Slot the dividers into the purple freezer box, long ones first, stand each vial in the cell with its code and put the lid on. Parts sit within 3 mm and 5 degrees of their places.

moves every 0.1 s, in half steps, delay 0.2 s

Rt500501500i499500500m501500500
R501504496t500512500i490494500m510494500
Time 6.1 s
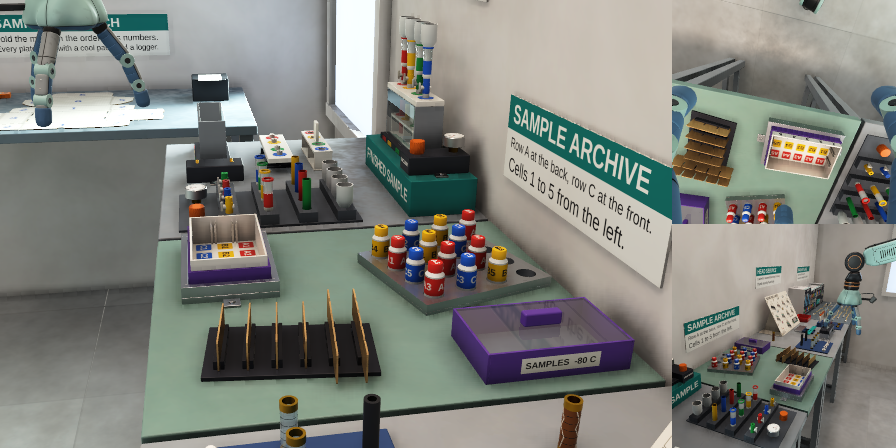C521 R419547478499600500511500599142t500418647i571541647m429541647e336465460

R501508487
R501508487t500510499i491495499m509495499
R500504494t500507499i491495499m509495499
Rt500506500i490495500m510495500
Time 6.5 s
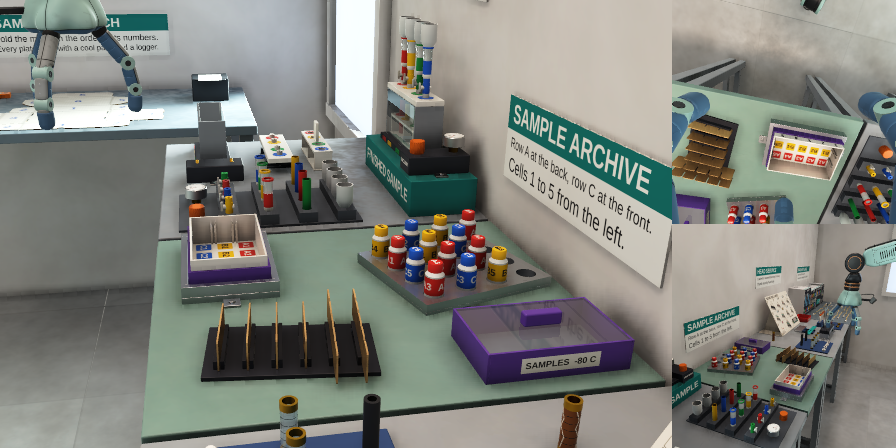C521 R419548477499600500512500599125t500429647i561535647m439535647e336465460

Rt500505500i490494500m510494500
Rt500506500i489494500m511494500
Rt500507500i490494500m510494500
Rt500508500i490494500m510494500
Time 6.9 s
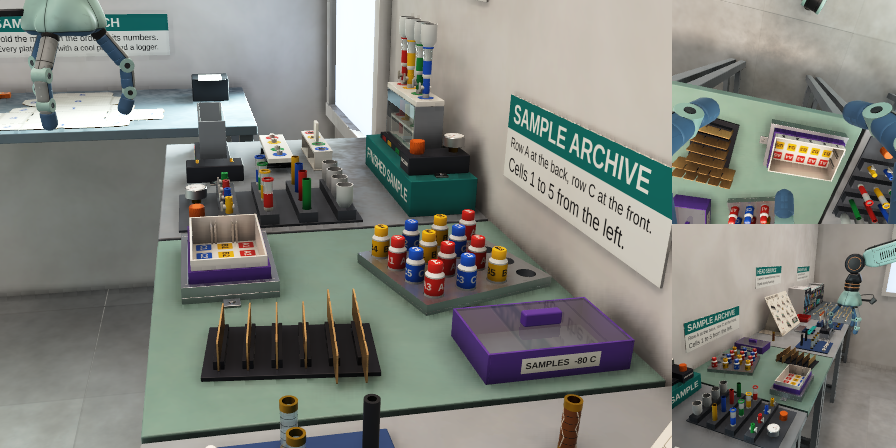C521 R419549476500600500512500599103t500437647i550529647m450529647e336465460

Rt500509500i490494500m510494500 B502500501
Rt500509500i490494500m510494500 B510500506
Rt500509500i490494500m510494500 B521500512
Rt500511500i490494500m510494500 B533500519
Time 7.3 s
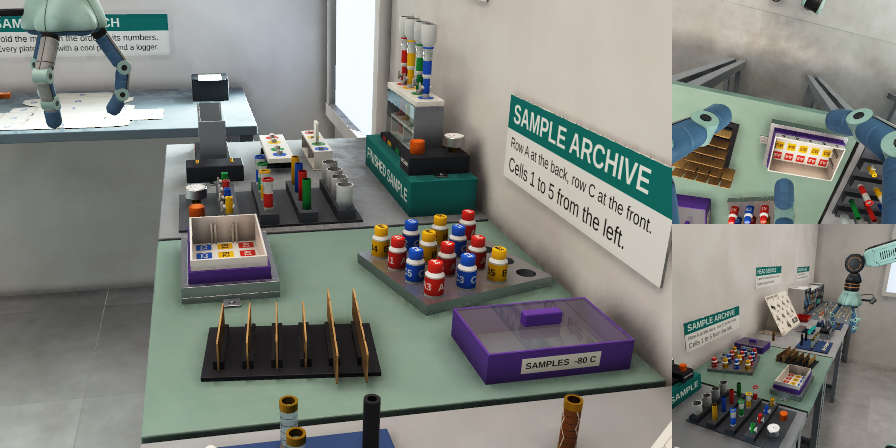C521 R419548477500600500511500599077t500447646i538522647m462522647e337465460

Rt500512500i489494500m510494500 B543500524
Rt500512500i489494500m511494500 B552500529
Rt500512500i489494500m511494500 B558500533
Rt500512500i493496500m509495500 B561501535
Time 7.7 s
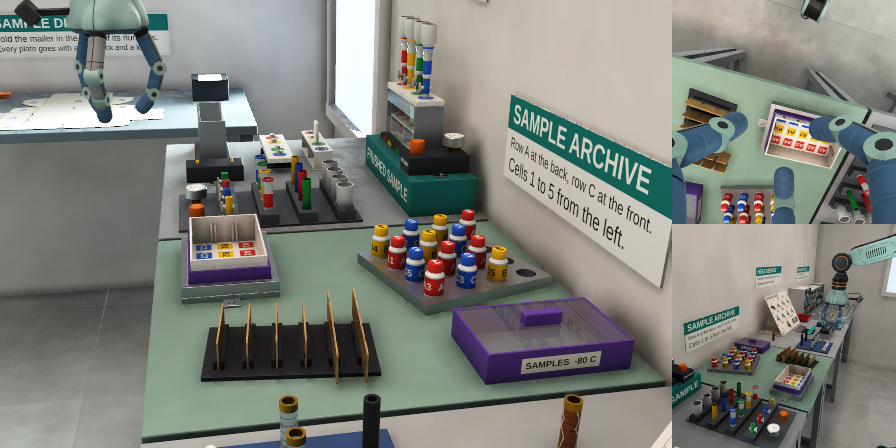C521 R434548481500600500505500600049t500461647i525515647m474515647e350465459

Rt500512500i495497500m505497500 B563501536
Rt500512500i497498500m503498500 B564501537
Rt500505498i491494496m509495496 B561501536
Rt500503500i499499500m501499500 B557500533
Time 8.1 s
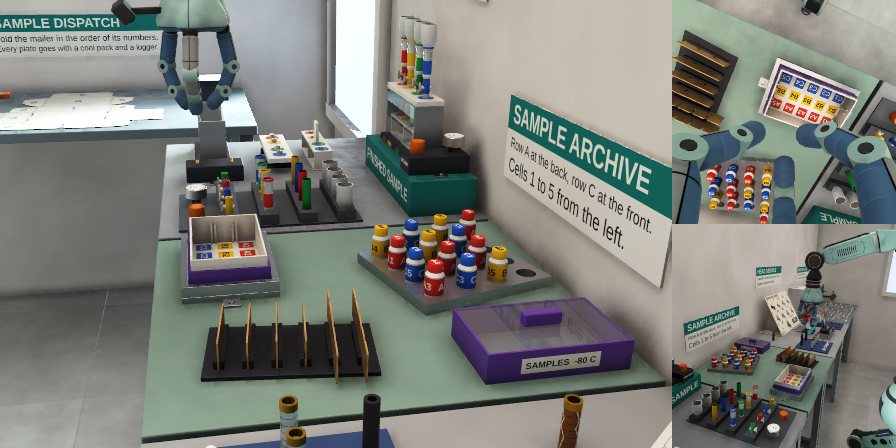C521 R458549491500600500494500600025t500476647i517510647m484510647e376465460

Rt500507498i492495496m508495496 B551500529
R498500500t500515494i484491490m516491490 B543500524
Rt500501500i500501500m499500500 B533500519
Rt500495503i508505504m492505504 B521500513
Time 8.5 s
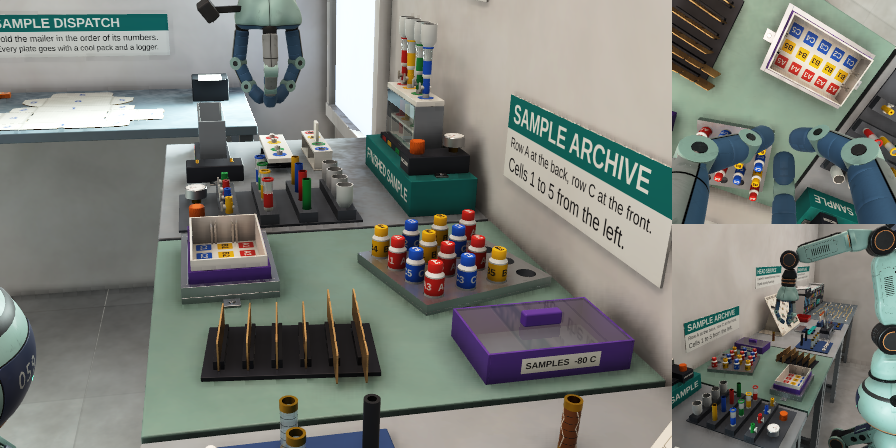C521 R479549501499600500484500599009t500485645i510505644m491505644e402465463

B510500506
hold
hold
hold
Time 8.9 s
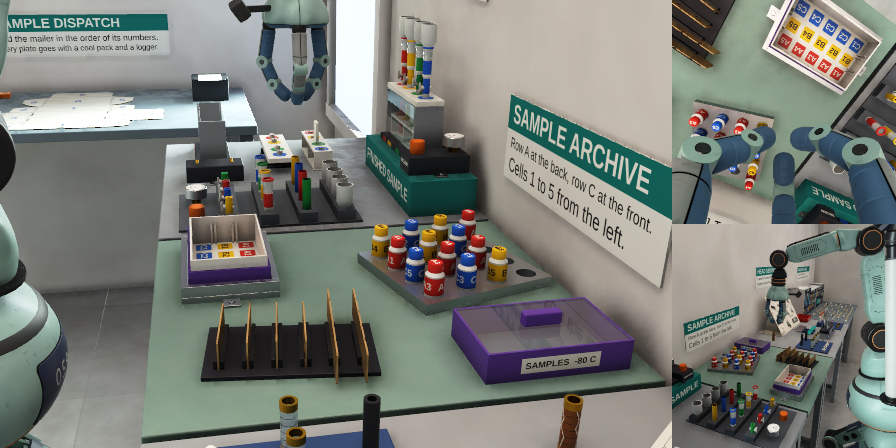C521 R486549506499600500481500598016t500483647i513508646m487508646e412465465

hold
hold
hold
R509500478500508500500
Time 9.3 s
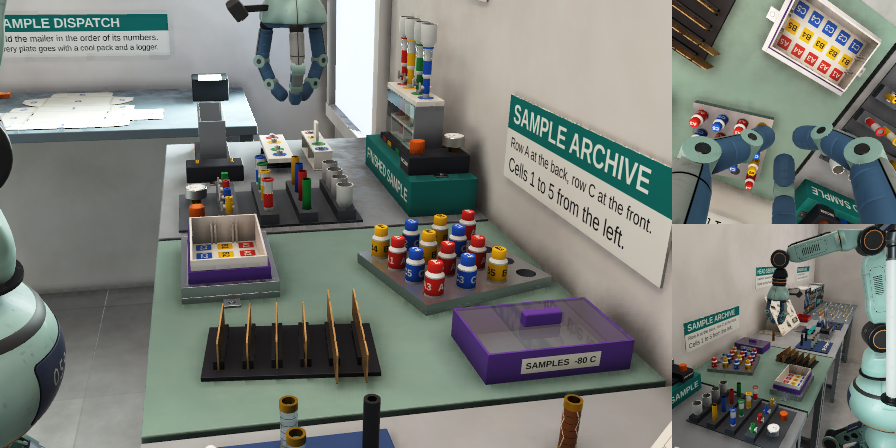C521 R485549506499600500481500598018t500483647i514508646m486508646e412465465

R520500455500518500500
R531500429500526500500
R538500410500530500500
R542500400500530500500
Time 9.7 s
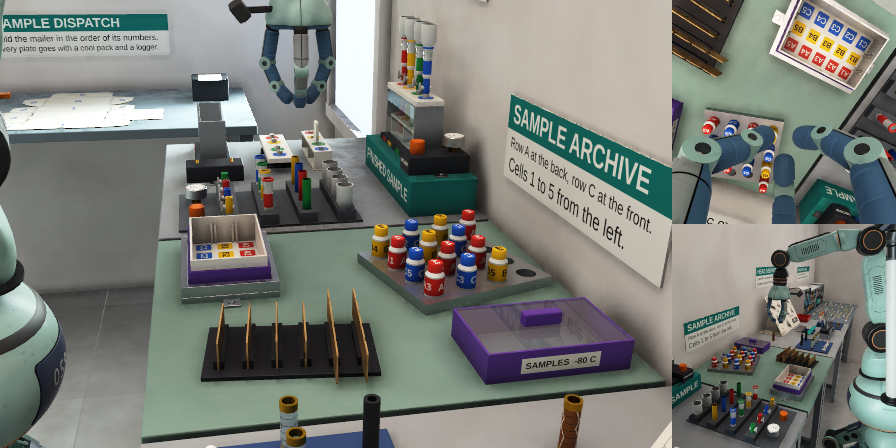C521 R488549499499600501490499600018t500483647i514508646m486508646e412465465

R547510396498532500500
R547556394498532500500
R547606394498532498500
R544628400498532498500
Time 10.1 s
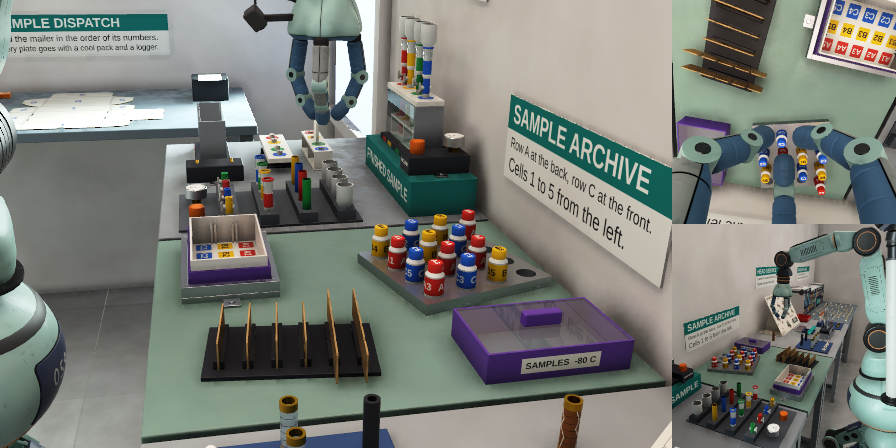C521 R498551477499600501514499599018t500483647i514508646m486508646e415466464

R540632410498530498500
R531634427498524500500
R522624449498518498500
R511576474498510498500
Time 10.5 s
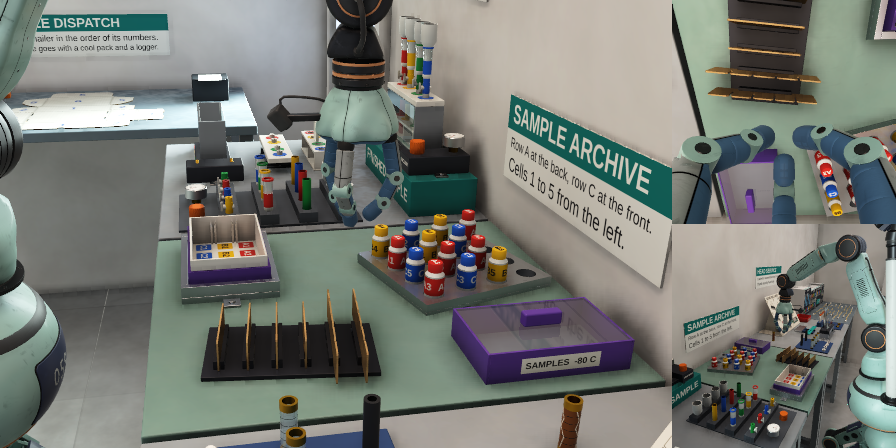C521 R508582454499600501538499592018t500483647i515508646m486508646e435474460

R502526492
hold
hold
R494522502
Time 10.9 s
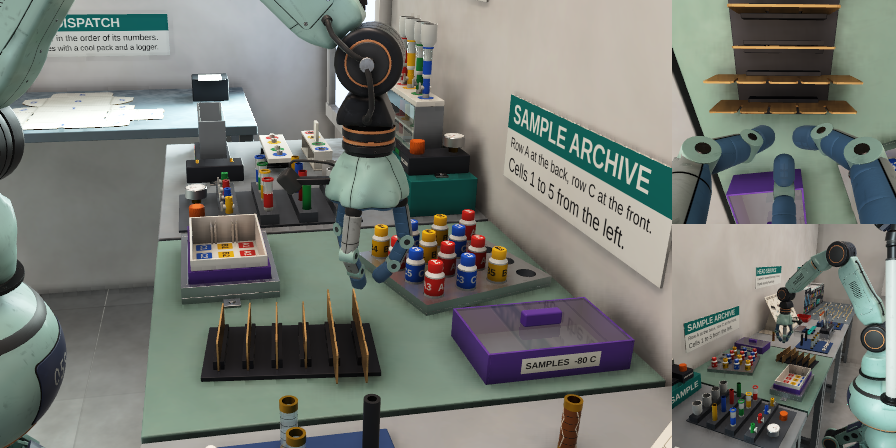C521 R509592450500600501542500591018t500483647i515508646m486508646e440477458

R486542501
R490548502500502500500
R496548500
R500542500
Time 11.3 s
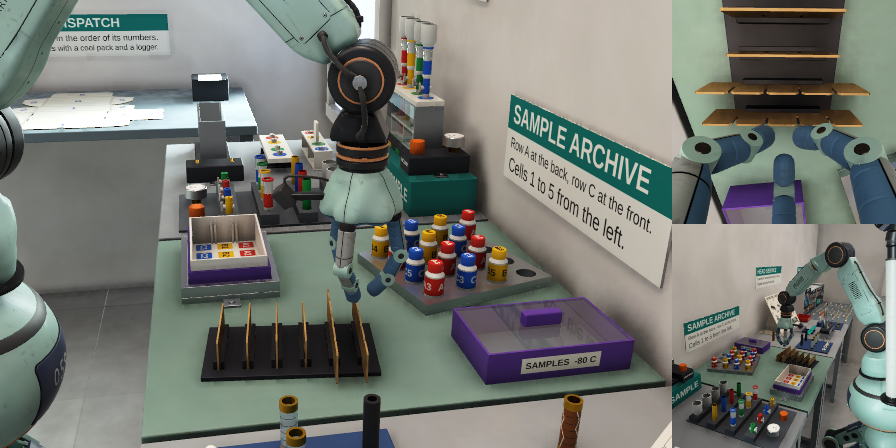C521 R508598451500600500543500590018t500483647i515508646m486508646e442478458

R500528500
R500518500
R500512500
hold
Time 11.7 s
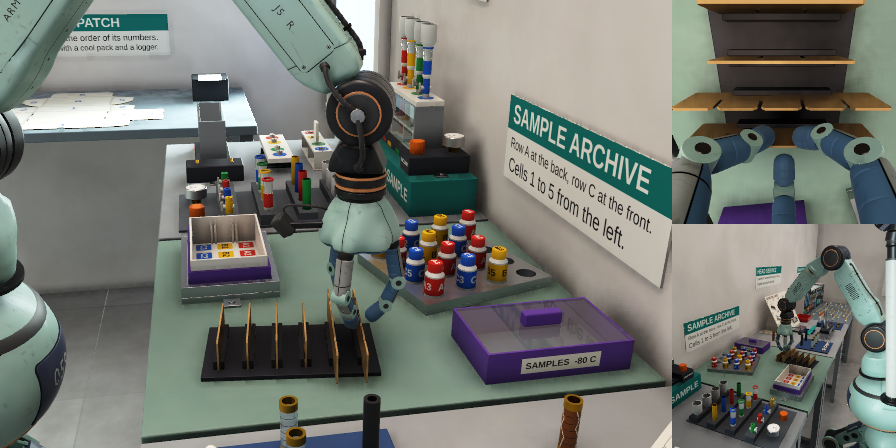C521 R507606450500600500543500590018t500483647i515508646m486508646e446481458

hold
hold
Rt500506500i496498500m504498500
hold
Rt500506500i496498500m504498500
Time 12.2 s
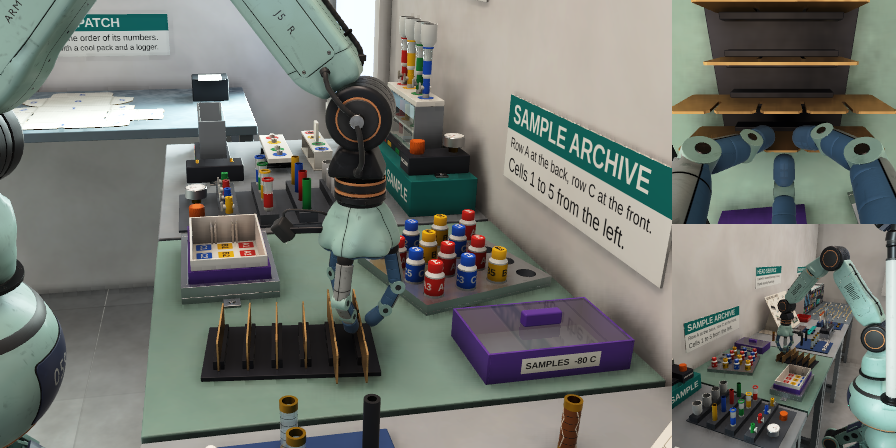C521 R507607451500600500543500590017t500483647i514508646m486508646e447482458

Rt500506500i496498500m504497500
Rt500505500i496498500m504497500
Rt500506500i496497500m504497500
Rt500500499i496497500m500500499
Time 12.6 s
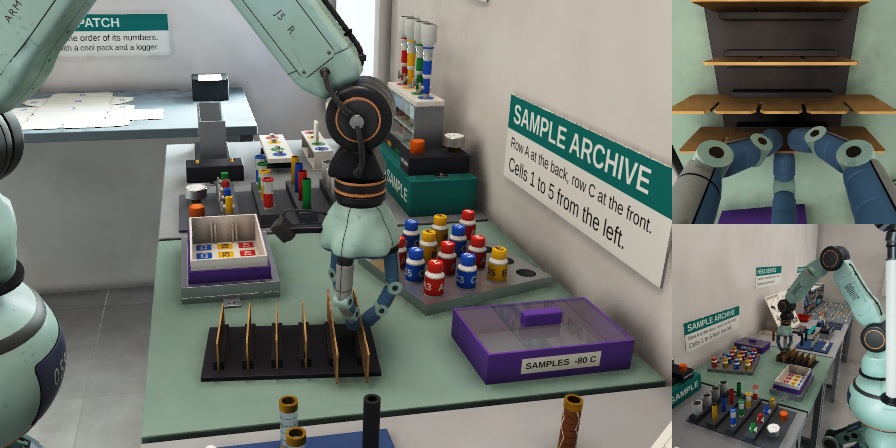C521 R508607450500600500543500590005t500491647i510506647m490506647e447482458

Ri495497500
Rt500508496i493496496m509494495
Rt500519490i482490486m522487486
Rt500527484i472485475m531482476
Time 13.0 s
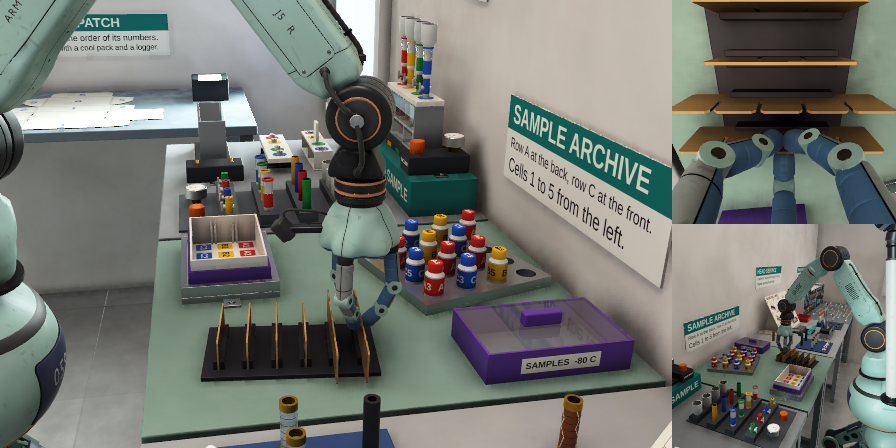C521 R508607450500600500543500590003t500491647i507503648m490506647e447482458

Rt500527481i471483472m532481472
R500492500t500526482i471483473m531481473
R500480500
R500462500
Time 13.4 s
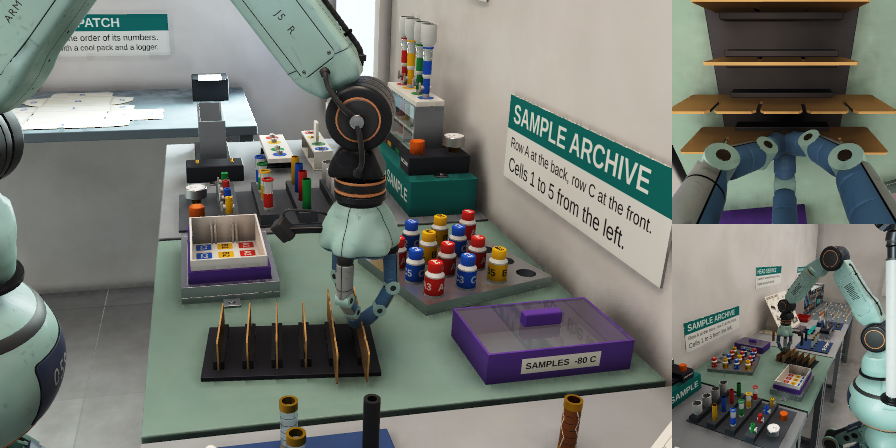C521 R507606451500600500543500590000t500495646i505503646m492505646e447482458

R500444500
R500440500
R500444500
R492456510
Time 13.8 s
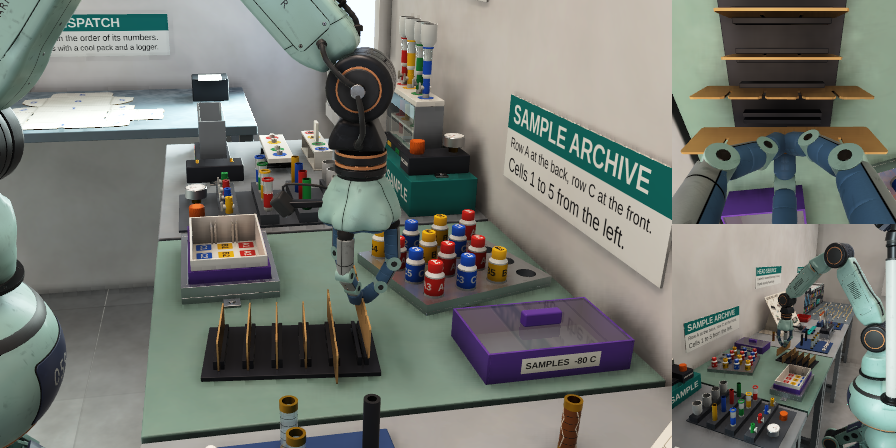C521 R508597451500600500543500590000t500495646i505503646m492505646e443479458

R479472527
R462484550
R447494572500502500500
R434500585
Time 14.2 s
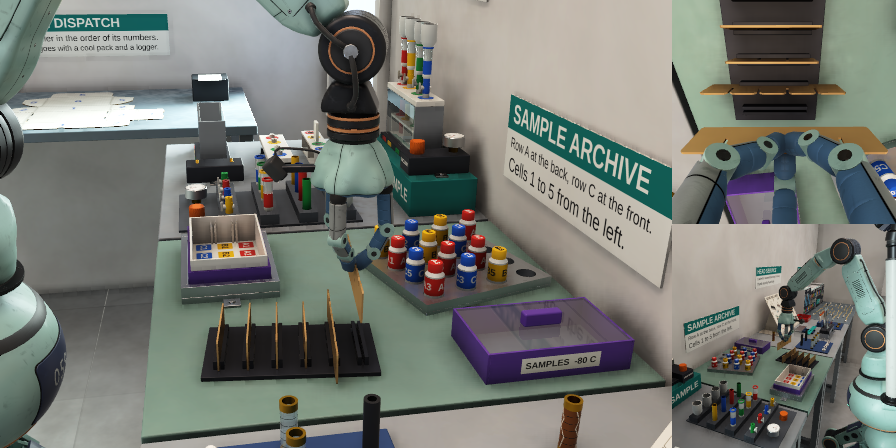C521 R504589455500600500543500590000t500495646i505503646m492505646e436474460

R430500591
R428500595
R428500597502502500500
R428502595
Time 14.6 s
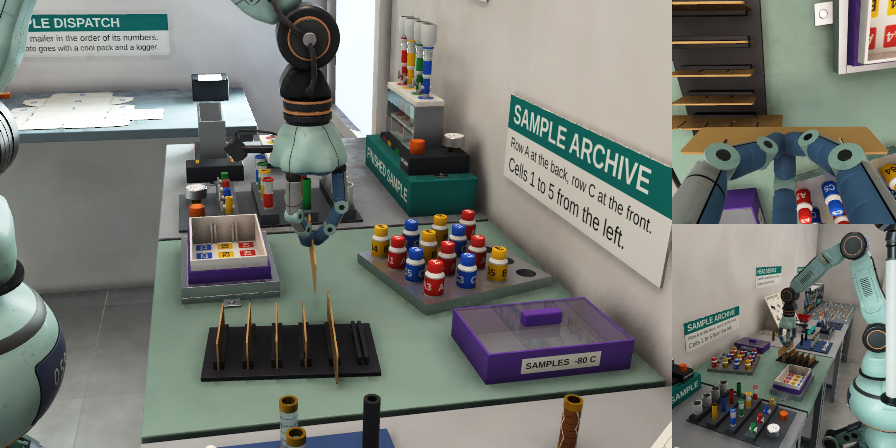C521 R490588473501600500544500590000t500495646i505503646m492505646e426470464

R428504595502502502500
R430504593502502502500
R434504587
R445504574502502502500
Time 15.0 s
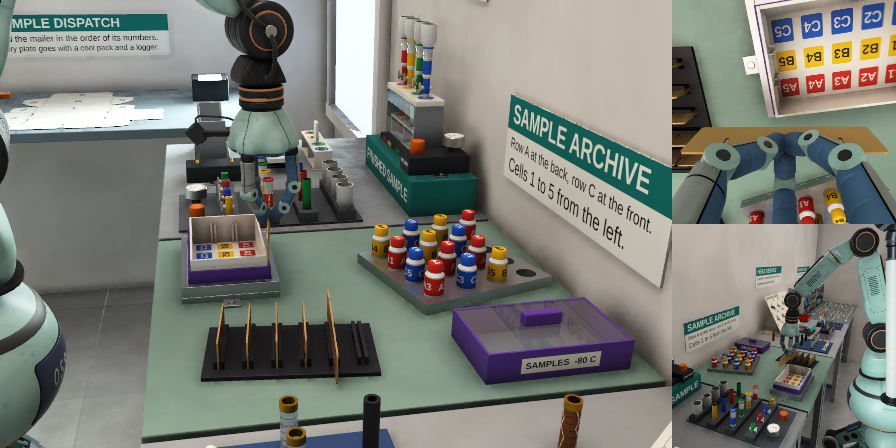C521 R474589494501600499545500589000t500495646i505503646m492505646e417467467

R457504556
R474504535
R489502516
hold
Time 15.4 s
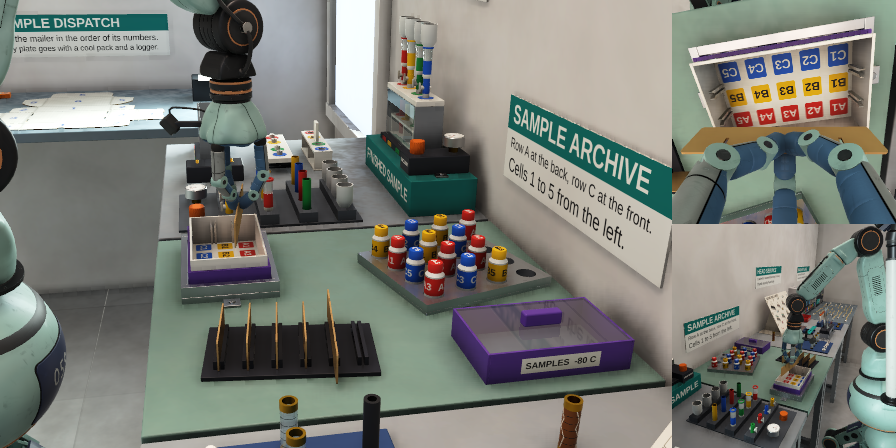C521 R463589508500600499546500589000t500495646i505503646m492505646e415466469

hold
hold
R502512498498502500500
R502520498498504500500
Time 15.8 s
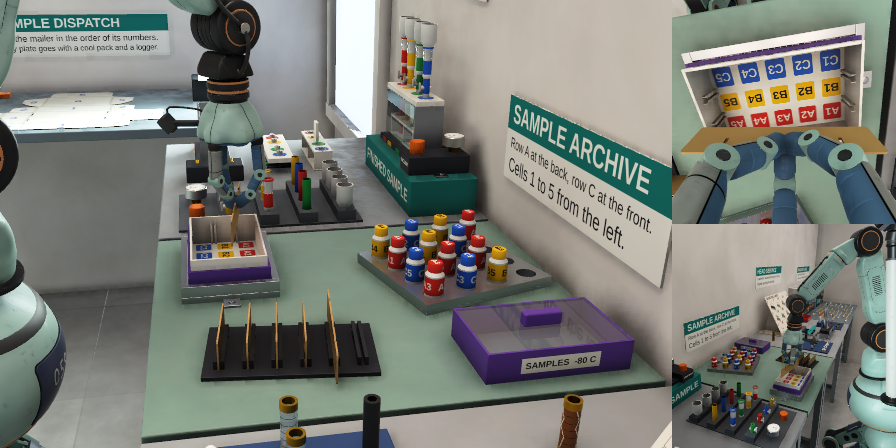C521 R462590509500600500546500589000t500495646i505503646m492505646e415466469

R502520498498502500500
R500512498
R500508500
R500506500500496500500
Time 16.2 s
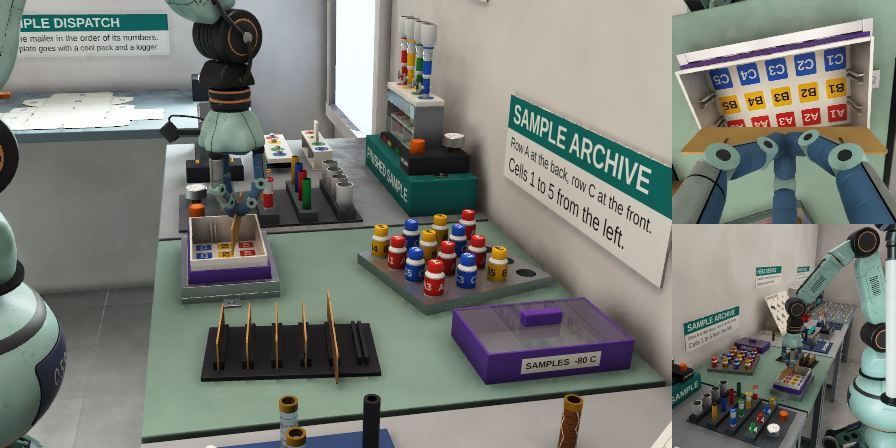C521 R463593509500600499548501588000t500495646i505503646m492505646e417467471

R500506500500488500500
R500506500500482500500
R500504500500482498500
R500506500500484498500
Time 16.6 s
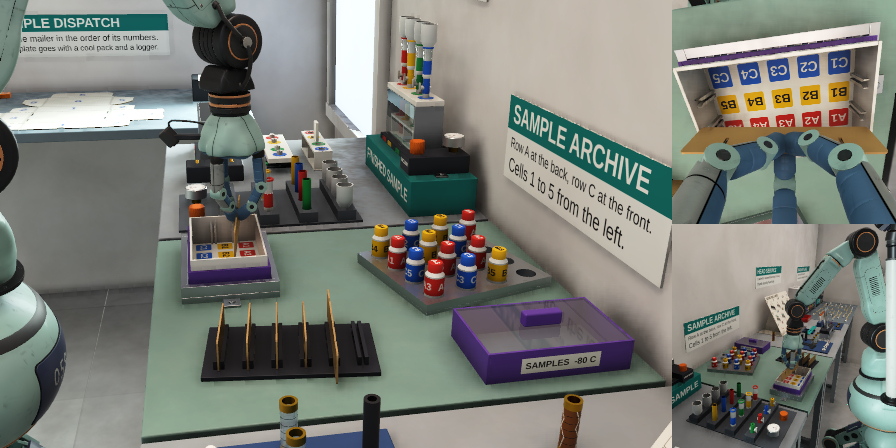C521 R462595509500600499542501591000t500495646i505503646m492505646e418468472

R500510500
R500514500
R500520500
R500524500
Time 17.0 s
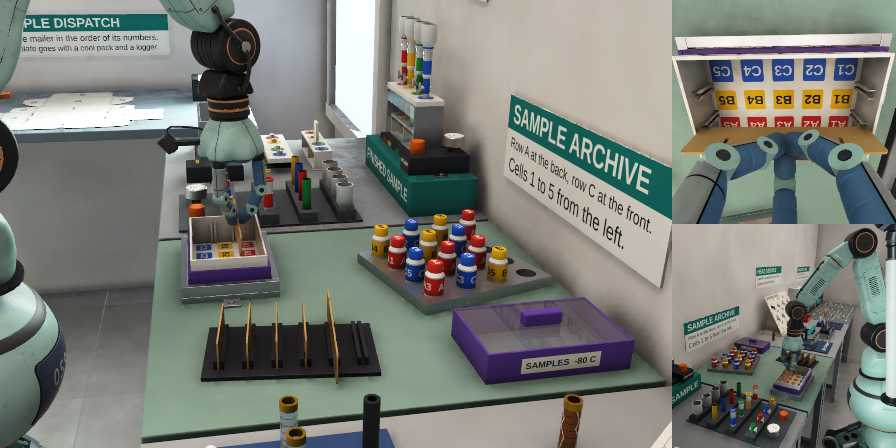C521 R462596509501600499534501594000t500495646i505503646m492505646e419468472

R498526500
R498524500
R500520500
R500514500
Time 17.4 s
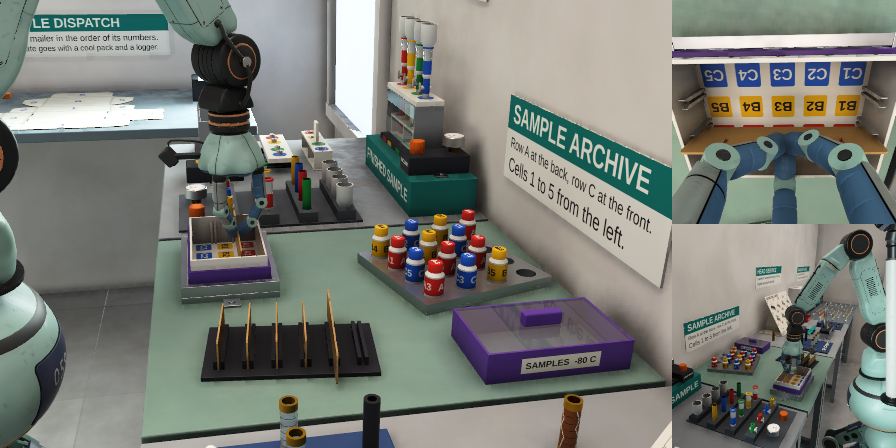C521 R462602509501600499534501594000t500495646i505503646m492505646e422469475

R500506500
hold
hold
Rt500520487i477487481m524485481
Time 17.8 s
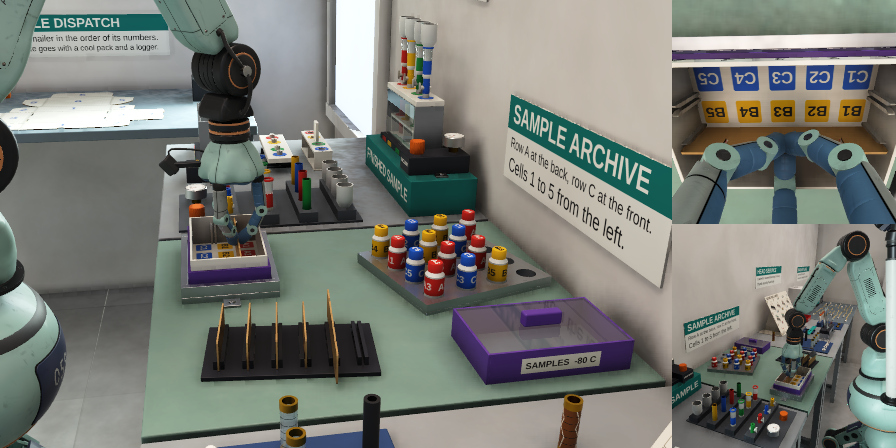C521 R462604509501600499534501594000t500495646i505504646m492505646e424471476

Rt500507496i492495495m509494495
Rt500499500i501500500m499500500
Rt500497500i502501500m498501500
Rt500496500i504502500m496502500
Rt500493500i505503500m495503499
Rt500493500m495503499
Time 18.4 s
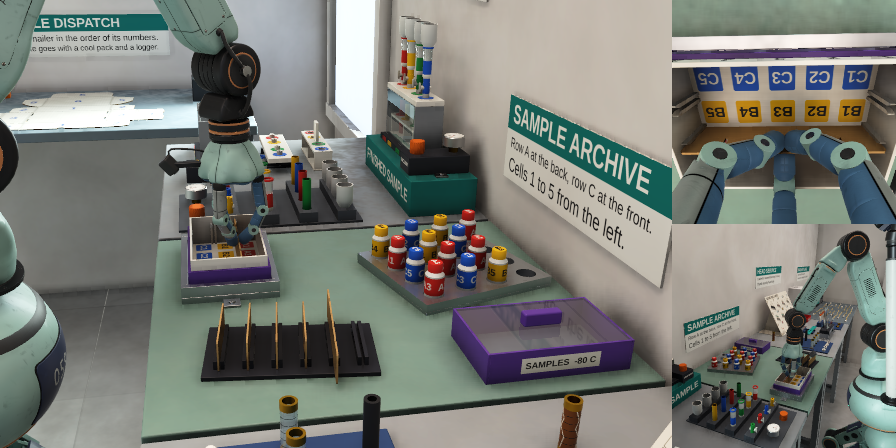C521 R462604509501600499534501594003t500492647i508504646m490507647e424471476

Rt500496500i503502500m499500500
hold
R498496500
R496488500
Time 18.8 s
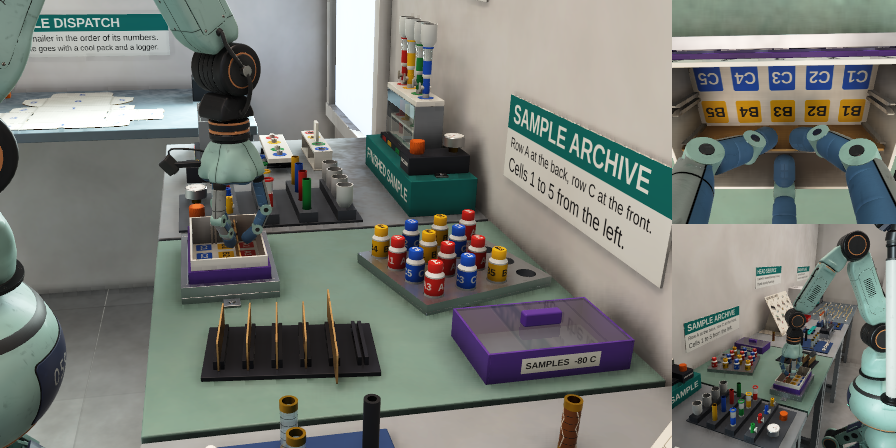C521 R462604509501600499534501594014t500485647i512507646m486509646e424471476

R498474500
R502460496
R513452481
R524454461500502502500
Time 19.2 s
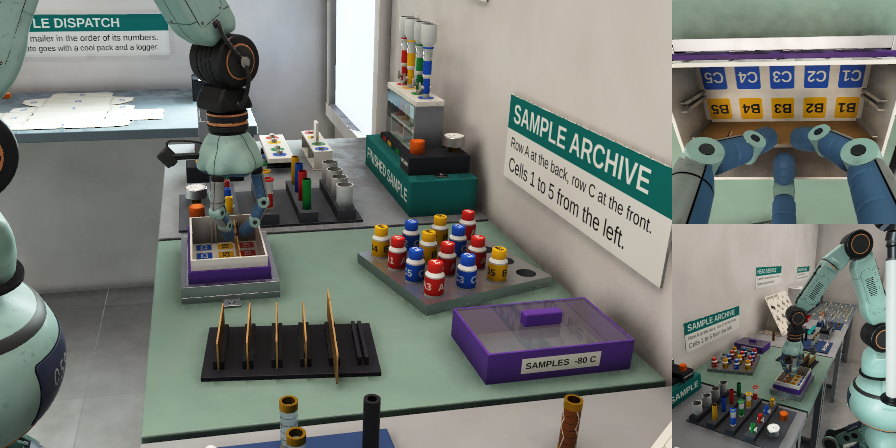C521 R462600509501600499534501594014t500485647i513507646m487508647e422469474

R539474440500504502500
R552492420500504500500
R558500410500504500500
R560502407498504500500
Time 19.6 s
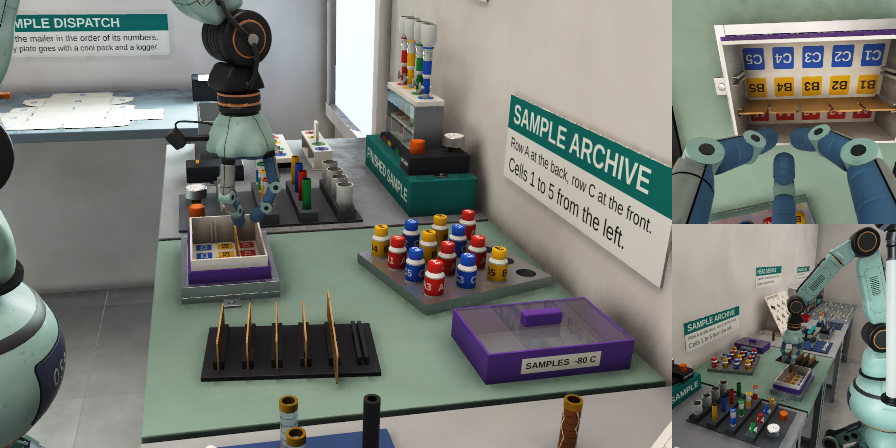C521 R469592499500600499536500593014t500485647i513507646m487508647e417467469

R562502403498504500500
R562504403498504500500
R562504405498504498500
R562506405500504498500
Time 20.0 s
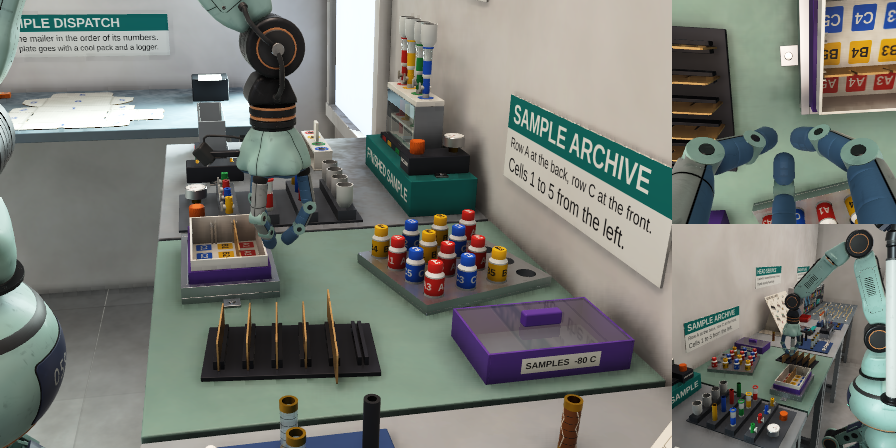C521 R482592478500600500539500592014t500485647i513507646m487508647e421468466

R558506410500504500500
R554506418498504500500
R541506436498504500500
R528506457
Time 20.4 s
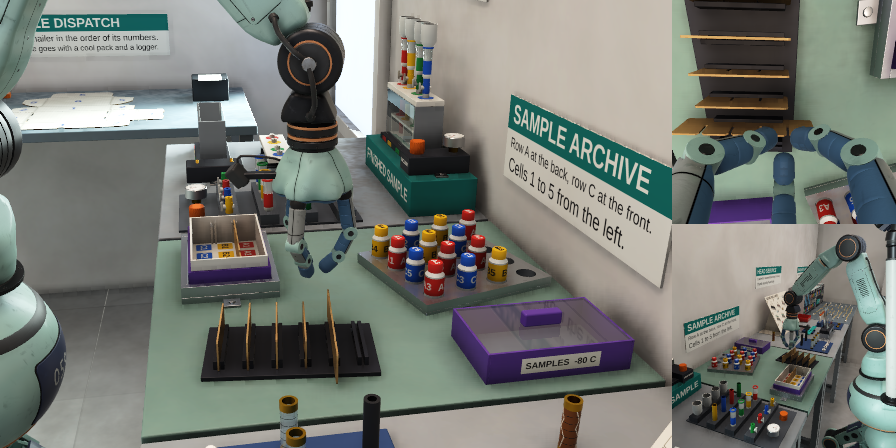C521 R495593458500600501541499591014t500485647i513507646m487508647e430471462

R515504477498502498500
hold
hold
hold
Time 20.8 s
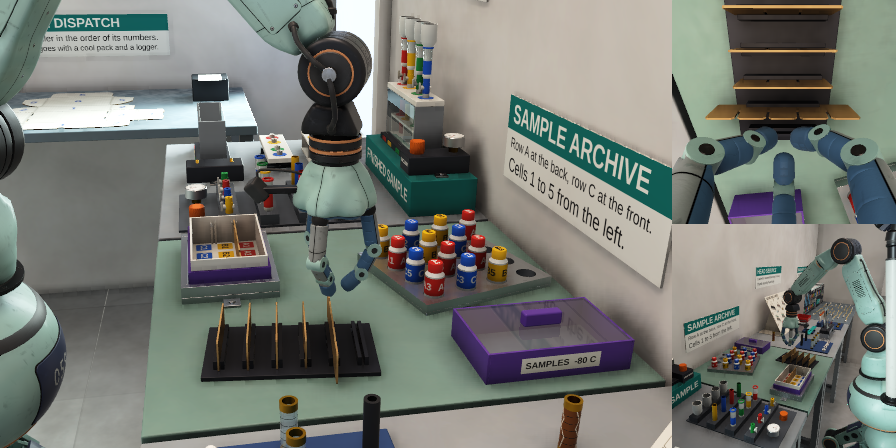C521 R500594450500600500543500590014t500485647i513507646m487508647e436474459

R496522502t500498500i502501500m498501500
R492544500
R494548500m499501500
R498542500
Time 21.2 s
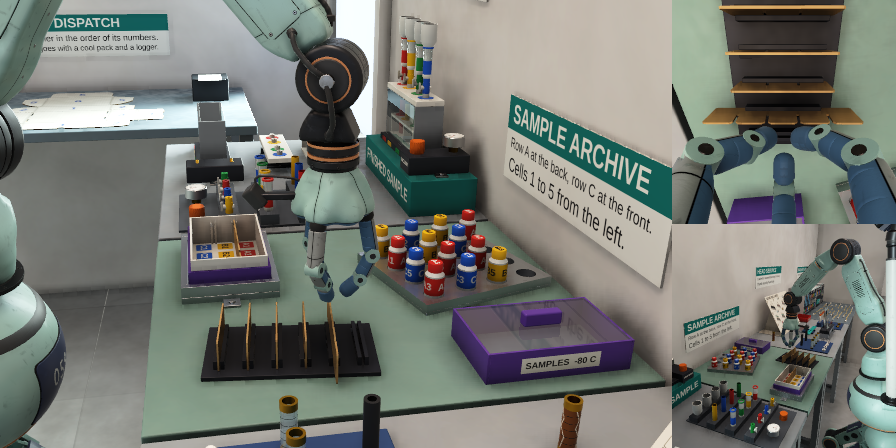C521 R499598450500600500543500590015t500484647i513508646m486508647e436475459

R498532500
R500520500
R500508500
R500502500
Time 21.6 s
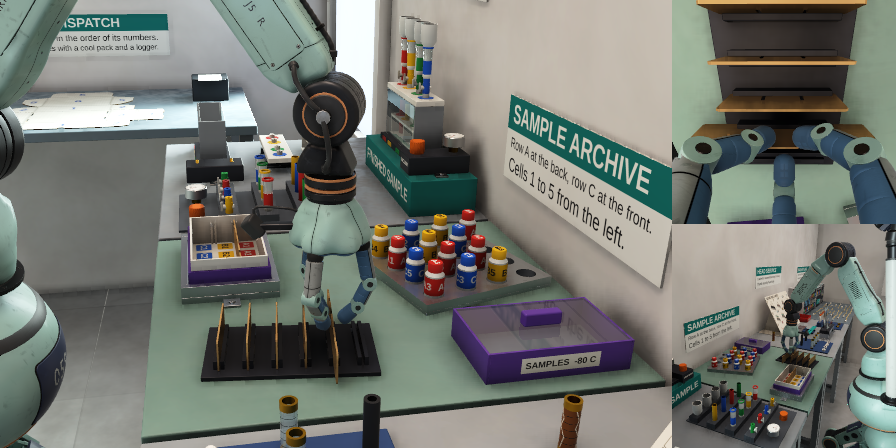C521 R499606450500600500543500590018t500483647i514508646m485509647e441478458

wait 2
Rt500505500i496498500m504497500
hold
Rt500505500i496498500m504497500
Rt500505500i496497500m505497500
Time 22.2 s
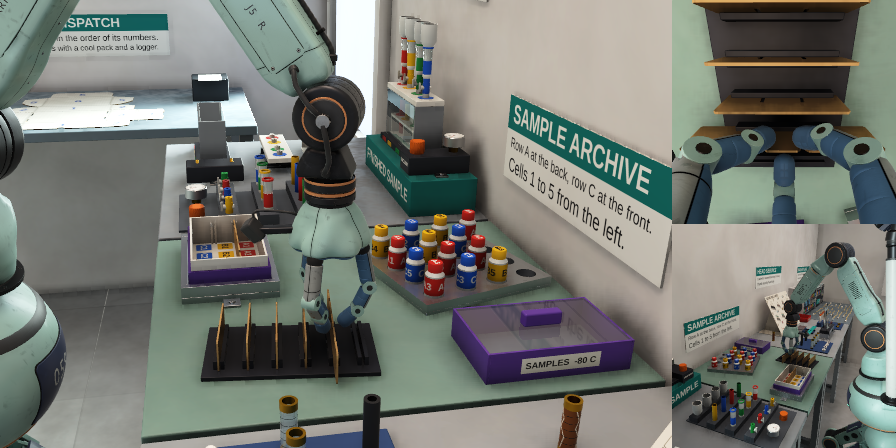C521 R499606450500600500543500590016t500484647i514508646m486508647e442478458

Rt500505500i496497500m505498500
Rt500505500i496497500m505497500
Rt500500499i495498500m500500499
Rt500502499i498500499m503498498
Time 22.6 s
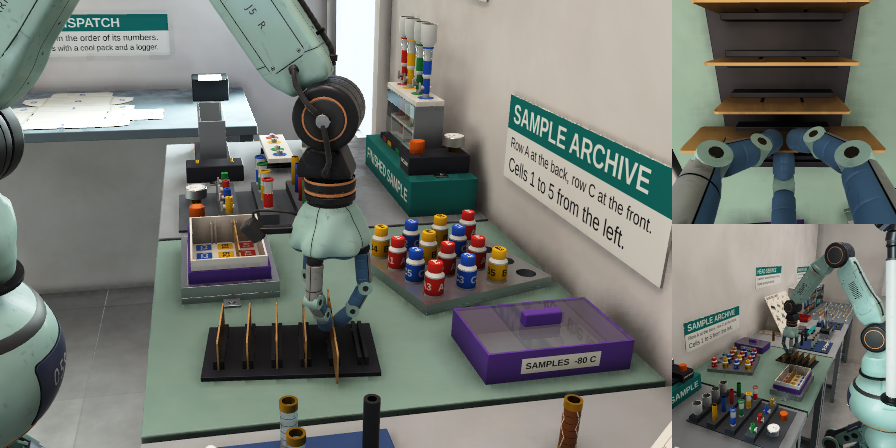C521 R499606450500600500543500590004t500491647i509505647m491505647e442478458

Rt500512493i487493491m515491490
Rt500521487i477487481m527485480
Rt500526482i470483473m533481471
Rt500525483m532481472
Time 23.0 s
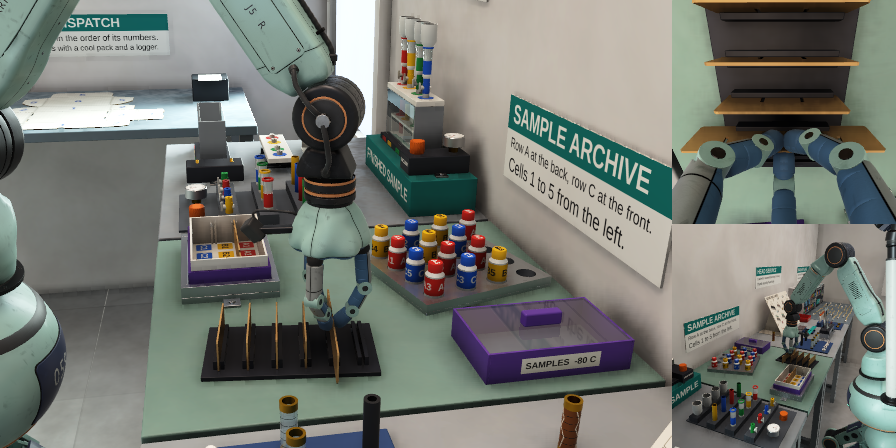C521 R499606450500600500543500590001t500492646i507503646m491505647e442478458

R500492500t500524484
R500480500
R500462500
R500444500
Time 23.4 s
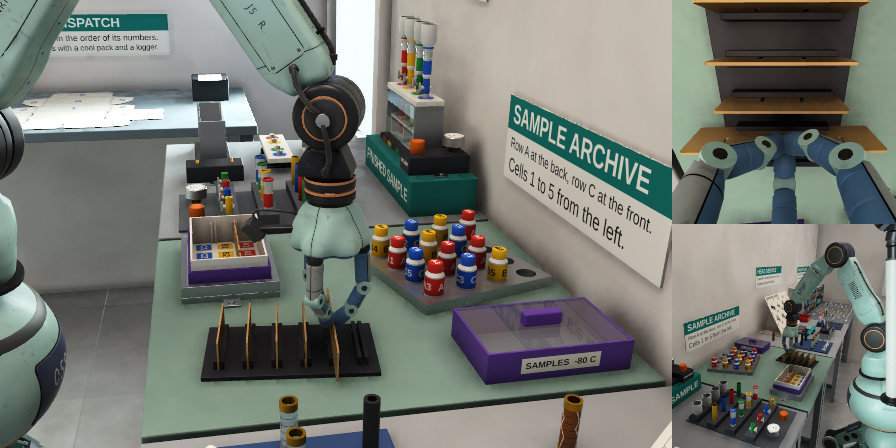C521 R499606450500600500543500590000t500494645i505503645m493505646e442478458

R500440500
R498444500
R492460510m531481473
R479476527t500524483
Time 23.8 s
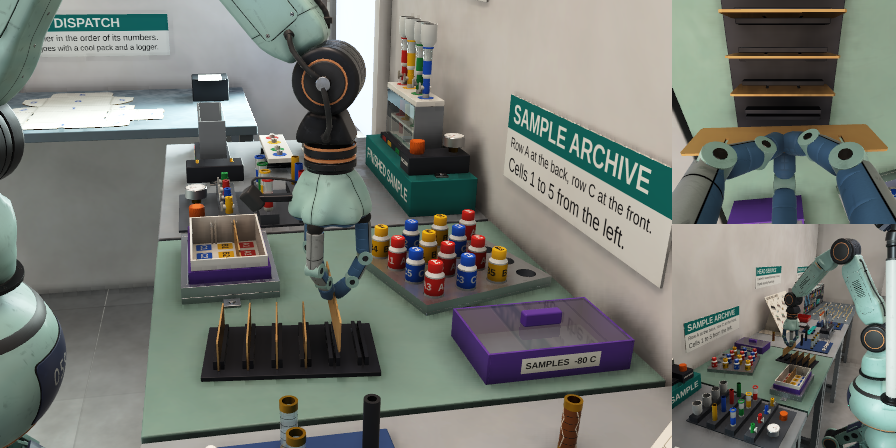C521 R499595450501600500543500590000t500494646i506503645m493505646e435474459

R464490548
R447498568500502500500
R436500583
R432500589502502502500
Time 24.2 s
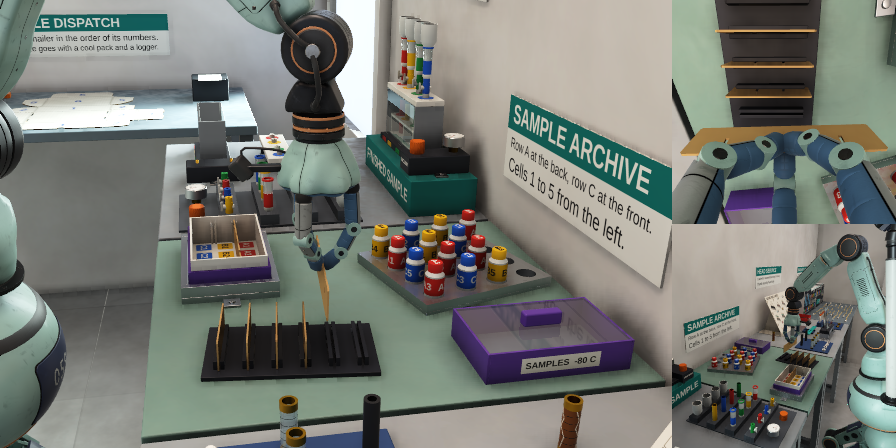C521 R493589458501600500544500590000t500494645i506503645m493505646e425469462

R428500593502502502500
R426502595
R428502595502502500500
R428504593
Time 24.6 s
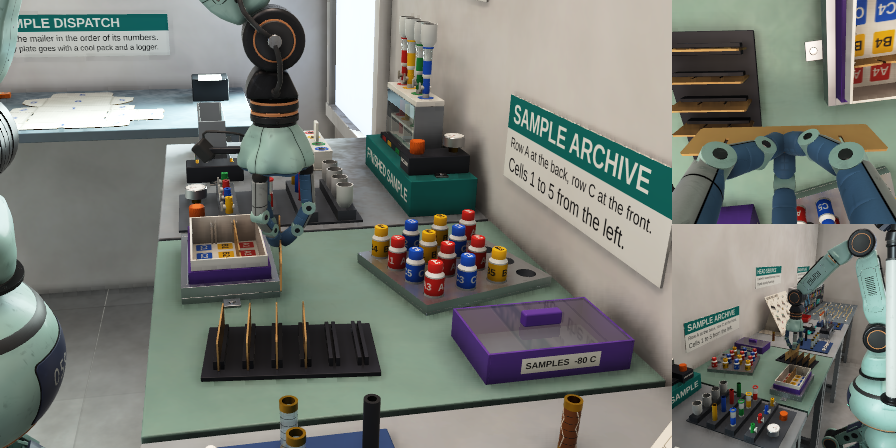C521 R480589475500600499545500589000t500494645i506503645m493505646e417467464

R430504591
R436504585502502502500
R445504572
R458504554
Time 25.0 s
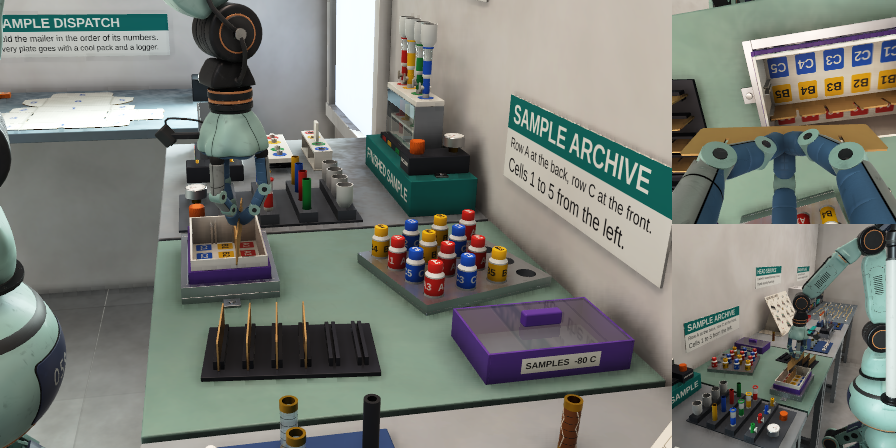C521 R464590495501600499546500589000t500494645i506503645m493505646e411465465

R472504535
R489502516
hold
hold
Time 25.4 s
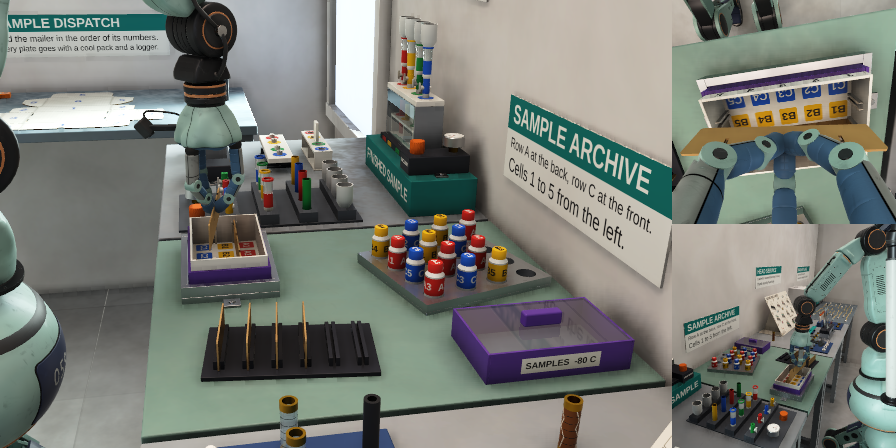C521 R454591507500600499546500589000t500494645i506503645m493505646e411465466

R500500500
R500504500500502500500
R502510500500506500500
R502514500500506500500
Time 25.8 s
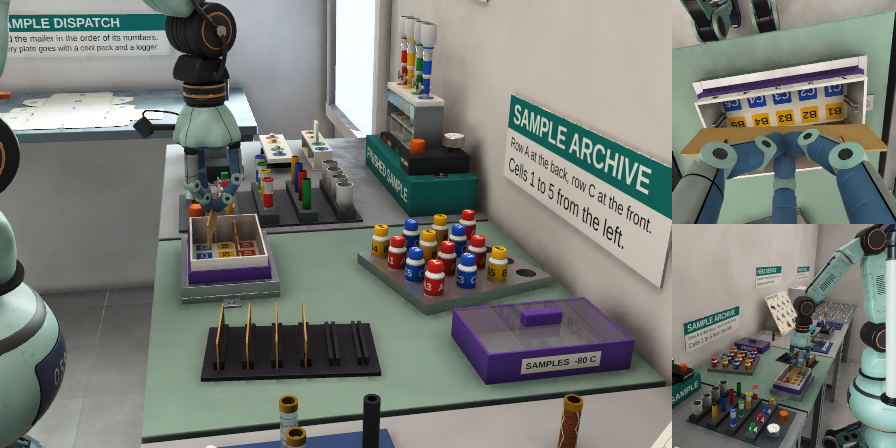C521 R454591507500600500547500589000t500494645i506503645m493505646e411465466

R502514500
R500510500
R500506500500498500500
R500506500500492500500
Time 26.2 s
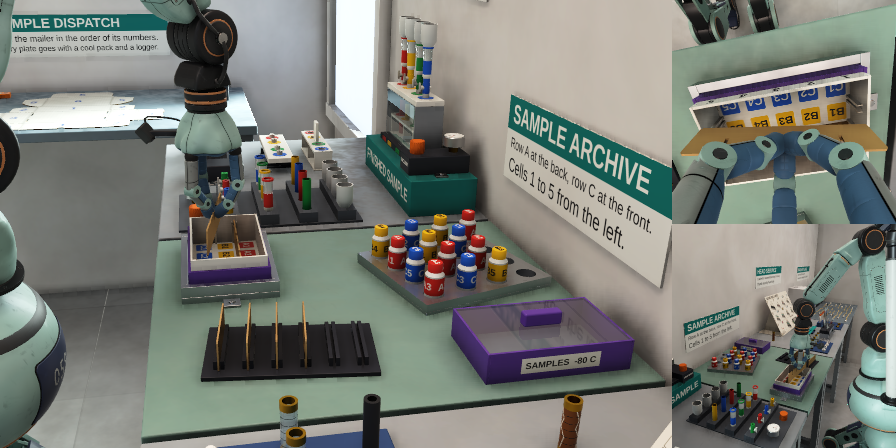C521 R454593507500600500549500587000t500494645i506503645m493505646e413466468

R500506500500484500500
R500504500500482500500
R500504500500484500500
R500508500500486500500
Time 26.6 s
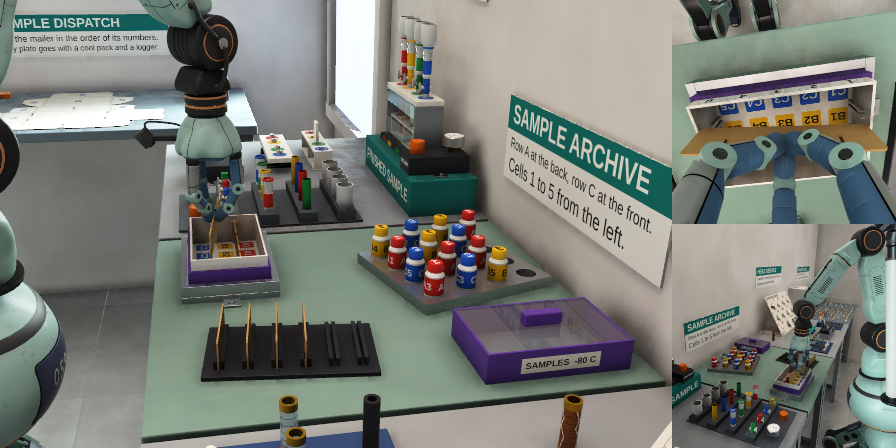C521 R454595507500600500544500590000t500494645i506503645m493505646e414466468

R500512500
R500516500
R500522500
R500526500
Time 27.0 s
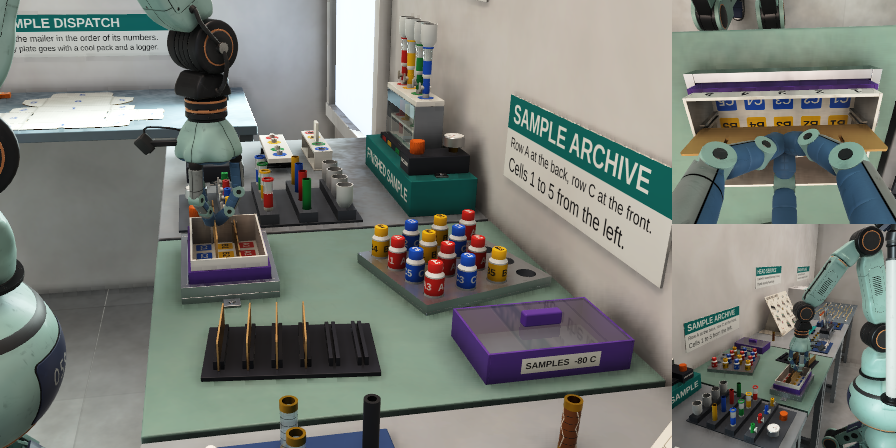C521 R454597507500600500535500594000t500494645i506503645m493505646e415467470

R498526500
R498522500
R500518500
R500510500
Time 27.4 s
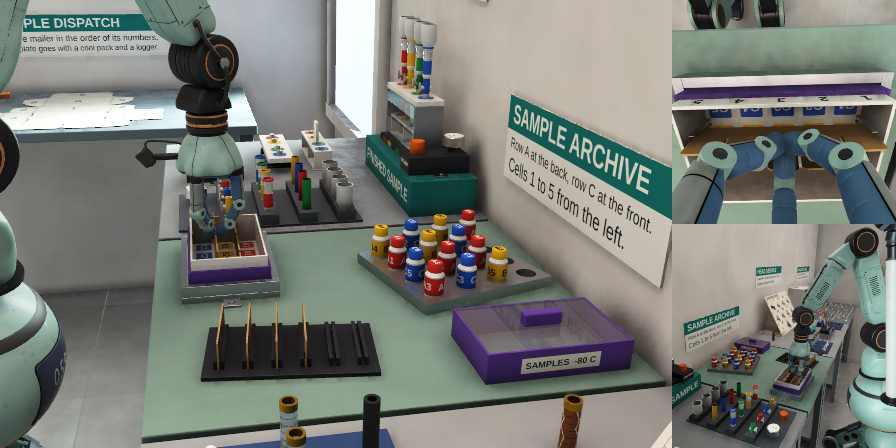C521 R454602507500600500535500594000t500494645i506503645m493505646e419468472

hold
hold
R500500500t500519488i477487482m524485481
Rt500507497i492495495m509494495
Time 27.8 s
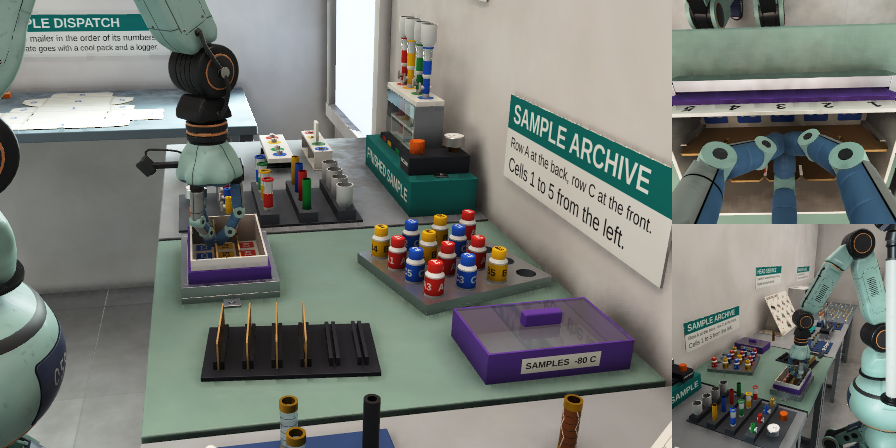C521 R454604507500600500535500594000t500494645i506503645m493505646e420469474

Rt500499500i501500500m499500500
Rt500497500i503502500m498501500
Rt500495499i504502499m497502499
Rt500494500i504503500m496502499
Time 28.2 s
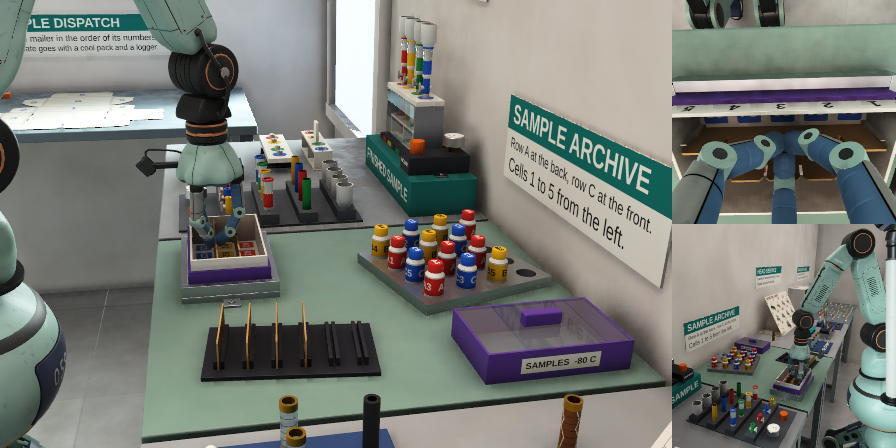C521 R454604507500600500535500594001t500493646i507503646m491505647e420469474

Ri504503501
Rm498501500
hold
R498496500t500499500
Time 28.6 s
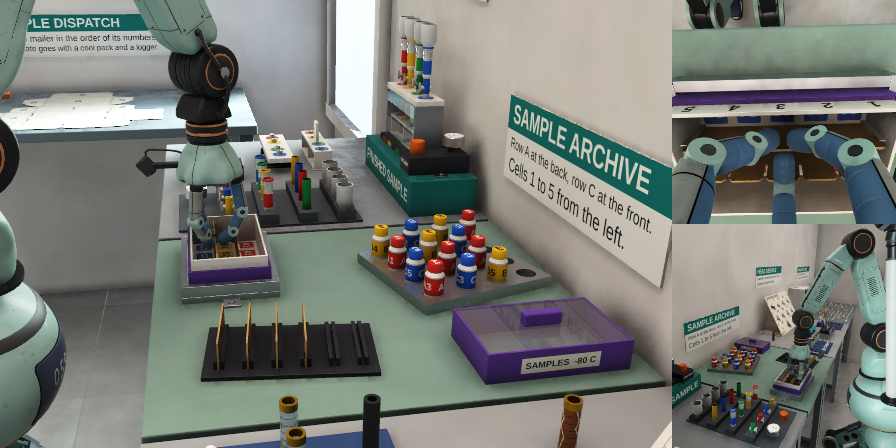C521 R454604507500600500535500594011t500486646i511506646m487507646e420469474

R496488500
R498472500
R502458496i501501500
R511454480500502500500
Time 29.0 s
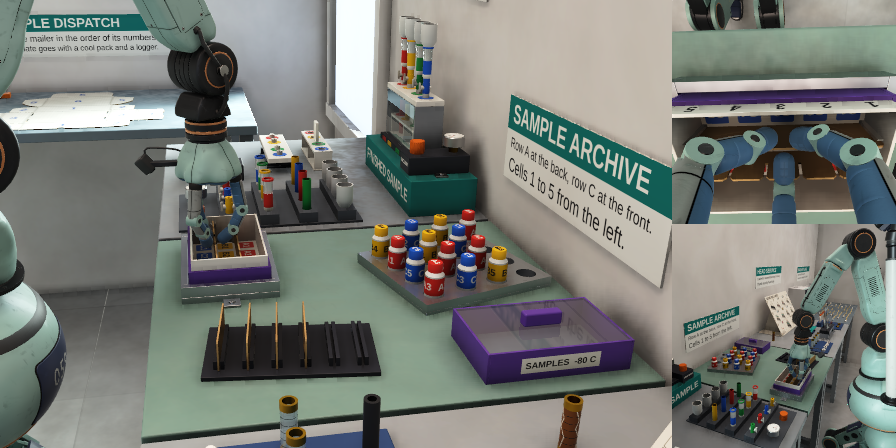C521 R454603507500600500535500594013t500485646i512507646m487508646e419468473

R524456461
R541474440500502500500
R551492424500504500500
R558500412
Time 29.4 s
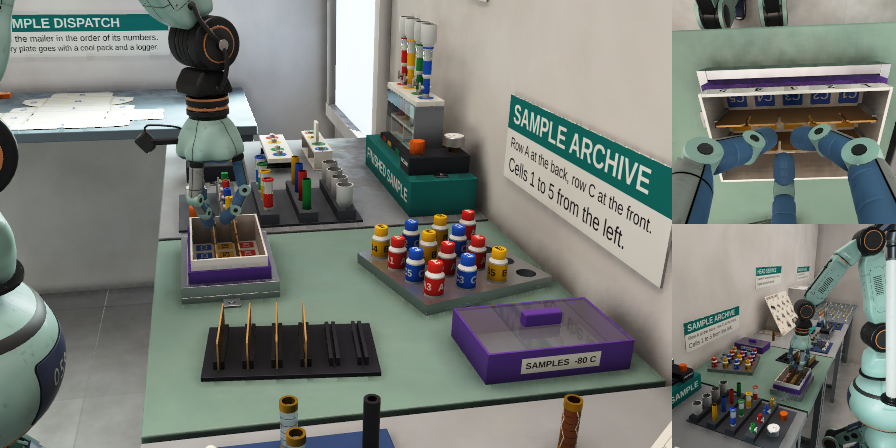C521 R457593501500600500536500593014t500485646i513507646m487508646e412465466

R560500407498504500500
R560502407
R562504407498504498500
R562504405498504498500
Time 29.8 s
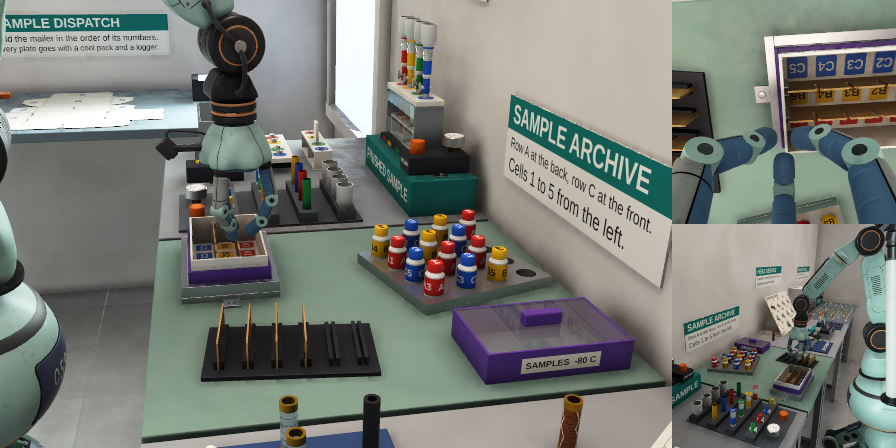C521 R468592485500600501538499592014t500485646i513508646m487508646e413465465

R560506407498504500500
R558506410498504500500
R552506420
R541506436496502498500
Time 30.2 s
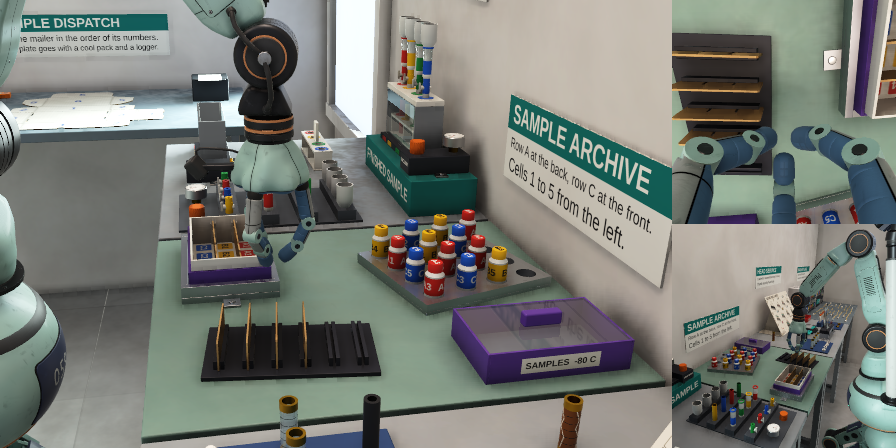C521 R482593464500600501541499591014t500485646i513508646m487508646e422468462

R530506453498504500500
R515504477498502500500
hold
hold
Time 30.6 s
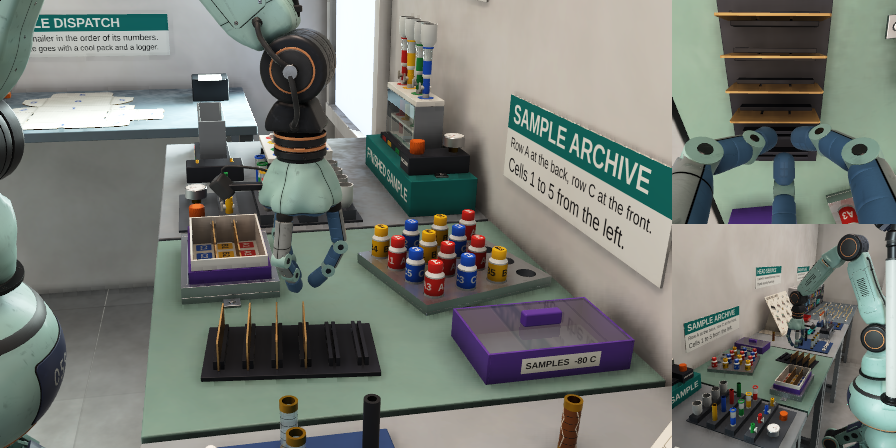C521 R491594450500600501543499590014t500485646i513508646m487508646e429471459

R500500500
R500504500t500498500i501501500m498501500
R496524500
R492542500
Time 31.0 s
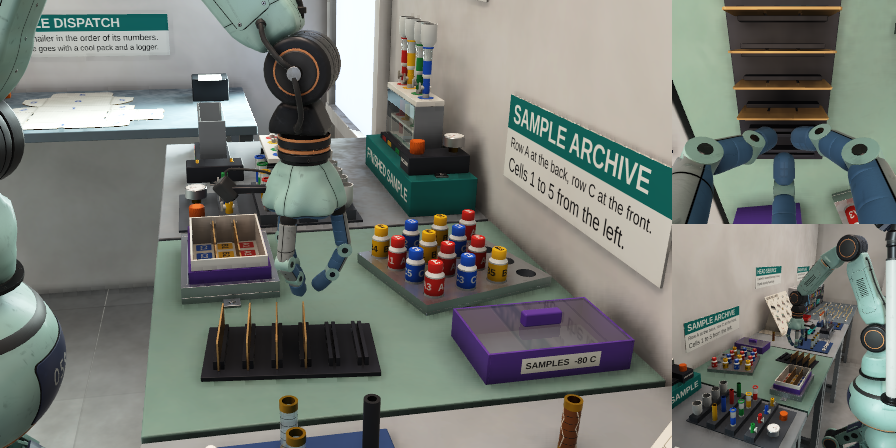C521 R492594449500600500543500590014t500485646i513508646m487508646e430471459

R494548500
R498542500
R500532500
R500520500
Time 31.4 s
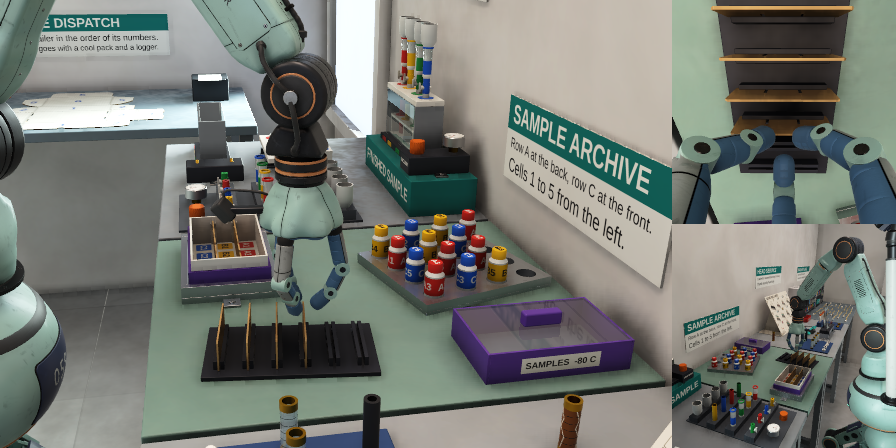C521 R491602449500600500543500590018t500483646i514508646m485509646e434474458

hold
R498502500
hold
R500500500
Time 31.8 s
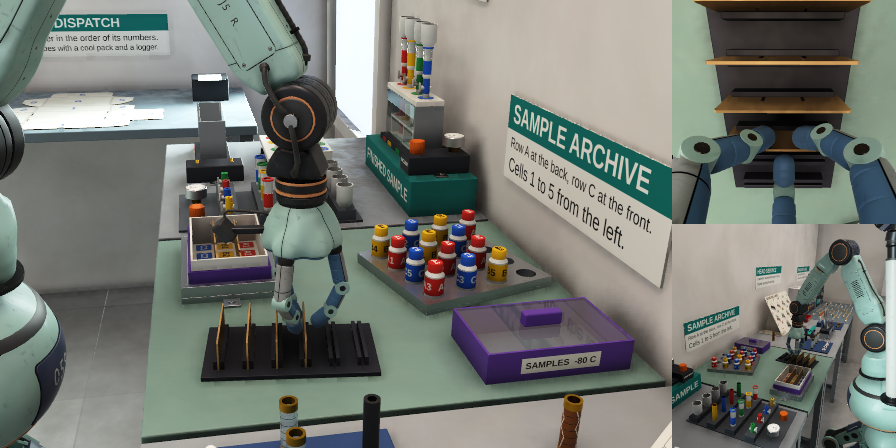C521 R491606449500600500543500590018t500483646i514508646m485509646e437475458

Rt500504500i496498500m504498500
hold
Rt500504500i496498500m504498500
Rt500504500i496497500m504497500
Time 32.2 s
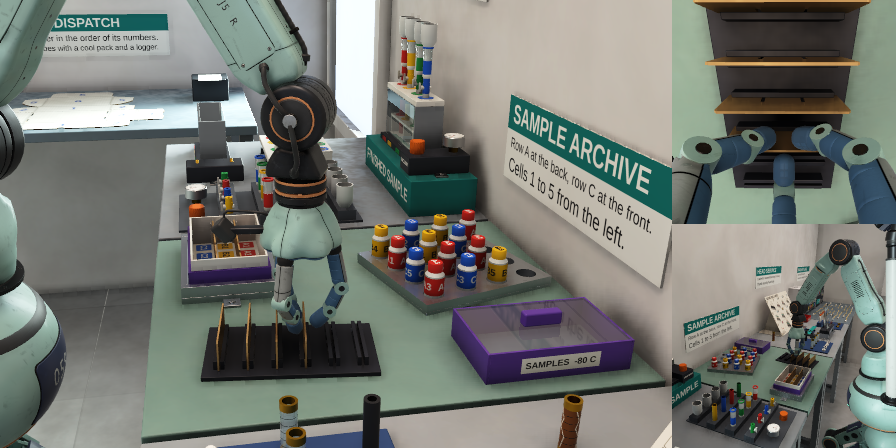C521 R490606449500600500543500590014t500485646i513508646m487508646e437475458

Rt500504500i496497500m504497500
Rt500504500i496497500m504497500
Rt500504500i495498500m501500500
Rt500505500i499500500
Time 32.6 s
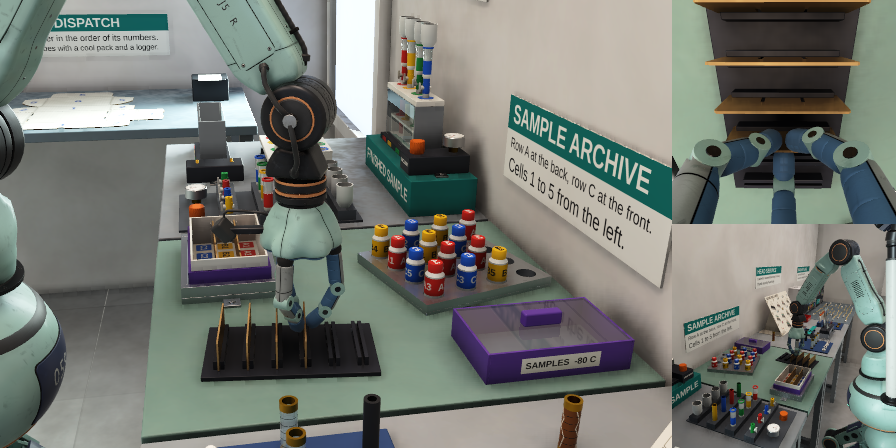C521 R490606449500600500543500590005t500490646i509505647m490505647e437475458

Ri498500499m502499499
Rt500509494i487492491m515491491
Rt500518488i475486481m526485481
Rt500524482i469482472m532481472
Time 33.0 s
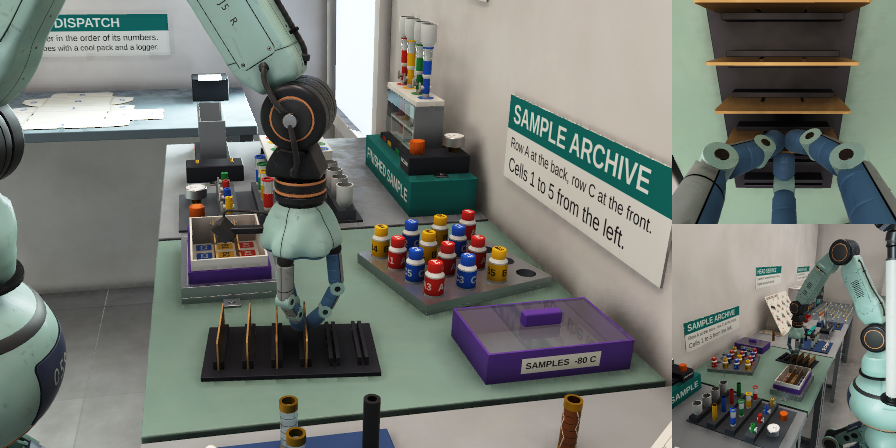C521 R490606449500600500543500590002t500493647i507504647m490506647e437475458

R500498500m531482473
R500486500m531482473
R500472500
R500454500
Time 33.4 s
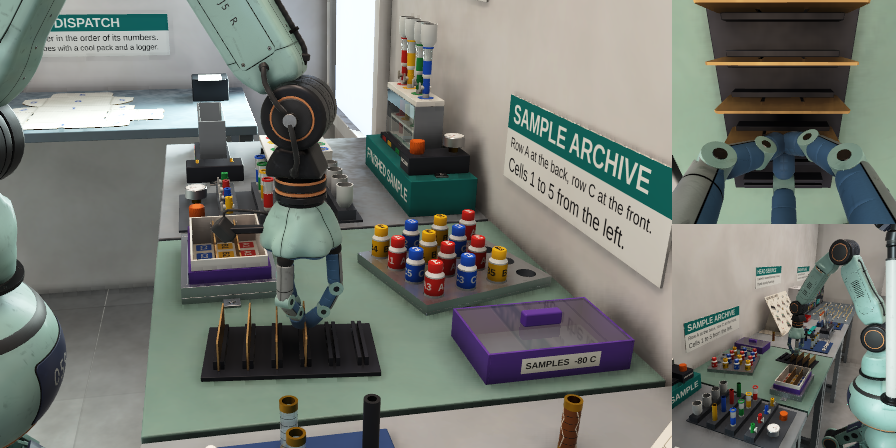C521 R490606449500600500543500590000t500494645i505503646m492504646e437475458

R500440500
R500440500
R498448502500502500500
R489468518500518500500
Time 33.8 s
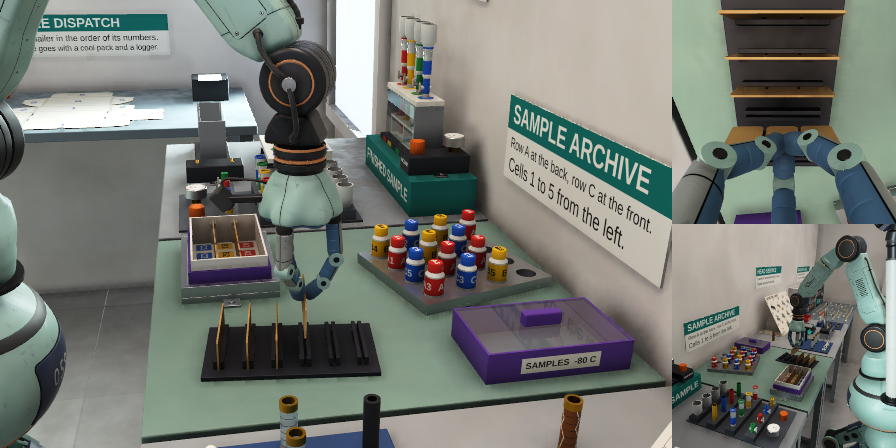C521 R490595449500600500543500590000t500494645i505503646m492504646e431472459

R476486537500534500500
R463496560502548500500
R453500576502558500500
R448500586500562500500
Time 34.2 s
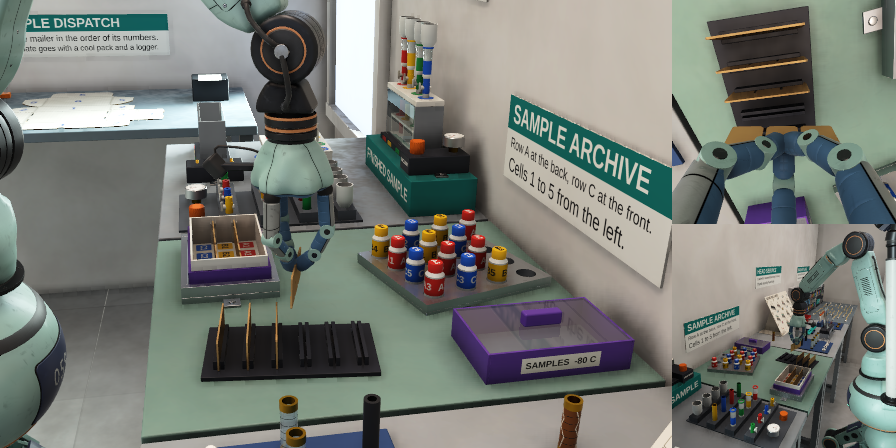C521 R487589455501600500559500581000t500494645i505503646m492504646e423468460

R446500590502562500500
R444502592502562500500
R442504592502562502500
R446504588504562502500
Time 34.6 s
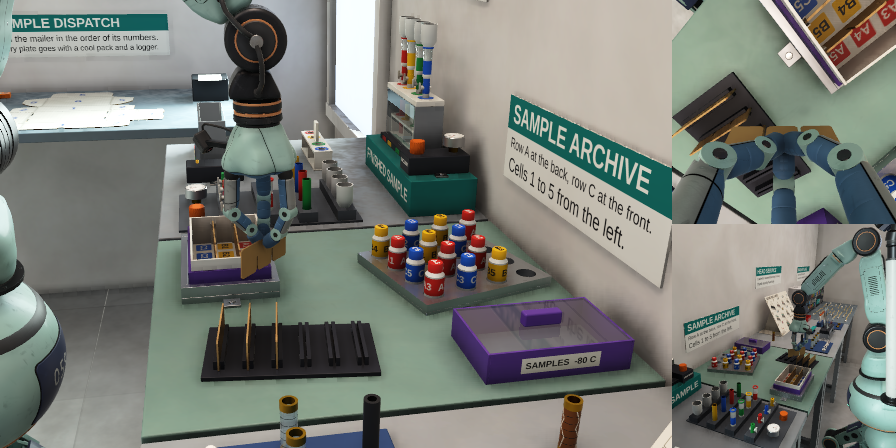C521 R475589474501600499589500545000t500494645i505503646m492504646e415466463

R450504582504562500500
R461506562502550500500
R474506545502538500500
R485504523502522502500
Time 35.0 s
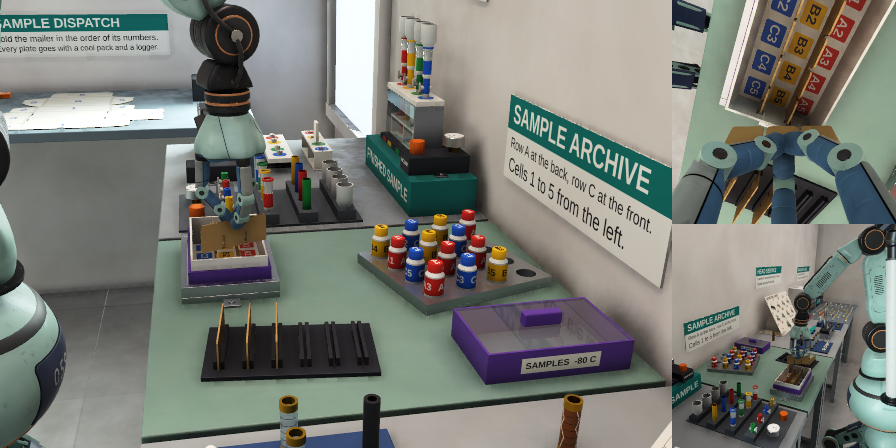C521 R464590492501600499600499502000t500494645i505503646m492504646e410465464

R496500508
hold
hold
R502508500502500498500
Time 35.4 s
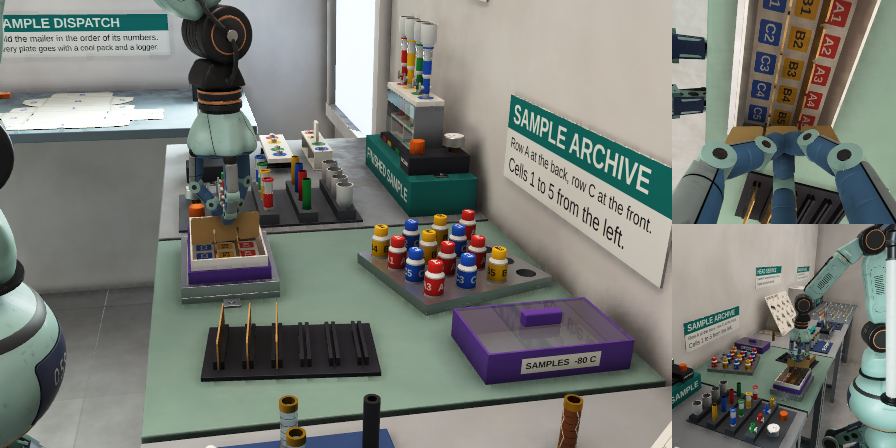C521 R461590496500600500599500488000t500494645i505503646m492504646e411465465

R502514500
R502512500500500498500
R502510500
R500508500500502500500
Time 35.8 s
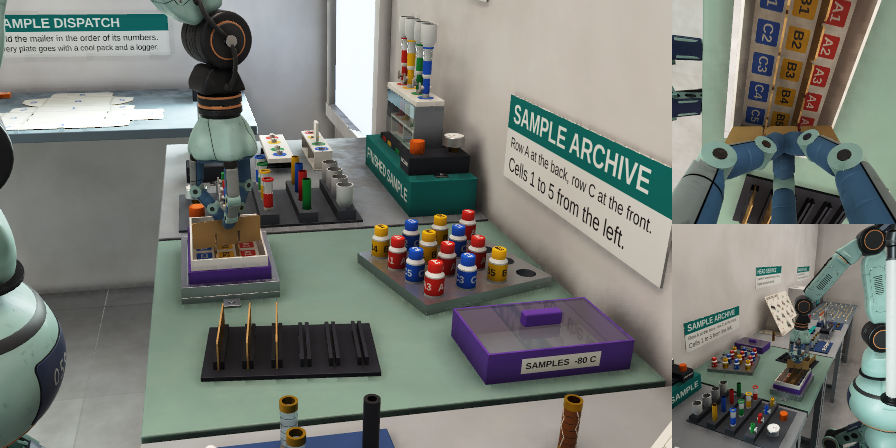C521 R461592496501600501599499488000t500494645i505503646m492504646e411465465

R500506500500506500500
R500506500500516500500
R500504500500524500500
R502504500500524500500
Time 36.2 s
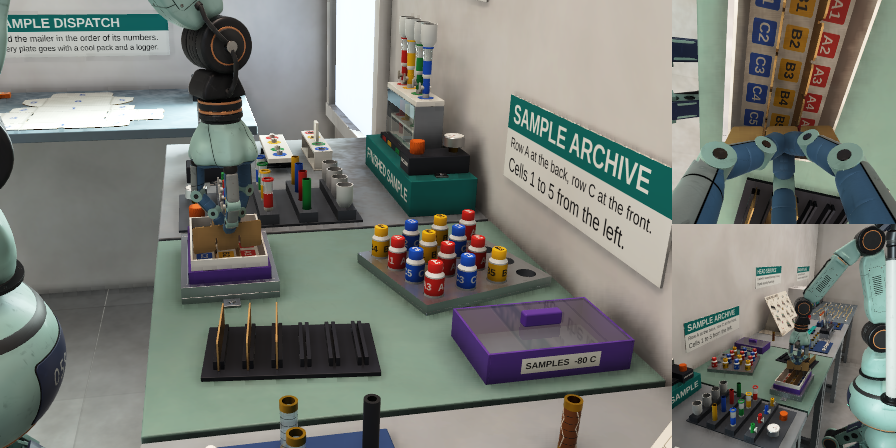C521 R462594496501600500599499484000t500494645i505503646m492504646e413465466

R502504500500520500500
R500510500500512500500
R500516500
R500524500
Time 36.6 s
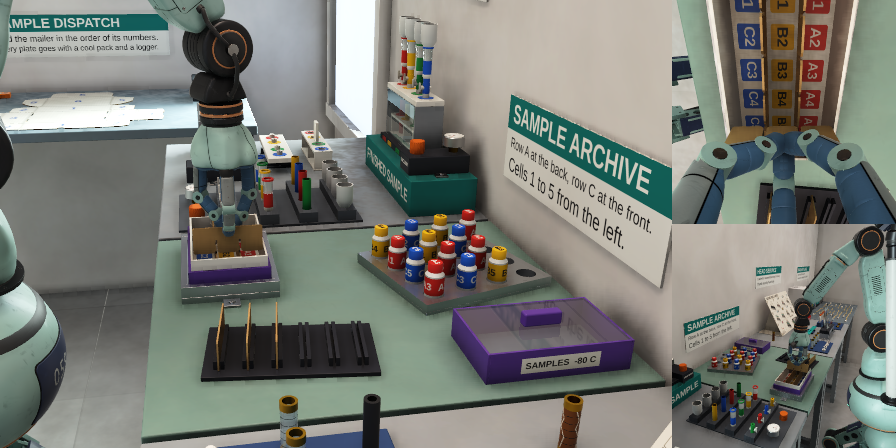C521 R462595496501600500595499468000t500494645i505503646m492504646e414466467

R500530500
R500528502
R498522500
R498512500
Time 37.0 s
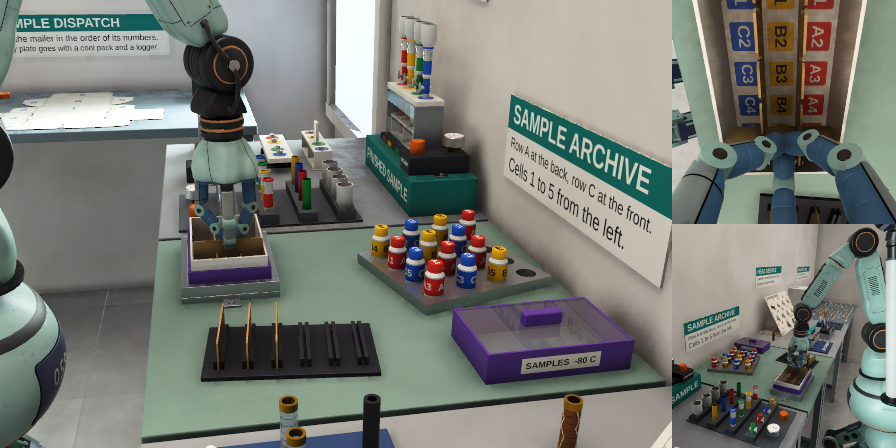C521 R462601496501600500595499468000t500494645i505503646m492504646e418467469

hold
hold
R500498500t500518489i476486481m525486481
R500496500t500506497i491495495m509495495
Rt500499500i501500500m499500500
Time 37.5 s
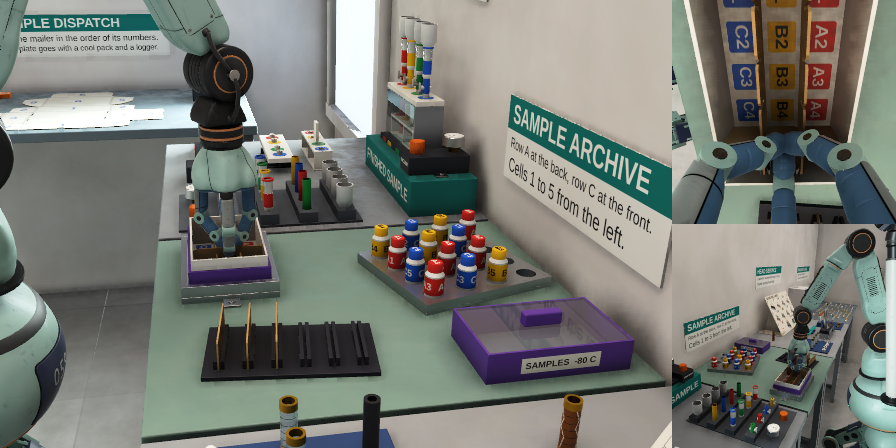C521 R462603496501600500595499468000t500494645i505503646m492504646e420468470

R500498502t500497500i502502500m498501500
R500498502t500496499i504503499m497502499
R500496502t500494500i506504500m495503499
R500492502t500494500m495503499
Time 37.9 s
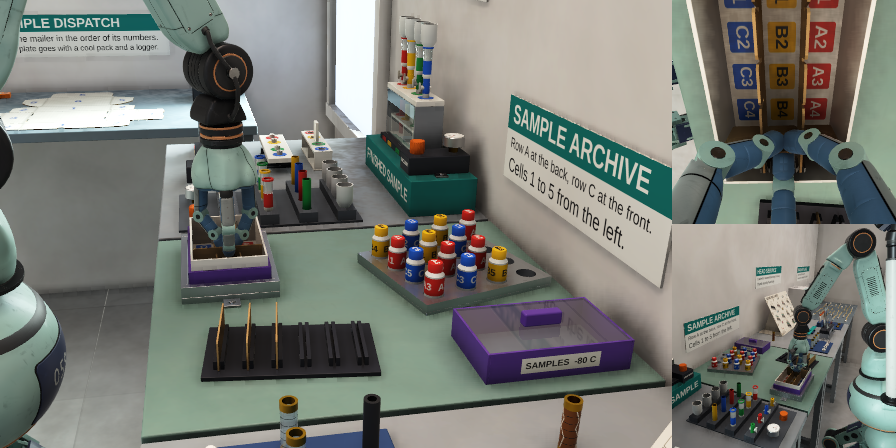C521 R462602497501600500595499468003t500491646i507503646m490505647e420468470

R500488500t500496501m498502500
R500478500m500500501
R502470498500498500500i501501500
R507464484500484500500
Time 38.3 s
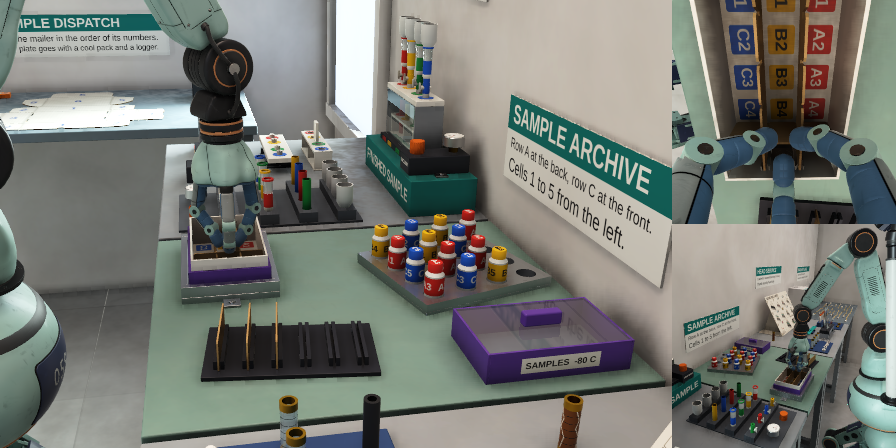C521 R462601497501600500595499468015t500485646i513507646m485508646e418467469

R513464467500466500500
R522478449498452500500
R529494435498442500500
R535500427498438500500
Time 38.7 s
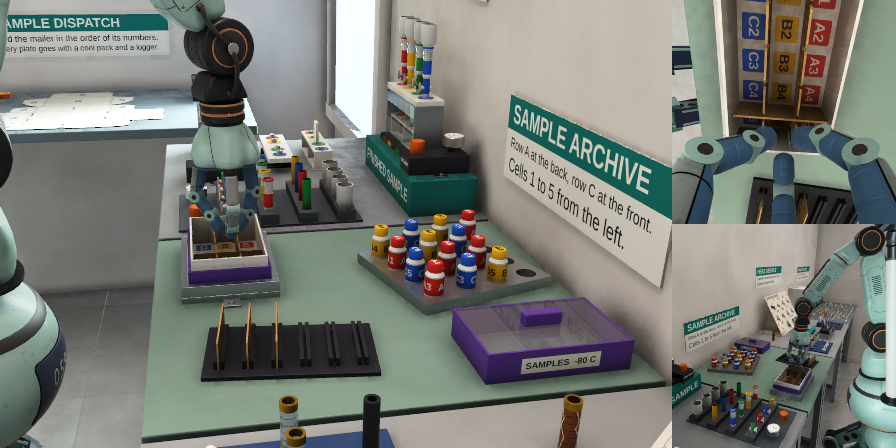C521 R463593493501600501598499480015t500484647i513508646m486508647e412465465

R535500423498438500500
R533502421498438500500
R536502419498438500500
R535504421498438500500
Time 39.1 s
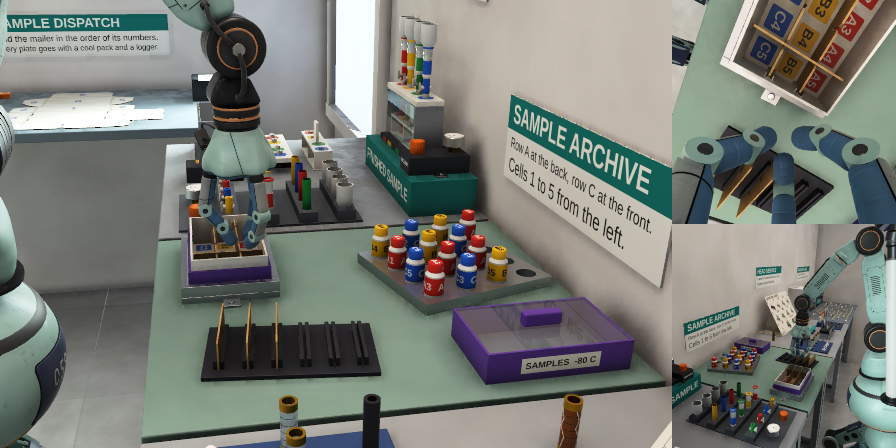C521 R470592478501600501597499524015t500484647i514508646m486508647e413465464

R533506421498436500500
R531506427496438500500
R531506433496440500500
R524506449498450500500
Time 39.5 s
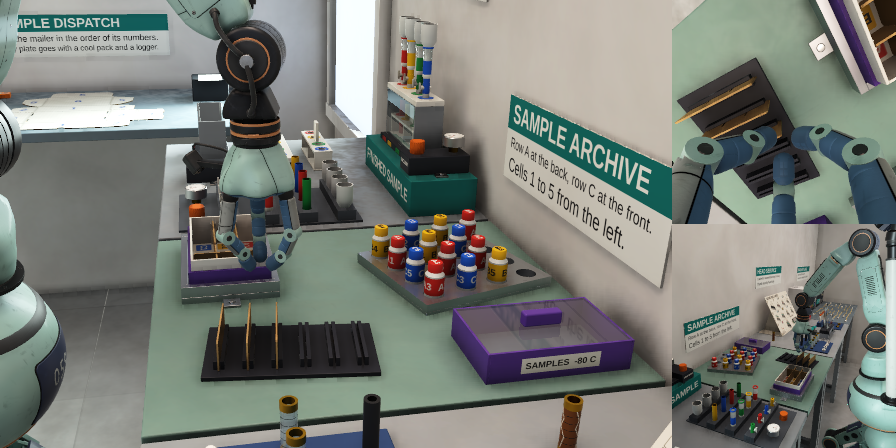C521 R478593461500600502575499566015t500484647i514508646m486508647e418467462

R516504463498464500500
R507502482498480500500
hold
R500500500
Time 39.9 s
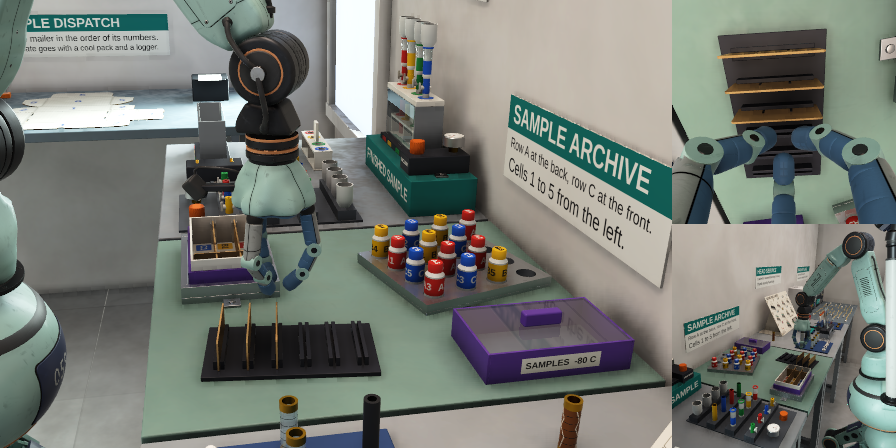C521 R483594449500600501546499589015t500484647i514508646m486508647e424469459

hold
R500504500t500498500i501501500m499501500
R496524500
R492542500t500499500
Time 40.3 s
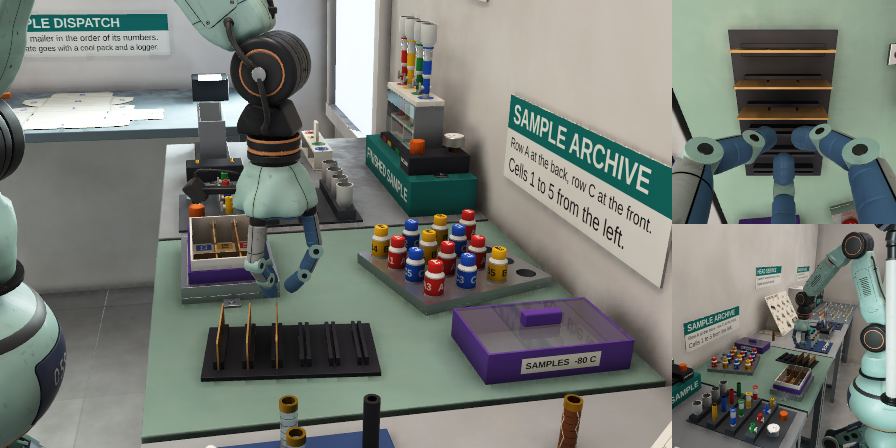C521 R483594448500600500543500590015t500484647i514508646m486508647e424469459

R494546500
R498542500
R500532500
R500520500
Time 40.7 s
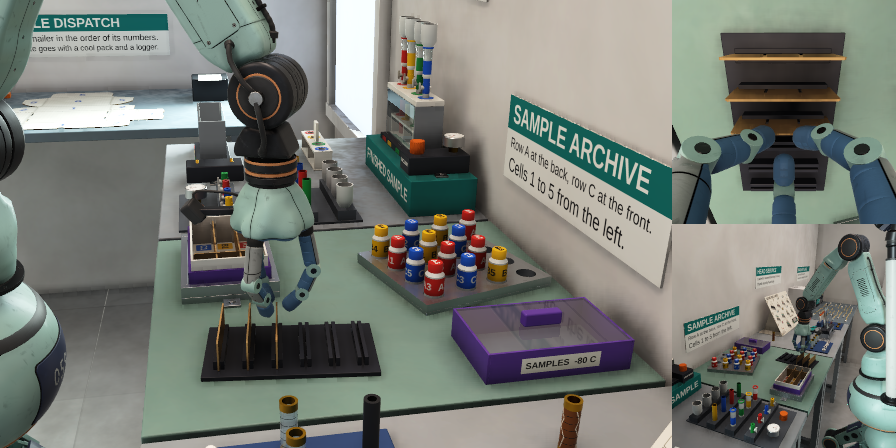C521 R482603448500600500543500590018t500483647i514509646m485509647e431472458

hold
R500502500
hold
hold
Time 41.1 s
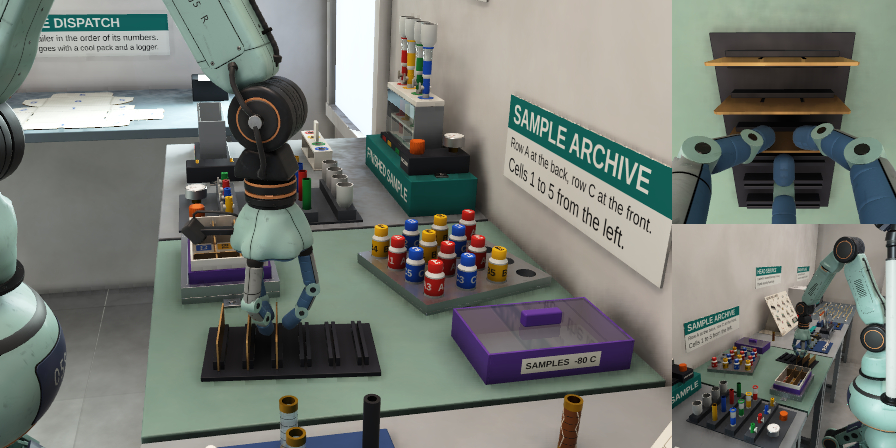C521 R482607448500600500543500590018t500483647i515509646m485509647e433473458

Rt500505500i496497500m505497500
hold
Rt500505500i496497500m505497500
Rt500505500i496497500m506497499
Rt500505500i496498500m505497499
Rt500503500i495498500m501499500
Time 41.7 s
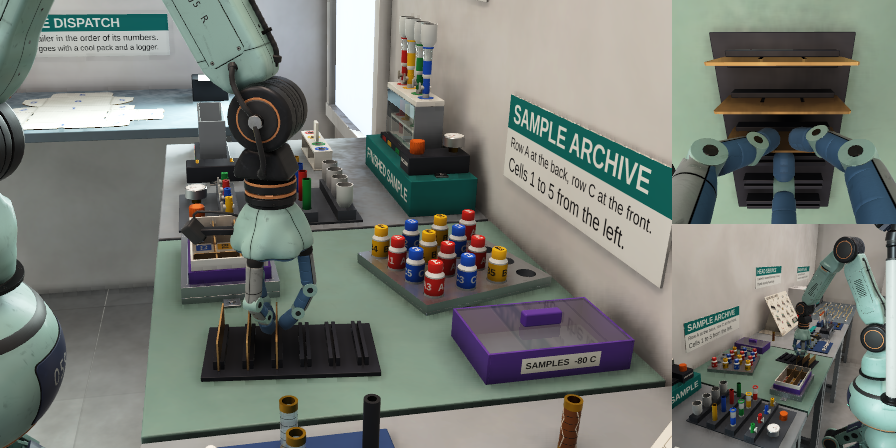C521 R482607448500600500543500590009t500488647i511506647m490506647e433473458

Rt500499499i495498499
Rt500502499i498499499m503498498
Rt500512494i487493492m516491490
Rt500521488i476487481m527485480
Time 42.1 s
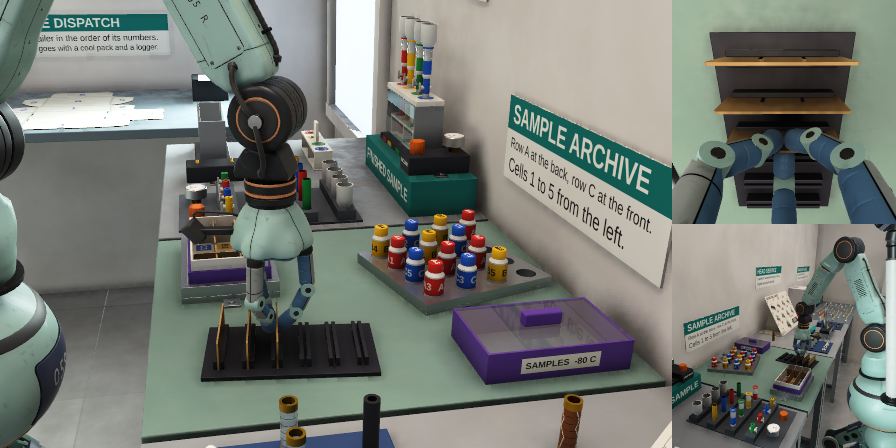C521 R482606448500600500543500590004t500490647i508504647m491506648e433473458

Rt500526482i470483472m532481471
Rt500524483i471484473
R500492500t500523484m531481472
R500480500i472484474
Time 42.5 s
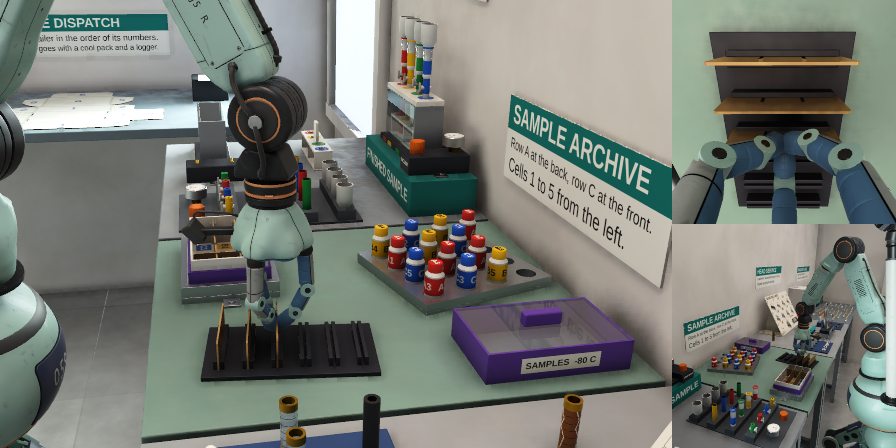C521 R482607448500600500543500590000t500494646i506503646m493505646e433473458

R500462500
R500444500
R498440500t500524484
R498444500
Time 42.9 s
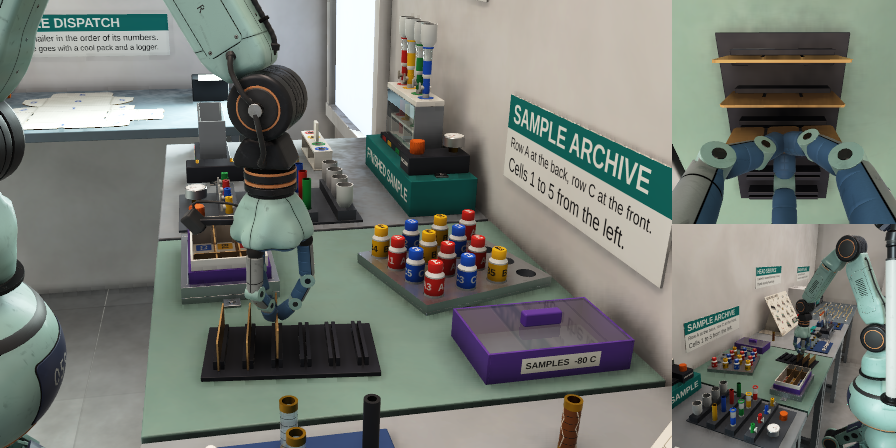C521 R482602448500600500543500590000t500494645i506502645m493505646e429471459

R495458512500510500500m531481473
R489478532500526500500
R477492557500540500500
R468498583500554500500
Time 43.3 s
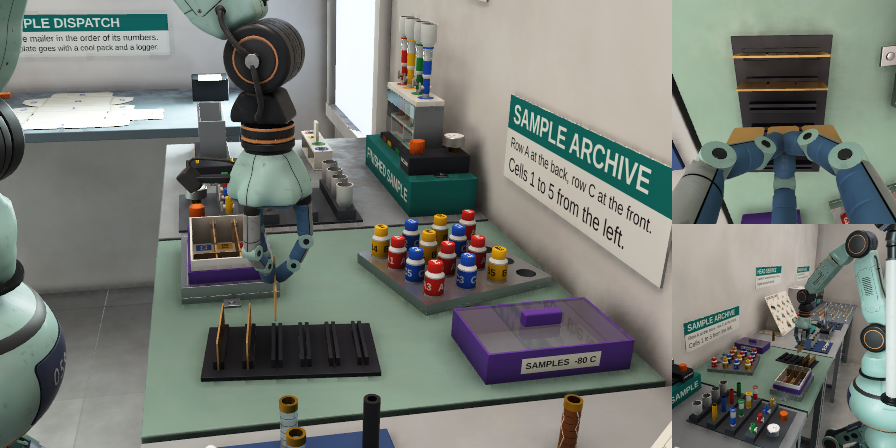C521 R482590449501600500546500589000t500494645i506502645m493505646e420467460

R462500600502562500500
R457500608502564500500
R455502608502562500500
R455504610504562500500
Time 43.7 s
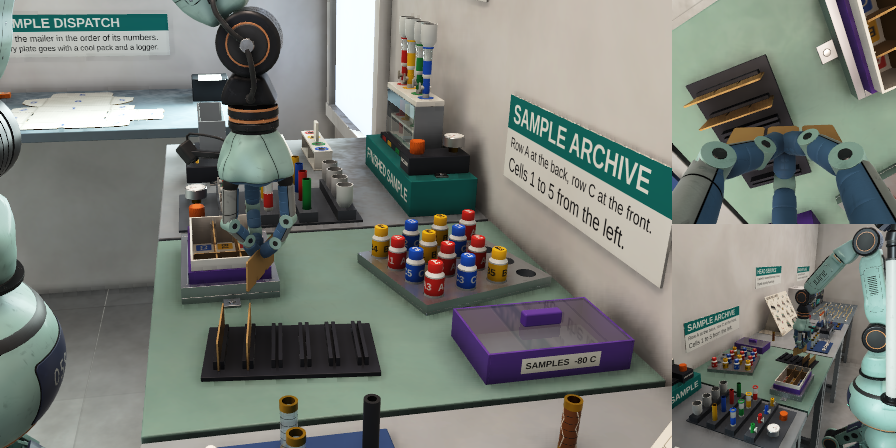C521 R475589466501600499576500565000t500494645i506502645m493505646e413465462

R457504608504564500500
R459504602504564502500
R466506589504556502500
R475506567502546500500
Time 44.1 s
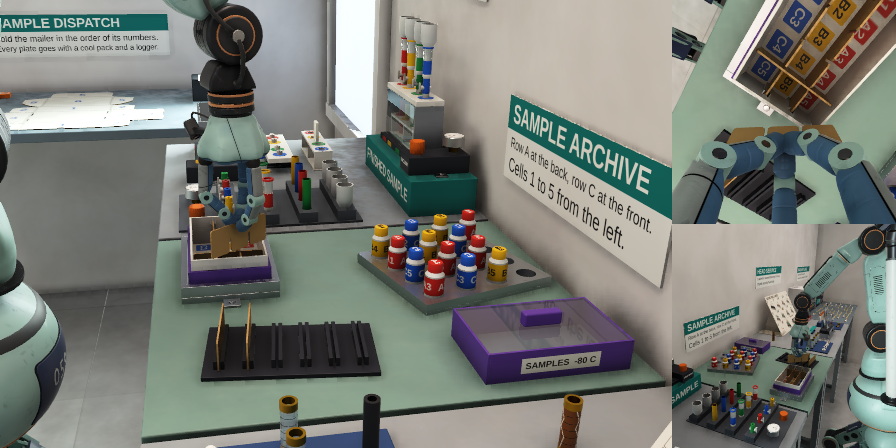C521 R466590489501600499597499523000t500494645i506502645m493505646e410465464

R484504539502530500500
R491502518
hold
hold
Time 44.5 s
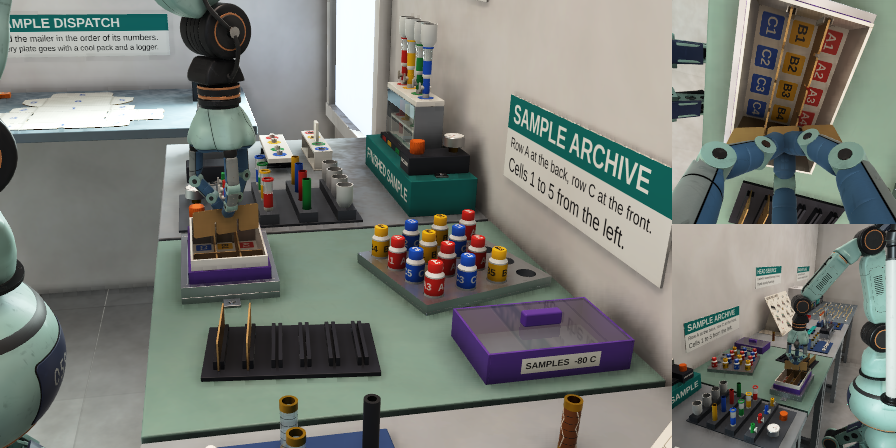C521 R460591504501600499599499490000t500494645i506502645m493505646e412465467

hold
R502508498500504500500
R502514498500508500500
R502514500500506500500
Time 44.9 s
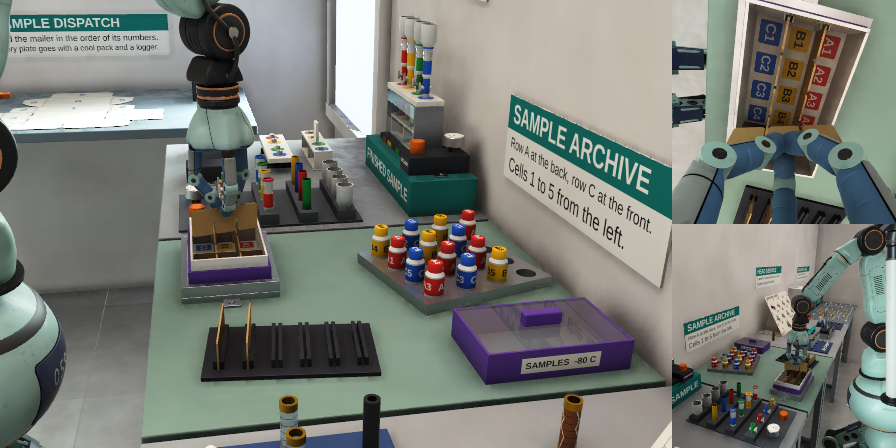C521 R459591505500600500599500489000t500494645i506502645m493505646e412465467

R502510500
R500508500500502500500
R500506500500506500500
R500506500500516500500
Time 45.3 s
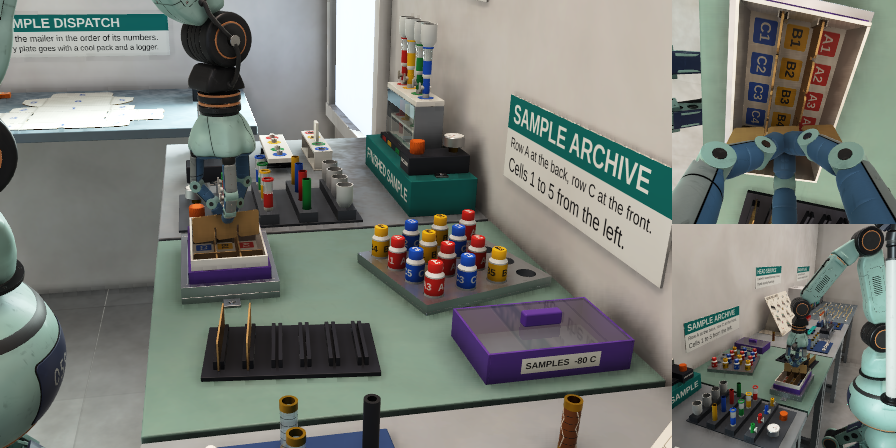C521 R460594504500600500599500484000t500494645i506502645m493505646e415466468

R500504500500524500500
R500504500500524500500
R502504500500520500500
R500510500500512500500
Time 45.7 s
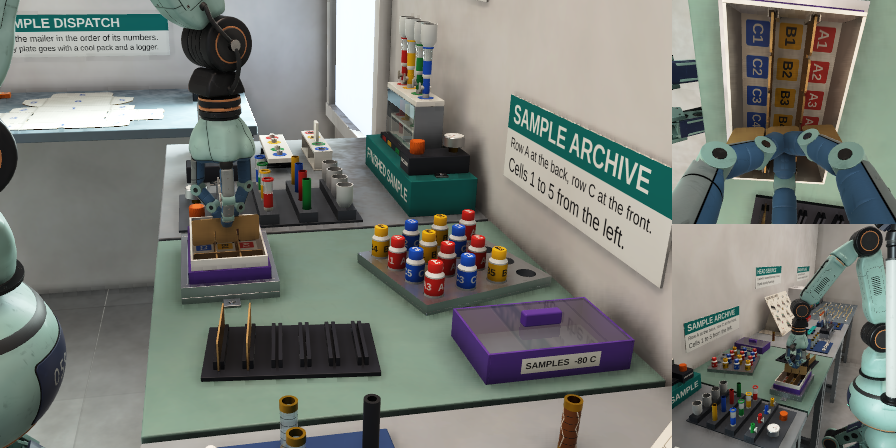C521 R460595504500600500596500474000t500494645i506502645m493505646e415466469

R500516500
R500524500
R500530500
R500528502
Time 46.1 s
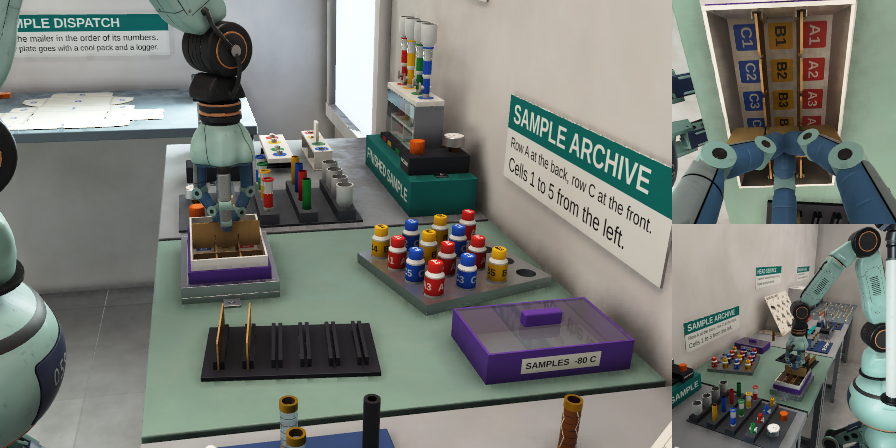C521 R460597504500600500593500464000t500494645i506502645m493505646e417467470

R500520502
R498510500
hold
hold
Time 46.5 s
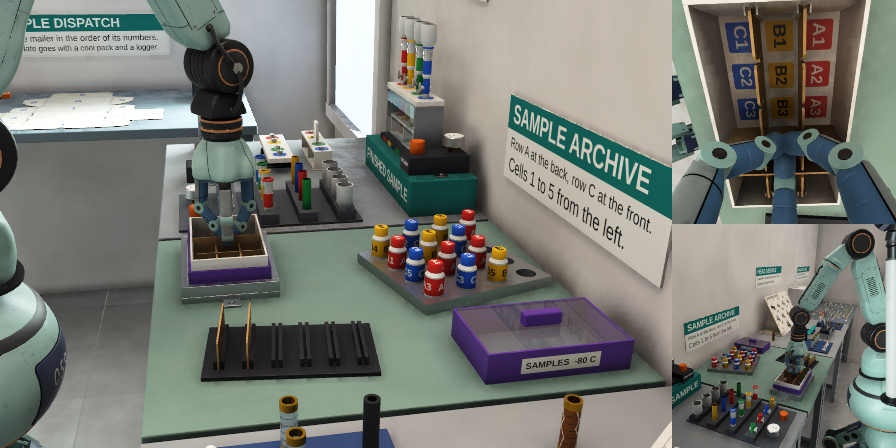C521 R460602505500600500593500464000t500494645i506502645m493505646e421469473

R500500500
Rt500518488i477488482m524485481
Rt500506497i492495495m509494495
R500498500t500499500i501500500m499500500
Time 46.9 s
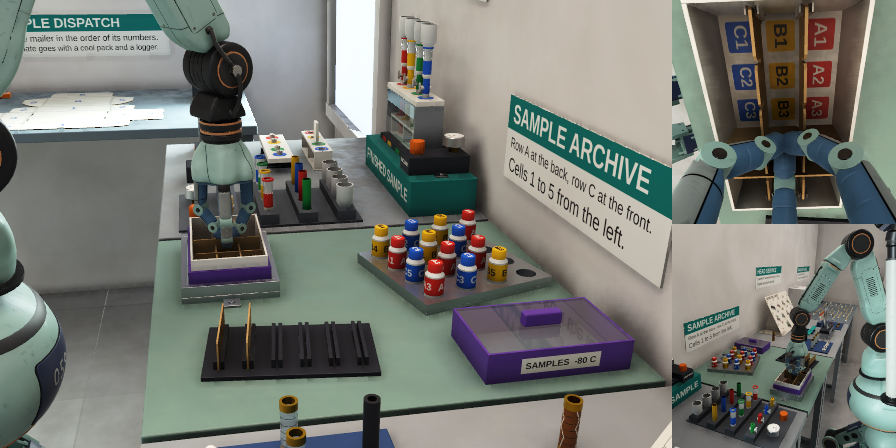C521 R460603504500600500593500464000t500494645i506502645m493505646e421469473

Rt500497500i503502500m498501500
R500496502t500496499i504503499m496502499
Rt500494500i505504500m495503499
R500496502i505504501
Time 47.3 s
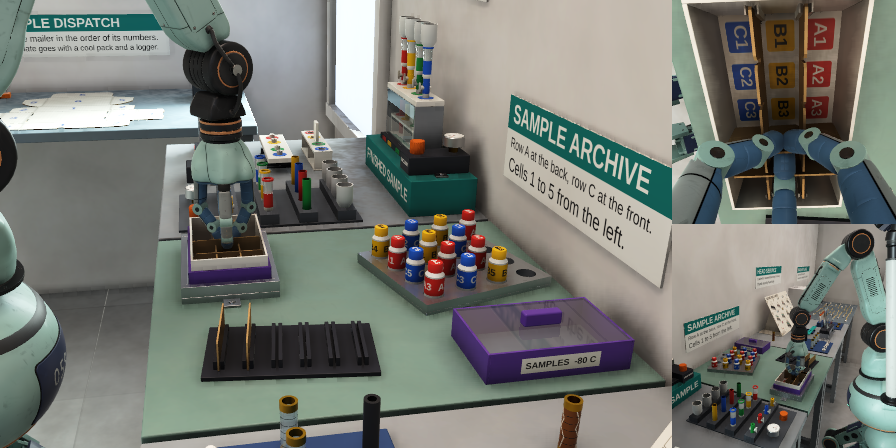C521 R460603504500600500593500464003t500491646i508503646m491506647e421469473

R500492502t500496501m498501500
R500488502
R500480500
R500470496500498500500
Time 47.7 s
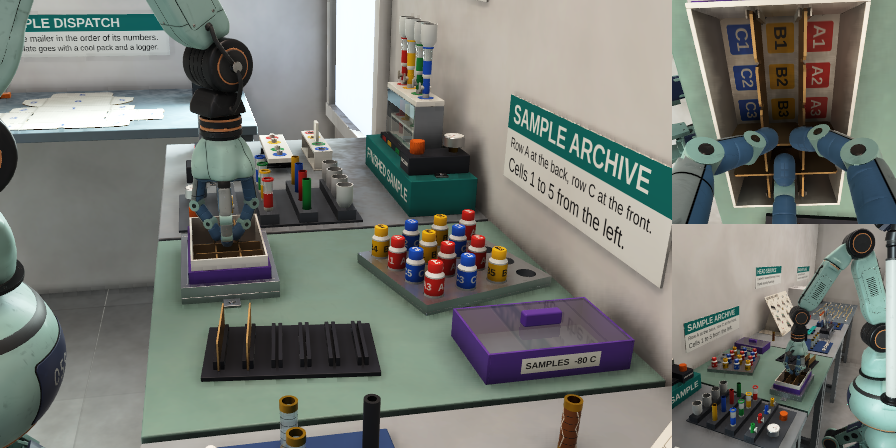C521 R460601505500600500593500464015t500485646i513507646m486508646e420468472

R505464480500482500500
R512464462500466500500
R517476441500452500500
R519492425498442500500
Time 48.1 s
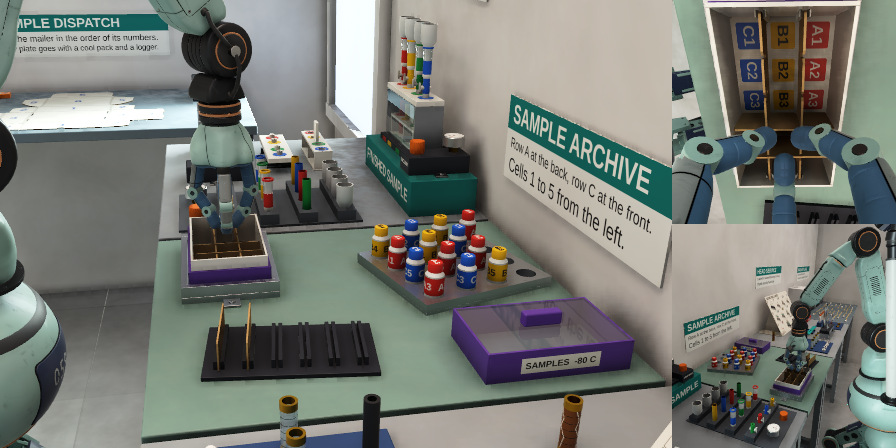C521 R460595503500600500595500470015t500484646i513507646m487508646e416466469

R522500415498438500500
R524502409498436500500
R524502407498438500500
R524502405498436500500
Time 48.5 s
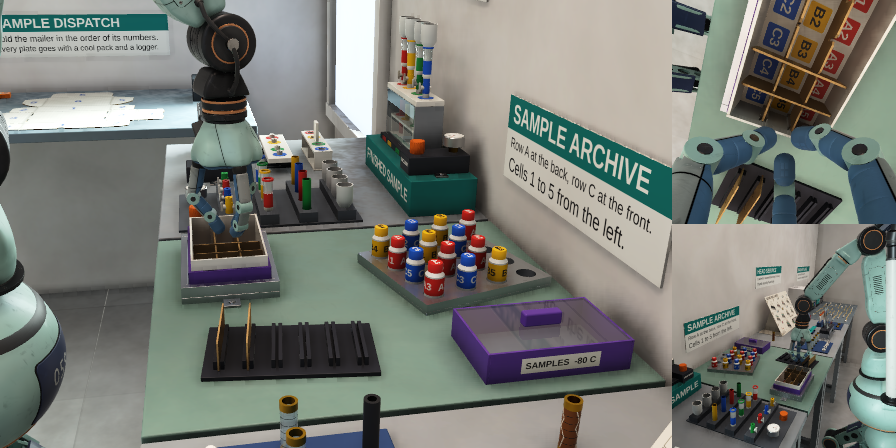C521 R464592488500600500599500511015t500484646i513508646m487508646e411465464

R524504407498436500500
R524506409498438500500
R524506411498436500500
R522506421496438500500
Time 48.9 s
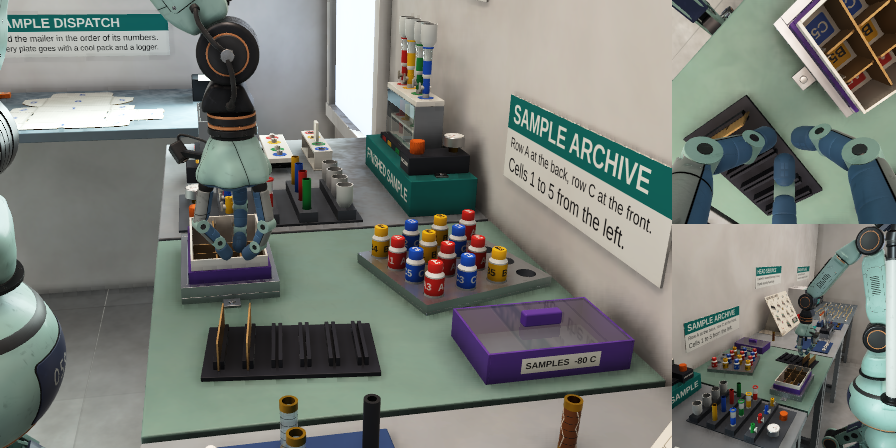C521 R470593465500600501580499560015t500484646i513508646m487508646e413465462

R517506435496448500500
R512506452498462500500
R507504476498480500500
hold
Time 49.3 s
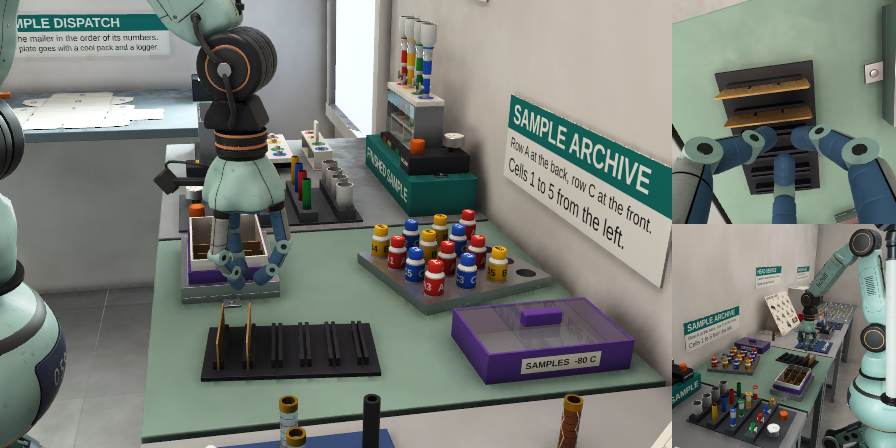C521 R474594451500600501551499586015t500484646i513508646m487508646e417466460

hold
hold
R494522500t500499500i501501500m499500500
R490544500
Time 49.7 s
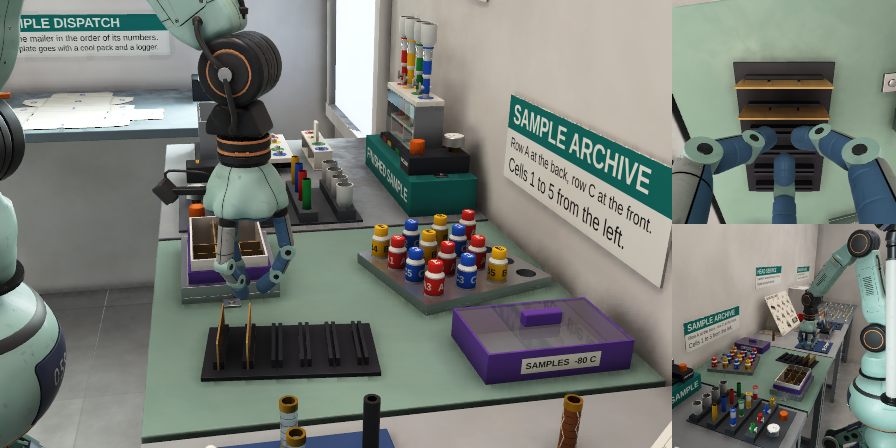C521 R475594448500600500543500590015t500484646i513508646m487508646e418467460

R494548500t500499500
R498542502
R500532502
R500520500
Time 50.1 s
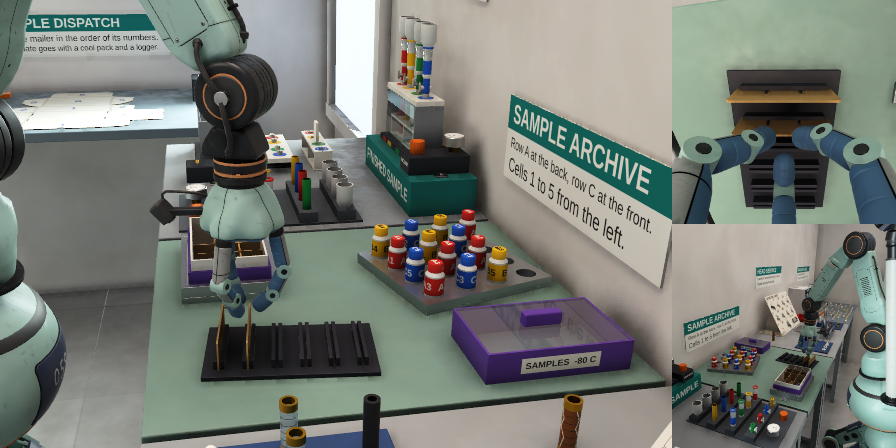C521 R474602448500600500544500590017t500484646i514508646m486508646e424469459

hold
hold
R500500500
hold
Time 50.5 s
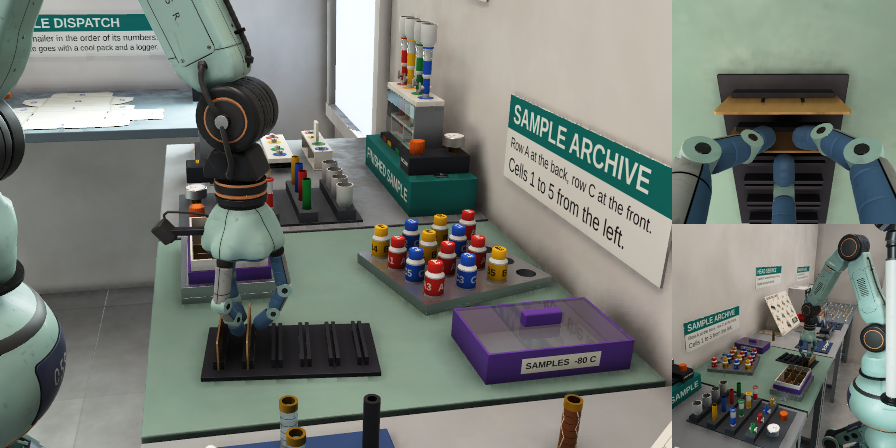C521 R474607448500600500544500590017t500483646i514508646m486508646e428471458

Rt500505500i496498500m504498500
hold
Rt500505500i496498500m504498500
Rt500505500i496497500m504498500
Rt500505500i496497500m504498500
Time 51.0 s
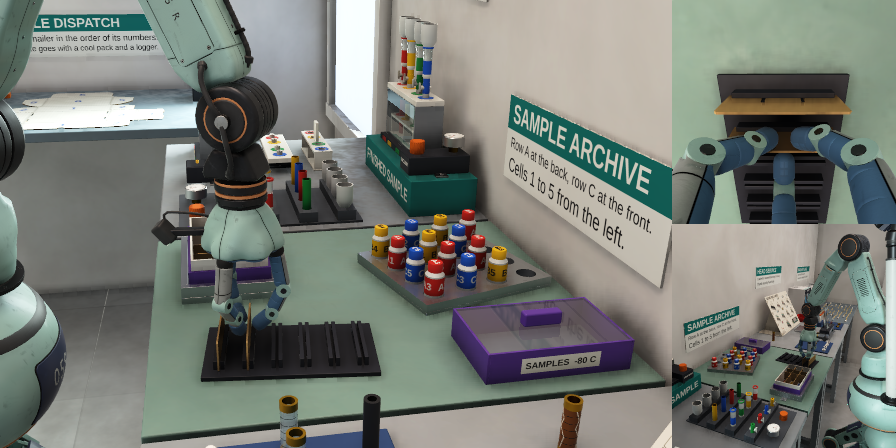C521 R474607448500600500544500590011t500487646i512507647m488507646e428471458

Rt500505500i496497500m504497500
Rt500499500i495498500m499500500
Rt500502499i498500499m502498499
Rt500511494i487493492m514491491
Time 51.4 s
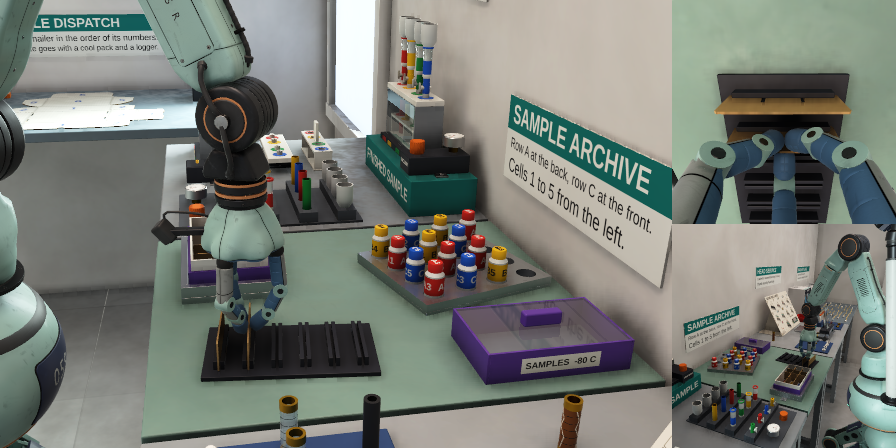C521 R474607448500600500544500590003t500492647i508504647m491506647e428471458

Rt500521488i477487481m526485481
R500498500t500526482i470483472m532482472
R500486500i471484473m531482473
R500472500
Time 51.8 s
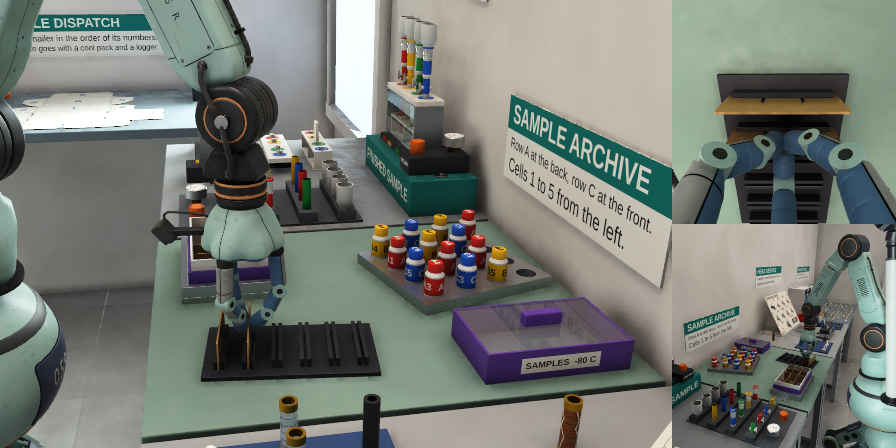C521 R474607448500600500544500590000t500493646i506503646m492505646e428471458

R498454500
R498440500
R500440500
R500448502500502500500
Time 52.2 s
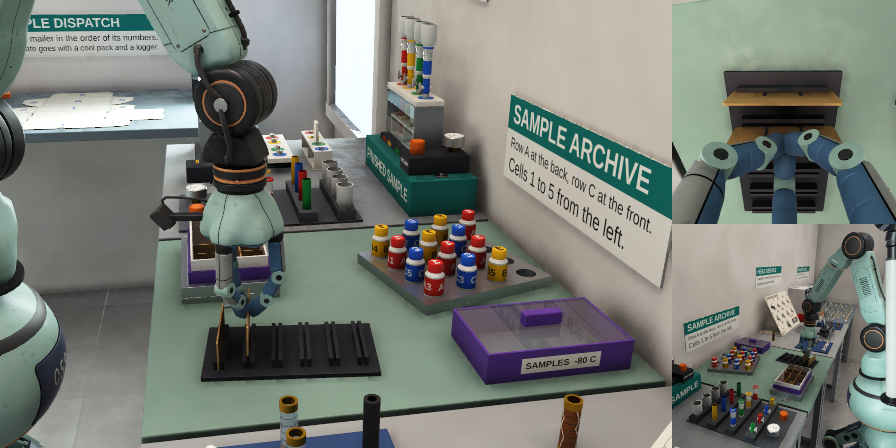C521 R473600448500600500544500590000t500494646i505503645m493505646e422468459

R495470520500514500500
R490486542502528500500
R485496567502540500500
R480500587500550500500
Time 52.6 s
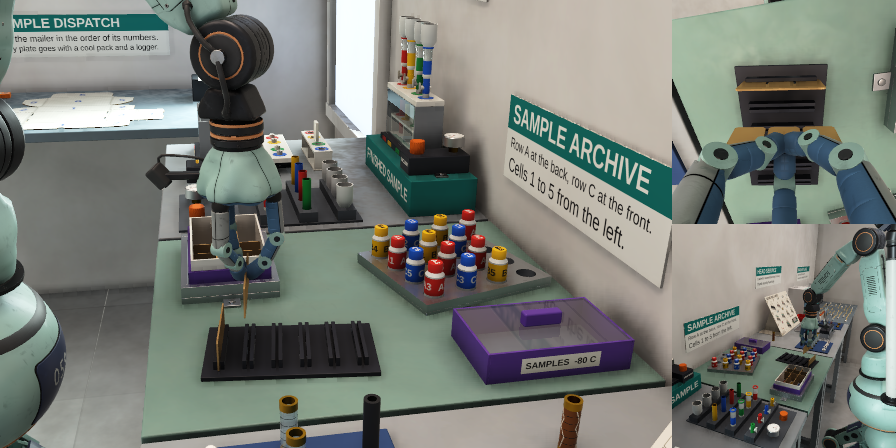C521 R473590449500600500548500588000t500494646i505503645m493505646e413465461

R478500599500552500500
R475500605502552500500
R475502605504552500500
R473502609504554500500
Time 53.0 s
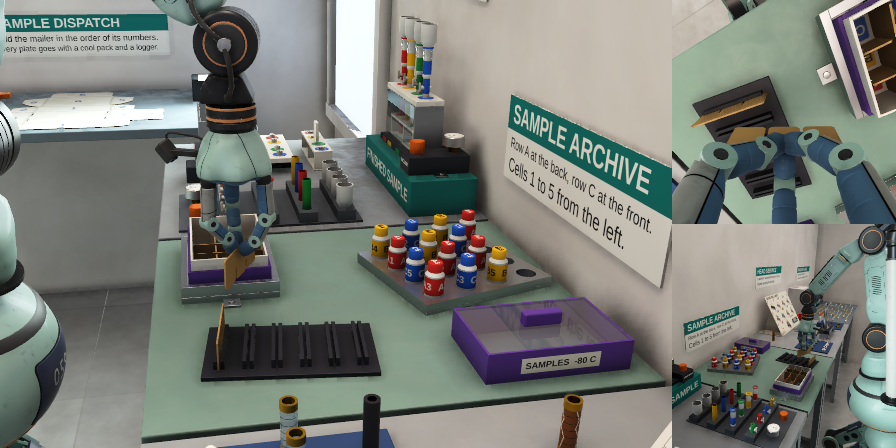C521 R469589467500600499575500566000t500494646i505503645m493505646e408464462

R475504607502552500500
R475504605502552500500
R476504599504552500500
R478504589504550500500
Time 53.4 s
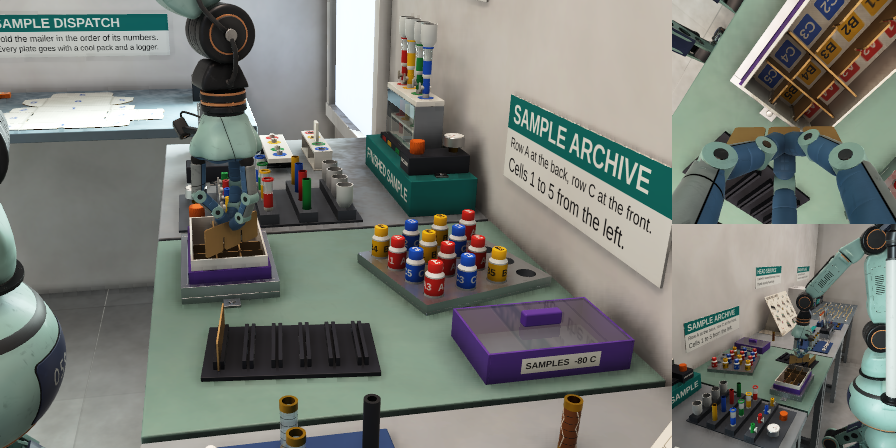C521 R463590490501600499595500532000t500494646i505503645m493505646e409464464

R483504571504542500500
R488506552502532502500
R495504528502518502500
R498502510
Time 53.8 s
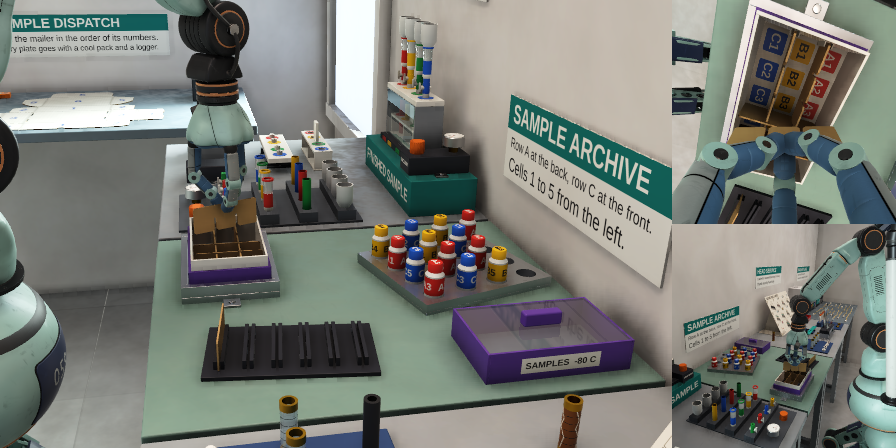C521 R459590509501600499600499496000t500494646i505503645m493505646e413466468

hold
hold
R502506500500502502500
R504512500500504504500
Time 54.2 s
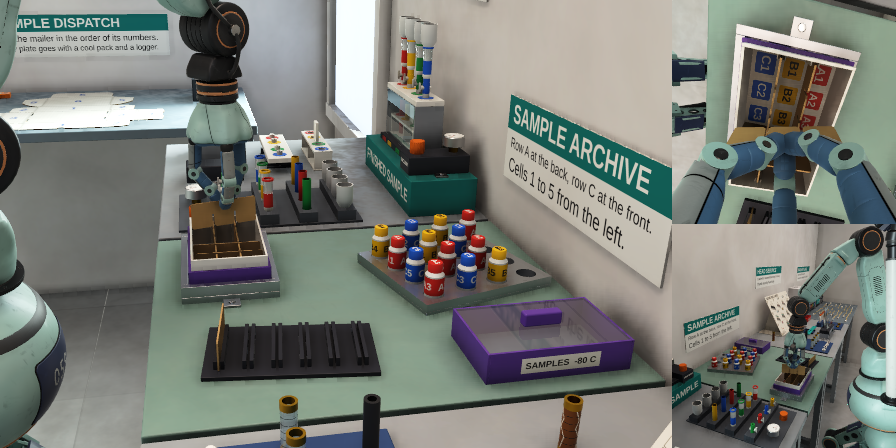C521 R458591513500600500599500488000t500494646i505503645m493505646e415466470

R502514500
R500512500
R500508500498502500500
R500506500498506500500
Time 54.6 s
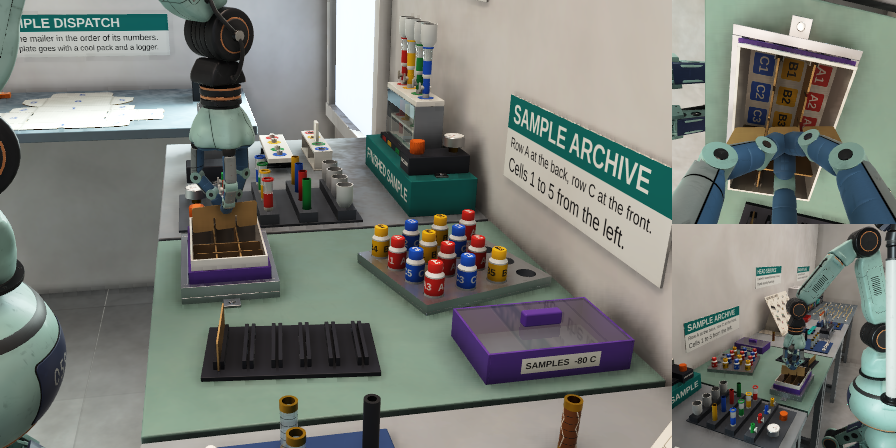C521 R458593513498600500599502486000t500495646i505503645m493505646e416467471

R500504500500516500500
R500504500500524500500
R500504500500524500500
R500506500500520500500
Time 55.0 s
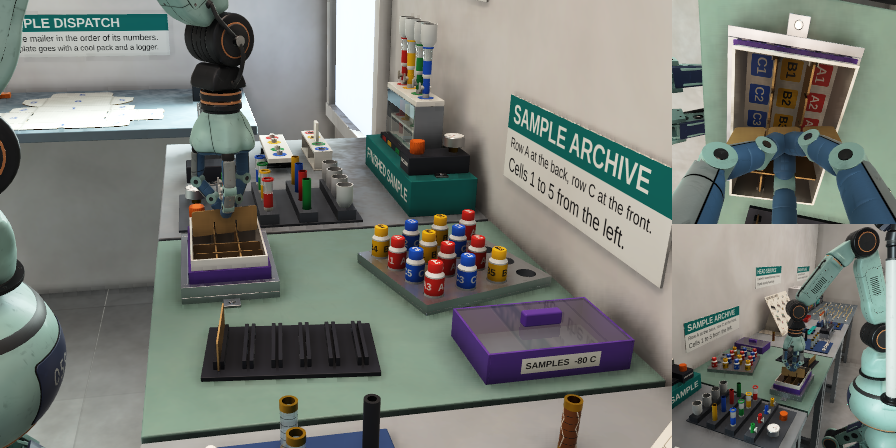C521 R458594513498600499598502480000t500494646i505503645m493505646e417467472

R500510500500512500500
R500516500
R500524500
R500530500
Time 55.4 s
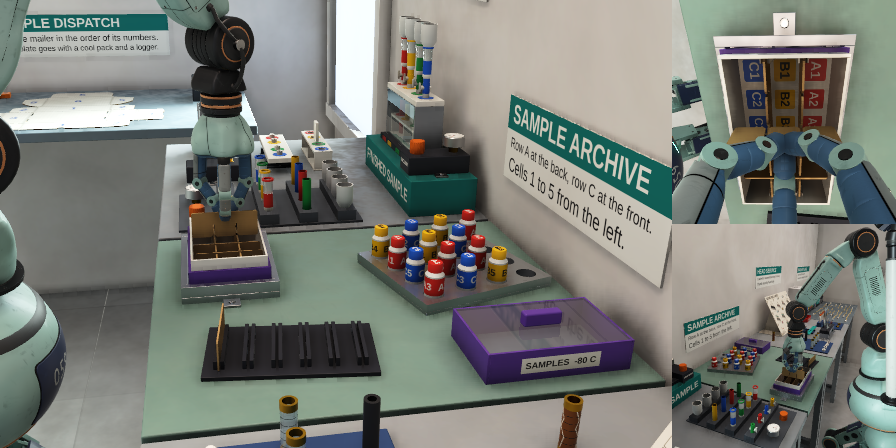C521 R458596513498600499594502466000t500494646i505503645m493505646e418468473

R500528502
R500520502
R500510500
hold
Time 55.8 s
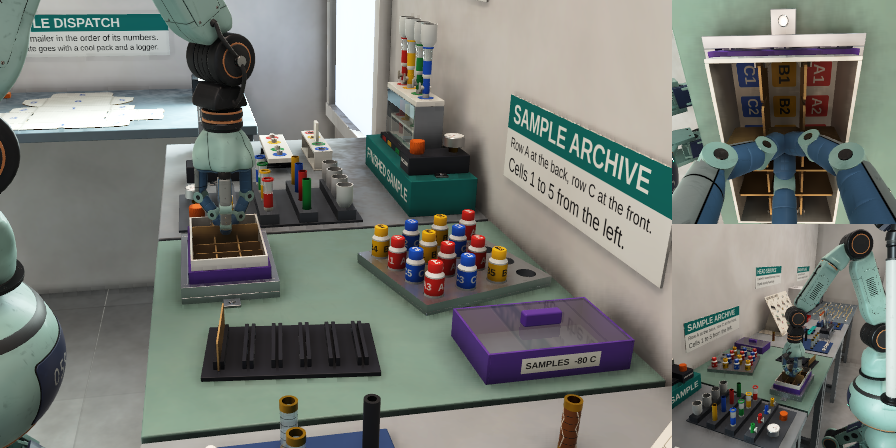C521 R458602513498600499594502466000t500494646i505503645m493505646e422470476

hold
R500500500
Rt500518488i477487482m524486482
Rt500506497i492495495m509495495
R500498500t500499500i501500500m499500500
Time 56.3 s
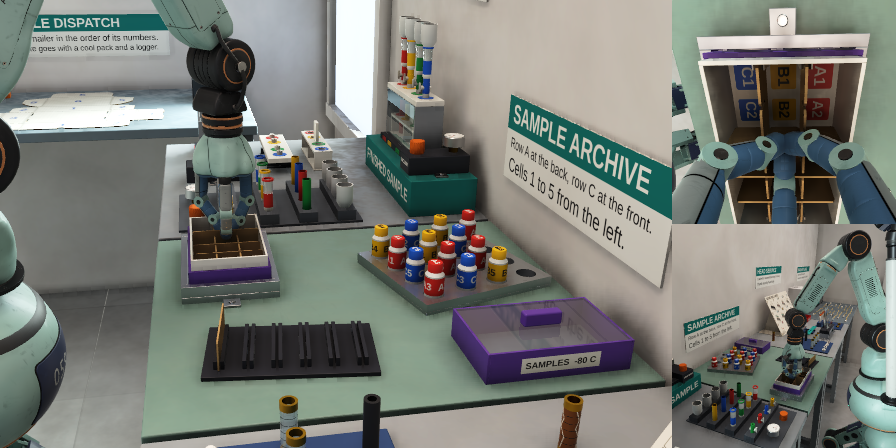C521 R458603513498600499594502466000t500494646i505503645m493505646e423470477

Rt500497500i502502500m498501500
R500496502t500496499i504503499m496502499
R500496502t500494500i505503500m495503499
R500496502t500494501i505503501m495503500
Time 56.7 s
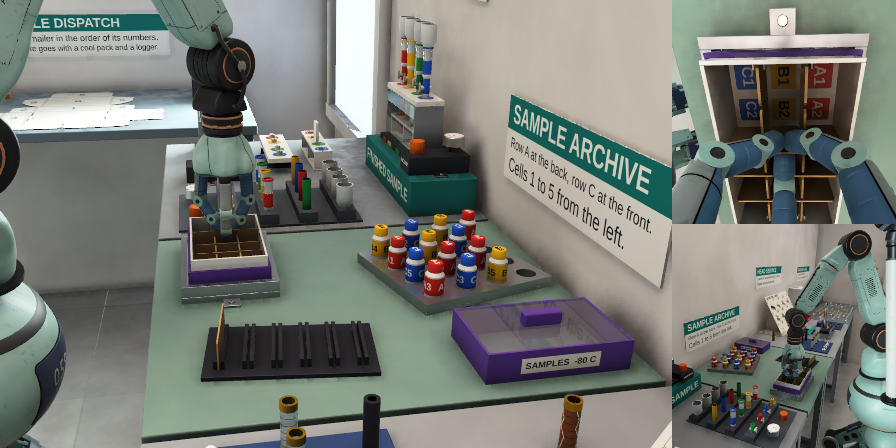C521 R458603513498600499594502466004t500491646i508504646m490506647e423470477

R500494502m498501500
R498488500
R498478500t500499500m501499500
R500470496500498500500
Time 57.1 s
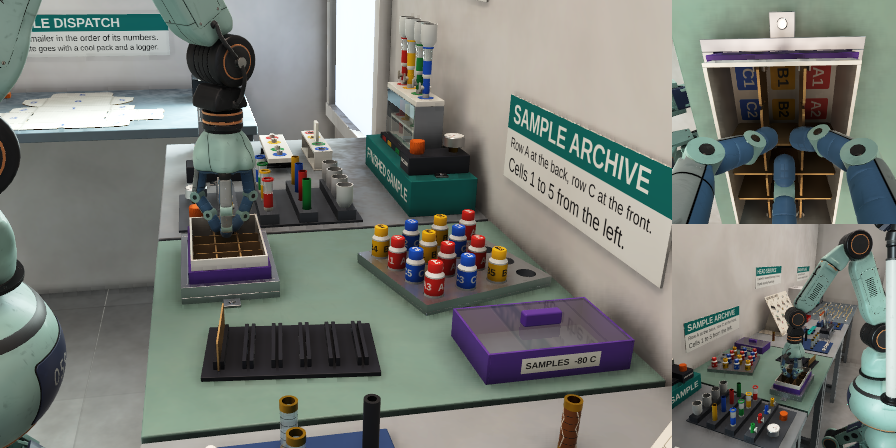C521 R458601513498600499594502466015t500485647i513507646m486509646e422470476

R503464478500484500500
R506464456500466498500
R509478430500452498500
R512492412500442500500
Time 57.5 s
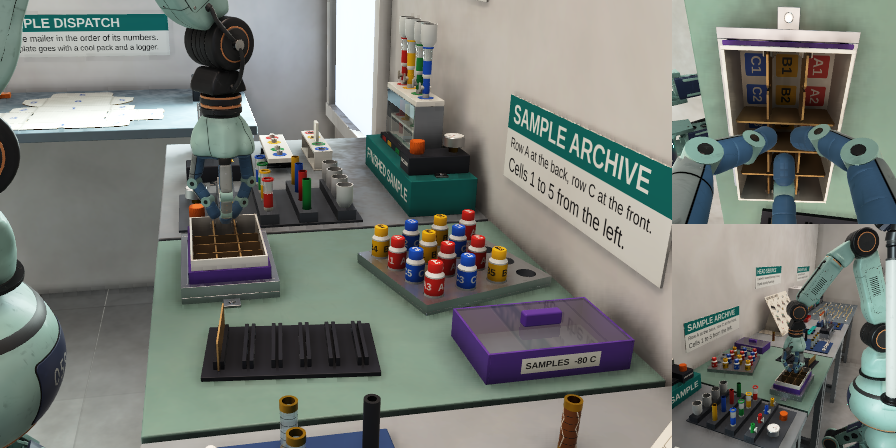C521 R458594510498600500597502474015t500485647i513507646m486508646e418467472

R512500400498438500500
R513500396498438500500
R513502392498438500500
R513504392498438498500
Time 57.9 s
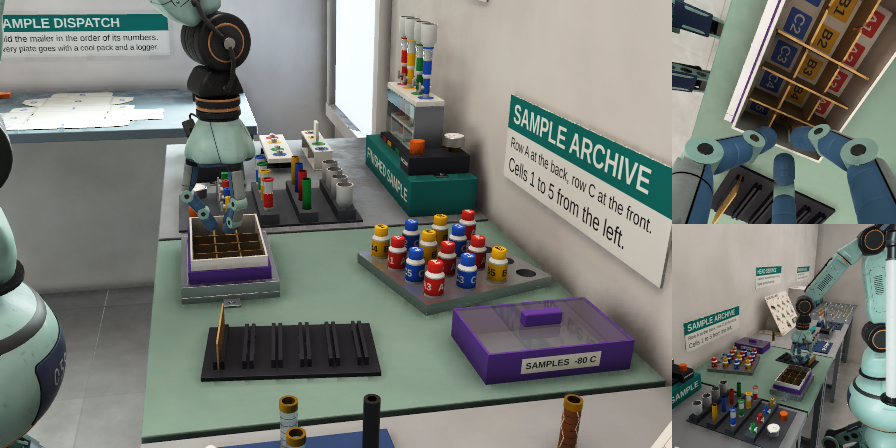C521 R461592491499600500598501518015t500485647i513507646m486508646e411465465

R515504393498438498500
R513504394498438500500
R512506398498438500500
R512506404498440500500
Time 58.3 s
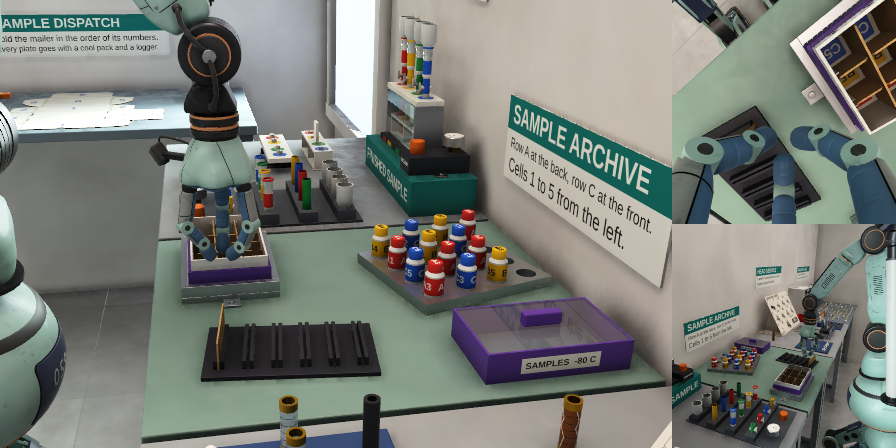C521 R464593467500600501580499560015t500485647i513507646m486508646e408464462

R509506426498450500500
R506506446498462500500
R503504474496480500500
hold
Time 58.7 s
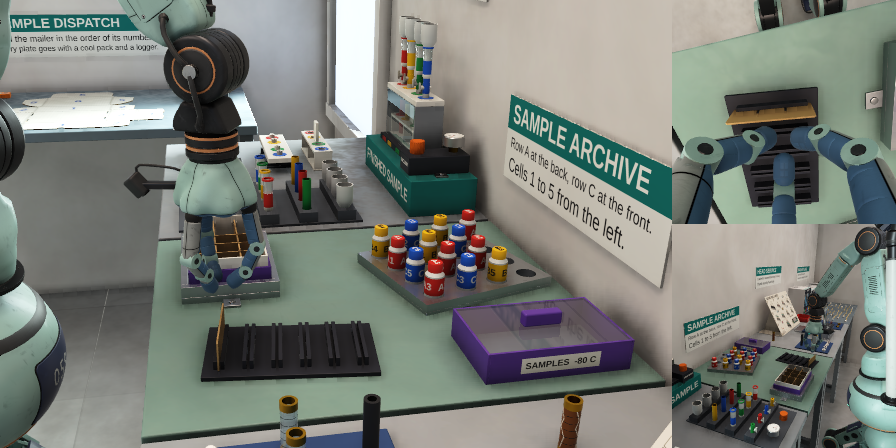C521 R466594449500600501549499587015t500485647i513507646m486508646e411465461

R500500500
R500500498500500500500
hold
hold
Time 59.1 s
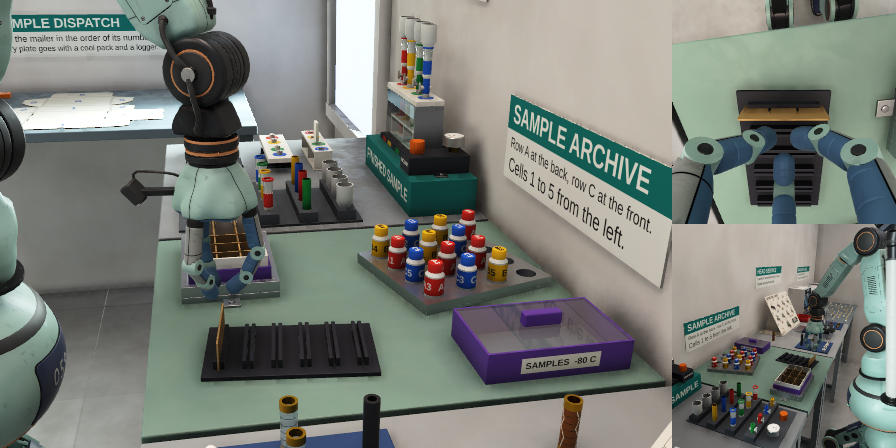C521 R466594447500600500544500590015t500485647i513507646m486508646e412465461

R496522502t500498500i502501500m499501500
R492544502
R494550500t500499500
R498542500
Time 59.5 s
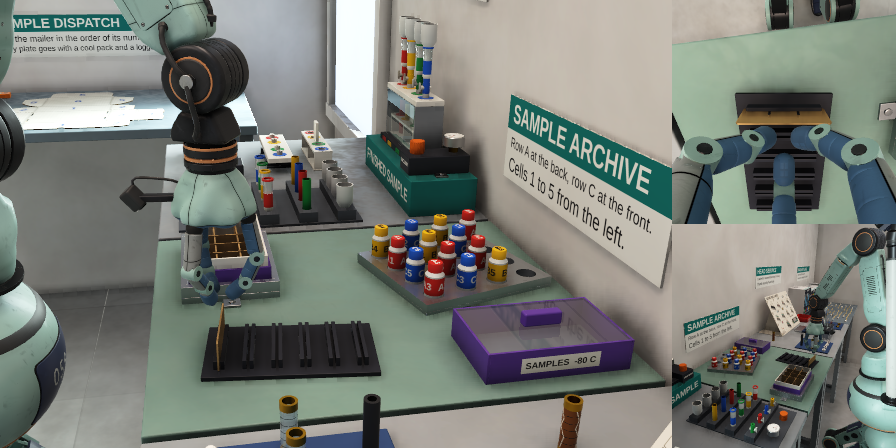C521 R465598447500600500543500590016t500484647i514508646m486508646e414465460

R500530500
R500518500
R498510500
hold
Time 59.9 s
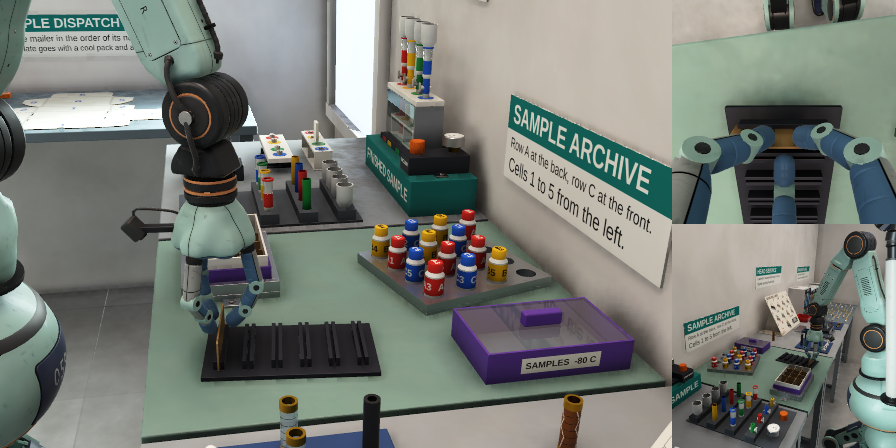C521 R465606447500600500544500590018t500483647i515508646m486509646e422468459

hold
hold
Rt500505500i496498500m504498500
hold
Rt500505500i496498500m504497500
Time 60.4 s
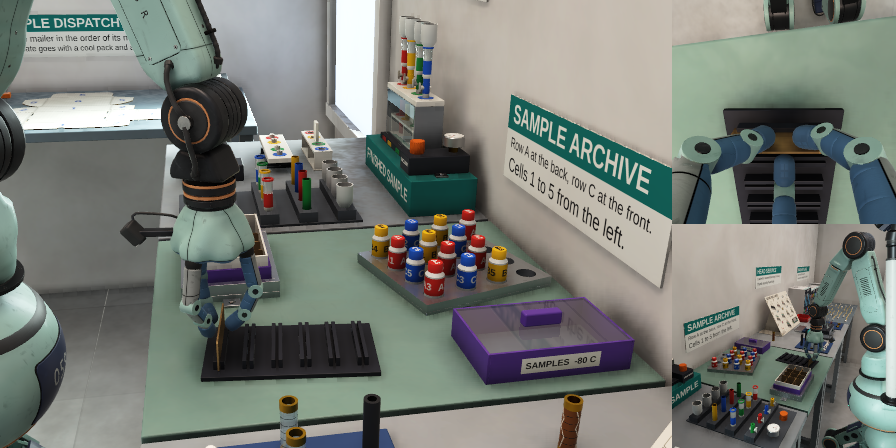C521 R465607447500600500544500590018t500483647i515508646m486509646e423469459

Rt500505500i496498500m504497500
Rt500505500i496498500m504497500
Rt500505500i496497500m504497500
Rt500499500i495497500m500500499
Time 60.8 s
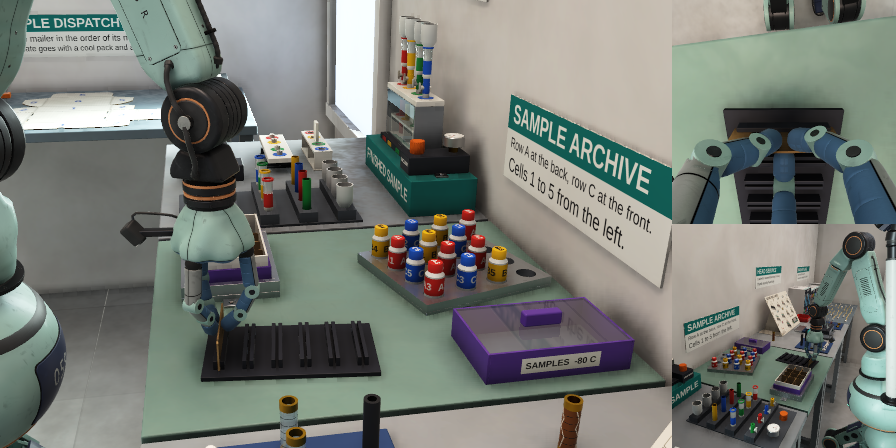C521 R465607447500600500544500590006t500490647i510506647m490506647e423468459

Rt500499499i495497499m500500499
Rt500511494i488494492m513492492
Rt500521489i478488482m525486483
Rt500527482i471484472m533482472
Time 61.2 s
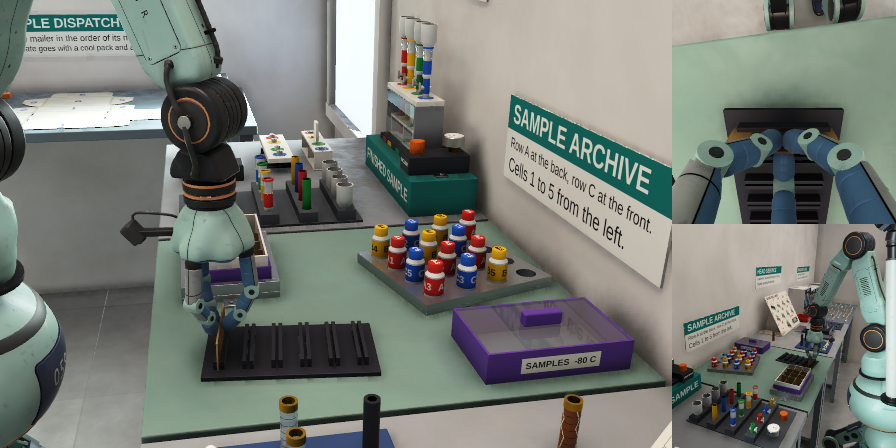C521 R465607447500600500544500590001t500491646i506503647m491505646e423468459

Rt500525483i471484473m531482473
R500492500
R500480500i472484474
R500462500
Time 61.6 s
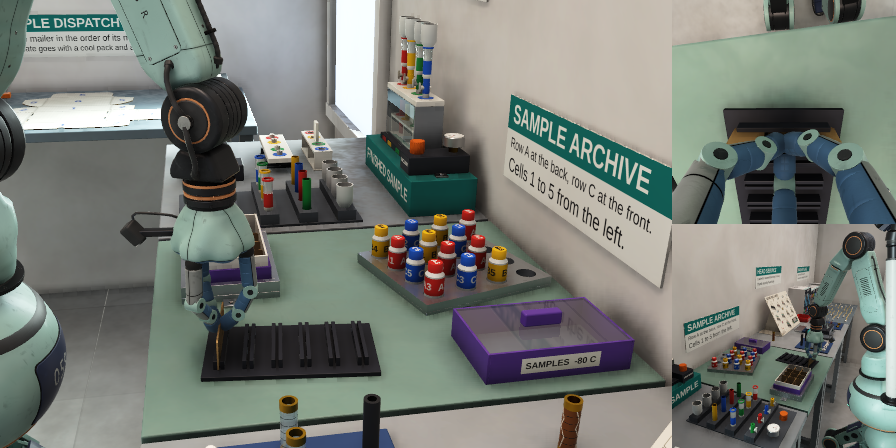C521 R465606447500600500544500590000t500494646i505503646m492505646e423468459

R500446500
R500438500
R500444500
R499458512500508500500
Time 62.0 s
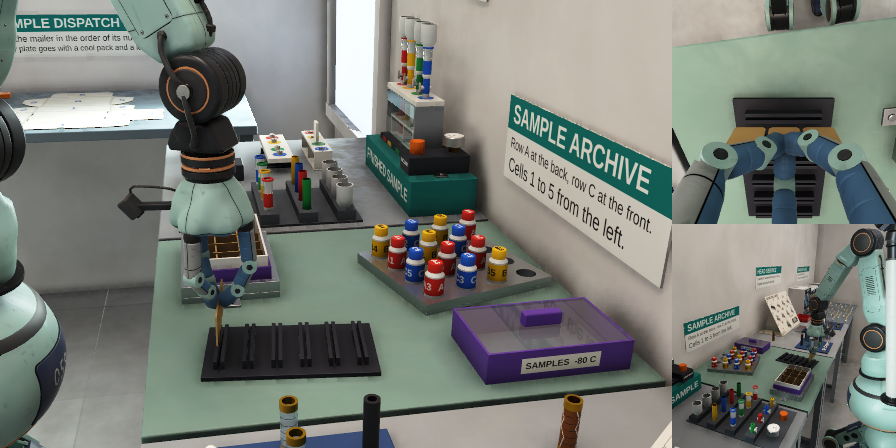C521 R465597447500600500544500590000t500494646i505503646m492505646e415466460

R496478536500520500500
R493492564500534500500
R490498590502546500500
R487500608502552500500
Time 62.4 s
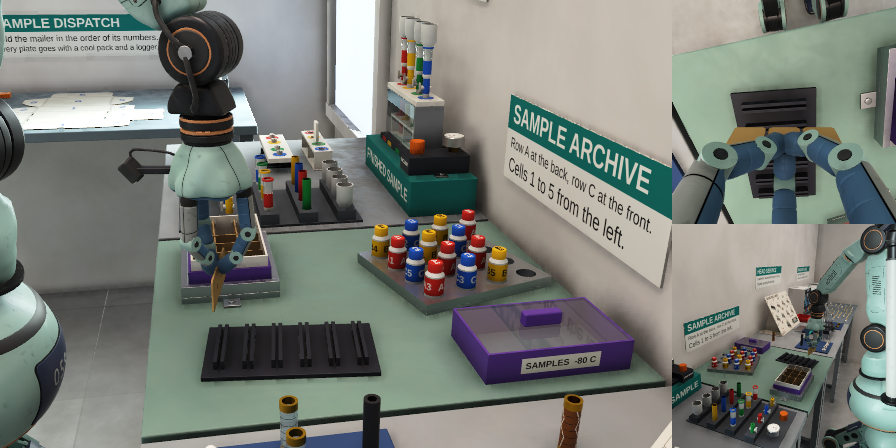C521 R464589452501600500553500585000t500494646i505503646m492505646e406464462

R487500614502552500500
R487502618502552500500
R487502620502552500500
R485502623504552500500
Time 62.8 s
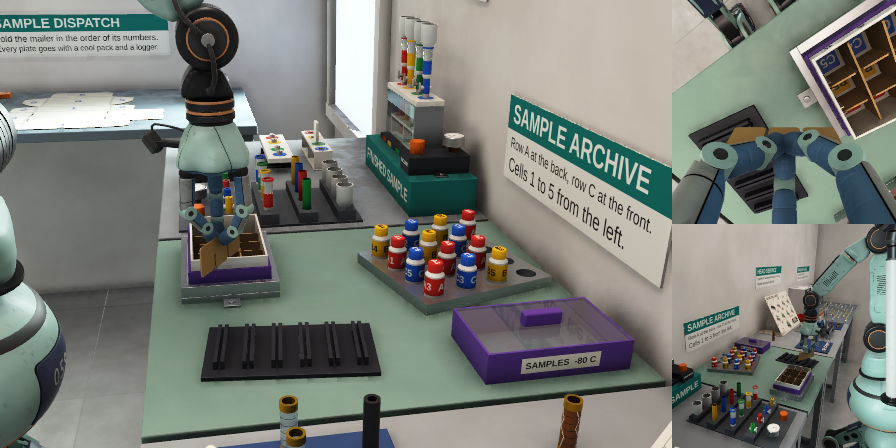C521 R462589475500600499581500559000t500494646i505503646m493505646e403463461

R485504623504552500500
R485504619504554500500
R487504614504554500500
R490506594504546500500
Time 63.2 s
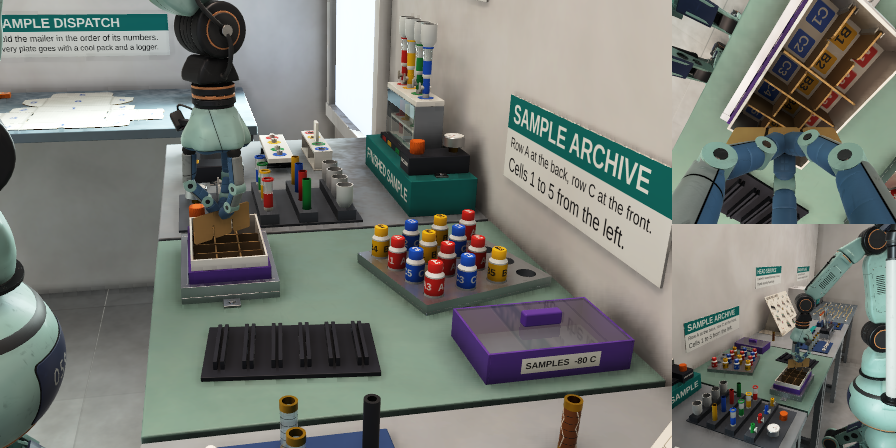C521 R458589502501600499597500522000t500494646i505503646m493505646e409464464

R491506570504538500500
R494504544502524500500
R497502518502510502500
R500500504
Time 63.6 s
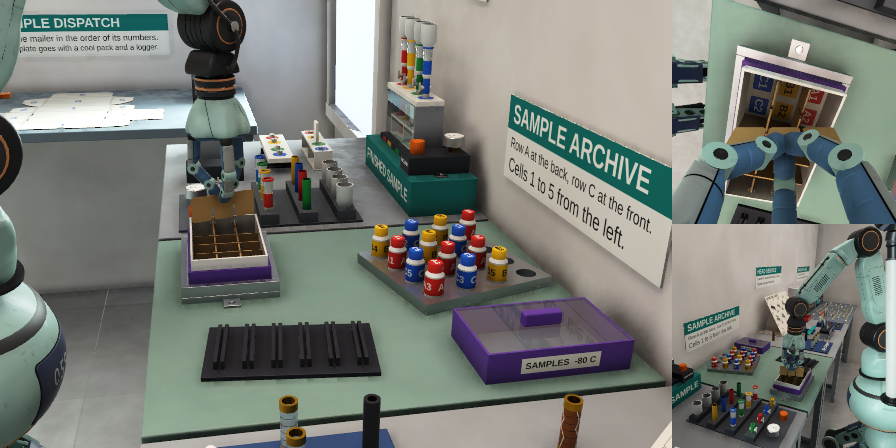C521 R456590520501600499600499490000t500494646i505503646m493505646e415467472

R500500500502500500500
R500500500
R500504500
R502512500498500504500
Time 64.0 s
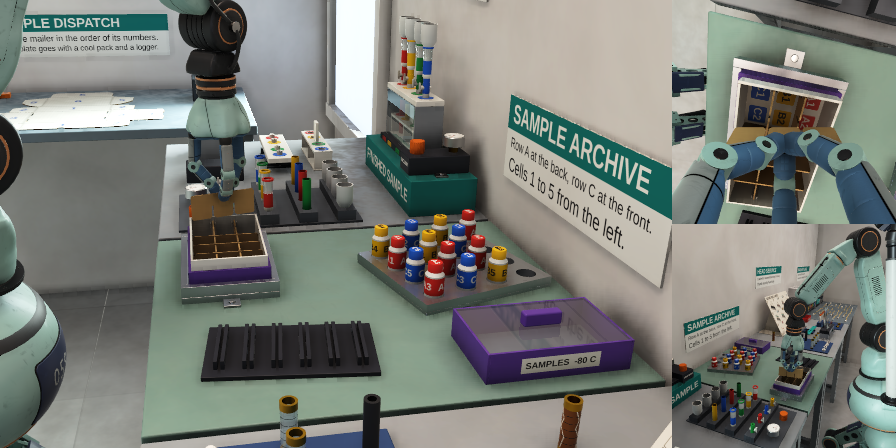C521 R456591521500600500599500488000t500494646i505503646m493505646e416467473

R502516500
R502514500
R500508500500502500500
R500506500500504500500
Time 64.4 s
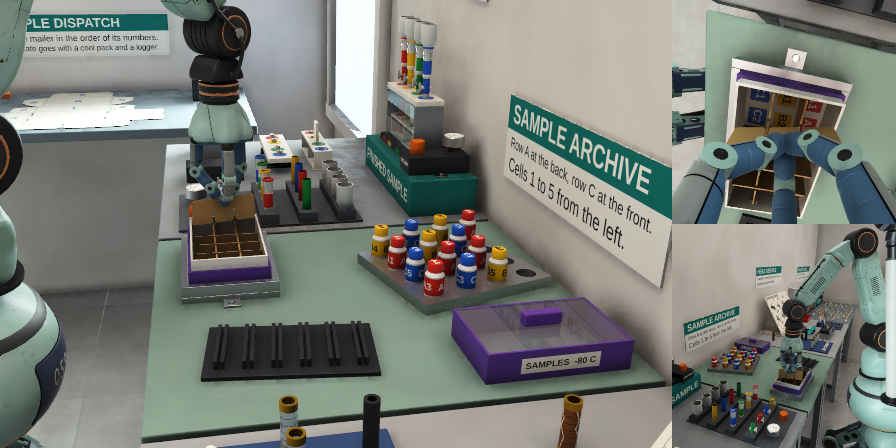C521 R456593521498600499599502488000t500494646i505503646m493505646e418468475

R500506500500512500500
R500506500500522500500
R500504500500524500500
R500504500500522500500
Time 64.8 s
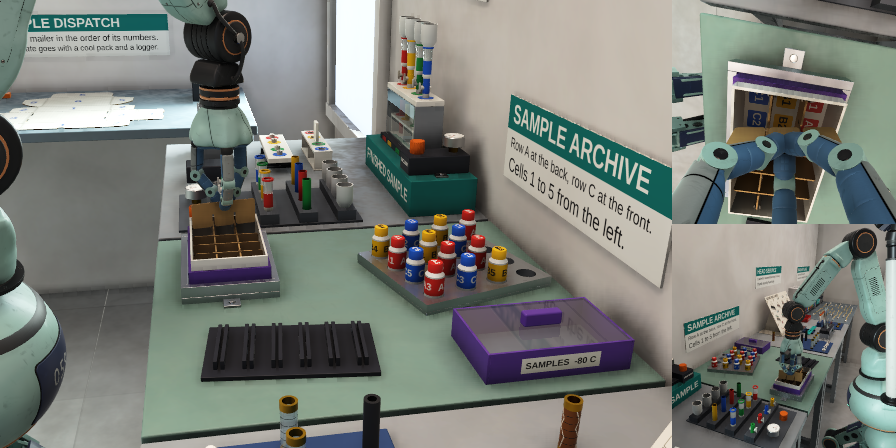C521 R456594521498600499598502481000t500494646i505503646m493505646e419469476

R500508500500516500500
R500514500
R500520500
R500526500
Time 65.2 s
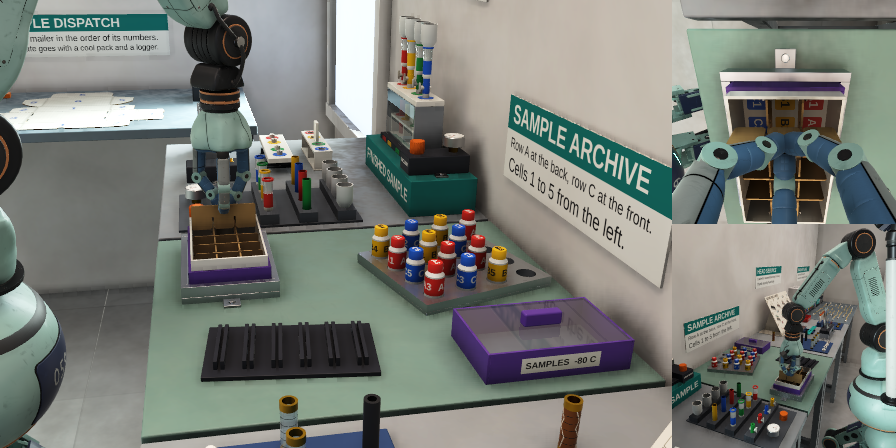C521 R456596521498600499595502467000t500494646i505503646m493505646e420469476

R500528500
R500524500
R500516500
hold
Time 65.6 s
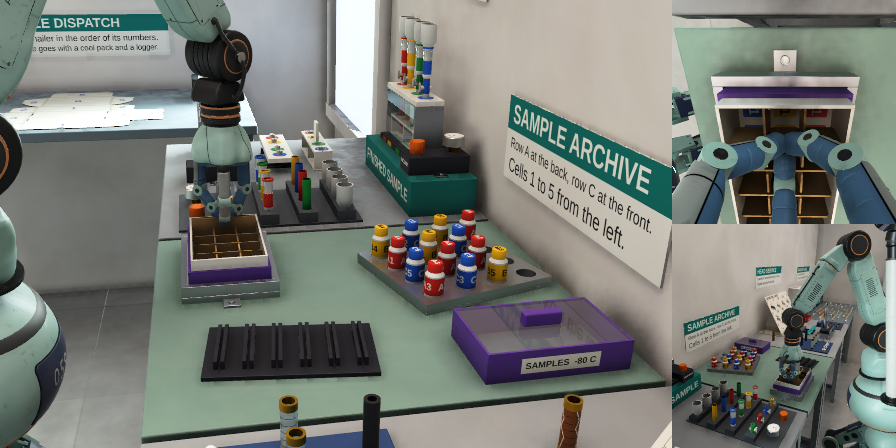C521 R456602521498600499595502467000t500494646i505503646m493505646e423471480

hold
R500500500
hold
Rt500513493i484491489m517490489
R500498500t500501500i499500500m501500500
Rt500498500i502501500m498501500
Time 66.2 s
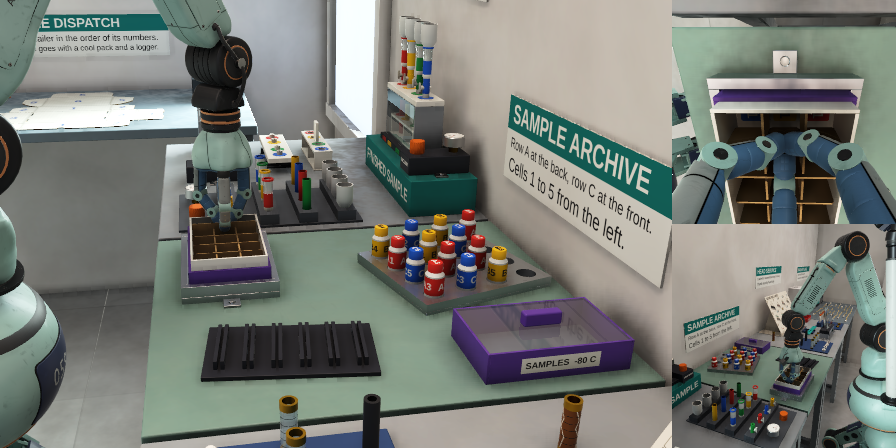C521 R456603521498600499595502467000t500494646i505503646m492505646e424471480

R500496502t500496499i503502499m497502499
Rt500493499i506503499m495502499
R500496502t500494500i505503500m495502499
R500494502t500495501i505503501m497501500
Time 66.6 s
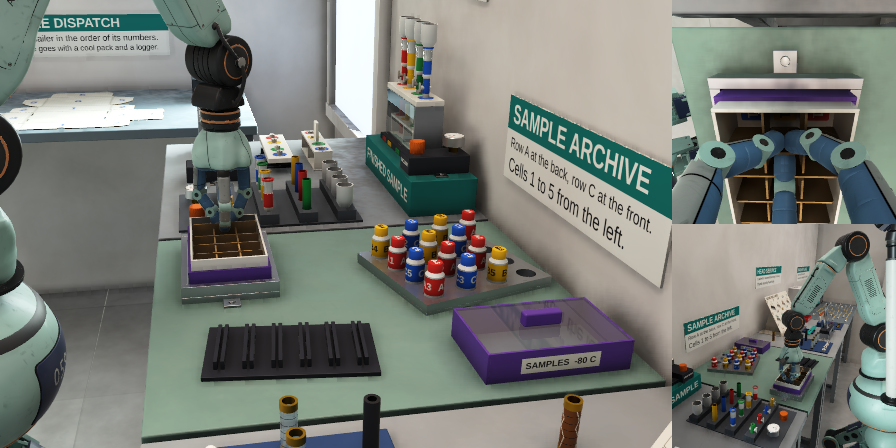C521 R456603521498600499595502468004t500491646i508504646m490507647e424471480

R500492502m500500501
R500484500
R500474500
R512466499500502500500
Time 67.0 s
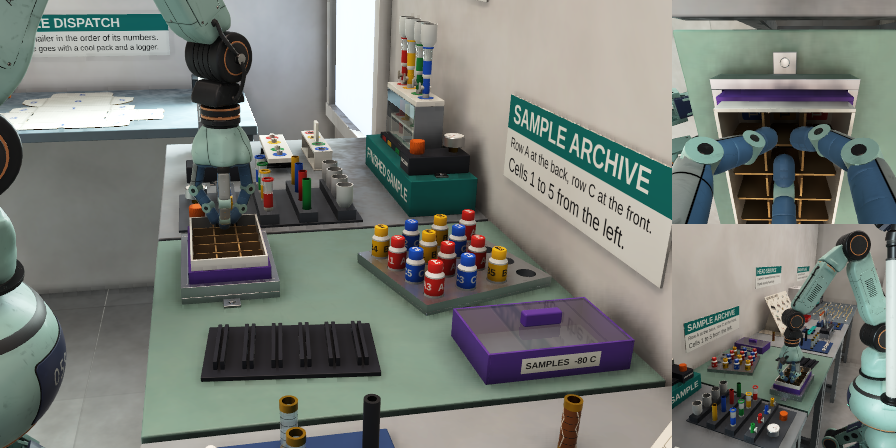C521 R456601522498600500595502467015t500485646i513507646m486508646e423471480

R536462498500504500500
R566468497500506500500
R594486494500508500500
R610498495500510498500
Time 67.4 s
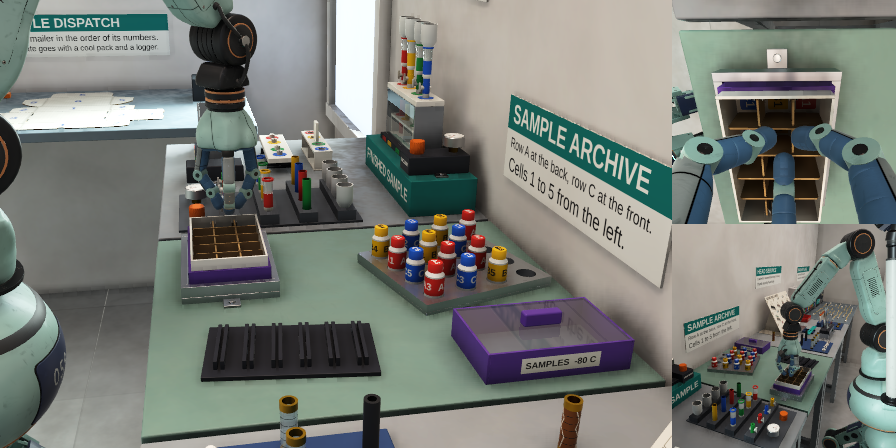C521 R460594521498600500594502466015t500485646i514508646m487508647e421469477

R622500493500510498500
R624500493500510498500
R626502494500510498500
R626502494498508498500
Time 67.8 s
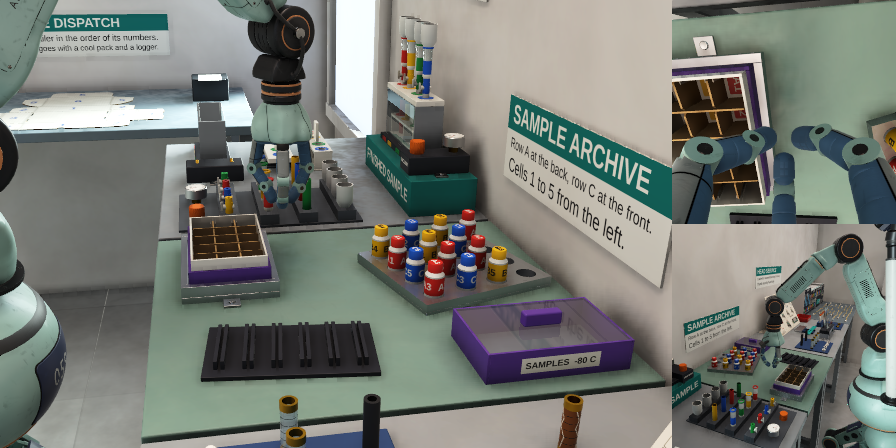C521 R483592520498600500592502460015t500485646i514508646m487508647e431474480

R624500493498508498500
R626500494500510496500
R624502493500510496500
R620502493500510498500
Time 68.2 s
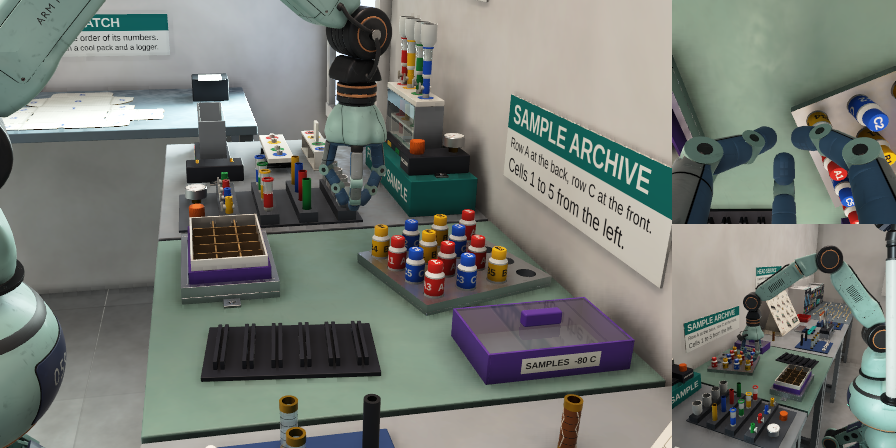C521 R514592519498600500588501453015t500485646i514508646m487508647e450489484

R614500495500510498500
R596500496500508496500
R572502497500506496500
R544500500500504498500
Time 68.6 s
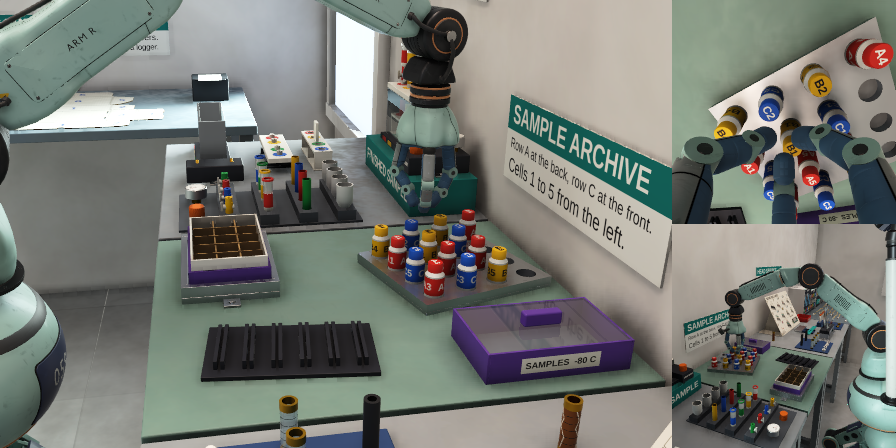C521 R537592518499600500585501447015t500485646i514508646m487508647e462503486

R518500501
R504500500
hold
R500500500
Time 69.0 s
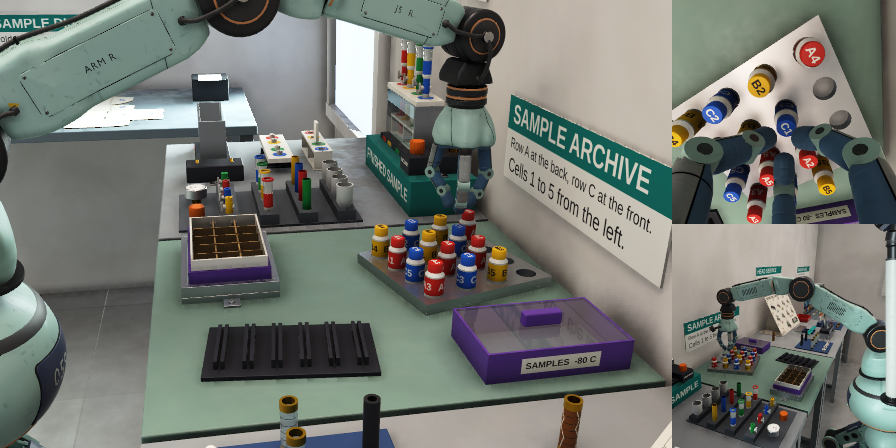C521 R548592517500600500583500444015t500485646i514508646m487508647e468514487

R502510498t500494500i505503500m495503500
R502526496
R502536496
R502534500
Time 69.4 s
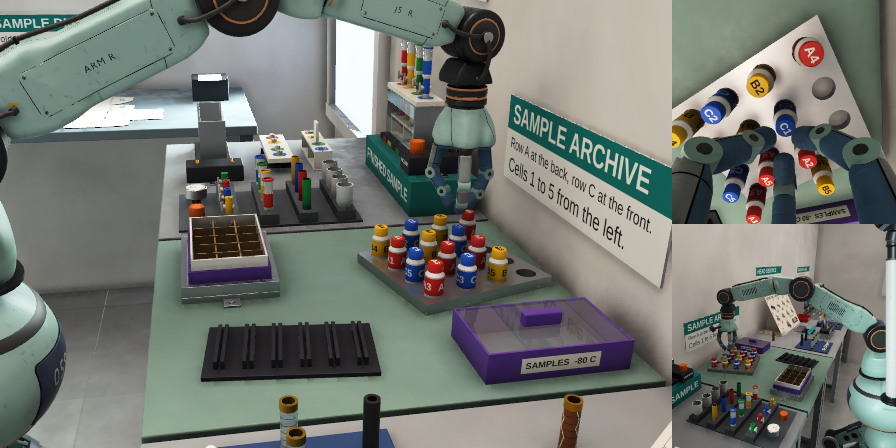C521 R548593517500600500583500444017t500483646i515508646m486508647e468514487

R502528500
R500520500
R500512500
R500504500
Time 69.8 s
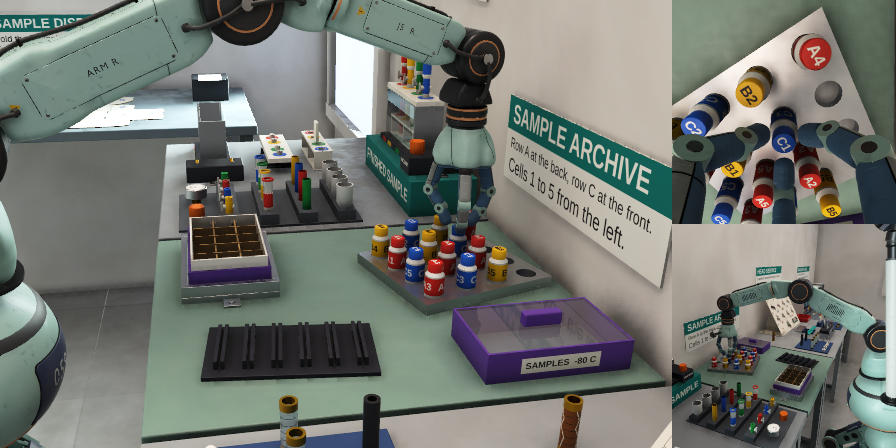C521 R549600517500600500583500444026t500479646i518511646m482511647e470517487

hold
hold
Rt500504500i496498500m505497500
hold
Rt500504500i496498500m505497500
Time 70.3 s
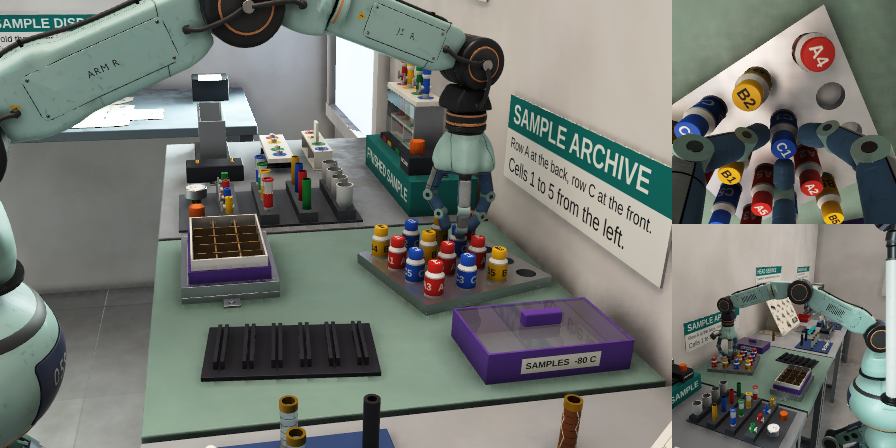C521 R549602517500600500583500444027t500479646i519511646m482511647e470517487

Rt500504500i496498500m505497499
Rt500501500i499499500m502499499
Rt500505497i493496496m508495495
Rt500510495i487492492m514492492
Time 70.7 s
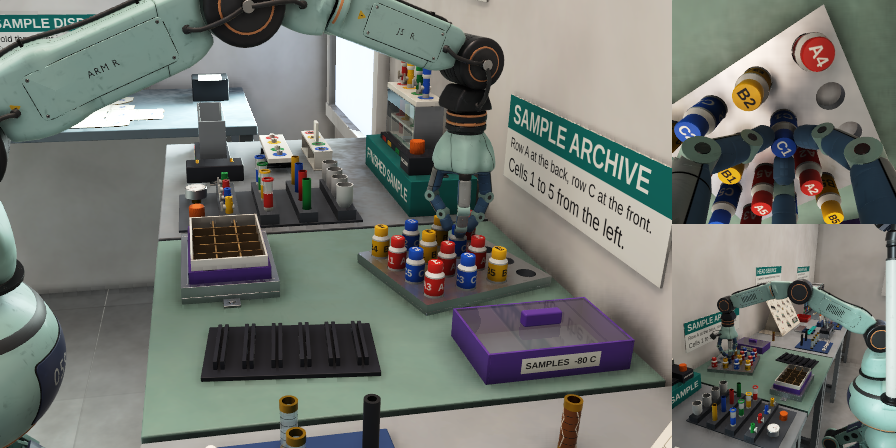C521 R549602517500600500583500444018t500483647i515509647m486508647e470517487

Rt500513493i484491490m516490490
R500492500t500512494i485492491
R500480500m515491491
R500458500
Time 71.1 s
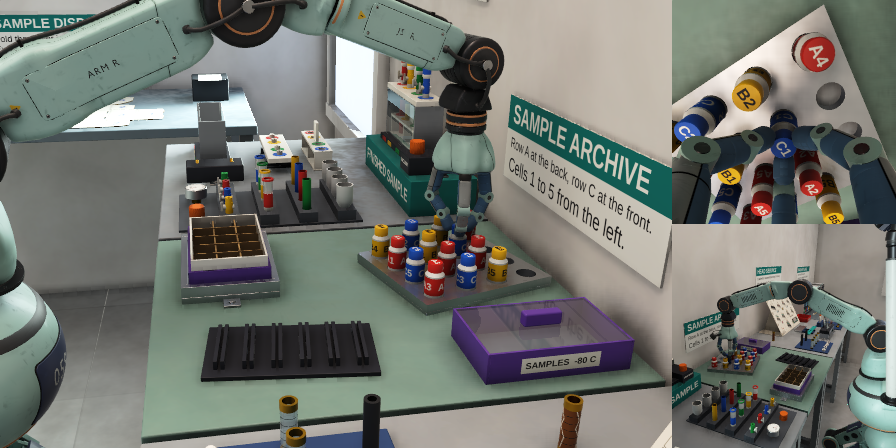C521 R549602517500600500583500444015t500484646i514508646m487507646e470517487

R498432500
R486422501
R464430502
R438452503
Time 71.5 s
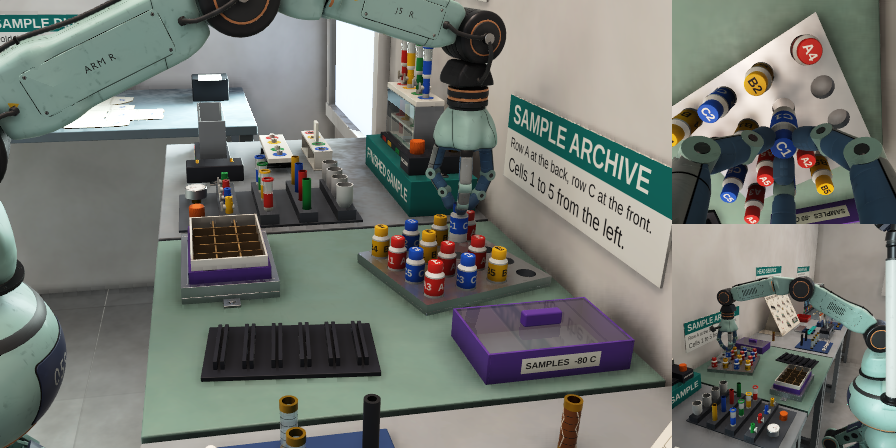C521 R548590517500600500583500444015t500484646i514508646m487507646e468514487

R412478506
R392496507
R384500507
R381500509
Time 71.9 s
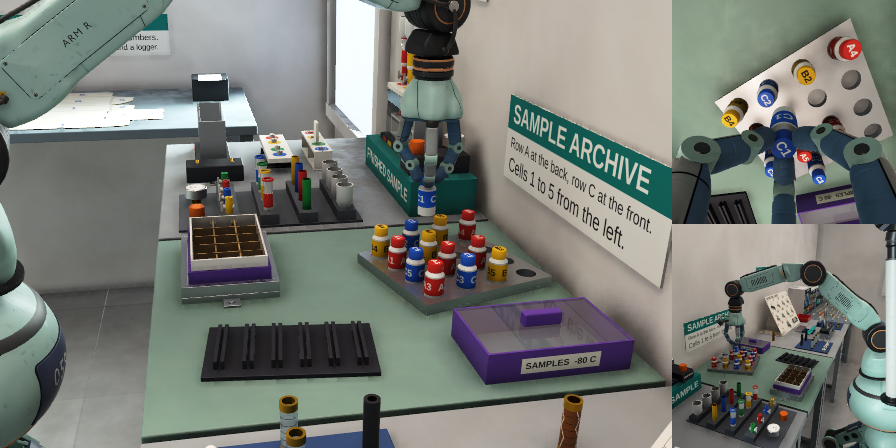C521 R533582518501600500583500444015t500484646i514508646m487507646e458497485

R378500509
R380500507
R382500507
R382500507
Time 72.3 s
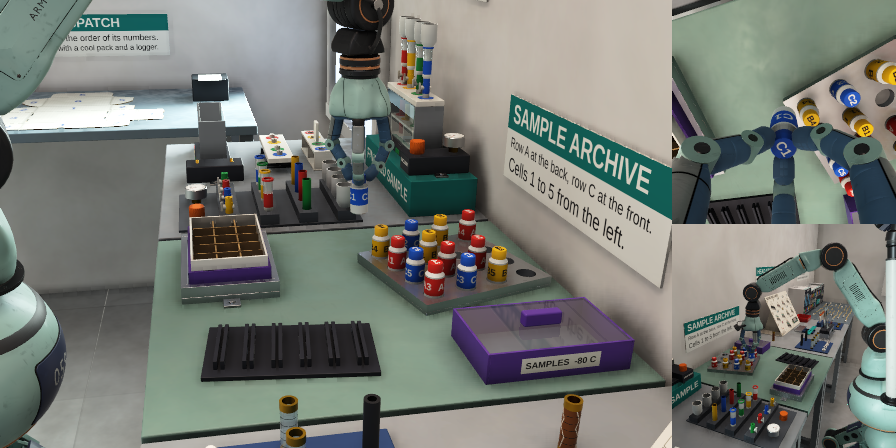C521 R506582519501600500583499444015t500484646i514508646m487507646e441481481

R379500509
R379500509
R382500507
R386500507
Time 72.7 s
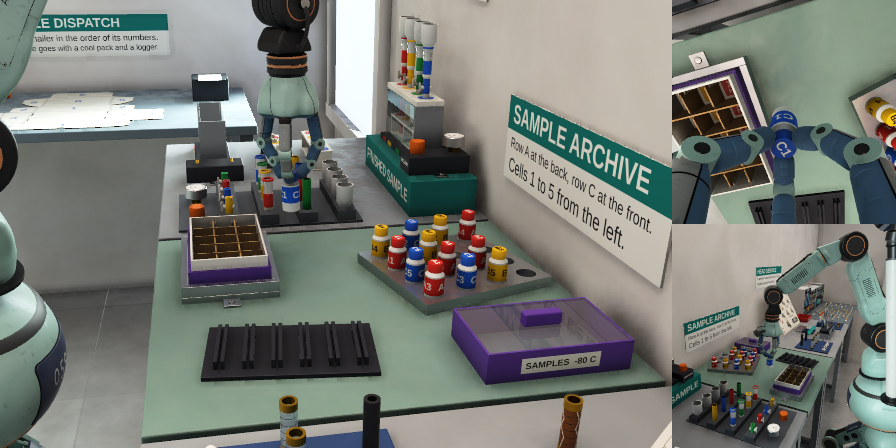C521 R479582521501600500583499444015t500484646i514508646m487507646e425471477

R392500507
R408500508
R432500507
R458500504
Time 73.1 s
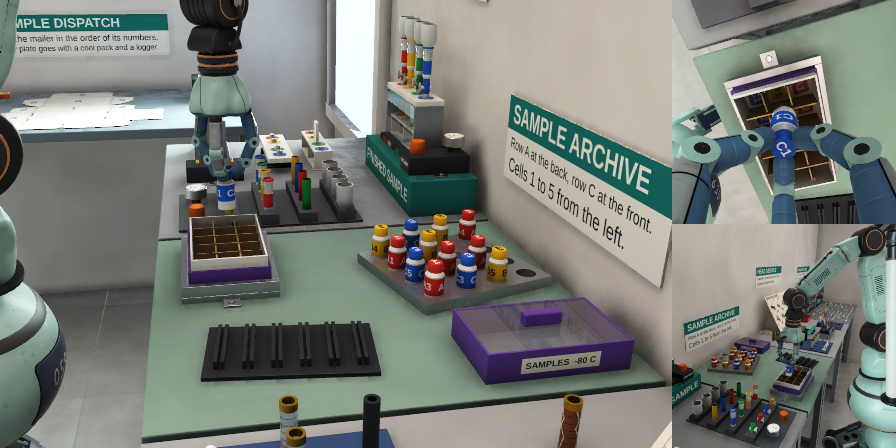C521 R455582522501600500583499444015t500484646i514508646m487507646e413466470

R482500501
hold
hold
R502512498504500502500
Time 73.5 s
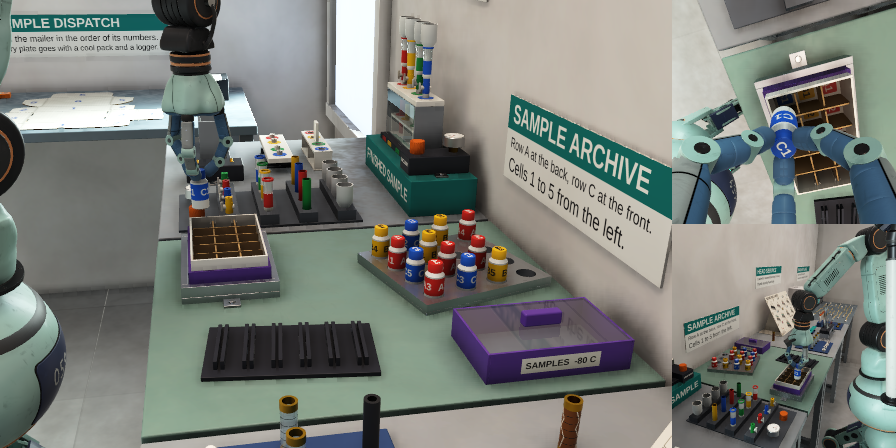C521 R447582523500600500583500444015t500484646i514508646m487507646e409465467

R502522498
R502530498i486491492
R500534500502500500500
R500536500
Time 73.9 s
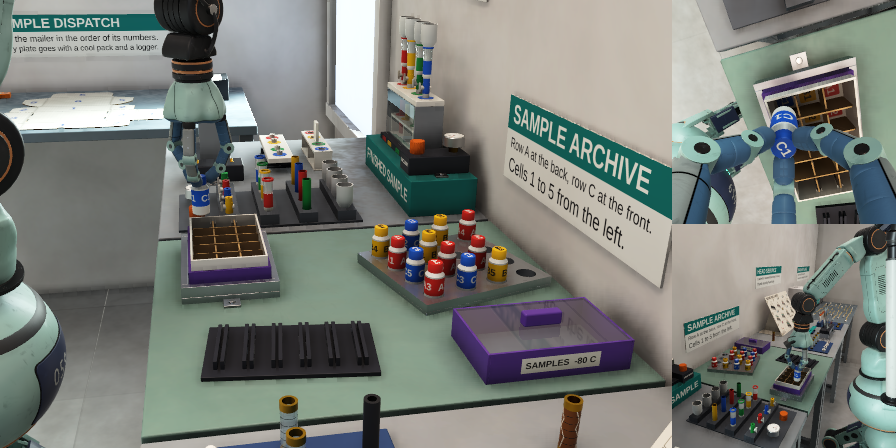C521 R447586523499600501583501444015t500484646i514508646m487507646e410465468

R500536500
R500536500
R500532500t500508496i491494495m510494495
R500526500
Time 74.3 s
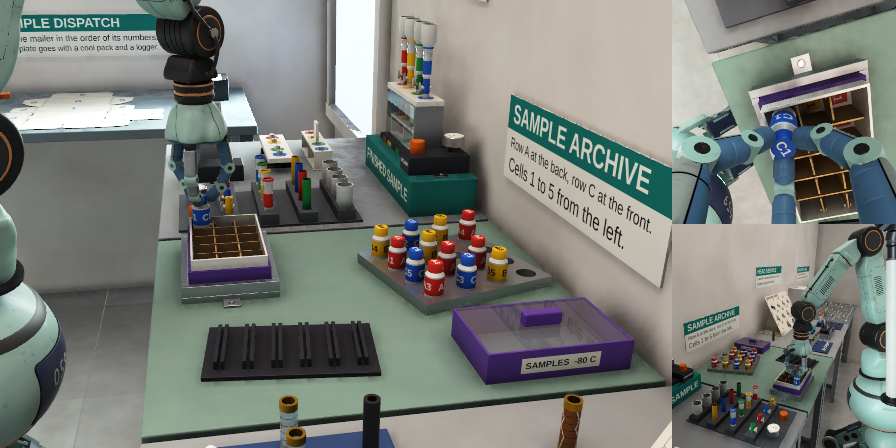C521 R447595523499600502583502444015t500484646i514508646m487507646e415467474

R500518500
R500510500i490494495
R500506500
hold
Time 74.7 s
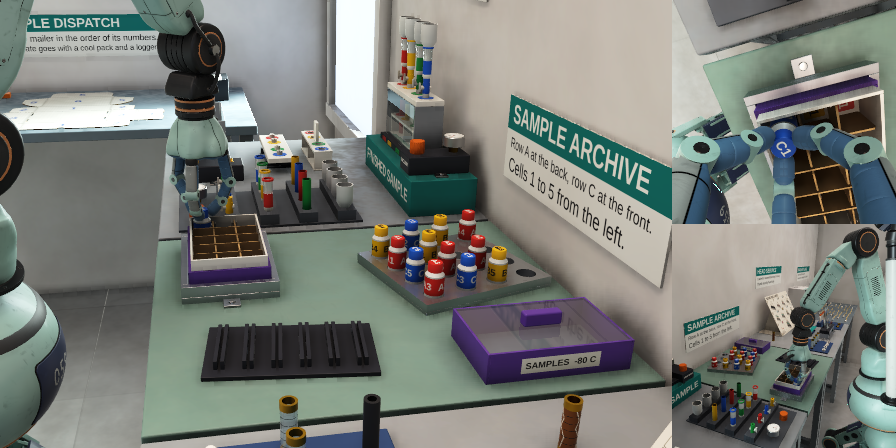C521 R447599523499600502583502444016t500483646i514508646m487507646e417468476

hold
R500500500
hold
Rt500506497i492495496m507495496
Rt500502499i497498499m503498499
Rt500499500i501501500m499501500
Rt500497500i503502500m497502500
hold
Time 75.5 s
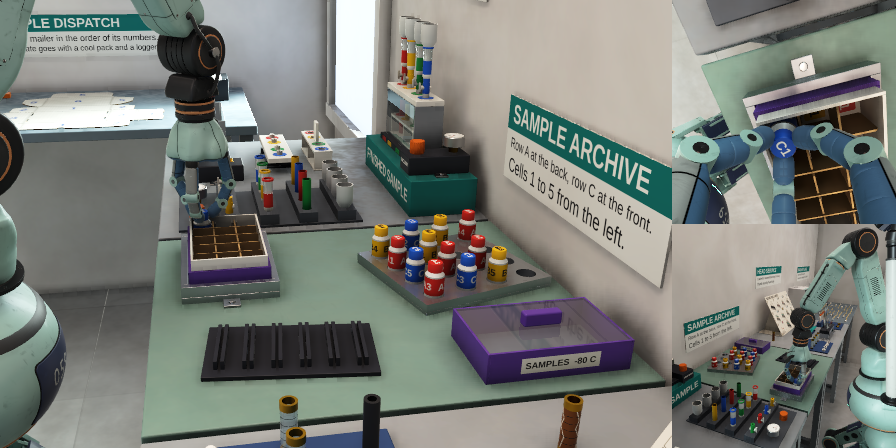C521 R447599523499600502583502444016t500483646i515508646m487507646e418468477

hold
R500498500m497502500
R500490500i501501500
R500480500t500499500
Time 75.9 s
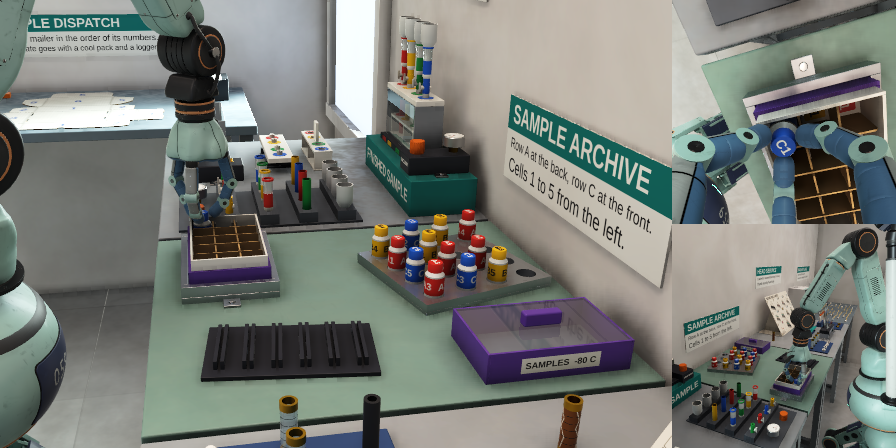C521 R447599523499600502583502444023t500480646i517509646m484509646e418468477

R500466500
R504458500t500499501i501501501
R522474499
R546492498
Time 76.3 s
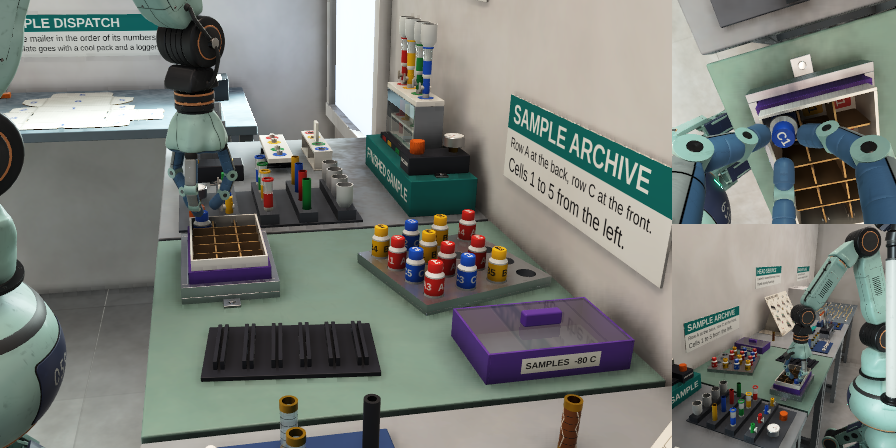C521 R447595523499600502583502444026t500479646i518510646m482511646e415467474

R572502499498500500500
R594502498
R606502499
R610502499
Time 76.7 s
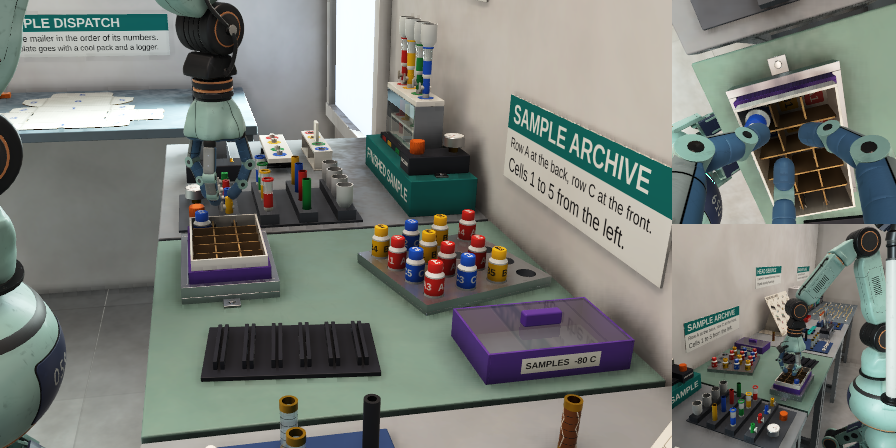C521 R457591522499600502583502444027t500479647i519511647m482511646e417468474

R614502497498500498500
R614502499
R614500499
R614500499
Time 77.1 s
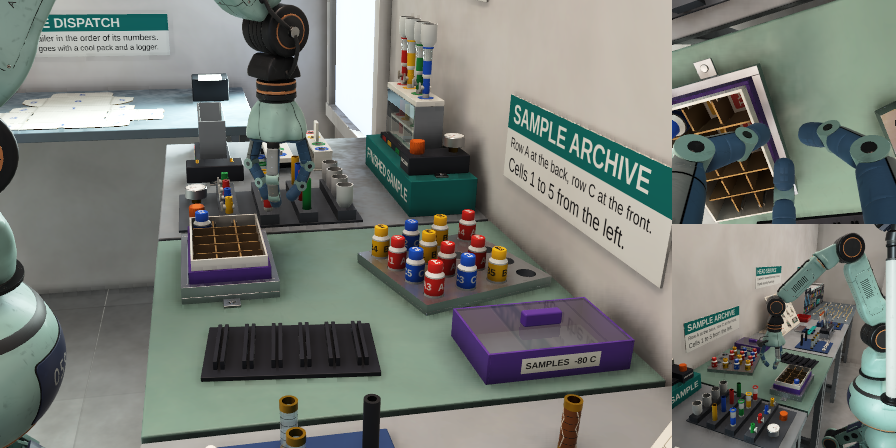C521 R481592522499600501583502444027t500479647i519511647m482511646e429474480

R612500499
R614502499498500498500
R606502499
R596502498
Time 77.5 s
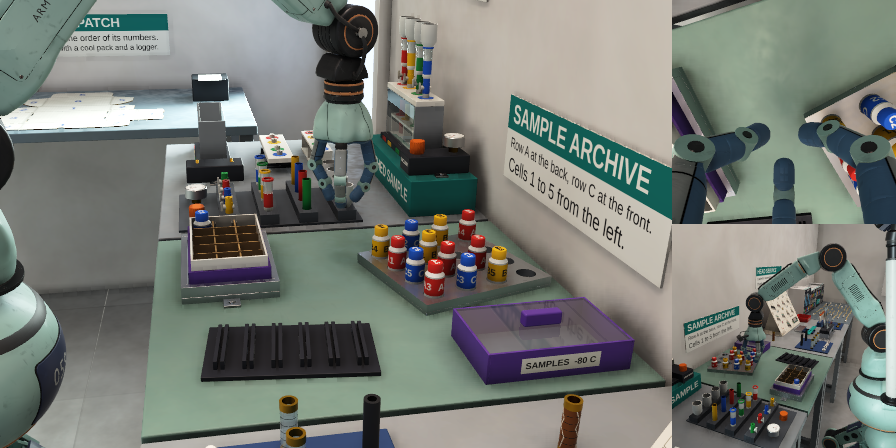C521 R506592522499600501583502444027t500479647i519511647m482511646e443483484

R574502497
R552504498
R526502501
hold
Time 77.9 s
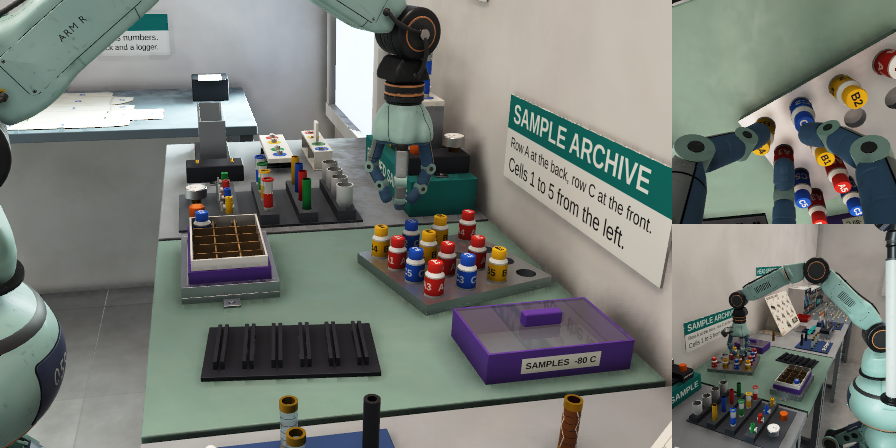C521 R527592521499600500583501444027t500479647i519511647m482511646e455496486

R500500500
hold
R500502500
R502516500
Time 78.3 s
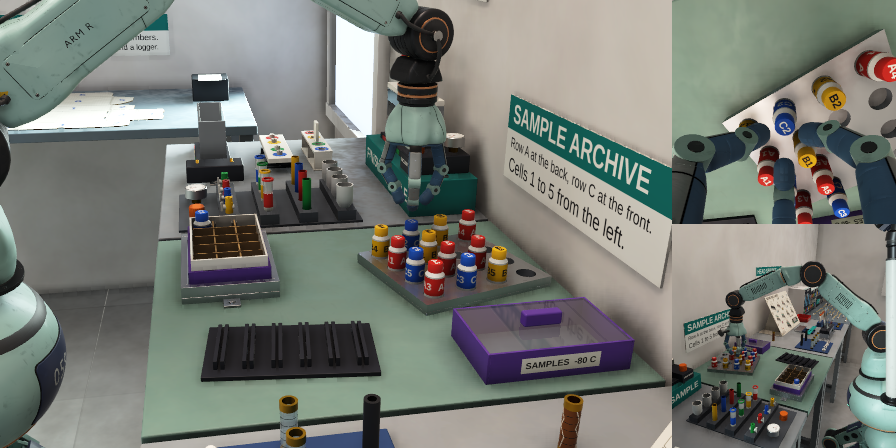C521 R530593522500600500583501444027t500479647i519511647m482511646e457498487

R502532500
R500536500
R500532500
R500524500
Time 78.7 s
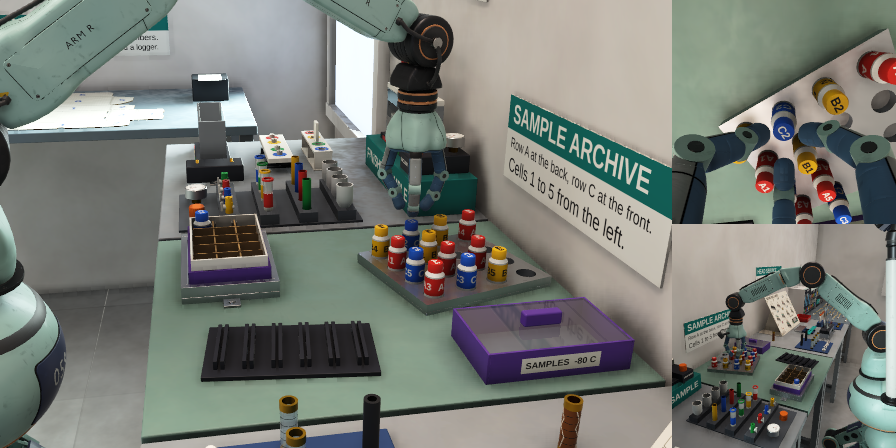C521 R531596522500600501583500444027t500479647i519511647m482511646e458499487

R500516500
R500508500
hold
hold
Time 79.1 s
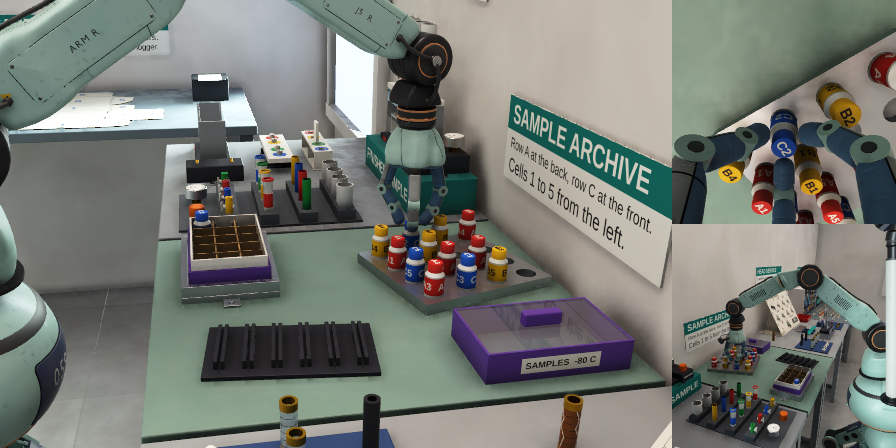C521 R531602522500600500583500444027t500479647i519511647m482511646e460501488

Rt500506500i495497500m504498500
hold
Rt500506499i495497499m504498500
Rt500506500i495497500m504497500
Rt500503498i496497498m503498498
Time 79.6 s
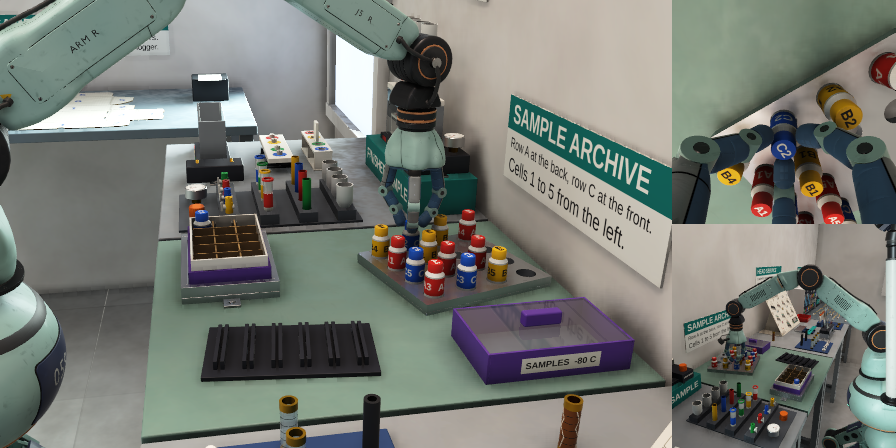C521 R531602522500600500583500444019t500483647i515509647m484509647e460502488

Rt500507496i490494494m510494494
Rt500512493i484491490m516491490
Rt500513493i484491490
R500498500m516491491
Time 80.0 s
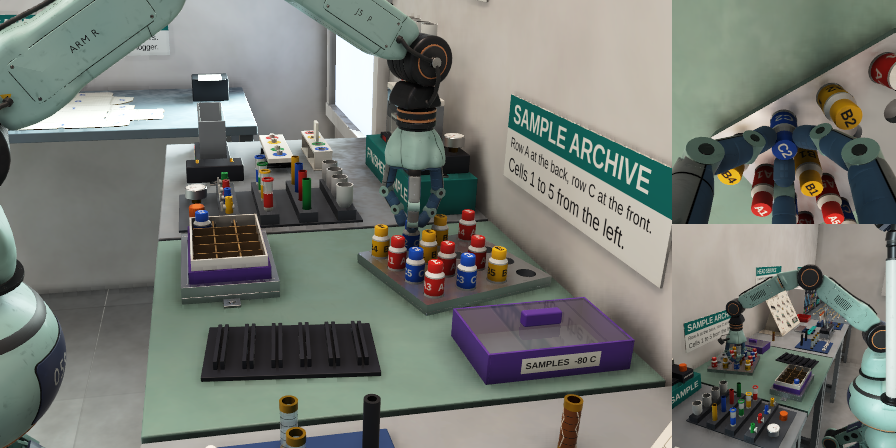C521 R531602522500600500583500444017t500485647i514508647m485509646e460501488

R500486500t500512494
R500470500
R500446500
R496426498
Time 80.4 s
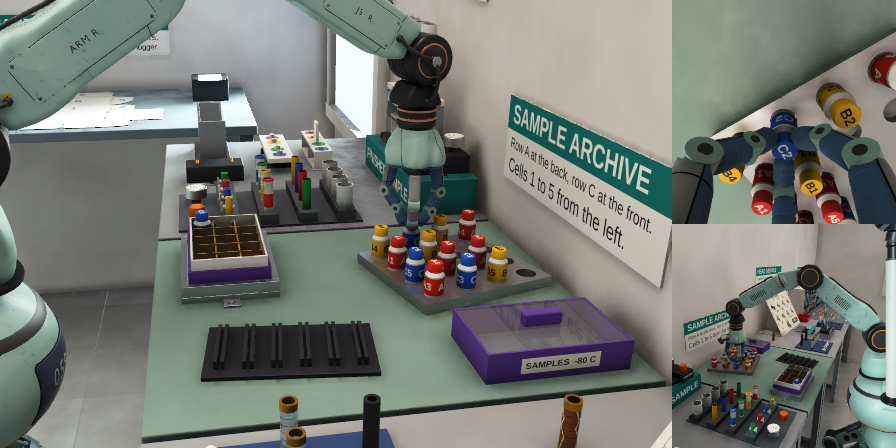C521 R531601522500600500583500444015t500485646i513508646m486508646e460501488

R476426497
R454438496
R428464495
R408488494
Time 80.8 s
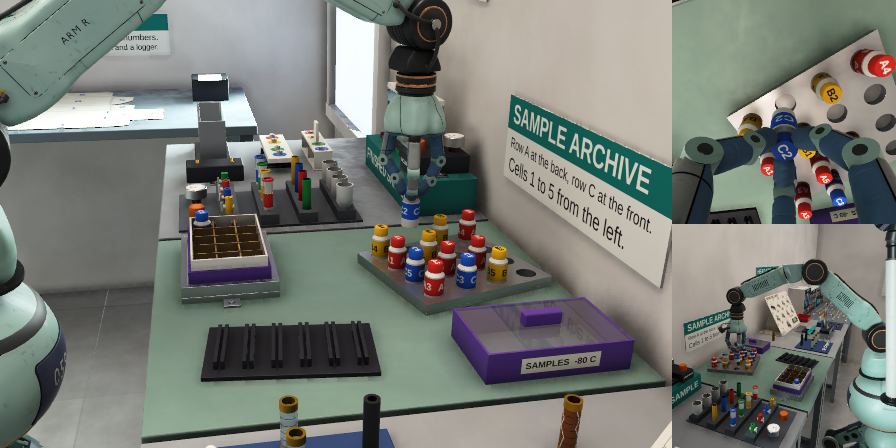C521 R529587521500600501583500444015t500485646i513508646m486508646e455495486

R396500491
R390500491
R390500489
R388500491
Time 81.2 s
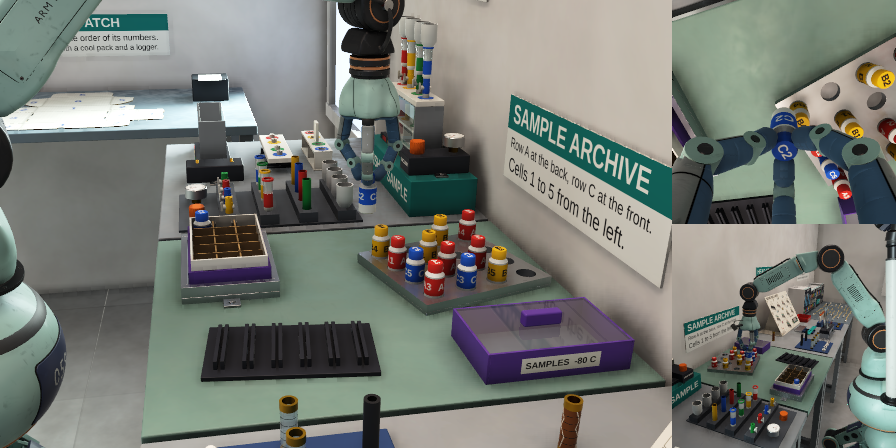C521 R510582520501600501583500444015t500485646i513508646m486508646e441481482

R390500491
R388500491
R388498491
R392500491
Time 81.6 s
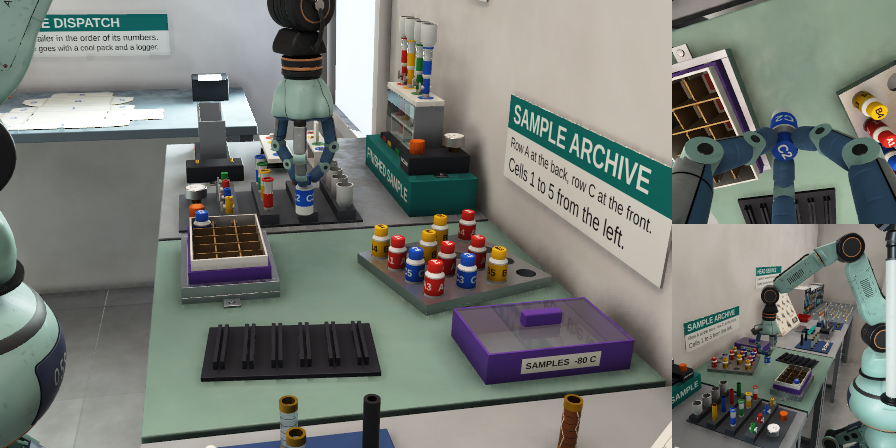C521 R485583518501600500583500444015t500485646i513508646m486508646e426471476

R396500491
R406500494
R424500495
R448500496
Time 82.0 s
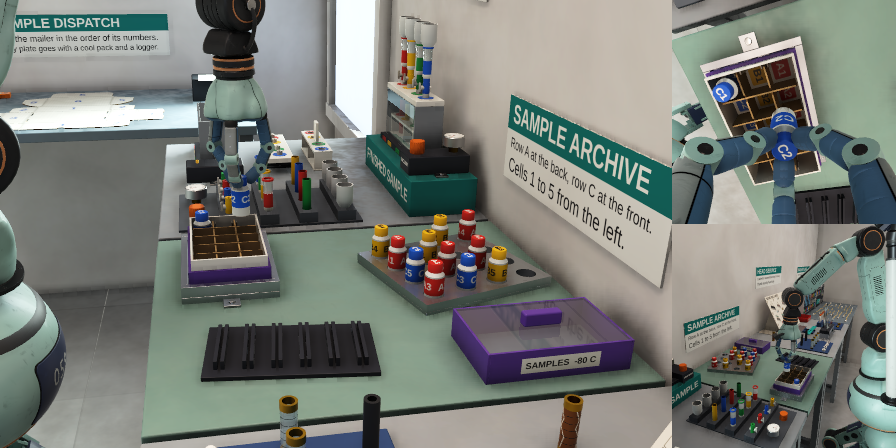C521 R461583515501600500583500444015t500485646i513508646m486508646e412465468

R474500499
R492500500
hold
hold
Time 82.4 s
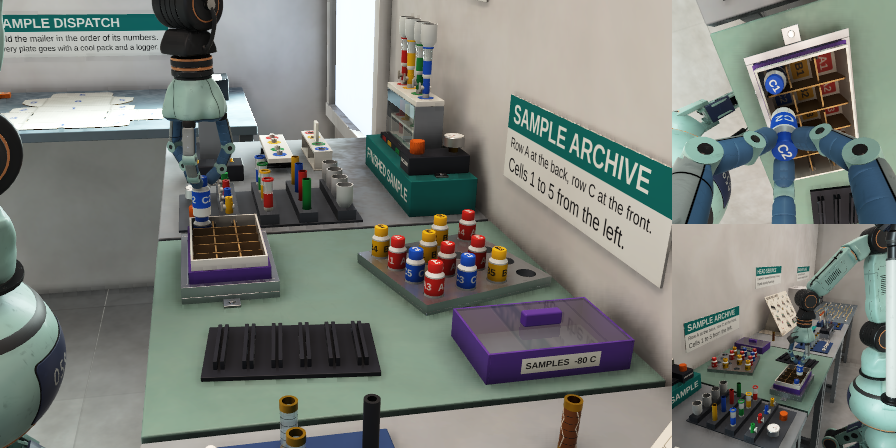C521 R449583514500600500583500444015t500485646i513508646m486508646e407464463

R500510502
R500520502500500498500
R502528502
R502532500500500498500
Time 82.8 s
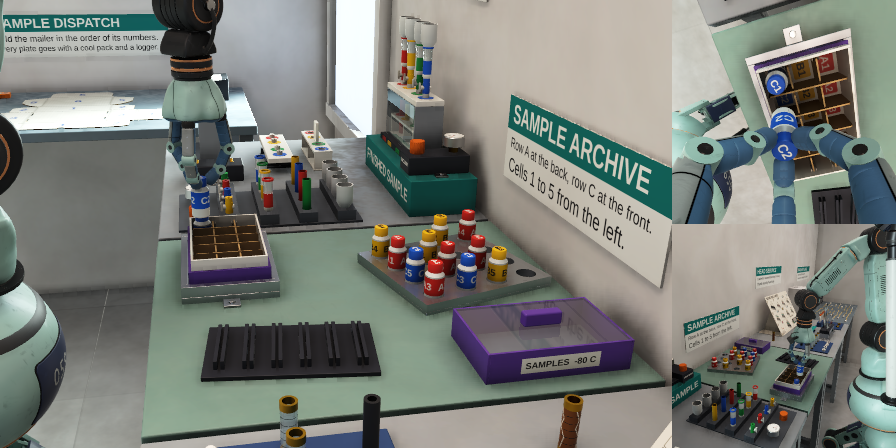C521 R449584515500600500583500444015t500485646i513508646m486508646e408464464

R500536500
R500538500
R500536500
R500532500
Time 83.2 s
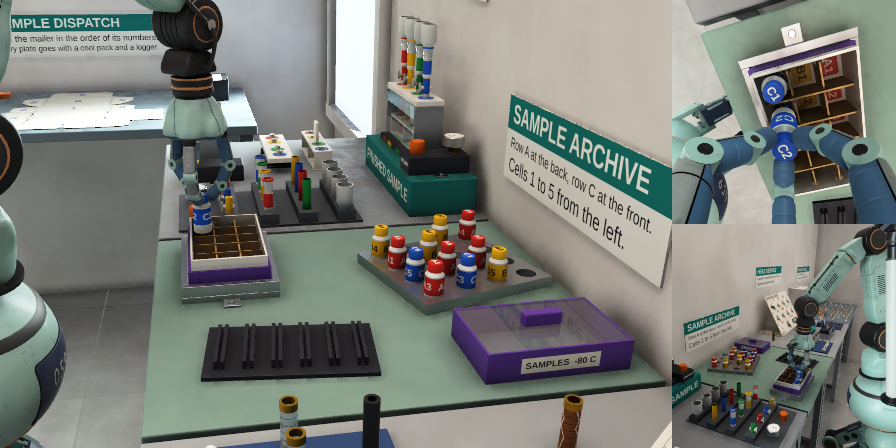C521 R449590515501600500583499444015t500485646i513508646m486508646e411465468

R500526500
R500518500
R500510500
R500506500
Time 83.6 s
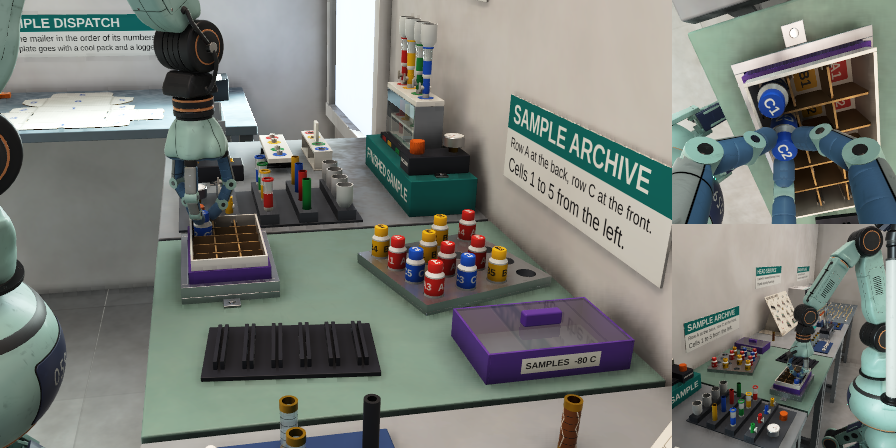C521 R449598515501600500583499444015t500485646i513508646m486508646e416467473

hold
hold
hold
Rt500506498i492496496m509496496
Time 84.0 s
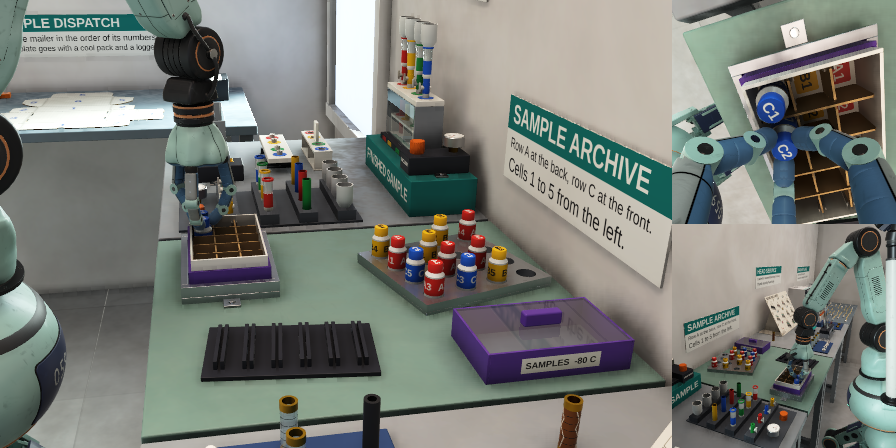C521 R449599515501600500583499444015t500485646i513508646m486508646e416467473

Rt500501500i499500500m501500500
Rt500498500i502501500m498501500
Rt500496500i503502500m497502500
Rt500497499
hold
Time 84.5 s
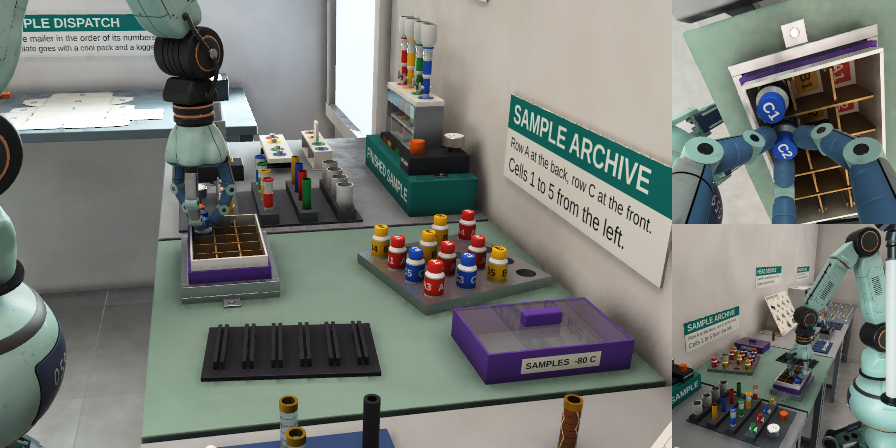C521 R449599515501600500583499444018t500484647i515509647m484509647e416467473

Rt500498500i502501500
hold
R500494500t500498501m499500500
R500486500
R500474500
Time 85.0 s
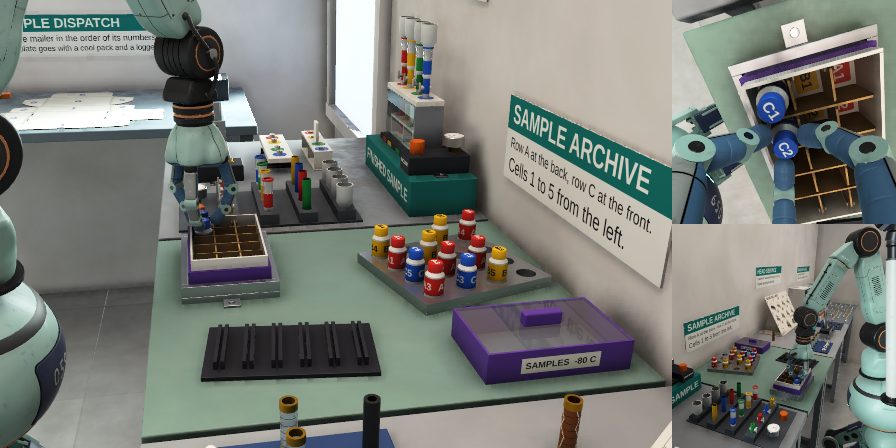C521 R449599515501600500583499444025t500480646i518510646m482511646e416467473

R500460500
R512464497
R534484490
R563498483
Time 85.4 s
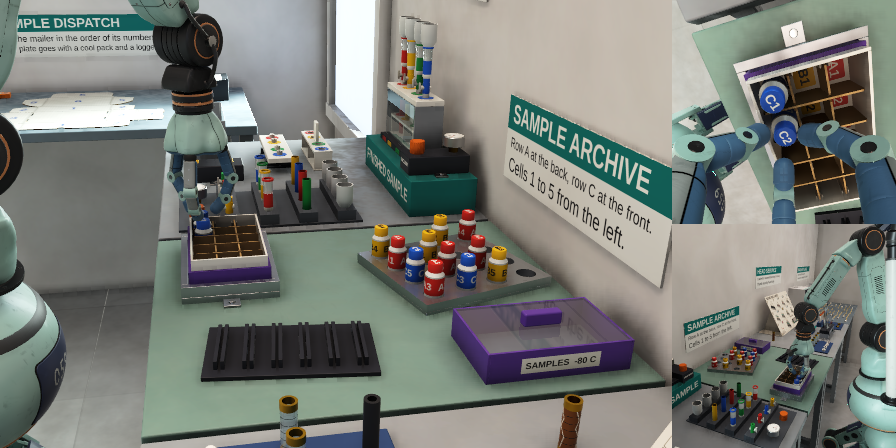C521 R449593515501600500583499444026t500479647i518511647m482511646e413466469

R587502478
R603502473
R613502469
R616502467
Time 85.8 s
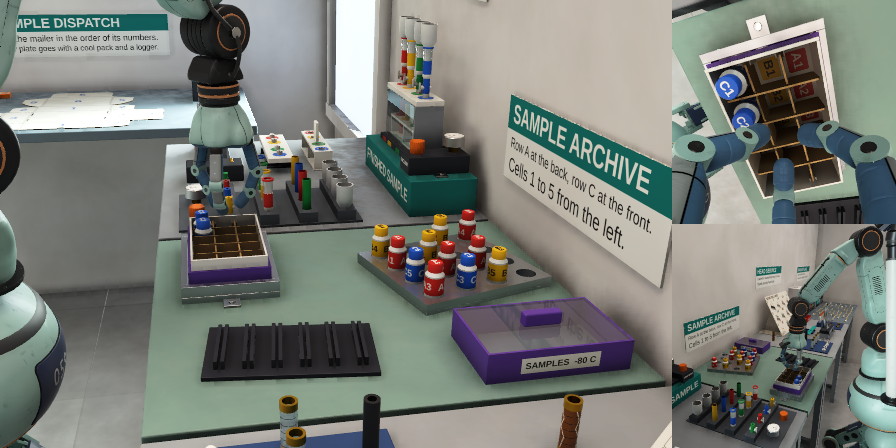C521 R462592511501600500583499444026t500479647i518511647m481511646e416467470

R618502467
R615502469498500500500
R615500469
R618500467
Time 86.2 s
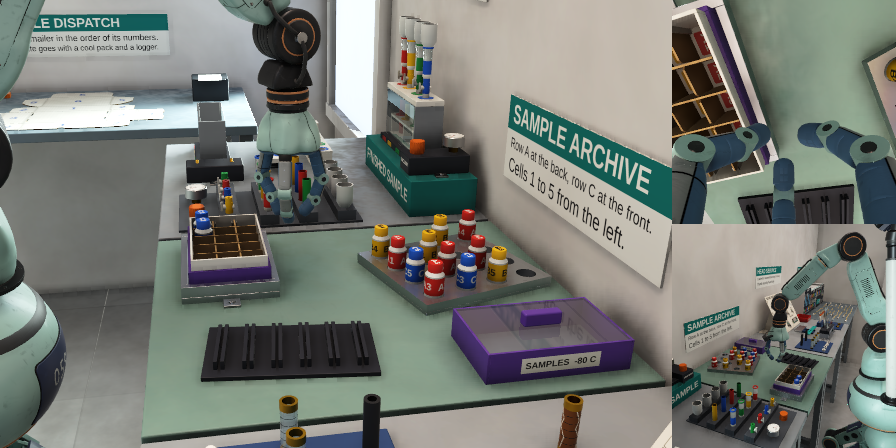C521 R487592504500600501583500444026t500479647i518511647m481511646e429472473

R618500467
R615502469
R615502469
R613502469
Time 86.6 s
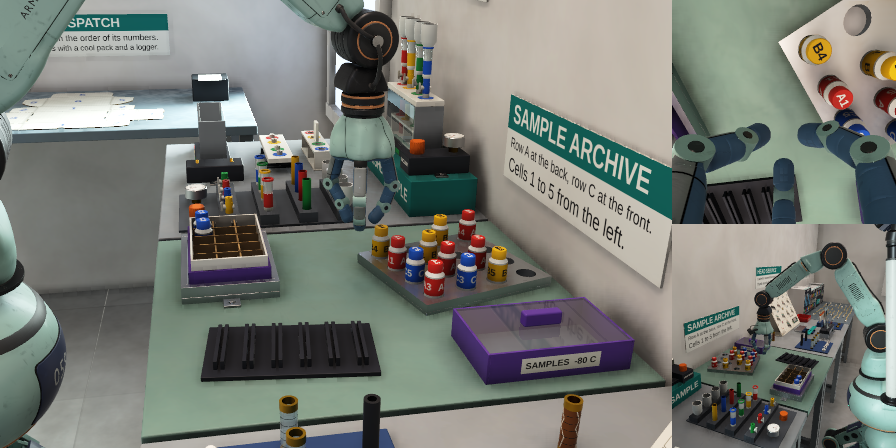C521 R513592497500600500583500444026t500479647i518511647m481511646e444481474

R607502471
R589504476
R567504481
R541502488
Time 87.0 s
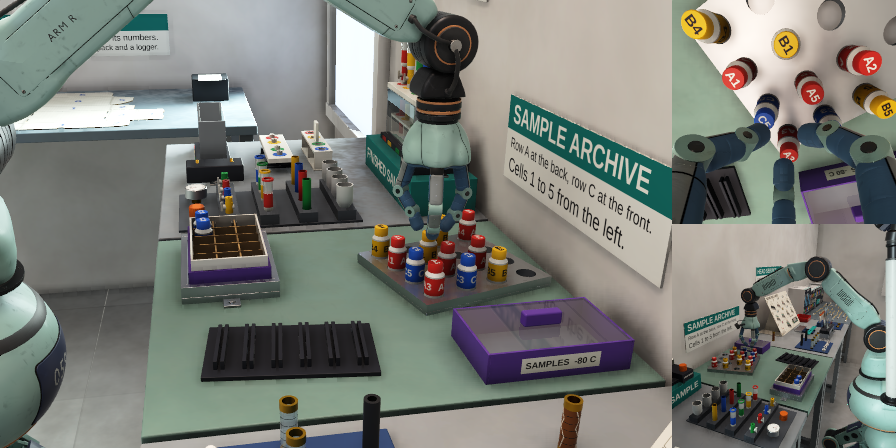C521 R537592491500600500583500444026t500479647i518511647m481511646e459495474

R516500497
hold
R500500502500500500500
hold
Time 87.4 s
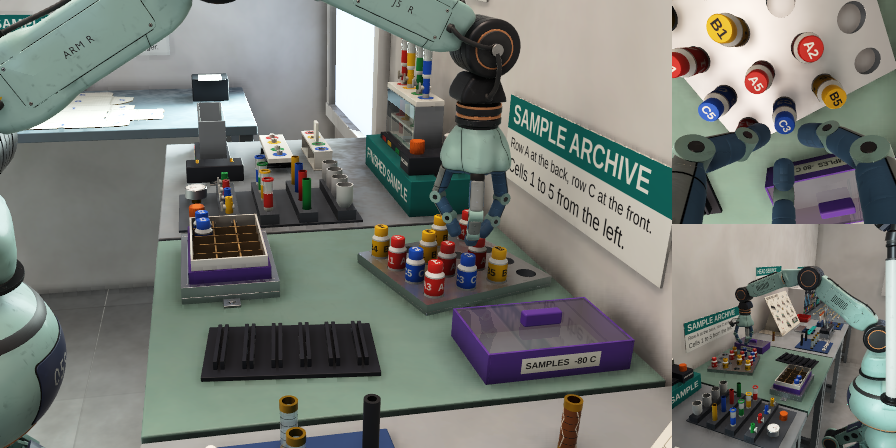C521 R547593488500600500583500444026t500479647i518511647m481511646e466504473

hold
R500516502
R502532502
R502536502
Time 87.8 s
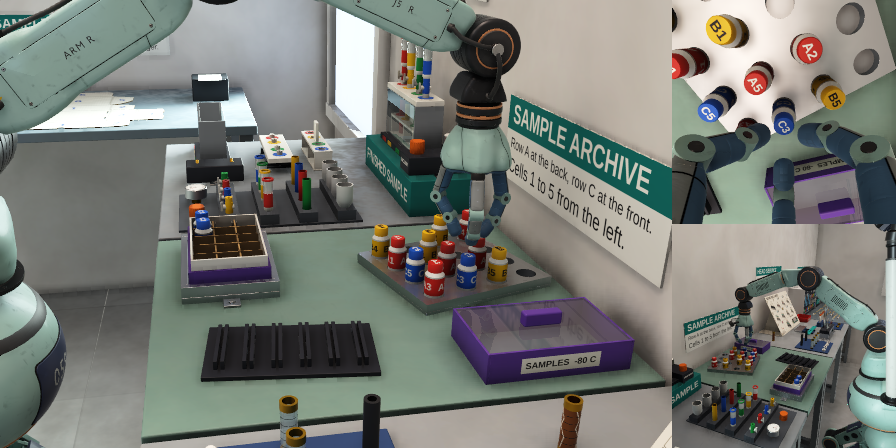C521 R547593488500600500583500444026t500479647i518511647m481511646e466504473

R500532500
R500524500
R500516500
hold
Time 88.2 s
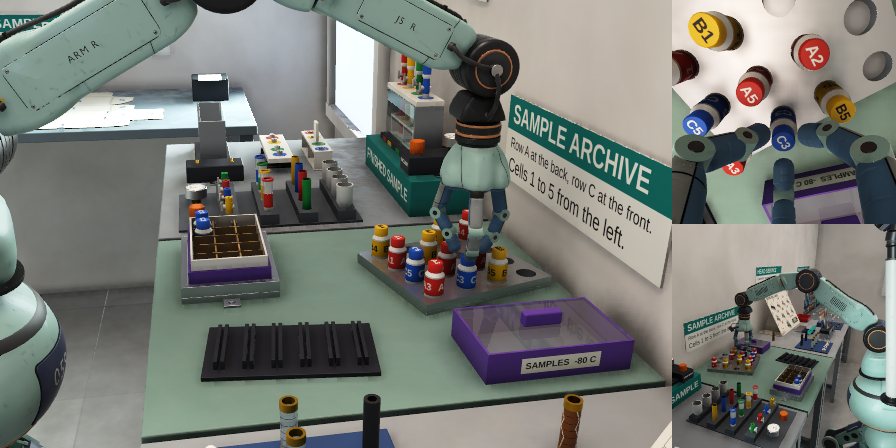C521 R548600488500600500583500444026t500479647i518511647m481511646e468506473

R500502500
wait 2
Rt500505500i496498500m504498500
hold
Rt500505500i496497500m504498500
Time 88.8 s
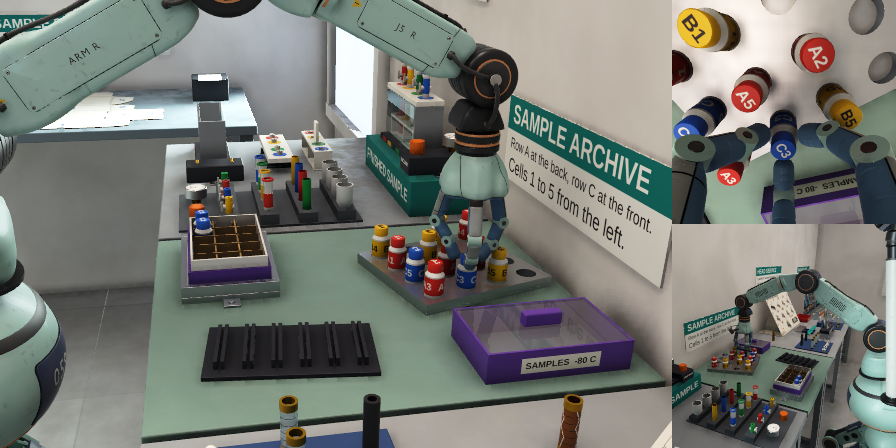C521 R548602488500600500583500444026t500479647i518511647m482510646e468507474

Rt500505500i496497500m504498500
Rt500501500i498499500m499500500
Rt500505498i494497497m506496497
Rt500510495i488493493m513492493
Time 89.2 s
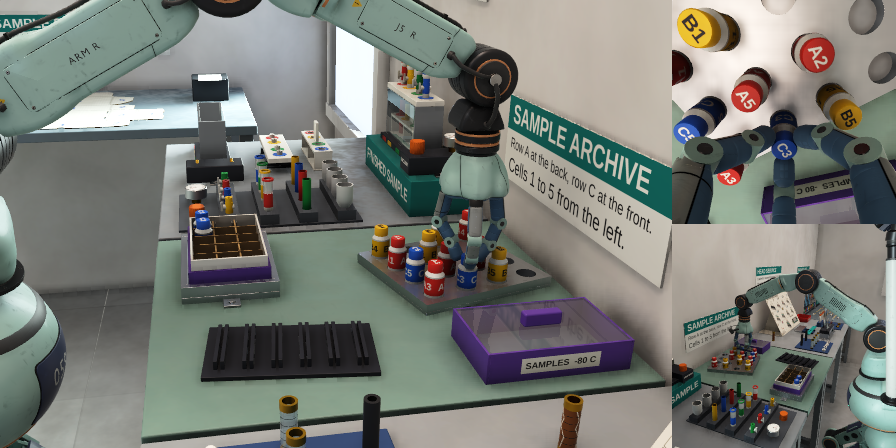C521 R548602488500600500583500444018t500484647i515509647m485509647e468507474

Rt500510495m513493493
R500492500
R500480500
R500458500m511494494
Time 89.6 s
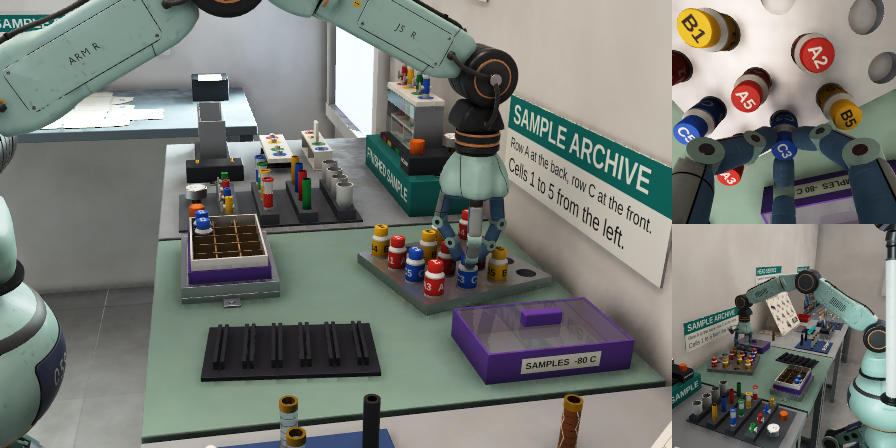C521 R548602488500600500583500444016t500485647i514508646m485508646e468507474

R500434500
R488424501
R464430506
R437452511
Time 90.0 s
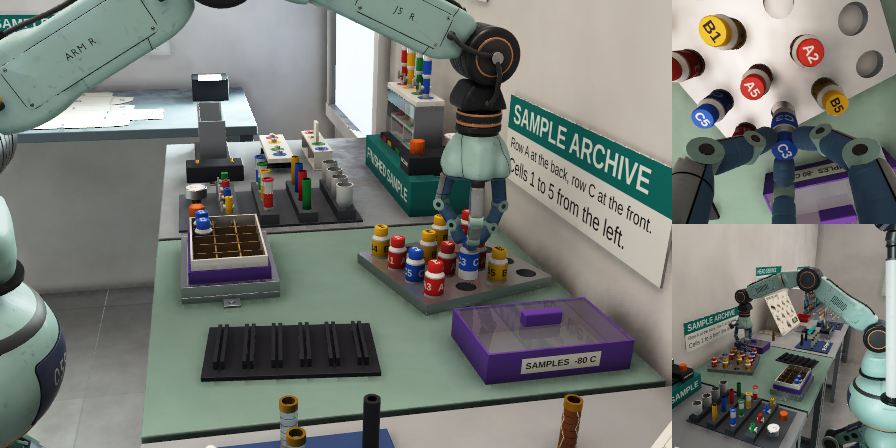C521 R548593488500600500583500444016t500485647i514508646m485508646e466504473

R415478516m512493494
R399496520t500510495i488493493m513493493
R389500521t500511494i486492492m514492492
R385500521t500512494i485491491m516491491
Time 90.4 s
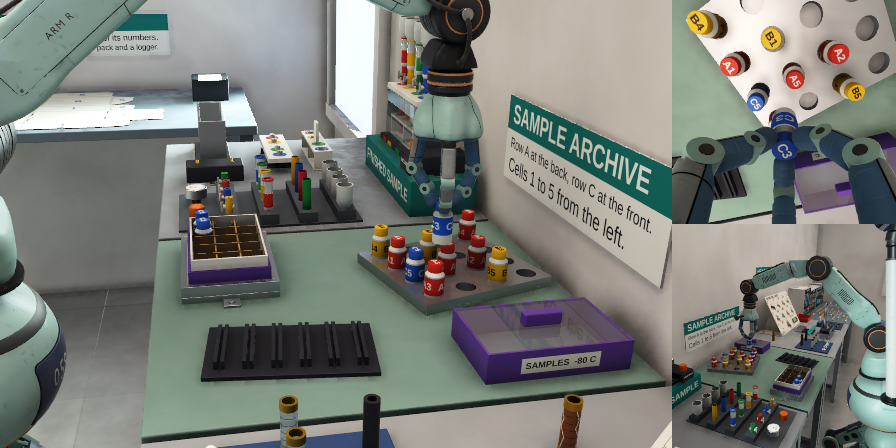C521 R535582490501600500583500444016t500485647i514508646m485508646e455490473

R387500521
R387500521t500512494
R387500521
R385500521
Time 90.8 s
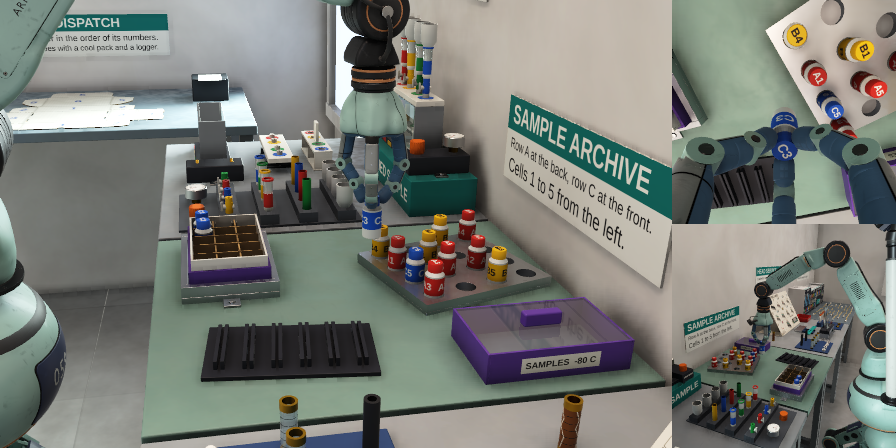C521 R510583495501600500583499444015t500485646i513508646m486508646e438477472

R385500521
R385498521
R385498523
R391500521
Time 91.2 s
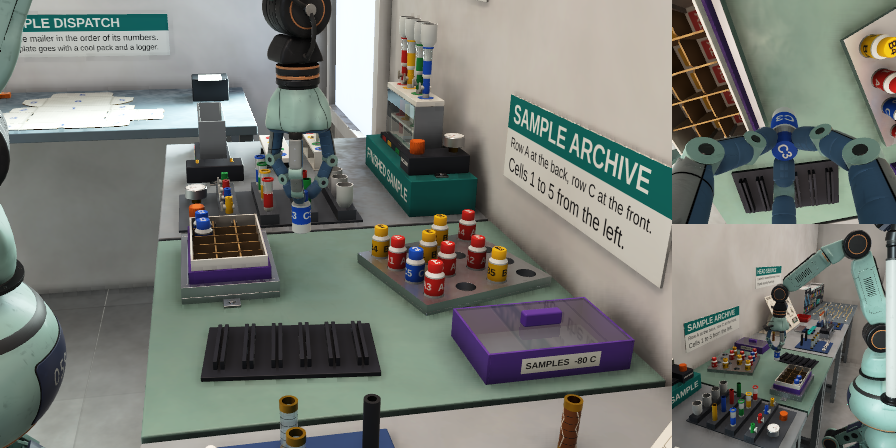C521 R485583500501600500583499444015t500485646i513508646m486508646e421468469

R395500521
R411500518
R433500513502500502500
R462500508
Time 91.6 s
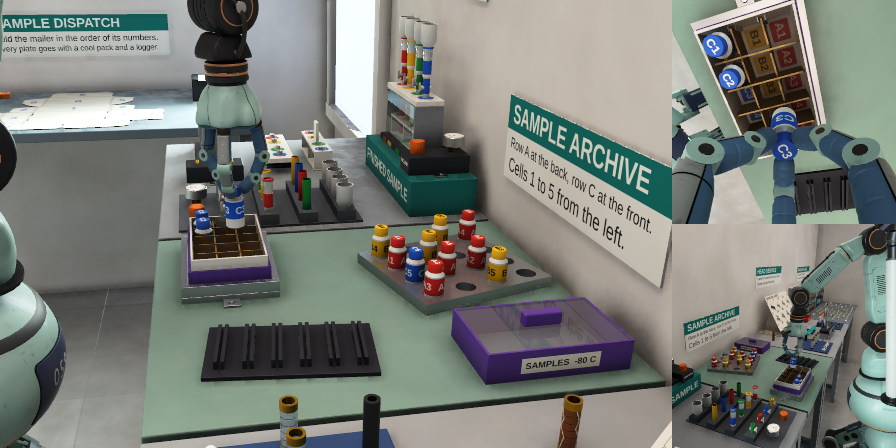C521 R460583504501600500583499444015t500485646i513508646m486508646e407464463

R484500505t500510495i487493493m514493493
Rt500508496i489494494m511494494
hold
hold
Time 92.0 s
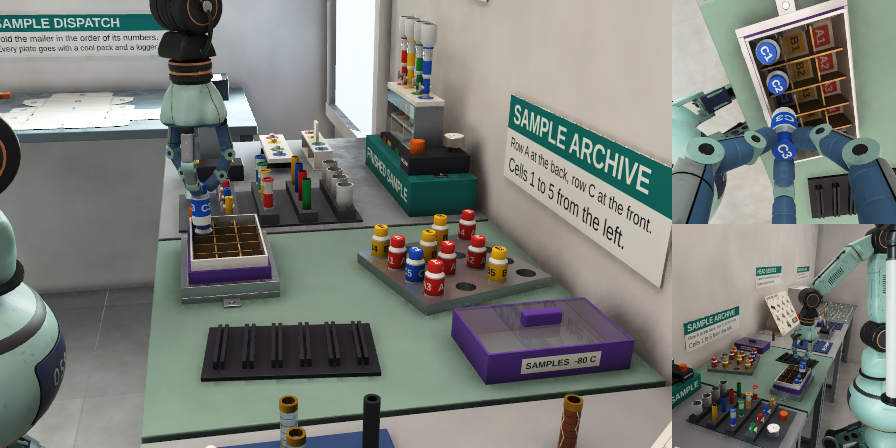C521 R450583506501600500583500444015t500485646i513508646m486508646e403463460

R502510500
R502522502
R502528502500500498500
R500532502
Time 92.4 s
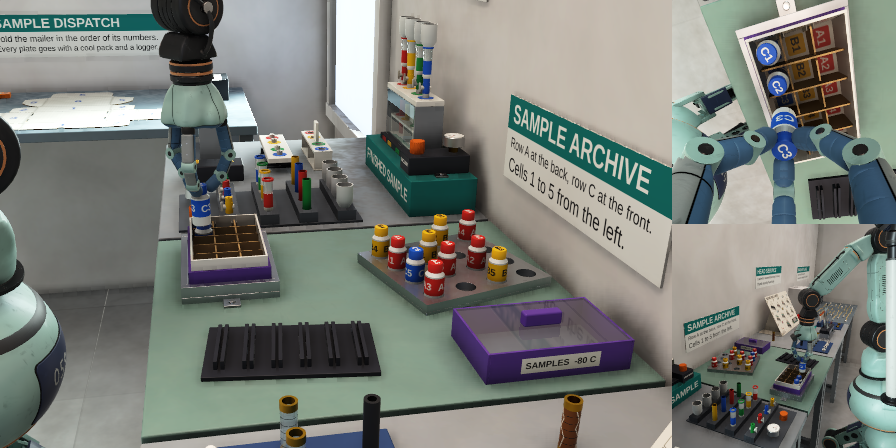C521 R450584506500600500583500444016t500485646i513508646m485508646e404463461

R500536500
R500536500
R500534500
R500534500
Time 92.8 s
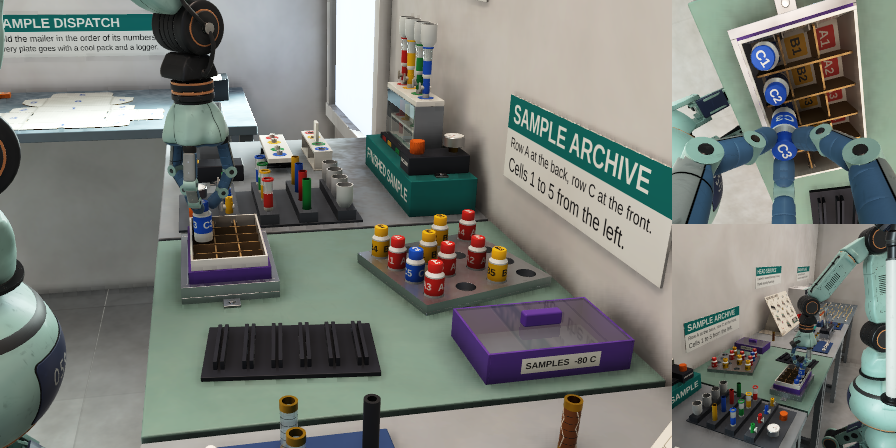C521 R450591506501600500583499444016t500485646i513508646m485508646e408464464

R500526500
R500518500
R500510500
R500506500
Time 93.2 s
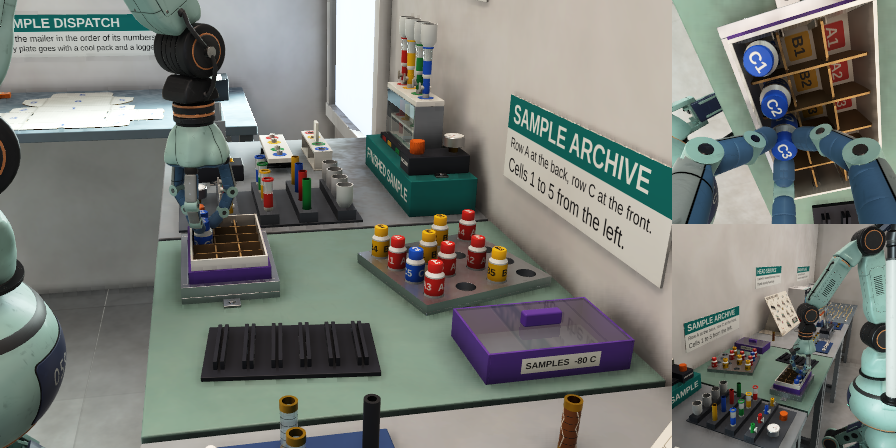C521 R451598506501600500583499444016t500485646i513508646m485508646e413466469

hold
hold
hold
Rt500504498i495497497m506497497
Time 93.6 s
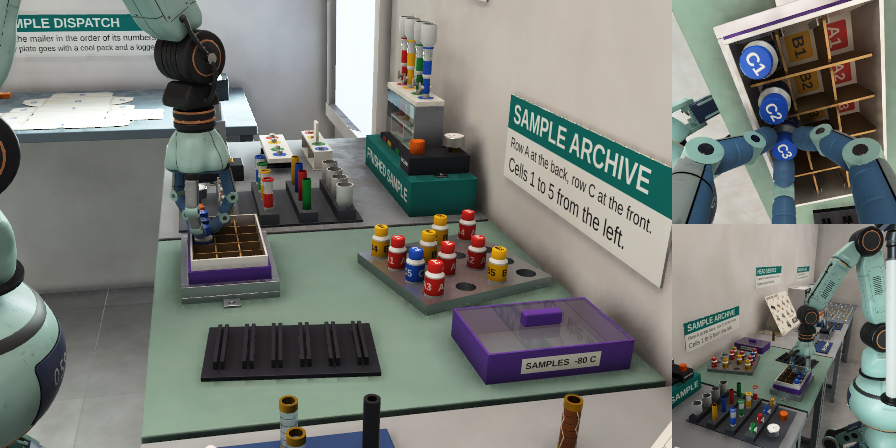C521 R451599506501600500583499444016t500485646i513508646m485508646e415466470

Rt500500501i499500500m501500500
Rt500498500i502501500m498501500
Rt500496500i503502500m497502500
Rm497502499
Ri502501500m498501500
Rt500498500m499500500
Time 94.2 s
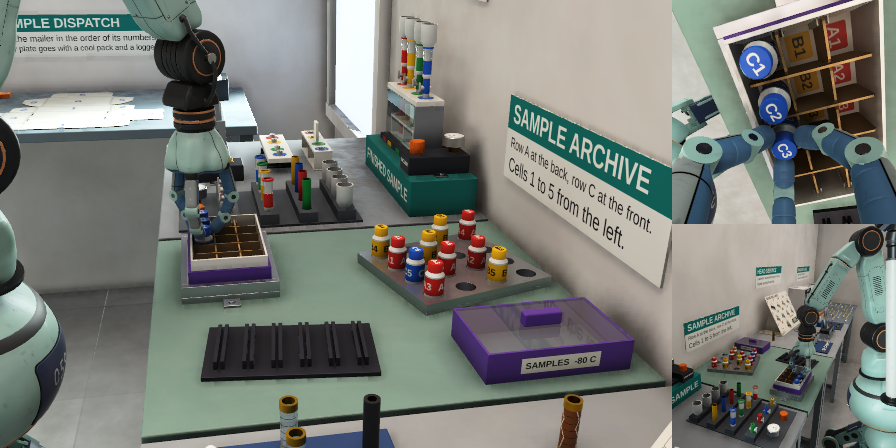C521 R451599506501600500583499444021t500482647i516509646m483510646e415466470

Ri501501500
R500496500
R500486500t500499500i501500500
R500472500
R500460500
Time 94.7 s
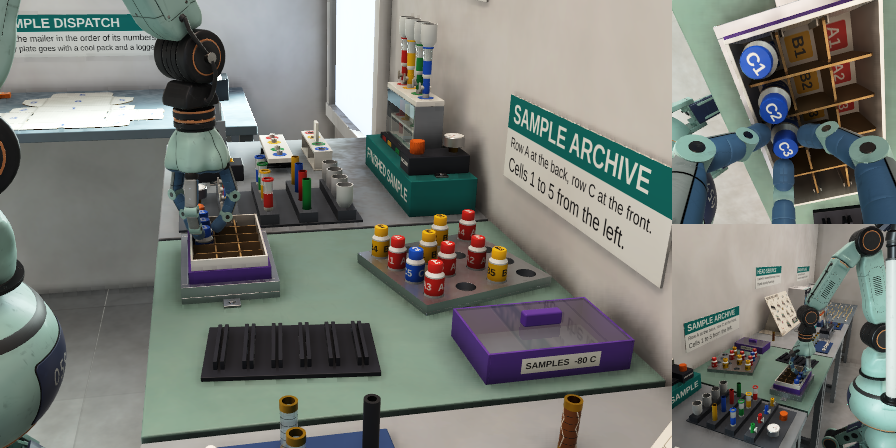C521 R451599506501600500583499444026t500479647i518511646m481510646e414466469

R512464497
R532484493
R556498490
R581502488
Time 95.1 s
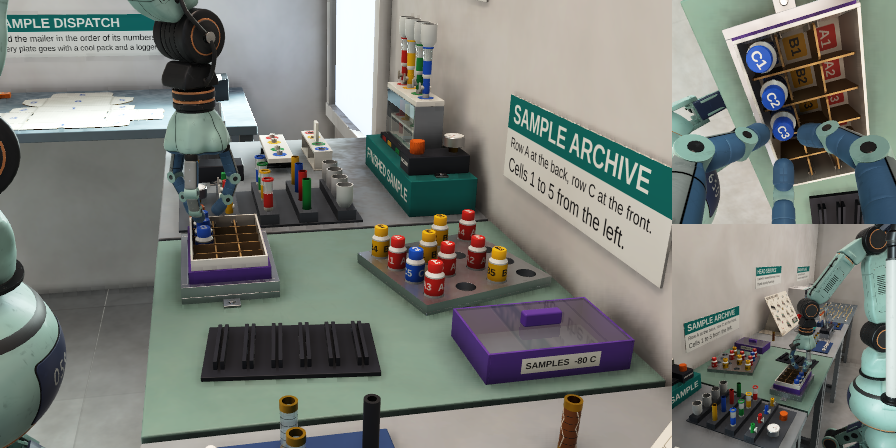C521 R452592506501600500583499444026t500479647i518510646m481510646e409465465

R597502484
R603502483
R607502481498500500500
R607502481
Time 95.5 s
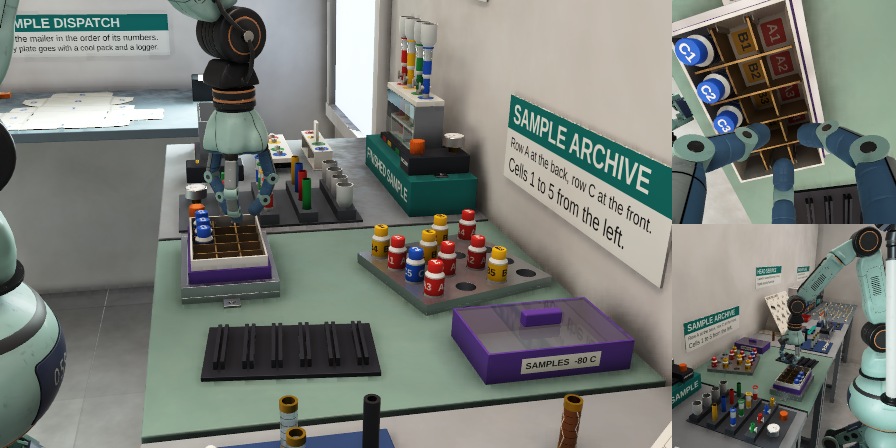C521 R468592504500600501583500444026t500479647i518510646m481510646e417467469

R609502481
R605502483
R607500481
R609500481
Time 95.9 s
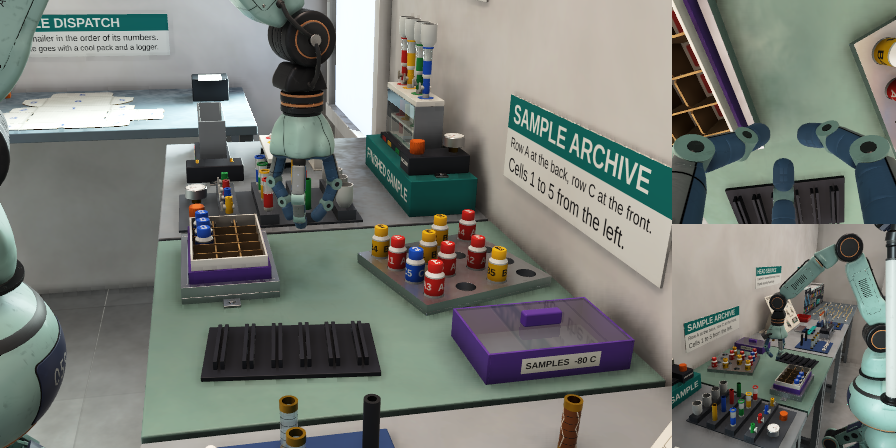C521 R491592500500600500583500444026t500479647i518510646m481510646e431473473

R605500483
R597502484
R581504486
R560504491
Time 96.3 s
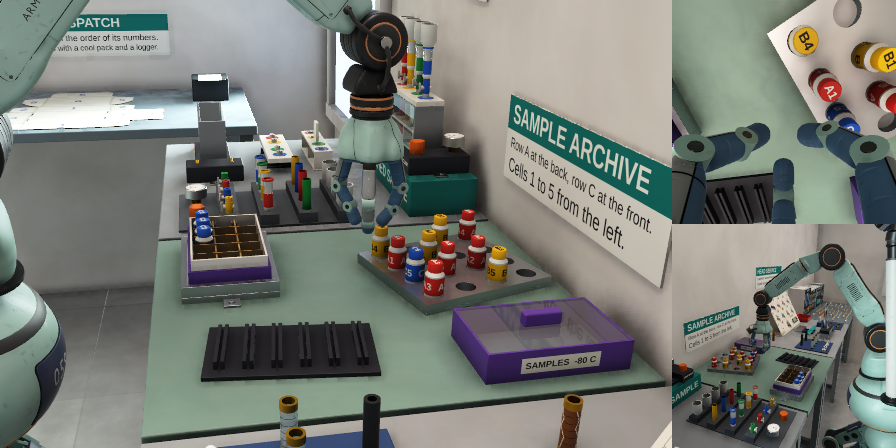C521 R518592495500600500583500444026t500479647i518510646m481510646e449485474

R538502494
hold
R504500500
R500500500500500500500
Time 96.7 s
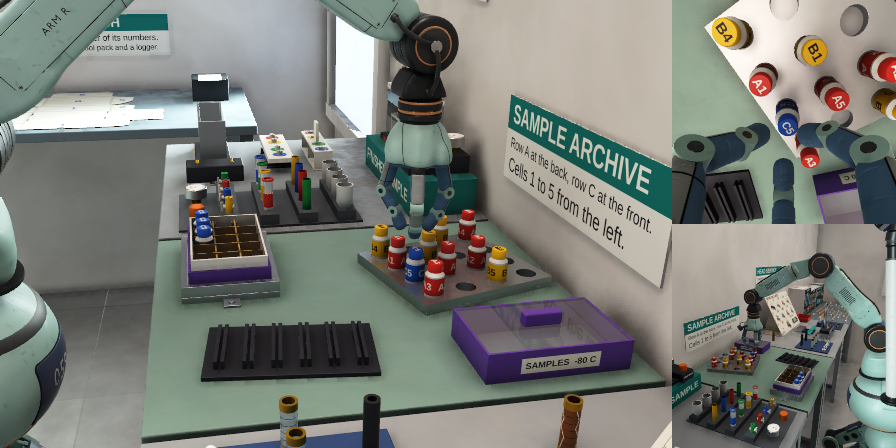C521 R529593493500600500583500444026t500479647i518510646m481510646e454490474

hold
hold
R500516500
R500532500
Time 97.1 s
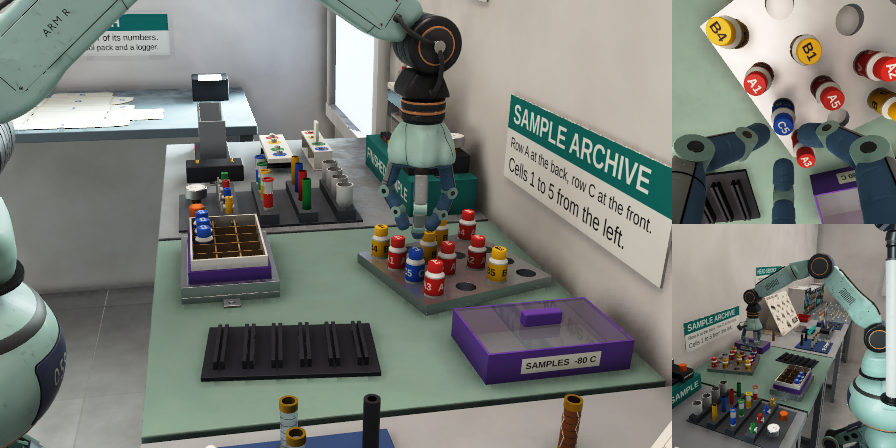C521 R530593493500600500583500444026t500479647i518510646m481510646e455490474

R500536500
R500532500
R500524500
R500516500
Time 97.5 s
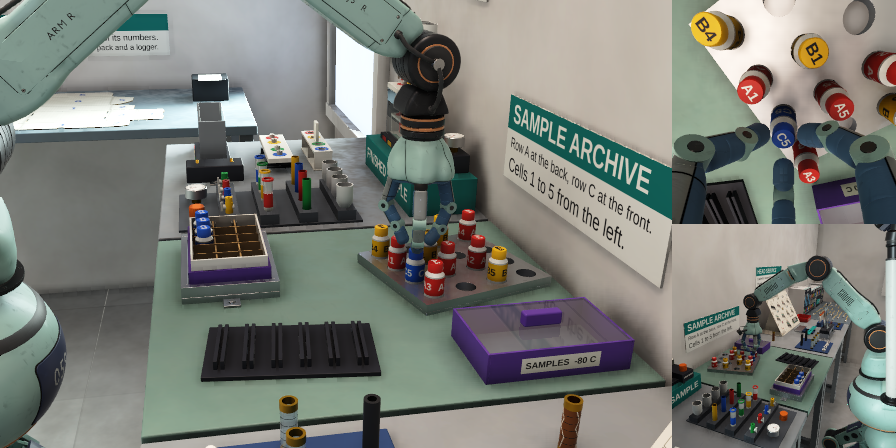C521 R530599493500600500583500444026t500479647i518510646m481510646e456492475

R500508500
hold
hold
Rt500505500i496498500m504498500
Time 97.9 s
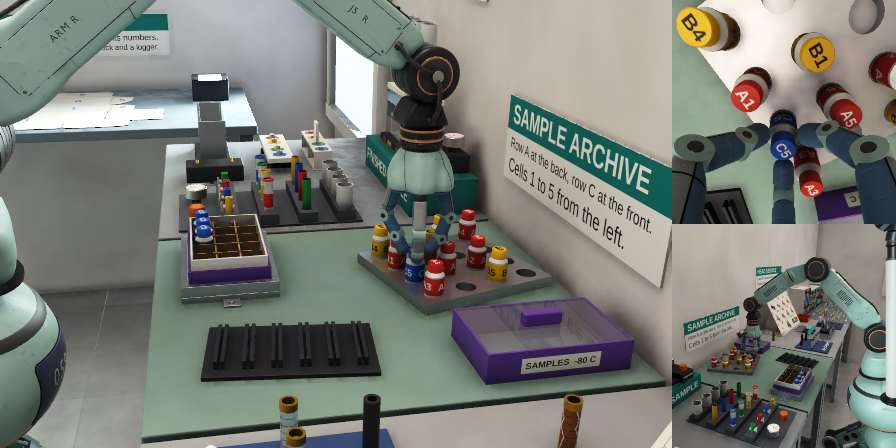C521 R530602493500600500583500444026t500479647i518510646m481510646e458494475

hold
Rt500506500i496498500
Rt500506500i496498500m504498500
Rt500501500i499499500m501500500
Rt500505497i493496496m507496496
Rt500510494i487492492m513492492
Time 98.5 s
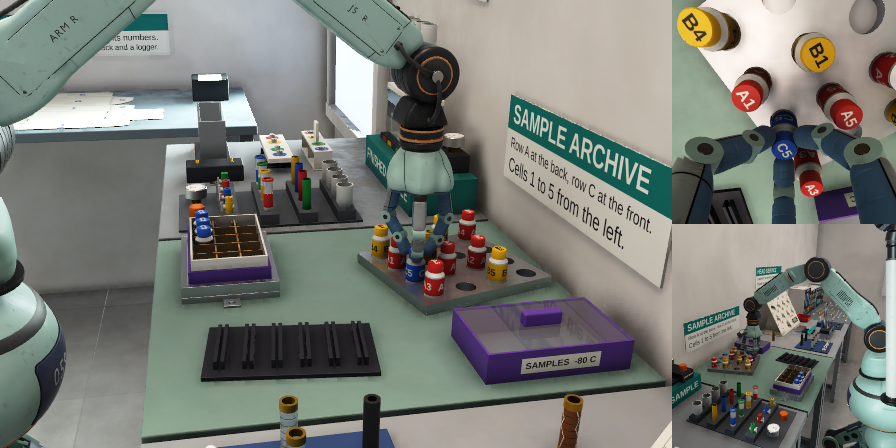C521 R530602493500600500583500444018t500484648i515509647m485509647e458494475

Rt500513493i484490490m516490491
R500498500
R500486500i485491491m515492491
R500470500
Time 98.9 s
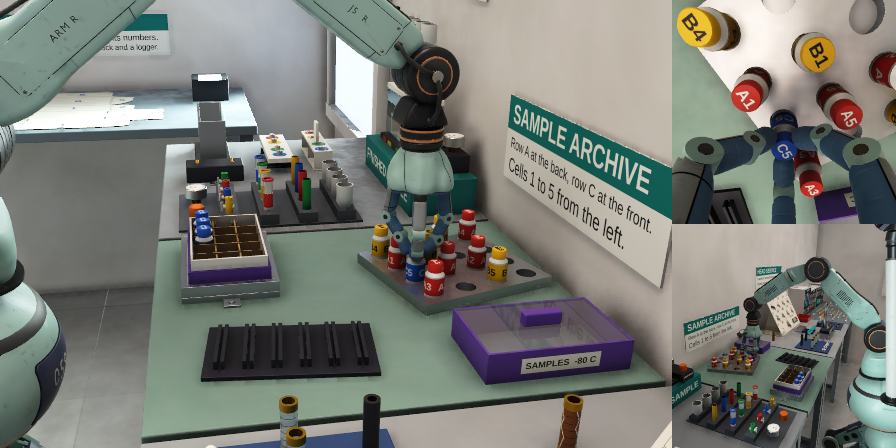C521 R530602493500600500583500444015t500485646i514508646m486508646e458494475

R500444500
R496426500
R476426499
R450440498
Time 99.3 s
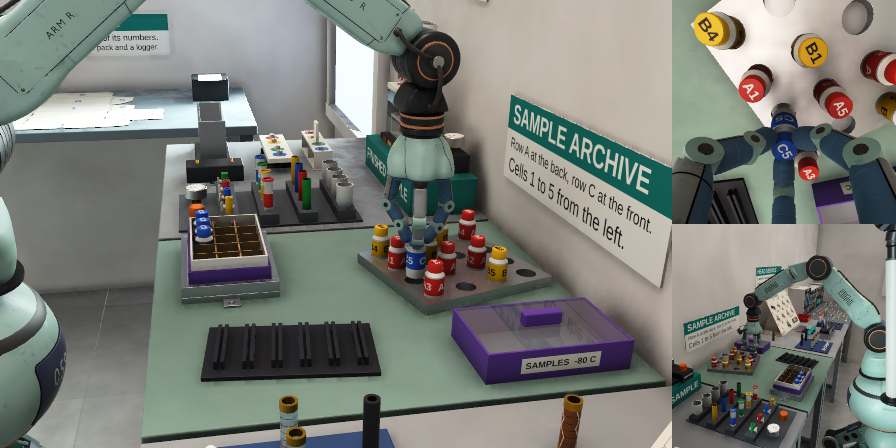C521 R530595493500600500583500444015t500485646i514508646m486508645e455491474

R422466497
R400490496
R388498495
R382500495
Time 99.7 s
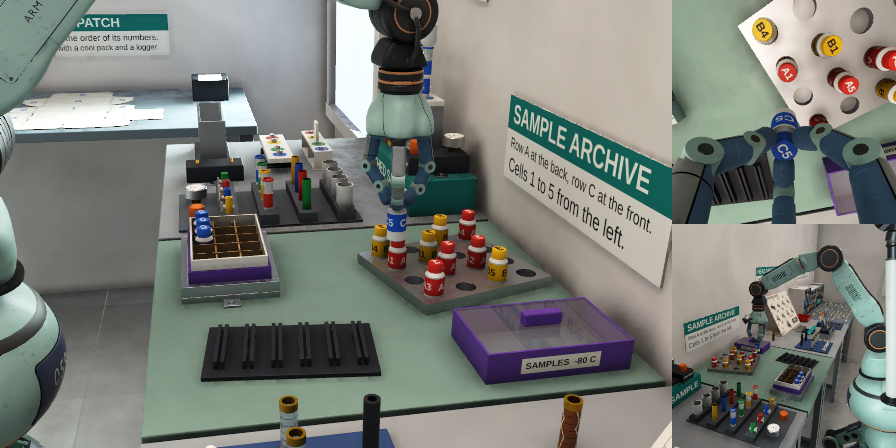C521 R519583493501600500583500444015t500485646i514508646m486508645e444481472

R378500497
R378500495
R380500495
R378500495
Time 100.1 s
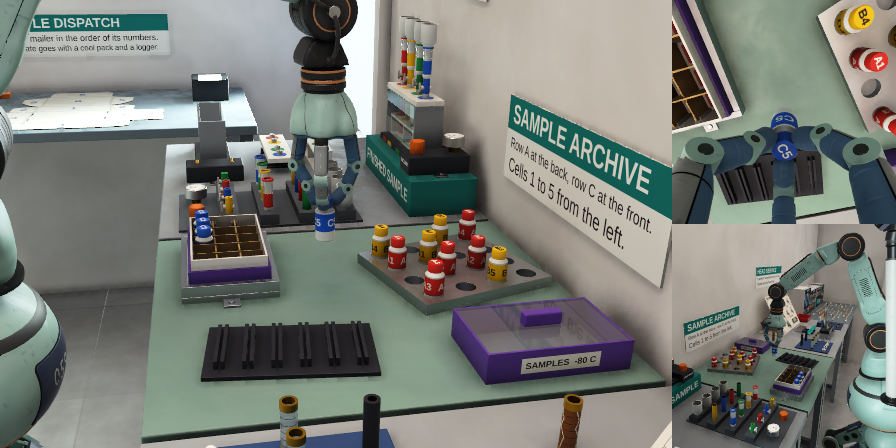C521 R493582491501600500583499444015t500485646i514508646m486508645e425470468

R386500495
R396500495
R418500498
R444498500
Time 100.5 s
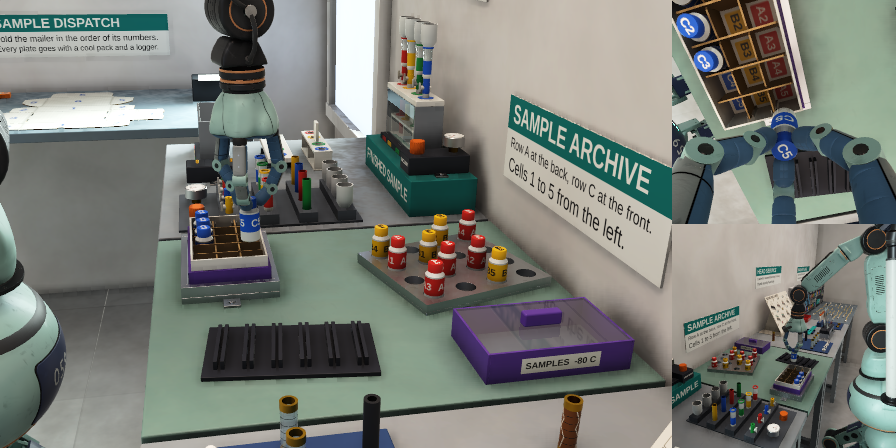C521 R467583490501600500583499444015t500485646i514508646m486508645e406464462

R472500499
R492500500
hold
hold
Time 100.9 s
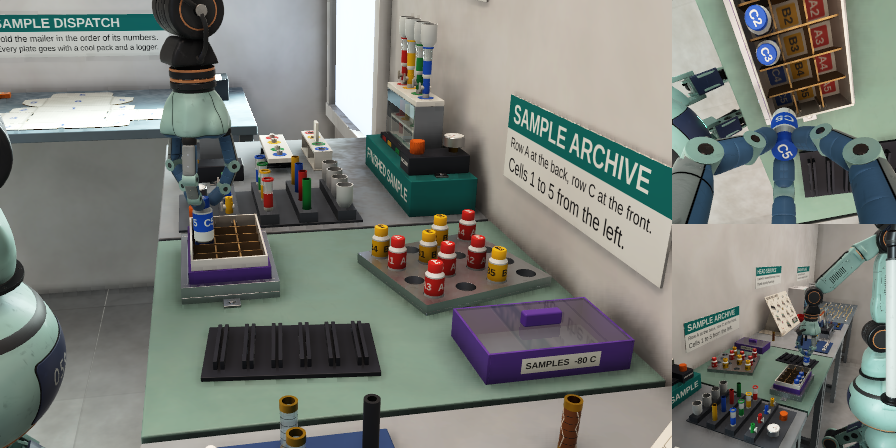C521 R454582490501600500583499444015t500485646i514508646m486508645e397462457

R502510500502500500500
R502522500504500500500
R500530502
R500532502
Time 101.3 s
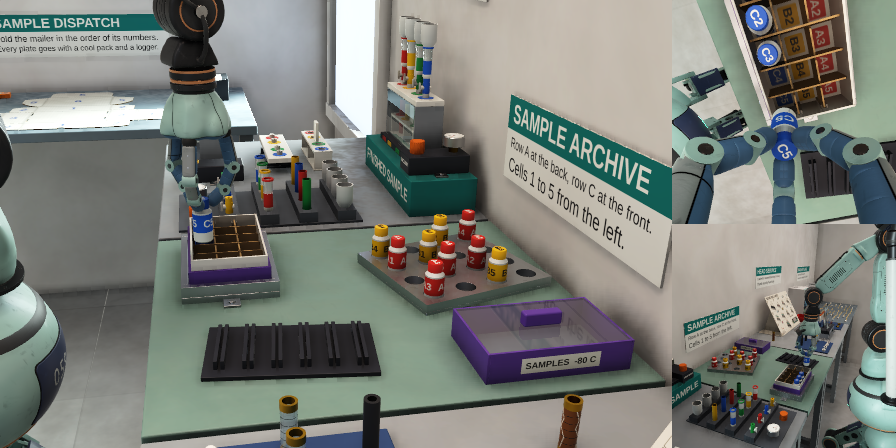C521 R454583490500600501583500444015t500485646i514508646m486508645e398462458

R500536500
R500538500i484492491m515492492
R500536500
R500532500
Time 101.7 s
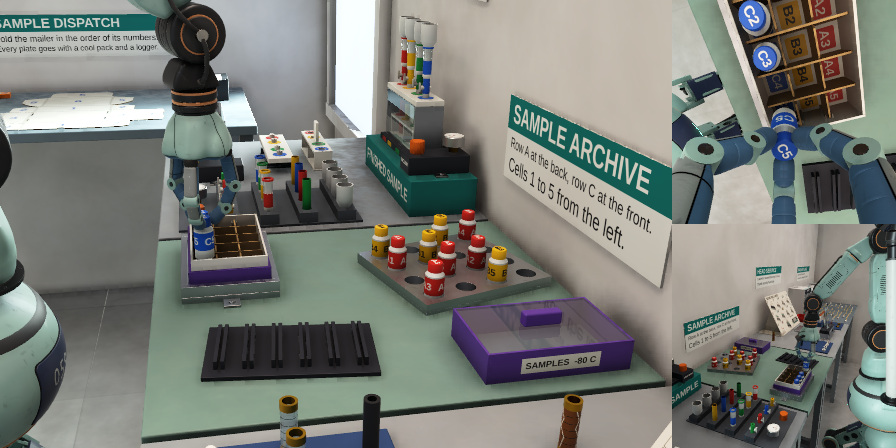C521 R454591490500600502583501444015t500485646i514508646m486508645e403463461

R500524500
R500518500
R500512500
R500506500
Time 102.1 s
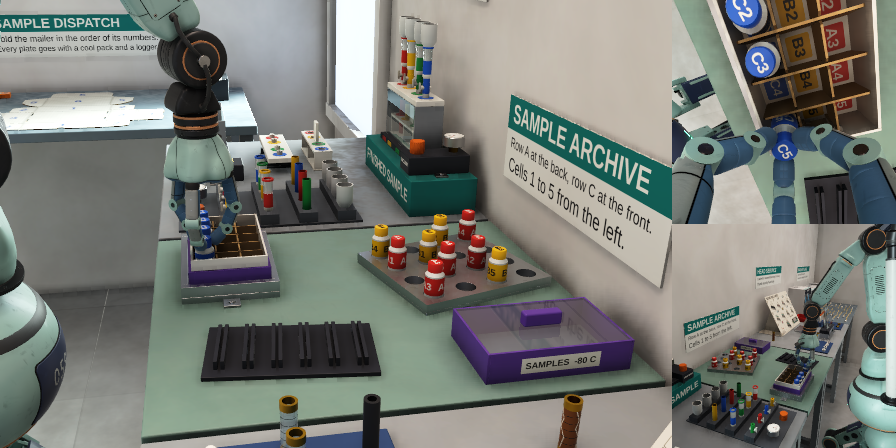C521 R454598490500600501583501444015t500485646i513508646m486508646e410464464

hold
hold
Rt500509496i488494494m511494494
Rt500503498i496498498m504498498
Rt500499500i501500500m499500500
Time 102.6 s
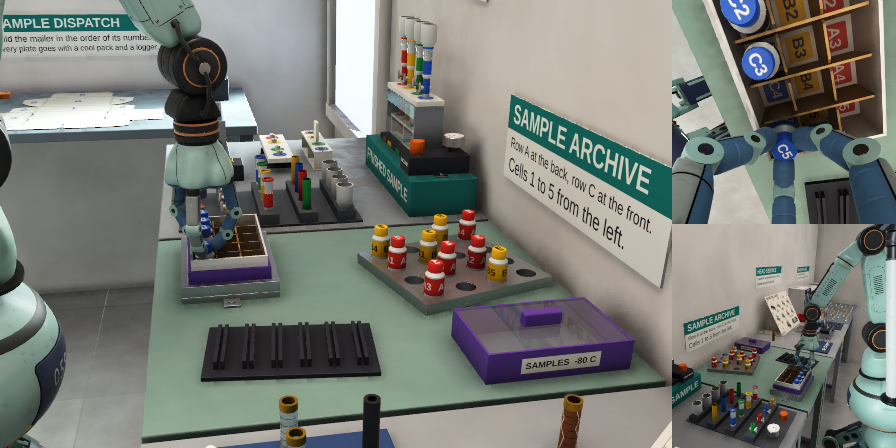C521 R454599490500600502583501444015t500485646i513508646m486508646e411465465

Rt500497500i503501500m498501500
Rt500496500i503502500m497502500
hold
Rt500498500m500501500
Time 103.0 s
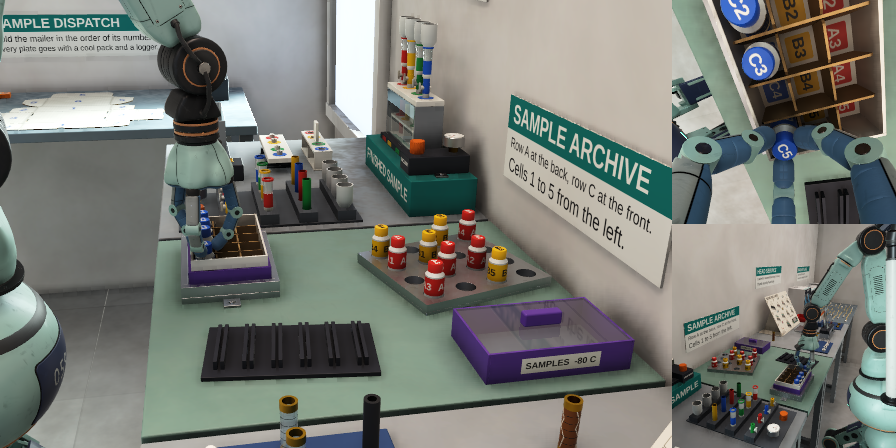C521 R454599490500600502583501444019t500483646i515509646m484509646e411465465

Rt500498500i501500500m500500501
Ri501500500
R500490500m499500500
R500480500
R498466500i501500500
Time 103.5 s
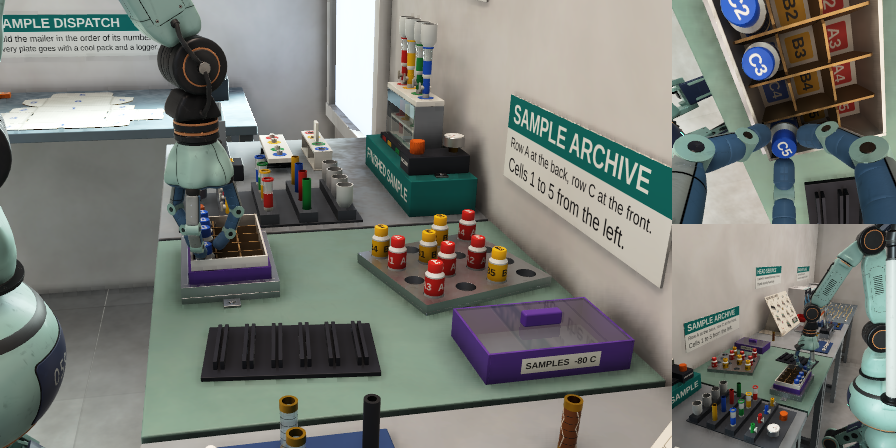C521 R454599490500600502583501444025t500479646i518510646m482510647e411465465

R504460500
R522472505
R546492512
R573502519
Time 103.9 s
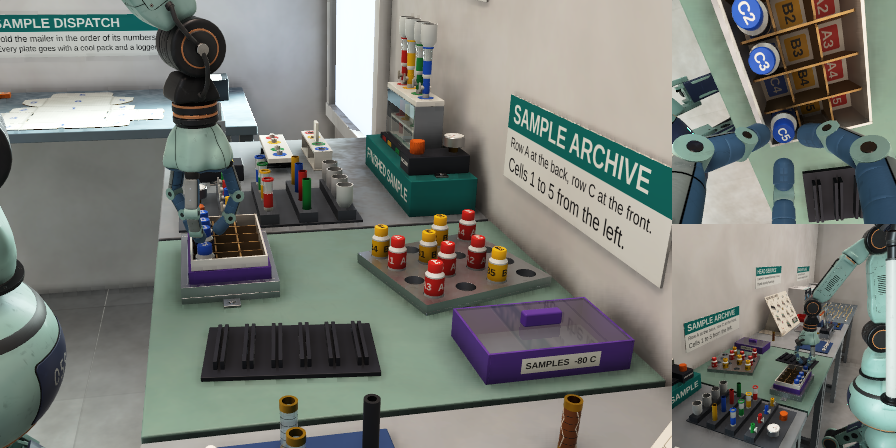C521 R454593490500600502583501444026t500479646i518510646m482510646e405463462

R593502522
R603502525
R609502527498500498500
R613502529
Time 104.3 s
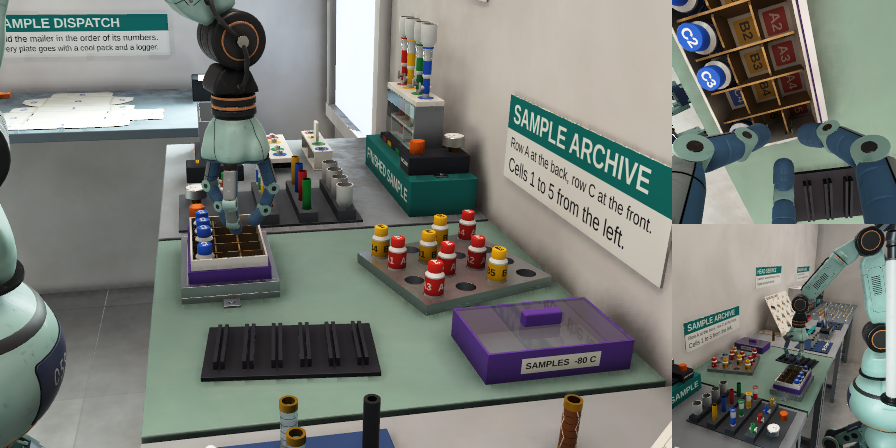C521 R472592494500600502583501444026t500479646i519510646m482510646e419468468

R613502529
R613502527
R611500527
R611500529
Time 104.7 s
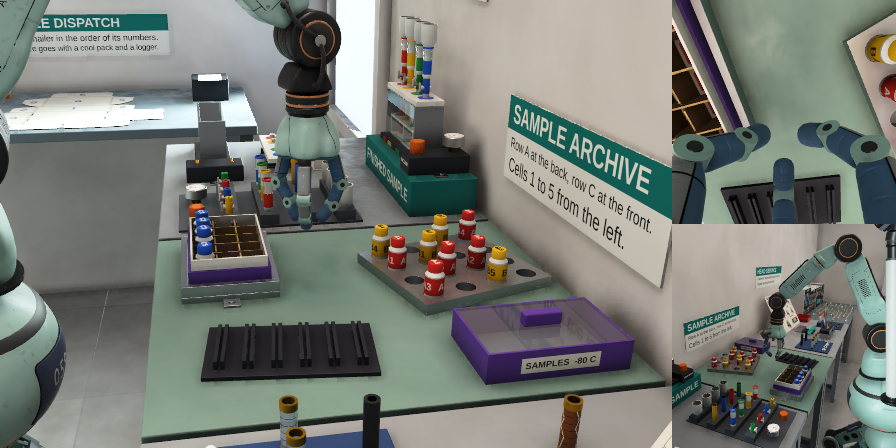C521 R494592500500600501583501444026t500479646i519510646m482510646e432474473

R609500527
R603502527
R593502524500500498500
R573502517
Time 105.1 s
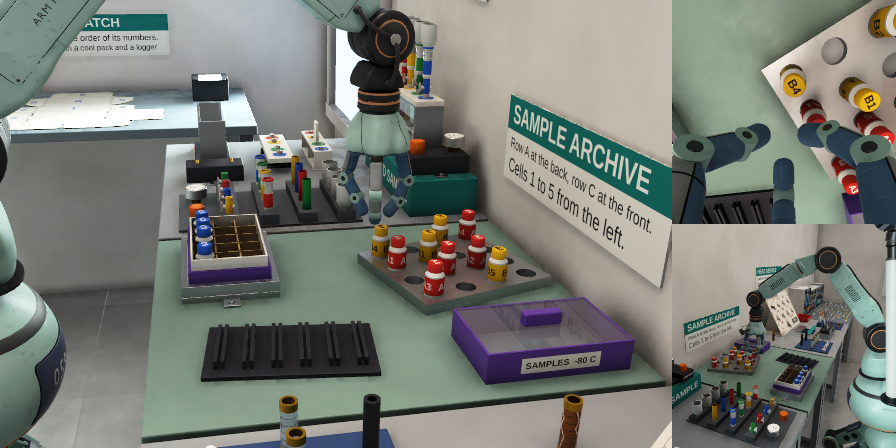C521 R518592506500600501583501444026t500479646i519510646m482510646e448486478

R552502512
R526502507
hold
R500500500
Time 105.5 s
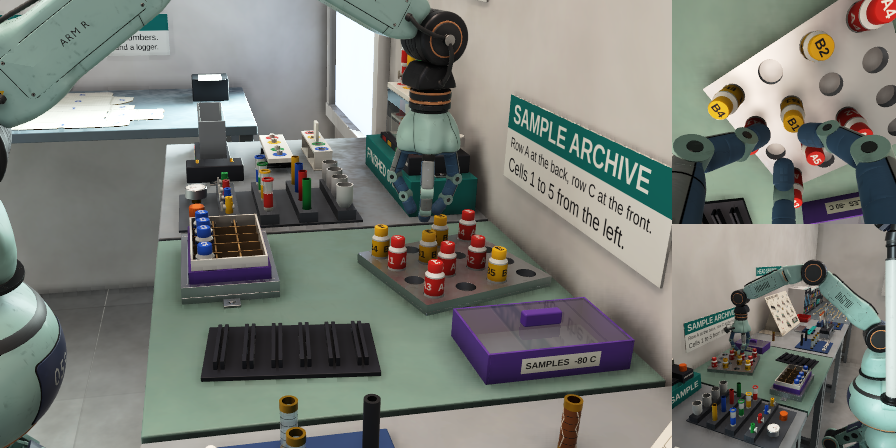C521 R535592510500600501583501444026t500479646i519510646m482510646e459498482

hold
R500502500
R502516500
R502530500
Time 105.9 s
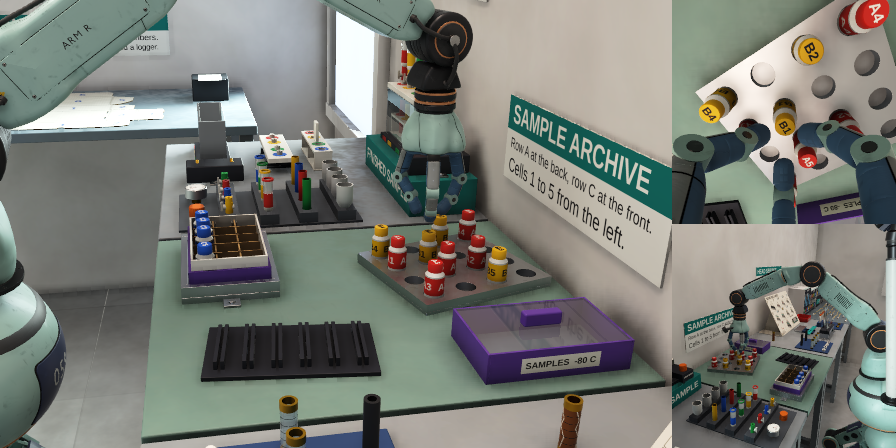C521 R536593510500600501583500444026t500479646i519510646m482510646e460499482

R502534500
R500532500
R500524502
R500516500
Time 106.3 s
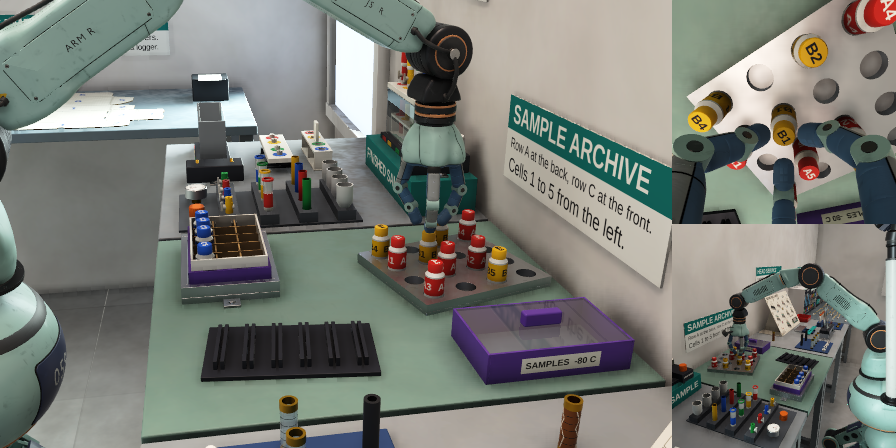C521 R536598510500600501583500444026t500479646i519510646m482510646e461501483

R500508500
hold
hold
Rt500504500i496498500m504498500
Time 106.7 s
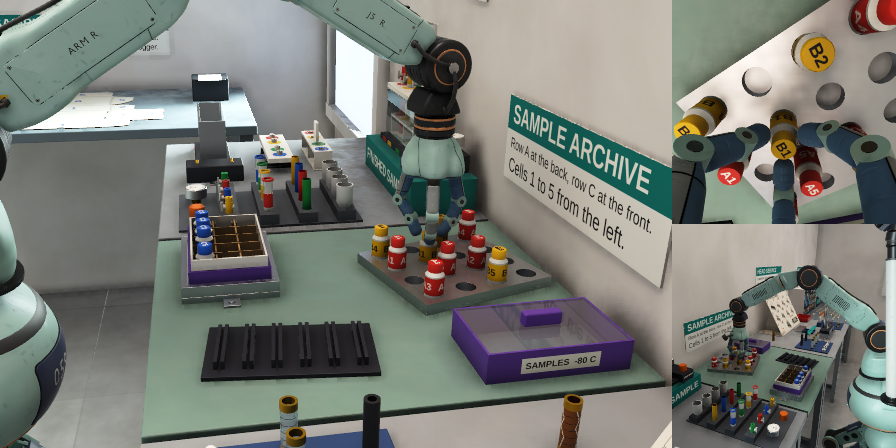C521 R536602510500600501583500444026t500479646i519510646m482510646e462502483

hold
Rt500504500i496498500
Rt500504500i496498500m504498500
Rt500502500i496498500m500500501
Rt500503498i495497497m506497497
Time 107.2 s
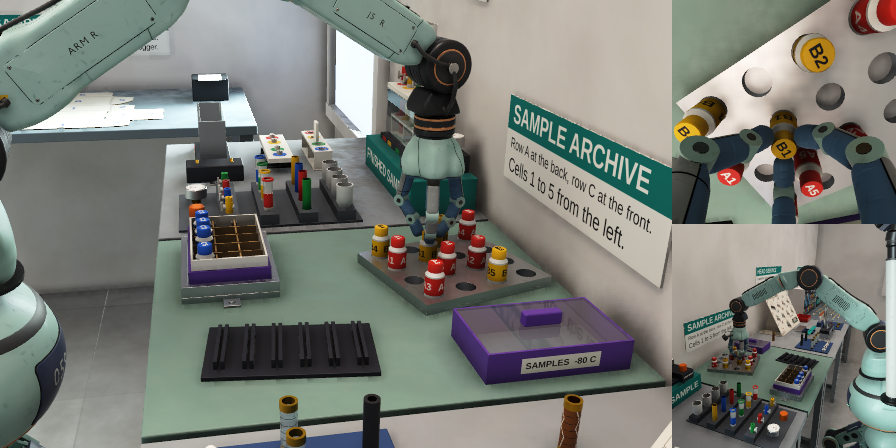C521 R536602510500600501583500444019t500483646i515509647m485509647e462502483

Rt500508496i489493493m512493493
Rt500512494i484491490m517490490
R500492500i485492491m516491491
R500480500m515492491
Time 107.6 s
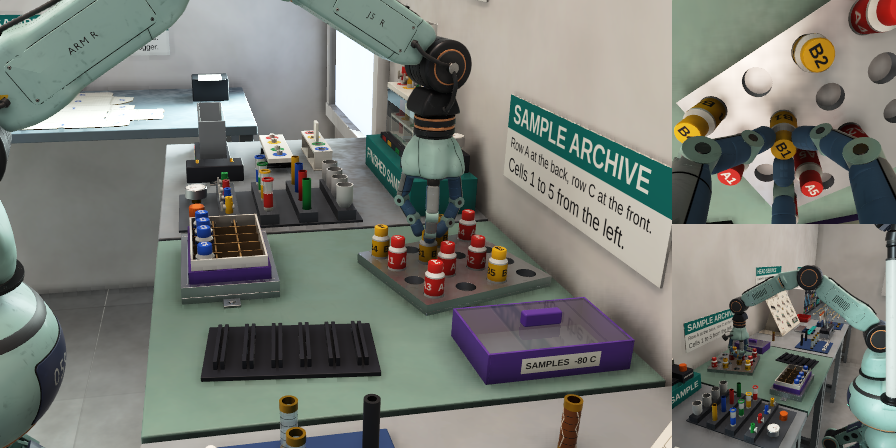C521 R536602510500600501583500444016t500484646i514508646m486508646e462502483

R500458500
R500434500
R488424501
R466432504
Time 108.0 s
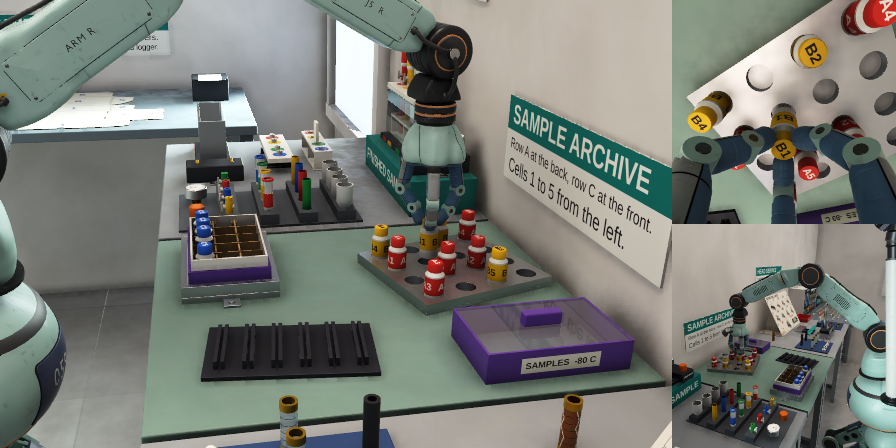C521 R536595510501600501583500444015t500484646i513508646m486507646e461500483

R441452511498500502500
R419480514
R403496518
R393500519
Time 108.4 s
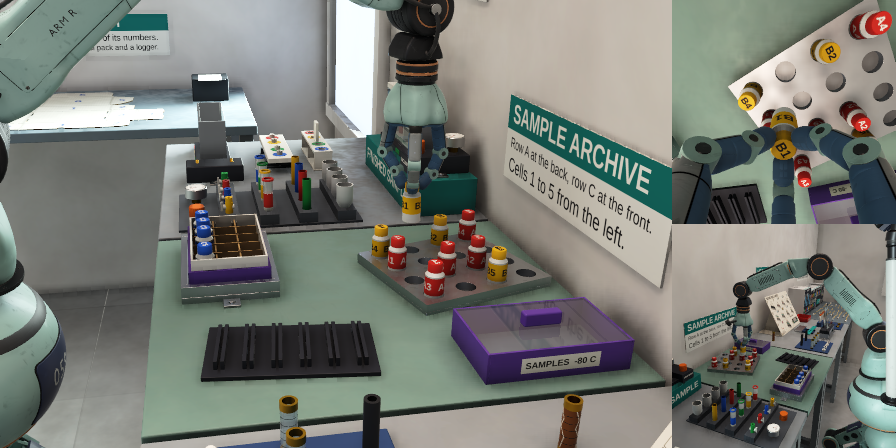C521 R527582512500600500583500444015t500484646i513508646m486507646e453491481

R393500519
R391500519
R389498521
R391498519
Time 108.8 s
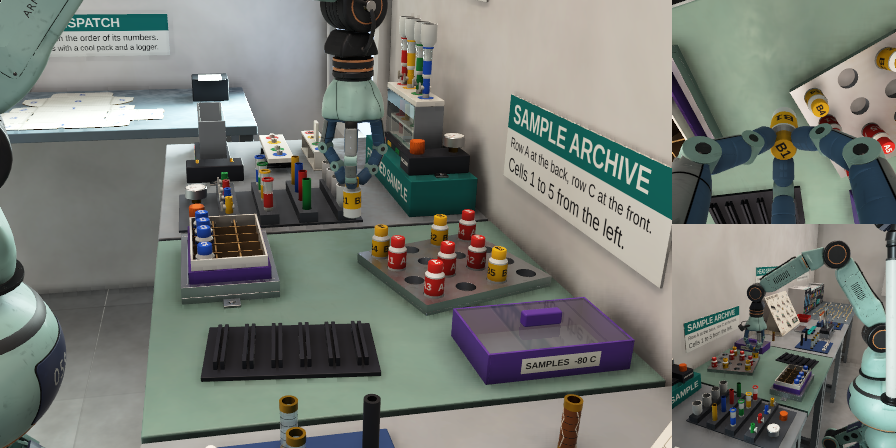C521 R503583516500600500583499444015t500484646i513508646m486507646e439479480

R389500521
R391500521
R395500519
R401500518502500502500
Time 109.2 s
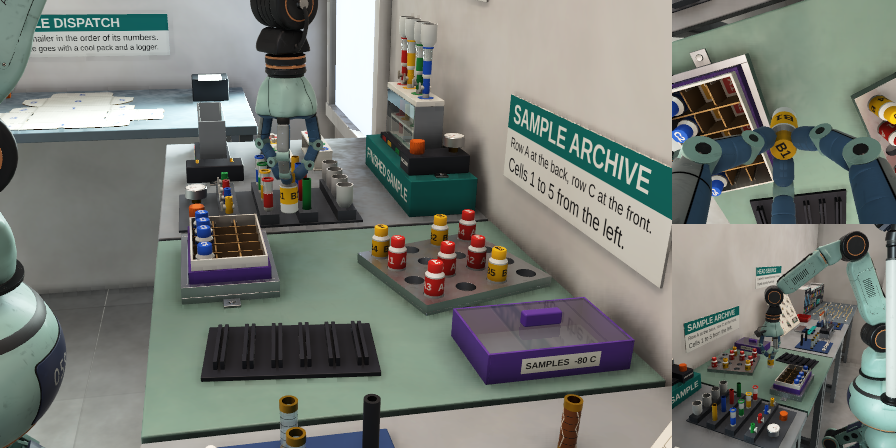C521 R479582521501600500583499444015t500484646i513508646m486507646e425471476

R415500516
R435500511
R462500508
R486500505
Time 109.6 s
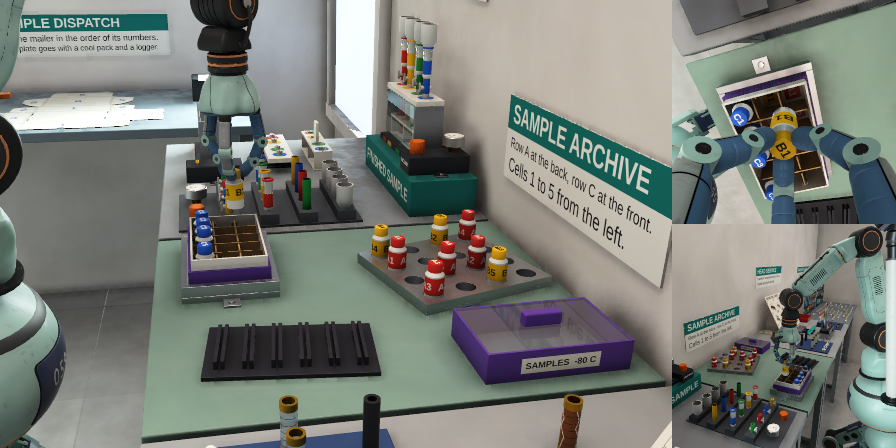C521 R459582524501600500583499444015t500484646i513508646m486507646e415467472

hold
hold
R502510496502500502500
R502522496504500502500
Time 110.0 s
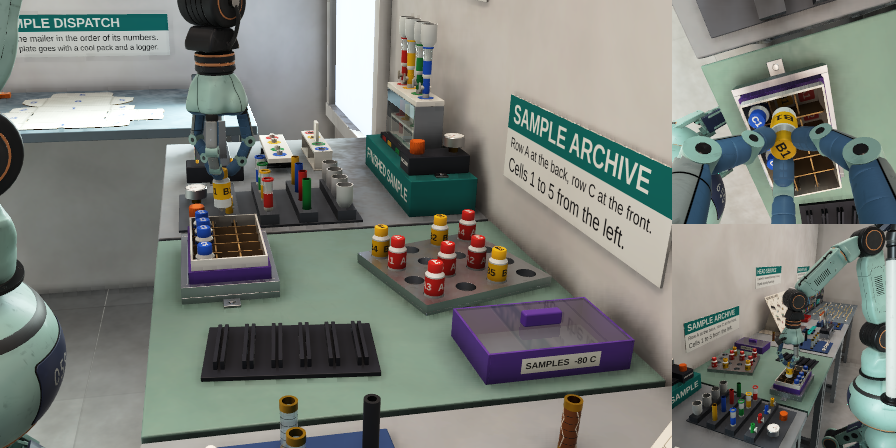C521 R456583525500600500583500444015t500484646i513508646m486507646e413466471

R502530496
R500532500
R500534500
R500536500
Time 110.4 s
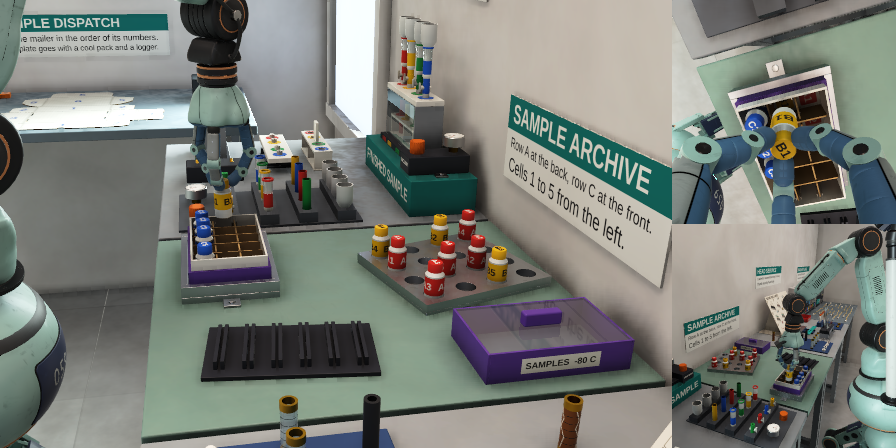C521 R456588524499600502583502444015t500484646i513508646m486507646e415467472

R500538500t500512494i486492492m515492492
R500534500
R500526500
R500518500
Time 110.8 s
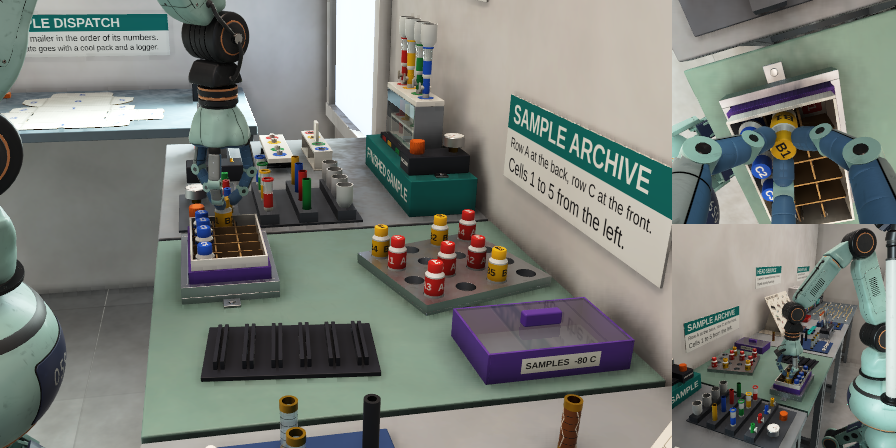C521 R456596524499600502583502444015t500484646i514507646m486508646e419469477

R500510500
R500506500
hold
hold
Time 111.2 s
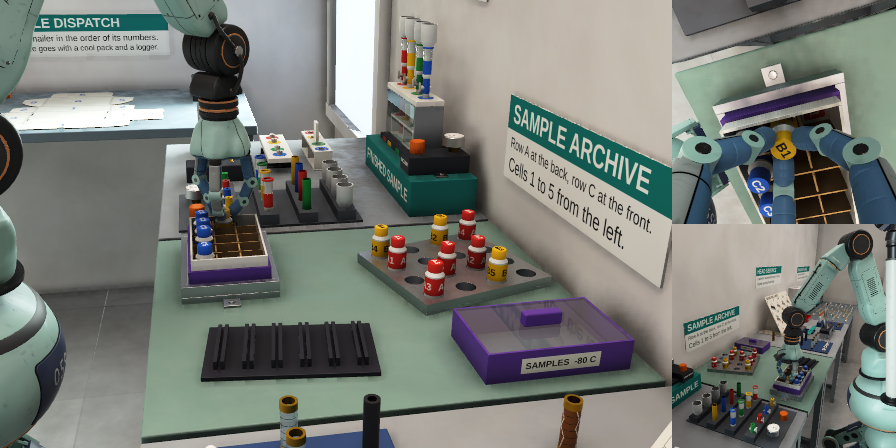C521 R456599524499600502583502444015t500484646i514508646m486508646e422470479

hold
Rt500506497i493496496m508496496
Rt500501500i499500500m501500500
Rt500498500i502501500m498501500
Rt500497500i503501500m497501500
hold
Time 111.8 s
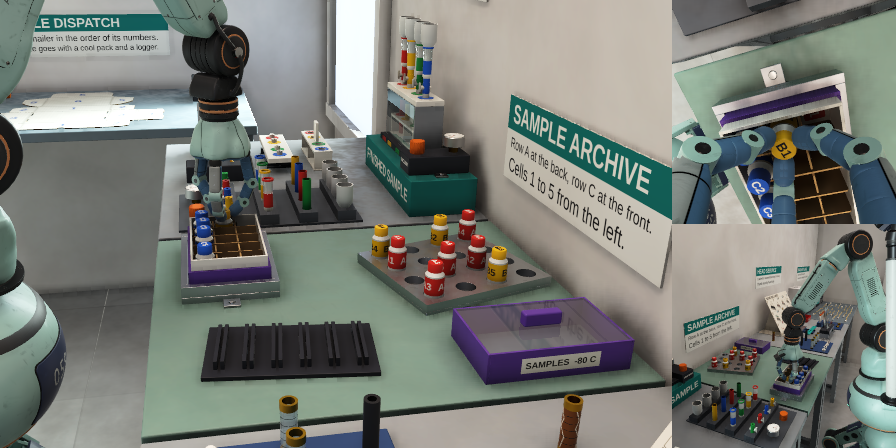C521 R456599524499600502583502444018t500483646i515508646m485509646e422470479

hold
Rt500499500i501501500m499501500
Rt500498500m499501500
R500496500i501501500
R500486500
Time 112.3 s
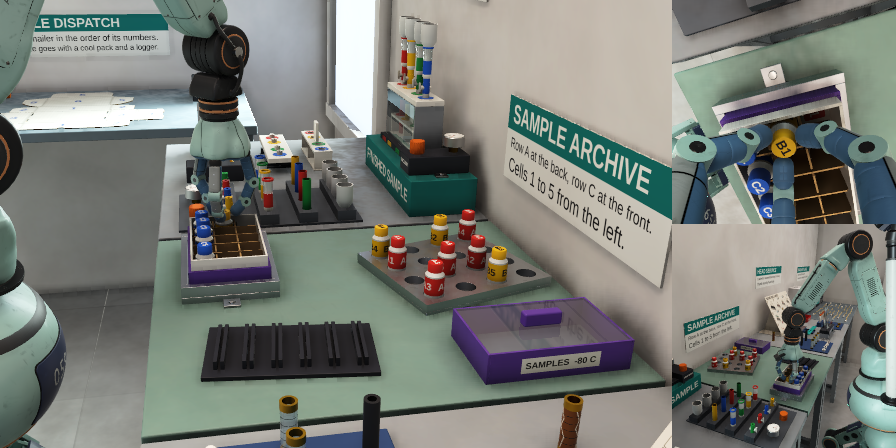C521 R456599524499600502583502444023t500481646i517509646m483510646e422470479

R500472500m499501500
R500460500
R512464499
R536482502
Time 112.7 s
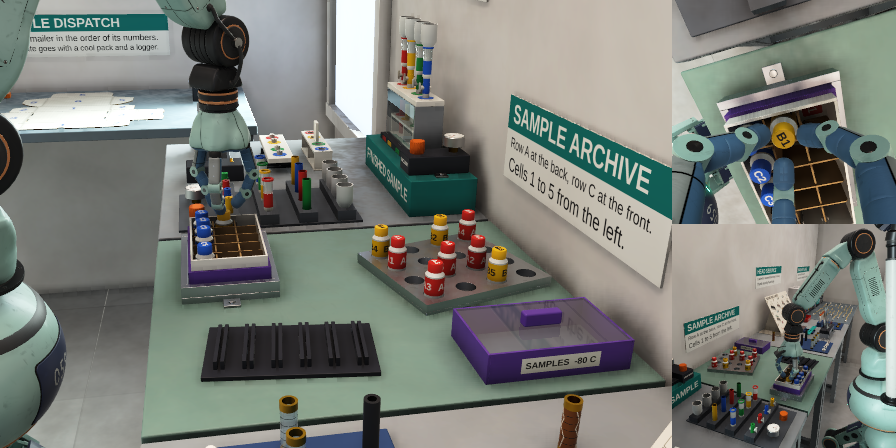C521 R456595524499600502583502444026t500479646i518510646m482510646e420469477

R564498503
R588504504
R606502505
R612502505498500498500
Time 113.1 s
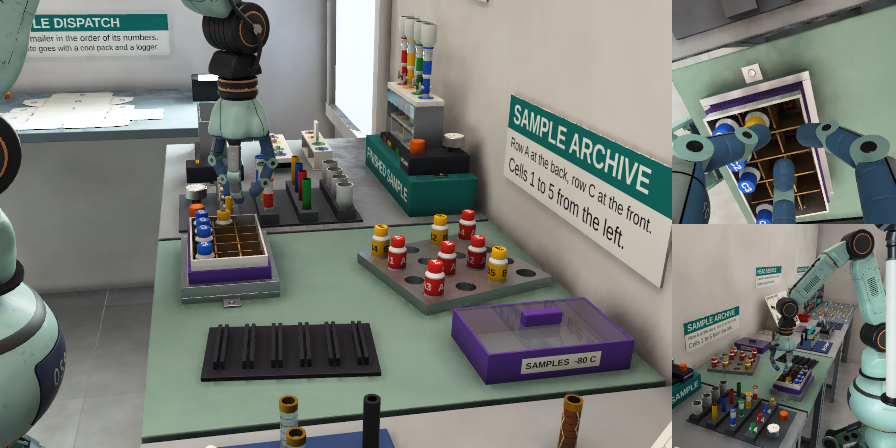C521 R466591525499600502583502444026t500479646i518510646m481511646e421469477

R618502503
R620502503
R620502505
R616500505
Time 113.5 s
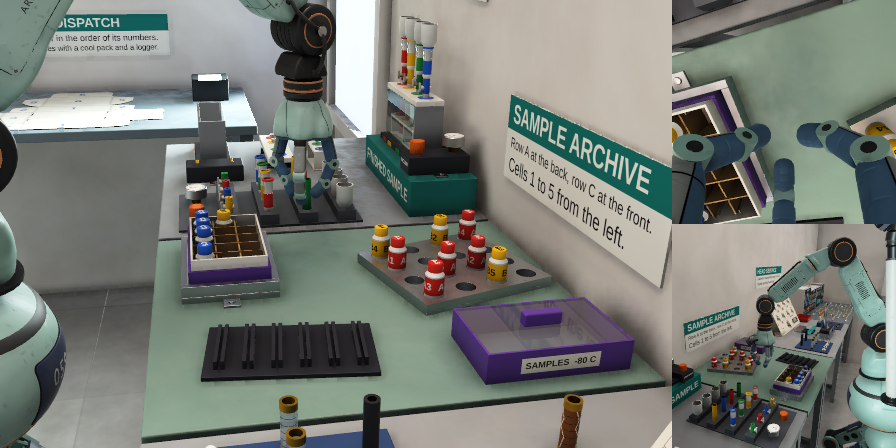C521 R491592526499600501583502444026t500479646i518510646m481511646e434477482

R618500505498500498500
R616500505
R614502503
R608502503
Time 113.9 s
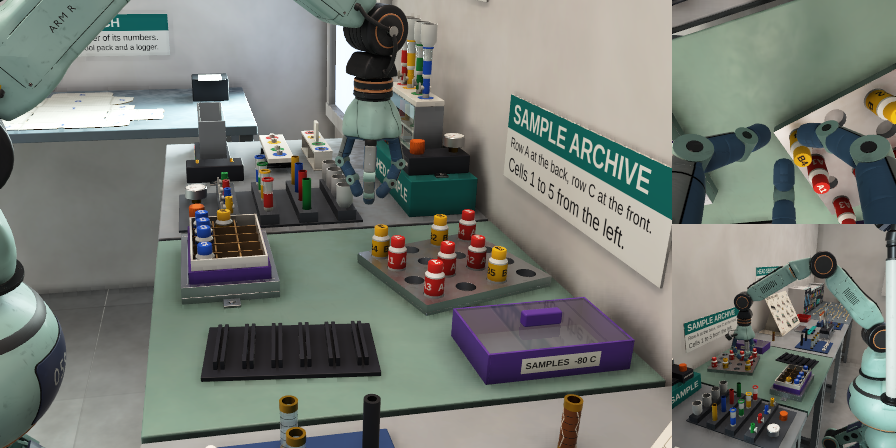C521 R517592527499600501583501444026t500479646i518510646m481511646e448489487

R592504504500500496500
R570504505
R544502502
R518500501
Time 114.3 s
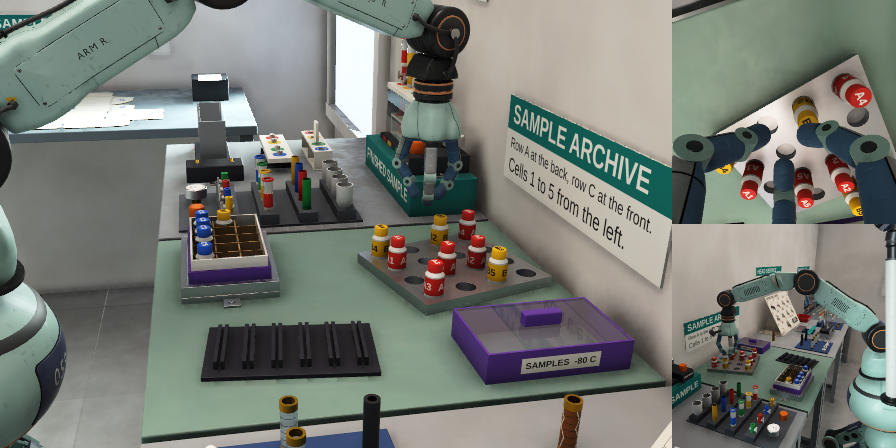C521 R539592528499600500583501444026t500479646i518510646m481511646e462506491

hold
hold
hold
R502516500
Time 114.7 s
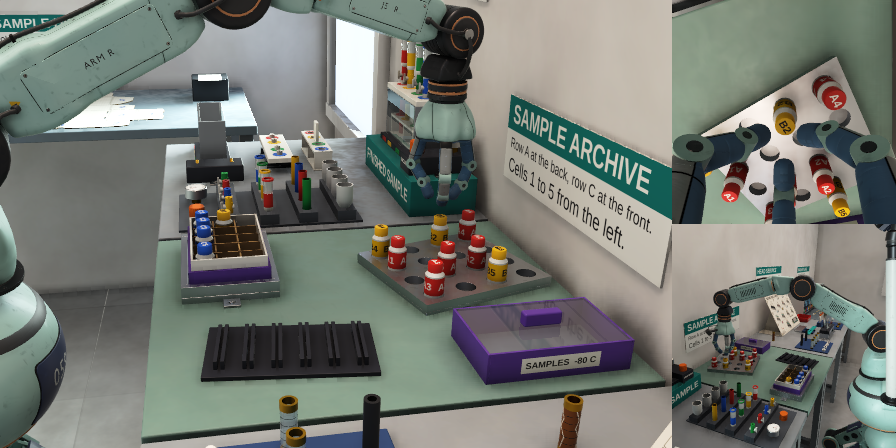C521 R543592528500600501583500444026t500479646i518510646m481511646e465512491

R502532500
R502538500
R502532500
R500524500
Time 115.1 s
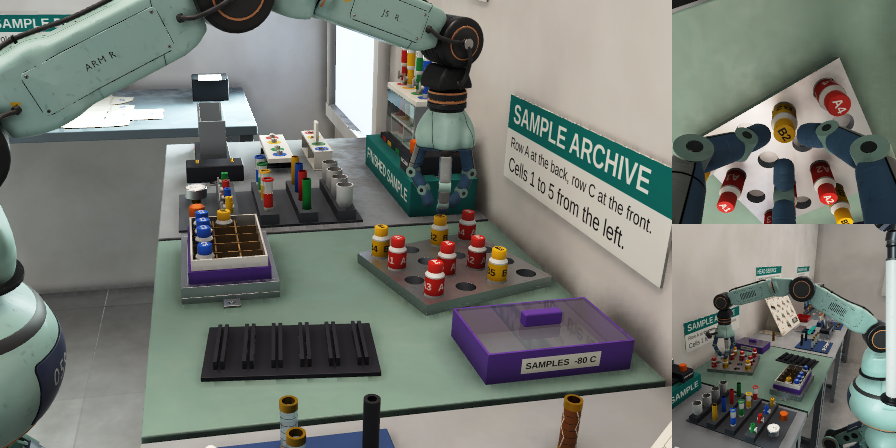C521 R543597528500600501583500444026t500479646i518510646m481511646e466513492

R500516500
R500508500
hold
hold
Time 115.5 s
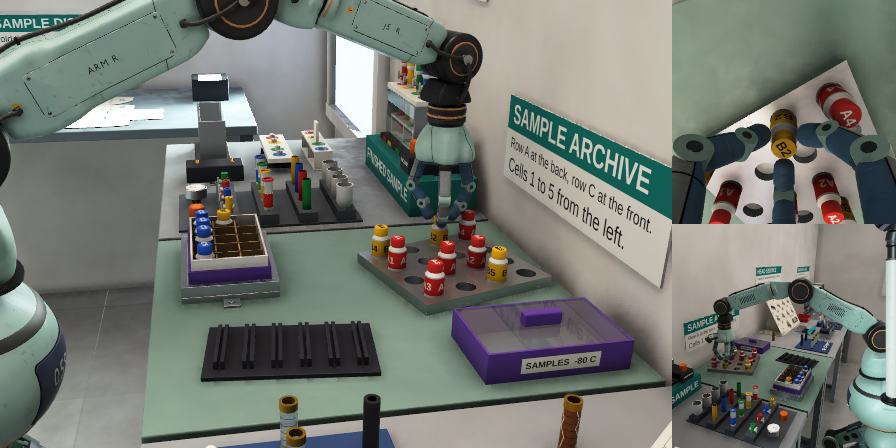C521 R543602528500600501583500444026t500479646i518510646m481511646e467515492

hold
Rt500504500i497498500m504498500
hold
Ri496498500m504498500
Rt500504500i496498500m504498500
Rm500499500
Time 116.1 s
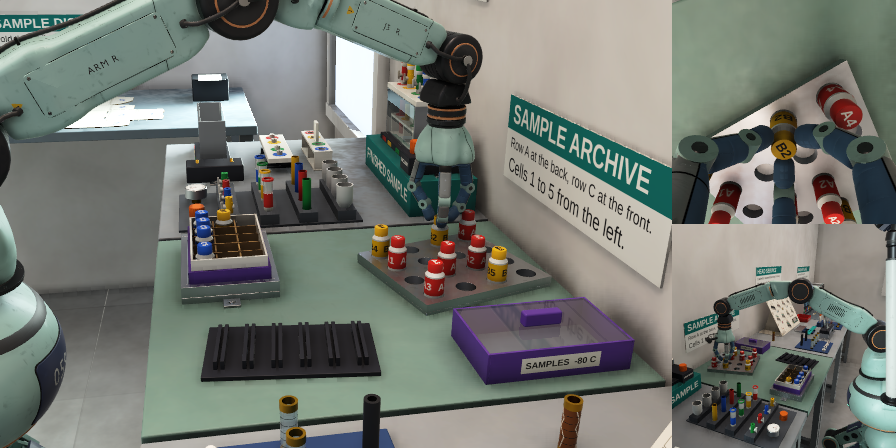C521 R543602528500600501583500444020t500482646i516509646m484509646e467515492

Rt500502499i496498498m504498498
Rt500506496i490495494m510494494
Rt500511494i485491491m516491490
R500492500m516491491
R500480500
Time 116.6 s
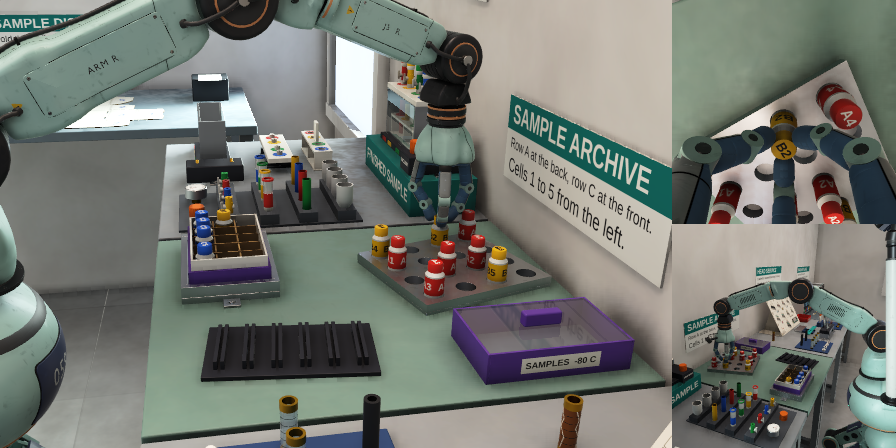C521 R543602528500600501583500444017t500484646i514508646m485508646e467515492

R500458500
R498434500m515492492
R486424499i486493492
R466430497
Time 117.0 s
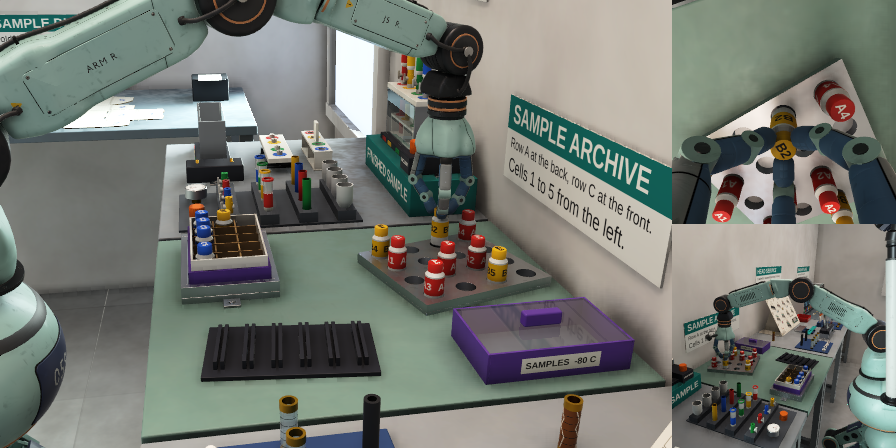C521 R543595528500600501583500444015t500484645i514507646m486508645e466512492

R438452491
R412478488
R397494485
R387500485
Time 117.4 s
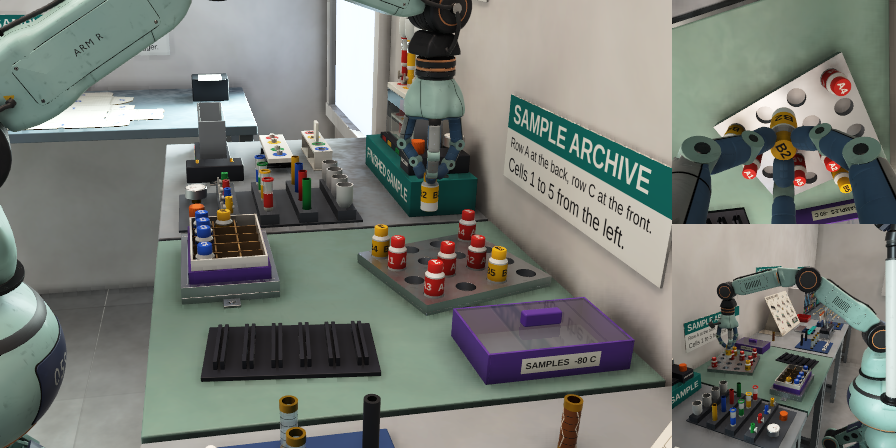C521 R536583527501600501583500444015t500484645i514507646m486508646e459501489

R385500485
R385500485
R383500485
R383502485
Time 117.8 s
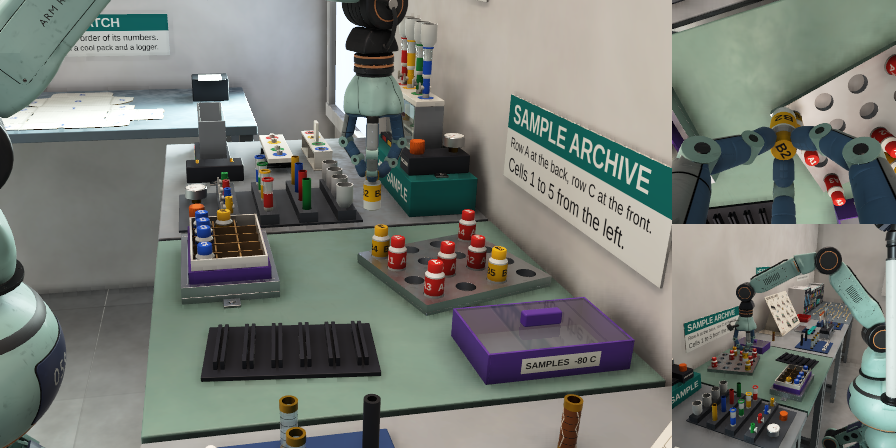C521 R512582524501600501583499444015t500484645i513507645m486508646e443483484

R385502485
R383500485
R389500485
R395500485
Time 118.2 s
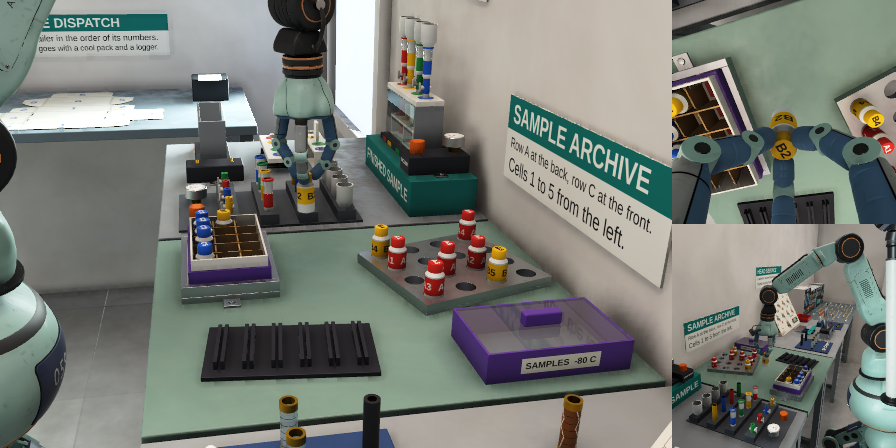C521 R485583520501600501583499444015t500484645i513507645m486508646e426472477

R410500488
R434500491
R458500494
hold
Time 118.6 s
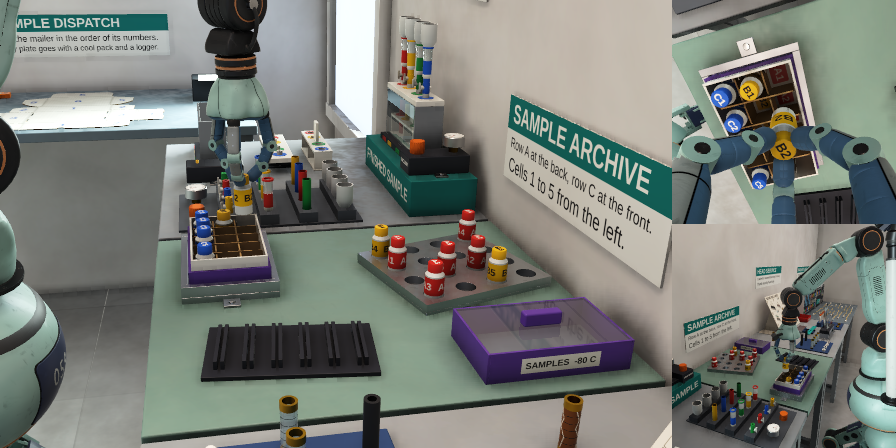C521 R463583517501600500583499444015t500484645i513507645m486508646e413466469

R498500500
hold
hold
R500510500502500500500
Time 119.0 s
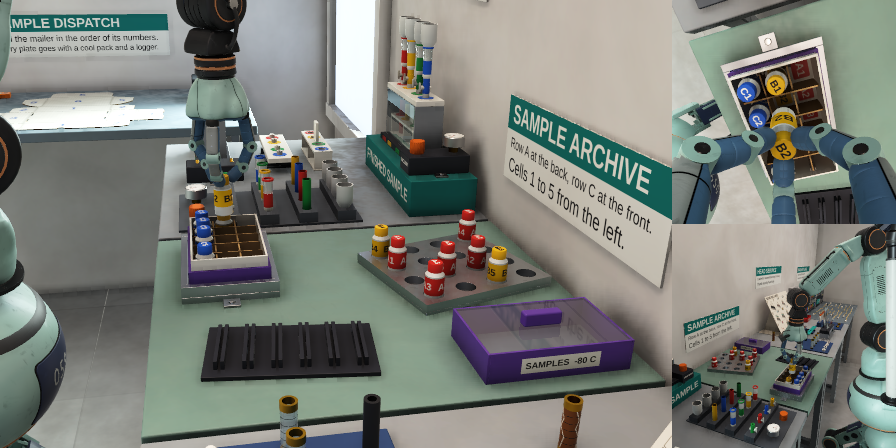C521 R457583516501600500583500444015t500484645i513507645m486508646e411465467

R502522500
R502530500502500500500
R502534500
R500536500
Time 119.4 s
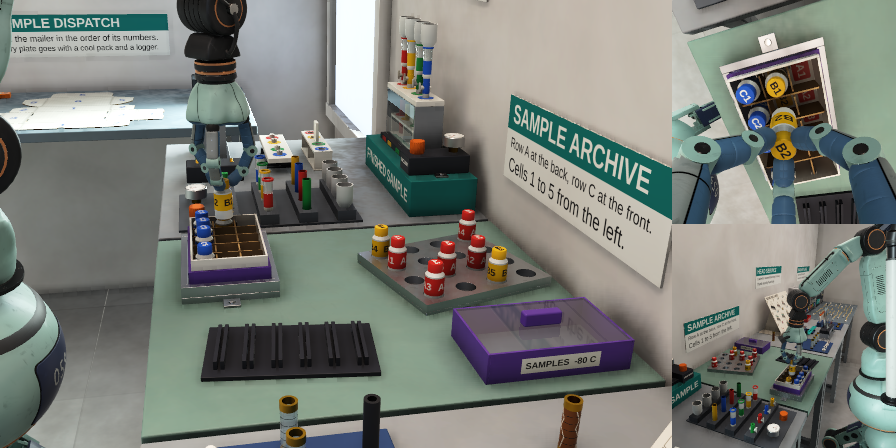C521 R457585516500600501583500444015t500484645i513507645m486508646e412465468

R500538500
R500536500
R500532500
R500526500
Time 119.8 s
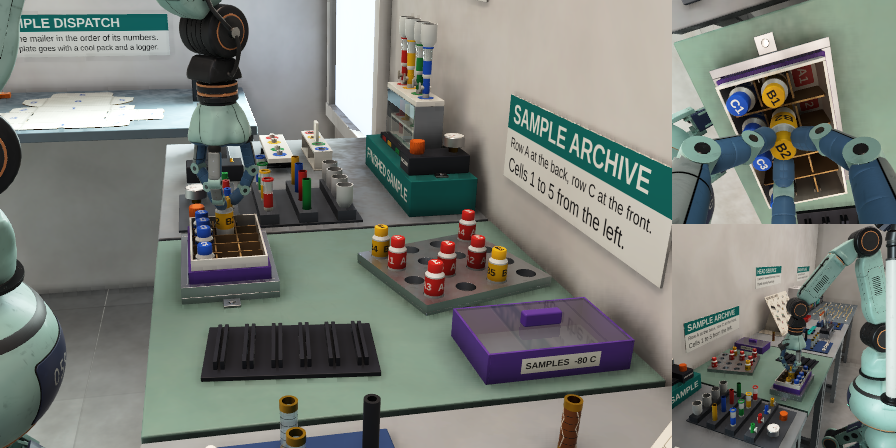C521 R457593516500600502583501444015t500484645i513507645m486508646e416467472

R500518500
R500510500
R498506500
hold
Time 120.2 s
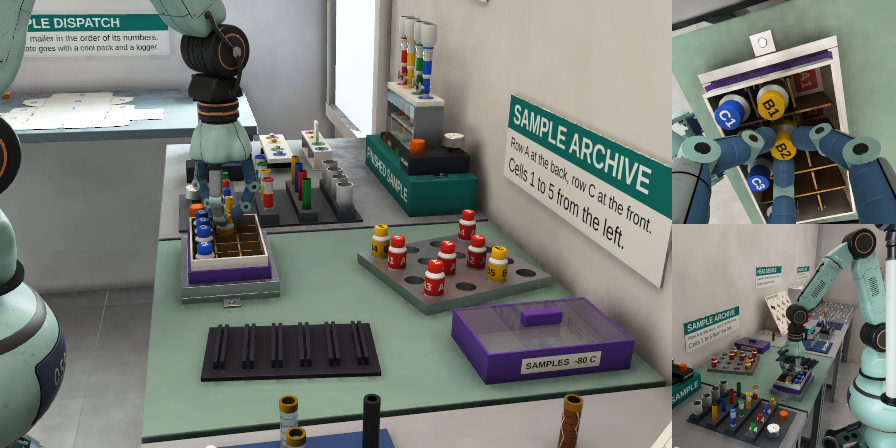C521 R458599516500600502583501444015t500484645i513507645m486508646e420469475

hold
hold
Rt500506498i493496497m508496497
Rt500499500i499500500m501500500
Rt500498500i502501500m498501500
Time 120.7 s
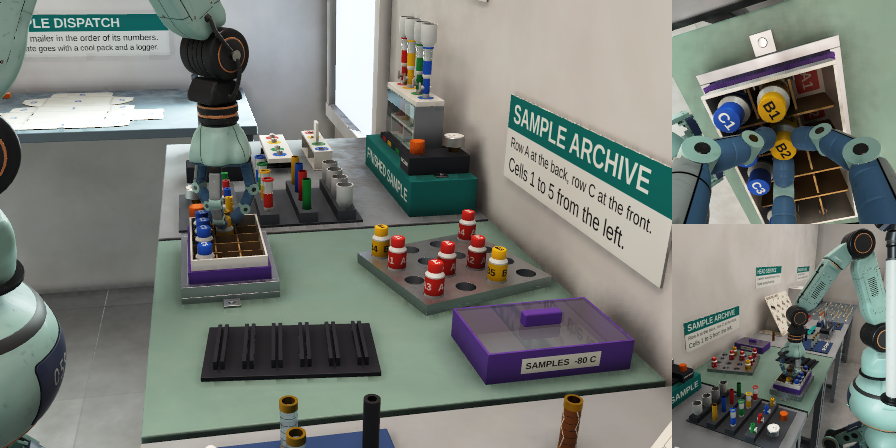C521 R457599516500600502583501444015t500484645i513507645m486508646e420469475

Rt500497500i502501500
Rm499501499
hold
R500496500i501501500m499501500
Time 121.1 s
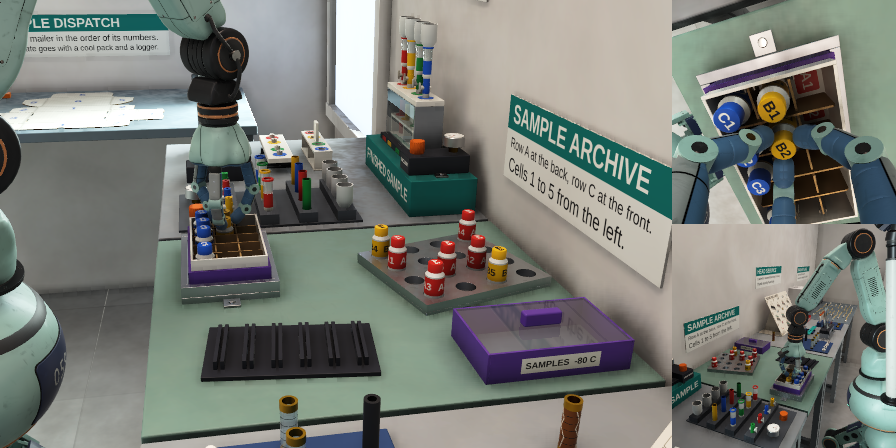C521 R457599516500600502583501444020t500482646i516508646m484509646e420469475

R500486500t500499500i502502500
R500472500t500498500m498501501
R500460500
R512464499t500499501
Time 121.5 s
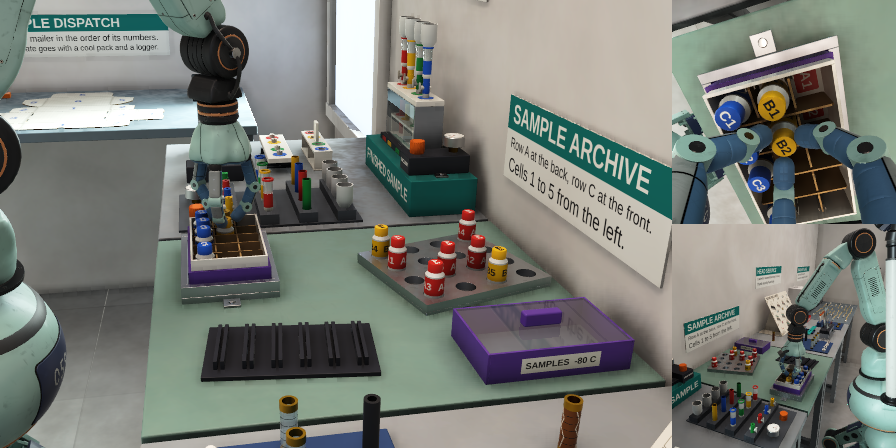C521 R457598516500600502583501444023t500480646i517509646m483510646e419468474

R536484500
R564498499
R590502500i501500500
R606502499498500500500
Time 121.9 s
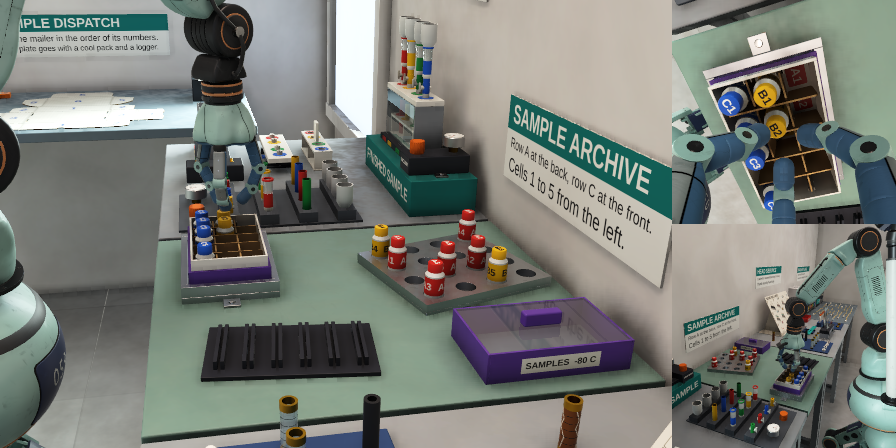C521 R461591516500600502583501444026t500479647i518510646m482510646e417467472

R612502497
R618502497
R618502497
R614502499
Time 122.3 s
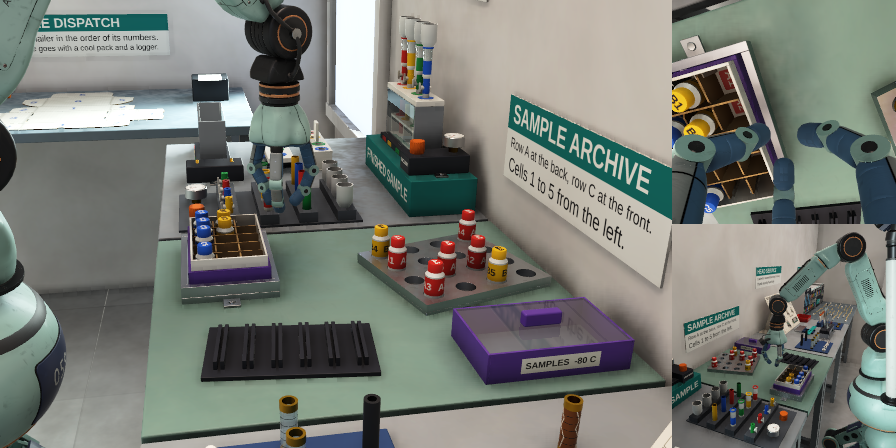C521 R483592516500600501583501444026t500479647i519510646m482510646e429473477

R608502499498500498500
R590502498
R568504499
R542502500
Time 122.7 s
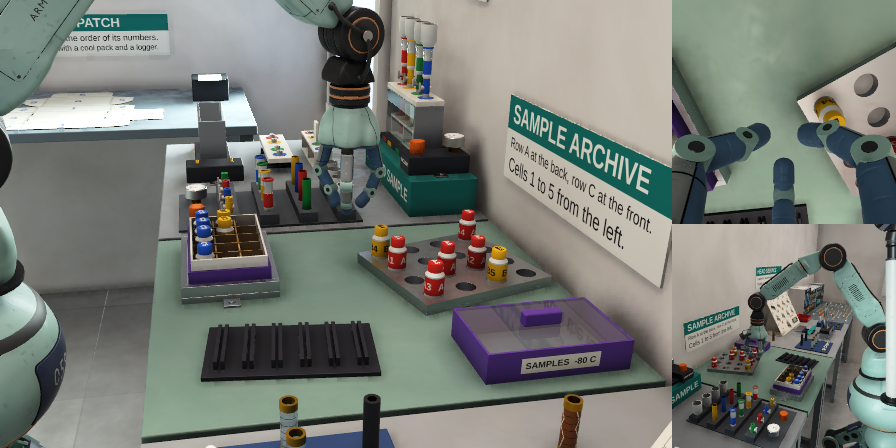C521 R511592515499600500583501444026t500479647i519510646m482510646e446485482

R518502499
R504500500
hold
hold
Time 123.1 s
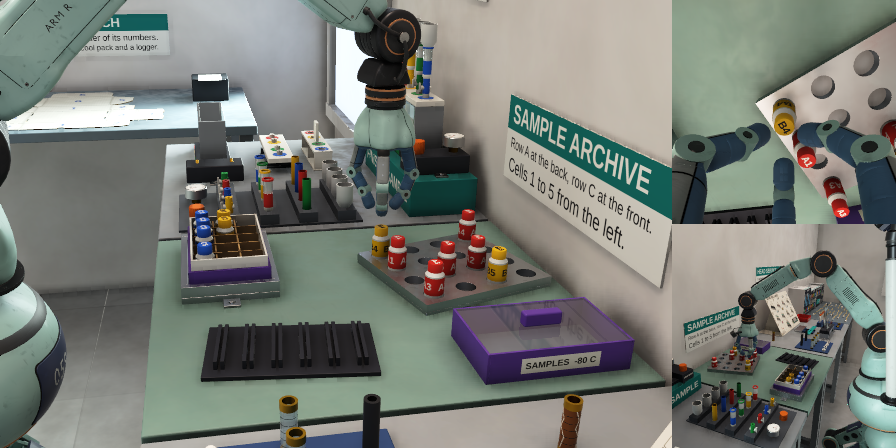C521 R518593515500600500583500444026t500479647i519510646m482510646e449488483

R500516500
R500532500
R500536500
R500530500
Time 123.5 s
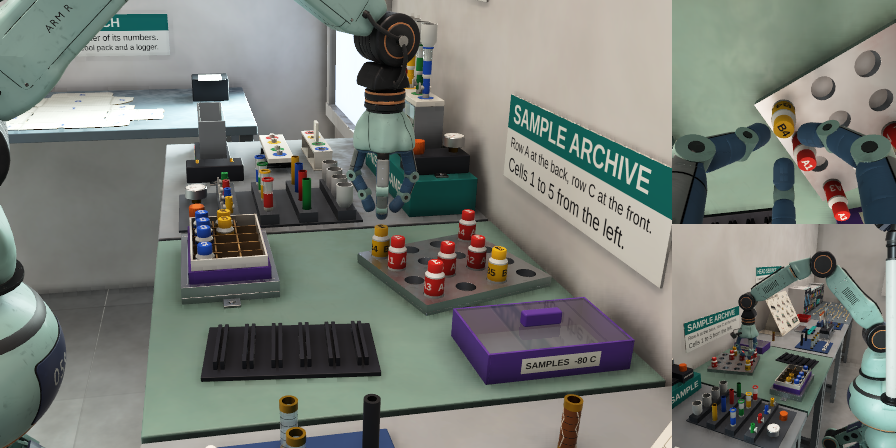C521 R518595515500600500583500444026t500479647i519510646m482510646e450488483

R500524500
R500518500
hold
hold
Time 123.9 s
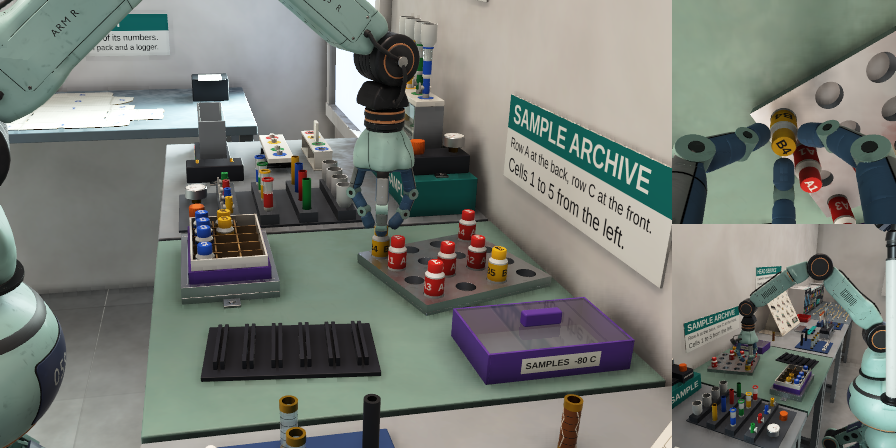C521 R518601515500600500583500444026t500479647i519510646m482510646e452491484

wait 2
Rt500506499i496498500m504498500
hold
Rt500505500m504498500
Rt500504500i496498500m504497500
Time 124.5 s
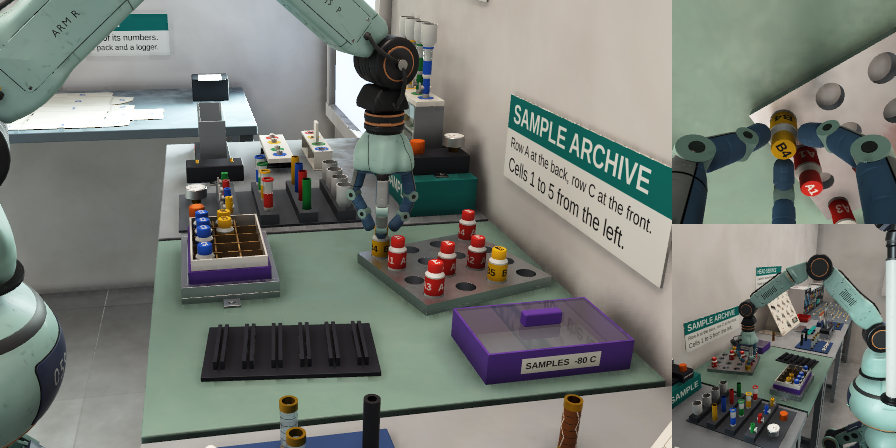C521 R518602515500600500583500444022t500482646i517510646m483510647e452491484

Rt500501499i498499499m503498499
Rt500506497i492495496m509495495
R500502500t500511494i486492492m515492491
Rt500512494i484492491m516491490
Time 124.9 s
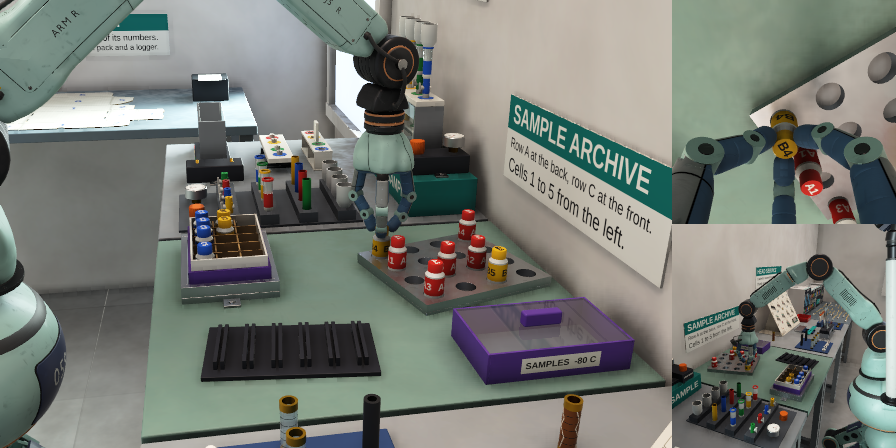C521 R518602515500600500583500444018t500484647i515509647m485509647e452491484

R500498500m515491491
R500486500
R500470500
R500444500
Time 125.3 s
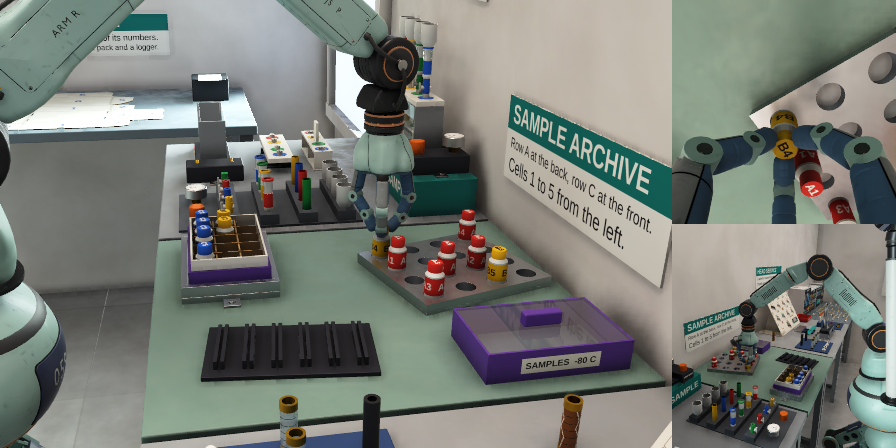C521 R518602515500600500583500444015t500485646i514508646m486508646e452491484

R496426500
R476428495
R454440488
R429466479
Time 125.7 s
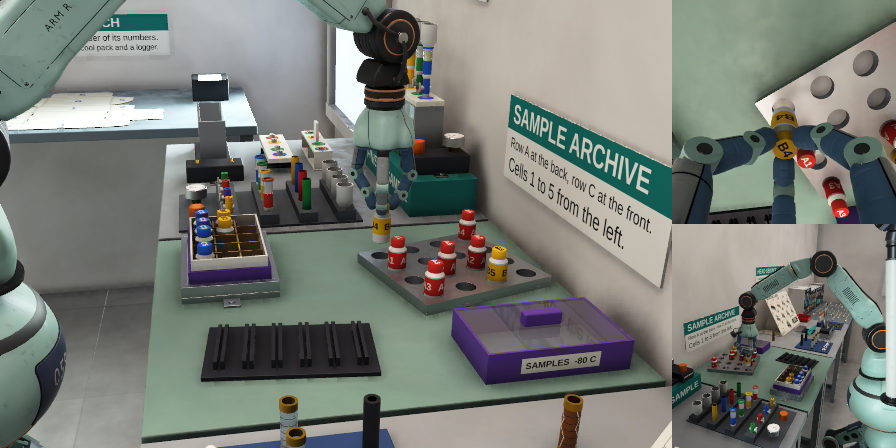C521 R518591515500600501583500444015t500485646i514508646m486508646e448487482

R407490474
R393500471
R389500471
R389500471
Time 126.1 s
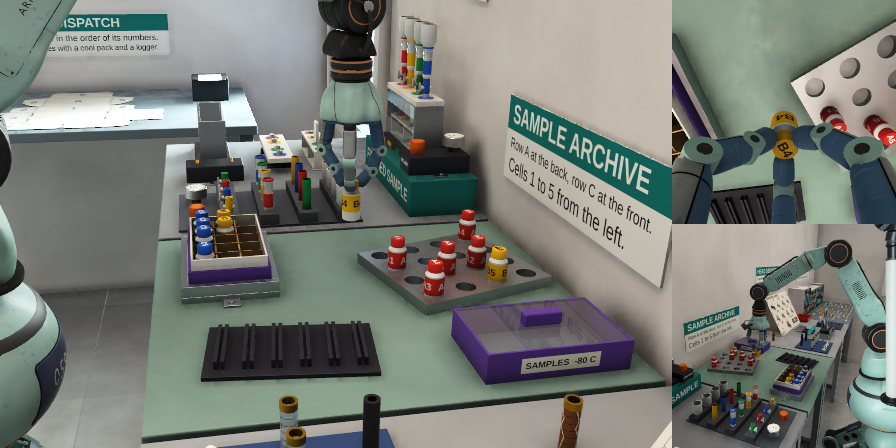C521 R503582511501600501583500444015t500485646i514508646m486508646e435476477

R389500469
R395500469
R403500474
R423500481
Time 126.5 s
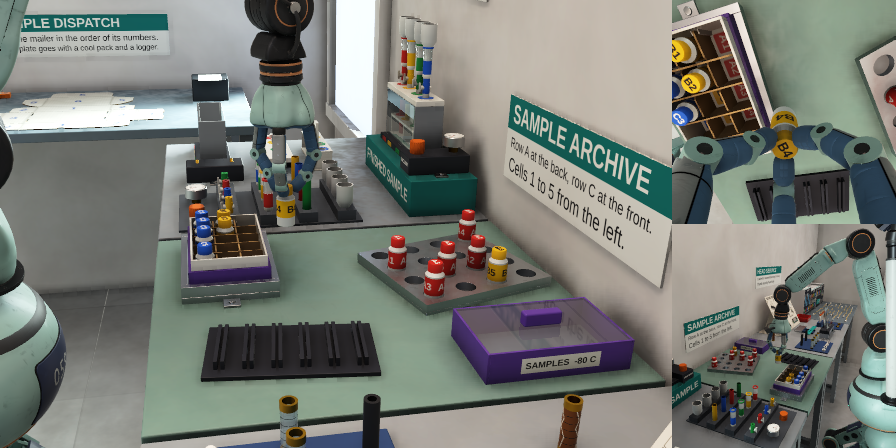C521 R479582505501600501583499444015t500485646i514508646m486508646e418467469

R447500486
R474500493
R492500498
hold
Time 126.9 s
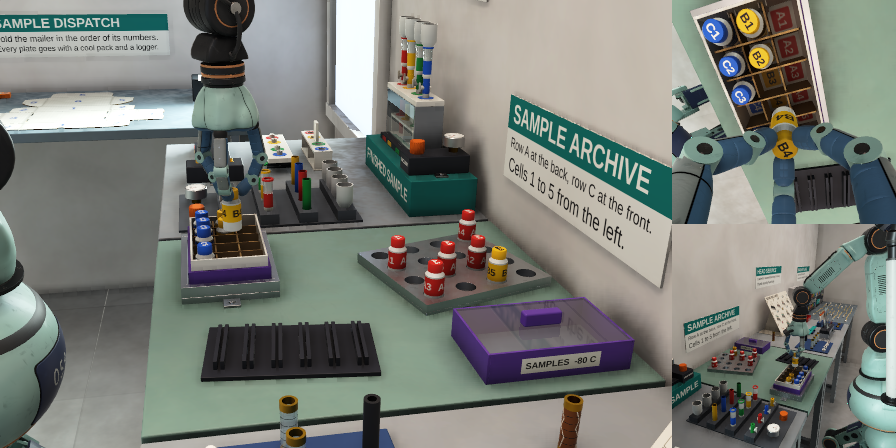C521 R461582500501600500583499444015t500485646i514508646m486508646e406464462

hold
R500510500
R500522500502500498500
R500528500
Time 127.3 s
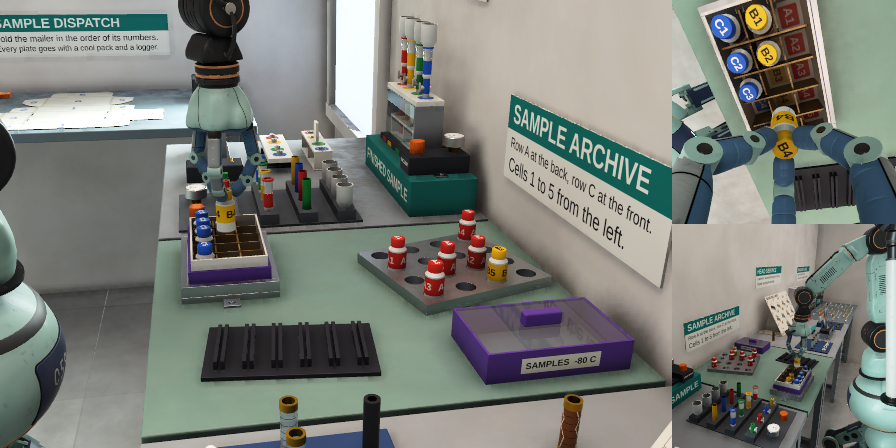C521 R460583499500600500583500444015t500485646i514508646m486508646e406464462

R500532500500500498500
R500536500
R500538500
R500536500
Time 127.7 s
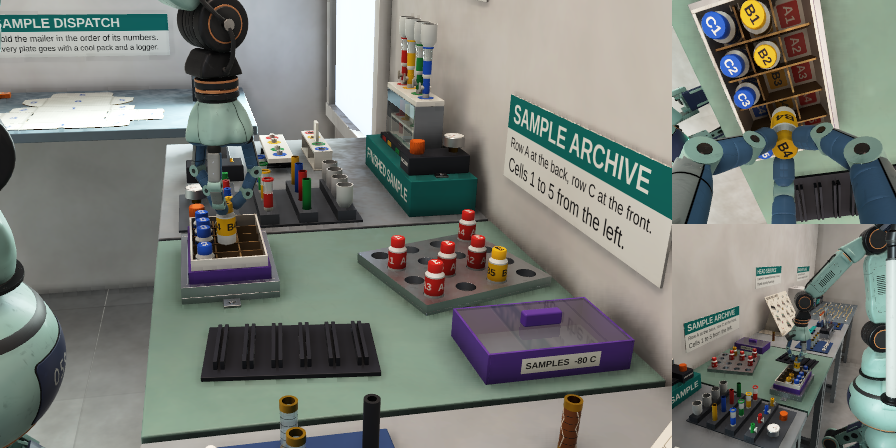C521 R460588499501600501583499444015t500485646i514508646m486508646e409464464

R500532500
R500526500
R500518500
R500510500
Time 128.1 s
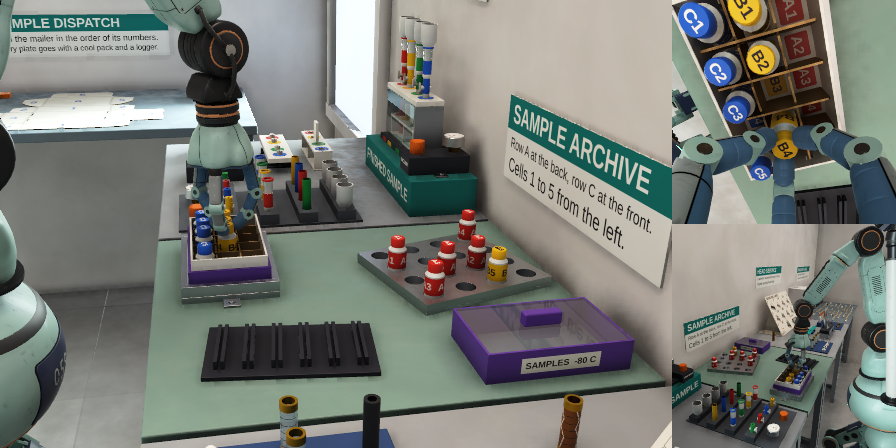C521 R460596499502600501583499444015t500485646i514508646m486508646e415466468

R500506500
hold
hold
hold
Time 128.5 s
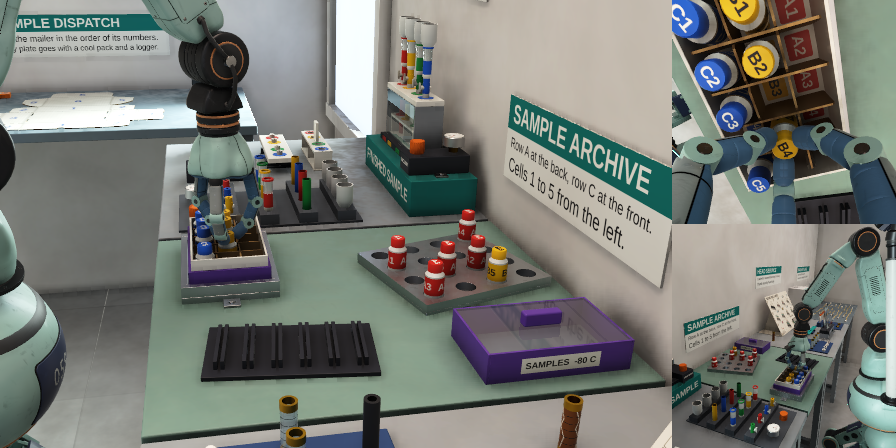C521 R460599500502600501583499444015t500485646i514508646m486508646e417467469

Rt500506497i492496496m508496496
Rt500500501i499500500m501500500
Rt500498500i502501500m498501500
Rt500496500i503502500m497502500
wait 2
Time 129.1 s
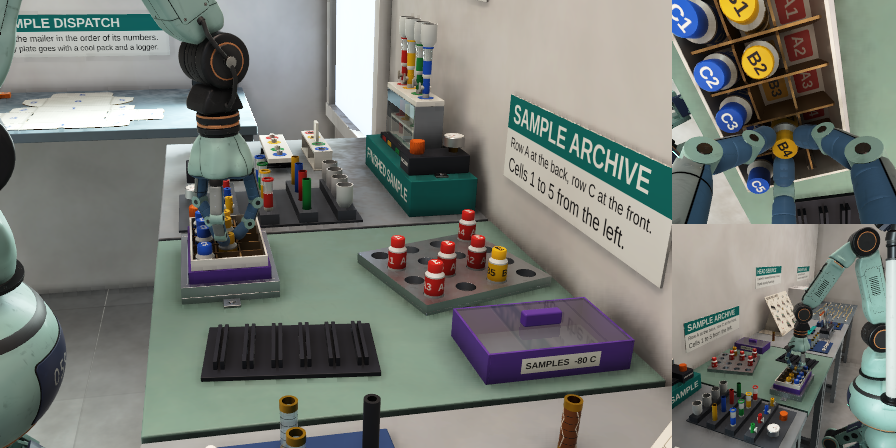C521 R460599500502600501583499444018t500484647i516508646m485509647e417467469

Rt500498500m499501500
hold
R500496500m499500500
R500486500t500499500m499500500
R500472500
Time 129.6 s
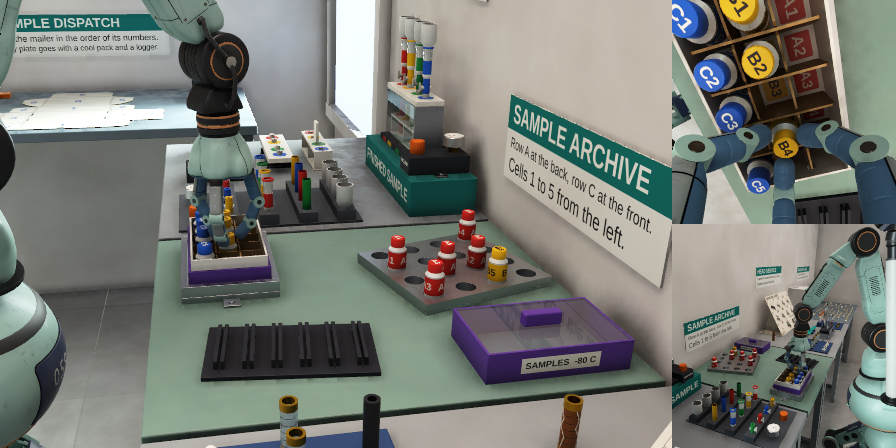C521 R460599500502600501583499444025t500480646i518510646m482510646e417467469

R498460500
R512464499
R536484498
R564498497
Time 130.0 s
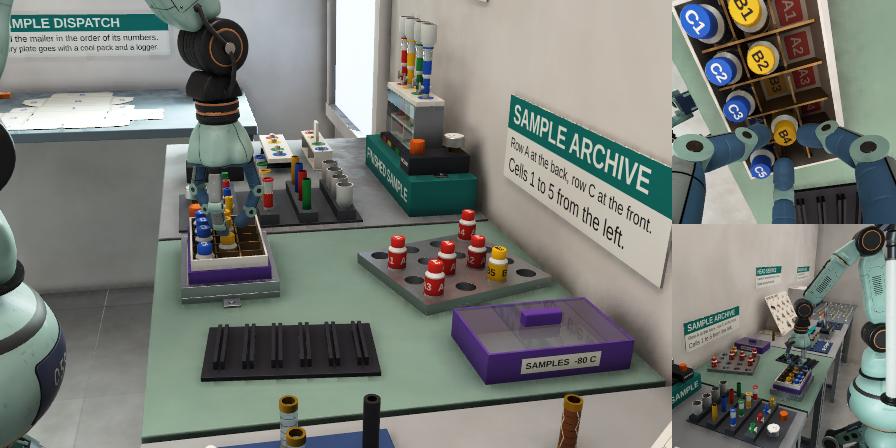C521 R460594500502600501583499444026t500479646i518510646m482510646e412465466

R586502496
R602502495
R612502493
R616502493498500500500
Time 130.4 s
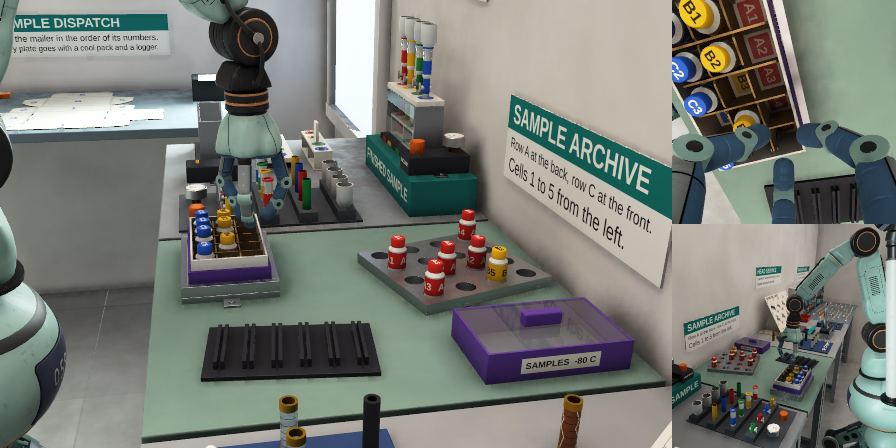C521 R473591499501600501583499444026t500479646i518510646m482510646e419467469

R616502493
R618502493
R616502493
R618500495
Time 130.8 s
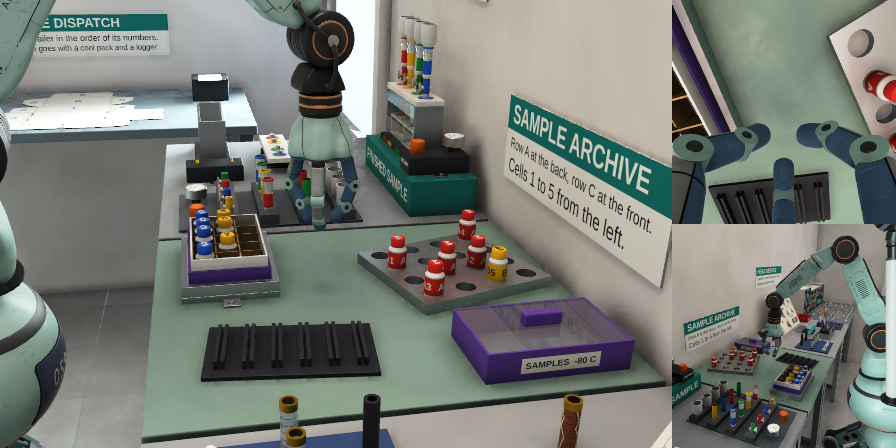C521 R499592497500600500583500444026t500479646i518510646m482510646e435475473

R616500495
R616500493500500500500
R614500495
R612502495
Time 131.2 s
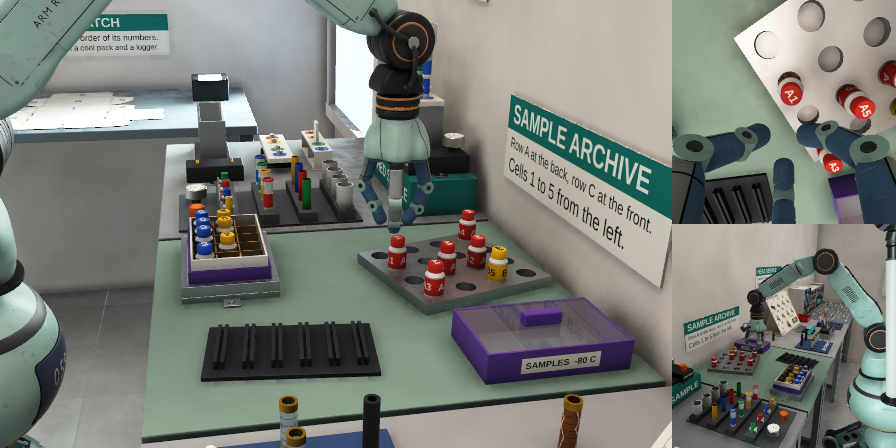C521 R525592496500600500583500444026t500479646i518510646m482510646e451487475

R608502495
R590502496
R570502497
R544502498
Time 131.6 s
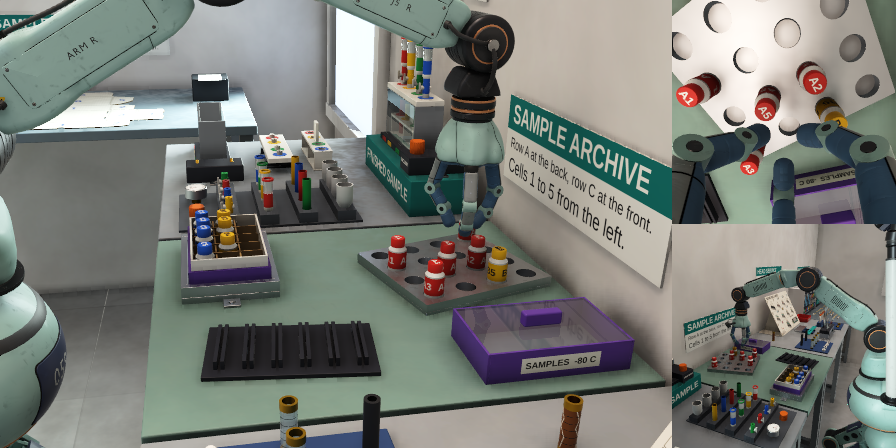C521 R549592495499600500583501444026t500479646i518510646m482510646e468507476

R518500501
hold
hold
hold
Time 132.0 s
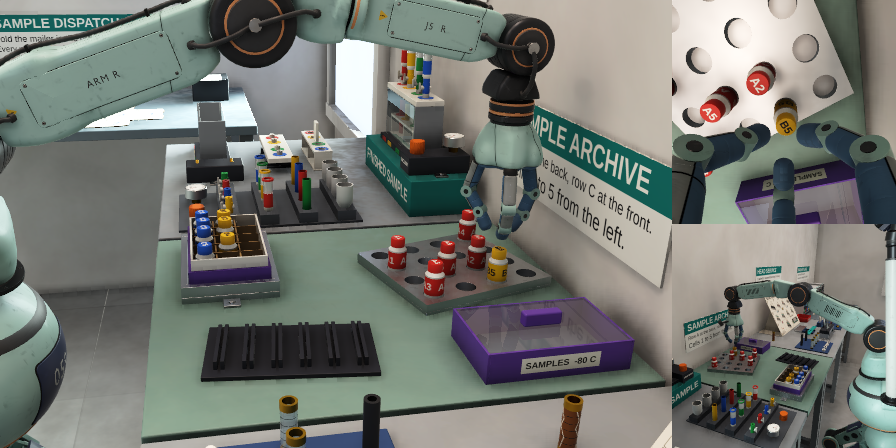C521 R559593494500600501583501444026t500479646i518510646m482510646e475522476

R502516500
R504532500
R502536500
R500534500
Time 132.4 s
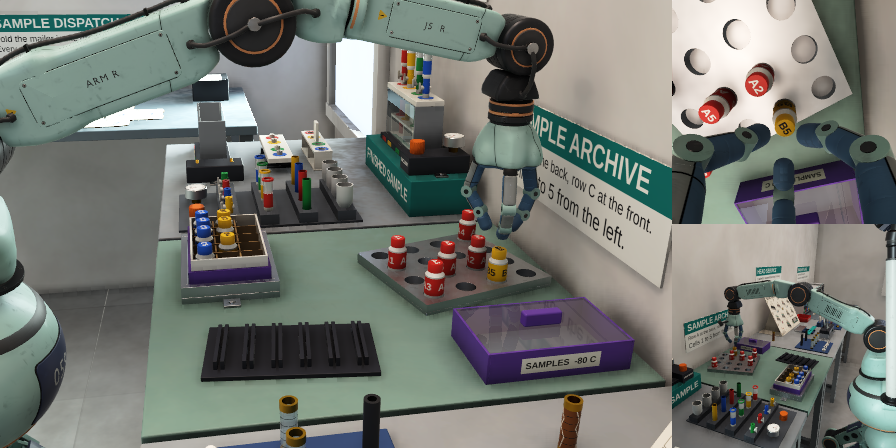C521 R560595494500600501583500444026t500479646i518510646m482510646e475523477

R500524500
R500516500
hold
hold
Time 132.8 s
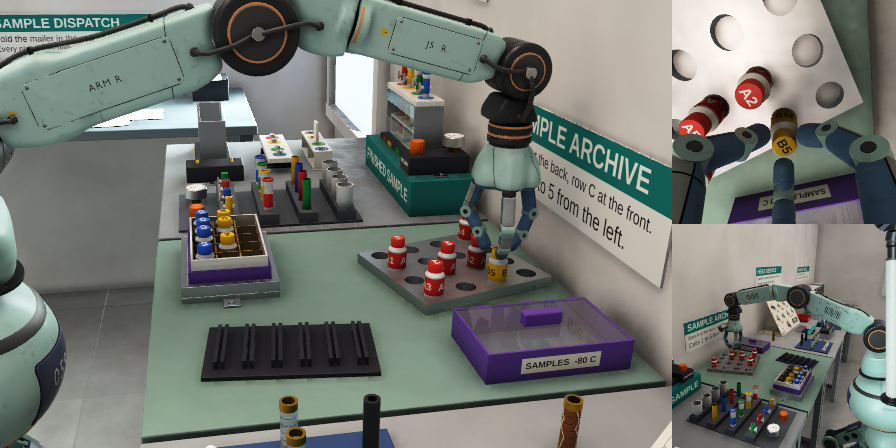C521 R560601494500600500583500444026t500479646i518510646m482510646e476524477

hold
Rt500504500i497498500m504498500
hold
Rt500504500i497498500m504498500
Rt500504500i496498500m504498500
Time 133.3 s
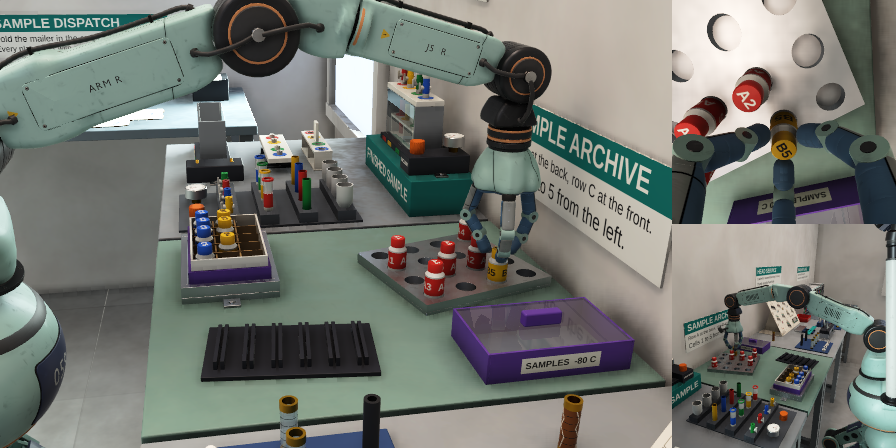C521 R560602494500600501583500444024t500480646i517510646m482510646e476524477

Rt500500501i500501500m501500500
Rt500504498i494497497m506496496
Rt500509495i488493493m513493492
Rt500512494i484491491m516491491
R500494500
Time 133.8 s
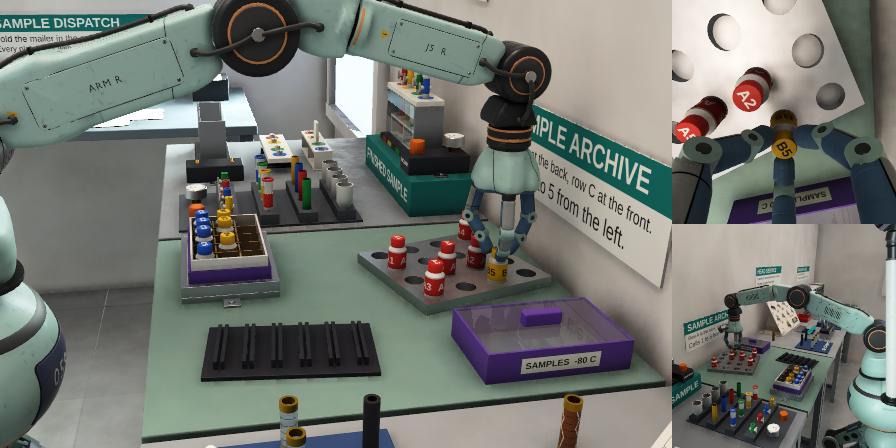C521 R560602494500600501583500444018t500483647i515508646m485509647e476524477

R500480500
R500458500
R500432500
R488424499
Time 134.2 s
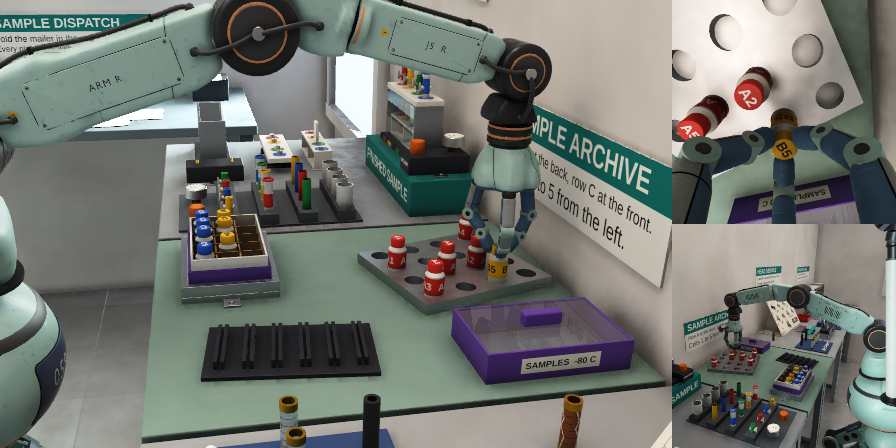C521 R560599494500600501583500444015t500484646i514508646m487508646e475523477

R466430499
R438452499
R414476498
R396494497
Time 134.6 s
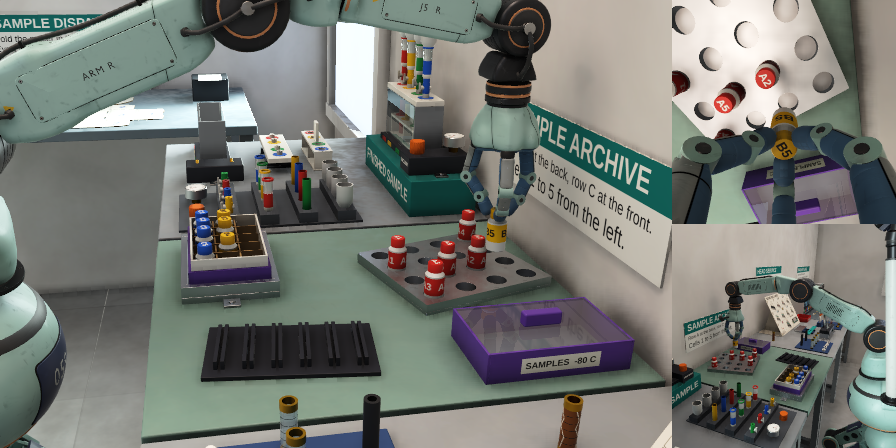C521 R555584494501600501583500444015t500484646i514508646m487508646e468508476

R388500497
R384502495
R382502495
R384500497
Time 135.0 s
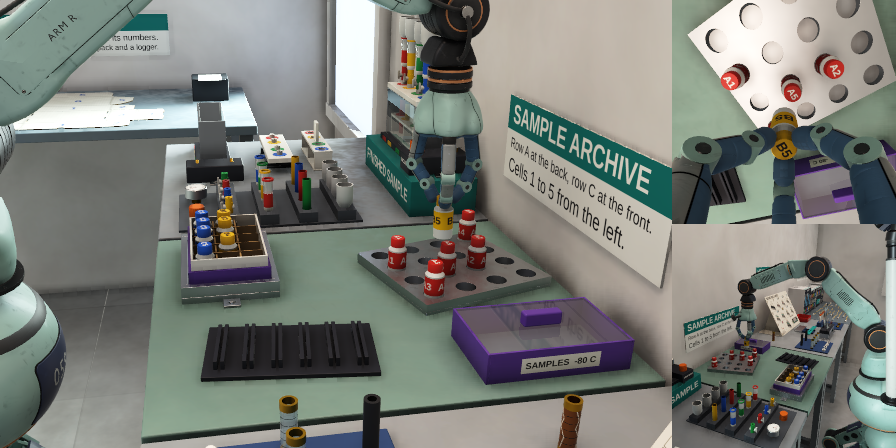C521 R535582494501600501583499444015t500484646i514508646m487508646e455491474

R382500497
R384500495
R386500497
R386500497
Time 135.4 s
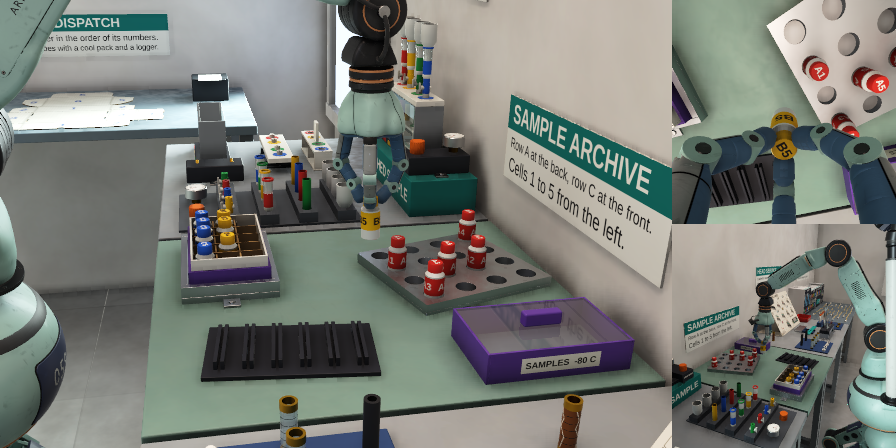C521 R509582493501600500583499444015t500484646i514508646m487508646e436476471

R384500497
R388500497
R394502497
R412500496
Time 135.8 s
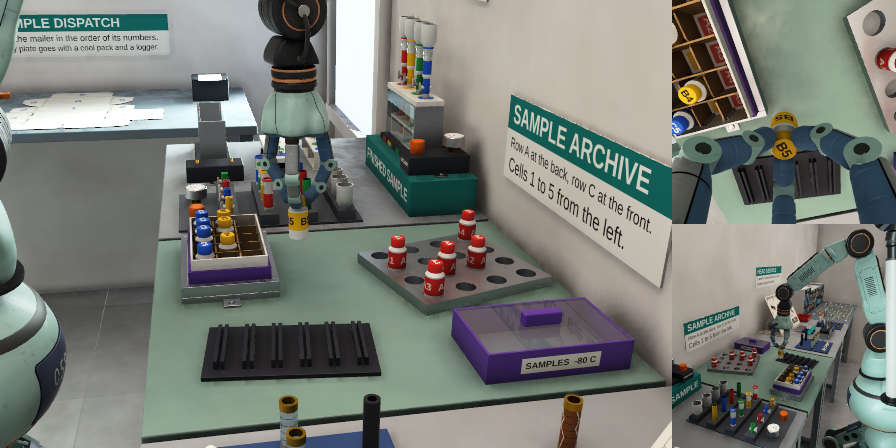C521 R484582492501600500583499444015t500484646i514508646m487508646e419467467

R434500497
R460500498
R484500501
hold
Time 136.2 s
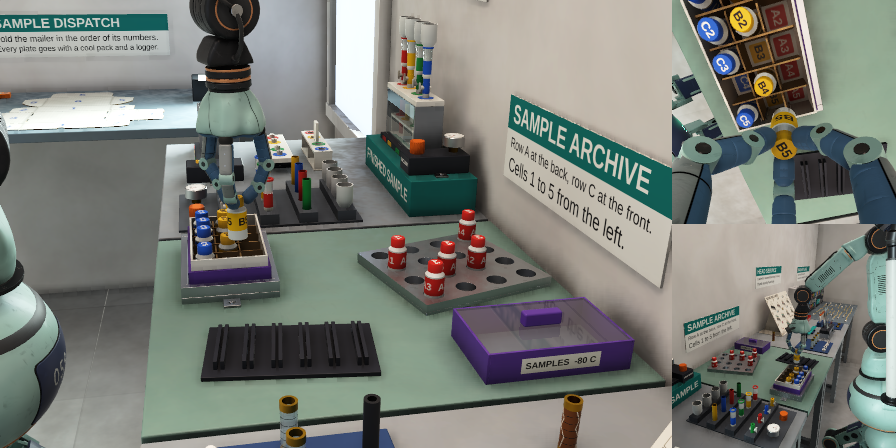C521 R464582491501600500583499444015t500484646i514508646m487508646e404463461

R502500500500500502500
hold
hold
R500510500504500500500
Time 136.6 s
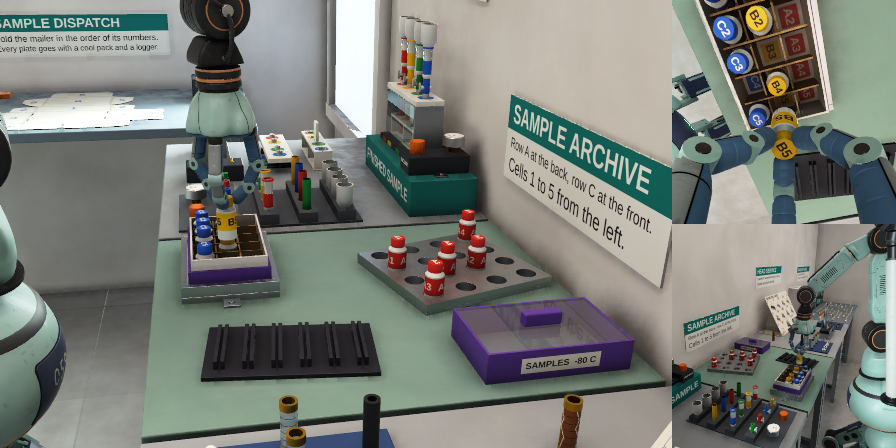C521 R462582491500600500583500444015t500484646i514508646m487508646e403463461

R502522498506500500500
R502530498
R500534498
R500536500
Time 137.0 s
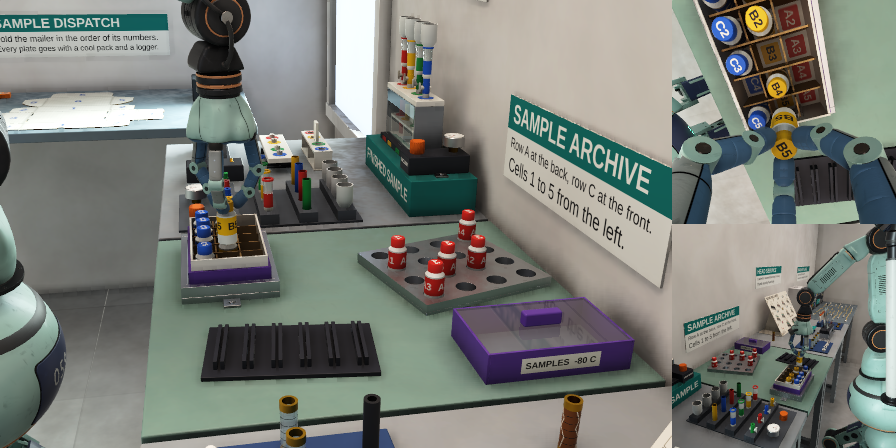C521 R462585491500600503583501444015t500484646i514508646m487508646e405463462

R500536500
R500534500
R500532500
R500526500
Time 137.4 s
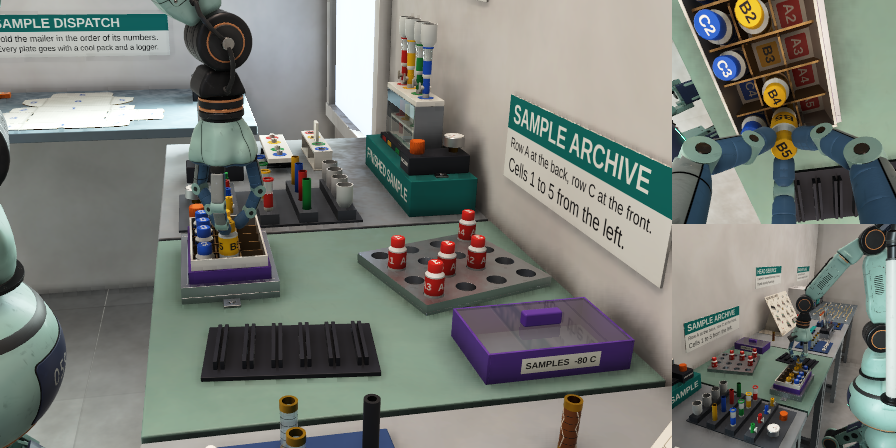C521 R462593491500600503583502444015t500484646i514508646m487508646e411465464

R500518500
R500510500
R500506500
hold
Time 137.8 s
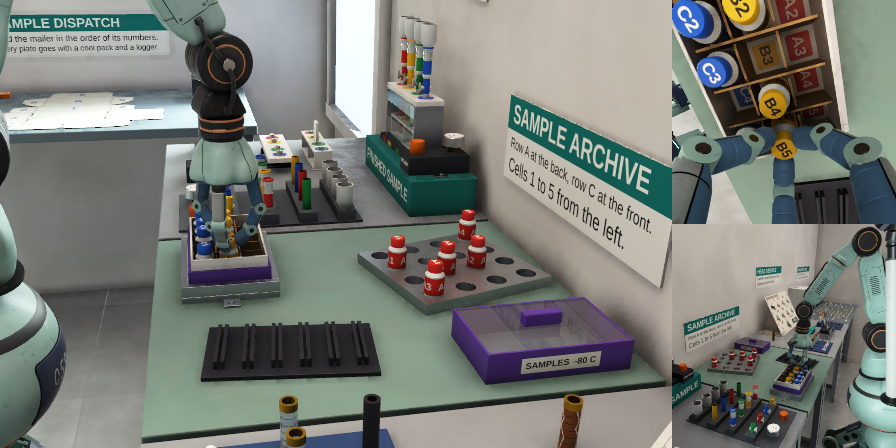C521 R462598491500600503583502444015t500484646i514508646m487508646e416466466

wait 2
Rt500506497i493496496m507496496
Rt500501500i499500500m501500500
Rt500498500i502501500m498501500
Rt500497500i503501500m497501500
hold
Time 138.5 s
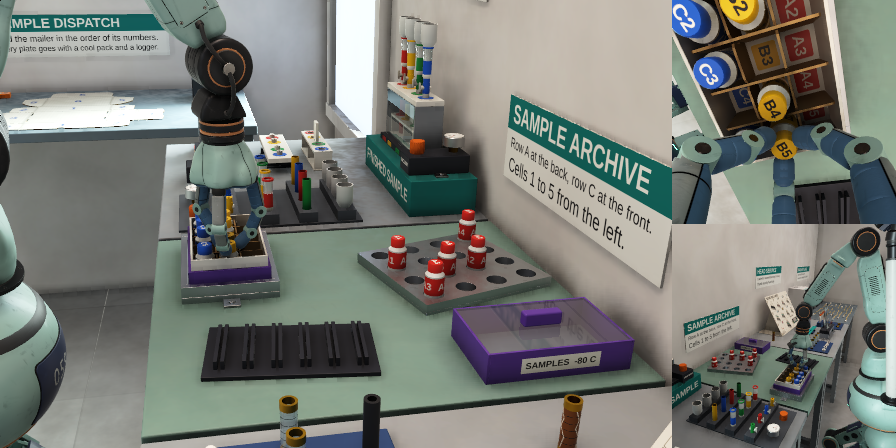C521 R462599491500600503583502444018t500484646i515508646m485509646e416466467

hold
Rt500498500i501501500m499501500
Rm499501500
R500496500i501501501
R498486500t500499501m499501501
R498472500
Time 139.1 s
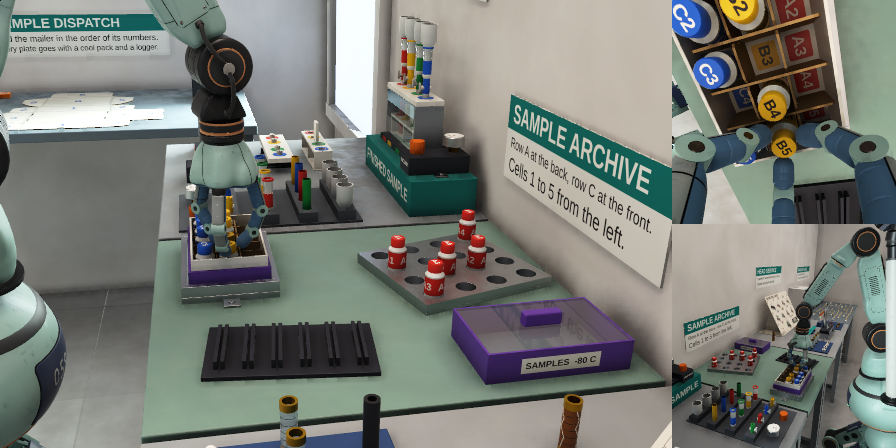C521 R462599491500600503583502444024t500480646i518510646m483510646e416466467

R500460500i500501500
R514464503
R536484508
R565498515
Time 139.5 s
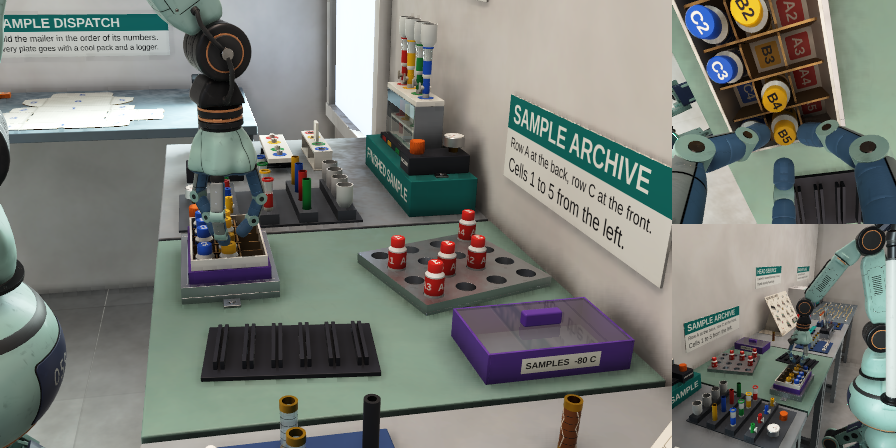C521 R463592491500600503583501444026t500479647i519510647m482511647e411465464

R589504520
R605504523498500500500
R617502523
R621502525498500498500
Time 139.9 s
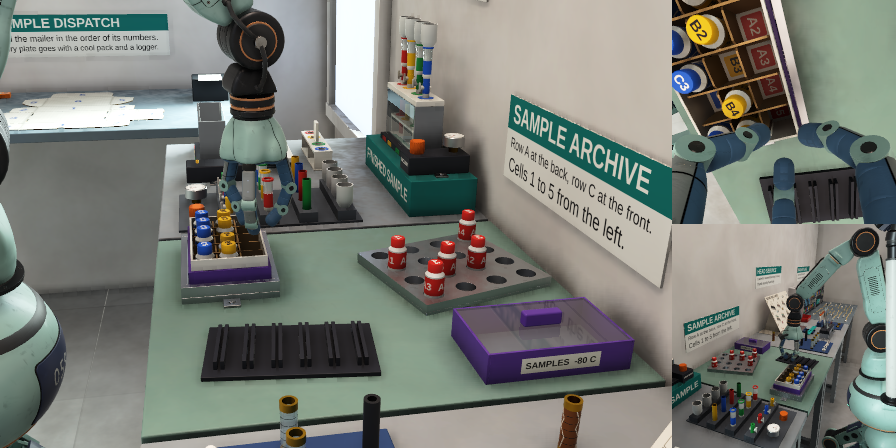C521 R475592494500600503583502444027t500479647i518511647m482511647e419467468

R621502525
R617500525498500498500
R609500523
R591502520
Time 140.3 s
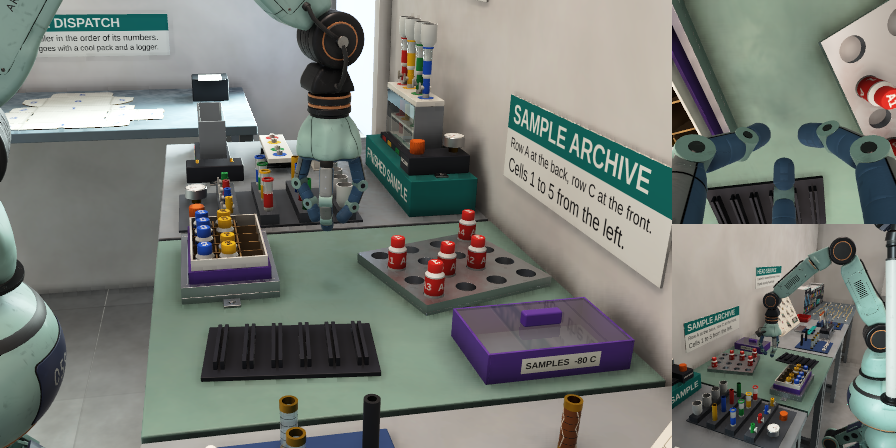C521 R501592499499600501583501444027t500479647i518511647m482511647e437477474

R567504515500498498500
R542504510
R518502505
hold
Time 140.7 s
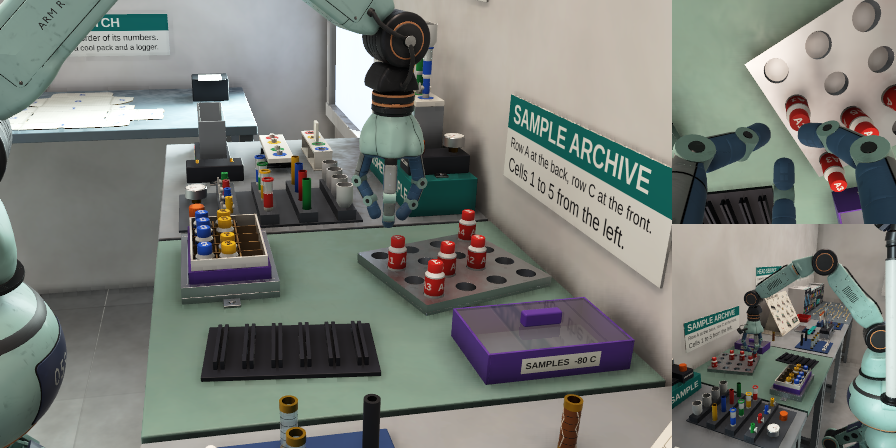C521 R521592504499600501583501445027t500479647i519511647m482511647e450487478

hold
hold
hold
R502516500
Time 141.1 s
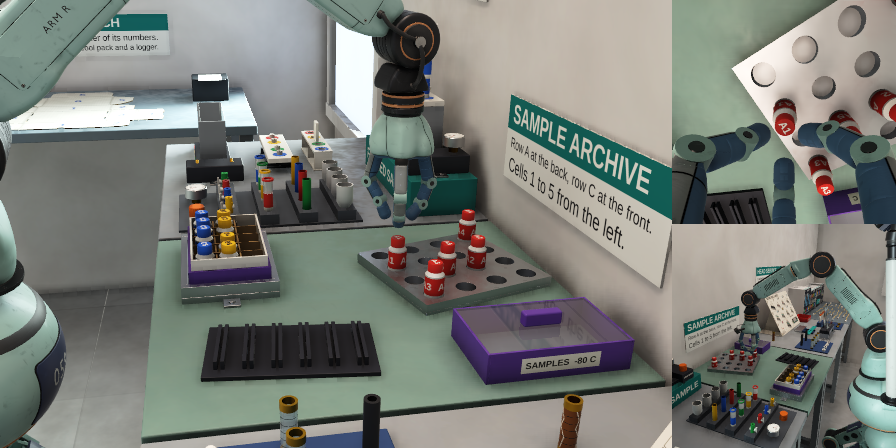C521 R524593504500600501584500445027t500479647i519511647m482511647e452489478

R502532500
R502536500
R500532500
R498524500
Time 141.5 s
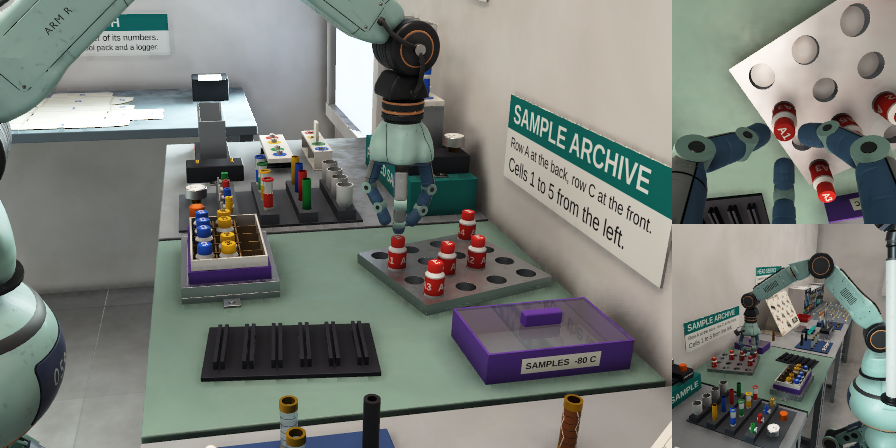C521 R524596504500600501584500445027t500479647i519511647m482511647e453490479

R500514500
R500508500
hold
hold
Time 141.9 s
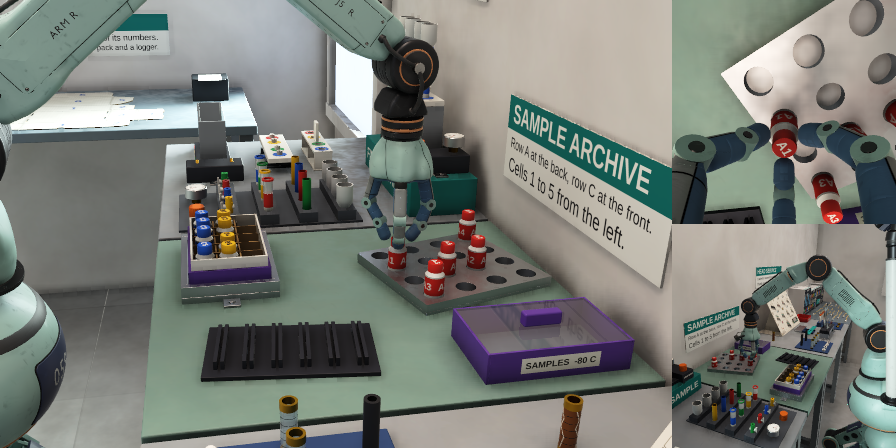C521 R524601504500600501583500445027t500479647i519511647m482511647e455492479

hold
Rt500506500i496497500m505497500
hold
Rt500506500i496497500m505497500
Ri495497500
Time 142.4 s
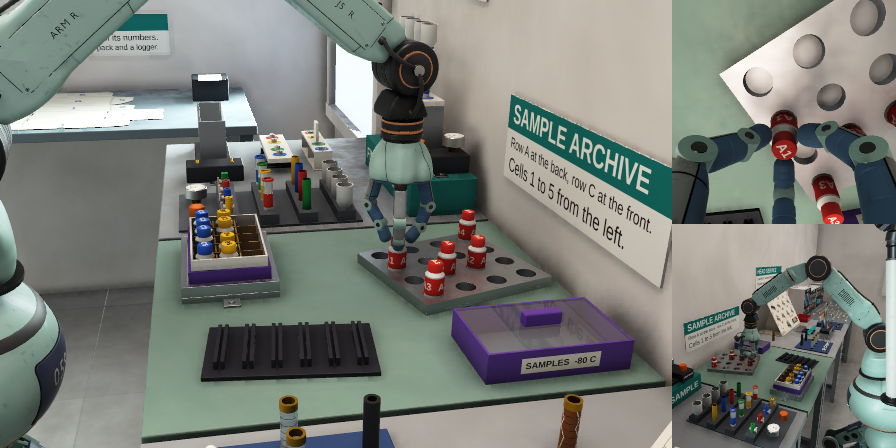C521 R524602504500600501583500445022t500482647i517510647m484510647e455492479

Rt500504498i495498498m506497497
Rt500509495i489494494m512493493
Rt500512493i486492491m516491490
Rt500509495i489493493m512493493
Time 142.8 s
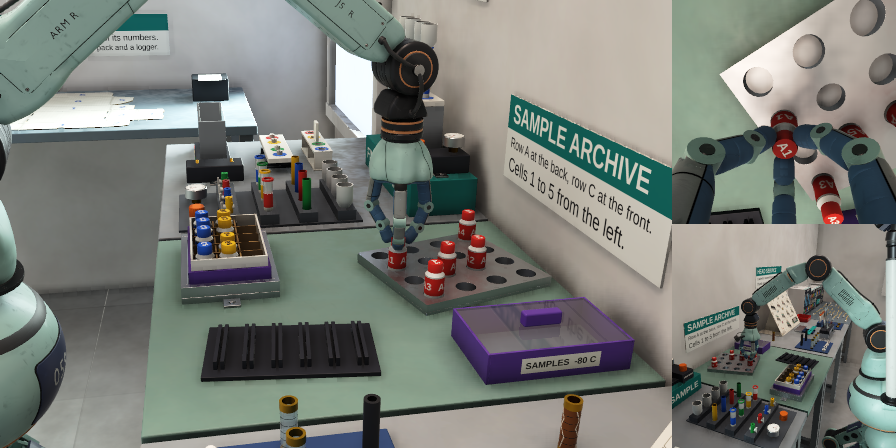C521 R524602504500600501583500445017t500484647i515508647m486508647e455492479

R500492500
R500480500i489494494
R500458500t500509496
R500432500
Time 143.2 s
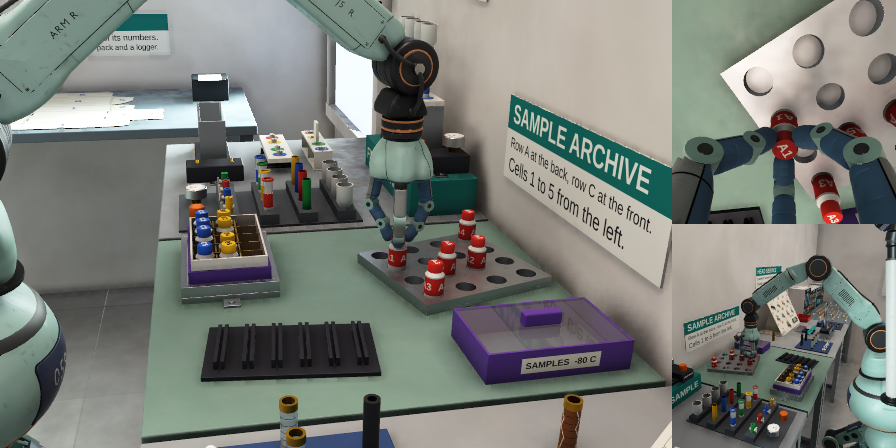C521 R524601504500600501583500445016t500485646i515508646m486508647e455492479

R488424503
R465432512
R437454523
R410478532
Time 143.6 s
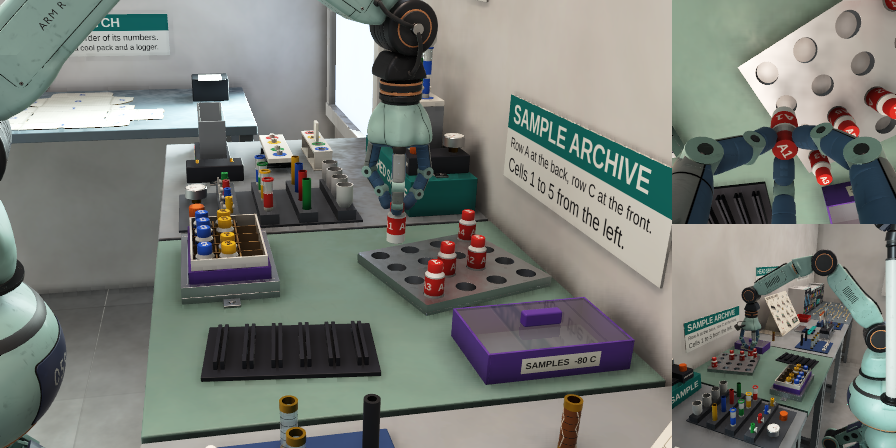C521 R522587505500600501583500445016t500485646i514508646m486508647e450487478

R396496537
R388500543i488494494m513493493
R386500543t500511495i486493493m514492492
R382500543t500512495i485492492m516491491
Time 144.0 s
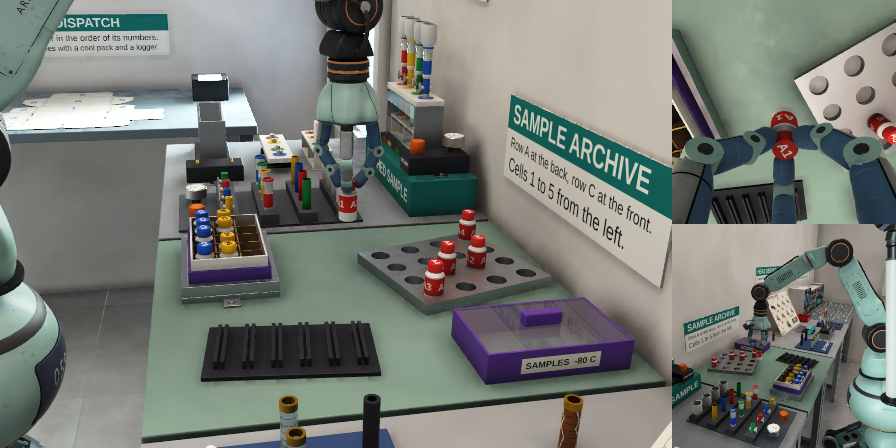C521 R502582512501600500584500445016t500485646i514508646m486508647e437477477

R386500543t500513494i484491491m517490490
R396500539t500512494
R410500532
R433500525
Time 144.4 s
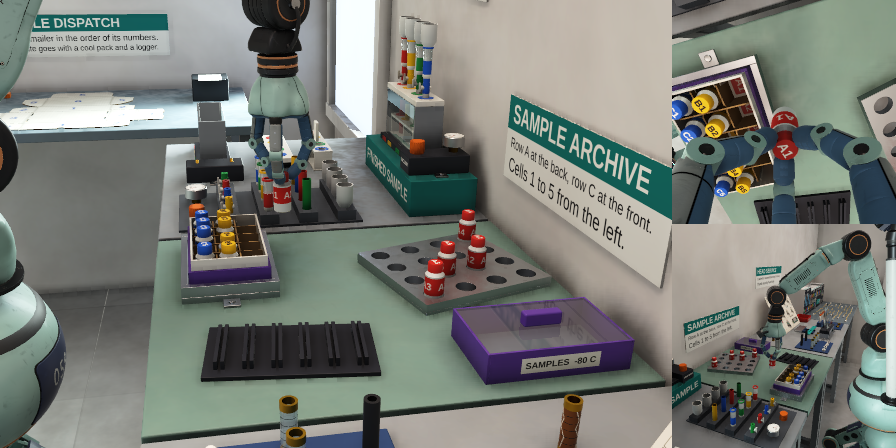C521 R477582522501600500584499445015t500486646i514508646m486508647e423470476

R459500516
R484500507
hold
hold
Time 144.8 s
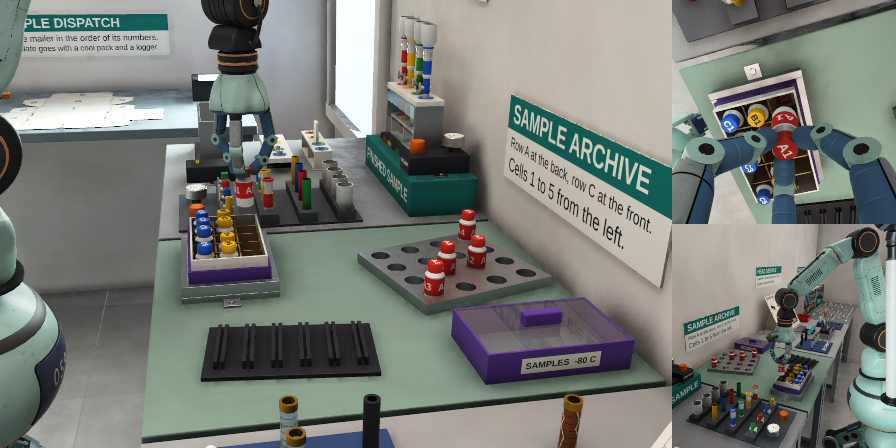C521 R464582526500600500583500445015t500486646i514508646m486508647e417468474

R500510500
R500522498500500498500
R500530498
R500532500
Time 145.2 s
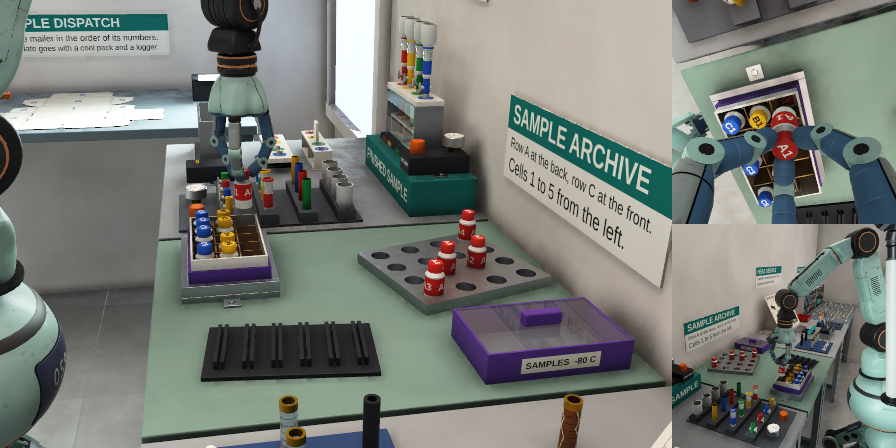C521 R464585526501600500583500445015t500486646i514508646m486508647e418468475

R500536500
R500536500
R500536500
R500534500
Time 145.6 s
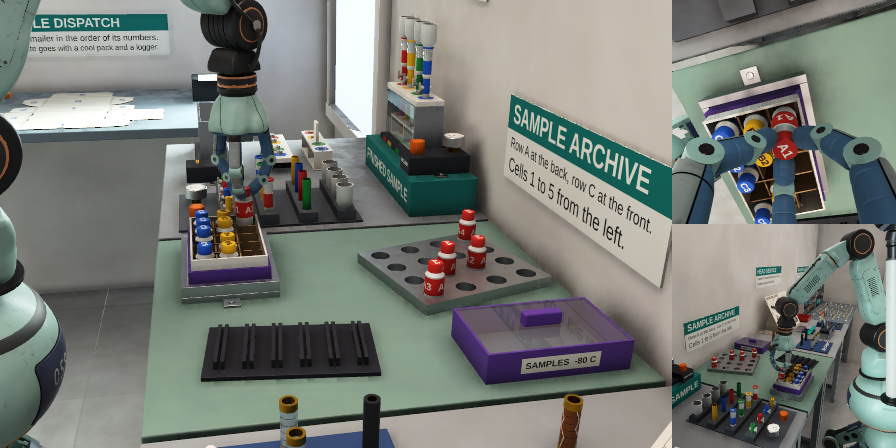C521 R464591526501600500583499445015t500486646i514508646m486508647e421469477

R500526500
R500518500
R500512500
R502506500
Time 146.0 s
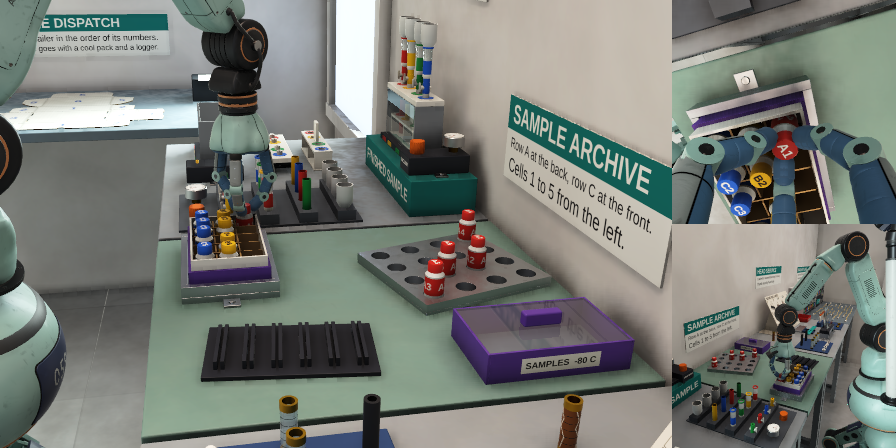C521 R464598526501600500583499445015t500486646i514508646m486508647e424472481

hold
R500500500
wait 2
Rt500509496i488494494m513493493
Rt500503499i496498498m505497498
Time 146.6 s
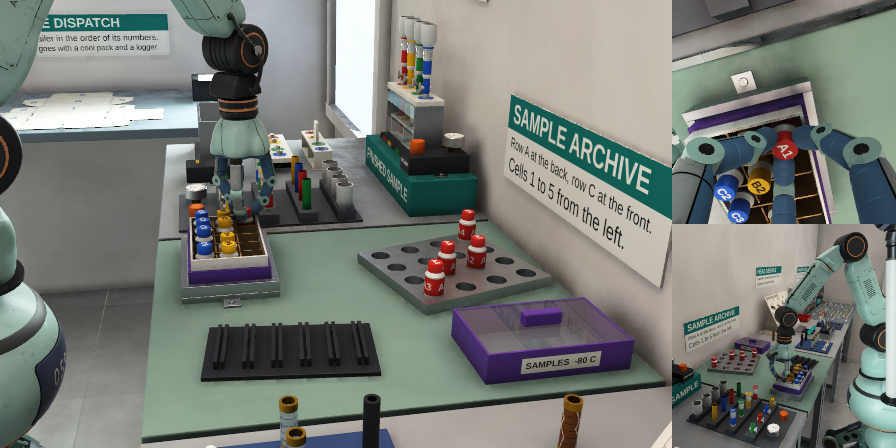C521 R464599526501600500583499445015t500486646i514508646m486508647e425472482

Rt500499500i501500500m499500500
Rt500497500i503501500m497501500
Rt500496500i504502500m496502500
hold
Rt500497500i501501500
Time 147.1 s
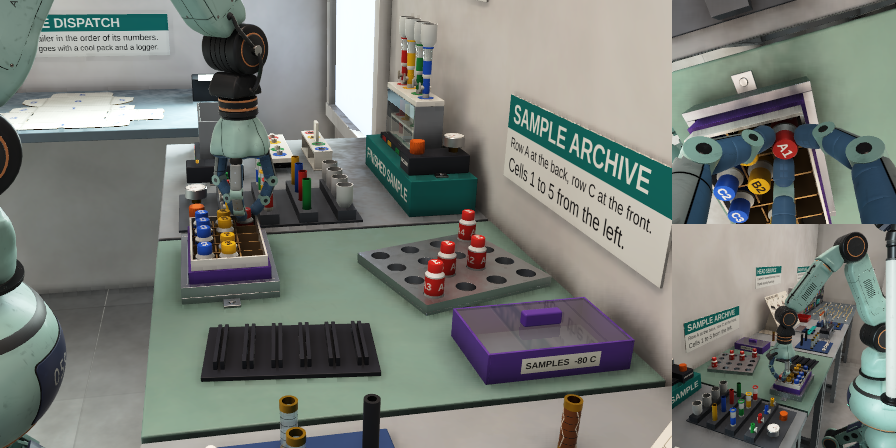C521 R464599526501600500583499445020t500483647i517509646m484509647e425472482

hold
R500498500
R500490500t500499500
R500480500
R500466500
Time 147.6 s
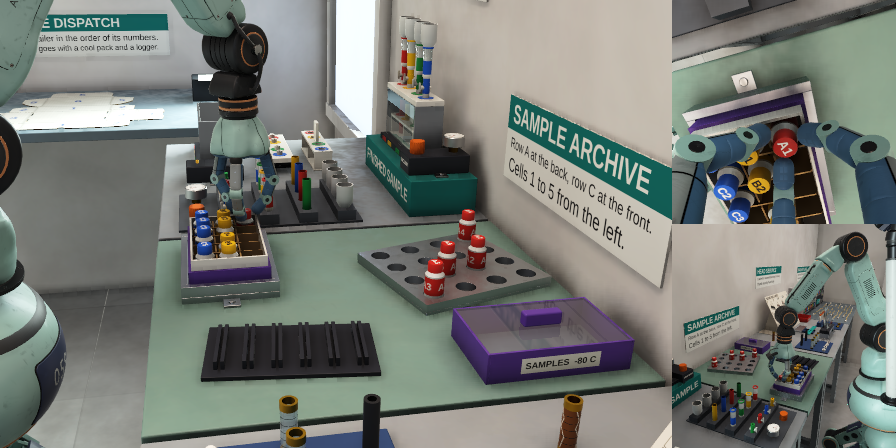C521 R464599526501600500583499445026t500479647i519510646m482510647e425472481

R504458498
R524474493
R551492488
R581502484
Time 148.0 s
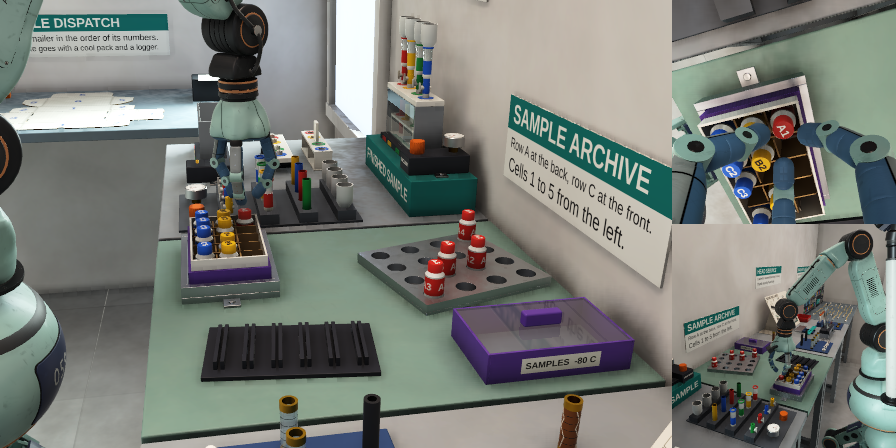C521 R465591526501600500584499445026t500479647i518510646m481510647e422470478

R601502478
R613502473
R619502471
R621502471
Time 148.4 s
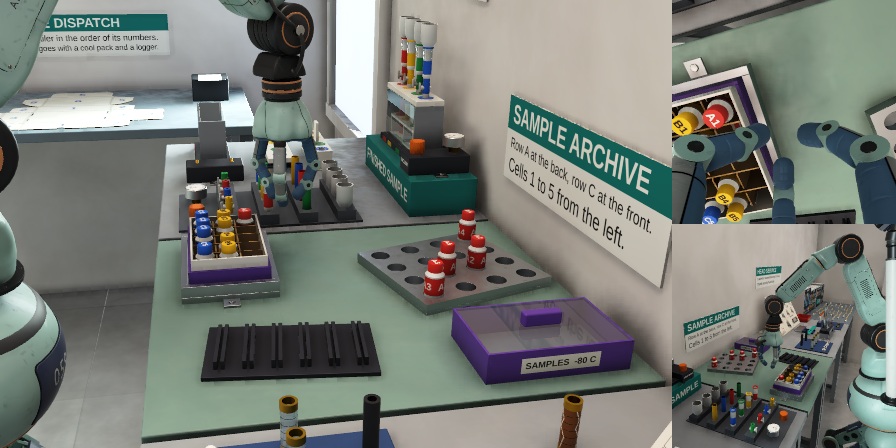C521 R484591522500600501583500445026t500479647i518510646m481510647e429473480

R623502471
R623502471
R621500473
R623500471
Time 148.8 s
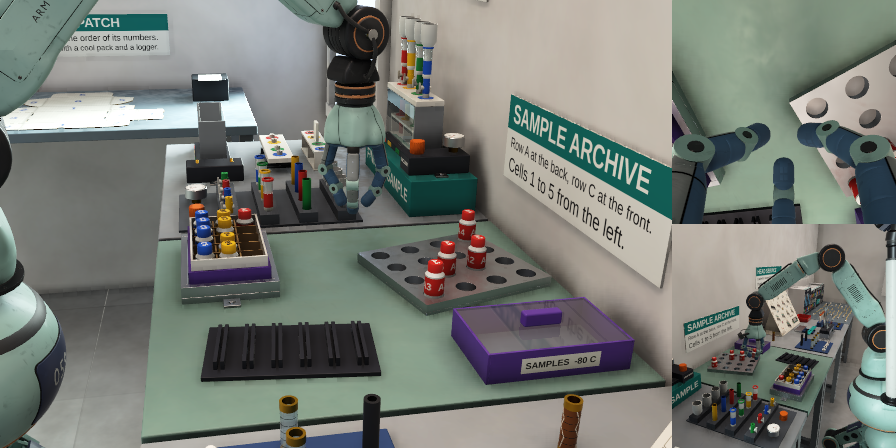C521 R514592515500600501583500445026t500479647i518510646m481510647e446485482

R621502471
R613502475498502500500
R605502477
R585504482500500498500
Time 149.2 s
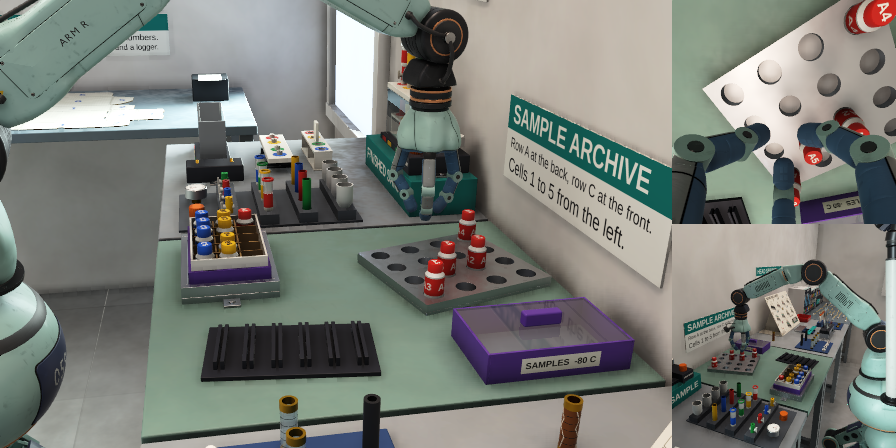C521 R540592508499600500583501445026t500479647i518510646m481510647e462502482

R561504487
R530500493
hold
hold
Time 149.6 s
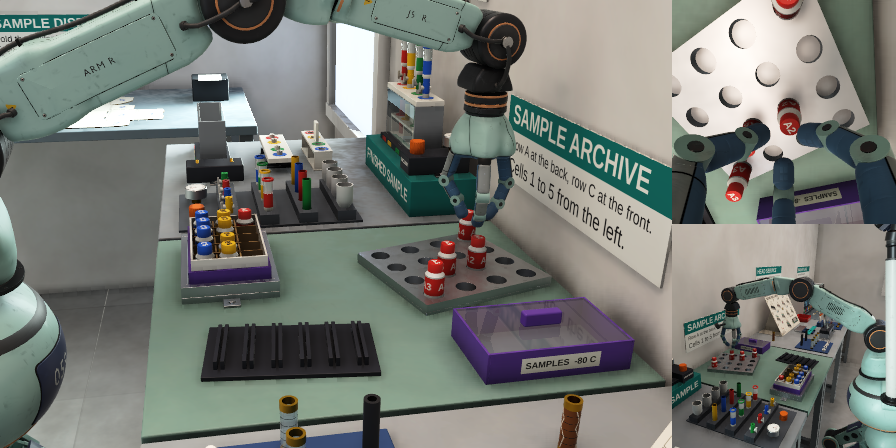C521 R554593505500600500583501445026t500479647i518510646m481510647e471517482

hold
R502518502
R502534502
R502536500
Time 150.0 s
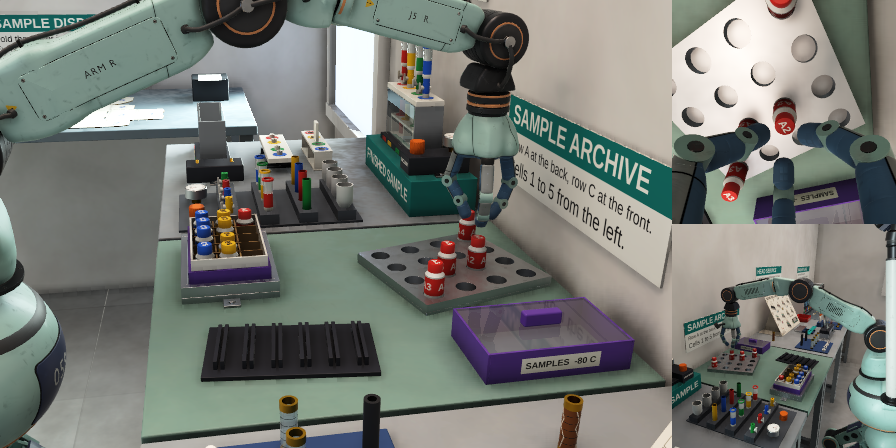C521 R554593505500600500583500445026t500479647i518510646m481510647e471517482

R500530500
R500522500
R500516500
R500510500
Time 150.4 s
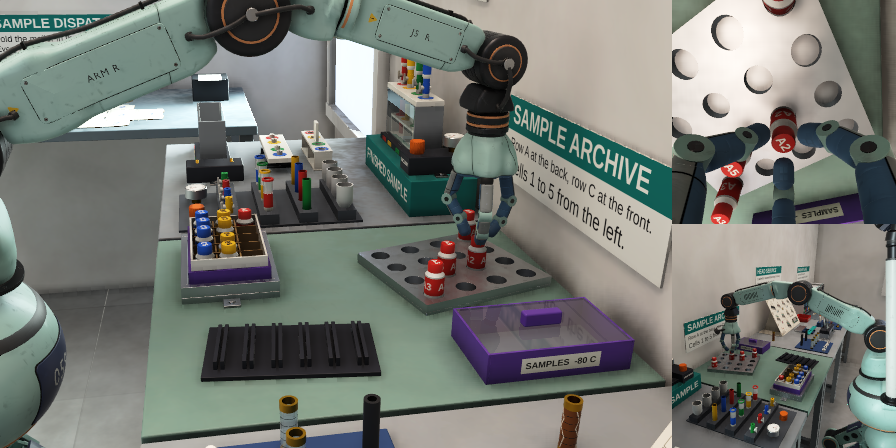C521 R554600506500600500583500445026t500479647i518510646m481510647e472519482

hold
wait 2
Rt500505500i496498500m505497499
hold
Rt500505500i496498500m505497500
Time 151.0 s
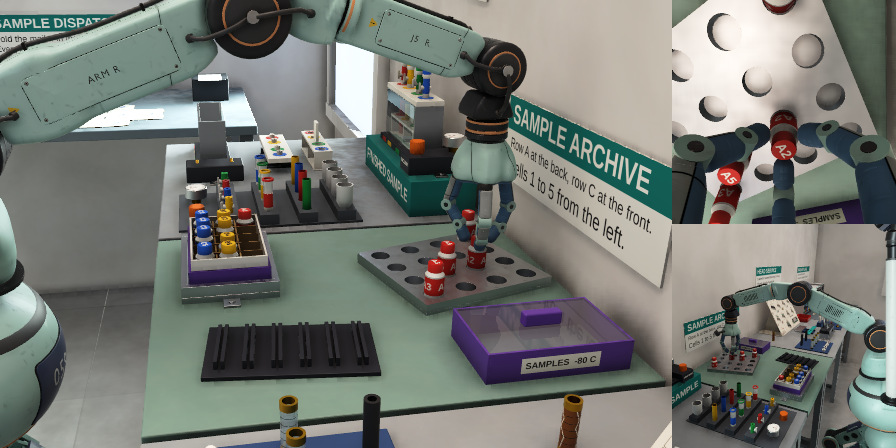C521 R554602506500600500583500445026t500479647i518510646m482510647e473520482

Rt500505500i496498500m504498500
Rt500503498i497498498m503498498
R500500500t500507496i490494495m510495494
Rt500512494i485491491m515491491
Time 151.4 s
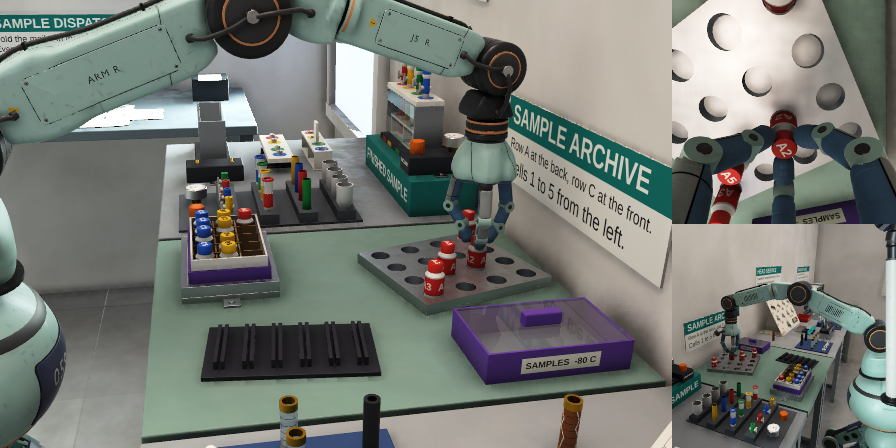C521 R554602505500600500583500445018t500483647i515509647m485508647e473520482

Rt500513494i484491491m516491491
R500492500t500512494
R500480500t500508496i489494494m511494494
R500458500
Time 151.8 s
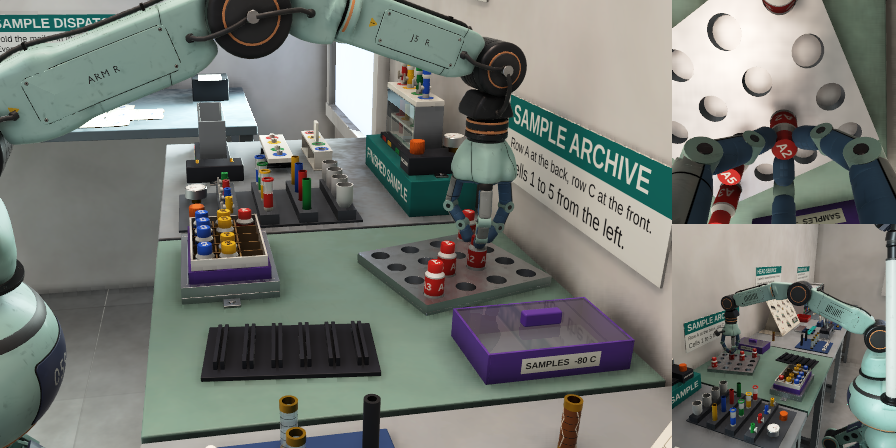C521 R554602505500600500583500445015t500485646i514508646m486508646e473520482

R500432500
R486424501
R464432504
R436452509
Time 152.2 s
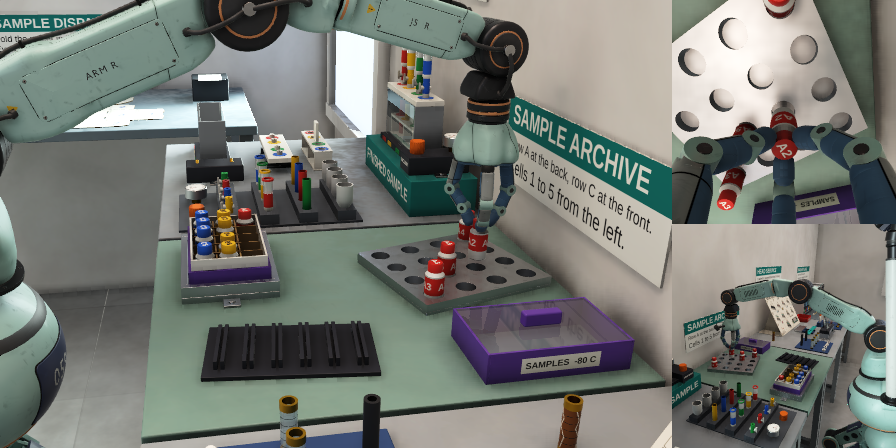C521 R554593505500600500583500445016t500484646i514508646m486508646e471517482

R409478512
R393494515
R385498517t500510495i487493492m513493492
R381500517t500511494i485492491m515492491
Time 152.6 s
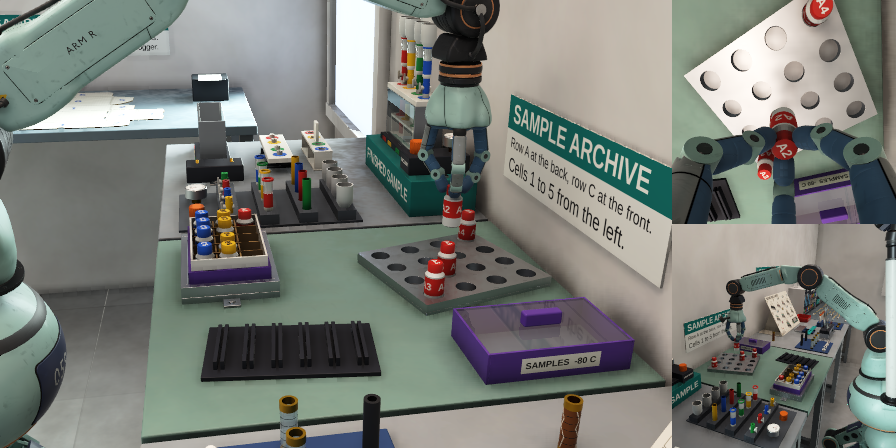C521 R541583507501600500583500445016t500484646i514508646m486508646e460499481

R379502517t500512494i485491491m515491491
R377502517
R379500517
R377500517
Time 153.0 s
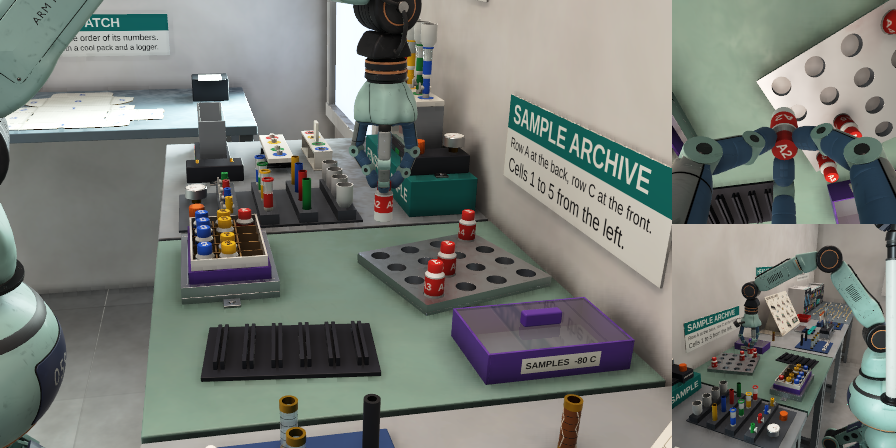C521 R515582511501600500583499445015t500485646i514508646m487508646e443482479

R379500517
R383500517
R391500517
R407500514
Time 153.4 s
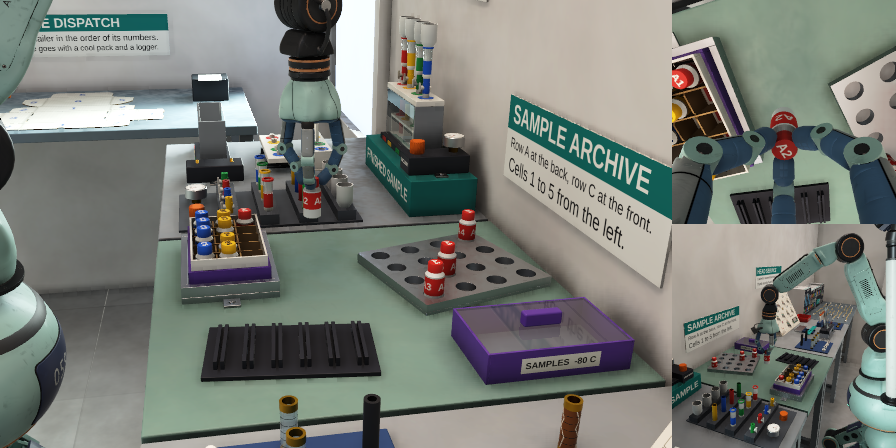C521 R488582515501600500583499445015t500485646i514508646m487507646e427472475

R432500509
R456500506
R482500503t500509496i487493493m513493493
Rt500507497i489495495m511494495
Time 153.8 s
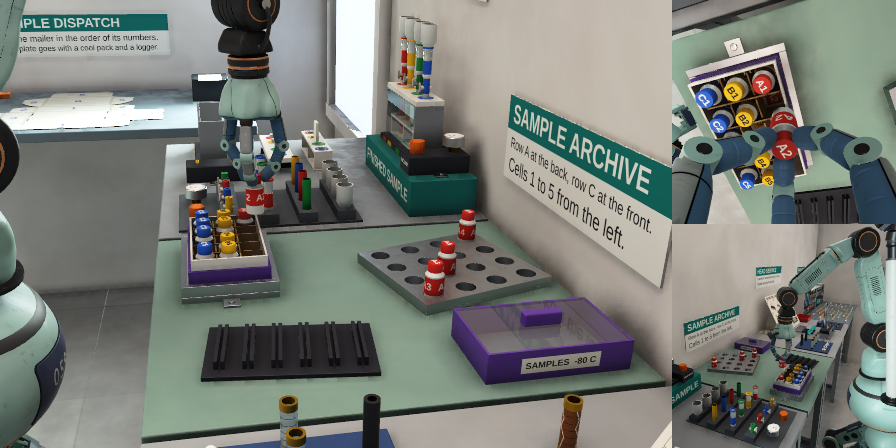C521 R468582517501600500583499444015t500485646i514508646m487507646e416467471

hold
Rm511494494
R500506500502500500500
R502516498504500500500
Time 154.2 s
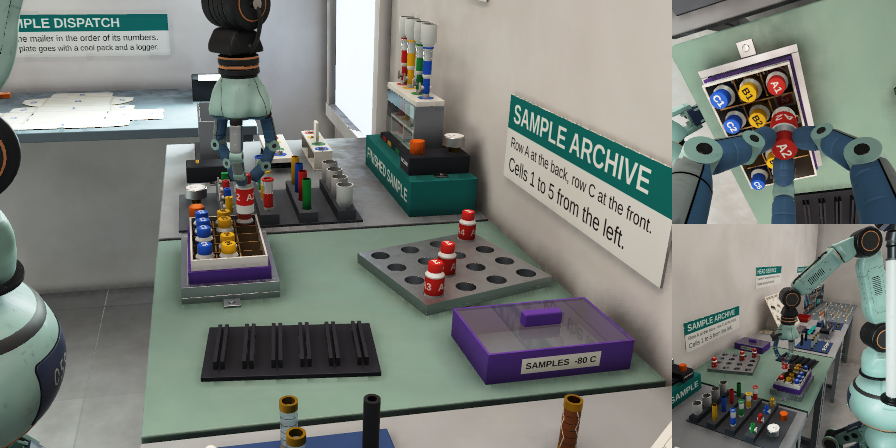C521 R465582518500600500583500444016t500484646i514508646m486508646e415467470

R502526498
R500532500502500498500
R500534500
R500536500
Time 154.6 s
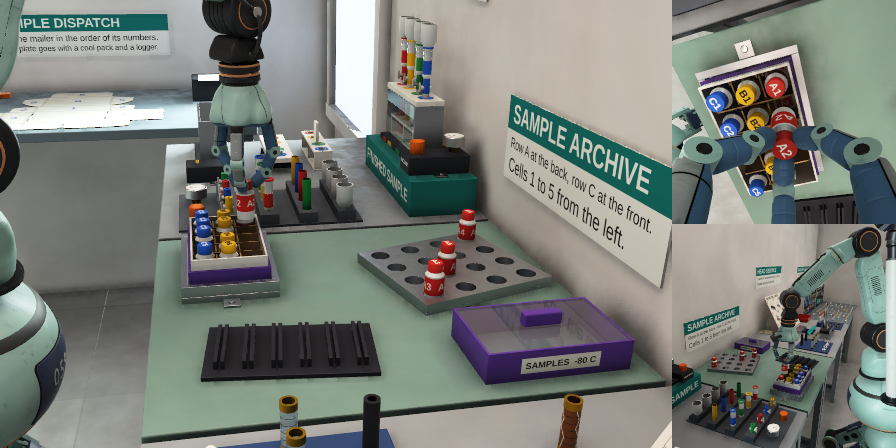C521 R466586518500600502583501444016t500484646i514508646m486508646e417467471

R500536500
R500534500
R500530500
R500522500
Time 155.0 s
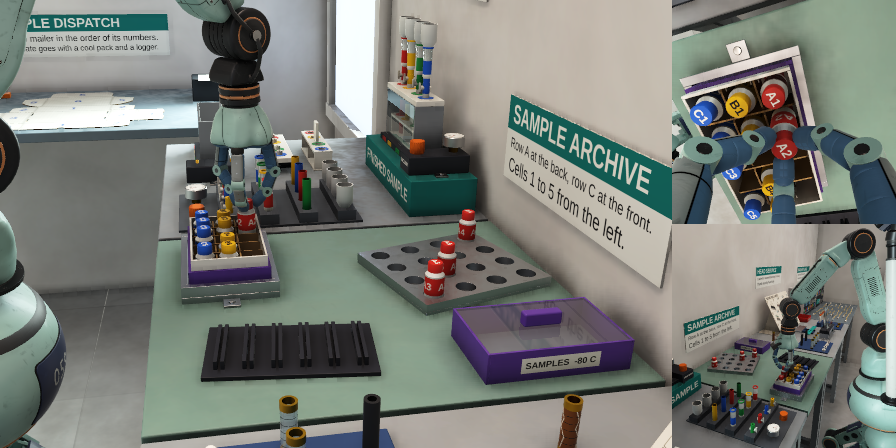C521 R466594518501600502583500444016t500484646i514508646m486508646e421469475

R500516500
R500508500
R500504500
hold
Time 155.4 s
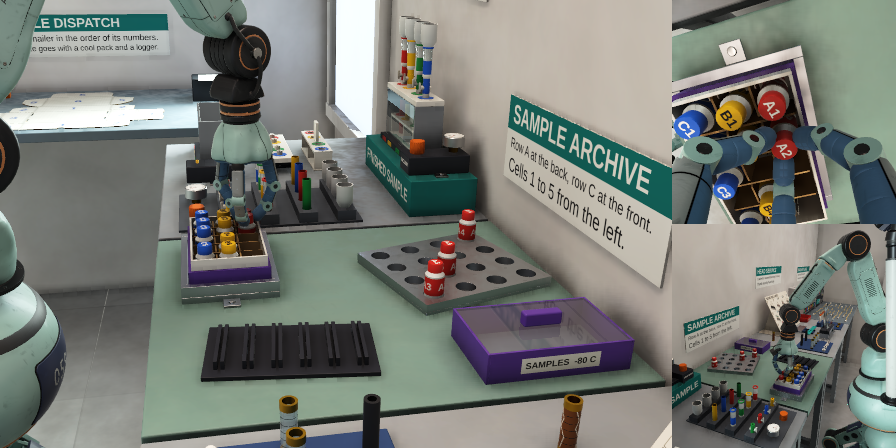C521 R466599518501600502583500444016t500484646i514508646m486508646e424471477

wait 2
Rt500504498i495497497m506497497
Rt500499500i499500500m501500500
Rt500498500i502501500m498501500
Rt500496500i503502500m497502500
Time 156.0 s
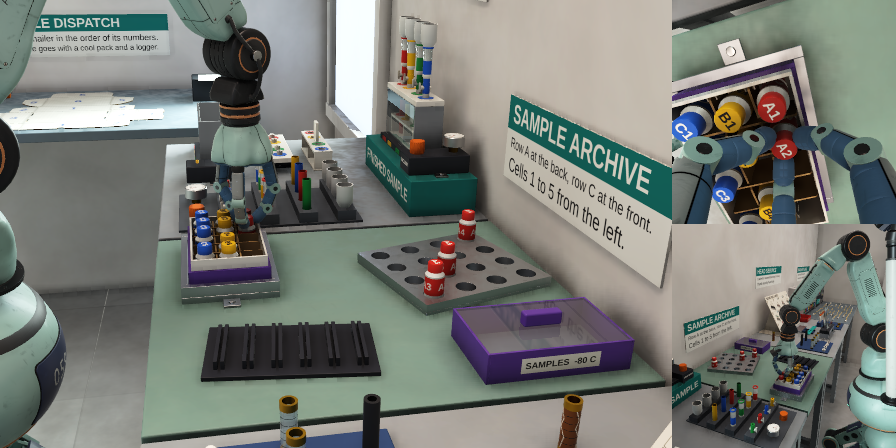C521 R466600518501600502583500444016t500484646i514508646m486508646e424471477

hold
Rm498501500
Rt500499500m498501500
Rt500499500
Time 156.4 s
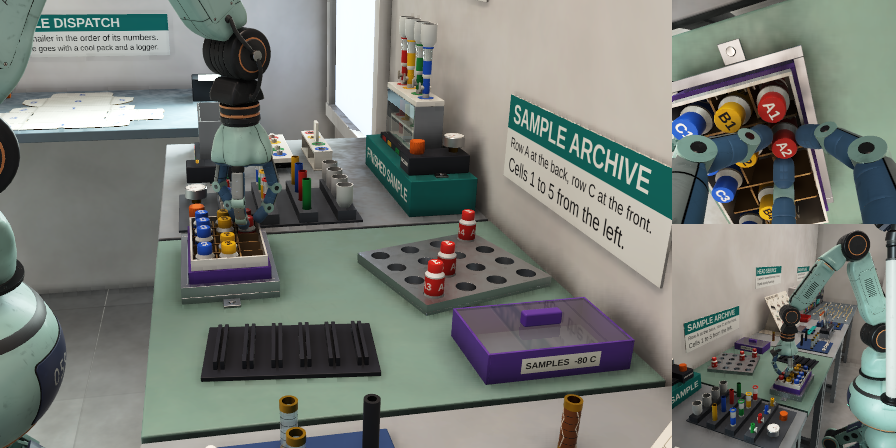C521 R466599518501600502583500444024t500480646i517510646m483510646e424471477

R500494500i501500500
R500484500
R500472500
R500460500
R512466495
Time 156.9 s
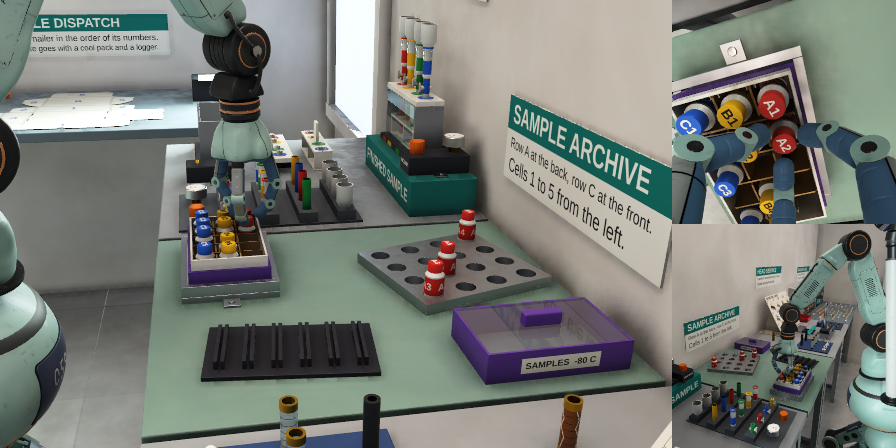C521 R466597518501600502583500444026t500479646i518510646m482510646e423470476

R533484483
R559498469
R584502456498500502500
R598502448
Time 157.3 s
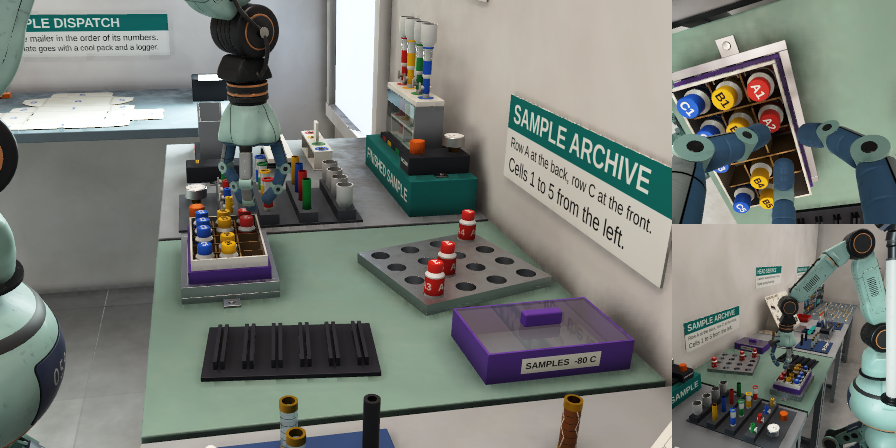C521 R471591515501600503583500444026t500479646i519510646m482510646e421469474

R606502447
R613502443498500498500
R611502443
R611500441
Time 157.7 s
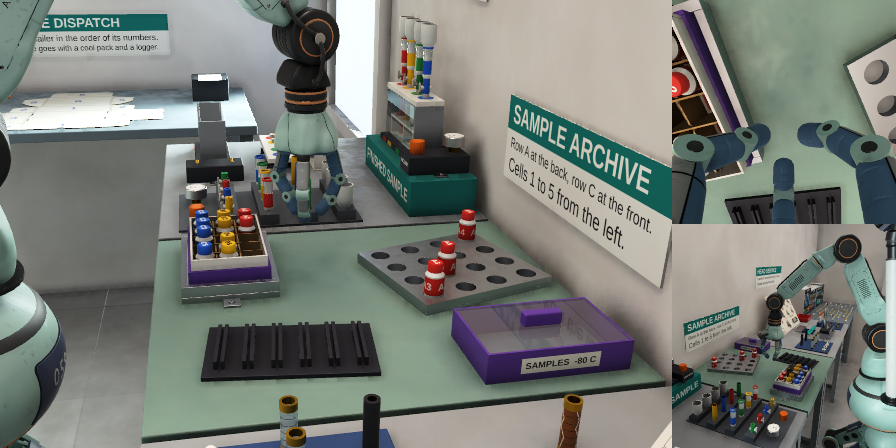C521 R493592504500600502583501444026t500479646i519510646m482510646e431473474

R611500443498500500500
R609502445
R598504448498500498500
R584502456498500498500
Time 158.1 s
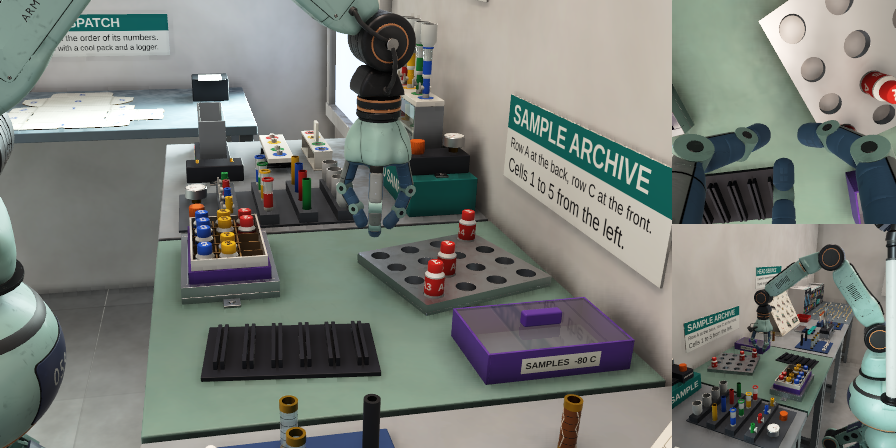C521 R517592491499600501583501444026t500479646i519510646m482510646e445482473

R566502467
R541504480
R516502493
hold
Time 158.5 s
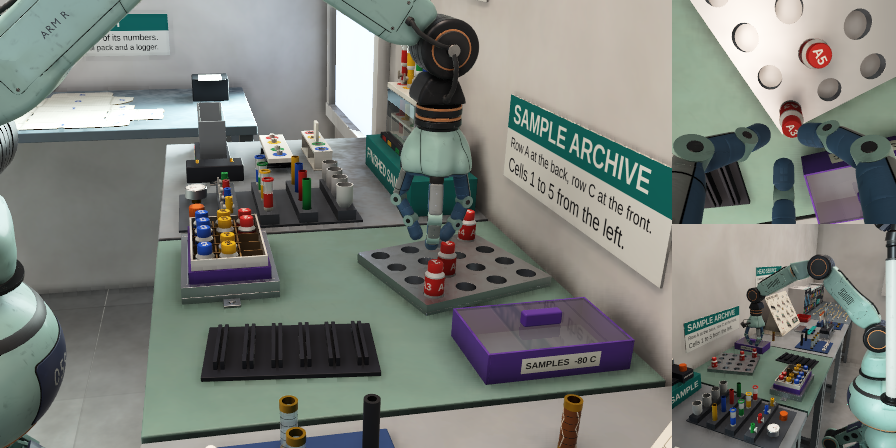C521 R534592482499600501583501444026t500479646i519510646m482510646e456491470

hold
hold
R500516500
R500532502
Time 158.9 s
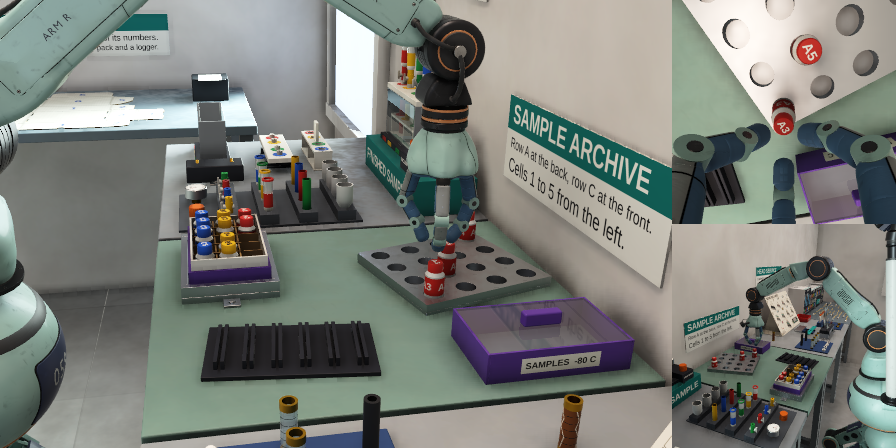C521 R535592482500600501583500444026t500479646i519510646m482510646e458493470

R500536502
R500532500
R500524500
R500516500
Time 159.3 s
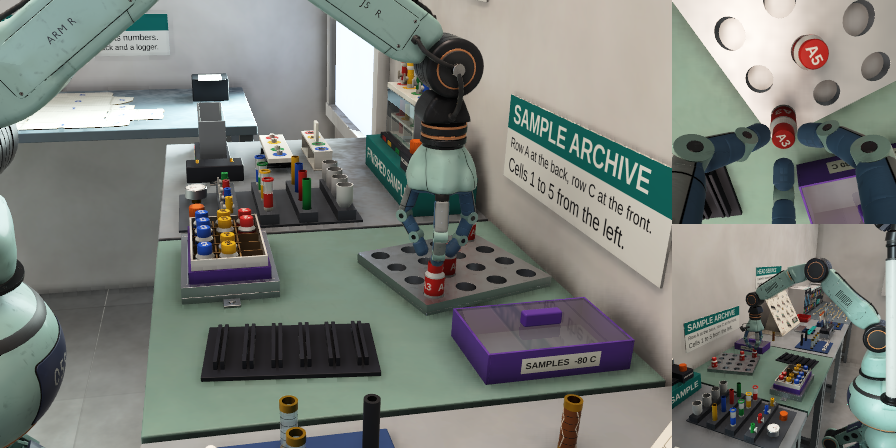C521 R535599482500600501583500444026t500479646i519510646m482510646e459495470

R500508500
hold
hold
Rt500504500i496498500m504498500
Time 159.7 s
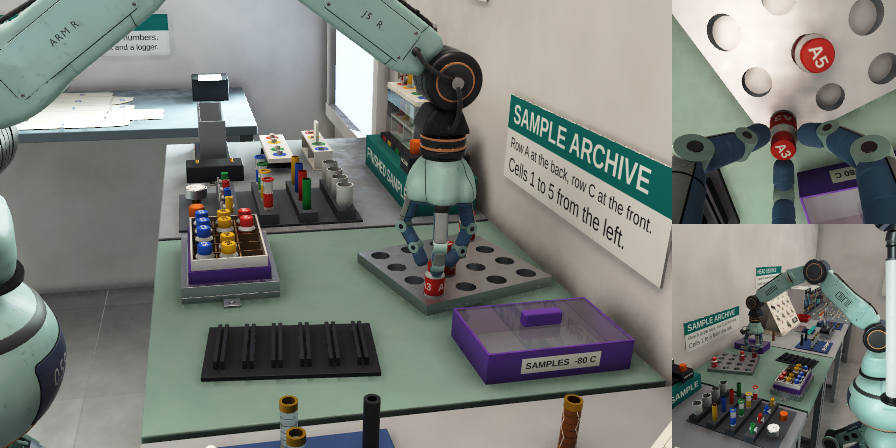C521 R535602482500600501583500444026t500479646i519510646m482510646e461496470

hold
Rt500504500i496498500m504498500
Rt500504500i496498500m504498500
Rt500499500i498499500m500501500
Rt500504498i494497497m506496497
Rt500509495i489493493m512493493
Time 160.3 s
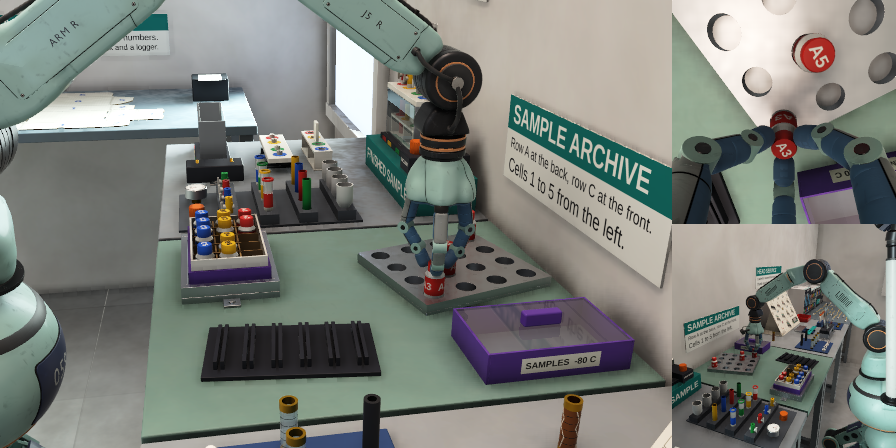C521 R535602482500600501583500444018t500483647i515509647m485509647e461496470

Rt500511495i487492492m514492492
R500498500t500508496i490494494m511494494
R500486500i490495495
R500470500
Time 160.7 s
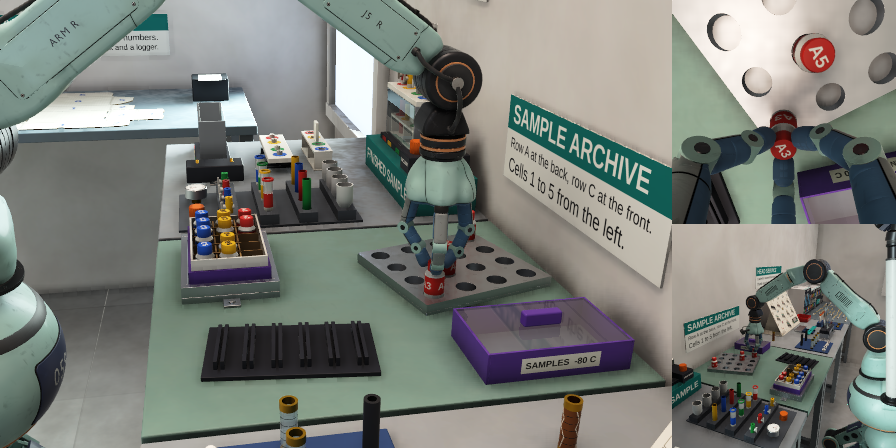C521 R535602482500600501583500444016t500484646i514508646m486508646e461496470

R500444500t500508497
R496426502
R478428509
R455440518
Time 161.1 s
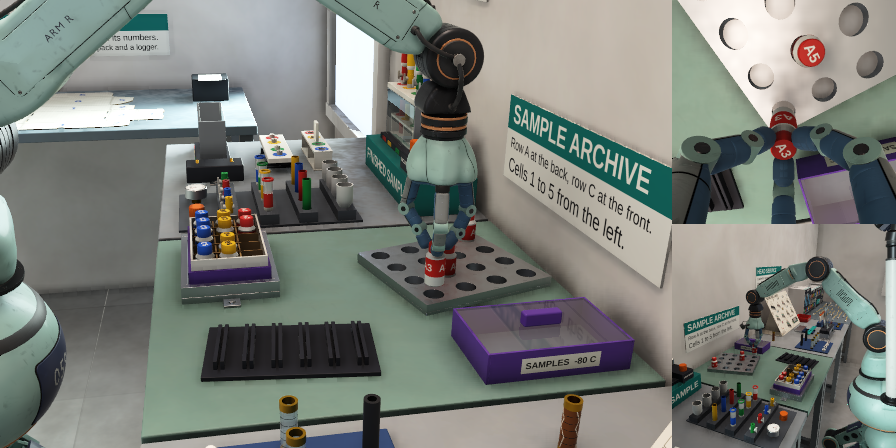C521 R535593482500600501583500444016t500484646i514508646m486508646e458493470

R429466529
R410490536
R398498542i490494494m511494494
R392500543t500510495i488493493m513493493
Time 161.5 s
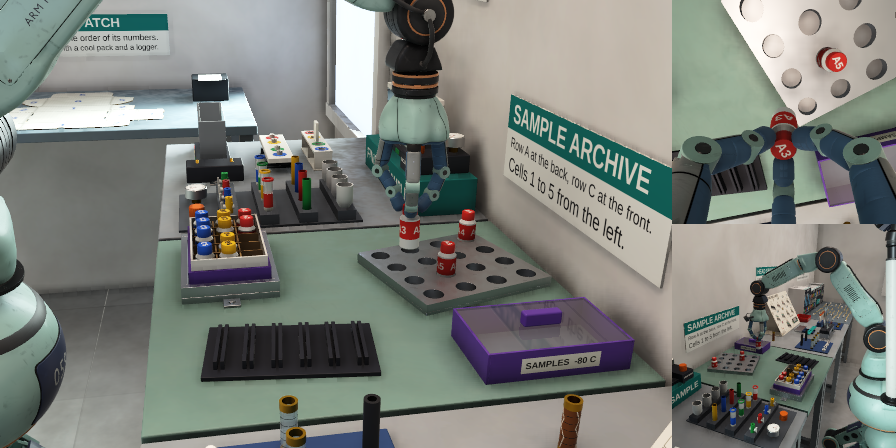C521 R523583487501600501583500444016t500484646i514508646m486508646e448484470

R390500545t500511494i487492492m515492492
R394500545t500512494i486492492m515492491
R390500545
R392500543t500511495m515491491
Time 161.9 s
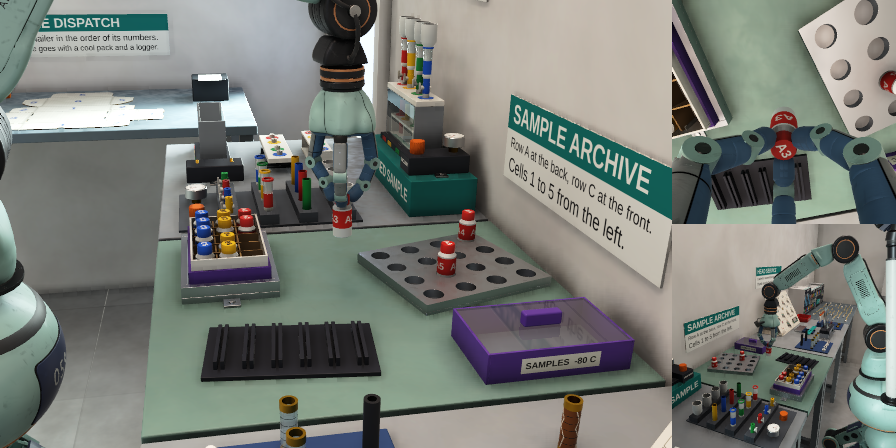C521 R500582496501600500583499444015t500484646i514508646m486508646e433474471

R396500543
R406500540
R427500531
R451500520
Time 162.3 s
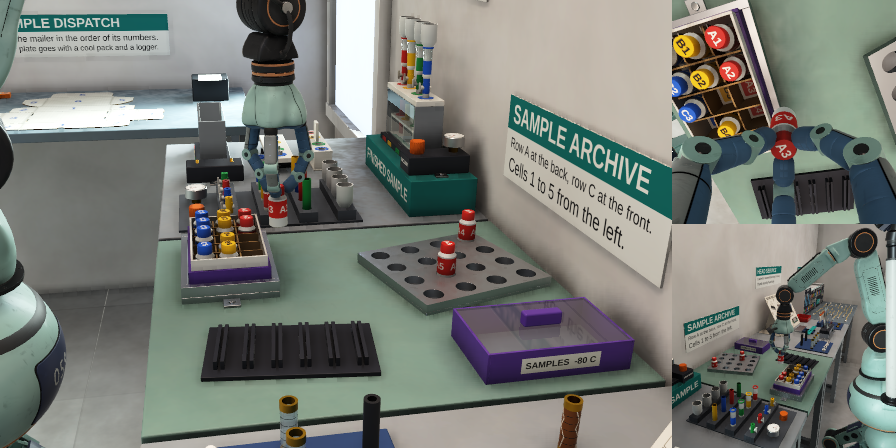C521 R476583506501600500583499444015t500484646i514508646m486508646e419468469

R475498511
hold
hold
hold
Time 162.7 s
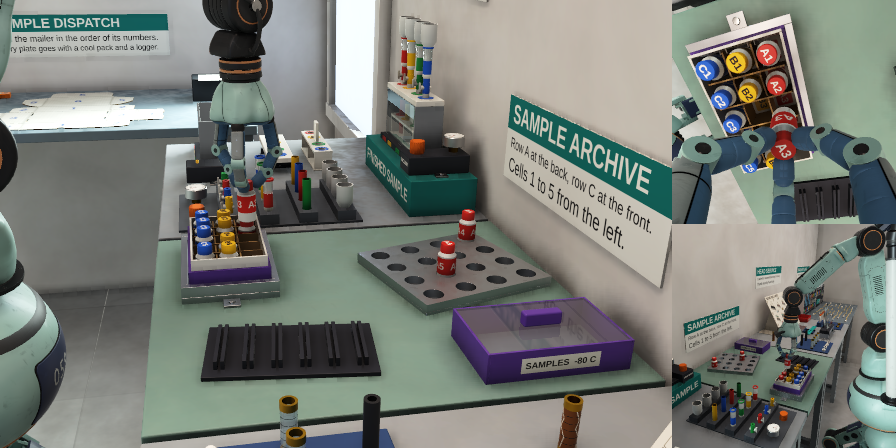C521 R467582510500600500583500444015t500484646i514508646m486508646e413466467

R502512498502500500500
R502524498504500500500
R502530500
R502532500
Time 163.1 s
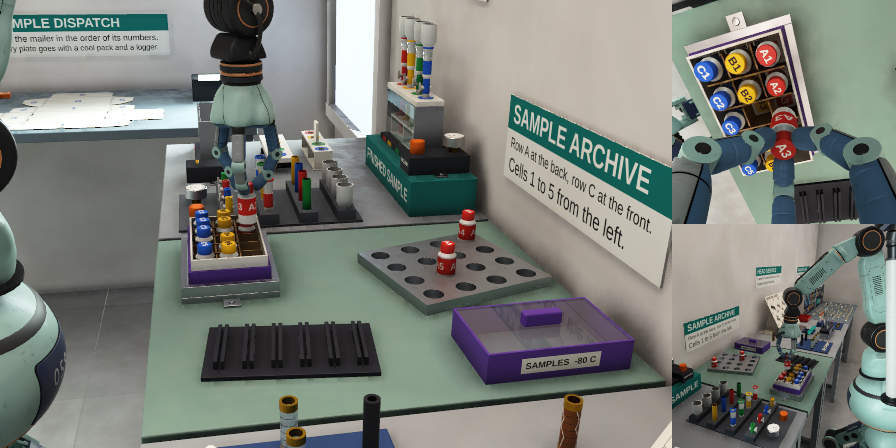C521 R467585509500600502583501444015t500484646i514508646m486508646e415466468

R500536500
R500536500
R500536500
R500534500
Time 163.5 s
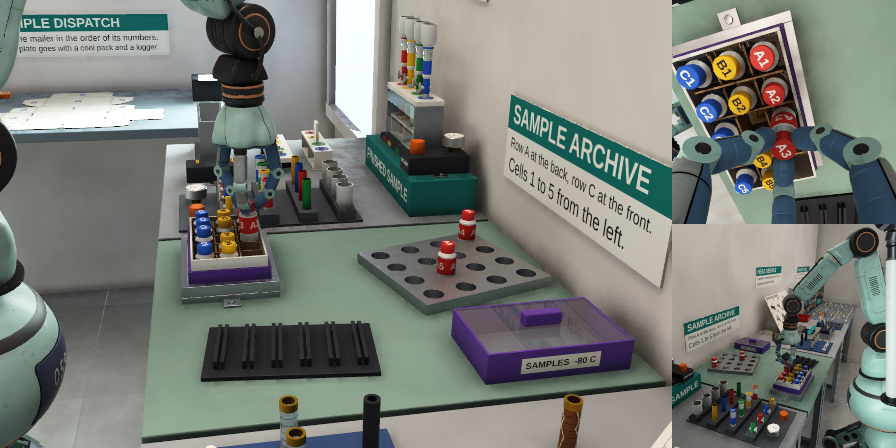C521 R467592509500600502583501444015t500484646i514508646m486508646e418467470

R500526500
R500518500
R500510500
R500506500
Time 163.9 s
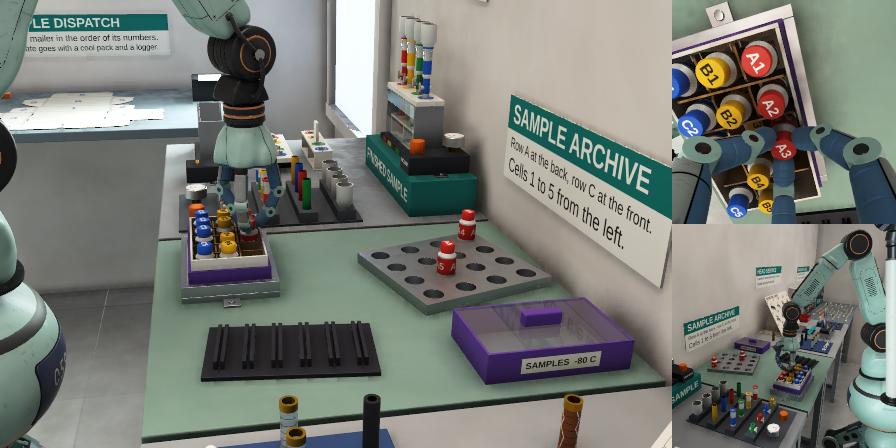C521 R468598509500600502583501444015t500484646i514508646m486508646e423469474

hold
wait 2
Rt500506497i493496496m508496496
Rt500501500i499500500m501500500
Rt500498500i502501500m498501500
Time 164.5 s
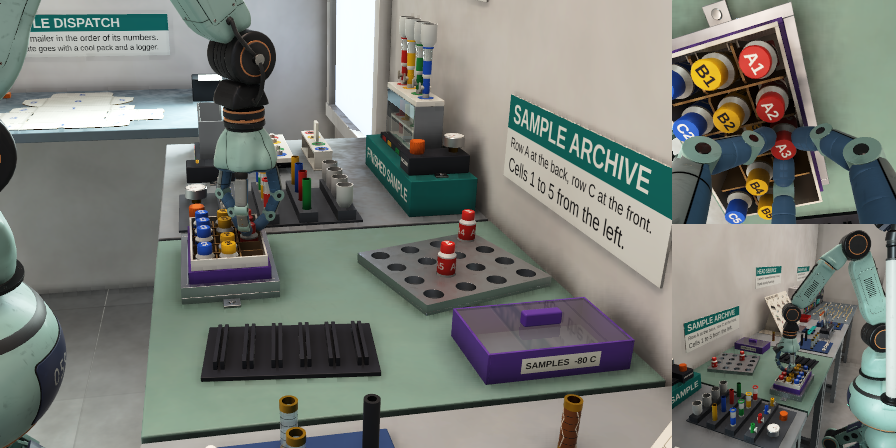C521 R468599509500600502583501444015t500484646i514508646m486508646e423470474

Rt500497500i502501500m497501500
hold
hold
R500494500t500499500i501501500m499501500
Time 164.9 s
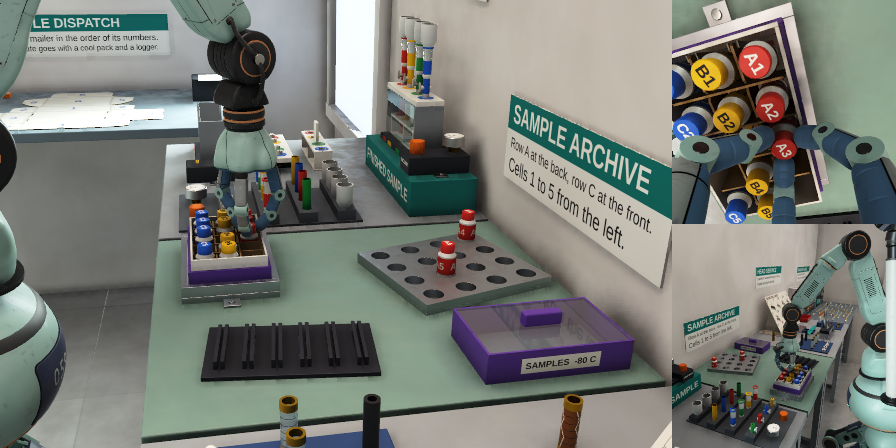C521 R468599509500600502583501444020t500482646i516509646m484509646e423470474

R500486500t500498500i502501500
R498474500m499501500
R498460500i502501501
R512460503t500499501
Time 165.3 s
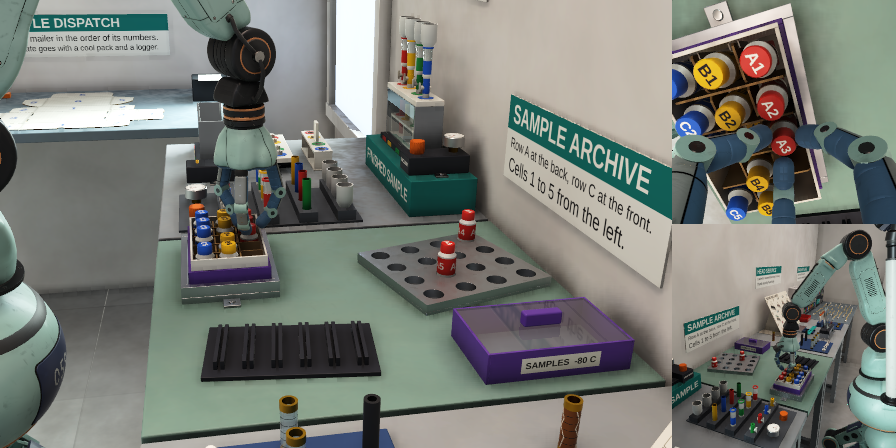C521 R468597509500600502583501444024t500480646i517510646m483510646e421469473

R534472507
R561484515
R587494520498500500500
R603500523
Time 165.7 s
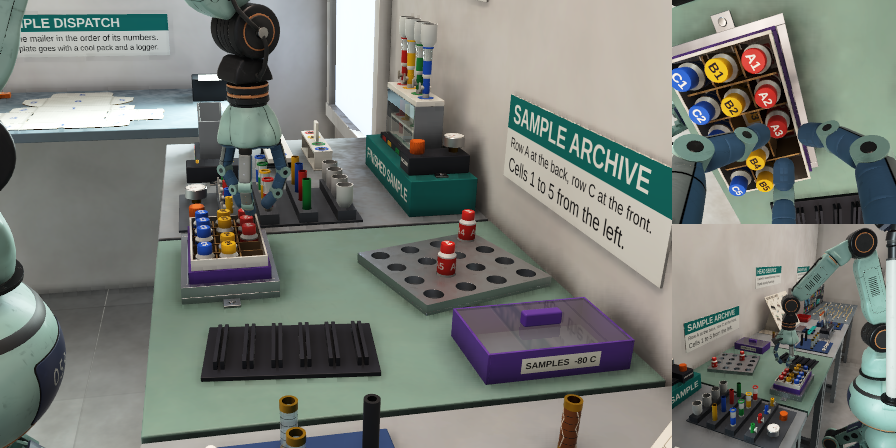C521 R471590510500600502583501444026t500478647i519511647m482510646e420468471

R611502525
R613500525
R613500525
R615500525
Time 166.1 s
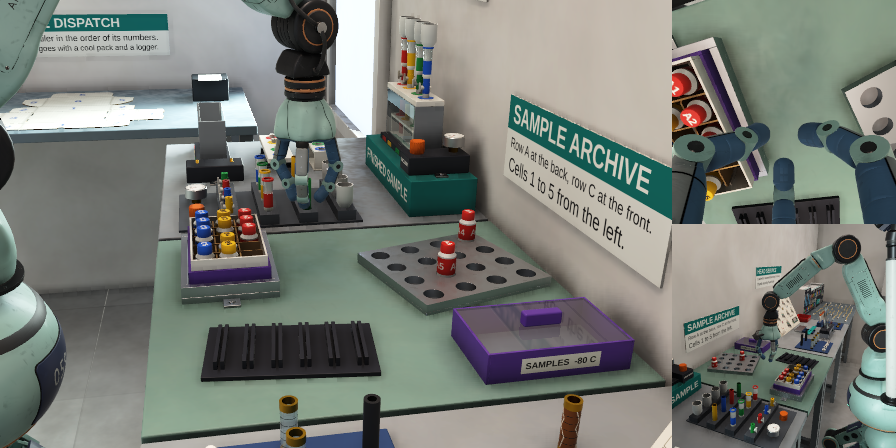C521 R492589515500600501583501444027t500478647i519511647m482510646e433475478

R615502525
R613502525498500498500
R613500527
R609500527
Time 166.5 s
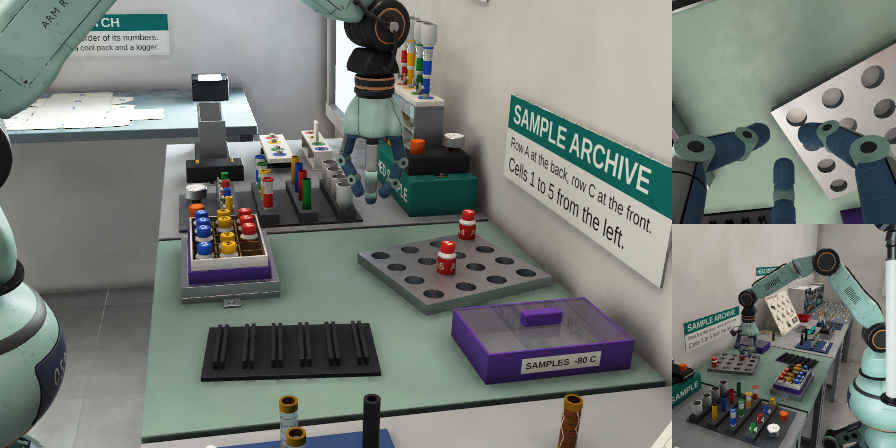C521 R520589521499600501583501444027t500478647i519511647m482510646e453492486

R603500525
R591500520
R569500515
R540500510
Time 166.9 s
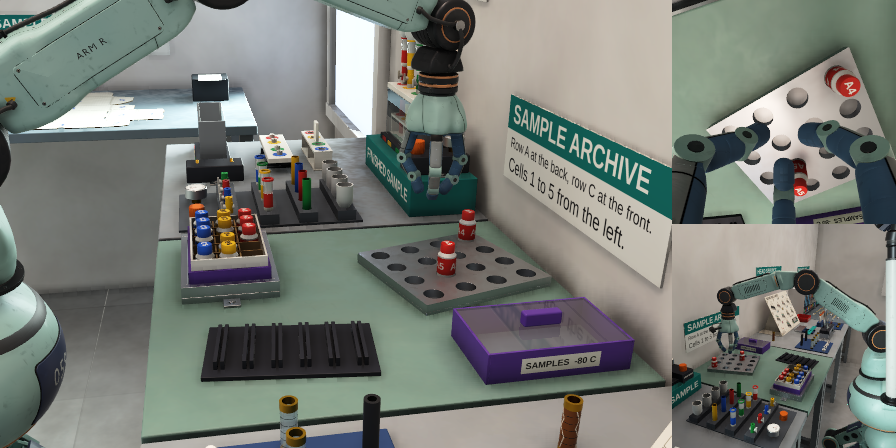C521 R541589526499600500583501445027t500478647i519511647m482510646e464509491

R518500505
hold
hold
hold
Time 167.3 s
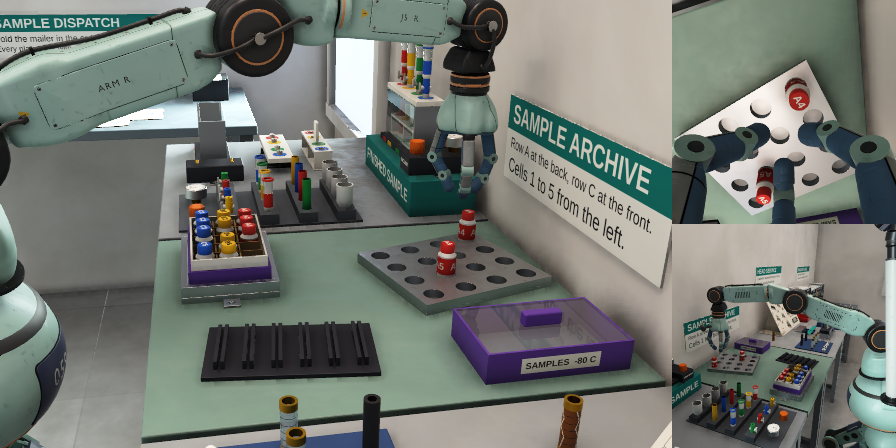C521 R551590528500600500583500445027t500478647i519511647m482510646e472527494

B502502500
B507508500
B511513500
R502502504 B512513500
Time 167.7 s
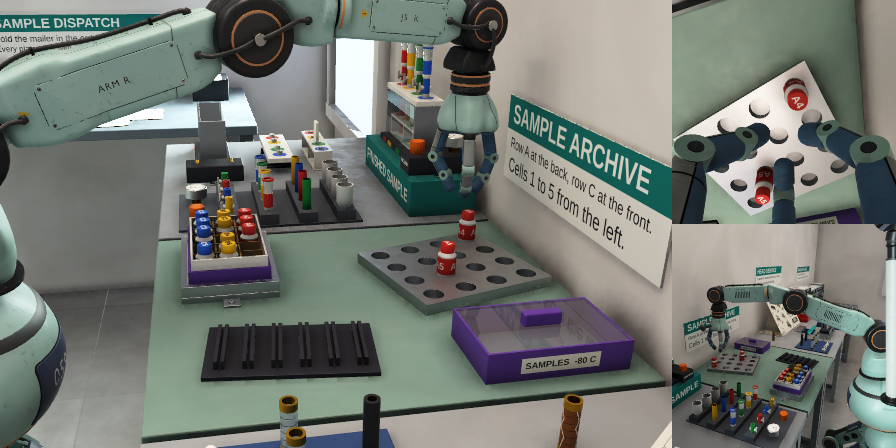C521 R551589529500600501583500445027t500478647i519511647m482510646e472527494

B507508500
hold
hold
hold
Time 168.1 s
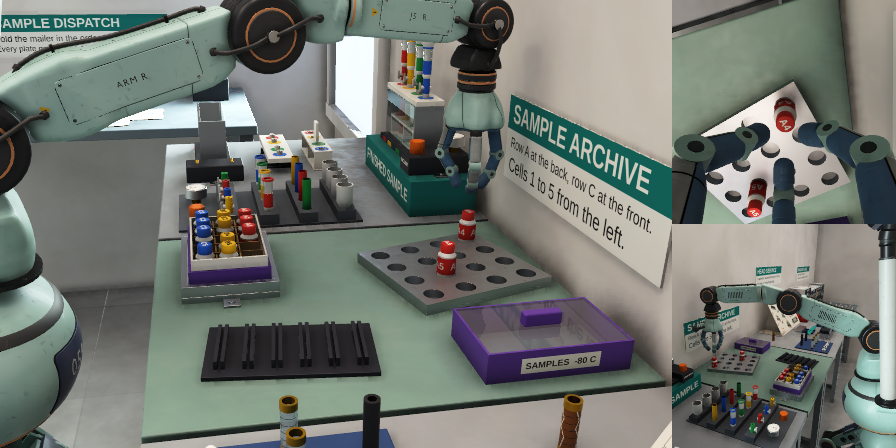C521 R555590535500600500583500445027t500478647i519511647m482510646e475527499

hold
hold
hold
R502528498
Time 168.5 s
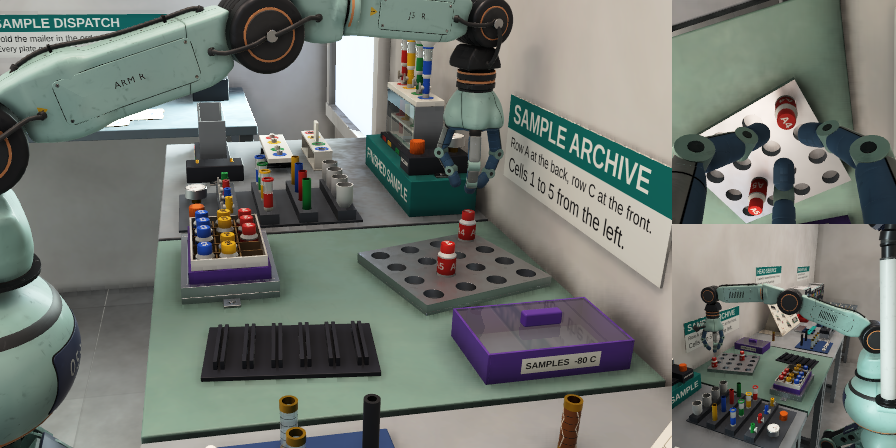C521 R555589534500600500583500445027t500478647i519511647m482510646e475527499

R506554498
R504552500
R500538500
R500524500
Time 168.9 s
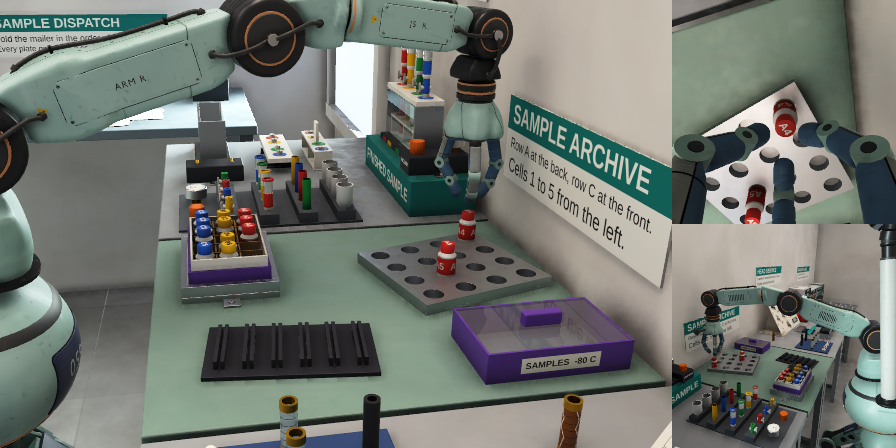C521 R555595534500600500583500445027t500478647i519511647m482510646e475529499

R500516500
hold
hold
R500500500
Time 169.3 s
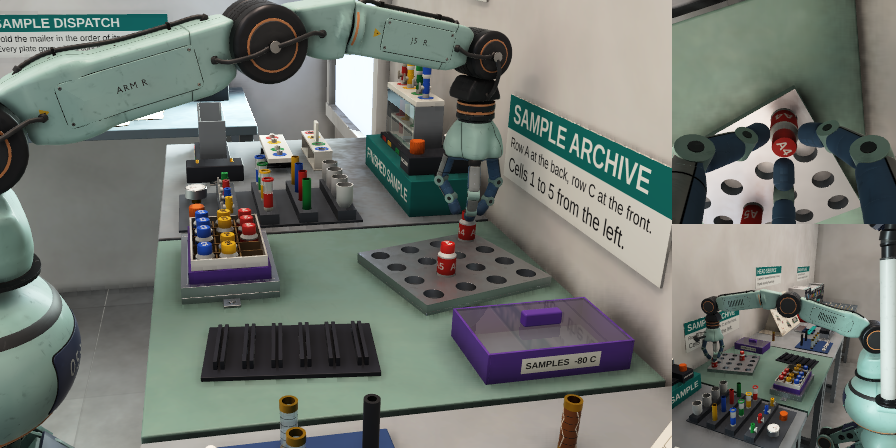C521 R555602534500600500583500445027t500478647i519511647m482510646e476530499

hold
Rt500506500i495497500m503498501
hold
Rt500506499i495497499m504498500
Rt500506500i495497500m505497500
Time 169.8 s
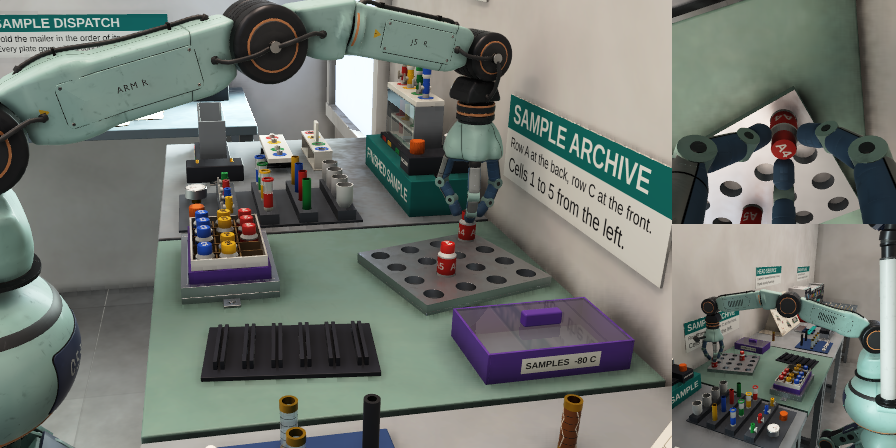C521 R555602534500600501583500445022t500481647i517510647m483510647e476530499

Rt500503499i496498498m504498498
Rt500508496i490494494m510494494
Rt500512493i484491490m516491490
Rt500513493i483490490m517490490
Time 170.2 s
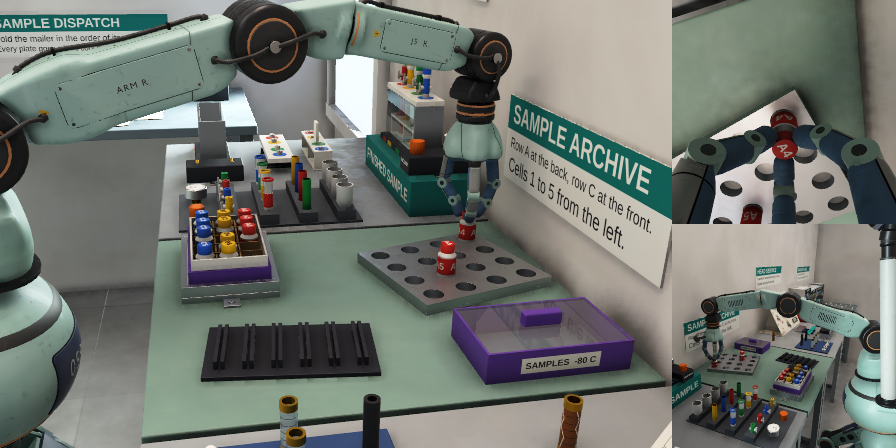C521 R555602534500600501583500445017t500485647i514508647m485509647e476530499

R500498500
R500486500
R500470500m517491491
R500444500
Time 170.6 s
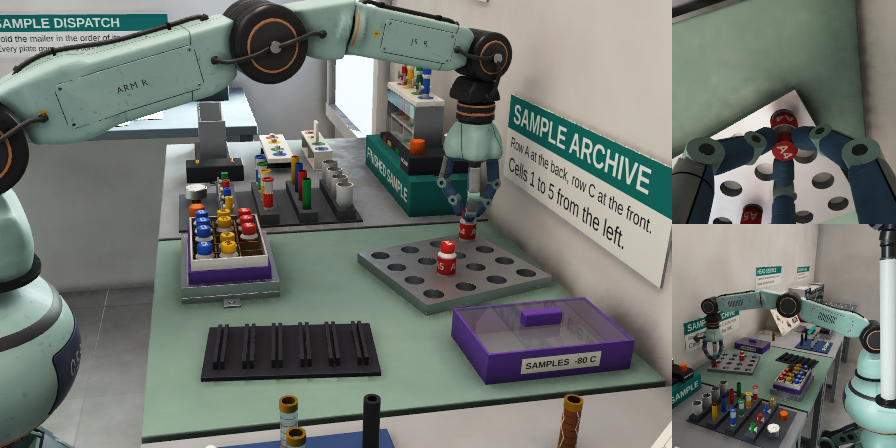C521 R555601534500600500583500445015t500486646i513508646m485508646e476530499

R496426498
R476426491
R453440482
R427464473
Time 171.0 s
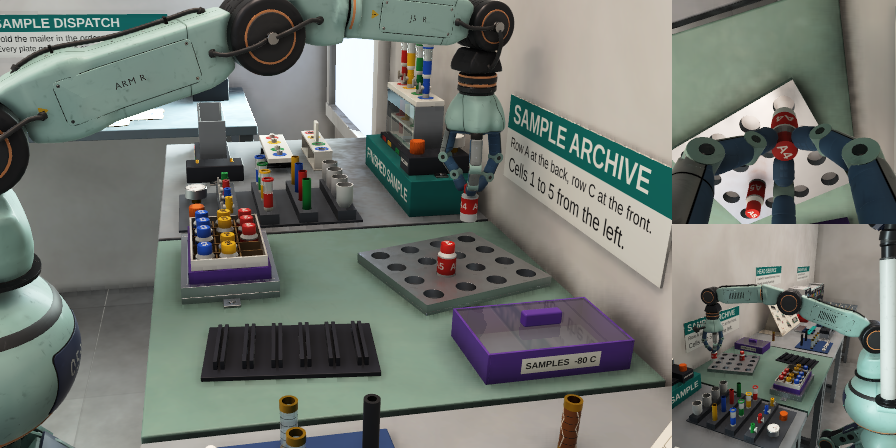C521 R555589534500600501583500445015t500486646i513508646m485508646e475527499

R411490466
R398500461
R386500457
R378500455
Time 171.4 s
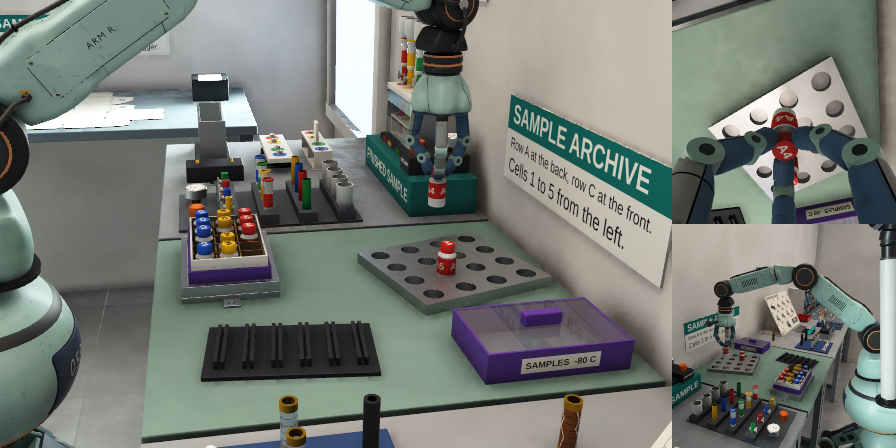C521 R538582527501600501583500445015t500486646i513508646m485508646e463501493

R378502453
R380502455
R380502457
R380502457
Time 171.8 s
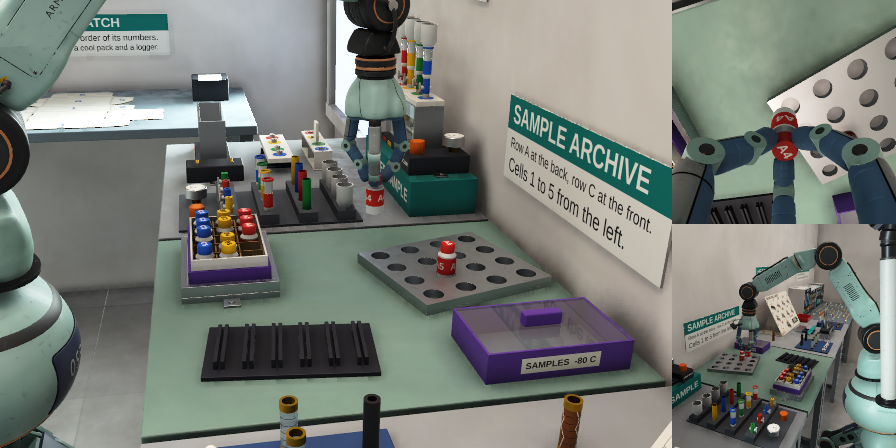C521 R512582517502600501583499444015t500486646i513508646m485508646e445480485

R384502455
R388502457
R396500461
R415500468
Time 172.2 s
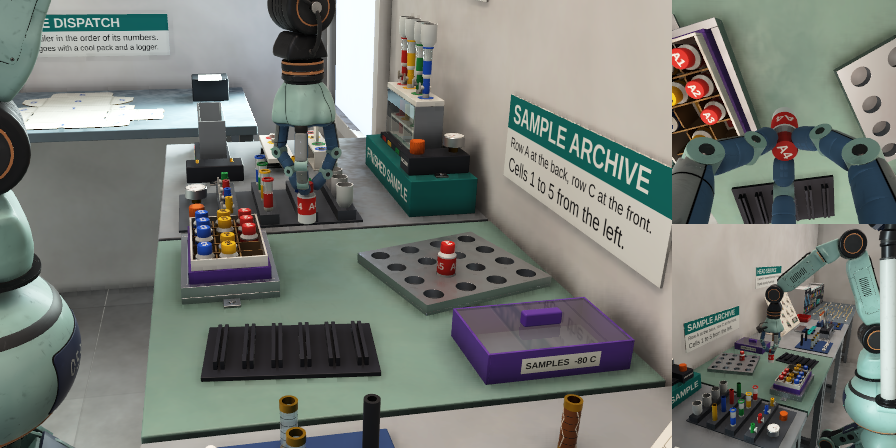C521 R486583508502600501583499444015t500486646i513508646m485508646e426469476

R437502475
R467502487
hold
hold
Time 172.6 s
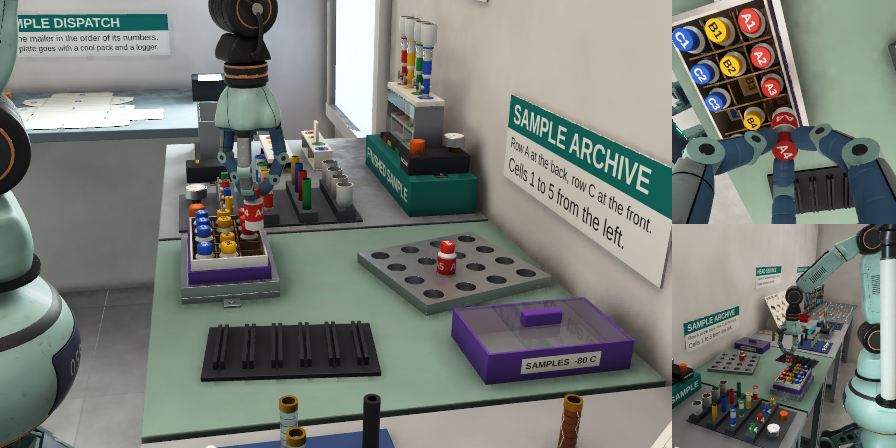C521 R469583501501600501583499444015t500486646i513508646m485508646e411464469

R502508502
R500518504
R500528502
R502532500
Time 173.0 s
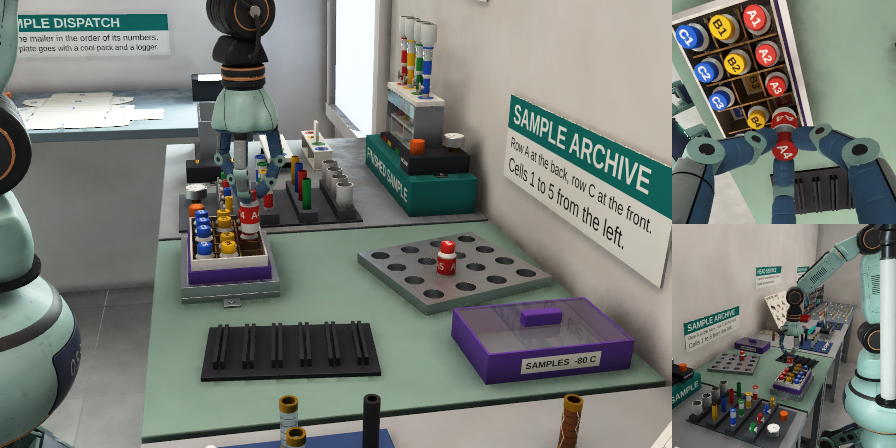C521 R469584501500600500583500444015t500486646i513508646m485508646e411464469

R500536500
R500538500
R500536500
R500532500
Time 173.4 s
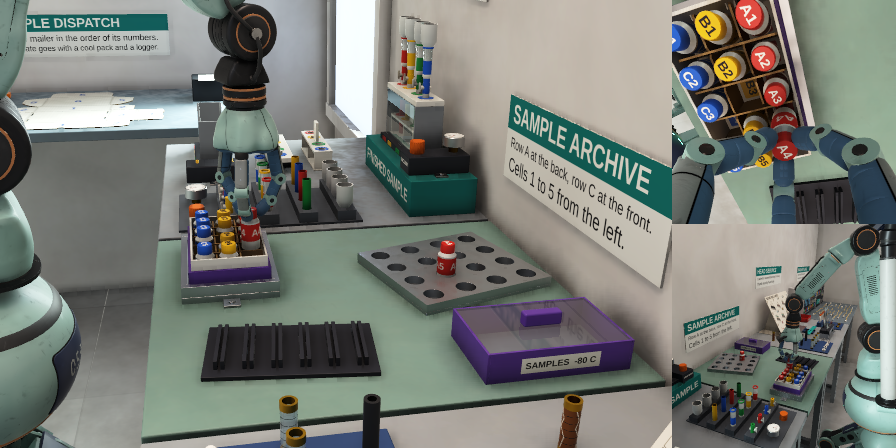C521 R469591501500600500583500444015t500486646i513508646m485508646e416465471

R500526500
R500518500
R500510502
R500506500
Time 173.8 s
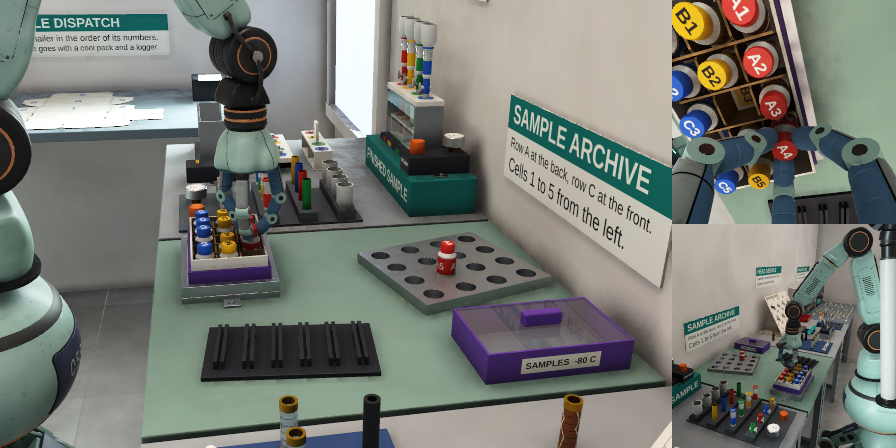C521 R469598501500600500583500444015t500486646i513508646m485508646e422467474

R500502500
hold
hold
Rt500506497i492495496m509496496
R500500500t500501500i499500500m501500500
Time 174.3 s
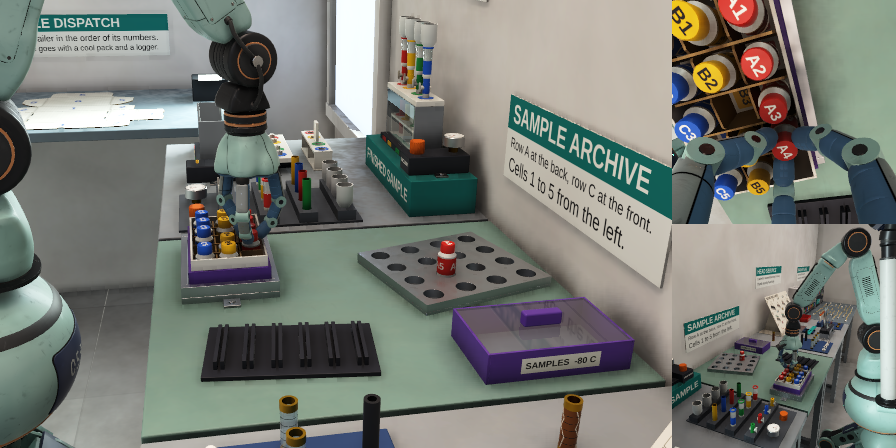C521 R469599501500600500583500444015t500486646i513508646m485508646e423468475

Rt500498500i502501500m498501500
Rt500496500i503502500m497502500
Rt500496499i503502499m497502499
Rt500497500
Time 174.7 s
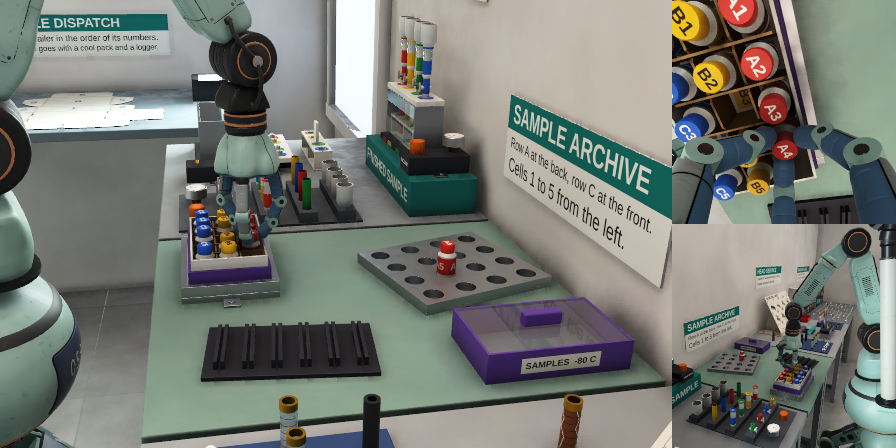C521 R469599501500600500583500444019t500484647i515509647m484509647e423468475

Rt500498500i502501500m499500500
Rt500498500
R500494500
R500486500
R500474500
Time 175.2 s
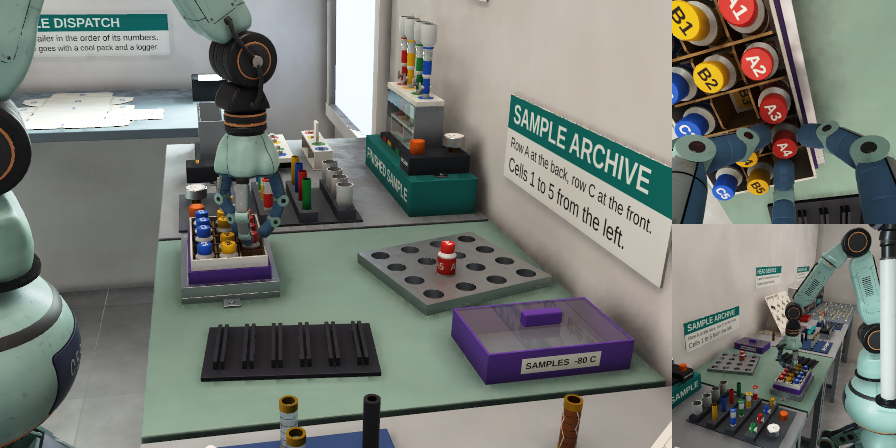C521 R469599501500600500583500444026t500480646i518511646m481511646e423468475

R500460500
R512464499
R534484498
R562498499
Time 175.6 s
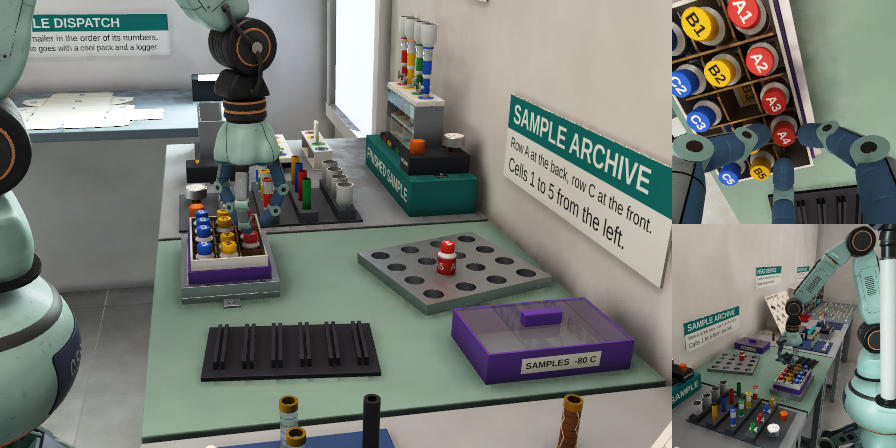C521 R469593502500600500583500444026t500479646i518511646m481510647e418466472

R586504498498500500500
R604502497
R612502495
R618502495
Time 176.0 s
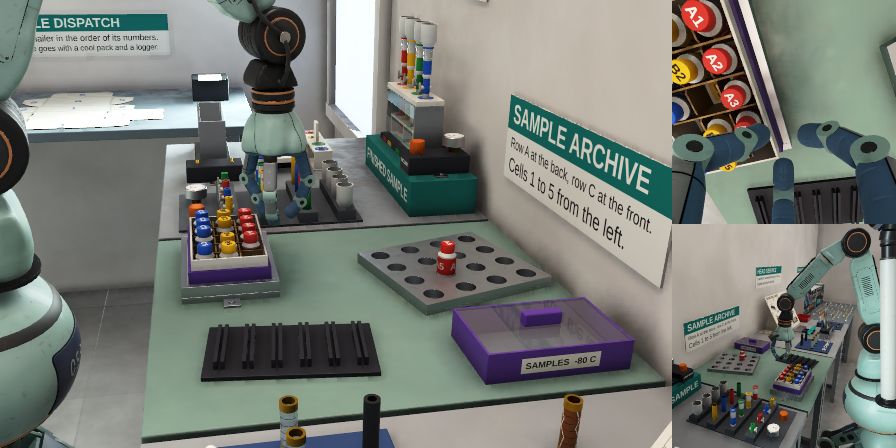C521 R482591501500600500583500444026t500479646i518511646m481510647e425468475

R616502497
R616502497
R618502495
R612502495
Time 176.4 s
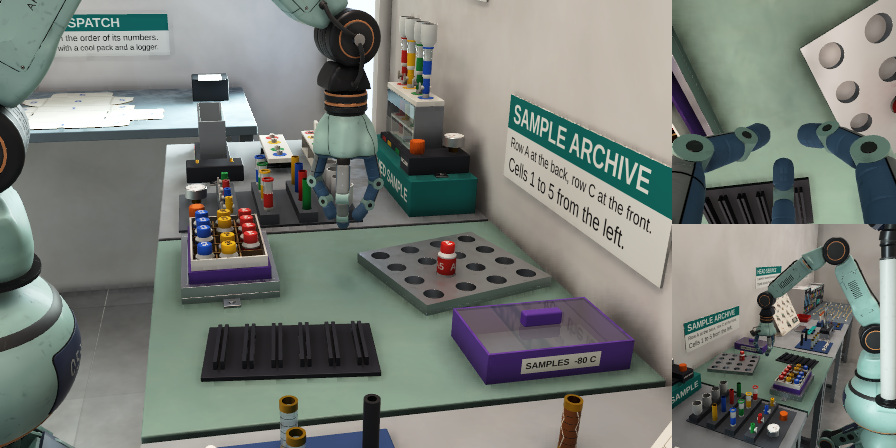C521 R507592500500600500583500444026t500479646i518511646m481510647e441477478

R608502497500500500500
R588502498
R566504499
R540502498
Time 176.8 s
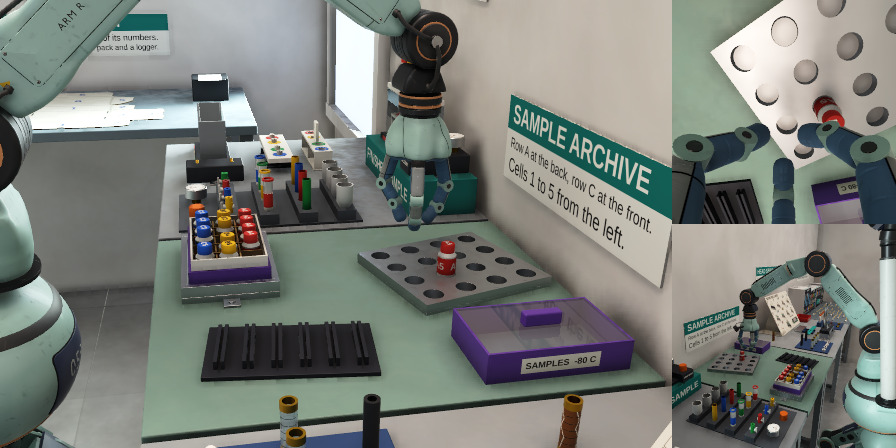C521 R532592499499600500583501444026t500479646i518511646m481510647e457490480

R518500499
R504500500
hold
hold
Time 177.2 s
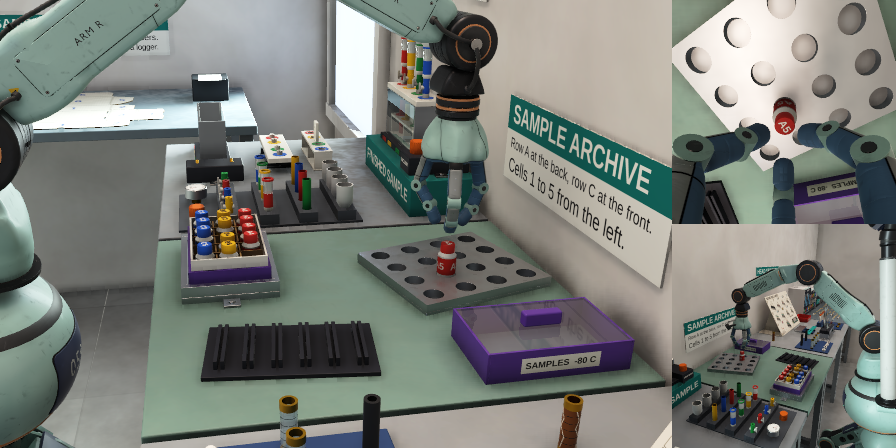C521 R542592499499600500583501444026t500479646i518511646m481510647e464497481

R500516500
R500532500
R500536500
R500530500
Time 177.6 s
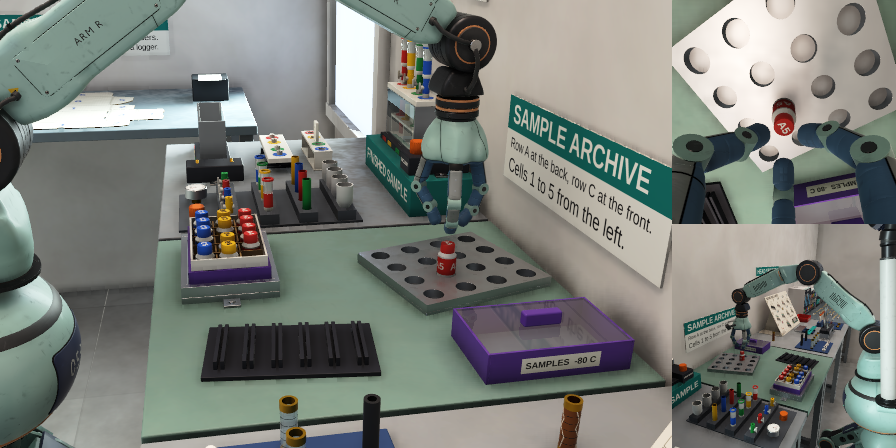C521 R542594499500600500583500444026t500479646i518511646m481510647e464498481

R500524500
R500518500
hold
hold
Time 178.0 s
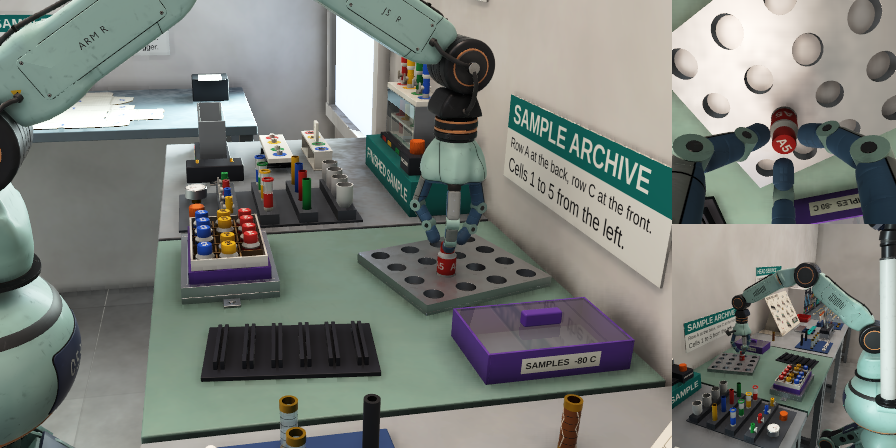C521 R542601499499600500583500444026t500479646i518511646m481510647e466500481

hold
Rt500504500i496498500m504498500
hold
Rt500504500i496497500m505498500
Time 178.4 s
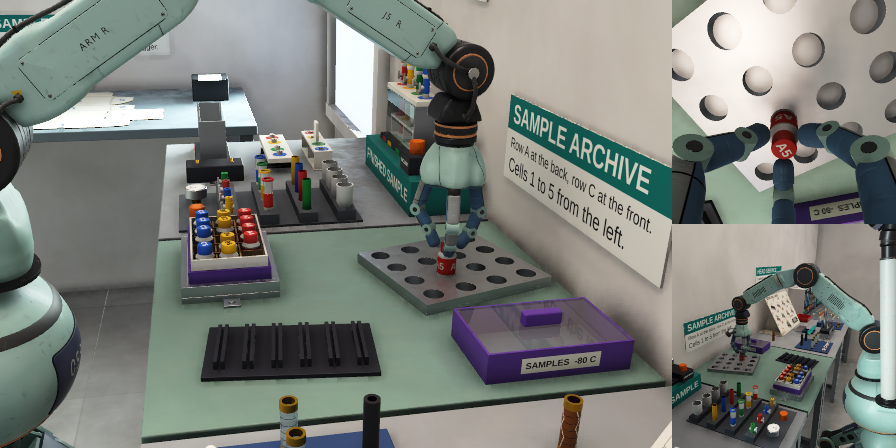C521 R542602499500600500583500444026t500479646i518511646m482510647e466501481

Rt500504500i496497500m505498500
Rt500502500i500499500m501500500
Rt500504498i494497497m506496497
Rt500508496i488493493m512493493
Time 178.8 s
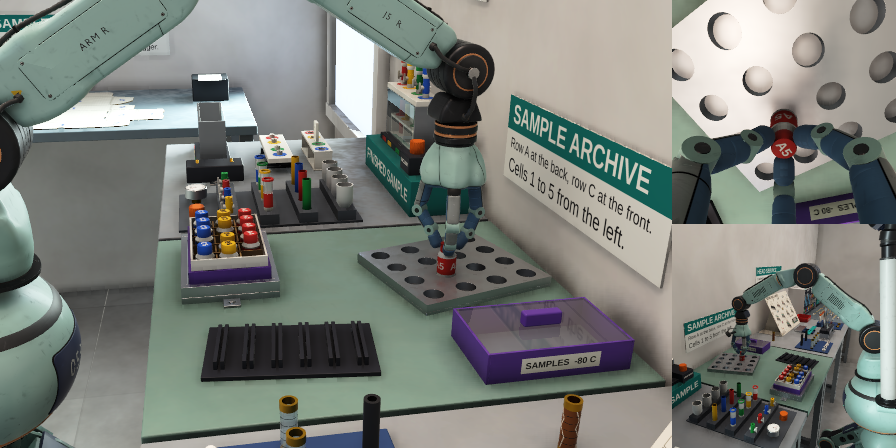C521 R542602499500600500583500444018t500483647i515509647m485509647e466500481

Rt500512494i483491490m517490490
R500494500m516491490
R500480500
R500458500
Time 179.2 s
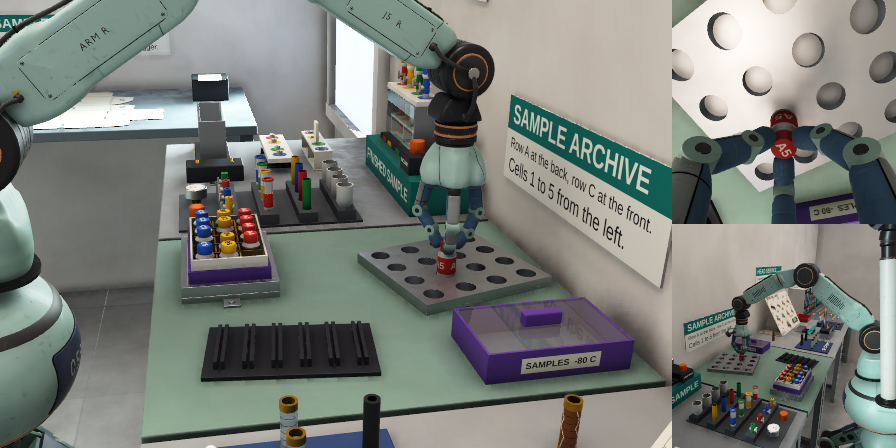C521 R542602499500600500583500444015t500484646i514508646m487508646e466500481

R500434500m515492491
R486424499
R466430499
R440454495
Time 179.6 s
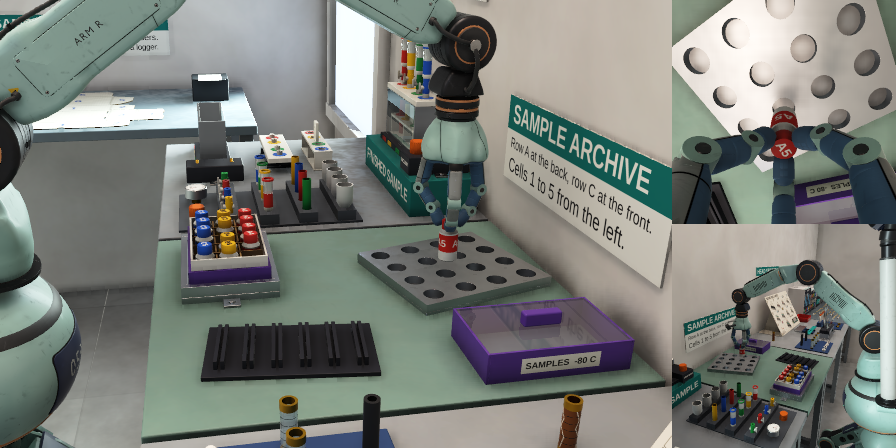C521 R542591499500600500583500444015t500484646i514508646m487507646e464497481

R416478492
R398494492
R388500491
R386500491
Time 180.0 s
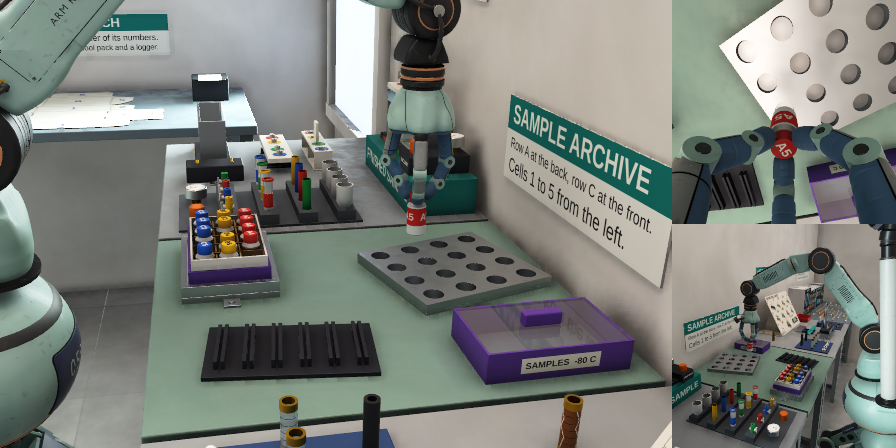C521 R527582498500600500583500444015t500484646i514508646m487508646e452485479

R384500491
R384500491
R386500491
R390500489
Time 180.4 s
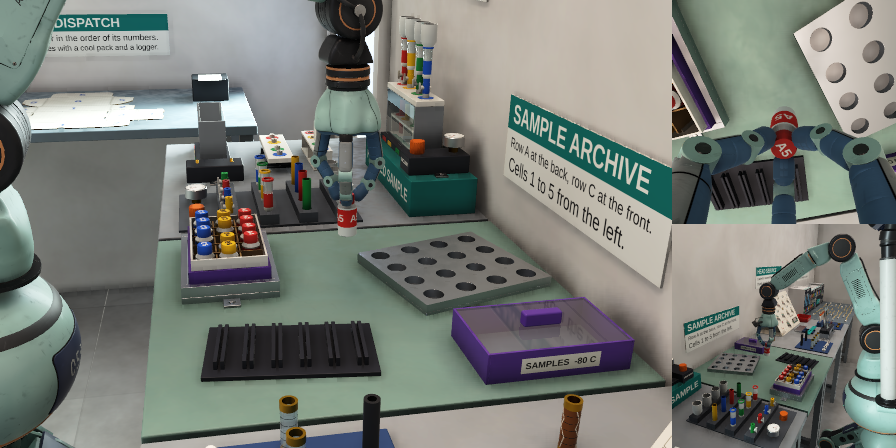C521 R501582496501600500583499444015t500484646i514508646m487508646e434473475

R398498492
R412500492
R434500495
R462500496
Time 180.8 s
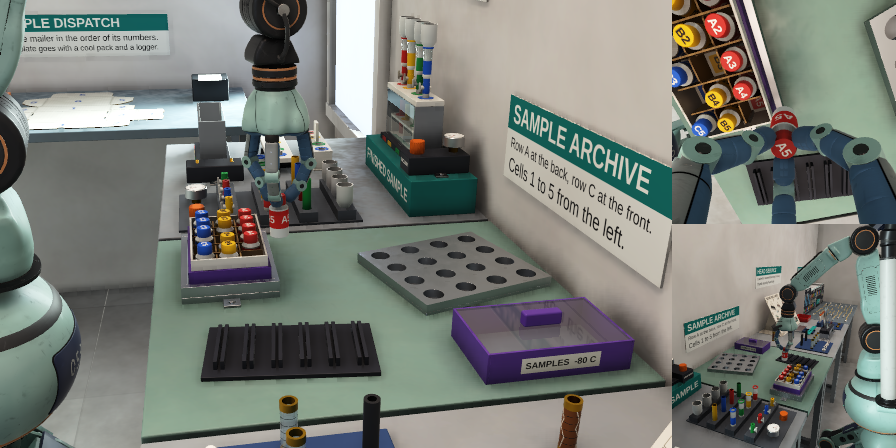C521 R478582494501600500583499444015t500484646i514508646m487508646e416465470

R484500499
hold
hold
hold
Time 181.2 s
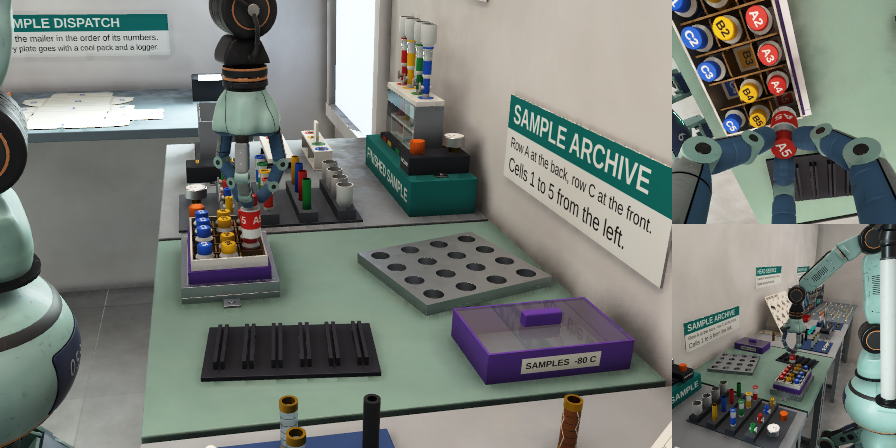C521 R470582493500600500583500444015t500484646i514508646m487508646e409464468

R502510498502500500500
R502522496504500500500
R502530498t500512494i485491491m514491492
R502532500
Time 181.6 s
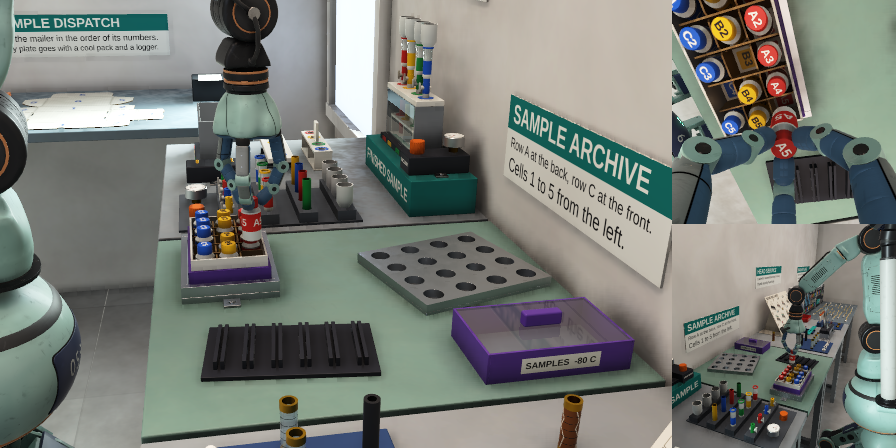C521 R471584493500600501583501444015t500484646i514508646m487508646e410464468

R500534500
R500538500
R500536500
R500534500
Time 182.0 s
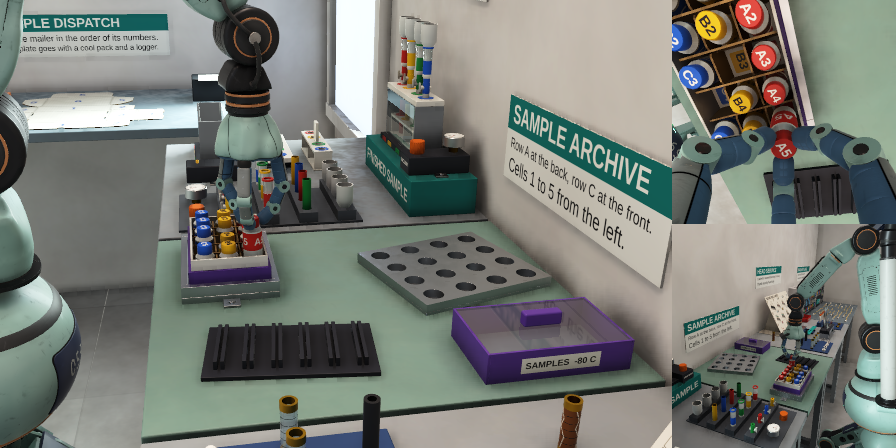C521 R471591493499600501583501444015t500484646i514508646m487507646e415465470

R500526500500500500500
R500518500
R500510500
R500506500
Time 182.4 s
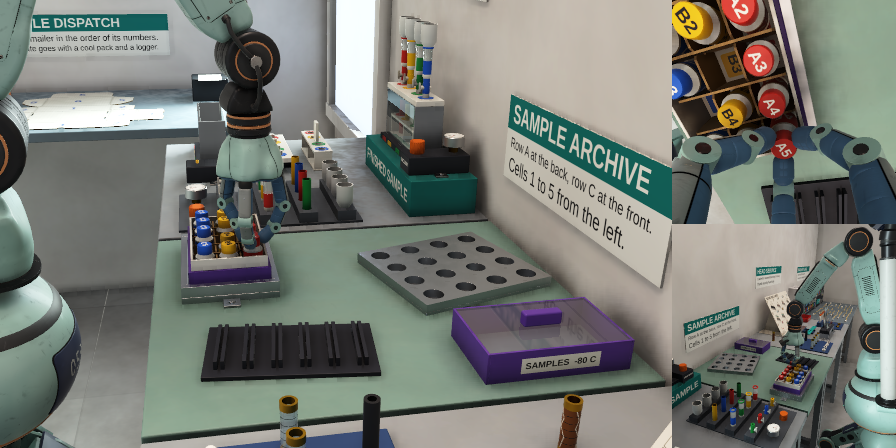C521 R471598493499600501583501444015t500484646i514508646m487507646e421467472

hold
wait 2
Rt500506497i492496496m507496496
Rt500501500i499500500m501500500
Rt500498500i502501500m498501500
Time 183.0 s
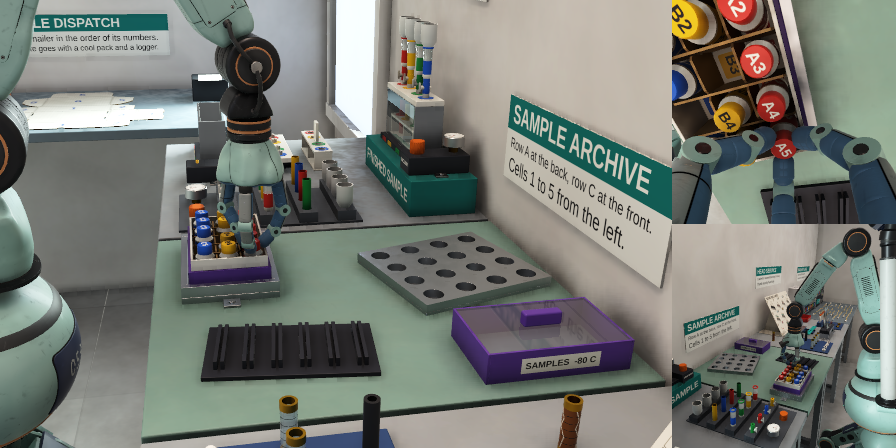C521 R471599493499600501583501444015t500484646i514508646m487507646e422467473

Rt500496500i503501500m497502500
hold
hold
Ri501501500m498501500
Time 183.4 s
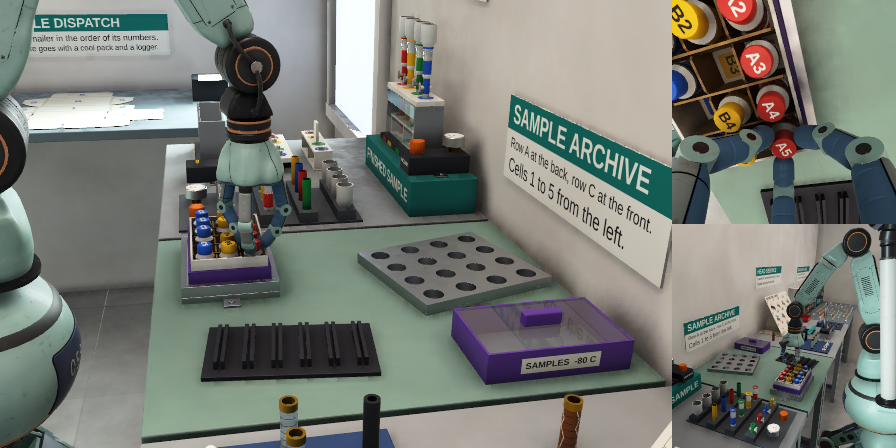C521 R471599493499600501583501444020t500482646i516509646m484509647e422467473

Rt500499500i501501500
R500496500i501501500m499501500
R500486500i501501500
R500472500
R498460500
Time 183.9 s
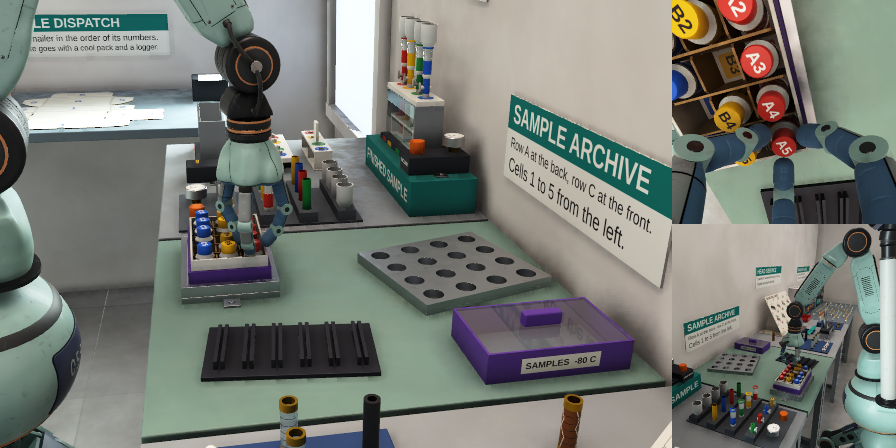C521 R471599493499600501583501444025t500479646i518510646m482510646e422467472

R510464494500504500500
R533484483500510500500
R561498473500516500500
R584502462500522500500
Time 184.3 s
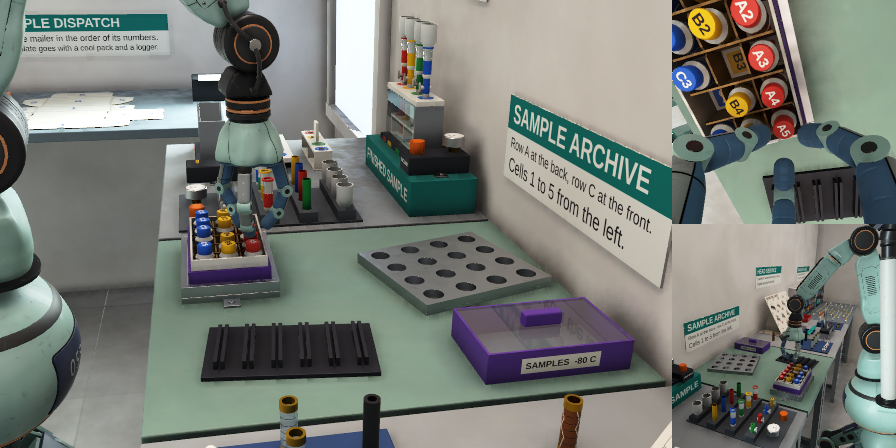C521 R471592492500600501582501443026t500479646i518511646m482511646e417465470

R598502454498524500500
R606502451498524500500
R610502449498524498500
R610502449498526498500
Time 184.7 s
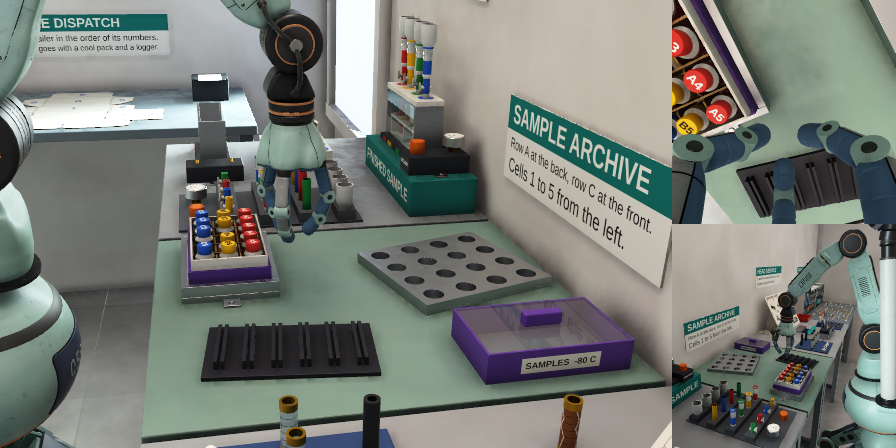C521 R488591485499600502573502432026t500479646i518511646m482511646e427469471

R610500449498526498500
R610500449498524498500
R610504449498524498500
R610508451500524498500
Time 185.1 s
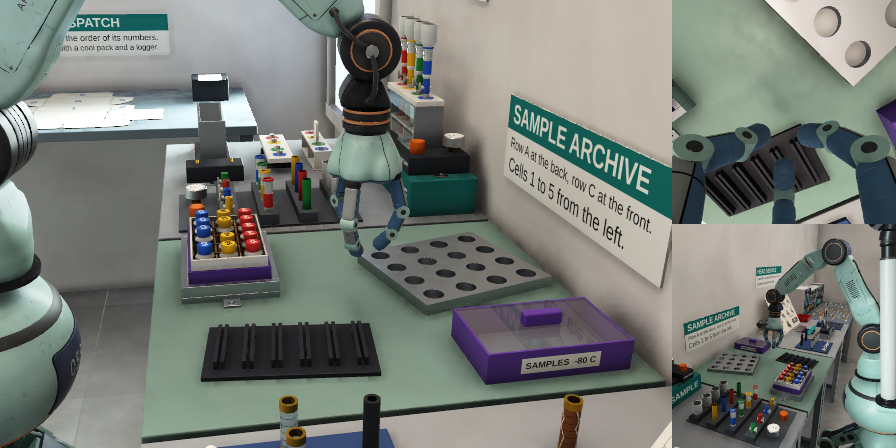C521 R513592474499600501558501419026t500479646i518511646m482511646e443477470

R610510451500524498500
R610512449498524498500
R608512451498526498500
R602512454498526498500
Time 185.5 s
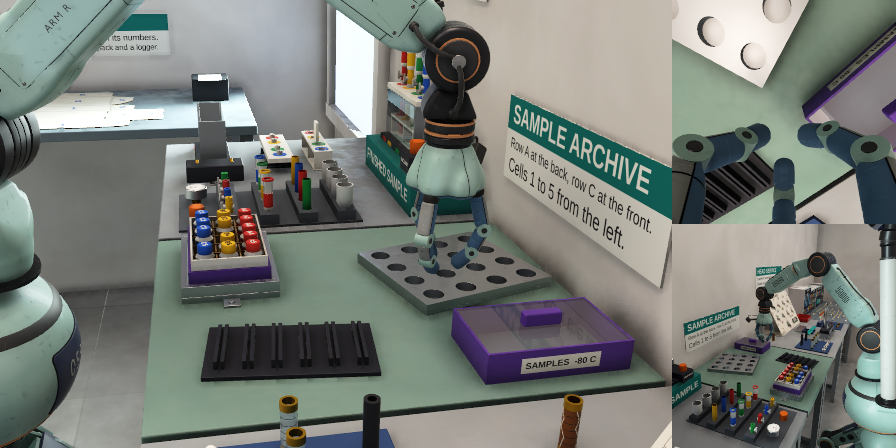C521 R537593462499600501543501410026t500479646i518511646m482511646e460491465

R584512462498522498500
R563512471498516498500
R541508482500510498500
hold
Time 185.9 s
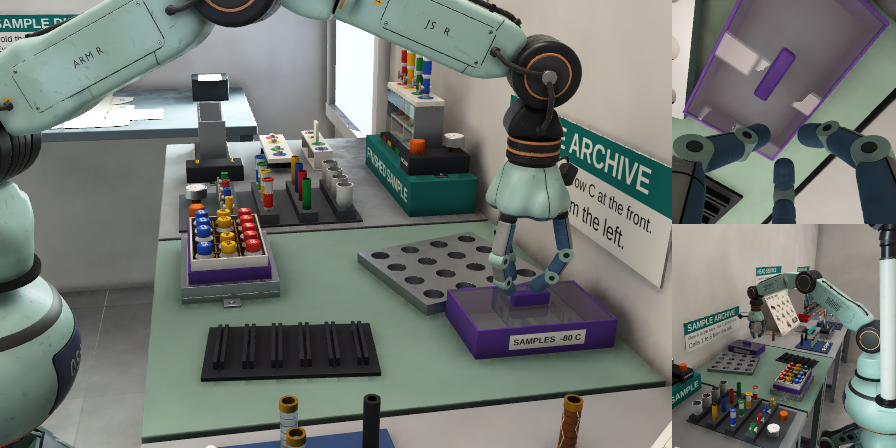C521 R559595452499600500525500403026t500479646i518511646m482511646e475511460

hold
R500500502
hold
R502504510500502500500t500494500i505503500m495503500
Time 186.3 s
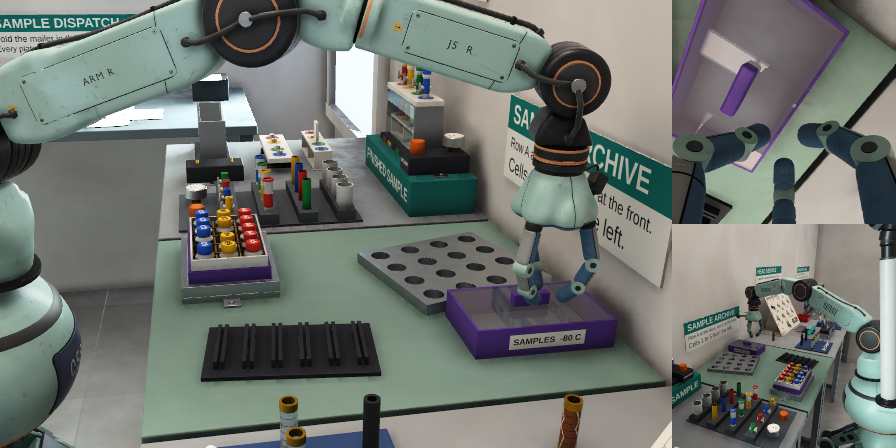C521 R564596450500600500521500402026t500479646i518511646m482511646e479519458

R501508526
R500508540
R500504548500502500500
R500502546
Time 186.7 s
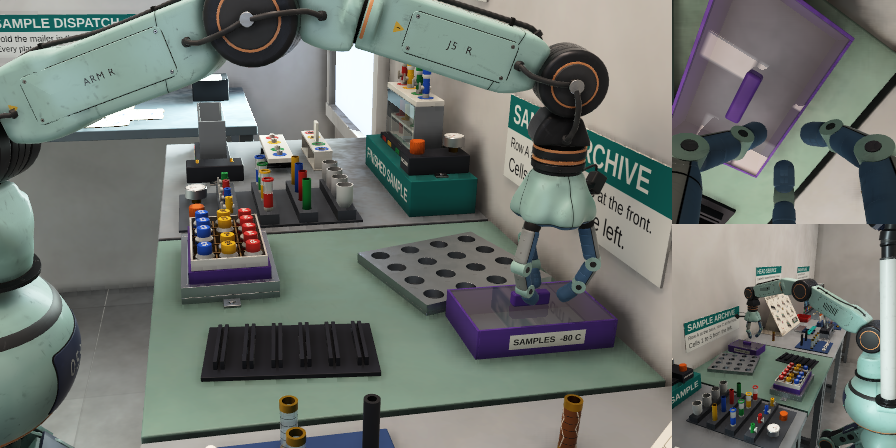C521 R564597453500600500520500402034t500475646i521513646m479512646e479519460

R501500532500502500500
R501504518
R502514506
R500522502
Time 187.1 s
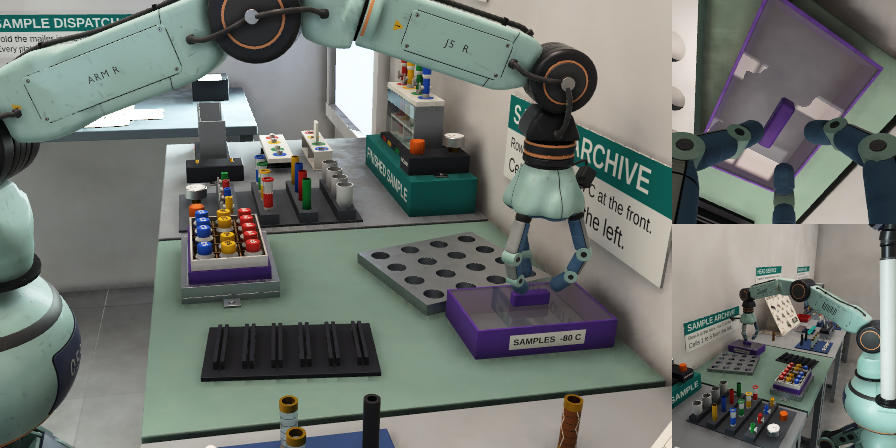C521 R564598462500600500519500402038t500473646i523514646m477513647e479519464

R500526500
R500522500
R500516500
R500508500
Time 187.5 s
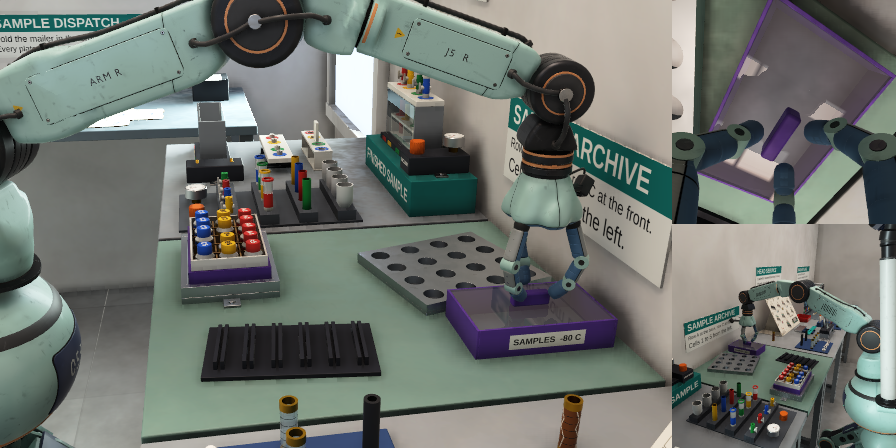C521 R564602463500600500519500402038t500473646i523514646m477513647e479520465

hold
hold
Rt500505500i496497500m505497500
Rt500511500i490494500m510494500
Rt500511500i490494500m510494500
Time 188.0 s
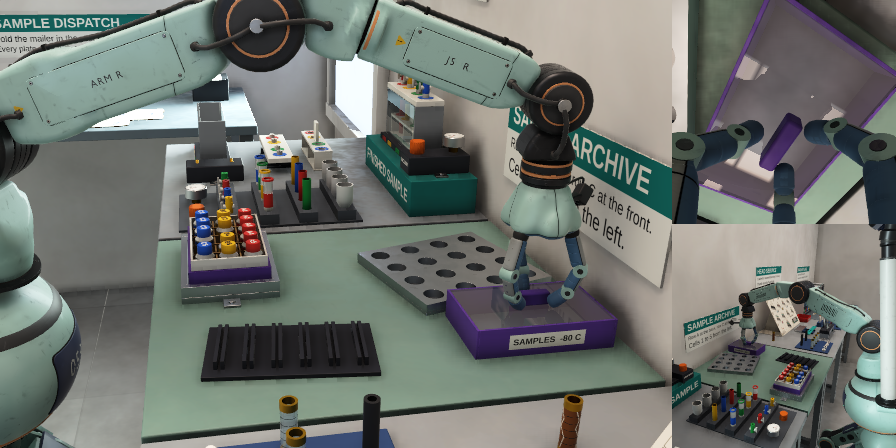C521 R564604463500600500519500402038t500473646i523514646m477513647e480521465

Rt500506501i495497500m505497500
Rt500507496i490494494m511494494
Rt500518489i478486484m523486483
R500502500t500528481i469480473m532480472
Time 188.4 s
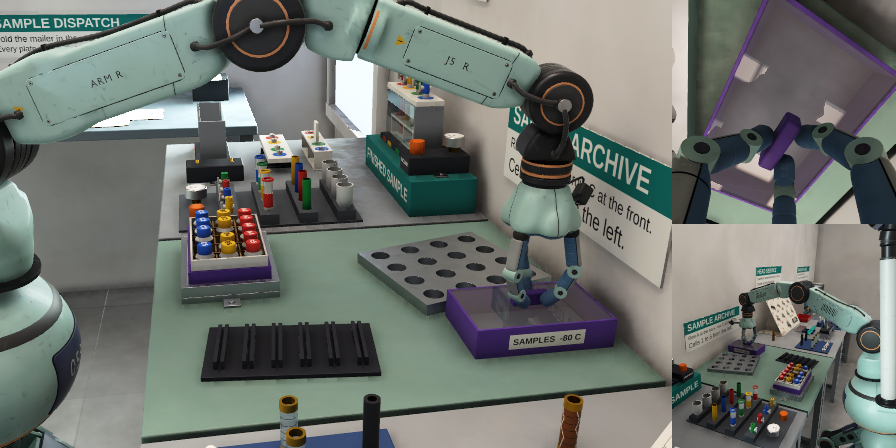C521 R564604463500600500519500402019t500482647i515509647m485509647e480521465

Ri476482479m524481479
R500498500t500529481i479481481m520481481
R500486500m519480482
R500470500t500528482i480480482
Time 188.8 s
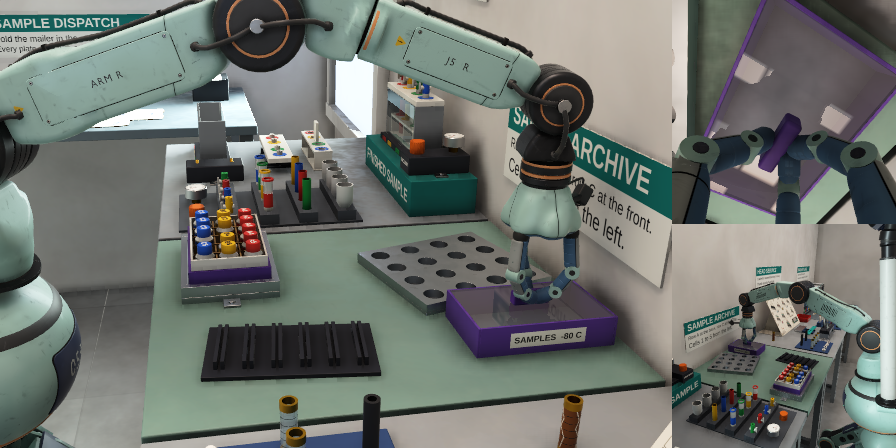C521 R564605463500600500519500402007t500484645i506508642m495508642e480521465

R500446500
R500426500i481479481m518479482
R500424500
R496434500
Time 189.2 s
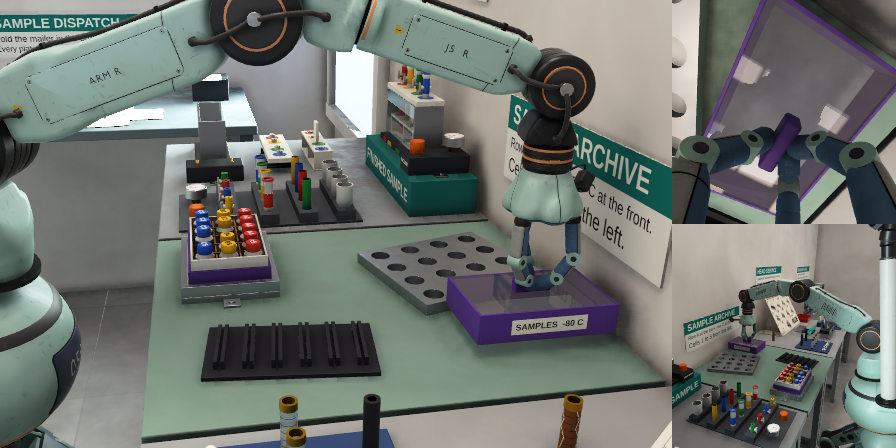C521 R564598463500600500519500402007t500484645i506507642m495508642e479519465

R478454509500488500500i482479481m517478482
R457470520500474500500
R431486531500464500500t500529481i483479482m516478483
R410496540500458502500
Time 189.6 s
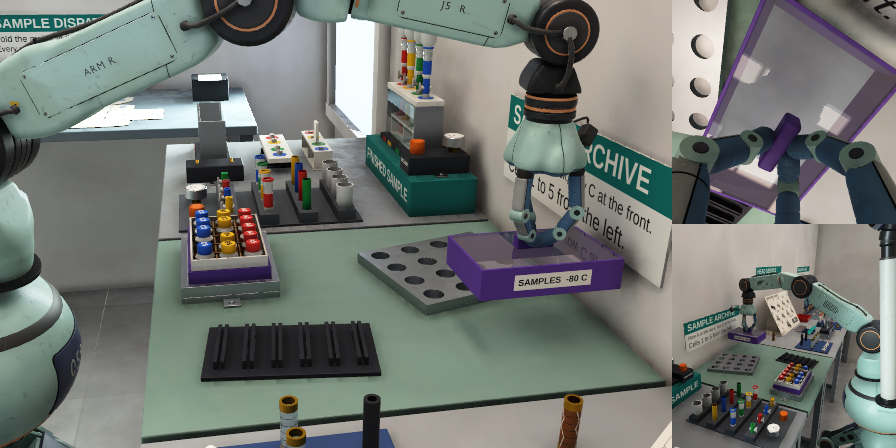C521 R562584463500600500522500402007t500484645i506507642m495507642e475512465

R396498545500456502500m515477484
R392498547500456500500i484478483
R390500547500456502500
R390500547500456502500t500529480i485478483m513477483
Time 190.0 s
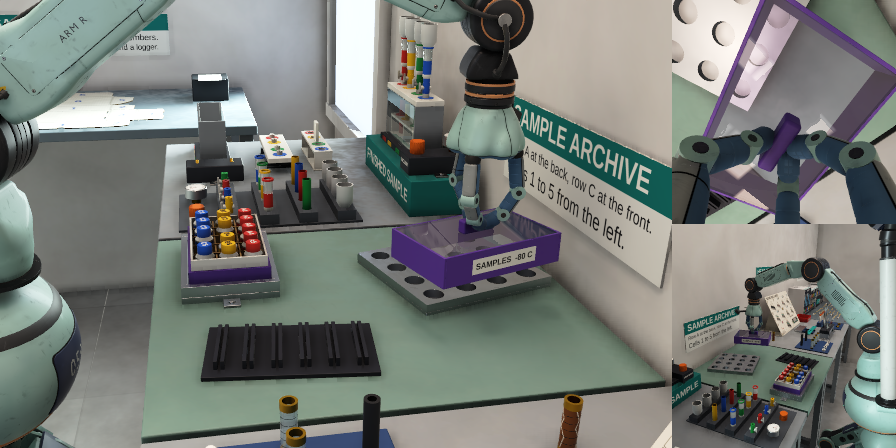C521 R544582472500600500550500414007t500483645i506507642m495507643e461492469

R390500547500454502500
R390498547500456502500t500530480i485478484m512477484
R390500547500456502500
R392500547500456502500i487478484m511477485
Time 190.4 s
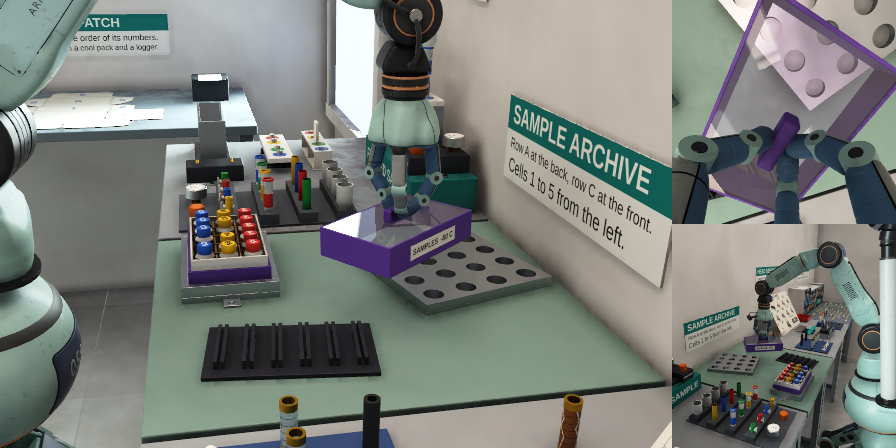C521 R519582482501600500577499436007t500483645i506506642m495506643e444478472

R394498547500456502500
R392498549500456504500
R390500549500456504500t500531479i488478485m510477486
R390500549502454502500
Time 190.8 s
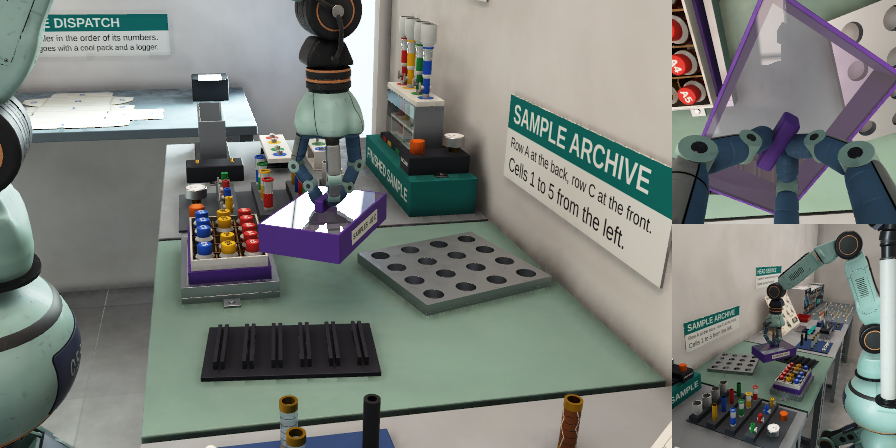C521 R495582492501600500594499465007t500482645i506506643m495506643e427469473

R398500546502454502500i489478486m509476487
R408498540500458502500
R426498533500466502500
R447500526500474502500t500532478i490477486m508476487
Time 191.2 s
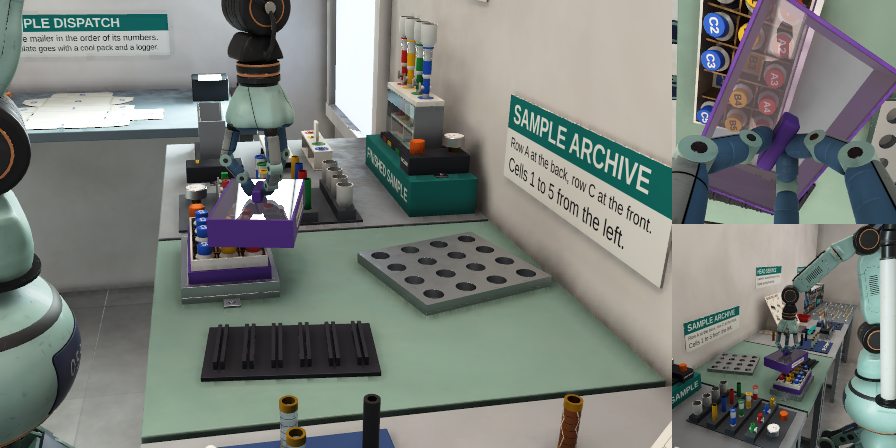C521 R472582503501600500600499499007t500482645i506506643m495506643e413464470

R473500515502484502500
hold
R500498500500500502500
hold
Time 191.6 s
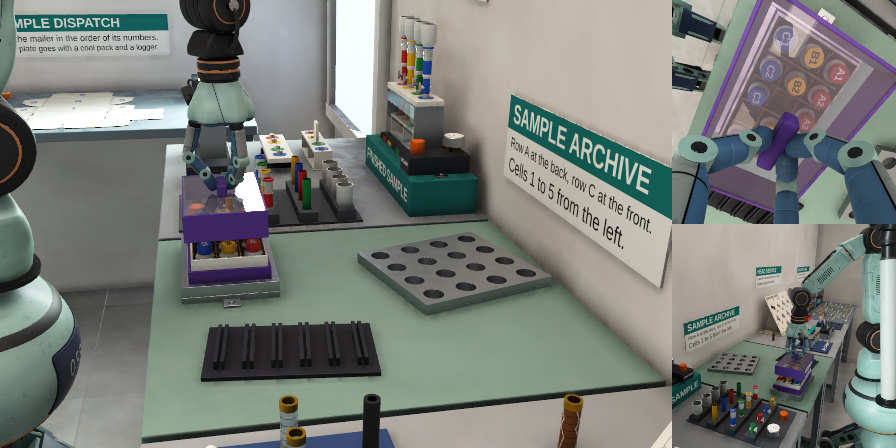C521 R459582508501600500598499519007t500482645i506506643m495506643e407463467

hold
R506512502
R508524502498502500500
R506528502
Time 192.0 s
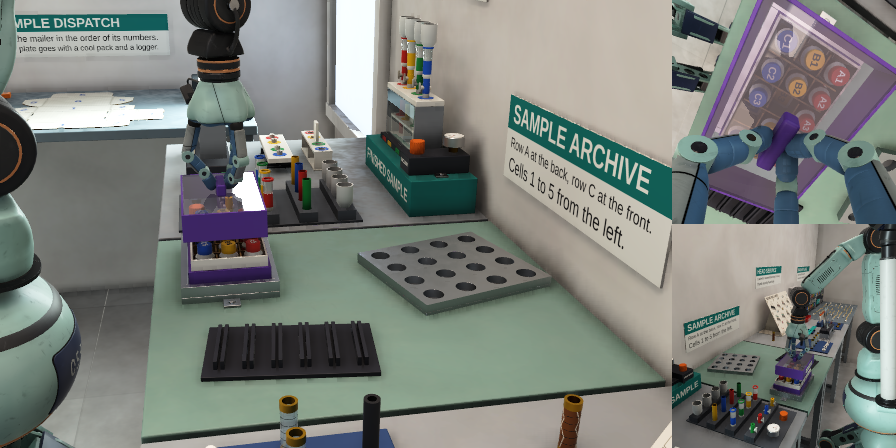C521 R459582508500600500598500519007t500482645i506506643m495506643e408463467

R502526502
R500522500
R500516500
R500516498
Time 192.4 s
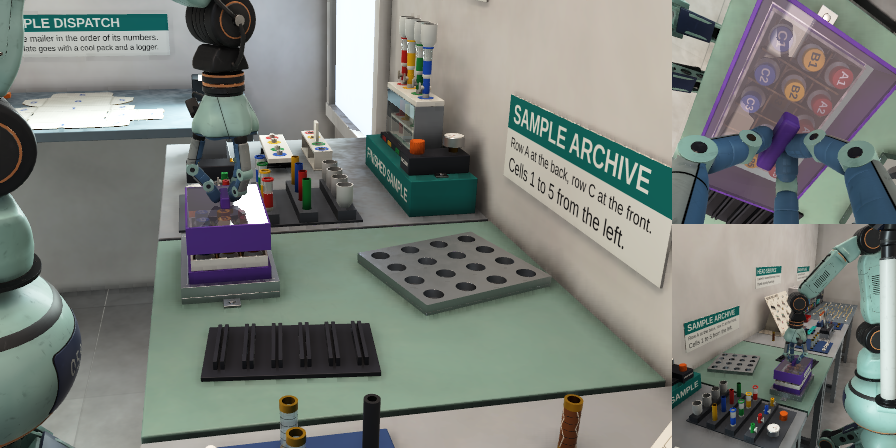C521 R461589508500600499598500519007t500482645i506506643m495506643e413465471

R500520500t500533477i491477487m507476488
R498526500
R498530500
R500524498
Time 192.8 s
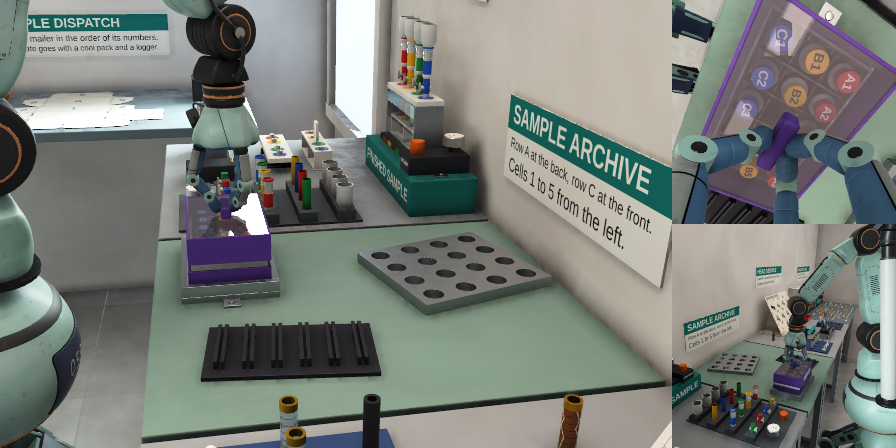C521 R461592508500600499598500519007t500482645i506506643m495506643e415465472

Rt500528483i476484477m524483476
R500516500
hold
Rt500522489i481487485m518486485
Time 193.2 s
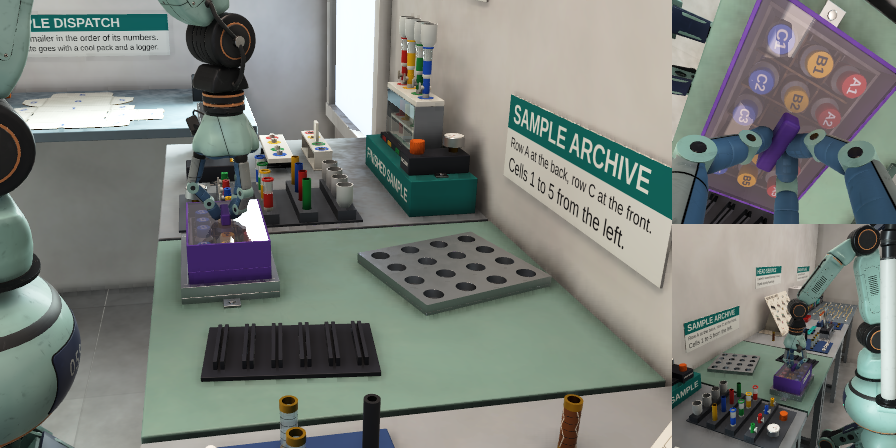C521 R461594508500600499598500519007t500483645i506506642m495506643e417466473

R502508500t500507497i493495496m507495496
R502504500t500499500i501500500m499500500
R502502500t500497500i503501500m498501500
R500498500t500495500i504502500m496502500
R500486500t500482501i518509503m481509503
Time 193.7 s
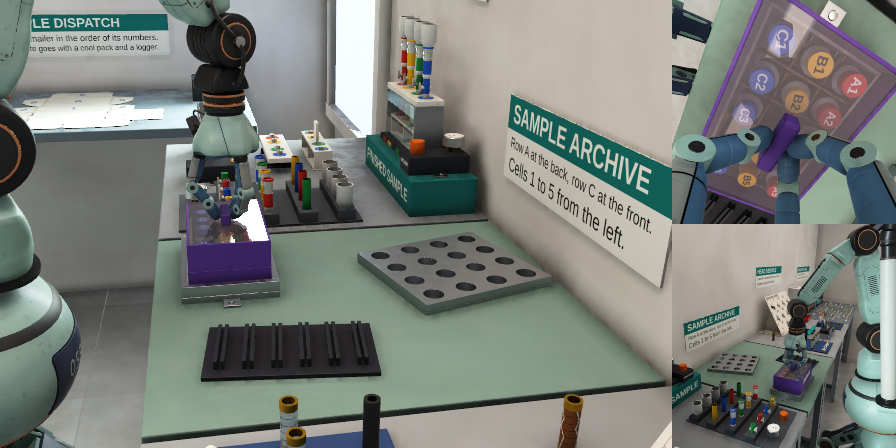C521 R461594508500600499598500519010t500481645i507508643m494508643e417466473

R500472498t500479501i522510504m475511504
R500452498t500488501i519508503
R500434500
R500428500i505502500
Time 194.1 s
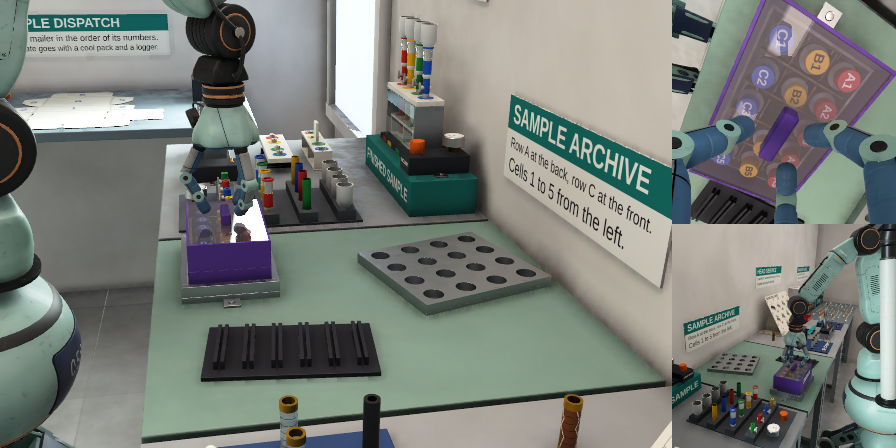C521 R461590508500600499598500519048t500462646i525516646m475516646e414465472

R500430500i503501500m498500500
R500442500
R500460500m499500500
R500478500
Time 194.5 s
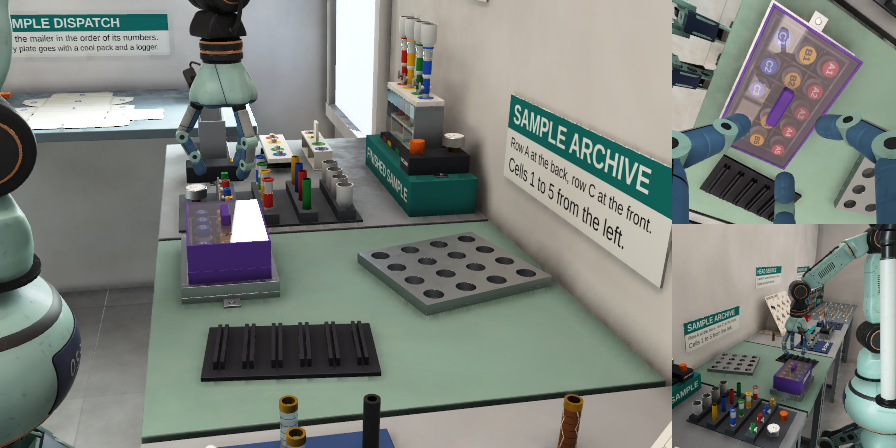C521 R461575508500600499598500519059t500462647i532518646m468519646e405463465

hold
hold
hold
hold
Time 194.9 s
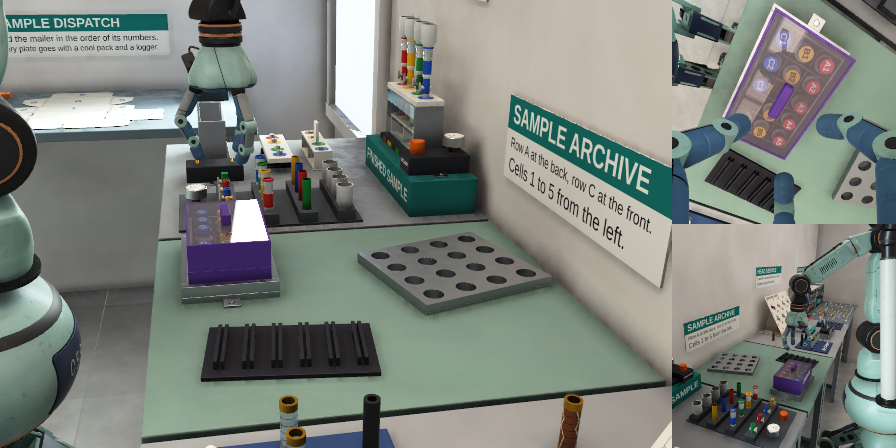C521 R461570508500600499598500519059t500462647i533519646m468519646e402463463

hold
hold
hold
hold
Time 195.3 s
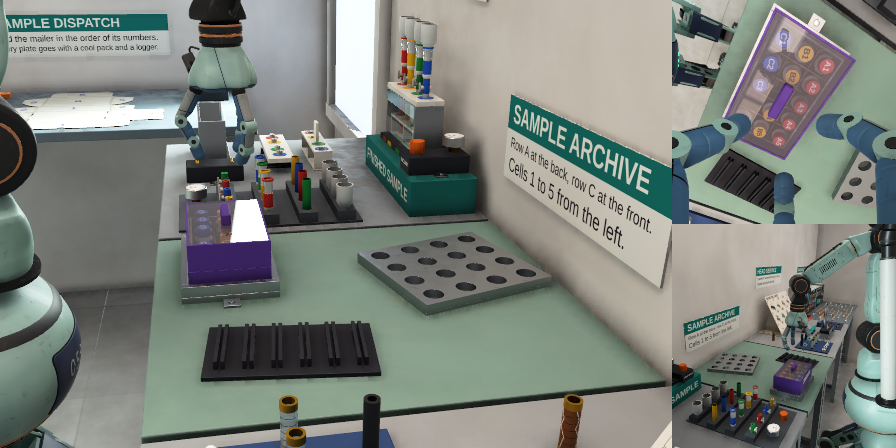C521 R461570508500600499598500519059t500462647i533519646m468519646e402463463

hold
hold
hold
hold
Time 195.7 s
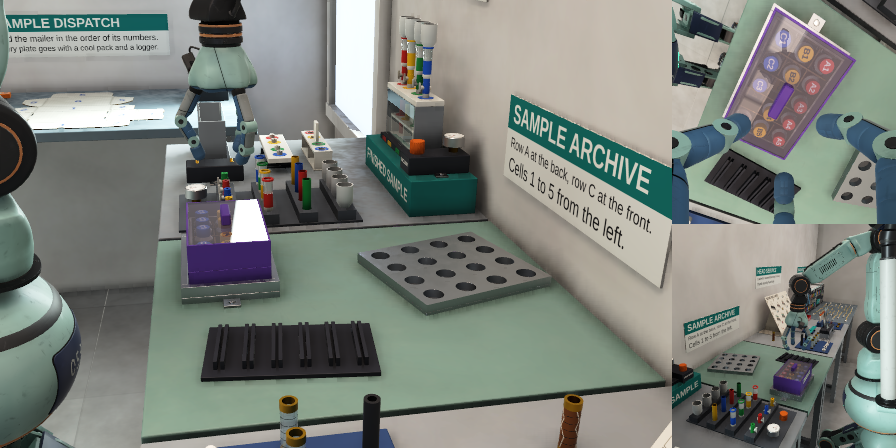C521 R461570508500600499598500519059t500462647i533519646m468519646e402463463

done
